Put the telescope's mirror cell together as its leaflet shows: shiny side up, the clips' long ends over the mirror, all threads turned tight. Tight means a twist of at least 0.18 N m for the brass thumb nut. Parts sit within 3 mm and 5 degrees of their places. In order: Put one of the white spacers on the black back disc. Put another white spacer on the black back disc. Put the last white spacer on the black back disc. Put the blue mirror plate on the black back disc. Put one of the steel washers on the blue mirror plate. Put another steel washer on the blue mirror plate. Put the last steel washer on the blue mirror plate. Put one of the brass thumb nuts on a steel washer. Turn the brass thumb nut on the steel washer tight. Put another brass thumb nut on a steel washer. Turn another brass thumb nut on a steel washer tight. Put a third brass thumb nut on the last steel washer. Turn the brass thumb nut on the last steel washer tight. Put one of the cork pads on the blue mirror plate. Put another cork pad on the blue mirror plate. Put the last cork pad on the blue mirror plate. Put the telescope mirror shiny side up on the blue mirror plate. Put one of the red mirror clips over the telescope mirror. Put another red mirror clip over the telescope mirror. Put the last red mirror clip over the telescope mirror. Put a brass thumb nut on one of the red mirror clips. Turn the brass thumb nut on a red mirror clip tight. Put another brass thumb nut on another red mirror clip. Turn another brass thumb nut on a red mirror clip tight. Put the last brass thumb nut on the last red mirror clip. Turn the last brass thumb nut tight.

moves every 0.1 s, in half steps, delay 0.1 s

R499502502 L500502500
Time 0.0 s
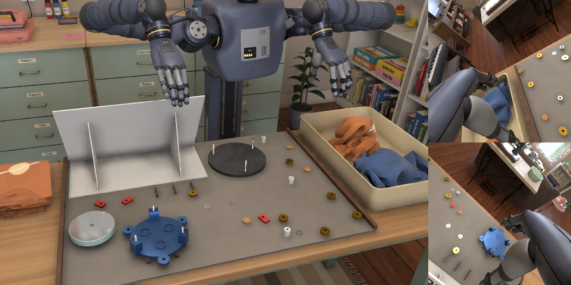C531 R475606492500600500544500410096t515488623i521606624m504606625r487607622l472604602e408579568 L580613521500600500456500590096t515512623i521394624m504394625r487393622l472396602e638580586

R499500502 L500498500
R499490502e500486500 L500490500e499482502
R500478500e501472498 L502478501e499470502
R500466500e501462498 L502466501e500460500
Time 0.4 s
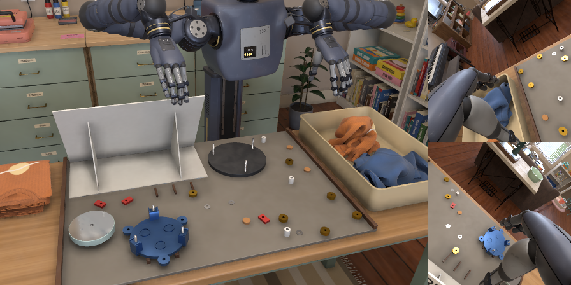C531 R475604492500600500544500410096t515488623i521606624m504606625r487607622l472604602e408578568 L580611521500600500456500590096t515512623i521394624m504394625r487393622l472396602e638578586

R499458502e501456498 L501458503e497454501
R499452502e501456498 L500452500e497450501
R499454502e501456498 L500454500e497450501
R500460500e501456498 L500460500e497452501
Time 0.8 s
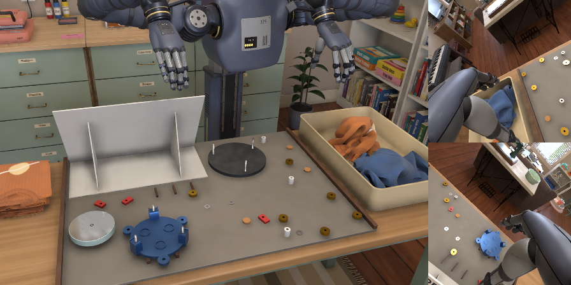C531 R475594492500600500544500410096t515488623i521606624m504606625r487607622l472604602e408570567 L580601521500600500456500590096t515512623i521394624m504394625r487393622l472396602e638569586

R500464500e500458500 L500462500e499456502
R499466502e500460500 L500464500e500458500
R499464502e499456502 L499464502e500456500
R499460502e502452501 L499460502e499452502
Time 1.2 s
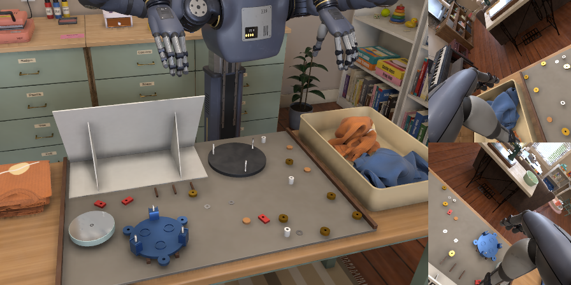C531 R475585492500600500544500410096t515488623i521606624m504606625r487607622l472604602e408561567 L580592521500600500456500590096t515512623i521394624m504394625r487393622l472396602e637560586

R499462502e502456501 L500462500e499456502
R501464503e501462498 L502464501e499458502
R500466500e501462498 L502466501e500458500
R500464500e500458500 L500464500e500456500
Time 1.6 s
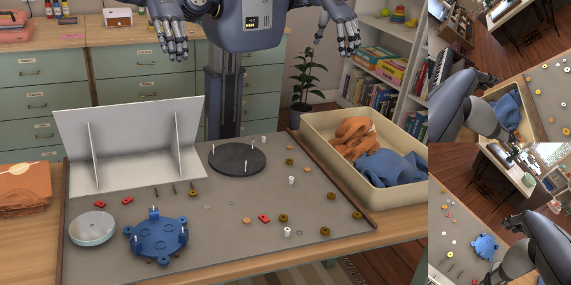C531 R475576492500600500544500410096t515488623i521606624m504606625r487607622l472604602e408552567 L580583521500600500456500590096t515512623i521394624m504394625r487393622l472396602e637551586

R499462502e500456500 L500462500e498454499
R499460502e500454500 L500460500e497452501
R499464502e502456501 L500464500e499456502
R500474500e499462502 L500474500e500462500
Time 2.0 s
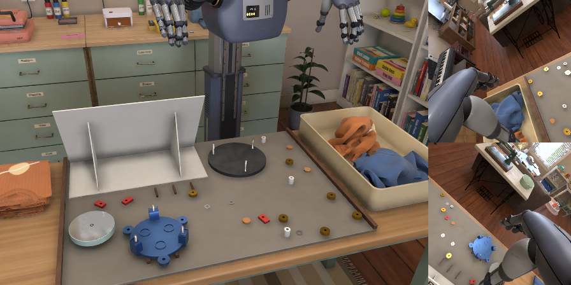C531 R475567492500600500544500410096t515488623i521606624m504606625r487607622l472604602e408543567 L580574521500600500456500590096t515512623i521394624m504394625r487393622l472396602e637542586

R500486500e499472502 L500486500e500472500
hold
L502502501
R499502502
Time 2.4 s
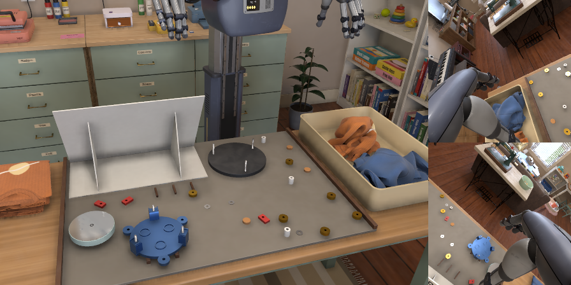C531 R475564492500600500544500410096t515488623i521606624m504606625r487607622l472604602e408537568 L580571521500600500456500590096t515512623i521394624m504394625r487393622l472396602e638537586

hold
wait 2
R499504502
R500506500501500498500
R500510500
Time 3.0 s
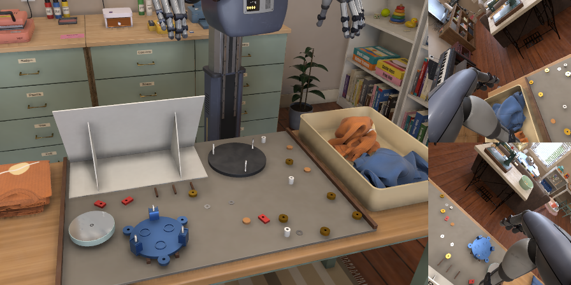C531 R475564492500600500544500410096t515488623i521606624m504606625r487607622l472604602e408537568 L580571521500600500456500590096t515512623i521394624m504394625r487393622l472396602e638537586

R497514501500502496500e497510501
R497518501500502496500e496518500
R500522500503502495500e496522495
R504526500504502493500e497526494
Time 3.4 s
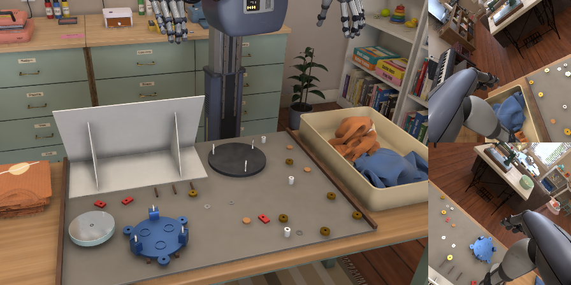C531 R475567492503600501543500410096t515488623i521606624m504606625r487607622l472604602e407540568 L580571521500600500456500590096t515512623i521394624m504394625r487393622l472396602e638537586

R507530500502500492500e497530494
R512532500501500494500e497528494
R518532501502500492500e500528488
R521534503504498493500e500536484
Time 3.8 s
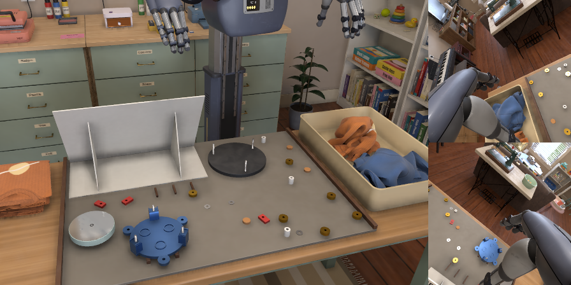C531 R477573492509600503542499409096t515488623i521606624m504606625r487607622l472604602e406546567 L580571521500600500456500590096t515512623i521394624m504394625r487393622l472396602e638537586

R527534502504496493500e503536479
R534534501504496493500e507528476
R540532503501494494500e508524475
R545530503501492494500e509522473
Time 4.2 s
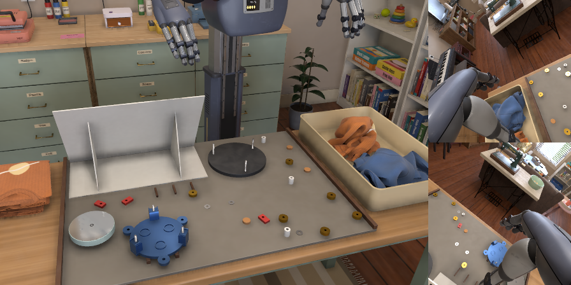C531 R483580492514599506544500410096t515488623i521606624m504606625r487607622l472604602e407551564 L580571521500600500456500590096t515512623i521394624m504394625r487393622l472396602e638537586

R547526507500492496500e511518469
R549526508501490498500
R550524509501490498500
R550522509500490500500e517506468
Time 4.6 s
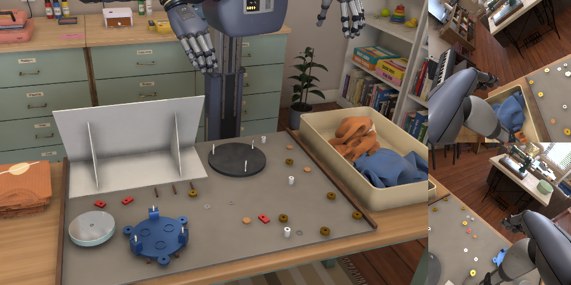C531 R493585494516598508550499414096t515488623i521606624m504606625r487607622l472604602e409556558 L580571521500600500456500590096t515512623i521394624m504394625r487393622l472396602e638537586

R548518510497490501500e518506466 L500502500
R544516512496490502500
R540514512497490505500e517482475 Le498496503
R533512510496490507500e517468480
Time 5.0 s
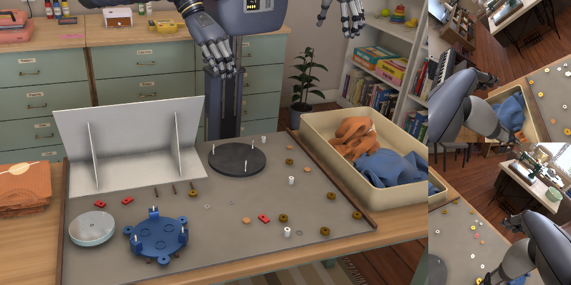C531 R504589496515599508557498418096t515488623i521606624m504606625r487607622l472604602e413558551 L580571521500600500456500590096t515512623i521394624m504394625r487393622l472396602e638537586

R533508510493490508500e518458478 Le497494501
R533512510494490510500e518456478
R527512509494492510500e519460479
R518508506494494510500e513464487
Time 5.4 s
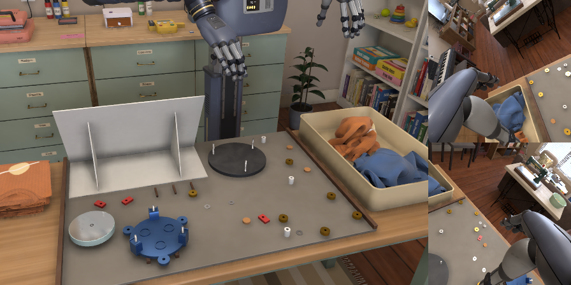C531 R509591498511599507562499421096t515488623i521606624m504606625r487607622l472604602e416553547 L580571521500600500456500590096t515512623i521394624m504394625r487393622l472396602e638537586

R509508505495496509500e510474492
R504506505496496507500e508476495
R502504504495498504500
R502504501495498504500e505482499
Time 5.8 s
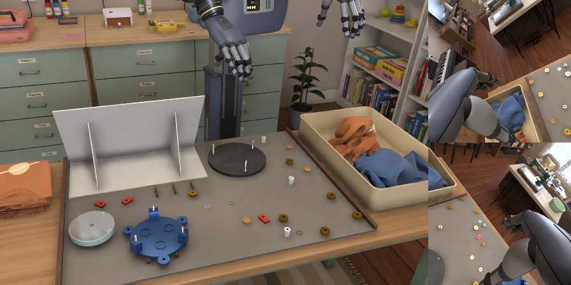C531 R512592498503600503565500424096t515488623i521606624m504606625r487607622l472604602e419547544 L580571521500600500456500590096t515512623i521394624m504394625r487393622l472396602e638537586

R500506500497498505500e505480499
Re505486499
R501502503499500502500
hold
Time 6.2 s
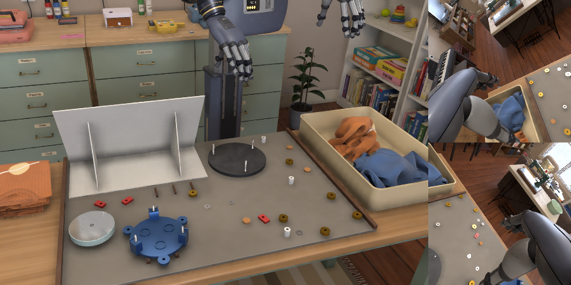C531 R512593498501600500566500425096t515488623i521606624m504606625r487607622l472604602e419544544 L580571521500600500456500590096t515512623i521394624m504394625r487393622l472396602e638537586

hold
hold
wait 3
R500504500
hold
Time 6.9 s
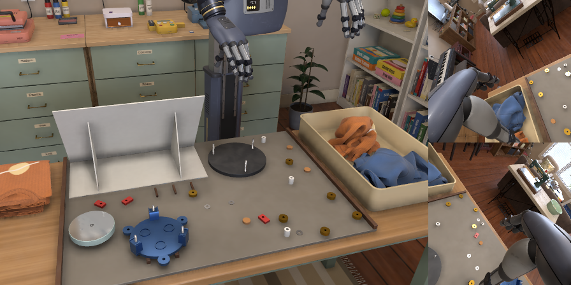C531 R512593499500600500566500425096t515488623i521606624m504606625r487607622l472604602e419544544 L580571521500600500456500590096t515512623i521394624m504394625r487393622l472396602e638537586

R500504500
hold
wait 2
B500500495
B500500486
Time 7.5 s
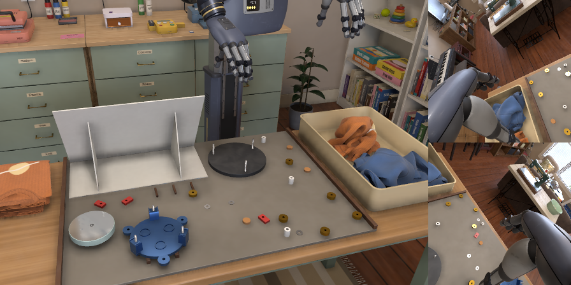C531 R512593499500600500566500425096t515488623i521606624m504606625r487607622l472604602e419544544 L580571521500600500456500590096t515512623i521394624m504394625r487393622l472396602e638537586

B500500475
L496502500 B500500465
R496502500 B500500456
B500500448
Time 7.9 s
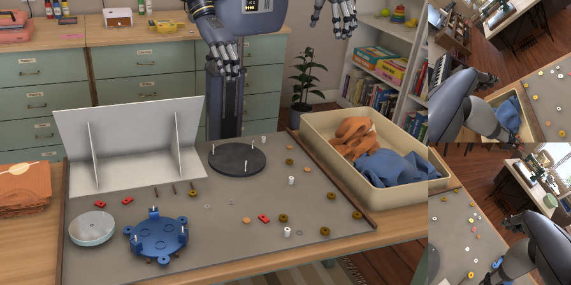C531 R503593500500600500560500420096t515488623i521606624m504606625r487607622l472604602e413544552 L572571518500600500462500593096t515512623i521394624m504394625r487393622l472396602e634537578

R497502501 B500500441
B500500434
R499502502 L497502501 B500500429
B500500425
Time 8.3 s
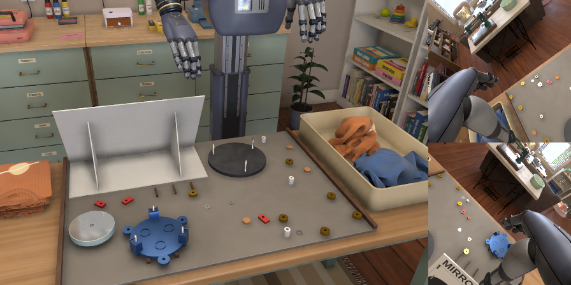C531 R478593506500600500545500411096t515488623i521606624m504606625r487607622l472604602e400544573 L550571511500600500480500598096t515512623i521394624m504394625r487393622l472396602e622537560

B500500423
B500500422
R501502503 B500500422
B500500424
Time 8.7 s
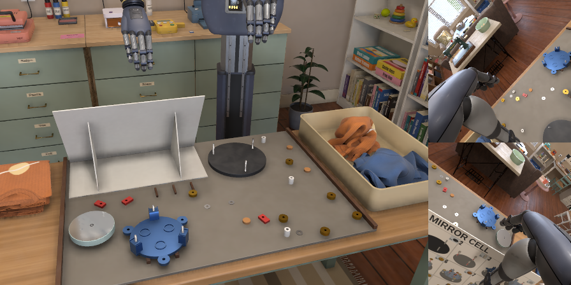C531 R449593521500600500523500403096t515488623i521606624m504606625r487607622l472604602e389544605 L520571509500600500503500600096t515512623i521394624m504394625r487393622l472396602e601537539

B500500428
B500500433
B500500439
R503502499 L503502499 B500500446
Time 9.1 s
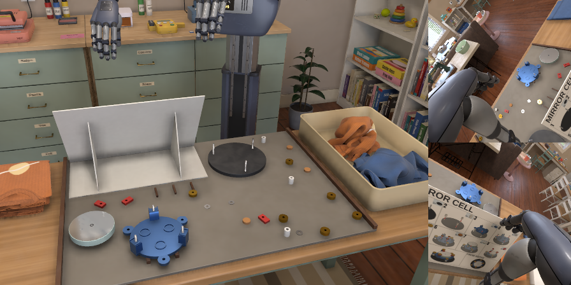C531 R425593541500600500501500400096t515488623i521606624m504606625r487607622l472604602e385545636 L491571514500600500525500597096t515512623i521394624m504394625r487393622l472396602e577537525

B500500454
R504502498 B500500463
L504502498 B500500473
L504502498 B500500484
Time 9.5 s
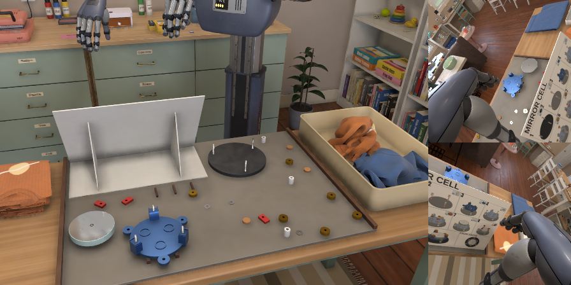C531 R412593558500600500485500401096t515488623i521606624m504606625r487607622l472604602e387544659 L473571520500600500540500592096t515512623i521394624m504394625r487393622l472396602e559537518

R502502497 L505502499 B501500494
B508500499
B522500500
B537500501
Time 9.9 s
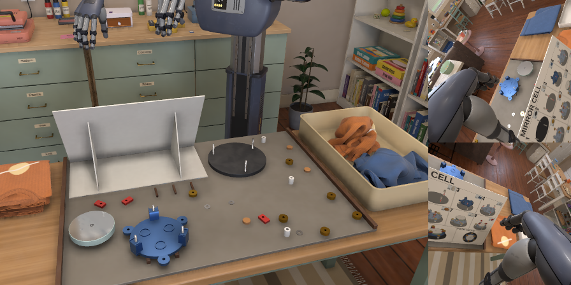C531 R410593559500600499483499401096t515488623i521606624m504606625r487607622l472604602e387544659 L471570521500600500542500591096t515512623i521394624m504394625r487393622l472396602e557537516

B548500501
B554500500
B555500500
R503500502 B550500500
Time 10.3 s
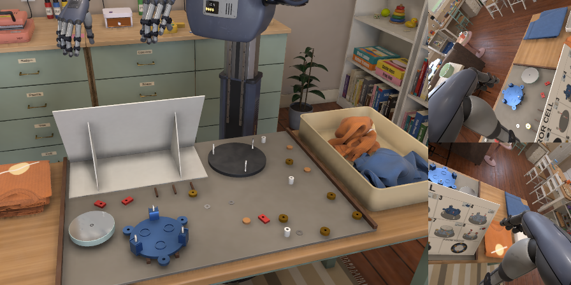C531 R401593540500600500483500401096t515488623i521606624m504606625r487607622l472604602e378544641 L462571502500600500542500591096t515512623i521394624m504394625r487393622l472396602e549537498

B540500500
B527500500
B512500500
B502500506
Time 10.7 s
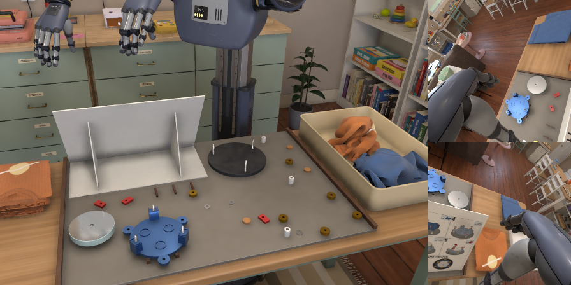C531 R394594523500600500483500401096t515488623i521606624m504606625r487607622l472604602e371544625 L455571485500600501542499591096t515512623i521394624m504394625r487393622l472396602e541537482

B499500519
B500500534
L504504493 B500500547
R503506488 B500500558
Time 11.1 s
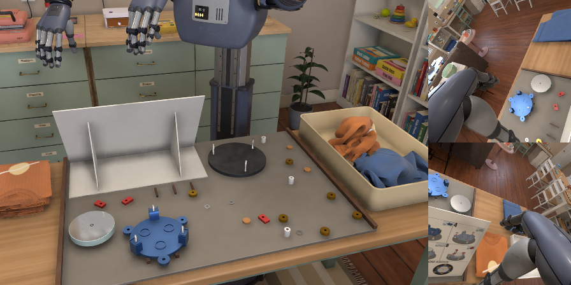C531 R398593519500600499489499401096t515488623i521606624m504606625r487607622l472604602e369544617 L461570484500600500537500593096t515512623i521394624m504394625r487393622l472396602e547537483

B500500566
L503500502 B500500570
B500500571
R502500504 L502500504 B500500570
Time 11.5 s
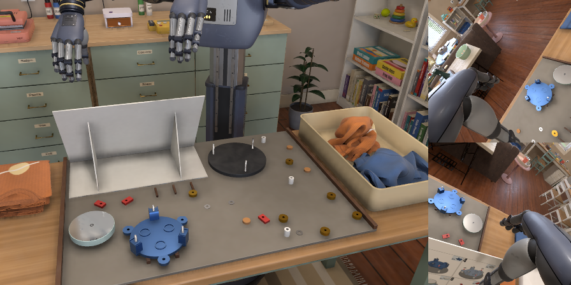C531 R419593495500600500511500401096t515488623i521606624m504606625r487607622l472604602e370544581 L489571474500600500515500599096t515512623i521394624m504394625r487393622l472396602e576537497

B500500565
B500500557
B500500547
R496502502 B500500535
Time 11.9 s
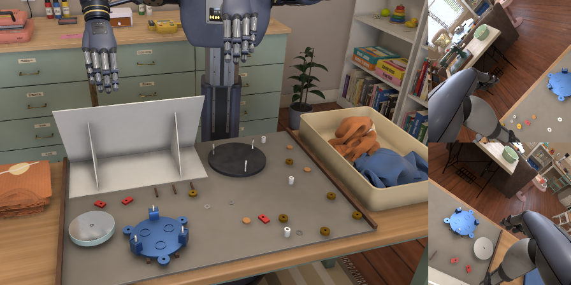C531 R439593481500600500528500404096t515488623i521606624m504606625r487607622l472604602e374544561 L511571473500600500498500600096t515512623i521394624m504394625r487393622l472396602e590537508

L495500504 B500500521
R496502502
R495502501
hold
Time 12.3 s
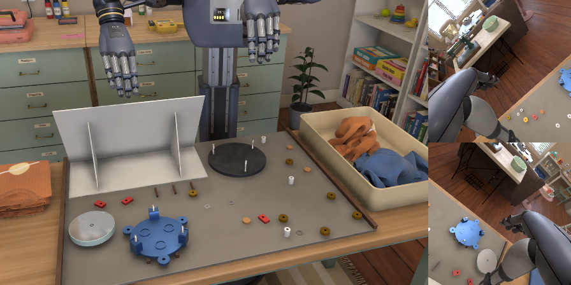C531 R448593476500600500535500406096t515488623i521606624m504606625r487607622l472604602e377544551 L520571474500600500491500600096t515512623i521394624m504394625r487393622l472396602e596537514

hold
hold
hold
Lm500503500
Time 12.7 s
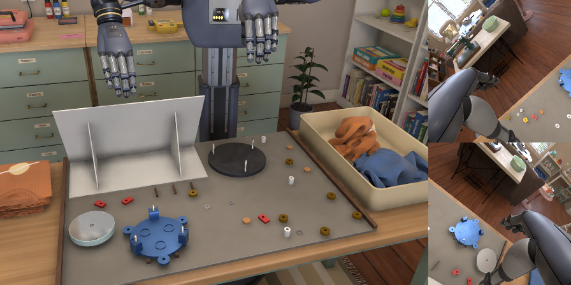C531 R447593477500600500535500406096t515488623i521606624m504606625r487607622l472604602e377544552 L519571473500600500491500600096t515512623i521394624m504394625r487393622l472396602e596537513

Li498500500m500520498r500513501l500503502
Li496500500m500547483r500540494l502524507
Li495500500m502556459r502561468l506556494
Lm502540454r503552451l507562465
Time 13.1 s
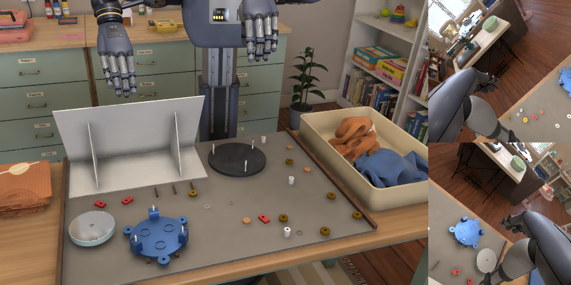C531 R447593477500600500534500406096t515488623i521606624m504606625r487607622l472604602e377544552 L519571473500600500491500600092t515512623i519394624m504416622r487409622l472402605e596537513

Li498500500m502517466r502526452l504539454
Lr501505473l502511464
Lr500500490l501500487
Lt500499500i500502500m500500499l501499494
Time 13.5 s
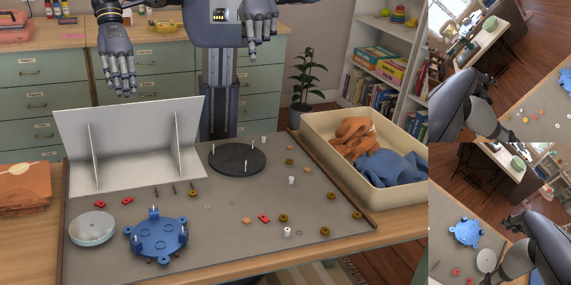C531 R447593477500600500534500406096t515488623i521606624m504606625r487607622l472604602e377544552 L519571474500600500491500600071t515512623i516395624m506457575r490460569l478462565e596537513

L509524493499502502500t500490501i500510501r500500499
L520554482501504503500t500488501i500512501l500499498
L531584472501506505500t500485501i500515501
L536606466499510509500t500487500i500514500
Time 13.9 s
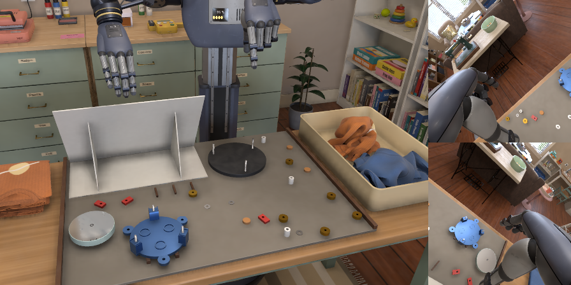C531 R447593477500600500535500406096t515488623i521606624m504606625r487607622l472604602e377544552 L521576472499600500493500600059t515504624i516404625m506457574r490460566l479461560e599541514

L537618464498512511500t500487500i500513500e550564518
L536620466498512511500t499487500i499512500
L534618466498512511500t500488500i500512500
L533620468500512512500t500490500i500505500
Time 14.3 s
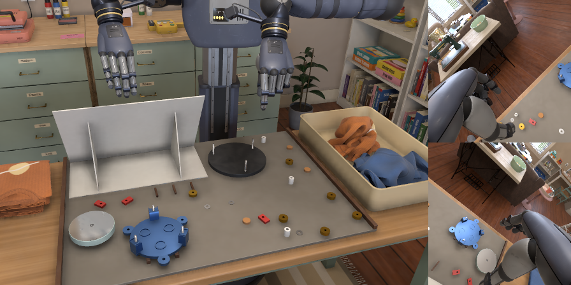C531 R447593476500600500535500406096t515488623i521606624m504606625r487607622l472604602e377544552 L529601464492600501501500600035t515488624i515420625m506457574r490460566l479461560e609556517

L534620466500512512500t500492500i500505500e529562526
L536620466500512512500t500498499i500506499e523554525
L536620466500512512500t500502500i499500500e516548521
L534622466500512512500t500496499i500505499
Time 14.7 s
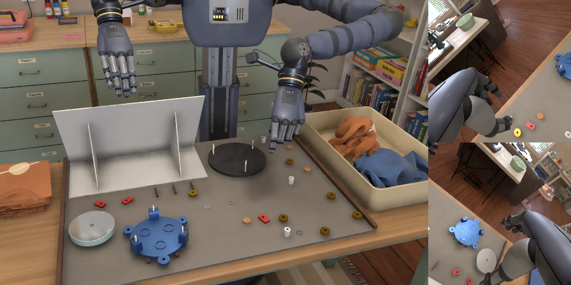C531 R447593476500600500534500406096t515488623i521606624m504606625r487607622l472604602e377544552 L536627457484599503511499599021t515478624i515428625m506457574r490460566l479461560e615571522

L532620465498512511500t502480496i502517496m500500497r500500498l500500498
L531620467499512509500t500497500i500501500m500499500r501500500l500500499
L531620467501510510500t500503501m500500501r500500501l501500500e476540497
L531620467501508510500r500500501l500500501e464538490
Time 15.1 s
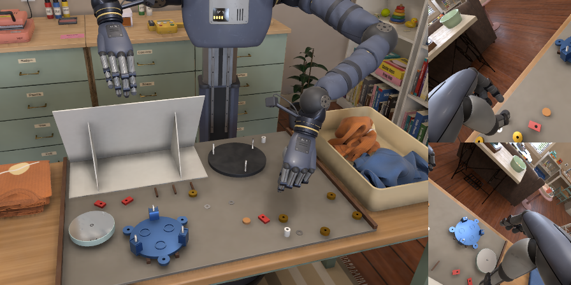C531 R447593477500600500534500406096t515488623i521606624m504606625r487607622l472604602e377544552 L543653450477597505520499598004t516467622i516439623m506457573r490460565l478461559e614583525

L526604471499506506500l500500501e461538491
L518582478
L510550487
L504518493
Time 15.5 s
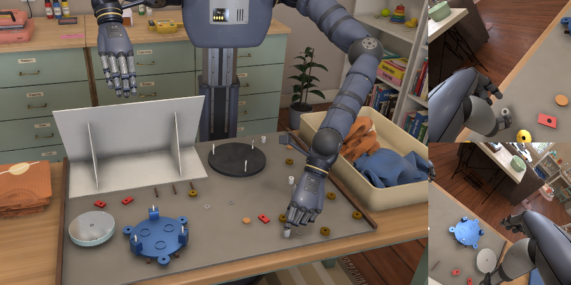C531 R447593476500600500535500406096t515488623i521606624m504606625r487607622l472604602e377544552 L548676445473596507525500597018t515476624i515430625m506457575r490460566l478461560e605592523

hold
hold
hold
hold
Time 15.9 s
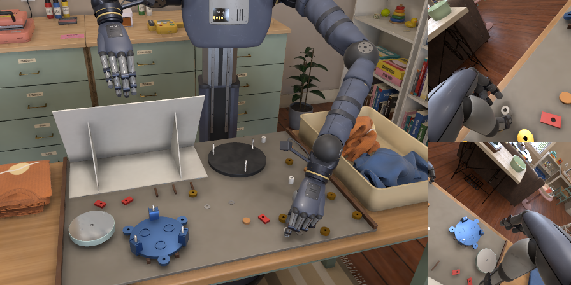C531 R447593477500600500535500406096t515488623i521606624m504606625r487607622l472604602e377544552 L549678444473596507525500597018t515477624i515430625m506457575r490460566l478461560e604594524

hold
L499504497
hold
L501504498
hold
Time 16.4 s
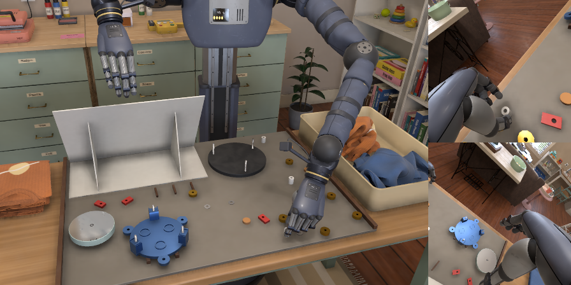C531 R447593477500600500535500406096t515488623i521606624m504606625r487607622l472604602e377544552 L549678444473596507525500597018t515477624i515430625m506457575r490460566l478461560e604594523

hold
L501518503
L501534503
L501542503
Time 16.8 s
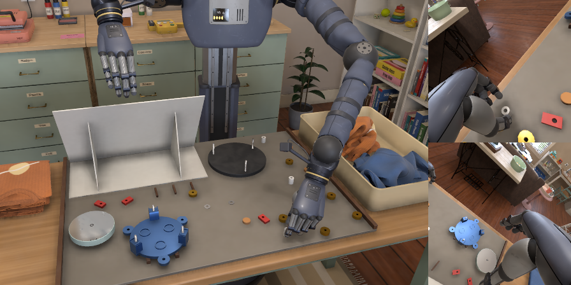C531 R447593477500600500535500406096t515488623i521606624m504606625r487607622l472604602e377544552 L549679444473596507525500597018t515477624i515430625m506457575r490460566l478461560e603595524

L501538498
L503526499
L500526504
Lt498498500
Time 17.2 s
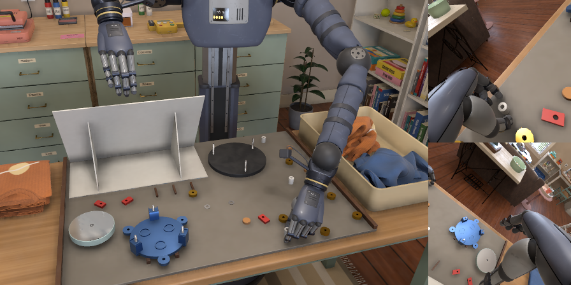C531 R447593477500600499535499406096t515488623i521606624m504606625r487607622l472604602e377544552 L549683444473596506525501597019t516478624i515430625m506457575r490460566l478461560e600598524

Li500501500
L501524503t500490499i501508499m500500498r500500498l501500498
L500514504t500483497i502514497m500500497r500500497
L499504506500500500500i502515496m500500497l501500497
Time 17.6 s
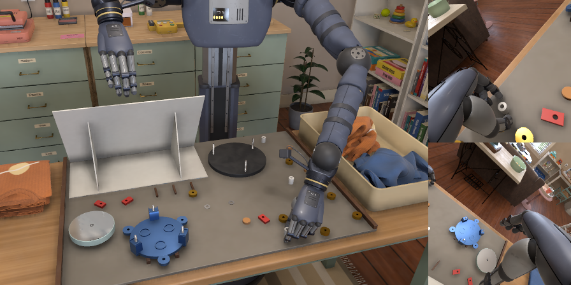C531 R447593477500600500535500406096t515488623i521606624m504606625r487607622l472604602e377544552 L549683444473596507525500597019t516478624i515431625m506457574r490460566l479461559e600598524

L498502503t500485496i501510497m500500497r500500497l501500497
Lt500495499i500503500m500500497r500500497
L500500500t500501501i499499501m500500497r500500497l500500498
Lt500503501i499499501m500500497r500500497l500500498e503486495
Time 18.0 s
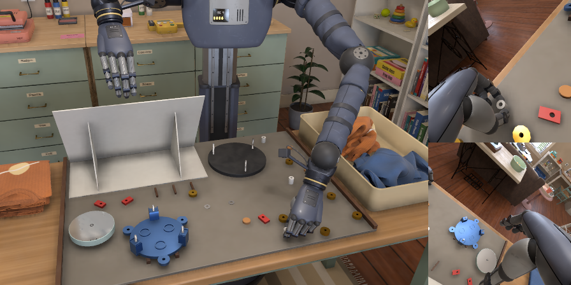C531 R447593476500600500534500406096t515488623i521606624m504606625r487607622l472604602e377544552 L549683445473596507525500597003t516467623i517440623m506457570r490460561l479461556e602597524

L503494499t500500501i500501500m500500497r500499498l500499498
L502484497t500498500i500502500m500500497
L502468497t500496500m500499498l500499499
L500456500t500496499r499498499
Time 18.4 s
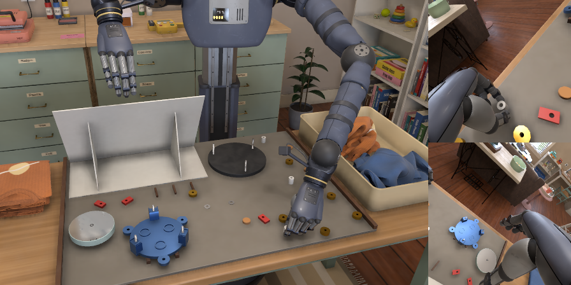C531 R447593477500600500534500406096t515488623i521606624m504606625r487607622l472604602e377544552 L549681445473596507525500597005t516468624i516440624m506456567r491460559l479460554e603595524

L500468500i500503499
L500490500
hold
hold
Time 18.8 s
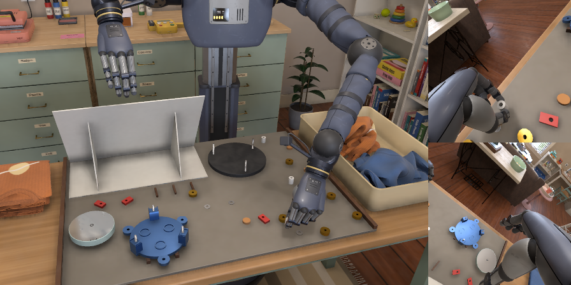C531 R447593477500600500535500406096t515488623i521606624m504606625r487607622l472604602e377544552 L549675445473596507525500597004t515467624i516440624m506456566r490458558l479460553e606591524

hold
hold
hold
L502502501
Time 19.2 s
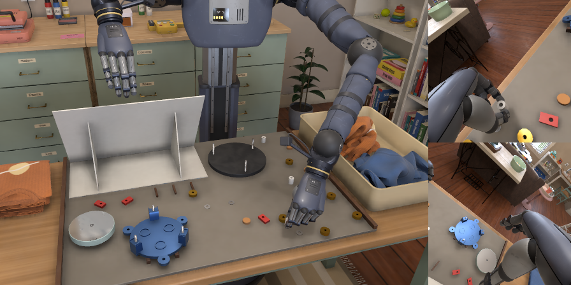C531 R447593477500600500535500406096t515488623i521606624m504606625r487607622l472604602e377544552 L549675445473596507525500597004t515467624i516440624m506456566r490458558l479460553e606591524

hold
hold
hold
L492484525
L483468557500502500500
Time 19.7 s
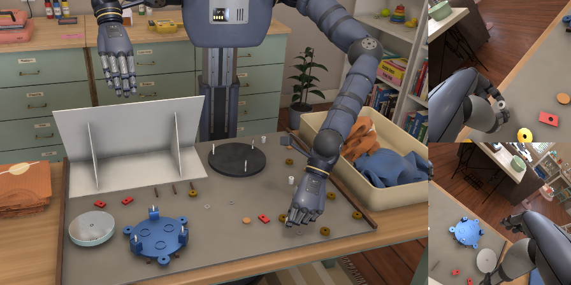C531 R447593476500600500535500406096t515488623i521606624m504606625r487607622l472604602e377544552 L549675445473596507525500597004t515467624i516440624m506456566r490458558l479460553e606591524

L477466586500506500500t500496499i501504499
L470472610500510500500t500495499i501505499l500499500
L466478617500510500500t500494499i501506499m500500499r500500499l500499499
L465486619502510501500t501493498i501507498m500500498r500499498e541506545
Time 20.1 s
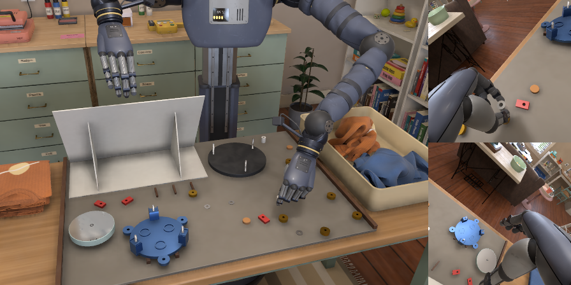C531 R447593477500600500535500406096t515488623i521606624m504606625r487607622l472604602e377544552 L544667463474596507529500596004t515467623i516441624m506456566r490458558l479459553e618590532

L465492619503512499500t501491497i501509497l500499498e532506540
L463494618503512499500t501490497i501510497e525514540
L465500619500512500500m500499499r500500499e521518540
L467508615500510500500e514522539
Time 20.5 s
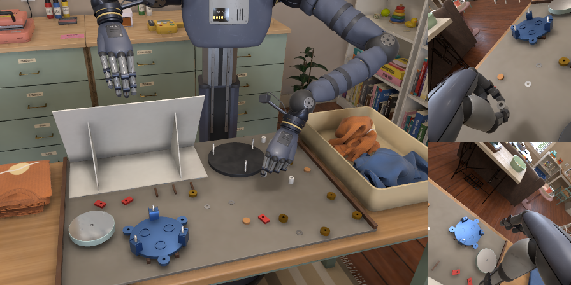C531 R447593476500600500535500406096t515488623i521606624m504606625r487607622l472604602e377544552 L535664492475596510537500593003t515466623i516441625m506456564r490457557l478458551e626595544

L473518593502506501500t501489497i502511496e505526531
L481524563502504501500
L491520532t501491498i502509497
L495508509t500495499i500505499
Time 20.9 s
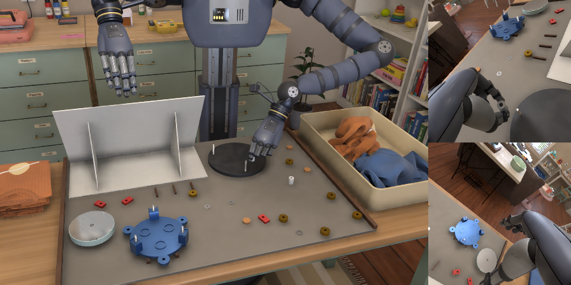C531 R447593477500600500535500406096t515488623i521606624m504606625r487607622l472604602e377544552 L530667509475596511541500591003t515466624i516442625m506455563r490457556l478458551e627600550

Lt500496499i500503499m500501501r500500501l501501501
L500502500m500501502
L499504502r500501502l501501502
L489506507i501505499m500500502
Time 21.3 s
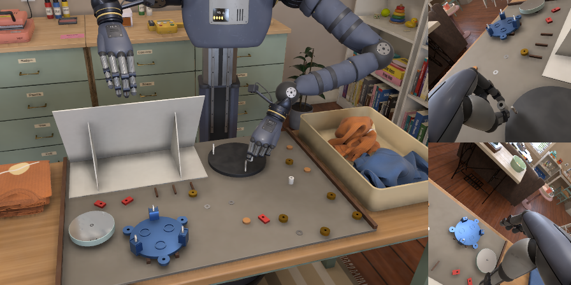C531 R447593477500600500535500406096t515488623i521606624m504606625r487607622l472604602e377544552 L530668511475596511541500591004t515467624i516441625m507456564r490457557l479459552e626600550

L480506511
L486506508
L495508501
L500514500
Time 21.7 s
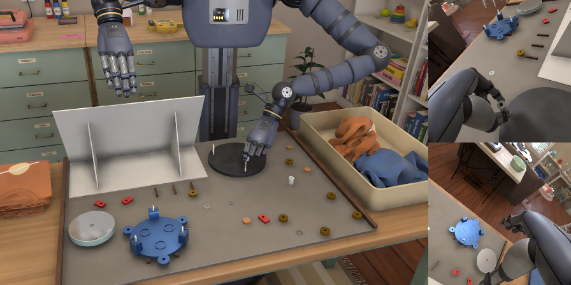C531 R447593477500600500535500406096t515488623i521606624m504606625r487607622l472604602e377544552 L527668512475596512541500591004t515467624i516441625m507456566r490458558l479459553e625602550

L500518500
L502514501
hold
L500502500
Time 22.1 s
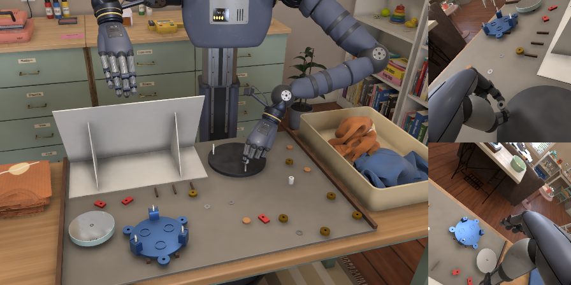C531 R447593477500600500535500406096t515488623i521606624m504606625r487607622l472604602e377544552 L527671512475596512541500591004t515467624i516441625m507455566r490458558l479459553e624604550

hold
L500504500
L500518500
L500532500
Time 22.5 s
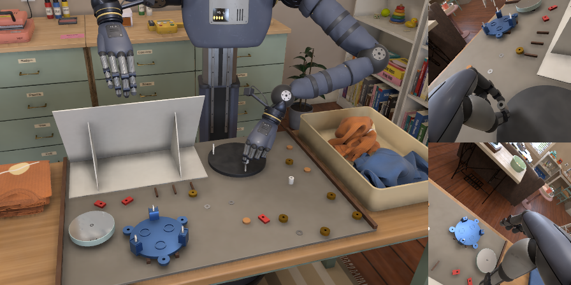C531 R447593477500600500535500406096t515488623i521606624m504606625r487607622l472604602e377544552 L527672512475596512541500591004t515467624i516441625m507455566r490458558l479459553e624604551

L502538501
L502536501
L500526500
L500514500t501496499
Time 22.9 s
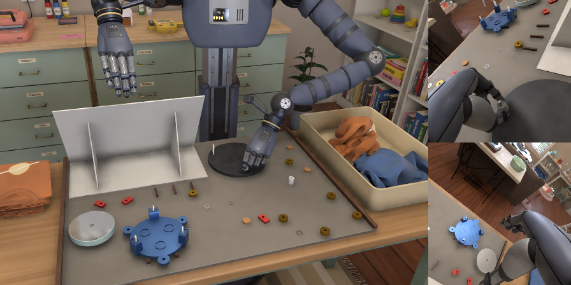C531 R447593477500600500535500406096t515488623i521606624m504606625r487607622l472604602e377544552 L527678512475596512541500591004t515467624i516441625m507455566r490458558l479459553e622607552

Lt500499500i500502500
Lt500501500i500499500
Lt500502500i500497500
Lt500503500i500496500
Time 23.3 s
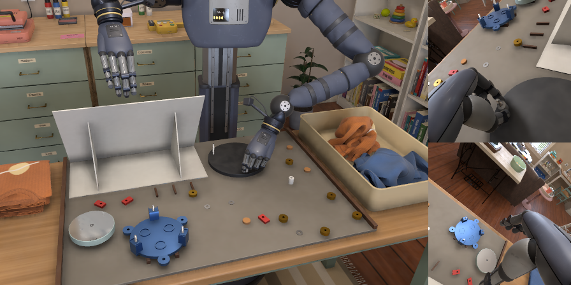C531 R447593477500600500535500406096t515488623i521606624m504606625r487607622l472604602e377544552 L527679512475596512541500591005t515468624i516440626m507455566r490458558l479459553e622608552

Lt500504500i500495500
Lt500504500i499494500m500500502r500500502l500501502
Lt500504500r500500504l500500503
Lm500502505l500501503
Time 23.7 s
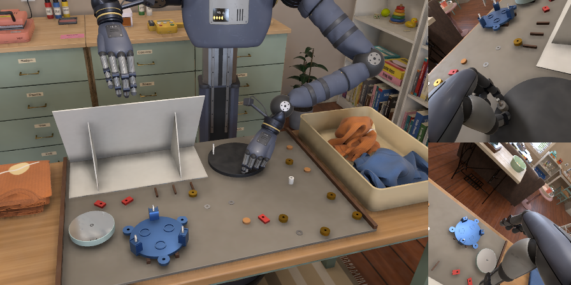C531 R447593477500600500535500406096t515488623i521606624m504606625r487607622l472604602e377544552 L527680512475596512541500591011t515472624i516435625m507455566r490458559l479459553e622608552

Lr500500503l500500503
Lm500500505r500500502
Lr500500502l500500502
Lm500500502r500500502
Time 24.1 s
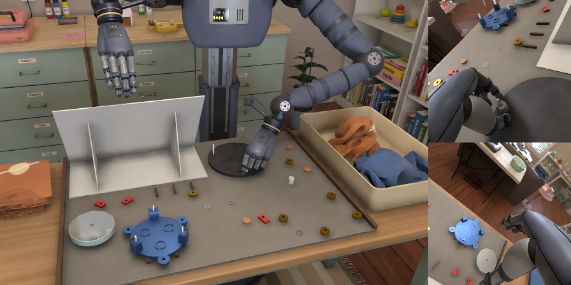C531 R447593477500600500535500406096t515488623i521606624m504606625r487607622l472604602e377544552 L527680512475596512541500591014t515474624i515432625m507457571r490458563l478460557e622608552

Lm500500502
Lr500501501l501500501
L500500500r500501501
L500486500
L500468500r500501501l500501501e513476489
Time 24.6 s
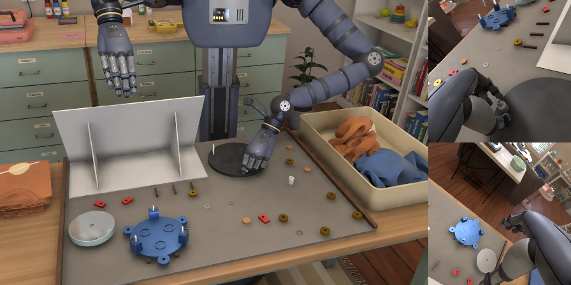C531 R447593477500600500535500406096t515488623i521606624m504606625r487607622l472604602e377544552 L527679512475596512541500591015t515474624i515432625m507457574r490459565l479460559e622608552

L500452500e515470486
L504442500500502500500t500503500i499497500e519464488
L523450493500510500500e531450490
L544466484500520500500i500498500e540432491
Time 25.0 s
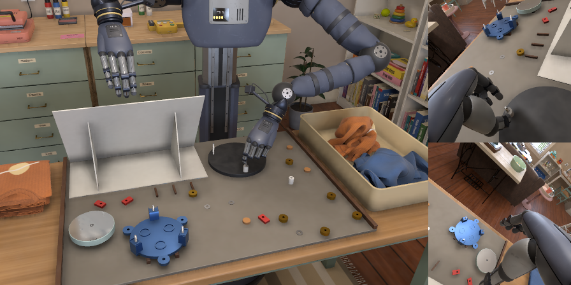C531 R447593477500600500535500406096t515488623i521606624m504606625r487607622l472604602e377544552 L528667512475596512543500591017t515475624i515431625m507456574r490460566l479461560e625602550

L561482480502534501500e542410483
L569492478502546501500e533392468
L554496479500536500500e518406466
L533500483500520500500e505436473
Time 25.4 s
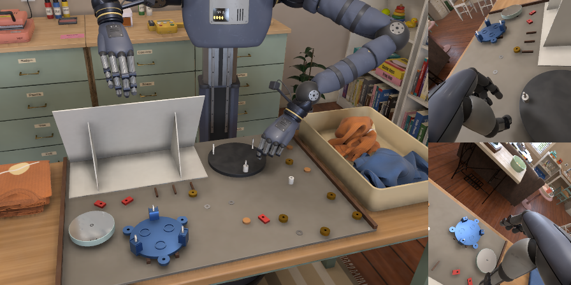C531 R447593477500600500534500406096t515488623i521606624m504606625r487607622l472604602e377544552 L541663508479596518565500576019t515477624i515430625m507456574r490460566l479461560e633585546

L518506492502516501500
L517506494500514500500
L517504494500514500500
L518504497502514501500e482444464
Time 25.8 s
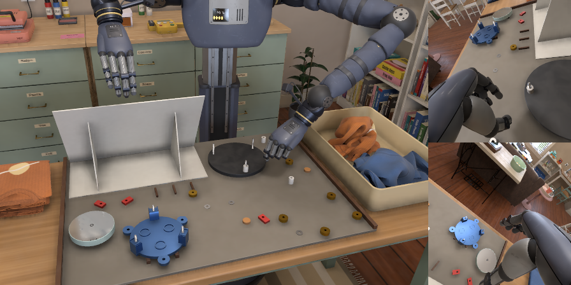C531 R447593477500600500534500406096t515488623i521606624m504606625r487607622l472604602e377544552 L546664506481596520573500568019t515477624i515430625m507456574r490460566l479461560e632574540

L522506490501512498500e486452473
L522506490499512497500e494476490
L525512489500516500500e513510517
L539524486500524500500e526550543
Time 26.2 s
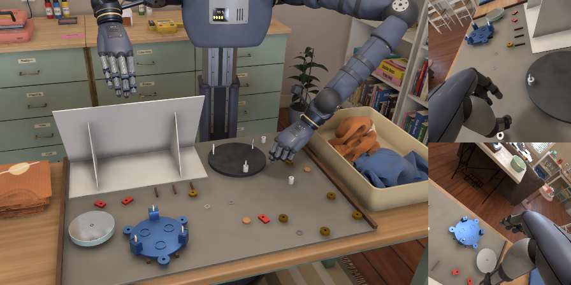C531 R447593476500600500535500406096t515488623i521606624m504606625r487607622l472604602e377544552 L551665504484596522580499560019t515477624i515430625m507456574r490460566l479461560e629566535

L551534484499532502500e520564544
L548542486499526502500e508554530
L529548489500514500500
L515542495
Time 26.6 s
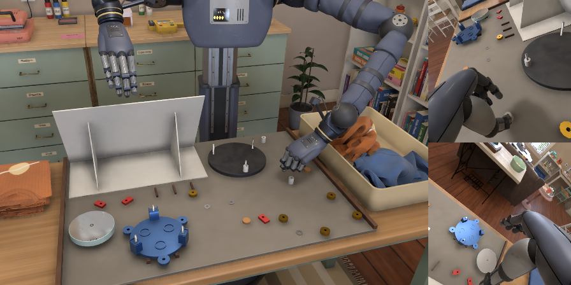C531 R447593477500600500535500406096t515488623i521606624m504606625r487607622l472604602e377544552 L560672501487596525590500544019t515477624i515430625m507456574r490460566l479461560e632578542

L504522498
hold
hold
hold
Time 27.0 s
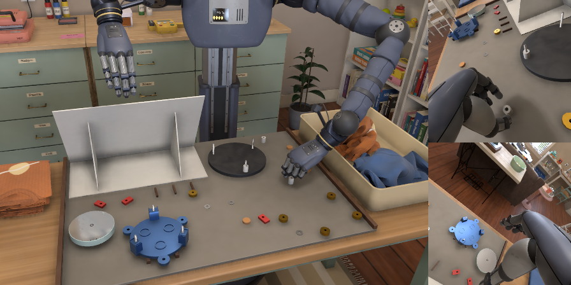C531 R447593477500600500534500406096t515488623i521606624m504606625r487607622l472604602e377544552 L561676501488596525590500543019t515477624i515430625m507456574r490460566l479461560e631582542

L501518503499500502500
L500534504
L499536502
L500528500
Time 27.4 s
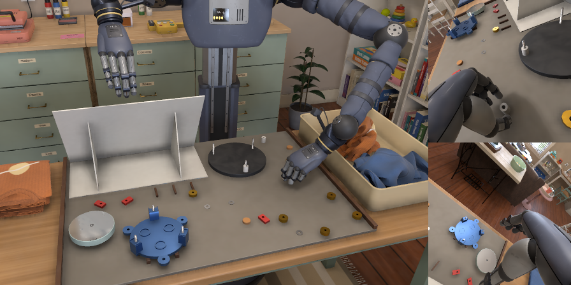C531 R447593477500600500535500406096t515488623i521606624m504606625r487607622l472604602e377544552 L561680501487596525590501543019t515477624i515430625m507456574r490460566l479461560e630585543

L500516500
hold
hold
Lt501496500i500504500
Lt501495500i500505500
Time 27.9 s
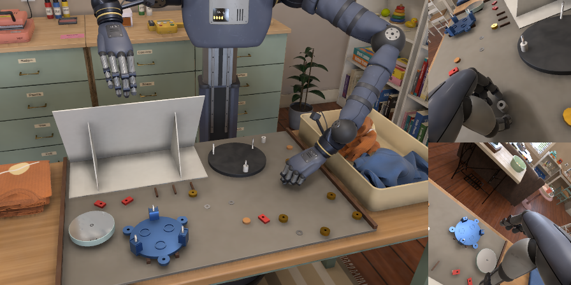C531 R447593477500600500535500406096t515488623i521606624m504606625r487607622l472604602e377544552 L561683501487596525590501543019t515477624i515430625m507456574r490460566l479461560e629588543

Lt500495500i500505500
Lt500496500i500505500
Lt500497500i500505500
Lt500497500i500505500
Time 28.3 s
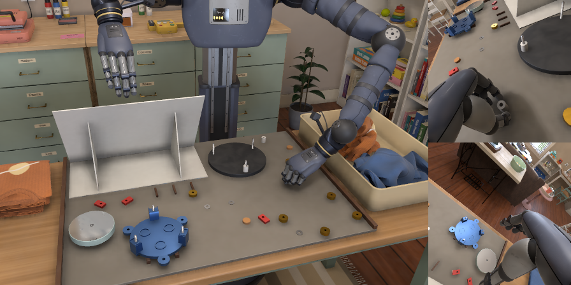C531 R447593477500600500535500406096t515488623i521606624m504606625r487607622l472604602e377544552 L561683501488596525590501543010t515471624i515436626m507456574r490460566l479461560e629588543

Lt500497500i501505500
Lt500496500i501505500
Lt500496500i501506500
Lt500498500i500504499
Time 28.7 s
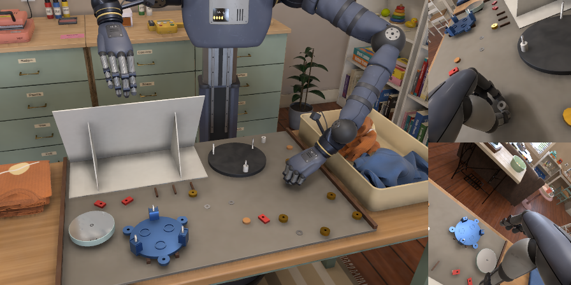C531 R447593477500600500535500406096t515488623i521606624m504606625r487607622l472604602e377544552 L561683501488596524590501543005t515469625i516441626m507456574r490460566l479461560e629588543

Lt500493498i501508497m500500498r500500498l500500498
Lt501488496i502512495m500500497r500500497l501500497
Lt501487495
L500496500t501486496i502513496m500500497r500500497l501499497
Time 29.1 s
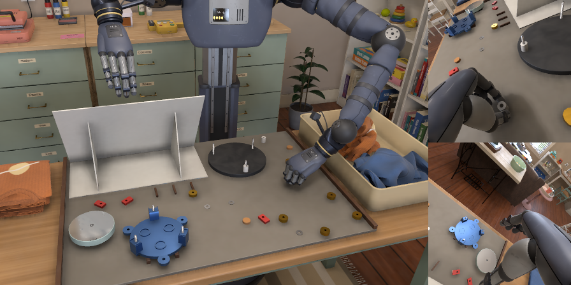C531 R447593477500600500535500406096t515488623i521606624m504606625r487607622l472604602e377544552 L561683501488596525590501543003t515468624i516443625m507456572r490460564l479461558e629588543

L500486500t501489497i502511497m500500497r500500497
L500466500t500493499i501507498m500500497l501500498
L500454500t500495499i501506498m500500497r500500497l500500498e518456501
L501470498m500500497r500499498
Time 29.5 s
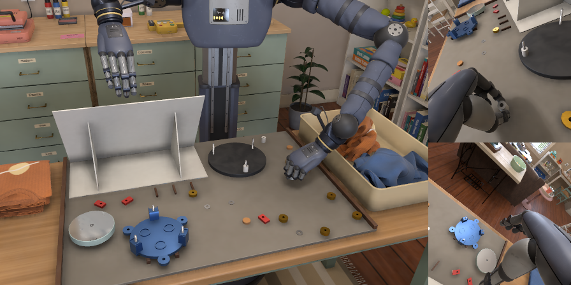C531 R447593476500600500535500406096t515488623i521606624m504606625r487607622l472604602e377544552 L561677501488596524590501543004t515468624i516442626m507456569r490460561l479460555e631585543

L500492500t500493498m500500497l500499499
Ll500499499
Lr499499499
L496500502
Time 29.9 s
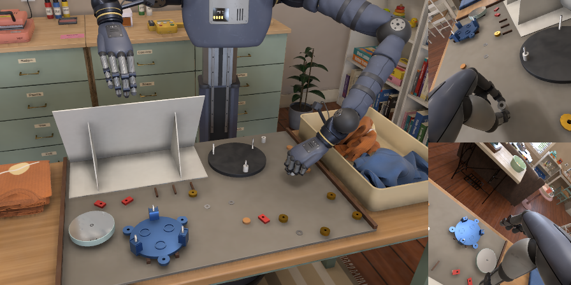C531 R447593476500600500535500406096t515488623i521606624m504606625r487607622l472604602e377544552 L561675501488596524590501543004t515468624i516442626m507456566r490459559l479459553e632581543

L476484514500502500500
L450468526500506500500
L421468539500512500500
L401474551500518500500t501493498i501507498e466464443
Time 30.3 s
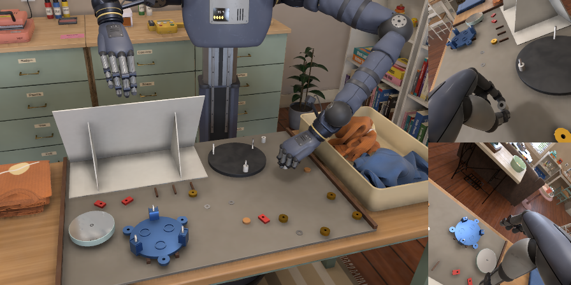C531 R447593477500600500535500406096t515488623i521606624m504606625r487607622l472604602e377544552 L554670506488596525591501541004t515468624i516442626m507456566r490459559l478459553e632579542

L392478557500520500500t501494498
L392482557501520498500e438476431
L391488559503522499500e436504444
L389494558502520501500t500494499e430516449
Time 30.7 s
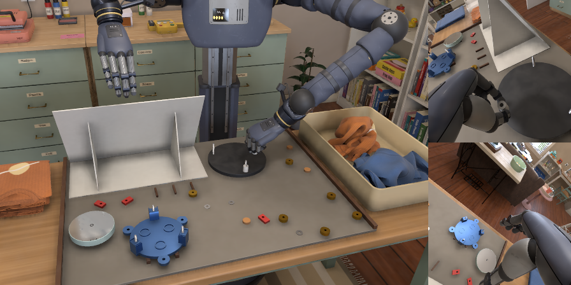C531 R447593476500600500534500406096t515488623i521606624m504606625r487607622l472604602e377544552 L530665518493596526597500526004t516468624i516442626m507456566r490459559l478459553e621573528

L389500558500520500500e418520450
L393506555500518500500e412524455
L415516545500512500500t500493498i500506498
L441522530499506502500t500492498i501507498
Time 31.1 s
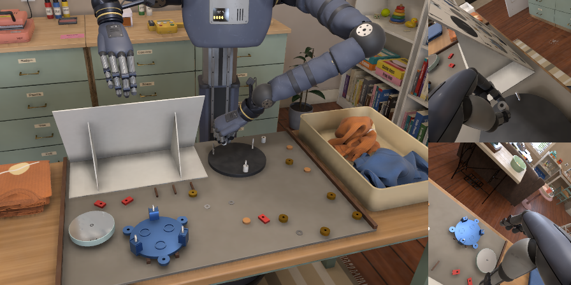C531 R447593477500600500535500406096t515488623i521606624m504606625r487607622l472604602e377544552 L506665530497596528599500511004t516468625i516442626m507456566r490459559l478459553e602579517

L471516513t500490497i501508497m500499499r500499499
L495506504t500494498i501506498
hold
Lm500500501
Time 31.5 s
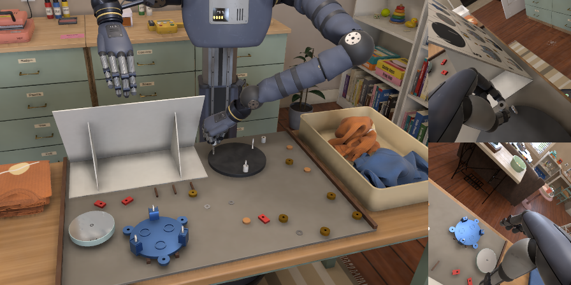C531 R447593477500600500535500406096t515488623i521606624m504606625r487607622l472604602e377544552 L501668533497596527600500510004t516468624i516442626m507455565r490458558l478459553e596584515

L499504502
L497506512r500500501
L498508522
L500508516
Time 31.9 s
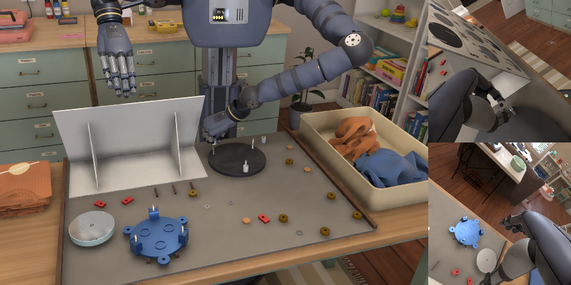C531 R447593476500600500535500406096t515488623i521606624m504606625r487607622l472604602e377544552 L501668535497596527600500510004t516468624i516442626m507455566r490458558l478459553e596586516

L499508506
L500514500
L500518500
hold
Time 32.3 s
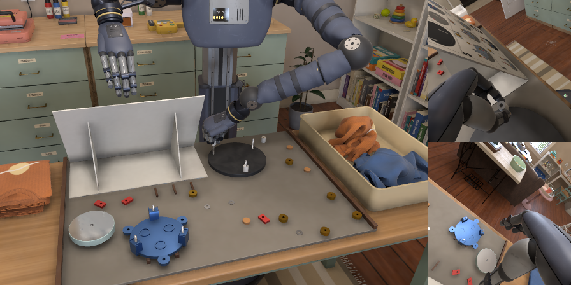C531 R447593477500600500534500406096t515488623i521606624m504606625r487607622l472604602e377544552 L501670536497596527600500510004t516468624i516442626m507455566r490458559l479459553e596588517

hold
L500502500
hold
L500506500
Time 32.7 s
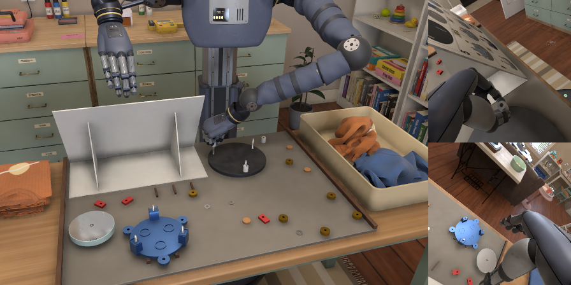C531 R447593477500600500535500406096t515488623i521606624m504606625r487607622l472604602e377544552 L501671537497596527600500510004t516468624i516442626m507455566r490458559l479459553e596589517

L500518500
L500532500
L500538500
L500536500
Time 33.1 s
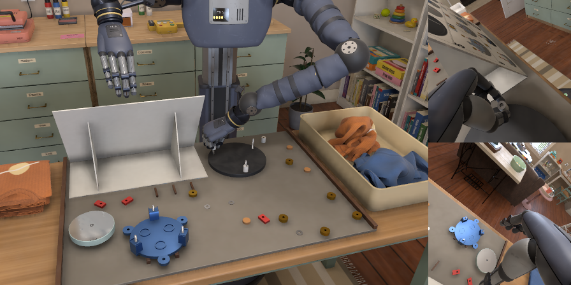C531 R447593477500600500535500406096t515488623i521606624m504606625r487607622l472604602e377544552 L500676537497596527600500510004t516468624i516442626m507455566r490458559l479459553e594592518

L500526500
L501514498t500495499i501505499
Lt500498500i500502500
Lt500501500i500499500
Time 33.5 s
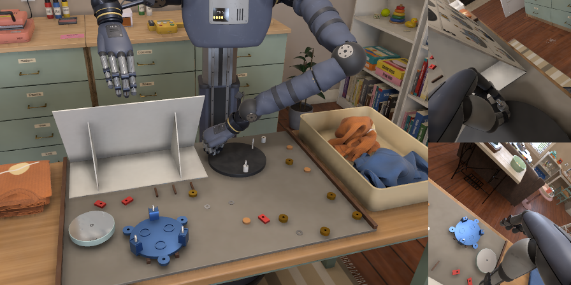C531 R447593477500600500535500406096t515488623i521606624m504606625r487607622l472604602e377544552 L500680536497596528600500510005t516468624i516442626m507455566r490458559l479459553e593593518

L500504500t500502500i500498500
Lt500503500i500496500
Lt500505500i499495500
Lt499508500i499492499m500501503r500501503l500500502
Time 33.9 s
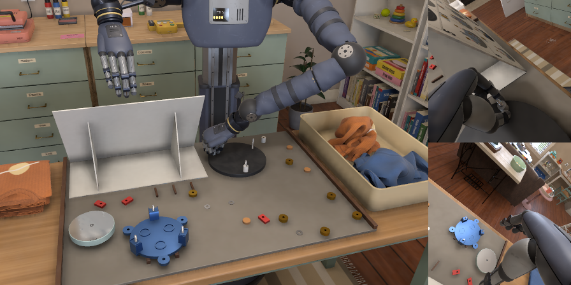C531 R447593477500600500535500406096t515488623i521606624m504606625r487607622l472604602e377544552 L500680536497596527600500510008t516470624i516439626m507455566r490458559l479459553e593593518

Lt499509500m500502504r500502503l500500503
Lt499508500m500500503r500502504l500501503
Lt499506500m499500502r500501503l500500503
Lm499500502
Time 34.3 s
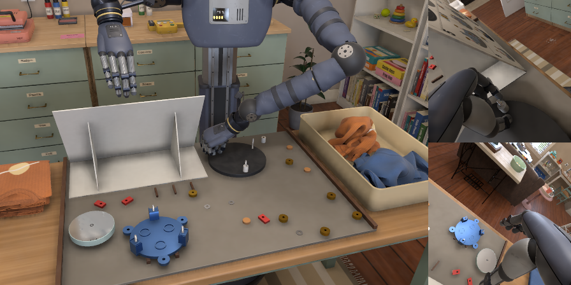C531 R447593477500600500535500406096t515488623i521606624m504606625r487607622l472604602e377544552 L500680537497596527600500510018t515478624i515432625m507456569r490460563l478460556e593593518

Lm500500502r500500502l500500502
Lt499501501m500500502r500500502
Lm500500502
Lt499500501m500500502
Lm500500502l501501501
Lt499499500
L500500500
L502484501t499499500
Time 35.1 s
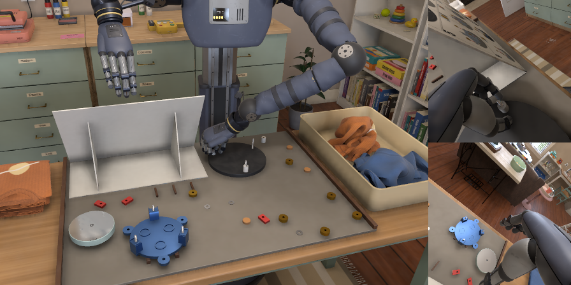C531 R447593477500600500535500406096t515488623i521606624m504606625r487607622l472604602e377544552 L500680537497596527600500510020t515479625i515432625m506457573r490460566l479461559e593593518

L500464500t500498500
L500448500t501496500e512464488
L509444505t501499500i500498501
L531458518
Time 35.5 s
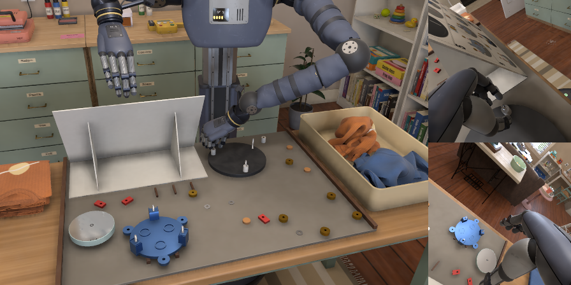C531 R447593477500600500535500406096t515488623i521606624m504606625r487607622l472604602e377544552 L500672537497596527600500510017t514477625i515432625m506457574r490460566l479461559e596589517

L557476533i500499500
L585494548
L601508557
L604518559
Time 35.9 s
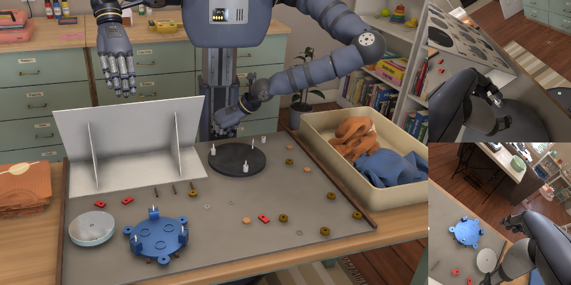C531 R447593476500600500535500406096t515488623i521606624m504606625r487607622l472604602e377544552 L512666543497596527600500510018t515477625i515430625m506457574r490460566l479461559e609586523

L603524558501500498500
L600528559e581482580
L591534554e571492588
L572538540e551498574
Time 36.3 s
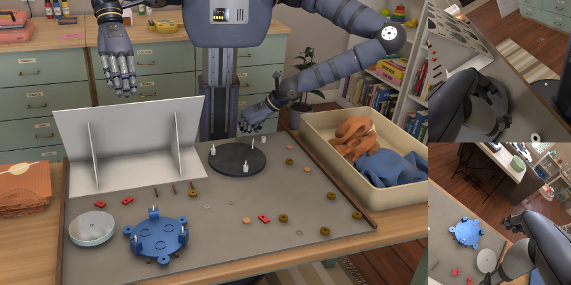C531 R447593476500600500535500406096t515488623i521606624m504606625r487607622l472604602e377544552 L535670556497596527599500510018t515477625i515430625m506457574r490460566l479461559e628583540

L548536526e531502551
L522522510e514500524
hold
hold
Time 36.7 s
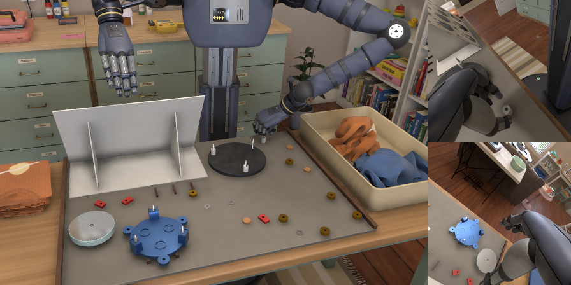C531 R447593477500600500534500406096t515488623i521606624m504606625r487607622l472604602e377544552 L547676563497596527599500510018t515477625i515430625m506457574r490460566l479461559e636584551

hold
L501520503e500508507
L501536505e497522512
L500534504e496518507
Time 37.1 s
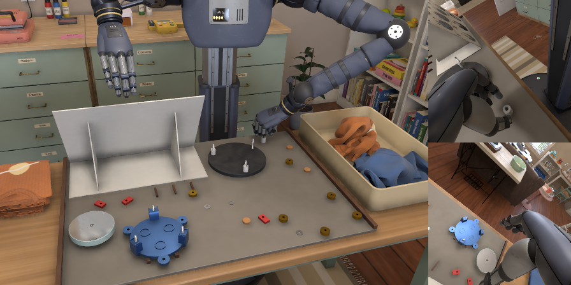C531 R447593477500600500535500406096t515488623i521606624m504606625r487607622l472604602e377544552 L547678563498596527600500510018t515477625i515430625m506457574r490460566l479461559e635586552

L500526500e496510502
L499516497
hold
hold
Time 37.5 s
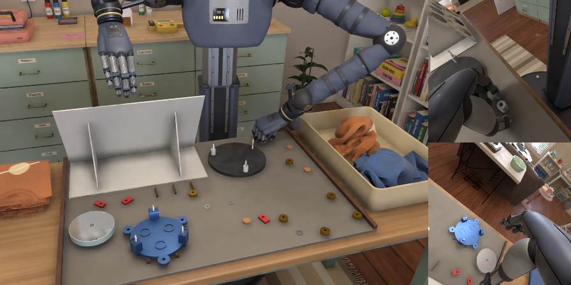C531 R447593476500600500535500406096t515488623i521606624m504606625r487607622l472604602e377544552 L546683563498596528600500510019t515477625i515430625m506457574r490460566l479461559e634589552

Lt500494500i500504500
hold
Lt500494500i500504500
Lt500492499i500505500
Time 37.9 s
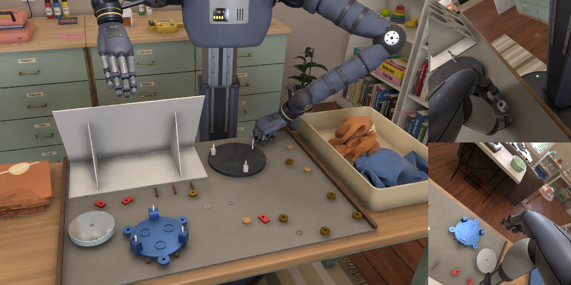C531 R447593477500600500535500406096t515488623i521606624m504606625r487607622l472604602e377544552 L547683563498596527599499510016t515476625i515433625m506457574r490460566l479461559e634589552

hold
Lt499492499i500505500
Lt499495500i500505500
Lt499494500i500505500
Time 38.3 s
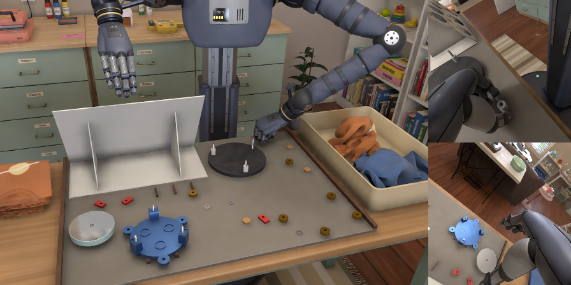C531 R447593477500600500535500406096t515488623i521606624m504606625r487607622l472604602e377544552 L547683563498596527599499510008t515471625i515438625m506457574r490460566l479461559e634589552

Lt500493499i501505500
Lt500492499i501505500
Lt500495499i500501500
Lt500491498i501506498
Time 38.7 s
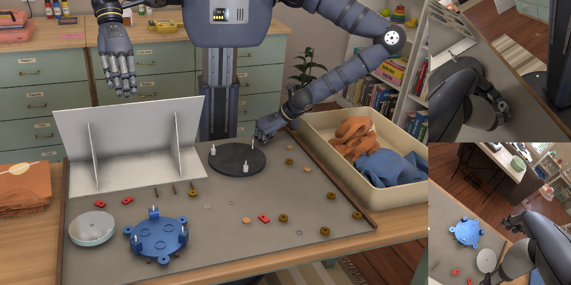C531 R447593477500600500535500406096t515488623i521606624m504606625r487607622l472604602e377544552 L547683563498596527599499510005t516469625i516442626m506457574r490460566l479461559e634589552

Lt500486496i501510496m500500497r500500497l500500498
Lt501483495i502513495l501500497
Lm500500497r500500497
L497498501t501483495i502513496m500500497r500500497l501499497
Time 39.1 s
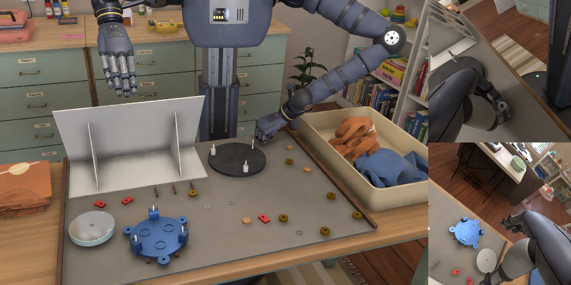C531 R447593477500600500535500406096t515488623i521606624m504606625r487607622l472604602e377544552 L547683563498596527599499510003t515468625i516444625m506457571r490460563l479461557e634589552

L497486501m500500497r500500497
L499466502t501486496i502511496m500500497l500500498
L500456500t501491497i501508497m500500497r500500497l500500498
L502470501t501492498i501507498m500500497r500499498
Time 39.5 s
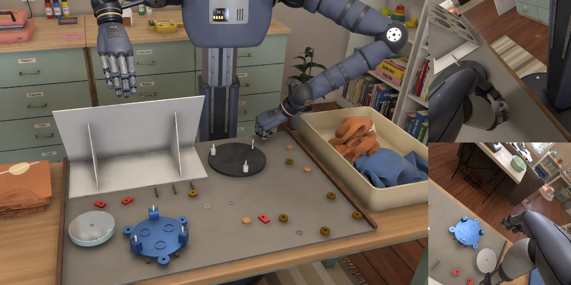C531 R447593477500600500535500406096t515488623i521606624m504606625r487607622l472604602e377544552 L546676563498596527599500510003t514467625i516442626m507456568r490460560l479460554e636586554

Lt502492498l500499499
Lm500499499r500498500
hold
hold
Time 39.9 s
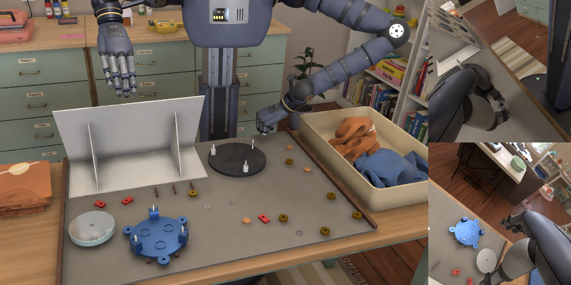C531 R447593477500600500535500406096t515488623i521606624m504606625r487607622l472604602e377544552 L547675563498596527599500510003t515467625i516442626m507456566r490459559l479459553e637585555

hold
L498526499
L498546499
L500542500
L501526498t501494499i501506498
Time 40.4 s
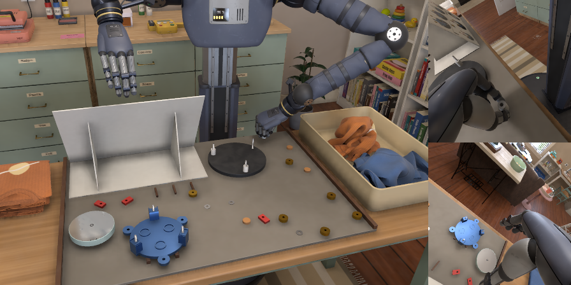C531 R447593477500600500535500406096t515488623i521606624m504606625r487607622l472604602e377544552 L546680563498596528600500510004t515467625i516442626m507455566r490458559l479459553e635588553

L500514500t500498499i500502499
Lt500501500i500499500
Lt500502500i500497500
Lt500503500i499496500
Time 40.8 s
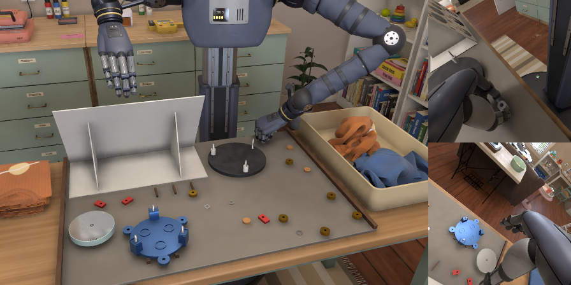C531 R447593477500600500535500406096t515488623i521606624m504606625r487607622l472604602e377544552 L546683563498596528599500510005t515468625i516441626m507455566r490458559l479459553e634589552

Lt500504500i499495500
Lt500510499i499489499m500501503r500500502l500501502
Lt500507499m500501504r500500503l501502503
Lt500504499i500494499m500500503r500500504l501502503
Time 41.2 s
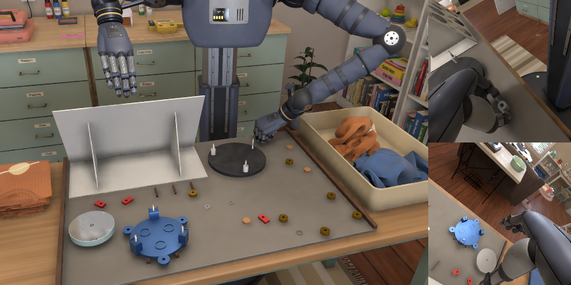C531 R447593477500600500535500406096t515488623i521606624m504606625r487607622l472604602e377544552 L546683563498596527599500510016t515475625i515433626m507456567r490459560l478460554e634589552

Lm500500502l501501503
Lm500500502l500500502
L500492500r499500502
L500480500m500500502l500500501
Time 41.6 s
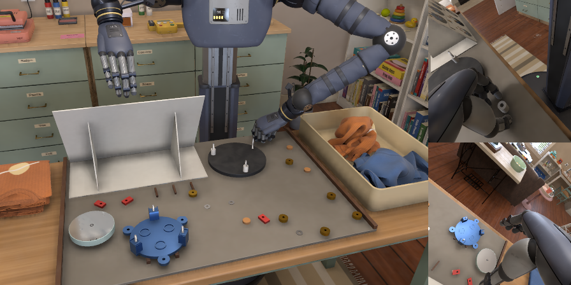C531 R447593477500600500535500406096t515488623i521606624m504606625r487607622l472604602e377544552 L546683563498596527599500510019t515477624i515429625m507456570r490459563l479461557e634589552

L500472500m500500502l500500502
L502470501r500501501
L500482500m499500502
L500496500r500501501
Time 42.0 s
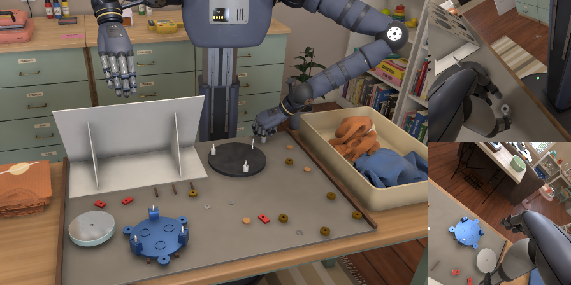C531 R447593477500600500535500406096t515488623i521606624m504606625r487607622l472604602e377544552 L546677563498596527599500510019t515477624i515429625m507456572r490459565l479461559e636586554

Lm500500502
Lm500500501
L500502500
L501496498
L500492496502500501500
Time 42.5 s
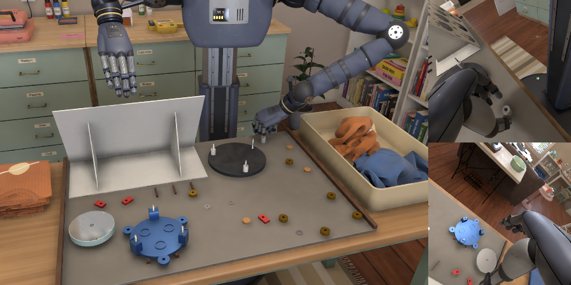C531 R447593477500600500535500406096t515488623i521606624m504606625r487607622l472604602e377544552 L546676563498596527599500510019t515477624i515429625m506457574r490460566l479461560e637586554

L499500497
L501510498
L501512498
L500506500
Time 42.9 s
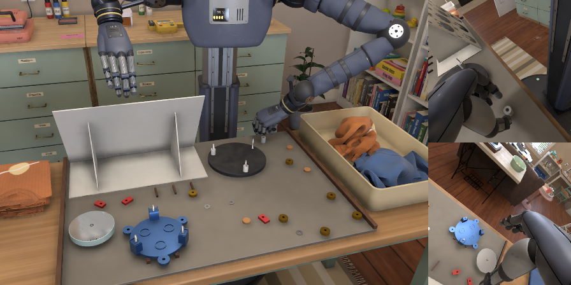C531 R447593477500600500535500406096t515488623i521606624m504606625r487607622l472604602e377544552 L547676563497596528599500510019t515477624i515429625m506457574r490460566l479461560e636585554

hold
hold
L501510503
L501520505497500501500
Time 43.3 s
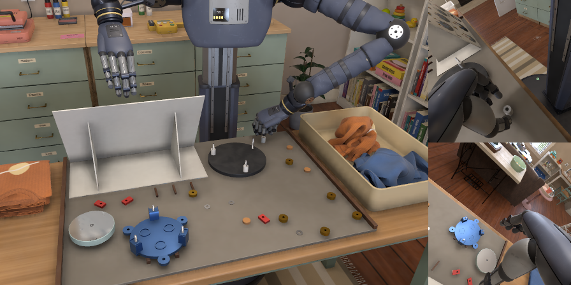C531 R447593477500600500535500406096t515488623i521606624m504606625r487607622l472604602e377544552 L546676563497596528599500510019t515477624i515429625m506457574r490460566l479461560e636585554

L500534504
L499542502
L500528500
L500510500
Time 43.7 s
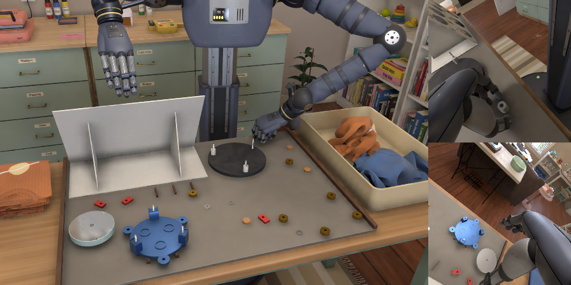C531 R447593477500600500535500406096t515488623i521606624m504606625r487607622l472604602e377544552 L547683564497596527599500510019t515477624i515429625m506457574r490460566l479461560e634589553

hold
Lt500496500i500504500
hold
hold
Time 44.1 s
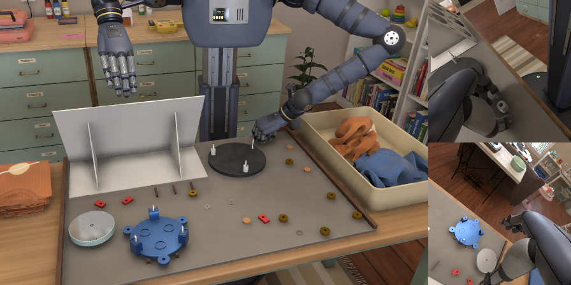C531 R447593477500600500535500406096t515488623i521606624m504606625r487607622l472604602e377544552 L546683564497596527599500510019t515477624i515431625m506457574r490460566l479461560e634590553

L500504500t500495500i500504500
hold
L500504500500500500500t500495500i500504500
Lt500494500i500504500
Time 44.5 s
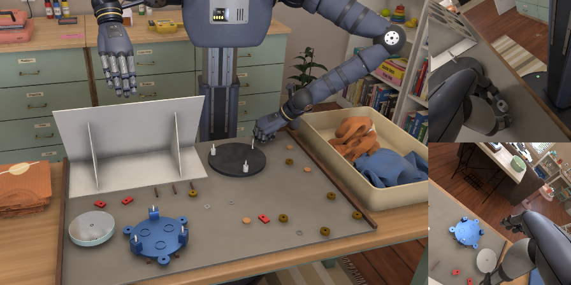C531 R447593477500600500535500406096t515488623i521606624m504606625r487607622l472604602e377544552 L547683564497596527599500510015t515476625i515435625m506457574r490460566l479461560e634589553

Lt500494499i500504500
Lt500493499i500504500
Lt500492499i500504500
Li500504500
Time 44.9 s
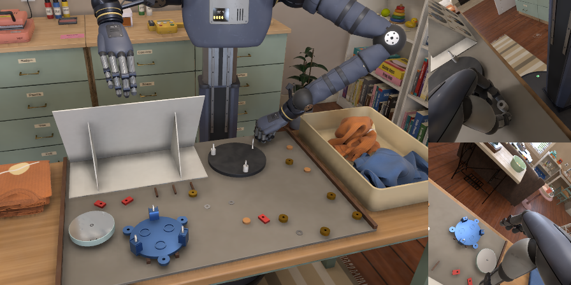C531 R447593477500600500535500406096t515488623i521606624m504606625r487607622l472604602e377544552 L547683563497596527599500510010t515472625i516439625m506457574r490460566l479461560e634589553

Li501504500
Lt500493499i501505500
Li501505500
Lt500492499
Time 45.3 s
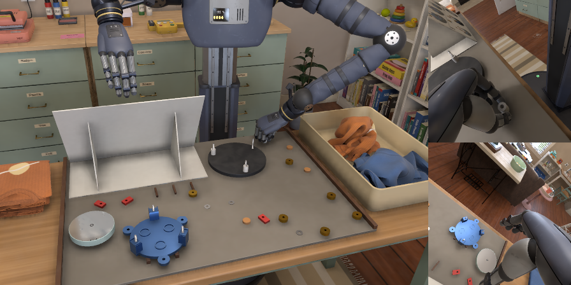C531 R447593477500600500535500406096t515488623i521606624m504606625r487607622l472604602e377544552 L547683563498596527600500510006t515472625i516443626m506457574r490460566l479461560e634589553

Lt500493498i500504498
Lt500488497i501508497m500500497r500500498l500499498
Lt501484495i502512495r500500497l501500497
L497500501m500500497l501499497
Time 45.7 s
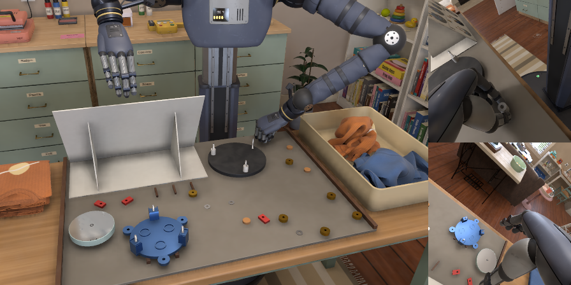C531 R447593477500600500535500406096t515488623i521606624m504606625r487607622l472604602e377544552 L547683563498596527599500510005t515471625i516445625m506456573r490460565l478461559e634589553

L497494501t501484495m500500497r500500497l501499497
L498476499t501489497i501509497m500500497r500500497
L500458500t501493498i501506498m500500497l500500498
L502460501t501493499m500500497r500499497l500500498
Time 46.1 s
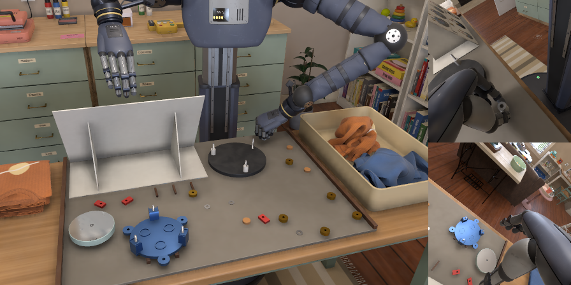C531 R447593476500600500534500406096t515488623i521606624m504606625r487607622l472604602e377544552 L546679563497596527599500510004t515469624i516444626m506456569r490460561l479460555e635588554

L500482500m500500497
Ll500499499
hold
L500502500
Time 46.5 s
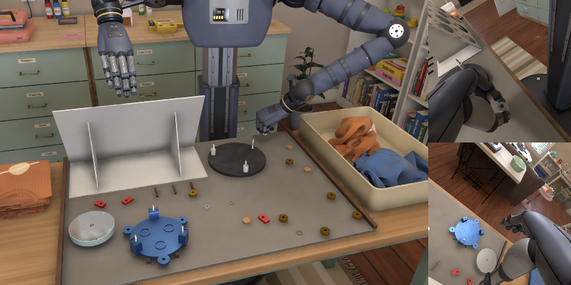C531 R447593477500600500535500406096t515488623i521606624m504606625r487607622l472604602e377544552 L547675563497596527599500510004t515469625i517444626m506456566r490459559l478460553e637585556

L498488496
L495466492500502500500e508474495
L485454477500510500500e497470473
L469454454501522498500e479482448
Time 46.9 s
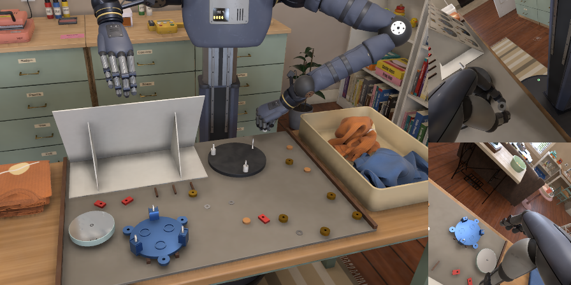C531 R447593477500600500535500406096t515488623i521606624m504606625r487607622l472604602e377544552 L546670562497596527600500508004t515469625i517444626m506456566r490459559l478459553e638583555

L456470437503534499500r500499500e454492420
L449492428503540499500
L452510435500534500500
L465522454500522500500t501491497i500508497
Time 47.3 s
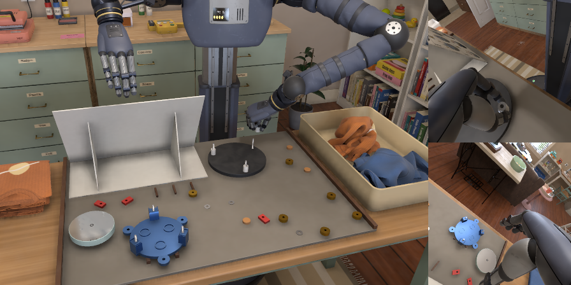C531 R447593476500600500534500406096t515488623i521606624m504606625r487607622l472604602e377544552 L535665547506596527598500480004t515469625i517444626m506456566r490458559l478459553e625583535

L480522474500510500500t501490497i501509497m500499499r500500499l500500499
L493512491499504502500t502489497i502511496m500499498r500499498l500499498
Lt501491498i501509497
Lt501493499i501507498
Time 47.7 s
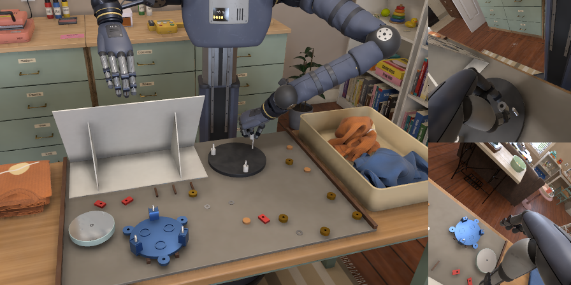C531 R447593477500600500535500406096t515488623i521606624m504606625r487607622l472604602e377544552 L533668543507596527597500475004t515469625i516444626m506455565r490458557l478459552e620585531

Lm500500501l501500501
L501504505t501493498r500501501l501501501
L506506517
L507508520
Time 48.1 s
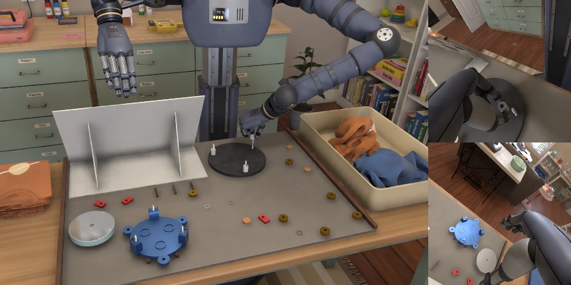C531 R447593476500600500535500406096t515488623i521606624m504606625r487607622l472604602e377544552 L533668544507596527597500475005t515469625i516444626m506455565r490458558l479459552e621585532

L506510510
L502512504501500498500
L500516500
L498514499
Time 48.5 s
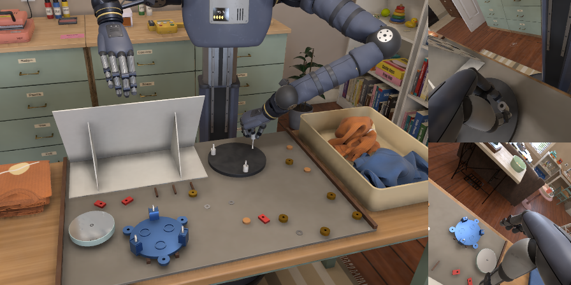C531 R447593477500600500534500406096t515488623i521606624m504606625r487607622l472604602e377544552 L534670546507596527597500476005t515469625i516444626m506455565r490458558l479459553e621586533

L500508500
hold
hold
hold
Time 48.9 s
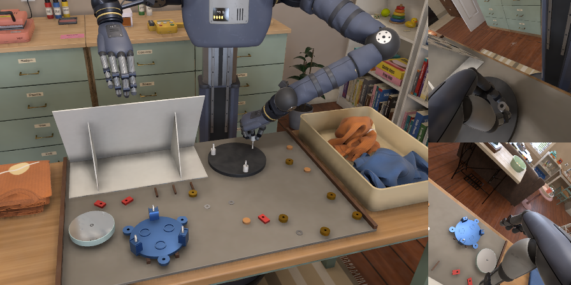C531 R447593477500600500535500406096t515488623i521606624m504606625r487607622l472604602e377544552 L534671546507596527597500476005t516469625i516444626m506455565r490458558l479459553e621587533

L501518498
L501534498
L500540500e492512498
L500536500e492510498
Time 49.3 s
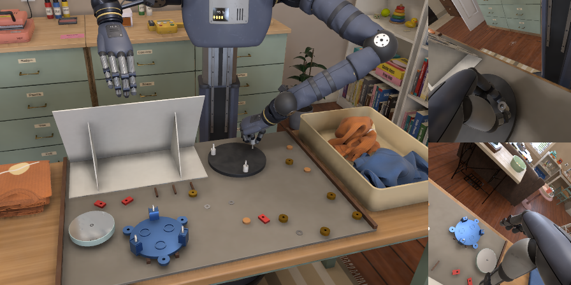C531 R447593477500600500535500406096t515488623i521606624m504606625r487607622l472604602e377544552 L534675546507596527597500475005t516469625i516444626m506455565r490458558l479459553e620589533

L500526500e496506500
L500514500t500495499i501505498l500500501
Lt500498500i500502500l500500501
Lt500501500i500499500l500500499
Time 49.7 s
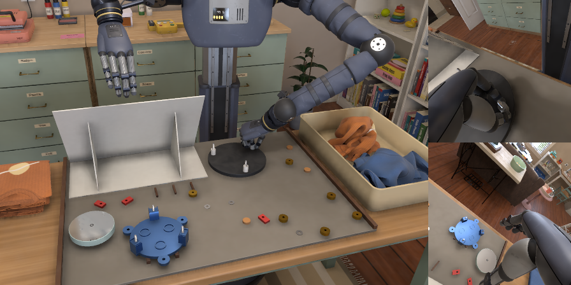C531 R447593477500600500535500406096t515488623i521606624m504606625r487607622l472604602e377544552 L534680546507596527597500476005t516470625i516444626m506455565r490458558l478459553e618591533

Lt500502500i500498500l500500499
Lt500504500i500497500
Lt500505500i499496500
Lt500509500i499488499m500501503r500500502l501501502
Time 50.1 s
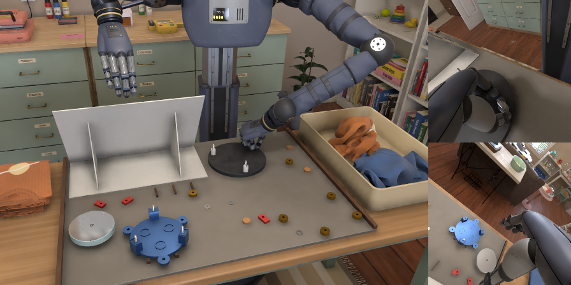C531 R447593477500600500535500406096t515488623i521606624m504606625r487607622l472604602e377544552 L534680546507596527597500475008t516471625i516442626m506455565r490458558l478459552e618591533

Lt499509500i498487499m500501505r500500504l501502503
Li499488499m500499504r500501504l501501505
Li500497500m500499504
Li500502500m500500502r500500502l500500503
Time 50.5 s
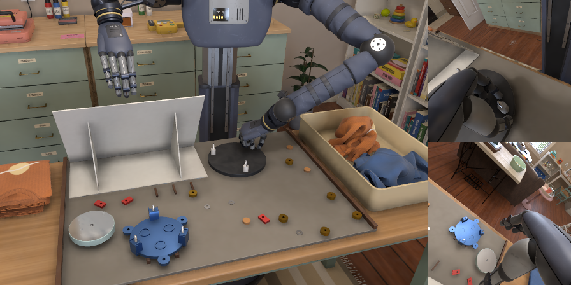C531 R447593477500600500535500406096t515488623i521606624m504606625r487607622l472604602e377544552 L534680546507596527597499476022t515479624i515428625m506455570r490459562l479461556e618591533

Lt499502500i500504501m500500502r500500502
Lt499501499m500500502r500500502l500500502
Li500502500m500500502r500500502
Lt500496500m500501502r500501502
hold
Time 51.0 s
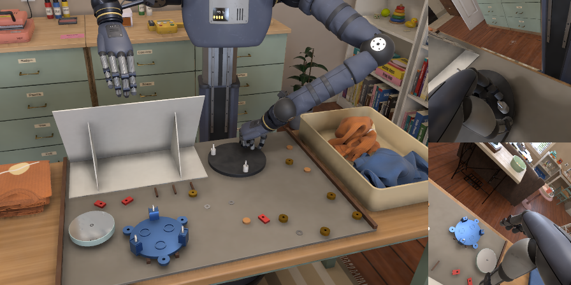C531 R447593477500600500535500406096t515488623i521606624m504606625r487607622l472604602e377544552 L534680546507596527597500475022t515480624i515431626m506456573r490459565l479461559e618591533

Lt500496501
Lt500500501
Lt500495499i500506499r500500499
Lt500490498i501511498m500500497r500500497l500500497
Lt501487497i502513497l501500497
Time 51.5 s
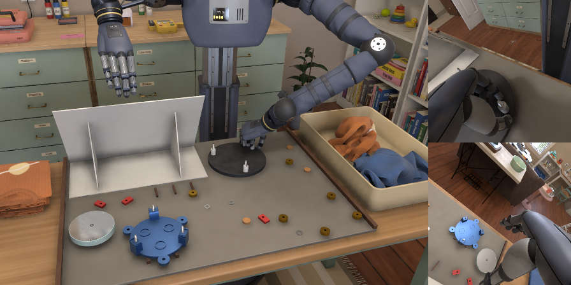C531 R447593477500600500535500406096t515488623i521606624m504606625r487607622l472604602e377544552 L534680546507596527597499476017t515477625i515433625m506456574r490460566l479461559e618591533

Lt500501501i500495501m500500501r500500501l500500501
Ll500500502
Lt499506502i498489502
Lt499505501i499496501
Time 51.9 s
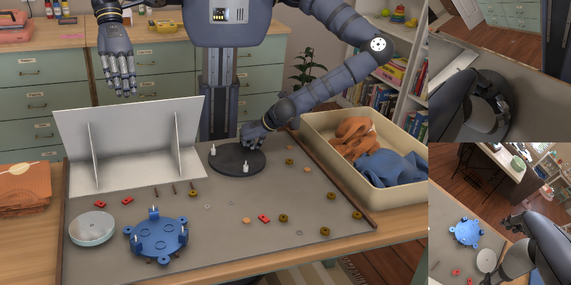C531 R447593477500600500535500406096t515488623i521606624m504606625r487607622l472604602e377544552 L534680546507596527597500476010t515471624i516435625m507456573r490460565l479461559e618591533

L501500498
L501486498t500504500i500501500
L500468500t500501500
L500452500t500499499
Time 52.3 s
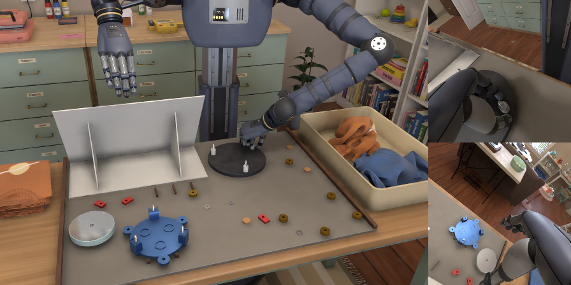C531 R447593476500600500535500406096t515488623i521606624m504606625r487607622l472604602e377544552 L534678546507596527597500475017t515476625i515431626m507456574r490460566l478461559e619590533

L501444503
L501464503t500498500
L500490500
hold
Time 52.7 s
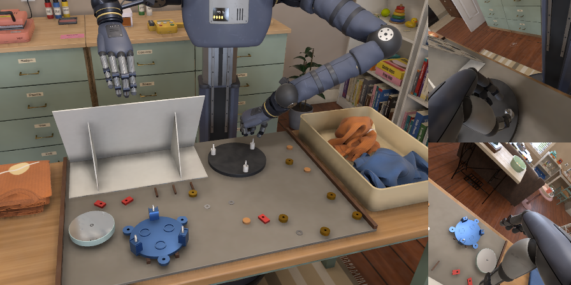C531 R447593477500600500535500406096t515488623i521606624m504606625r487607622l472604602e377544552 L534668547507596527597500476016t515475624i515432626m507456574r490460566l478461559e622585533

hold
B500500502
B500500511
B500500527
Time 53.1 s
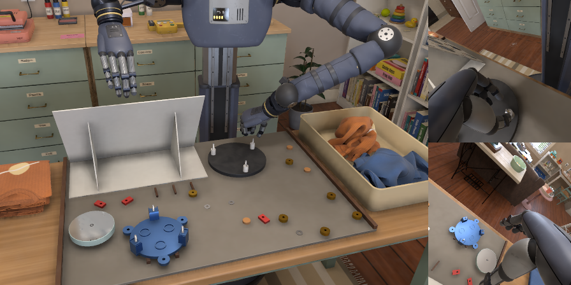C531 R447593476500600500535500406096t515488623i521606624m504606625r487607622l472604602e377544552 L534668546507596527597500476015t515474625i515432626m507456574r490460566l478461559e622585533

R503502499 B500500545
R505502499 L504504500 B500500556
R507502500 B500500560
B500500556
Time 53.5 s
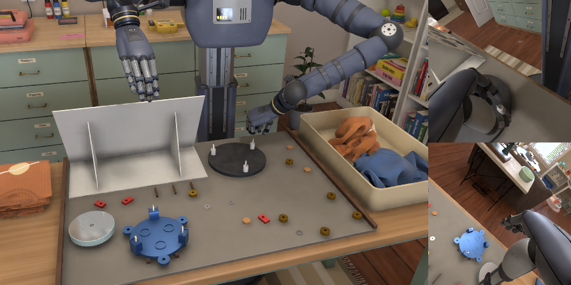C531 R466593469500600500548500412096t515488623i521606624m504606625r487607622l472604602e387544530 L542668551503596528599500490015t515474625i515432626m507456574r490460566l478461559e632585553

B500500545
B500500527
R496502500 B500500510
R494502499 L497502498
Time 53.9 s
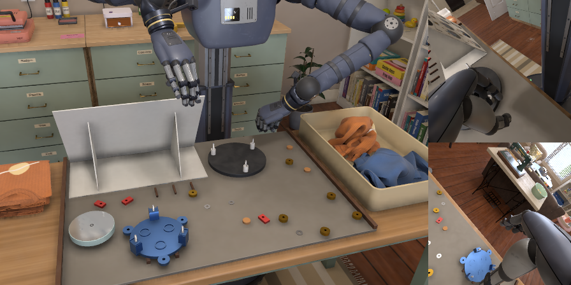C531 R482593465500600500558500418096t515488623i521606624m504606625r487607622l472604602e394544519 L548668555500596528600500501015t515474625i515432626m507456574r490460566l478461559e635585565

R496502500
L500502500
hold
hold
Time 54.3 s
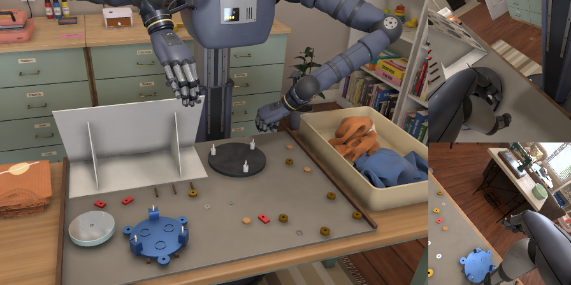C531 R481593465500600500558500418096t515488623i521606624m504606625r487607622l472604602e394544520 L547668555500596528600500501015t515474625i515432626m507456574r490460566l478461559e635585565

hold
hold
hold
Rr500497501
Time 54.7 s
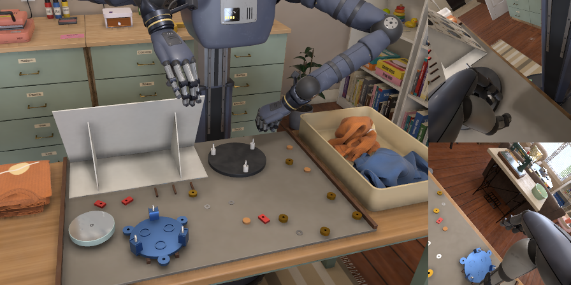C531 R481593465500600500558500418096t515488623i521606624m504606625r487607622l472604602e394544520 L547668555500596528600500501015t515474625i515432626m507456574r490460566l478461559e635585564

Ri501500500m501500500r500476499l501488505
Ri502500500m502500500r501442481l505457504
Rr502439455l507437481
Ri502500500r502461450l505449456
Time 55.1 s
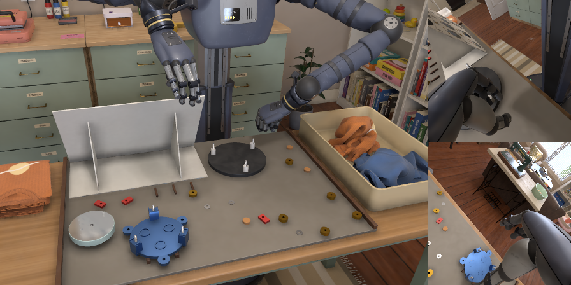C531 R481593465500600500558500418096t515488623i522605624m505606625r487579620l473589608e394544520 L547668555500596528600500501015t515474625i515432626m507456574r490460566l478461559e635585564

Rl503476457
Rr501499488
Rl500501491
R500510496500498500500t500505501i500491501m500494500r501500495l500501496
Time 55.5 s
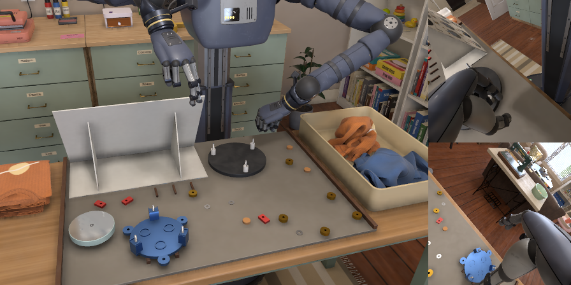C531 R481593465500600500558500418096t515488623i524605624m506606625r489540571l479538564e394544520 L547668555500596528600500501015t515474625i515432626m507456574r490460566l478461559e635585564

R501534482502492501500t500512501i500485501m500488500e507508488
R500562468502486501500i500486500m500488500e508520482
R502588457502476501500t500513500i500489500m500488500e515518474
R502604453502468504500t500513500i500488500m500488500e523520465
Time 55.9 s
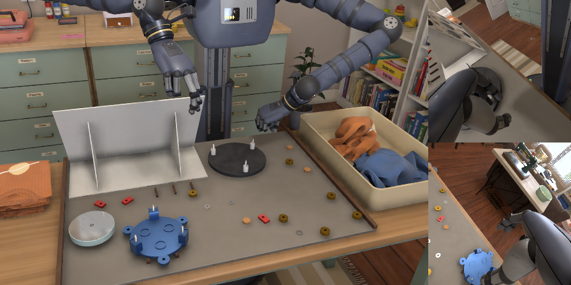C531 R481600461499600501562501422081t515498624i524591625m506596625r490540566l478539560e395546517 L547668555500596528600500501015t515474625i515432626m507456574r490460566l478461559e635585564

R502608453502466504500t500514500i500487500m500488500
R503610455502464504500t500513500i500489500m500488500
R503608455502464504500t500510500i500495500m500489500
R500610456502466504500t500503500i500497500m501495500
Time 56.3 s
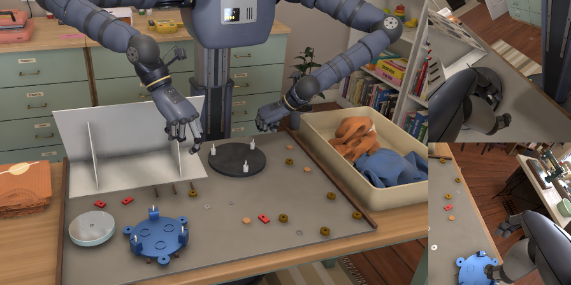C531 R482623451496600503580505440051t515513624i524577625m506582625r490540566l478539560e402551508 L547668555500596528600500501015t515474625i515432626m507456574r490460566l478461559e635585564

R500610456501466503500t500502500m501496500
R502610457501468503500t500503500i500497500l501500499
R502610457501470503500t500499500i500499500m500499500l501500500
R502604462498474503500t500505499i500497499m499497499l500500499e559564470
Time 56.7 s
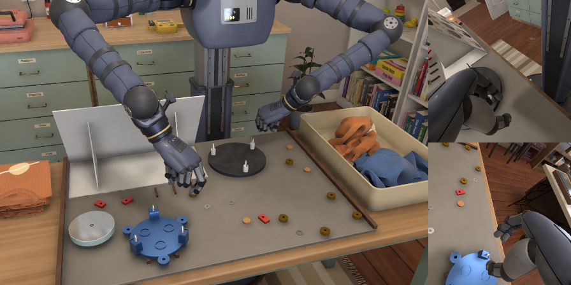C531 R482647442492600504592509463042t515518624i524574625m507575625r490540566l479539560e414562497 L547668555500596528600500501015t515474625i515432626m507456574r490460566l478461559e635585564

R502586473499484502500t500501500i500501500m499500500l500501500e549550480
R501560482497494501500t500501500l500501500
R501532491497498501500l500500501
hold
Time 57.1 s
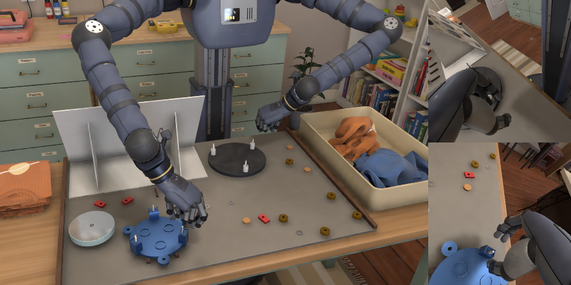C531 R482666435490599503596510475039t515520624i524574625m506574625r491540566l479540560e426576492 L547668555500596528600500501015t515474625i515432626m507456574r490460566l478461559e635585564

hold
hold
Rl500500499
hold
R498502499
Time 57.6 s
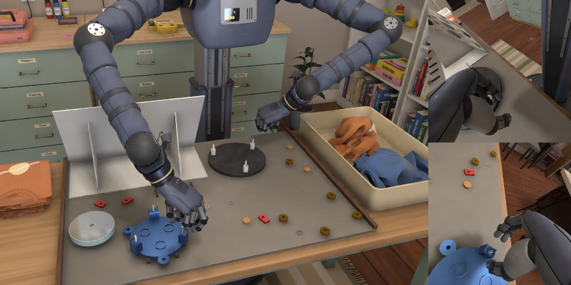C531 R482667435490599502596510476040t515520624i524574625m506574625r491540566l478539560e426576492 L547668555500596528600500501015t515474625i515432626m507456574r490460566l478461559e635585564

hold
hold
R501536498
R500566500
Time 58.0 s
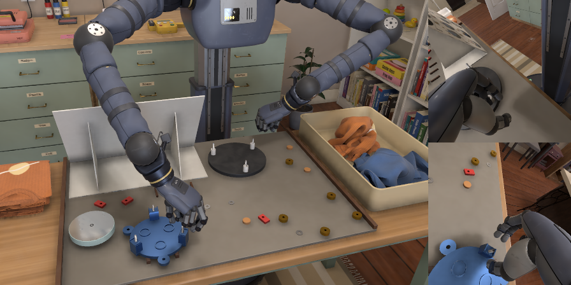C531 R482669434490599502596510475040t515520624i524574625m506574625r491540566l478539559e427578492 L547668555500596528600500501015t515474625i515432626m507456574r490460566l478461559e635585564

R499560502
R499536497
R500518500
R502506501500500500500
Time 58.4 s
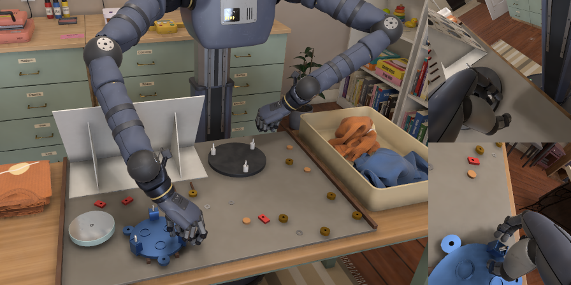C531 R482678435490599503596510476040t515520624i524574625m506574625r491540566l478539559e431584493 L547668555500596528600500501015t515474625i515432626m507456574r490460566l478461559e635585564

hold
R498502499t500504500i500496500m501496500
Rt500505500i500495500m501495500
Ri500495500m500495500
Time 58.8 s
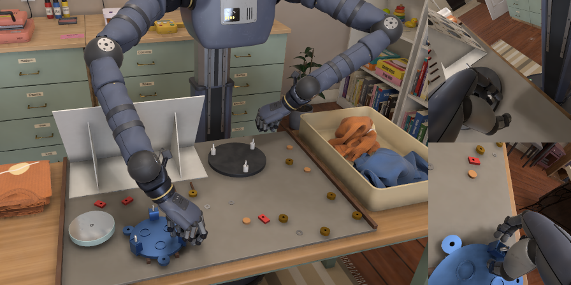C531 R482678435490599503596510475036t515521624i524572625m506573625r491540566l478539559e431584493 L547668555500596528600500501015t515474625i515432626m507456574r490460566l478461559e635585564

R500502500t500504500i500495500m500495500
Rt500503500i500495500m500495500
Rt500503500i500495500m500495500
Rt500504500i500495500m500495500
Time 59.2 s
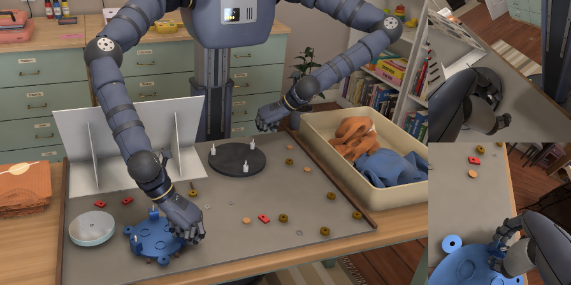C531 R482678435490599503596510475025t515526624i524566625m506566625r491540566l478539559e431584493 L547668555500596528600500501015t515474625i515432626m507456574r490460566l478461559e635585564

Rt500504500i500495500m500495500
Rt500504500i500495500m500495500
Rt500504500i500499500m500499500
Rt500505499i499497499m500497499
Rt501517495i498491497m499491496r500501498l501500498
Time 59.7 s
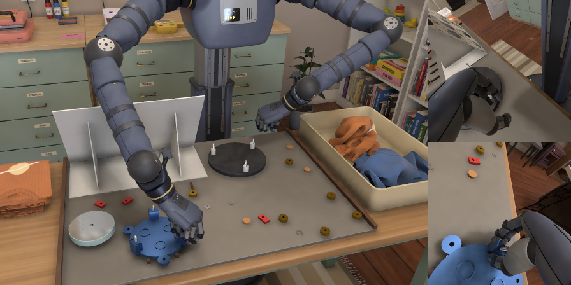C531 R482678435490599503596510476017t515530624i524562626m507562626r491540566l478539559e431584493 L547668555500596528600500501015t515474625i515432626m507456574r490460566l478461559e635585564

Rt503527489i497485494m499486493r500500497
Rt503530487i497483494m499484492l501501497
R500502500501500503500t503530487i498483493m499483492r500500497
R503494499505500515500r500500497l500500498
R505484499508500526500l500500498
R505464496505500519500t504531486i497484494m499485493r499500497l500500498e515446479
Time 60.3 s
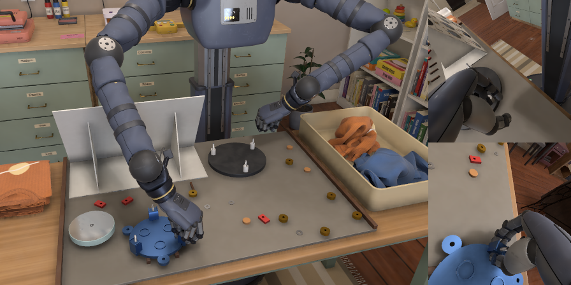C531 R482678435485599505596515476014t515531624i524560625m506560625r491540562l479540556e432583492 L547668555500596528600500501015t515474625i515432626m507456574r490460566l478461559e635585564

R502452497
R500464500i497487495m500487494r500501497l500501498
R499484502
hold
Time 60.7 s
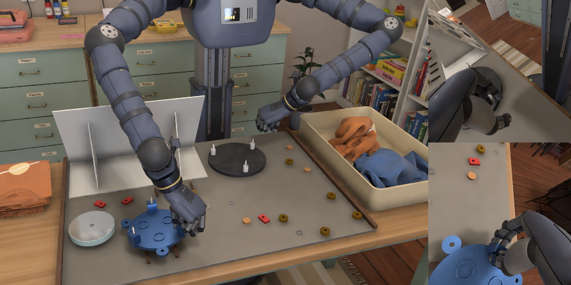C531 R482670435478597506594523476014t515530625i524559625m506559624r490540559l479540554e433575489 L547668555500596528600500501015t515474625i515432626m507456574r490460566l478461559e635585564

R504498498500500504500t503533486r499501499l500501498
hold
R502498501
Rr500501499
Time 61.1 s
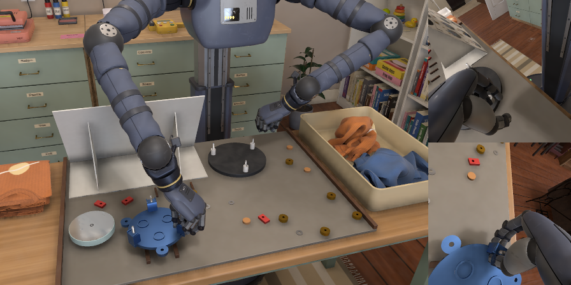C531 R482670434477597506594524476014t516529625i524559625m507559625r490541557l478541551e433575489 L547668555500596528600500501015t515474625i515432626m507456574r490460566l478461559e635585564

hold
hold
R499498502
hold
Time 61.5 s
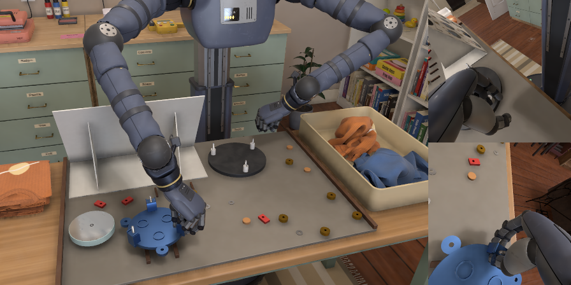C531 R482670434477597506594524476014t515529625i524559625m507559625r490542556l478542551e433575489 L547668555500596528600500501015t515474625i515432626m507456574r490460566l478461559e635585564

hold
hold
R523484509 L513478482497492501500
R545470522 L530452462494482499500
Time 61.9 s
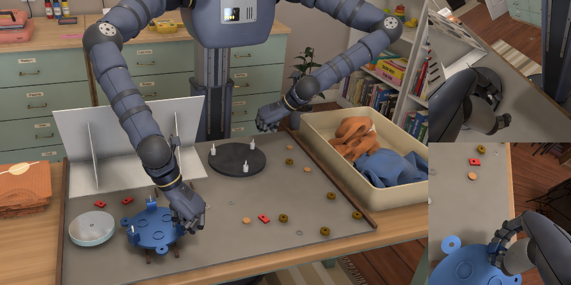C531 R482669435477597506594524476015t515529625i524558625m507559625r490542556l478542551e433575489 L547667554500596528600500502015t515474625i515432626m507456574r490460566l478461559e635585564

R566468539500500504500e509456489 L545440443488466497500
R574476555e517454487 L554440432483450497500
R577480566e521452487 L558442425481440496500
R570484571e518468490 L556448424481438493500
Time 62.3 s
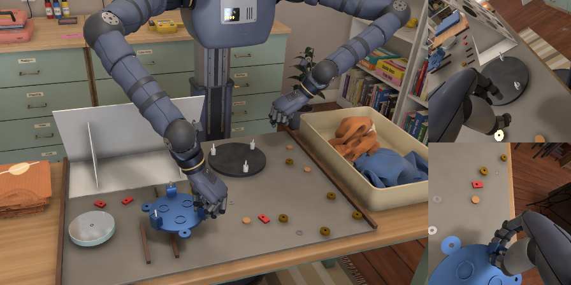C531 R497663445476597506594525476014t515529625i524559625m507559625r490542556l478542551e435568487 L558654540495598517595499532015t515474625i515432626m507456574r490460566l478461559e643575574

R564490577502500504500e516482493 L555454423481440489500
R562492580e515486495 L553460422484442488500
R558492583t504534485i498488496r500501499e515490495 L545476431489454491500
R554496585e514502496 L537496450492472493500
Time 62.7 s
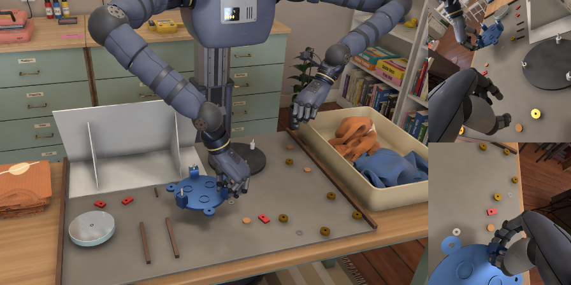C531 R511661462475597506594525476014t515529625i524559625m507559625r490542556l478542551e438564486 L570644522498600502571500570015t515474625i515432626m507456574r490460566l478461559e647569584

R553496587500502504500e519504495 L521504473496486495500
R549498589e527502493 L507504492
R546498592e527504493
R543498593501500503500e529510494
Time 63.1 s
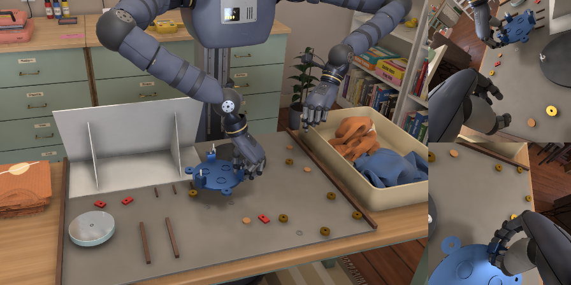C531 R522661481475597506593526476015t515530625i524559625m507559625r490543556l478542551e443566485 L574644517500600500564500577015t515474625i515432626m507456574r490460566l478461559e647570584

R539502595e538514495
R539502595e540518496
R536504596e545528499
R534506596e551528500
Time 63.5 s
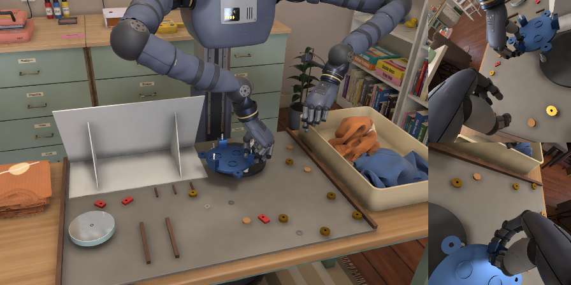C531 R531661505474596506593526476014t515530625i524559625m507559625r490543556l478542551e453574484 L574644517500600500564500576015t515474625i515432626m507456574r490460566l478461559e647570584

R531508597501500503500e556530503
R527512592e556536507
R520516577e548534510
R514518555e537524508
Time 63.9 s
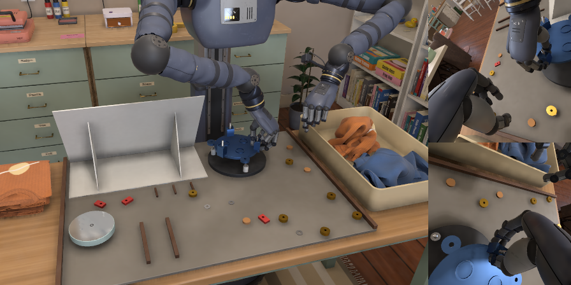C531 R537664524474596506593527475015t516530625i524559625m507559625r490543556l478542551e464583486 L574644517500600500564500576015t515474625i515432626m507456574r490460566l478461559e647570584

R506512529501500503500m498487495e521510503
Re510496499
R500498500
hold
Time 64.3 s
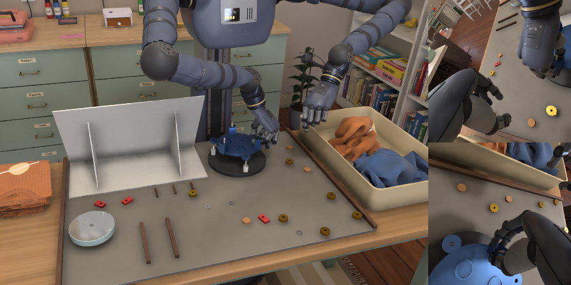C531 R538666528474596506593527475014t516530625i524559625m506559625r490543556l478542551e466585487 L574644517500600500565500576015t515474625i515432626m507456574r490460566l478461559e647570584

hold
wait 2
L497502501
hold
hold
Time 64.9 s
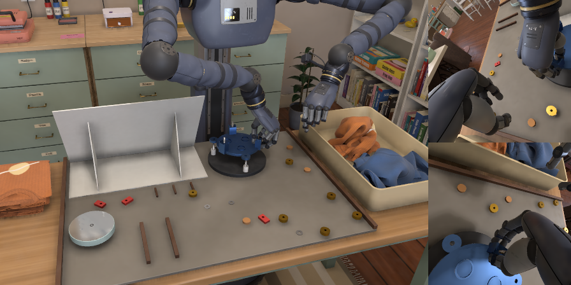C531 R538665528474596506593527475014t516530625i524559625m505559625r490543556l478542551e466585487 L573644517500600500564500576015t515474625i515432626m507456574r490460566l478461559e647570584

hold
R499504502503496502500
R499510502506494501500
R500518500t503535484i498487495m500488495
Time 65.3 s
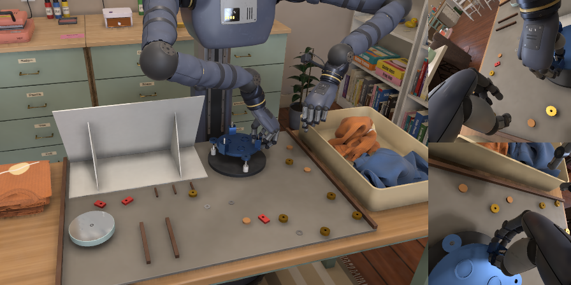C531 R538667528474596507594527478014t516530625i524559625m505559625r490543556l478542551e465585487 L573644517500600500564500576015t515474625i515432626m507456574r490460566l478461559e647570584

R499520502
R499512502
hold
hold
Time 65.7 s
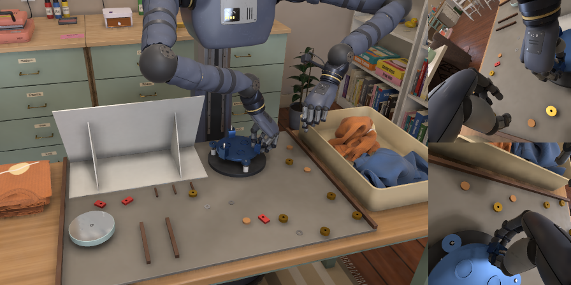C531 R538669528474596507594527479014t516530625i524559625m506559625r490543556l478542551e465587487 L573644517500600500565500576015t515474625i515432626m507456574r490460566l478461559e647570584

R499510502
R499520502
R500516500
R500512500500498500500t501526490i498490497m500491497
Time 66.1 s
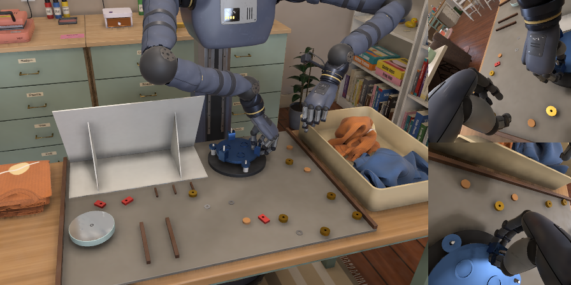C531 R538672528474596507594527479014t516530625i524559625m506559625r490543556l478542551e465588488 L573644517500600500564500576015t515474625i515432626m507456574r490460566l478461559e647570584

Rt500509498i499497499m500497499
Rt500499500i500501500m500501500
Rt500498500i500502500m500502500
Rt500497499i500503500m500504500
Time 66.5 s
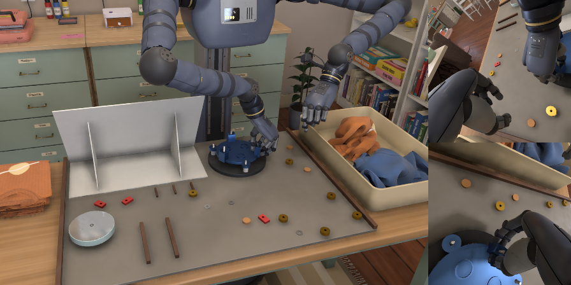C531 R538673528474596507594527479019t516527625i524561625m506561625r490543556l478542551e465589488 L573644517500600500564500576015t515474625i515432626m507456574r490460566l478461559e647570584

Rt500497499i500504500m500504500
Rt500495500i500508500m500508500r500498504l500499504
Rt500497500r500499504l500499503
Rt500499500i500504500r500498507l501498506
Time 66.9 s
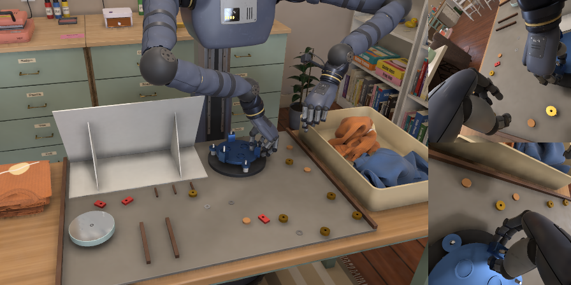C531 R538673528474596507594527479028t516524624i524567625m506567625r490542558l478541553e465589488 L573644517500600500564500576015t515474625i515432626m507456574r490460566l478461559e647570584

Rl500500503
Rr500500504l500500503
Rr500500502l500500502
Rt499501500r500500502
Rr500500502
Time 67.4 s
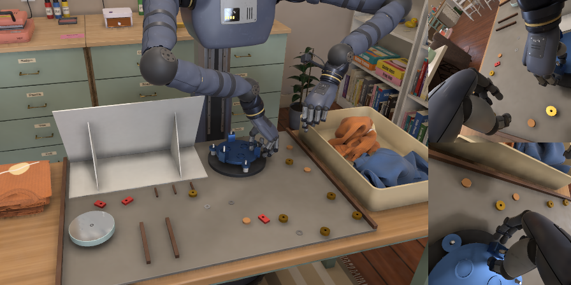C531 R538673528474596507594527479030t515524624i524569625m506570625r490541565l478540558e465589488 L573644517500600500565500576015t515474625i515432626m507456574r490460566l478461559e647570584

Rr500500502l501500501
hold
Lt500504501i500495501
Rl500499501 Lt500515502i500486502
Lt500528500i499472500
Lt500532498i500473498
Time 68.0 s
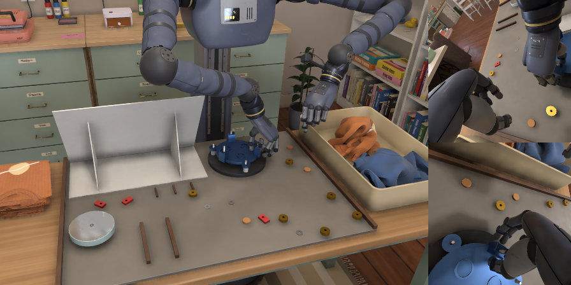C531 R538673528474596507594527479030t515524624i524569625m506570625r490541566l479539559e465589488 L573644517500600500564500576028t515483626i515423627m506456574r490460566l478461559e647570584

Li500480497
Lt500513497i501488497
hold
hold
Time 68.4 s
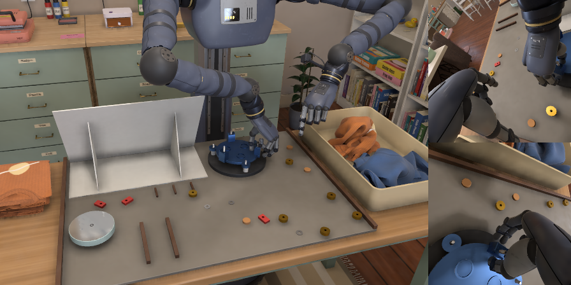C531 R538673528474596507594527479030t515524624i524569625m506570625r490541566l479539560e465589488 L573644517500600500564500576068t515510624i515398625m506456574r490460566l478461559e647570584

hold
hold
hold
R499484502e504480493
R499466502e503466488
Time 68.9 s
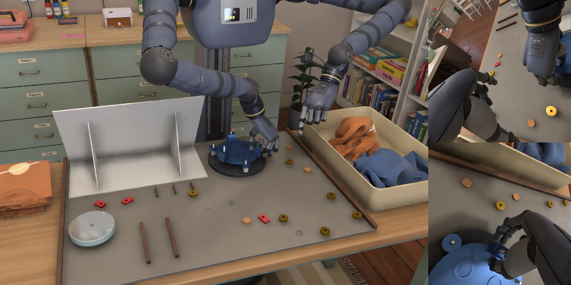C531 R538672528474596507594527479030t515524624i524569625m506570625r490541566l479539560e465589488 L573644517500600500564500576071t515512623i515395624m506456574r490460566l478461559e647570584

R500452500
R498446496
R485444486
R466444475498502499500 L495502497t500491502i499509502
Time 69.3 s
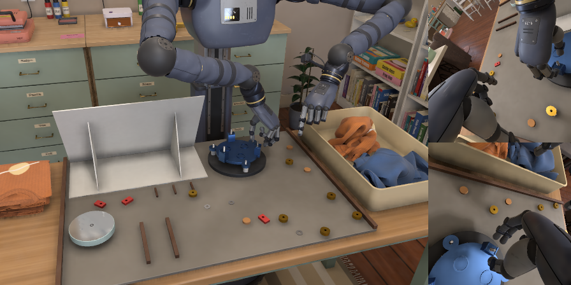C531 R537661528474596507594527479030t515524624i524569625m506570625r490541566l479539560e465582486 L574644517500600500564500576071t515512623i515395624m506456574r490460566l478461559e647570584

R445440459499502495500 L473502482t501485501i500517498
R430436445498500492500e390424498 L447506464500502500500t500484498i500517497
R422436440497500489500e374424514 L424522448t500488494i500513490
R418440438498500487500e364430534 L411538438500502500500t500489487i501512485
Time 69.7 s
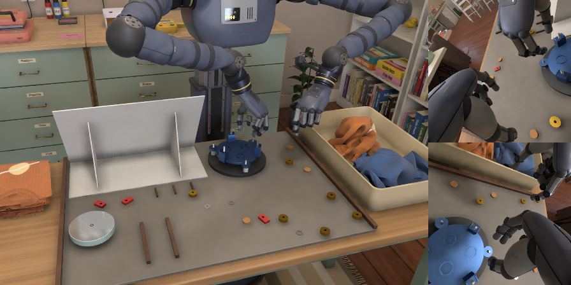C531 R523645516480598505595520478030t515524624i524569625m506570625r490541566l479539560e440566485 L563646510500600500565500576044t515494622i515414620m506456574r490460566l478461559e642575572

R418444438498500487500e366434551 L408548436500504500500t501490485i501511487
R418446438495500488500 L408554439t501488488i501510492
R418448438495500488500 L412558441498504499500t501490494i500504499
R416450437498500487500 L412558441t500496498i500501499m500500499
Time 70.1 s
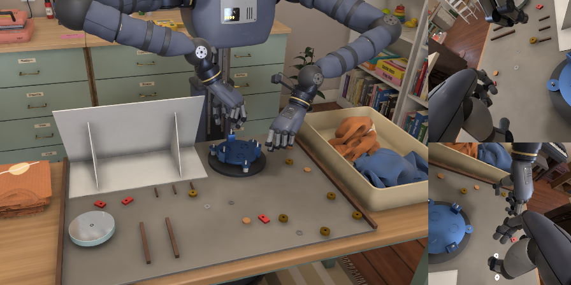C531 R505632501490600502597510477030t515524624i524569625m506570625r490541566l479539560e411555500 L543657496500600501567499574024t516481607i516427608m506456574r490460566l478461559e626586552

R416454434497500489500 L413560439497502501500t500498499i500503500m499500500e412536437
R418460433497500489500 L414564440499504502500t500498500
R432478446498500492500 L417570440m500500501
R451496462 L421572444498502499500t500498500
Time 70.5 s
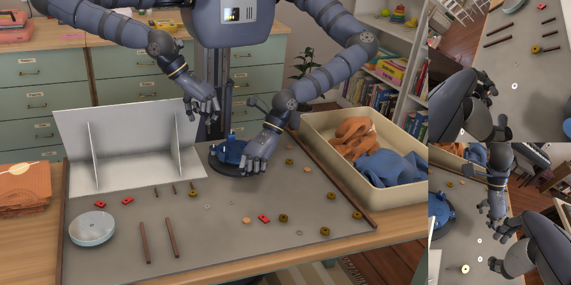C531 R489624489499600501597501476030t515524624i524569625m506570625r490541566l479539560e395554515 L526669484500600501569499572020t516478607i517430608m506456574r490460566l478461559e610592542

R475504479498498499500 L441564458i500502499
R493504491 L463554472t501496498i501505498m500500497r500500498l501500499
L485534486t501500500i500501500m500500499r499500500l501500500
L498512496t501500500i500499501m500500501r500500501
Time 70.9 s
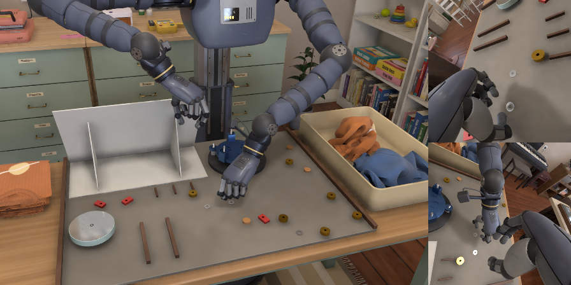C531 R484624485500600500597500477030t515524624i524569625m506570625r490541566l479539560e391556521 L514681476501600501570499572016t517475606i517433607m506456573r490460565l479461559e591600536

Lt500501501m500500502l500500501
hold
hold
hold
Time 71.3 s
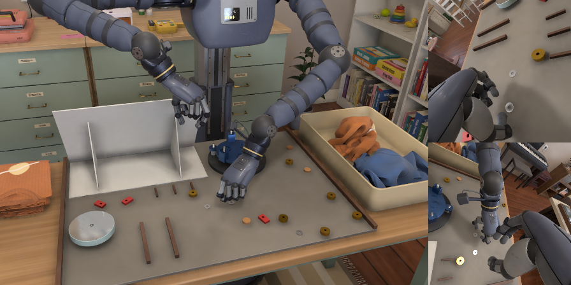C531 R484624485500600500597500477030t515524624i524569625m506570625r490541566l479539560e392556521 L514681476501600500570499572017t517476607i517431608m506456574r490460566l479461560e589601536

L501502498
R502502501
L501502498
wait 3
L498524503499502502500
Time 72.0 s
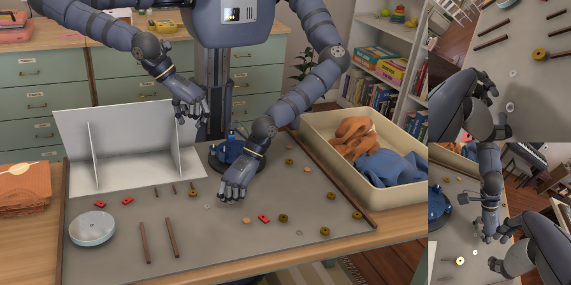C531 R484624485500600500597500477030t515524624i524569625m506570625r490541566l479539560e392556521 L514681476501600500570499572017t517476607i517431608m506456574r490460566l479461560e589600536

L496544507
L499538506
L499522502
hold
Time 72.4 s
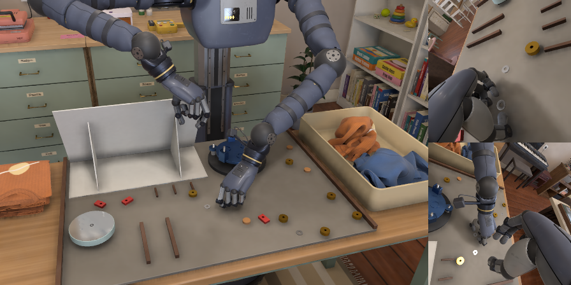C531 R484624485500600500597500477030t515524624i524569625m506570625r490541566l479539560e392556521 L514688477500600500570500571017t517476607i517431608m506456574r490460566l479461560e587604537

hold
Lt500495500i500505500
hold
hold
L502506501t501497500i501505501
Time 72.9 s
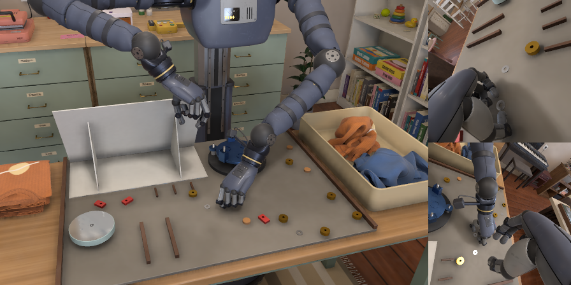C531 R485624485500600500597500477030t515524624i524569625m506570625r490541566l479539560e392556521 L514688477500600500570501571013t517473606i517434607m506456574r490460566l479461560e587604538

hold
Lt501497500i501505500
Lt500497500i500505500
Lt500497500i500505500
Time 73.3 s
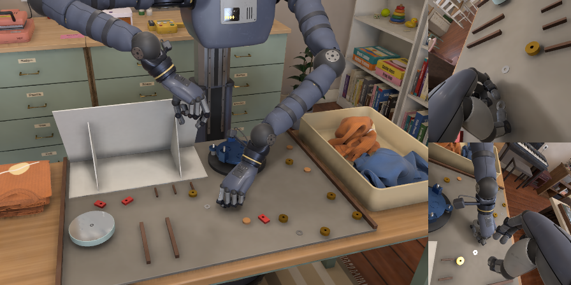C531 R484624485500600500597500477030t515524624i524569625m506570625r490541566l479539560e392556521 L514688476499600499570501571008t518470607i518438608m506456574r490460566l479461560e587604538

Lt500497500i500505500
Lt500501500i500501500
Lt500499498i501503498m500500498r500500498l500500499
Lt500497498i501504498m500500497r500500497l500500497
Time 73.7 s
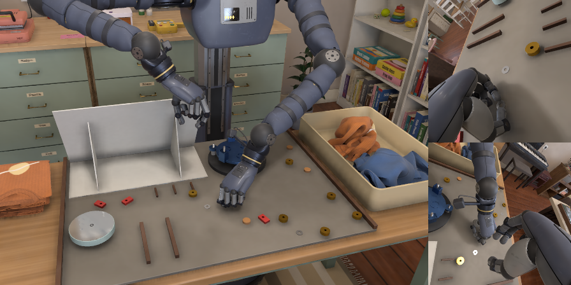C531 R484624485500600500597500477030t515524624i524569625m506570625r490541566l479539560e392556521 L514688477499600499570501571005t518469607i518441608m506457574r490460566l479461559e587604538

L502502501t500496498m500500497l501500497
L502492501i500504499m500500497r500500497
L502476501m500500497r500500497l501499498e519478491
L500456500i501505498m500500497l500500498
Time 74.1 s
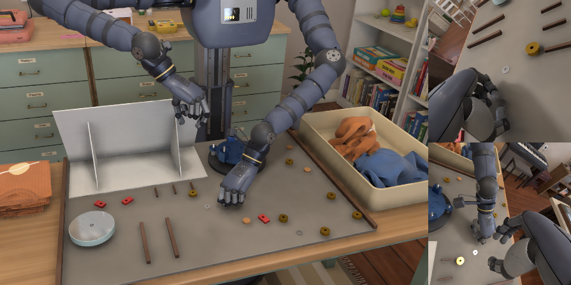C531 R485624485500600500597500477030t515524624i524569625m506570625r490541566l479539560e392556521 L514686477500600500570500571004t518468606i518441608m506456571r490460563l479461557e587604538

L500460500m500500497r500500497l500500498
L500482500m500500497r500500497l500500498
L500498500
Lm500499497r499499498l500499498
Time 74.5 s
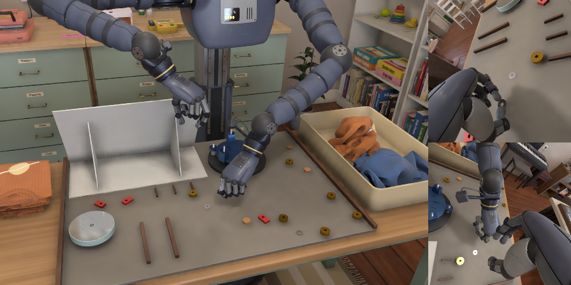C531 R485624485500600500597500478030t515524624i524569625m506570625r490541566l479539560e392556521 L514680477500600500570500571004t518467606i519441608m506456567r491460559l479460554e591600536

hold
L506494510
L514478531500504500500r500498499l500499499
L528468556500508500500
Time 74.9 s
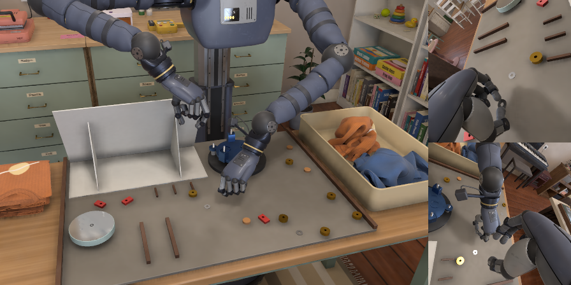C531 R484624485500600500597500477030t515524624i524569625m506570625r490541566l479539560e392556521 L515677480500600500571500570004t518467606i519441608m506455564r490459558l478459552e595599537

L538468578502512501500
L543474593502516501500
L545482596500516500500e578478537
L540496586501514498500
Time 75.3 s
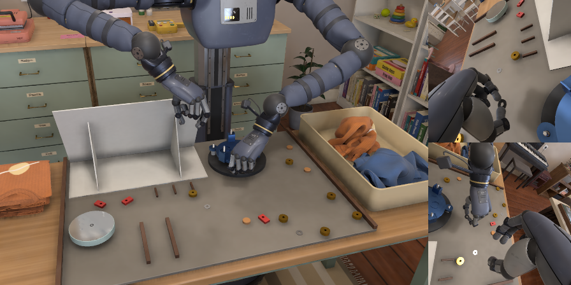C531 R485624485500600500597500477030t515524624i524569625m506570625r490541566l479539560e392556521 L523671496499600499577501564004t518467606i519441608m506455564r490458557l478459552e608597543

L529510566503510499500
L517516542503506499500
L508510518
hold
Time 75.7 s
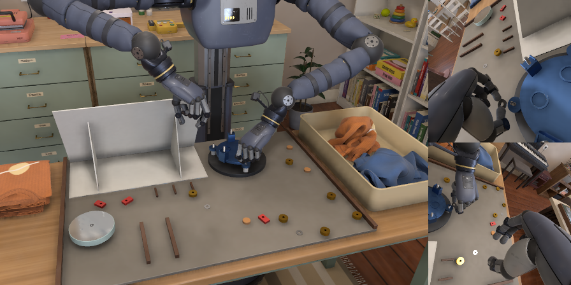C531 R485624485500600500597500477030t515524624i524569625m506570625r490541566l479539560e392556521 L529672509500600500581500559004t518467606i519441608m506455564r490458557l478459552e618596550

R500504500
hold
L495504504
L488506512
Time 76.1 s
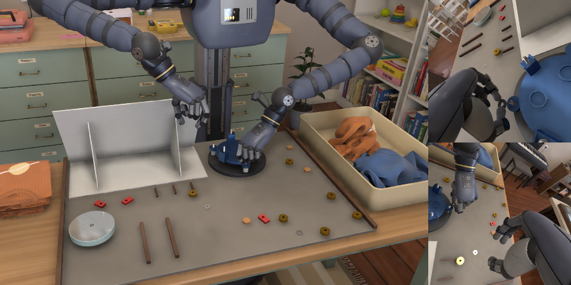C531 R484624485500600500597500477030t515524624i524569625m506570625r490541566l479539560e392556521 L528672509500600500581500559004t518467606i519441608m506455564r490458557l478459552e618597550

L487506513
L493506508
L498510503
L502512504
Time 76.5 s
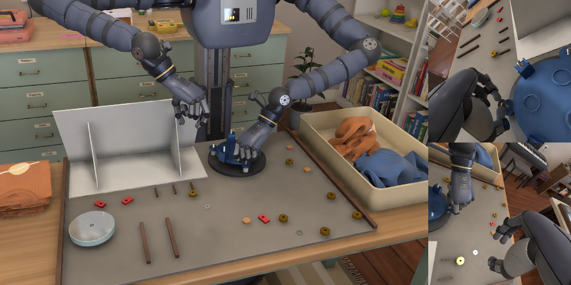C531 R484624485500600500597500477030t515524624i524569625m506570625r490541566l479539560e392556521 L526674511500600500581500559004t518467606i519441608m506455564r490458557l478459552e617599551

L502510504499502502500
L502508501
L500508500500500500500
hold
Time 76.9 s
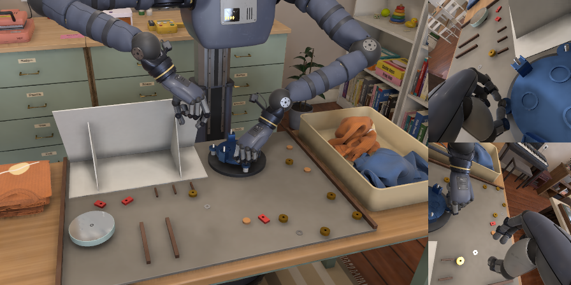C531 R485624485500600500597500477030t515524624i524569625m506570625r490541566l479539560e392556521 L527675511500600500581500558004t518467606i519441608m506455564r490458557l478459552e617599551

L498502499
hold
hold
L500510500
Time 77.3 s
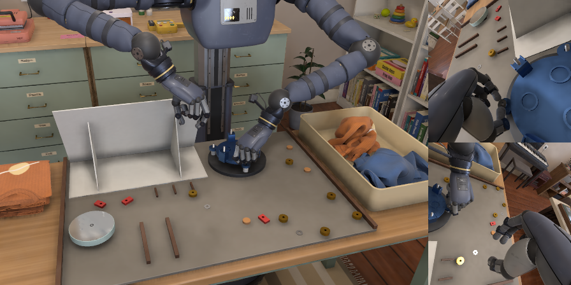C531 R484624485500600500597500477030t515524624i524569625m506570625r490541566l479539560e392556521 L527675511500600500581500558004t518467606i519441608m506455564r490458557l478459552e617599551

L500518500t500498499i500504497
Lt500499500i500501499
L500506500t500501500i500499500
Lt500503500i500497500
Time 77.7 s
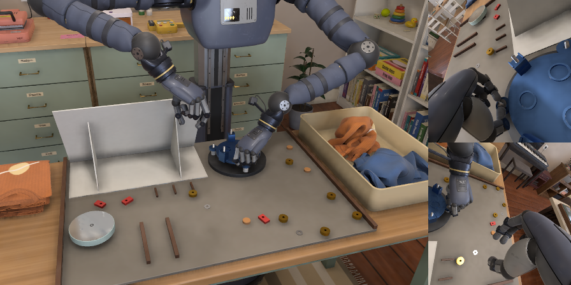C531 R485624485500600500597500477030t515524624i524569625m506570625r490541566l479539560e392556521 L527677511500600500581500558004t518467607i518441608m506455564r490458557l478459552e616600552

Lt500504500i500496500
Lt500506500i499492500m500501504r500502502l500501501
Lt500504500m500500506r500501504l500500503
Lm500500506l500501504
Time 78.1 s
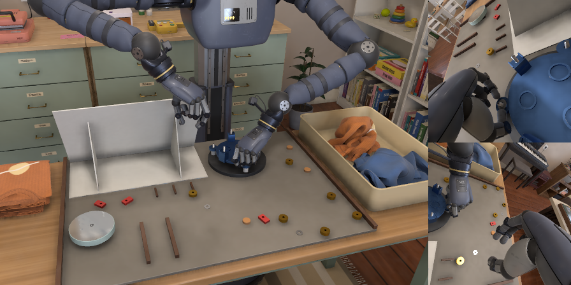C531 R485624485500600500597500477030t515524624i524569625m506570625r490541566l479539560e392556521 L527677511500600500581500558012t518473607i518435608m506456566r490459558l478459552e616601552

Lm500500506r500500503
Lr500500502l501502504
Lr500500502
Lm500500501r500500502l501501503
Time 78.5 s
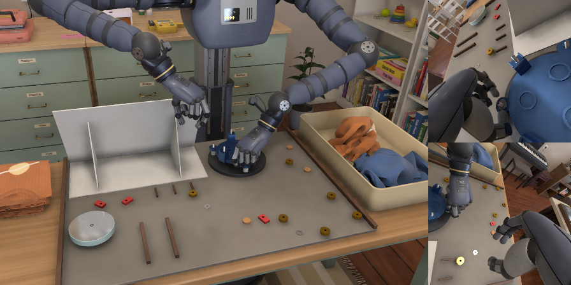C531 R485624485500600500597500477030t515524624i524569625m506570625r490541566l479539560e392556521 L527677511500600500581500558015t518474607i517432608m506456573r490459562l478461557e616601552

Lr500500502
L500500500r500500502
L500492500r500500502l500500501
L500482500
L500472500r500501501
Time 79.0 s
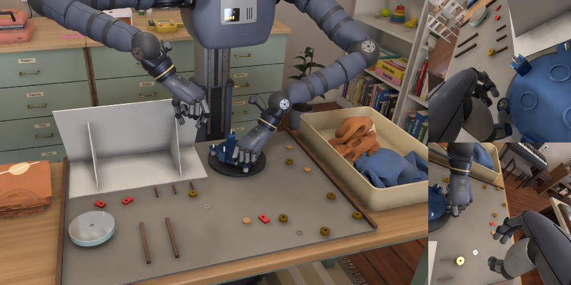C531 R485624485500600500597500477030t515524624i524569625m506570625r490541566l479539560e392556521 L527676511500600500581500558015t518474607i517432608m506456574r490459565l479461559e616600552

L502466497t499502500i499498500
L511468477500494500500
L524476451500486500500
L537488425500472500500e503480490
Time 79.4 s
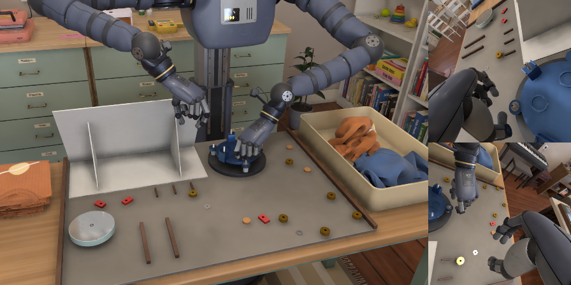C531 R484624485500600500597500477030t515524624i524569625m506570625r490541566l479539560e392556521 L528669508500600500579500561017t517476607i517430608m506456574r490460566l479461560e618596551

L547500409500458500500e497494494
L548508403500450500500
L548514403500448500500
L548516403500446500500
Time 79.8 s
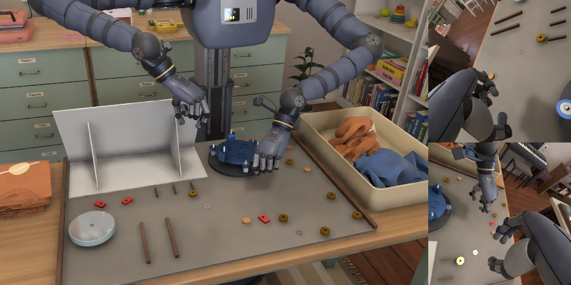C531 R485624485500600500597500477030t515524624i524569625m506570625r490541566l479539560e392556521 L538668488500600500556500583018t517476607i517430608m506456574r490460566l479461560e617596549

L549520401500446500500e465516484
L548524403498446499500e458514477
L548526403498448499500e448514474
L547532405498452499500e438512471
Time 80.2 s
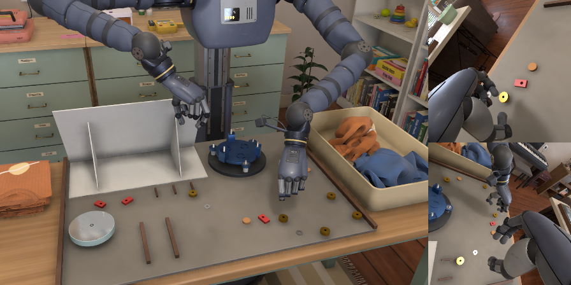C531 R485624485500600500597500477030t515524624i524569625m506570625r490541566l479539560e392556521 L549672466499600501518499598018t517476607i517430608m506456574r490460566l479461560e609600546

L544536410498456499500e430506466
L534538430498470499500
L523536453498486499500
L511524477
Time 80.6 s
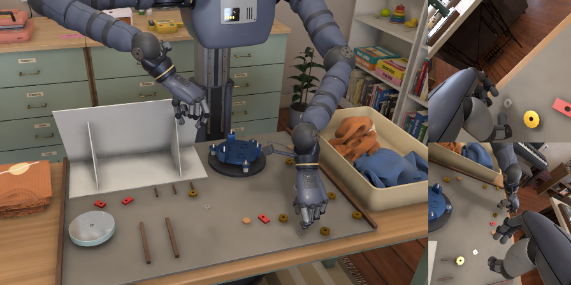C531 R484624485500600500597500477030t515524624i524569625m506570625r490541566l479539560e392556521 L559681448499600501490499600018t517476607i517430608m506456574r490460566l479461560e592603538

hold
L500504500
hold
hold
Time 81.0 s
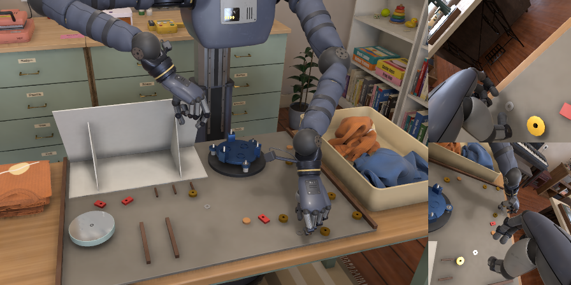C531 R485624485500600500597500477030t515524624i524569625m506570625r490541566l479539560e392556521 L559681447499600500490500600018t517476607i517430608m506456574r490460566l479461560e590603538

hold
L497524498499500497500
L493542496
L492536498
L497520498
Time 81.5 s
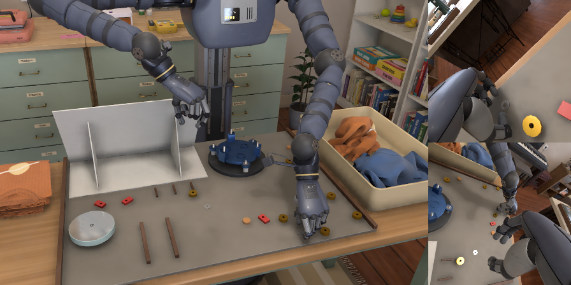C531 R485624485500600500597500477030t515524624i524569625m506570625r490541566l479539560e392556521 L558687447500600500490500600018t517476607i517430608m506456574r490460566l479461560e584605538

L501512498
hold
hold
Lt501496500i501504500
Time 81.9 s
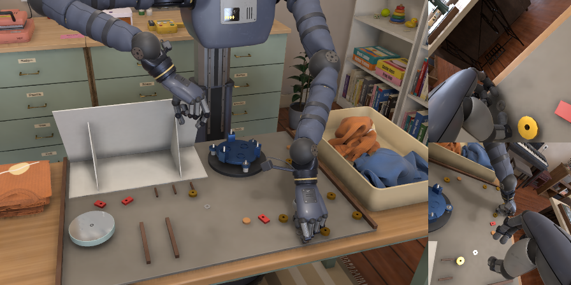C531 R485624485500600500597500477030t515524624i524569625m506570625r490541566l479539560e392556521 L558688447500600500490500600018t517476607i517431607m506456574r490460566l479461560e583605538

Lt501495500
Li501505501
L499506502i500505501
Lt500498500i500505500
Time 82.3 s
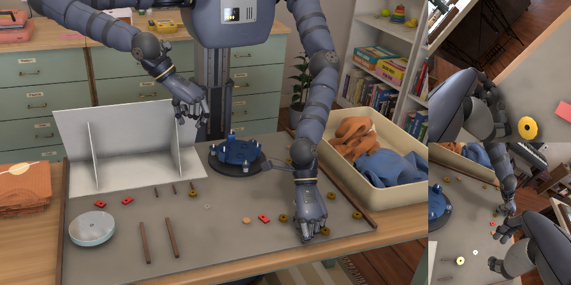C531 R484624485500600500597500477030t515524624i524569625m506570625r490541566l479539560e392556521 L558688446500600500490500600013t517473607i518434607m506456574r490460566l479461560e583605538

Lt500498500i500505500
Lt500498500i501505500
Lt500497500i501505500
Lt500497500i501505500
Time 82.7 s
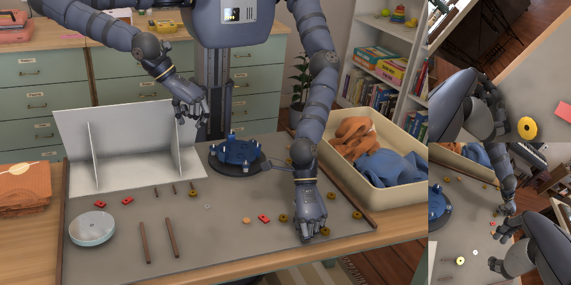C531 R484624485500600500597500477030t515524624i524569625m506570625r490541566l479539560e392556521 L558688446500600500490500600008t517470607i518439608m506456574r490460566l479461560e583605538

Lt500496500i500505500
Lt500500499i500502499
Lt500497498i500504498m500500498r500499498l500499498
L502506501m500500497r500500497l501500497
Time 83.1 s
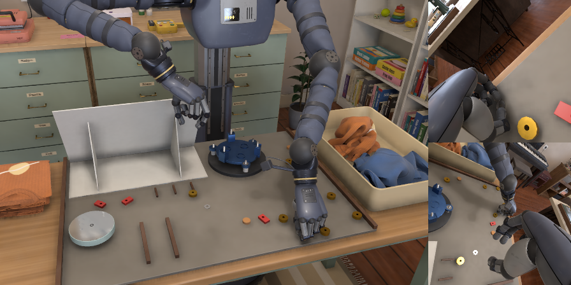C531 R484624485500600500597500477030t515524624i524569625m506570625r490541566l479539560e392556521 L558688446500600499490501600005t517469607i518441609m506456574r490460566l479461560e583605538

L502498501t501495498i501504498m500500497
L502486501t500496498i501505498m500500497r500500497l501500497
L500466500t500497498i501504498m500500497r500500497
L501454498t499498498m500500497l500500498
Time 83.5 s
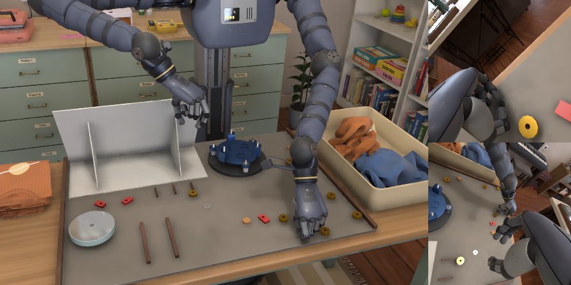C531 R484624485500600500597500477030t515524624i524569625m506570625r490541566l479539560e392556521 L558685447500600500490500600005t518468607i518441608m507456570r490460562l479461556e587604538

L501468498r500499498l500499499
hold
hold
hold
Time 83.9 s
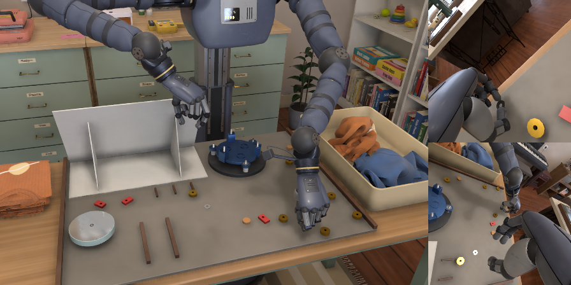C531 R485624485500600500597500477030t515524624i524569625m506570625r490541566l479539560e392556521 L558680447501600500490500600005t518468607i518440608m507456568r490459560l479460555e590603538

L484482523e532490505
L469462549500502500500
L456458574500508500500
L445462593500514500500
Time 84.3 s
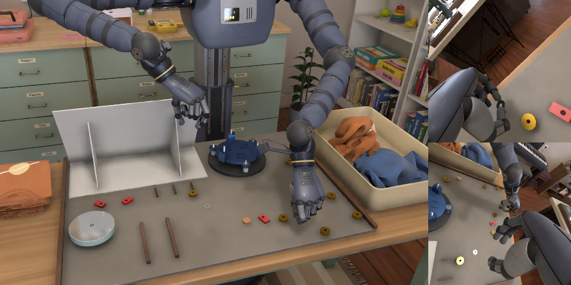C531 R484624485500600500597500477030t515524624i524569625m506570625r490541566l479539560e392556521 L555675452501600500491500600005t518468607i518440608m507456568r490459560l479460555e596602540

L439466603502518501500e549498527
L436470604502520501500t500498500i500502500e539496521
L436474604502520501500t500498501i500501501m500500507r500501506l500501505e527500518
L435480606503522499500t500496501i500503501e516506516
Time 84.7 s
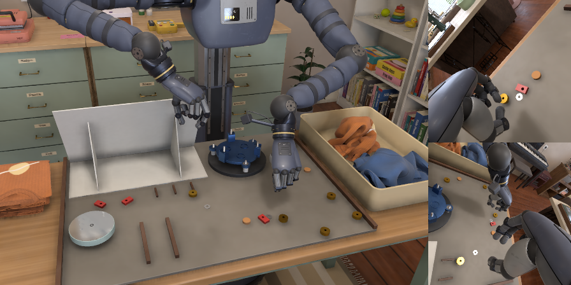C531 R485624485500600500597500477030t515524624i524569625m506570625r490541566l479539560e392556521 L540666476500600499505501600000t517466605i519445607m507456568r490459560l479460555e607603547

L438482605503522499500t500496501i500503501e509508512
L437484607502522501500t500496500i500504500e501510510
L451490583500516500500t500496500e497508505
L476498537t500496500
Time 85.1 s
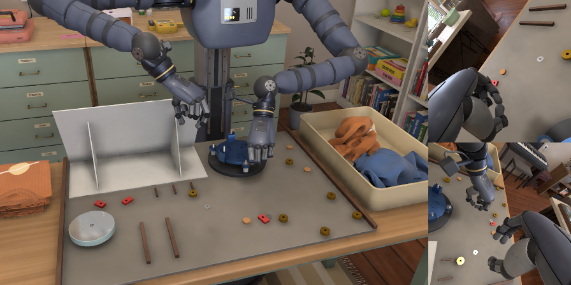C531 R485624485500600500597500478030t515524624i524569625m506570625r490541566l479539560e392556521 L526662499500600499521501598000t517462606i519448608m507456574r490460566l479461559e608606550

Lt500496500i500501500
Lt500499499i500502499
L501502498500500500500t501499498i501503498m500500498r500500499l500500499
L508502482500494500500t500502499i500500499m500500499
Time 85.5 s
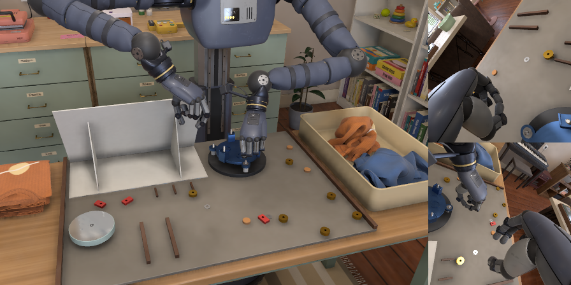C531 R485624485500600500597500477030t515524624i524569625m506570625r490541566l479539560e392556521 L525662501501600499522500598000t517460607i519448608m507456574r490460566l479461559e607606550

L518502457500484500500t500508501i499491500
L527514435500470500500t500513500i498483500m500500501r500500501l500500501
L534532418500456500500t500512500i498484500e467508485
L537544413500450500500t500509500e457510482
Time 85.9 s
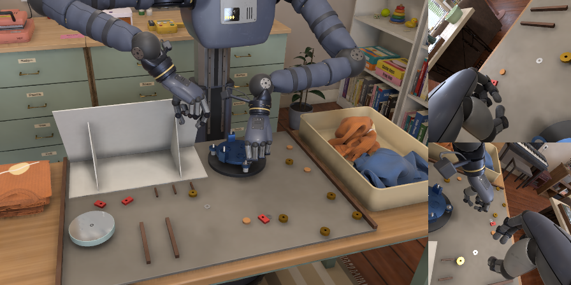C531 R485624485500600500597500477030t515524624i524569625m506570625r490541566l479539560e392556521 L530664490501600500505500600008t517469607i518437608m507456573r490460565l478461559e603608548

L535546414499448502500e448512481
L534550418499450502500e441512482
L533554420500456500500e436508479
L529552436498468499500e443504483
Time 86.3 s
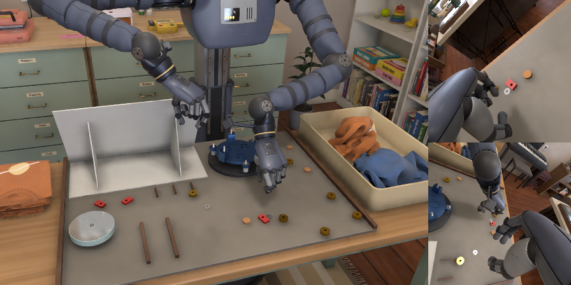C531 R484624485500600500597500477030t515524624i524569625m506570625r490541566l479539560e392556521 L536672474500600501472499596017t517475607i517431607m507456574r490460566l478461560e594610545

L519546456498482499500e458502489
L509530477498492499500e478500494
L504512493
hold
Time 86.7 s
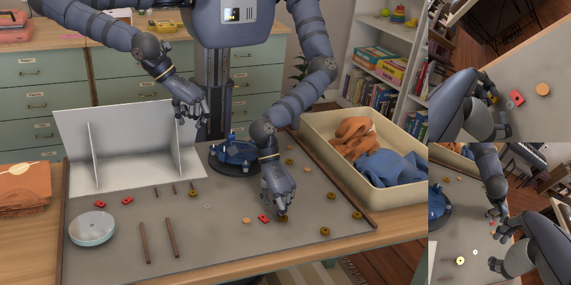C531 R484624485500600500597500477030t515524624i524569625m506570625r490541566l479539560e392556521 L541682463500600501456499590017t517476607i517431607m507456574r490460566l478461560e584611542

hold
L495524497
L490542494497502501500
L490536497
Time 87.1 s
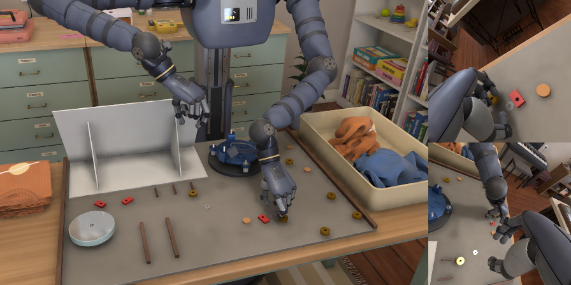C531 R485624485500600500597500477030t515524624i524569625m506570625r490541566l479539560e392556521 L541683463500600500456500590017t517476607i517431607m507456574r490460566l478461560e582611542

L497520498
L500510500
hold
hold
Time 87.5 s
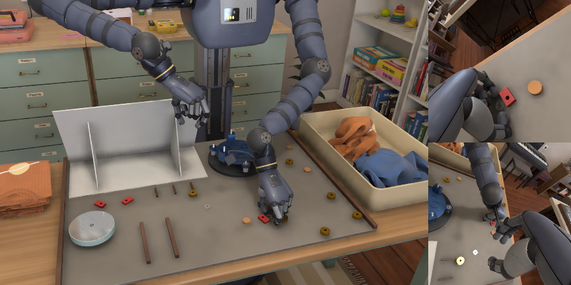C531 R484624485500600500597500477030t515524624i524569625m506570625r490541566l479539560e392556521 L540688462500600499457501590017t517475606i517431607m507456574r490460566l478461560e579613543

Lt500496500i500504501
Lt500495500
Li500505500
Li500505500
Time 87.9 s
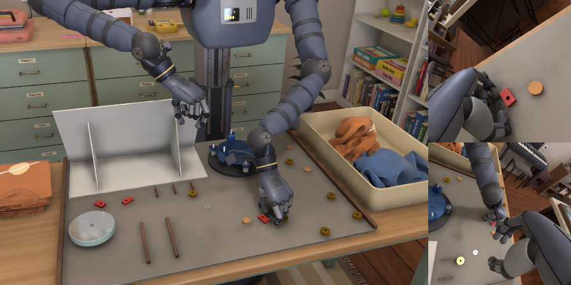C531 R484624485500600500597500477030t515524624i524569625m506570625r490541566l479539560e392556521 L540688462500600499457501590012t517472606i517433608m507456574r490460566l478461560e579613543

Li501505500
Lt500499500i500505500
Lt500498500i500505500
Lt500497500i500505500
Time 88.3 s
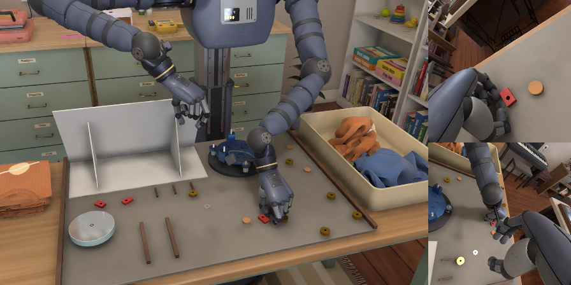C531 R484624485500600500597500477030t515524624i524569625m506570625r490541566l479539560e392556521 L540688462500600499457501590008t517470606i518438608m507456574r490460566l478461560e579613543

Lt500496500i500505500
Lt500496500i500505500
Lt500501500i500501500
Lt501498498i501503498m500500499r500500499l501500499
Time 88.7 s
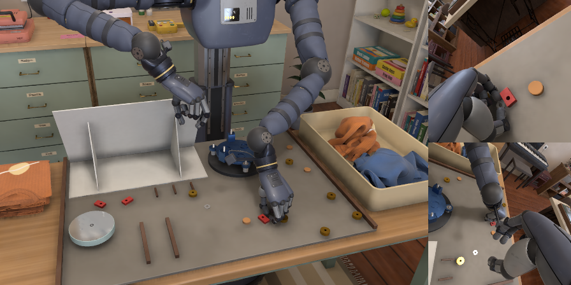C531 R485624485500600500597500477030t515524624i524569625m506570625r490541566l479539560e392556521 L540688462500600499457501590005t517468607i518441608m507456574r490460566l478461560e579613543

Lt501497498i501504498m500500497r500500497l501500497
L499498502
L499486502m500500497r500500497
L500466500t500497498m500500497r500500497l500500498
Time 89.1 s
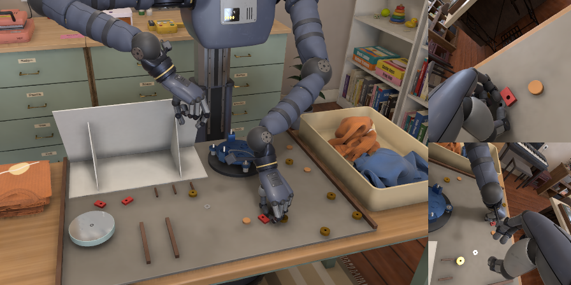C531 R485624485500600500597500477030t515524624i524569625m506570625r490541566l479539560e392556521 L540687462500600499457501590004t518468607i518441608m507456571r491460563l479461557e579613543

L500454500m500500497l500500498
L501468498m500500497r500500497l500500498
Lm500500497l500499498
hold
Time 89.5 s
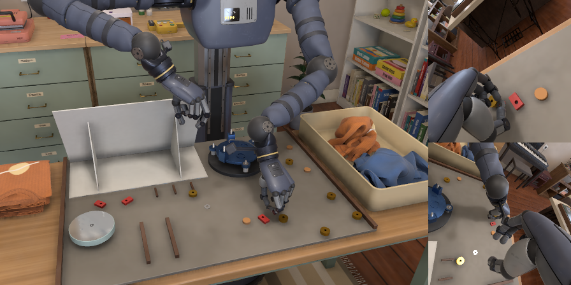C531 R485624485500600500597500477030t515524624i524569625m506570625r490541566l479539560e392556521 L540680462500600499457501590004t518468607i518441608m507456568r491460560l479461555e583611542

Li501505497m500499497r499499498l500499498
L501500505e509492496
L510482527500502500500e539492504
L519464551500506500500r500498499l500499499
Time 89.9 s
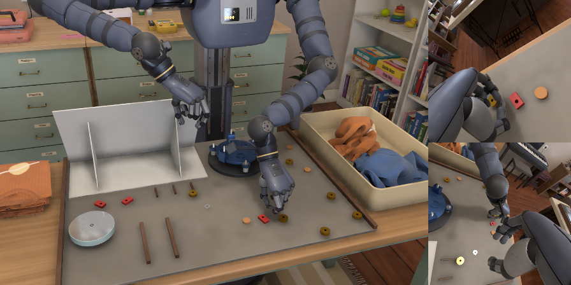C531 R484624485500600500597500477030t515524624i524569625m506570625r490541566l479539560e392556521 L540679463500600499457501590005t518468607i519441608m507455564r490459558l479459553e584611542

L521456582502518501500
L516456607502528501500
L503460618503536499500e590486544
L487466617503542499500e575482537
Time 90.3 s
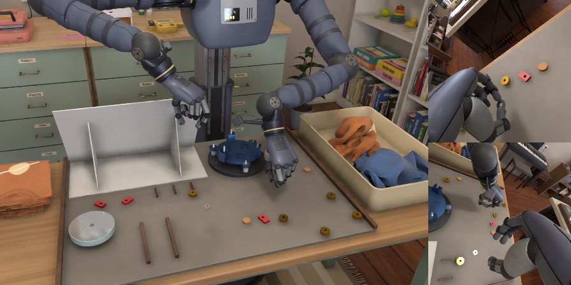C531 R485624485500600500597500477030t515524624i524569625m506570625r490541566l479539560e392556521 L544669483500600499472501596005t518468607i519441608m507455564r490458557l478458552e602611550

L470472614503544499500e555486532
L455476615503544499500e537490524
L441482609502544501500e515496511
L429488602502544501500e496504500
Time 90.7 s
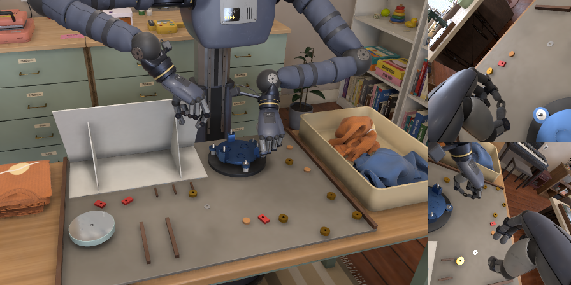C531 R485624485500600500597500477030t515524624i524569625m506570625r490541566l479539560e392556521 L536662508500600500504500600005t518468607i519441608m507455564r490458557l478458552e614608557

L416498595503542499500e473516491
L408508585503536499500e454524484
L404522573500530500500e436532483
L406538561500522500500e427536490
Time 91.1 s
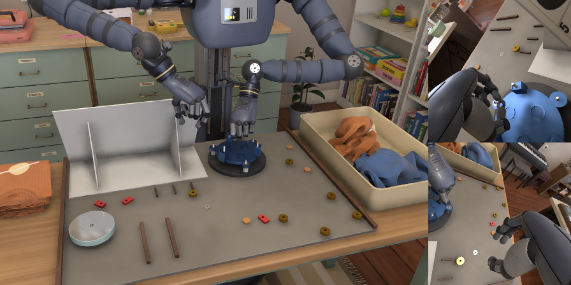C531 R485624485500600500597500477030t515524624i524569625m506570625r490541566l479539560e392556521 L517662528500600500533500594005t518468607i519441608m507455564r490458557l478458552e608612557

L430550540502512501500e442532501
L460552521e465524508
L484534507
L496512502
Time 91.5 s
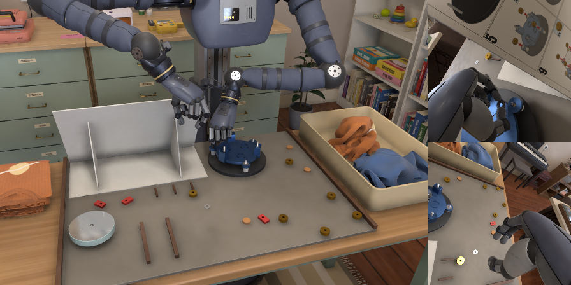C531 R484624485500600500597500477030t515524624i524569625m506570625r490541566l479539560e392556521 L504672535501600501540499591005t518468607i519441608m507455564r490458557l478458552e596620556

hold
hold
L491504504497502501500
L484506507
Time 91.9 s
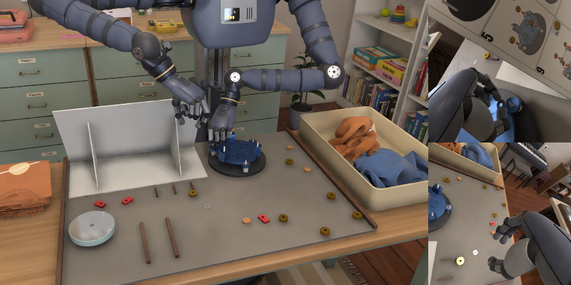C531 R485624485500600500597500477030t515524624i524569625m506570625r490541566l479539560e392556521 L504672535500600500541500591005t518468607i519441608m507455564r490458557l478458552e595620557

L490508506
L497508501
L499510502
L497510505
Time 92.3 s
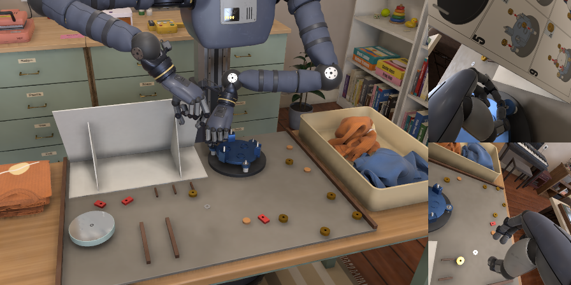C531 R484624485500600500597500477030t515524624i524569625m506570625r490541566l479539560e392556521 L501674536500600500541500591005t518468607i519441608m507455564r490458557l478458552e593621558

L498510503
L500508500
hold
hold
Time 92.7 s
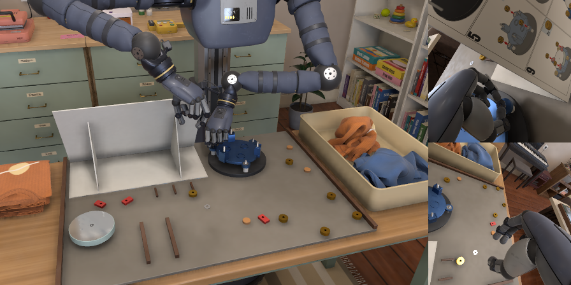C531 R485624485500600500597500477030t515524624i524569625m506570625r490541566l479539560e392556521 L501675537500600500541500591005t518468607i519441608m507455564r490458557l478458552e593622558

hold
L500512500
L500518500t499498499i500504498
L500514500t500499500i500501500
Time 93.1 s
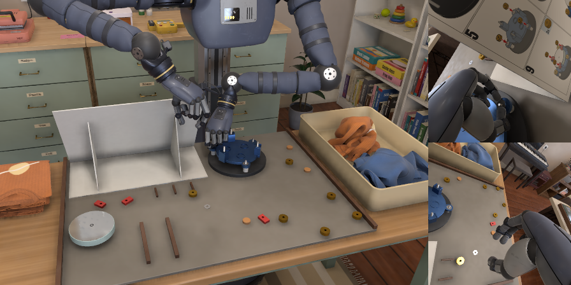C531 R485624485500600500597500477030t515524624i524569625m506570625r490541566l479539560e392556521 L501676537500600500541500591005t518468607i519441608m507455564r490458557l478458552e593622558

Lt500501500i500499500
Lt500503500i500497500
Lt500504500i500496500
Lt500506501i499493500m500501504r500502502l500501502
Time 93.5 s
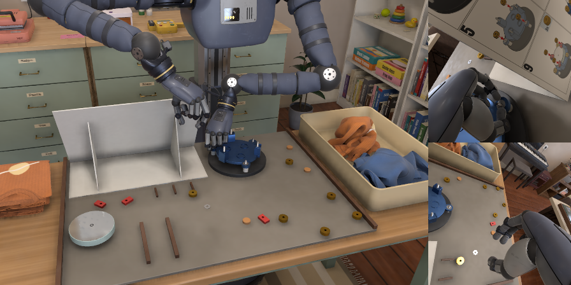C531 R485624485500600500597500477030t515524624i524569625m506570625r490541566l479539560e392556521 L501677537500600500541500591009t518470607i518438608m507455564r490458557l478458552e593623559

Lt500504500m500501507r500502504l501503503
Lm500501507r500503504l501502504
Lm499500506r500500506l500500502
Lr500500504l500500502
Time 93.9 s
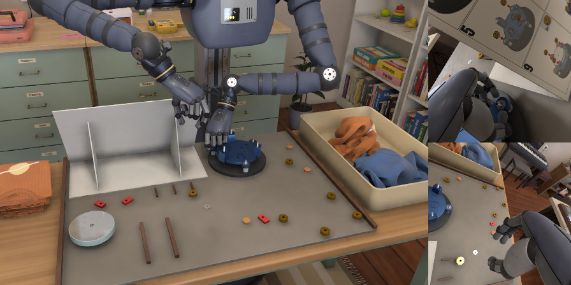C531 R484624485500600500597500477030t515524624i524569625m506570625r490541566l479539560e392556521 L501677537500600500541500591015t518474607i517433608m507456571r490460561l479461555e593623559

Lr500499503l500500502
Lm500500501r500500502
Ll500500502
hold
Ll500500502
L500500500
L500492500
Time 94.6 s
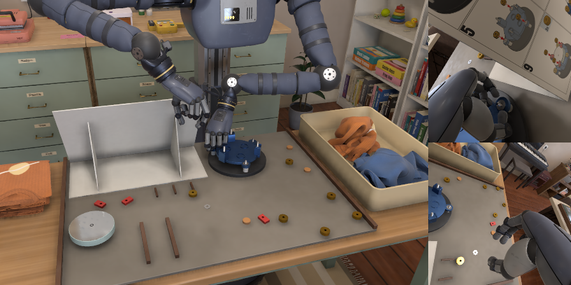C531 R484624485500600500597500477030t515524624i524569625m506570625r490541566l479539560e392556521 L501677537500600500541500591015t518474607i517433608m506456574r490460566l478461559e593623559

L500482500
L500474500e502488485
L504464498t499501500i499498500e504484481
L515450490e515478479
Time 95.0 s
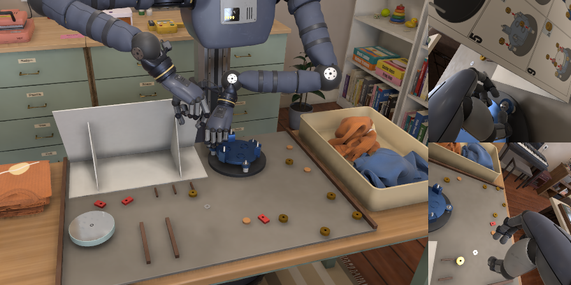C531 R485624485500600500597500477030t515524624i524569625m506570625r490541566l479539560e392556521 L501673537500600500541501591015t518474607i517433608m506456574r490460566l478461560e593621558

L529444478500502500500
L551458449500506500500
L567478418500508500500e567440477
L554500397500508500500e551440472
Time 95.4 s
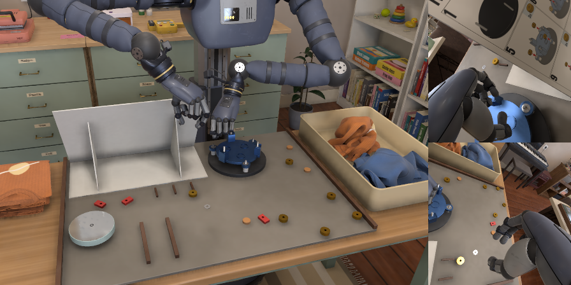C531 R484624485500600500597500477030t515524624i524569625m506570625r490541566l479539560e392556521 L508662531500600499543501590017t517475607i517431608m506456574r490460566l478461560e600615554

L532518387500510500500e521450468
L506530383500512500500
L485536384500510500500
L468542388500508500500
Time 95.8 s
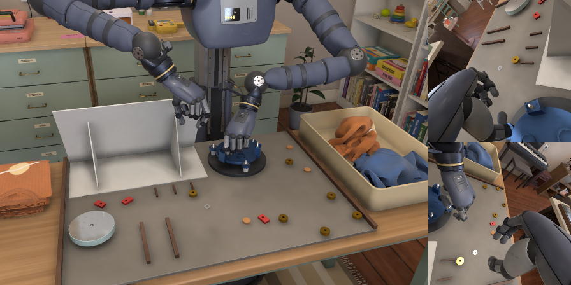C531 R485624485500600500597500477030t515524624i524569625m506570625r490541566l479539560e392556521 L515666503500600500551500586017t517475607i517431608m506456574r490460566l478461560e603604545

L454544392499508502500e423488453
L443546399499508502500
L438546408497506501500e396512476
L444544430e402532501
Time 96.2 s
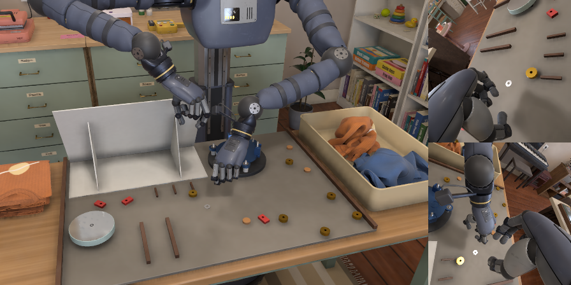C531 R485624485500600500597500477030t515524624i524569625m506570625r490541566l479539560e392556521 L507674482500600500555500583017t517475607i517431608m506456574r490460566l478461560e589603537

L456540456e418534512
L477528480498500499500e454520510
hold
hold
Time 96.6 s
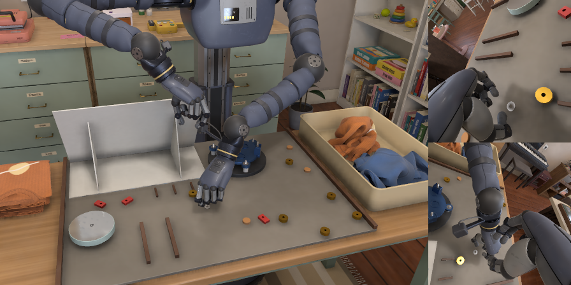C531 R484624485500600500597500477030t515524624i524569625m506570625r490541566l479539560e392556521 L498681471500600500557500582017t517475607i517431608m506456574r490460566l478461560e572608538

hold
hold
hold
L499504502
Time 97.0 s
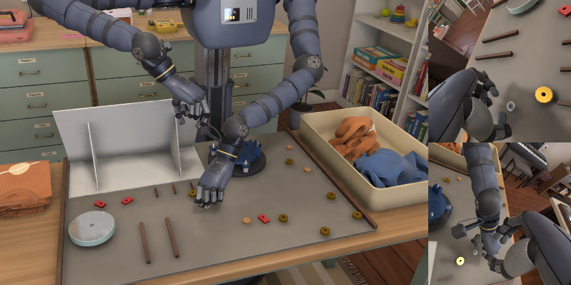C531 R485624485500600500597500478030t515524624i524569625m506570625r490541566l479539560e392556521 L498681471500600499557500582017t517475607i517431608m506456574r490460566l478461560e571609538

L499504502
hold
hold
L495524501502500501500
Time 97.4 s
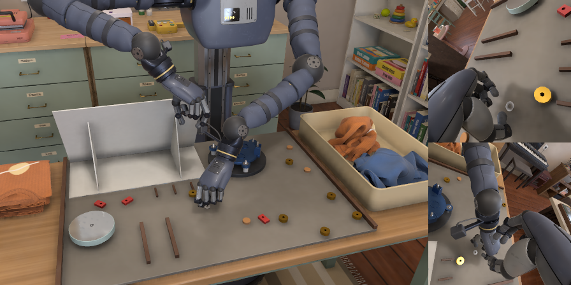C531 R485624485500600500597500477030t515524624i524569625m506570625r490541566l479539560e392556521 L498682471500600499557500583017t517475607i517431608m506456574r490460566l478461560e571609538

L491542504
L492536502
L497520501
L501510498
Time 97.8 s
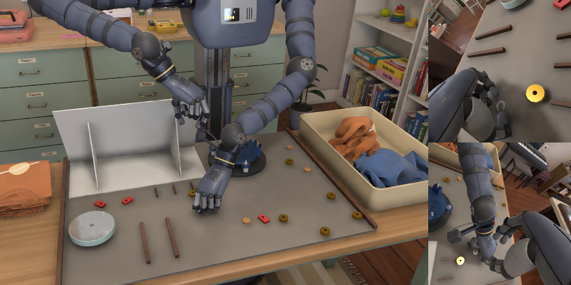C531 R484624485500600500597500477030t515524624i524569625m506570625r490541566l479539560e392556521 L496688472500600500557500582017t517475607i517431608m506456574r490460566l478461560e567611540

hold
hold
Lt501496500i501504501
Lt501495500
Li501505501
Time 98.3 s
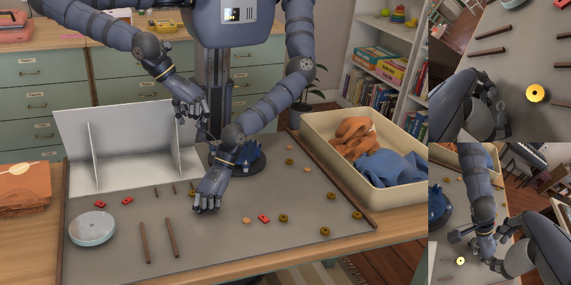C531 R484624485500600500597500477030t515524624i524569625m506570625r490541566l479539560e392556521 L496688472500600500557500582016t517475607i517431607m506456574r490460566l478461560e567611540

Li500505500
Li500505500
L502508504t500499500i501505500
Lt500498500i501505500
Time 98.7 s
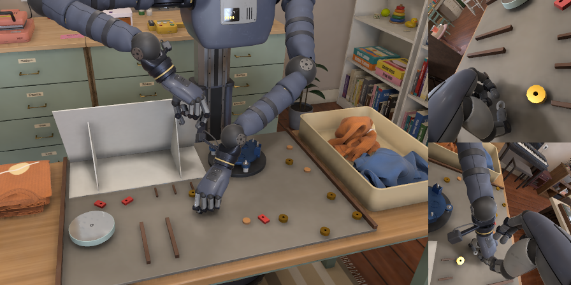C531 R484624485500600500597500477030t515524624i524569625m506570625r490541566l479539560e392556521 L496688471499600500557501582009t518470607i518435608m506456574r490460566l478461560e566611540

Lt500498500i501505500
Lt500497500i500505500
Lt500497500i500505500
Lt500500499i499500500
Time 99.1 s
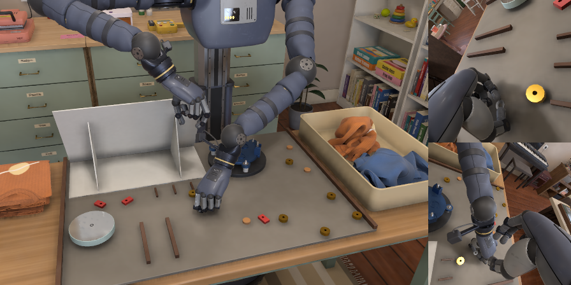C531 R485624485500600500597500477030t515524624i524569625m506570625r490541566l479539560e392556521 L496688472500600500557500582005t517468607i518439608m506456574r490460566l478461560e567611540

Lt500499499i500502499m500500499r500500499l501500499
L502506501t501497498i501503498m500500497r500500497l501500497
L502498501
L503486499i501504499m500500497r500500497
L501466498t500497498m500500497r500500497l500500498
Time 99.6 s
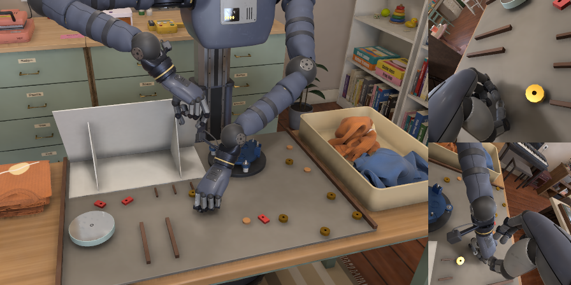C531 R484624485500600500597500477030t515524624i524569625m506570625r490541566l479539560e392556521 L496687472500600500556500583005t518468606i518440608m506456571r490460563l479461557e568611540

L500454500i500505498m500500497l500500498
L500468500m500500497r500500497l500500498
Lt499497499m500500497l500499498
Lt499499499i500503498r500499498
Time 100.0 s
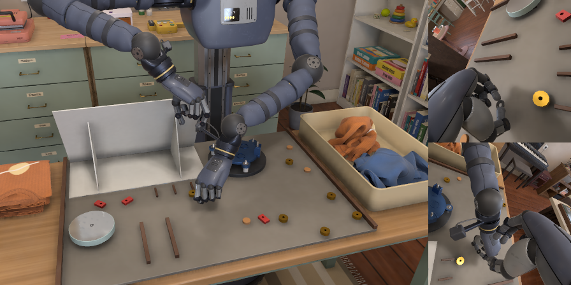C531 R485624485500600500597500477030t515524624i524569625m506570625r490541566l479539560e392556521 L496680472500600500556500583005t518468606i518440608m506456568r490460561l479461555e571609539

Lm500499500
Li501503499m500500501r499499500
Ll500500501
L503502499
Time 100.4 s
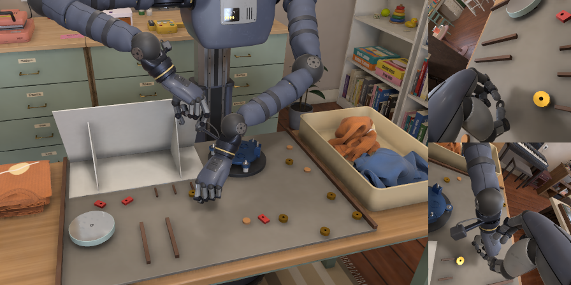C531 R484624485500600500597500477030t515524624i524569625m506570625r490541566l479539560e392556521 L496680472500600500556500583005t518468606i518440608m506456567r490459559l479460554e571609538

hold
hold
hold
L510480522500504500500
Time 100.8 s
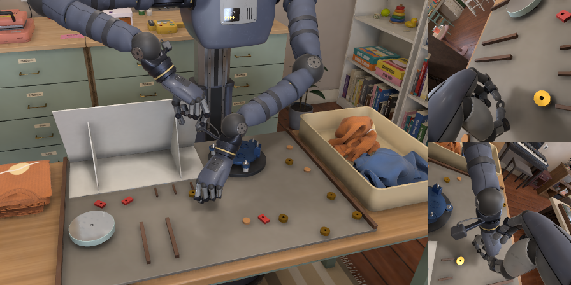C531 R484624485500600500597500477030t515524624i524569625m506570625r490541566l479539560e392556521 L497680472500600500557500582005t517468606i519440608m506456567r490459560l478459554e571609538

L524460546500512500500e574484497
L538454569500530500500
L548456588502546501500
L552462598503558499500t500498499i500504498m500500501r500500501
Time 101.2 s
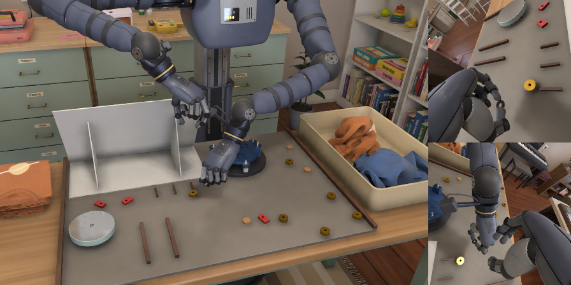C531 R485624485500600500597500477030t515524624i524569625m506570625r490541566l479539560e392556521 L504670486500600500572500569005t517468606i519440608m506456567r490459560l478459555e591605540

L549466598503562499500r500499500
L547472597502564501500t500497499m500500499l501500499
L549476598502564501500i501505497r500499498
L550482597503564499500t500496498m500499498l500500498
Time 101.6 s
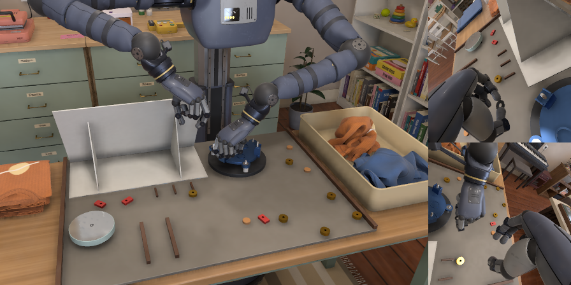C531 R484624485500600500597500477030t515524624i524569625m506570625r490541566l479539560e392556521 L513664505500600499594500534005t517468607i518440608m506456567r490458560l478459554e605597541

L550488597503564499500m500499498
L549494598502564501500i501505498r500499499l500499499
L551502599502562501500e540472519
L551520599503556499500
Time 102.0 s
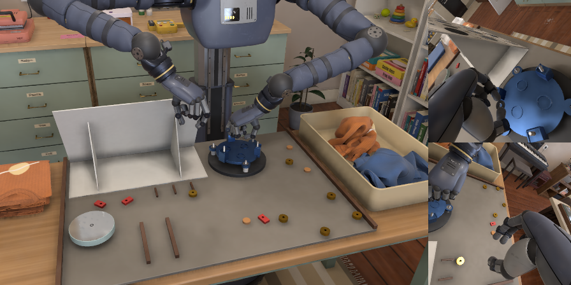C531 R485624485500600500597500477030t515524624i524569625m506570625r490541566l479539560e392556521 L524661526500600499599500487005t517468607i518440608m506455565r490458558l478459553e617589545

L547538593503548499500
L533552566503530499500
L517556533
L506538513t500497499
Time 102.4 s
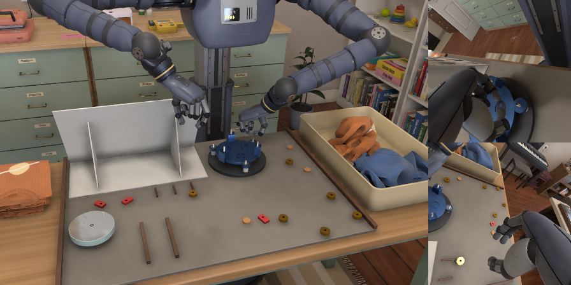C531 R485624485500600500597500477030t515524624i524569625m506570625r490541566l479539560e392556521 L533671544500600500591500459005t517468607i518440608m506455565r490457558l478458552e622592551

L502514504500500500500t500498499i501504498m500500501l501501501
Lm500501502r500501501
Lr500501502l501501502
L499502502m500501502
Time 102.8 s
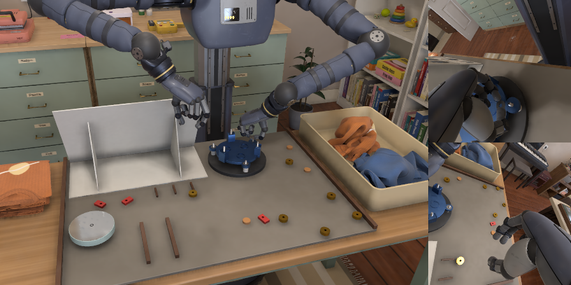C531 R484624485500600500597500477030t515524624i524569625m506570625r490541566l479539560e392556521 L533672544500600500591500459005t517468607i519440608m506456566r490458558l479459553e622592552

L501504510
L506506517
L504508514
L501508505
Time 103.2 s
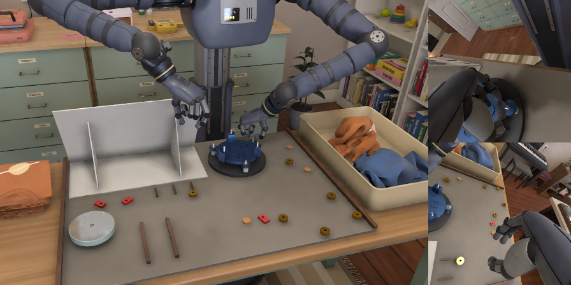C531 R485624485500600500597500477030t515524624i524569625m506570625r490541566l479539560e392556521 L534673547500600500591500459005t517468607i519440608m506457568r490458560l479460554e623593553

L503510502
L506512501
L503510499
L500508500
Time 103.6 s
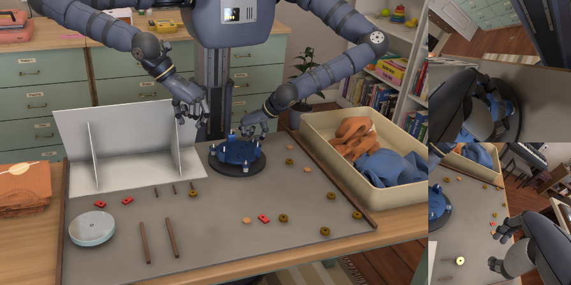C531 R484624485500600500597500477030t515524624i524569625m506570625r490541566l479539560e392556521 L534674547500600500591500459004t517468607i519441607m506457568r490458560l479460554e623593554

L500508500
Lt500497499i500503499
hold
Li500504499m500499499r500500499l500500499
L500506500t500496499m500499498
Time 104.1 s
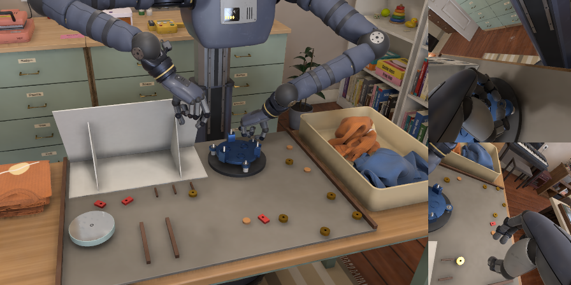C531 R485624485500600500597500477030t515524624i524569625m506570625r490541566l479539560e392556521 L534675547500600500591500459004t518467606i518441607m506457568r490458560l479460554e623593554

L500496500r500499498l500499498
L499488497m500500498
L494490490
L490496482
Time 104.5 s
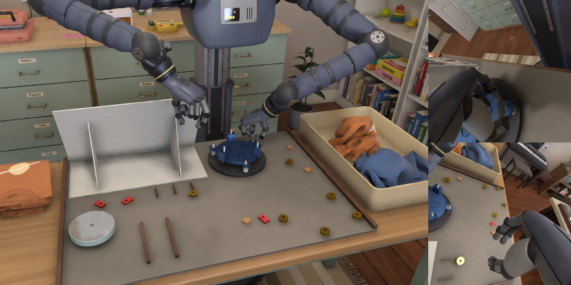C531 R485624485500600500597500477030t515524624i524569625m506570625r490541566l479539560e392556521 L534673547500600500591500459004t517467607i518441608m506456566r490458558l478459553e623593553

L493500484
hold
hold
hold
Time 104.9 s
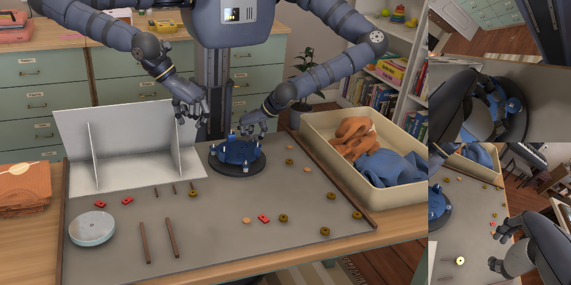C531 R484624485500600500597500477030t515524624i524569625m506570625r490541566l479539560e392556521 L533672544500600500591500459004t517467607i518441608m506456565r490457558l478459552e622593552

L503506511
L506508517e508492502
L505508512500502500500
L501508503
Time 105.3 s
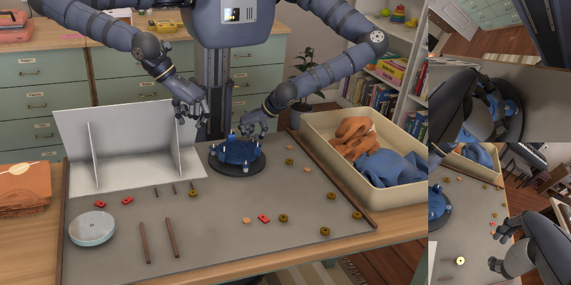C531 R484624485500600500597500477030t515524624i524569625m506570625r490541566l479539560e392556521 L534673546500600500591500459004t517467607i518441608m506456565r490457558l478459552e623593552

L502510501i501505497r500500499
L505510503
L503510502
L500510500
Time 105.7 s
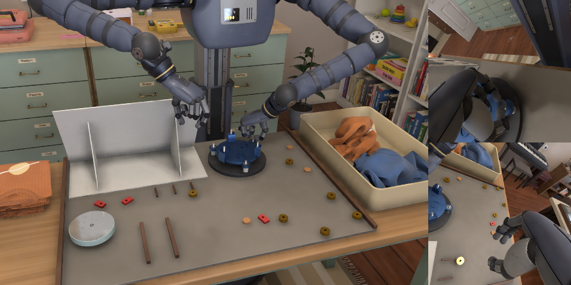C531 R484624485500600500597500477030t515524624i524569625m506570625r490541566l479539560e392556521 L534674547500600500591500458004t517467607i518441608m506456565r490458557l478459552e623593553

hold
hold
L500498500
L501488498
L495490488
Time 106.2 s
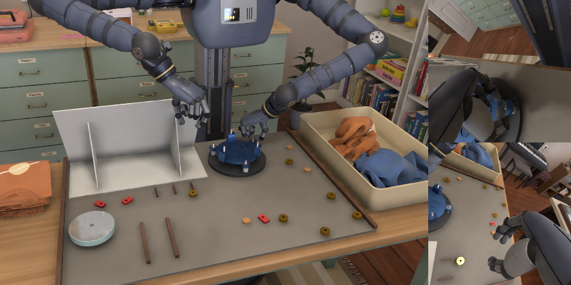C531 R484624485500600500597500477030t515524624i524569625m506570625r490541566l479539560e392556521 L534674547500600500591500458004t517467607i518441608m506456565r490458557l478459552e623593553

L492498479
hold
L499500495
hold
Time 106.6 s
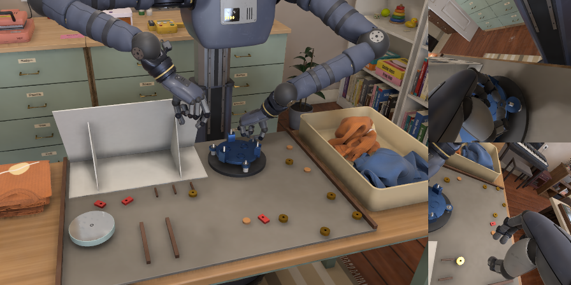C531 R485624485500600500597500477030t515524624i524569625m506570625r490541566l479539560e392556521 L533673544500600500591500458004t517467607i518441608m506456565r490458557l478459552e622592551

L500502500
hold
L504504509500498500500
L507506516
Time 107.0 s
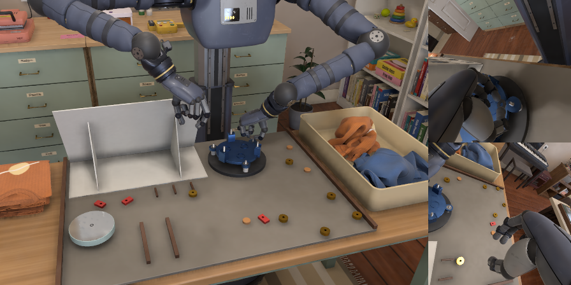C531 R485624485500600500597500477030t515524624i524569625m506570625r490541566l479539560e392556521 L533672544500600500591500458004t517467607i518441608m506456565r490458557l478459552e622592551

L507508511
L504508505
L503510502
L503512502
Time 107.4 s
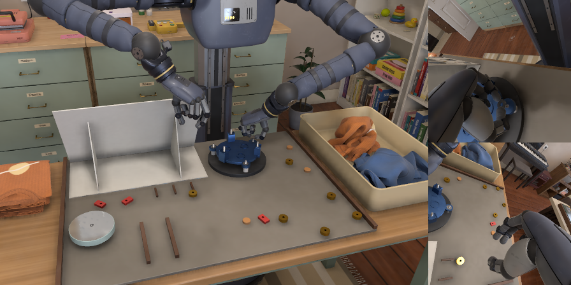C531 R485624485500600500597500477030t515524624i524569625m506570625r490541566l479539560e392556521 L534673546500600500591500459004t517467607i518441608m506456565r490458557l478459552e623593553

L502510501
L500508500
hold
L500504500
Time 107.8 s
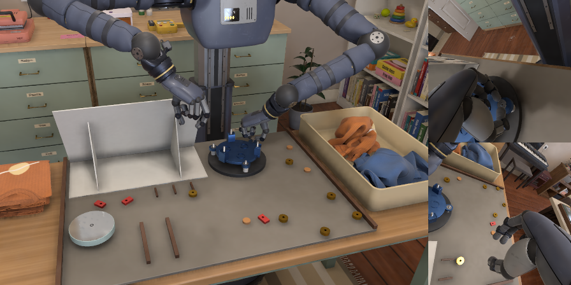C531 R484624485500600500597500477030t515524624i524569625m506570625r490541566l479539560e392556521 L534675546500600500591500459004t517467607i518441608m506456565r490458557l478459552e623594553

hold
hold
L500510500
L500518500t500497499i501504498
Lt500499500i500501500
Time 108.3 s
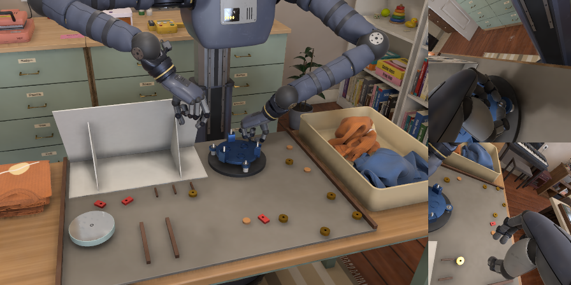C531 R484624485500600500597500477030t515524624i524569625m506570625r490541566l479539560e392556521 L534677546500600500591500459004t517467607i518441608m506456565r490458557l478459552e623594553

Lt500501500i500499500
Lt500503500i500498500
Lt500504501i499496500
Lt500506501i499492500m500501504r500502502l500501502
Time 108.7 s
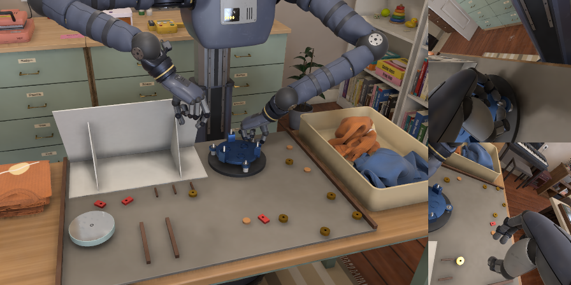C531 R485624485500600500597500477030t515524624i524569625m506570625r490541566l479539560e392556521 L534677546500600500591500459008t517470607i518439608m506456565r490458557l478459552e622595554

Lt500504500m500500506r500502504l501502503
Lt500503500m500500506r500503504l501502503
Lt500501499m500500505r500501505l501502503
Lt500500499m500500504r500500504
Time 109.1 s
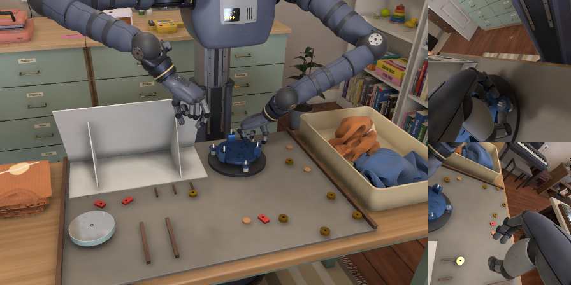C531 R485624485500600500597500477030t515524624i524569625m506570625r490541566l479539560e392556521 L534677546500600500591500459015t517474607i517433608m506456571r490460561l479461555e622595554

Ll500500502
Lr500500502
Lr500500502l500500501
Ll500500502
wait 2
L500494500
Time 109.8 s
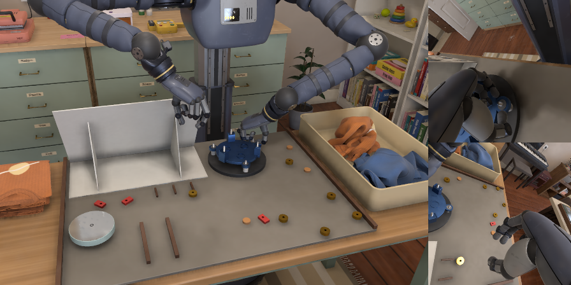C531 R485624485500600500597500477030t515524624i524569625m506570625r490541566l479539560e392556521 L534677546500600500591500459015t517474606i517432608m506456574r490460566l479462559e622595554

L500482500
L500472500
L504464498
L519460488e523460500
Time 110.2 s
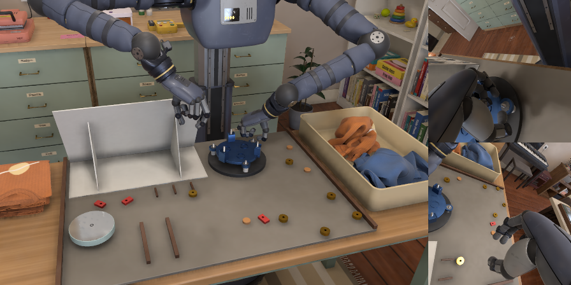C531 R485624485500600500597500477030t515524624i524569625m506570625r490541566l479539560e392556521 L534673546500600500591500459015t517474606i517432608m506456574r490460566l479461559e623593553

L533462480
L525478485
hold
hold
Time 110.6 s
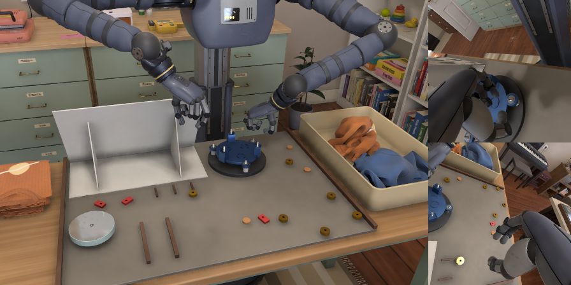C531 R485624485500600500597500477030t515524624i524569625m506570625r490541566l479539560e392556521 L539665543500600500591500459015t517474606i517432608m506456574r490460566l479461559e628587554

hold
L500502500t500500501i500499502m500500501
Lt500506509i500491511m499499512
Lt500519517i501477517m498486535
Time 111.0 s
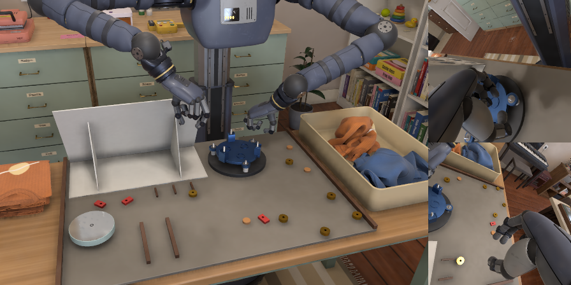C531 R484624485500600500597500477030t515524624i524569625m506570625r490541566l479539560e392556521 L539665543500600500591500459015t517474607i517432608m506456574r490460566l479461559e628586554

Lt499530516i503468514m499463547
Lt498531508i506473505m501443538
Li506486499m502455517
Lt498510498i504495499m502473502
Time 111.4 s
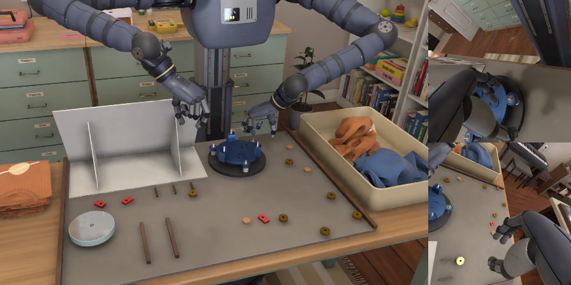C531 R485624485500600500597500477030t515524624i524569625m506570625r490541566l479539560e392556521 L539665543500600500591500459086t516506625i521397625m505413626r490460566l479461559e628586554

Lm500488499
Lm500493500
hold
hold
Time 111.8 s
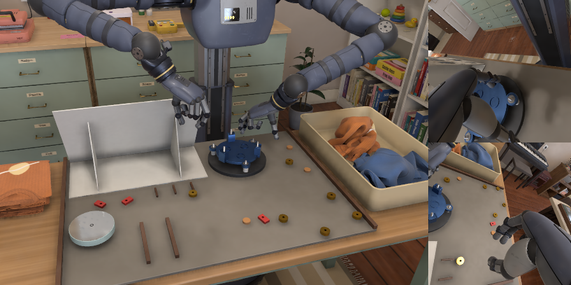C531 R485624485500600500597500477030t515524624i524569625m506570625r490541566l479539560e392556521 L539665543500600500591500459096t515512623i524394624m506394625r490460566l479461559e628586554

L520500486t500490501i500508501m500506500
L541500473t500484501i500514501m500512500
L560510461t500485501i500514501
L572526457t500488500i500511500m500511500
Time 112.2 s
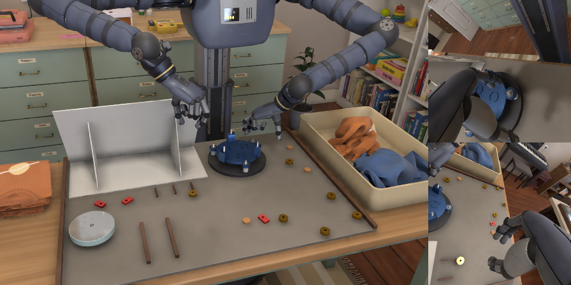C531 R484624485500600500597500477030t515524624i524569625m506570625r490541566l479539560e392556521 L544665540500600500591500459088t515504624i524402626m506399626r490460566l479461559e630585556

L573536455t500487500i500512500m500512500
L568542456t500486500i500511500m500512500e508502514
L553542466t500488500i500511500m500512500e501504505
L534538478t500497500i500505500m500512500
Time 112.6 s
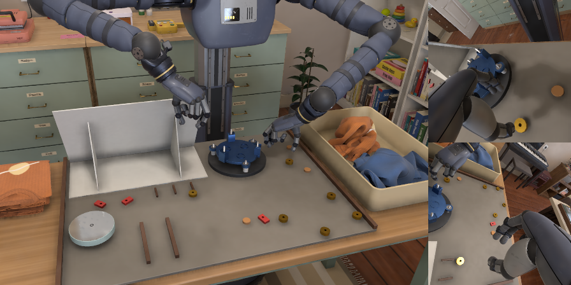C531 R485624485500600500597500477030t515524624i524569625m506570625r490541566l479539560e392556521 L559672531500600500591500459056t515487624i524418626m506414626r490460566l479461559e633586561

L515524490t500498500i500505500m500505500
Lt500498500i500504500m500505500
hold
Lm500504499r500500499l500499500
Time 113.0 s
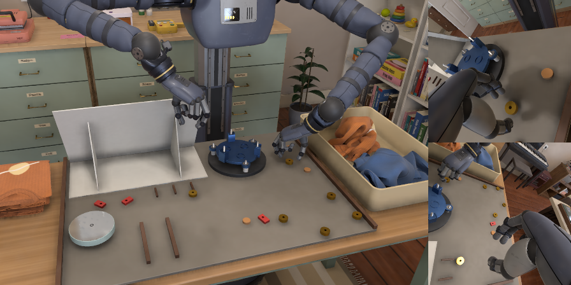C531 R485624485500600500597500477030t515524624i524569625m506570625r490541566l479539560e392556521 L564677528500600500591500459041t515481624i524426626m506425626r490460566l479461559e632588561

L503504499t500501500m500501500r499500500
L505512503t500499500
L505524508
L504530505t500499500
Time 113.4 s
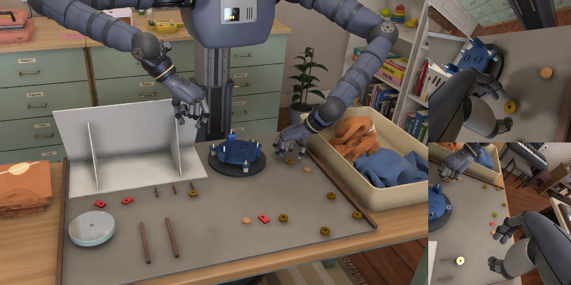C531 R484624485500600500597500477030t515524624i524569625m506570625r490541566l479539560e392556521 L564678528500600500591500459039t515481624i524427626m506427625r490460566l478461559e632589561

L502530501r501500500
L500520500
hold
hold
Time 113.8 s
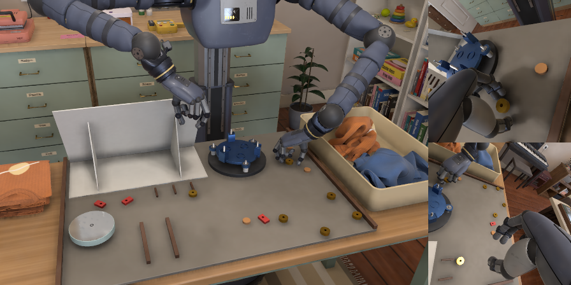C531 R485624485500600500597500477030t515524624i524569625m506570625r490541566l479539560e392556521 L565683529500600500591500459038t515480624i524427626m506426626r490460566l478461559e630592562

Lt500496500i500505500m500505500
Lt500495500i500506500
Lt500495500i500506500m500506500
Lt500495500i500506500m500506500
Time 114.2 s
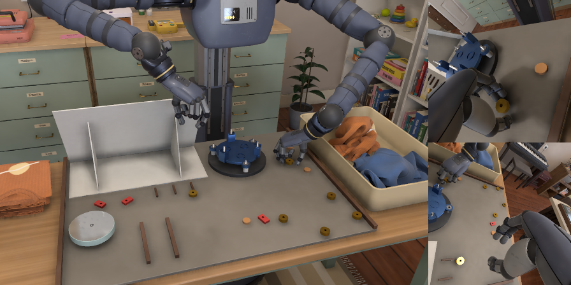C531 R485624485500600500597500477030t515524624i524569625m506570625r490541566l479539560e392556521 L565683529500600500591500459030t515476624i524431626m506431626r490460566l478461559e630592562

Lt500496500i500506500m500506500
Lt500496500i500506500m500506500
Lt500495500i500506500m500506500
Lt500498499i500502499m500501499
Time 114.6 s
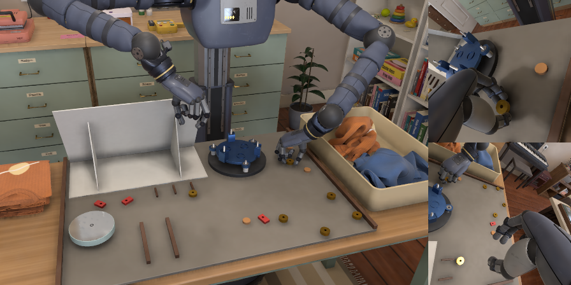C531 R485624485500600500597500477030t515524624i524569625m506570625r490541566l479539560e392556521 L565683529500600500591500459021t515473625i524437626m506437626r490460566l478461559e630592562

Lt501492498i499504498m500503498r500500499l500500499
Lt501485495i499506497m500506496r500500497l500500497
L500502500t502482495i498508498m500508497l501500497
L500494500i499508498r500500497
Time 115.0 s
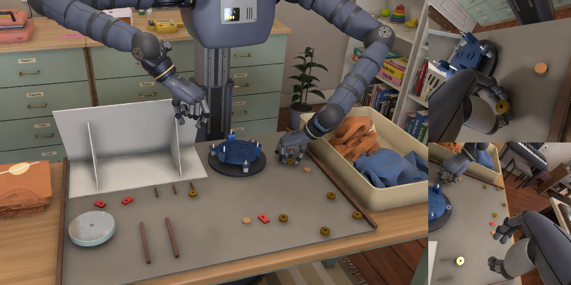C531 R485624485500600500597500477030t515524624i524569625m506570625r490541566l479539560e392556521 L565683529500600500591500459018t515471624i524438625m506438625r490460564l478461558e630592562

L500484500i498509497r500500497l501499498
L500466500l500500498
L500456500r500500497l500500498e518464501
L501470498t501484495r500500497l500500498
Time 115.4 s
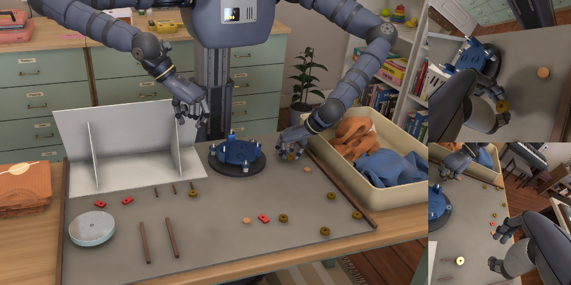C531 R485624485500600500597500477030t515524624i524569625m506570625r490541566l479539560e392556521 L565677529500600500591500459017t516470624i524438625m506438625r491460561l479460555e632590562

L500492500500500500500
Lr499499497l500499498
hold
L496498502500502500500
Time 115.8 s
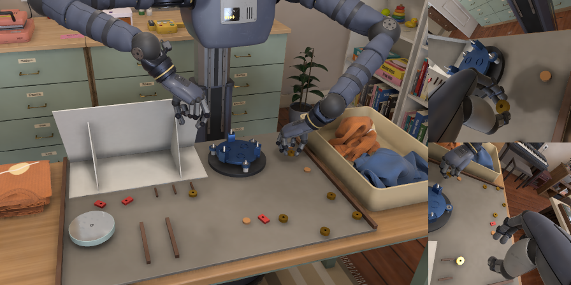C531 R485624485500600500597500477030t515524624i524569625m506570625r490541566l479539560e392555521 L565675529500600500591500459017t515470624i524438625m506438625r490460558l479460553e633587562

L481484512500508500500r500499499l500499499
L460470525500516500500
L436466539500530500500
L419470550500544500500r500498499e466490447
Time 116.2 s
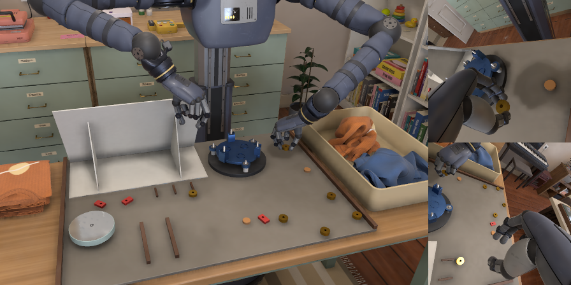C531 R485624485500600500597500477030t515524624i524569625m506570625r490541566l479539560e392555521 L556669534500600499585500447017t516470624i524438625m506438625r490459557l478458551e631585559

L412478555500552500500e449494433
L413486553502550501500
L430500545502536501500
L451510532500522500500
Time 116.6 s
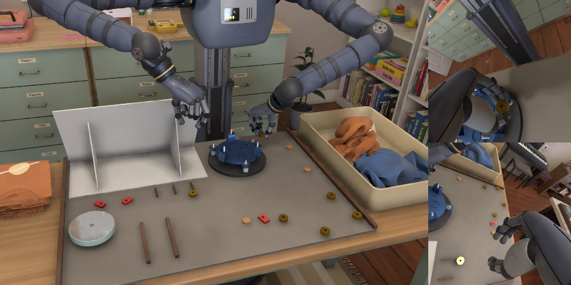C531 R484624485500600500597500477030t515524624i524569625m506570625r490541566l479539560e392556521 L540665544500600500563500423017t515470624i524438625m506438625r490457556l478458551e622586548

L475510518500510500500
hold
hold
hold
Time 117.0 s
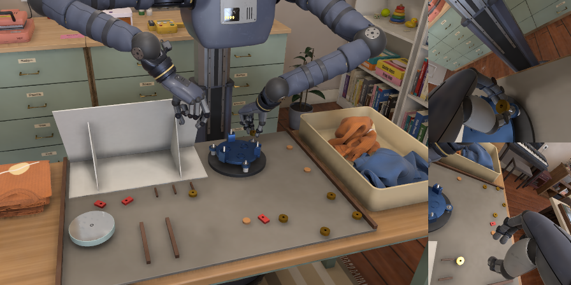C531 R485624485500600500597500478030t515524624i524569625m506570625r490541566l479539560e392556521 L535666547500600500558500419017t516470624i524438625m506438625r490457556l478458551e616589544

L498512499
L498520499
L500522500
L500518500
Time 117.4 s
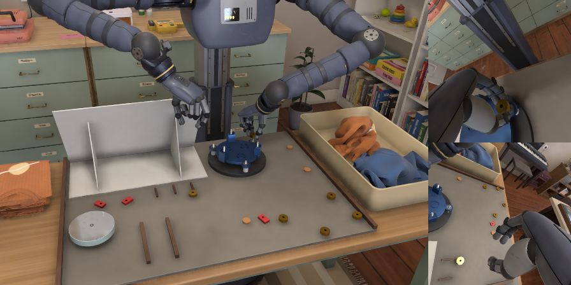C531 R484624485500600500597500477030t515524624i524569625m506570625r490541566l479539560e392556521 L535669547500600500558500419017t516470624i524438625m506438625r490457556l478458551e615591544

L500512500
hold
hold
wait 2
L498504499
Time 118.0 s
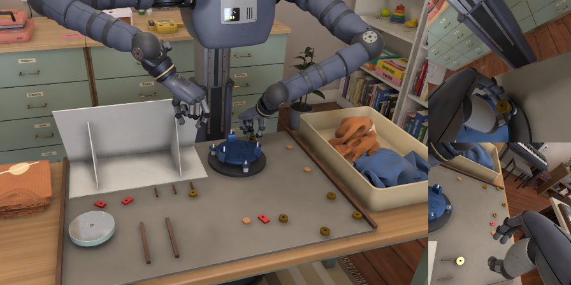C531 R485624485500600500597500477030t515524624i524569625m506570625r490541566l479539560e392556521 L535671547500600500558500419017t516471624i524438625m506438625r490457556l478458551e615591544

L498506499t500488497i499507499m500506498
Lt500496499i500502499m500502499
Lt500501500i500499500m500499500
Lt500502500i500498500m500498500
Lt499503500i499497500m500496500
Lt499504500i500496500m500495500
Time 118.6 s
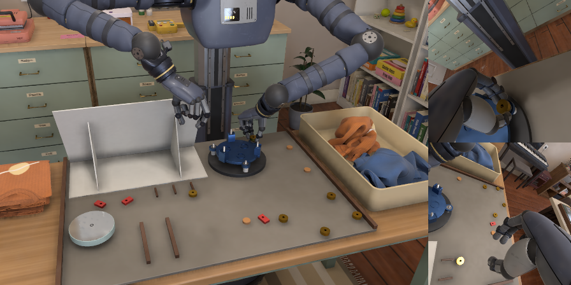C531 R485624485500600500597500477030t515524624i524569625m506570625r490541566l479539560e392556521 L535671547500600500558500419021t516473624i524436626m507437625r490457556l478458551e615592544

Lt499506500i500493500m500493500r500502504l500501501
Lt500503500i500494500r500501504l501502505
Lt500502500r500502507l500501504
Ll500501503
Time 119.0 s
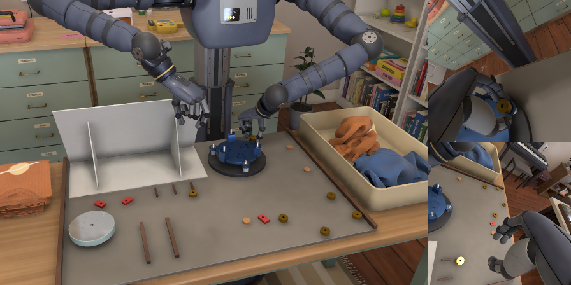C531 R484624485500600500597500477030t515524624i524569625m506570625r490541566l479539560e392556521 L535671547500600500558500419033t515478624i524430626m507430625r490459559l478459553e615592544

Lr500500503l500500502
Lr500500502
Lr500500502l500500502
hold
Lr500500502l500500502
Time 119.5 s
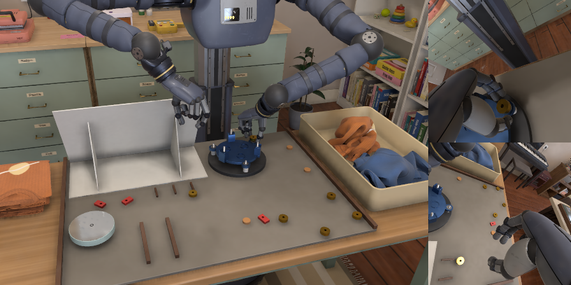C531 R485624485500600500597500477030t515524624i524569625m506570625r490541566l479539560e392556521 L535671547500600500558500419034t515478624i524429626m507429625r490459565l478460558e615592544

Lt500496500i500505500m500504500l501501502
L490502501t500495500m500505500
L479500504
L474502508t500491498i499505498m500504498r500500499l500500499
L475502515t501480494i499509497m499508496r500500497l500500498e487496487
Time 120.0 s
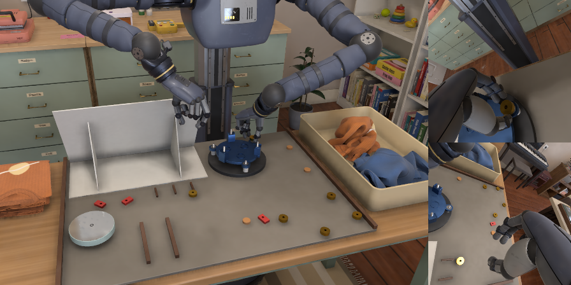C531 R485624485500600500597500477030t515524624i524569625m506570625r490541566l479539560e392556521 L532671547500600500558500419028t516477625i524433626m507434625r490459566l479461560e613592543

L481502524t502473492i499510497m499509496l501500497
L489502531t504477493r500500497l501499497
L502502532501498498500t503509503i501493502m501494503r500500502l500500502
L514502524t499518506r500500502l500500502
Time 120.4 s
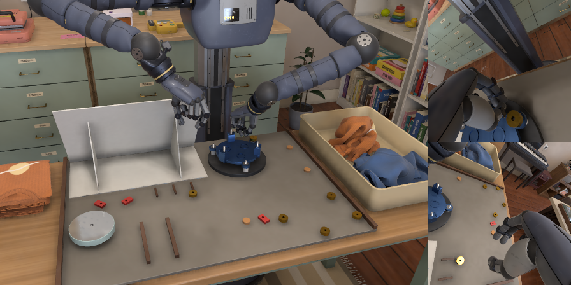C531 R484624485500600500597500477030t515524624i524569625m506570625r490541566l479539560e392556521 L529671552500600500558500419000t516454618i523443623m506442621r490459563l479461556e611593542

L520502514
L522502506m500497501r500500501l500500501
L525504494t500506501
L525504485t501508501
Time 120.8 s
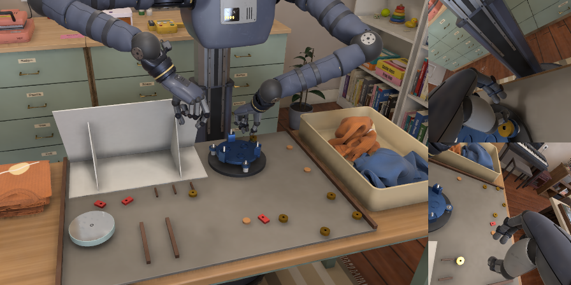C531 R484624485500600500597500477030t515524624i524569625m506570625r490541566l479539560e392556521 L533671555500600500559500419018t515467623i524434625m507434625r490459566l479461559e614592544

L520504474t500510502
L512504468t499511502
L500504468t497510502
L488502472t496507501
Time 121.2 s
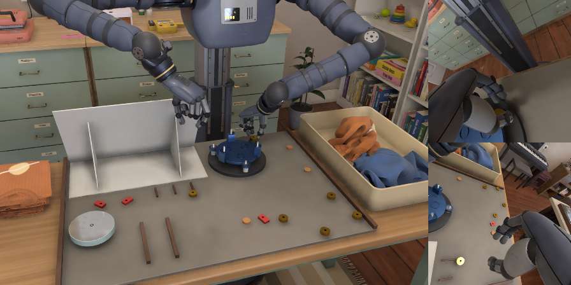C531 R485624485500600500597500477030t515524624i524569625m506570625r490541566l479539560e392556521 L536671550500600500559500419025t517474625i524434625m506434625r490459566l479461559e616591546

L480502483t498501500
L476502493t499496499
L476502505t500495499e483496485
L479502513t500495499e488496488
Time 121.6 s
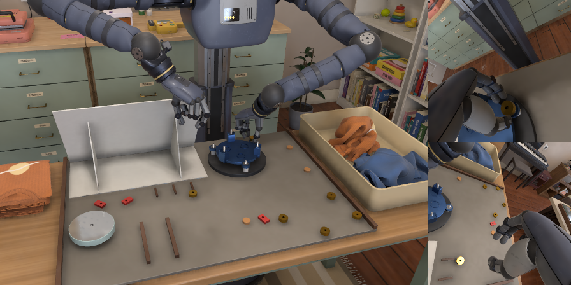C531 R484624485500600500597500477030t515524624i524569625m506570625r490541566l479539560e392556521 L531671547501600500559500419029t514478625i524434625m506434625r490459566l479461559e612592542

L482502522t501493499e494498494
L492502530t503493499
L502502532t504492499
L512504530502500501500t507492499
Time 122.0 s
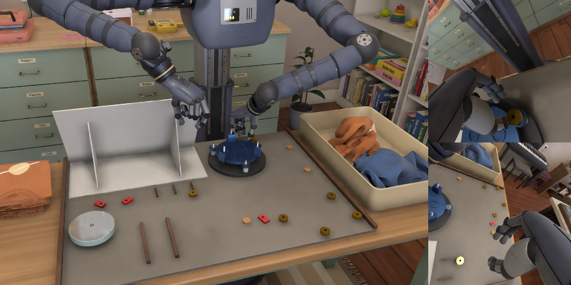C531 R484624485500600500597500477030t515524624i524569625m506570625r490541566l479539560e392556521 L528671551500600500559500419027t509476624i524434625m506434625r490459566l479461559e611592542

L522504522t509494500
L530504508t509499500
L531504495t506502501
L524504486t502503501
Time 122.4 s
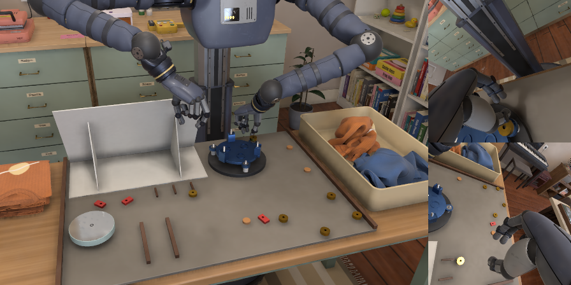C531 R485624485500600500597500477030t515524624i524569625m506570625r490541566l479539560e392556521 L533671555500600500559500419018t518467623i524434625m506434625r490459566l479461559e614592544

L515504479t499504501
L508502475t497504501
L499502474t495505501
L488502477t494504500
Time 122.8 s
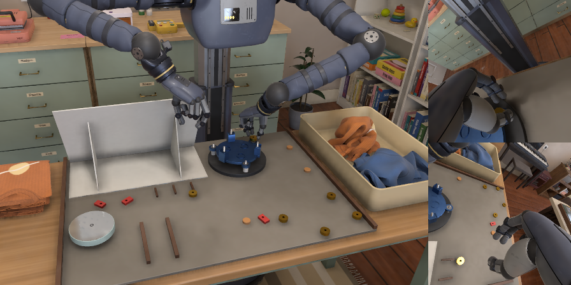C531 R485624485500600500597500478030t515524624i524569625m506570625r490541566l479539560e392556521 L536671550500600500559500419022t519471624i524434625m506434625r490459566l479461559e616591546

L479502485t494503500
L475502492t493501499
L474502505e481496484
L476502516t498497499
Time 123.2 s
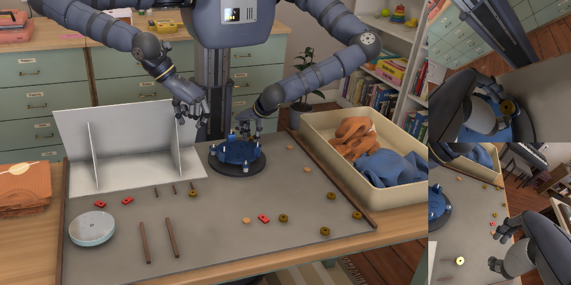C531 R484624485500600500597500477030t515524624i524569625m506570625r490541566l479539560e392556521 L531671547500600500559500419028t512476624i524434625m506434625r490459566l479461559e612592542

L484502523t500496500
L493502528t502495500
L502502529t504495500
L512502523t505496500
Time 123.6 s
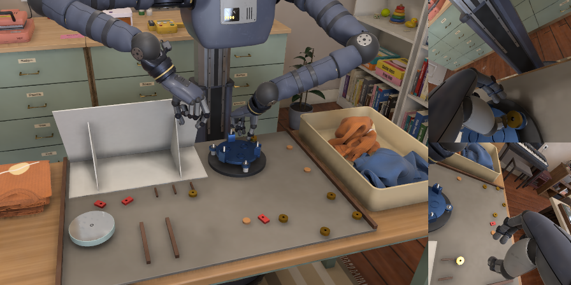C531 R484624485500600500597500477030t515524624i524569625m506570625r490541566l479539560e392556521 L529671552500600500559500419026t509474624i524434625m506434625r490459566l479461559e611593542

L522504518t508497500
L529504510t509499501
L532504498t509503501
L530506485t506506502
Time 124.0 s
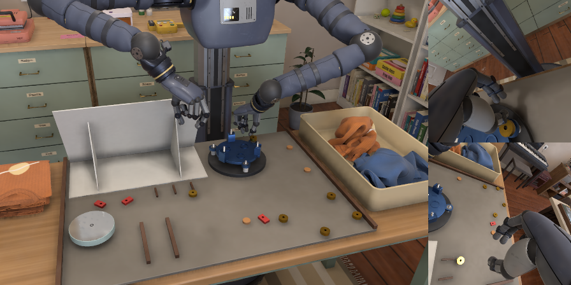C531 R484624485500600500597500477030t515524624i524569625m506570625r490541566l479539560e392556521 L532671555500600500558500419017t514466623i524434625m506434625r490459566l479461559e614592544

L520506474t504507502
L509502473t500505501
L498500476t498504500
L490502478t496502500
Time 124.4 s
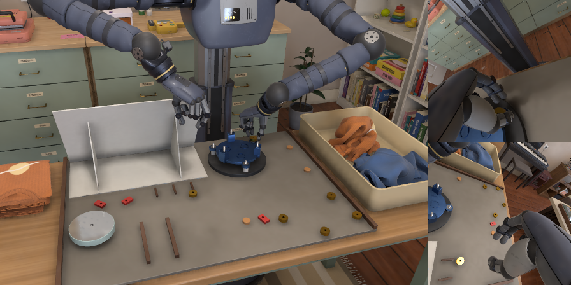C531 R485624485500600500597500478030t515524624i524569625m506570625r490541566l479539560e392556521 L536671550500600500559500419024t520473625i524434625m506434625r490459566l479461559e616591545

L481502484e482492483
L476504493t496499500
L475502504
L477502515t497496499
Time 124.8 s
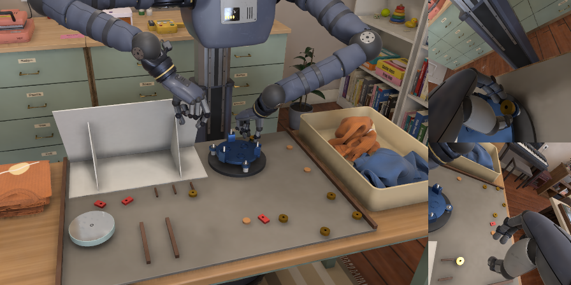C531 R485624485500600500597500477030t515524624i524569625m506570625r490541566l479539560e392555521 L531672547500600500559500419029t515478625i524434625m506434625r490459566l479461559e612592542

L483502525t498494499
L489502531t500492498
L501502531t503491498
L512502528t506491499
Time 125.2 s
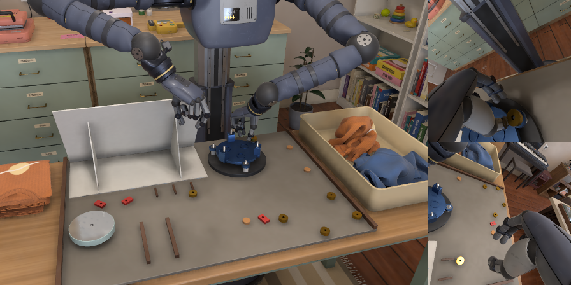C531 R484624485500600500597500477030t515524624i524569625m506570625r490541566l479539560e392555521 L528671551500600500559500419027t509476624i524434625m506434625r490459566l479461559e610592542

L523504520t508494499
L529504510t508498500
L532504498t507502501
L529504487t505505502
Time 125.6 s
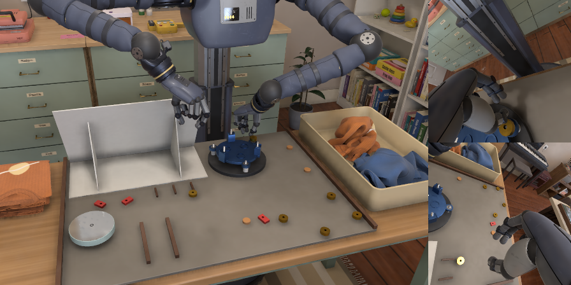C531 R485624485500600500597500477030t515524624i524569625m506570625r490541566l479539560e392555521 L534671554500600500559500419017t517466622i524434625m506434625r490459566l479461559e615592545

L518504478t502506502
L508504475t500507502
L496502475t497505501
L489502475t495504501e487490483
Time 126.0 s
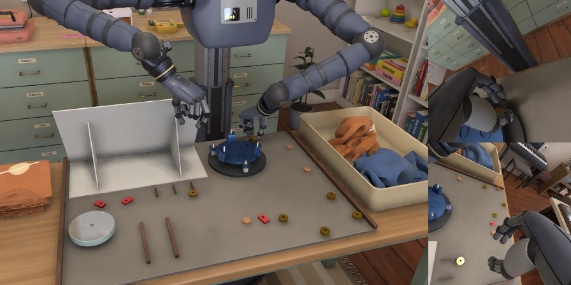C531 R485624485500600500597500478030t515524624i524569625m506570625r490541566l479539560e392555521 L536672549500600500559500419024t520473625i524434625m506434625r490459566l479461559e616591545

L481502484t495502500
L475502495t494500499
L475502506t496499499
L477502515t497496499
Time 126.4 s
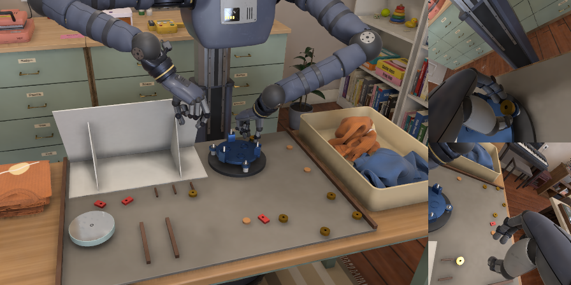C531 R485624485500600500597500477030t515524624i524569625m506570625r490541566l479539560e392556521 L532672547500600500559500419029t515477625i524434625m506434625r490459566l479461559e613591542

L484502523t499495499
L490502529t501494499
L501502531t503493499
L512504528t506492500
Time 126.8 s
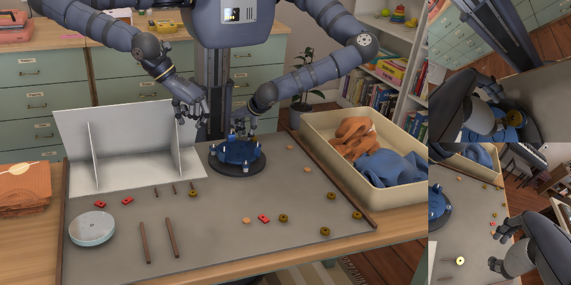C531 R484624485500600500597500477030t515524624i524569625m506570625r490541566l479539560e392556521 L528672551500600500559500419027t508476624i524434625m506434625r490459566l479461559e610592542

L523504520t508494500
L530504508t509498501
L530504497t508502501
L529506487t506505501
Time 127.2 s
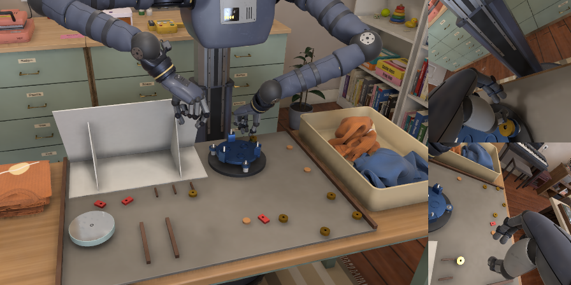C531 R484624485500600500597500477030t515524624i524569625m506570625r490541566l479539560e392556521 L532671555500600500559500419016t515465623i524434625m506434625r490459566l479461559e614592544

L520506477t503507502
L512502472t500511501i500496500m500496500
L501502470t498513501i500495500m500495500e495486488
L496502472t497511500
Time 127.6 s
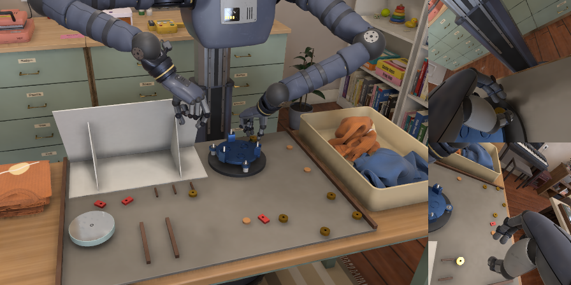C531 R485624485500600500597500478030t515524624i524569625m506570625r490541566l479539560e392556521 L536672550500600500559500419027t520474625i524432625m506432625r490459566l479461559e616591545

L496502484t497504500
Lt497499500
Lt498497500
L502502501
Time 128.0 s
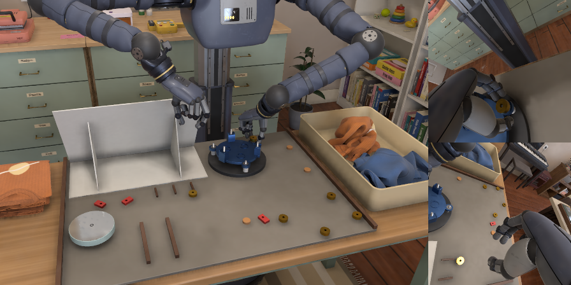C531 R484624485500600500597500477030t515524624i524569625m506570625r490541566l479539560e392556521 L535672547500600500559500419036t516480625i524429625m506429625r490459566l479461559e615590543

hold
hold
L486502501t499495500i500504500m500505500
L473502503498502499500
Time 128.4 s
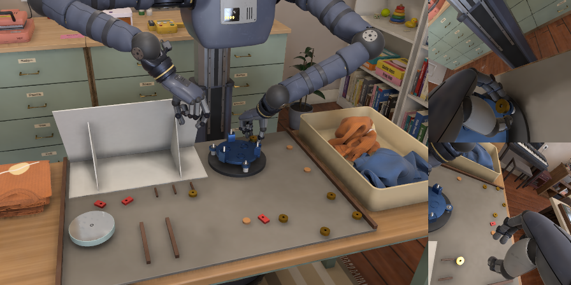C531 R485624485500600500597500477030t515524624i524569625m506570625r490541566l479539560e392556521 L535672547500600500559500419034t516478625i524429625m506429625r490459566l479461559e615590543

L470502508
L475502515t500495499i499500500m500500499
L483502525t501485496i499503499m500503498r500500498l500500498
L490502529t503476493i499507498m499507497r500500497l501500497
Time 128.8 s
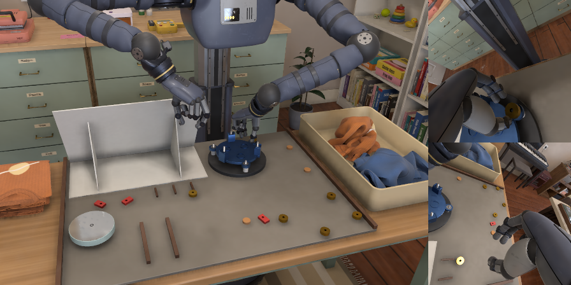C531 R484624485500600500597500477030t515524624i524569625m506570625r490541566l479539560e392556521 L529672548501600499558499419030t513477625i523433625m506433625r490459566l479461559e610592541

L501502531t505474492i499510497m499510497
L513502526t505482494i499508498r500500497l501499497
L520502517t500515505i501495502m501494503r500500502l500500502
L524504507
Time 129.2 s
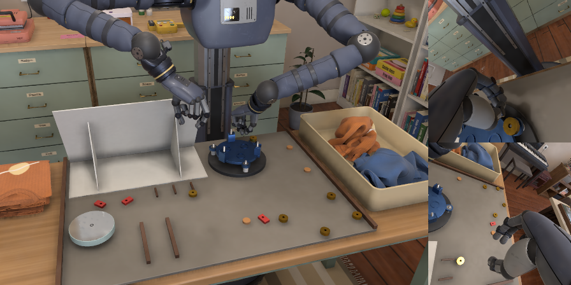C531 R484624485500600500597500477030t515524624i524569625m506570625r490541566l479539560e392556521 L530672554500600499558499419000t516452618i522442623m505443621r490460562l479461556e611592542

L524504495r500500502l500500504
L523502485r500500502l500500502
L519502476t499508501e510482499
L511502469t498510502
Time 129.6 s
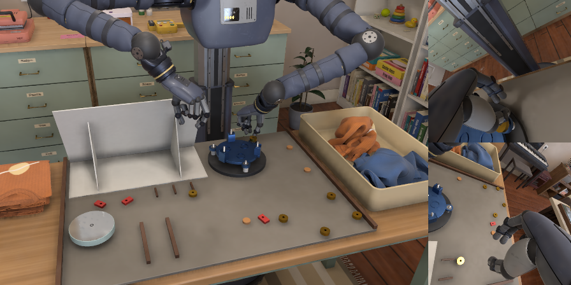C531 R484624485500600500597500477030t515524624i524569625m506570625r490541566l479539560e392556521 L535672554500600500558500419017t517466623i523434625m507434625r491460565l479461560e615591545

L499504467t496511502
L488504470t495510501
L478502482t494506500
L475502495t498499500
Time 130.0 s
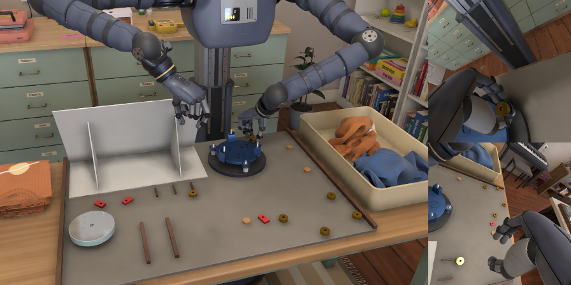C531 R485624485500600500597500477030t515524624i524569625m506570625r490541566l479539560e392555521 L535672548500600500558500419028t515477625i523434625m507434625r491460566l479461560e614590543

L476502505t501496500
L479502513t502495500
L483502520t502494499
L491502527t503492499
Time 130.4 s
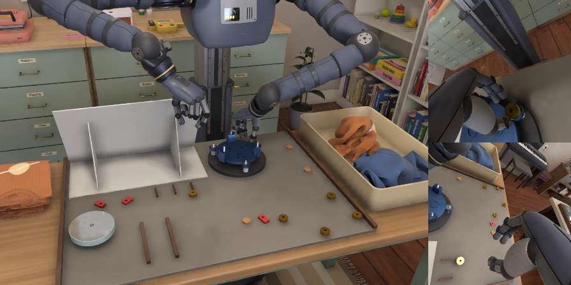C531 R485624485500600500597500477030t515524624i524569625m506570625r490541566l479539560e392555521 L529672549500600499558499419029t512478625i523434625m507434625r491460566l479461560e610592541

L501502531
L511502529t506492499e514490504
L523504520t508494499
L530504508t508498500
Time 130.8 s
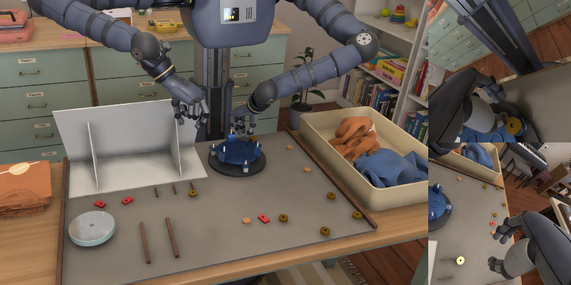C531 R484624485500600500597500477030t515524624i524569625m506570625r490541566l479539560e392556521 L530672554500600500558499418018t513467623i523434625m507434625r491460566l479461560e612592542

L530504497t507502501
L525504485t503504501
L518504478t499505501
L508502475t497506501
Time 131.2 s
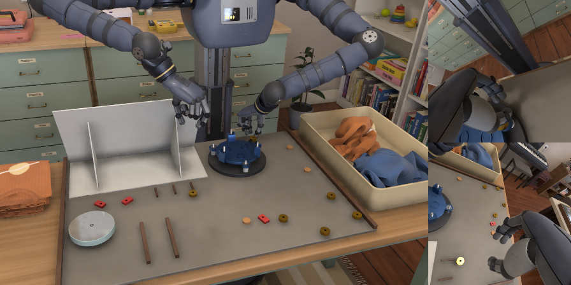C531 R485624485500600500597500478030t515524624i524569625m506570625r490541566l479539560e392556521 L536672552500600500558500419019t520468623i523434625m507434625r491460566l479461560e615590544

L499502474t496506501
L489502475t495506501
L480502483t494504501
L474502494t494501500
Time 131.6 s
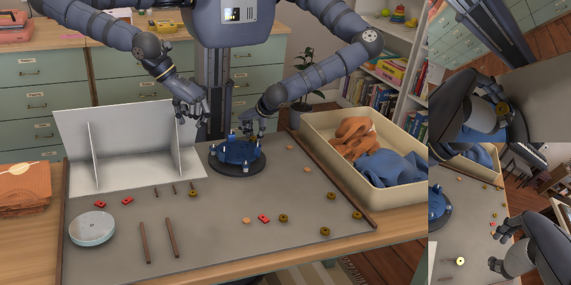C531 R485624485500600500597500478030t515524624i524569625m506570625r490541566l479539560e392556521 L535672548500600500558499419026t517475625i523434625m507434625r491460566l479461560e614590543

L474502505t496499500
L476502514
L484502523t499496499e493494491
L493502528t501495499
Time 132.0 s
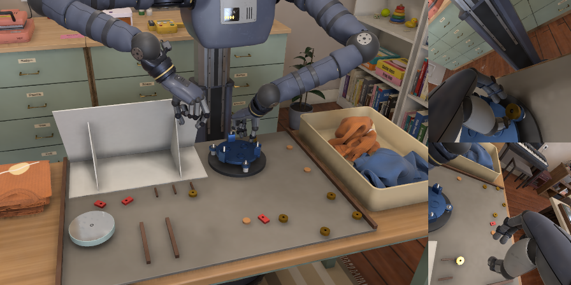C531 R484624485500600500597500477030t515524624i524569625m506570625r490541566l479539560e392556521 L529672549500600500558499419028t511477625i523434625m507434625r491460566l479461560e610592541

L503502527t504495499
L513504526t506494499
L521504519t508495500
L528504507t509498500
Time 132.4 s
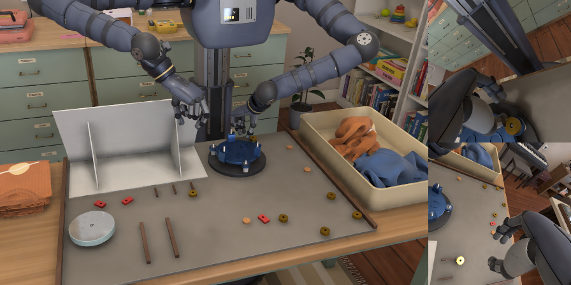C531 R484624485500600500597500477030t515524624i524569625m506570625r490541566l479539560e392556521 L529672554500600500558500418021t510470623i523434625m507434625r491460566l479461560e611592541

L531504495t508502501
L528504484t506505501
L520504474t503507502
L509502473t499507502
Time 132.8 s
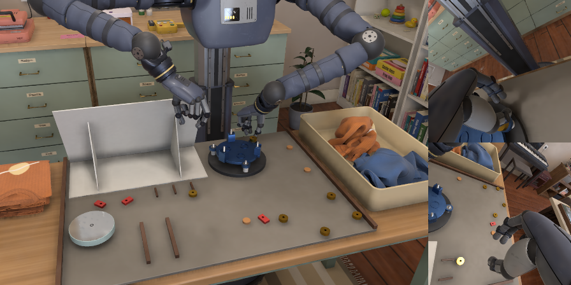C531 R485624485500600500597500477030t515524624i524569625m506570625r490541566l479539560e392556521 L535672553500600500558500419018t520467623i523434625m507434625r491460566l479461560e615591544

L499502474t496507502
L490504478t495505501
L481502484t495502500
L476502493t496500500
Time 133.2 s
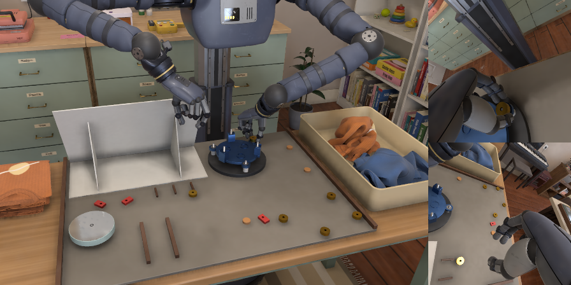C531 R485624485500600500597500477030t515524624i524569625m506570625r490541566l479539560e392556521 L534672548500600500558500419027t518476625i523434625m507434625r491460566l479461560e614590543

L475502504t497498499e483496485
L477502515t498497499e487494487
L484502523t499495499
L490502529t501493499
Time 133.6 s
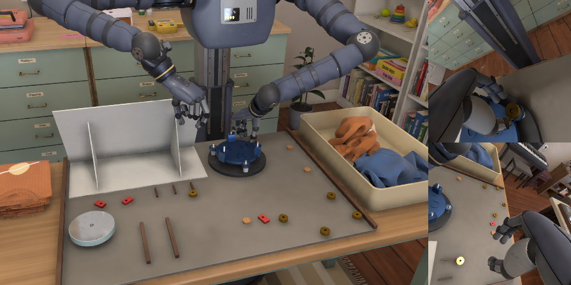C531 R484624485500600500597500477030t515524624i524569625m506570625r490541566l479539560e392556521 L529672549500600500558499419029t512478625i523434625m507434625r491460566l479461560e610591541

L502502529t503493499
L513504526t505492499
L523504520t507494499
L529504510t508498500
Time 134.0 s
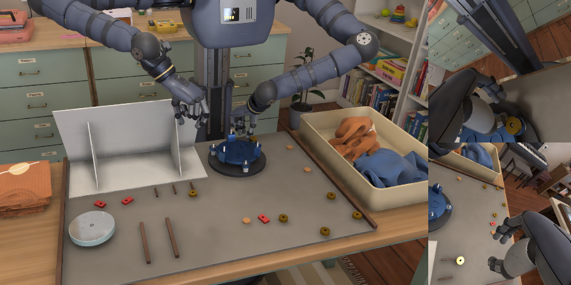C531 R484624485500600500597500477030t515524624i524569625m506570625r490541566l479539560e392556521 L529672554500600500558500418020t510469623i523434625m507434625r491460566l479461560e611592541

L531504495t507502501
L528504484t504504502
L519504476t502506502
L510504471t499512502i500495500m500496500
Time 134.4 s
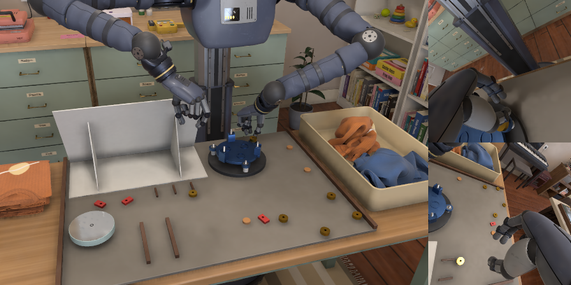C531 R485624485500600500597500478030t515524624i524569625m506570625r490541566l479539560e392556521 L535672553500600500558500419017t520466623i523434625m507434625r491460566l479461560e615590544

L501502470t498513501m500495500
L496502472t496512501i500495500
L496502484t496505500
Lt497499499
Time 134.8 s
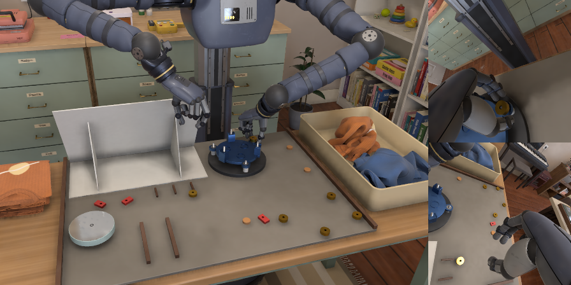C531 R485624485500600500597500477030t515524624i524569625m506570625r490541566l479539560e392556521 L535672547500600500558500419036t517480625i524429625m507429625r491460566l479461560e614590543

hold
hold
L502504501500458500500t500499500e535490523
L502504501500414500500
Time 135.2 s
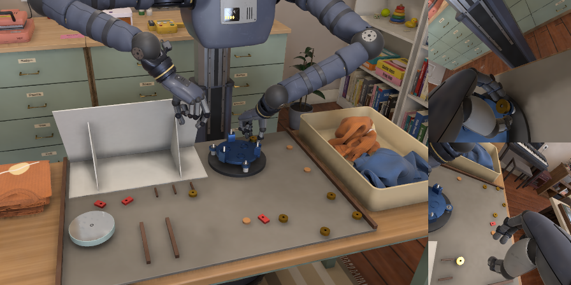C531 R484624485500600500597500477030t515524624i524569625m506570625r490541566l479539560e392556521 L535672547500600500561499421035t515478624i524428625m507429625r491460566l479461560e614590543

L502502504499400502500
L500502504501400503500e566536601
L498500503501404503500e553576638
L502502501500408500500
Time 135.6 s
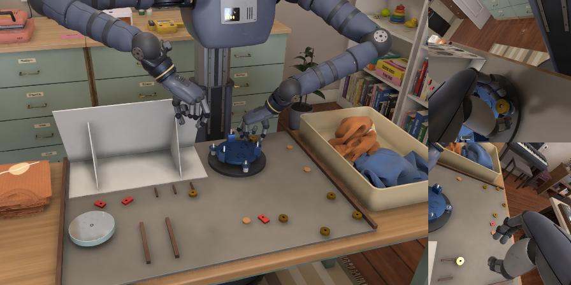C531 R485624485500600500597500477030t515524624i524569625m506570625r490541566l479539560e392556521 L535672547500600501600500492034t515478624i524428625m507429625r491460566l479461560e629599567

L503502499498438499500
L501502498497474501500
hold
Lt500498500i500502500m500502500
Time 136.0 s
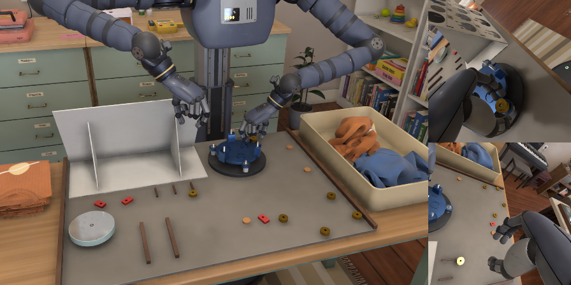C531 R484624485500600500597500477030t515524624i524569625m506570625r490541566l479539560e392556521 L536672547500600500598500521034t515478624i524428625m507429625r491460566l479461560e631604577

L500502500t500490500i500510500m500510500
Lt500495499i500502500m500503499r500500499l500500499
Lt499500500i500501500m500501500r499500500l500500499
Lt500497500i500505500m500501500l501500500
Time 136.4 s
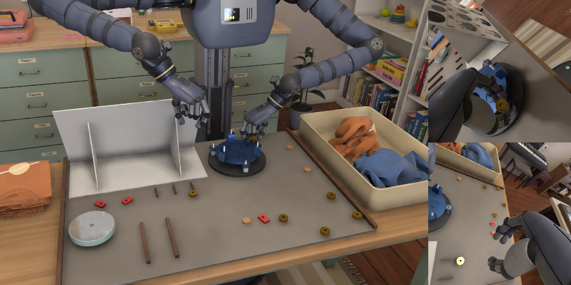C531 R485624485500600500597500477030t515524624i524569625m506570625r490541566l479539560e392556521 L536672547500600500598500521024t515472624i524433625m507433625r490460566l479461559e631604577

Lt500498500i500504500m500499500l500500501
Lt500497500i500505500
Lt500496500i500500499
Lt500494499i499505499m499504499r500500499l500500499
Lt501487496i499508498m499508498r500500497l501500497
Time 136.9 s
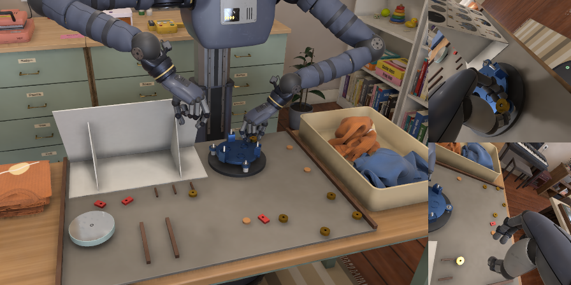C531 R484624485500600500597500477030t515524624i524569625m506570625r490541566l479539560e392556521 L535672547500600500598500521022t515471624i524436626m507432625r490460566l478461560e631604577

L500502500500504500500
L498502499500534500500t501486495i499509497m500507498r500500497l501499497e497478459
L498502499500572500500t501483494i498511496m500508497r500500497l501499497
L499502497500592500500t502480493i498511496m500509497e470452397
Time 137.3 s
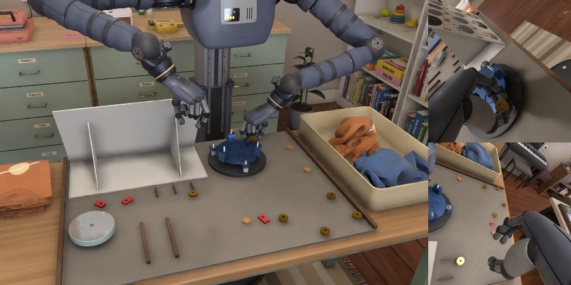C531 R485624485500600500597500477030t515524624i524569625m506570625r490541566l479539560e392556521 L535672547500600500600500502017t515469624i524438625m506436624r490460563l479460557e630599568

L499502497501600498500t503477491i498512496m500510496r500500497l500500498
L499502497500602500500t503474490i498513496m500511496r500499497l500500498
L498502499500602500500t502473489i498514495m500512495l500500498
L498502499500602500500r500499497l500499498
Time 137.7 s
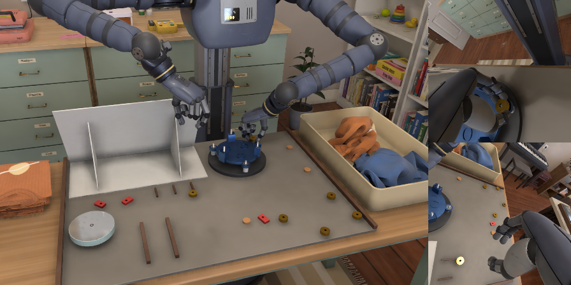C531 R484624485500600500597500477030t515524624i524569625m506570625r490541566l479539560e392556521 L536672547500600499580500441016t516468623i524438625m506436624r490460560l479460554e622595553

L497502501501602498500l500499498
L497502501501602498500r500499498e414484433
L496502502501602498500
L496500502501572498500
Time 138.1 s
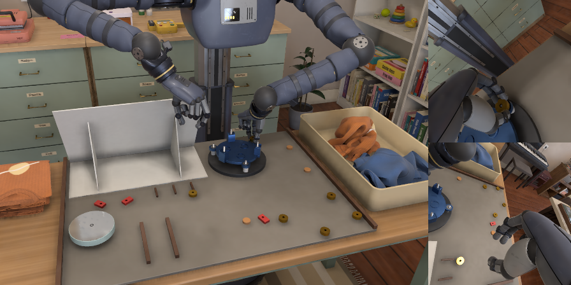C531 R485624485500600500597500477030t515524624i524569625m506570625r490541566l479539560e392556521 L535672547499600500506500400016t516468624i524439625m507436624r490459557l478459552e600593536

L498500503501530498500r500499499l500499499
L499502502
hold
Lt501475490i497512496m499510496
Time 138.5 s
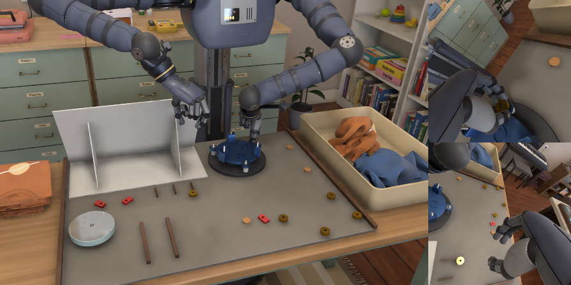C531 R485624485500600500597500477030t515524624i524569625m506570625r490541566l479539560e392556521 L535672547500600500484500401016t516468624i525439625m507437624r490458556l478458551e597593534

Lt500488496i499505498m500505498
Lt500501500i500499500m500499500
Lt500502500i500498500m500498500
Lt500503500i500497500m500497500
L499502502t500503500i500496500m500496500
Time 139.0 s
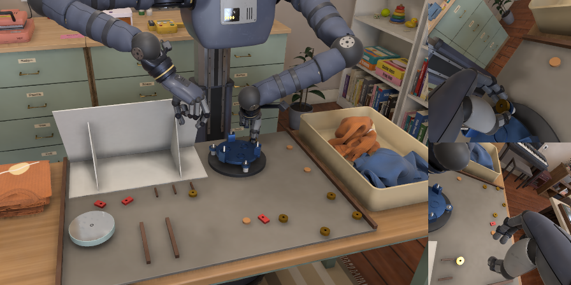C531 R485624485500600500597500477030t515524624i524569625m506570625r490541566l479539560e392556521 L535672547500600500484500401021t516471624i524437625m507435624r490458556l478458551e597593534

Lt500506500i500493500m500494500r500501502l501502502
Lt499507500m500496500r500502506l500501502
Lt499504500r500501505l501502506
Lm500499501r500501503l500501503
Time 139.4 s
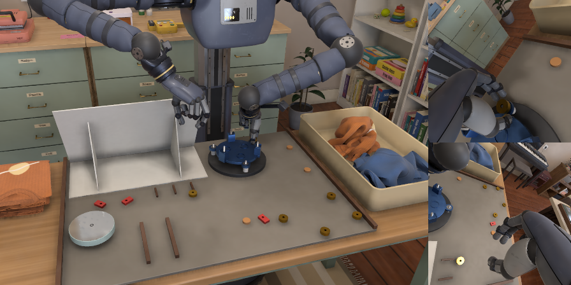C531 R484624485500600500597500477030t515524624i524569625m506570625r490541566l479539560e392556521 L535672547500600500484500401033t516478624i524430625m507429624r490459559l478459552e597593534

L500502500500498500500r500500502l501502504
L501502498500470500500i499499500r500500502l501501503
L503502499499428502500r500500502e565498531
L504502500499404502500r500500502
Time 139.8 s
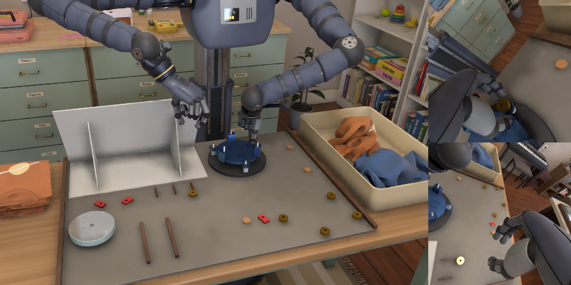C531 R484624485500600500597500477030t515524624i524569625m506570625r490541566l479539560e392556521 L535672547500600500501500400034t515478624i524429625m507428625r490459563l479461557e599593536

L504502500500398500500r500500502l500500501
L503504502500398500500r500500502l500500501
L501502503499400502500r500500502l500500501e578500569
L499502502499400502500
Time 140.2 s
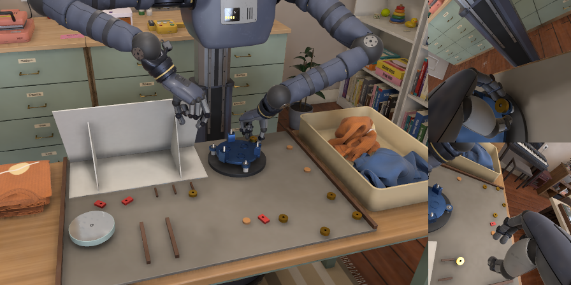C531 R485624485500600500597500477030t515524624i524569625m506570625r490541566l479539560e392556521 L536672547501600500570499429035t515478624i523428625m507428625r490459565l479461559e616595548

L499502502502402501500
L499502502501404503500e547528597
L499502502499404502500e535550618
L501502503497424501500
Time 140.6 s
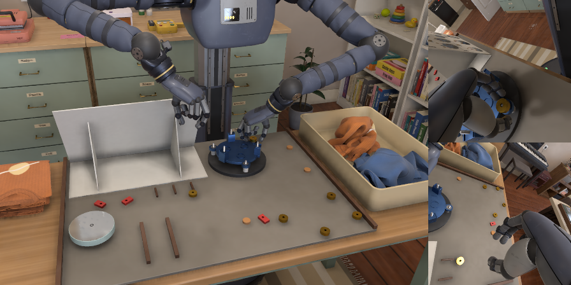C531 R485624485500600500597500477030t515524624i524569625m506570625r490541566l479539560e392556521 L535672547500600501600500495035t515478624i523428625m507428625r490459566l479461559e629599566

L502500501497462501500
hold
L499504497
Lt500493500i500507500m500509500
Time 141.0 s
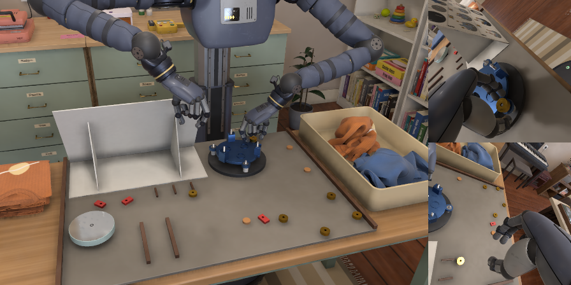C531 R484624485500600500597500477030t515524624i524569625m506570625r490541566l479539560e392556521 L536672547500600500598500521035t515478624i523428625m507428625r490459566l479461559e631605579

Lt500498500i500501500m500502499
Lt501488498i500505499m499506498r500500498l500499499
L499502502t500497500i500504500m500505500r500501500l500499500
Li500503501m500503501r500500501
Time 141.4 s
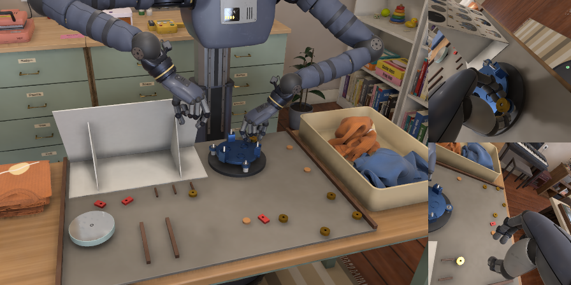C531 R485624485500600500597500477030t515524624i524569625m506570625r490541566l479539560e392556521 L536672547500600500598500520023t516471623i523432625m506434624r490459565l479461559e631605579

Lt499505501i500500501m500497501l500500501
Lt501492498i499503499m500503498r500500499l500500499
Lt502480494i499509497m499509496r500500497l500500497
Lt503469489i498515495m499516494l501500497
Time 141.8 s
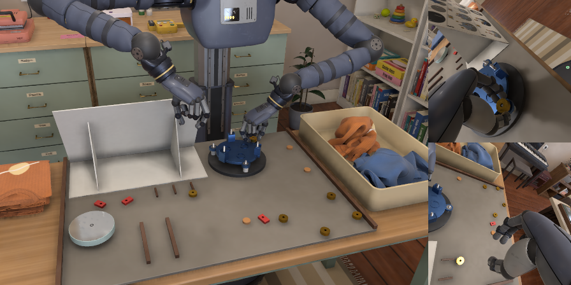C531 R485624485500600500597500477030t515524624i524569625m506570625r490541566l479539560e392556521 L536672547500600500598500520019t515469623i523435625m506436625r490460565l478460558e631605579

Lt502480493i499511496m500511496r500500497
L500502500500522500500t502483494i499510497m500509497r500500497l501499498
L498502499500562500500l500500498
L498502499501588498500r500500497l500500498
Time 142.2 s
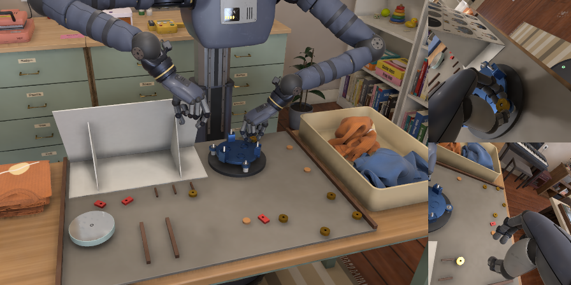C531 R485624485500600500597500477030t515524624i524569625m506570625r490541566l479539560e392556521 L536672547500600499600500507017t516468623i524436625m506437625r490460562l479460556e631604576

L500502500501598498500t501481493m500510496r500500497l500500498e461462401
L500502500500602500500t501478492i498511497m500511496l500499498
L500502500502602501500t501475490i498513496m500512495r500499497l500499498
L499502502502602501500t500482493i498510497m500509496l500499498
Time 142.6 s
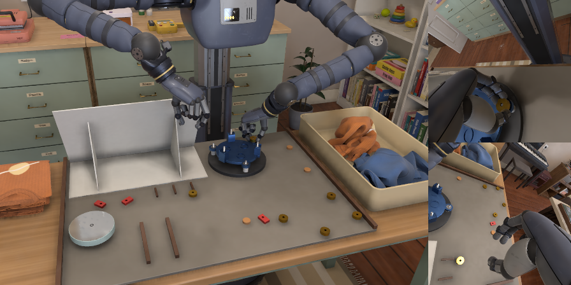C531 R484624485500600500597500477030t515524624i524569625m506570625r490541566l479539560e392556521 L535672546500600499578500437016t517467623i524436625m505437625r491460559l479460553e623596555

L499502502500602500500t499483494i498509497
L499502502501600498500t499481493r499499499l500499499e418484433
L499502502499600497500t500478492i498511497m501510496
L502502501500582500500t500475490i498512496m501511495r499499499
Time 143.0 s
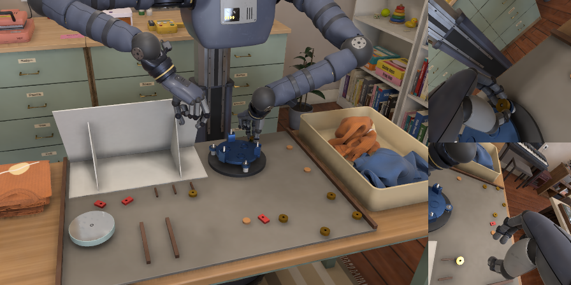C531 R484624485500600500597500477030t515524624i524569625m506570625r490541566l479539560e392556521 L535672546500600500512500401016t517468623i523436625m505438624r490459557l478458551e606595540

L502502501500542500500t499473489i498513496m501512495r500498499
hold
Lt497474489i498514495m500511495
L504502500
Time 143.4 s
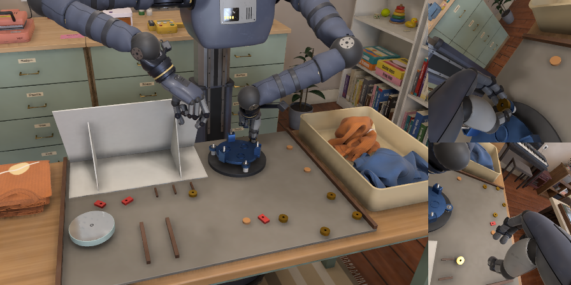C531 R484624485500600500597500477030t515524624i524569625m506570625r490541566l479539560e392556521 L535672547500600500483500401016t519468624i523436625m506438624r490457556l478458551e597594535

Lt498485495i499507498m500506498
Lt500499500i500501500m500501500
Lt500501500i500498500m500499500
Lt500503500i500497500m501497500
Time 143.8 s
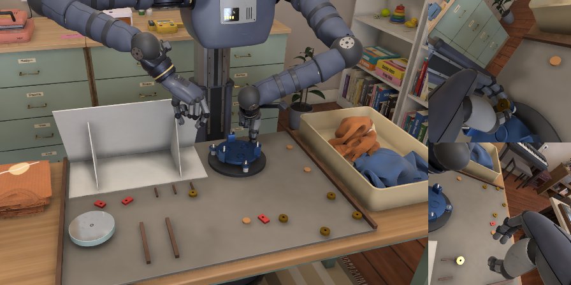C531 R484624485500600500597500477030t515524624i524569625m506570625r490541566l479539560e392556521 L535672547500600500483500401017t519469624i524435625m505438625r490457556l478458551e597594535

Lt500503500i500496500m501496500
Lt499506500i500494500m501494500r500501502l500501501
Lt498506500i500496500m500494500r500502504l501502503
Lt497505500r500503505l501502506
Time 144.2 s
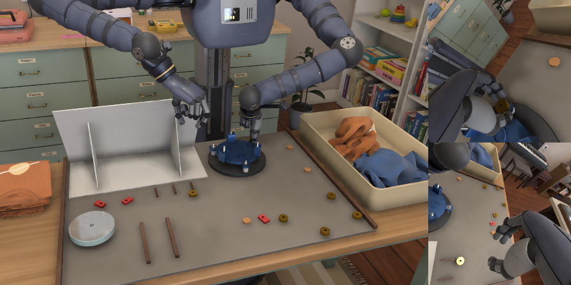C531 R485624485500600500597500477030t515524624i524569625m506570625r490541566l479539560e392556521 L535672547500600500484500401028t519474624i524430625m506432625r490457557l478459552e597594535

Lr500501506l500500504
Lt498501500l500501503
L500502500500480500500r500499503l500500502
L502502501500440500500r500500502e550500525
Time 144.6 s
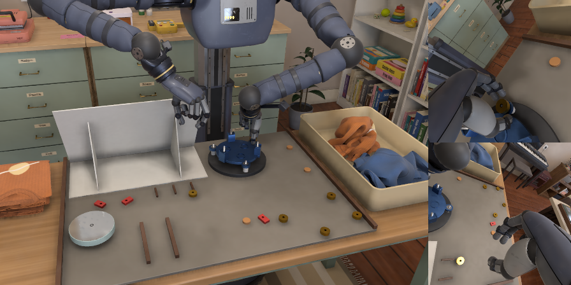C531 R484624485500600500597500477030t515524624i524569625m506570625r490541566l479539560e392556521 L535672547500600500490500401033t516477624i524429625m506429625r490459563l478461557e599594536

L502502501500410500500r500500502l500500502
L502502501499400502500
L502502501499398502500r500501501e585502564
L502502501500398500500r500501501
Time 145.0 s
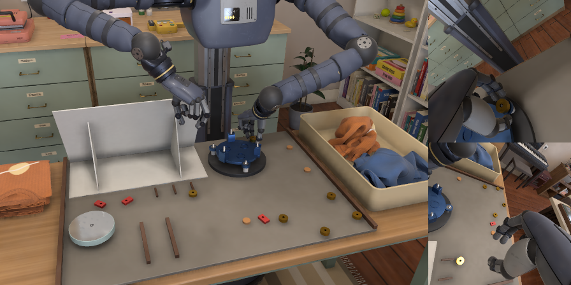C531 R485624485500600500597500477030t515524624i524569625m506570625r490541566l479539560e392556521 L535672547500600500550500413033t516477624i524429625m506429625r490459565l478461559e611596544

L500502500500398500500
L500502500499398502500l501500501
L499502502498402503500
L498502503499406502500e537542607
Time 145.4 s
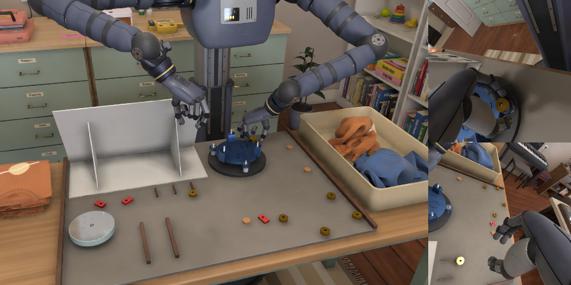C531 R484624485500600500597500477030t515524624i524569625m506570625r490541566l479539560e392556521 L536672547501600500598500482033t516477624i524429625m506429625r490460566l479461560e628598565

L499500502499418502500
L501502498497452501500
L499502497
hold
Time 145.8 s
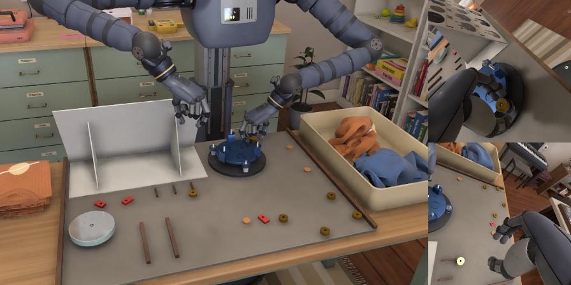C531 R485624485500600500597500477030t515524624i524569625m506570625r490541566l479539560e392556521 L536672547500600500598500520033t516477624i524429625m506429625r490460566l479461560e631605579

L499502497500500500500t499495500i500505500m500505500
L500502500
Lt500492499i499504499m500504499r500500499l500500499
Lt500498500i500503500m500503500r500499500l500501500
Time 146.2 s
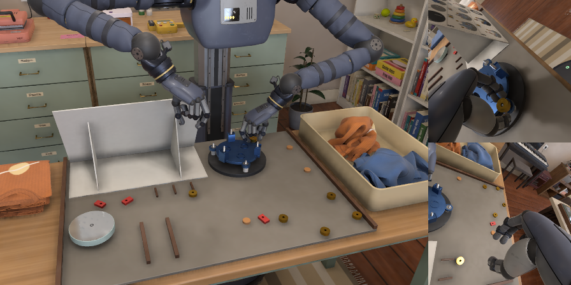C531 R485624485500600500597500477030t515524624i524569625m506570625r490541566l479539560e392556521 L536672547500600500598500520024t515472624i524433625m506433625r490460566l479461560e631605579

Lt500498500i500504500m500504500
Lt500499501i500498501
Lm500504500
Lt500497500m500499500
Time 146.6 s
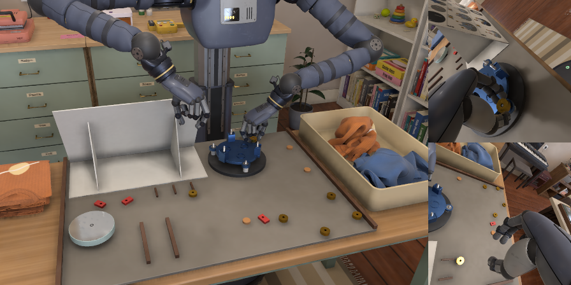C531 R484624485500600500597500477030t515524624i524569625m506570625r490541566l479539560e392556521 L535672547500600500598500520021t515471624i524434626m506436625r490459566l479461560e631605579

Lt501492498i500507499m500504499r500500499l500499499
Lt501487496i499510498m500506497r500500497l501500497
L500502500500512500500m500507497
L498504499500550500500t501487496i499508498m500508497r500500497l501500497
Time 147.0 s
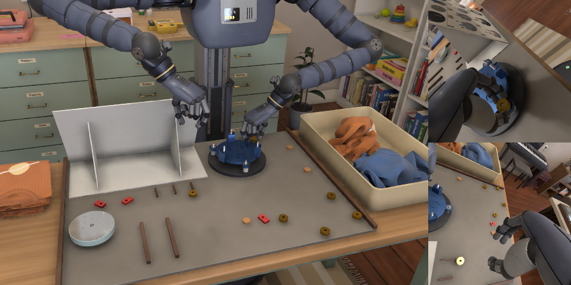C531 R485624485500600500597500477030t515524624i524569625m506570625r490541566l479539560e392556521 L536672547500600500598500519018t515469624i524435626m506437625r490459564l479461558e631605579

L498504499500582500500t502483494i499510497m500509497r500500497l501500497e483452402
L501502498501596498500t501480492i499512496m500509496
L500502500501602498500t498477491i498513496m500509496r500500497l500500498
L499502502502602501500t496476490i498515494m500510495r499500497l500500498
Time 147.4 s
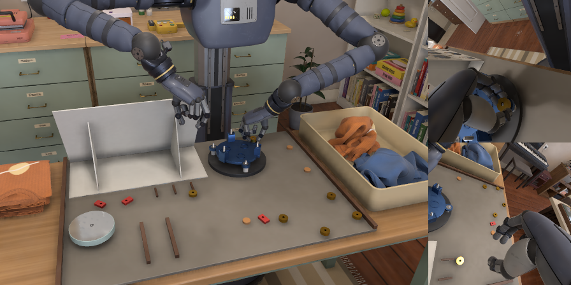C531 R484624485500600500597500477030t515524624i524569625m506570625r490541566l479539560e392555521 L535672546501600499591499459015t521467623i524435626m506439624r491460561l480461555e626598561

L500502504502602501500t494475489i497517494m500510495l500500498
L501502505500602500500t493476490m500510496r500499497l500499498
L501500505500604500500t491476490i498516495r500499498
L502500504501604498500
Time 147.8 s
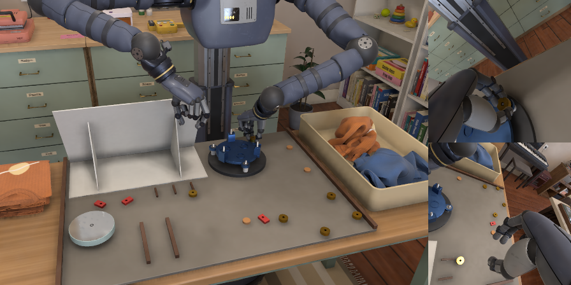C531 R484624485500600500597500477030t515524624i524569625m506570625r490541566l479539560e392556521 L535672546499600500537500407013t524467623i523435625m504441623r490459558l479460552e612596545

L504500505499594497500t488475489m501507496r500499499l500499499e425480446
L500502500498554499500
L497502498500518500500t485477490i498509497l500499499
Lt485480491i498506498m501513494r499499499l500499499
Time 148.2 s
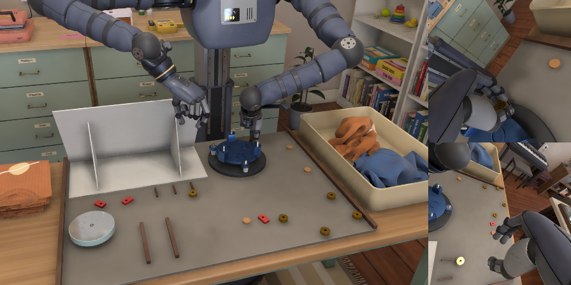C531 R485624485500600500597500478030t515524624i524569625m506570625r490541566l479539560e392556521 L536672547501600500484501401010t523464623i524441624m505437625r490458557l479459551e598594535

L490500501
Lt492487495i499504499m500511496
Lt498496499i500501500m500504499r501500500
Lt502501500i501498500m499500500l500501501
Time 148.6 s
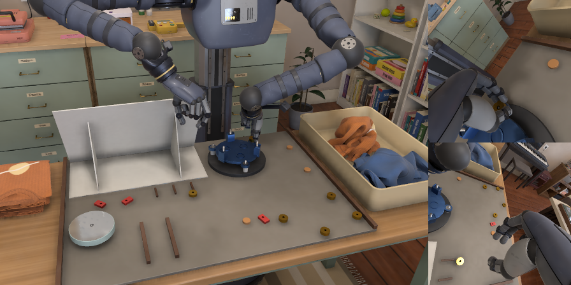C531 R485624485500600500597500478030t515524624i524569625m506570625r490541566l479539560e392556521 L536672547501600501484501401010t520464623i523442624m505436625r490458556l478458551e597594535

Lt501502500i501497500m500498500
Lt500503500i500496500m500497499
Lt499505500i500495500m500496499r500501501
Lt495511501i500491501m500494500r499500503l500500503
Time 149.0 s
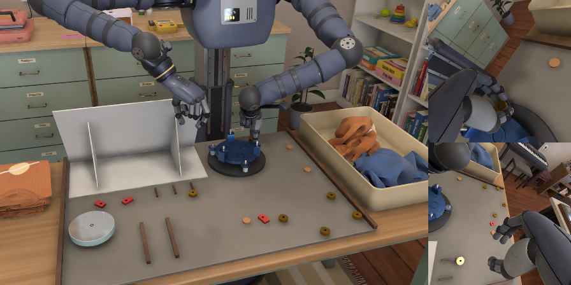C531 R485624485500600500597500477030t515524624i524569625m506570625r490541566l479539560e392556521 L535672547500600501483501401017t523467623i524438624m505433625r491458556l478459551e597594535

Lt493511501i500490501m501496500r499501504l501501503
Lt494507501i500494501r499501507l501501506
Lm501500500
Lr500500503l500501504
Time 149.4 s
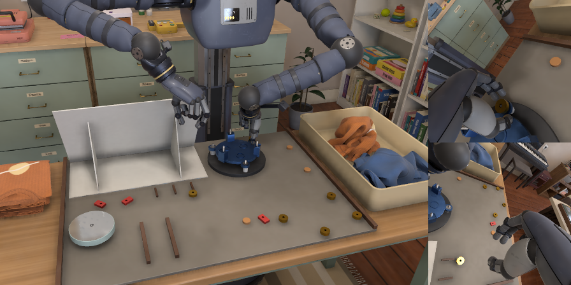C531 R484624485500600500597500477030t515524624i524569625m506570625r490541566l479539560e392556521 L535672547500600500484500401034t516478624i524428625m506428625r490459562l479460556e597594535

Lr500500502l500500502
Lr500500502
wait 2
L499502502500468500500
L498504503500434500500l501500501
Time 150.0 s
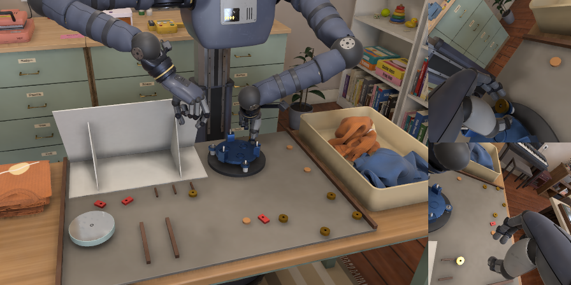C531 R484624485500600500597500477030t515524624i524569625m506570625r490541566l479539560e392556521 L535672547500600500487500401034t516478624i524429625m506429625r490459566l478461559e599595536

L501504503499424502500
L502502501499422502500e566498541
L500502500500422500500
L500500500500428500500
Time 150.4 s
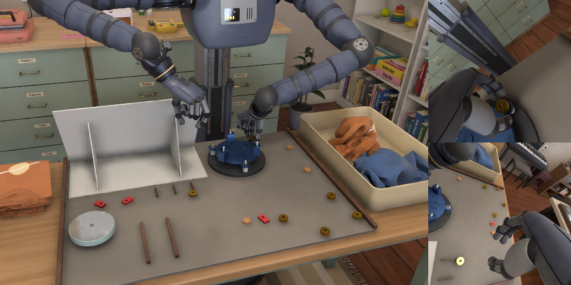C531 R485624485500600500597500477030t515524624i524569625m506570625r490541566l479539560e392556521 L535672547500600500537500407034t516478624i524429625m506429625r490459566l479461560e610596543

L500502500499456502500
L500502500
hold
Lt499497500i500504500m500504500
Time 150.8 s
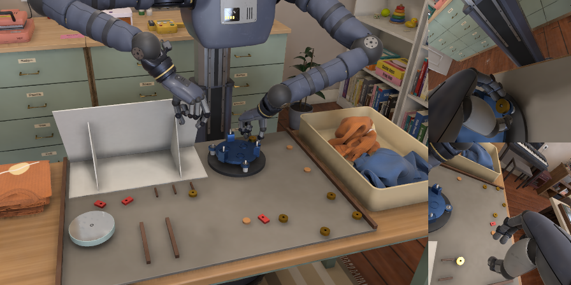C531 R485624485500600500597500477030t515524624i524569625m506570625r490541566l479539560e392556521 L535672547500600500567500426034t516478624i524429625m506429625r490459566l479461560e617597550

Lt499489500i500511500m500511500
Lt500493499i500504499m500503499l500500499
Lt500499500i500502500m500502500l500501500
Lt500499500i500502500m500502500
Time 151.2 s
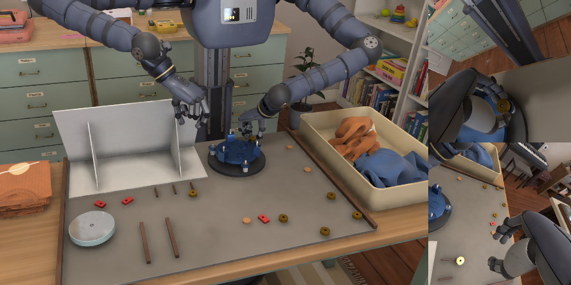C531 R484624485500600500597500477030t515524624i524569625m506570625r490541566l479539560e392556521 L535672547500600500566500425021t515471624i524436625m506435625r490459566l479461560e618597550

Lt501487496i499509498m500509498r500500498l500500498
Lt503475492i498514496m499513495r500500497l501500497
Lt503471489i498515495m499515494
L500502500500506500500t503473489r500500497l501499497
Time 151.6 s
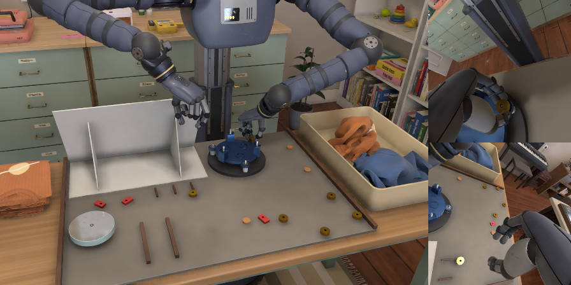C531 R484624485500600500597500477030t515524624i524569625m506570625r490541566l479539560e392556521 L535672547500600500566500425017t515469623i524438625m506436625r490459564l479461558e617597550

L500502500500532500500t503472489i497514495m500515494r500500497l501500497
L498502499500562500500i497514495
L498502499501576498500r500500497l500500498
L500502500501578498500t498473489l500500498e436482446
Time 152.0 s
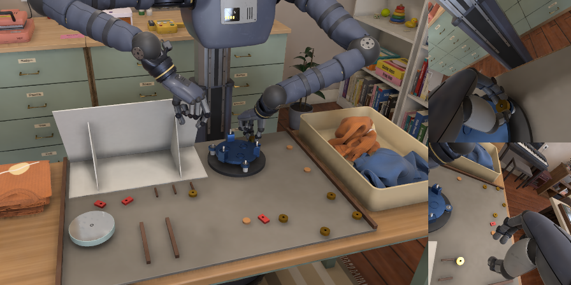C531 R485624485500600500597500477030t515524624i524569625m506570625r490541566l479539560e392556521 L534672547499600500539500408015t520468624i523438625m506438625r490460561l479461555e609596543

L500502500500576500500t494475490m499510495r500499497
L503502499498572499500t491476490i498514495m499508496l500499498
L501502498498546499500t488479492i498513496r500499498
Lt486482492i498511496r500499498
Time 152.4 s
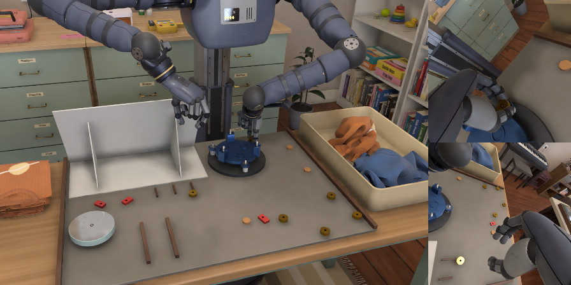C531 R485624485500600500597500477030t515524624i524569625m506570625r490541566l479539560e392556521 L535672547499600500491500400012t525466623i524439625m505439624r490459558l479461553e599594536

Lt484483493l500499499
Lt483483493m502508497r499499499
Lt493487496i499509497m501506498
Lt503494498i500504499m500502499r500500501
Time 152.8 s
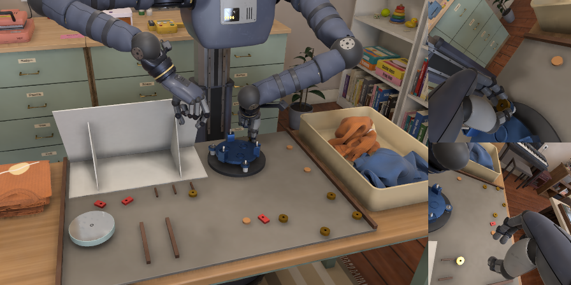C531 R484624485500600500597500478030t515524624i524569625m506570625r490541566l479539560e392556521 L534672547500600500484500401015t517468624i524437625m504439624r490458556l478459551e597594535

Lt509499500i499500500m499500500r501500500l500501501
Lt507500500i499499500m499498500
Lt505501500i499498500m500496500
Lt502503500i500497500m500495500
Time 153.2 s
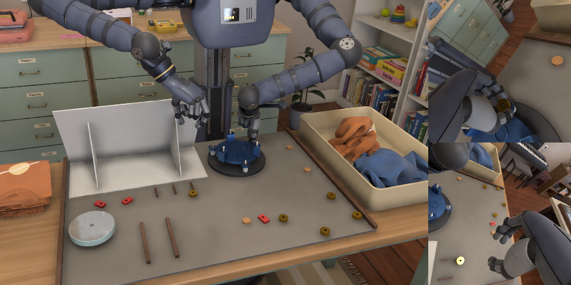C531 R484624485500600500597500477030t515524624i524569625m506570625r490541566l479539560e392556521 L534672547500600500484500401018t523469624i524436626m504438625r491458556l478460552e597594535

Lt496507500i500492499m501491500r499500503l501500502
Lt493507500i500494499m502492500r499501504l501501505
Lt493505501i500496500m502496501r500502507
Lt495503500r500501505
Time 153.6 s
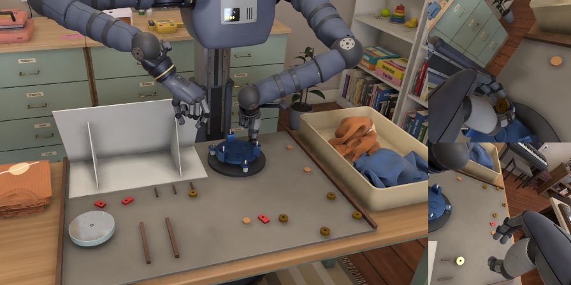C531 R485624485500600500597500477030t515524624i524569625m506570625r490541566l479539560e392556521 L535672547500600499484499401031t521475624i524429625m504429625r490458559l479460554e597594535

Lt497501500r500501505l500500502
L502502501r500500502l500500502
L503502499500494500500r500500502
L503504499500460500500t499500500l500500502
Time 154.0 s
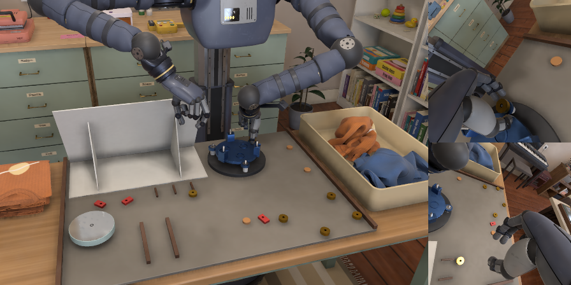C531 R484624485500600500597500477030t515524624i524569625m506570625r490541566l479539560e392556521 L535672547500600500484499401034t516477624i524428625m506429626r490460565l479461558e597594535

L502504501500422500500e567504537
L502502501502404501500
L502502501501402503500
L502502501499402502500e578500564
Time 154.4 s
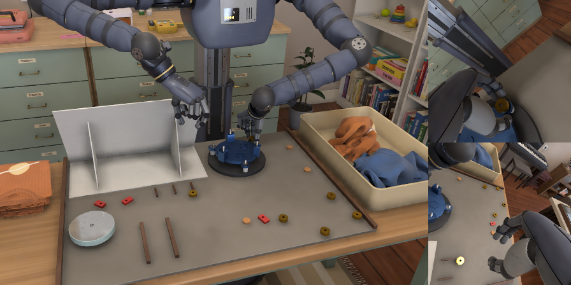C531 R484624485500600500597500477030t515524624i524569625m506570625r490541566l479539560e392556521 L535672547500600500532500405034t515477624i524428625m506429626r490460566l478461559e609596542

L500502500500402500500
L500502500499402502500
L499502502499402502500
L499500502499402502500
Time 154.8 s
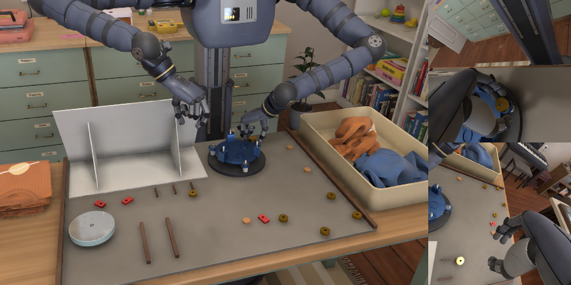C531 R484624485500600500597500477030t515524624i524569625m506570625r490541566l479539560e392555521 L535672547501600500588499453034t515477624i524428625m506429626r490460566l478461559e624597558

L499500502499410502500
L499500502499444502500
L498502499
hold
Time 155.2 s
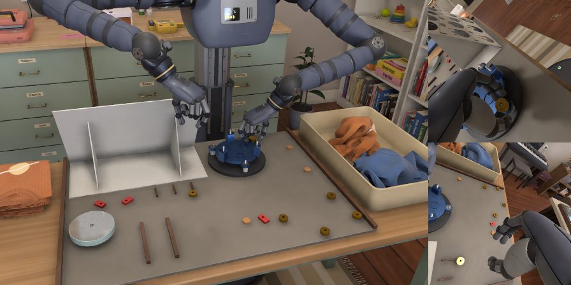C531 R485624485500600500597500478030t515524624i524569625m506570625r490541566l479539560e392555521 L535672548500600500599500511034t515477624i524428625m506429626r490460566l478461559e631603574

Lt500497500i500505500m500505500
Lt500490500i500511500
Li500506500m500506500
Lt500496501i500503500m500506500
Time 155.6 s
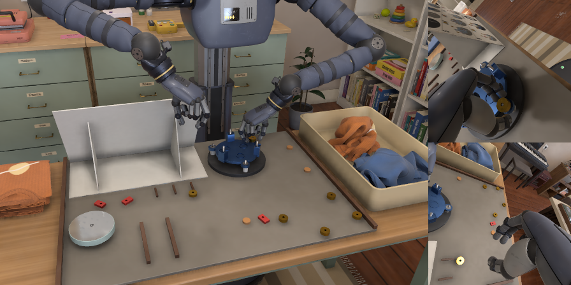C531 R484624485500600500597500477030t515524624i524569625m506570625r490541566l479539560e392555521 L535672547500600500599500512024t515472624i524434626m506433626r490460566l478461559e630603575

L502502501500498500500i499500499m501505499
Lt501492497i499508498m500504498r500500499l501500499
Lt502483494i498512497m500508496r500500497l501500497
Lt502476490i498516495m499511494
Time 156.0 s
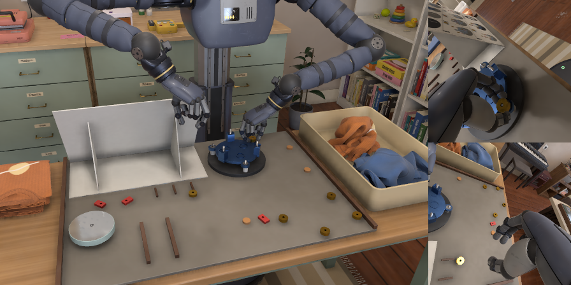C531 R484624485500600500597500477030t515524624i524569625m506570625r490541566l479539560e392555521 L535672547500600500599500513020t515470625i524434626m506436626r490460566l478461559e631603575

L503502499t502482493i498513496m500509496r500500497
L511502504500502500500t502481494i498514496m500510496r500500497l501499497
L521502508500504500500t503480493i497514496m500511496
L531502511500506500500t503479492i497517494m500514494r500500497
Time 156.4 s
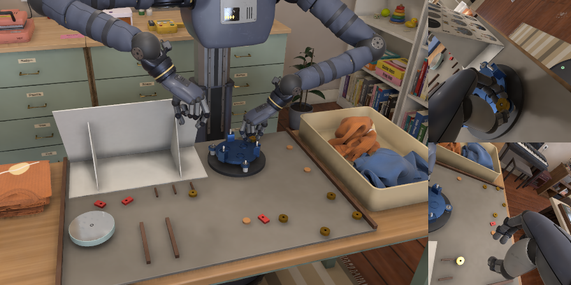C531 R484624485500600500597500477030t515524624i524569625m506570625r490541566l479539560e392555521 L535672547499600500599501513016t515467623i525436626m506435625r490460562l479461556e631603575

L538502515501510498500t503478491i496519493m500517492r500500497l500500498
L538502518501512498500i496520493m500518492l500500498
L537502517501510498500t504480492r500499497l500500498
L529502515501508498500m499516493l500499498
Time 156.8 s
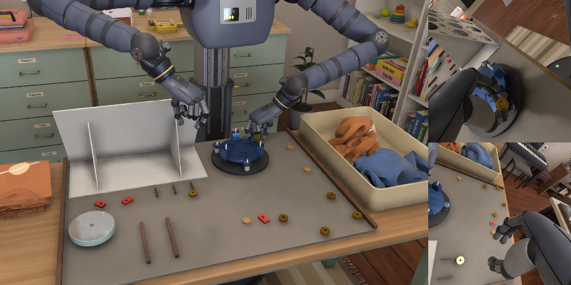C531 R484624485500600500597500477030t515524624i524569625m506570625r490541566l479539560e392555521 L541672549499600499600501506015t514465623i525435626m506434626r490460559l479460553e635598577

L522504513501508498500
L517504510t505481493i497518494m500517493r499499499
L512502507
L501502503
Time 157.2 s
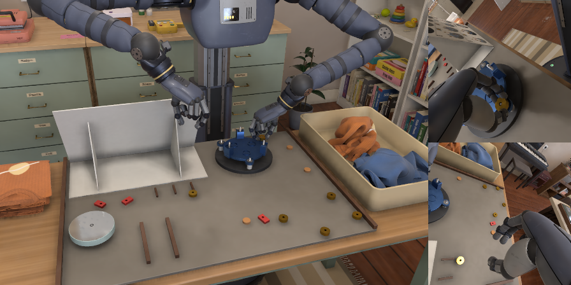C531 R484624485500600500597500477030t515524624i524569625m506570625r490541566l479539560e392555521 L544672550499600499600501501015t514465623i524435626m505434626r490459557l479459551e636596578

L493502500t503486495i497513496m500513495r500499500l500499500
L493502500t501494498i499503499m499503499l500499500
Lt499498499i500497500m499497500r500501500l500501500
Lt500499499i500495500m500495500r500501500l500501500
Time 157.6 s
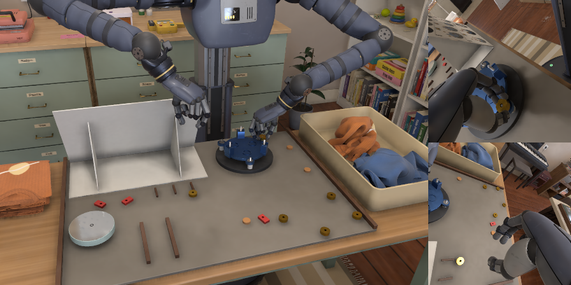C531 R485624485500600500597500478030t515524624i524569625m506570625r490541566l479539560e392555521 L544672550500600500600500501016t514469624i525438626m506437625r490458556l478458551e635596577

L497502501t500500499i500495500m500494500
Lt500501499i500495500m500494500
Lt501506500i500494500m500495500r500501502l501501503
Lt501508501i499496500m501498500r500501506
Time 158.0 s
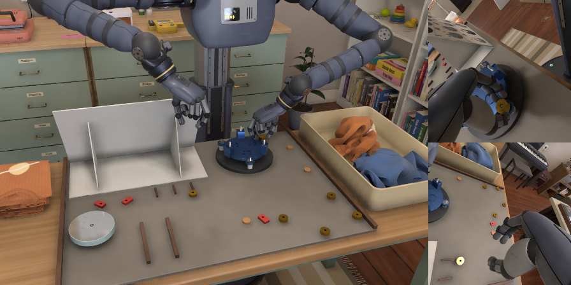C531 R485624485500600500597500478030t515524624i524569625m506570625r490541566l479539560e392555521 L544672550500600500600500501025t514471623i525432626m505430625r490459556l478459551e635596577

Lt502508501i499498500l501501506
Lt501503501
Lr500500502
Lr500500502l500500502
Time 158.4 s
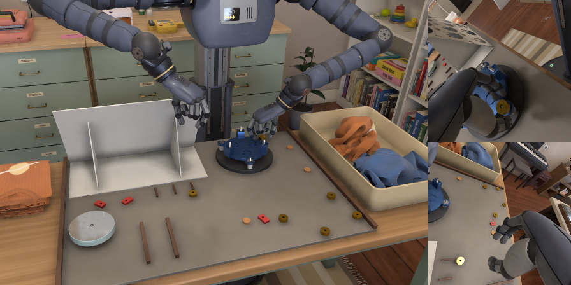C531 R484624485500600500597500477030t515524624i524569625m506570625r490541566l479539560e392555521 L543672550500600500600500501036t515479624i524428626m506428625r490460562l479461557e635596577

Lt500499500r500500502l500500502
Lr500500502
Lr500500502
L500500500
L500482500
L501460498t500502500i500499500m500498500
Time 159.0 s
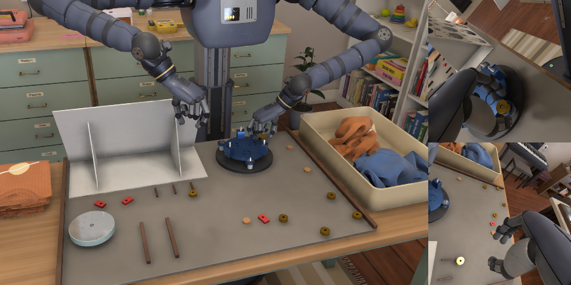C531 R485624485500600500597500477030t515524624i524569625m506570625r490541566l479539560e392555521 L543671550500600500600500501035t515478625i524428626m506428625r490460566l479461559e635596577

L510450487500498500500
L520450470500494500500
L538462443500484500500i500499500
L555478419500472500500
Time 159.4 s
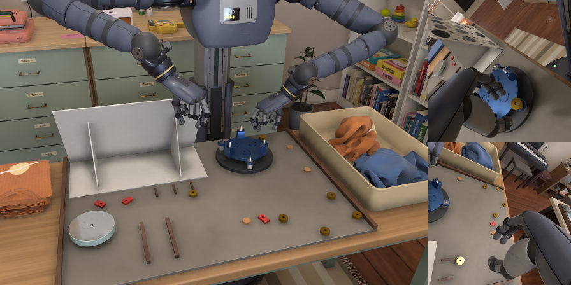C531 R484624485500600500597500477030t515524624i524569625m506570625r490541566l479539560e392555521 L548660543500600499600500507038t515480625i524427626m506426625r490460566l479461559e639589577

L563494409502462501500e515470506
L562504407502458501500
L561512408500456500500
L561518408498456499500
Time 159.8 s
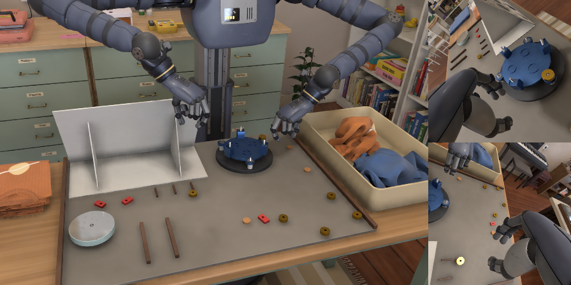C531 R485624485500600500597500477030t515524624i524569625m506570625r490541566l479539560e392556521 L560659525499600500594501533038t515480625i524427626m506426625r490460566l479461559e641585578

L563524409499456497500
L560526410500456500500
L559530412500456500500e491506481
L559536412498458499500e486508473
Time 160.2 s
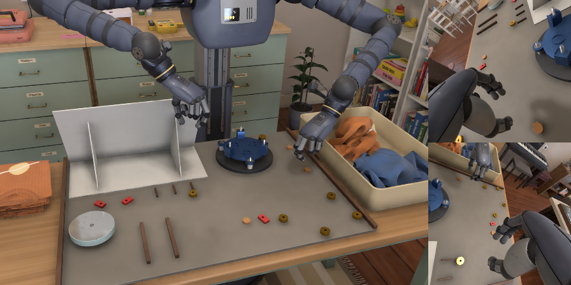C531 R485624485500600500597500477030t515524624i524569625m506570625r490541566l479539560e392556521 L575665503499600501575500566038t515480625i524427626m506426625r490460566l479461559e639588575

L559540412498462499500
L555546419498468499500
L542546437498480499500
L527542458499490497500
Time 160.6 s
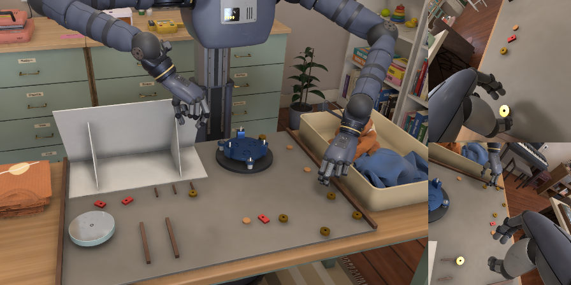C531 R484624485500600500597500477030t515524624i524569625m506570625r490541566l479539560e392556521 L586672487499600500558500581038t515480625i524427626m506426625r490460566l479461559e636591570

L514528480
hold
L500502500
hold
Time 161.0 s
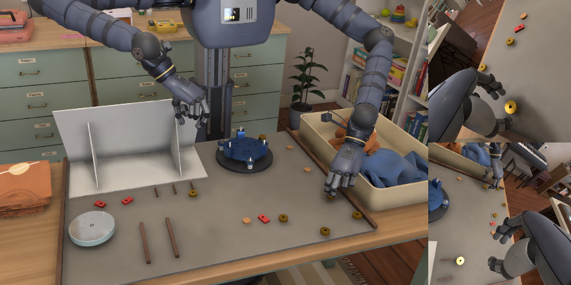C531 R485624485500600500597500477030t515524624i524569625m506570625r490541566l479539560e392556521 L589677483500600500556500583038t515480625i524427626m506426625r490460566l479461559e632594567

L500504500
L496514502499500502500
L492526505
L495532504
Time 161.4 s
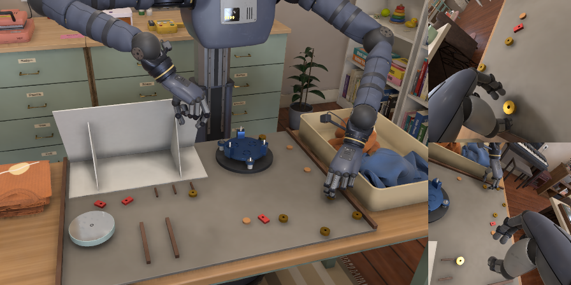C531 R485624485500600500597500477030t515524624i524569625m506570625r490541566l479539560e392556521 L588678483500600500556500583038t515480625i524427626m506426625r490460566l479461559e632594567

L499532502
L500520500
hold
hold
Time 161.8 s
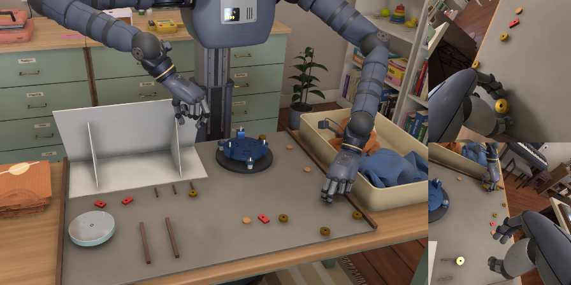C531 R485624485500600500597500477030t515524624i524569625m506570625r490541566l479539560e392556521 L588683484500600500556500583038t515480625i524427626m506426625r490460566l479461559e630597566

Lt500495500i500505500m500504500
Lt500494500i500506500m500505500
Li500506500m500505500
Lt500495500i500506500m500505500
Lt500495500i500506500m500505500
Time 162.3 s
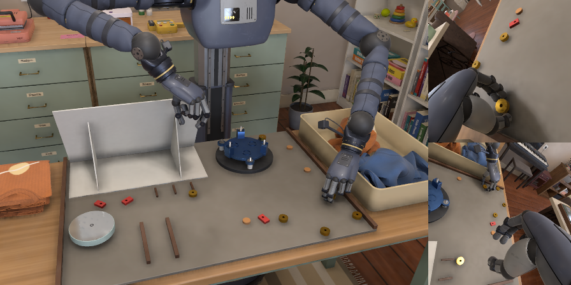C531 R485624485500600500597500477030t515524624i524569625m506570625r490541566l479539560e392556521 L588683484500600500556500583027t515474625i524433626m506431625r490460566l479461559e630597566

Lt500495500i500506500m500505500
Lt500495500i500506500m500505500
Lt500499500i500502500m500501500
Lt500492497i499504498m500503498r500500499
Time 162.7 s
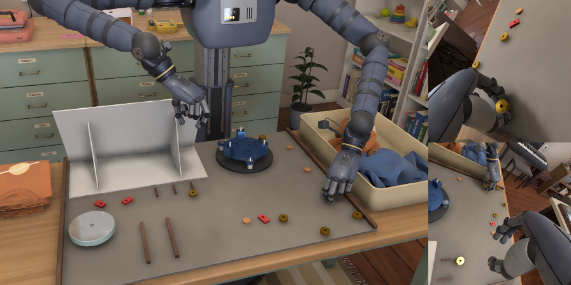C531 R484624485500600500597500477030t515524624i524569625m506570625r490541566l479539560e392556521 L588683484500600500556500583019t515471625i524438626m506436626r490460566l479461559e630597566

Lt501486495i498506497m500506497r500500497l500500497
L501502498t501482494i498508497m500508497l501500497
L501494498r500500497
L500484500m499508497r500500497l501499498
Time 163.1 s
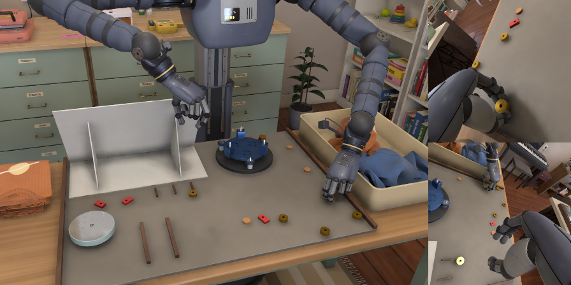C531 R485624485500600500597500477030t515524624i524569625m506570625r490541566l479539560e392556521 L588683484500600500556500583017t515469624i523438625m507436625r490460563l479461557e630597566

L500466500i499509497l500500498
L500454500r500500497l500500498
L501468498r500500497l500500498
hold
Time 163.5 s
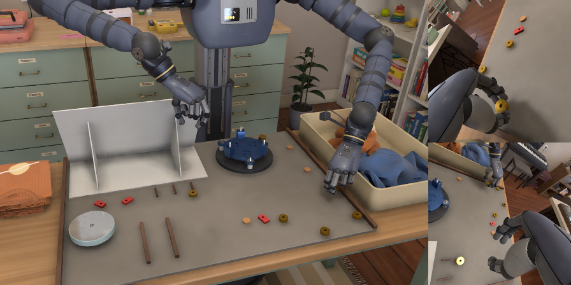C531 R485624485500600500597500477030t515524624i524569625m506570625r490541566l479539560e392556521 L588675484500600500556500583017t515469624i524439625m506436625r490460560l479460554e633594568

L498502499i498508498r500499498l500499498
hold
L496500502
L477484515500504500500r499499499l500499499e511482502
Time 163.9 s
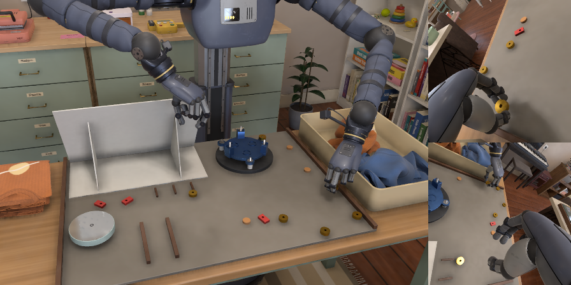C531 R485624485500600500597500477030t515524624i524569625m506570625r490541566l479539560e392556521 L588675484500600500556500583017t515469624i523439626m506436625r490460558l479459552e633594568

L453468528500508500500
L426464542500516500500
L407472556500526500500r500499499
L396478562500530500500
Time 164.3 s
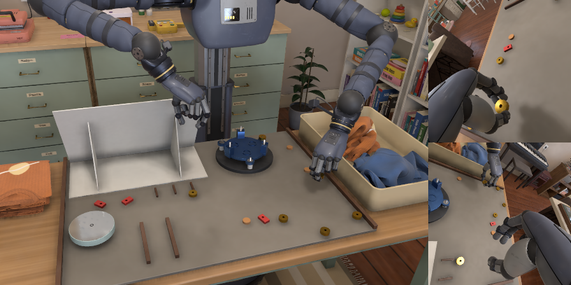C531 R485624485500600500597500477030t515524624i524569625m506570625r490541566l479539560e392556521 L572667493500600499566501575017t515469624i523439626m506436625r490459557l478458552e635591569

L395482561500532500500
L395486561500532500500
L396492562503532499500e478508471
L395498564503532499500e470512464
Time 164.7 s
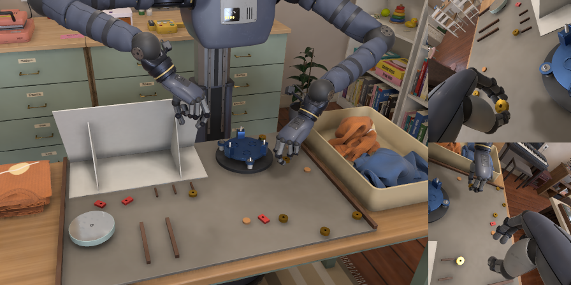C531 R485624485500600500597500477030t515524624i524569625m506570625r490541566l479539560e392556521 L552664505500600499580500559017t515469624i523439626m506436625r490458556l478458551e632594567

L397502560500528500500e465520465
L418514549500518500500
L444522532502510501500
L471518518
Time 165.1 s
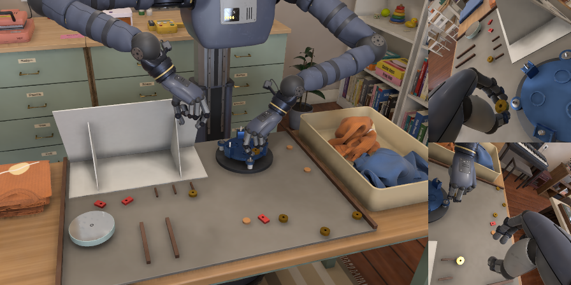C531 R484624485500600500597500477030t515524624i524569625m506570625r490541566l479539560e392556521 L532665516501600500590499544017t515469624i523439626m506436625r490458556l478458551e625599560

L492508505499502502500
hold
hold
L502510501500498500500
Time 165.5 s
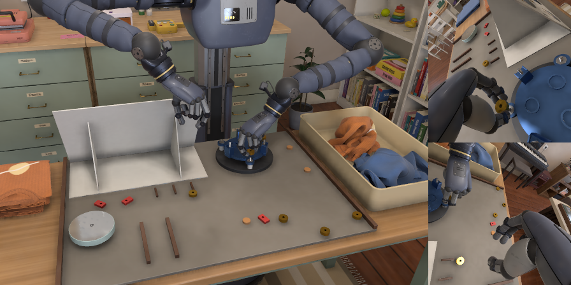C531 R485624485500600500597500477030t515524624i524569625m506570625r490541566l479539560e392556521 L530667518500600500590500543017t515469624i523439626m506436625r490458556l478458551e623601559

L504518500
L503520499
L502518501
L500512500
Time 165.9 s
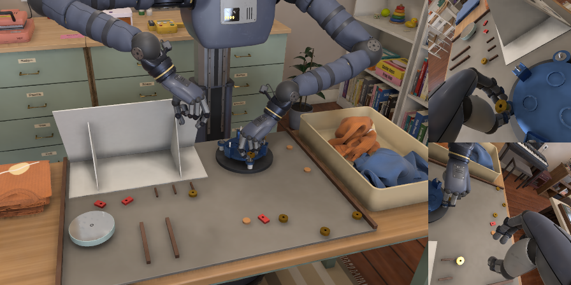C531 R485624485500600500597500477030t515524624i524569625m506570625r490541566l479539560e392556521 L530670518500600500590500544017t515469624i523439626m506436625r490458556l478458551e622603560

hold
hold
hold
L502504501
L500506500t500489497i499506498m500506498r500499499
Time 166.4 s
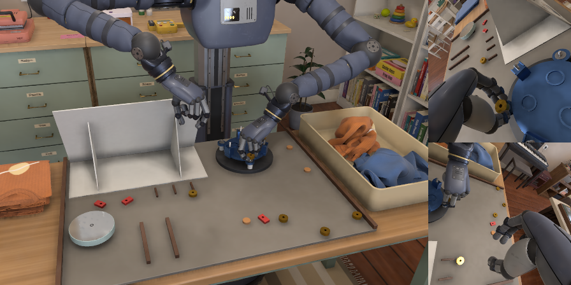C531 R484624485500600500597500477030t515524624i524569625m506570625r490541566l479539560e392556521 L530671518500600500590500544017t515469624i523439626m506436625r490458556l478458551e622603560

Lt500496499i500502499m500502499r500499500
Lt500501500i500499500m500499500r500501500
Lt500502500i500498500m500498500r500501500
Lt500503500i500497500m500497500
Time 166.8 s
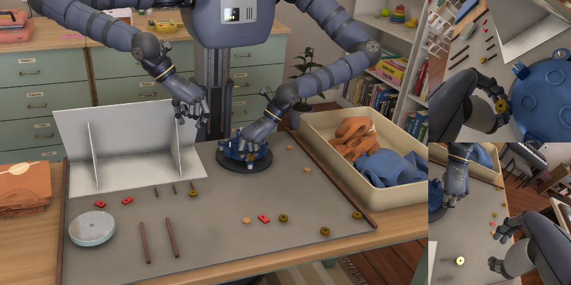C531 R484624485500600500597500477030t515524624i524569625m506570625r490541566l479539560e392556521 L530671518500600500590500544019t515470624i524438626m506435625r490458556l478458551e622603560

Lt500504500i500496500m500496500
Lt500506500i500491500m500494500r500501502l500501501
Li500493500m500497500r500501506l501502505
Lr500501505l500501504
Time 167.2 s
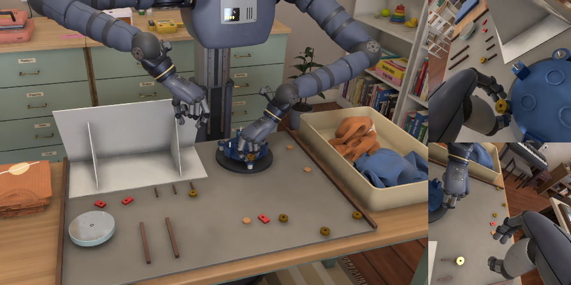C531 R485624485500600500597500477030t515524624i524569625m506570625r490541566l479539560e392556521 L530671518500600500590500544028t515474624i524433626m506430625r490459557l478459552e622603560

Li500499500m501500500l500501503
Lr500500502l500500502
Lr500500502
Lr500500502
Lr500500502l500500502
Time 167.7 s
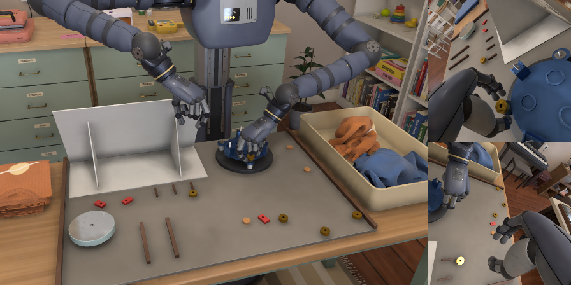C531 R485624485500600500597500477030t515524624i524569625m506570625r490541566l479539560e392556521 L530671518500600500590500544034t515477624i524428626m507429625r490460563l478460557e622603560

Lr500500502
L501502498t500497501i500505500m500504500r500500502l501501502
L496502486502500501500t500496501m500505500r500500502
L493502473t500496500
L487502471t501490498i499506499m500505499r500500499
L481502477t500496499i500501500m500501500r499500500
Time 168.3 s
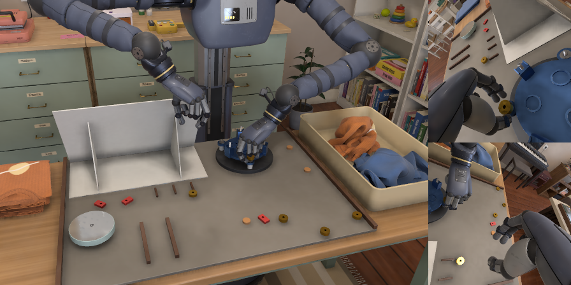C531 R485624485500600500597500477030t515524624i524569625m506570625r490541566l479539560e392556521 L530671515500600501590500544028t515476625i524433626m507433625r490460566l479461559e620602558

L475500488t501496499r499500500
L470500499t503496499r500500501
L472502509m500499500
L475502518t506494500
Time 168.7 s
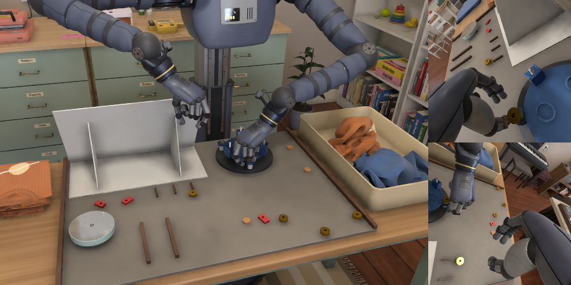C531 R485624485500600500597500477030t515524624i524569625m506570625r490541566l479539560e392556521 L525671511500600500590500544026t510475624i524434626m507434625r490460566l479461559e616604555

L484502528t508496500
L495504532t508500501
L508506530t506503501
L519506523t503504501
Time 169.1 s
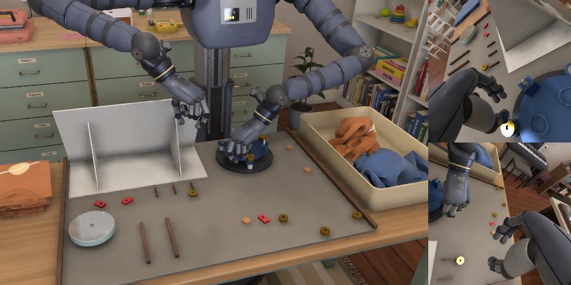C531 R484624485500600500597500477030t515524624i524569625m506570625r490541566l479539560e392556521 L522671515500600500590500543018t516467623i524434626m507434625r490460566l479461559e615606556

L527504513t500505501
L527502505t499505501
L525502494501500498500t497505501
L521502484t496503501
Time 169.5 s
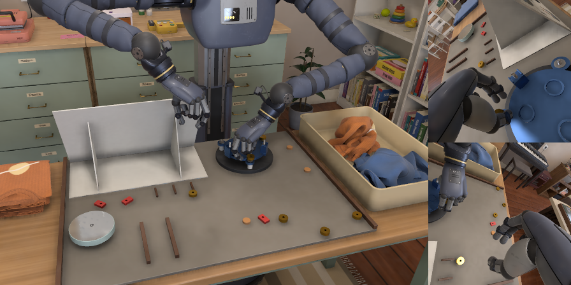C531 R484624485500600500597500477030t515524624i524569625m506570625r490541566l479539560e392556521 L527671519500600500590500544022t520471624i524434626m507434625r490460566l479461559e620605560

L513502478t496502500
L503502476t495500500
L490502478t497499499
L480502479t497496499
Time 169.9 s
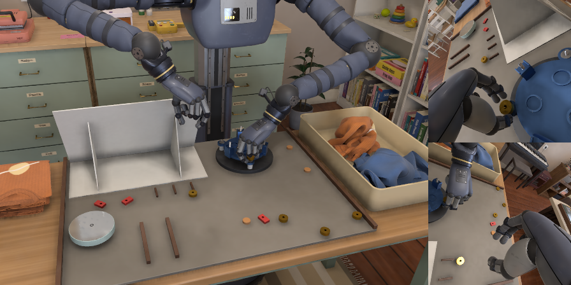C531 R485624485500600500597500477030t515524624i524569625m506570625r490541566l479539560e392556521 L530671515500600501590499544028t516477625i524434626m507434625r490460566l479461559e620603558

L475502488t499495499e483496478
L472502497t501493499
L471502506t503492499
L476502516t506492499
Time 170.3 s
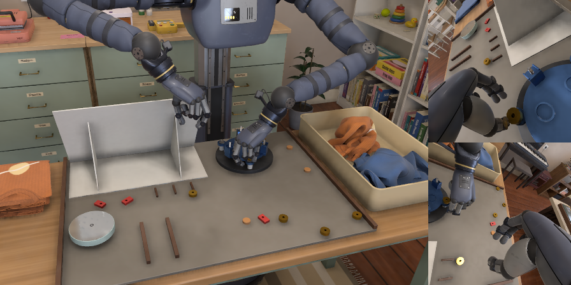C531 R485624485500600500597500477030t515524624i524569625m506570625r490541566l479539560e392556521 L525671511501600501590499544028t509476624i524434626m507434625r490460566l479461559e615603554

L485502526t508493499
L495504532t508498500
L508504530t507502501
L518504525t504504502
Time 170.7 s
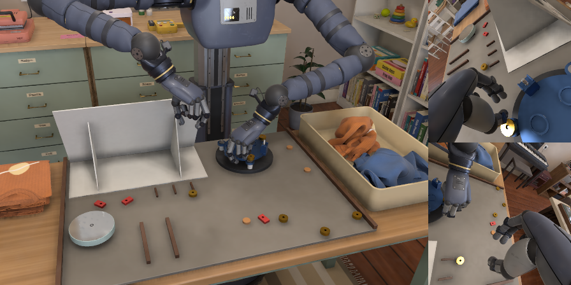C531 R484624485500600500597500477030t515524624i524569625m506570625r490541566l479539560e392556521 L522671515500600501590499543017t515466623i524434626m507434625r490460566l479461559e615605555

L526504515t502506502
L528504503t499506501
L526502492t498506501
L521502484t496504500
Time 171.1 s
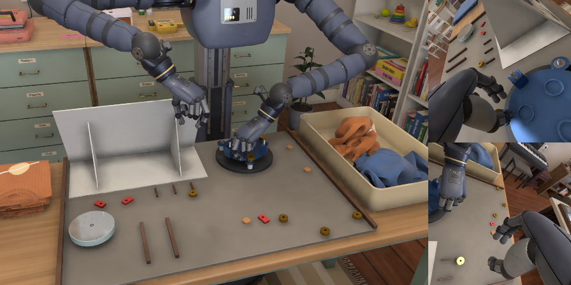C531 R485624485500600500597500477030t515524624i524569625m506570625r490541566l479539560e392556521 L527671519500600501590499544021t520470624i524434626m507434625r490460566l479461559e619604559

L512504479t495502500
L503502476t495500500
L491502476t496499500
L480502479t497497499
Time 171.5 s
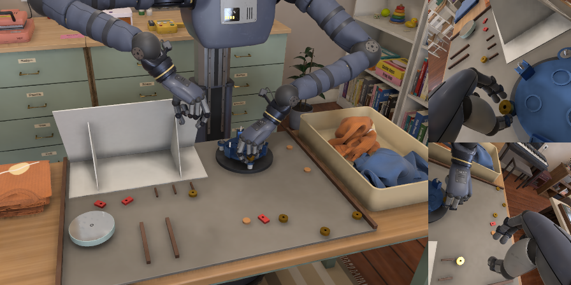C531 R485624485500600500597500478030t515524624i524569625m506570625r490541566l479539560e392556521 L530671514500600501590499544028t515477625i524434626m507434625r490460566l479461559e619602557

L475502488t499496499
L472500497t501493499
L473502507t503492499
L476502516t506492499
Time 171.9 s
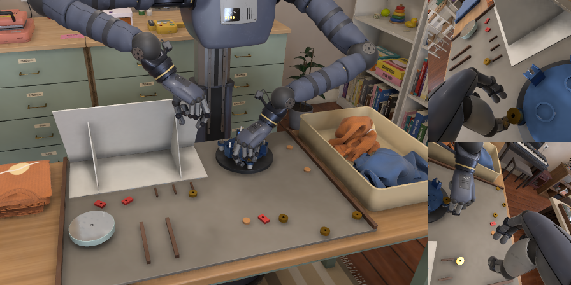C531 R485624485500600500597500478030t515524624i524569625m506570625r490541566l479539560e392556521 L525671511501600501590499544028t509477624i524434626m507434625r490460566l479461559e616604554

L482502527t508493499
L495504532t509497500
L510504531t508502501
L519504523t504504501
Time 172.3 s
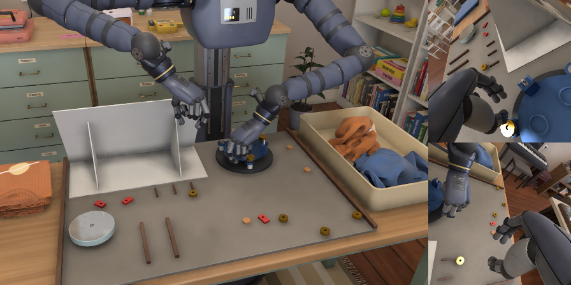C531 R484624485500600500597500477030t515524624i524569625m506570625r490541566l479539560e392556521 L522671515500600501590499543018t515467623i524434626m507434625r490460566l479461559e615605555

L524504514t502506502
L527504505t499506502
L525504494t497506502
L519502483t496504501e513478494
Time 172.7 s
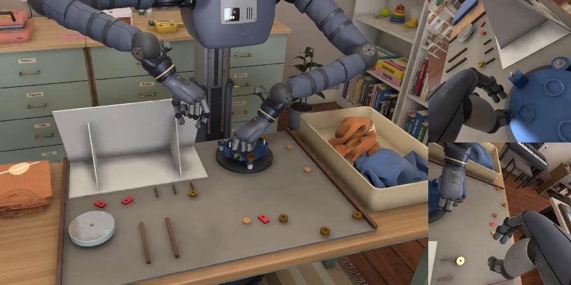C531 R485624485500600500597500477030t515524624i524569625m506570625r490541566l479539560e392556521 L527671519500600501590499544022t520471624i524434626m507434625r490460566l479461559e619605559

L513502478t495502500e506478485
L503502476t495500499
L491502476t496498499
L482502480
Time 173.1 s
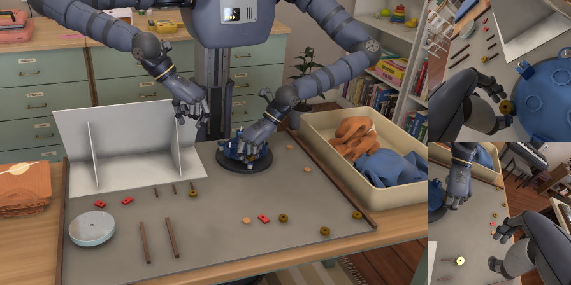C531 R485624485500600500597500477030t515524624i524569625m506570625r490541566l479539560e392556521 L530672515500600501590499544028t515477625i524434626m507434625r490460566l479461559e620602557

L475502488t499495499
L472500497
L473502507t503492499
L475502515t506492499
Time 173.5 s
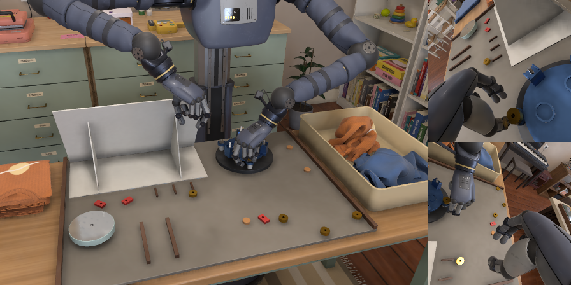C531 R485624485500600500597500478030t515524624i524569625m506570625r490541566l479539560e392556521 L526671511501600501590499544028t509477625i524434626m507434625r490460566l479461559e616603554

L482502527t508493499
L495504532t509497500
L511504529t507502501
L518504525t505505501
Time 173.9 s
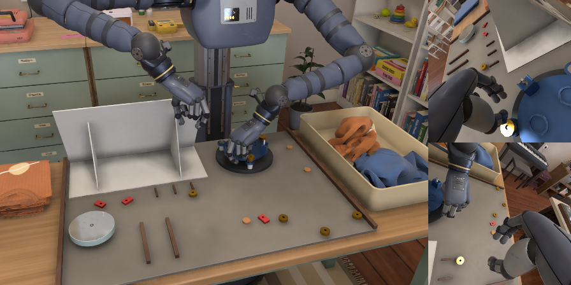C531 R484624485500600500597500477030t515524624i524569625m506570625r490541566l479539560e392556521 L522671516500600501590499543017t516466623i524434626m507434625r490460566l479461559e616605556

L525504517t502508502
L529504506t500510502
L529504494t498510502
L525504485t496509502
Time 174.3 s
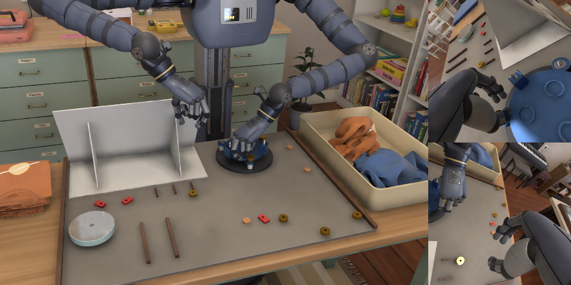C531 R484624485500600500597500477030t515524624i524569625m506570625r490541566l479539560e392556521 L527671519500600501590500544020t521469624i524434626m507434625r490460566l479461559e620603559

L515504479t495505501
L503502476t495502500
L491502476t497498500
L482502480t498496499
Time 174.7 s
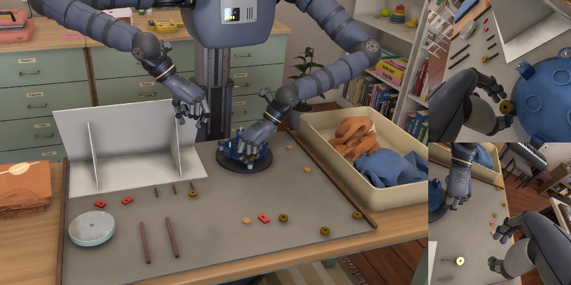C531 R485624485500600500597500478030t515524624i524569625m506570625r490541566l479539560e392556521 L530672514500600501590499544029t516478625i524434626m507434625r490460566l479461559e620602557

L477502489t500494499
L472502497t501492499
L471502506t503491499
L474502517t506491499
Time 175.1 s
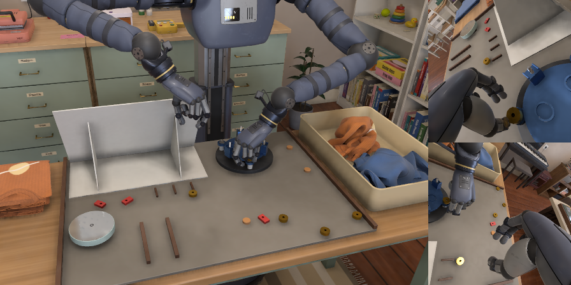C531 R485624485500600500597500478030t515524624i524569625m506570625r490541566l479539560e392556521 L526672511501600501590499544029t510478625i524434626m507434625r490460566l479461559e616603554

L482502527t508493499
L495502532t509497500
L511504529t507502501
L520504521t503503501
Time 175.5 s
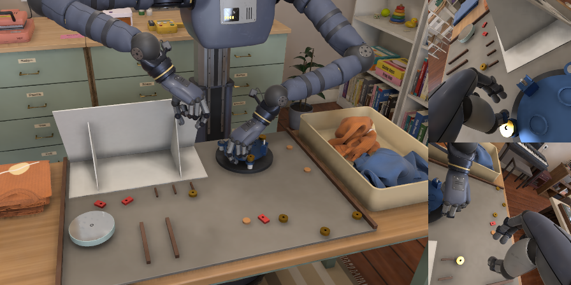C531 R484624485500600500597500477030t515524624i524569625m506570625r490541566l479539560e392556521 L522671516500600501590499543018t517467623i524434626m507434625r490460566l479461559e616605556

L525504512t501505501e524484510
L527502505t498508501i500496500m500497500
L528502496t496511501i500495500m500495500
L526502492t495511501
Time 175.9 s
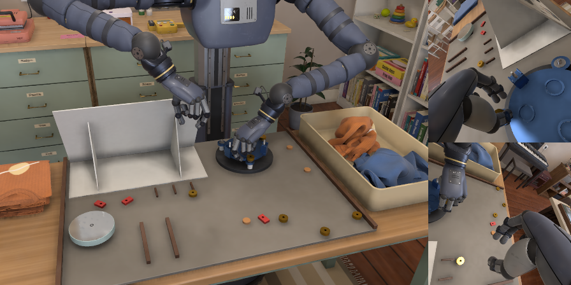C531 R484624485500600500597500477030t515524624i524569625m506570625r490541566l479539560e392556521 L527672519500600501590499544022t520471624i524433626m507433625r490460566l479461559e620604558

L516502493t496507500
Lt498501500
L500502500t499498500
hold
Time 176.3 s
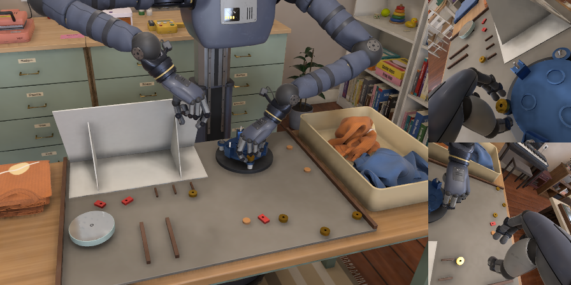C531 R485624485500600500597500477030t515524624i524569625m506570625r490541566l479539560e392556521 L530672517500600501590499544036t515480625i524429626m507429625r490460566l479461559e622602559

L499502497t500494500i500505500m500504500
L496502486t500493498i500504499m500503499r500500499
L492502474497502501500t502481495i499510497m499509497r500500498l500499498
L486502473t500496499i500502499m500502499r500499500l500499500
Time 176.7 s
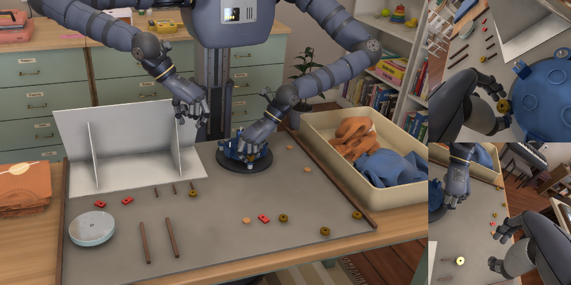C531 R485624485500600500597500477030t515524624i524569625m506570625r490541566l479539560e392556521 L530672515500600500590500543027t515474624i524433625m507432625r490460566l479461559e620601557

L480502479t502483496i499507499m500506499r500499499l500500499
L470500487t504471490i499510497m500509497r500500497l500500498
L467500497t506468487i498513496m499512495r500500497l501500497
L470502508t502511503i501493502m500495502r500500502l500500502
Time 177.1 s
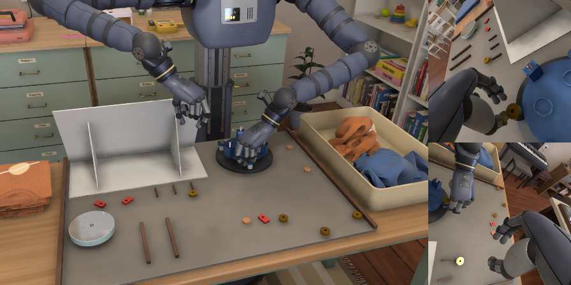C531 R485624485500600500597500478030t515524624i524569625m506570625r490541566l479539560e392556521 L527672511500600500590500543008t514462621i523441623m506439623r490459564l479461558e617602554

L480502514500498500500t499521507r500500502l500500502
L490502522
L500502523r500500501l500500501
L511504525t500505501
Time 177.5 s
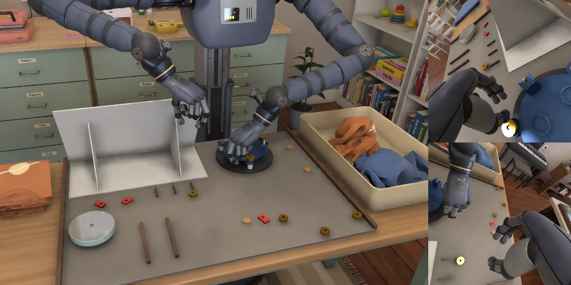C531 R484624485500600500597500477030t515524624i524569625m506570625r490541566l479539560e392556521 L522671514500600500590500543018t515468623i524435625m506435625r490460565l478461559e615605554

L519506523t500507501
L526506515t500509502
L534506506t499512503
L532504493t497512502
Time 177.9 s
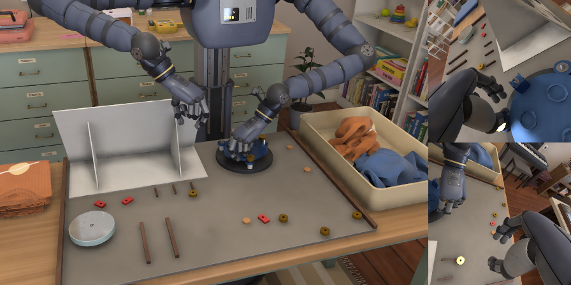C531 R484624485500600500597500477030t515524624i524569625m506570625r490541566l479539560e392556521 L524671518500600500590500543018t518467623i524434625m506434625r490460566l478461560e618605558

L526504483t496510502
L514502476t496504500
L504502474t498498500
L493502477t500495499
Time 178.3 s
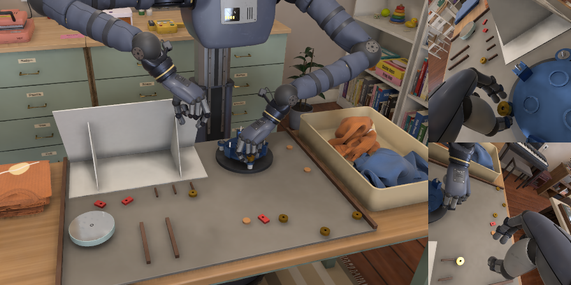C531 R485624485500600500597500478030t515524624i524569625m506570625r490541566l479539560e392556521 L529672515500600500590500544030t514479625i524434625m506434625r490460566l478461560e620602557

L482502483t501494499
L475502488
L473502495t503493499
L471502506t504492499
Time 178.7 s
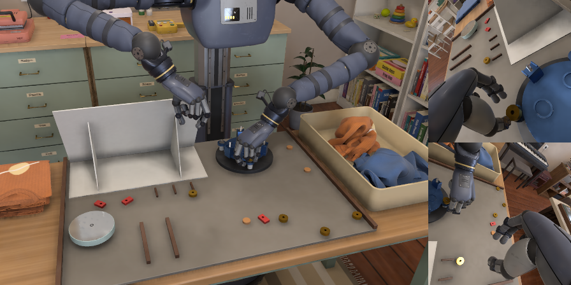C531 R485624485500600500597500478030t515524624i524569625m506570625r490541566l479539560e392556521 L527672511500600500590500543029t512478625i524434625m506434625r490460566l478461560e617602555

L474502517t506492499e491504495
L484502528t507494499
L496504530t507499500
L510504527t504501501
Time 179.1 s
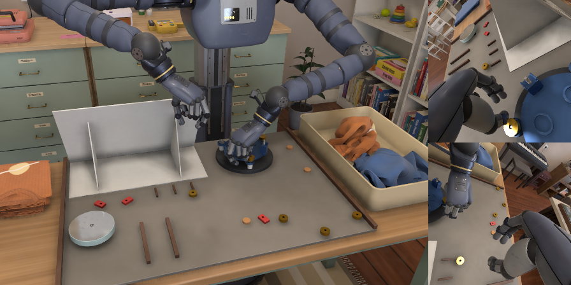C531 R484624485500600500597500477030t515524624i524569625m506570625r490541566l479539560e392556521 L522672513500600500590500543019t515468623i524434625m506434625r490460566l478461560e615604554

L520504521t502504501
L524502514t500505501
L527504505t498507501
L527504493t496508502
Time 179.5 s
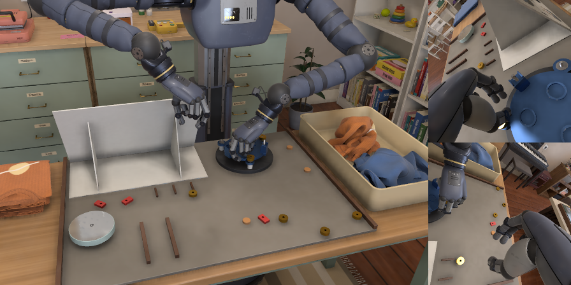C531 R484624485500600500597500477030t515524624i524569625m506570625r490541566l479539560e392556521 L525672518500600500590500543017t520466623i524434625m506434625r490460566l478461560e618604558

L522502483t495506501
L511502477t495503501
L502502473t495500500
L491502476
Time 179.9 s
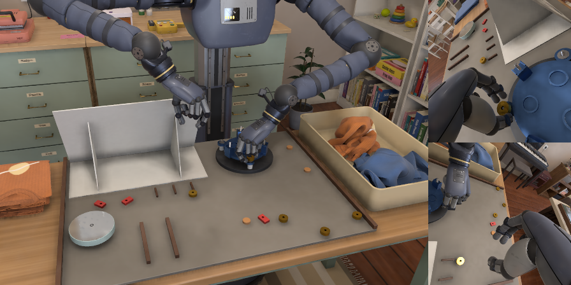C531 R485624485500600500597500477030t515524624i524569625m506570625r490541566l479539560e392556521 L530672515500600500590500544028t516477625i524434625m506434625r490460566l478461560e620602557

L482500480t497497499
L475500488t499495499
L471500494t501493499
L473502507t504493499
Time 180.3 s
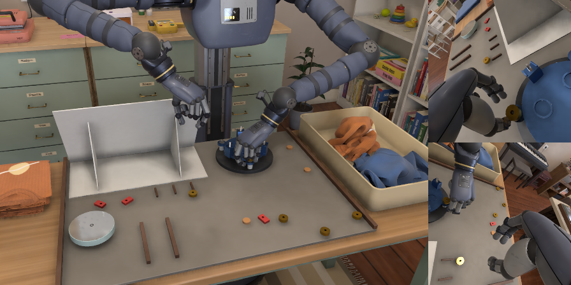C531 R485624485500600500597500478030t515524624i524569625m506570625r490541566l479539560e392556521 L527672511500600500590500543029t510478625i524434625m506434625r490460566l478461560e617602554

L478502517t505494499
L485504526t507495500
L496504530t507499500
L509504528t507502501
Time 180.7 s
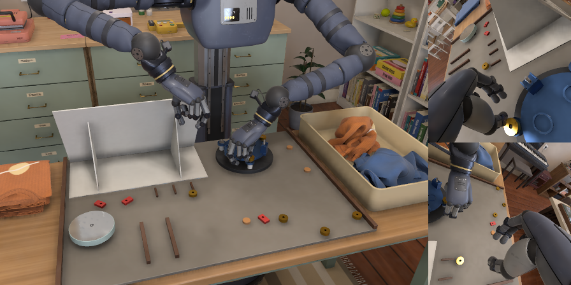C531 R484624485500600500597500477030t515524624i524569625m506570625r490541566l479539560e392556521 L522672513500600500590500543019t511468623i524434625m506434625r490460566l478461560e615604554

L518506525t505505501
L525506517t503508502
L533506508t501510502
L530504497t498511502
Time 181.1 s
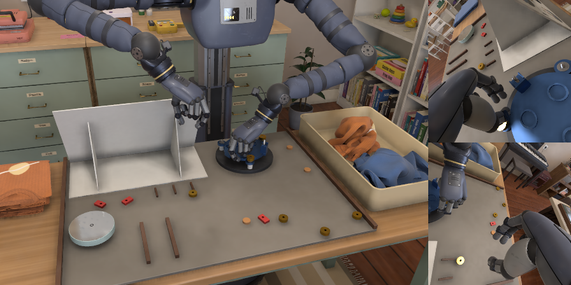C531 R484624485500600500597500477030t515524624i524569625m506570625r490541566l479539560e392556521 L524672518500600500590500543016t520465623i524434625m506434625r490460566l478461560e618605558

L525504485t495510502
L513504478t495505501e506478485
L504502474t495501500
L491502476t497497499
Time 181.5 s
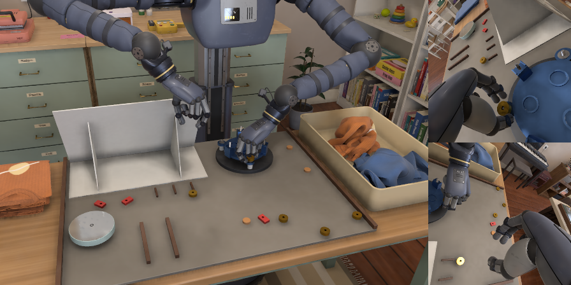C531 R485624485500600500597500478030t515524624i524569625m506570625r490541566l479539560e392556521 L530672515500600500590500544029t517478625i524434625m506434625r490460566l478461560e620601556

L481502482t498495499
L477502489t500494499
L472500497t502492499
L473502507t504491499
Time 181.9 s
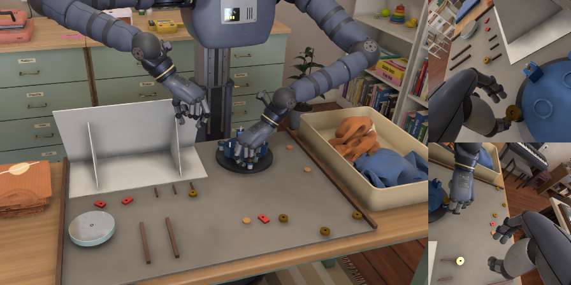C531 R485624485500600500597500478030t515524624i524569625m506570625r490541566l479539560e392556521 L527672511500600500590500543030t512479625i524434625m506434625r490460566l478461560e617601554

L474502517t506490499
L482502527t508493499
L496504530t508497500
L510502527t504501501
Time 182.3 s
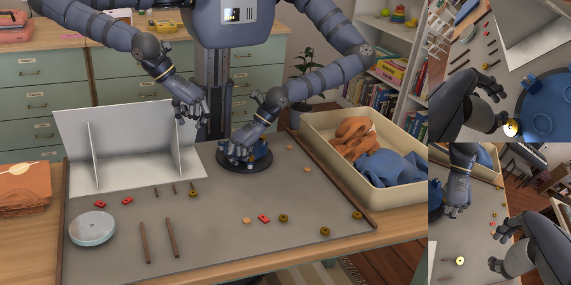C531 R484624485500600500597500477030t515524624i524569625m506570625r490541566l479539560e392556521 L522672514500600500590500543018t515467623i524434625m506434625r490460566l478461560e615604554

L519502523t502503501
L527504518t499505501
L531506514t497510501i500496500m500496500
L529502498t496512501i500495500m500495500
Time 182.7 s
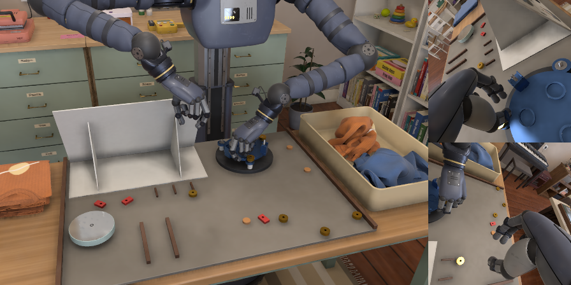C531 R484624485500600500597500477030t515524624i524569625m506570625r490541566l479539560e392556521 L525672519500600500590500544019t519468624i524434625m506434625r490460566l478461560e619604558

L524500484
L514502485t498504500
Lt499500500
hold
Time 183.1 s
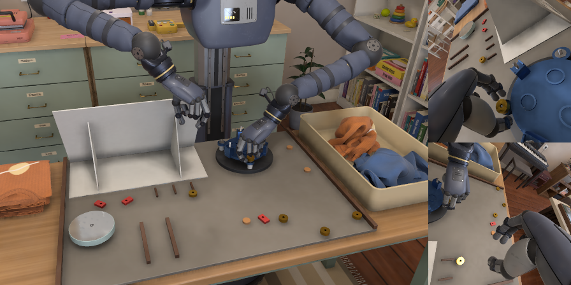C531 R485624485500600500597500477030t515524624i524569625m506570625r490541566l479539560e392556521 L530672517500600500590500544035t515479625i524429625m506429625r490460566l478461560e622602559

Lt500499500
hold
hold
hold
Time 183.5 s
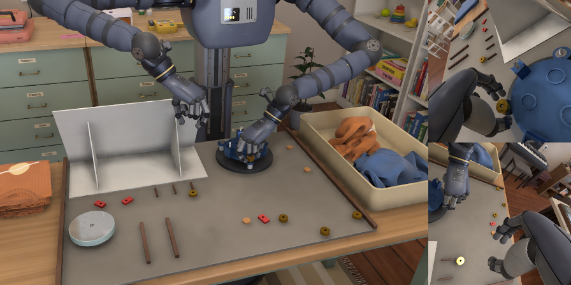C531 R485624485500600500597500477030t515524624i524569625m506570625r490541566l479539560e392556521 L530672517500600500590500543034t515478625i524429625m506429625r490460566l478461560e622602559

Lt500495500i500504500m500503500
Lt500492500i500508500m500507501
Lt501491498i500503499m500503499r500500499l501500499
Lt500498500i500502500m500502500r499500500l501500500
Lt500499500i500501500m500501500
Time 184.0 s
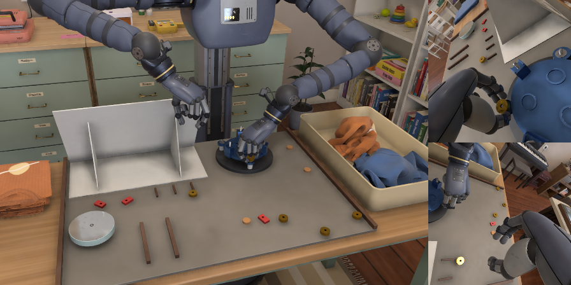C531 R485624485500600500597500477030t515524624i524569625m506570625r490541566l479539560e392556521 L530672517500600500590500543022t515471624i524435625m506434625r490460566l479461559e622602559

Lt501488497i499507499m500507499r500500499l500500499
Lt502476492i498512497m499512496r500500497l500500497
Lt503471488i498514495m499514494
L499502502502506501500r500500497l501500497
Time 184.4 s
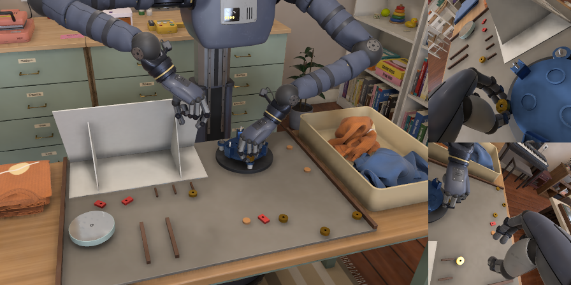C531 R485624485500600500597500477030t515524624i524569625m506570625r490541566l479539560e392556521 L530672517500600500590500543017t515469624i523437625m506437625r490460564l479461558e622602559

L499502502502530501500t504472488i498514495m500513494r500500497l501499498
L500502500500554500500t504472489l501499498
L500502500500566500500t503473489r500500497l500500498
L500502500501568498500l500500498
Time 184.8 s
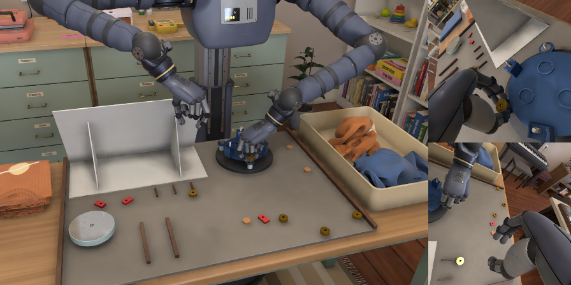C531 R485624485500600500597500477030t515524624i524569625m506570625r490541566l479539560e392556521 L531672517500600500599500517016t516468624i524438625m506437624r490460561l479460555e621595552

L498502499500570500500r500499497l500500498
L498502499499576502500
L498502499500588500500r500499498l500499498
L498502499500598500500
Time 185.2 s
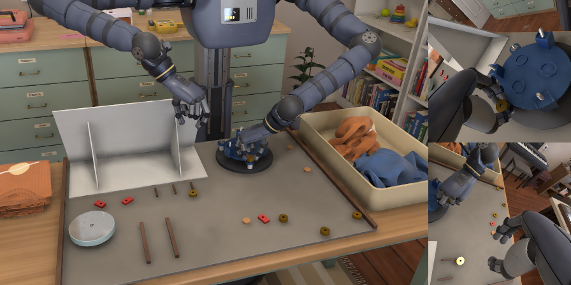C531 R485624485500600500597500477030t515524624i524569625m506570625r490541566l479539560e392556521 L531672517500600500592500461016t516468624i524438625m506437624r490459558l479460553e613592544

L497502501500602500500e420492451
L497502501500602500500t501473489r500499499l500499499
L497502501500602500500
L497502501501588498500
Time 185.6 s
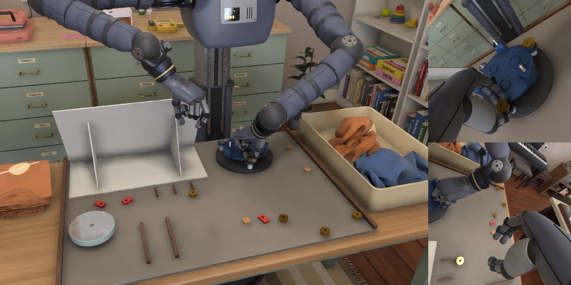C531 R485624485500600500597500477030t515524624i524569625m506570625r490541566l479539560e392555521 L530672517499600500539500408016t517468624i524438625m506438624r490458556l478459551e597593534

L497502501499550497500m500512495r499499499
hold
L499500502500502500500
Lt499472489r500499500
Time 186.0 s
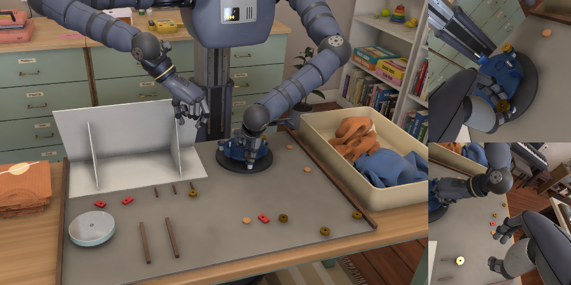C531 R484624485500600500597500478030t515524624i524569625m506570625r490541566l479539560e392555521 L530672517500600500508500400016t517468624i524438625m506438624r490457556l478458551e587592531

hold
Lt499481494i498509498m500508497
L498502503498500499500t500496499i500502500m500502500r500501500
Lt500501500i500499500m500499500
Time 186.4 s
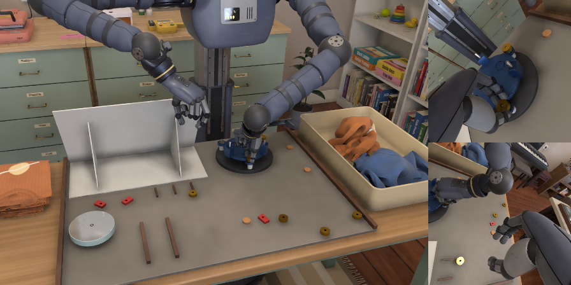C531 R485624485500600500597500477030t515524624i524569625m506570625r490541566l479539560e392555521 L530672517500600500508501400017t517469624i524437625m506437625r490457556l478458551e587592531

Lt500502500i500498500m500497500
Lt500502499i500496499m500496499
Lt500505500i500494500m500494500r500500501l500500501
Lt499506499i500493500m500494500r500500503l500502504
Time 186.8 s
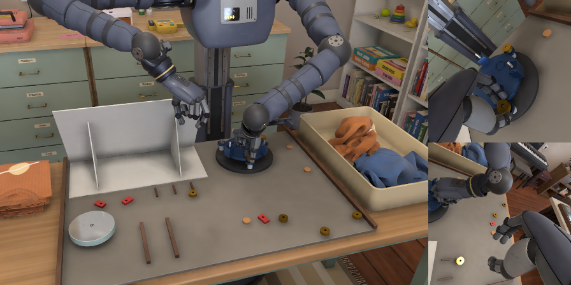C531 R484624485500600500597500477030t515524624i524569625m506570625r490541566l479539560e392555521 L530672517500600500508500400023t517473624i524435625m506434624r490458556l478458551e587592531

L501502498t498505500i500496501m500496501r500501503l500501503
Lr500502506l501502505
Lr500500504l501500503
L500502500500490500500t499500501m500499500r500500503l500500503
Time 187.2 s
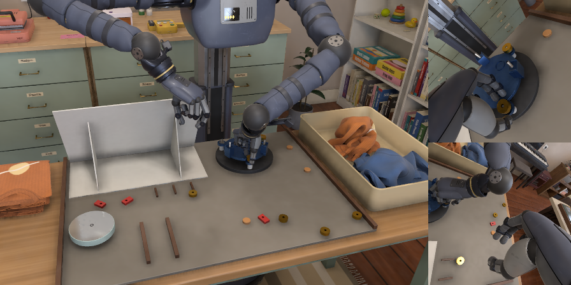C531 R484624485500600500597500477030t515524624i524569625m506570625r490541566l479539560e392555521 L530672517500600500508500400034t515478624i524429626m506429625r490460561l478460555e587592531

L503502499500456500500r500500502l500500502
L504504500500426500500i500499500r500500502
L506504501500414500500r500500502l501500501e578504532
L503502502500412500500r500500502l501500501
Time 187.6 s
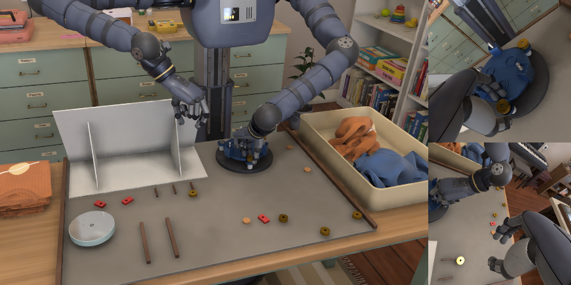C531 R485624485500600500597500477030t515524624i524569625m506570625r490541566l479539560e392555521 L531672517500600500553500415035t515478625i524429626m506428625r490459564l478460558e598594536

L500500500499412502500
L499502502499412502500e574496544
L499502502500412500500l500501501
L502502501500414500500
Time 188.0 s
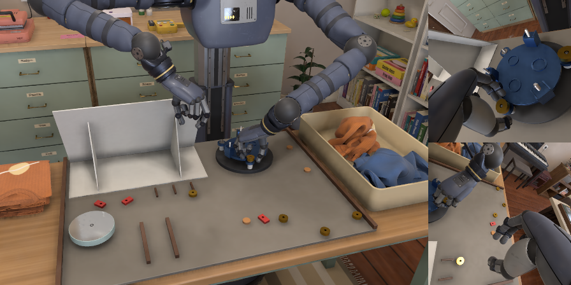C531 R484624485500600500597500477030t515524624i524569625m506570625r490541566l479539560e392555521 L531672517501600500591499459035t515478625i524428626m506428625r490459565l479460559e610595543

L501504503499416502500
L499502502499426502500t500494500i500505500m500504500e540522551
L499500502499454502500t500493500i500511500m500511500
Li500506500
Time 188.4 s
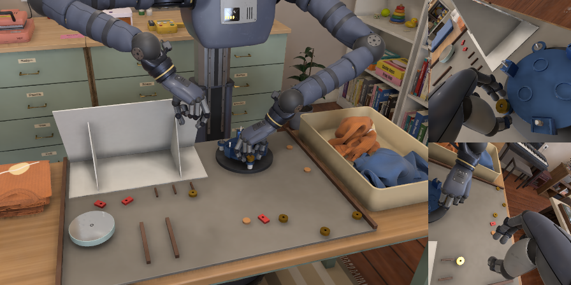C531 R485624485500600500597500477030t515524624i524569625m506570625r490541566l479539560e392556521 L530672517500600501599500515030t515476625i524431626m506430625r490459565l478461559e620596552

Lt500494500i500506500m500505500
Lt500499499i499502499m500502499
Lt501491497i499506498m500505497l500500499
Lt502482494i498510497m500509496r500500497l501500497
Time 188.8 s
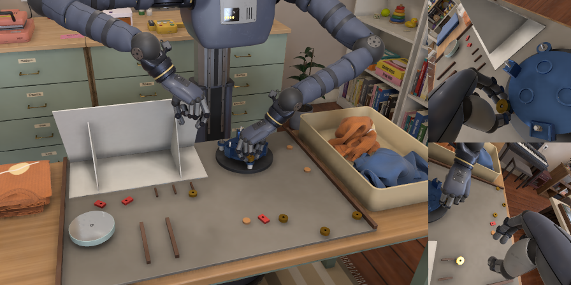C531 R484624485500600500597500477030t515524624i524569625m506570625r490541566l479539560e392556521 L530672517500600500598500518020t515471625i524437626m506436626r490459565l478461559e620598554

Lt502479493i498511496m500511495
L500502500500506500500t502478492i498513496m500512495r500500497l501499497
L500502500500532500500t502481494i498511497m499511496r500500497l501499497
L501502498500560500500
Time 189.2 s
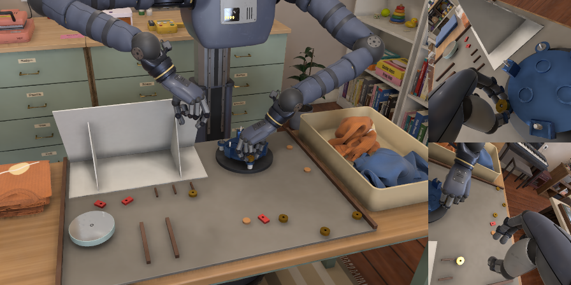C531 R485624485500600500597500477030t515524624i524569625m506570625r490541566l479539560e392556521 L531672517500600500600500508016t515469624i524438625m506436625r490459562l479460556e619597552

L501502498500576500500r500500497l500500498
L501502498500590500500t501479492i498512496m500511495r500499497l500500498
L500502500500598500500t501477491i498513495m501512495l500500498
L498502499500602500500t501475490i498514494m501513494r500499497l500499498
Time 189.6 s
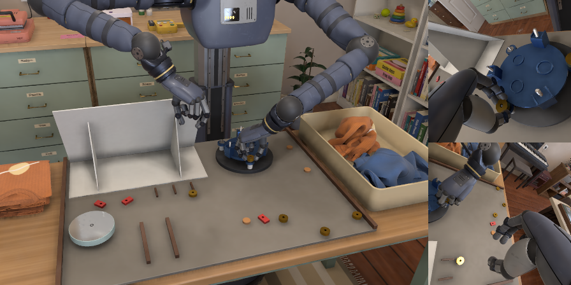C531 R484624485500600500597500477030t515524624i524569625m506570625r490541566l479539560e392556521 L531672517500600500589500454016t516468624i524438626m505437625r490459559l479460553e612596545

L498502499500602500500t500481493i498511496m501510496
L500502500500602500500t500482494i498509497m500509496r500499498e417482451
L499502502498602499500t500480493i497510497m499510496l500499499
L499502502498602499500t499477491i497512496m499511495r499499499e423496473
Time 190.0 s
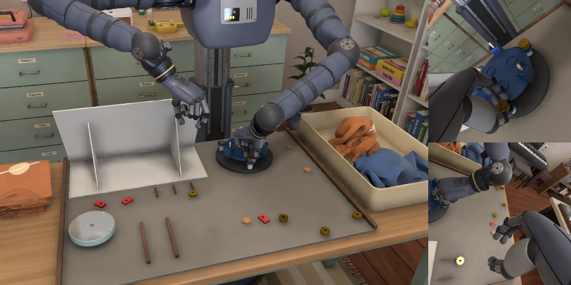C531 R484624485500600500597500477030t515524624i524569625m506570625r490541566l479539560e392556521 L530672517499600500531500405016t517469624i525438625m506437625r490458556l479459551e595595535

L500502500501586498500t498475490m500511495e441514493
L500502500501546498500t496475490i498513495
Lt495475490i498514495m500511495r500499500
Lm500511495
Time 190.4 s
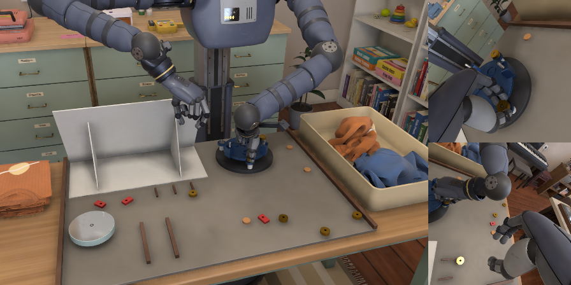C531 R484624485500600500597500478030t515524624i524569625m506570625r490541566l479539560e392556521 L530672517500600501482501402015t520468624i524439625m506438625r490457556l478459551e582597532

hold
Lt496484495i499508498m500507498
Lt499497500i500501500m500501500
Lt500501500i500499500m500499500
Lt500502500i500498500m500497500
Lt499503499i500497499m500496499
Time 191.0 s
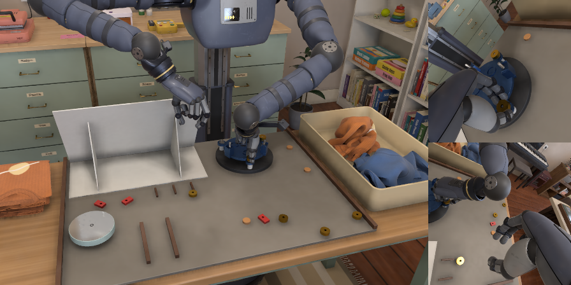C531 R485624485500600500597500477030t515524624i524569625m506570625r490541566l479539560e392556521 L530672517500600501482501402018t521470624i524437626m506437625r490457556l478459551e582597532

Lt498506500i500493500m500493500r500501501l500501501
Lt496507500i500493500r500502503l501503503
Lr500502507l501502505
Lt497502500m501498500r500500505
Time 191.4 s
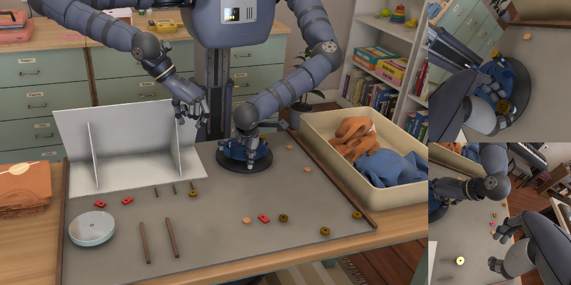C531 R484624485500600500597500477030t515524624i524569625m506570625r490541566l479539560e392556521 L530672517500600501482501402031t518477624i524430625m506430625r490458558l478461553e582597532

Lt498500500r500501503
L500502500500484500500r500500502l500500502e516512509
L501502498500444500500t499500500r500500502e542530527
L503502499500412500500r500500502l500500502
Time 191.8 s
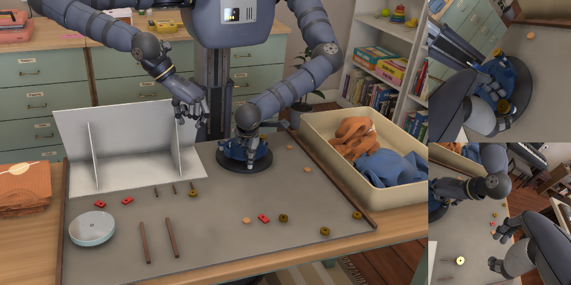C531 R484624485500600500597500477030t515524624i524569625m506570625r490541566l479539560e392556521 L530672517500600501493500400033t516477624i524429625m507429625r490459563l479461557e583598533

L504502500500400500500r500500502
L502502501500400500500l500500502
L500502500500400500500
L500502500499398502500r500501501e580514561
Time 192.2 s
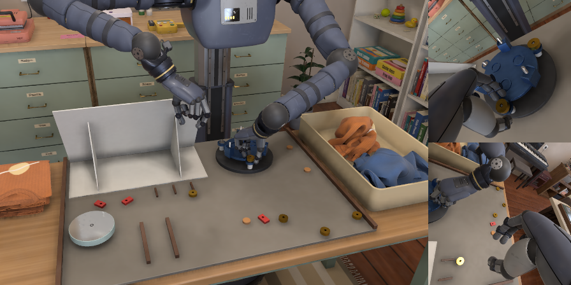C531 R485624485500600500597500477030t515524624i524569625m506570625r490541566l479539560e392556521 L531672517500600501563500422033t516478624i524429625m507429625r490459565l478461559e598605542

L500502500497398501500
L501502503499400502500
L501502503499402502500
L499502502499416502500e534520564
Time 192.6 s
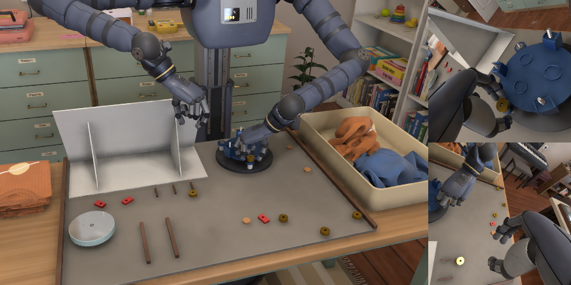C531 R485624485500600500597500477030t515524624i524569625m506570625r490541566l479539560e392556521 L531672517501600501599500488033t516478624i524429625m507429625r490460566l478461559e613609557

L497500501499452502500
L497502501
hold
Lt499495500i500505500m500505500
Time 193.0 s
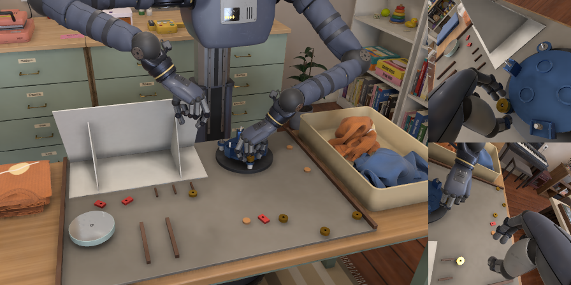C531 R484624485500600500597500477030t515524624i524569625m506570625r490541566l479539560e392556521 L531672517500600500598500519033t516478624i524429625m507429625r490460566l478461559e617612566

Lt499490500m500510500
Li500505500
Lt500497500i500505500m500504500
Lt500502500i500505500m500499500
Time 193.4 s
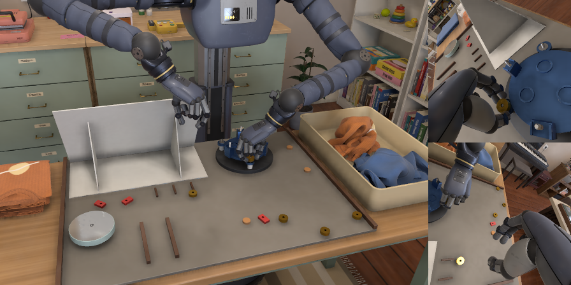C531 R485624485500600500597500477030t515524624i524569625m506570625r490541566l479539560e392556521 L531672517500600500598500518020t515470624i524434625m507436626r490460566l478461559e617612566

Lt501493498i499504499m499505498
Lt502481494i498507497m499510496r500500497l501499498
Li498507497
L500502500500512500500t502481494i498509497r500500497l501499497
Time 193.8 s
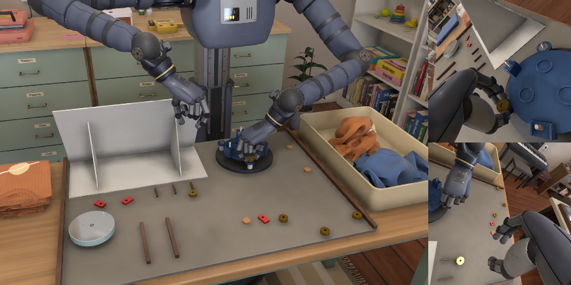C531 R484624485500600500597500477030t515524624i524569625m506570625r490541566l479539560e392556521 L530672517500600500598500518017t515469624i524436625m506437625r490460565l479460558e617612565

L501502498500550500500t502481494i499510497m500510496r500500497
L499502497500586500500r500500497l500500498
L498502499500600500500t500479492i499512496r500500497l500500498
L500502500500602500500t497476491i498513496m500511495r500500497l500500498
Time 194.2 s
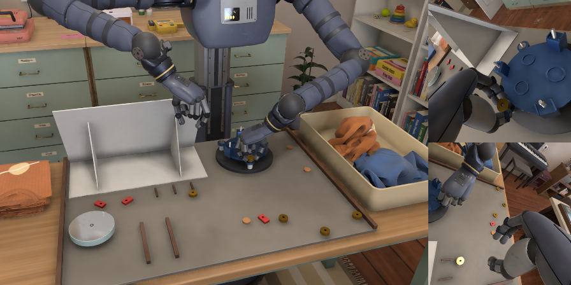C531 R485624485500600500597500477030t515524624i524569625m506570625r490541566l479539560e392556521 L530672516500600500596500474016t520468624i524436625m506438625r490460561l479460555e614609558

L500502500500602500500t495473489i497514495m500512495l500499498
L498502499500602500500t494474489m500512494r500499497l500499498
L498502499500602500500t493474489l500499498
L500502500500602500500t491474489i499515495l500499498
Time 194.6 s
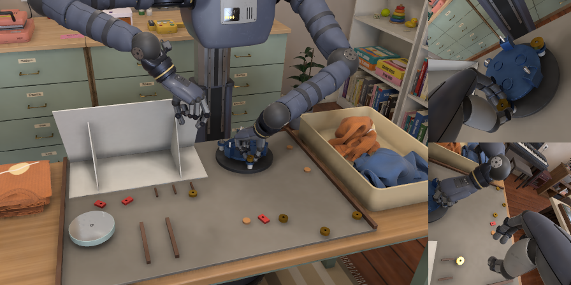C531 R484624485500600500597500477030t515524624i524569625m506570625r490541566l479539560e392556521 L530672517499600500551500414015t523467624i523436625m506439624r490459558l478459553e599605543

L500502500498602499500
L498502499498590499500t487475489m500512495r500499499e439488473
L502502501499552497500
Lt488476489m501510496r499498499
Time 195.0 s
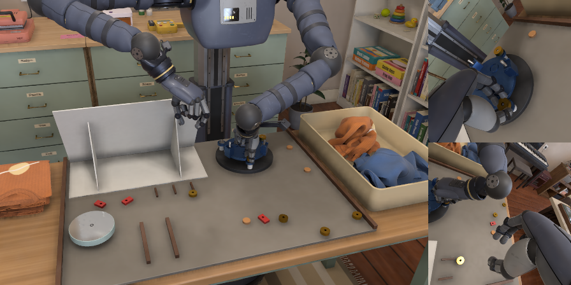C531 R484624485500600500597500477030t515524624i524569625m506570625r490541566l479539560e392556521 L529672517500600500483500401014t521467624i525436625m505440624r490458556l478458551e582602535

hold
Lt487477490i498513495m501508496
Lt495485495i498509498m500505498
Lt499496499i499502499m500501499
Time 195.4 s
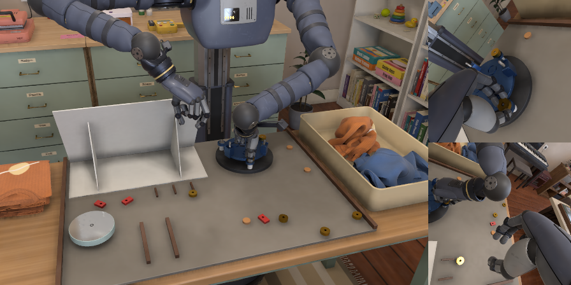C531 R484624485500600500597500477030t515524624i524569625m506570625r490541566l479539560e392556521 L529672517500600500483500402015t519468624i525436625m505440624r490457556l478458551e582602535

Lt501501500i500499500m500499500r500501500
Lt500502500i500498500m500498500
Lt500503500i500497500m500496500
L503502499500500500500t499505500i500495500m500494500r500500501l500500501
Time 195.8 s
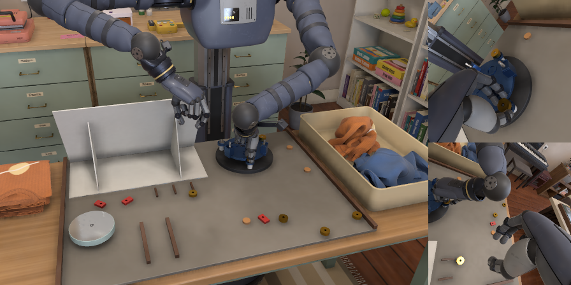C531 R484624485500600500597500477030t515524624i524569625m506570625r490541566l479539560e392556521 L530672517500600500482500402020t521471624i524434625m505437625r490458556l478458551e582602535

L501502498t497507500m501491500r500501504l501502503
Lt496505500i500497500r500501503l501503504
Lt496503500i499499500m501496500r500501507l500501504
Ll500500503
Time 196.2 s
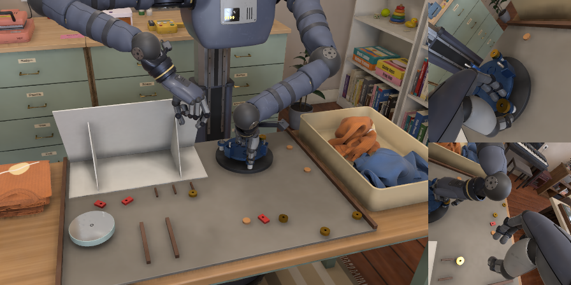C531 R484624485500600500597500478030t515524624i524569625m506570625r490541566l479539560e392556521 L530672517500600500482500402033t518477624i524429625m506429625r490459559l479460554e582602535

Lt498501500l500500503
Lr500500502
Lm500500501r500500502l500500502
hold
Ll501500501
L500496500
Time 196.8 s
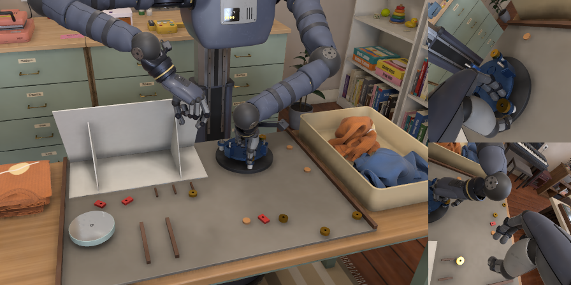C531 R484624485500600500597500477030t515524624i524569625m506570625r490541566l479539560e392556521 L530672517500600500482500402034t515478624i524429625m506428626r490460566l478460559e582602535

L500478500
L503464495500496500500t500502500i500498500m500498500l500501501
L508466475500484500500
L515478455500468500500i500498500
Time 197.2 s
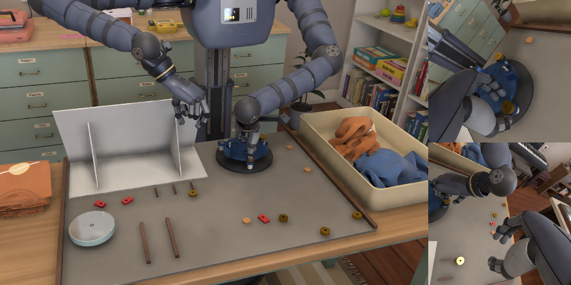C531 R484624485500600500597500477030t515524624i524569625m506570625r490541566l479539560e392556521 L531665514500600500487500401037t515479624i524428625m506427626r490460566l478461560e584599534

L517490447500450500500
L518500446500438500500
L518504450500434500500
L517506452500432500500
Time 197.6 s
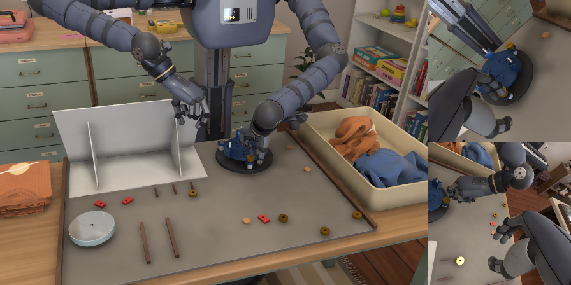C531 R484624485500600500597500477030t515524624i524569625m506570625r490541566l479539560e392556521 L534664504500600500525500403038t515480624i524427625m506426626r490460566l478461560e587599534

L516506454499432502500
L516506454497434501500e532500512
L516508454498434499500e532500512
L515510455500434500500e531504514
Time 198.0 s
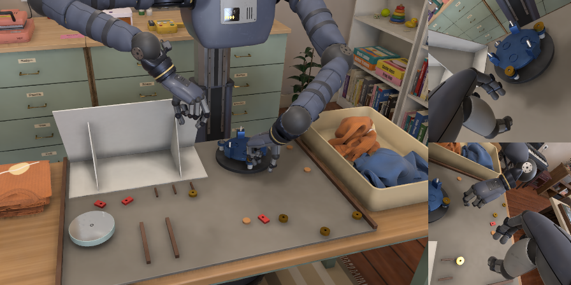C531 R484624485500600500597500477030t515524624i524569625m506570625r490541566l479539560e392556521 L538665494500600500570500428038t515480624i524427625m506426626r490460566l478461560e592600537

L514510457499434502500e531508518
L515510455498432499500e532506521
L515510455498432499500e531506518
L515512455497434501500
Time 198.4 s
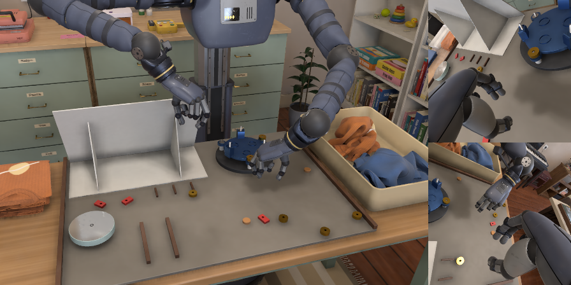C531 R485624485500600500597500477030t515524624i524569625m506570625r490541566l479539560e392555521 L541667484501600501596500473038t515480624i524427625m506426626r490460566l478461560e597602540

L516512454497434501500
L514514453500434500500
L514514453500434500500
L514516453498434499500
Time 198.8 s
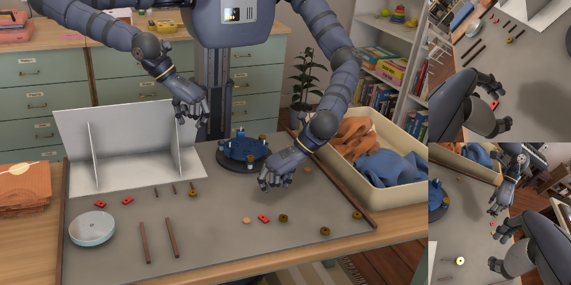C531 R485624485500600500597500477030t515524624i524569625m506570625r490541566l479539560e392556521 L545669472500600501595500530038t515480624i524427625m506426626r490460566l478461560e602605545

L516520449498432499500
L517526447498438499500e498498496
L514532453498456499500
L512532460498474499500
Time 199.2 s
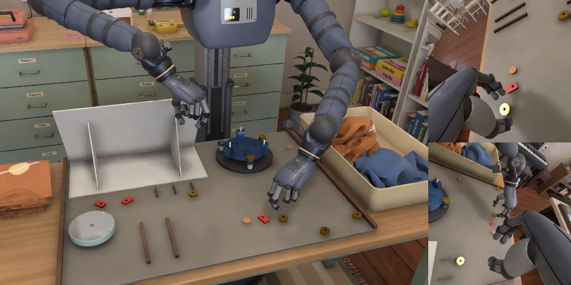C531 R485624485500600500597500477030t515524624i524569625m506570625r490541566l479539560e392556521 L548673462500600501575500566038t515480624i524427625m506426626r490460566l478461560e601606545

L505522480
L500508496498498499500
L500502500
hold
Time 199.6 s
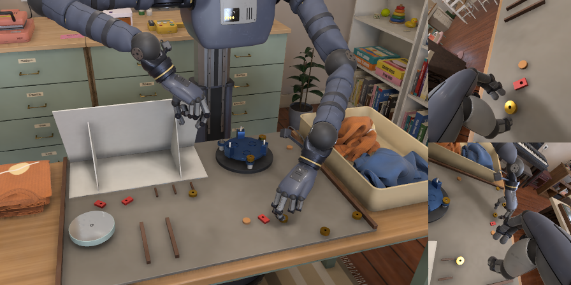C531 R484624485500600500597500477030t515524624i524569625m506570625r490541566l479539560e392556521 L549677458500600501570500572038t515480624i524427625m506426626r490460566l478461560e597606543

L500506500
L495518501498500499500
L494528503
L495532504
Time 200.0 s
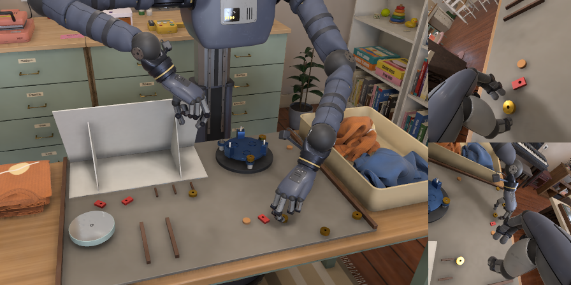C531 R485624485500600500597500477030t515524624i524569625m506570625r490541566l479539560e392556521 L549679459500600500570500572038t515480624i524427625m506426626r490460566l478461560e597607543

L498528499
hold
L500506500
Lt500499500i500501500m500502500
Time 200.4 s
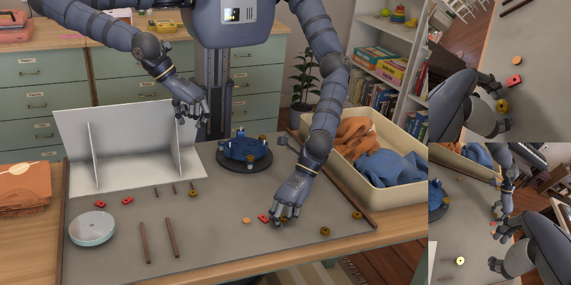C531 R484624485500600500597500477030t515524624i524569625m506570625r490541566l479539560e392556521 L548683459500600500570500572038t515480624i524427625m506426626r490460566l478461560e594609544

Lt500495500i500505500m500506500
hold
Li500505500m500506500
Lt500497500i500505500m500506499
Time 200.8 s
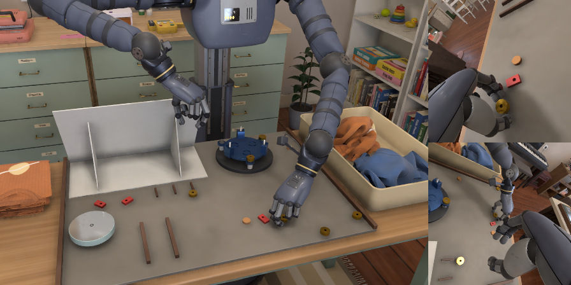C531 R485624485500600500597500477030t515524624i524569625m506570625r490541566l479539560e392556521 L548683459500600500570500572029t515475624i524431625m506432626r490460566l478461560e594609544

Lt500497500i500505500m500506499
Li500505500m500505500
Lt500497500i500505500m500504500
Lt500501500i500505500m500499500
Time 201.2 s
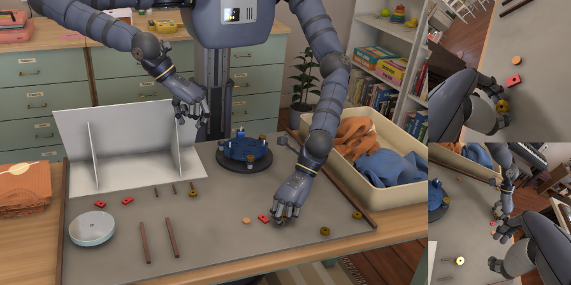C531 R484624485500600500597500477030t515524624i524569625m506570625r490541566l479539560e392556521 L548683459500600500570500572021t515473624i524438625m506437626r490460566l478461560e594609544

Li500505500
Lt500497499i500501499m500502499
Lt500490498i499503498m500506498r500500498l501499498
Lt501487497i499504498m500507498r500500497
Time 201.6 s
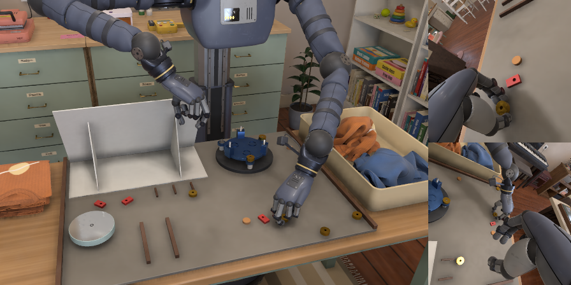C531 R484624485500600500597500477030t515524624i524569625m506570625r490541566l479539560e392556521 L548683459500600500570500572020t515474624i524440625m506437625r490460566l478461560e594609544

L501498498t501489498l501499497
L501490498t500489498i499505499m500506498r500500497l501500497
L501472498t500489497m500507497r500500497
L500454500l500500498
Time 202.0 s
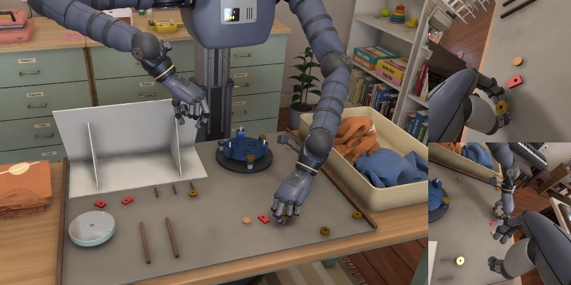C531 R484624485500600500597500477030t515524624i524569625m506570625r490541566l479539560e392556521 L548680459500600500570500572017t515472624i523441625m506438625r490460562l479460556e596608544

L500462500t501488497r500500497l500500498
L502486501i499505498l500500498
L500500500r500499497l500499498
Lt500487496m499508497l500499498
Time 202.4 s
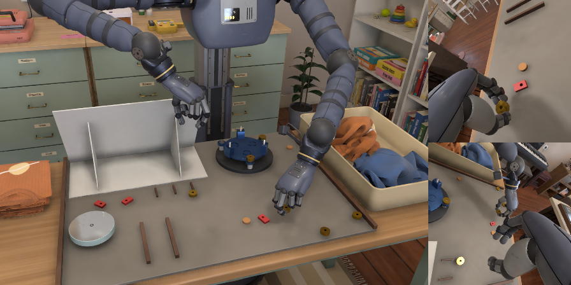C531 R485624485500600500597500477030t515524624i524569625m506570625r490541566l479539560e392556521 L549675459500600500570500572017t515472624i523441625m506438625r490460559l479460554e599606544

Lr500499498l500499498
Lr500499498
L496496507500502500500t501486496i499506498l500499499
L487480527500508500500r500499499l500499499
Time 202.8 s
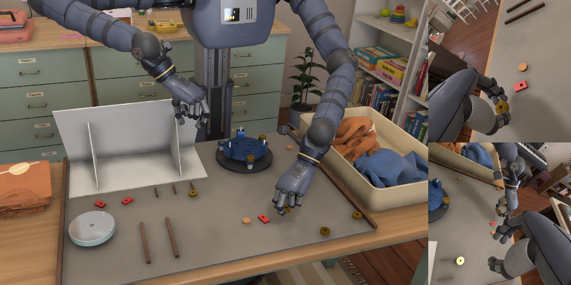C531 R484624485500600500597500477030t515524624i524569625m506570625r490541566l479539560e392556521 L548674459500600500570500572017t515471624i523441625m506438625r490459557l478459552e599606544

L477466551500518500500r499499499e545488517
L467464576500536500500t500485496m500509497e549486519
L461468591500552500500m500509496e541488517
L458472591500560500500r500499500
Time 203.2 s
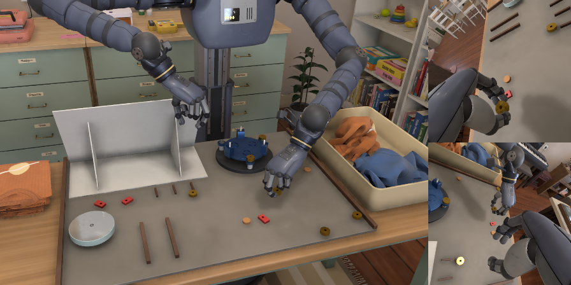C531 R485624485500600500597500477030t515524624i524569625m506570625r490541566l479539560e392556521 L542667472500600499583500556017t515471624i523441625m506439625r490458556l478458551e606605547

L458476587502562501500
L462482584503562499500
L463484583503562499500
L461486582502564501500
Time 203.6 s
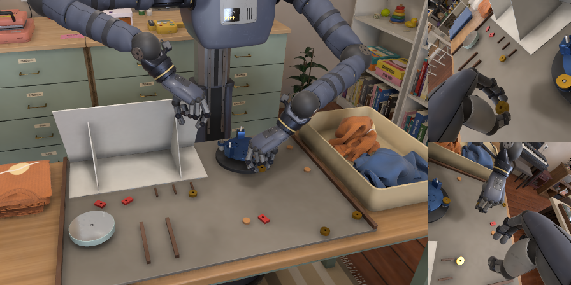C531 R484624485500600500597500477030t515524624i524569625m506570625r490541566l479539560e392556521 L533661493501600499600499507017t515471624i523441625m506439625r490457556l478458551e610604549

L461486582502564501500
L461490582503562499500e485490482
L461492582503562499500e480490479
L460494583502564501500e474494478
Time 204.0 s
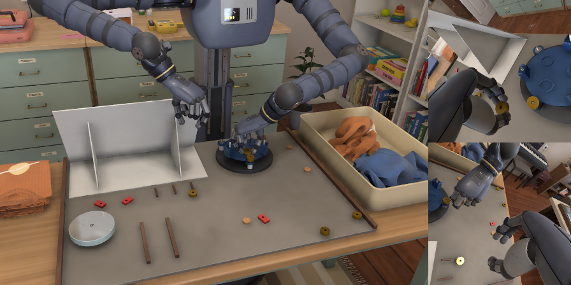C531 R485624485500600500597500477030t515524624i524569625m506570625r490541566l479539560e392556521 L525659509500600499594499466017t515471624i523441625m506439625r490457556l478458551e608603547

L460496583500564500500
L459500585501562498500
L459506590503560499500
L457518593502558501500
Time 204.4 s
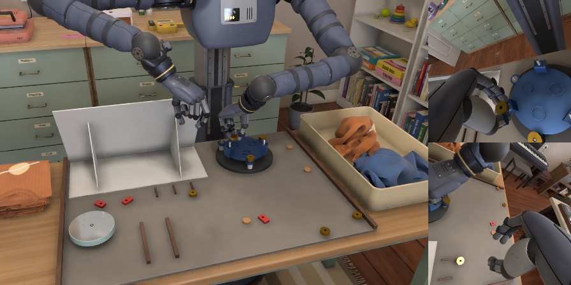C531 R485624485500600500597500477030t515524624i524569625m506570625r490541566l479539560e392556521 L515658531500600499563499423017t515471624i523441625m506439625r490457556l478458551e598604542

L460530588500548500500
L470540563501528498500
L483542537
L494526515502502501500
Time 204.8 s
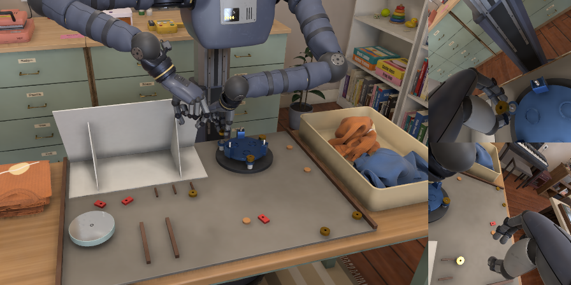C531 R484624485500600500597500477030t515524624i524569625m506570625r490541566l479539560e392556521 L509665544501600499543499410017t515471624i523441625m506439625r490457556l478458551e591608542

hold
hold
hold
L503510499500498500500
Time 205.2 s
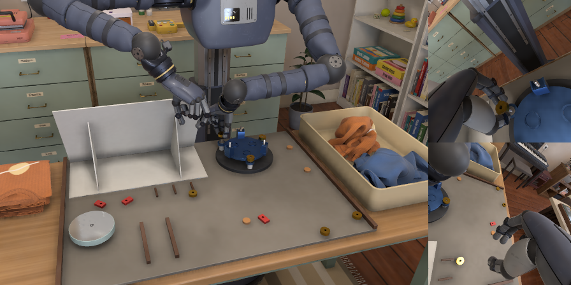C531 R485624485500600500597500477030t515524624i524569625m506570625r490541566l479539560e392556521 L508667545500600500543500410017t515471624i523441625m506439625r490457556l478458551e589610543

L504518500
L504520500499498502500
L500518500e503496499
L500512500
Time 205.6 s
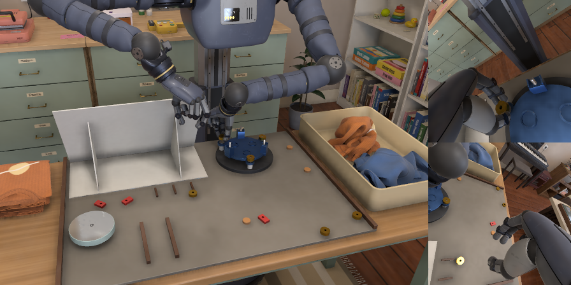C531 R485624485500600500597500477030t515524624i524569625m506570625r490541566l479539560e392556521 L509670545500600500544500410017t515471624i523441625m506439625r490457556l478458551e590611544

Lt499484496i500505499m500509496
hold
hold
hold
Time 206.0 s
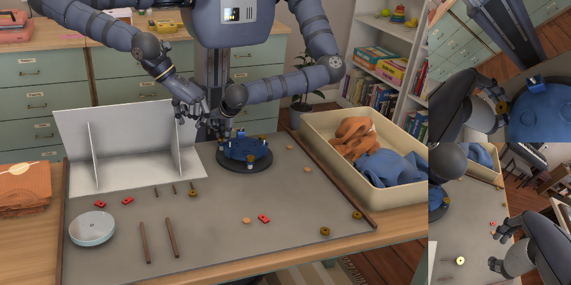C531 R484624485500600500597500477030t515524624i524569625m506570625r490541566l479539560e392556521 L509671545500600500544500410017t514471624i524441625m506438625r490457556l478458551e590610544

L500504500
L500506500t500488497i499503499m499508497
Lt500496499i500501500m500503499
Lt500501500i500499500m500499500
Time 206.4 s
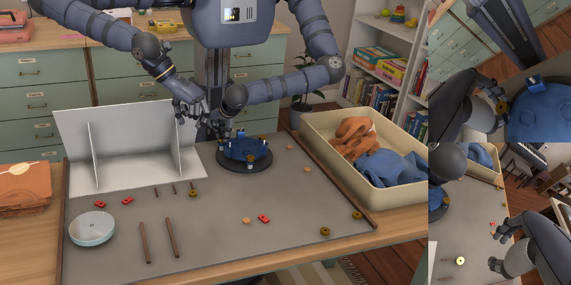C531 R484624485500600500597500477030t515524624i524569625m506570625r490541566l479539560e392556521 L509671545500600500544500410017t514471624i524441625m506438625r490457556l478458551e590610544

Lt500502500i500498500m500498500
Lt500503500i500497500m500497500
Lt500504500i500496500m500496500
Lt500506500i500490500m500493500r500502503l501502504
Lt501503500r500503504l500501503
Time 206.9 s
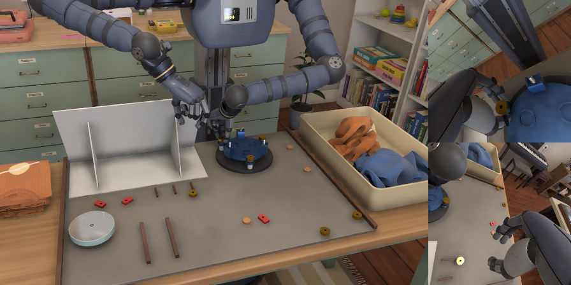C531 R484624485500600500597500477030t515524624i524569625m506570625r490541566l479539560e392556521 L509671545500600500544500410025t514475624i524437625m506433625r490457556l478458551e590610544

Lr500501505l501502506
Lr500501503
Ll500500503
Lr500500502l500500502
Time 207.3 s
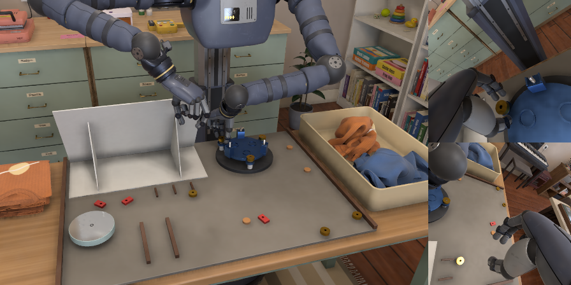C531 R484624485500600500597500477030t515524624i524569625m506570625r490541566l479539560e392556521 L509671545500600500544500410034t515478624i524429625m506429625r490459561l479461556e590610544

Lr500500502l500500502
Lr500500502l501501502
Lr500500502
L497502501t500496500i500505500m500504500r500500503
L486502501t500494499i499503499m500503499r500500502
L475502504501502498500t501482496i499509498m500509497r500500499l500499498
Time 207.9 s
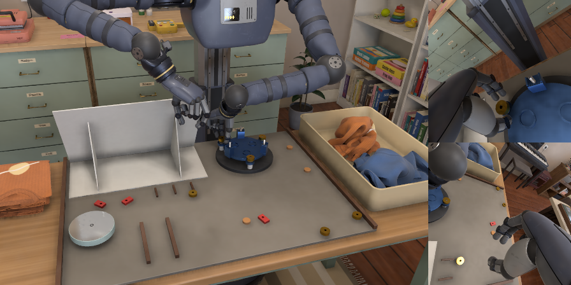C531 R485624485500600500597500477030t515524624i524569625m506570625r490541566l479539560e392556521 L509671545500600500544500410033t515477624i524430625m506429625r490460565l479461559e590610544

L473502510t500496499i499502499m500502499r500500501l500499500
L477502519t502482495i499508498m500507498r500500498l500500499
L485502529t504471489i499512497m499510496r500500497l500500498
L497502533t505467487i499513496m499512495r500500497l501500497
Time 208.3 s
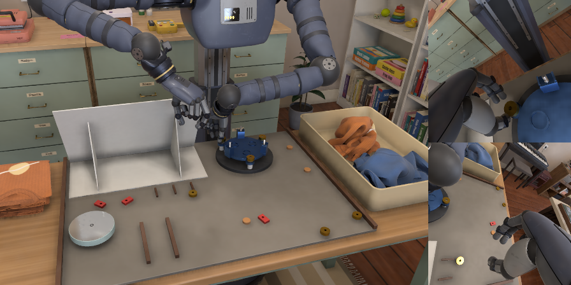C531 R484624484500600500597500477030t515524624i524569625m506570625r490541566l479539560e392556521 L503671547500600500543500410017t512470623i523438623m506437623r490460565l478461559e585612543

L508502530t502510503i501493502m500494503r500500502l500500501
L516502521i501490503m501490505r500500502l500500502
L520504509r500500502
L522504502r500500501l500500501
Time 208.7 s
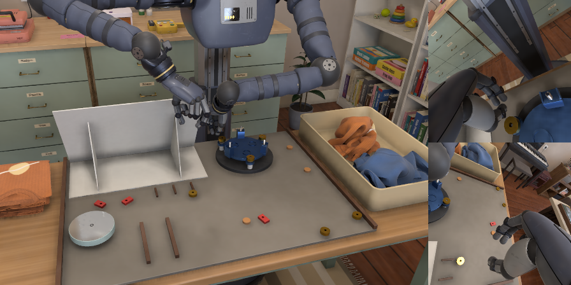C531 R485624485500600500597500477030t515524624i524569625m506570625r490541566l479539560e392556521 L504671553500600500543500410012t515464622i523437624m506437624r490460565l478461558e587612545

L524504491t500506502
L524504479t501508502r500500501
L517504471t500510502
L508504467t499513502
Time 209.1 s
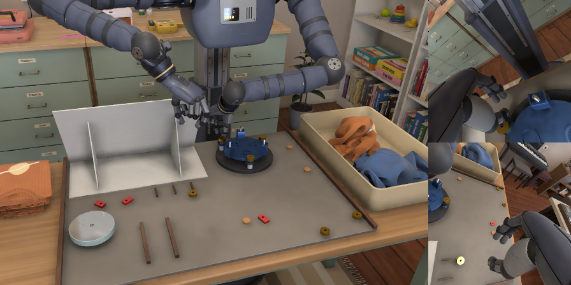C531 R484624485500600500597500477030t515524624i524569625m506570625r490541566l479539560e392556521 L509671552500600500543500410016t518465623i524434625m506434625r490460566l478461559e591611545

L493504468t496513502
L483502474t495510501
L478500487
L476502497t499496500
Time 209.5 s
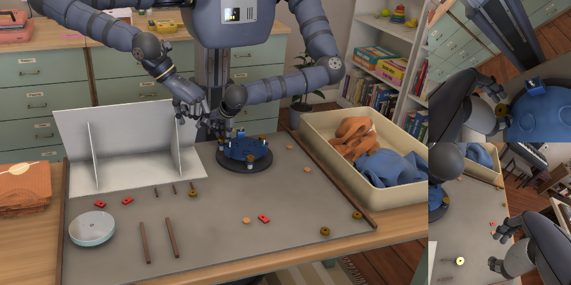C531 R485624485500600500597500477030t515524624i524569625m506570625r490541566l479539560e392556521 L508671546500600500543500410029t515478625i524434625m506434625r490460566l478461559e589611544

L477502507t501494499
L481502517t501494499
L489502523t501493499
L495502527t503493499
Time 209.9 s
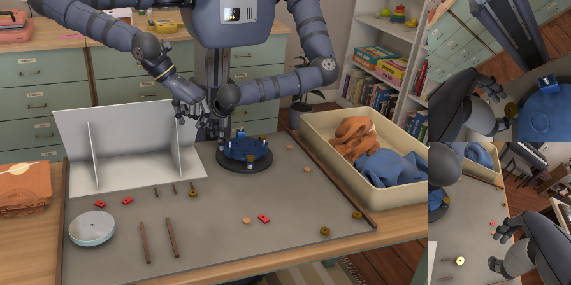C531 R485624485500600500597500477030t515524624i524569625m506570625r490541566l479539560e392556521 L503671548500600500543500410029t512478625i524434625m506434625r490460566l478461559e585612543

L506502529t504491499
L516502528t506491499
L527504518t508493500
L530506504t508498501
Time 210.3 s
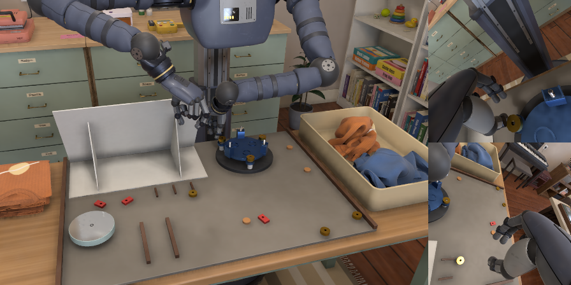C531 R484624485500600500597500477030t515524624i524569625m506570625r490541566l479539560e392556521 L504671553500600500543500410019t513468623i524434625m506434625r490460566l478461559e588613545

L527504490t504501501
L521504480t502504501
L511502477t499505500e509486489
L505502473t497508501e501486487
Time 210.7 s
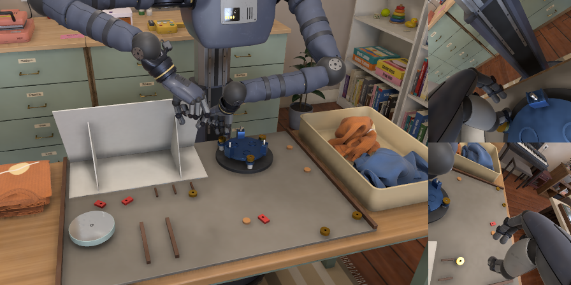C531 R485624485500600500597500477030t515524624i524569625m506570625r490541566l479539560e392556521 L509671551500600500543500410016t520466623i524434625m506434625r490460566l478461559e591612546

L496502472t495509501e491490488
L485502475t494508501
L476502486t493506501
L473502498t495502500
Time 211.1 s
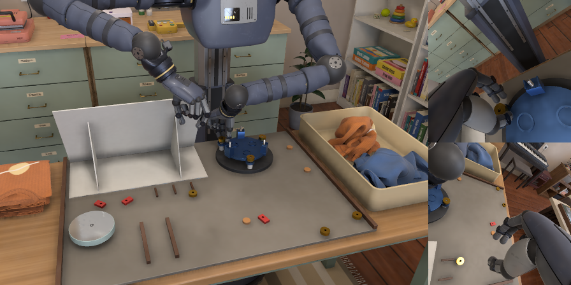C531 R485624485500600500597500477030t515524624i524569625m506570625r490541566l479539560e392556521 L509671546500600500543500410025t517474624i524434625m506434625r490460566l478461559e589610544

L475502511
L480502518t500497500
L489502523t502495500
L496502526t503494500
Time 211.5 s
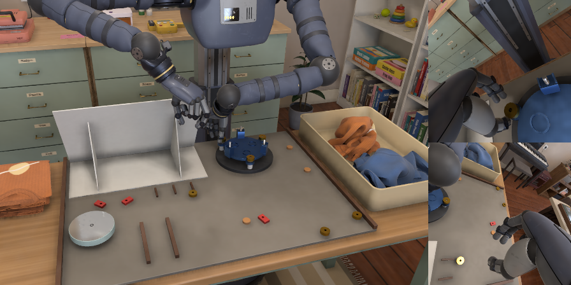C531 R484624485500600500597500477030t515524624i524569625m506570625r490541566l479539560e392556521 L503671547500600500543500410029t512478625i524434625m506434625r490460566l478461559e585611543

L507502527t505493499
L515502525t507492499
L525504517t509493499
L532506505t509498500
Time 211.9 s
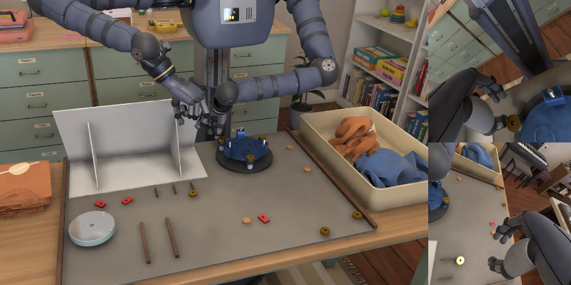C531 R484624485500600500597500477030t515524624i524569625m506570625r490541566l479539560e392556521 L503671552500600500543500410022t509471624i524434625m506434625r490460566l478461559e586612544

L531506490t507502501
L523504481t504503501
L512502475t501505501
L505502473t499505501
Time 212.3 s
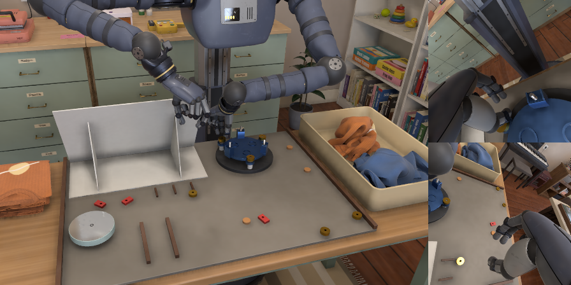C531 R485624485500600500597500477030t515524624i524569625m506570625r490541566l479539560e392556521 L509671551500600500543500410019t520468624i524434625m506434625r490460566l478461559e591612545

L495502474t497505501
L484502479t495504501
L478502490t495503500
L475502499t495501500
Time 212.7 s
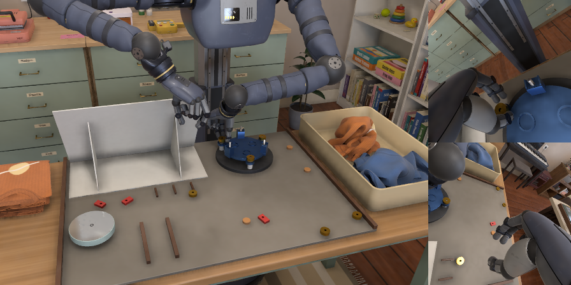C531 R485624485500600500597500477030t515524624i524569625m506570625r490541566l479539560e392556521 L509671546500600500543500410025t519474625i524434625m506434625r490460566l478461559e589611544

L476502509t496499499
L478502517t497496499
L488504525t499495499
L496502530t500493499e504498500
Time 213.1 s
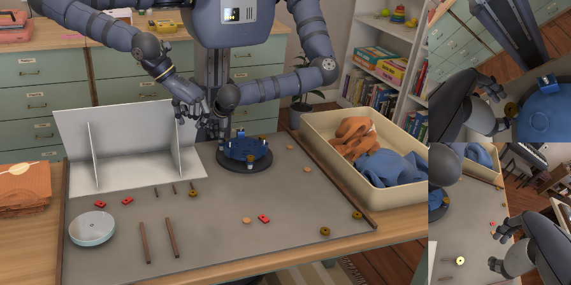C531 R484624485500600500597500477030t515524624i524569625m506570625r490541566l479539560e392556521 L503671547501600500543500410030t513479625i524434625m506434625r490460566l478461559e585612543

L507502527t503493499
L516502524t506493500
L526504515t508494500
L530506504t508498501
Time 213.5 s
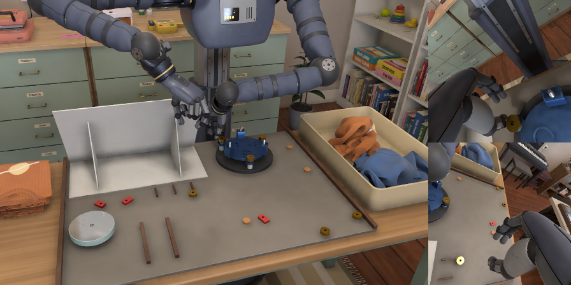C531 R484624485500600500597500477030t515524624i524569625m506570625r490541566l479539560e392556521 L503671552500600500543500410022t509471623i524434625m506434625r490460566l478461559e586612544

L528506491t507502501
L526504480t505505501
L515502474t502507501
L506504471t499508501
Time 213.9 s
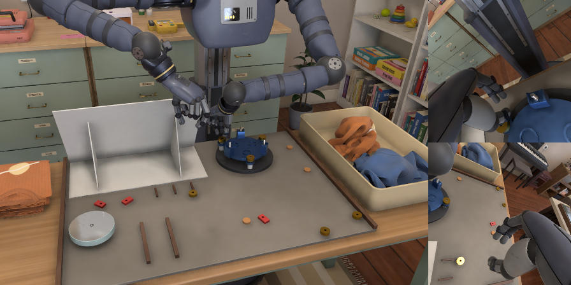C531 R485624485500600500597500477030t515524624i524569625m506570625r490541566l479539560e392556521 L509671552500600500543500410016t519465623i524434625m506434625r490460566l478461559e591611545

L496504472t497509502
L486502476t495508501
L479502485t493506501
L474502496t493503500
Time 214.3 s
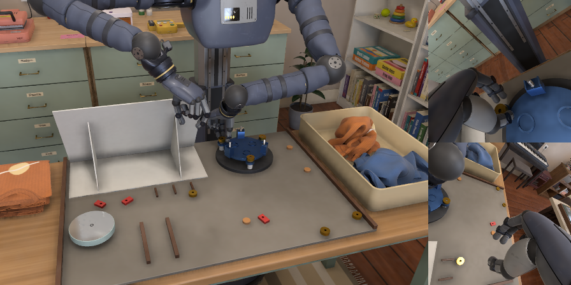C531 R485624485500600500597500478030t515524624i524569625m506570625r490541566l479539560e392556521 L509672546500600500544500410025t520474625i524434625m506434625r490460566l478461559e589610544

L476502509t495500500
L480502518t497498500
L489502523t499497499
L495502527t502494499
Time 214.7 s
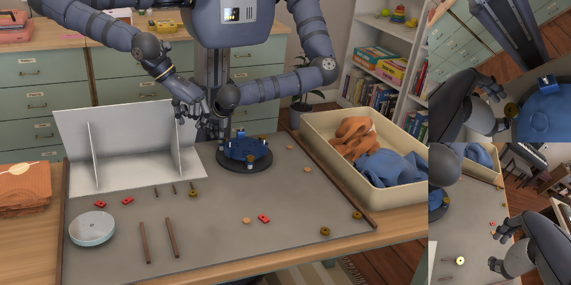C531 R484624485500600500597500477030t515524624i524569625m506570625r490541566l479539560e392556521 L503672547500600500543500410030t512479625i524434625m506434625r490460566l478461559e585611543

L505504526t504494499
L516502524t506492499
L526504515t508493500
L532506505t510497500
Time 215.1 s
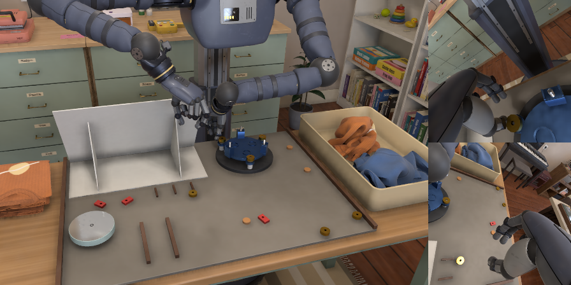C531 R484624485500600500597500477030t515524624i524569625m506570625r490541566l479539560e392556521 L503671552500600500543500410024t508473623i524434625m506434625r490460566l478461559e586612544

L531506490t509501501
L526504480t507505502
L515504471t503507502
L506504471t500511501i500495500m500496500
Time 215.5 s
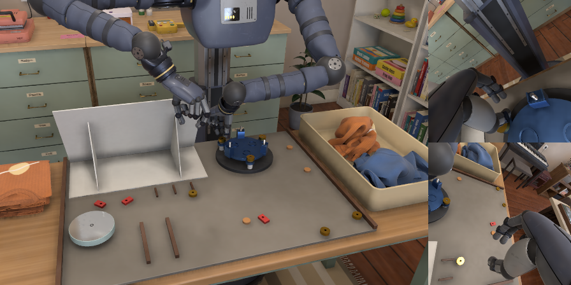C531 R485624485500600500597500477030t515524624i524569625m506570625r490541566l479539560e392556521 L509672551500600500543500410018t520467623i524434625m506434625r490460566l478461559e591611545

L497502470t497512501m500495500
L492502474t496510500i500495500
L493502484t496504500
Lt497499500
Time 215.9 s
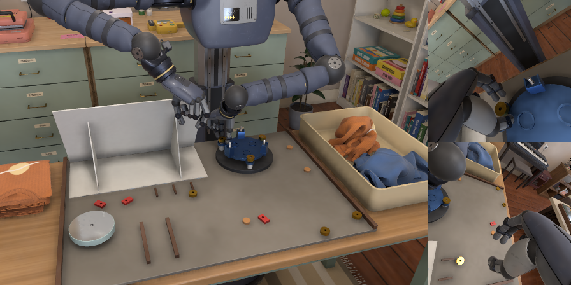C531 R484624485500600500597500477030t515524624i524569625m506570625r490541566l479539560e392556521 L509672545500600500543500410035t518479625i524430625m506429625r490460566l478461559e589611544

Lt498497500
hold
L500502500t499495500i500503500m500504500
L489502503t500494500i500504500m500505500e493494491
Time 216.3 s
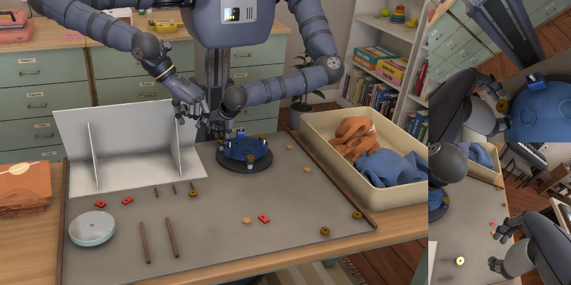C531 R485624485500600500597500477030t515524624i524569625m506570625r490541566l479539560e392556521 L508672545500600500543500410035t515478625i524428625m506429625r490460566l478461559e589611544

L477502507m500504500e484496491
L476502514t500496499i500501500l501500500e484500495
L479502520t501487496i499504499m500505498r500500498l501500499
L485500529t502477493i499508498m500508497r500500497l501500497
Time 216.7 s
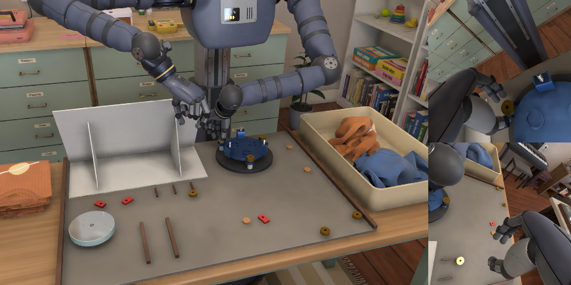C531 R485624485500600500597500477030t515524624i524569625m506570625r490541566l479539560e392556521 L505672546501600500543500410029t515477625i524432625m506433625r490460566l478461559e586611543

L492500533t503474493i499509498m499508497
L507502532m499506498r500500497l501500497
L516502524t501514504i501495502m500493503r500500502l500500502
L522502510t499519506r500500502
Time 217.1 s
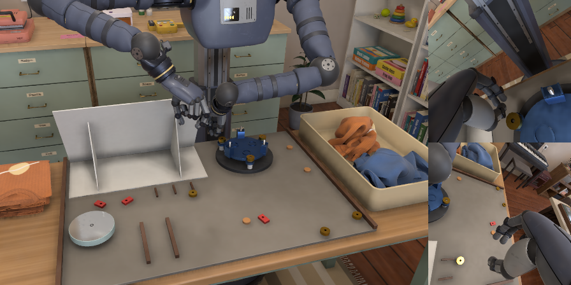C531 R484624485500600500597500477030t515524624i524569625m506570625r490541566l479539560e392556521 L503671552501600500543500410000t516454619i523441623m506442622r490460563l479461556e586612544

L523504500r500499503
L522504490r500500502l500500502
L521504480t500507501
L516504472t500510502
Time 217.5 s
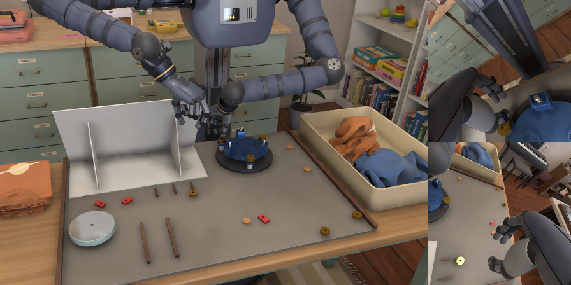C531 R484624485500600500597500477030t515524624i524569625m506570625r490541566l479539560e392556521 L508671553500600500543500410017t515466623i524434625m506434626r490460565l479461559e590612545

L508502467t498512502
L495502469t496512502
L484504476t496509501
L478502487500500500500t498502500
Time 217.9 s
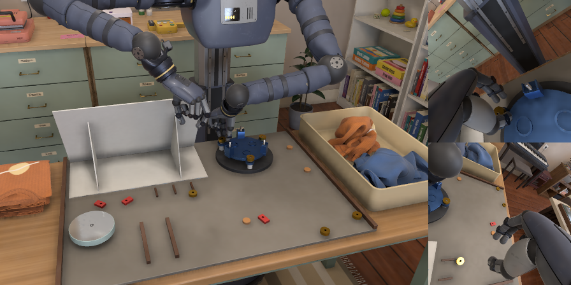C531 R485624485500600500597500477030t515524624i524569625m506570625r490541566l479539560e392556521 L510672547500600500543500410026t516475625i524434625m506434626r490460566l479461560e591610544

L474502496t500497500
L477502507t500495500
L481502517
L488502525t501494499
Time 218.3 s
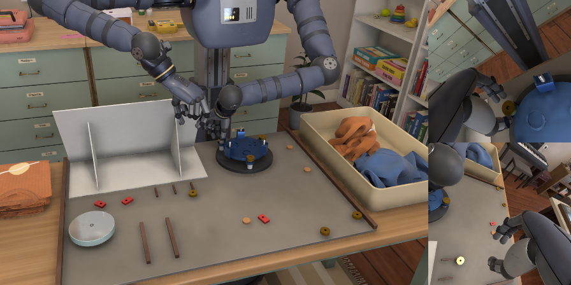C531 R484624485500600500597500477030t515524624i524569625m506570625r490541566l479539560e392556521 L505672546500600500543500410029t514478625i524434625m506434626r490460566l479461560e586611543

L496502530t503493499
L506502529t504491499
L517502526t507490499
L527504518t509492499e527492502
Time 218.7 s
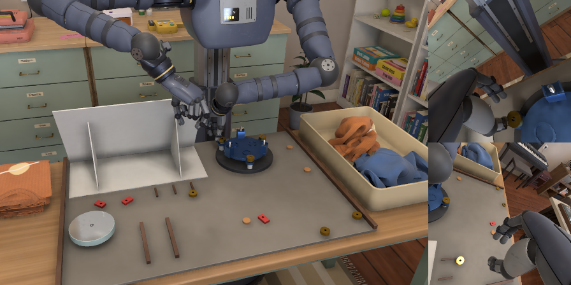C531 R484624485500600500597500477030t515524624i524569625m506570625r490541566l479539560e392556521 L503671551500600500543500410026t509475624i524434625m506434626r490460566l479461560e586612544

L532506505t509498500
L527504490t505502500
L521504480t503504500
L511502477t498505501
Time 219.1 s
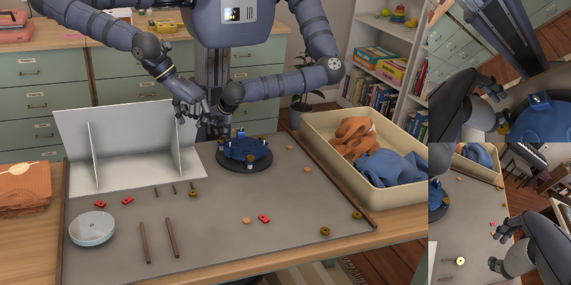C531 R485624485500600500597500477030t515524624i524569625m506570625r490541566l479539560e392556521 L508672552500600500543500410018t518467623i524434625m506434626r490460566l479461560e590611545

L505502473t496507501
L495502476t495505501
L486502480t494504501
L478502490
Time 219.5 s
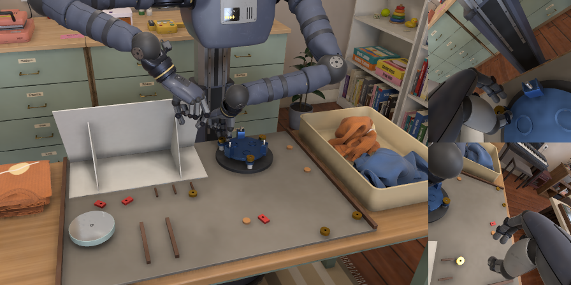C531 R485624485500600500597500478030t515524624i524569625m506570625r490541566l479539560e392556521 L510672547500600500544500410024t518473624i524434625m506434626r490460566l479461560e591610544

L473502498t496500500
L476502509
L480502518t499497499
L488502525
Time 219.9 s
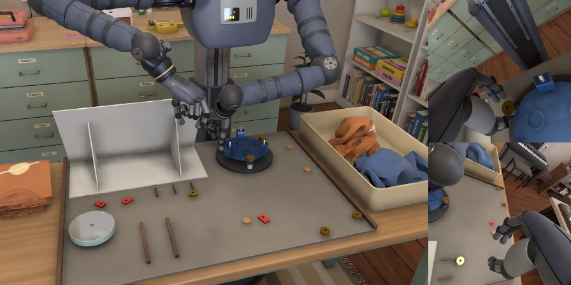C531 R484624485500600500597500477030t515524624i524569625m506570625r490541566l479539560e392556521 L505672546500600500543500410028t512477625i524434625m506434626r490460566l479461560e586611543

L497502528t502495499
L507504527t504493499
L516504524t507493500
L526504515t509494500
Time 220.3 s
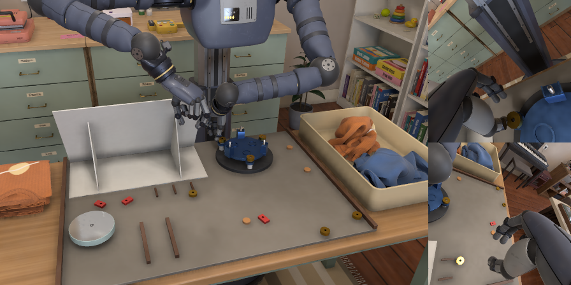C531 R484624485500600500597500477030t515524624i524569625m506570625r490541566l479539560e392555521 L503672551500600500543500410026t508475624i524434625m506434626r490460566l479461560e586612544

L530504504t510498501
L529504489t509502501
L526504480t506505501
L515504474t502506501
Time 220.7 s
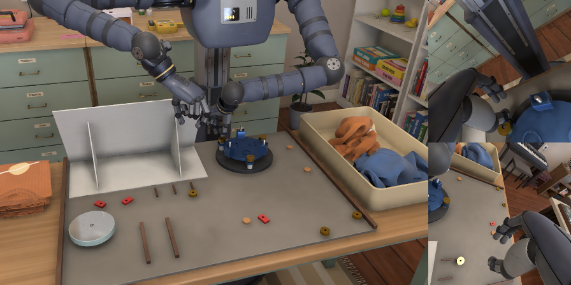C531 R485624485500600500597500477030t515524624i524569625m506570625r490541566l479539560e392556521 L508672553500600500543500410018t518467624i524434625m506434626r490460566l479461560e590612545

L505504473t499506501
L494502475t496503501
L486502480t495502500
L480502491t495500500
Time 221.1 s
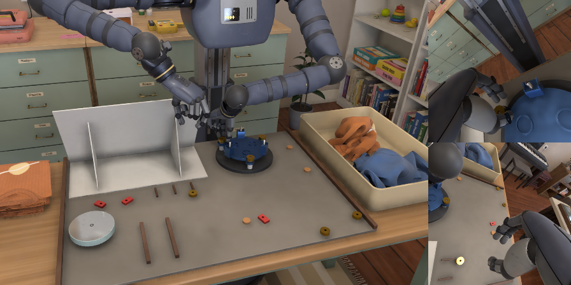C531 R485624485500600500597500477030t515524624i524569625m506570625r490541566l479539560e392556521 L509672547500600500544500410024t519473625i524434625m506434626r490460566l479461560e590611544

L475502499t495499499
L476502509t496498499
L478502517t497496499e488498493
L488502525t499494499
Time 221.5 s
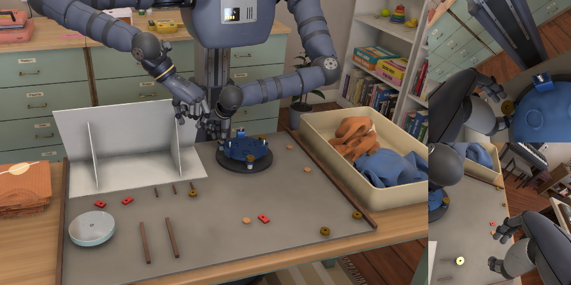C531 R485624485500600500597500477030t515524624i524569625m506570625r490541566l479539560e392556521 L505672546500600500544500410028t513477625i524434625m506434626r490460566l479461560e586611543

L496502530t502494499
L506502529t504493499
L516502524t506493500
L526504515t508495500
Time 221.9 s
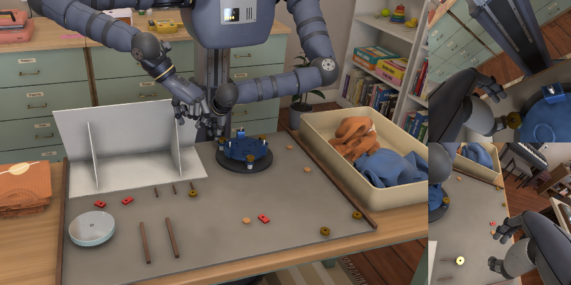C531 R484624485500600500597500477030t515524624i524569625m506570625r490541566l479539560e392556521 L503672551500600500543500410025t509473624i524434625m506434626r490460566l479461560e586612543

L530506504t508499501
L528504491t507502501
L526504480t504505501
L515504474t502506501
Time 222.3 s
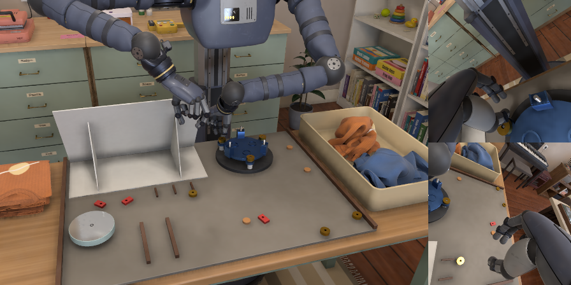C531 R485624485500600500597500477030t515524624i524569625m506570625r490541566l479539560e392556521 L508672553500600500543500410017t517466623i524434625m506434626r490460566l479461560e590611545

L506504471t499510501i500497500m500497500
L496502472t497512501i500495500m500495500
L491502476t496510500i500495500
L493502484t497503500
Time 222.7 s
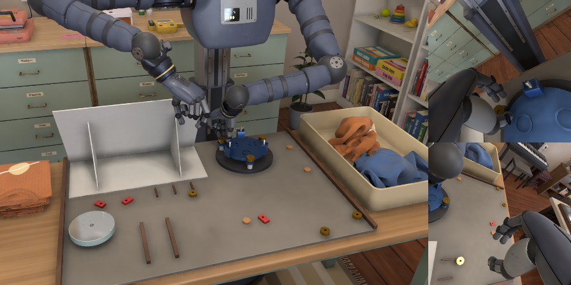C531 R484624485500600500597500477030t515524624i524569625m506570625r490541566l479539560e392556521 L509672546500600500544500410032t518477625i524431625m506430626r490460566l479461560e590610543

hold
Lt499498500
hold
L499502502t500495500i500504500m500505500
L486502504t500494499i500503499m500503499r500500499l500500499
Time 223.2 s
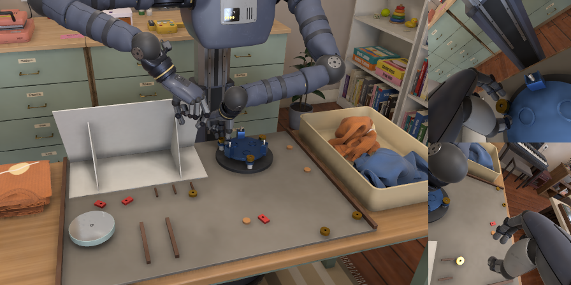C531 R485624485500600500597500477030t515524624i524569625m506570625r490541566l479539560e392556521 L509672545500600500543500410035t515478624i524429625m506429626r490460566l479461560e589610543

L474502508t501482496i499509498m500509497r500500498l500500498
L473502514t500496499i500502499m500502499r499500500l501500500
L478502522t501482496i499507499m500508498r500499499l500500499
L487502530t504470489i499511497m499511496r500500497l500500497
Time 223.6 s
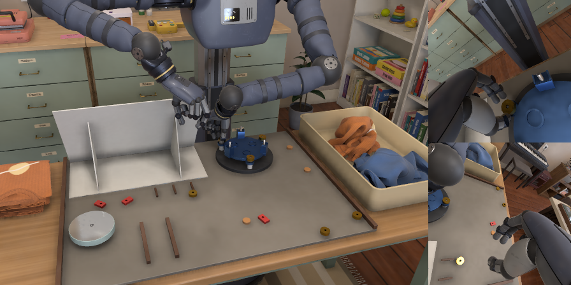C531 R485624485500600500597500477030t515524624i524569625m506570625r490541566l479539560e392556521 L505672546500600500544499410023t514474624i523436624m506436624r490460565l479461559e586611543

L496502535t506466487i498514496m499513495r500500497l501500497
L508502530t503510503i501494502m500493503r500500502l500500502
L514502520t499522507r500500502l500500502
L519502511t499521507r500500502
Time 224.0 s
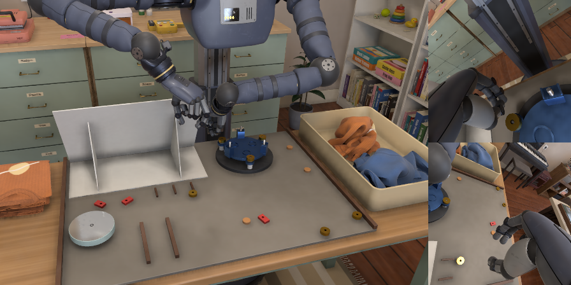C531 R484624485500600500597500477030t515524624i524569625m506570625r490541566l479539560e392556521 L503672552500600500543500410000t516452618i522442623m505444621r490460563l479461557e586612544

L522502502r500500501l500500501e526488499
L525504489t500506501
L523504481t501507501
L516504472t500510502
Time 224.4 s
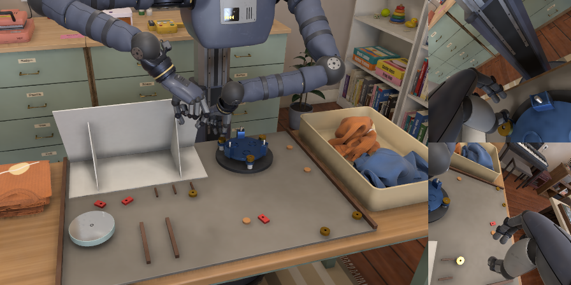C531 R484624485500600500597500477030t515524624i524569625m506570625r490541566l479539560e392556521 L508672553500600500543500410018t515466623i524434625m506434625r490460566l478461559e590611545

L509504466t499515502i500497500m500497500
L498504464t496518502i500495500m500495500
L490502469t496515501
L491502483t498504500
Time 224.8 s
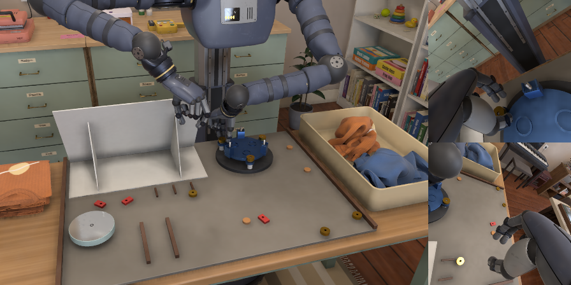C531 R485624485500600500597500477030t515524624i524569625m506570625r490541566l479539560e392556521 L510672547500600500544500410032t516478625i524431625m506431625r490460566l478461559e591610544

Lt500496500
Lt500494499
Lt500495500
L500502500499494502500
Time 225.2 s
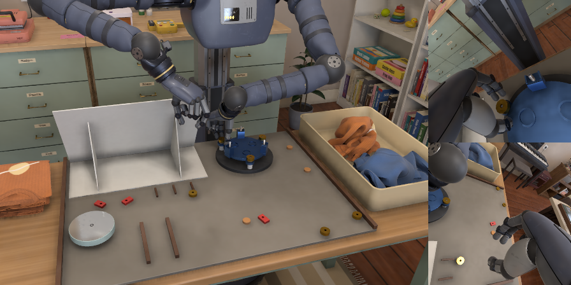C531 R484624485500600500597500477030t515524624i524569625m506570625r490541566l479539560e392556521 L509672545500600500543500410037t515480625i524429625m506429625r490460566l478461559e589610543

L500502500499462502500t500499500
L500502500500430500500
L503502502500416500500
L503502502499412502500
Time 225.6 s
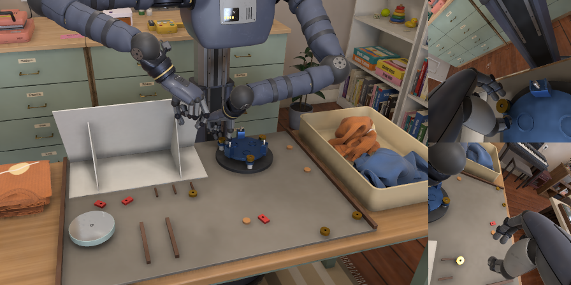C531 R484624485500600500597500477030t515524624i524569625m506570625r490541566l479539560e392556521 L508672545500600500567500425034t515478625i524429625m506429625r490460566l478461559e596612548

L500502500499412502500
L497502501500414500500
L499504502500414500500
L499502502499412502500
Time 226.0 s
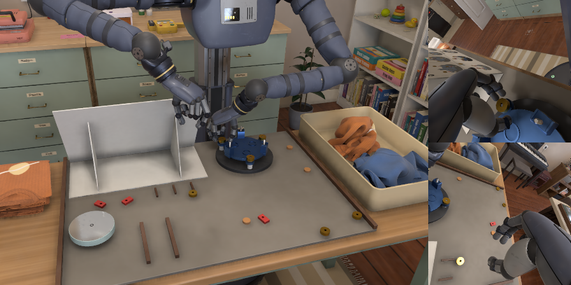C531 R485624485500600500597500477030t515524624i524569625m506570625r490541566l479539560e392556521 L509672545500600500598500483034t515478625i524429625m506429625r490460566l478461559e607617562

L499502502499412502500
L500502500499418502500
L500502500498448499500
hold
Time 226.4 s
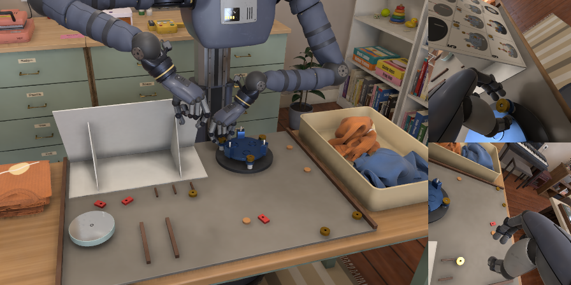C531 R485624485500600500597500477030t515524624i524569625m506570625r490541566l479539560e392556521 L509672545499600500589501546034t515478625i524429625m506429625r490460566l478461559e605628584

L499504497498498499500
Lt500495500i500504500m500504500
Lt500492500i500508500m500508500
L501502503t501491498i500504499m500504498r500500499l501500499
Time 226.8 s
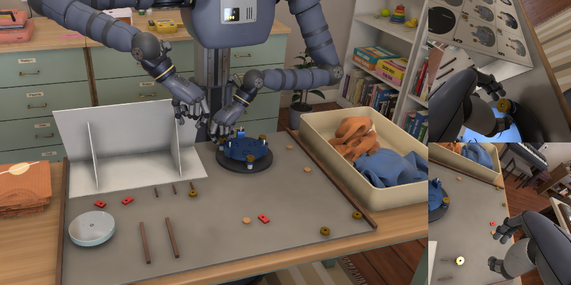C531 R484624485500600500597500477030t515524624i524569625m506570625r490541566l479539560e392556521 L509672545499600500585501553033t515477625i524429625m506429625r490460566l478461559e604630587

Lt500498500i500502500m500503500r499500500l501500500
Lt500497500m500505500r500500501
Lt500503501i500499501m500503501r500500501
Lt500499500i500501500m500501500
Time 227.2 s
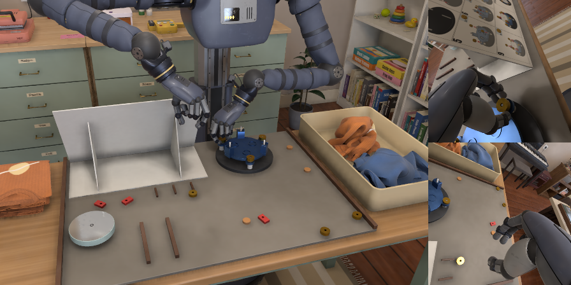C531 R484624485500600500597500477030t515524624i524569625m506570625r490541566l479539560e392556521 L509672545499600499585501553022t515471624i524434625m506435625r490460566l479461559e604630587

Lt501489496i499506498m500504497r500500498l500500499
Lt502478493i498511497m500509496r500500497l500500497
Lt503475491i498512496m500512495
L500502500500508500500t502482494i499509497m500509496r500500497
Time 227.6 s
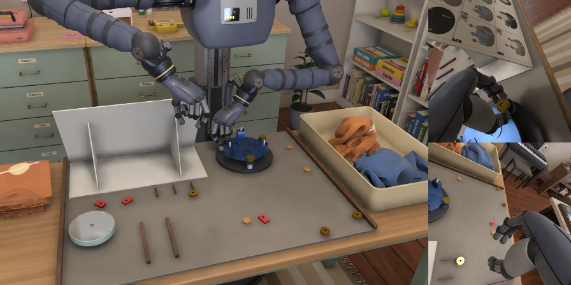C531 R485624485500600500597500477030t515524624i524569625m506570625r490541566l479539560e392556521 L509672545500600500585501553018t515468623i523435625m506436625r490460564l479461558e604630587

L498502499500544500500t503482494i499510497m500510496r500500497l501499498
L499502502500582500500l501499498
L500502500500598500500r500500497l501499498
L500502500503600499500r500500497l500500498e494434380
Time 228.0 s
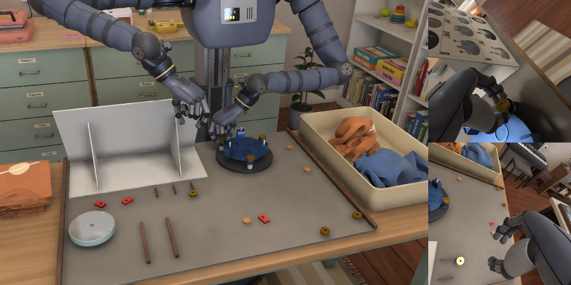C531 R485624485500600500597500477030t515524624i524569625m506570625r490541566l479539560e392556521 L509672545500600499599500513017t515468624i524436625m507437625r490460561l479460555e608624575

L499502502503600499500t502478492i498511497m499510496l500500498
L501502503500600500500t502476490i498513496m499512495r500499497l500500498
L501502503500602500500t502473489i498515496m499513495l500499498
L501502503503602499500t502476491i499513496m500511496
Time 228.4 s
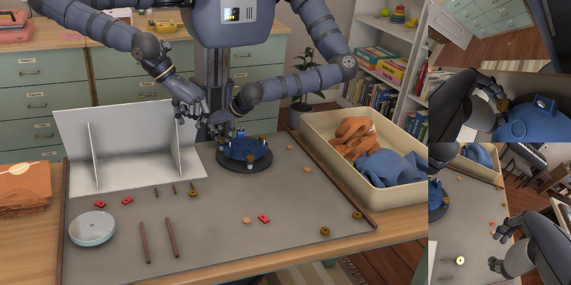C531 R484624485500600500597500477030t515524624i524569625m506570625r490541566l479539560e392555521 L509672544500600499581499441017t516468623i523435625m506437624r490460558l479460553e602612551

L501502503503602499500t501480493i499511497m500509497r499499499l500499499
L501502503500594500500l500499499e421486461
L502502501500558500500t502477491i498512496m500510495r500499499
Lt501480492i499510496m500508496r500498499
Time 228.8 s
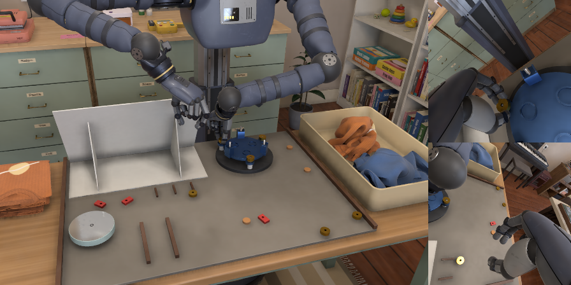C531 R484624485500600500597500477030t515524624i524569625m506570625r490541566l479539560e392556521 L508672545499600500522500403017t515469624i524436625m506438625r490459557l478458551e585607540

L503502502498502499500t502477491i498512496m500509496
Lt502474489i498513495m500510495
Lt502478493i499510497m500508497
L503500502500500500500t501493498i500504499m500503499
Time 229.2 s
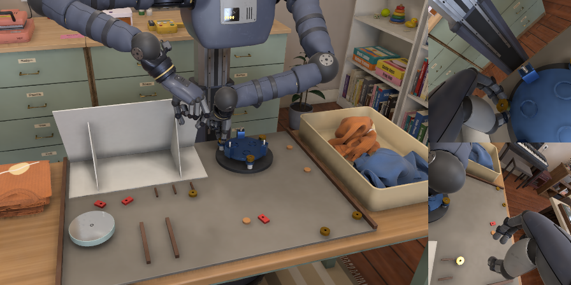C531 R484624485500600500597500477030t515524624i524569625m506570625r490541566l479539560e392556521 L508672545499600500519500402016t515469624i523436625m506438624r490457556l478458551e583607539

Lt500501500i500499500m500499500r500501500
Lt500502500i500497500m500498500
L503502499t500503500i500496500m500496500
Lt500503500i500495500m500496500
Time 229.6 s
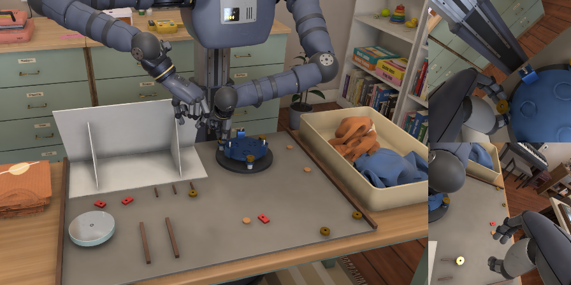C531 R484624485500600500597500477030t515524624i524569625m506570625r490541566l479539560e392556521 L508672545500600500518500402022t515472624i523435625m506436625r490458556l478458551e583607539

Lt501506500m500493500r500501504l500502504
Lt500505500i500497500l500501503
Lt500503500r500501507l501502506
Ll500500503
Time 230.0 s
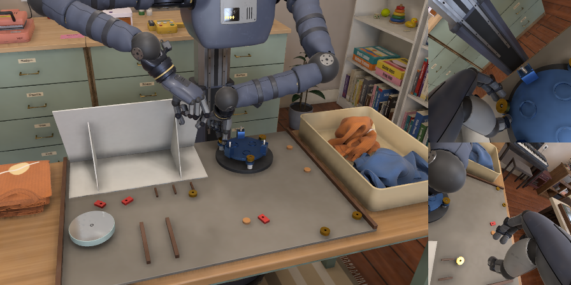C531 R484624485500600500597500477030t515524624i524569625m506570625r490541566l479539560e392556521 L509672545500600500518500402033t515477624i524430625m506429625r490459560l478460554e583607539

L500502500500492500500r500501504l500500503
L502502501500456500500r500500502l500500502
L502504501500418500500r500500502
L503504502500402500500r500500502
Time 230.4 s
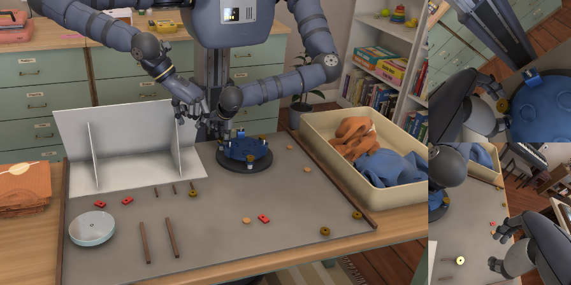C531 R484624485500600500597500477030t515524624i524569625m506570625r490541566l479539560e392556521 L509672545500600500540500409034t515478624i524429625m506429625r490460564l478460558e586608541

L502502504499400502500l501500501
L501502503499398502500
L499502502501398503500
L499502502501398503500l500501501
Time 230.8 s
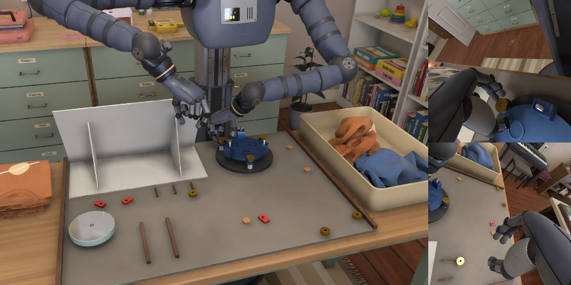C531 R485624485500600500597500477030t515524624i524569625m506570625r490541566l479539560e392556521 L509672545500600500593499462033t515477624i524429625m506429625r490460566l479460559e603614554

L499500502499398502500e519556609
L499500502499398502500
L497502501500404500500
L498502499498440499500
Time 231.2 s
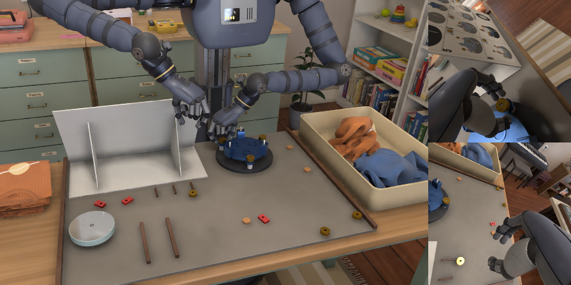C531 R485624485500600500597500477030t515524624i524569625m506570625r490541566l479539560e392556521 L509672545499600501590500545033t515477624i524429625m506429625r490460566l479461560e606628583

hold
L501502498498496499500
Lt500497500i500503500m500503500
Lt500490500i500510500m500511500
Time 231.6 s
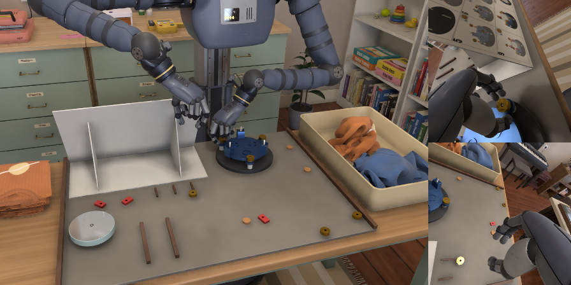C531 R484624485500600500597500477030t515524624i524569625m506570625r490541566l479539560e392556521 L509672545500600500585500553033t515477624i524429625m506429625r490460566l479461560e604630587

Lt501493499i500502500m500503500r500500499l500500499
Lt500499500i500501500m500501500r499500500l501500500
Lt500498500i500498500m500499500r499500500
Lt501492498i499506499m500506498r500500499l500500499
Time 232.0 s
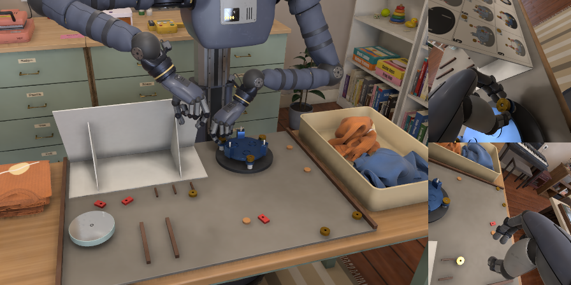C531 R484624485500600500597500477030t515524624i524569625m506570625r490541566l479539560e392556521 L509672545500600500585500553023t515471624i524433625m506433625r490460566l479461559e604630587

Lt502480494i499512497m500512496r500500497l500500498
Lt503472489i498516495m499516494l501500497
L500502500500508500500r500500497
L499502502500544500500r500500497l501499497
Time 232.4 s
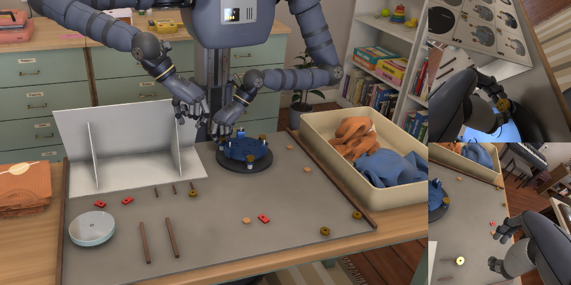C531 R484624485500600500597500477030t515524624i524569625m506570625r490541566l479539560e392556521 L509672545500600500585500552017t516468623i524436625m506436625r490460563l479461557e604630587

L500502500500582500500
L501502498500598500500t501477490i498512496m501512495r500500497l500500498
L499502497502600501500t500475490i498513496m501513495r500499497l500500498
L498502499503600499500t499474489i498514496l500500498e471440392
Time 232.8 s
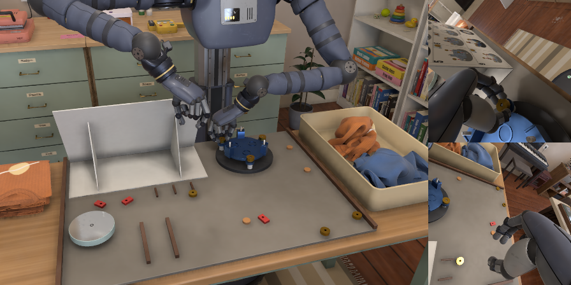C531 R485624485500600500597500477030t515524624i524569625m506570625r490541566l479539560e392556521 L509672545500600499600500494016t519467623i523436625m505437625r490460560l479461554e608620568

L500502500501602498500t497474489r500499497l500499498
L499502502500602500500r500499498
L499502502502602501500
L499502502502602501500t494474489i499515495r500499499l500499499
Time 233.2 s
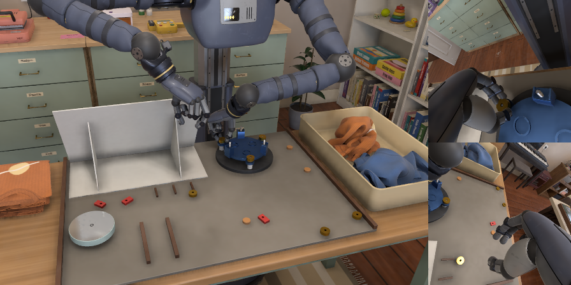C531 R484624485500600500597500477030t515524624i524569625m506570625r490541566l479539560e392556521 L508672545500600499568499427016t521468623i523436625m506438625r490459557l478460552e599610547

L499502502500596500500e418484459
L500502500498560499500
L503502502501522498500t494474488i497513495m500510495r500499499l500499499
Lt493475489m500508496
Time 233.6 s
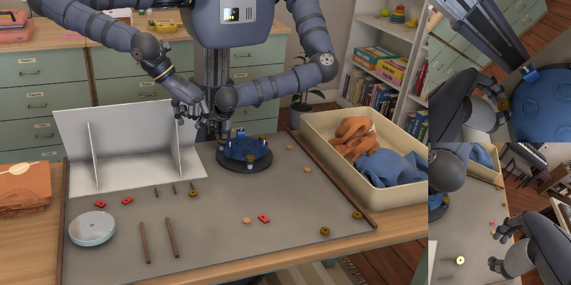C531 R484624485500600500597500477030t515524624i524569625m506570625r490541566l479539560e392556521 L508672544499600500519500402015t520468623i525436625m505439624r490458556l478459551e583607539

hold
Lt496482494i499510497m501506497
L502502504498500499500t498494498i500504499m501502499
Lt500501500i500499500m501500500
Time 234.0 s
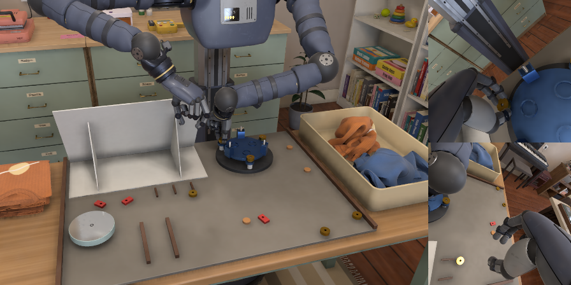C531 R484624485500600500597500477030t515524624i524569625m506570625r490541566l479539560e392556521 L508672544499600500519500402015t519467623i524436625m505439624r490457556l478458551e582607539

L503502502t500502500i500498500m500498500
Lt499503500i500497500m500496500
Lt499503500i500496500m500496500
Lt497507500i500495500m501492500r500501504l500501501
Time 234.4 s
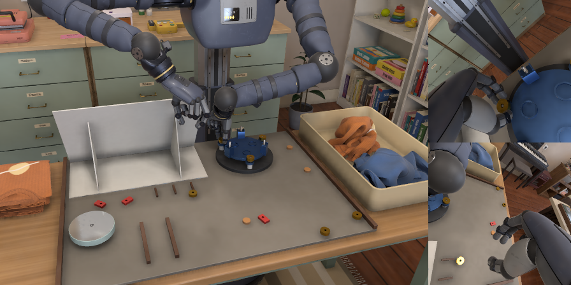C531 R484624485500600500597500477030t515524624i524569625m506570625r490541566l479539560e392556521 L508672545500600500518500402022t520471624i524433625m505436624r490457556l478458551e582607538

Lt497506500l501502505
Lt497504501m501495501r500502507l500502504
Lr500500504l501502506
L500502500500492500500t498501500r500500504
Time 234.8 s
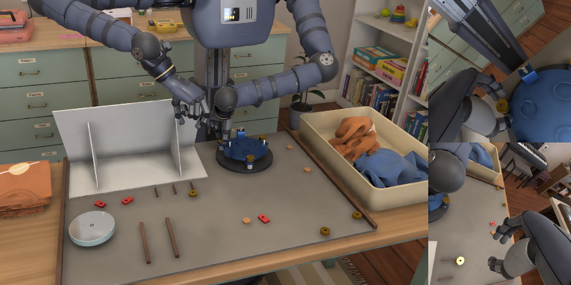C531 R484624485500600500597500477030t515524624i524569625m506570625r490541566l479539560e392556521 L508672545500600500519500402034t517477624i524429625m506429625r490459561l478460555e583607539

L503502499500456500500t499500500r500500502l501501504
L503502499499418502500r500500502
L504502500499402502500r500500502
L503502502502400501500r500500502
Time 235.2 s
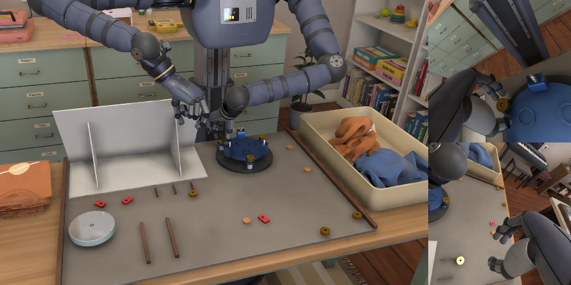C531 R484624485500600500597500477030t515524624i524569625m506570625r490541566l479539560e392556521 L509672544500600499557499418034t515478624i524429625m506428625r490459564l479461559e591609543

L499502502502398501500r500501501
L497502501499398502500
L499502502499398502500t500501500
L498502503499398502500e521556610
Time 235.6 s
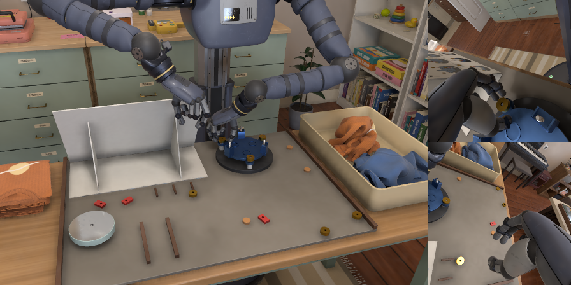C531 R484624485500600500597500477030t515524624i524569625m506570625r490541566l479539560e392556521 L509672545500600500598500481033t515477624i524429625m506428625r490460566l479461559e606615558

L498502503499398502500
L499502502499404502500
L500502500498440499500
L501502498498478499500
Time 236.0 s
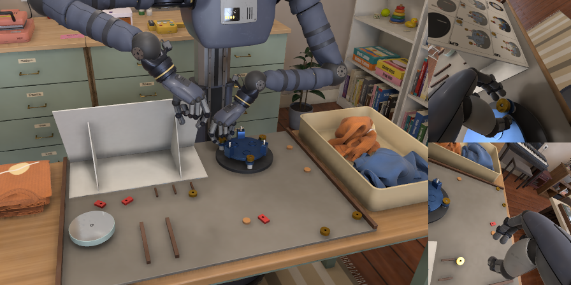C531 R485624485500600500597500477030t515524624i524569625m506570625r490541566l479539560e392556521 L509672545499600501587501549034t515478624i524429625m506428625r490460566l479461559e606628583

L499502497
Lt500496500i500504500m500505500
Lt500492500i500508500m500508500
Lt501492499i499503500m500504499r500500499
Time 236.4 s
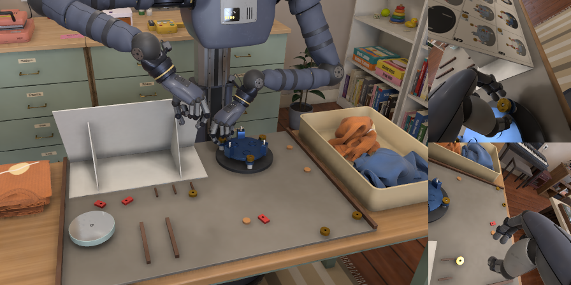C531 R485624485500600500597500477030t515524624i524569625m506570625r490541566l479539560e392556521 L509672545499600500585500553030t515476624i524431625m506431626r490460566l479461559e604630587

Lt500498500i500502500m500503500r499500500
Lt500497500m500504500
Lt500495499i500504499m500503499
Lt501483495i499510498m500508497r500499498l500499498
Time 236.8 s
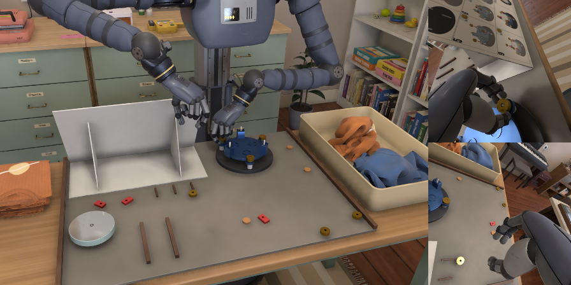C531 R484624485500600500597500477030t515524624i524569625m506570625r490541566l479539560e392556521 L509672545500600500585500553021t515471624i524434625m506436626r490460566l479461559e604630587

Lt502475491i498514496m500511495r500500497l501500497
L500502500500508500500t502479493i498511497m500509496l501500497
L500502500500544500500i498511497r500500497l501499497
L498502499500582500500r500500497l501499497
L498502499500598500500t501478492i498513496m500510496
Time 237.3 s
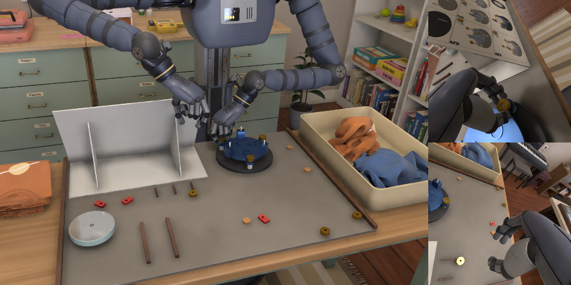C531 R485624485500600500597500478030t515524624i524569625m506570625r490541566l479539560e392556521 L509672545500600499595500532016t518468624i524436625m506438624r490460562l479460555e608623574

L499502502500602500500t498475490i498515495m500510496r500499497l500500498e495432379
L500502504503602499500t494473488i497517494m500509496l500500498
L500500504503602499500t490474489i497518494r500499497
L501500505500602500500t488475489i497519493l500499498
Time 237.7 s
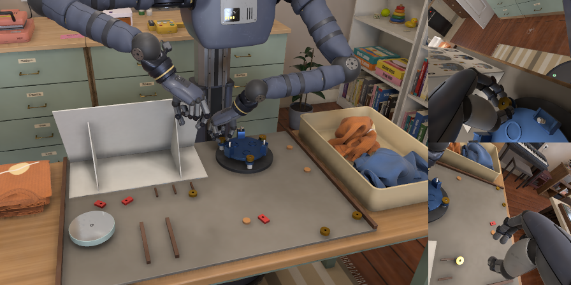C531 R484624484500600500597500477030t515524624i524569625m506570625r490541566l479539560e392556521 L509672544500600499594500467013t526466623i524434626m505442623r490459559l479460553e605613555

L502500504500604500500t485476489i498520493m501506497r500499498
L501500498500604500500t483477490
L500500496500596500500t482479491i498515495m501510496r500499499l500499499e418486461
L503502499501560498500
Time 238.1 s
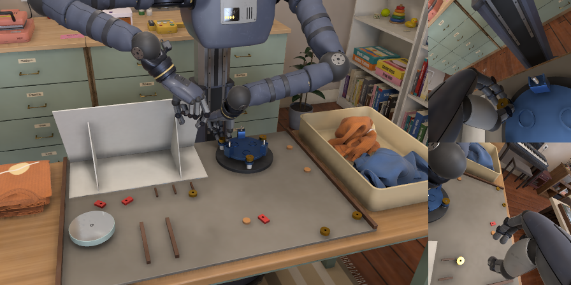C531 R484624485500600500597500477030t515524624i524569625m506570625r490541566l479539560e392556521 L508672545499600499544500410013t524465623i524435626m505440624r490458557l478459551e589607541

Lt484479491i498519494m501508497r500499499
L507502500t494482492i498518494m501505497
Lt505491498i498516496m500504499
Lt512496501i498512497
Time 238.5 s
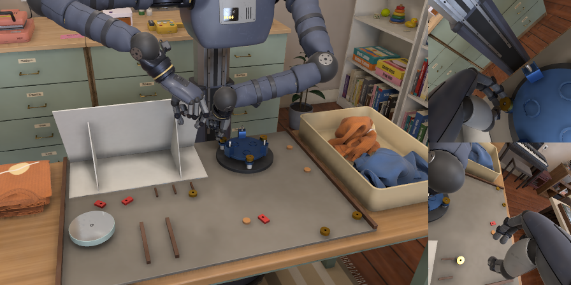C531 R484624485500600500597500477030t515524624i524569625m506570625r490541566l479539560e392556521 L507672546499600500519500402000t504454618i524436625m506444623r490457556l478458551e582607539

Lt511499501i498510497m500504499
L510504492498500499500t511502502i499509498m500502499
Lt509504502i499508498m500501499
Lt508508503i499504498m500498500r500501502l500501501
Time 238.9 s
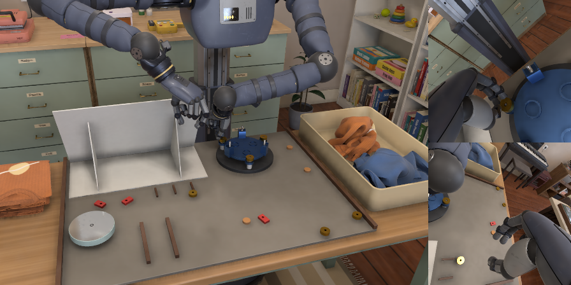C531 R484624485500600500597500477030t515524624i524569625m506570625r490541566l479539560e392556521 L507672546499600500518500402000t506454619i524436626m506443624r490457556l478458551e582607539

Lt507516505i499498499m500491501r500502506l501501503
Lt506522505i500493499m500487501l501502507
Lt506523505i500493500l500501505
L506508494t509521504i500494500r500500502l500501503
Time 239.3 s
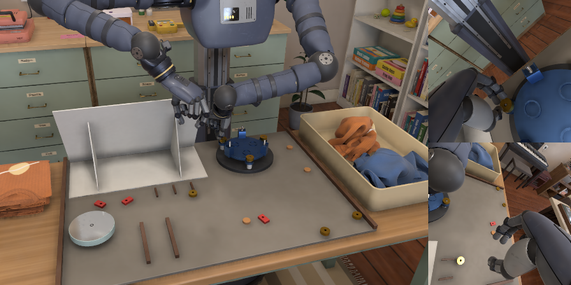C531 R484624485500600500597500477030t515524624i524569625m506570625r490541566l479539560e392556521 L508672545500600500518500402022t510469623i524431625m506433625r490459561l479460555e583606538

Lt505508501r500500502l500500502
Lt502501500i500499500
L499498502i500501500r500500502l500500502
L499482502t499497500r500500502
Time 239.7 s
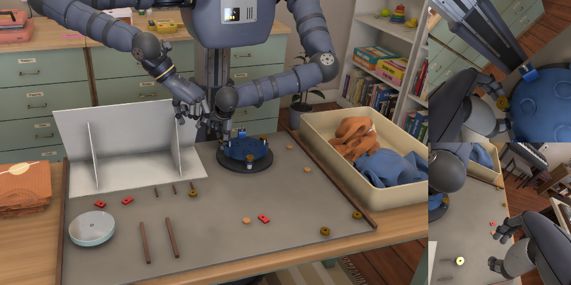C531 R485624485500600500597500478030t515524624i524569625m506570625r490541566l479539560e392556521 L509672544500600500519500402037t516480625i524427626m506429625r490459563l478461558e583606538

L503462499
L513446501r500500502l501500501
L523444504
L519466504
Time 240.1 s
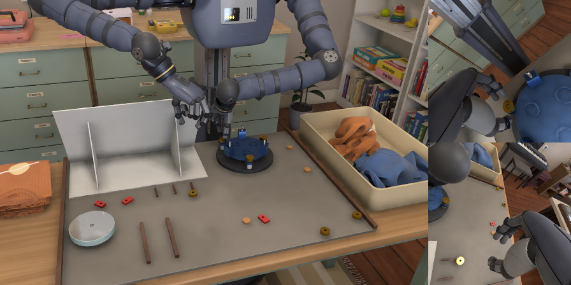C531 R484624485500600500597500477030t515524624i524569625m506570625r490541566l479539560e392556521 L510664545500600499519499402034t515478625i524429625m506429625r490459565l478461559e586604537

hold
L500502500
L498502499
hold
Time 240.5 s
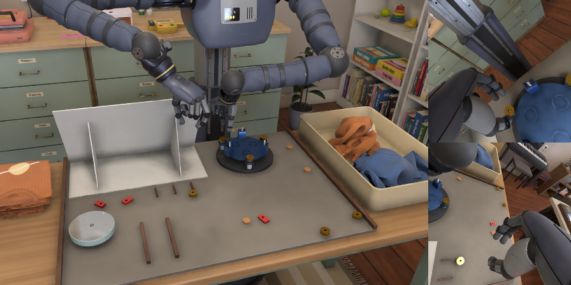C531 R485624485500600500597500477030t515524624i524569625m506570625r490541566l479539560e392556521 L512659545500600499519499402034t515478625i524429625m506429625r490459566l479461560e589602537

hold
Lt500501500i500498500
Lt500508501i499490502m499508496
Lt500520501i496478501m499524477
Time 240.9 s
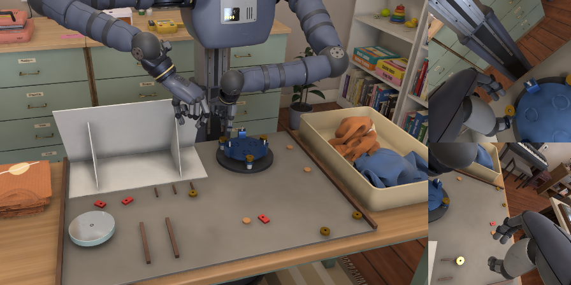C531 R485624485500600500597500477030t515524624i524569625m506570625r490541566l479539560e392556521 L512659545500600499519500402034t515478625i524428626m506429625r490459566l479461560e589602537

Lt500529499i494473499m500525462
Lt500527497i493476496m502516461
Li495486497m501505475
Lm500502489
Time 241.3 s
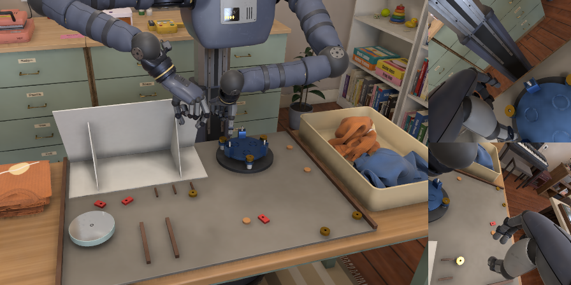C531 R484624485500600500597500477030t515524624i524569625m506570625r490541566l479539560e392556521 L512659545500600499519500402062t515504625i518400625m506455589r490459566l479461560e589602537

Lm500501494
Lm500500495
hold
hold
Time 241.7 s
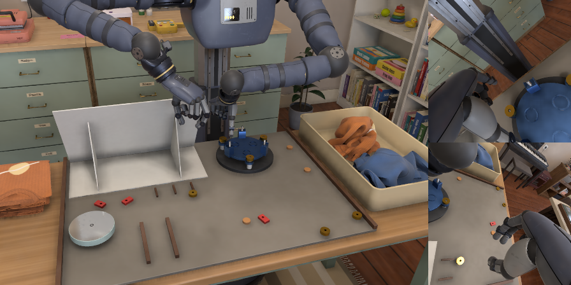C531 R484624485500600500597500477030t515524624i524569625m506570625r490541566l479539560e392556521 L512659545500600499519500402072t515512623i516394624m506456576r490459566l479461560e589602537

L528492503500502500500t500488502i499506502
L560484508t500484501i499512502
L590492513500504500500t500484497
L607506515500506500500t500488491i500512497
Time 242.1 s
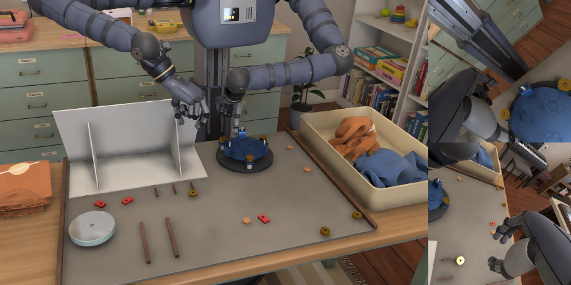C531 R484624485500600500597500477030t515524624i524569625m506570625r490541566l479539560e392556521 L518657546500600499518499402060t515503624i515400625m506456574r490459566l479461560e595600538

L614518516500506500500t501487483i500510492
L612528515501506498500i501511486
L607538515501506498500t501488491i501511485e577478550
L603548514t500491497i501510490e567480551
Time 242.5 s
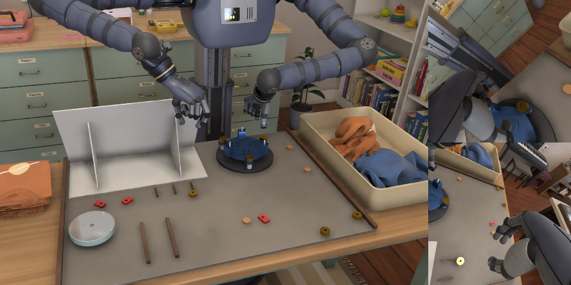C531 R485624485500600500597500477030t515524624i524569625m506570625r490541566l479539560e392556521 L543660549499600499514499401034t516486610i515416618m506456574r490459566l479461560e615597548

L593562511500504500500t500497499i501509495
L582576511t500497499i500502499
L553574508501502498500i500504500
L526562504i500502500
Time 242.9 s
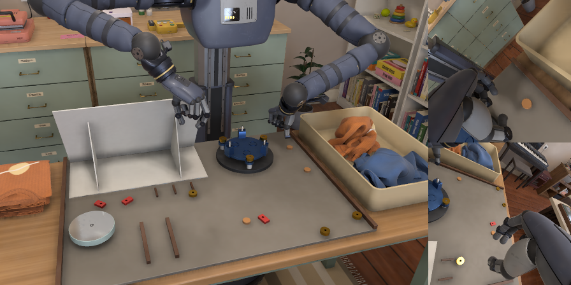C531 R485624485500600500597500477030t515524624i524569625m506570625r490541566l479539560e392556521 L564673552499600499511500401022t516479607i517427608m506456574r490459566l479461560e626596560

L509536501t500502500i500502499
L501512498t500496499i501507498m500500498r500500498l500500498
Lt500499500i500503499m500501500r500501500l500501500
Lt501494499i501506499m500500498r500500498l500500498
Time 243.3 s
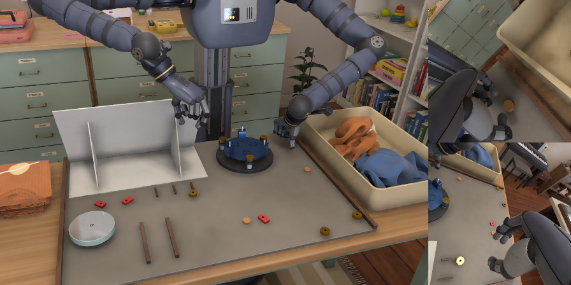C531 R484624485500600500597500477030t515524624i524569625m506570625r490541566l479539560e392556521 L567682552500600500510500401017t516476606i517432607m506456573r490459565l479461559e626599561

L502504501t500501501i499497501m500500501r500500501l500500501
L504518500
L508530502m500500502
L505532503t500502500i500498500
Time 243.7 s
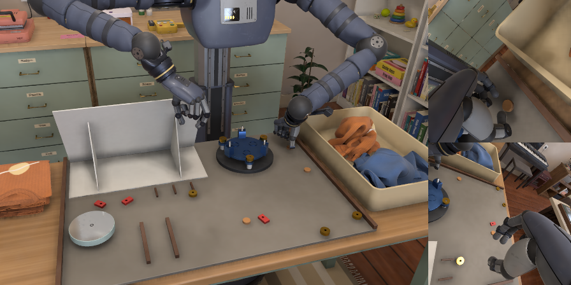C531 R484624485500600500597500477030t515524624i524569625m506570625r490541566l479539560e392556521 L568684553500600500510500401017t516475607i517431608m506456574r490460566l479461559e625600562

L502528501
L500518500
hold
Lt501496500i500503501
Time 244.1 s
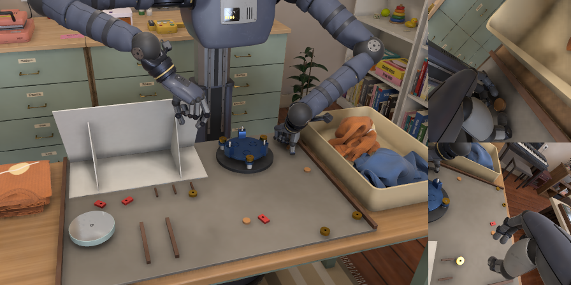C531 R485624485500600500597500477030t515524624i524569625m506570625r490541566l479539560e392556521 L568688553500600500510500401019t517477606i517430607m506457574r490460566l479461560e624602562

Lt501495500i500504501
hold
Li500504500
Li500505500
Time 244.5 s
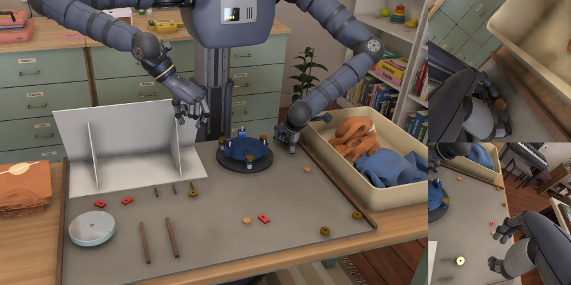C531 R484624485500600500597500477030t515524624i524569625m506570625r490541566l479539560e392556521 L568688553500600500510500401013t517472606i517432607m506457574r490460566l479461560e624602562

Lt500499500
Lt500498500i501504500
Li501504501
Lt500497500i500504501
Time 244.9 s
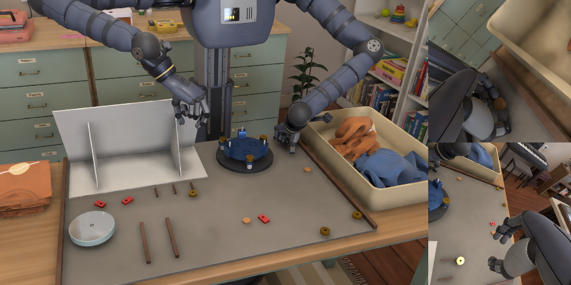C531 R484624485500600500597500477030t515524624i524569625m506570625r490541566l479539560e392556521 L568688553500600500510500401010t518471606i518435607m506457574r490460566l479461560e624602562

Lt500497500i500504501
Lt500501500i500501500
Lt500498499i500503499m500500498r500500498l500500498
L502504497t500498498m500500497r500500497
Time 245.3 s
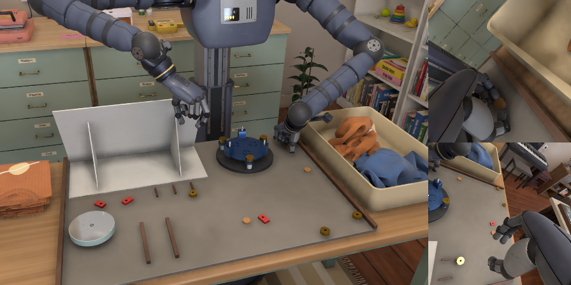C531 R484624485500600500597500477030t515524624i524569625m506570625r490541566l479539560e392556521 L568688553500600500510500401008t517470607i518436608m506457574r490460566l479461560e624602562

L502496497t500496499i500504499m500500497l501500497
L502484497i501504499m500500497r500500497
L500466500m500500497r500500497l501499498
L500456500t501498499i501503499m500500497l500500498
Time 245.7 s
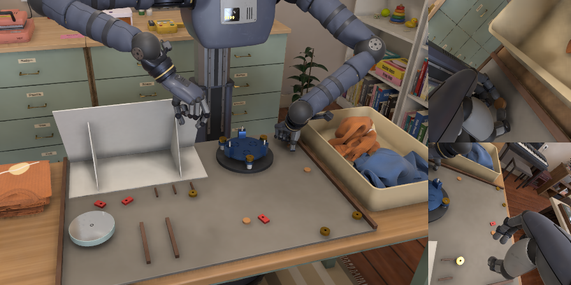C531 R485624485500600500597500477030t515524624i524569625m506570625r490541566l479539560e392556521 L568685553500600500510500401007t517469606i518437608m506456570r491460562l479461556e625601562

L500470500i500502499m500500497r499499498l500500498
Ll500499499
Lt500498499
L500502500
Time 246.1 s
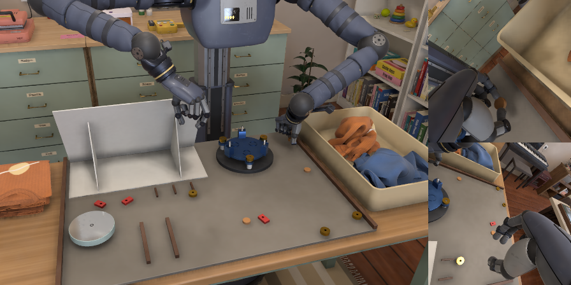C531 R484624485500600500597500477030t515524624i524569625m506570625r490541566l479539560e392556521 L568680553500600500510500401007t518469606i518437608m506456567r490459560l479460554e627598562

L497498501e502490492
L481478496499500502500
L465456489500500504500
L443444483498502511500
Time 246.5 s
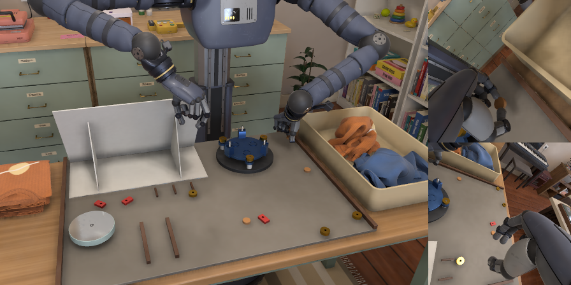C531 R485624485500600500597500477030t515524624i524569625m506570625r490541566l479539560e392556521 L566676552499600499510499401007t518469606i518437608m506456567r490459560l479459554e627597561

L427442478498502515500
L416448474499500518500
L411462473499500521500
L410496475499500521500e455514466
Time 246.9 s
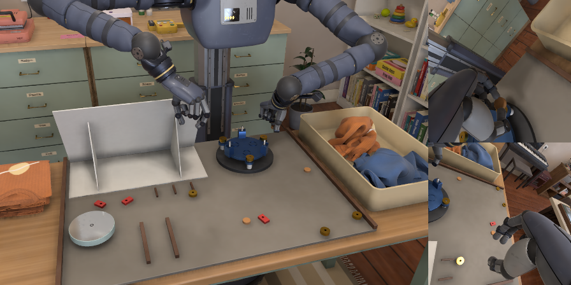C531 R484624485500600500597500477030t515524624i524569625m506570625r490541566l479539560e392556521 L546663546485599498509500400007t518469606i518437608m506456567r490459560l479459554e620597553

L418528477500500516500
L449548484499500509500i501503499m500500501
L479554492t500497499i501504499m500499500
L494536499i501505498m500499499r500499499l500500499
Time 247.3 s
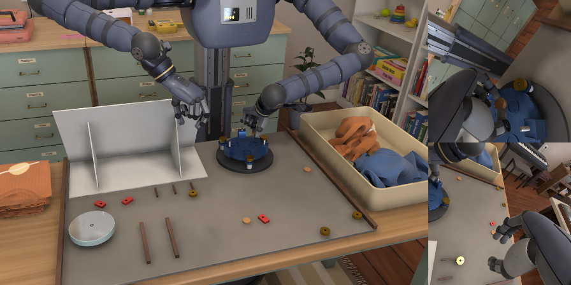C531 R484624485500600500597500477030t515524624i524569625m506570625r490541566l479539560e392556521 L534671542478598498509500400007t518469606i518437608m506456567r490459560l479459554e611603549

Li500504498r500499498
hold
Lt499498499i500503499r500501500
L500504500m500501501r500500501l501500501
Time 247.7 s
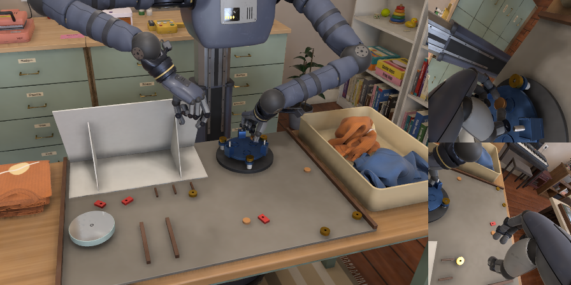C531 R485624485500600500597500477030t515524624i524569625m506570625r490541566l479539560e392556521 L533672543478597498509500400008t518469606i518437608m506455566r490458559l478459553e610604550

L500514500499498502500
L499524502t500498499r500500501
L499522502
L499514502
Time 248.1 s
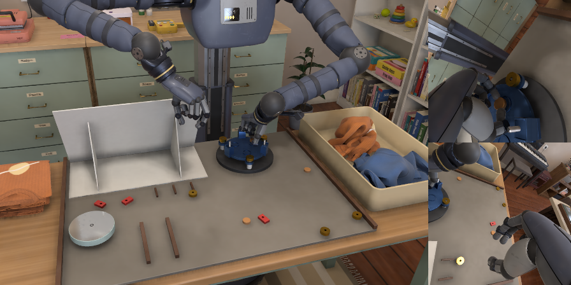C531 R485624485500600500597500477030t515524624i524569625m506570625r490541566l479539560e392556521 L533675543477597497510500401007t517469606i518437608m506456567r490458560l479459554e610605550

L503508499
L507504500i500502499m500500501
Lt500499500i500501500m500500501
Lt500501500i500499500m500500499
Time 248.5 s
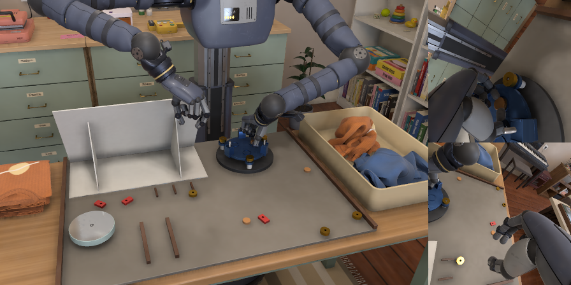C531 R484624485500600500597500477030t515524624i524569625m506570625r490541566l479539560e392556521 L534676543477597497510500401007t517469606i518437608m506457568r490459560l479459554e610605551

L502504501t500503500i500498500m500500499
Lt500504501i500496500
hold
Lt500501500
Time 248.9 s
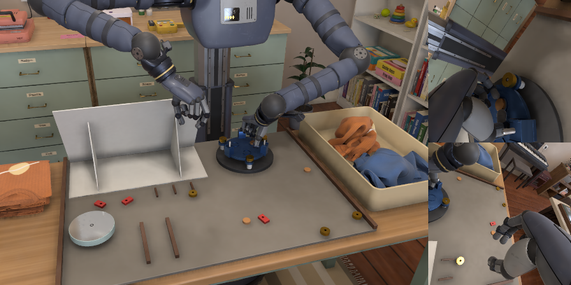C531 R484624485500600500597500477030t515524624i524569625m506570625r490541566l479539560e392556521 L534676543477597497510500401012t517473607i518435607m506457567r490459560l479459554e610605551

Lt500500499i499498500m500500502r500500501l500501501
Lm500500505r500501503
Lm500500506r500502503l500500502
Lr500501503l500500502
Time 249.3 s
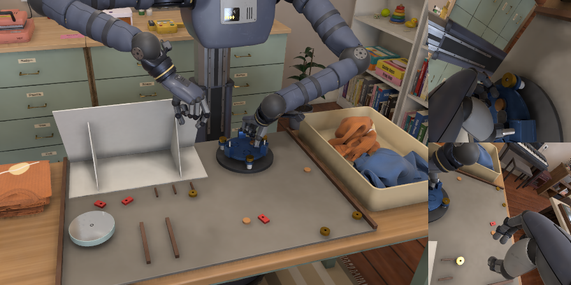C531 R485624485500600500597500477030t515524624i524569625m506570625r490541566l479539560e392556521 L534677543477597497510500401013t517473606i517432608m506457570r490459562l478460555e610605551

Li500501500m500500503r500500502
Lr500500502l500500502
L500500500r500500502
L500490500
L500478500l500500501
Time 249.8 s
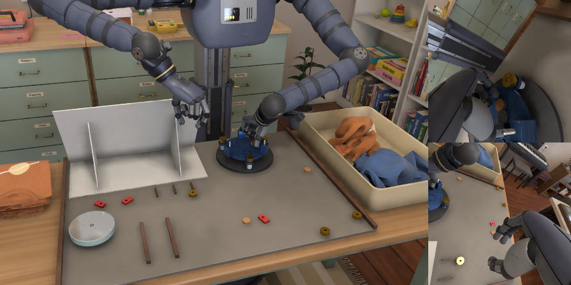C531 R485624485500600500597500477030t515524624i524569625m506570625r490541566l479539560e392556521 L534676543477597497510500401013t517473606i517433608m506457574r490460565l478460558e610605551

L500464500
L503452499t500504500i500496500
L510448494l501501501
L523450485501498498500e524462491
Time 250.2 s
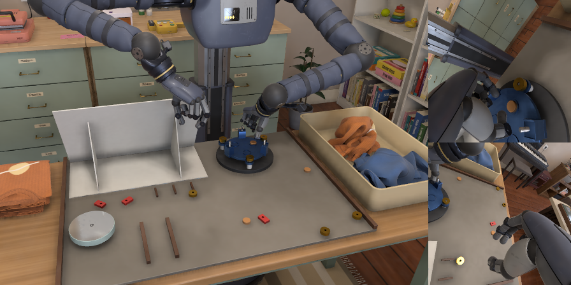C531 R484624485500600500597500477030t515524624i524569625m506570625r490541566l479539560e392556521 L535667543477597497510499401016t517475606i517431608m506457574r490460566l478460559e613602550

L549468468502494492500
L573490455503492488500
L582514448502490485500
L582532448502488485500
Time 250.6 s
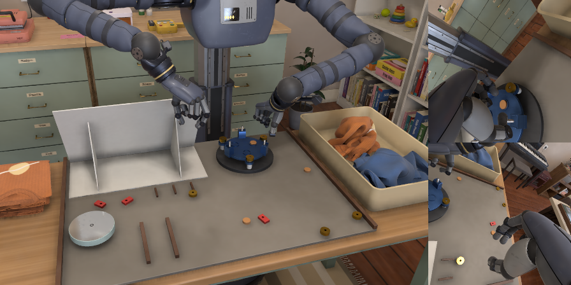C531 R484624485500600500597500477030t515524624i524569625m506570625r490541566l479539560e392555521 L547661535484599497515500401019t517477606i517429608m506457574r490460566l479461560e618595550

L578544451502488485500
L575550451504488486500
L573556455503490488500
L568560456502492489500e490502489
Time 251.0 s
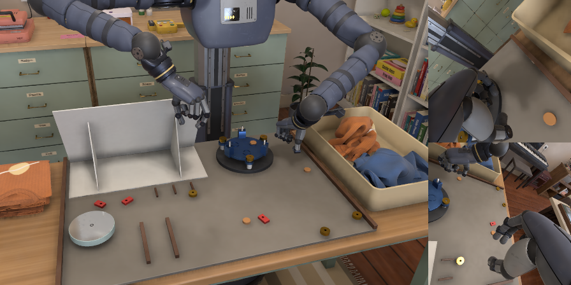C531 R484624485500600500597500477030t515524624i524569625m506570625r490541566l479539560e392555521 L565671524494600499524501403019t517477606i517429608m506457574r490460566l479461560e620594551

L553556466501496491500
L534544478499498495500
L517526491
L505510499
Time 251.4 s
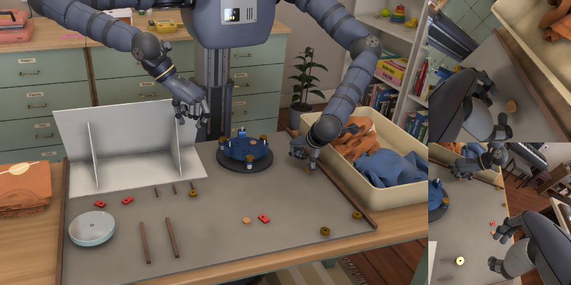C531 R485624485500600500597500477030t515524624i524569625m506570625r490541566l479539560e392556521 L575681518499600500527500404019t517477606i517429608m506457574r490460566l479461560e617597549

hold
hold
L504518500501500498500
L509532501
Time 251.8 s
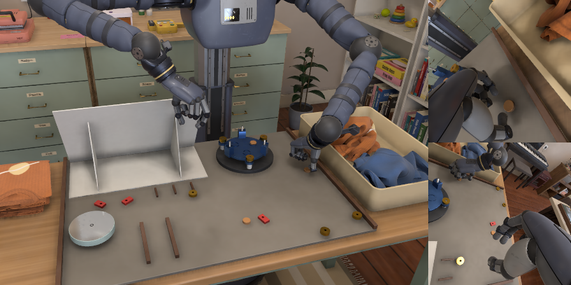C531 R485624485500600500597500477030t515524624i524569625m506570625r490541566l479539560e392556521 L576682518500600499527499404019t517477606i517429608m506457574r490460566l479461560e616597549

L506534501
L503526499500500500500
L500516500
hold
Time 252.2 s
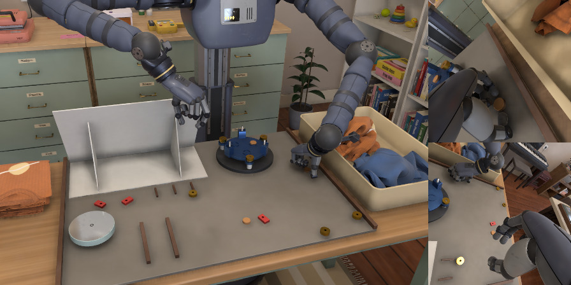C531 R485624485500600500597500477030t515524624i524569625m506570625r490541566l479539560e392556521 L577688518500600500527500404019t517477606i517429607m506457574r490460566l479461560e614600549

hold
Lt500495500i500504501
hold
Li500505501
Li500505500
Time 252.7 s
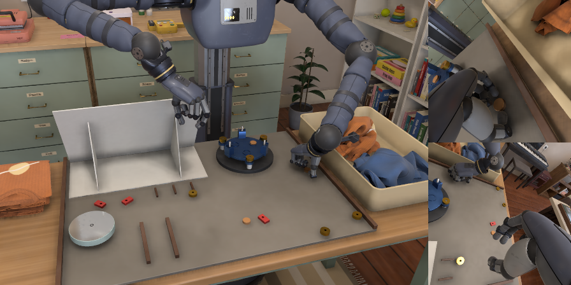C531 R484624485500600500597500477030t515524624i524569625m506570625r490541566l479539560e392556521 L577688518500600500527500404015t517474606i517431608m506457574r490460566l479461560e614600549

Lt500499500i500505500
Lt500499500i500505500
Lt500498500i500505500
Lt500497500i500505500
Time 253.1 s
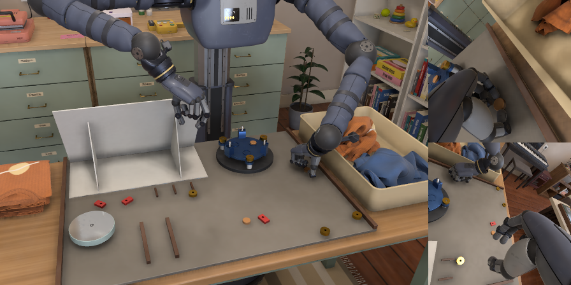C531 R484624485500600500597500477030t515524624i524569625m506570625r490541566l479539560e392556521 L577688518500600500527500404010t517472606i518436607m506457574r490460566l479461560e614600549

Lt500496500i500505500
Lt500500499i500501499
Lt501498498i501503498m500500497r500500498l500500498
Lr500500497
L501500498t501496499i501504499m500500497l501500497
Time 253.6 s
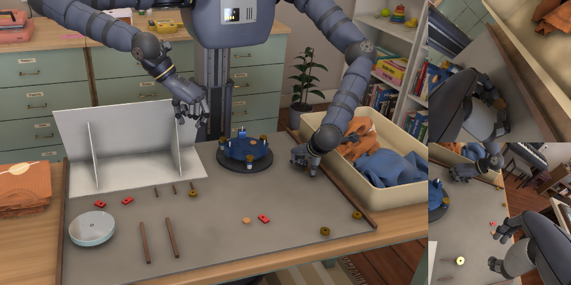C531 R484624485500600500597500477030t515524624i524569625m506570625r490541566l479539560e392556521 L577688518500600500527500404008t518470606i518438607m506457573r490460565l479461559e614600549

L501492498t500497499m500500497r500500497
L500476500m500500497r500500497l501499498
L500456500m500500497l500500498
L500460500m500500497r500500497l500500498
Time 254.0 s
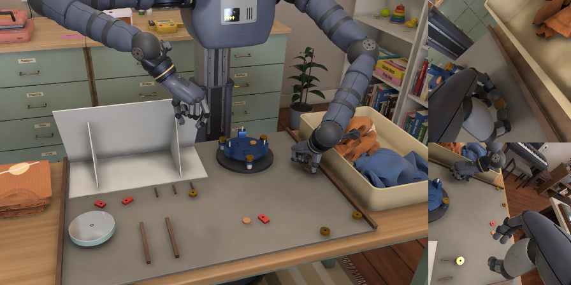C531 R485624485500600500597500477030t515524624i524569625m506570625r490541566l479539560e392556521 L577684518500600500527500404007t518470606i518438608m506457569r490460561l479460556e615599550

L500482500
L500498500m500499497r500499498l500499498
hold
hold
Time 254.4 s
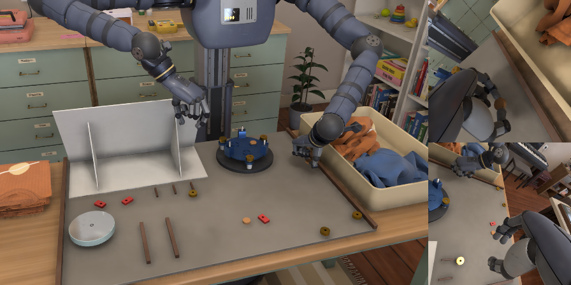C531 R484624485500600500597500477030t515524624i524569625m506570625r490541566l479539560e392556521 L577680518500600500527500404008t518470606i518438608m506456565r490460559l479460553e618597550

L482482508r499499499l500499499e508482495
L458460517499500502500
L436452525499500506500
L420454534499500509500r500498499
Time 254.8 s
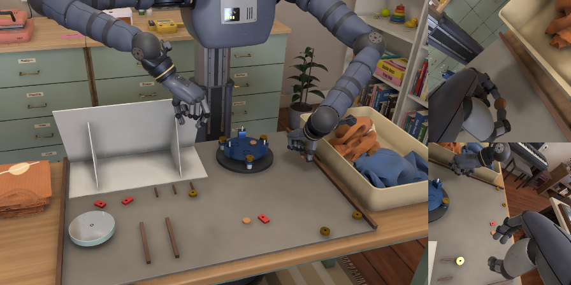C531 R485624485500600500597500477030t515524624i524569625m506570625r490541566l479539560e392556521 L571674520499600499527500404008t518470606i518438608m506456565r490459558l478459552e619594550

L411458536498500511500
L409464537497500512500
L408470539497500512500e487504490
L405476539497500512500e480506486
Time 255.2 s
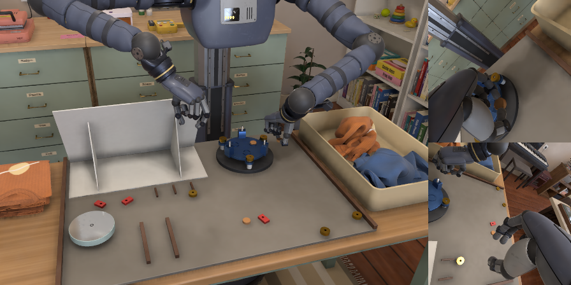C531 R485624485500600500597500477030t515524624i524569625m506570625r490541566l479539560e392556521 L548663529490599497527500404008t518470606i518438608m506456565r490457557l478459552e617595549

L402486540496500514500e470516487
L402498540496498514500e465524489
L408518539497498512500
L418540533499500509500
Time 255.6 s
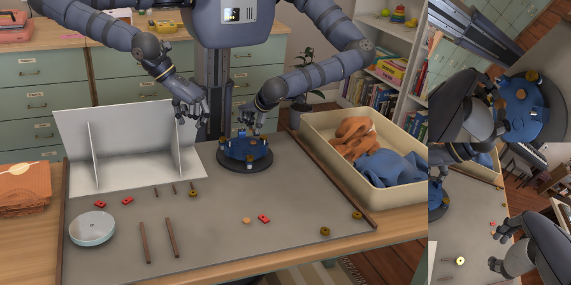C531 R484624485500600500597500477030t515524624i524569625m506570625r490541566l479539560e392556521 L529662537482598495528500404008t518470606i518438608m506456565r490457557l478459552e611599546

L446552521
L473552510499500502500
L491534504
L499512502499500502500
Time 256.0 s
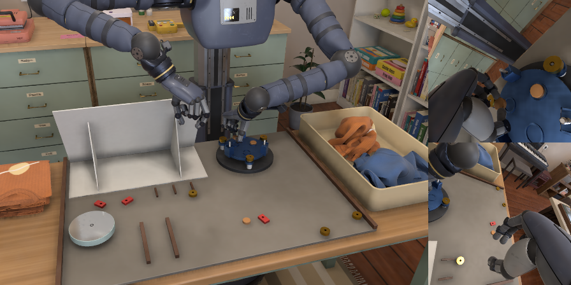C531 R484624485500600500597500477030t515524624i524569625m506570625r490541566l479539560e392556521 L518672541479598495527500404008t518470606i518438608m506456565r490457557l478459552e602607546

hold
hold
L499514502
L497524501499502502500
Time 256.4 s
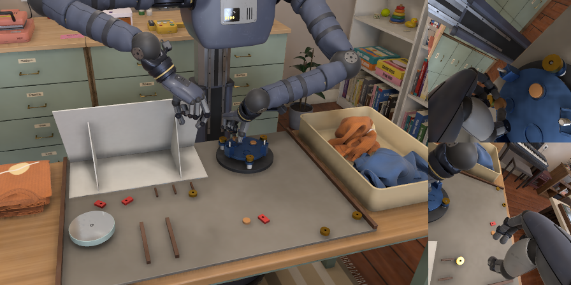C531 R484624485500600500597500477030t515524624i524569625m506570625r490541566l479539560e392556521 L518673541479598494527500404008t518470606i518438608m506456565r490457557l478459552e602608547

L497522501
L500516500
L504510500
L508504502t499498499i500504498
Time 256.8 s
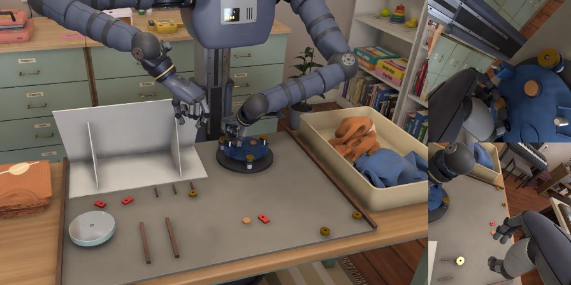C531 R484624485500600500597500477030t515524624i524569625m506570625r490541566l479539560e392556521 L518676541478597494526500404008t518469606i518438608m506456565r490457557l478459552e601609548

L508504502t500499500i500501500
L504504500t500501500i500499500
Lt500503500i500498500
Lt500504501i500496500
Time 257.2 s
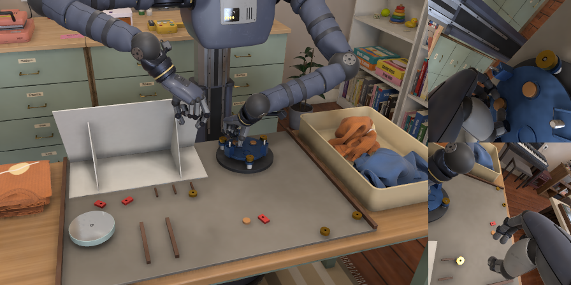C531 R484624485500600500597500477030t515524624i524569625m506570625r490541566l479539560e392556521 L519676541478597494527500404009t518470607i518437608m506456565r490457557l478459552e602609548

hold
Lt500501500i500497501
Lt500500499m500501504r500502503l500501502
Lm500500506r500501504l500500503
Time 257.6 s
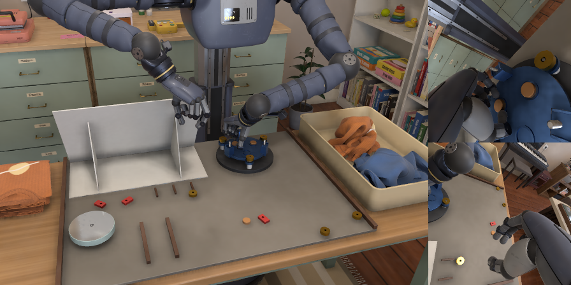C531 R485624485500600500597500477030t515524624i524569625m506570625r490541566l479539560e392556521 L519677541478597494527500404014t517473607i518433608m506456565r490457557l478459552e602609548

Lm500500506r500500504l500502505
Lm500500506r500500504l500500503
Li499500500r500500503
Ll501500502
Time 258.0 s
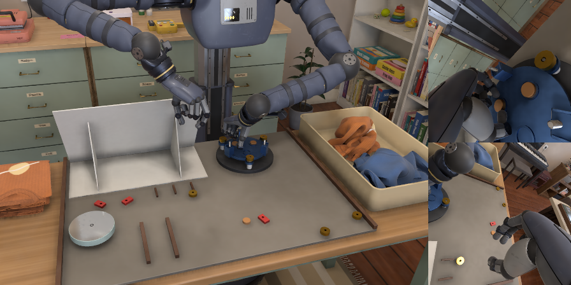C531 R485624485500600500597500477030t515524624i524569625m506570625r490541566l479539560e392556521 L519677541478597494527500404013t518473606i518433608m506456572r490458562l478460557e602609548

L500500500r500500502
L500490500l500500501
L500478500l500501501
L500464500r500501501
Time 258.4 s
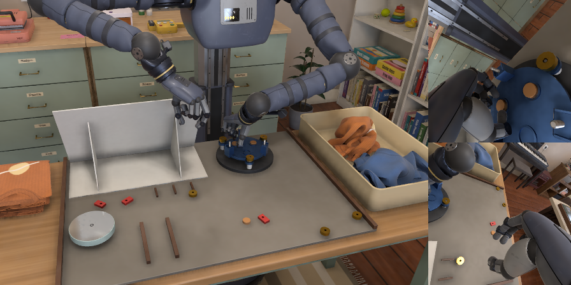C531 R484624485500600500597500477030t515524624i524569625m506570625r490541566l479539560e392556521 L519675541478597494527500404013t518473606i517433608m506457574r490459565l478460558e602609548

L501456494500498500500t499504500i499496500e514472485
L507464469500496500500r500501501
L510476439501490498500
L512488409502472497500t500501500i500499499
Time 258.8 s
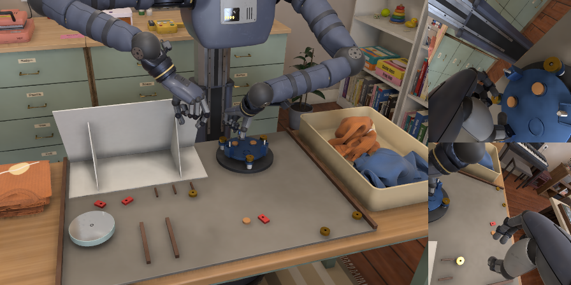C531 R484624485500600500597500477030t515524624i524569625m506570625r490541566l479539560e392556521 L520666535479597493531500405019t517477606i517429608m506456574r490460566l478461559e604603545

L513496391502456497500
L514502390503444495500
L511506395503438495500e497488489
L508508403503438495500e496490491
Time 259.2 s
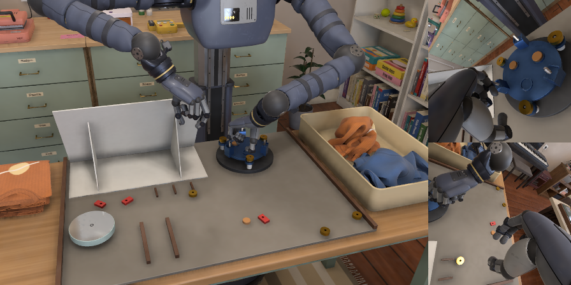C531 R484624485500600500597500477030t515524624i524569625m506570625r490541566l479539560e392556521 L523665513485598489561501420019t517477606i517429607m506456574r490460566l478461559e603602543

L510510408503438495500e495494492
L507512414504436498500e496496495
L505510420504436498500
L505512424504436498500
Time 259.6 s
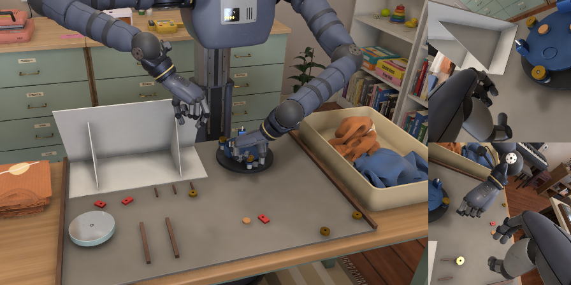C531 R484624485500600500597500477030t515524624i524569625m506570625r490541566l479539560e392556521 L525667493494599488591501458019t517477606i517429607m506456574r490460566l478461559e601601541

L503514428504436498500
L501514431504436500500
L501514436504436500500
L502518438504436500500e488492488
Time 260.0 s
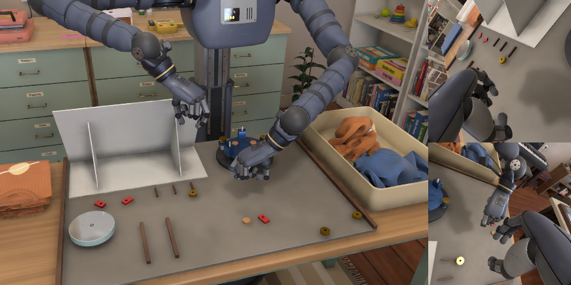C531 R484624485500600500597500477030t515524624i524569625m506570625r490541566l479539560e392556521 L526669478500600492600501505019t517477606i517429607m506456574r490460566l478461559e597602540

L499518442504436500500
L497518445503436502500
L495522449503436502500
L496526451505436503500
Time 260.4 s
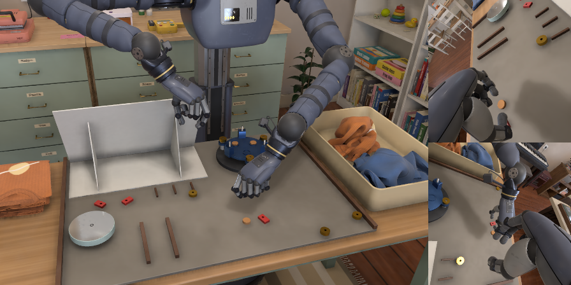C531 R485624485500600500597500477030t515524624i524569625m506570625r490541566l479539560e392556521 L526673464502600498582500557019t517477606i517429607m506456574r490460566l478461559e591602537

L493528456502440504500
L491538467501454503500
L493542477499472502500
L495530488500486500500
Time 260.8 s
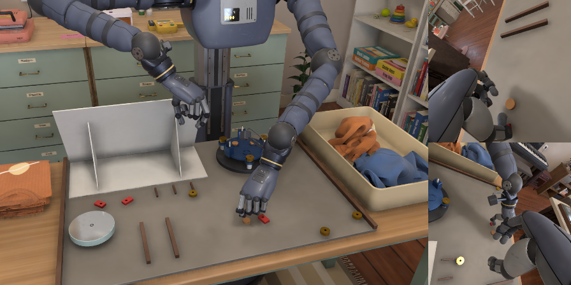C531 R484624485500600500597500477030t515524624i524569625m506570625r490541566l479539560e392556521 L525679457500600501559500580019t517477606i517429607m506456574r490460566l478461559e584604537

hold
hold
hold
L495520504497500501500
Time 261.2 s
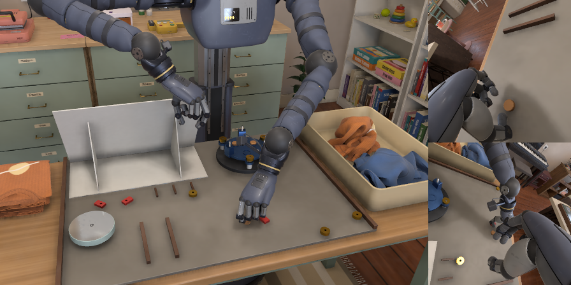C531 R484624485500600500597500477030t515524624i524569625m506570625r490541566l479539560e392556521 L525681456500600501556500583019t517477606i517429607m506456574r490460566l478461559e580605537

L490534506
L492536502498500499500
L498528499
L500518500
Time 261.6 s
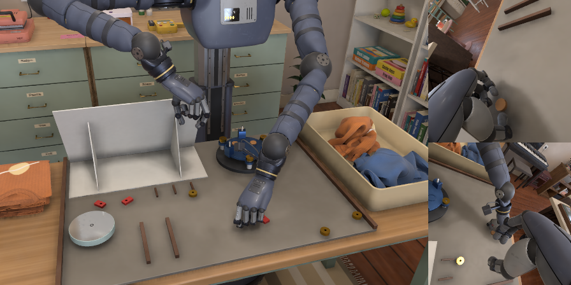C531 R484624485500600500597500477030t515524624i524569625m506570625r490541566l479539560e392556521 L523687457500600499556501583019t517477606i517429607m506456574r490460566l478461559e577607538

hold
Li500500501
Lt500496500i500504501
Lt501495500
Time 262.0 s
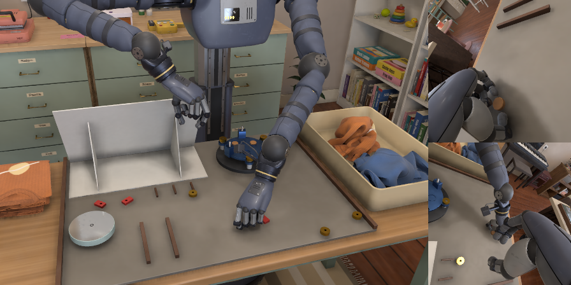C531 R485624485500600500597500477030t515524624i524569625m506570625r490541566l479539560e392556521 L524688457500600499556501583019t517477606i517429607m506456574r490460566l478461559e576608538

Li501505500
Li501505500
Li501505500
Lt500499500i500505500
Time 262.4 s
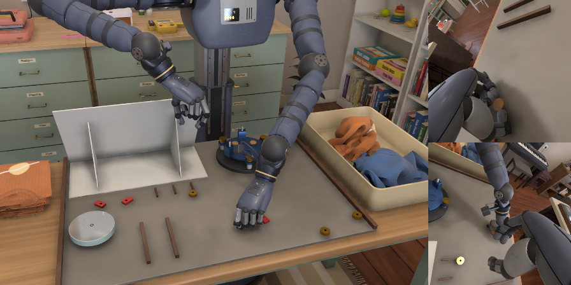C531 R484624485500600500597500477030t515524624i524569625m506570625r490541566l479539560e392556521 L523688457500600499556501583012t518472606i518434607m506456574r490460566l478461559e576608538

Lt500498500i500504500
Lt500497500i500504500
Lt500496500i500504500
Lt500500499i500501500
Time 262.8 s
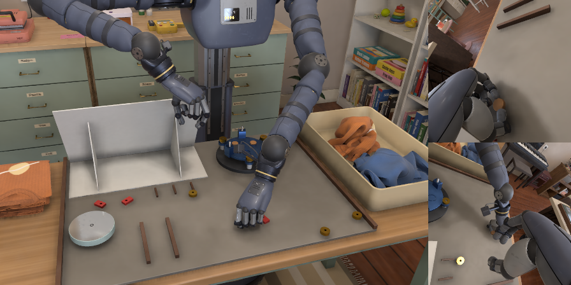C531 R484624485500600500597500477030t515524624i524569625m506570625r490541566l479539560e392556521 L523688457500600499556501583008t517470606i518437607m506456574r490460566l478461559e576608538

Lt500498499i500503499m500500498r500500498l501499498
Lm500500497r500500497
Lt501497499i501504499m500500497l501499497
L502498501m500500497r500500497
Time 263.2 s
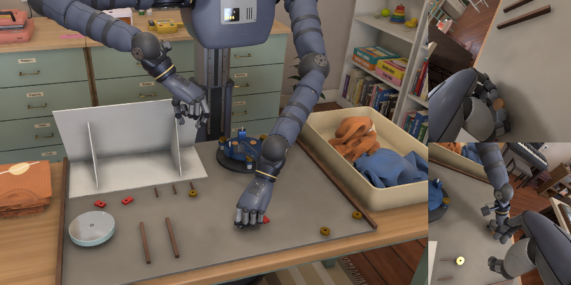C531 R484624485500600500597500477030t515524624i524569625m506570625r490541566l479539560e392556521 L523688457500600499556501583008t517470606i518437607m506456572r490460564l479460557e576608538

L500486500t500497499m500500497r500500497l500500498
L499466497m500500497l500500498e532478489
L501454498i500505498m500500497r500500497l500500498
L501470498
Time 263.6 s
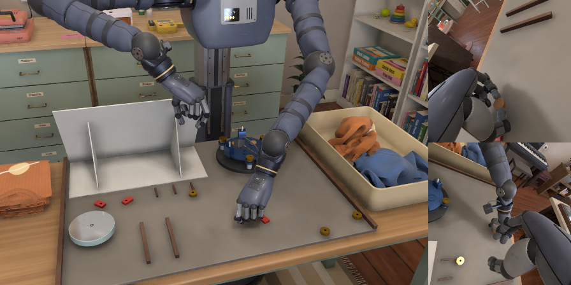C531 R484624485500600500597500477030t515524624i524569625m506570625r490541566l479539560e392556521 L523681457500600499556501583008t518470606i518438608m506456568r490460560l479460555e581605537

L502492501m500500497r500499498l500499498
hold
hold
L501486522500502500500m500499499r500499499
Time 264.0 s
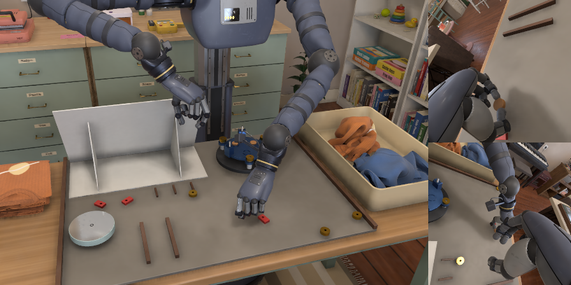C531 R484624485500600500597500477030t515524624i524569625m506570625r490541566l479539560e392556521 L524680457500600499556501583008t518470607i518438608m506456565r490459559l478459553e582604536

L504468549498502499500
L508468577498504496500
L508474597497506494500
L506480608496508491500
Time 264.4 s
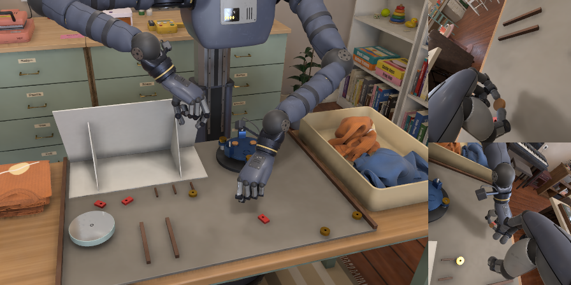C531 R485624485500600500597500477030t515524624i524569625m506570625r490541566l479539560e392556521 L525674469502600497558501581008t518470607i518438608m506455564r490458558l478459553e593605540

L507486611494510490500
L507490611494510490500e554508543
L507494611494510490500e546508544
L507496611493510491500e540510547
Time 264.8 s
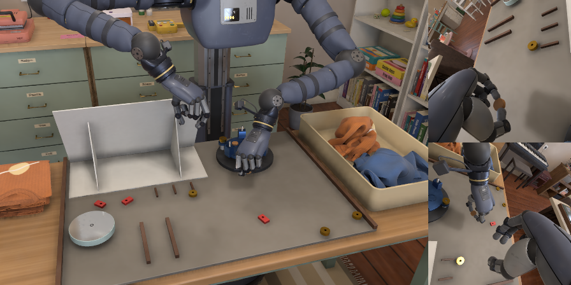C531 R484624485500600500597500477030t515524624i524569625m506570625r490541566l479539560e392556521 L526669493509599491564501577008t518470607i518438608m506455564r490458558l478459553e607608551

L507500611495508492500e534514548
L507506611496508491500e527518548
L507510606495508492500e523518548
L507518583496506495500
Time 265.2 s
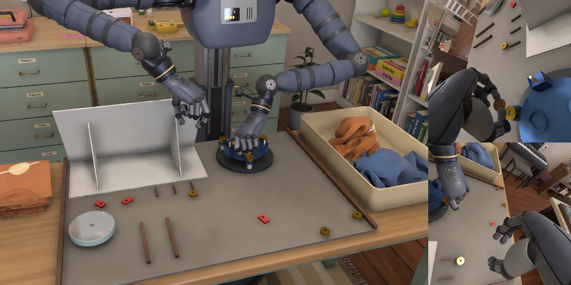C531 R484624485500600500597500477030t515524624i524569625m506570625r490541566l479539560e392556521 L528669520515598485569501572008t518470607i518438608m506455564r490458558l478459553e616613565

L504524556
L502520529
L499508509501500498500
L500504500
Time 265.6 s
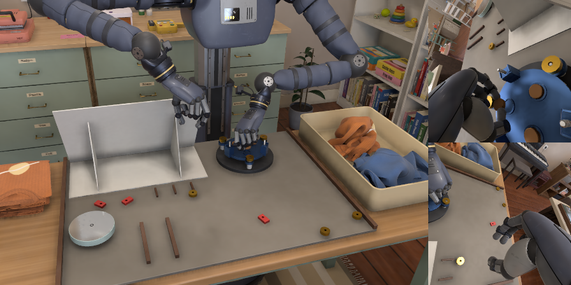C531 R485624485500600500597500477030t515524624i524569625m506570625r490541566l479539560e392556521 L529672528516598484570501572008t518470607i518438608m506455564r490458558l478459553e617615570

hold
hold
hold
L501514503
L502524504
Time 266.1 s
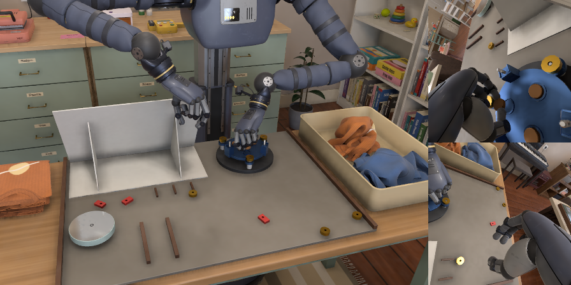C531 R485624485500600500597500477030t515524624i524569625m506570625r490541566l479539560e392556521 L529673528516597484570500572008t518470607i518438608m506455564r490458558l478459553e617615570

L502522504
L500516500
L496510502
L494506506t500498499i501503498
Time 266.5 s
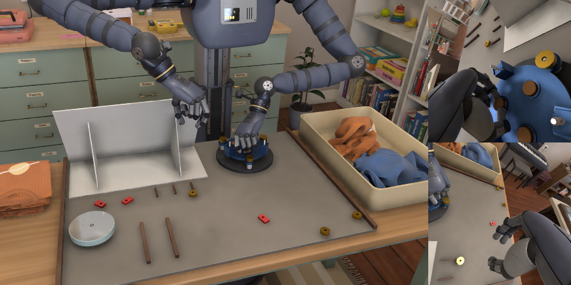C531 R484624485500600500597500477030t515524624i524569625m506570625r490541566l479539560e392556521 L529676528516597484570500572008t518470607i518438608m506455564r490458558l478459553e616617572

Lt500499500i500501500
Lt500501500i500499500
Lt500503500i499498500
Lt500504501i499496500
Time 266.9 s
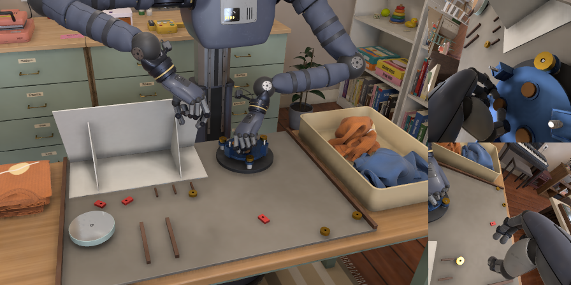C531 R485624485500600500597500477030t515524624i524569625m506570625r490541566l479539560e392556521 L528676528516597484570500572008t518470607i518437607m506455564r490458558l478459553e616617572

hold
Lt500501500
Lt500500499i500498501
L500502500
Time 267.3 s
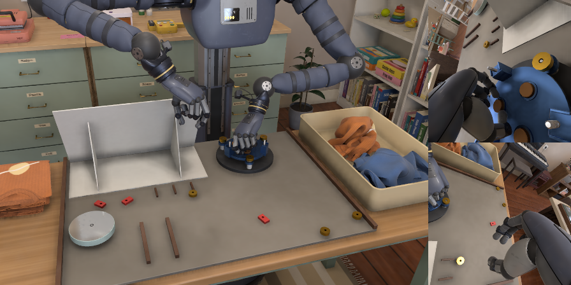C531 R484624485500600500597500477030t515524624i524569625m506570625r490541566l479539560e392556521 L528677529516597485570500572014t518473607i517433608m506455564r490458558l478459553e616617572

Li500499501
Lm500501504r500501502l500500502
Lm500501507r500501504l500500503
Li500500499m500501507l500501503
L500500500m500500506l500500503
L500490500r500500502l500500502
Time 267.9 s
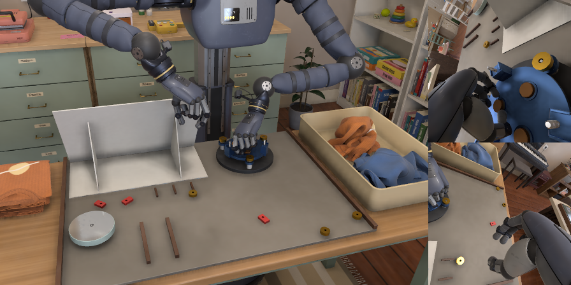C531 R484624485500600500597500477030t515524624i524569625m506570625r490541566l479539560e392556521 L528677529516597485570500572014t518473606i517433608m506457571r490459562l478460556e615617572

L500478500l500500502
L500464500m500500501r500500502
L502454501r500500502e509480480
L500448500l500501501
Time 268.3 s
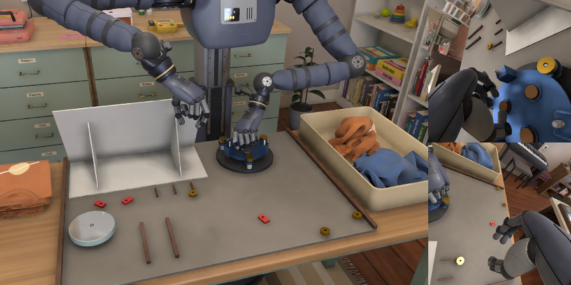C531 R484624485500600500597500477030t515524624i524569625m506570625r490541566l479539560e392556521 L528672529516598485570500572014t518473606i517433607m506457574r490459563l478460558e616616571

L500448500r500500502
L500446500
L500450500l501501501
L500470500
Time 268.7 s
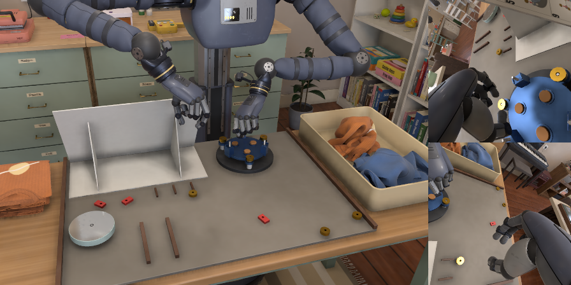C531 R484624485500600500597500477030t515524624i524569625m506570625r490541566l479539560e392556521 L528658529516597484570500572014t518473606i517432607m506457574r490459566l478461559e618612566

Ll501500501
hold
hold
B496500500
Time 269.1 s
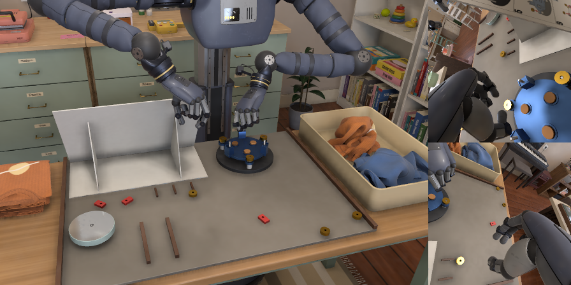C531 R484624485500600500597500477030t515524624i524569625m506570625r490541566l479539560e392556521 L528655529516597485570500572014t518473606i517432607m506457574r490459566l479461560e618612566

B484500500
B470500501
B464500502
B470500502
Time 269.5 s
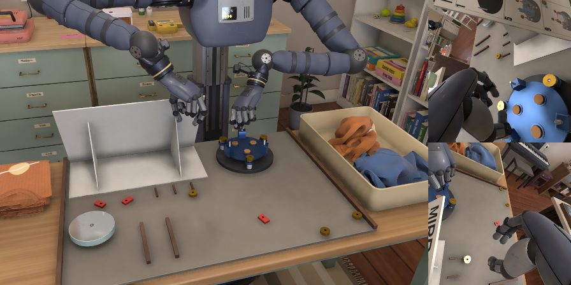C531 R482624492500600500597500477030t515524624i524569625m506570625r490541566l479539560e389556528 L525656536516598485570500571014t518473606i517432607m506457574r490459566l479461560e615612572

B484500501
hold
hold
hold
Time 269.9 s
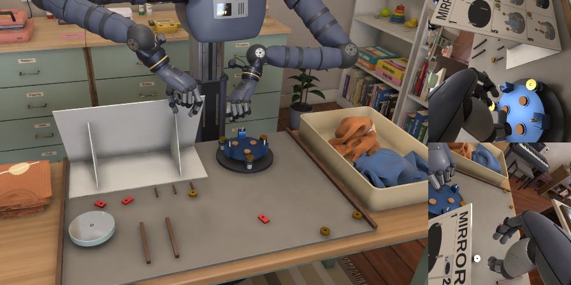C531 R480624499500600499597500478030t515524624i524569625m506570625r490541566l479539560e386556535 L523655543516597484570500572014t518473606i517432607m506457574r490459566l479461560e613612581

hold
hold
hold
hold
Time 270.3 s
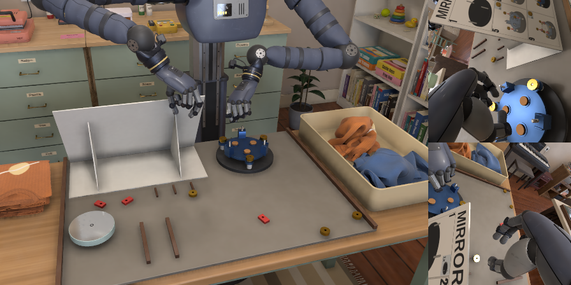C531 R479624500500600499597500478030t515524624i524569625m506570625r490541566l479539560e387556535 L523655544516597484570500572014t518473606i517432607m506457574r490459566l479461560e613612580

hold
hold
R479496485500512500500
R459494464500528500500
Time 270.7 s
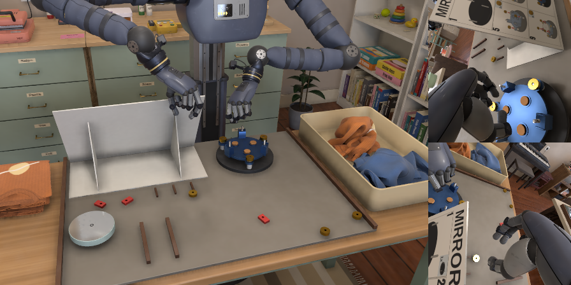C531 R479624498500600500597500477030t515524624i524569625m506570625r490541566l479539560e387556535 L523655543516598485570500572014t518473606i517432607m506457574r490459566l479461560e613612580

R450504452500546500500
R447516448500558500500
R448520451500564500500
R455520458500562500500
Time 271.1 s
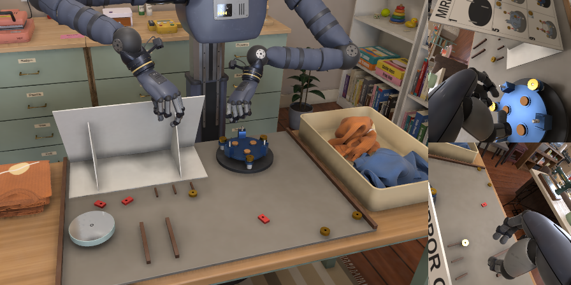C531 R468625488500600500582500443030t515524624i524569625m506570625r490541566l479539560e383558542 L523655543516597485570500572014t518473606i517432607m506457574r490459566l479461560e613612580

R475514476497540501500
R492506493
hold
hold
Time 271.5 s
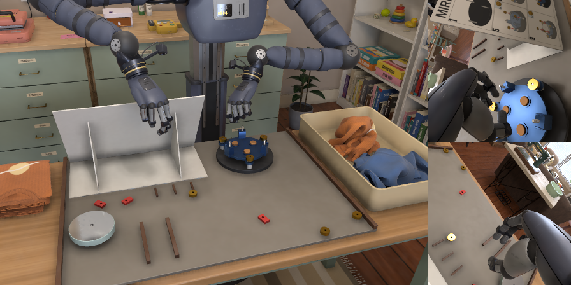C531 R463627483500600499566500425030t515524624i524569625m506570625r490541566l479539560e382559544 L523655543516597485570500572014t518473606i517432607m506457574r490459566l479461560e613612580

Rt500498501i500503500
Rt500484502i500519500m500510501r500499505l500500501
Rt500462498i499541494m500531498r498509529l501500515
Rt500449486i498549486m499548490r495543547l497521540
Rt500458483i497541483m498544486r495575537l490561540
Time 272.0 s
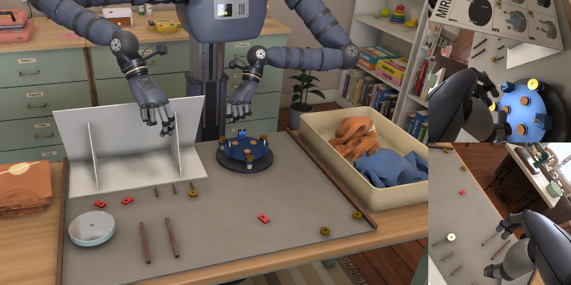C531 R463627483500600499566500425096t515491624i523606621m506598624r488549596l479539577e382559544 L523655543516597485570500572014t518473606i517432607m506457574r490459566l479461560e613612580

Rt499473483i498523486m498532484r497575513l489584509
Rt500489490i499510493r502552492l491565487
Rl499527483
Rt501498498r502510494l502508491
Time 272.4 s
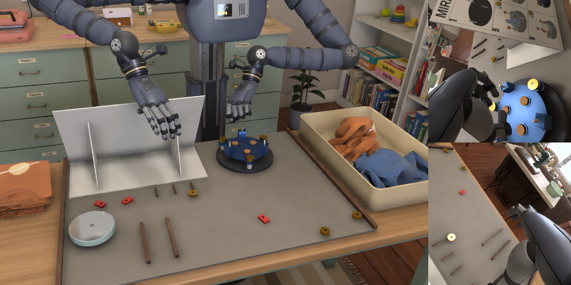C531 R463627483500600499566500425096t514465607i521629608m504629609r486624608l467620590e382559544 L523655543516597485570500572014t518473606i517432607m506457574r490459566l479461560e613612580

R490506489500508500500t501507506i500495504m500494505r501497503l504497503
R473512475500520500500t500510508m500491508r500496504l502499501
R461522463500536500500i500495504m500496504
R455534458501550498500t500501502i500496504m500496504r500496504l501497503
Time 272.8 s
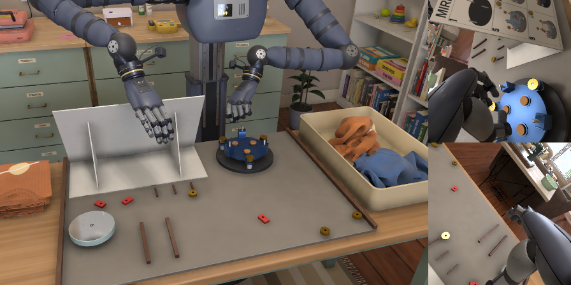C531 R459628479500600499558500418096t515471612i521625611m504623614r488625609l471619590e382559544 L523655543516597485570500572014t518473606i517432607m506457574r490459566l479461560e613612580

R455544458500558500500t500499500i500496503m500497502r500496503l501498502
R459546460500562500500i500496503
R461544461500564500500t500501501l500499501
R460544462499562502500t500501500
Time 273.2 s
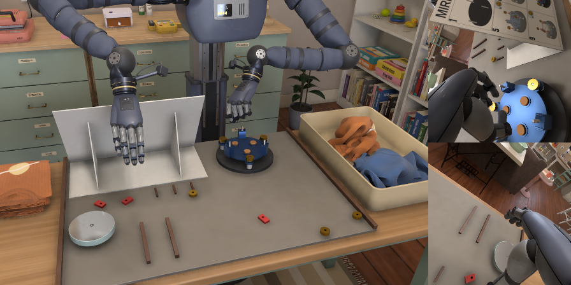C531 R449637470501600500516500401096t515472613i521620615m504620616r488621612l472617592e384559539 L523655543516597485570500572014t518473606i517432607m506457574r490459566l479461560e613612580

R461546463499562502500t500509505i499495503m500496502
R461548463500562500500t500501500i500499500m499500500
R461548461500562500500i500501500e537504450
R461548461500562500500m500502499
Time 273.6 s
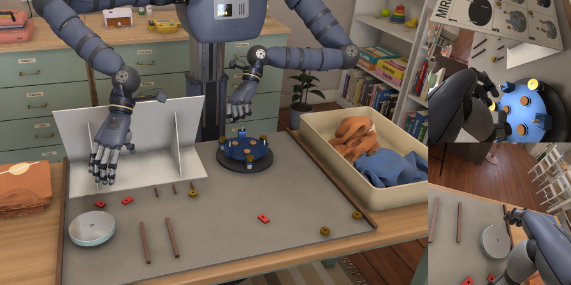C531 R440647462501600500469500405096t515476616i521618616m504619617r488621612l471617592e390560530 L523655543516597484570500572014t518473606i517432607m506457574r490459566l479461560e613612580

R461550461499562502500
R460554462499562502500
R459558460500562500500
R454564456500562500500e561530452
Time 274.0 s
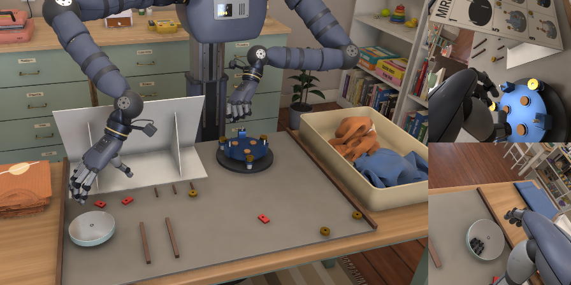C531 R431658453500600500429500430096t515474614i521620615m504620616r488621612l471617592e400564518 L523655543516597484570500572014t518473606i517432607m506457574r490459566l479461560e613612580

R458566461500550500500
R468560467499530502500
R479544481499512502500
R491518492499504502500
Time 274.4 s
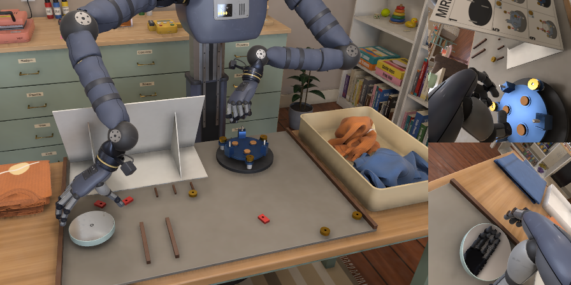C531 R423672445500600500410500456096t515474614i521620615m504620616r488621612l471617592e413573510 L523655543516597485570500572014t518473606i517432607m506457574r490459566l479461560e613612580

R498504499
hold
hold
R502520497
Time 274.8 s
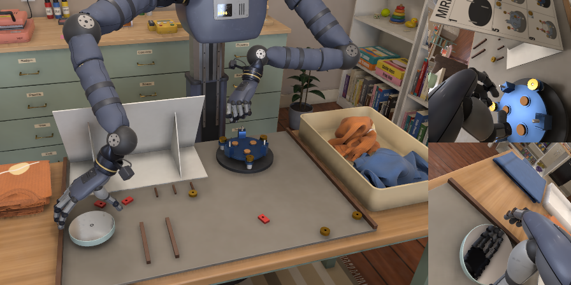C531 R422673445500600500410500457096t515474614i521620615m504620616r488621612l471617592e415574510 L523655543516597485570500572014t518473606i517432607m506457574r490459566l479461560e613612580

R502536497502498501500
R501536498
R501528498
R500516500
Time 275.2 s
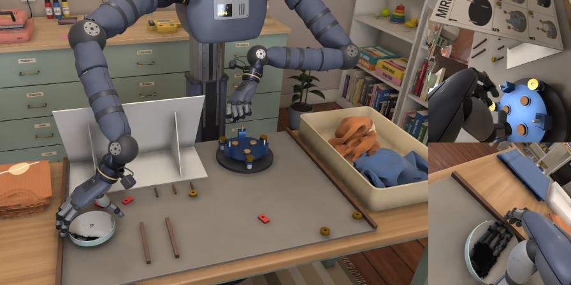C531 R423679444500600501410500456096t515474614i521620615m504620616r488621612l471617592e418578509 L523655543516597485570500572014t518473606i517432607m506457574r490459566l479461560e613612580

R500506500
hold
Rt500503502i500495504m500497503r500496503l500497503
Rt500505503i500494504m500496503l500496503
Ri500493504m500495503r500495503l500496504
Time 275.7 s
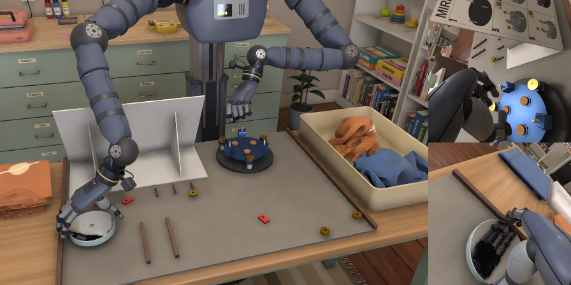C531 R423680444499600500410500456096t515475615i521618617m504619618r488619614l471616594e419579509 L523655543516597485570500572014t518473606i517432607m506457574r490459566l479461560e613612580

Ri500492504m500495503r500495503l500495504
Rt500501501m500495503r500495503l500496503
Rt500501501i500495503m500496503r500496503l500496503
Rt500502502i500501500m500495503r500496503l500495503
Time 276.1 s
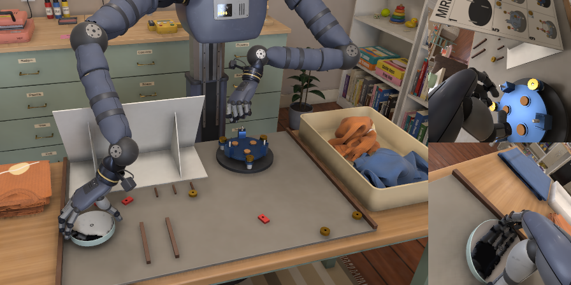C531 R423680444499600500410500456096t515479618i521611621m504613621r488614617l472610598e419579509 L523655543516597485570500572014t518473606i517432607m506457574r490459566l479461560e613612580

Rt500503502m500495503r500496503l500495504
Rt500503502i500500499m500495502r500495503
Rt500506503m499500500r500494502l501497502
Rt500506503r500494501l501497502
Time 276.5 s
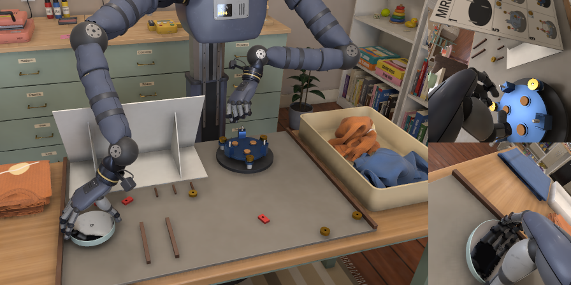C531 R423680444499600500410500456096t515482620i521611621m504609624r488609621l471605602e418579509 L523655543516597485570500572014t518473606i517432607m506457574r490459566l479461560e613612580

Rt500506503i500501500r500495500
Rt500503501m500497501r499500500l499500500
Rt501511502i500495501m501494501r500499500l500501500
R500504500t501520504i499491503m501492502
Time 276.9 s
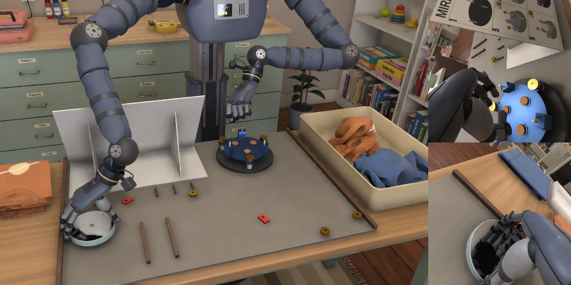C531 R423680444500600500410500456096t514484622i521612621m504610624r487606621l472602603e418579509 L523655543516597485570500572014t518473606i517432607m506457574r490459566l479461560e613612580

Rt501522504i499490502m500491501r501497501
R500504500500500500500t500523505i499488504m500488502r500495501l500499500
R498496499t500523504m500487502l500498501
R498486499
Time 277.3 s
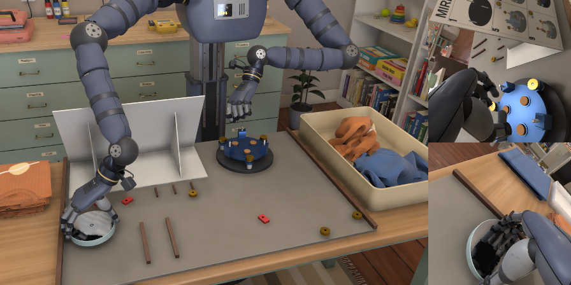C531 R423680444500600500410500456096t515488622i521609621m504609624r487605621l472603603e418579509 L523655543516597485570500572014t518473606i517432607m506457574r490459566l479461560e613612580

R501464498t499523505r501496501
R503450499e477458503
R500462500
R499484502
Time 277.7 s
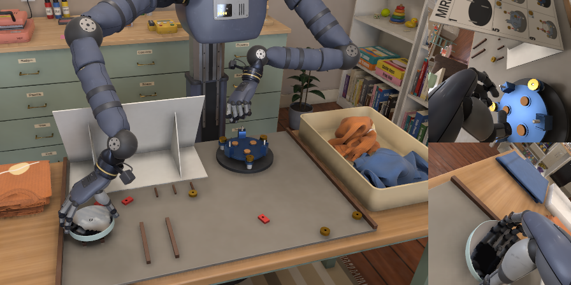C531 R423672444500600500410500456096t516486622i521608622m504608625r487604622l472601604e415574509 L523655543516597485570500572014t518473606i517432607m506457574r490459566l479461560e613611580

Rt498525505m501489502
R501500498
hold
hold
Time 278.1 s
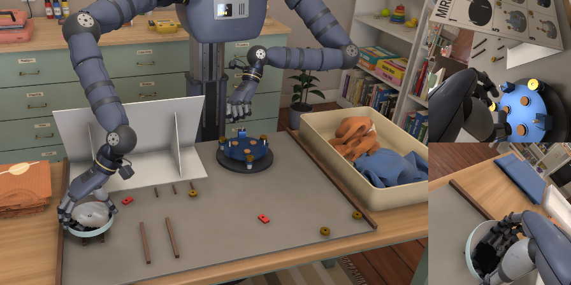C531 R422672444500600501410500456096t515486622i521608622m504608625r487604622l472601604e415573509 L523655543516597485570500572014t518473606i517432607m506457574r490459566l479461560e613611580

Rt497524505i500490503
R502498501
R502498501
hold
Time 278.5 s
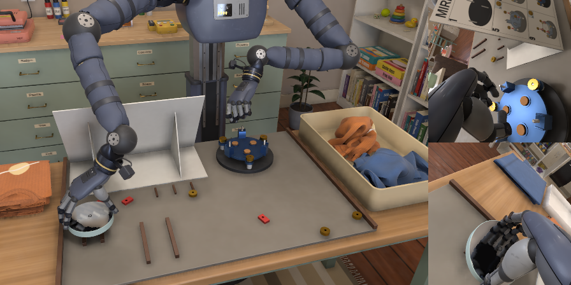C531 R423672444500600501410500456096t514486622i522608622m504608625r487604622l472601604e415574509 L523655543516597485570500572014t518473606i517432607m506457574r490459566l479461560e613611580

hold
R524488507 L521482487
R550480513 L547464472502498504500
R575478519500496500500 L572462457506498506500
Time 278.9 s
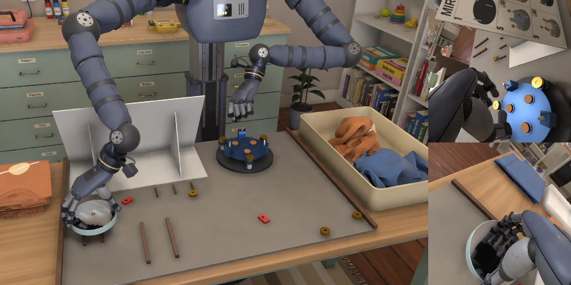C531 R426670445500600500410500456096t514486622i522608622m504609625r487604622l472601604e415573509 L526652541516598485570500572014t518473606i517432607m506457574r490459566l479461560e614610580

R590480525500490500500 L589466443508498507500
R594482530500486500500e517486487 L598470437508496510500
R593486531500484500500t500524505i498490503m500489501r501495501e524484484 L598474437510494511500
R589488534500480500500e523488485 L598478437510496511500
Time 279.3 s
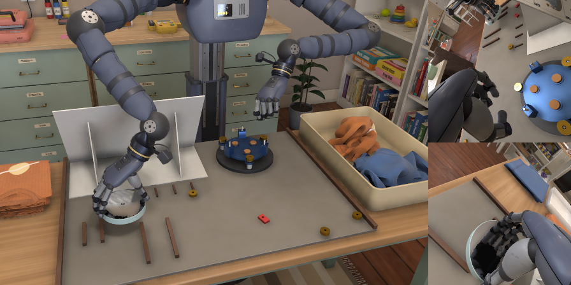C531 R445666451500600500414500449096t514486622i522608622m504609625r487604622l472601604e418571507 L546645529510599491568499574014t518473606i517432607m506457574r490459566l479461560e628595584

R589488534500478500500e524492486 L599482435507496511500
R588488536500476500500e523494488 L599488435507494511500
R589488538501474498500e526494487 L597496438508496510500
R589490543503474499500e531494486 L578508451506498506500
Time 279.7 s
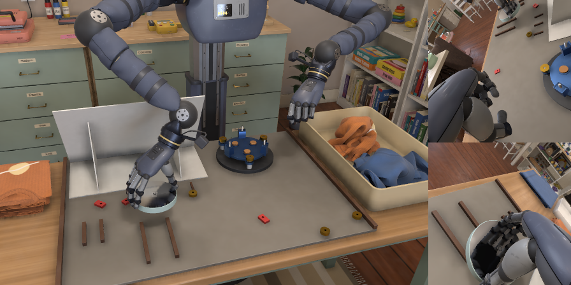C531 R465663458500600500424499435096t515486622i521609622m504608625r487604622l472601604e424571504 L567641514503600498565500576014t518473606i517432607m506457574r490459566l479461560e636582590

R587490542500472500500e537492485 L553516466502498504500
R586490544500472500500 L526514483
R584490547500470500500 L508508498
R582490550500468500500
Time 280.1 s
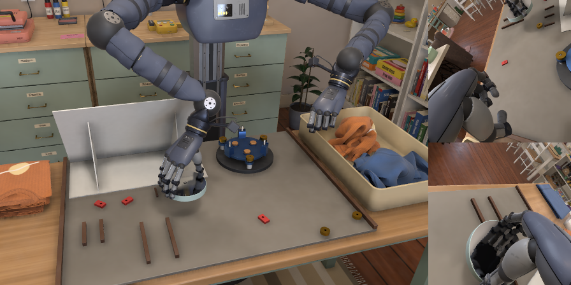C531 R485661468500600500440500420096t515486622i521609622m504608625r487604622l472601604e432571501 L577643508500600500564500576014t518473606i517432607m506457574r490459566l479461560e637580590

R581490552501466498500e541496489
R575490554501466498500t497523505e541490489 L499502502
R571490553500466500500e540492491
R565492555500466500500e536496494
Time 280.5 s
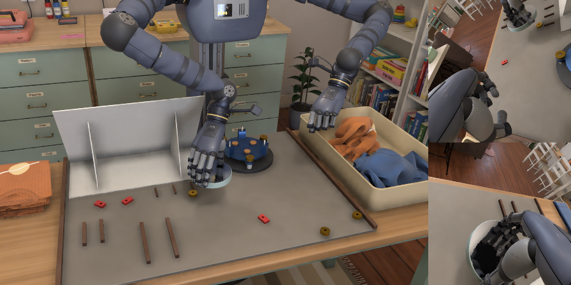C531 R502659480500600500463500407096t514486622i521608622m504608625r487604622l472601604e441571498 L577643508500600500564500576014t518473606i517432607m506457574r490459566l479461560e637580590

R563492555500466500500e536492494
R557496557500466500500t503522502i500489503m500490500r500499500l500498501e535496495
R553500556501466498500t503513500i501491503m500493500r499500500l500495503e534496497
R546500555503468499500t502485497i501500500m500499499r499500499l500503499
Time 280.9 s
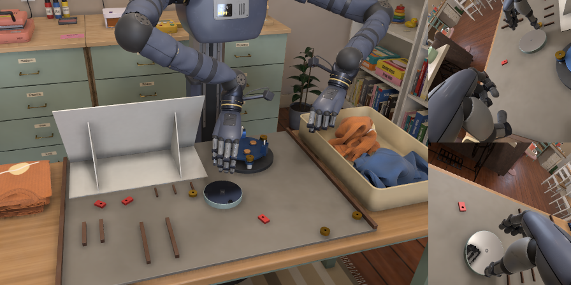C531 R517657493500600499491499400064t515515627i520594627m504594626r488600622l472599605e452571497 L577643508500600500564500576014t518473606i517432607m506457574r490459566l479461560e637580590

R528500535500480500500t500483497i501501499m500495500r500498499l500503499
Rt500486497i500503498m500495500r500497499l500498501
Ri500499499m500495500r500496500l500496502
R500502500500500500500t500502500i500497500m500495500r500495500l500497501
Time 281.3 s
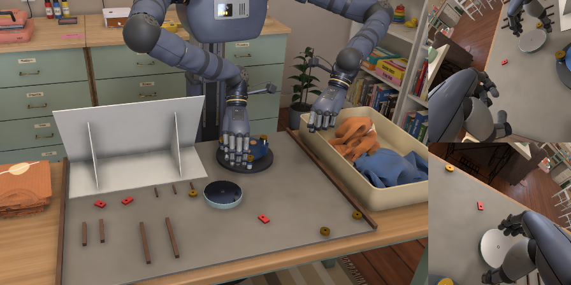C531 R520657498500600499500499400078t515500625i521595626m504590625r488598621l472600605e455571497 L577643508500600500564500576014t518473606i517432607m506457574r490459566l479461560e637580590

R500502500t500505500i500496500m500495500r500495500l500497501
Rt500505500i500496500m500495500r500495500l500499501
Rt500504500i500496500m500495500r500495500l500501500
Rt500504500i500496500m500495500r500495500l501494503
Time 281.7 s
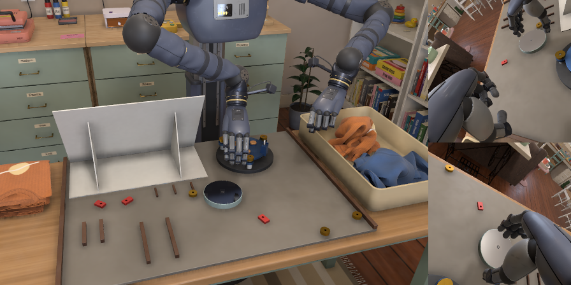C531 R520657498500600499500499400068t515504624i521591626m504584625r488592622l472596606e455571497 L577643508500600500564500576014t518473606i517432607m506457574r490459566l479461560e637580590

Rt500504500i500496500m500495500r500495500
Rt500504500i500496500m500495500r500495500l500497501
Rt500504500i500496500m500495500r500495500l500496501
Rt500504500i500496500m500495500r500495500l500493501
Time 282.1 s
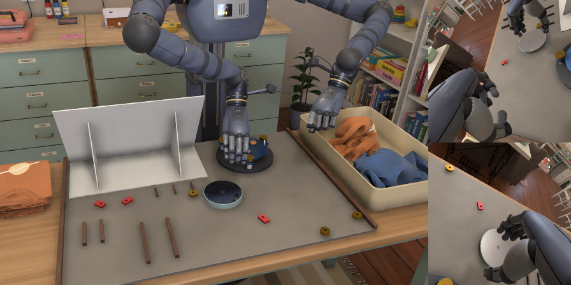C531 R520657498500600499500499400057t515509624i521585626m504577625r488585622l472591608e455571497 L577643508500600500564500576014t518473606i517432607m506457574r490459566l479461560e637580590

Rt500504500i500496500m500495500r500495500l500492501
Rt500504500i500496500m500495500r500495500l500494500
Rt500504500i500495500m500495500r500495500l500496500
Rt500504500i500495500m500495500r500495500l500495500
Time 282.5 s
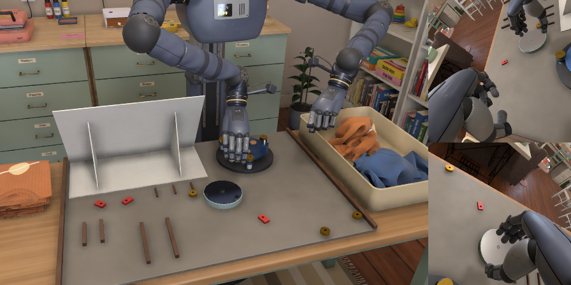C531 R520657498500600499500499400048t515513624i521581626m504572625r488579622l473583609e455571497 L577643508500600500564500576014t518473606i517432607m506457574r490459566l479461560e637580590

Rt500504500i500495500m500495500r500495500l500495500
Rt500504500i500495500m500495500r500495500l500495500
Rt500504500i500495500m500495500r500495500l500495500
Rt500505500i500494500m500495500r500495500l500495500
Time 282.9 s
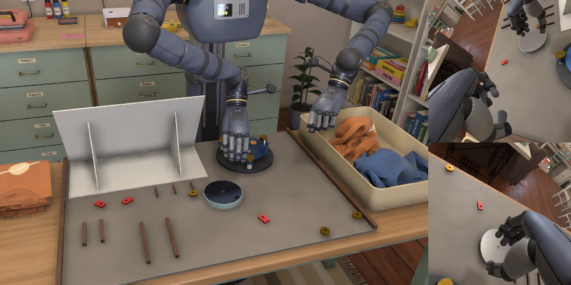C531 R520657498500600499500499400038t515518624i521575626m504566625r488573622l472577609e455571497 L577643508500600500564500576014t518473606i517432607m506457574r490459566l479461560e637580590

Rt500505500i500494500m500495500r500495500l500495500
Rt500505500i500494500m500495500r500495500l500495500
Rt500505500i500494500m500494500r500495500l500495500
Rt500505500i500494500m500494500r500495500l500495500
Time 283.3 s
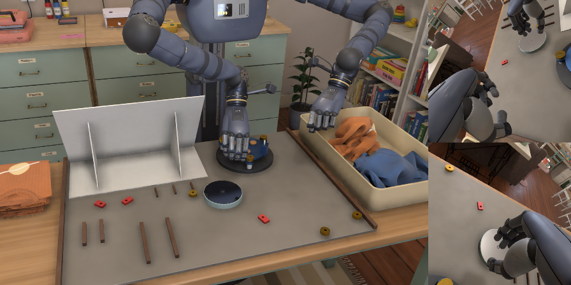C531 R520657498500600499500499400025t515523625i521568626m504560626r488567622l472570609e455571497 L577643508500600500564500576014t518473606i517432607m506457574r490459566l479461560e637580590

Rt500505500i500494500m500494500r500495500l500495500
Rt500505500i500494500m500494500r500495500l500495500
Rt500505500i500494500r500495500l500495500
Rt500505500i500494500r500495500l500495500
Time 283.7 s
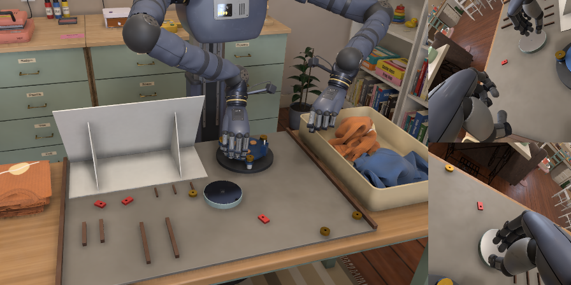C531 R520657498500600499500499400012t515529625i521560626m504552626r488561622l472564609e455571497 L577643508500600500564500576014t518473606i517432607m506457574r490459566l479461560e637580590

Rt500506500i500494500r500495500l500495500
Rt500506500i500493500r500495500l500495500
Rt500506500r500495500l500495500 Lt500500501i500499501m500500501
Rt500506500i500496499r500495500l500494500 Lt500508508i499488506m499497509r499500503
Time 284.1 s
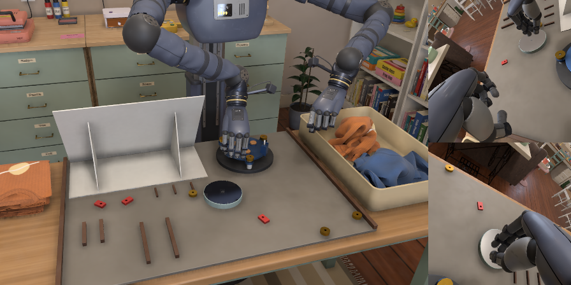C531 R520657498500600499500499400000t515537625i521552626m504551626r488554622l472557609e455571497 L577643508500600500564500576014t518473607i517432608m506457574r490459566l479461560e637580590

Rt500506500 Lt500528515i499465508m498480531r498495523l501502509
Rt500504499i500498499m500499499l501497500 Lt499549508i502452504m497442539r496466546l497487536
Rt501511495i500493497m500497498 Lt497550496i505453494m498420524r497423539l493448543
Rt502518492i499489495m500495497 Lt495537487i505471491m500436506r499421518l487417517
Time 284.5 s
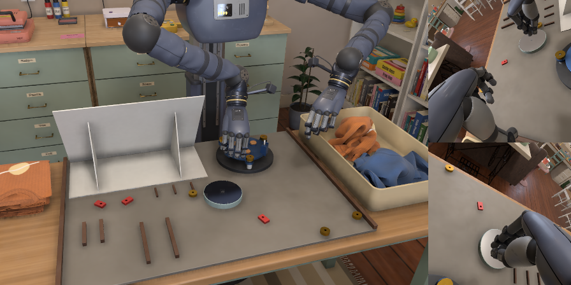C531 R520657498500600499500499400000t515540625i521551626m504550625r488551622l472553609e455571497 L577643508500600500564500576087t517509621i517392616m504423613r488445602l479459584e637580590

Rt502520491i499488495m500495497 Lt498518489i503486493m501468494l492427490
Lt500506494m501487495l498464482
Rt503517492m501496498 Lt501502497i500498499m500494497r500489494l502491491
R495492497t502510496i498492497m501498500 L489502496t501495504i500506506m500503504r500500502l503504504
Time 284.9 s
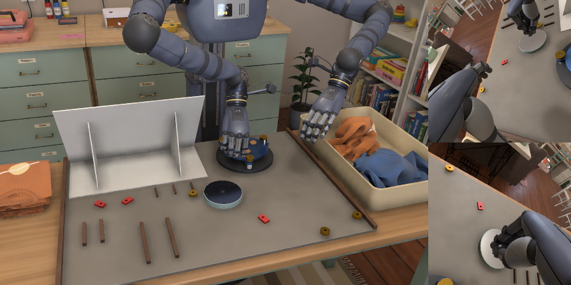C531 R520657498500600499500499400000t515544623i522551625m504549624r488551622l473553609e455571497 L577643508500600500564500576096t515536608i521371607m504372610r488376609l469379588e637580590

R482468487t500501499i499497499m500500501 L463498488t500491507i500505505m500505504
R464446474t500498500i499498499 L432502478500498500500t500496504i500506505m500505505
R445432463e422434503 L406518470500496500500t500497502i500506504m500505504r500504503
R431426455e410426512 L392534467500494500500t500499501
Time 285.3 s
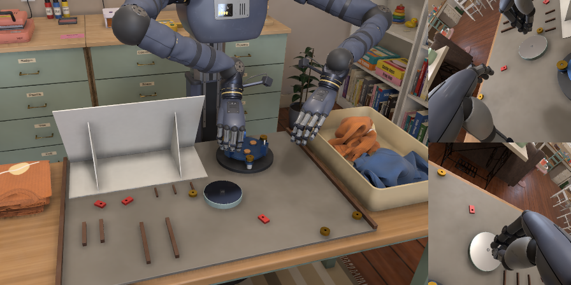C531 R515648494500600499500499400000t514541623i522551625m504549625r488551622l473553609e449566497 L567644505500600500564500577096t515529613i521376613m504376614r488376611l471383593e634582584

R429426451i500499500e403428522 L390542466500494500500t500498501i500503502r500502502
R430428449 L393544465t500498501i500499500
R427430450502502501500 L396548467500496500500i500502501m500502500
R431440452i500498499 L396550467499494502500t500501499i500501500m499500500
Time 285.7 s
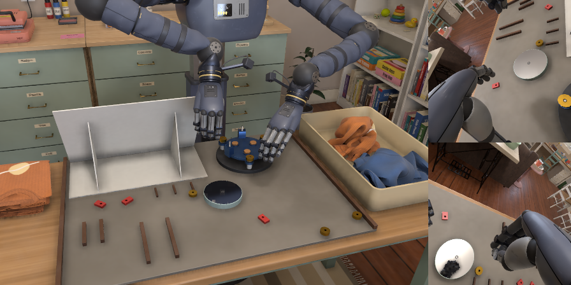C531 R499631483500600499500499400000t515541623i522551626m504549625r488551622l473553609e428553501 L543653497500600501561499579096t515527614i521379615m504379616r488379613l471383593e620592569

R442464461501500498500t500502499 L396554467497494501500t500499500i500501500e411538450
R459484471 L397556465498494499500m500499500
R481496484 L401560467t500499501
R498500496 L412562472499496502500
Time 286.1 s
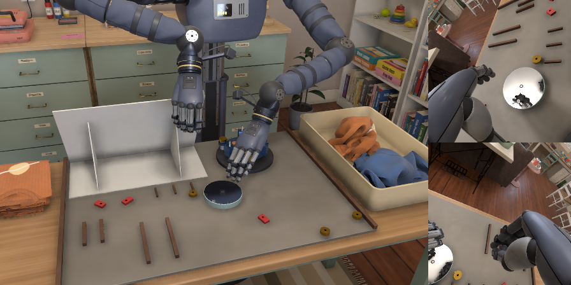C531 R488624475501600500500500400000t515541623i522551625m504549625r488551622l473553609e412548509 L520664489500600501557499582096t515526615i521381615m504380616r488379613l471383593e600601558

Rt500503500i499498500 L438558480
Rt501503500i499497499 L461546487
L485524494
L498508499
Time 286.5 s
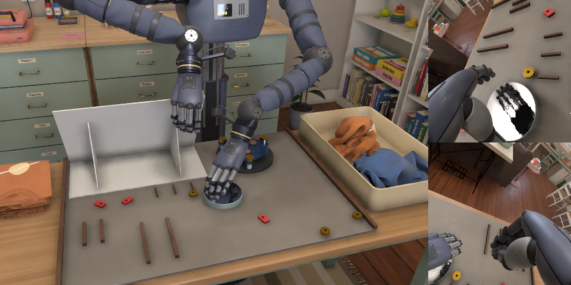C531 R488624475501600500500500400000t515541624i521551626m504549625r488551622l473553609e412548510 L507675485499600501556500583096t515526615i521381615m504380616r488379613l471383593e582607554

hold
hold
hold
hold
R498504499
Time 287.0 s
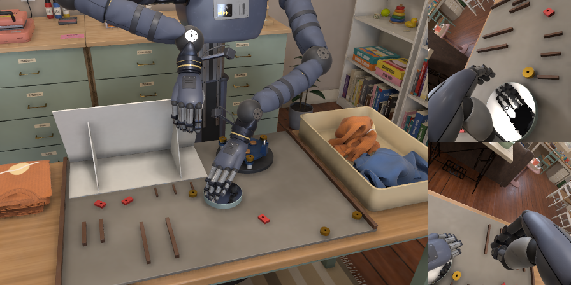C531 R488624475500600500500500400000t515541624i521551625m504549625r488551622l473553609e412548510 L507675485499600501556500583096t515526615i521381615m504380616r488379613l471383593e582608554

R498504499
hold
Rt500502499i500498499
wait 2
L499516497
Rt501503500i499497499 L499532495
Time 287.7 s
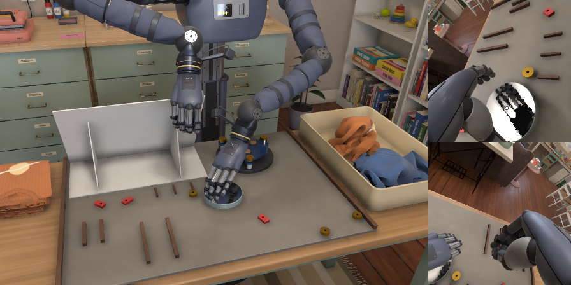C531 R488624475500600500500500400000t515541623i522551625m504549625r488551622l473553609e412549510 L507675485499600501556500583096t515526615i521381615m504380616r488379613l471383593e582608554

L498540496
L497538498
L500526500
L500510500
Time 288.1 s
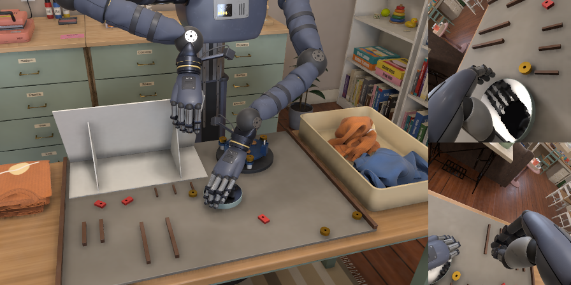C531 R488624475500600500500500400000t515542624i521551625m504549625r488551622l473553609e412549510 L507683485499600501556500583096t515526615i521381615m504380616r488379613l471383593e578610555

hold
Lt500498501i500501501m500502502r500503502l500503503
Lt500495503i500503503m500505504r500506504l500505504
Rt500502499 Ll500505504
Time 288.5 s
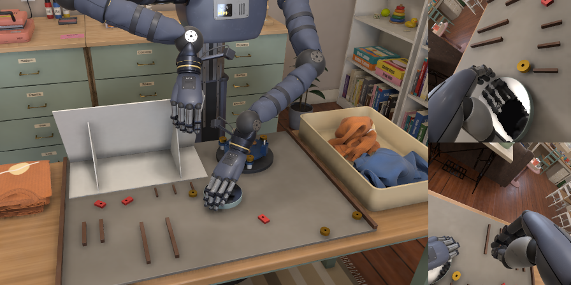C531 R488624475500600500500500400000t515542624i521551625m504549625r488551622l473553609e412549510 L507684485499600501556500583096t515525615i521381616m504380617r488380614l471385594e577610555

Li500505503m500506503r500506504l500505504
Lt500498501i500506504m500506503r500506503l500505504
Ri500497499 Li500506503m500506503r500506503
Lt500498501i500505503m500505503r500505503l501506504
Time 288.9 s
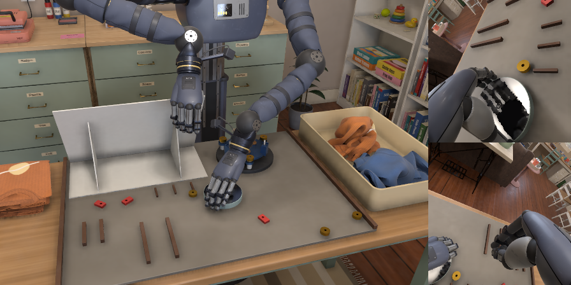C531 R488624475500600500500500400000t514541624i521551625m504549625r488551622l473553609e412549510 L507684485499600501556500583096t515521618i521387620m504388622r488388619l471391599e577610555

Lt500497502i500506504m500504503r500504502l501506504
Lt500497502i500504503m500504502r500504502
Lt500495503i500499500m500505501r500505501l500503502
Lt500495503i500500499m500501500l500503501
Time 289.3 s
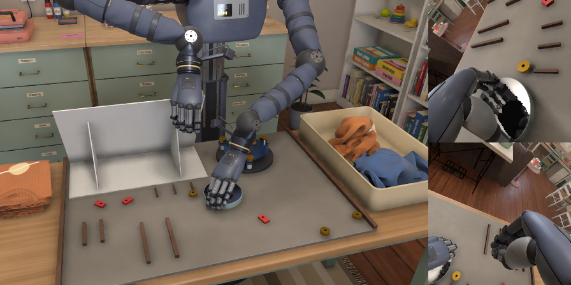C531 R488624475501600500500500400000t514541624i521551625m504549625r488551622l473553609e412549510 L507683484499600500556500583096t515518620i521390622m504392625r488393621l472398604e577610555

Rt501503499 Lt500493502i500507502m500502500r500504500l500501500
L502506501t501485504i500511504m500504501
Lt501476505i500514504m500507501
Lt501479505i500511503m500505501
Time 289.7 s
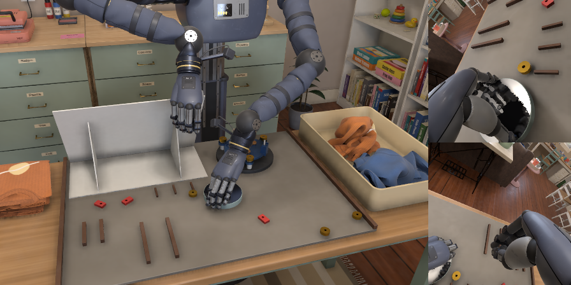C531 R488624475501600500500500400000t515542624i521551625m504549625r488551622l473553609e412549510 L507683484499600501556500583096t514519619i521392623m504393625r488398622l473402606e577610555

L502502501t501487504i500507502m500503500r500502500
Rt500502499 L500494500t501493504i500505502m500503501e512490495
L498474499m500504501r500503501e520484493
L500456500e527482493
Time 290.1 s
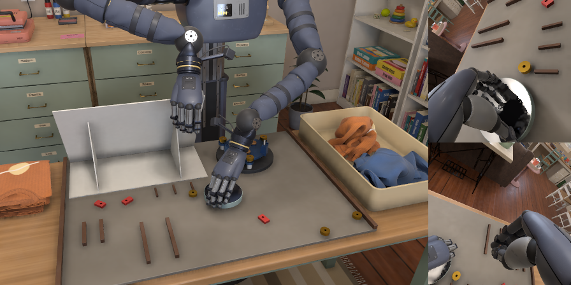C531 R488624475500600500500500400000t515541623i521551625m504549625r488551622l473553609e412549510 L507681485500600501556499583096t515515620i521392623m504393625r488398621l473402606e578609555

Rt501503500 L502464501t500492503i499508502m500507500l499500500
L500486500t499492503i500507502m500507500l499501501
L498500499t499498501i500501500m500501499r500500499l499503501
Lt499497500i500503499m500505500r500503499l500505502
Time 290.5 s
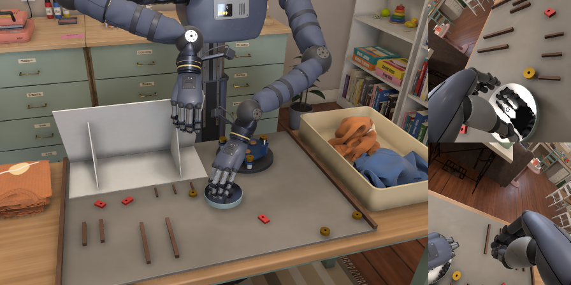C531 R488624475500600500500500400000t515542624i521551625m504549625r488551622l473553609e412549510 L507675485499600501556500583089t515505625i521401626m504400625r488399622l472404607e581607554

Li500502499m500505500r500504500l500502501
Rt500502499 Li500503499r500505500l500507502
Lt500498499i500505500m500505500r500506500l500508501
Lt500495500i500505500m500505500l500505501
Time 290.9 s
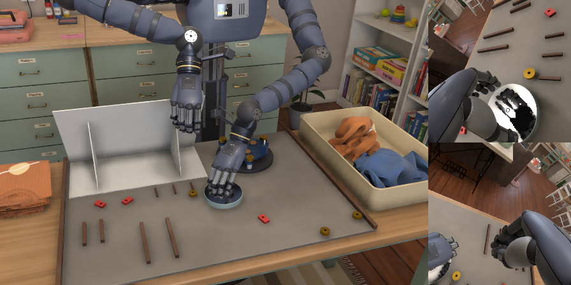C531 R488624475500600500500500400000t515542624i521551626m504549625r488551622l473553609e412549510 L507675484499600501556500583083t515503624i521404625m504405625r488404622l472411609e581607554

Lt500494500i500506500m500505500r500505500l500505500
Lt500494500i500505500m500505500r500505500l500505500
Lt500495500i500506500m500505500r500505500
Rt501503499 Lt500494500i500506500m500505500r500505500l500504500
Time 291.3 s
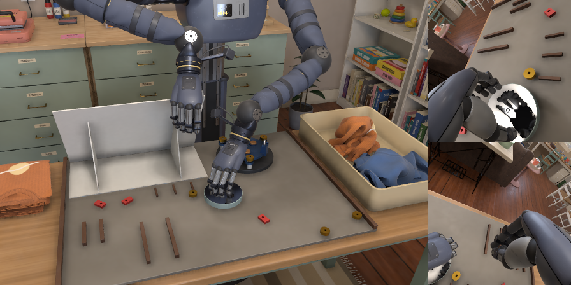C531 R488624475500600500500500400000t514541624i521551625m504549625r488551622l473553609e412549510 L507675484499600501556500583070t515496624i521411625m504411625r488411621l472418609e581607554

Lt500494500i500505500m500505500r500505500l500505500
Lt500495500i500505500m500505500r500505500l500505500
Lt500495500i500505500m500505500r500505500l500505500
Rt500502499 Lt500495500i500505500m500505500r500505500l500505500
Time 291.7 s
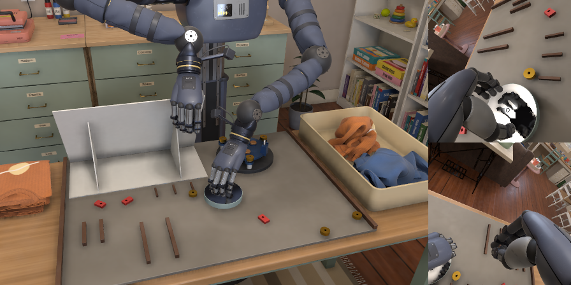C531 R488624475500600500500500400000t515542624i521551626m504549625r488551622l473553609e412549510 L507675484499600501556500583058t515490624i521418625m504417625r488417621l472424609e581607554

Lt500495500i500505500m500505500r500505500l500505500
Lt500495500i500505500m500505500r500505500l500505500
Lt500495500i500505500m500505500r500505500l500505500
Rt501503500 Lt500496500i500505500m500505500r500505500l500505500
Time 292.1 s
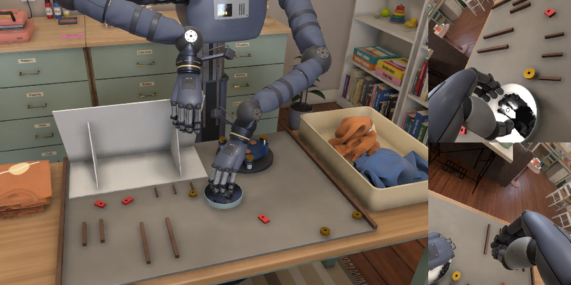C531 R488624475500600500500500400000t514541623i521551625m504549625r488551622l473553609e412549510 L507675484499600501556500583046t515484624i521424625m504423625r488423621l472430609e581607554

Lt500496500i500505500m500505500r500505500l500505500
Lt500496500i500505500m500505500r500505500l500505500
Lt500496500i500505500m500505500r500505500l500505500
Lt500495500i500505500m500505500r500505500l500505500
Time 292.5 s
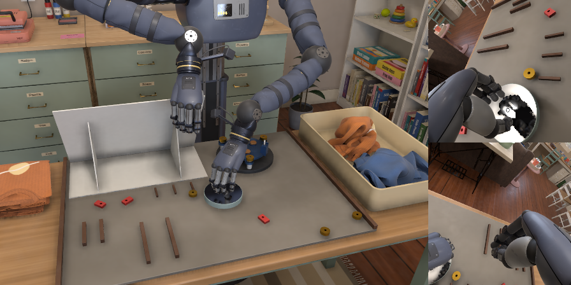C531 R488624475500600500500500400000t515542624i521551625m504549625r488551622l473553609e412549510 L507675484499600501556500583035t515480624i521430625m504430625r488429621l472436609e581607554

Lt500495500i500505500m500505500r500505500l501506500
Rt500502498 Lt500495500i500505500m500505500r500505500l501506500
Lt500495500i500505500m500505500r500505500l500506500
Lt500495500i500505500m500505500r500505500l500505500
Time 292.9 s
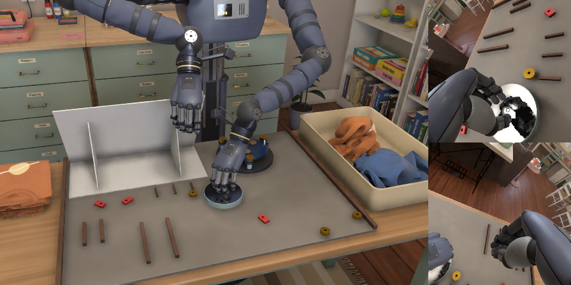C531 R488624475500600500500500400000t515542624i521551625m504549625r488551622l473553609e412549510 L507675484499600501556500583023t515474624i521436625m504436625r488435621l473443609e581607554

Rt501502499 Lt500495500i500505500m500505500r500505500
Rt501503500 Lt500495500i500505500m500505500r500505500
Lt500495500i500505500m500505500r500505500
Lt500495500i500505500m500505500r500505500
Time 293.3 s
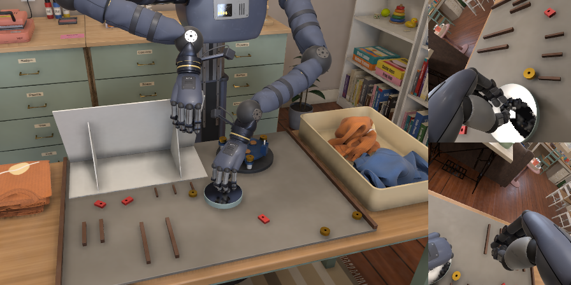C531 R488624475500600500500500400000t515541624i521551625m504549625r488551622l473553609e412549510 L507675484499600501556500583011t515468624i521442625m504442625r488441622l472447609e581607554

Lt500495500i500505500m500505500r500505500
Lt500497500m499503500r499502500l500498500
L502500501t500508500i500487500m500488500r500488500l500487500
L502496501501500503500t500518500i500479500m500480500r500482500l499480500
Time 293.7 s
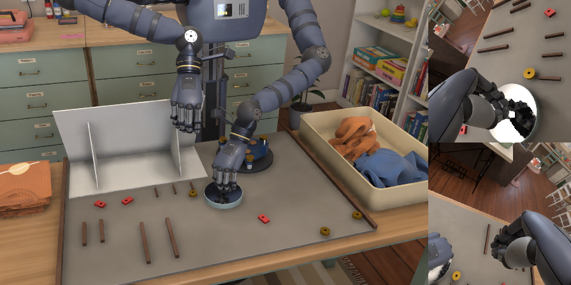C531 R488624475500600500500500400000t515541624i521551625m504549625r488551622l473553609e412549510 L507675485499600501556500583001t515463624i521447626m504447626r488446622l472446609e581607554

Rt500502499 L503500499501500505500t500525500i500476500m500477500r500472500l499476501
L503512499t500528500i500474500m500472500r500472500l498473499
L502516501t500528500i500471500m500477501r500477501l500474496
Lt500525498i500474498m500474500r500477499l501476492
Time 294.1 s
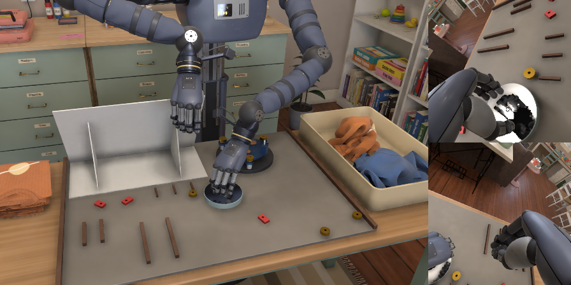C531 R488624475500600500500500400000t514541624i521551625m504549625r488551622l473553609e412549510 L507676485497600501556501583060t515492625i521417626m504416626r487414622l470415610e582607554

Rt501503499 Lt500524493i500473491m500473494r500476494l500475486
Lt500521490i500482491m500475490r500475490l501482488
Lt499515492i500485492r500483492l501489492
Lt497508495m500492495l501495496
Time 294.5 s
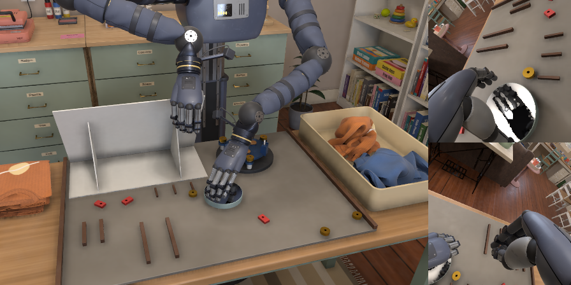C531 R488624475500600500500500400000t515541624i521551625m504549625r488551622l473553609e412549510 L507676485497600501556501583096t515521618i521386619m504385619r487384616l472388597e581608554

Lt500503498i500496498l500496496
L502514501
L502530501
Rt500502499 L500536500
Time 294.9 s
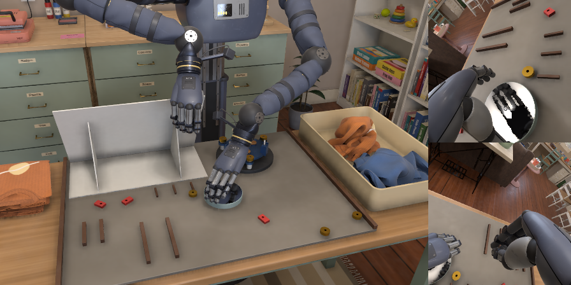C531 R488624475500600500500500400000t515541624i521551625m504549625r488551622l473553609e412549510 L507678485497600501556501583096t515526615i521381616m504380617r487380613l473386595e581608554

L500532500l499497497
L500520500
Rt501503500
L500502500
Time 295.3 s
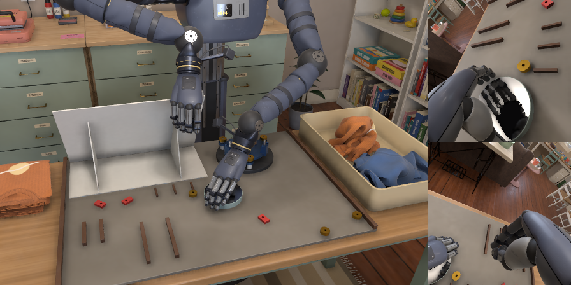C531 R488624475500600500500500400000t514541623i521551625m504549625r488551622l473553609e412549510 L507683485497600501556501583096t515526615i521380616m504380616r487380613l473386595e578610555

Lt500497502i500505503m500504503r500505504l499505504
Lt500495503i500505504
Lt500495503i500505504m500504504r500506504l500508506
Lt500496502i500505503m500505503r500506504l500508505
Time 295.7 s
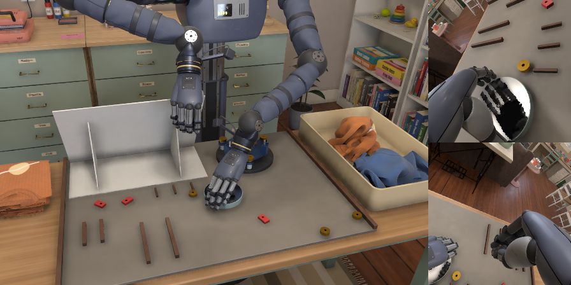C531 R488624475500600500500500400000t515541624i521551625m504549625r488551622l473553609e412549510 L507683485497600501556501583096t515523617i521384619m504383619r487384617l472392600e579610556

Li500507504m500505503r500506503
Lt500497501i500507504m500506503r500506503
Lt500497502i500506503m500505503r500507502l500501500
Li500501500m500505503l500499500
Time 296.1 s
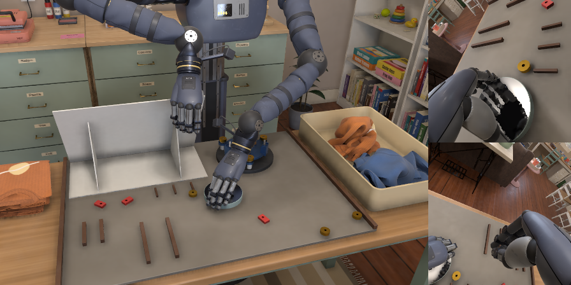C531 R488624475500600500500500400000t515541624i521551625m504549625r488551622l473553609e412549510 L507683485497600501556501583096t515519619i521389622m504389623r487391620l472399604e579610556

Rt501502499 Lt500496503i500501500m500505502r500504501l500497498
Lt500495503m500501500r500506501l500494497
L502504501t500494503r500506500
Lt501492502i500505502m500503501r500501500
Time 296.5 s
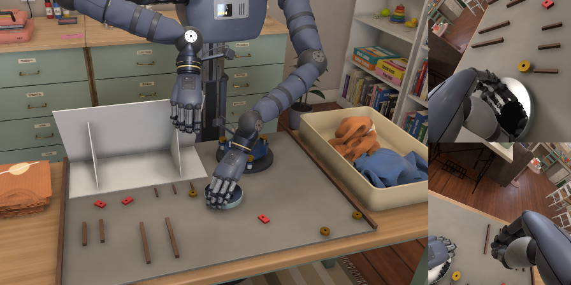C531 R488624475500600500500500400000t515541624i521551625m504549625r488551622l473553609e412549510 L507683485497600501556501583096t515517621i521389622m504391624r487397621l472394601e579610555

Lt501484504i500510504m500507502r500502501l500501501
Lt501476505i500514504m500510502l500502502
L500504500t500475506m500509501r500504501
L500498500
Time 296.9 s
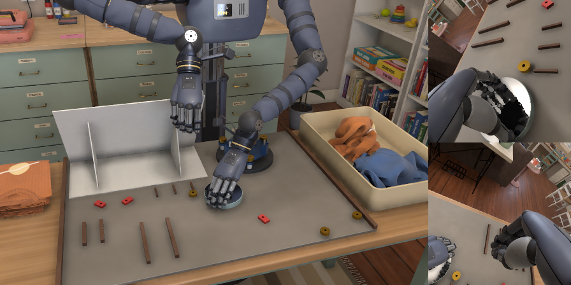C531 R488624475500600500500500400000t515541624i521551625m504549625r488551622l473553609e412549510 L507683485497600501556501583096t515515622i521390622m504391625r487396622l472395602e579610555

L500484500m500509501l500499500
L498460499r501504501
L498450499
L500466500l500502501
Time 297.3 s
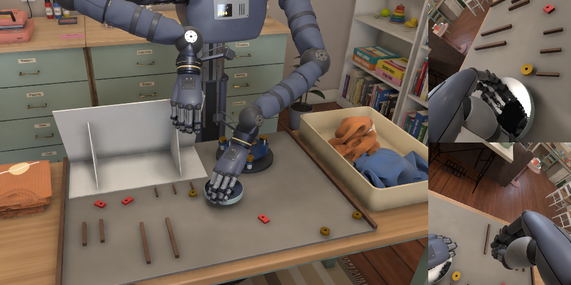C531 R488624475500600500500500400000t515541624i521551625m504549625r488551622l473553609e412549510 L507678485497600501556501583096t515514622i521391622m504392625r487397622l472396602e581609555

hold
Lr500503501l500502501
L498500499
Rt501503499
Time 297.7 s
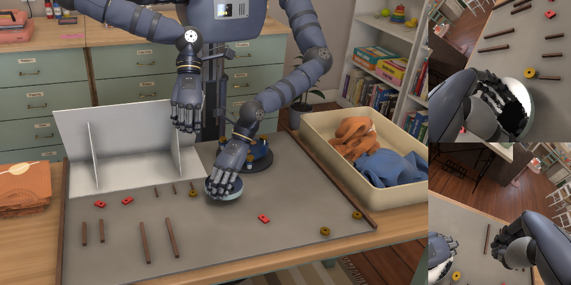C531 R488624475500600500500500400000t515541624i521551625m504549625r488551622l473553609e412549510 L508675485497600501556501583096t515515622i521391622m504392625r487397622l473400605e582608555

hold
L500498500
Rt500502499
hold
Lt498478504i499512504r501502500
L499498502
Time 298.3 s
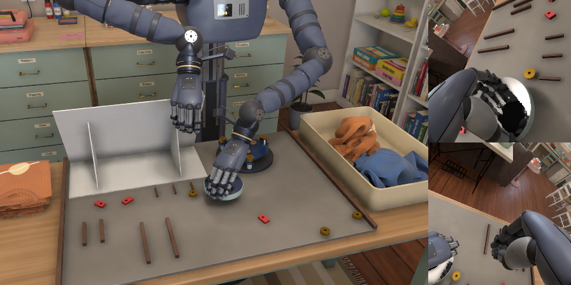C531 R488624475500600500500500400000t514541623i521551625m504549625r488551622l473553609e412549510 L507675485497600501556501583096t515515622i521391622m504392625r487397622l473401605e582608554

Rt501503500
L502482508m500510502r501504501
L508458518e534482497
Rt501503499 L514444539500498500500e553482505
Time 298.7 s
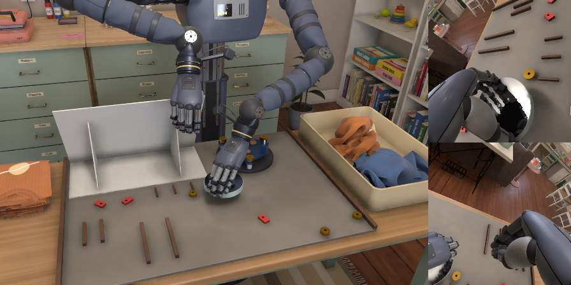C531 R488624475501600500500500400000t515541624i521551625m504549625r488551622l473553609e412549510 L508672486497600501556501583096t514514622i521390622m504391625r488396622l473401605e583607555

L523444560500494500500e563490519
L527448576500490500500e564496529
L532456584501490498500
L533466586499490497500
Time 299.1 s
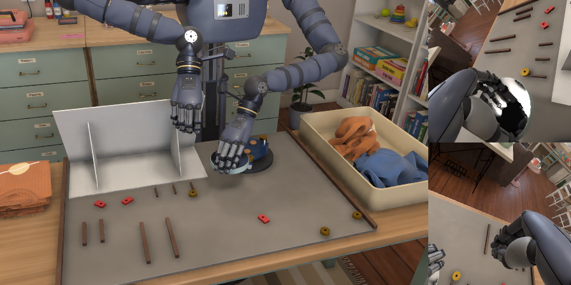C531 R488624475501600500500500400000t515542624i521551625m504549625r488551622l473553609e412549510 L513660500497600501552501586096t515514622i521390622m504391625r488396622l473400605e596606559

L532472588499488497500
Rt500502499 L532480591501488498500
L534486592501488498500
L534496592502488497500
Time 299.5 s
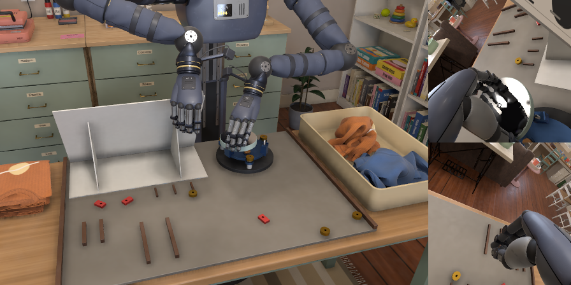C531 R488624475501600500500500400000t514541624i521551625m504549625r488551622l473553609e412549510 L520654519498600499544501590096t515514622i521390622m504391625r488396622l473400605e607609569

L532508591502490497500e535508551
Rt501503499 L525522575501494498500e526508546
L516534549e515510537
L507528523e507506520
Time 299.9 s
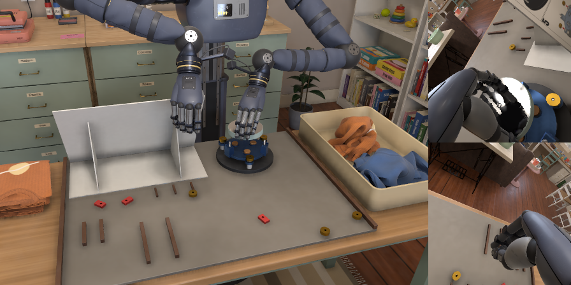C531 R488624475500600500500500400000t515541624i521551625m504549625r488551622l473553609e412549510 L527658537499600499538501593096t515514622i521390622m504391625r488396622l473400605e614612584

L503512506t499480504i499514504e502500504
Le500498496
L499500502
L499500502
L499512502505498499500
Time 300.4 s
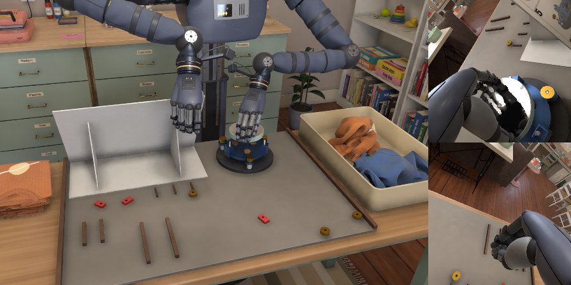C531 R488624475500600500500500400000t515541624i521551625m504549625r488551622l473553609e412549510 L527659538499600500538500592096t514515622i521391623m504392625r488397622l473400605e615613585

L498528499512498500500
L498530499512500500500
L500522500504500500500
L501512498
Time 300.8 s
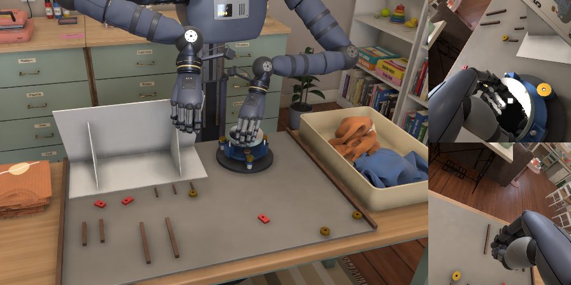C531 R488624475500600500500500400000t515541624i521551625m504549625r488551622l473553609e412549510 L527664539500600506537494593096t514515622i521391623m504392625r488397622l473400605e613614584

L501504494
L500502496496500500500
L500504500491500499500
L500506504491500499500
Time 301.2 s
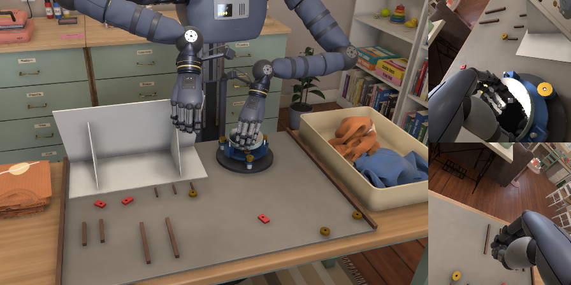C531 R488624475500600500500500400000t515541624i521551625m504549625r488551622l473553609e412549510 L527666538500600504537496593096t514515622i521391623m504392625r488397622l473400605e613615585

L499506506494500499500e501498503
Le501496498
hold
hold
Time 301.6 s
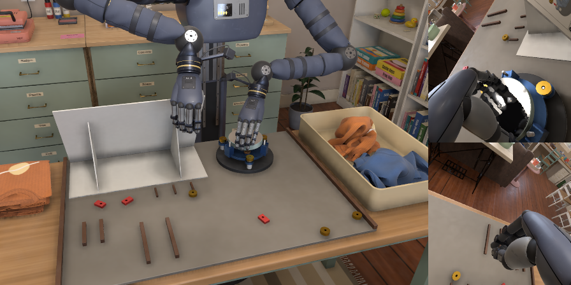C531 R488624475500600500500500400000t515541624i521551625m504549625r488551622l473553609e412548510 L527667538500600500537499593096t514515622i521391623m504392625r488397622l473400605e613615586

hold
hold
L502508501
L501516503i500512503r500503501
L499516502
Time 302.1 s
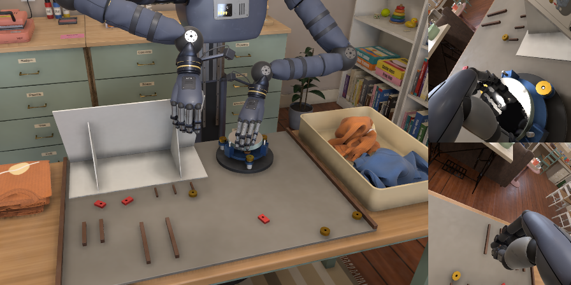C531 R488624475500600500500500400000t515541624i521551625m504549625r488551622l473553609e412548510 L527668538500600501537499593096t514515622i521391623m504392625r488397622l473400605e613615587

L499512502t499485504i500509503m501507501r500502500
Lt500495501i500503501m500502500r500501500l500499500
L499502502t500501500i500499500m500499500r500499500
Lt500502500i500498499m500498499r500498500l500498499
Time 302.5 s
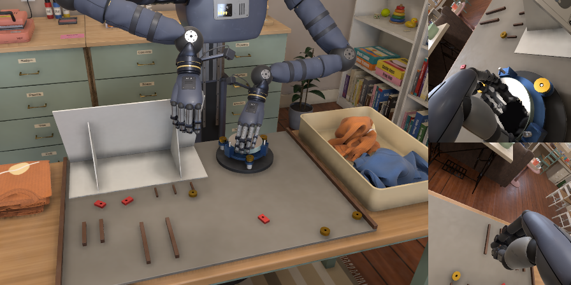C531 R488624475500600500500500400000t515541624i521551625m504549625r488551622l473553609e412548510 L527670538500600500537499593096t514515622i521391622m504391625r487396622l473400604e613616587

Lt500503499i500497498m500497498r500496499l500497499
Lt501503499i500496497m500496497r500495498l500497498
Lt501509495i500490493m500491494r501491495l501491494
Lt501507496i500494496m500495496r500491495l500491494
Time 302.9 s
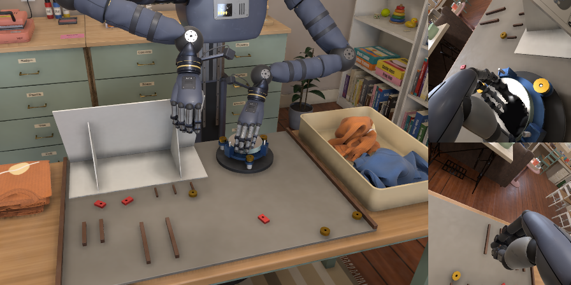C531 R488624475500600500500500400000t515541624i521551625m504549625r488551622l473553609e412548510 L527670538500600501537499593096t514518621i521388621m504388623r487392621l473398604e613616587

Li500499499r500493496
Lt500499500l499495496
Lt500498500l499496497
hold
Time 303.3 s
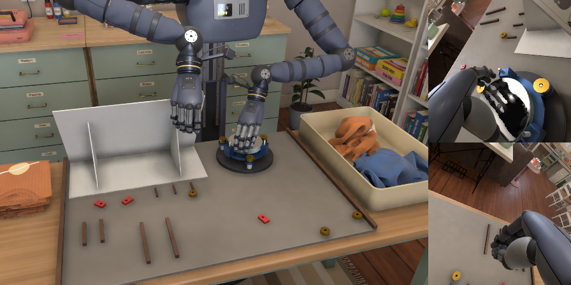C531 R488624475500600500500500400000t515541624i521551625m504549625r488551622l473553609e412549510 L527670538500600501537499593096t515525617i521383617m504383619r487383616l473389598e613616587

Lt500499500
hold
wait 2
L500482500
L500462500
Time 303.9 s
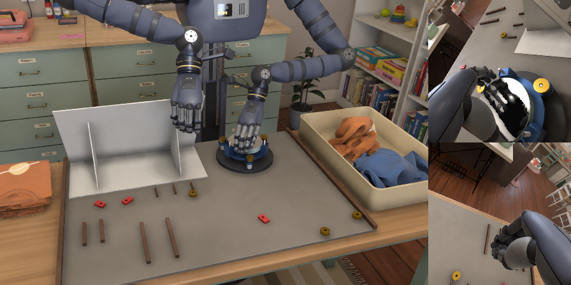C531 R488624475500600500500500400000t515541624i521551625m504549625r488551622l473553609e412548510 L527670538500600501537499593096t515522617i521384618m504383619r487383616l472386595e613616587

L500448500e509482480
L500444500e510478476
L501464498
L500490500
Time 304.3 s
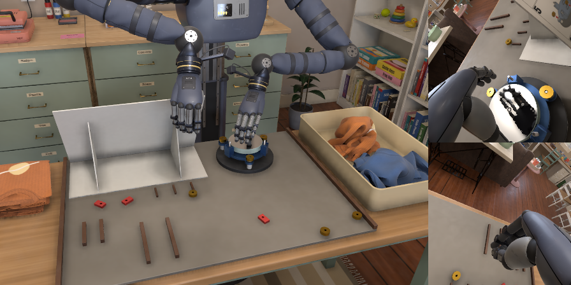C531 R488624475500600500500500400000t515541624i521551625m504549625r488551622l473553609e412548510 L527659538500600500537500593096t515522617i521384618m504383619r487383616l472386595e614613584

L499502502500500500500
hold
hold
Lt500499501i499501502m500507502r500502500
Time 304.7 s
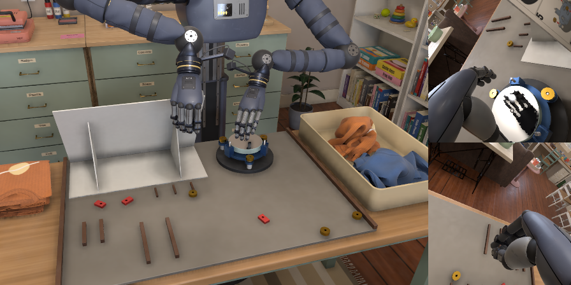C531 R488624475500600500500500400000t515541624i521551625m504549625r488551622l473553609e412548510 L527658538500600500537500593096t515522617i521384618m504383619r487383616l472386595e614612584

Lt500496503i497505504m500534500r500523504l500508506
Lt500492505i495508505m501559482r501560491l503538512
Lt500491504i495509504m502561463r502571462l506568493
Lt500493503i497507503m502539457r502549451l506565463
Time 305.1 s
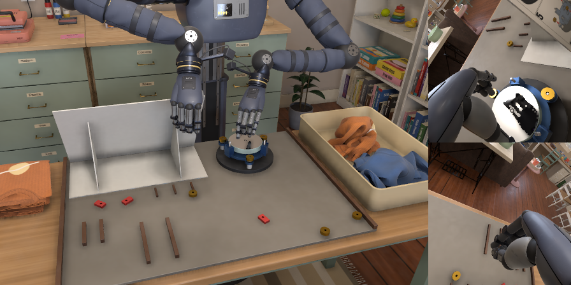C531 R488624475500600500500500400000t515541624i521551625m504549625r488551622l473553609e412548510 L527658538500600500537500593093t515518621i517389622m505430612r488426616l473410607e614612584

Lr502519460l505536453
Lr501503483l502509472
Lm500501496
L501500494t500496501i500508501r500500498l500499497
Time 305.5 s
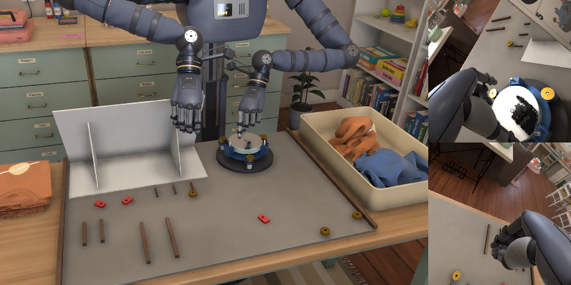C531 R488624475500600500500500400000t515541624i521551625m504549625r488551622l473553609e412548510 L527658538500600500537500593072t515513623i515395624m506456576r490460568l479462563e614612584

L503494467499504497500t500488501i500516500r500500498l500499497
L506492434497508494500t500489501i500516497
L510502404493516489500t500488499i500514489
L510516385491524483500t500490494i501513483e486460434
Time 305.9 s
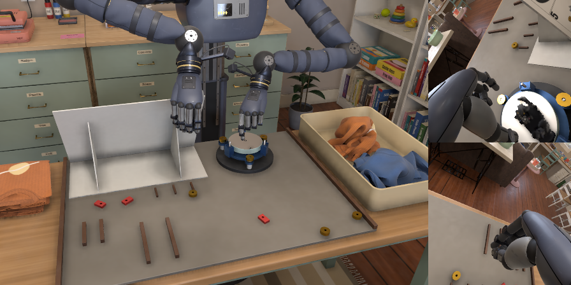C531 R488624475500600500500500400000t515541624i521551625m504549625r488551622l473553609e412548510 L528656528504600498541500591052t515501624i515412623m506457574r490460566l479461560e613610579

L511524379489528480500t500488487i501511487e479458430
L511530379486528480500t501488484i501510493e474464438
L512534382483528481500t501488488i501509499e467470446
L512538382483530481500t501487494i500505500e462472450
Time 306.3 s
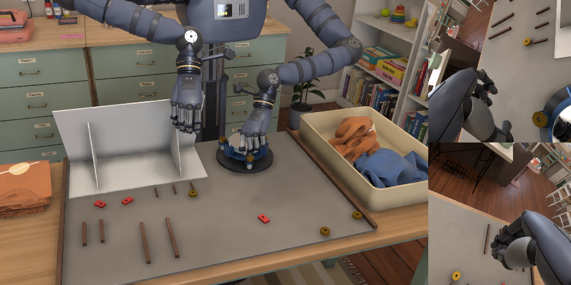C531 R488624475500600500500500400000t515541624i521551625m504549625r488551622l473553609e412549510 L531662501518598488559499581030t516486610i516427608m506457574r490460566l479461560e609603565

L512542384482530483500t500495499i500501499e456478453
L512544384481528484500t500497498i501505498m500500498r500500499l500500498e450480454
L511550386481526484500t500499499i500501500m500499500r500499500l500500499e436484455
L512554393484524488500m500500501
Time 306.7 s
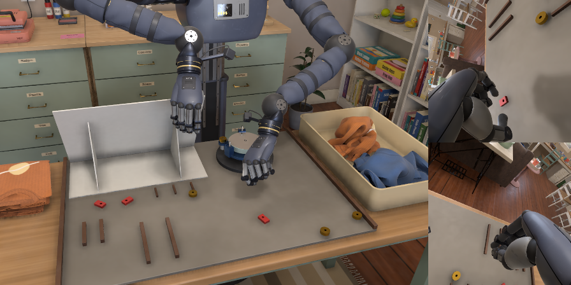C531 R488624475500600500500500400000t515541624i521551625m504549625r488551622l473553609e412549510 L534671475526592471575499566019t516478607i517432607m506456573r490460565l479461559e598598554

L510554416488516493500i500500501m500500501r500500501
L507546441493508496500t501495499i501505498m500500499r500500499l501500499
L503528472t501498500i500499500m500500499r500501500l501500501
L502512489i500499500m500500501
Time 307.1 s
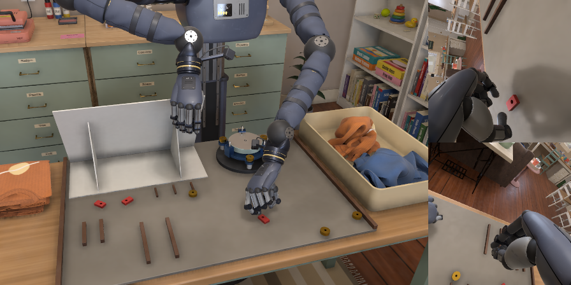C531 R488624475500600500500500400000t515541624i521551625m504549625r488551622l473553609e412548510 L536680458528588463582499558015t517475606i518434607m506456574r490460565l479461559e580597547

Lm500500501r500500501l500500501
hold
hold
hold
hold
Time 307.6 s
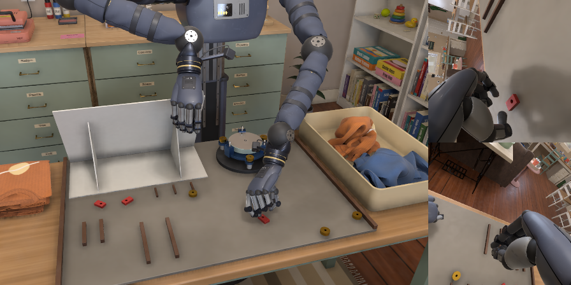C531 R488624475500600500500500400000t515541624i521551625m504549625r488551622l473553609e412548510 L536681457528588462582499558016t517475606i517432607m506456574r490460566l479461560e578597546

L501504498
hold
hold
hold
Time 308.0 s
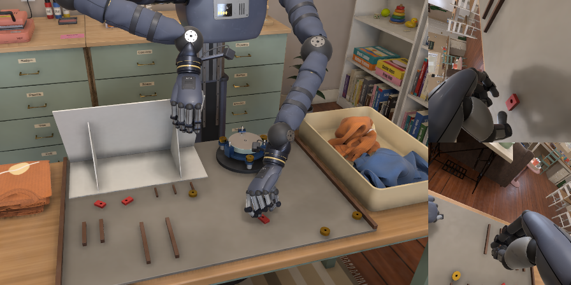C531 R488624475500600500500500400000t515541624i521551625m504549625r488551622l473553609e412548510 L537681457528588462582499558016t517475606i517432607m506456574r490460566l479461560e578597546

L496518502499502502500e501518510
L493532508e494530518
L497534505e487524511
L498528499497500501500e483512506
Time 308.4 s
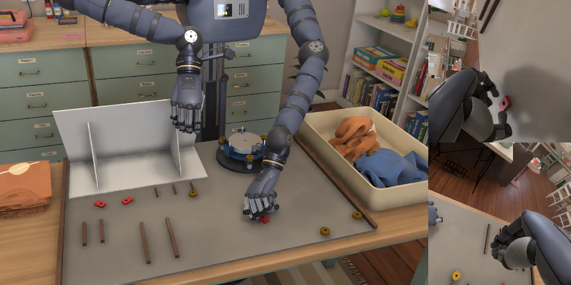C531 R488624475500600500500500400000t515541624i521551625m504549625r488551622l473553609e412549510 L535686458527588462582500557016t517475606i517432607m506456574r490460566l479461560e575602549

L501520498e490504501
Le500498500
Lt500495501i500504501
hold
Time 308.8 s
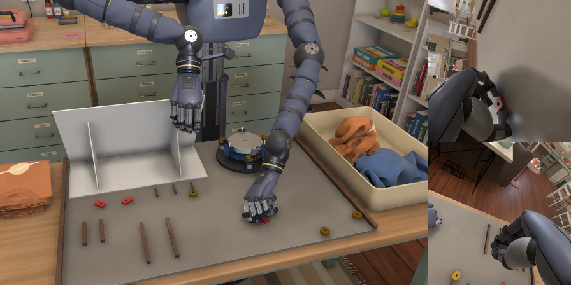C531 R488624475501600500500500400000t515541624i521551625m504549625r488551622l473553609e412548510 L535687458526588461582501557015t517475606i517432607m506456574r490460566l479461560e574603549

hold
Lt501497500i501505500
Li501505500
Lt501498500i501505500
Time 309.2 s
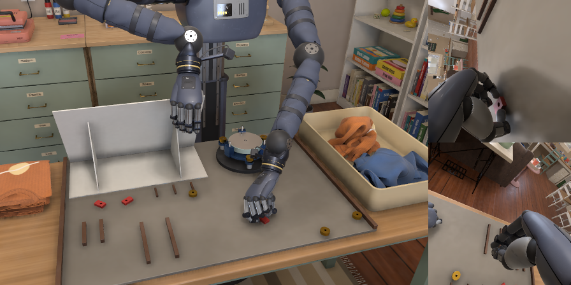C531 R488624475501600500500500400000t515541624i521551625m504549625r488551622l473553609e412548510 L535687458526588460582501557009t517470607i518436608m506456574r490460566l479461560e574603549

Lt500498500i500505500
Lt500497500i500505500
Lt500498500i500501500
Lt501500499i501502499m500500499r500500499l500500499
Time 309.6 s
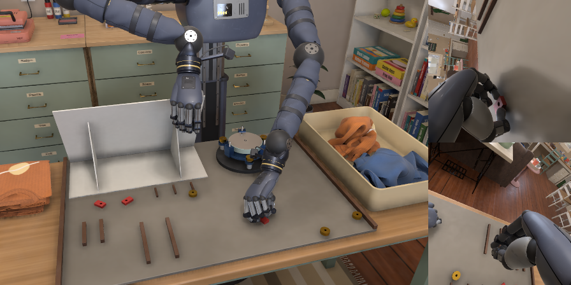C531 R488624475501600500500500400000t515541624i521551625m504549625r488551622l473553609e412548510 L535687458526588460582501557006t517468607i518438608m506456574r490460566l479461560e574603549

Lt501498498i501504498m500500497r500500497l500500497
Ll501500497
L504504500m500500497r500500497
L503496502t500497499i500505499m500500497r500500497l501499497
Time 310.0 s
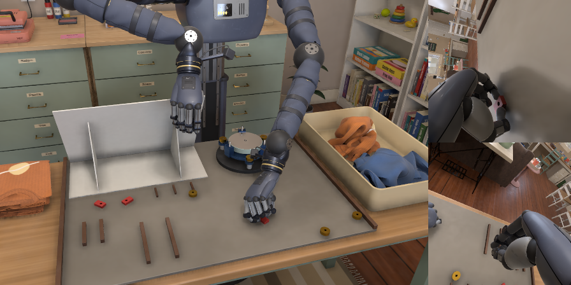C531 R488624475501600500500500400000t515541624i521551625m504549625r488551622l473553609e412548510 L535687458526588461582501557006t518468606i518438607m506456572r490460564l479461557e574603549

L503478499m500500497e530498504
L500456496t500498499i500503499m500500497r500500497e540492503
L501460498i500502499m500500497r500499498l500499499
L501480498m500500499
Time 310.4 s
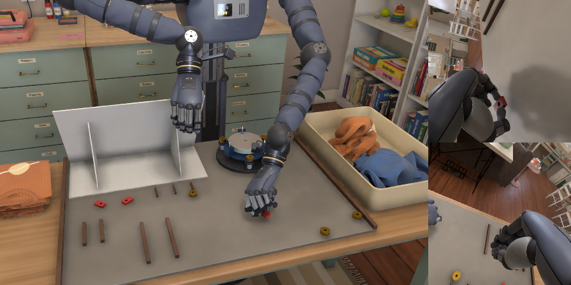C531 R488624475500600500500500400000t515541624i521551625m504549625r488551622l473553609e412548510 L536680458526588461582501557006t518468606i518439608m506456568r490460560l479460554e579603550

hold
Lt500499499r500499500
hold
L498494515500502500500
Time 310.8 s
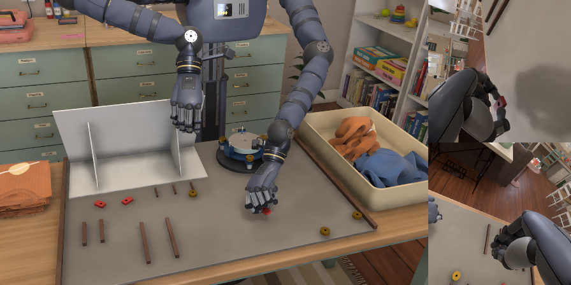C531 R488624475501600500500500400000t515541624i521551625m504549625r488551622l473553609e412548510 L536679458526588461582501557005t518468606i518439608m506456567r490459560l479459554e581602550

L495476541500504500500
L493464570500508500500
L493462598500514500500
L492468616502520501500
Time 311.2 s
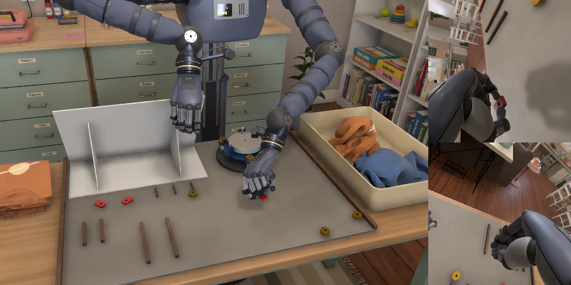C531 R488624475501600500500500400000t515541624i521551625m504549625r488551622l473553609e412548510 L534673469525588459585501553005t518468606i518439608m506456567r491459560l479459554e591603554

L489474621503522499500i501503498e580490545
L487476620503524499500t500498499i501504498
L487478620503526499500m500500499r499500499
L488484623503526499500t500497499l500500499
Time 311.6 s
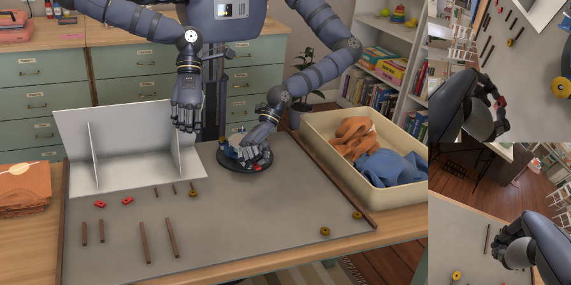C531 R488624475501600500500500400000t515541624i521551625m504549625r488551622l473553609e412549510 L532666496517588456593501538005t518468606i518439607m506456567r491459560l479459554e608603565

L490486624503526499500m500499498r499499498
L489488626502526501500r500499498
L490490624500526500500l500500499
L488494623501524498500e532492540
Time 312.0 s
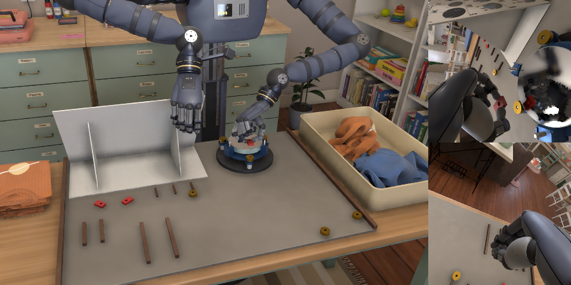C531 R488624475501600500500500400000t515541624i521551625m504549625r488551622l473553609e412549510 L529662523509588453598501519006t518468606i518439607m506455565r490458558l478459553e619602576

L488496623503524499500
L489506610503518499500
L491518583503510499500
L495518553t500498499m500500499
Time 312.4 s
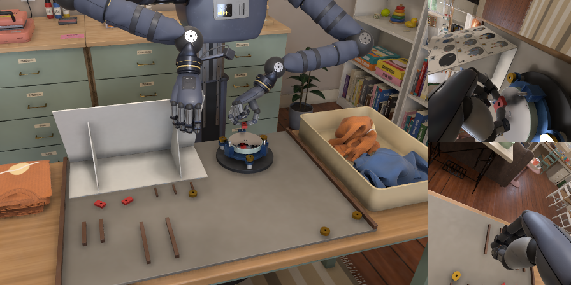C531 R488624475501600500500500400000t515541624i521551625m504549625r488551622l473553609e412549510 L526661548502588453600500504006t518468606i518439607m506455565r490458558l478459552e625603587

L497510521500502500500t500499499i500502499m500500501r500500501l501500501
Lm500501502
Lr500501502l501500502
hold
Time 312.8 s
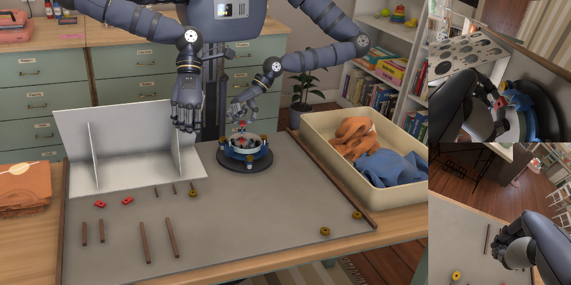C531 R488624475500600500500500400000t515541624i521551625m504549625r488551622l473553609e412549510 L525663552502588453600500503006t518468606i518439607m506456566r490458558l479459553e625605591

L500504500500498500500
L501508498500490500500
L501510498502490501500
L500510500
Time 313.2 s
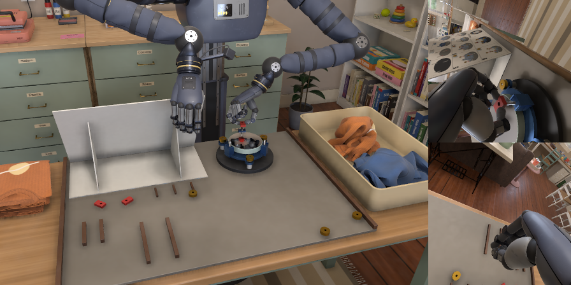C531 R488624475500600500500500400000t515541624i521551625m504549625r488551622l473553609e412549510 L526664552504589454600500508005t518468606i518439607m506456567r490459560l479459554e624607592

L500510500499498502500
L501510503
L501510503
L502512501
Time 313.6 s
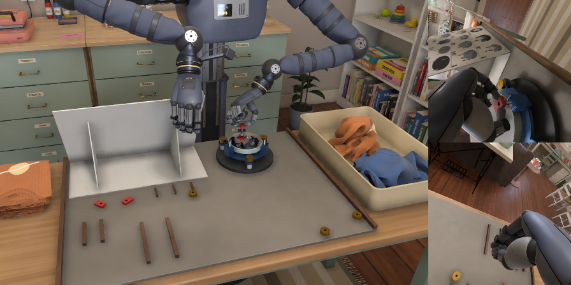C531 R488624475500600500500500400000t515541624i521551625m504549625r488551622l473553609e412549510 L526665552503589454600501509005t518468606i518439607m506456567r490459560l479459554e624608594

L500510500
hold
hold
hold
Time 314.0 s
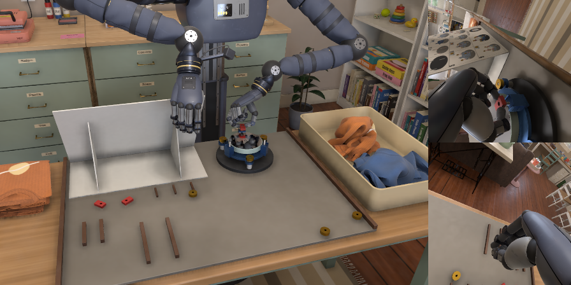C531 R488624475500600500500500400000t515541624i521551625m504549625r488551622l473553609e412549510 L526667552504589454600501509006t518468606i518439607m506456567r490459560l479459554e624608594

hold
hold
hold
hold
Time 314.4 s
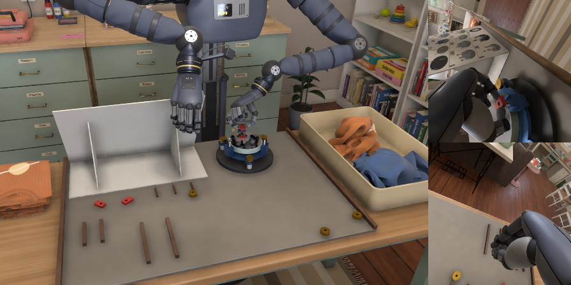C531 R488624475500600500500500400000t515541624i521551625m504549625r488551622l473553609e412549510 L526667552503588454600501509006t518468606i518439607m506456567r490459560l479459554e624608594

L502510501500510500500
L501516503500518500500
L501516503500512500500
L499512502500504500500m500500501
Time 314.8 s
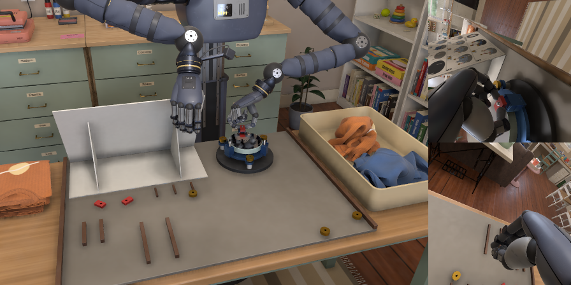C531 R488624475500600500500500400000t515541624i521551625m504549625r488551622l473553609e412549510 L526668552500588453600501501006t518468606i518439607m506456567r490459560l479459554e624606592

Li500501500
Lt500501500i500499500m500500499
Lt500503500i500498500m500500499
Lt500504501i499497500
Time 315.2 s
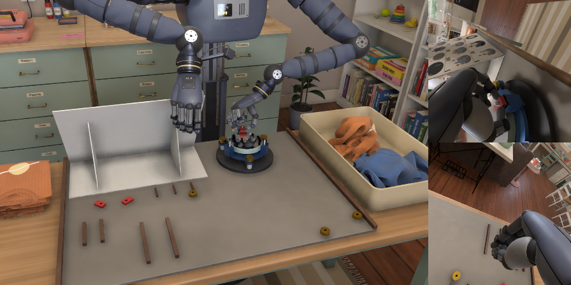C531 R488624475500600500500500400000t515541624i521551625m504549625r488551622l473553609e412549510 L526669552499588453600501500007t518469606i518438607m506456567r490459560l479459554e624606592

L500504500
Lt500502500
Li500498500
Li500499500
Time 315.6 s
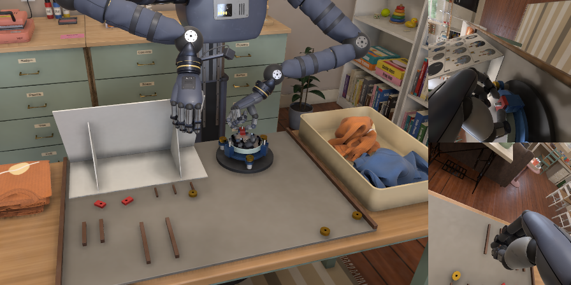C531 R488624475500600500500500400000t515541624i521551625m504549625r488551622l473553609e412549510 L526669552500588453600500500010t517471606i518435607m506456567r490459560l479459554e624606592

Lm500500503r500500502l500500502
Lm500500505r500501504l500502503
L500500500m500500506r500501505
L500492500r500501503l500501503
L500482500m500500503r500500502
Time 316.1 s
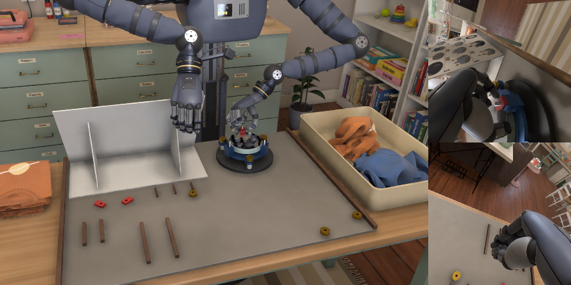C531 R488624475500600500500500400000t515541624i521551625m504549625r488551622l473553609e412549510 L526669552500588453600501500011t517472606i518435607m506457571r490460563l479461557e624606592

L500474500
L500468500r500500501
L500480500
hold
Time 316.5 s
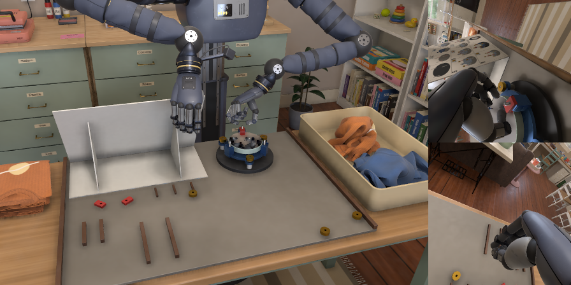C531 R488624475500600500500500400000t515541624i521551625m504549625r488551622l473553609e412549510 L526663552499588453600501500011t517472606i518435607m506457574r490460565l478461559e626604591

hold
B501500500
L500502500 B510500500
B524500500
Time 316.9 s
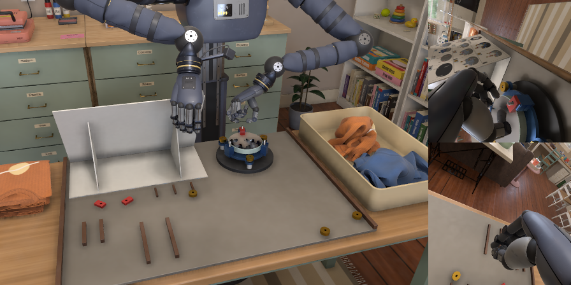C531 R488624475501600500500500400000t515541624i521551625m504549625r488551622l473553609e412549510 L526662552500588453600500500011t517472606i518435607m506457574r490460566l478461559e626604590

B534500500
B533500500
B522500500
hold
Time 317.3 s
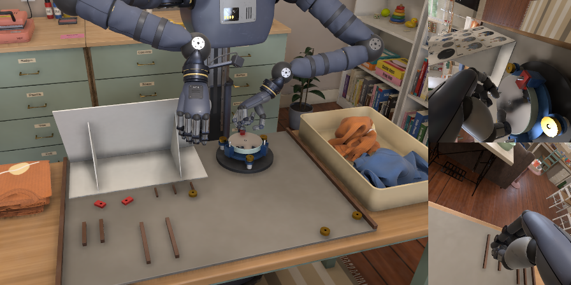C531 R493625461500600501500501400000t515541624i521551625m504549625r488551622l473553609e416549498 L531663538499589454600501500011t517472606i518435607m506457574r490460566l478461559e630604579

hold
hold
hold
hold
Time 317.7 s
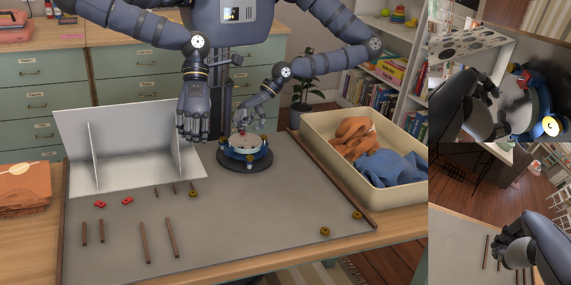C531 R492623463501600499500499400000t515541624i521551625m504549625r488551622l473553609e417549496 L530662540500588453600500500011t517472606i518435607m506457574r490460566l478461559e631604577

hold
hold
hold
hold
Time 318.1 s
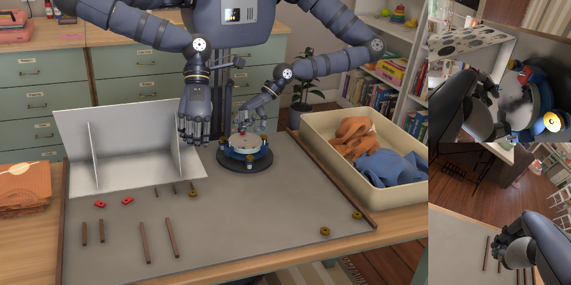C531 R493624461500600500500500400000t515541624i521551625m504549625r488551622l473553609e417549496 L531663538500588453600501500011t517472606i518435607m506457574r490460566l478461559e631604577

hold
Rt501501500i500499500
Rt500491502i500512503m501495493r500498498
Rt500475504i499527504m502488477r502488485l504493494
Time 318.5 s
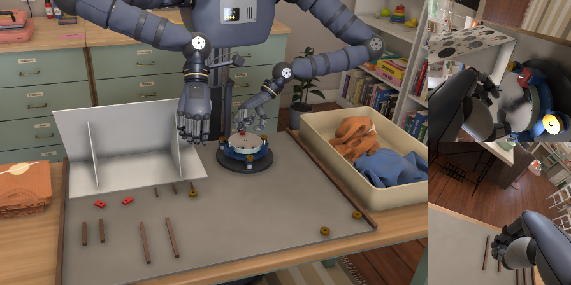C531 R493624461500600500500500400000t515541624i521552626m504549625r488550622l473553609e417549496 L531663539500588453600501500011t517472606i518435607m506457574r490460566l478461559e631604577

Rt498462503i496542501m502491460r503483463l509483477
Rt501459498i497541496m501500459r502491454l508485460
Rt501468495i495527495r500502465l502495460
Ri496515496r499505483l499503473
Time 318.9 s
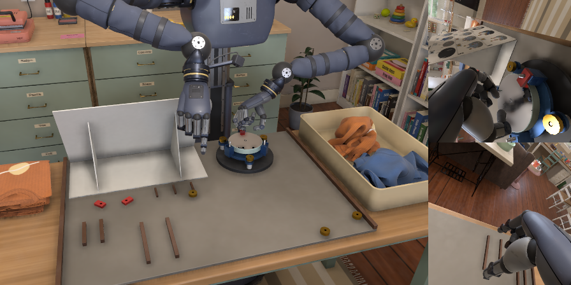C531 R493624462500600500500500400052t514500626i518594627m506540580r491535578l481535579e417549496 L531662539500588453600501500011t517472606i518435607m506457574r490460566l478461559e631604577

Rt500492498i497508497m500502497r500502495l499504489
Rl500501497
Rr500500498l500500499
Rr500502497
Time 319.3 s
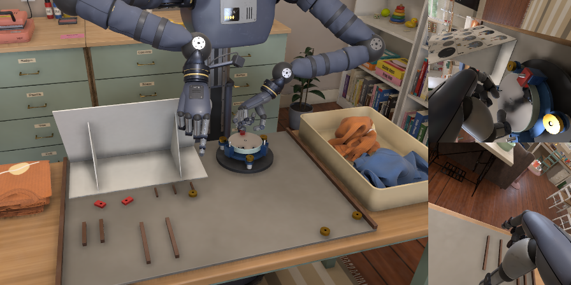C531 R493624461500600500500500400070t515488623i515602625m506544575r491538569l479539561e417549496 L531662539500588453600501500011t517472606i518435607m506457574r490460566l478461559e631604577

R495504501500496500500t500509501i500495500
R472508504501486498500t500511501i500488500
R449516507500472496500t500514501i500490500
R438526510500454496500t500511497i500494499
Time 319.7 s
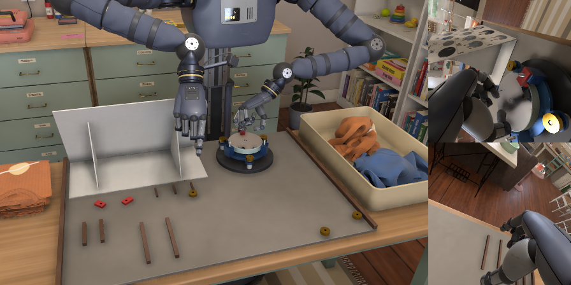C531 R489625462501600501508501400056t515497624i515593627m506544574r490540566l479539560e413549499 L531663539499588453600501500011t517472606i518435607m506457574r490460566l478461559e631604577

R436536511501442494500t500511490i500492488e410532591
R441540509502438492500t501513483i501489483e425536588
R449540507503440495500i501490483e448524569
R458532505503448495500t501511491i501491492
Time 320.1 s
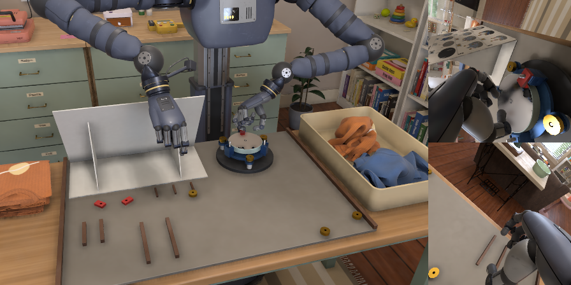C531 R474633465505600504554501416032t516514610i516579610m506544574r490540566l479539560e393557519 L530662539500588453600500500011t517472606i518435607m506457574r490460566l478461559e631604577

R463528504503456495500t501511497i501490498
R466528503502458497500t500503499i501498499m500500499l500500499
R466528503502458497500t500502499i501496499m501500500
R467528504504456498500i500497500
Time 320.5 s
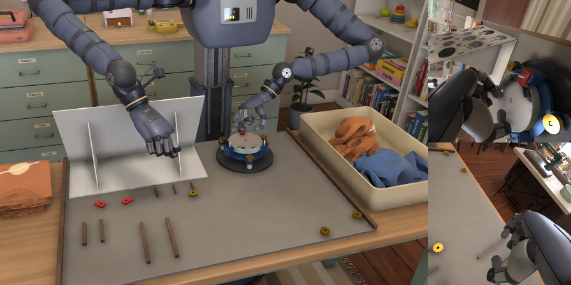C531 R467638465506600508575501434021t517522607i517572608m506544574r490540566l479539560e391558523 L531662539500588453600501500011t517472606i518435607m506457574r490460566l478461559e631604577

R467528504504456498500t500502500e500514500 Le502496497
R462534505504450498500t500503500e506518494
R455540509505442499500t500504499i500496498m499500499
R455540506506436497500t500502500i500500499m499500500
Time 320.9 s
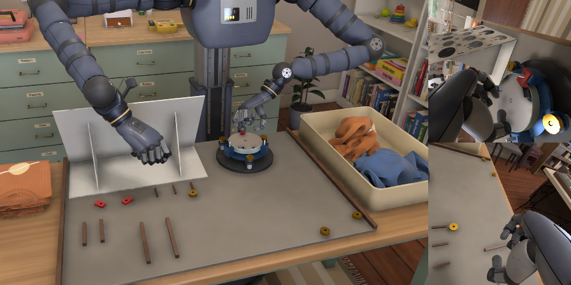C531 R459645467503599512594501465017t517524606i517568608m507544574r490540566l479539559e391561522 L531662539500588453600501500011t517472606i518435607m506457574r490460566l478461559e631604577

R453542505506436497500t500499500i500501500
R452544507507436500500t501500500
R452546507506434501500
R451548508506434501500t500501500
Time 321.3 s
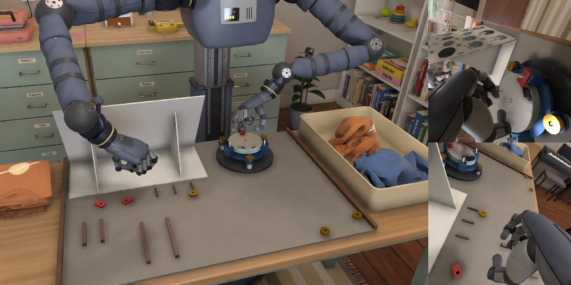C531 R448654468497598518599500513016t517525606i517568607m506544574r490540566l479539559e397565514 L531662539500588453600501500011t517472606i518435607m506457574r490460566l478461559e631604577

R451548508507436504500
R448550509506434506500e549522457
R447554508506434506500e550522462
R442560508504436505500e547532467
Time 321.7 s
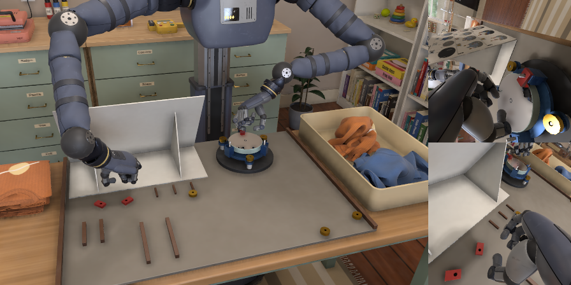C531 R436664470487597519581500559016t517526606i517569607m506544574r490540566l479539559e408572504 L531662539500588453600500500011t517472606i518435607m506457574r490460566l478461559e631604577

R437568512503436506500e543538474
R445568511503450506500e537536485
R456562507502472504500e532534493
R473542503
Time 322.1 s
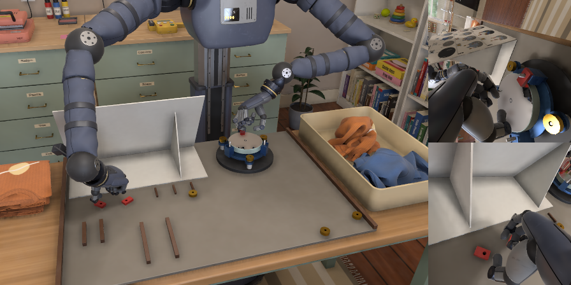C531 R424678472477596515551499586016t517526606i517569607m506544574r490540566l479539559e418581499 L531662539500588453600501500011t517472606i518435607m506457574r490460566l478461559e631604577

R490518501499498502500
hold
hold
hold
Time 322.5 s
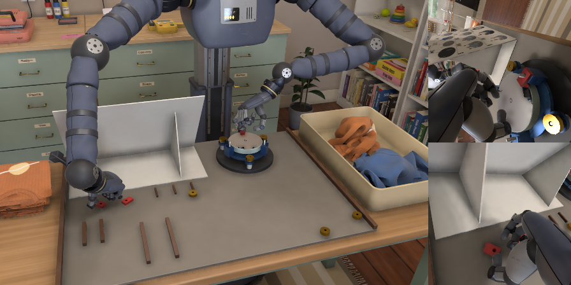C531 R421682473476596514549500587016t517526606i517569607m506544574r490540566l479539559e421585498 L531662539500588453600501500011t517472606i518435607m506457574r490460566l478461559e631604577

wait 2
R499502497
hold
R501504498
R501504498
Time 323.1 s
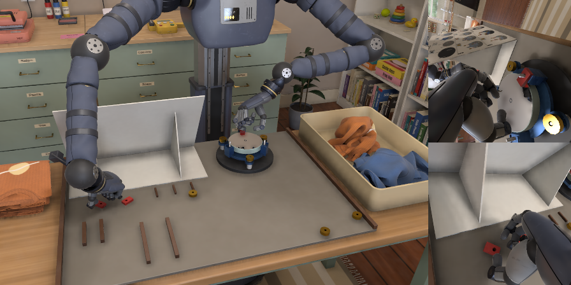C531 R421681472476596514549500587016t517526606i517569607m506544574r490540566l479539559e421585498 L531662539500588453600501500011t517472606i518435607m506457574r490460566l478461559e631604577

hold
R498506499
R494520503
R492532505498498499500
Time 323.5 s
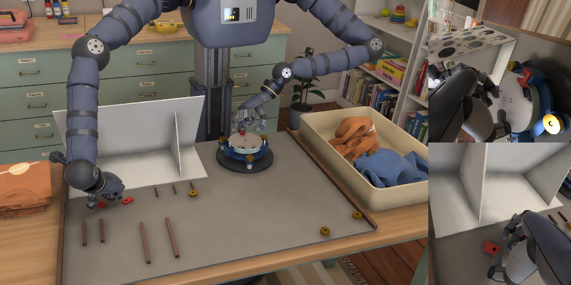C531 R421682472476596514549500587016t517526606i517569607m506544574r490540566l479539559e422586498 L531662539500588453600501500011t517472606i518435607m506457574r490460566l478461559e631604577

R496534502
R498526499
R500516500
hold
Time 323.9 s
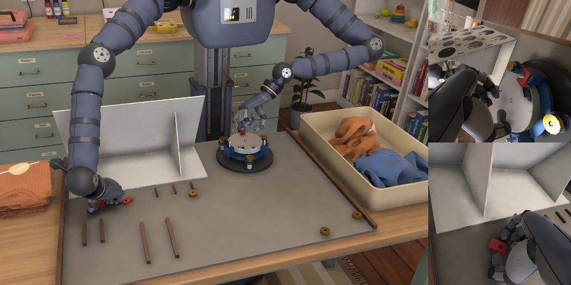C531 R420688473476596513548500588015t517526606i517569607m506544574r490540566l479539559e425590499 L531662539500588453600501500011t517472606i518435607m506457574r490460566l478461559e631604577

Rt500499501
R498506499t500504501i500495501
hold
hold
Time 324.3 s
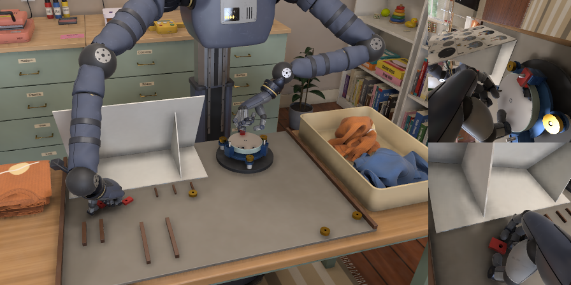C531 R420688473476596513548500588014t517526606i517567608m506544574r490540566l479539559e425591499 L531662539500588453600501500011t517472606i518435607m506457574r490460566l478461559e631604577

R499508502502500501500i501495500
Rt500503500i501494500
R499508502t500504500
Rt500499500i500494500
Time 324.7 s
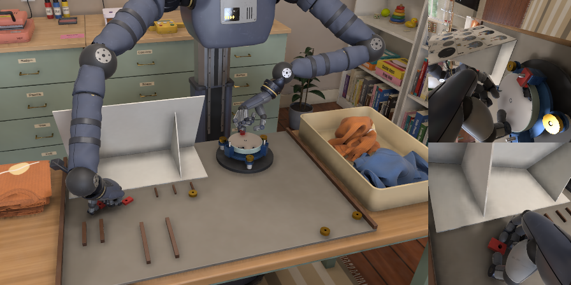C531 R420688473476596513549501587010t517528607i518561608m506544574r490540566l479539559e425591499 L531662539500588453600501500011t517472606i518435607m506457574r490460566l478461559e631604577

Ri500494500
Rt500500499i500499499
Rt500505498i500498498m500500499r500500499
R497504498t501506498i501498498m500500497r500500497l500500497
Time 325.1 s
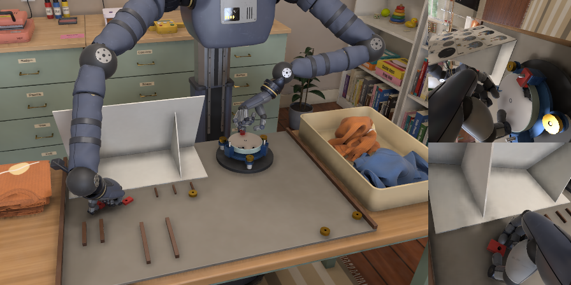C531 R420688473476596513548500587009t517527606i518559608m506544574r490540566l479539559e425591499 L531662539500588453600501500011t517472606i518435607m506457574r490460566l478461559e631604577

R498496499
R500482500t500502500i501496499m500500497r500500497
R500462500t499500500i500497499m500500497r500500497l501501498
R500456500m500500497
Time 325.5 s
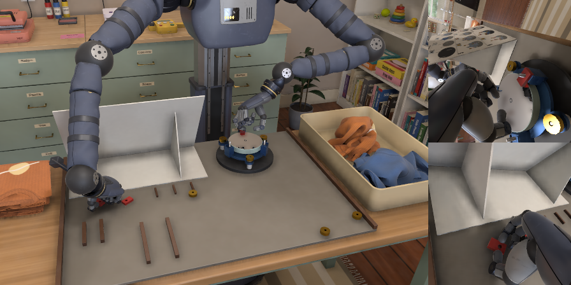C531 R420685473476596513548500588006t518531606i519560608m506544571r491540562l479539556e423589499 L531662539500588453600501500011t517472606i518435607m506457574r490460566l478461559e631604577

R498474499m500500497r499501498l500501498
Rl500500499
Rt500501499
hold
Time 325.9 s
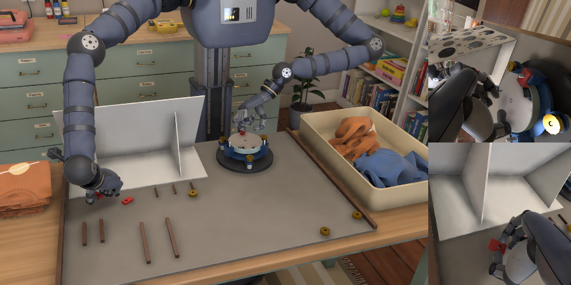C531 R420680473476596513548500588007t517530607i518560608m506544567r490541560l479540554e419583499 L531662539500588453600501500011t517472606i518435607m506457574r490460566l478461559e631604577

R509498501 L506496494500498500500
R538482499e494470494 L524476479503494499500
R568470498 L546458462509486501500
R598470502500498500500 L568452440517472503500
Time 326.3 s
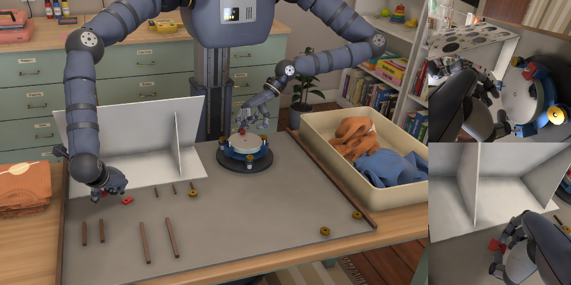C531 R426677473476596513548500588006t517530606i518560608m506544567r490541560l479540554e418581499 L534658536501589455600500504011t517472606i518435607m506457574r490460566l478461559e632601576

R618472509 L581454425523458504500
R623476516500498500500e521476480 L588456417526452506500
R620478524500496500500e527480479 L591462417528448507500
R621482532501496498500e531486479 L594466416528446512500
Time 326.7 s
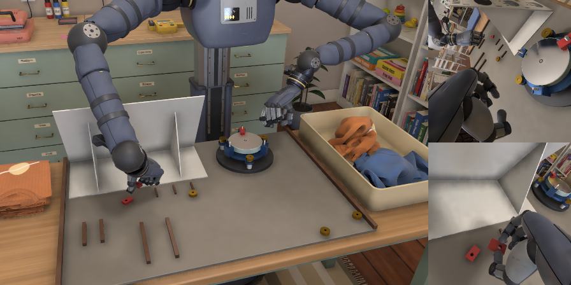C531 R451671476475596512546501589006t517530606i518560608m506544567r490541560l479540554e421576495 L553648520509596473594501535011t517472606i518435607m506457574r490460566l478461559e640587576

R619482535501496498500e535492479 L594472416526448515500
R618484539e540494479 L596476415523450516500
R618486544501498498500e547496479 L591486421520456514500
R614486551501496498500e552496479 L571502438512470512500
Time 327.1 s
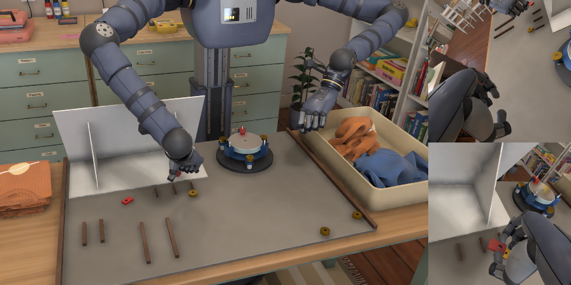C531 R478666484475596512544500590006t517530606i518560608m506544567r490541560l479540554e430575490 L574642502504600495573500569011t517472606i518435607m506457574r490460566l478461559e643577576

R612488554500496500500e558500481 L548512458506484506500
R609490559500496500500e561500483 L522510483
R608490566e564504486 L505504496500498500500
R606490569501498498500e567502488
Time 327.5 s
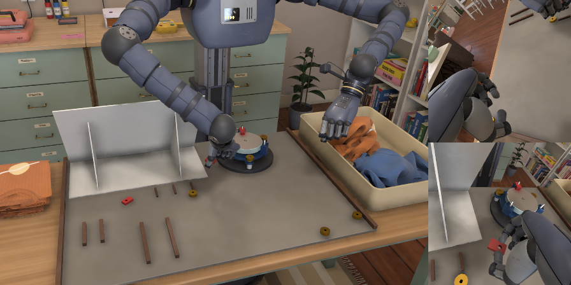C531 R502663497474596511541500591006t517530606i518560608m506544567r490541560l479540554e444576486 L582643495500600500565500576011t517472606i518435607m506457574r490460566l478461559e643576575

R604494573501496498500e574506493
R600496575e576506496
R597498580499498497500e581506501
R592502584499498497500
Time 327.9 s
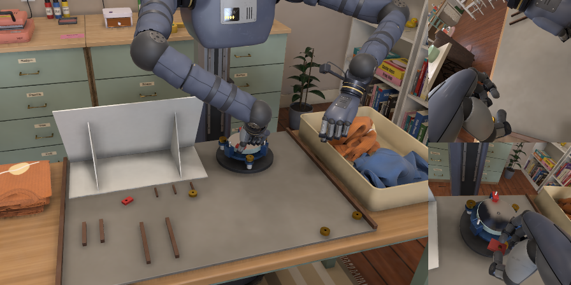C531 R525661513474596511539500592006t517530606i518560608m506544567r490541560l479540554e461578485 L582643495500600500565500576011t517472606i518435607m506457574r490460566l478461559e643576575

R584506582500498500500
R565512566i501496498
R543516549e547508511
R519512523
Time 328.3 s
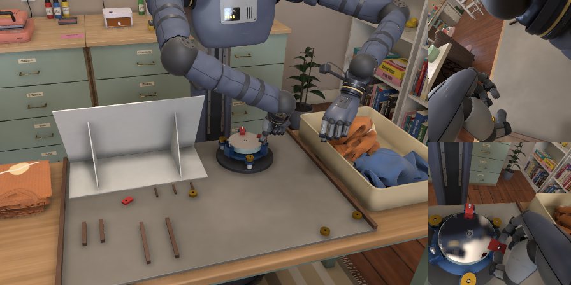C531 R543663531474596510538500593006t517530606i518559608m506544567r490541560l479540554e481583489 L582643495500600500565500576011t517472606i518435607m506457574r490460566l478461559e643576575

Ri500497498m500500501
hold
hold
R502508501501498498500
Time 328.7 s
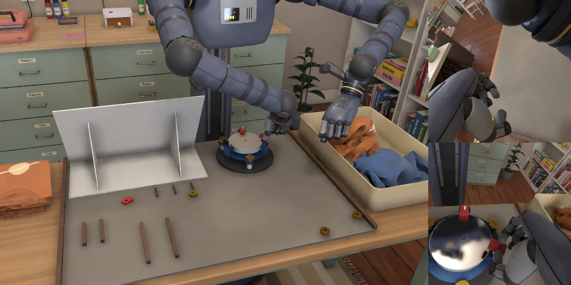C531 R543664531474596510538500593006t517530606i518559608m506544568r490541560l479540554e481583489 L582643495500600500565500576011t517472606i518435607m506457574r490460566l478461559e643576575

R501514503501496498500
R499514502
R498512499498498499500
R498512499
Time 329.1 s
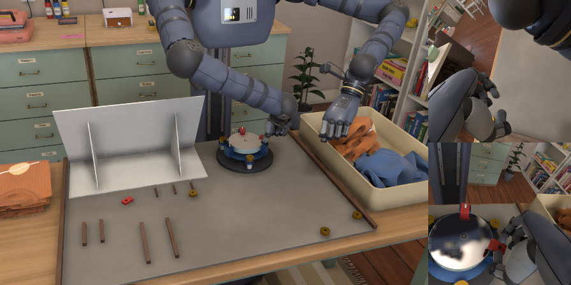C531 R543666531475596510536500593006t517530606i518559608m506544568r490541560l479540554e482585489 L582643495500600500565500576011t517472606i518435607m506457574r490460566l478461559e643576575

R500510500500500500500
R500508500
hold
hold
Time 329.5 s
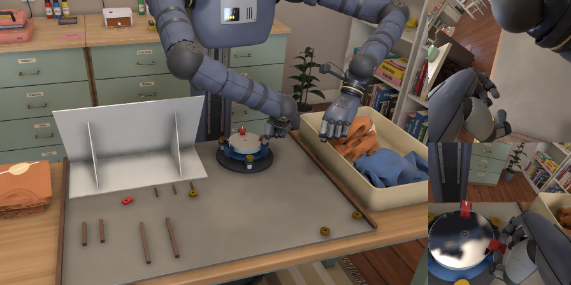C531 R543667531475596510536500593006t517530606i518559608m506544568r490541560l479540554e482586490 L582643495500600500565500576011t517472606i518435607m506457574r490460566l478461559e643576575

hold
hold
hold
R502500501
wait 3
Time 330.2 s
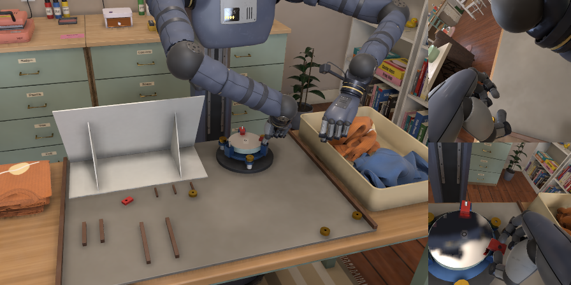C531 R543667531475596510536500593006t517530606i518559608m506544568r490541560l479540554e482586490 L582643495500600500565500576011t517472606i518435607m506457574r490460566l478461559e643576575

R500510500
R502518501
R501516503
R499512502
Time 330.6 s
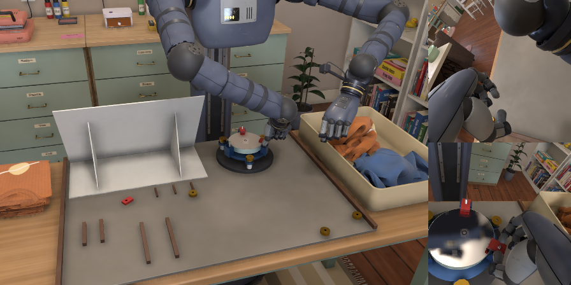C531 R543669532475596510536500593006t517530606i518559608m506544568r490541560l479540554e482587490 L582643495500600500565500576011t517472606i518435607m506457574r490460566l478461559e643576575

Rt500501500i500499500
Rt500499500i500501500
Rt500497500i500502500
Rt500496500i500504500
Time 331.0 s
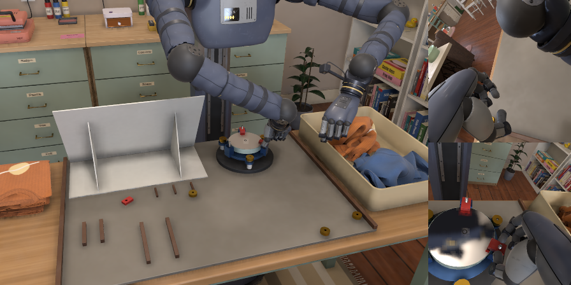C531 R543670532475596510536500593008t518529606i518560608m506544568r490541560l479540554e482587491 L582643495500600500565500576011t517472606i518435607m506457574r490460566l478461559e643576575

hold
hold
R501502498
Rt499499501
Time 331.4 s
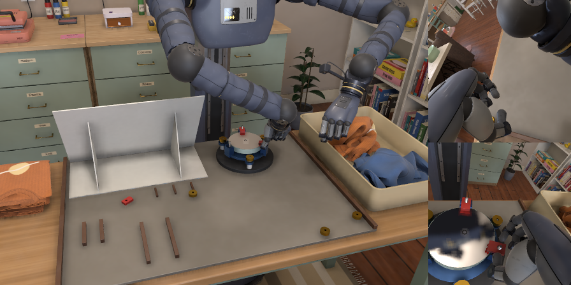C531 R543670532475596510536500593012t518527606i518564608m506544568r490541560l479540554e482588491 L582643495500600500565500576011t517472606i518435607m506457574r490460566l478461559e643576575

hold
hold
R498502499496496491500t499499500
R498502499493494480500
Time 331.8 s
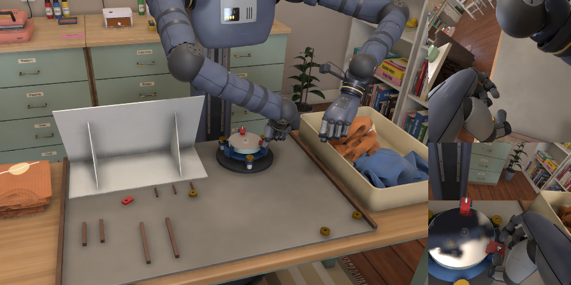C531 R543670532476597509535500594012t517526606i518564608m506544568r490541560l479540554e482587491 L582643495500600500565500576011t517472606i518435607m506457574r490460566l478461559e643576575

R497500498493494477500
R496500500493494477500i499501500r500500501l500500501e472484488
R496500500493496477500t501503500i499502500m500500503r500500502l500500502
R497502501493496480500m500500504r500500503l500499503
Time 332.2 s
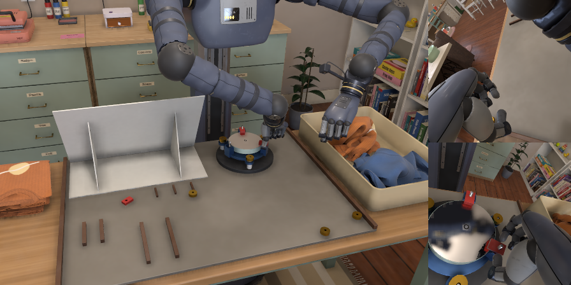C531 R543670531493600503531500595013t516526606i518564608m506544568r490541561l478540555e477586489 L582643495500600500565500576011t517472606i518435607m506457574r490460566l478461559e643576575

R500502500496496486500m500500505r500500503
Rl501499503
Rr500500502
R500502500t500504500i501495500m500500501r500499502
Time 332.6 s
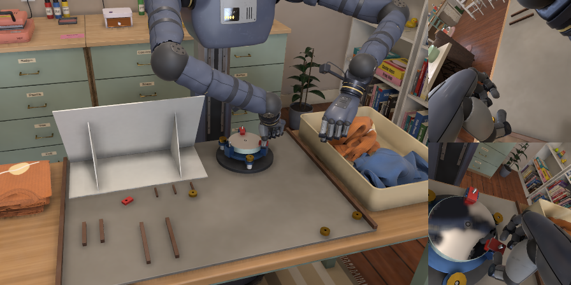C531 R543670531501600500529500596011t517529606i517566608m506543573r490541564l479539559e472586488 L582643495500600500565500576011t517472606i518435607m506457574r490460566l478461559e643576575

Rt500504500l500500501
Rt500504500i501495500
Rt500498500i500495500r500500501
Ri500495500
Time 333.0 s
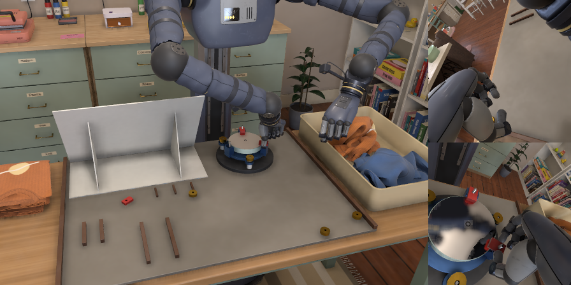C531 R543670531501600500529499596006t517531607i518561608m506543574r490540566l479539559e472586488 L582643495500600500565500576011t517472606i518435607m506457574r490460566l478461559e643576575

Rt500499499i500498499
Rt501503499i501497498m500500498r500500498l500500498
Ri501497497m500500497r500500497l501500497
Rt501504499i501496498m500500497
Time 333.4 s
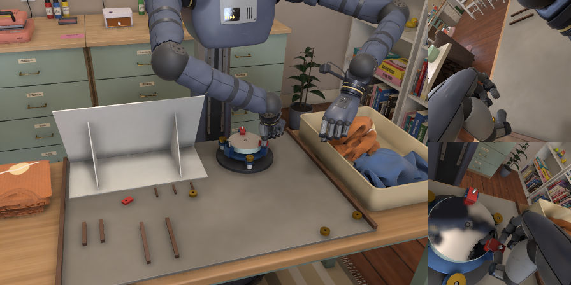C531 R543670531501600500529500596006t518530606i518560608m506543573r490540565l478539559e473586488 L582643495500600500565500576011t517472606i518435607m506457574r490460566l478461559e643576575

Rt500504499i501495498m500500497r500500497l501501497
R500500500500502500500m500500497r500500497
R500500500500514500500m500500497l500500498
R498502499500524500500m500500497r500500497l500500498
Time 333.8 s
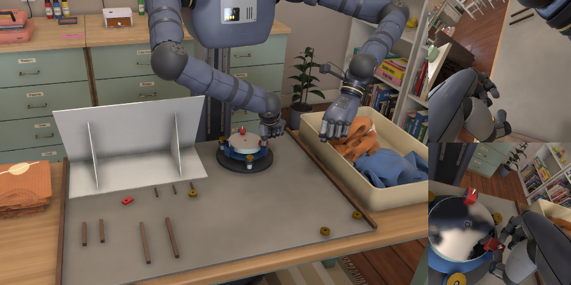C531 R543669531501600500533500594005t518531607i519560609m506543569r490540561l479540555e472585488 L582643495500600500565500576011t517472606i518435607m506457574r490460566l478461559e643576575

R498506499500518500500
Rt500502498i500496498m500500498
R500506500t500501499i500499499m500500501r500500501l500500501
Rt500499500i500501500
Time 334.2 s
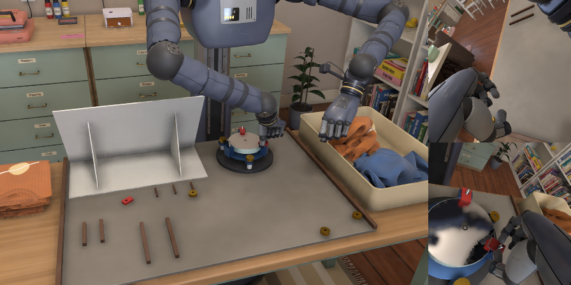C531 R543670531501600500541500591005t518532607i518560609m506543566r490540559l479540554e470585487 L582643495500600500565500576011t517472606i518435607m506457574r490460566l478461559e643576575

Rt500497501i500502500
Rt500495502i500503500
Rt500495500i500504500
Rt500497500i500504501
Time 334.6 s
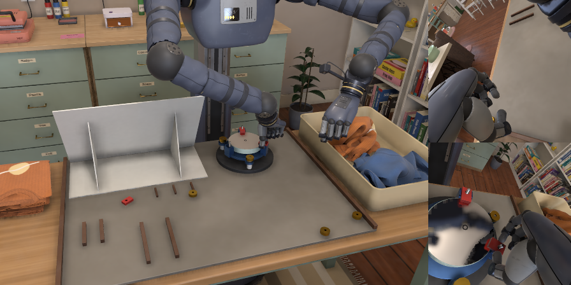C531 R543670531501600500541500591009t518529607i518562608m506543568r490540561l478540555e470585487 L582643495500600500565500576011t517472606i518435607m506457574r490460566l478461559e643576575

Ri500503501
Rt499501500i499503500m500500502r500500502l500500501
Ri499501499m500500504l501499502
Rm500500505r500500502l501499504
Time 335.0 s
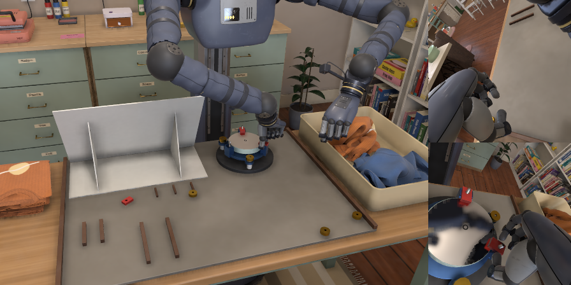C531 R543670531501600500541500591013t518527607i518566609m506543569r490540561l478540555e470585487 L582643495500600500565500576011t517472606i518435607m506457574r490460566l478461559e643576575

Rm500500504r500500502
Rr500500502
R500500500r500500502
R500492500i500499500m500500501r500500502l500500501
R500482500
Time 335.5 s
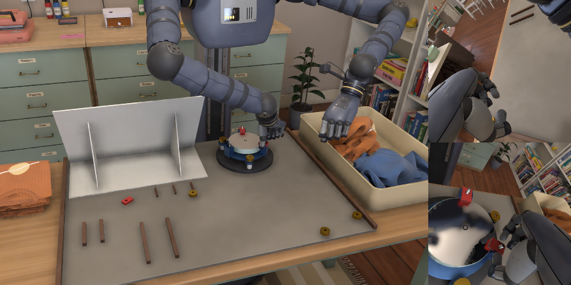C531 R543670531501600500541500591012t517527607i517566608m506543573r490540564l479539559e470585487 L582643495500600500565500576011t517472606i518435607m506457574r490460566l478461559e643576575

R500472500e499470490
R496468495t500498500i500503500e493466489
R480472474500498500500e474470489
R460480449502494501500
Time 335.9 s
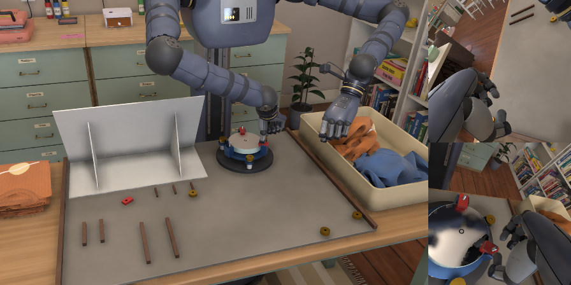C531 R543664531501600500541500591012t517527607i518566608m506543574r490540566l479539560e469581486 L582643495500600500565500576011t517472606i518435607m506457574r490460566l478461559e643576575

R439490427502484504500
R422502415501472505500
R414508414502466508500e462486498
R411512418501462510500e472480497
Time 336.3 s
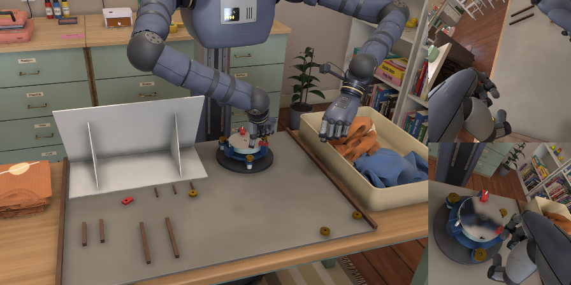C531 R530661516499600501529500596015t517526607i517569608m506543574r490540566l479539560e458579485 L582643495500600500565500576011t517472606i518435607m506457574r490460566l478461559e643576575

R407514422499458509500e476480497
R403516429500456512500e479486499
R400518434500456512500e484488500
R395522438497456512500e482484499
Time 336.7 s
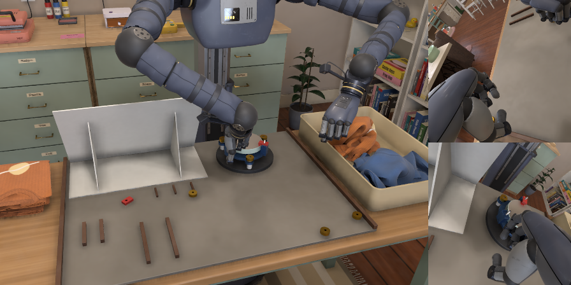C531 R510663499492600500499500600015t517526607i517569608m506543574r490540566l479539560e452576485 L582643495500600500565500576011t517472606i518435607m506457574r490460566l478461559e643576575

R393522442496454511500e479484499
R390524449496452511500e474482501
R388526457496454511500e467486504
R385528463494454510500e455492509
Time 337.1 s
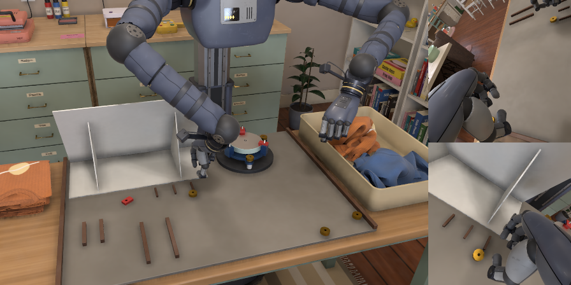C531 R486667486486599495465500594015t517526607i517569608m506543574r490540566l479539560e447574485 L582643495500600500565500576011t517472606i518435607m506457574r490460566l478461559e643576575

R384530469492454509500e445500514
R381532477492456509500e430508524
R381534486493460508500e427508529
R386538493494466506500e434502529
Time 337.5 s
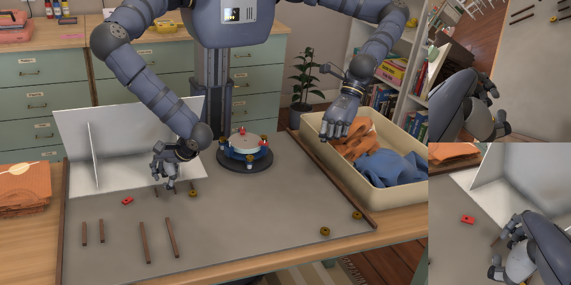C531 R457674478483597484433500574015t517526607i517569608m506543574r490540566l479539560e431575490 L582643495500600500565500576011t517472606i518435607m506457574r490460566l478461559e643576575

R409538500495478504500e443510529
R438536503496490502500e460516525
R468522502
R490508501
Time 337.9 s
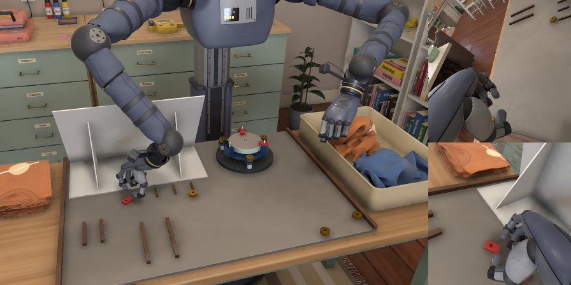C531 R439681478483596479424501564015t517526607i517569608m506543574r490540566l479539560e423578495 L582643495500600500565500576011t517472606i518435607m506457574r490460566l478461559e643576575

hold
hold
R498518496502500501500
R495534492
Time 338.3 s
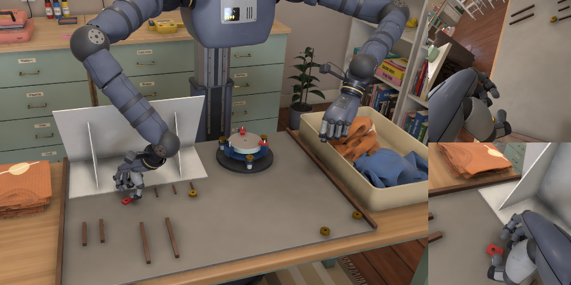C531 R439681478483596479424501564015t517526607i517569608m506543574r490540566l479539560e423578495 L582643495500600500565500576011t517472606i518435607m506457574r490460566l478461559e643576575

R497536494501502503500
R499530497
R502518501500500500500
Rt500499500
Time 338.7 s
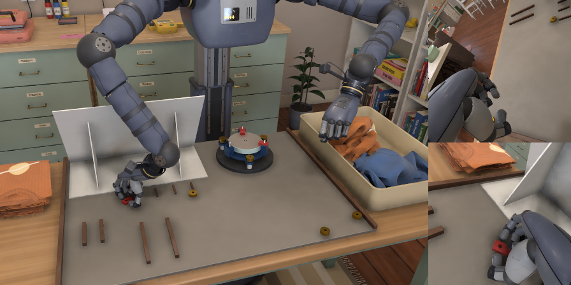C531 R438688476481596480424499565015t517526606i517569608m506543574r490540566l479539560e427583495 L582643495500600500565500576011t517472606i518435607m506457574r490460566l478461559e643576575

Rt500505500i500495500
hold
Rt499504500
Rt499503500i500495500
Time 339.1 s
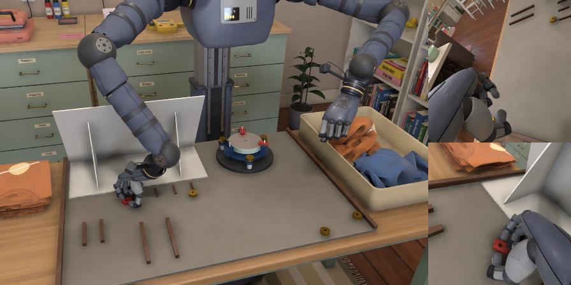C531 R438688476482596479424500565012t518527606i518565608m506543574r490540566l479539560e427583495 L582643495500600500565500576011t517472606i518435607m506457574r490460566l478461559e643576575

Rt499503500i500495500
Rt499500500
Rt499498500i501495500
Ri501495500
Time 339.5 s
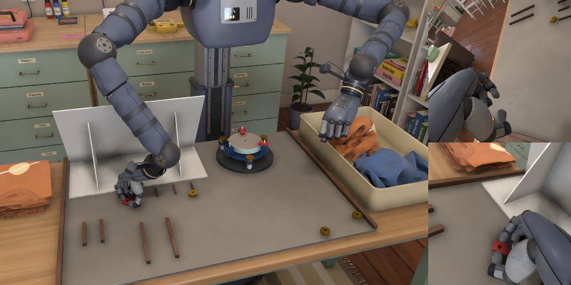C531 R438688476482596479424499565009t518529606i518561608m506543574r490540566l479539560e427583495 L582643495500600500565500576011t517472606i518435607m506457574r490460566l478461559e643576575

Ri501495500
Ri500495500
Rt499501500i500499499
Rt499504499i500498498m500500498r500501498l500501498
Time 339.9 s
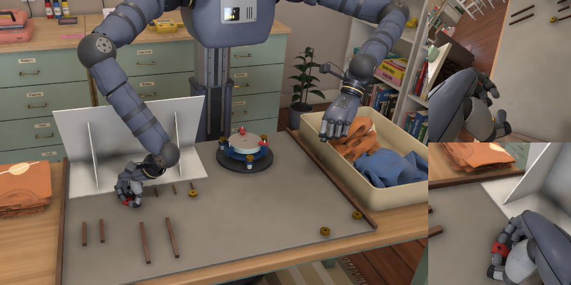C531 R438688477481596480424499565009t518526606i518557608m506543574r490540566l479539560e426583495 L582643495500600500565500576011t517472606i518435607m506457574r490460566l478461559e643576575

R501502498t500505499i501497498m500500497r500500497l501500497
R500494500m500500497
R499476502t500502500m500500497r500500497l501500497
R500456500t499500500i500497499m500500497r500500497
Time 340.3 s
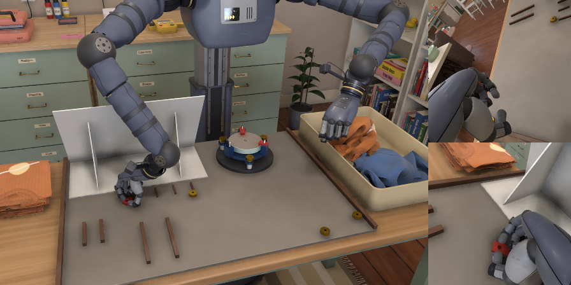C531 R438687477482596480424499565006t518530606i519559608m506543571r490540563l479539557e426583495 L582643495500600500565500576011t517472606i518435607m506457574r490460566l478461559e643576575

R498460499m500500497r500501498
R500482500t499500499i500496498m500501498l500501499
Rr499501499
hold
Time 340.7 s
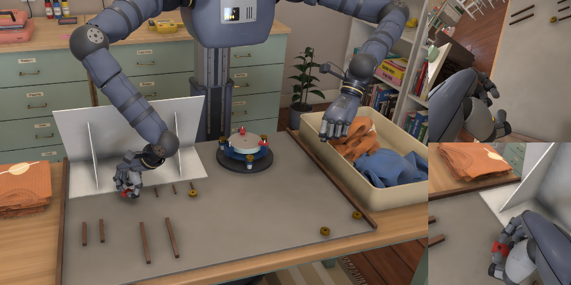C531 R438680477482596480424499565007t518529607i518558608m506543568r491540561l479539555e422578495 L582643495500600500565500576011t517472606i518435607m506457574r490460566l478461559e643576575

hold
hold
R529482498500502500500
R560464496500504500500
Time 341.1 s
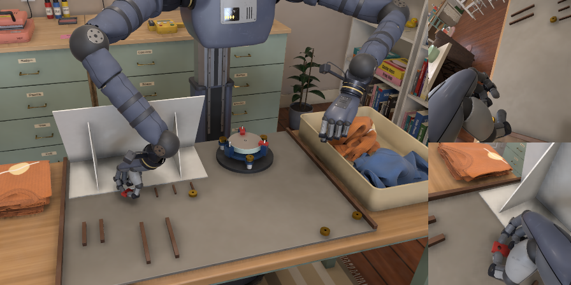C531 R438680477482596480424499565008t518529606i518558608m506544568r490541560l479540554e422578495 L582643495500600500565500576011t517472606i518435607m506457574r490460566l478461559e643576575

R591458503500506500500e538482476
R611462517500510500500e553494473
R618466528500514500500e562500474
R615472542500516500500e564502477
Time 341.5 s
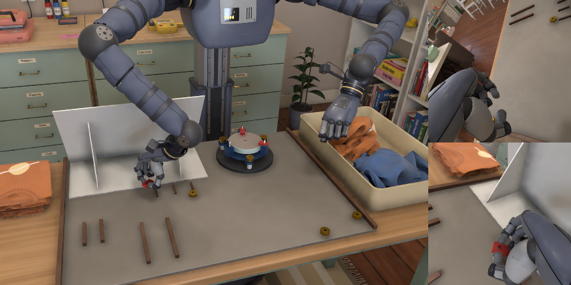C531 R460670479481596481428500570008t518529606i518558608m506544568r490541560l479540555e435577489 L582643495500600500565500576011t517472606i518435607m506457574r490460566l478461559e643576575

R610476553500516500500e564506482
R606480565500516500500t500502499r500501500e564510486
R601482573500516500500i501496498m500500499r500501499l500500499e563516491
R597484580500514500500t500503499i501495498m500500498l500501499e561514494
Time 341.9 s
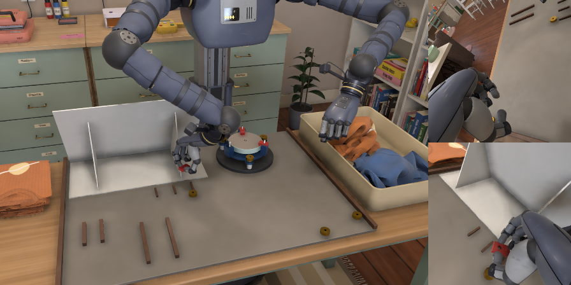C531 R481665490478596482436500577007t518529606i518558608m506544568r490541560l479540555e446579487 L582643495500600500565500576011t517472606i518435607m506457574r490460566l478461559e643576575

R590488588501514498500r500501498e562516497
R584492594499514497500l500501499e562518502
R576498600500512500500m500500499
R568502601501510498500
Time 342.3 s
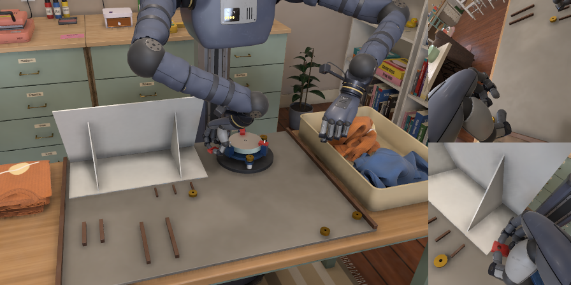C531 R501661509477596484445500583007t518530607i518559609m506544566r490542558l478541553e461584486 L582643495500600500565500576011t517472606i518435607m506457574r490460566l478461559e643576575

R553512584501506498500
R533518561
R516514532
R504506509t500500499i501496498m500500501
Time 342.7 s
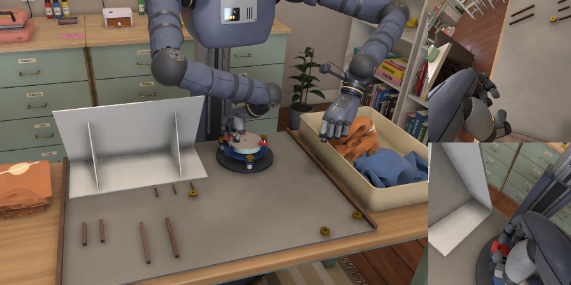C531 R513663528476596485449500586007t518530607i518559609m506544565r490542558l478541553e473591490 L582643495500600500565500576011t517472606i518435607m506457574r490460566l478461559e643576575

Rr500500501l501499501
Rm500500502
Rr500499502
R503510499500496500500
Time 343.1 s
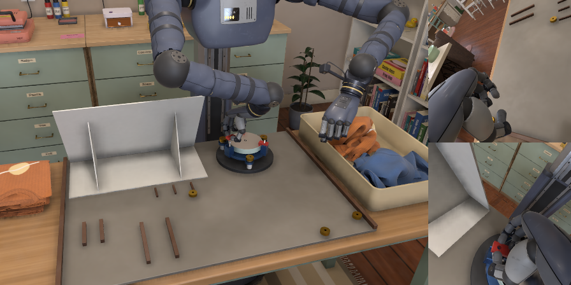C531 R514664529477596486449500586007t518529606i519558608m506544566r490542559l479541554e473591490 L582643495500600500565500576011t517472606i518435607m506457574r490460566l478461559e643576575

R503516499500494500500
R501516498500496500500
R499512497
R500512500
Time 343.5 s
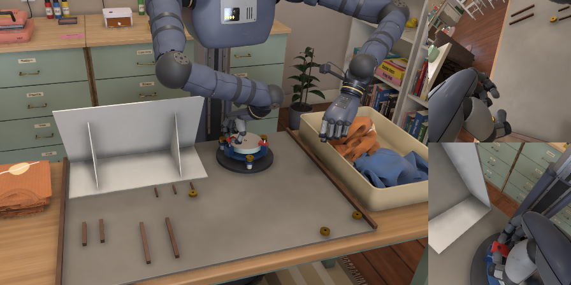C531 R514666529477596485446500584007t518529606i519558608m506544567r490541560l479540554e474593491 L582643495500600500565500576011t517472606i518435607m506457574r490460566l478461559e643576575

R500510500
R499508502
hold
R500504500
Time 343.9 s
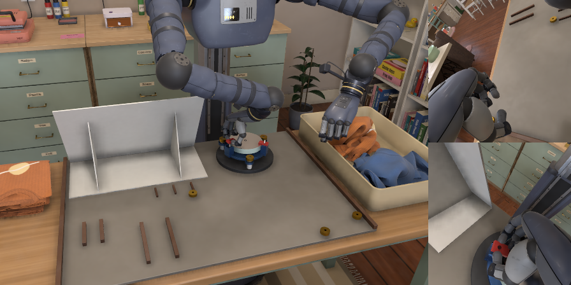C531 R514667529477596485446500584007t518529606i519558608m506544567r490541560l479540554e475593491 L582643495500600500565500576011t517472606i518435607m506457574r490460566l478461559e643576575

hold
R500502500
R500502500500498500500
R500510500500494500500
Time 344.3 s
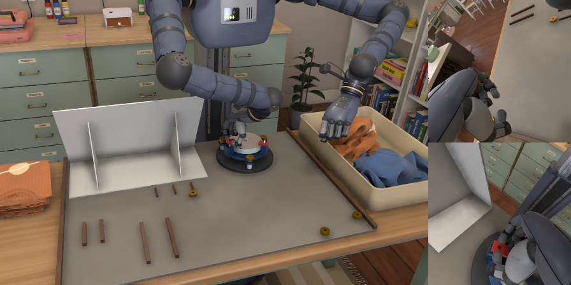C531 R514667529477596485446500584007t518529606i519558608m506544567r490541560l479540554e475593491 L582643495500600500565500576011t517472606i518435607m506457574r490460566l478461559e643576575

R500516500500490500500
R501516498500492500500
R501510498i500498499m500500501l500500501
R501506498i500499500m500500501l500500501
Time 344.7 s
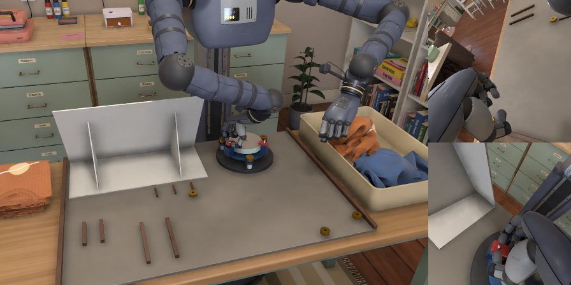C531 R514670529478596484442500581007t518529606i519558608m506544567r490541560l479540554e476594492 L582643495500600500565500576011t517472606i518435607m506457574r490460566l478461559e643576575

Rt500499500i500501500m500500499l500500499
Rt500497500i500502500m500500499l500500499
Rt500496501i500504500
R500504500t500497500
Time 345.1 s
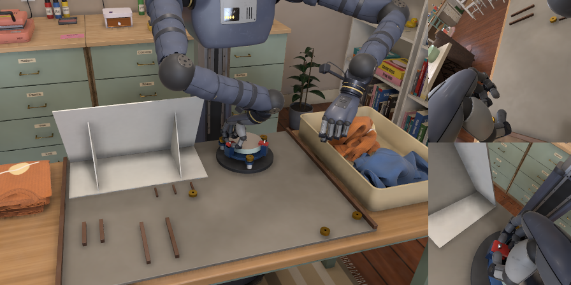C531 R514670528478596484442500581009t518528606i519559608m506544567r490541560l478540554e476594492 L582643495500600500565500576011t517472606i518435607m506457574r490460566l478461559e643576575

Rt500499500
Rt500502500
Rt500503500i499502501
hold
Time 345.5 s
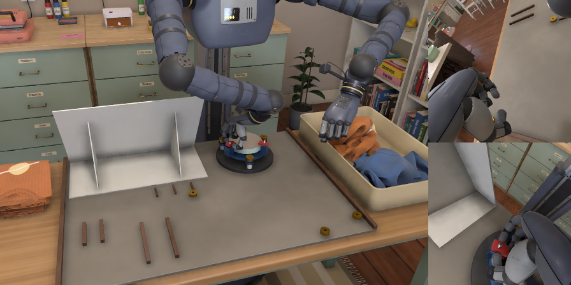C531 R514670528478596484442500581012t518526606i519561607m506544567r490541560l478540554e476595492 L582643495500600500565500576011t517472606i518435607m506457574r490460566l478461559e643576575

hold
Ri500502502
hold
R500494500e500486493
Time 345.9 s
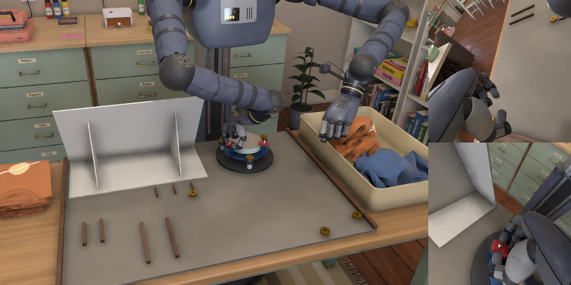C531 R514670528478596484442500581010t518528607i518562607m506544567r490541560l478540554e476595492 L582643495500600500565500576011t517472606i518435607m506457574r490460566l478461559e643576575

R500484500e499480490
R500472500i500504500m500500502r500500501l500500502e497478489
R500468500i499502499m500499505r500499503e494480490
R500480500t499500500m500500505e495484492
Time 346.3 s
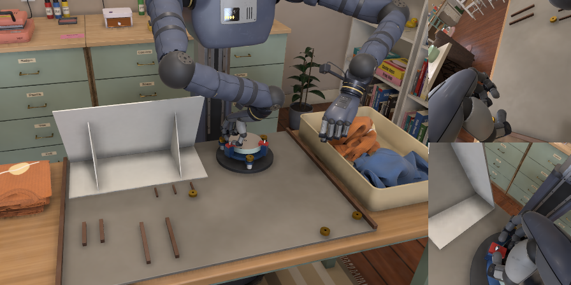C531 R514666529478596484442500581011t518528606i518564609m506544567r490541560l478540554e476592491 L582643495500600500565500576011t517472606i518435607m506457574r490460566l478461559e643576575

Ri499500499m500500505r500499503l500500502
Rr500500502
R500502500r500500502l500500502
Rr500500502 Lt500500501i500500501
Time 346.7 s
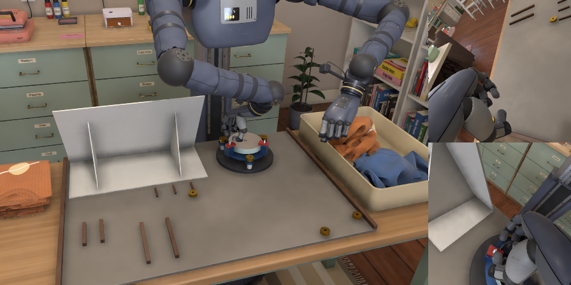C531 R514663528478596484442500581012t517528606i517566608m506544573r490540564l478540557e476590490 L582643495500600500565500576011t517472606i518435607m506457574r490460566l478461559e643576575

Lt500502505i499496507m500500505
Rl501500501 Lt500513514i499484515m499499519
Lt499528517i502470516m498471544
Lt499534512i505468509m500445545
Rl500499501 Lt500527504i505477502m501446530
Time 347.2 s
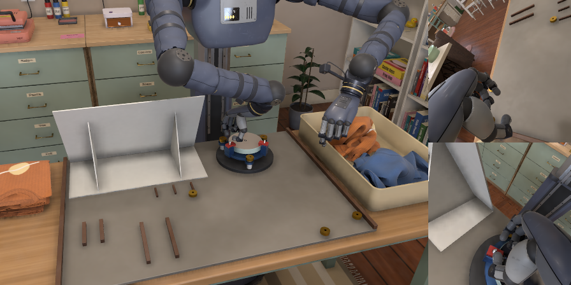C531 R514663529478596484442500581012t517528606i517566608m506544574r490540566l479540558e476590490 L582643495500600500565500576033t517484619i517418623m505454596r490460566l478461559e643576575

Lt499514499i505490499m502462508
Lt498506499i503496500m501483500
hold
hold
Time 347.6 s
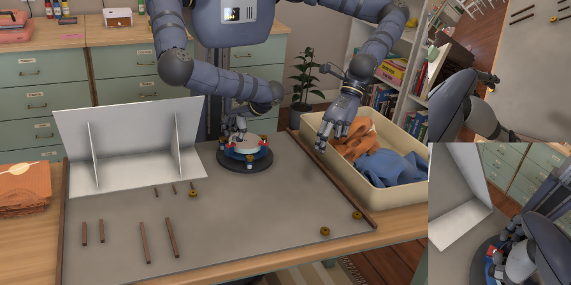C531 R514663529478596484442500581012t517528606i517566608m506544574r490540566l478539559e476590490 L582643495500600500565500576096t516511623i523395624m506397626r490460566l478461559e643576575

L496506475500492500500t500496501i500504501m500504500
L492514447500482500500t500488502i500511501m500512500
L488530426500468500500t500484501i500511500
L486546413500458500500t500487500m500512500
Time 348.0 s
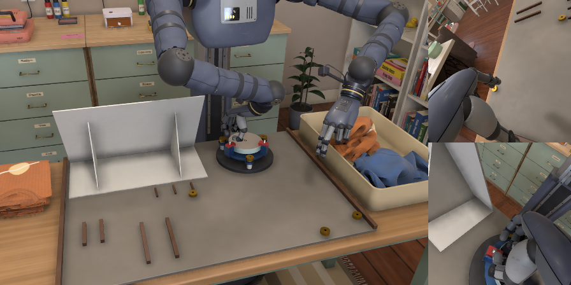C531 R514663529478596484442500581012t517528606i517566608m506544574r490540566l478539559e476590490 L582645489500600500560500580093t515508624i523400626m506399625r490460566l478461559e641578571

L486556410500452500500t500490500i500508499m500512500
L486560413498450499500t500488500i500512500m500512500
L487562416498450499500t500486500i500513500m500512500
L487564416498452499500t500488500i500512500m500512500
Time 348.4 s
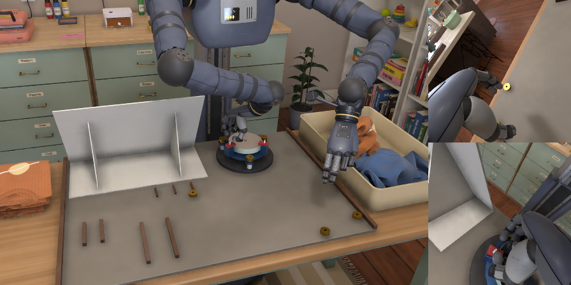C531 R514663528478596484442500581012t517528606i517566608m506544574r490540566l478539559e476590490 L579656470499600501529499596063t515492625i523413625m506415626r490460566l478461559e629587557

L486568417498456499500t500499500i500501500m500502500
L487568423497462498500t500496499i500503500m500504499r500500498l501500499e410532445
L491562441498474496500t500502500i500501500m500501500r500500501l501500501
L495550462498486499500t500496499i500504499m500504499r499500500l501500500
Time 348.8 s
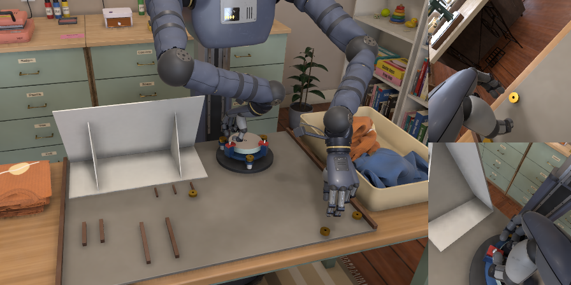C531 R514663528478596484442500581012t517528606i517566608m506544574r490540566l478539559e476591490 L576670452499600501496499600046t515483625i523422625m506423625r490460565l479461559e610597545

L498530483t500498500i500503500m500502500r500500501l500500501
L501510494t500497500i500501500
L501502498t500494499i500503500m500503499r500499498l500500498
Lt500499500i500501500m500501500r500500501l500500501
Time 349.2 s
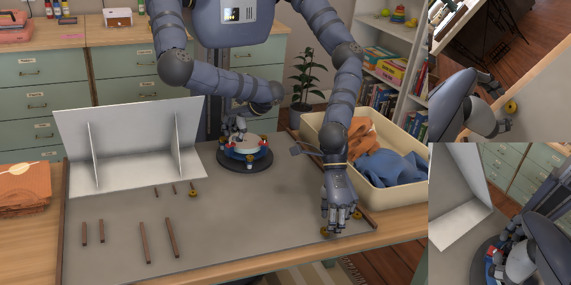C531 R514663529478596484442500581012t517528606i517566608m506544574r490540566l478539559e476591490 L575676447499600500490500600038t515479624i523425625m506426625r490460566l479461559e601600541

Lt500496500i500503500m500502500r500500499l500500499
Lt500503501i501500500m500499501r500500501l500500501
L498510499
L494522499499500497500i500499500
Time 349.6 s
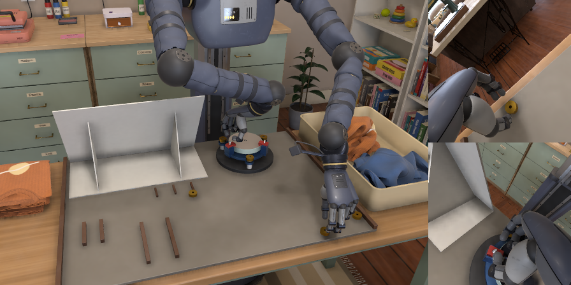C531 R514663528478596484442500581012t517528606i517566608m506544574r490540566l478539559e476591490 L575676447499600500490500600034t515476624i524428625m506428625r490460565l478461559e601600541

L492532498
L493534496
L498526499
L500512500
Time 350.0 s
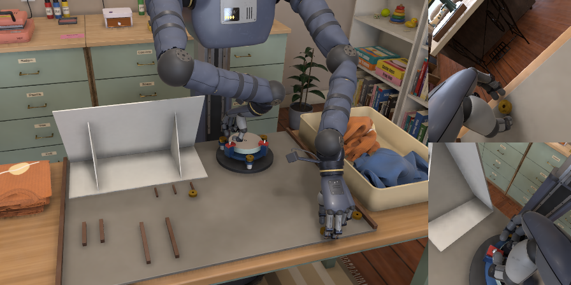C531 R514663528478596484442500581012t517528606i517566608m506544574r490540566l478539559e476591490 L574682446501600500490500600037t515479625i524427625m506427625r490460566l478461559e596602540

hold
hold
Lt500494500i500504500m500505500
hold
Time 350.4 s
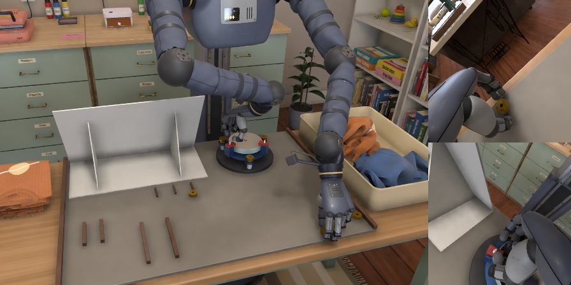C531 R514663529478596484442500581012t517528606i517566608m506544574r490540566l478539559e476591490 L574683447501600500490500600037t515479625i524427625m506427625r490460566l478461559e595603540

Lt500494500i500504500m500505500
Lt500495500i500504500m500505500
Lt500495500i500504500m500505500
Lt500495500i500504500m500505500
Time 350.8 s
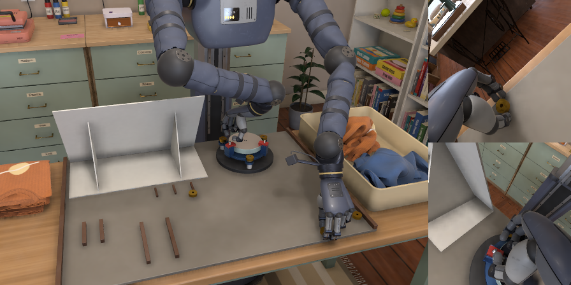C531 R514663529478596484442500581012t517528606i517566608m506544574r490540566l478539559e476591490 L574683447501600500490500600024t515472625i524432625m506434625r490460566l478461559e595603540

Lt500500499i500504500m500505500
Li500504500m500500499
Li500505500m500500499
Li500502500
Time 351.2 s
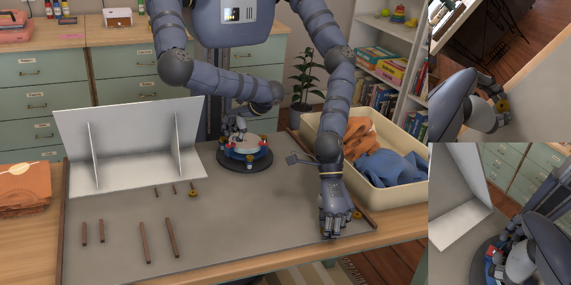C531 R514663528478596484442500581012t517528606i517566608m506544574r490540566l478539559e476591490 L574683447501600500490500600021t515473624i524437625m506436625r490460566l478461559e595603540

Lt500493499i500502499m500505499
Lt501488497i499504498m500507498r500500497l501500497
L498500499t501492499i499502499m500505499
L498492499t501491498i499503499m500505499r500500497
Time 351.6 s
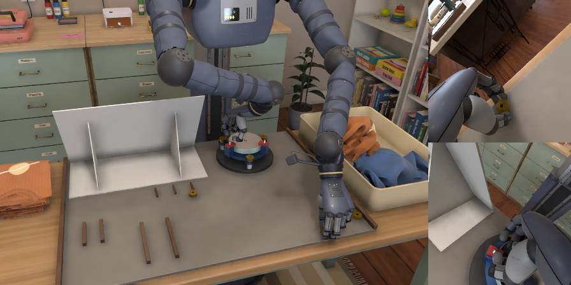C531 R514663529478596484442500581012t517528606i517566608m506544574r490540566l478539559e476591490 L574683447501600500490500600019t515471624i524437625m506437625r490460565l479461559e595603540

L501476498t501489498i499504499m500506498r500500497l501500498
L501456498t501488497i499505499l501500498
L500458500i499506499m499507498r500500497l500500498
L500480500t501488496m499507497r500500497l500500498
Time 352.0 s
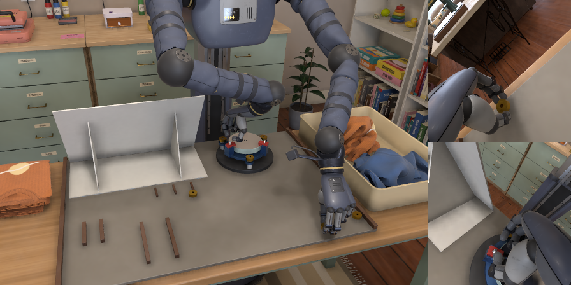C531 R514663528478596484442500581012t517528606i517566608m506544574r490540566l478539559e476591490 L574677446501600500490500600019t515471624i523437625m507437625r490460561l479461555e599601541

Lt501487496l500500498
Li499506498m500507497r500499497l500499498
Ll500499498
R493492491501504498500 Lt500486496i499507497
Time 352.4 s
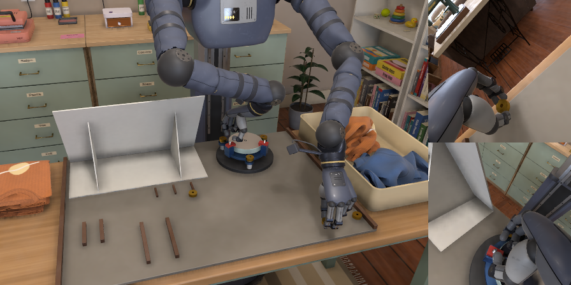C531 R514663528478596484442500581012t517528606i517566608m506544574r490540566l478539559e476591490 L574675446501600500490500600018t516471624i523437626m506438625r490460558l479460553e601600541

R483472474501512498500 Lm500508497r499499499l500499499
R469458454503526495500 L491492511
R458458441505542491500 L477476531500504500500t501485496r499499499l500499499e540486512
R454462436504554489500 L460468553500516500500r500498499
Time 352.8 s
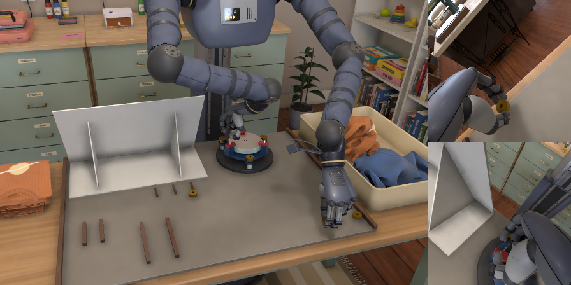C531 R509656521479597489454500589012t517528606i517566608m506544574r490540566l478539559e460584487 L573673448501600500490500600018t515471624i523438625m507438625r490458557l478459551e604599542

R458466438504556489500 L445466574500530500500t501484495m499509496
R458472441503556488500e389462511 L437470588502542501500t501483495
R460474442501556487500 L436472592502548501500
R460476442500556488500 L435476591502550501500e543476521
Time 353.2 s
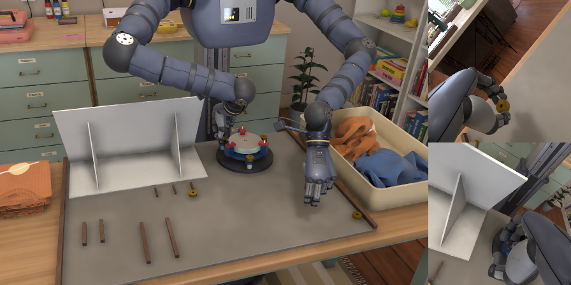C531 R501650509484599498491500600012t517528606i517566608m506544574r490540566l478539559e441579488 L562666462501600499511501599018t515471624i523438625m506438625r490457556l478458551e613598548

R457480442498556487500 L432480592502552501500e534472513
R455482439496556486500 L431482594502554501500e527474509
R453484438495556488500 L431484594502556501500e520474502
R457490442496548491500 L432486592502556501500e512474495
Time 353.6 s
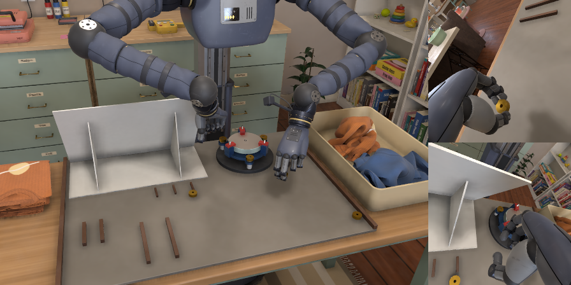C531 R491644494496600502539500592012t517528606i517566608m506544574r490540566l478539559e416573498 L545660485501600499552501585018t515471624i523438625m506438625r490457556l478458551e622593552

R466502452497532494500 L432486592502554501500e506476490
R476510465497518498500 L431488594502554501500e498478483
L431492594502554501500e490480478
L431494594502550501500e482484475
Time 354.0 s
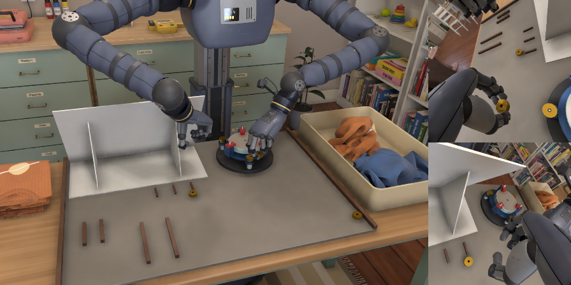C531 R484644485500600500558500581012t517528606i517566608m506544574r490540566l478539559e410572502 L530657506500600499582500557018t515471624i523438625m506438625r490457556l478458551e621589549

L434498593502546501500
L440506583502536501500
L454516563502522501500
L470516538
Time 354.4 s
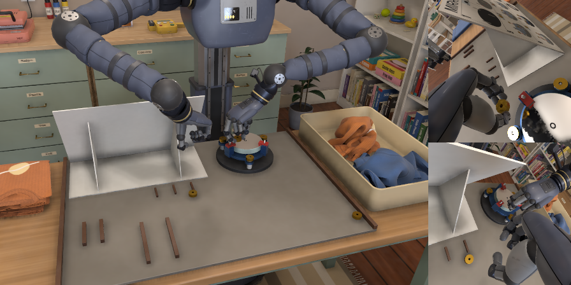C531 R484644485500600500558500582012t517528606i517566608m506544574r490540566l478539559e411572502 L517657524500600500595500530018t515471624i523438625m506438625r490457556l478458551e615591546

L489508515500502500500
hold
R500502500 L500502500
hold
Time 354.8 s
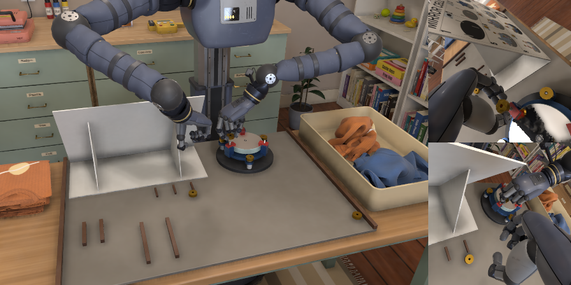C531 R485644485500600500558500582012t517528606i517566608m506544574r490540566l478539559e411572502 L514659528500600500596500528018t515471624i523438625m506438625r490457556l478458551e614593546

L500506500
L501514503502502501500
L501520503
L500520500
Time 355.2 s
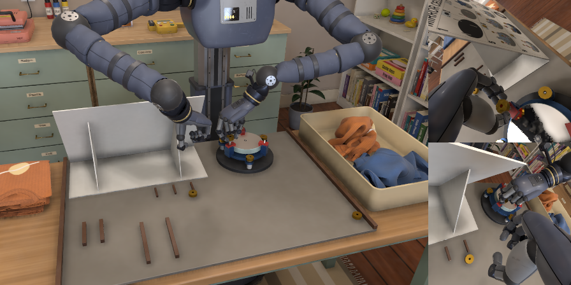C531 R484644485500600500558500582012t517528606i517566608m506544574r490540566l478539559e411572502 L514661528499600501596500527018t515471624i523438625m506438625r490457556l478458551e614594546

L500516500
hold
hold
hold
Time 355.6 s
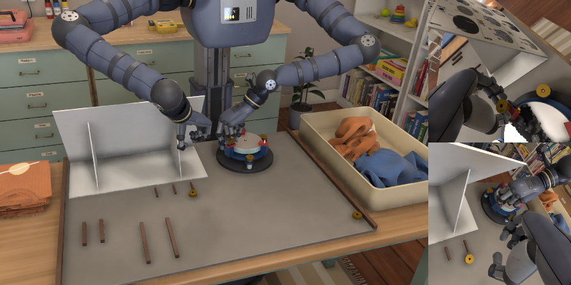C531 R484644485500600500558500582012t517528606i517566608m506544574r490540566l478539559e411572502 L514663528499600501596500527018t515471624i523438625m506438625r490457556l478458551e614595546

L500504500
Lt500488497i500505499m500507497
L500504500t500496499i500502500m500503499
Lt500501500i500499500m500499500
Lt500502500i499498500m500498500
Lt500503500i500496500m500496500
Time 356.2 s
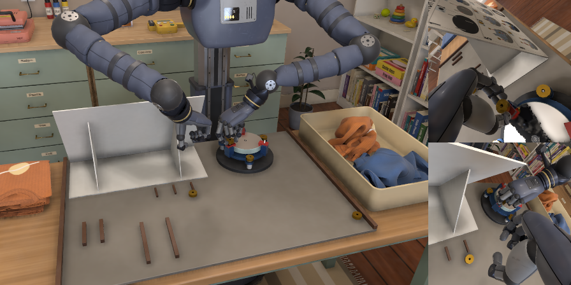C531 R484644485500600500558500582012t517528606i517566608m506544574r490540566l478539559e411572502 L514663528499600501596500527020t515472624i524437625m506437625r490457556l478458551e614595546

Lt500504500i500496500m500496500
Lt500505500i500494500m500493500r500502504l500501504
Lr500501503l500501503
Lt500502500i500497500r500502507l501502506
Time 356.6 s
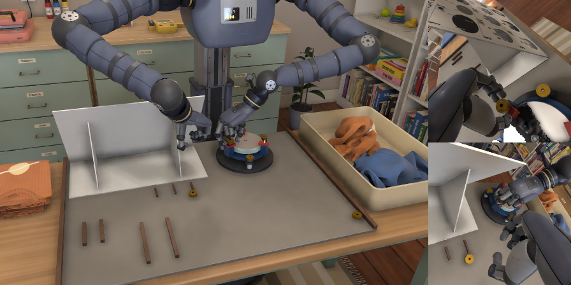C531 R484644485500600500558500582012t517528606i517566608m506544574r490540566l478539559e411572502 L514663528499600501596500527031t515477624i523431625m506431625r490458558l478459552e614595546

Lr500501504l501501503
Lr500500504l500500502
Lr500500502l500500502
Lr500500502
Lr500500502
Lr500500502l500500502
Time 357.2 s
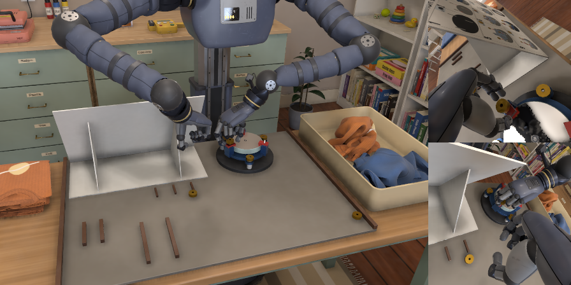C531 R484644485500600500558500582012t517528606i517566608m506544574r490540566l478539559e411572502 L514663528499600501596500527034t515478624i523429625m506429625r490459565l478461558e614595546

L498502499t500496500i500503500m500504500r500501502l501500502
L493500489498500499500t500495500i500504500r500501501
L489500480m500504500
L483500478t501491498i500503499m500503499r500500499l500500499
L478502482t502478494i499508498m500508497r500500497l500500497
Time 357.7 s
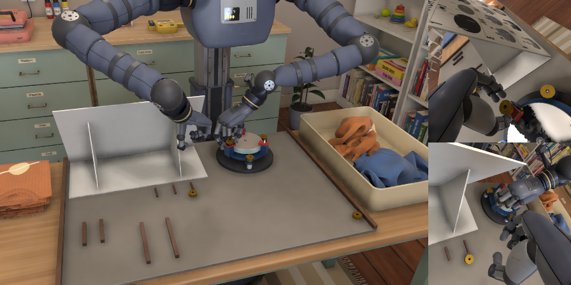C531 R485644485500600500558500582012t517528606i517566608m506544574r490540566l478539559e411572502 L513663526500600500596500527028t515476625i523433625m506432625r490460566l479461560e612595545

L473502491t504467488i499513496m500513495
L468500502500500500500t505470489i499512497r500500497l501500497
L473502514t501513504i501494502m500494503r500500502l500500502
L483502518t498522508r500500502l500500502
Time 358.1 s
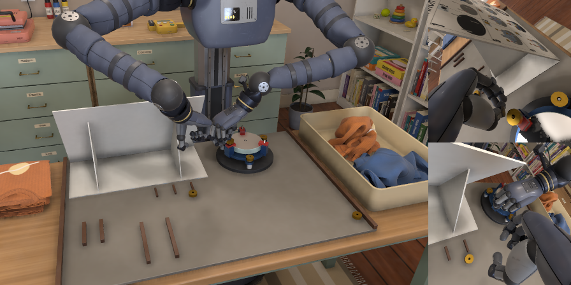C531 R484644485500600500558500582012t517528606i517566608m506544574r490540566l478539559e411572502 L507663524500600500596500527000t517451617i523442623m506444621r490460563l479461557e606596542

L494502522
L503502523r500500501l500500501e508500502
L515504523
L523506520t501507501
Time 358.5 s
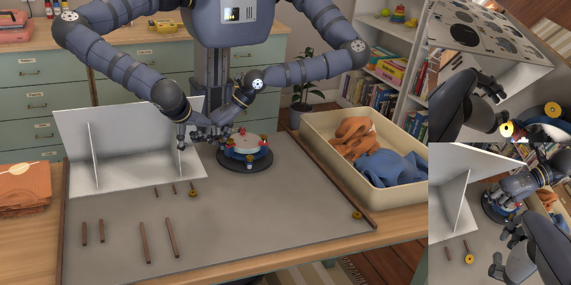C531 R484644485500600500558500582012t517528606i517566608m506544574r490540566l478539559e411572502 L505663528500600500596500527018t514467623i524434625m506434625r490460565l479461559e606598543

L530506513t501510502
L534504501t500513502
L530504488t497512502
L522506478t496509501
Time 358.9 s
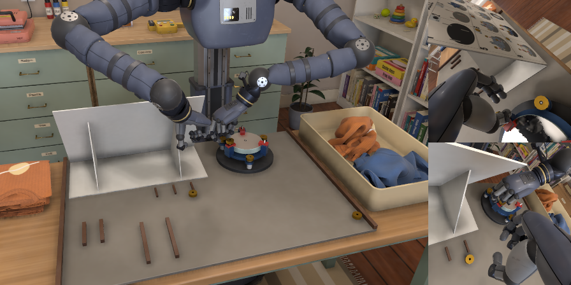C531 R484643485500600500558500582012t517528606i517566608m506544574r490540566l478539559e410572502 L510663531500600500596500527021t518470624i524434625m506434625r490460566l479461559e611597545

L509504473t496504500
L499502474t499497499
L488502481t500495499
L480502486t501494500
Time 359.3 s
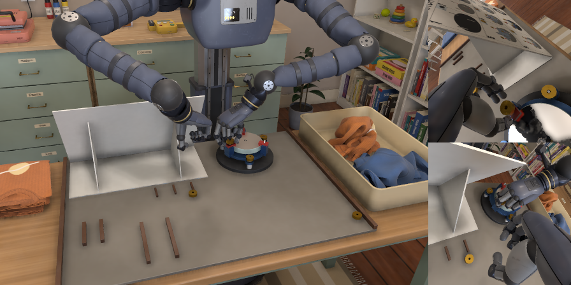C531 R484644485500600500558500582012t517528606i517566608m506544574r490540566l478539559e411572502 L513663525500600500596500527029t514478625i524434625m506434625r490460566l479461559e612594544

L475500492t501493500
L471502502t503492499
L472502512t504491499
L478502522t506491499
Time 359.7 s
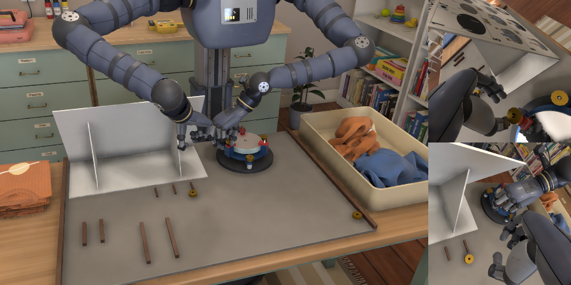C531 R485644485500600500558500582012t517528606i517566608m506544574r490540566l478539559e411572502 L508663523500600500596500527028t511477625i524434625m506434625r490460566l479461559e607595542

L489502531t507494499
L502504532t507499500
L514504524t503503500
L522504518t500505501
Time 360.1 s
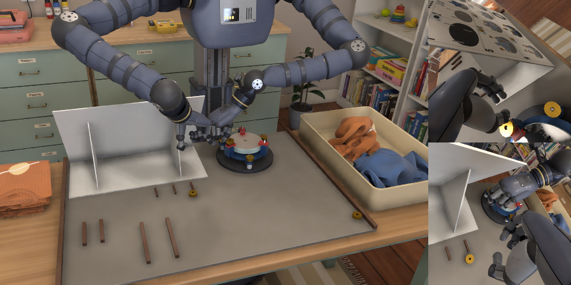C531 R484644485500600500558500582012t517528606i517566608m506544574r490540566l478539559e410572502 L505663528500600500596500527017t517466623i524434625m506434625r490460566l479461559e606598543

L525502508t498506501
L527504497t497507502e524478503
L526504487t495508502
L522504478t494508502
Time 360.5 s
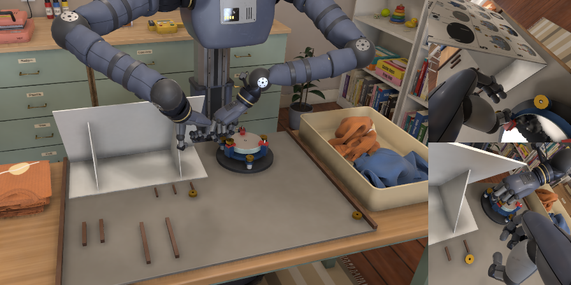C531 R484643485500600500558500582012t517528606i517566608m506544574r490540566l478539559e410572502 L511663530500600500596500527021t519470624i524434625m506434625r490460566l479461559e612596545

L511502474t493505501
L498502471t494501500
L485502477
L480502483t500498499
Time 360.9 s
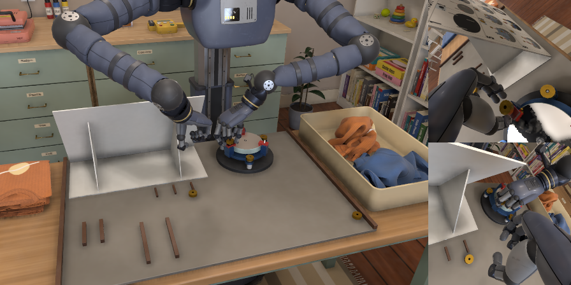C531 R485644485500600500558500582012t517528606i517566608m506544574r490540566l478539559e411572502 L513663526500600500596500527028t513477625i524434625m506434625r490460566l479461559e612594544

L475502492t502496499
L472500500t503494499
L477502512t505494499
L481502521t506493499
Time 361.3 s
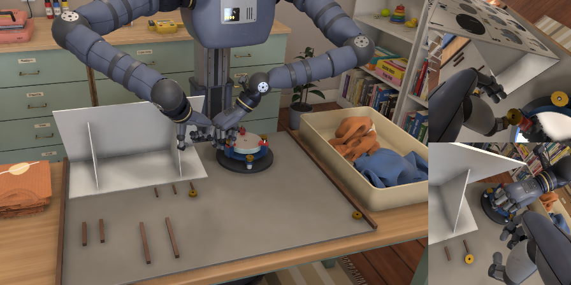C531 R485644485500600500558500582012t517528606i517566608m506544574r490540566l478539559e411572502 L507663523500600500596500527027t510476625i524434625m506434625r490460566l479461559e606595541

L488502528t508494499
L500504532t508498500
L513504529t507502501
L523504520t503503501
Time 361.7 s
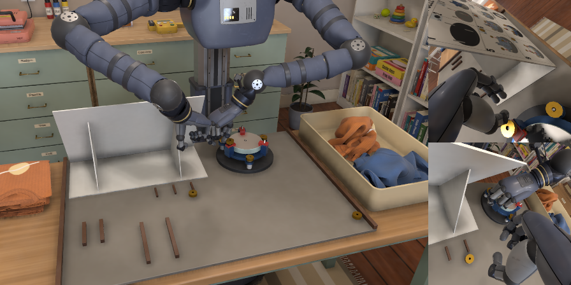C531 R484644485500600500558500582012t517528606i517566608m506544574r490540566l478539559e410572502 L505663527500600500596500527019t516468623i524434625m506434625r490460566l479461559e606597542

L527504509t501505501
L529502498t499505501
L525504489t497506501
L517502482t496504501
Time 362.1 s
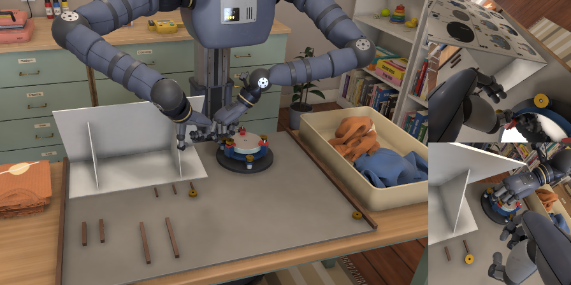C531 R484644485500600500558500582012t517528606i517566608m506544574r490540566l478539559e410572502 L511663530500600500596500527022t520471624i524434625m506434625r490460566l479461559e611597545

L507502476t495502500
L497502473t496500500
L486502476t496498500
L478502482t497497500e480488479
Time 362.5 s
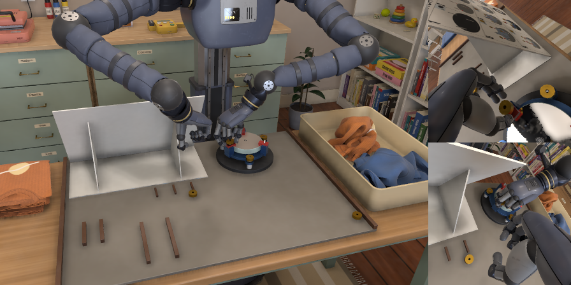C531 R485644485500600500558500582012t517528606i517566608m506544574r490540566l478539559e411572502 L513663526500600500596500527028t516477625i524434625m506434625r490460566l479461559e612594544

L474502494t499495499
L471502502t501492499
L474502513t503493499
L481500521t505494499
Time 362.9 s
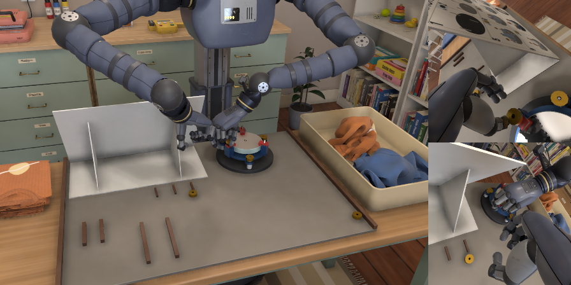C531 R484644485500600500558500582012t517528606i517566608m506544574r490540566l478539559e411572502 L508663523501600500596500527027t510476624i524434625m506434625r490460566l479461559e607594541

L490502529t507495499
L501504531t507499500
L513504529t507502501
L522504522t505505502
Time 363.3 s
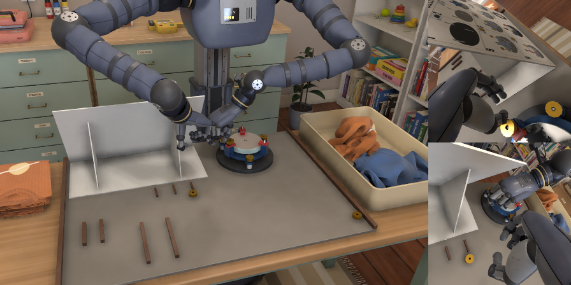C531 R484644485500600500558500582012t517528606i517566608m506544574r490540566l478539559e411572502 L505663527500600500596500527017t514466622i524434625m506434625r490460566l479461559e606597542

L527504509t502506502
L531504499t499508502
L525504489t497506501
L518504481t496506501
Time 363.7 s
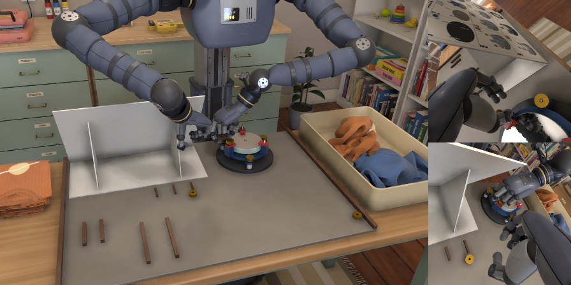C531 R484644485500600500558500582012t517528606i517566608m506544574r490540566l478539559e410572502 L511663530500600500596500527021t521470624i524434625m506434625r490460566l479461559e611596545

L507502476t495503500
L498502476t495500500
L486502480
L478502482t497497499
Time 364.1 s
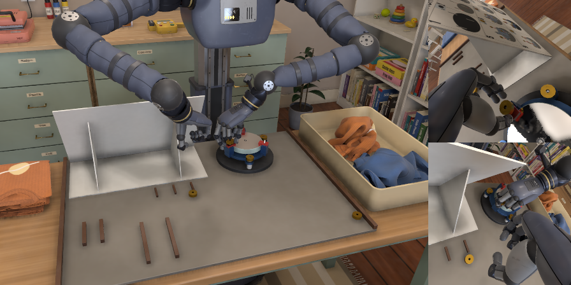C531 R485644485500600500558500582012t517528606i517566608m506544574r490540566l478539559e411572502 L513663526500600500596500527028t516477625i524434625m506434625r490460566l479461559e612594544

L473500491t499495499
L471500502t501494499
L474502513t504493499
L482502519t505495499
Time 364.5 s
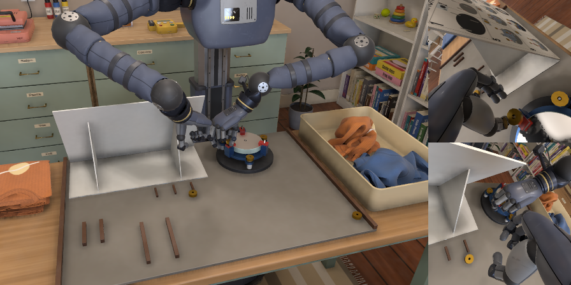C531 R485644485500600500558500582012t517528606i517566608m506544574r490540566l478539559e411572502 L508663523500600500596500527026t511475624i524434625m506434625r490460566l479461559e607595541

L491504527
L502504532t507499500
L514504527t507502501
L525506521t505505502e523490509
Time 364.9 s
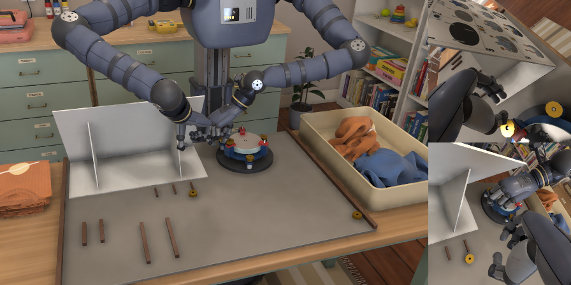C531 R484644485500600500558500582012t517528606i517566608m506544574r490540566l478539559e411572502 L505663527500600500596500527018t513467622i524434625m506434625r490460566l479461559e606597542

L530506513t503507502e525486508
L532504500t500514502i500495500m500495500
L530504492t498513501
L527504486t496512501
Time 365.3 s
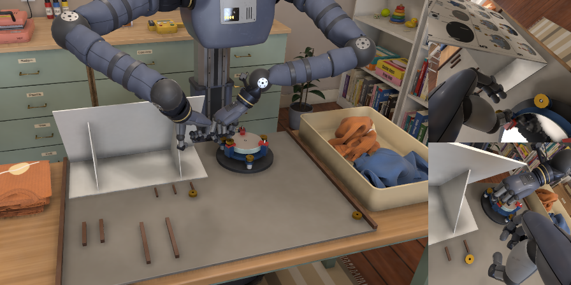C531 R484644485500600500558500582012t517528606i517566608m506544574r490540566l478539559e411572502 L511663530500600500596500527027t520474624i524432625m506432625r490460566l479461559e612595545

L515502490t496504500
Lt497498500
hold
hold
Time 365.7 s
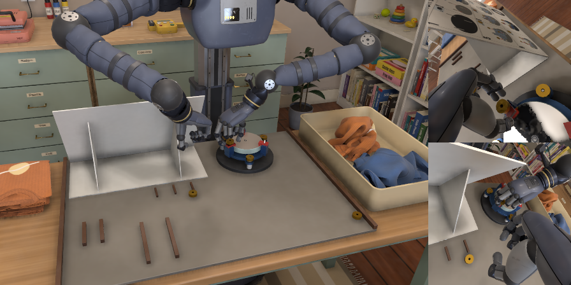C531 R484644485500600500558500582012t517528606i517566608m506544574r490540566l478539559e411572502 L514663528500600500596500527037t516481625i524429625m506429625r490460566l479461559e613594545

L495502488t500494500i500504500m500505500
L490502478
L484502476i500504500
L476502481t500490498m500503499r500500499l500500499
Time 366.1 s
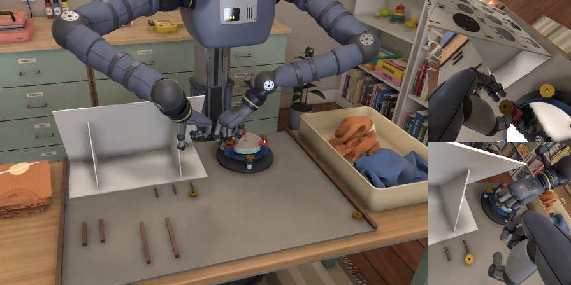C531 R485644485500600500558500582012t517528606i517566608m506544574r490540566l478539559e411572502 L513663526500600500596500527029t515476625i524432625m506433625r490460566l479461559e612593544

L472502493t502480494i499506498m500506497r500500497l500500497
L470502503t502496499i500500501m500499500r500500501l500500501
L473500514t504500500r500500501
L482502519t502508503i501497501l500500502
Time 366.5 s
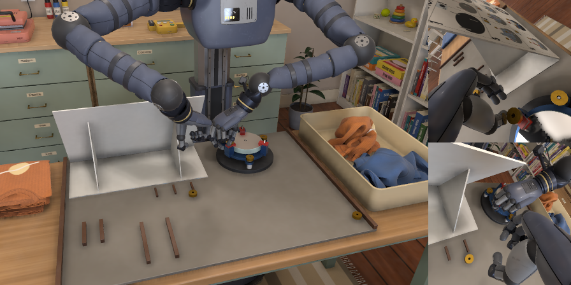C531 R485644485500600500558500582012t517528606i517566608m506544574r490540566l478539559e411572502 L508664523500600500596500527013t514465622i523436624m506437623r490460564l478461558e607594541

L492504525t503507502
L503504530t504507502
L515504525l501500500
L525506521t504509502
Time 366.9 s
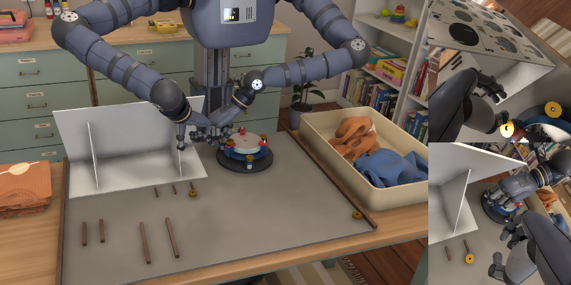C531 R484644485500600500558500582012t517528606i517566608m506544574r490540566l478539559e410572502 L505663528500600500596500527019t514468623i524434625m506433625r490460566l478461560e606597542

L531506511t501511502
L532504500t498511502
L527504490
L517504482t497502500
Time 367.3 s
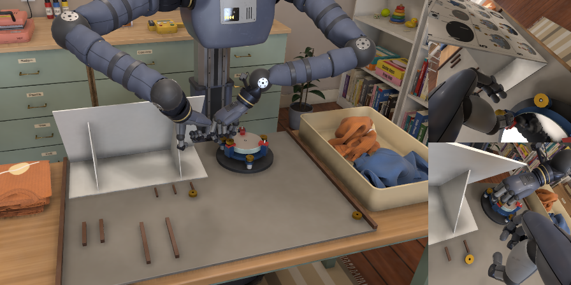C531 R484644485500600500558500582012t517528606i517566608m506544574r490540566l478539559e410572502 L511663530500600500596500527028t518477625i524434625m506433625r490460566l479461560e611596545

L507502476t498496499
L498502476t498494499
L488502481e486484480
L480502483t500495499
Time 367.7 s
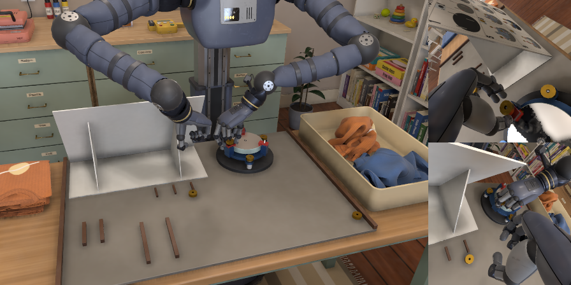C531 R484644485500600500558500582012t517528606i517566608m506544574r490540566l478539559e411572502 L513664526500600500596500527029t515477625i524434625m506433625r490460566l479461560e612594544

L473500491t500493499
L469500501t501492498
L471502513t503491498
L478502522t505491499
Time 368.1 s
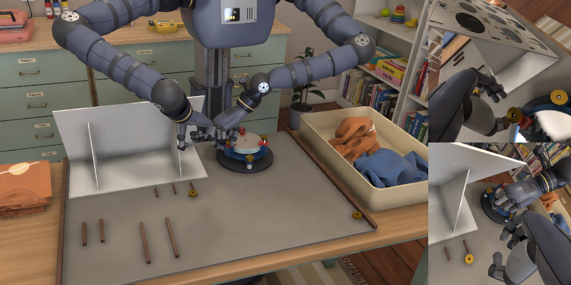C531 R485644485500600500558500582012t517528606i517566608m506544574r490540566l478539559e411572502 L508664523501600500596500527028t511477625i524434625m506433625r490460566l479461560e607594541

L490502529t507494499
L501502531t507499501
L513504526t506503501
L521504519t503504501
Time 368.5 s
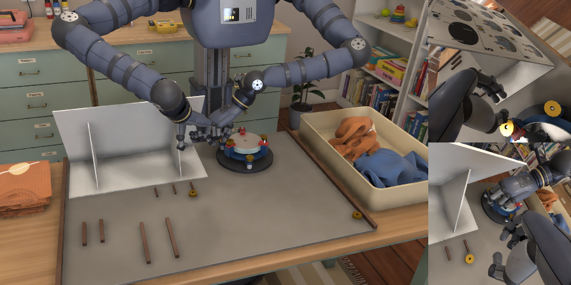C531 R484644485500600500558500582012t517528606i517566608m506544574r490540566l478539559e410572502 L506663528500600500596500527018t516466623i524434625m506433625r490460566l479461560e606596542

L527504509t501507501
L528502500t499507502
L525504489t497508502
L518502481t495506501
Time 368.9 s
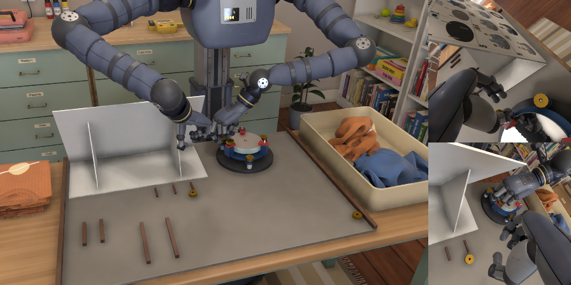C531 R484644485500600500558500582012t517528606i517566608m506544574r490540566l478539559e410572502 L511663530500600500596500527021t521469624i524434625m506433625r490460566l479461560e611596545

L508502475t495503500
L496502475t495501500
L486502480t497499500
L480502483t498497500
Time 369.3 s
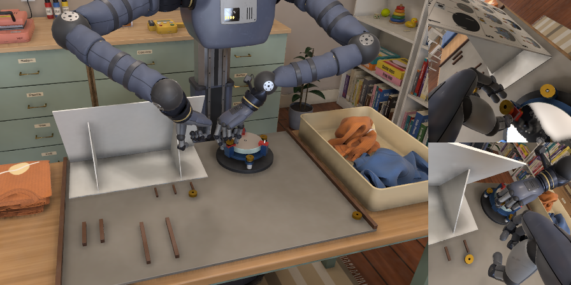C531 R485644485500600500558500582012t517528606i517566608m506544574r490540566l478539559e411572502 L513664526500600500596500527029t515477625i524434625m506433625r490460566l479461560e612593543

L475502492t500495499
L471500502t501493499
L474502513t503492499
L478502522t505492499
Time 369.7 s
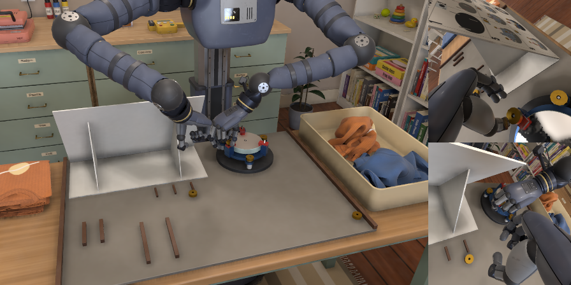C531 R485644485500600500558500582012t517528606i517566608m506544574r490540566l478539559e411572502 L508664523501600500596500527029t509477625i524434625m506433625r490460566l479461560e606595541

L487502530t508493499
L500502532t509497500
L514504527t509501501e516498509
L523504520t506504501
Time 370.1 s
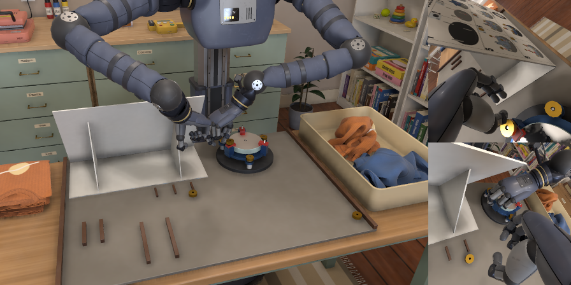C531 R484644485500600500558500582012t517528606i517566608m506544574r490540566l478539559e410572502 L505663527500600500596500527018t514466623i524434625m506433625r490460566l479461560e606597542

L527504509t502505501
L528504500t499507501
L524502491t498506501
L520502482t496506501
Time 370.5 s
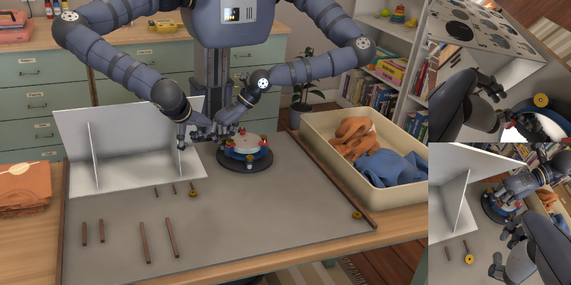C531 R484644485500600500558500582012t517528606i517566608m506544574r490540566l478539559e410572502 L510664530500600500596500527021t521469624i524434625m506433625r490460566l479461560e611596544

L508502475t495504501
L496502475t495501500
L487502479t496499500
L478502482t496497500
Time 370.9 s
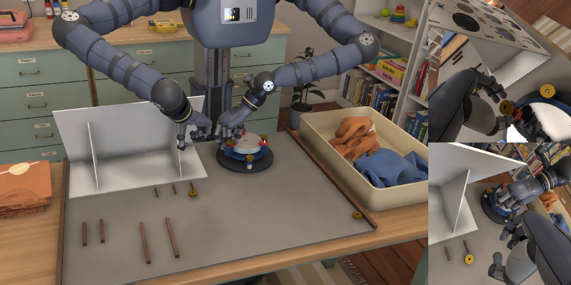C531 R485644485500600500558500582012t517528606i517566608m506544574r490540566l478539559e411572502 L513664525500600500596500527030t516478625i524434625m506433625r490460566l479461560e611593542

L474502494t498496499
L471502502t500494499
L474502513t503493499
L481502521t505494500
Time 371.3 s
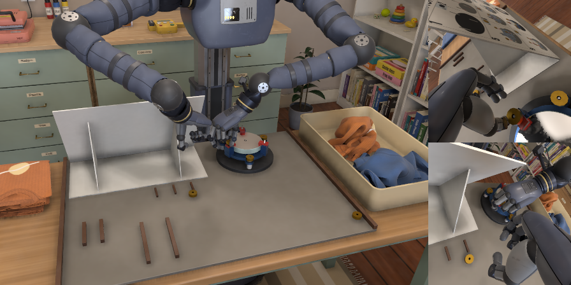C531 R485644485500600500558500582012t517528606i517566608m506544574r490540566l478539559e411572502 L508664523500600500596500527028t510476624i524434625m506433625r490460566l479461560e607594541

L491502527t507495500
L502504532t508498500
L513506529t508502501
L524506523t506505501
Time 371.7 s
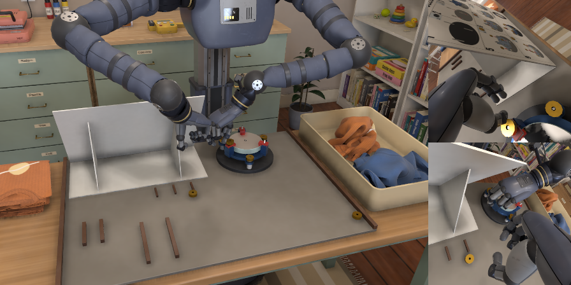C531 R484644485500600500558500582012t517528606i517566608m506544574r490540566l478539559e411572502 L505663527500600500596500527018t513466623i524434625m506433625r490460566l479461560e606596542

L530506513t504507502
L532504500t501509502e525480505
L525502489t498507501e520474498
L518504481t496506501
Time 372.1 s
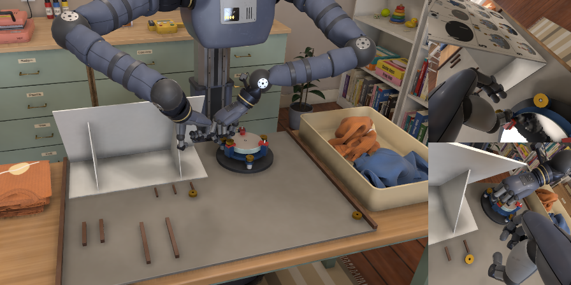C531 R484644485500600500558500582012t517528606i517566608m506544574r490540566l478539559e410572502 L511664530500600500596500527022t521470624i524434625m506433625r490460566l479461560e611596544

L509504477t496503500
L498502476t495500500
L486502480t497498499
L480502483t497496499
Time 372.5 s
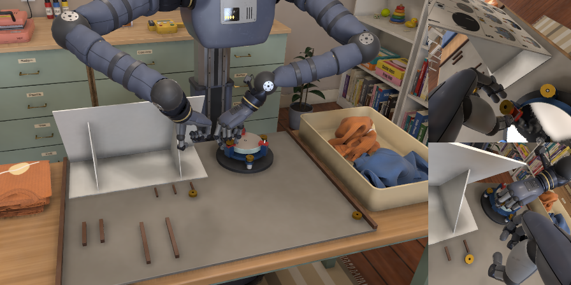C531 R484644485500600500558500582012t517528606i517566608m506544574r490540566l478539559e411572502 L513664525500600500596500527030t516478625i524434625m506433625r490460566l479461560e610592542

L474502494t499495499
L471500502t501493499
L472500512t503492499
L478502522t506491499
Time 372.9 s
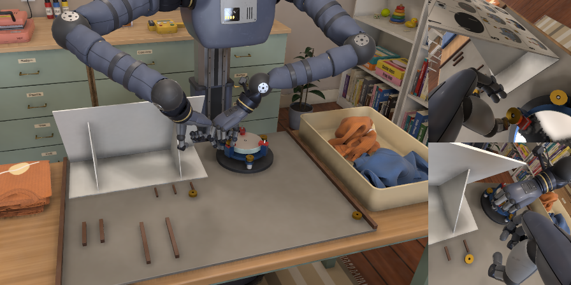C531 R485644485500600500558500582012t517528606i517566608m506544574r490540566l478539559e411572502 L508664523501600500596500527030t510478625i524434625m506433625r490460566l479461560e607593540

L490502529t507493499
L502504532t508497500
L513504529t507501501
L523504520t504504501
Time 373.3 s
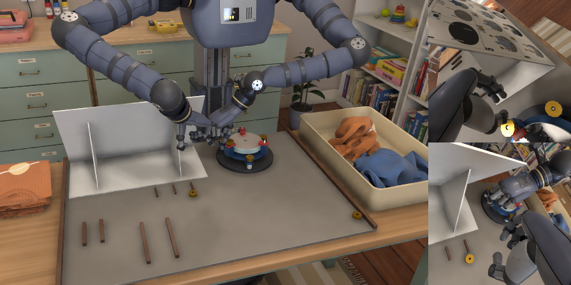C531 R484644485500600500558500582012t517528606i517566608m506544574r490540566l478539559e411572502 L505664528500600500596500527018t515467623i524434625m506433625r490460566l479461560e606596541

L527504509t502505502
L528504500t499511502i500496500m500496500
L528504491t497512501i500495500m500495500
L525502485t496511500
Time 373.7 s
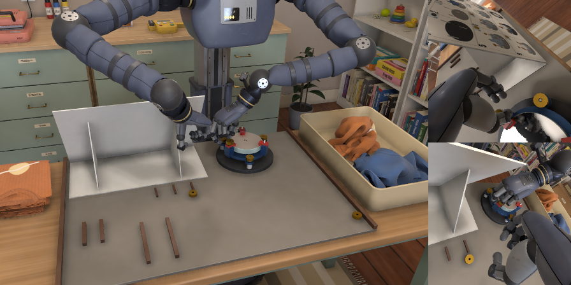C531 R484644485500600500558500582012t517528606i517566608m506544574r490540566l478539559e411572502 L511664530500600500596500527027t519473625i524432625m506431625r490460566l479461560e612595545

L513500489t497504500
L504502498t498500500
hold
Lt499498500
L499502497t499495500i500504500m500504500
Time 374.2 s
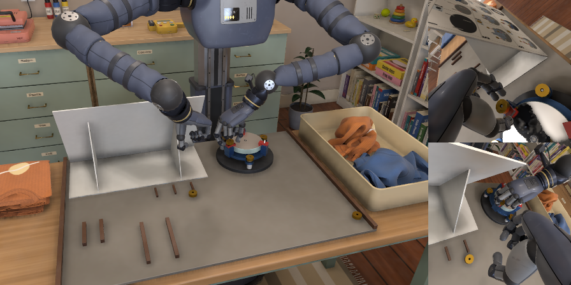C531 R484644485500600500558500582012t517528606i517566608m506544574r490540566l478539559e411572502 L514664528500600500596500527035t516479625i524429625m506428625r490460566l479461560e613594545

L496502486t499494500i500505500m500505500
L491502476t500495500e486482480
L483502478t501490498i499504499m500504499r500500499l500500499
L477502484t502480494i498508498m500507497r500500497l500500497
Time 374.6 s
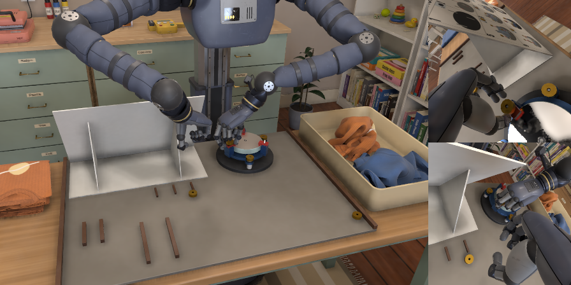C531 R485643485500600500558500582012t517528606i517566608m506544574r490540566l478539559e411572502 L513664525500600500596500527027t515475625i524433625m506433625r490460566l479461560e612592543

L472500493t501497499i499500500m501500500r500500501l500501500
L468500502i500498501m500498501r500500501l500500501
L473502514i501496501
L481504521t504506502
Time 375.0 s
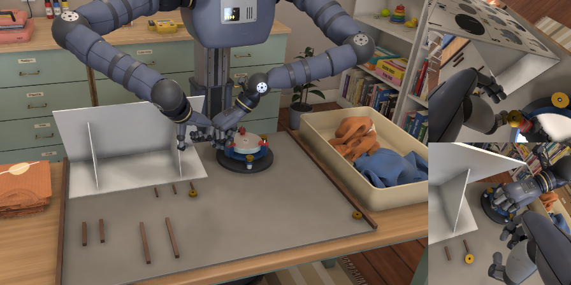C531 R484644485500600500558500582012t517528606i517566608m506544574r490540566l478539559e411572502 L507664523500600500596500527021t512470623i523434625m506434625r490460566l479461559e606593540

L494504526t505505502
L503504530t506506502
L513504529t507508502
L524506526t507511502
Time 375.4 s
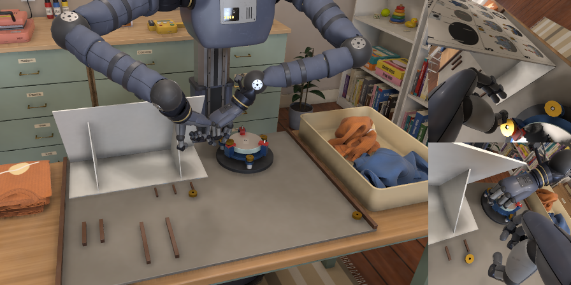C531 R484644485500600500558500582012t517528606i517566608m506544574r490540566l478539559e411572502 L505663527500600499596500527017t513466623i524434625m506434625r490460566l479461560e606595541

L535508523t506513502
L541508517t505522503i500496500m500496500
R504500500500500500500 L540506498t503527503i500495500m500495500
L526502480t497510500
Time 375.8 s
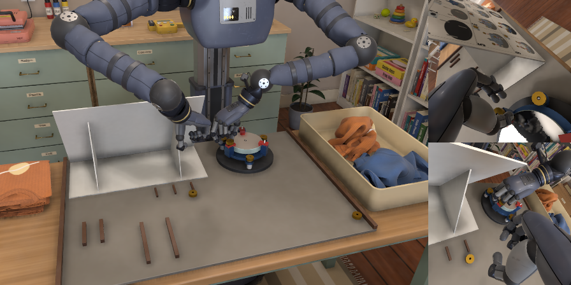C531 R484644485500600500558500582012t517528606i517566608m506544574r490540566l478539559e411572502 L512664531500600500596500527031t520478625i524432625m506432625r490460566l479461560e611595545

L509502484t495498499
L501502494t495493499
Lt498494500
R501502503
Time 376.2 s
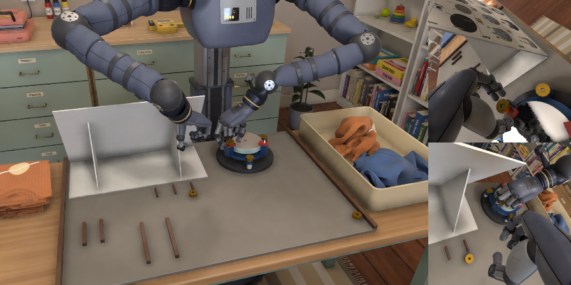C531 R484644485500600500558500582012t517528606i517566608m506544574r490540566l478539559e411572502 L514664528500600500596500527036t515480624i524429625m506429625r490460566l479461560e613593545

hold
hold
L498504499500488500500
L498504499500478500500t500496500i500503500m500504500
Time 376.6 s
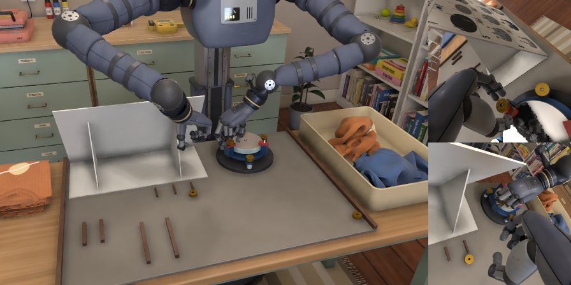C531 R485644485500600500558500582012t517528606i517566608m506544574r490540566l478539559e411572502 L514664528500600500596500528034t515478624i524429625m506429625r490460566l479461560e613593545

L502504501499484502500t500492500i500508500m500508500
L501502503t500492498i500503499m500503499l500500499
L500502500500500500500t500498500i500502500m500502500l501500500
Lt500497500i500504500m500504500l501500500
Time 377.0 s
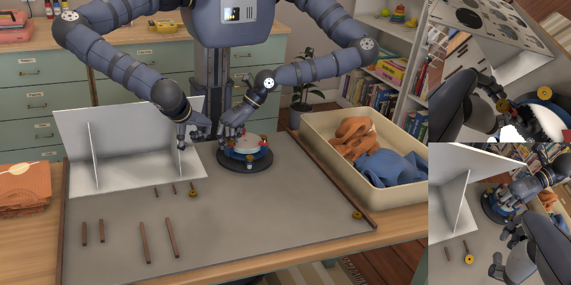C531 R485644485500600500558500582012t517528606i517566608m506544574r490540566l478539559e411572502 L514664528500600500593501537022t515471624i524434625m506434625r490460566l479461559e614598548

Lt499503501i500502501m500503501
Li500504500m500504500l499500500
Lt500492498m500503499
Lt502479494i499508497m500508496r500500498l500500498
Lt503469488i498513495m500513493r500500497
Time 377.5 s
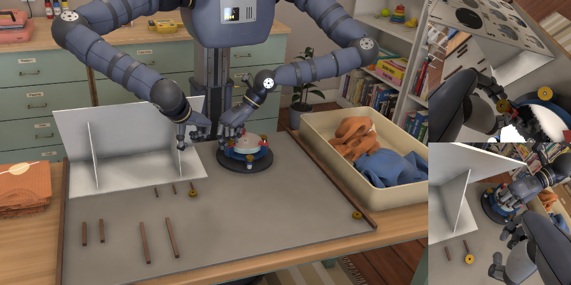C531 R484644485500600500558500582012t517528606i517566608m506544574r490540566l478539559e411572502 L514664528500600500593500537021t515472624i524436625m506437625r490460566l478461559e614597548

L499502502500504500500i498514495l501499497
L499502502500526500500t503471489i497515495m499514494r500500497e494452464
L498502503502550501500r500500497l501499498
L498502503502560501500t503475491i498514495m499512495l500500498
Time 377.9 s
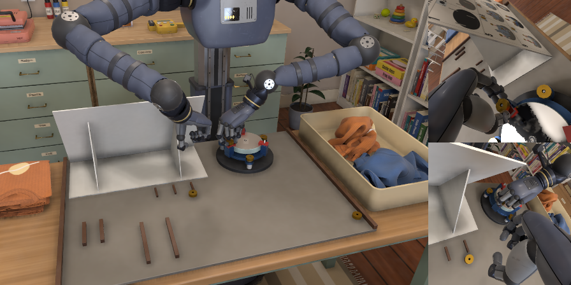C531 R485644485500600500558500582012t517528606i517566608m506544574r490540566l478539559e411572502 L514664528500600500597500524016t515468624i523437625m506438624r490460562l479460556e612588541

L501502503500558500500t502479492i499513495m500509496r500500497l500500498e462420445
L501502503499554497500t501476491i499515495m500509496l500500498e476474477
L501502503500554500500t499474489i498517494m500509496r500499497l500499498e490522501
L501502503502554501500t498473489i497517494m501510496l500499498e493544512
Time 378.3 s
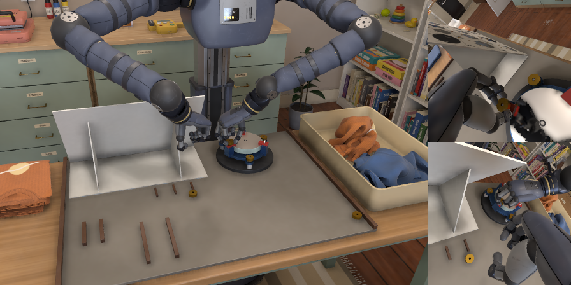C531 R484644485500600500558500582012t517528606i517566608m506544574r490540566l478539559e411572502 L514664527501600499599499486015t519468624i524436625m505440624r491460559l479460554e606580534

L501502503502570501500t497474489m501509496l500499498
L500502504500590500500t496475490r499499499
L500502504500602500500t494477490r499499499l500499499
L501500505501604498500t492477491i497516495m501507497
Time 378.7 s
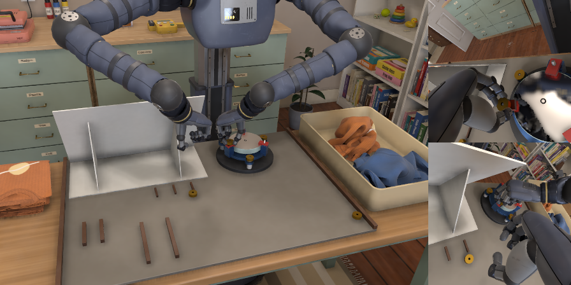C531 R484644485500600500558500582012t517528606i517566608m506544574r490540566l478539559e410572502 L514664527499600499579500438014t521467624i524436625m505441624r490459557l478459552e600588534

L503500506499604497500t490478491m501505498r500499499e414514480
L503502506499602497500t488478491m501503498r500498499e420538497
L507502504501570498500t485480492i498514495m501501499e449532505
L512502503499528497500t494483494i499513496m501497501e485510503
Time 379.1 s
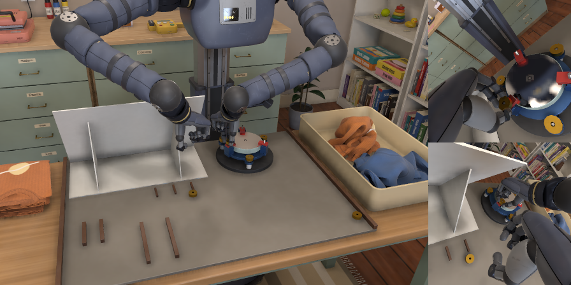C531 R484644485500600500558500582012t517528606i517566608m506544574r490540566l478539559e410572502 L512664527499600500514500401012t516467623i523434626m505445623r490458556l478458551e582593530

Lt505489497i499513496m500498502
L514502496t511493499i499510497m500503499
Lt511496500i499509498m500504499
L511504493499500497500t511496500i499508498m500502499
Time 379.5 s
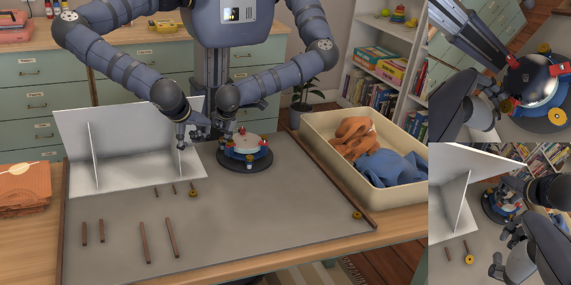C531 R484644485500600500558500582012t517528606i517566608m506544574r490540566l478539559e410572502 L512664529498600500501500400001t505457620i523439625m506444623r490457556l478458551e579595531

Lt510500502i500505499m500498501r500501501l501501501
Lt508510503i500498499m500490502r500502504l501502504
Lt507518504i500492500m500484503r500501506l501502507
L513506494t507519503i500491500m500486502r500502508l500501504
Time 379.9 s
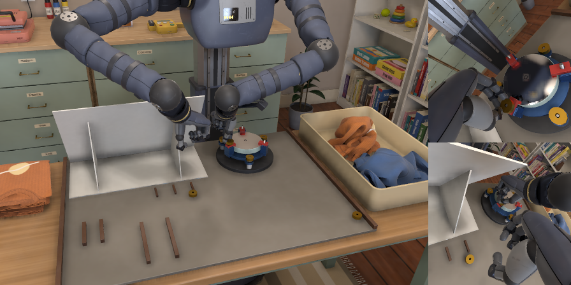C531 R484644485500600500558500582012t517528606i517566608m506544574r490540566l478539559e410572502 L512664529498600501501501400004t506459621i524437625m506443624r490458557l479459552e579595531

Lt510519503i500492500
Lt508510501i500497500l500500502
Lt503502501r500500502
Lt500498500
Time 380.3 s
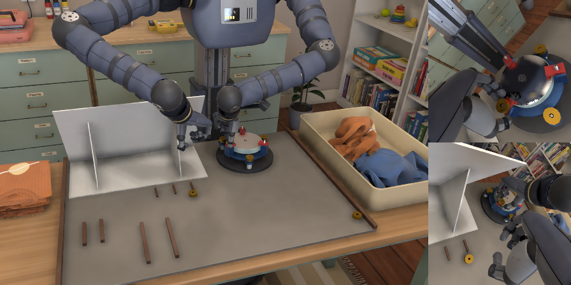C531 R485644485500600500558500582012t517528606i517566608m506544574r490540566l478539559e411572502 L514664528499600500501500400036t515480624i523428625m506429626r490460565l478460557e579595531

hold
Ll500501501
hold
hold
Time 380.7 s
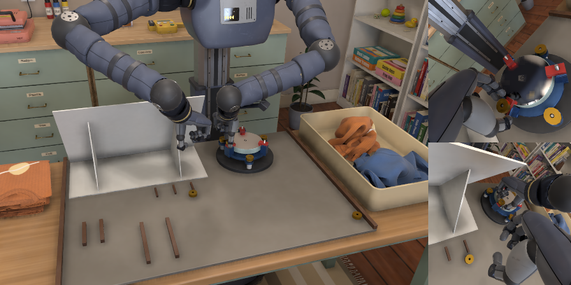C531 R484644485500600500558500582012t517528606i517566608m506544574r490540566l478539559e410572502 L514664528499600500501500400035t515478624i523428625m506429626r490460566l479460559e579595531

L499502502500454500500e540540531
L502502501499408497500e578564557
L509504501499394497500
L504502500497392501500
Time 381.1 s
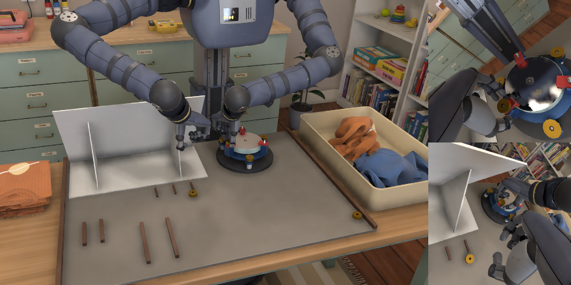C531 R484644485500600500558500582012t517528606i517566608m506544574r490540566l478539559e410572502 L514664528501600500544499410034t515478624i523428625m506429626r490460566l478461560e592605540

L500502500499392502500
L499502502501400503500t500496500i500504500m500505500
L499500502499438502500t500489500i500511500m500506500
L499500502499478502500
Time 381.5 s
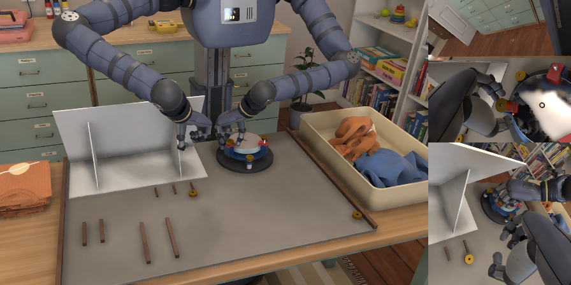C531 R484644485500600500558500582012t517528606i517566608m506544574r490540566l478539559e410572502 L514664528501600500591499460033t515477624i523429625m506430626r490460566l478461560e604609551

Lt500496500i500505500m500506500
Lm500501499
Lt501488496i499507497m500506497r500500498l501500499
Lt502476491i498512495m500510495r500500497l501500497
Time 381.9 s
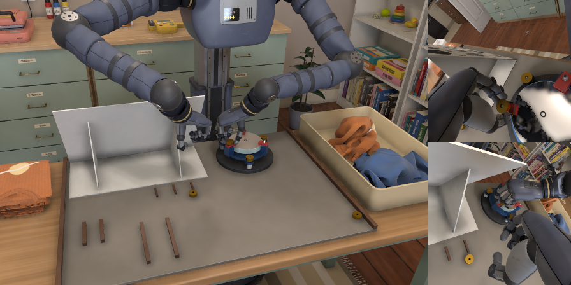C531 R484644485500600500558500582012t517528606i517566608m506544574r490540566l478539559e410572502 L514664528500600500595500469021t515471625i524436626m506436626r490460566l478461560e606610553

Lt503474490i498513495m500511495
L500502500500506500500t502478492i498512496m500509496r500500497l501500497
L500502500500540500500t503480493i498512497m499509497r500500497l501499497
L498502499501576498500
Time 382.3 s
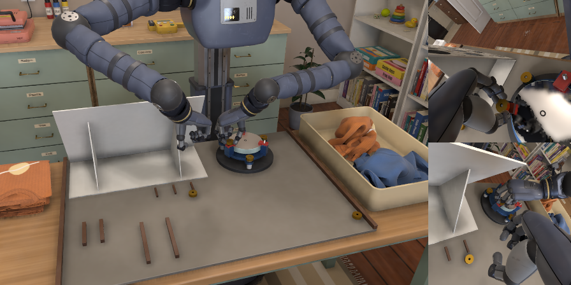C531 R484644485500600500558500582012t517528606i517566608m506544574r490540566l478539559e410572502 L514664528500600500594500467017t515469624i524437625m507437624r490460563l479461557e606610552

L498502499501590498500t502479493i498513496r500500497l500500498
L500502500500592500500t498481493m501507497r500500497l500500498
L501502503500592500500t495479492i498514495m501507497l500500498
L502502504501592498500t493476490i498517494m501507497r500499498l500499498
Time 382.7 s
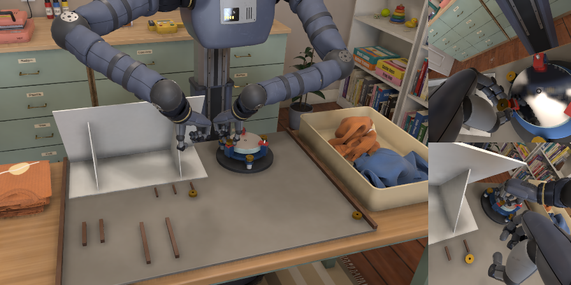C531 R484644485500600500558500582012t517528606i517566608m506544574r490540566l478539559e410572502 L514664527500600500557500418014t522467624i523436626m505440624r490460560l479460554e593605541

L502502501500594500500t492473489i498517494m500509496e424484472
L498502499500588500500t491474489m500510496r500499498
L497502498498554499500t490476489i498512495m501513494r499499499l500499499
Lt489480491i499509496
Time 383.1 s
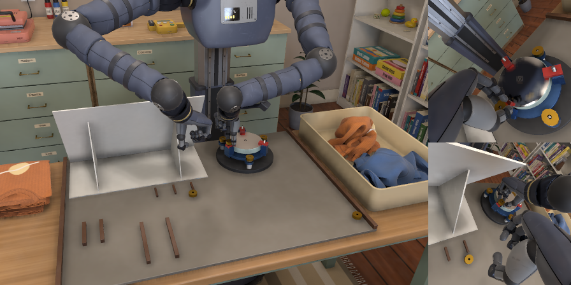C531 R485644485500600500558500582012t517528606i517566608m506544574r490540566l478539559e411572502 L515664528501600500487501401007t524462622i523443624m505437625r490459557l479459552e576601534

L488500500t495482493i499508498m500513495r499499499
L488500500499500502500t495484494i499506498r500498499
Lt494486495i498505499m499512496
Lt493491497i499503499m500510497
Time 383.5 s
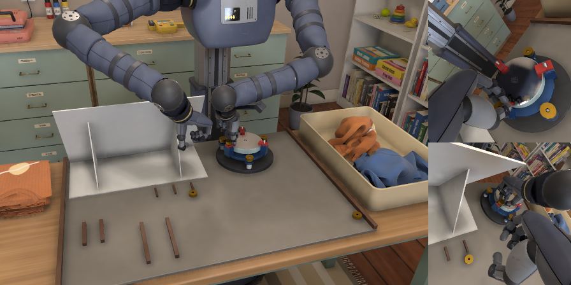C531 R485644485500600500558500582012t517528606i517566608m506544574r490540566l478539559e411572502 L515664528501600500484501401003t524459622i524446623m506437625r490458556l478459551e576601534

Lt494494498i499501500m500508497
Lt493499499i500498500m500505498r500501502l500500501
Lt491509501i501490501m500498499r500501504l501501503
Lt491516502i501486501m500493500r500503507l501502507
Lt490517502i501486501m500492500r500502508l500502504
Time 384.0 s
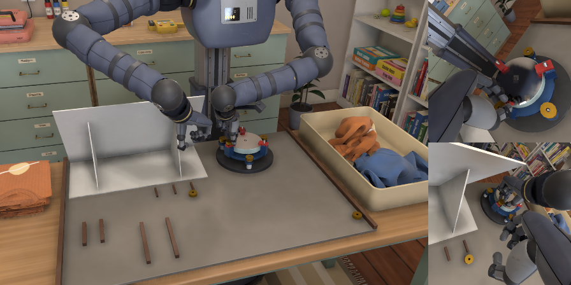C531 R485644485500600500558500582012t517528606i517566608m506544574r490540566l478539559e411572502 L515664528501600500483501401012t524464622i524439624m506435625r490458559l479459553e576601534

Lt490514501i500492501r500501505
Lt497506500r500500502l500500502
Lt500501500r500500501l501501502
Lr500500501
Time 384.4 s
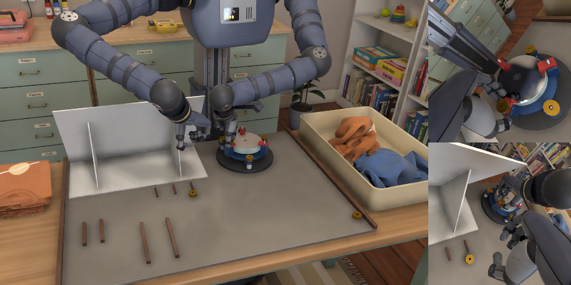C531 R484644485500600500558500582012t517528606i517566608m506544574r490540566l478539559e410572502 L514664528500600500484500401037t514480624i524428626m506428625r490460565l478461557e575601534

Lt501498500m500501500l500500502
R500502500
hold
hold
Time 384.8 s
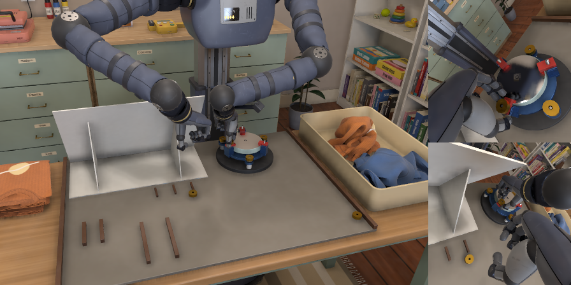C531 R484644485500600500558500582012t517528606i517566608m506544574r490540566l478539559e410572502 L514664528500600500484500401034t515478624i524428626m506429625r490460566l478461560e575601534

R481490493 L502480501
R458480485 L500462496t500502500i500499500m500498500
R437484477 L496468467500492500500
R421492472 L490484438500480500500
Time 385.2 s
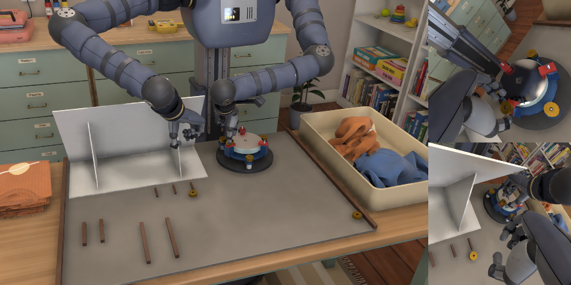C531 R476640482500600499558500582012t517528606i517566608m506544574r490540566l478539559e406570505 L514658525500600500486500401036t515479624i524428626m506428625r490460566l478461560e576599533

R413502470 L488498418500460500500
R418510470 L483508414500444500500
R437518477 L482512420500436500500
R458522485 L482512432500434500500
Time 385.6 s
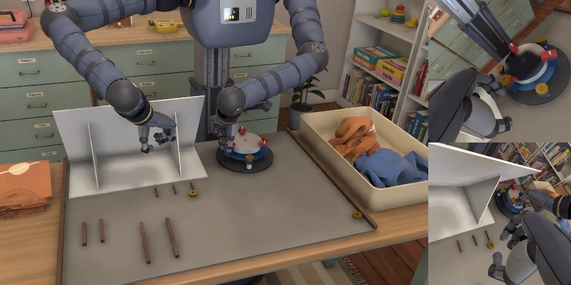C531 R460641476501600500558500582012t517528606i517566608m506544574r490540566l478539559e402568509 L511658509501600501518500402037t514480624i524427626m506427625r490460566l478461560e572597531

R479516492 L482514440497434501500e499496497
L479516446497434501500e505500499
Re499492497 L478516450497434501500e509504501
L477518456499434502500e516498500
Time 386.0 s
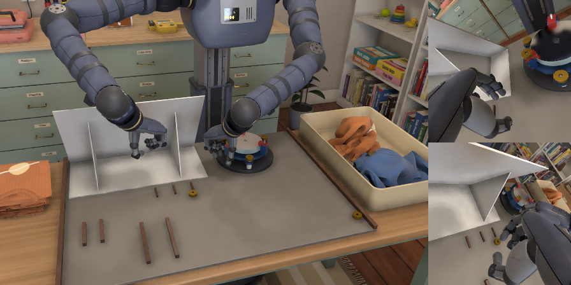C531 R456644475500600500558500582012t517528606i517566608m506544574r490540566l478539559e401569510 L507661496501600501564500423037t514480624i524427626m506427625r490460566l478461560e569597531

L475518460499434502500e521500503
L474520466497434501500e524510507
L472520472497434501500e525516508
R500502500 L471522474497434501500e524514510
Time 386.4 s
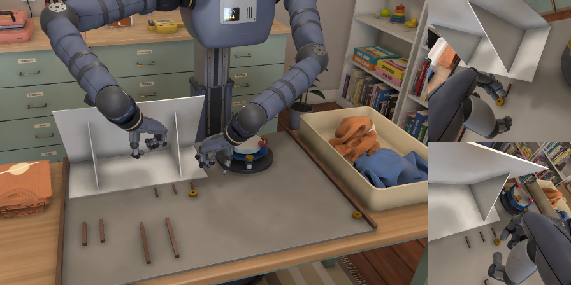C531 R456644475500600500558500582012t517528606i517566608m506544574r490540566l478539559e401568510 L501664488500600500593500463037t515480624i524427626m506427625r490460566l478461560e572599532

L468524479499434502500
L468524483499434502500
L464528490498434499500
L460532497498436499500e497520512
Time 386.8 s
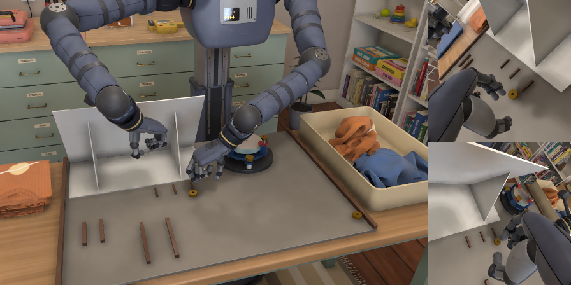C531 R456644475500600500558500582012t517528606i517566608m506544574r490540566l478539559e401568510 L495669483501600501599499512037t514480624i524427626m506427625r490460566l478461560e575602535

L458536505499452502500e485524514
L462538510498470503500e479518513
L476526509497486501500
hold
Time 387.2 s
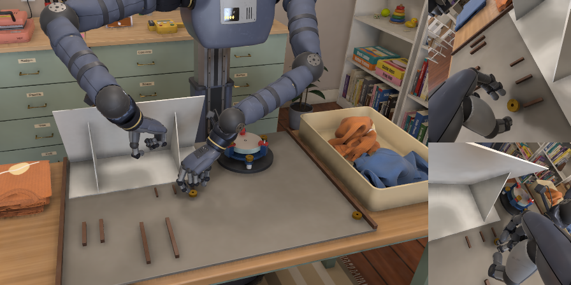C531 R456643475500600500558500582012t517528606i517566608m506544574r490540566l478539559e401568510 L486676484500600500590500543037t515480624i524427626m506427625r490460566l478461560e570607538

hold
hold
L498514503501498503500
L496526507
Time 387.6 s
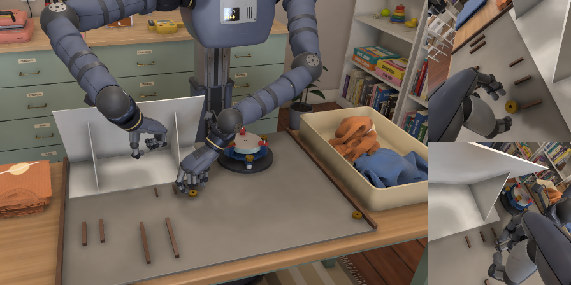C531 R456644475500600500558500582012t517528606i517566608m506544574r490540566l478539559e401568510 L486677484500600500590500543037t515480624i524427626m506427625r490460566l478461560e570607538

L496532507
L496530502
L500520500
hold
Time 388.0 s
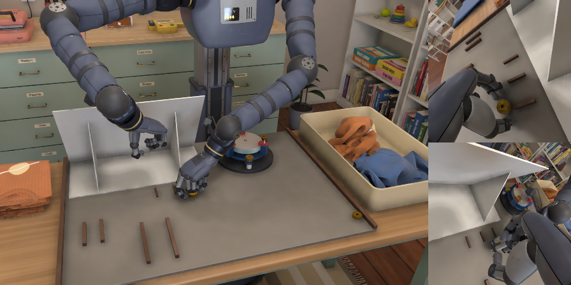C531 R456644475500600500558500582012t517528606i517566608m506544574r490540566l478539559e401568510 L485683485499600500590500544037t515480624i524427626m506427625r490460566l478461560e568610540

L501504498
Lt500496500i500506500m500504500
Lt500495500m500505500
Li500507500m500505500
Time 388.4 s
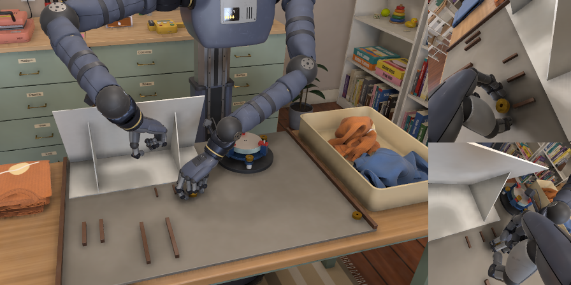C531 R456644475500600500558500582012t517528606i517566608m506544574r490540566l478539559e401568510 L486683485499600500590501544034t515478624i524430626m506429625r490460566l478461560e567610540

L500502500t500496500i499507499m500505500
Lt500497500i499507499m500505500
Lt500497500i500506500m500505500
Lt500496500i500504500m500505500
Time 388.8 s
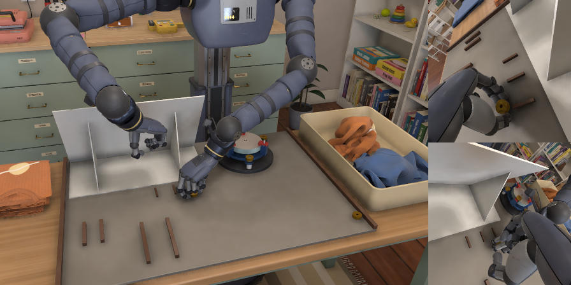C531 R456644475500600500558500582012t517528606i517566608m506544574r490540566l478539559e401568510 L486683485499600500590500544022t515473624i523438625m506435625r490460566l478461560e567610540

Lt500496500i500499500m500505500
Lt501498499i500502499m500501499
Lt501493498i499505499m500503498r500500499l501500499
Lt501487496i499508498m500506497r500500497l501500497
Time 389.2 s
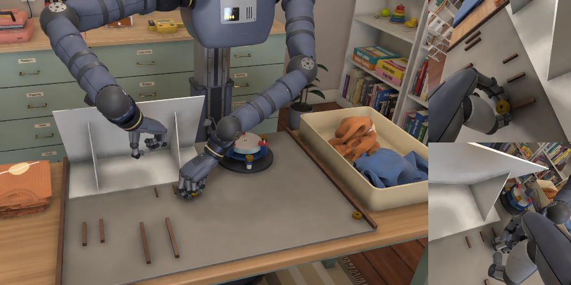C531 R456644475500600500558500582012t517528606i517566608m506544574r490540566l478539559e401568510 L486683485499600500590500544020t515473624i524439625m506437626r490460566l478461560e567610540

Lt501488497i499506498
Lt501488497i499506498r500500497l501500497
L500494500t501488497m500506498r500500497l501500497
L500484500t501487497
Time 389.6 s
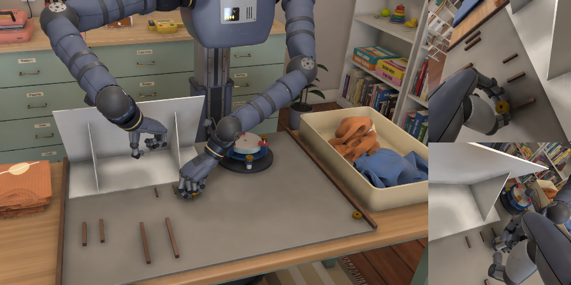C531 R456644475500600500558500582012t517528606i517566608m506544574r490540566l478539559e401568510 L486683485499600500590500544017t515472624i524440625m506438625r490460563l479461556e567610540

L501466498i499506498r500500497l500500498
L501456498i499507498r500500497l500500498
L500470500m499507497l500500498
Lt501486496r500499498l500499498
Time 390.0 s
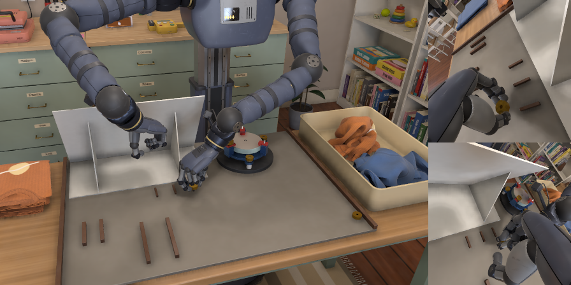C531 R456644475500600500558500582012t517528606i517566608m506544574r490540566l478539559e401568510 L486675485499600500590501544017t515471624i524441625m506438625r491460559l479461553e571608538

L500502500
Lm500507497
L504498498t501485496i498507498r499499499l500499499
L521484484500502500500m500508497
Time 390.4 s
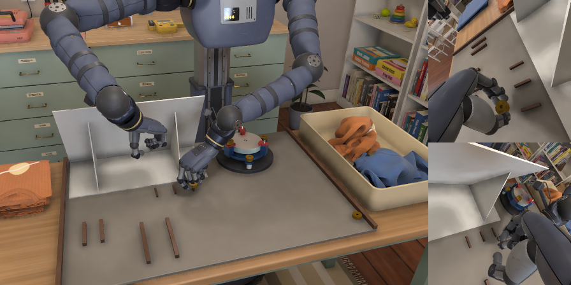C531 R456644475500600500558500582012t517528606i517566608m506544574r490540566l478539559e401568510 L486674485499600500590500544017t515471624i524441625m506438625r490459557l479460552e571608538

L543468470500506500500l500499499
L570458467500516500500t501484496i499508497r500499499l500499499
L594458479500528500500t501484495
L597460513500538500500r500498499e588472501
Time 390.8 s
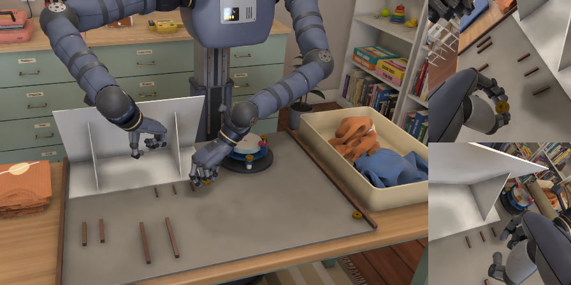C531 R456644475500600500558500582012t517528606i517566608m506544574r490540566l478539559e401568510 L500666479500600500595500533017t515471624i524441625m506438625r490458556l478458551e582603536

L590464548500542500500e596478515
L574472579501538498500e593486527
L558480599503534499500e585490534
L545486610503530499500e575492537
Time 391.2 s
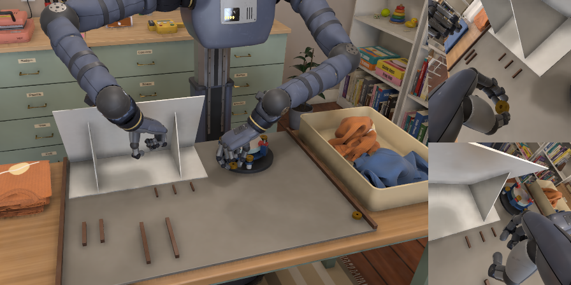C531 R456644475500600500558500582012t517528606i517566608m506544574r490540566l478539559e401568510 L516659492500600499600500507016t514471624i524441625m506438625r490457556l478458551e598600540

L535490614503526499500e567494540
L527494616503524499500e558496539
L521498619503522499500e551496539
L516500619502518501500e546498541
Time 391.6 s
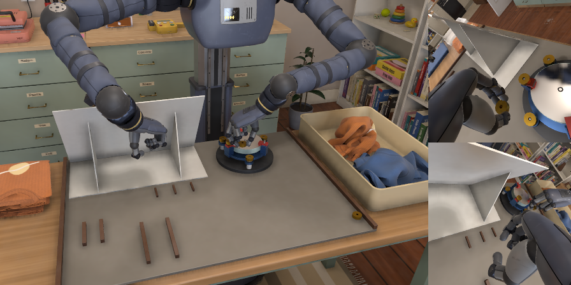C531 R456644475500600500558500582012t517528606i517566608m506544574r490540566l478539559e401568510 L524656520500600500599500486016t514471624i524441625m506438625r490457556l478458551e616600551

L512502618500516500500
L506504620501512498500
L505506614503510499500
L504512593
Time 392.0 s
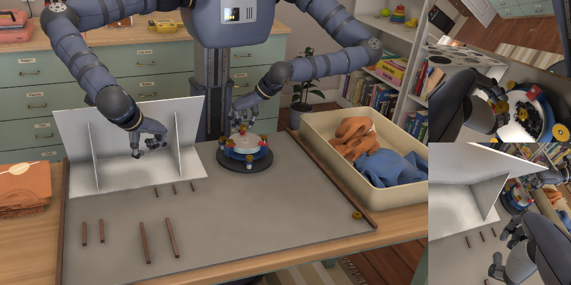C531 R456644475500600500558500582012t517528606i517566608m506544574r490540566l478539559e401568510 L525656543500600499597500477016t514471624i524441625m506438625r490457556l478458551e622601559

L502518568
L499512537
hold
hold
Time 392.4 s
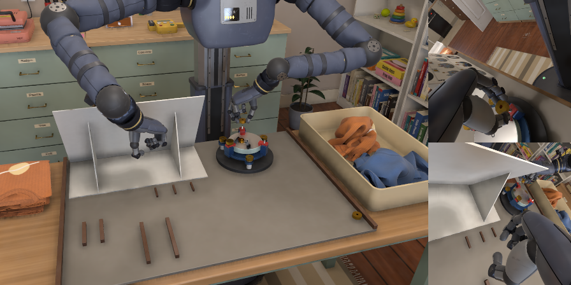C531 R456643475500600500558500582012t517528606i517566608m506544574r490540566l478539559e401568510 L526658555500600500597500476016t514471624i524441625m506438625r490457556l478458551e624604566

hold
hold
L502512501
L504520500t503484495i498508497
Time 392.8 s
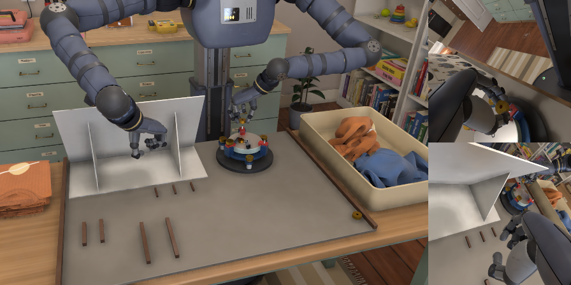C531 R456644475500600500558500582012t517528606i517566608m506544574r490540566l478539559e401568510 L526659555500600500597500475016t514471624i524441625m506438625r490457556l478458551e624604566

L504522500
L500518500
L500512500
hold
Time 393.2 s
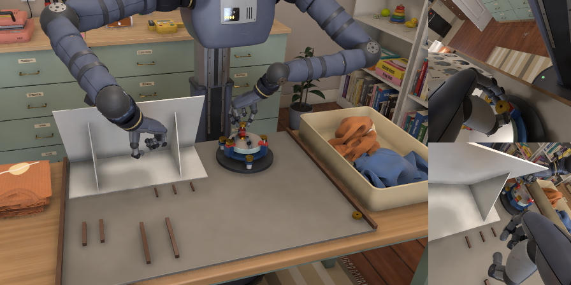C531 R456644475500600500558500582012t517528606i517566608m506544574r490540566l478539559e401568510 L526662555500600500597500475016t516471624i524441625m506438625r490457556l478458551e624605567

hold
hold
L500504500
L500506500t501488497i499507498m500506498
Lt500496499i499502499m500502499
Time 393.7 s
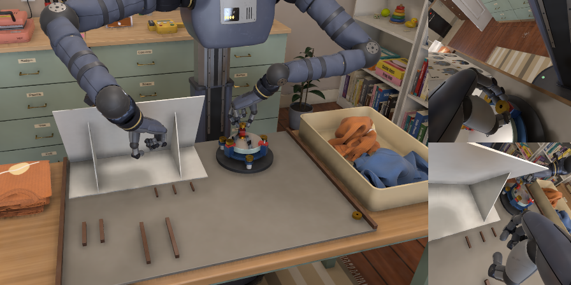C531 R456644475500600500558500582012t517528606i517566608m506544574r490540566l478539559e401568510 L526663555500600500597500475016t516471624i524440625m506438625r490457556l478458551e624605567

Lt500501500i500499500m500499500
Lt500502500i500498500m500498500
Lt500503500i500497500m500497500
Lt500504500i500496500m500496500
Lt500506500i500490500m500493500r500502504l500502504
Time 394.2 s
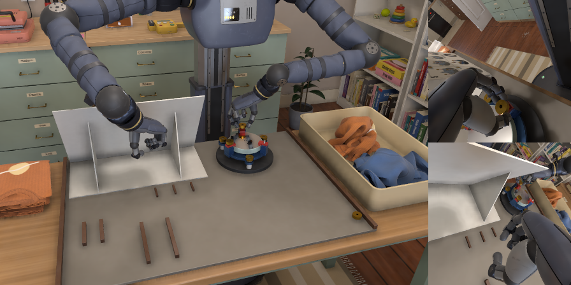C531 R456644475500600500558500582012t517528606i517566608m506544574r490540566l478539559e401568510 L526663555500600500597500475024t515474624i524437625m506434626r490457556l478458551e624605567

Lt500503500i500492500r500501504l500501503
Lt500502500r500502507l501502506
Lr500500504l501501503
Lr500500504l500500502
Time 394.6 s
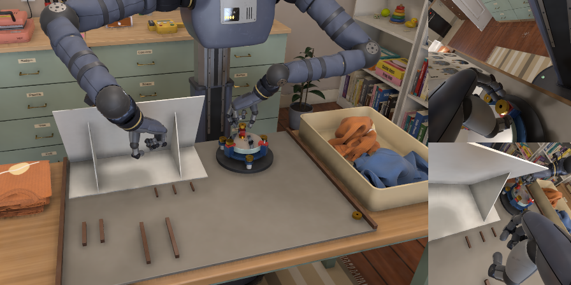C531 R456644475500600500558500582012t517528606i517566608m506544574r490540566l478539559e401568510 L526663555500600500597500475034t515478624i524429625m506429626r490459561l478460555e624605567

Lr500500502l500500502
Lr500500502
hold
Lr500501501l500500502
L498502499t500497500i500504500m500505500r500501501
L490500489t500496500i500505500r500501501l501500501
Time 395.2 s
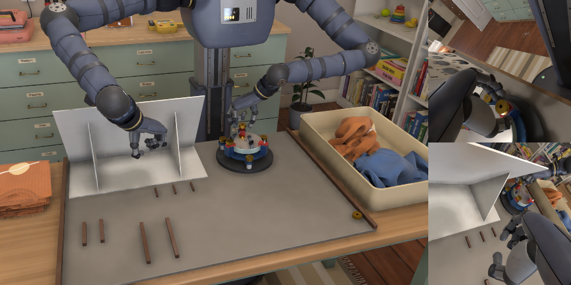C531 R456644475500600500558500582012t517528606i517566608m506544574r490540566l478539559e401568510 L526663555500600500597500475034t515478624i524429625m506429626r490459565l478461559e624605567

L480500483t500496500
L475502488t499500500i499500500
L473502495t501492498i499503499m500504498r500500499l500500499
L473500507t502481495i499507498m500508497r500500497l500500497
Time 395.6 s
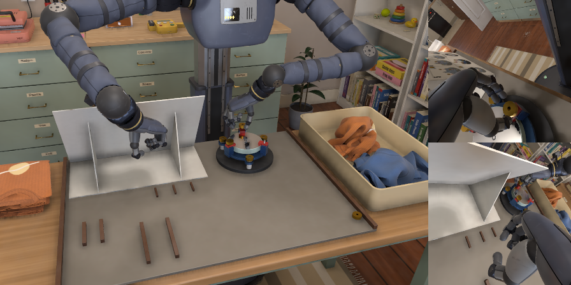C531 R456644475500600500558500582012t517528606i517566608m506544574r490540566l478539559e401568510 L522663552500600500597500475030t514479625i524433625m506433626r490460566l479461559e621606564

L475500515t504470491i499512496m500511495
L483502525t506470490i499512496m500511495r500500497
L493502528t501509503i501494502m500493503r500500502l500500502
L505502524r500500502l500500502
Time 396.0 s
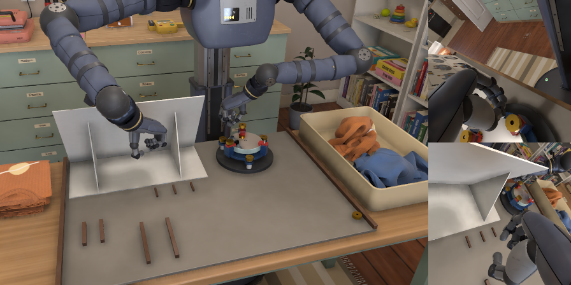C531 R456644475500600500558500582012t517528606i517566608m506544574r490540566l478539559e401568510 L517663556500600500597500475000t517454618i523443623m506444621r490460563l479461557e617610563

L515504518
L521502512r500500502l500500501
L527504505t500507502
L530504492t500509502
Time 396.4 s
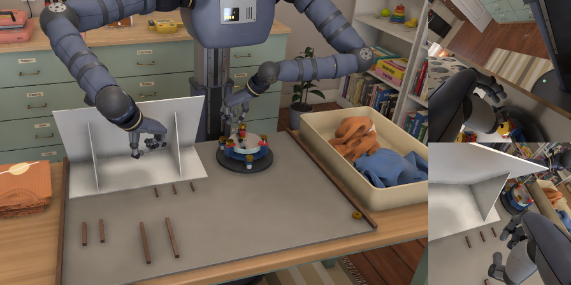C531 R456644475500600500558500582012t517528606i517566608m506544574r490540566l478539559e401568510 L521663559500600500597500475016t516465622i524434625m506434625r490460566l478461559e621609566

L529504482t499512503
L520504474t497512502
L508504470t495510502
L496502472
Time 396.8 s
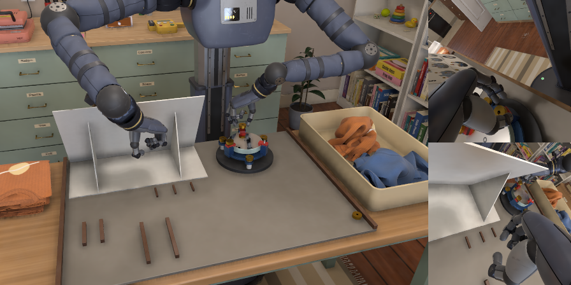C531 R456643475500600500558500582012t517528606i517566608m506544574r490540566l478539559e401568510 L525663556500600500597500475027t517476625i524434625m506434625r490460566l478461559e623606567

L487502479t499497500
L479502488t500495499
L474502496t501495499
L474502505t501494499
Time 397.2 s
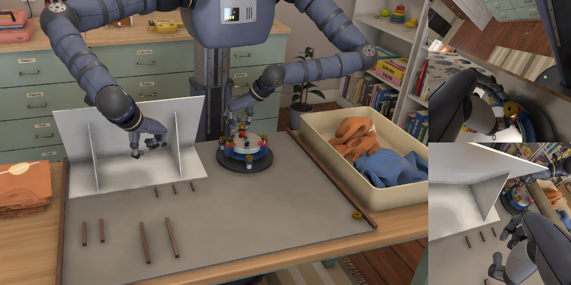C531 R456644475500600500558500582012t517528606i517566608m506544574r490540566l478539559e401568510 L522663552500600500597500475029t513478625i524434625m506434625r490460566l478461559e621606564

L475502515t503493499
L483502525
L492502530t506492498
L505502531500500500500t508494499
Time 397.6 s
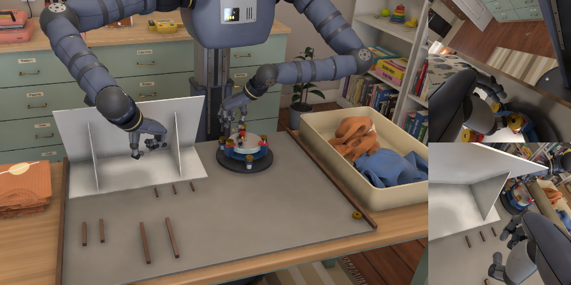C531 R456644474500600500558500582012t517528606i517566608m506544574r490540566l478539559e401568510 L517663554500600500597500475023t510472624i524434625m506434625r490460566l478461559e617609562

L517504526
L525504517t506502501
L529504506t502504501e526480511
L526504495t500506501
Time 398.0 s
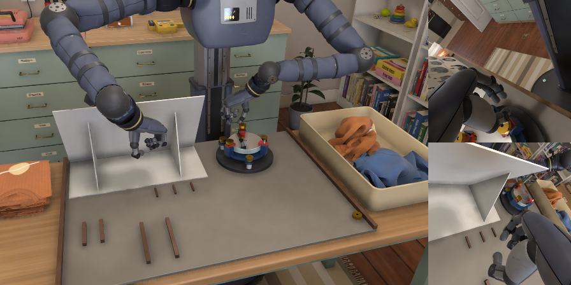C531 R456643475500600500558500582012t517528606i517566608m506544574r490540566l478539559e401568510 L521663559500600500597500475017t519466623i524434625m506434625r490460566l478461559e620609566

L523504485t498507502
L518502478t496507502
L509502473t495507502
L496502472t493505501
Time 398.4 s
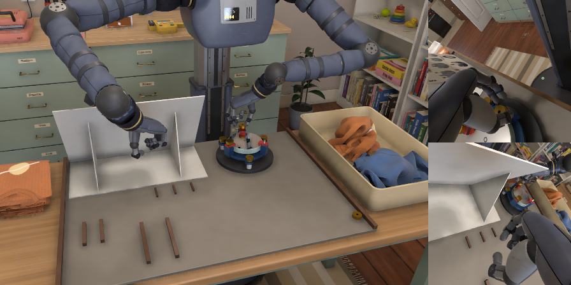C531 R456643475500600500558500582012t517528606i517566608m506544574r490540566l478539559e401568510 L525663556500600500597500475024t520473625i524434625m506434625r490460566l478461559e623605566

L485502477t494502500
L478502487t496499499
L473502495t498498499
L474502508t500497499
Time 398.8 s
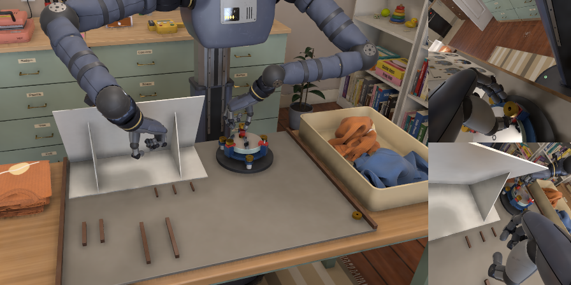C531 R456644475500600500558500582012t517528606i517566608m506544574r490540566l478539559e401568510 L521663552500600500597500475028t512477625i524434625m506434625r490460566l478461559e620606562

L477502515t501495499
L485502521t503495499
L493502528t505494499
L503502530t507494500
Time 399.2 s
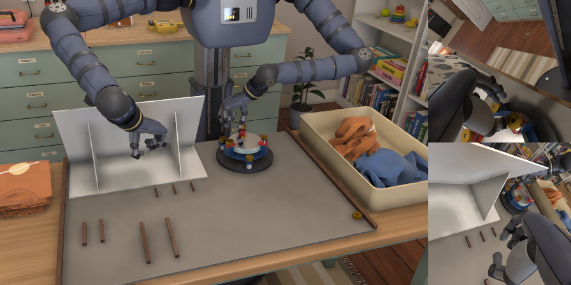C531 R456644474500600500558500582012t517528606i517566608m506544574r490540566l478539559e401568510 L517663554500600499597500475026t508474624i524434625m506434625r490460566l478461559e617608562

L516504528t509497500
L526504520t509502501
L531506507t507505502
L531506495t504507502
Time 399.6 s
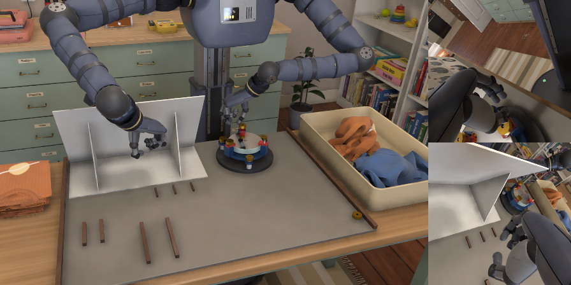C531 R456643475500600500558500582012t517528606i517566608m506544574r490540566l478539559e401568510 L521663559500600500597500475016t518465622i524434625m506434625r490460566l478461559e621608566

L528504484t501510503
L519504476t498509502
L508502475t497506501
L495502476t495503500
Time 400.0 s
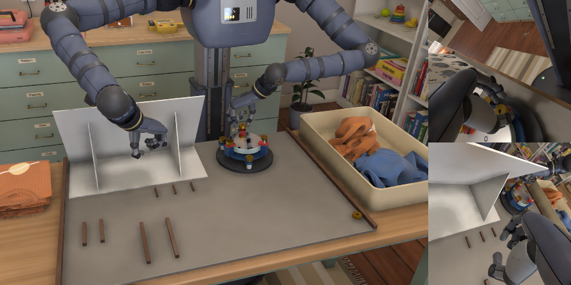C531 R456644475500600500558500582012t517528606i517566608m506544574r490540566l478539559e401568510 L525663556500600500597500475026t520475625i524434625m506434625r490460566l478461559e623605566

L486502480t496501500
L479502488t496499499
L474502496t497497499
L473502507t498494499
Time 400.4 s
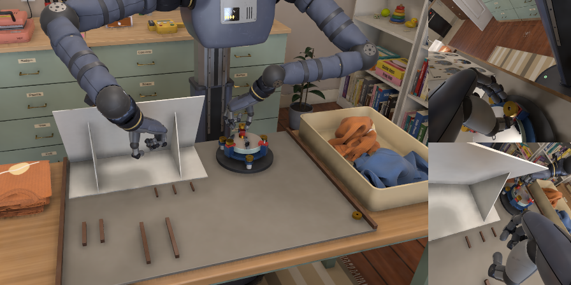C531 R456644475500600500558500582012t517528606i517566608m506544574r490540566l478539559e401568510 L522663552500600500597500475030t514479625i524434625m506434625r490460566l478461559e621606563

L476502516t500493499
L484502523t503492499
L493502528t505492499
L503502530t508493500
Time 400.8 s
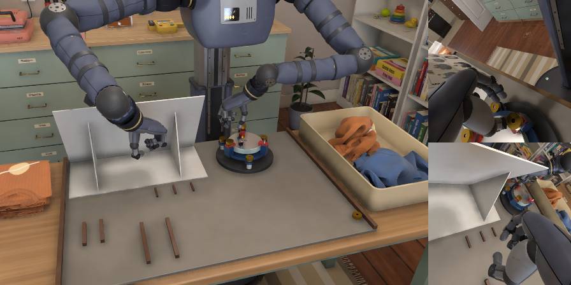C531 R456644474500600500558500582012t517528606i517566608m506544574r490540566l478539559e401568510 L517663554500600499597500475025t508474624i524434625m506434625r490460566l478461559e617608562

L516504528t509497500
L526506520t508501501
L530506508t506505501
L529504494t503508502
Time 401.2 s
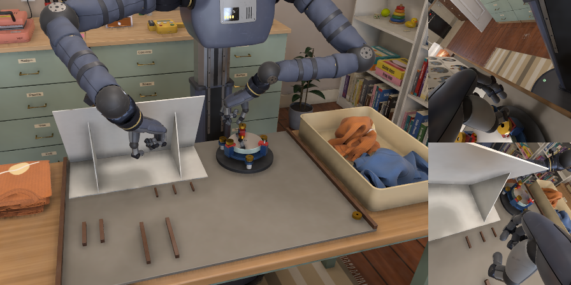C531 R456643475500600500558500582012t517528606i517566608m506544574r490540566l478539559e401568510 L520663559500600500597500475015t517464622i524434625m506434625r490460566l478461559e620608565

L527504486t501510502
L518504478t498508502
L508504475t496507502
L496502475t494504501
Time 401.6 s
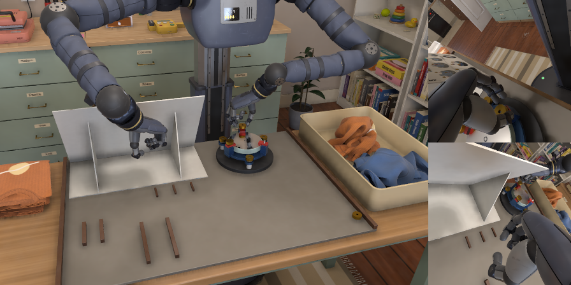C531 R456643475500600500558500582012t517528606i517566608m506544574r490540566l478539559e401568510 L525663556500600500597500475025t520474625i524434625m506434625r490460566l478461559e623605566

L486502480t495501500
L478502487t496499499e485498475
L474502496t497497499
L473502507t499495499
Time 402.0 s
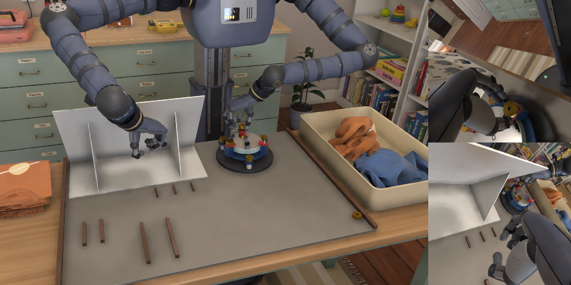C531 R456644475500600500558500582012t517528606i517566608m506544574r490540566l478539559e401568510 L521663552500600500597500475029t513478625i524434625m506434625r490460566l478461559e620606561

L476502516t501494499
L484502523t503493499
L493502528t505492499
L505502531t507494499
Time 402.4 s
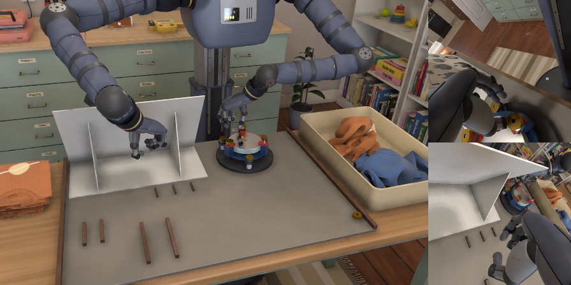C531 R456644474500600500558500582012t517528606i517566608m506544574r490540566l478539559e401568510 L517663554500600499597500475025t509474624i524434625m506434625r490460566l478461559e617608561

L517504526t508497500
L527506518t508501501
L531506507t506504502
L531504495t503507502
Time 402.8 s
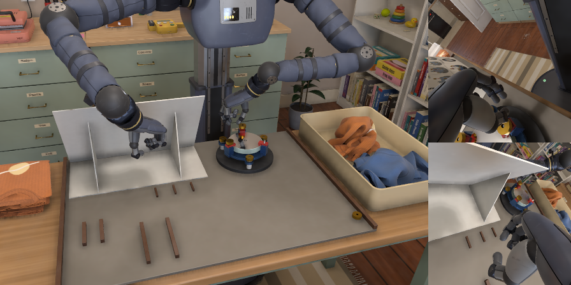C531 R456643475500600500558500582012t517528606i517566608m506544574r490540566l478539559e401568510 L520663559500600500597500475015t517464622i524434625m506434625r490460566l478461559e620608564

L528504484t500514502i500496500m500496500
L523504476t498517502i500495500m500495500
L518504473t495516501
L510502483t496507500
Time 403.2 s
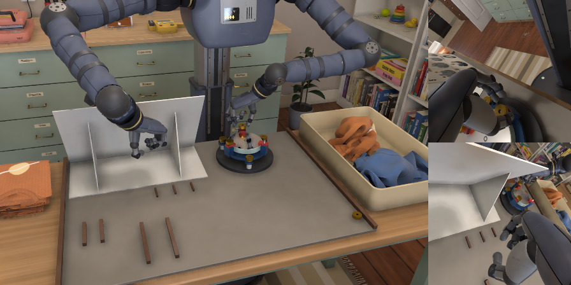C531 R456644475500600500558500582012t517528606i517566608m506544574r490540566l478539559e401568510 L526663555500600500597500475035t518480625i524430625m506429626r490460566l478461559e624604565

Lt497499500i500499500
Lt498496500
hold
hold
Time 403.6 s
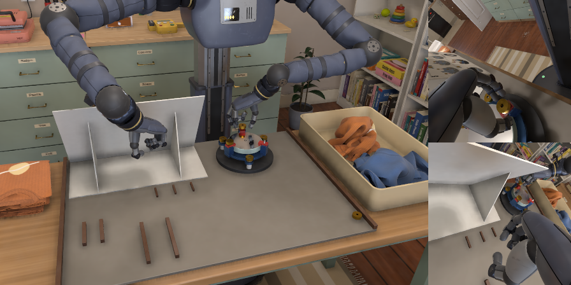C531 R456644475500600500558500582012t517528606i517566608m506544574r490540566l478539559e401568510 L526663554500600500597500475034t515478625i524429625m506429626r490460566l478461559e624604565

L500504500
L493504496t500498500m500501500
L483504490t500488498i499505499m500506498r500499499l501500499
L477504489t500497500i500503500m500504500r500499500l501500501
L473502491t500490498i499505499m500505499r500500499l501500500
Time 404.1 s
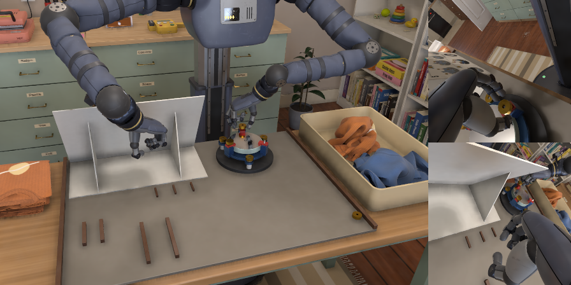C531 R456643475500600500558500582012t517528606i517566608m506544574r490540566l478539559e401568510 L524664553500600500597500475029t515476624i523431625m506432625r490460566l479461559e622605563

L469502501t502475493i499510498m500509497r500500497l500500498
L471502511t504461484i498516495m500515493
L478502522t506465486i499514496m499514494r500500497l500500497
L488502525t500516505i501493502m500492503r500500502l500500502
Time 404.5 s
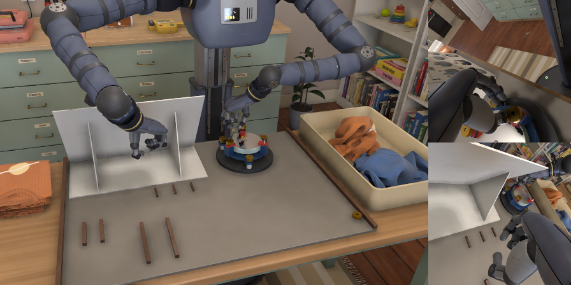C531 R456644474500600500558500582012t517528606i517566608m506544574r490540566l478539559e401568510 L519664552500600500597500475000t515456619i522441623m506441622r490460563l479460557e618607561

L500502523i501491503m500489505r500500502l500500502
L511502520
L519502516r500500502l500500501
L524504510t500507501
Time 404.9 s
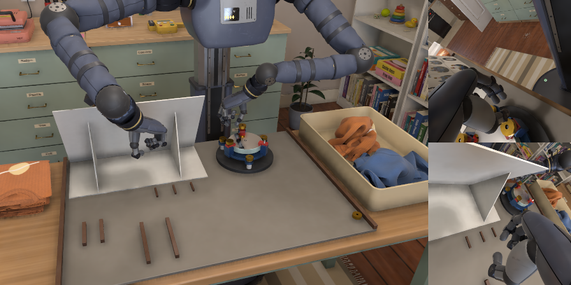C531 R456644475500600500558500582012t517528606i517566608m506544574r490540566l478539559e401568510 L518663558500600500597500475017t515466623i523435625m506435625r490460565l479461559e618608563

L531504499t501509502
L530504488t500511502
L525504477t498512502
L515504471t496510501
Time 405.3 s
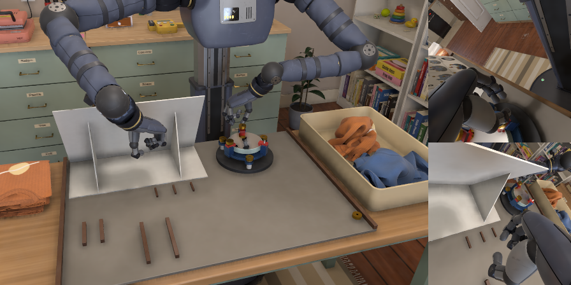C531 R456643475500600500558500582012t517528606i517566608m506544574r490540566l478539559e401568510 L523663559500600500597500475020t519469624i523434625m506434625r490460566l479461559e623606566

L501502470t495506501
L489502475t498499500
L481502484t500496500
L476502493t501495499
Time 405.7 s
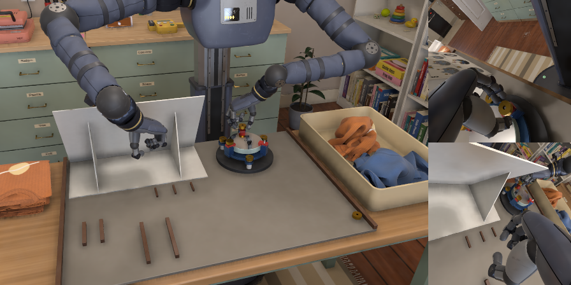C531 R456644475500600500558500582012t517528606i517566608m506544574r490540566l478539559e401568510 L524664553500600500597500475029t514478625i523434625m506434625r490460566l479461559e622605564

L476502502t501494499
L475502511t502493499
L479502520t503491499
L485502529t505490499
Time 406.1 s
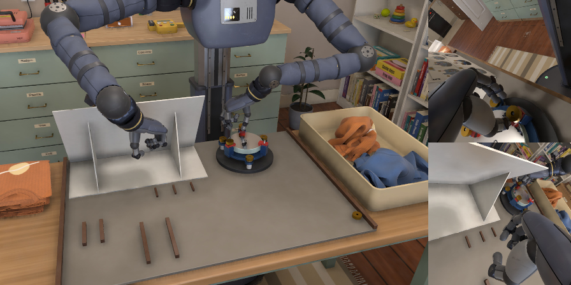C531 R456644474500600500558500582012t517528606i517566608m506544574r490540566l478539559e401568510 L519664552500600499597500475029t511478625i523434625m506434625r490460566l479461559e618607561

L498502531t507492499
L511504529t508496500
L521506519t506501500
L526504511t504503501
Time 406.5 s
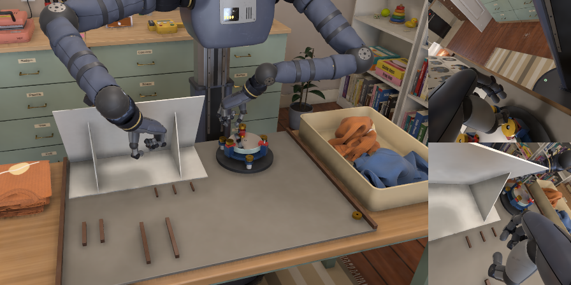C531 R456644475500600500558500582012t517528606i517566608m506544574r490540566l478539559e401568510 L518664558500600500597500475017t516466623i523434625m506434625r490460566l479461559e619608564

L529504498t501505501
L525502489t499505501
L518502481t497506501
L511502477t496505501
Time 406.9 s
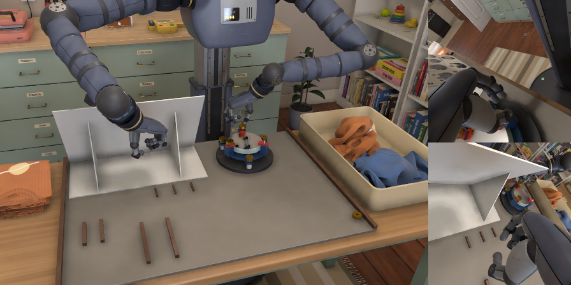C531 R456644475500600500558500582012t517528606i517566608m506544574r490540566l478539559e401568510 L524664558500600500597500475020t520469624i523434625m506434625r490460566l479461559e623606566

L502502473t495505501e499484481
L490502473t494503501
L481502482t495500500
L473502491
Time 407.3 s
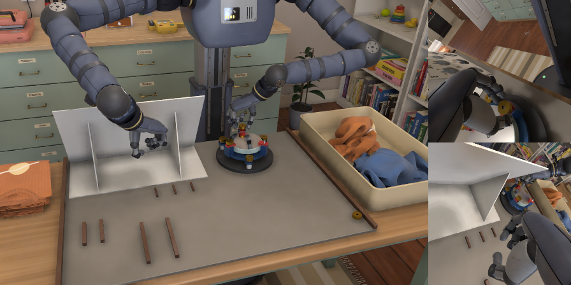C531 R456643475500600500558500582012t517528606i517566608m506544574r490540566l478539559e401568510 L524664553500600500597500475028t517477625i523434625m506434625r490460566l479461559e623604563

L473502503t498496499
L475502511t500495499
L482502519t502494499
L488502525t504494499
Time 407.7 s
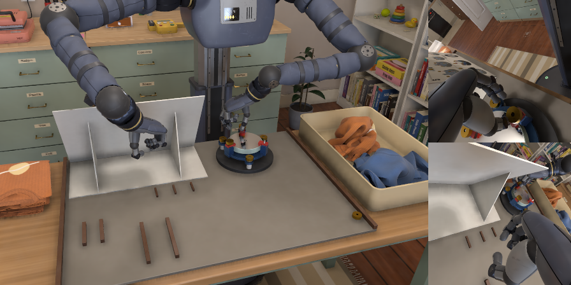C531 R456644475500600500558500582012t517528606i517566608m506544574r490540566l478539559e401568510 L519664552500600500597500475028t510476625i523434625m506434625r490460566l479461559e618606560

L497502528t506494499
L510502531t508496500
L521504524t509500501
L529506515t508504502
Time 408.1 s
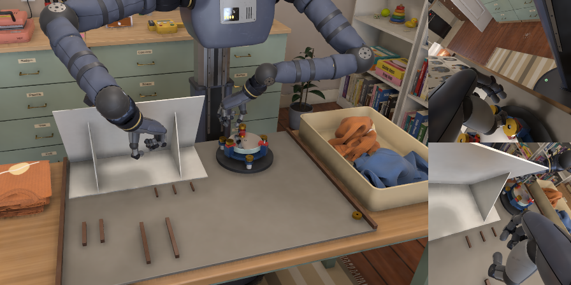C531 R456644475500600500558500582012t517528606i517566608m506544574r490540566l478539559e401568510 L518663558500600500597500475017t513466623i523434625m506434625r490460566l479461559e619607563

L531506502t505506502
L529506489t502508502
L521504480t499507501
L512502475t497506501
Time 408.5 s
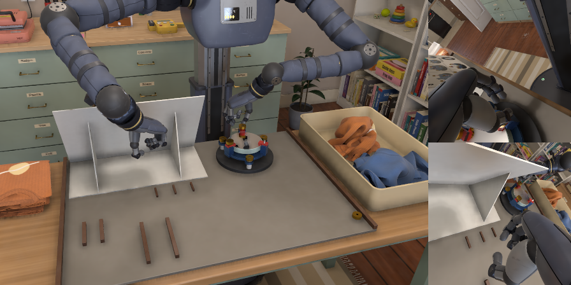C531 R456643475500600500558500582012t517528606i517566608m506544574r490540566l478539559e401568510 L523664558500600500597500475020t521469624i523434625m506434625r490460566l479461559e623605565

L501502475t496504500
L490502478t495501500
L481502484t496499499
L475502492t496497499
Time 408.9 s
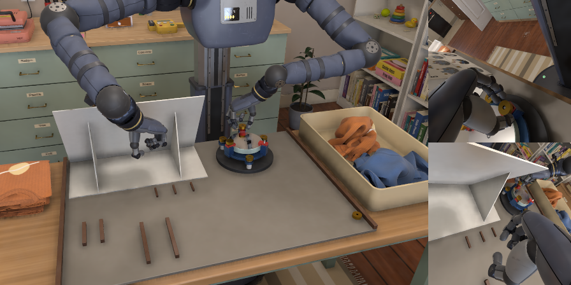C531 R456644475500600500558500582012t517528606i517566608m506544574r490540566l478539559e401568510 L524664553500600500597500475029t518478625i523434625m506434625r490460566l479461559e622604563

L473502503t498496499
L474502513t499493499
L476502521t501492499
L478502529t504491499
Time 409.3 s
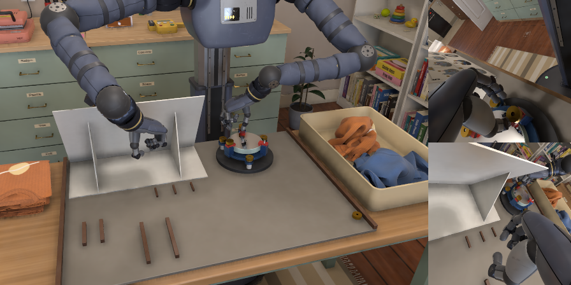C531 R456644475500600500558500582012t517528606i517566608m506544574r490540566l478539559e401568510 L519664552500600499597500475030t511479625i523434625m506434625r490460566l479461559e618606560

L489502535t506492499
L508504537t507495500
L526504527t503500500
L536502514t500503501
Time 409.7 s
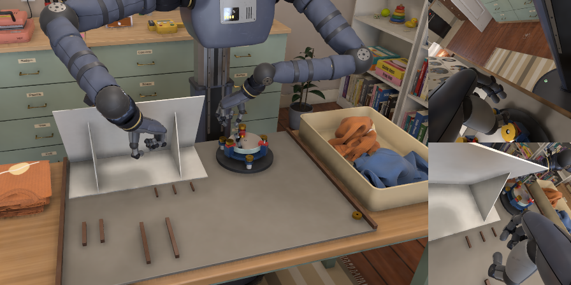C531 R456644475500600500558500582012t517528606i517566608m506544574r490540566l478539559e401568510 L517664559500600500597500475021t515470623i523434625m506434625r490460566l479461559e617609562

L538502499
L534502485
L524502475t500506500i500495500m500495500
L511502469
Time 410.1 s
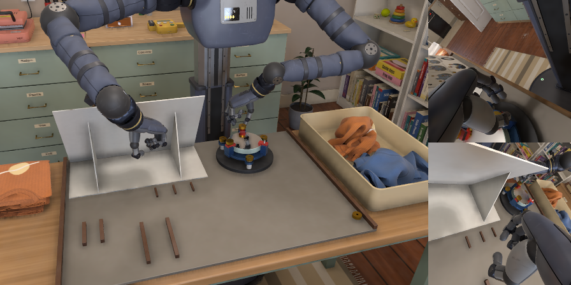C531 R456644475500600500558500582012t517528606i517566608m506544574r490540566l478539559e401568510 L525664559500600500597500475024t515472624i523434625m506434625r490460566l479461559e625604566

L504502474
Lt500502500
L499502497
hold
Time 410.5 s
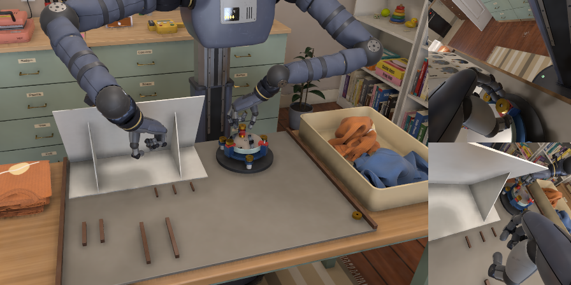C531 R456644475500600500558500582012t517528606i517566608m506544574r490540566l478539559e401568510 L526664554500600500597500475033t515477624i523429625m506429625r490460566l479461559e624603565

hold
L499502502500474500500
L499502502502450501500
L499502502500442500500
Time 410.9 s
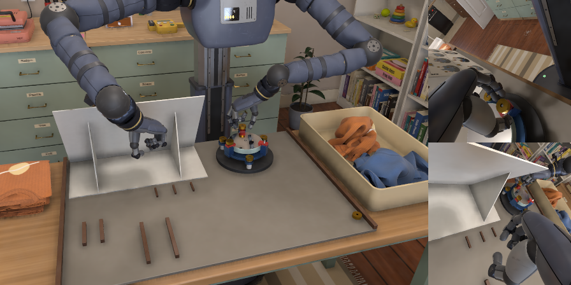C531 R456644475500600500558500582012t517528606i517566608m506544574r490540566l478539559e401568510 L526664554500600500599500483034t515478624i523429625m506429625r490460566l479461559e625604567

L501502503500444500500
L502502501500466500500
L500502500498488499500
hold
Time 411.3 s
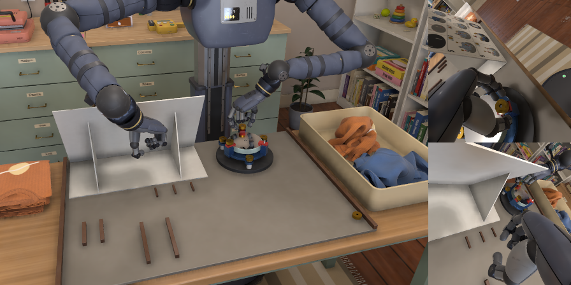C531 R456643475500600500558500582012t517528606i517566608m506544574r490540566l478539559e401568510 L526664555500600501598500519034t515478624i523429625m506429625r490460566l479461559e626610579

Lt500495500i500504500m500504500
Lt500492500i500508500m500508500
Lt500492498i500503499m500503499r500500499
Lt500498500i500502500m500502500
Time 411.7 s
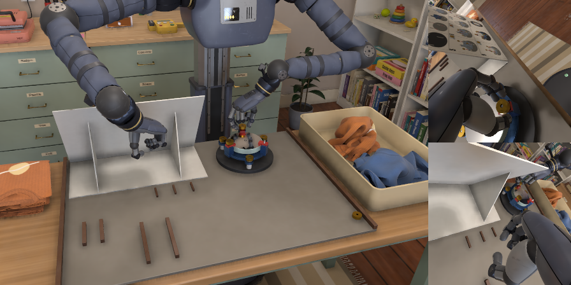C531 R456644475500600500558500582012t517528606i517566608m506544574r490540566l478539559e401568510 L526664554500600500598500521027t515474624i523432625m506432625r490460566l479461559e626610580

Lt500501500i500504500m500504500
Lt500503501i500503501m500503501
Li500504500m500504500
Lt501491498i500503499m500503498
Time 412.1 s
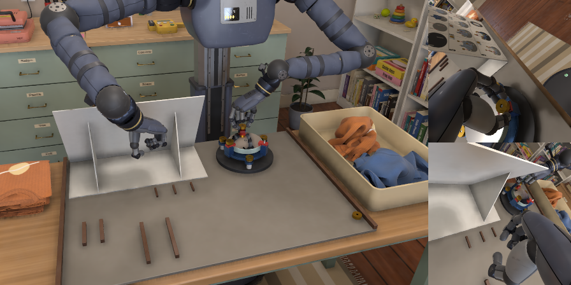C531 R456644475500600500558500582012t517528606i517566608m506544574r490540566l478539559e401568510 L526664554500600500598500521022t515473624i524436626m506436626r490460566l479461559e626610580

Lt502479494i499508497m500508496r500500497l500500498
Lt502476492i498509496m500509495l501500497
L500502500502508501500i498510497m500510496
L500502500500544500500t501478493i498511497m500511496r500500497l501499498
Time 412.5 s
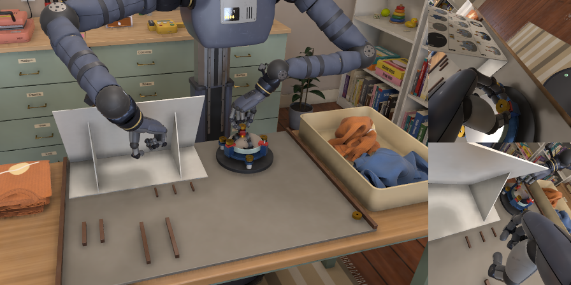C531 R456644475500600500558500582012t517528606i517566608m506544574r490540566l478539559e401568510 L526664555500600500598500520017t516470624i523438625m506437624r491460563l479461557e626610579

L500502500500582500500t501481494i499510497l500500498
L499504497500598500500t501480493i499510496r500500497l500500498
L499502497502600501500t502476491i499511496m499513495r500500497l500500498
L499502497502602501500t501473489i498512495m499513494l500499498
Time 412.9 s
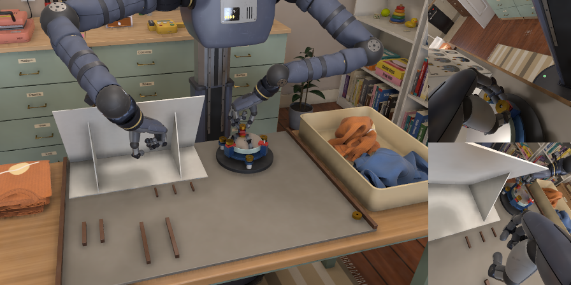C531 R456644475500600500558500582012t517528606i517566608m506544574r490540566l478539559e401568510 L526664554500600500595500470017t516470624i523439625m507437625r491460561l479460555e623601561

L498502499500602500500t501472489i498513496m499514494r499499497l500499498
L497502498500602500500i498513495l500499498
L497502498501602498500t500472489l500499498
L496502500501602498500
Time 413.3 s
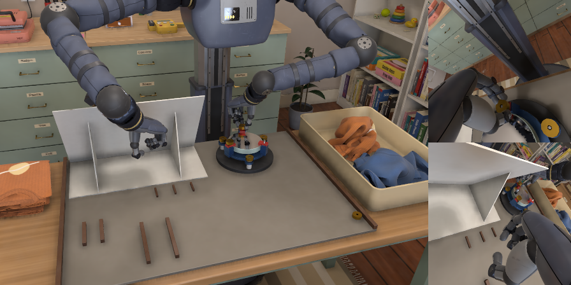C531 R456643475500600500558500582012t517528606i517566608m506544574r490540566l478539559e401568510 L526664554500600500547500412016t518469624i524438625m506438625r490459557l478459552e609596543

L496502500500596500500t496473489r500498499
L497502501500560500500
L502502501501522498500t494475490m500510495
Lt493476490m500508496
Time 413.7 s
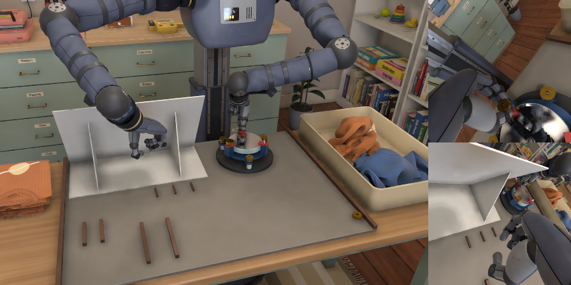C531 R456644475500600500558500582012t517528606i517566608m506544574r490540566l478539559e401568510 L525664554500600500486500401014t520468624i525437625m505440624r490458556l478458551e592594534

hold
Lt495482494i498510497m500506497
Lt499494498i499503499m500503499
Lt501501500i500499500m501500500
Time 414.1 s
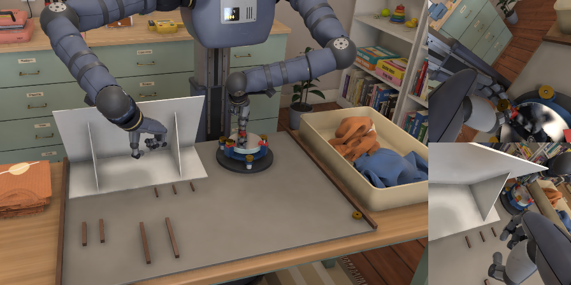C531 R456644475500600500558500582012t517528606i517566608m506544574r490540566l478539559e401568510 L526664554500600500484500401015t519468624i525437625m505440624r490457556l478458551e592594534

Lt501502500i500498500m500498500
Lt500503500i500497500m500497500
Lt500503500i500496500m500496500
Lt497507500i500494500m501491500r500500503l500501501
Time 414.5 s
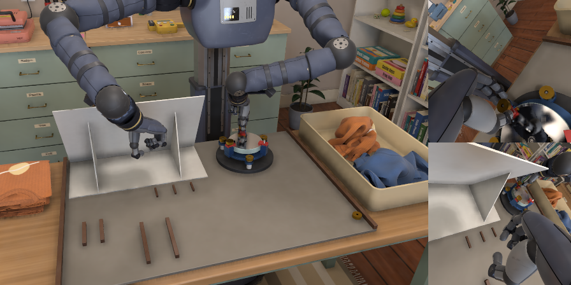C531 R456644475500600500558500582012t517528606i517566608m506544574r490540566l478539559e401568510 L526664554500600500484500401020t520471624i525435625m505438624r490457556l478458551e592594534

Lt496506500m501490500r500501504l501502505
Lt496504500i499497500m501494500r500502507l500501504
Lr500501504l500501503
L500502500500494500500r500499503l500500502
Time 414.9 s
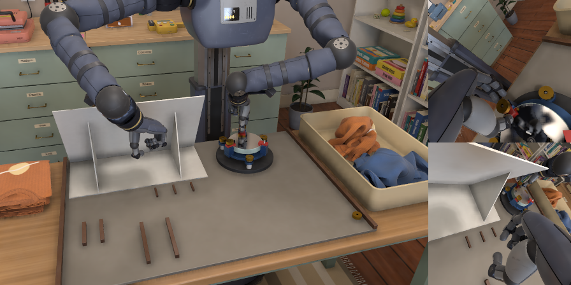C531 R456644475500600500558500582012t517528606i517566608m506544574r490540566l478539559e401568510 L526664554500600500484500401034t517478624i524429625m506428625r490459560l479460555e592594534

L502502501500460500500t499500500m500501500r500500502
L504502500500426500500m500501500r500500502l500500502e572504531
L504504500500410500500m500500501
L502502501499408502500r500500502l500500502
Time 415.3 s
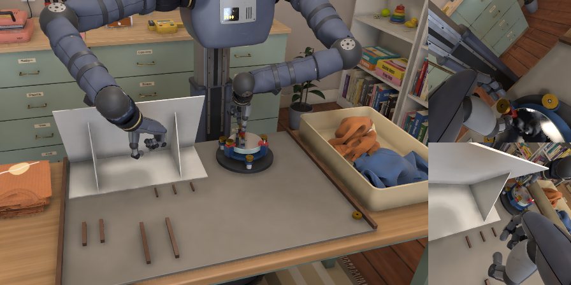C531 R456644475500600500558500582012t517528606i517566608m506544574r490540566l478539559e401568510 L526664554501600500513500401034t515478624i524429625m506429624r490459564l478460557e600595537

L501502503499408502500
L499502502500408500500r500501501l501500501e573502561
L499502502500408500500l501500501
L500502500499414502500t500497500i500503500m500504500l501501501
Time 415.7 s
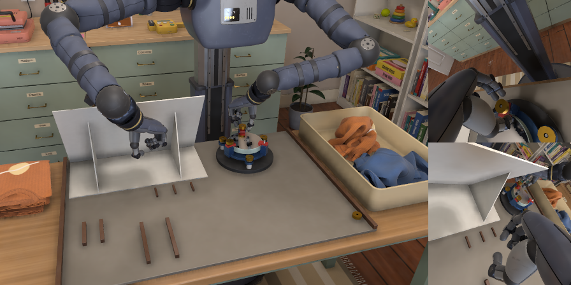C531 R456643475500600500558500582012t517528606i517566608m506544574r490540566l478539559e401568510 L526664554501600500574500433034t515478624i524429625m506428625r490459566l478460559e616598550

L500502500499448502500t500489501i500510501m500511500
L499502502499482502500t500493499i500502500m500504499l500500499
Lt500499500i500502500m500503500l500499500
Lt500498499i500503499m500502499
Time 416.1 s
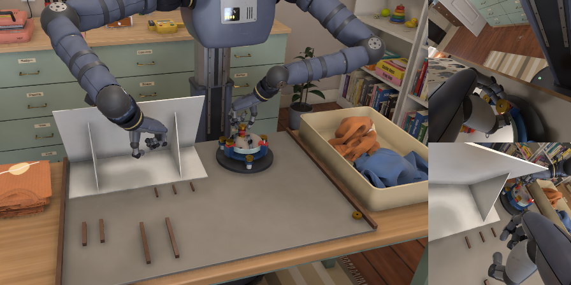C531 R456643475500600500558500582012t517528606i517566608m506544574r490540566l478539559e401568510 L526664554500600500595500469021t515471625i524435626m506435626r490460566l479461559e624600560

L500502500t501487497i499510498m500508498r500500498l500500499
Lt502476492i498514496m500512495r500500497l500500497
Lt502475491i498512496m500512495
L500502500500508500500t502476491i498512496r500500497l501499497
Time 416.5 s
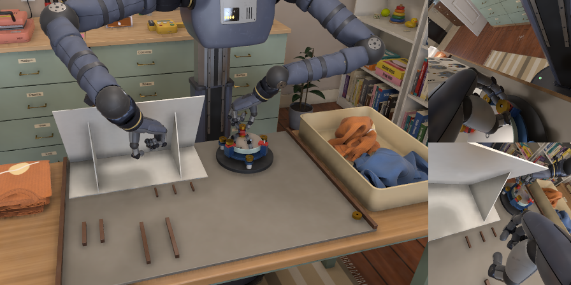C531 R456644475500600500558500582012t517528606i517566608m506544574r490540566l478539559e401568510 L526664554500600500595500469017t516469624i523438625m506437625r490460564l479460557e624600561

L500502500501540498500m499512495r500500497
L500502500501574498500t501474490i498513495m499513494l501499498
L498502499500590500500t500472489i498515495m499514494r500500497l500500498
L500502500500592500500m500512495l500500498
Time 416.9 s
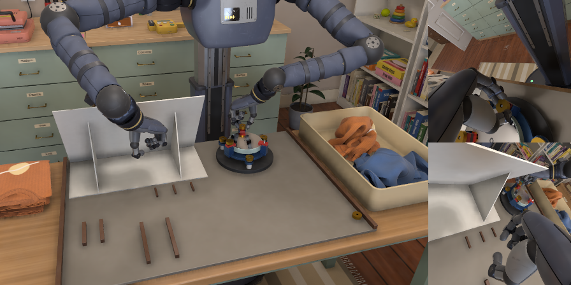C531 R456643475500600500558500582012t517528606i517566608m506544574r490540566l478539559e401568510 L526664554500600500582500443016t519469624i523437625m506438624r490460561l479459555e619597552

L502502501500592500500t495472488i498516494r500499497l500500498
L502502501500594500500t493473489l500499498
L502502501501594498500t492475490i498515495m501509496
L503502502501586498500t491476490r499499499
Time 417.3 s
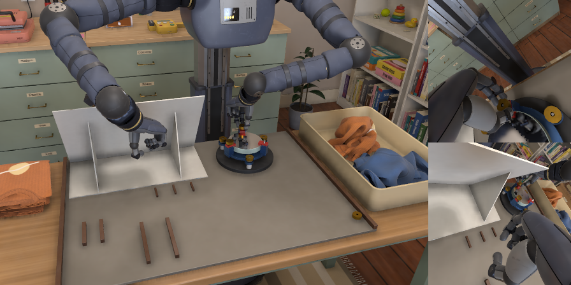C531 R456644475500600500558500582012t517528606i517566608m506544574r490540566l478539559e401568510 L525664554499600500525500403014t522467624i523437625m505441624r490459558l479459552e603595539

L505502503500554500500t490477491m501506497l500499499e453482473
L508502502500520500500t489479492i498515495m501505498r500499499
Lt487481492i498514495m501503498r500499499l500500499
Lt487482493m501502499
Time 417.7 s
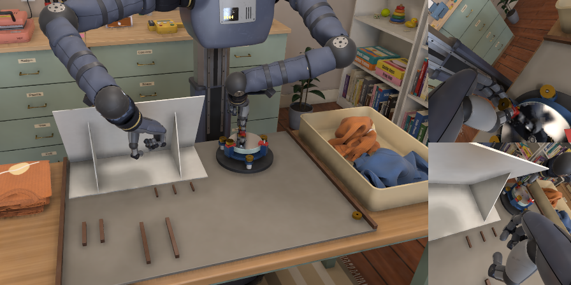C531 R456644475500600500558500582012t517528606i517566608m506544574r490540566l478539559e401568510 L525664554500600501485501401014t522468624i524436626m505442624r490458557l478458551e592593533

Lt487483494i498513496r500499499
L504502500t494488496i499509497m501501499
Lt497495499i500503500m500501500
Lt501500500i500499500m500500499r500501500
Lt500502500i500498500m500499500
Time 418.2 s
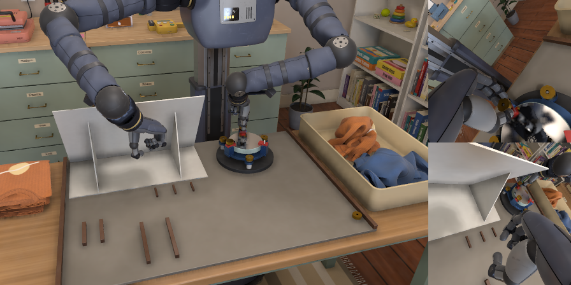C531 R456644475500600500558500582012t517528606i517566608m506544574r490540566l478539559e401568510 L526664554500600501484501401017t522470624i525436626m505439625r490458556l478458551e592593533

Lt500503500i500496500m500499499
Lt500504500i500495500m500497500
Lt496507500i499494500m500491500r500501504l501502502
Lt495505500m501490500r500501503l501502505
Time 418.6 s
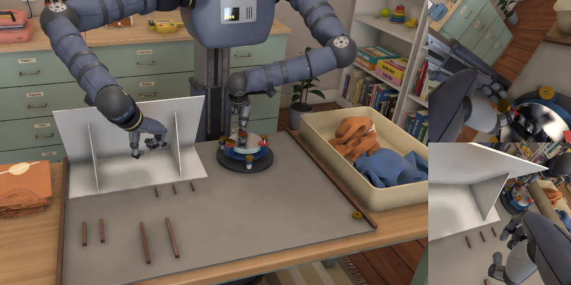C531 R456644475500600500558500582012t517528606i517566608m506544574r490540566l478539559e401568510 L526664554500600501484501401027t521474624i524431626m505435625r490459556l478459551e592593533

Lt495503500m501494501r500501507l500501504
Lt496501500l500501506
L500498500r500500503
L500480500r500500502l501501504
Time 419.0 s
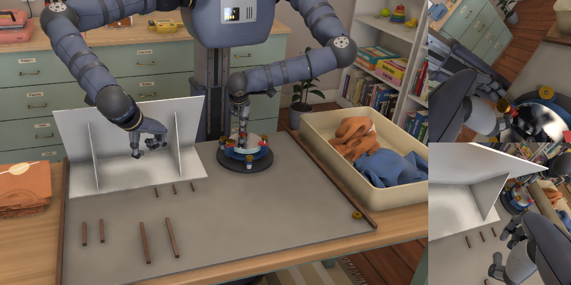C531 R456644475500600500558500582012t517528606i517566608m506544574r490540566l478539559e401568510 L526664554500600501484501401034t516477624i524428626m506429625r490460563l478461558e592593533

L504464498t499502500i500499500m500498500r500500502
L520466477500492500500
L538478455500478500500r500500502
L549492441499460502500t500501500
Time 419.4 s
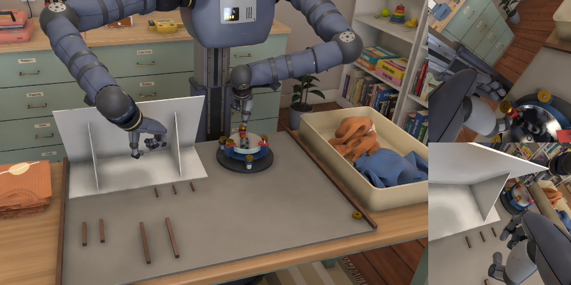C531 R456644475500600500558500582012t517528606i517566608m506544574r490540566l478539559e401568510 L529657551500600500489500401037t515479624i524427626m506427625r490460565l479461560e595590533

L555502435499444502500
L554504436501436503500e581484540
L549506441500434504500e574484544
L544508445498434503500
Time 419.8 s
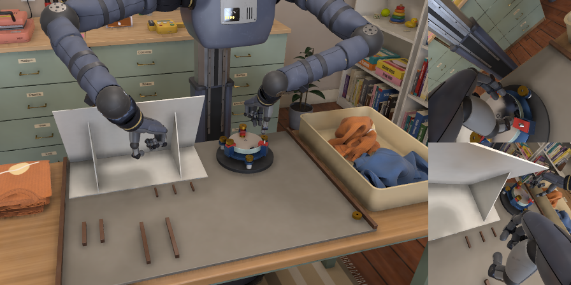C531 R456644475500600500558500582012t517528606i517566608m506544574r490540566l478539559e401568510 L540657537498600500532501405037t515479624i524427626m506427625r490460566l479461560e612587540

L545510447497434501500
L545510447497436501500
L545510447496436502500
L544510449496436502500e543492546
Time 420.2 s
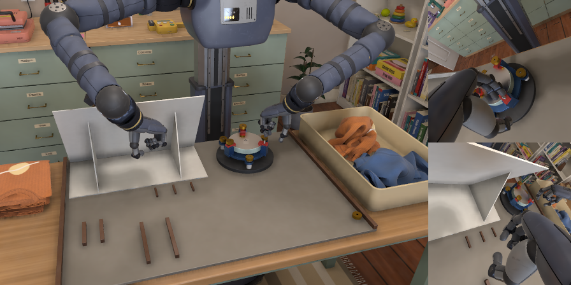C531 R456644475500600500558500582012t517528606i517566608m506544574r490540566l478539559e401568510 L550658525497600497574500432037t515479624i524427626m506427625r490460566l479461560e624586551

L542510448496436502500e537488540
L541510450497434501500
L540512452497434501500
L541512450496436500500
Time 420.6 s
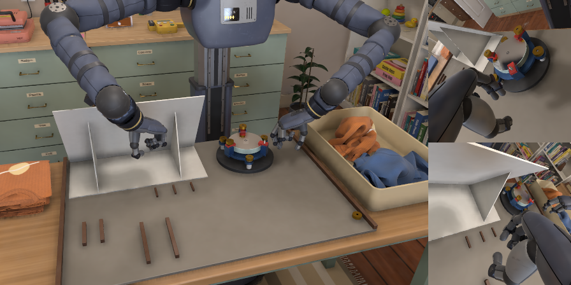C531 R456644475500600500558500582012t517528606i517566608m506544574r490540566l478539559e401568510 L560660513499600494597500477037t515479624i524427626m506427625r490460566l479461560e632586560

L541512450496436500500
L541512450496436500500e517488522
L541512450496436500500e515482514
L540514447496436500500
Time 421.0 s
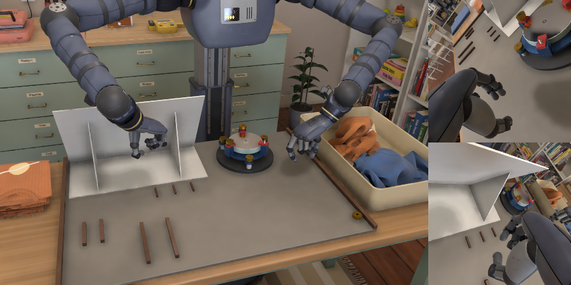C531 R456644475500600500558500582012t517528606i517566608m506544574r490540566l478539559e401568510 L569662502502600492597500526037t515479624i524427626m506427625r490460566l479461560e636585566

L540514447497434498500
L540514447498434496500
L540514447496436495500
L541516445496436495500
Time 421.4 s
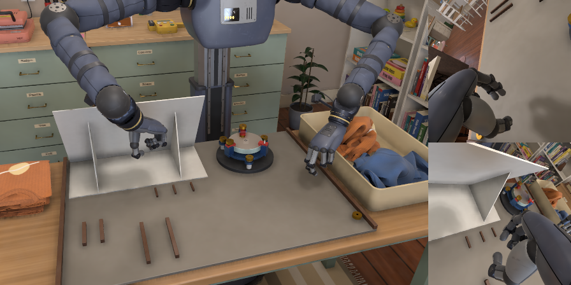C531 R456644475500600500558500582012t517528606i517566608m506544574r490540566l478539559e401568510 L580665489508599493568499573037t515479624i524427626m506427625r490460566l479461560e636586567

L544518445498434496500
L546520441498434496500
L547520440498434496500
L550524434499434495500
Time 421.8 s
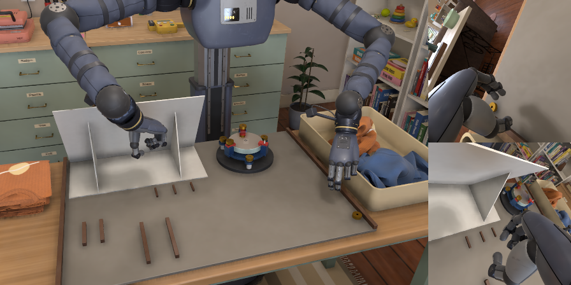C531 R456643475500600500558500582012t517528606i517566608m506544574r490540566l478539559e401568510 L589668478512599497530500595037t515479624i524427626m506427625r490460566l479461560e632593567

L552530431499438495500
L547534440499456495500
L535536456500478496500
L520522474499492497500
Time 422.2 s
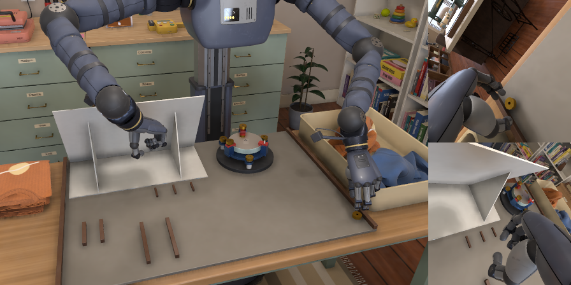C531 R456644475500600500558500582012t517528606i517566608m506544574r490540566l478539559e401568510 L600675464515599502492500600037t515479624i524427626m506427625r490460566l479461560e622601559

L507508492
hold
hold
L494516499
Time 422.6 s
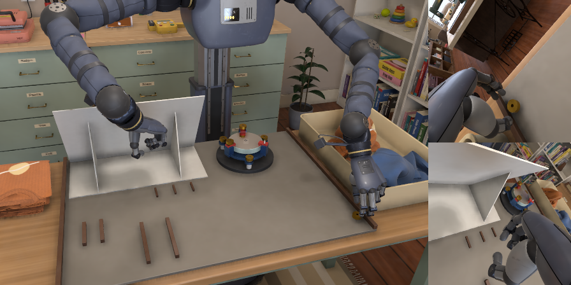C531 R456643475500600500558500582012t517528606i517566608m506544574r490540566l478539559e401568510 L601676463516599501490500600037t515479624i524427626m506427625r490460566l479461560e619602557

L489530498
L492534498e487504490
L497530498
L500518500
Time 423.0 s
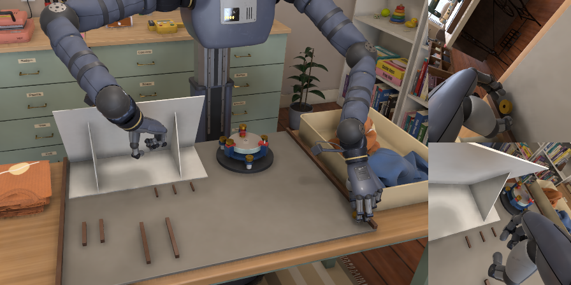C531 R456644475500600500558500582012t517528606i517566608m506544574r490540566l478539559e401568510 L600682462516599502490500600037t515479624i524427626m506427625r490460566l479461560e617604556

L499508502
hold
Lt500496500i500505500m500505500
Lt500495500i500506500
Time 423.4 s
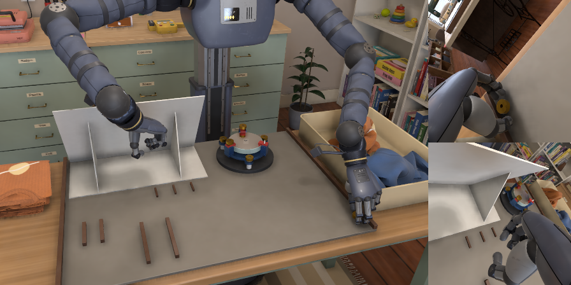C531 R456644475500600500558500582012t517528606i517566608m506544574r490540566l478539559e401568510 L600683462516599501490500600038t515479624i524427626m506427625r490460566l479461560e616604555

Li500506500m500505500
Lt500496500i500507499m500505500
Lt500496500i500507499m500505500
Li500507499m500505499
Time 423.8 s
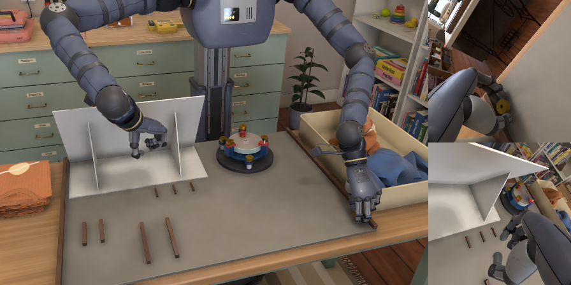C531 R456644475500600500558500582012t517528606i517566608m506544574r490540566l478539559e401568510 L600683462516599501490500600024t515473624i524434625m506434626r490460566l479461560e616604555

Lt500496500i500505500m500506500
L500504500t500501500i500505500m500501500
Li500506500
Lt500499499i500503499m500502499
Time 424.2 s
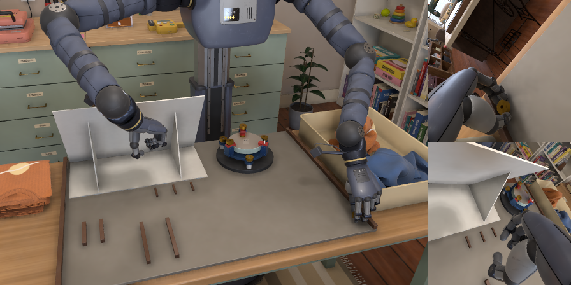C531 R456644475500600500558500582012t517528606i517566608m506544574r490540566l478539559e401568510 L600683462516599501490500600021t515473625i524437626m506437626r490460566l479461560e616604555

Lt500491498i499504498m500505498r500500499l500500499
Lt501484496i498506497m500508497r500500497l500500498
Lt502481495i498509498m500509497l501500497
L502496501i499509498r500500497
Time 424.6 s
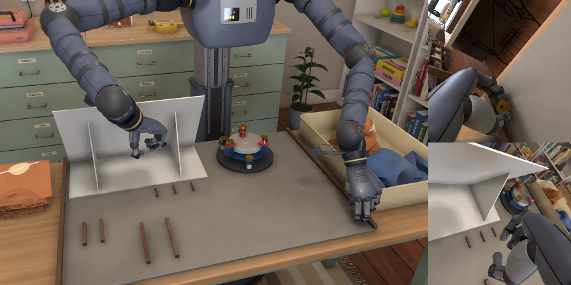C531 R456644475500600500558500582012t517528606i517566608m506544574r490540566l478539559e401568510 L600683462516599501490500600018t515471624i524438625m506438625r490460564l479461558e616604555

L502486501r500500497l501499497
L501466498m499509496
L499452497t501483495r500500497l500500498
L500466500t500489497i498506498m500506497r499500497l500500498
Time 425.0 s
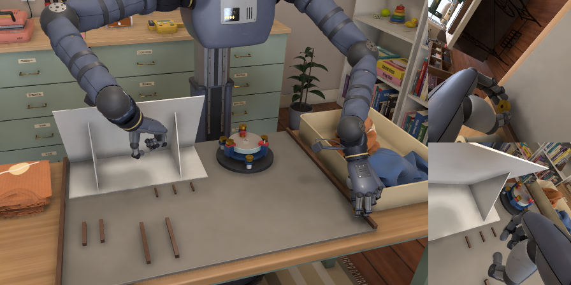C531 R456644475500600500558500582012t517528606i517566608m506544574r490540566l478539559e401568510 L600678462516599501490500600017t516470624i525439626m506438625r491460561l479460555e618603556

L500490500l500500498
Lr500499497l500499498
Lr500499498l500499498
L496500502
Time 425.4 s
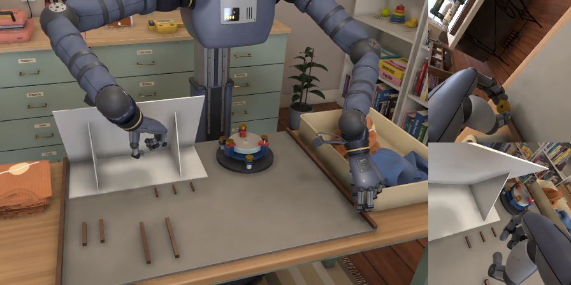C531 R456644475500600500558500582012t517528606i517566608m506544574r490540566l478539559e401568510 L600675462516599501490500600018t516471624i524439626m506438625r490460558l479460553e619601556

L482482522500504500500
L465466544500514500500t500488497r500498499l500499499
L447462566502534501500t500487497e549474538
L432466583502550501500t500486496i499507497m500507497e554466543
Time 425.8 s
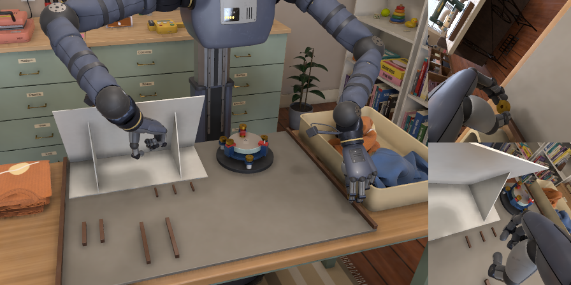C531 R456644475500600500558500582012t517528606i517566608m506544574r490540566l478539559e401568510 L594669469516599500499500600018t516471624i524439626m506438625r490458556l478459551e623600560

L427470589500560500500t501484495i499508497m500508497
L426474591502566501500t501483495r499499500
L429478588502566501500m499509497
L430480587502566501500
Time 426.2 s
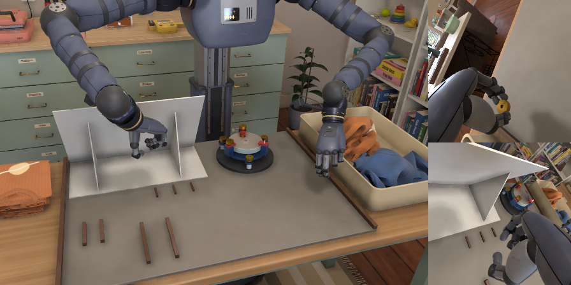C531 R456644475500600500558500582012t517528606i517566608m506544574r490540566l478539559e401568510 L578662488515599493543500590017t515471624i525439625m507438625r490457556l478459551e633594569

L430482587502566501500e524456507
L430484584502566501500
L429488586502566501500
L428490587501566503500
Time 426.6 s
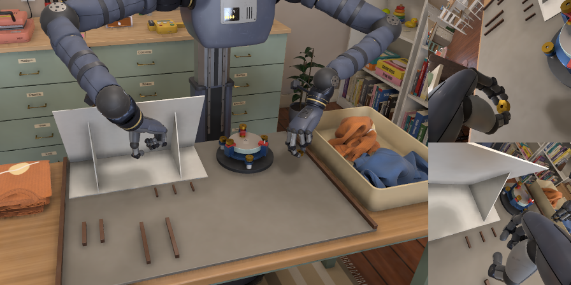C531 R456644475500600500558500582012t517528606i517566608m506544574r490540566l478539559e401568510 L563658507510599487581499558017t515470624i525439625m505438626r490457556l478459551e638587572

L427494589502564501500
L427498589502560501500
L439508573502542501500e487496471
L455518553502522501500e488508481
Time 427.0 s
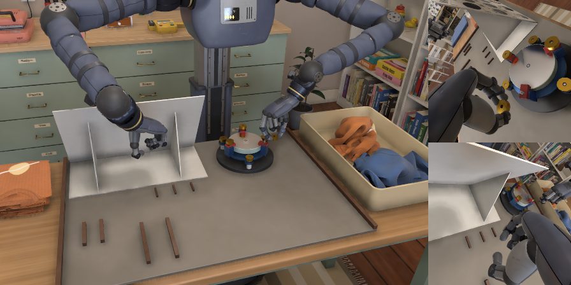C531 R456644475500600500558500582012t517528606i517566608m506544574r490540566l478539559e401568510 L547657526503599484599500517017t515470624i525439625m505438626r490457556l478459551e637583567

L477516528t500486496i498506498m500508496
L492508509502502501500t500489497i498505499m501506497
hold
hold
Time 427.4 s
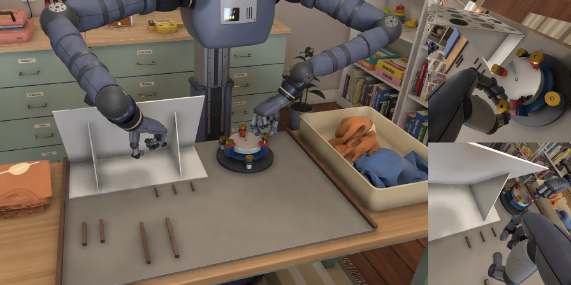C531 R456644475500600500558500582012t517528606i517566608m506544574r490540566l478539559e401568510 L542659531502599485599500511017t515471624i524438625m506438625r490457556l478459551e635585565

L501508498i499506498
L503516499499502502500
L502520501
L503518499
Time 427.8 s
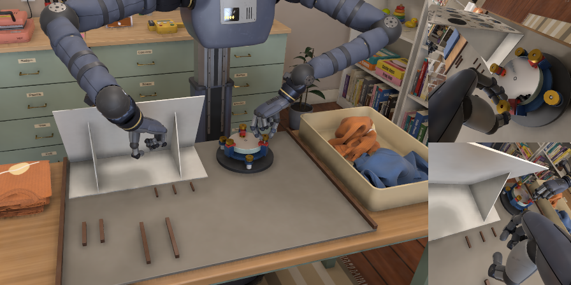C531 R456644475500600500558500582012t517528606i517566608m506544574r490540566l478539559e401568510 L542661531501599485600501510018t515471624i524439625m507438625r490457556l478459551e635585565

L500512500
hold
hold
Lt500488497m499508497
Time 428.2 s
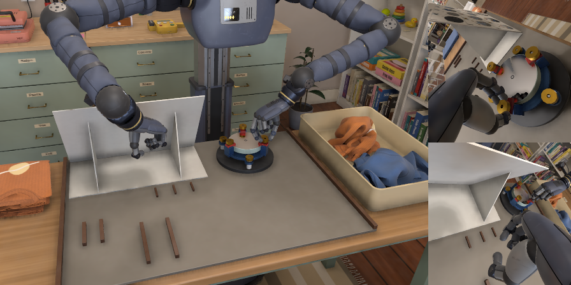C531 R456644475500600500558500582012t517528606i517566608m506544574r490540566l478539559e401568510 L542663531501599485600501510018t515471624i524439625m506438625r490457556l478459551e635587565

Lm499507497
L501502498
L501504498t500491498i499504499m500505498
Lt500497499i500501499m500502499
Lt500501500i500499500m500499500
Lt500502500i500498500m500498500
Lt500503500i500497500m500497500
L500504500t500504500i500496500m500496500
Lt500505500i499491500m500493500r500502503l500500503
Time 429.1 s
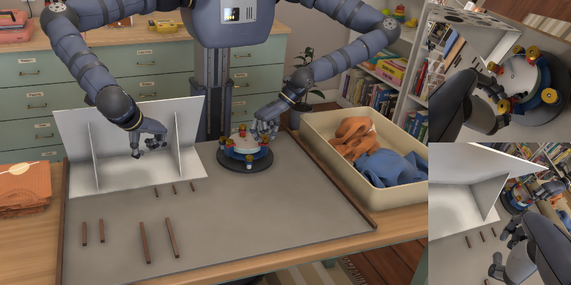C531 R456644475500600500558500582012t517528606i517566608m506544574r490540566l478539559e401568510 L543663531501599485600501510023t515474624i525435625m506435625r490457556l478459551e635587565

Li499493500r500501503l500501503
Li499496500r500502506l501502506
Lr500501503l500501504
L500502500503500499500r500500502l500500503
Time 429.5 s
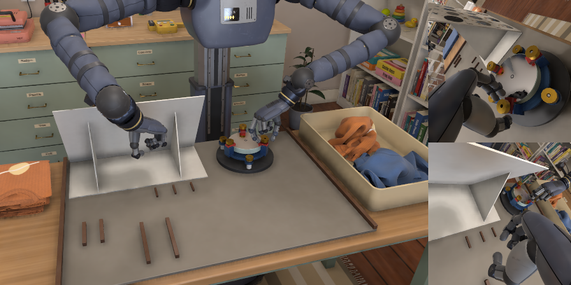C531 R456644475500600500558500582012t517528606i517566608m506544574r490540566l478539559e401568510 L542663531501599485600501510034t515478624i524428625m506429625r490459561l478460555e635587565

L501502498516500500500r500500502l500500502
L503502495528496503500
L503500495523472504500r500500502
L500500500509446501500r500500502l501500501
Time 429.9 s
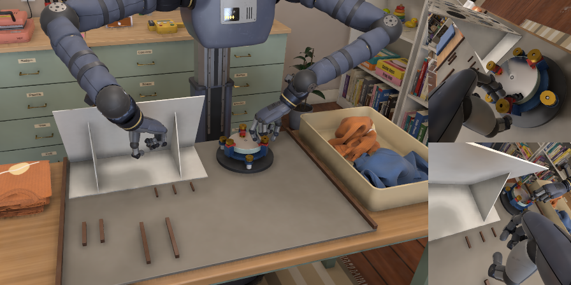C531 R456644474500600500558500582012t517528606i517566608m506544574r490540566l478539559e401568510 L543663530500600500598500519034t515478624i523428625m506429625r490459563l478460558e634584562

L500502504503434499500
L499502502499434502500
L501502498497458501500r500501501l500501501
hold
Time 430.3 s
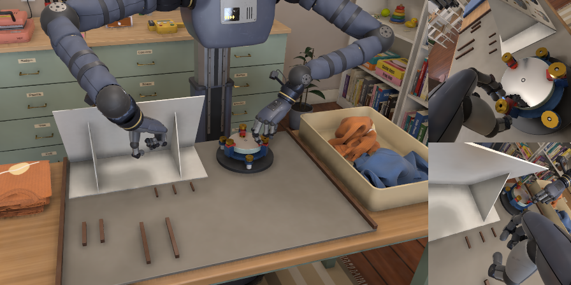C531 R456643475500600500558500582012t517528606i517566608m506544574r490540566l478539559e401568510 L543663531499600501583500556034t515478624i523428625m506429625r490459565l479460559e635595573

hold
hold
L498502487t500496500i500504500m501504500
L495502476498500499500t500495500i500505500m501505500
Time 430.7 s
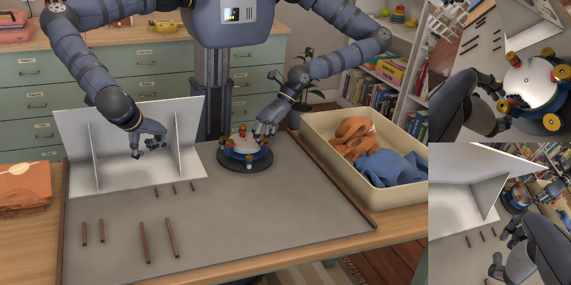C531 R456644475500600500558500582012t517528606i517566608m506544574r490540566l478539559e401568510 L543663530500600500581500558034t515478624i523428625m506429625r490460566l478461560e634596575

L490502473t500498500i500502500m500501500
L485502475t501490498i500503499m500503499r500500499l501499499
L478500482t502478494i499508498m499508497r500500497l501500497
L471500490t504466488i498514496m499514494l501500497
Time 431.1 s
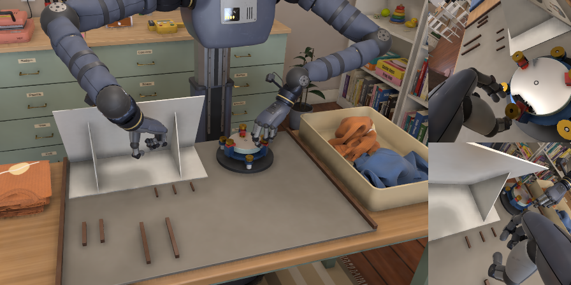C531 R456644475500600500558500582012t517528606i517566608m506544574r490540566l478539559e401568510 L540663524501600500581500558023t512473624i523435625m506435624r490460565l479461559e631597569

L468502502t506469489i498513496m499513495r500500497l501500497
L477502512t500513504i501494502m501494503r500500502l500500502
L486502520r500500502l500500502
L496502523m501490504l500500503
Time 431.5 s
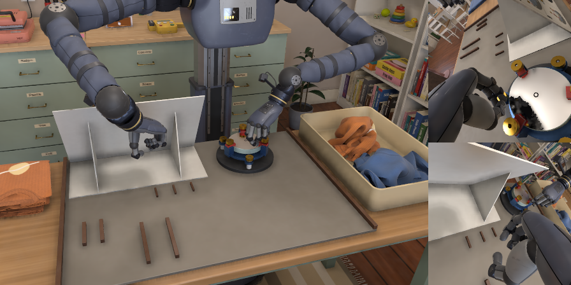C531 R456644475500600500558500582012t517528606i517566608m506544574r490540566l478539559e401568510 L535663526500600500581500558003t516458620i522439624m506440623r490460564l479461558e629600568

L505502524r500500502
L514504524t500507502
L523506520t500509502
L530504513t499512503
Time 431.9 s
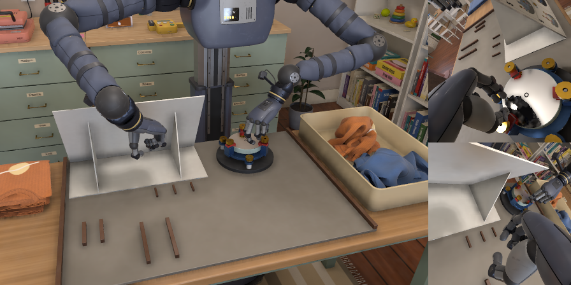C531 R456644475500600500558500582012t517528606i517566608m506544574r490540566l478539559e401568510 L536663530500600500581500558016t517465623i523434625m506434625r490460566l479461560e630601571

L533504499t497512502e521474508
L530504488t495511501
L520504477
L506504474t498499500
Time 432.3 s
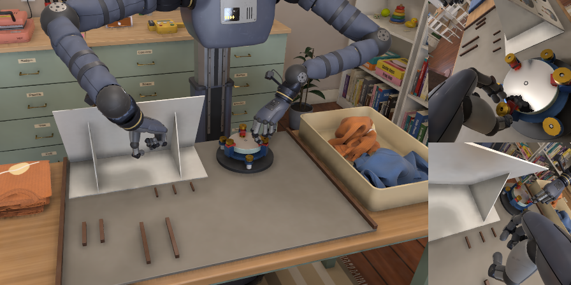C531 R456643475500600500558500582012t517528606i517566608m506544574r490540566l478539559e401568510 L542663530500600499581500558029t515478625i523434625m506434625r490460566l479461560e633597574

L495502476t500495500
L487502479t501494500
L479502485t501493499
L475502492t503493499
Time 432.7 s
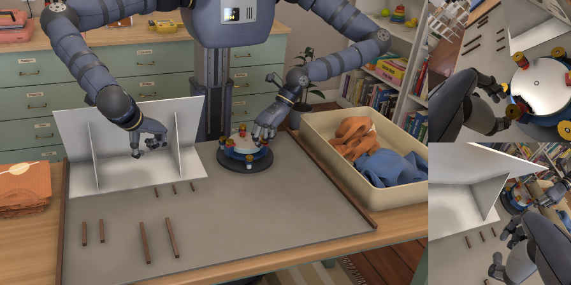C531 R456643475500600500558500582012t517528606i517566608m506544574r490540566l478539559e401568510 L541663525500600499581500558029t512477625i523434625m506434625r490460566l479461560e632597570

L471502502t504492499
L471502513t506493499
L480502526t507495499
L492502530t507499500
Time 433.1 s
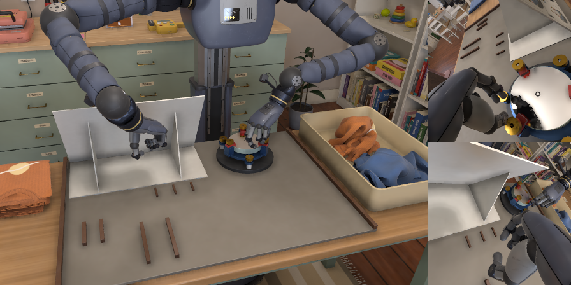C531 R456644474500600500558500582012t517528606i517566608m506544574r490540566l478539559e401568510 L535663525500600499581500558019t512468623i523434625m506434625r490460566l479461560e629599567

L506504529t505502501
L514504524t502503501
L522504518t500506501
L526504511t499509502
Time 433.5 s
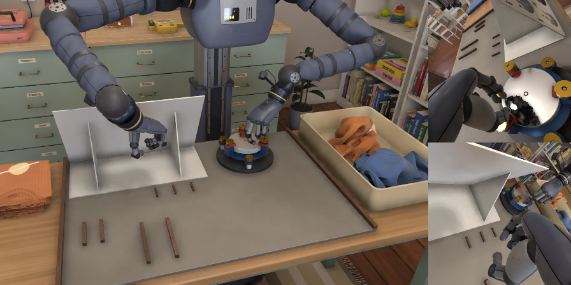C531 R456644475500600500558500582012t517528606i517566608m506544574r490540566l478539559e401568510 L536663531500600499581500558017t519466623i523434625m506434625r490460566l479461560e630601571

L527504497t497507501
L525504489t495507501
L519502479t494505500
L509502473t493502500
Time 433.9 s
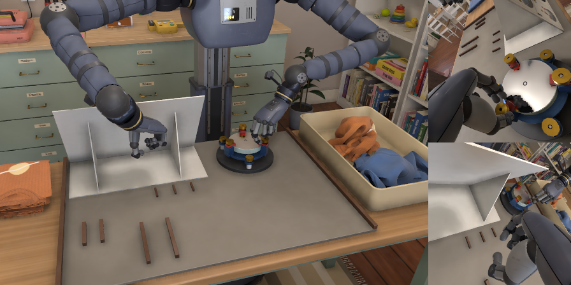C531 R456643475500600500558500582012t517528606i517566608m506544574r490540566l478539559e401568510 L542663529500600499581500558027t517476625i523434625m506434625r490460566l479461560e633597574

L495502474
L485502477t497497500e489492471
L479502485e486498473
L473502491t501494499
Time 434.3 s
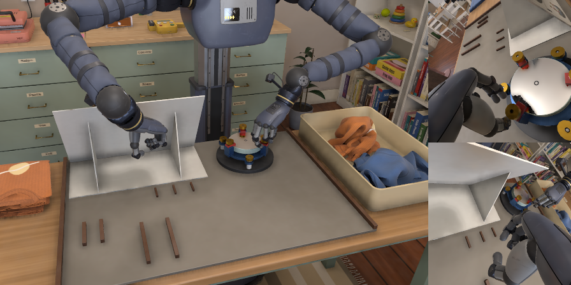C531 R456643475500600500558500582012t517528606i517566608m506544574r490540566l478539559e401568510 L540663525500600500581500558029t511478625i523434625m506434625r490460566l479461560e632596570

L474502501t504494499
L474502513t506493499
L481502524t507495500
L492502530t508498500
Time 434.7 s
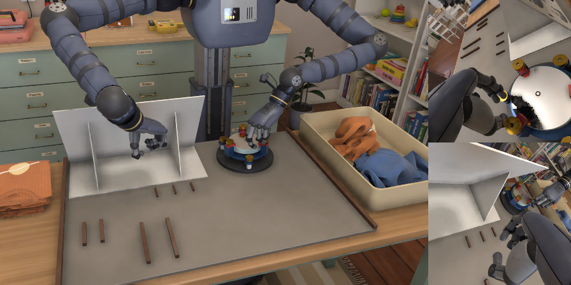C531 R456644474500600500558500582012t517528606i517566608m506544574r490540566l478539559e401568510 L535663525500600499581500558021t510470623i523434625m506434625r490460566l479461560e629599567

L503504530t507502501
L513506529t505505501
L525506521t503507502
L530504513t501509502
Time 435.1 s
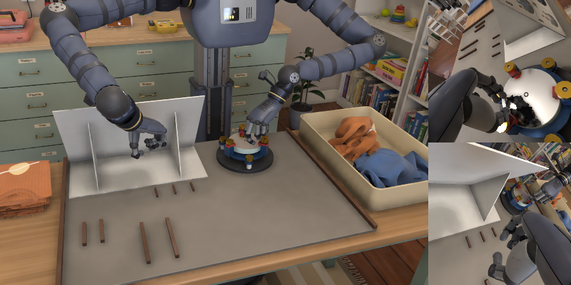C531 R456644475500600500558500582012t517528606i517566608m506544574r490540566l478539559e401568510 L536663530500600499581500558016t519465623i523434625m506434625r490460566l479461560e630600570

L531504499t498510502
L526504487t495508502
L517504480t495504501
L507502476t495501500
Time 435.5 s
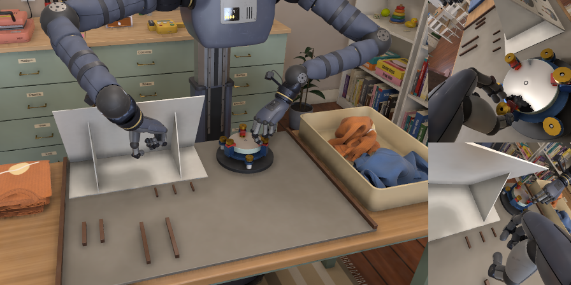C531 R456643475500600500558500582012t517528606i517566608m506544574r490540566l478539559e401568510 L542663530500600499581500558028t518477625i523434625m506434625r490460566l479461560e633597574

L495502476
L485502477t498497499
L479502485t499495499
L473502491t500492499
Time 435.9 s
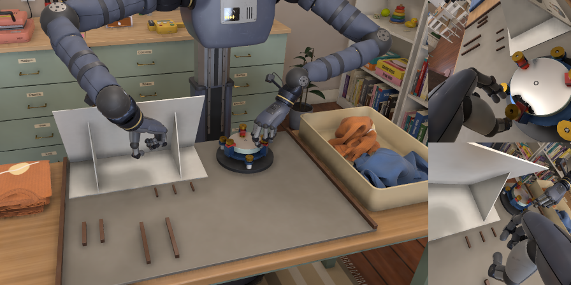C531 R456643475500600500558500582012t517528606i517566608m506544574r490540566l478539559e401568510 L541663525500600500581500558032t513481625i523434625m506434625r490460566l479461560e632597570

L471502502t502491499
L474500513t505490499
L481502524t507492499
L489504531t508496500
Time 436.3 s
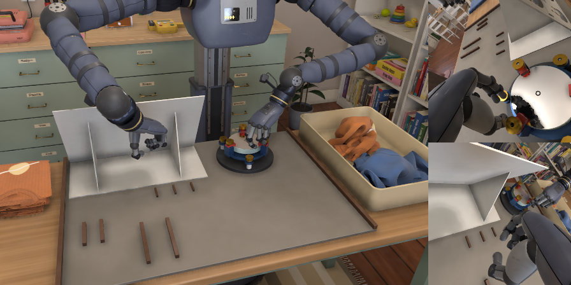C531 R456644474500600500558500582012t517528606i517566608m506544574r490540566l478539559e401568510 L535663525500600499582500558019t511468623i523434625m506434625r490460566l479461560e629600568

L502504532t508501501
L514504527t506504501e516490516
L522504518t502505501
L527504509t499508502
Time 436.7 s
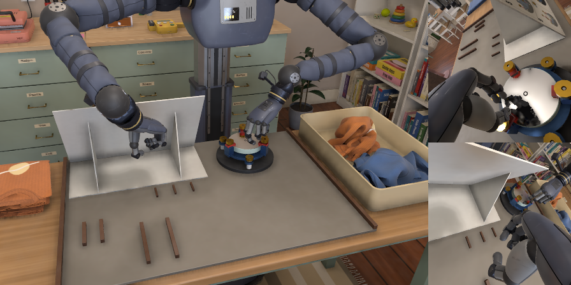C531 R456643475500600500558500582012t517528606i517566608m506544574r490540566l478539559e401568510 L537663531500600499581500558019t520468623i523434625m506434625r490460566l479461560e631600571

L526502499t497506501
L525502489t495507501
L519504479t494505500
L509504473t493503500
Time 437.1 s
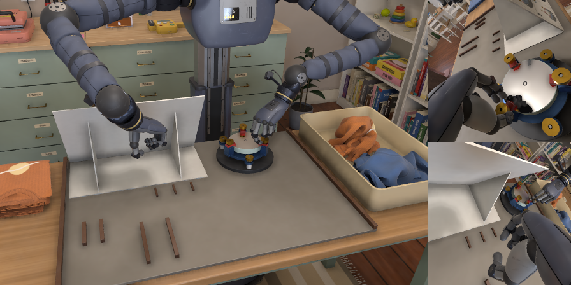C531 R456643475500600500558500582012t517528606i517566608m506544574r490540566l478539559e401568510 L541663530500600500581500558026t520475625i523434625m506434625r490460566l479461560e633597573

L495502474t495499500
L485500475
L477502484t499496500
L475502492t501494499
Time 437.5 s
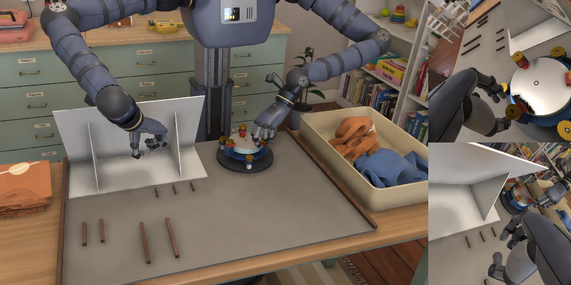C531 R456644475500600500558500582012t517528606i517566608m506544574r490540566l478539559e401568510 L540663525500600500581500558029t511478625i523434625m506434625r490460566l479461560e632596570

L475502504t503494499
L474502513t505494499
L481502524t507495500
L492504530t508498500
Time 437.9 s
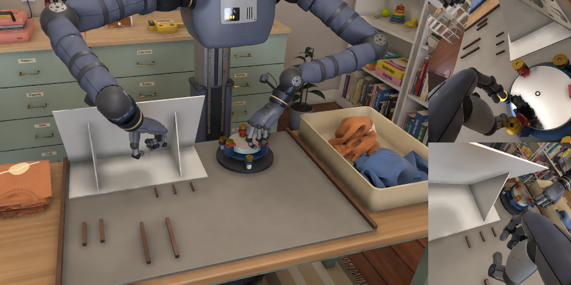C531 R456644474500600500558500582012t517528606i517566608m506544574r490540566l478539559e401568510 L535663525500600499581500558021t510470623i523434625m506434625r490460566l479461560e629599567

L502504532t508502501
L513504529t506505501
L525506521t503507502
L530506513t500513502i500496500m500496500
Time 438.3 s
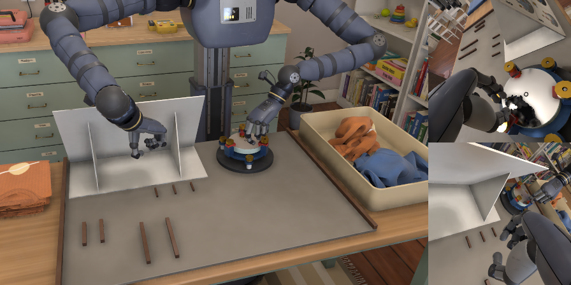C531 R456644475500600500558500582012t517528606i517566608m506544574r490540566l478539559e401568510 L537663531500600499581500558019t520468623i523434625m506434625r490460566l479461560e631600572

L531504502t498514501i500495500m500495500
L528502496t496512500
L516502496t496504500
Lt497498500
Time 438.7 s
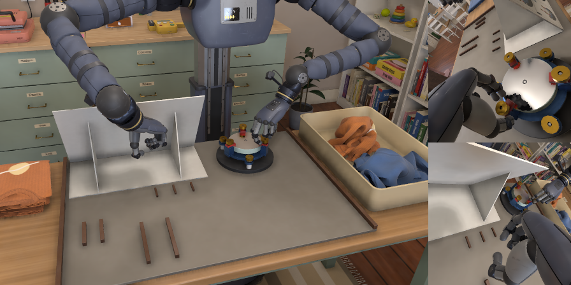C531 R456644475500600500558500582012t517528606i517566608m506544574r490540566l478539559e401568510 L542663531500600500581500558037t518481624i523429625m507429625r490460566l479461560e634597575

hold
hold
L501504487t500495500i500504500m500504500
L501504475t500494499i500503499m500503499e496486475
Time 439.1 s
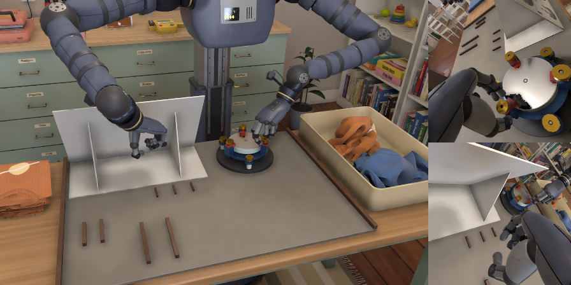C531 R456644475500600500558500582012t517528606i517566608m506544574r490540566l478539559e401568510 L542663530500600500581500558034t515478625i524429625m507429625r490460566l479461560e634597575

L493504473t501482495i499509498m499508497r500499498l500500498e492490470
L484502476t500495499i500502500m500502500r500499500l500500499e487498474
L476500486502500501500t502482495i499507498m500507498r500500498l500500498e484506479
L470500492t505471490i499512497m500512496r500500497l501500498e483510481
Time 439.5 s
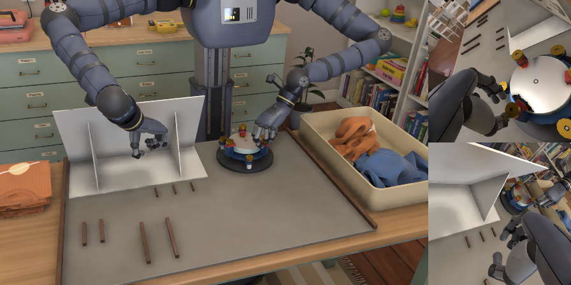C531 R456643475500600500558500582012t517528606i517566608m506544574r490540566l478539559e401568510 L541664525500600500581500558022t513472623i523435625m506435624r490459565l478461559e632596570

L470502503t506468487i498515495m499514494l501499497e485512486
L475502511t501513504i501494502m500494503r500500502l500500502e490512494
L484502519r500500502l500500502e496508502
L495502525t499521507l500501502
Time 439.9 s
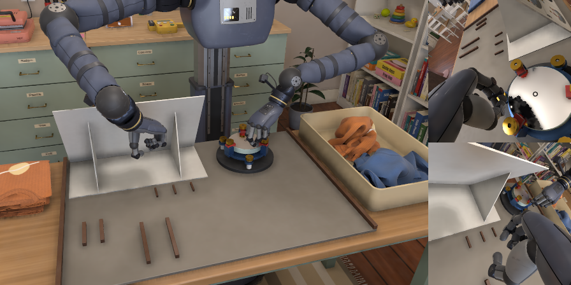C531 R456644475500600500558500582012t517528606i517566608m506544574r490540566l478539559e401568510 L535664526500600500581500558011t516464622i523437624m506437624r490460565l479461558e629600567

L506502525r500500501l500500501
L515504525t500508502
L523506520t499510502r500500501
L531504511t498513503
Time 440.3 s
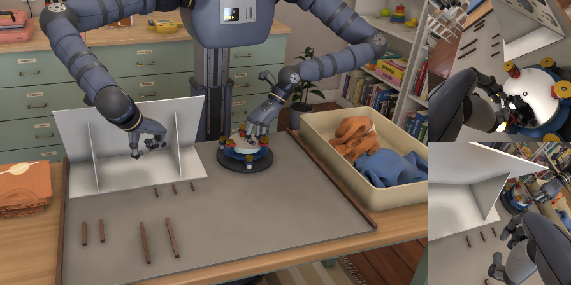C531 R456644475500600500558500582012t517528606i517566608m506544574r490540566l478539559e401568510 L536663531500600500581500558017t518466623i523434625m506434625r490460566l478461559e630600570

L533504499t496512502
L529504487
L517504480t497502500
L505502475t500496499
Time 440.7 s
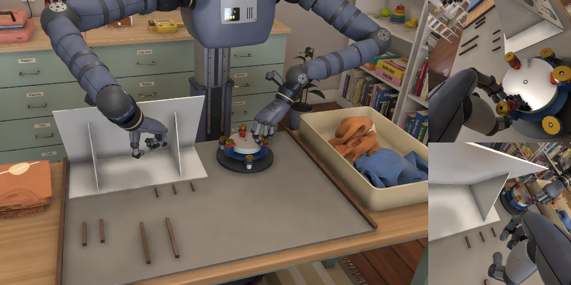C531 R456643475500600500558500582012t517528606i517566608m506544574r490540566l478539559e401568510 L542664530500600500581500558029t515478625i523434625m506434625r490460566l478461559e633597573

L495502476t501495499
L487502479
L479502485t501494499
L473502491t502494499
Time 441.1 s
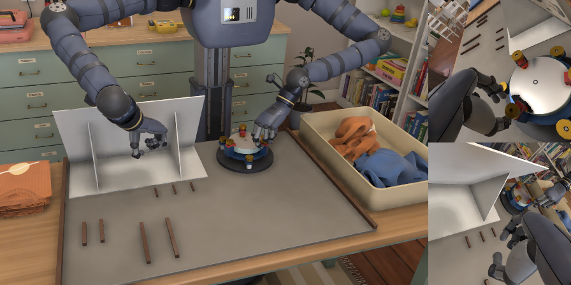C531 R456643475500600500558500582012t517528606i517566608m506544574r490540566l478539559e401568510 L540664525500600500581500558029t512478625i523434625m506434625r490460566l478461559e631597569

L469500501t504492499
L471500513t506492499
L479502525t508494500
L491504532t508498500
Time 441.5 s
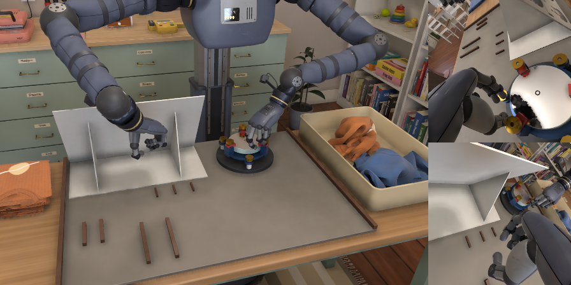C531 R456644474500600500558500582012t517528606i517566608m506544574r490540566l478539559e401568510 L536663525500600500581500558019t511468623i523434625m506434625r490460566l478461559e629599567

L505504531t506502501
L514506527t503505501
L522504518t501506501
L527504509t498508502e520480514
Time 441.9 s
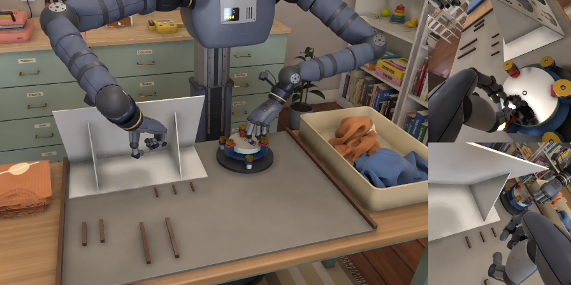C531 R456643475500600500558500582012t517528606i517566608m506544574r490540566l478539559e401568510 L537664531500600500581500558018t520467623i523434625m506434625r490460566l478461559e630600571

L526502499t497506501e518476506
L523502488t495506501
L516504481t495503500
L507502476
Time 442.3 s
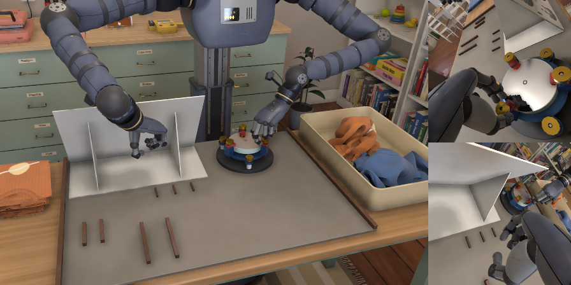C531 R456643475500600500558500582012t517528606i517566608m506544574r490540566l478539559e401568510 L542664529500600500581500558027t517476625i523434625m506434625r490460566l478461559e634596573

L495502476t497499500
L485502477t498497500
L478502482t499496500
L473502491t501494499
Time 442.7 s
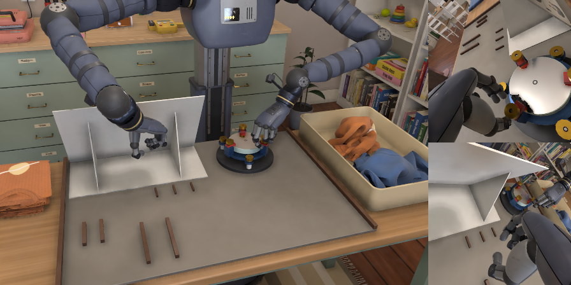C531 R456644475500600500558500582012t517528606i517566608m506544574r490540566l478539559e401568510 L541664525500600500581500558030t512479625i523434625m506434625r490460566l478461559e632596570

L471502502t503492499
L474500513t506491499
L480500523t508493499
L489502531t510496500
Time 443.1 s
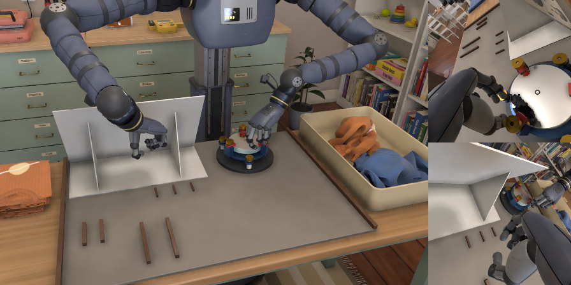C531 R456644474500600500558500582012t517528606i517566608m506544574r490540566l478539559e401568510 L536664525500600500581500558021t509470623i523434625m506434625r490460566l478461559e629599567

L502504532t509502501
L515506530t506505501
L523506520t503507502
L527504509t499507501
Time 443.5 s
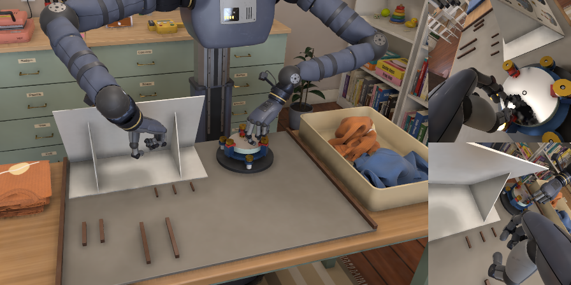C531 R456643475500600500558500582012t517528606i517566608m506544574r490540566l478539559e401568510 L537664531500600500581500558020t520469624i523434625m506434625r490460566l478461559e631600572

L527502497t497506501
L523502488t496504501
L516502481t495502500
L506502478t496500500
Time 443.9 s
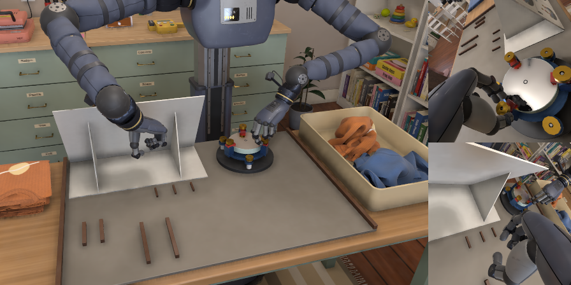C531 R456643475500600500558500582012t517528606i517566608m506544574r490540566l478539559e401568510 L542664530500600500581500558027t518476625i523434625m506434625r490460566l478461559e633597573

L494502475t497498500e494490475
L485502477t498497500e488494472
L477502484t499495499
L473502491t501494499
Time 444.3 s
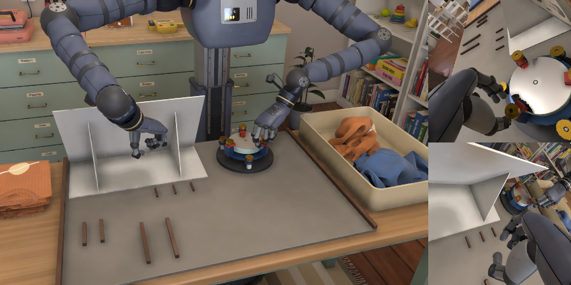C531 R456643475500600500558500582012t517528606i517566608m506544574r490540566l478539559e401568510 L541664525500600500581500558029t512478625i523434625m506434625r490460566l478461559e632596569

L473502503t503493499
L473502514t506493499
L474502524t508494499
L478504533t509498500
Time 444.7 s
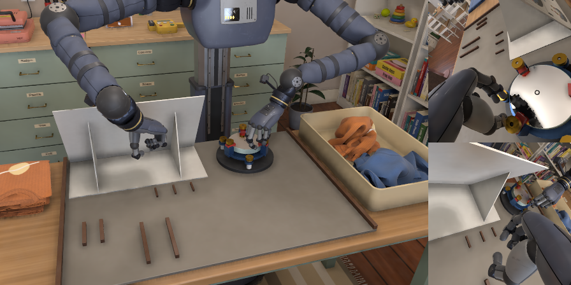C531 R456644474500600500558500582012t517528606i517566608m506544574r490540566l478539559e401568510 L535664526500600500581500558019t511468623i523434625m506434625r490460566l478461559e628599567

L497504537t507502501
L516502532t501503501
L531502523t498504501
L536504514t498507501i500496501m500496500
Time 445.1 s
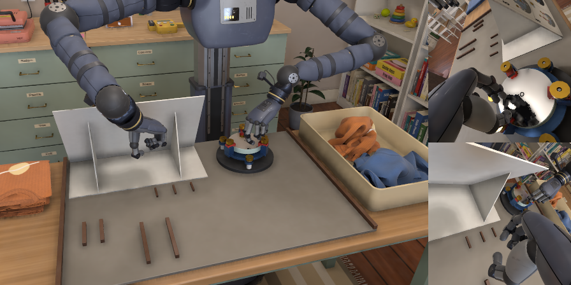C531 R456644475500600500558500582012t517528606i517566608m506544574r490540566l478539559e401568510 L536664532500600500581500558021t517470624i523434625m506434625r490460566l478461559e630601570

L533504496t498507500i500495500m500495500
L525502485
L514502488
Li500499500
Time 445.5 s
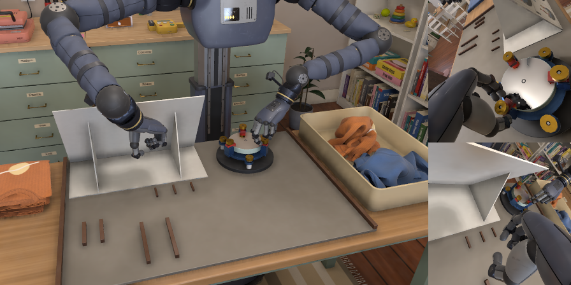C531 R456644475500600500558500582012t517528606i517566608m506544574r490540566l478539559e401568510 L542664531500600500581500558033t515477624i523430625m506429625r490460566l478461559e634597574

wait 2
L500500500
L500500500498500499500t500496500i500503500m500504500
Lt500490500i500510500m500505500
Lt500490500m500505500
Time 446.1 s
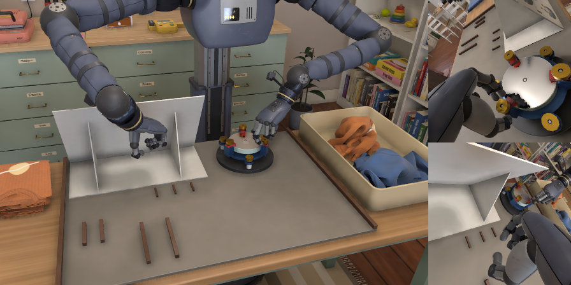C531 R456644475500600500558500582012t517528606i517566608m506544574r490540566l478539559e401568510 L543664531500600500581500558033t515477624i523429625m506430625r490460566l478461559e634596574

Lt500496500i500505500m500505500
Lt500502500i500499500m500505500
Lt500495498i499504499m500503499
Lt501483495i499509498m500506497r500500498l501500498
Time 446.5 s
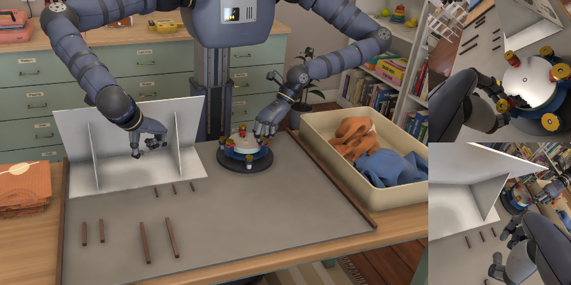C531 R456644475500600500558500582012t517528606i517566608m506544574r490540566l478539559e401568510 L543664531500600500581500558021t515472624i524436625m506436626r490460566l478461559e634596574

Lt502481494i499510497m500507496r500500497
L502502501500506500500t502480494i499510497m499508496l501499497
L499502502500534500500t502480493i498510496m499509496r500500497e505454459
L499502502500562500500r500500497l501500498
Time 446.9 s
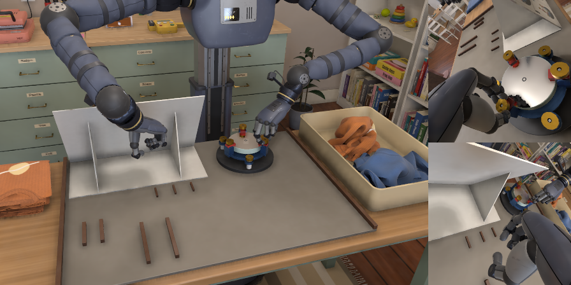C531 R456643475500600500558500582012t517528606i517566608m506544574r490540566l478539559e401568510 L543664531500600500584500554017t515468624i524438625m506436625r490460563l479460557e634596574

L500502500502572501500l500500498
L501502498503568499500r500500497l500500498
L501502498501564498500t502480493i499511497m500510496l500500498e471442434
L499502497500568500500t501476491i498514496m500512495r500499497l500499498e478498471
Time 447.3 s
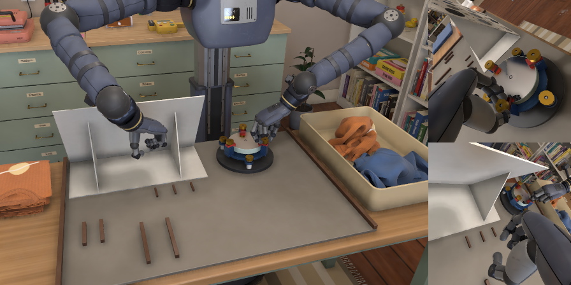C531 R456644475500600500558500582012t517528606i517566608m506544574r490540566l478539559e401568510 L543664531501600500600499499016t516468624i524437625m505436625r490460559l479460554e630576553

L499502497500580500500t501473489i498515495m500513495l500499498
L498502499502592501500r500499498l500499498
L498502499502600501500
L497502498503602499500m500513494r499499499l500499499
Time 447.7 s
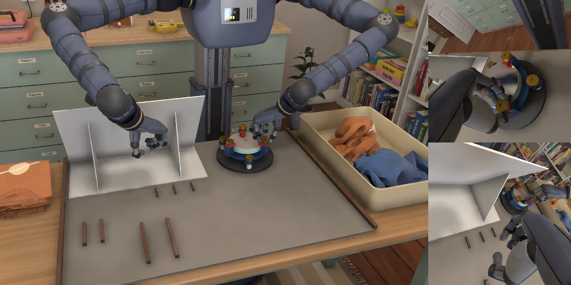C531 R456643475500600500558500582012t517528606i517566608m506544574r490540566l478539559e401568510 L543664531500600499578499437016t516468624i524438625m506436625r490459557l478459552e621581545

L496502500501602498500e424494439
L497500501500592500500
L497502501501554498500t501475490m499512495r500499499
L497502501501518498500
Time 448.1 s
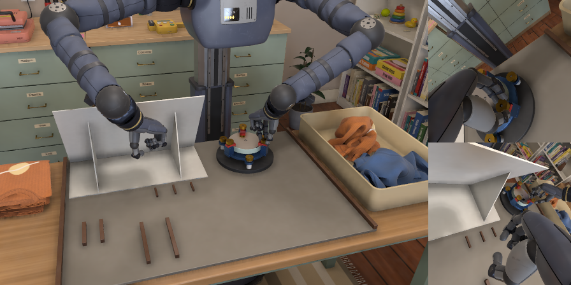C531 R456644475500600500558500582012t517528606i517566608m506544574r490540566l478539559e401568510 L543664530500600499529500404016t516468624i525438625m506436625r490458557l478458551e610581536

Lt500476491i497513496m499511496r500499499
hold
Lt500483494i498509497m500507497
Lt500495499i500503499m500502499
Lt500501500i501499500m500499500
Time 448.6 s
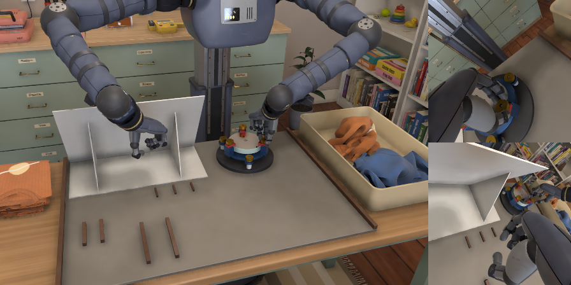C531 R456644475500600500558500582012t517528606i517566608m506544574r490540566l478539559e401568510 L543664530500600500526500403016t516468624i524438626m505436625r490457556l478458551e608581535

Lt500502500i500498500m500498500
Lt500503500i500497500m500497500
Lt500504500i500495500m500495500r500501501
Lt499507500i500493500m500495500r500501502l500500503
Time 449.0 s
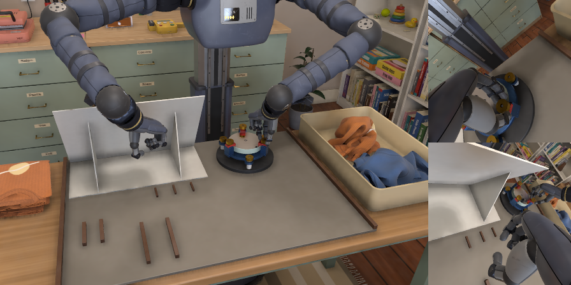C531 R456644475500600500558500582012t517528606i517566608m506544574r490540566l478539559e401568510 L543664530500600500526500403022t516472624i524436626m505434625r490457556l478458551e607581535

Lm501496500r500502506l501502505
Lt499503500i499497500r500502505l500501503
Lr500501503l501502505
L500502500500492500500r500501503
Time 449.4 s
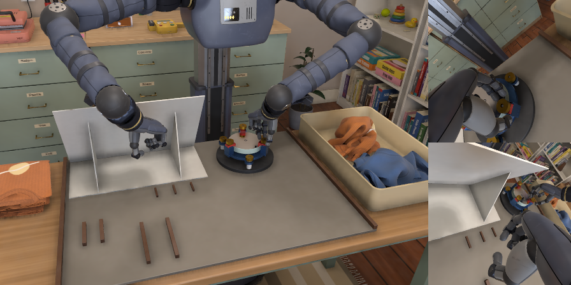C531 R456644475500600500558500582012t517528606i517566608m506544574r490540566l478539559e401568510 L542664530500600500526500403034t515478624i524429626m506429625r490459561l478460555e607581535

L502502501500454500500r500501503
L503502502500418500500r500500502l500500502e569496545
L505502503499404502500r500500502
L503502502499402502500e571488556
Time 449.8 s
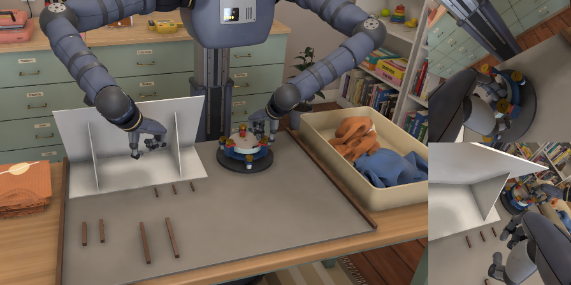C531 R456644475500600500558500582012t517528606i517566608m506544574r490540566l478539559e401568510 L542664531501600500556499417034t515478624i524429626m506429625r490461564l479461559e615582540

L502502501499402502500r500500502
L500502500498404499500
L500502500500414500500
L499500502498424503500e538516557
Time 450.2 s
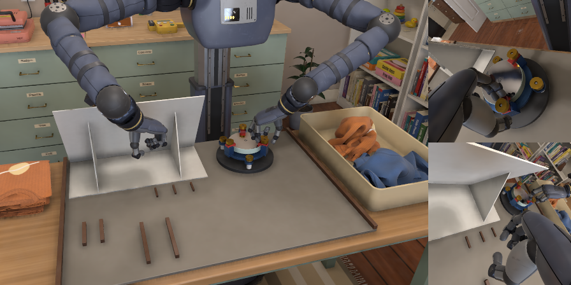C531 R456644475500600500558500582012t517528606i517566608m506544574r490540566l478539559e401568510 L543664531502600500599498484034t515478624i524429626m506429625r490460566l478461559e630579553

L499500502498440503500e532542568
L502500501499468502500
hold
hold
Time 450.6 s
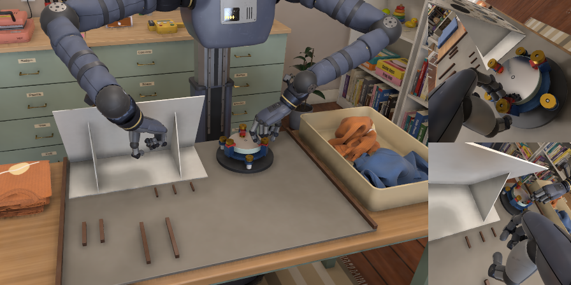C531 R456643475500600500558500582012t517528606i517566608m506544574r490540566l478539559e401568510 L543664531500600500598500519034t515478624i524429626m506429625r490460566l478461559e634585562

L498504499t500493500i500506500m500507500
Lt500490500m500510500
Lt500493500i500506500m500505500
Lt500496500i500506500m500505500
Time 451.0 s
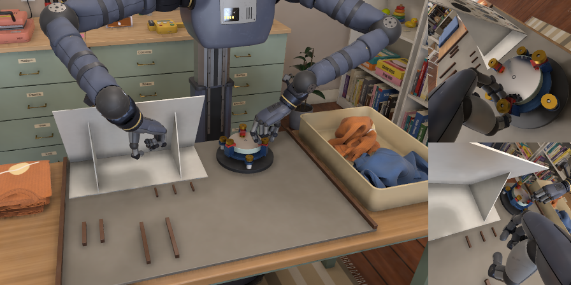C531 R456644475500600500558500582012t517528606i517566608m506544574r490540566l478539559e401568510 L543664531500600499598500519024t515473624i524433626m506434625r490460566l478461559e634585562

Lt501492498i499505499m500504498r500499499
Lt502481494i499510497m499510496r500500497l501500498
Lt503477492i498511496m499511495
Lt502480493i499509497m499510496r500500497l501500497
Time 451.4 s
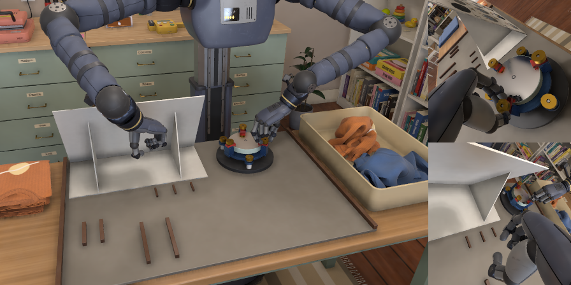C531 R456644475500600500558500582012t517528606i517566608m506544574r490540566l478539559e401568510 L543664531500600499598500519018t515470624i524437626m506436625r490460565l479461559e634585562

L500502500500514500500t502479493i498511497m500511496r500500497
L500504500501544498500m500512496r500500497l501500498e486474464
L500504500501564498500r500500497l500500498
L500502500501578498500
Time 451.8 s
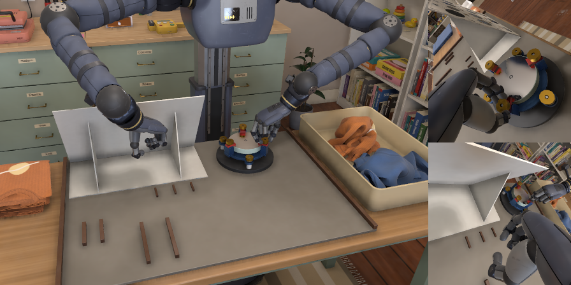C531 R456643475500600500558500582012t517528606i517566608m506544574r490540566l478539559e401568510 L543664531501600499600499504017t516469624i524437626m506437625r490460562l479461556e632583558

L502502501500590500500t501477492i498513496r500499497l500500498
L502504501502596501500t500475491i498514495m500511495l500499498
L501504503501600498500r500499498l500499498e436502439
L501502503501602498500t499478492i499514495m500509496r500499498l500499498
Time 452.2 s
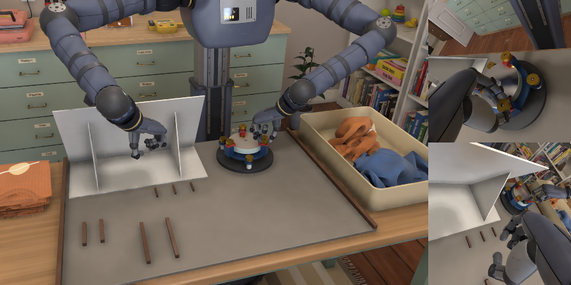C531 R456644475500600500558500582012t517528606i517566608m506544574r490540566l478539559e401568510 L543664530500600500582500443016t517469624i523436626m506439625r490460558l479460553e623584548

L503502502501602498500m500507497e424488439
L503502502500602500500t496479492i499512496r499499499l500499499
L502502504498604499500t494481493r499499499l500499499e423480450
L505502503499580497500t492481493m501505498
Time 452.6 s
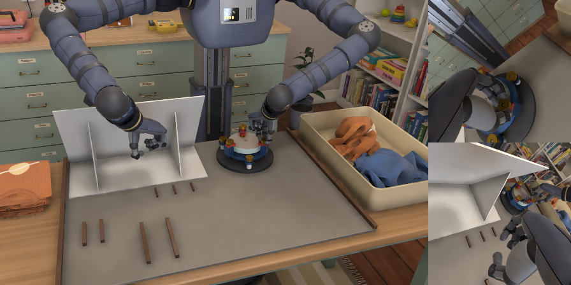C531 R456644474500600500558500582012t517528606i517566608m506544574r490540566l478539559e401568510 L542664530499600500519500402015t521468624i524436626m505441624r490459557l478459552e607583535

L506502501499540497500t490481493m501503498r500498499
hold
Lt487482493m501502499
hold
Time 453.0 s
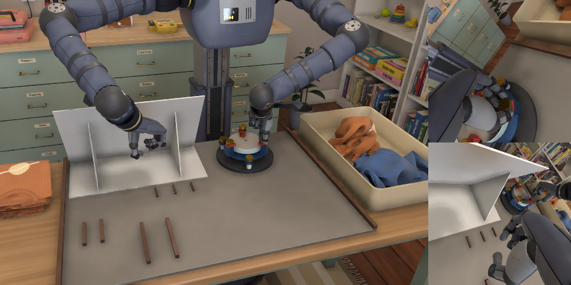C531 R456644475500600500558500582012t517528606i517566608m506544574r490540566l478539559e401568510 L541664530500600500483500402015t522469624i524436626m505442624r490457556l478458551e598582531

Lt494491497i499506498m501501499
Lt501500500i500500501m500500499
Lt501501500i500499500m500498500
Lt500502500i500497500m500497500
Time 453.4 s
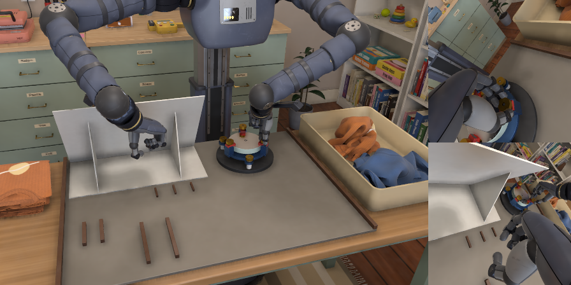C531 R456644475500600500558500582012t517528606i517566608m506544574r490540566l478539559e401568510 L541664530500600500483500402016t522470624i524435626m505442624r490457556l478458551e598582531

Lt499503500i500496499m500496500
Lt497507500i500493500m500491500r500502502l500501501
Lt495506500i500496500m501489501r500501503l501503503
Lt494504500r500502507l501502505
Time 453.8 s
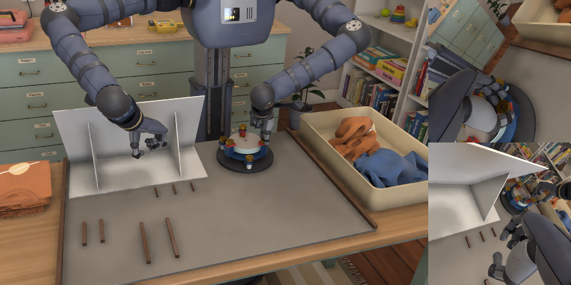C531 R456643475500600500558500582012t517528606i517566608m506544574r490540566l478539559e401568510 L543664531500600500482500402028t522475624i524429626m505434624r490458557l478459551e599581531

Lm501497501r500501504
Lt497500500r500503504l500500502
L502502501500478500500t498500500r500502503l500500502
L503502499500442500500r500501503
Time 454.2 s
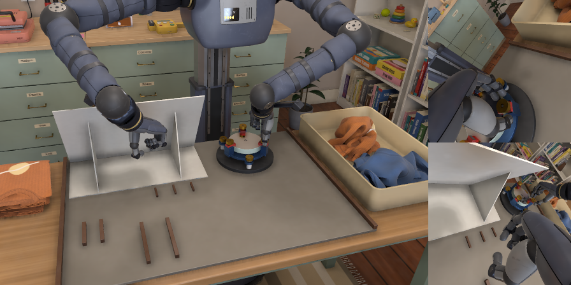C531 R456644475500600500558500582012t517528606i517566608m506544574r490540566l478539559e401568510 L542664530500600499482499402034t516478624i524429626m506428625r490460562l479461556e599581531

L503502499500416500500e566500534
L502502501499408502500l500500502
L502502501499408502500r500499501
L502502501499408502500r500499501e571498553
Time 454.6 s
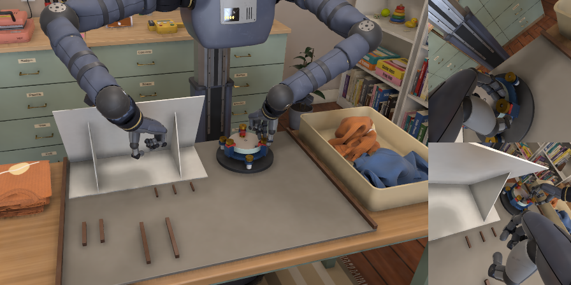C531 R456644475500600500558500582012t517528606i517566608m506544574r490540566l478539559e401568510 L543664530501600499537499407034t515478624i524429626m506429626r490461565l478461558e611583538

L500502500499408502500r500499501l501500501
L500502500499408502500r500500501
L499502502499428502500e546486541
L499500502499466502500
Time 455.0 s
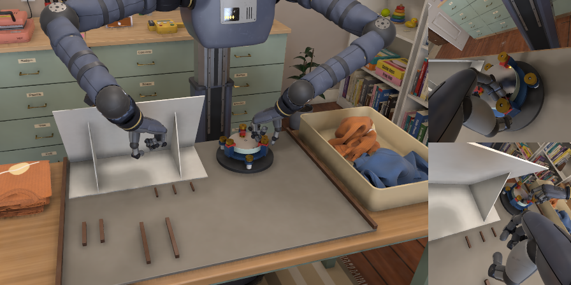C531 R456644475500600500558500582012t517528606i517566608m506544574r490540566l478539559e401568510 L543664530501600500589499453034t515478624i524429626m506429626r490460566l479461559e625584550

hold
L498502499
Lt500492500i500507500m500509500
Lt500490500m500511500
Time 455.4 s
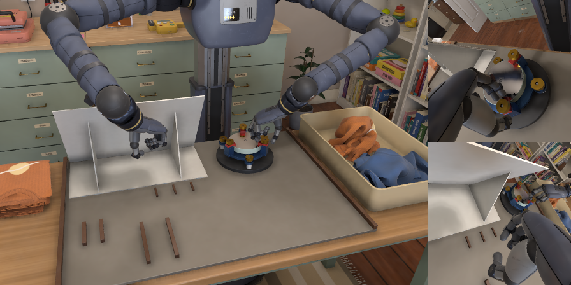C531 R456644475500600500558500582012t517528606i517566608m506544574r490540566l478539559e401568510 L543664531501600500595499467034t515478624i524429626m506429626r490460566l479461559e627582552

Lt500495500i500507500m500506500
Lt500496500i500506500
Lt500495498i499504499m500505498
Lt502483495i498508497m500510496r500500497l500500498
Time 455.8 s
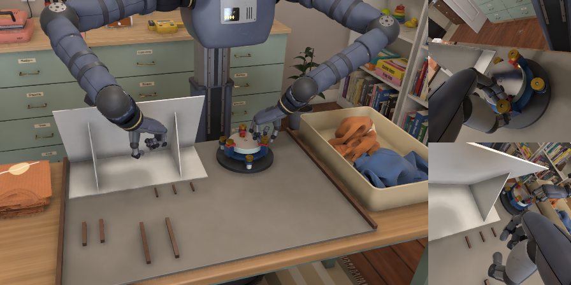C531 R456644475500600500558500582012t517528606i517566608m506544574r490540566l478539559e401568510 L543664531500600499594499467020t515471625i524436626m506436626r490460566l479461559e627582552

Lt502479493i498510496m500512495
Lt502480493r500500497l501500497
L500502500500522500500t502479493i498511497m499512496r500500497l501499497
L500502500500558500500m499512495r500500497
L500502500501584498500r500500497l500500498
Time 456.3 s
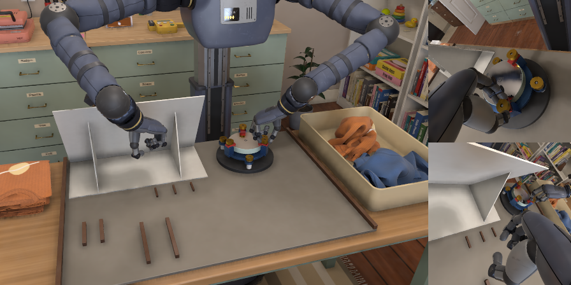C531 R456643475500600500558500582012t517528606i517566608m506544574r490540566l478539559e401568510 L543664530500600499589499455017t516469624i524437625m506438626r490460562l479460556e624583549

L500502500501592498500i499512496r500500497l500500498e438494443
L502502501501592498500t496478492i499513496l500500498
L502502501501592498500t492477491m500511495r500499497l500499498e432486446
L500502500500592500500t490478491l500499498
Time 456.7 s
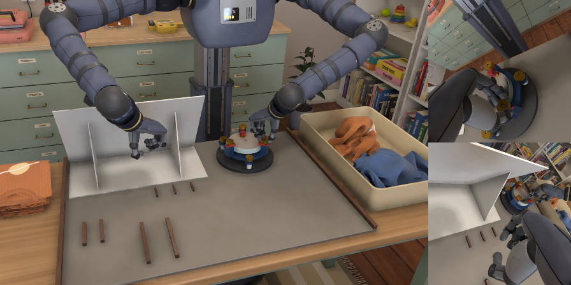C531 R456644474500600500558500582012t517528606i517566608m506544574r490540566l478539559e401568510 L543664530500600499548499412014t523467624i524437626m505439625r491460559l479460553e614584540

L498502499500594500500t489481493i498509497m501511496e429484456
L498502496501572498500t485484494i498507498m501510496r499499499l500499499
L490500497498534499500t493487495
Lt493491496i499503498m500509496r499499499
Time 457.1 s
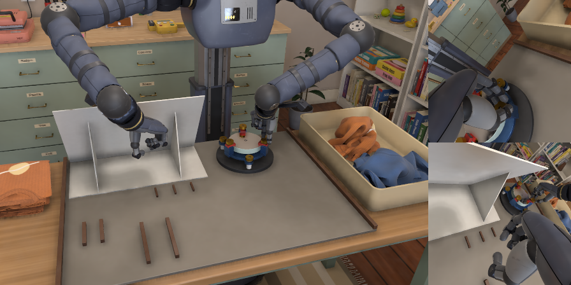C531 R457643475500600500558500582012t517528606i517566608m506544574r490540566l478539559e401568510 L544664531500600500486501401007t525463623i523443624m506438626r490459557l479459552e600582532

Lt492494498i500501499m500507497r500499499
Lt491496499r500498499
Lt493498499i500499500m500505498r500499500
Lt492504501i500494501m501499499r500501504l500500502
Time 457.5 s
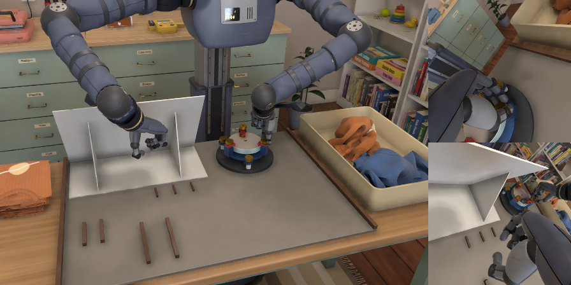C531 R456643475500600500558500582012t517528606i517566608m506544574r490540566l478539559e401568510 L544664530501600500482500402008t525463623i523443624m505438625r490457556l478458551e599581531

Lt491511502i501489502m501493500r500502508l501503505
Lt491514502i500488501m501491500r500501506l501502505
Lt489513501m500491500r500501503l500501503
L499504502500500500500t494508500m500496500r500500502l500500502
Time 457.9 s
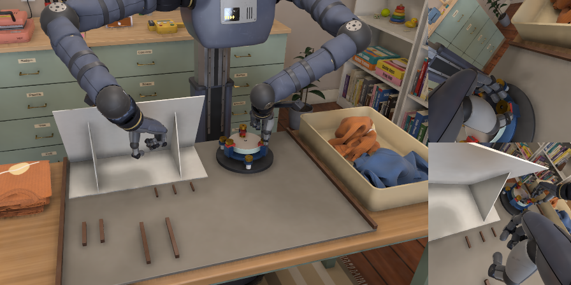C531 R456644475500600500558500582012t517528606i517566608m506544574r490540566l478539559e401568510 L542664530500600500482500402029t518475625i524431625m506431625r490459563l479461556e599581531

Lt498502500r500500502l500500502
Lt500499500r500500502
L501502498t501498500r500500502l500500502
hold
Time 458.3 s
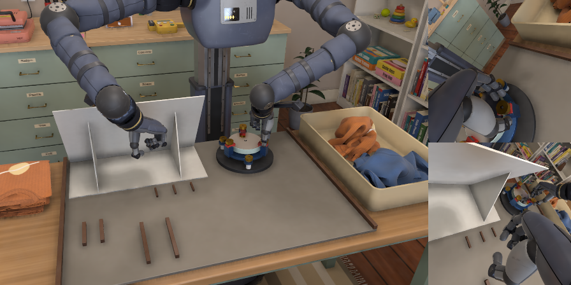C531 R456644475500600500558500582012t517528606i517566608m506544574r490540566l478539559e401568510 L543664530500600500482500402035t514478625i523429625m506428625r490459565l478461558e598581531

hold
hold
L500480500
L503458502t500504500i500496500m500496500
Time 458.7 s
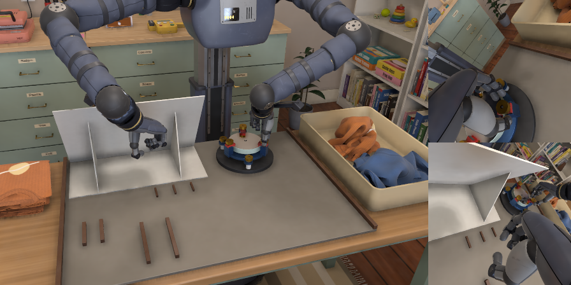C531 R456644475500600500558500582012t517528606i517566608m506544574r490540566l478539559e401568510 L543663530501600500482500402034t515478625i523429625m506428625r490459566l478461559e599581531

L522450506t500512500i500487500m500488500
L544448512t500512500m500488500e553450513
L568442519e571442525
L587440526e587440542
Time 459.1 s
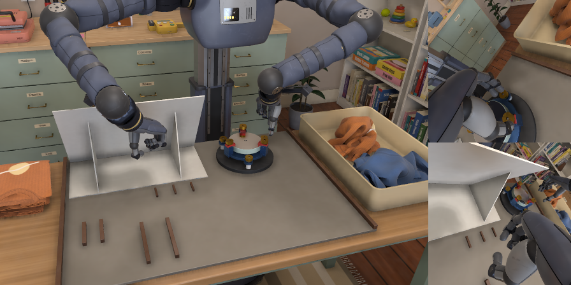C531 R456644475500600500558500582012t517528606i517566608m506544574r490540566l478539559e401568510 L552649533500600499482499402058t514489625i523417625m506417625r490459566l478461559e610571534

L599444528e590442555
L599452528e585448564
L582472523
L560492517
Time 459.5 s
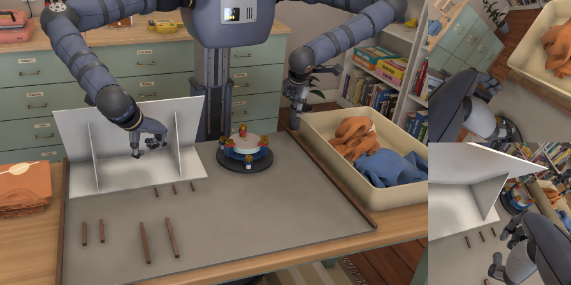C531 R456643475500600500558500582012t517528606i517566608m506544574r490540566l478539559e401568510 L572639539500600499482499402059t515490625i523416625m506416625r490459566l478461559e628562547

L532500509
hold
hold
hold
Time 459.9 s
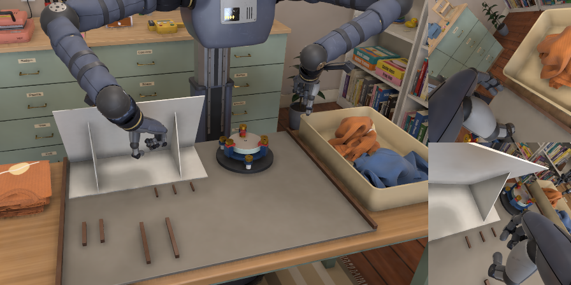C531 R456644475500600500558500582012t517528606i517566608m506544574r490540566l478539559e401568510 L576639540500600499482499402059t515490625i523416625m506416625r490459566l478461559e630561550

L500502500
hold
hold
hold
hold
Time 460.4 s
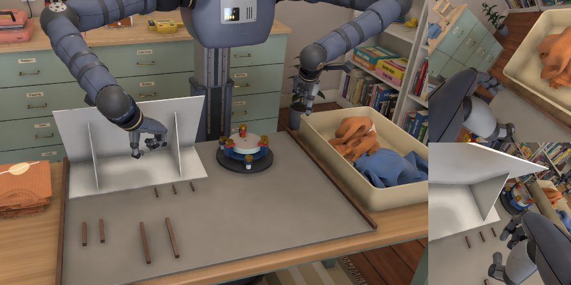C531 R456644475500600500558500582012t517528606i517566608m506544574r490540566l478539559e401568510 L576639540500600500482500402059t515490625i523416625m506416625r490459566l478461559e630561550

hold
hold
hold
hold
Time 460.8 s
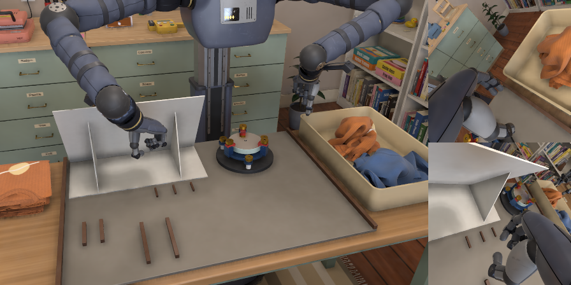C531 R456644475500600500558500582012t517528606i517566608m506544574r490540566l478539559e401568510 L576639540500600500482500402059t515490625i523416625m506416625r490459566l478461559e630561550

hold
hold
hold
hold
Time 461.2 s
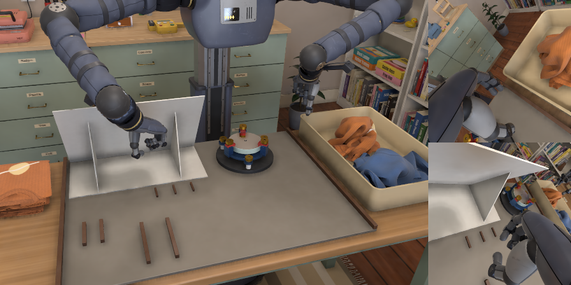C531 R456644475500600500558500582012t517528606i517566608m506544574r490540566l478539559e401568510 L576639540500600500482500402059t515490625i523416625m506416625r490459566l478461559e630561550

done
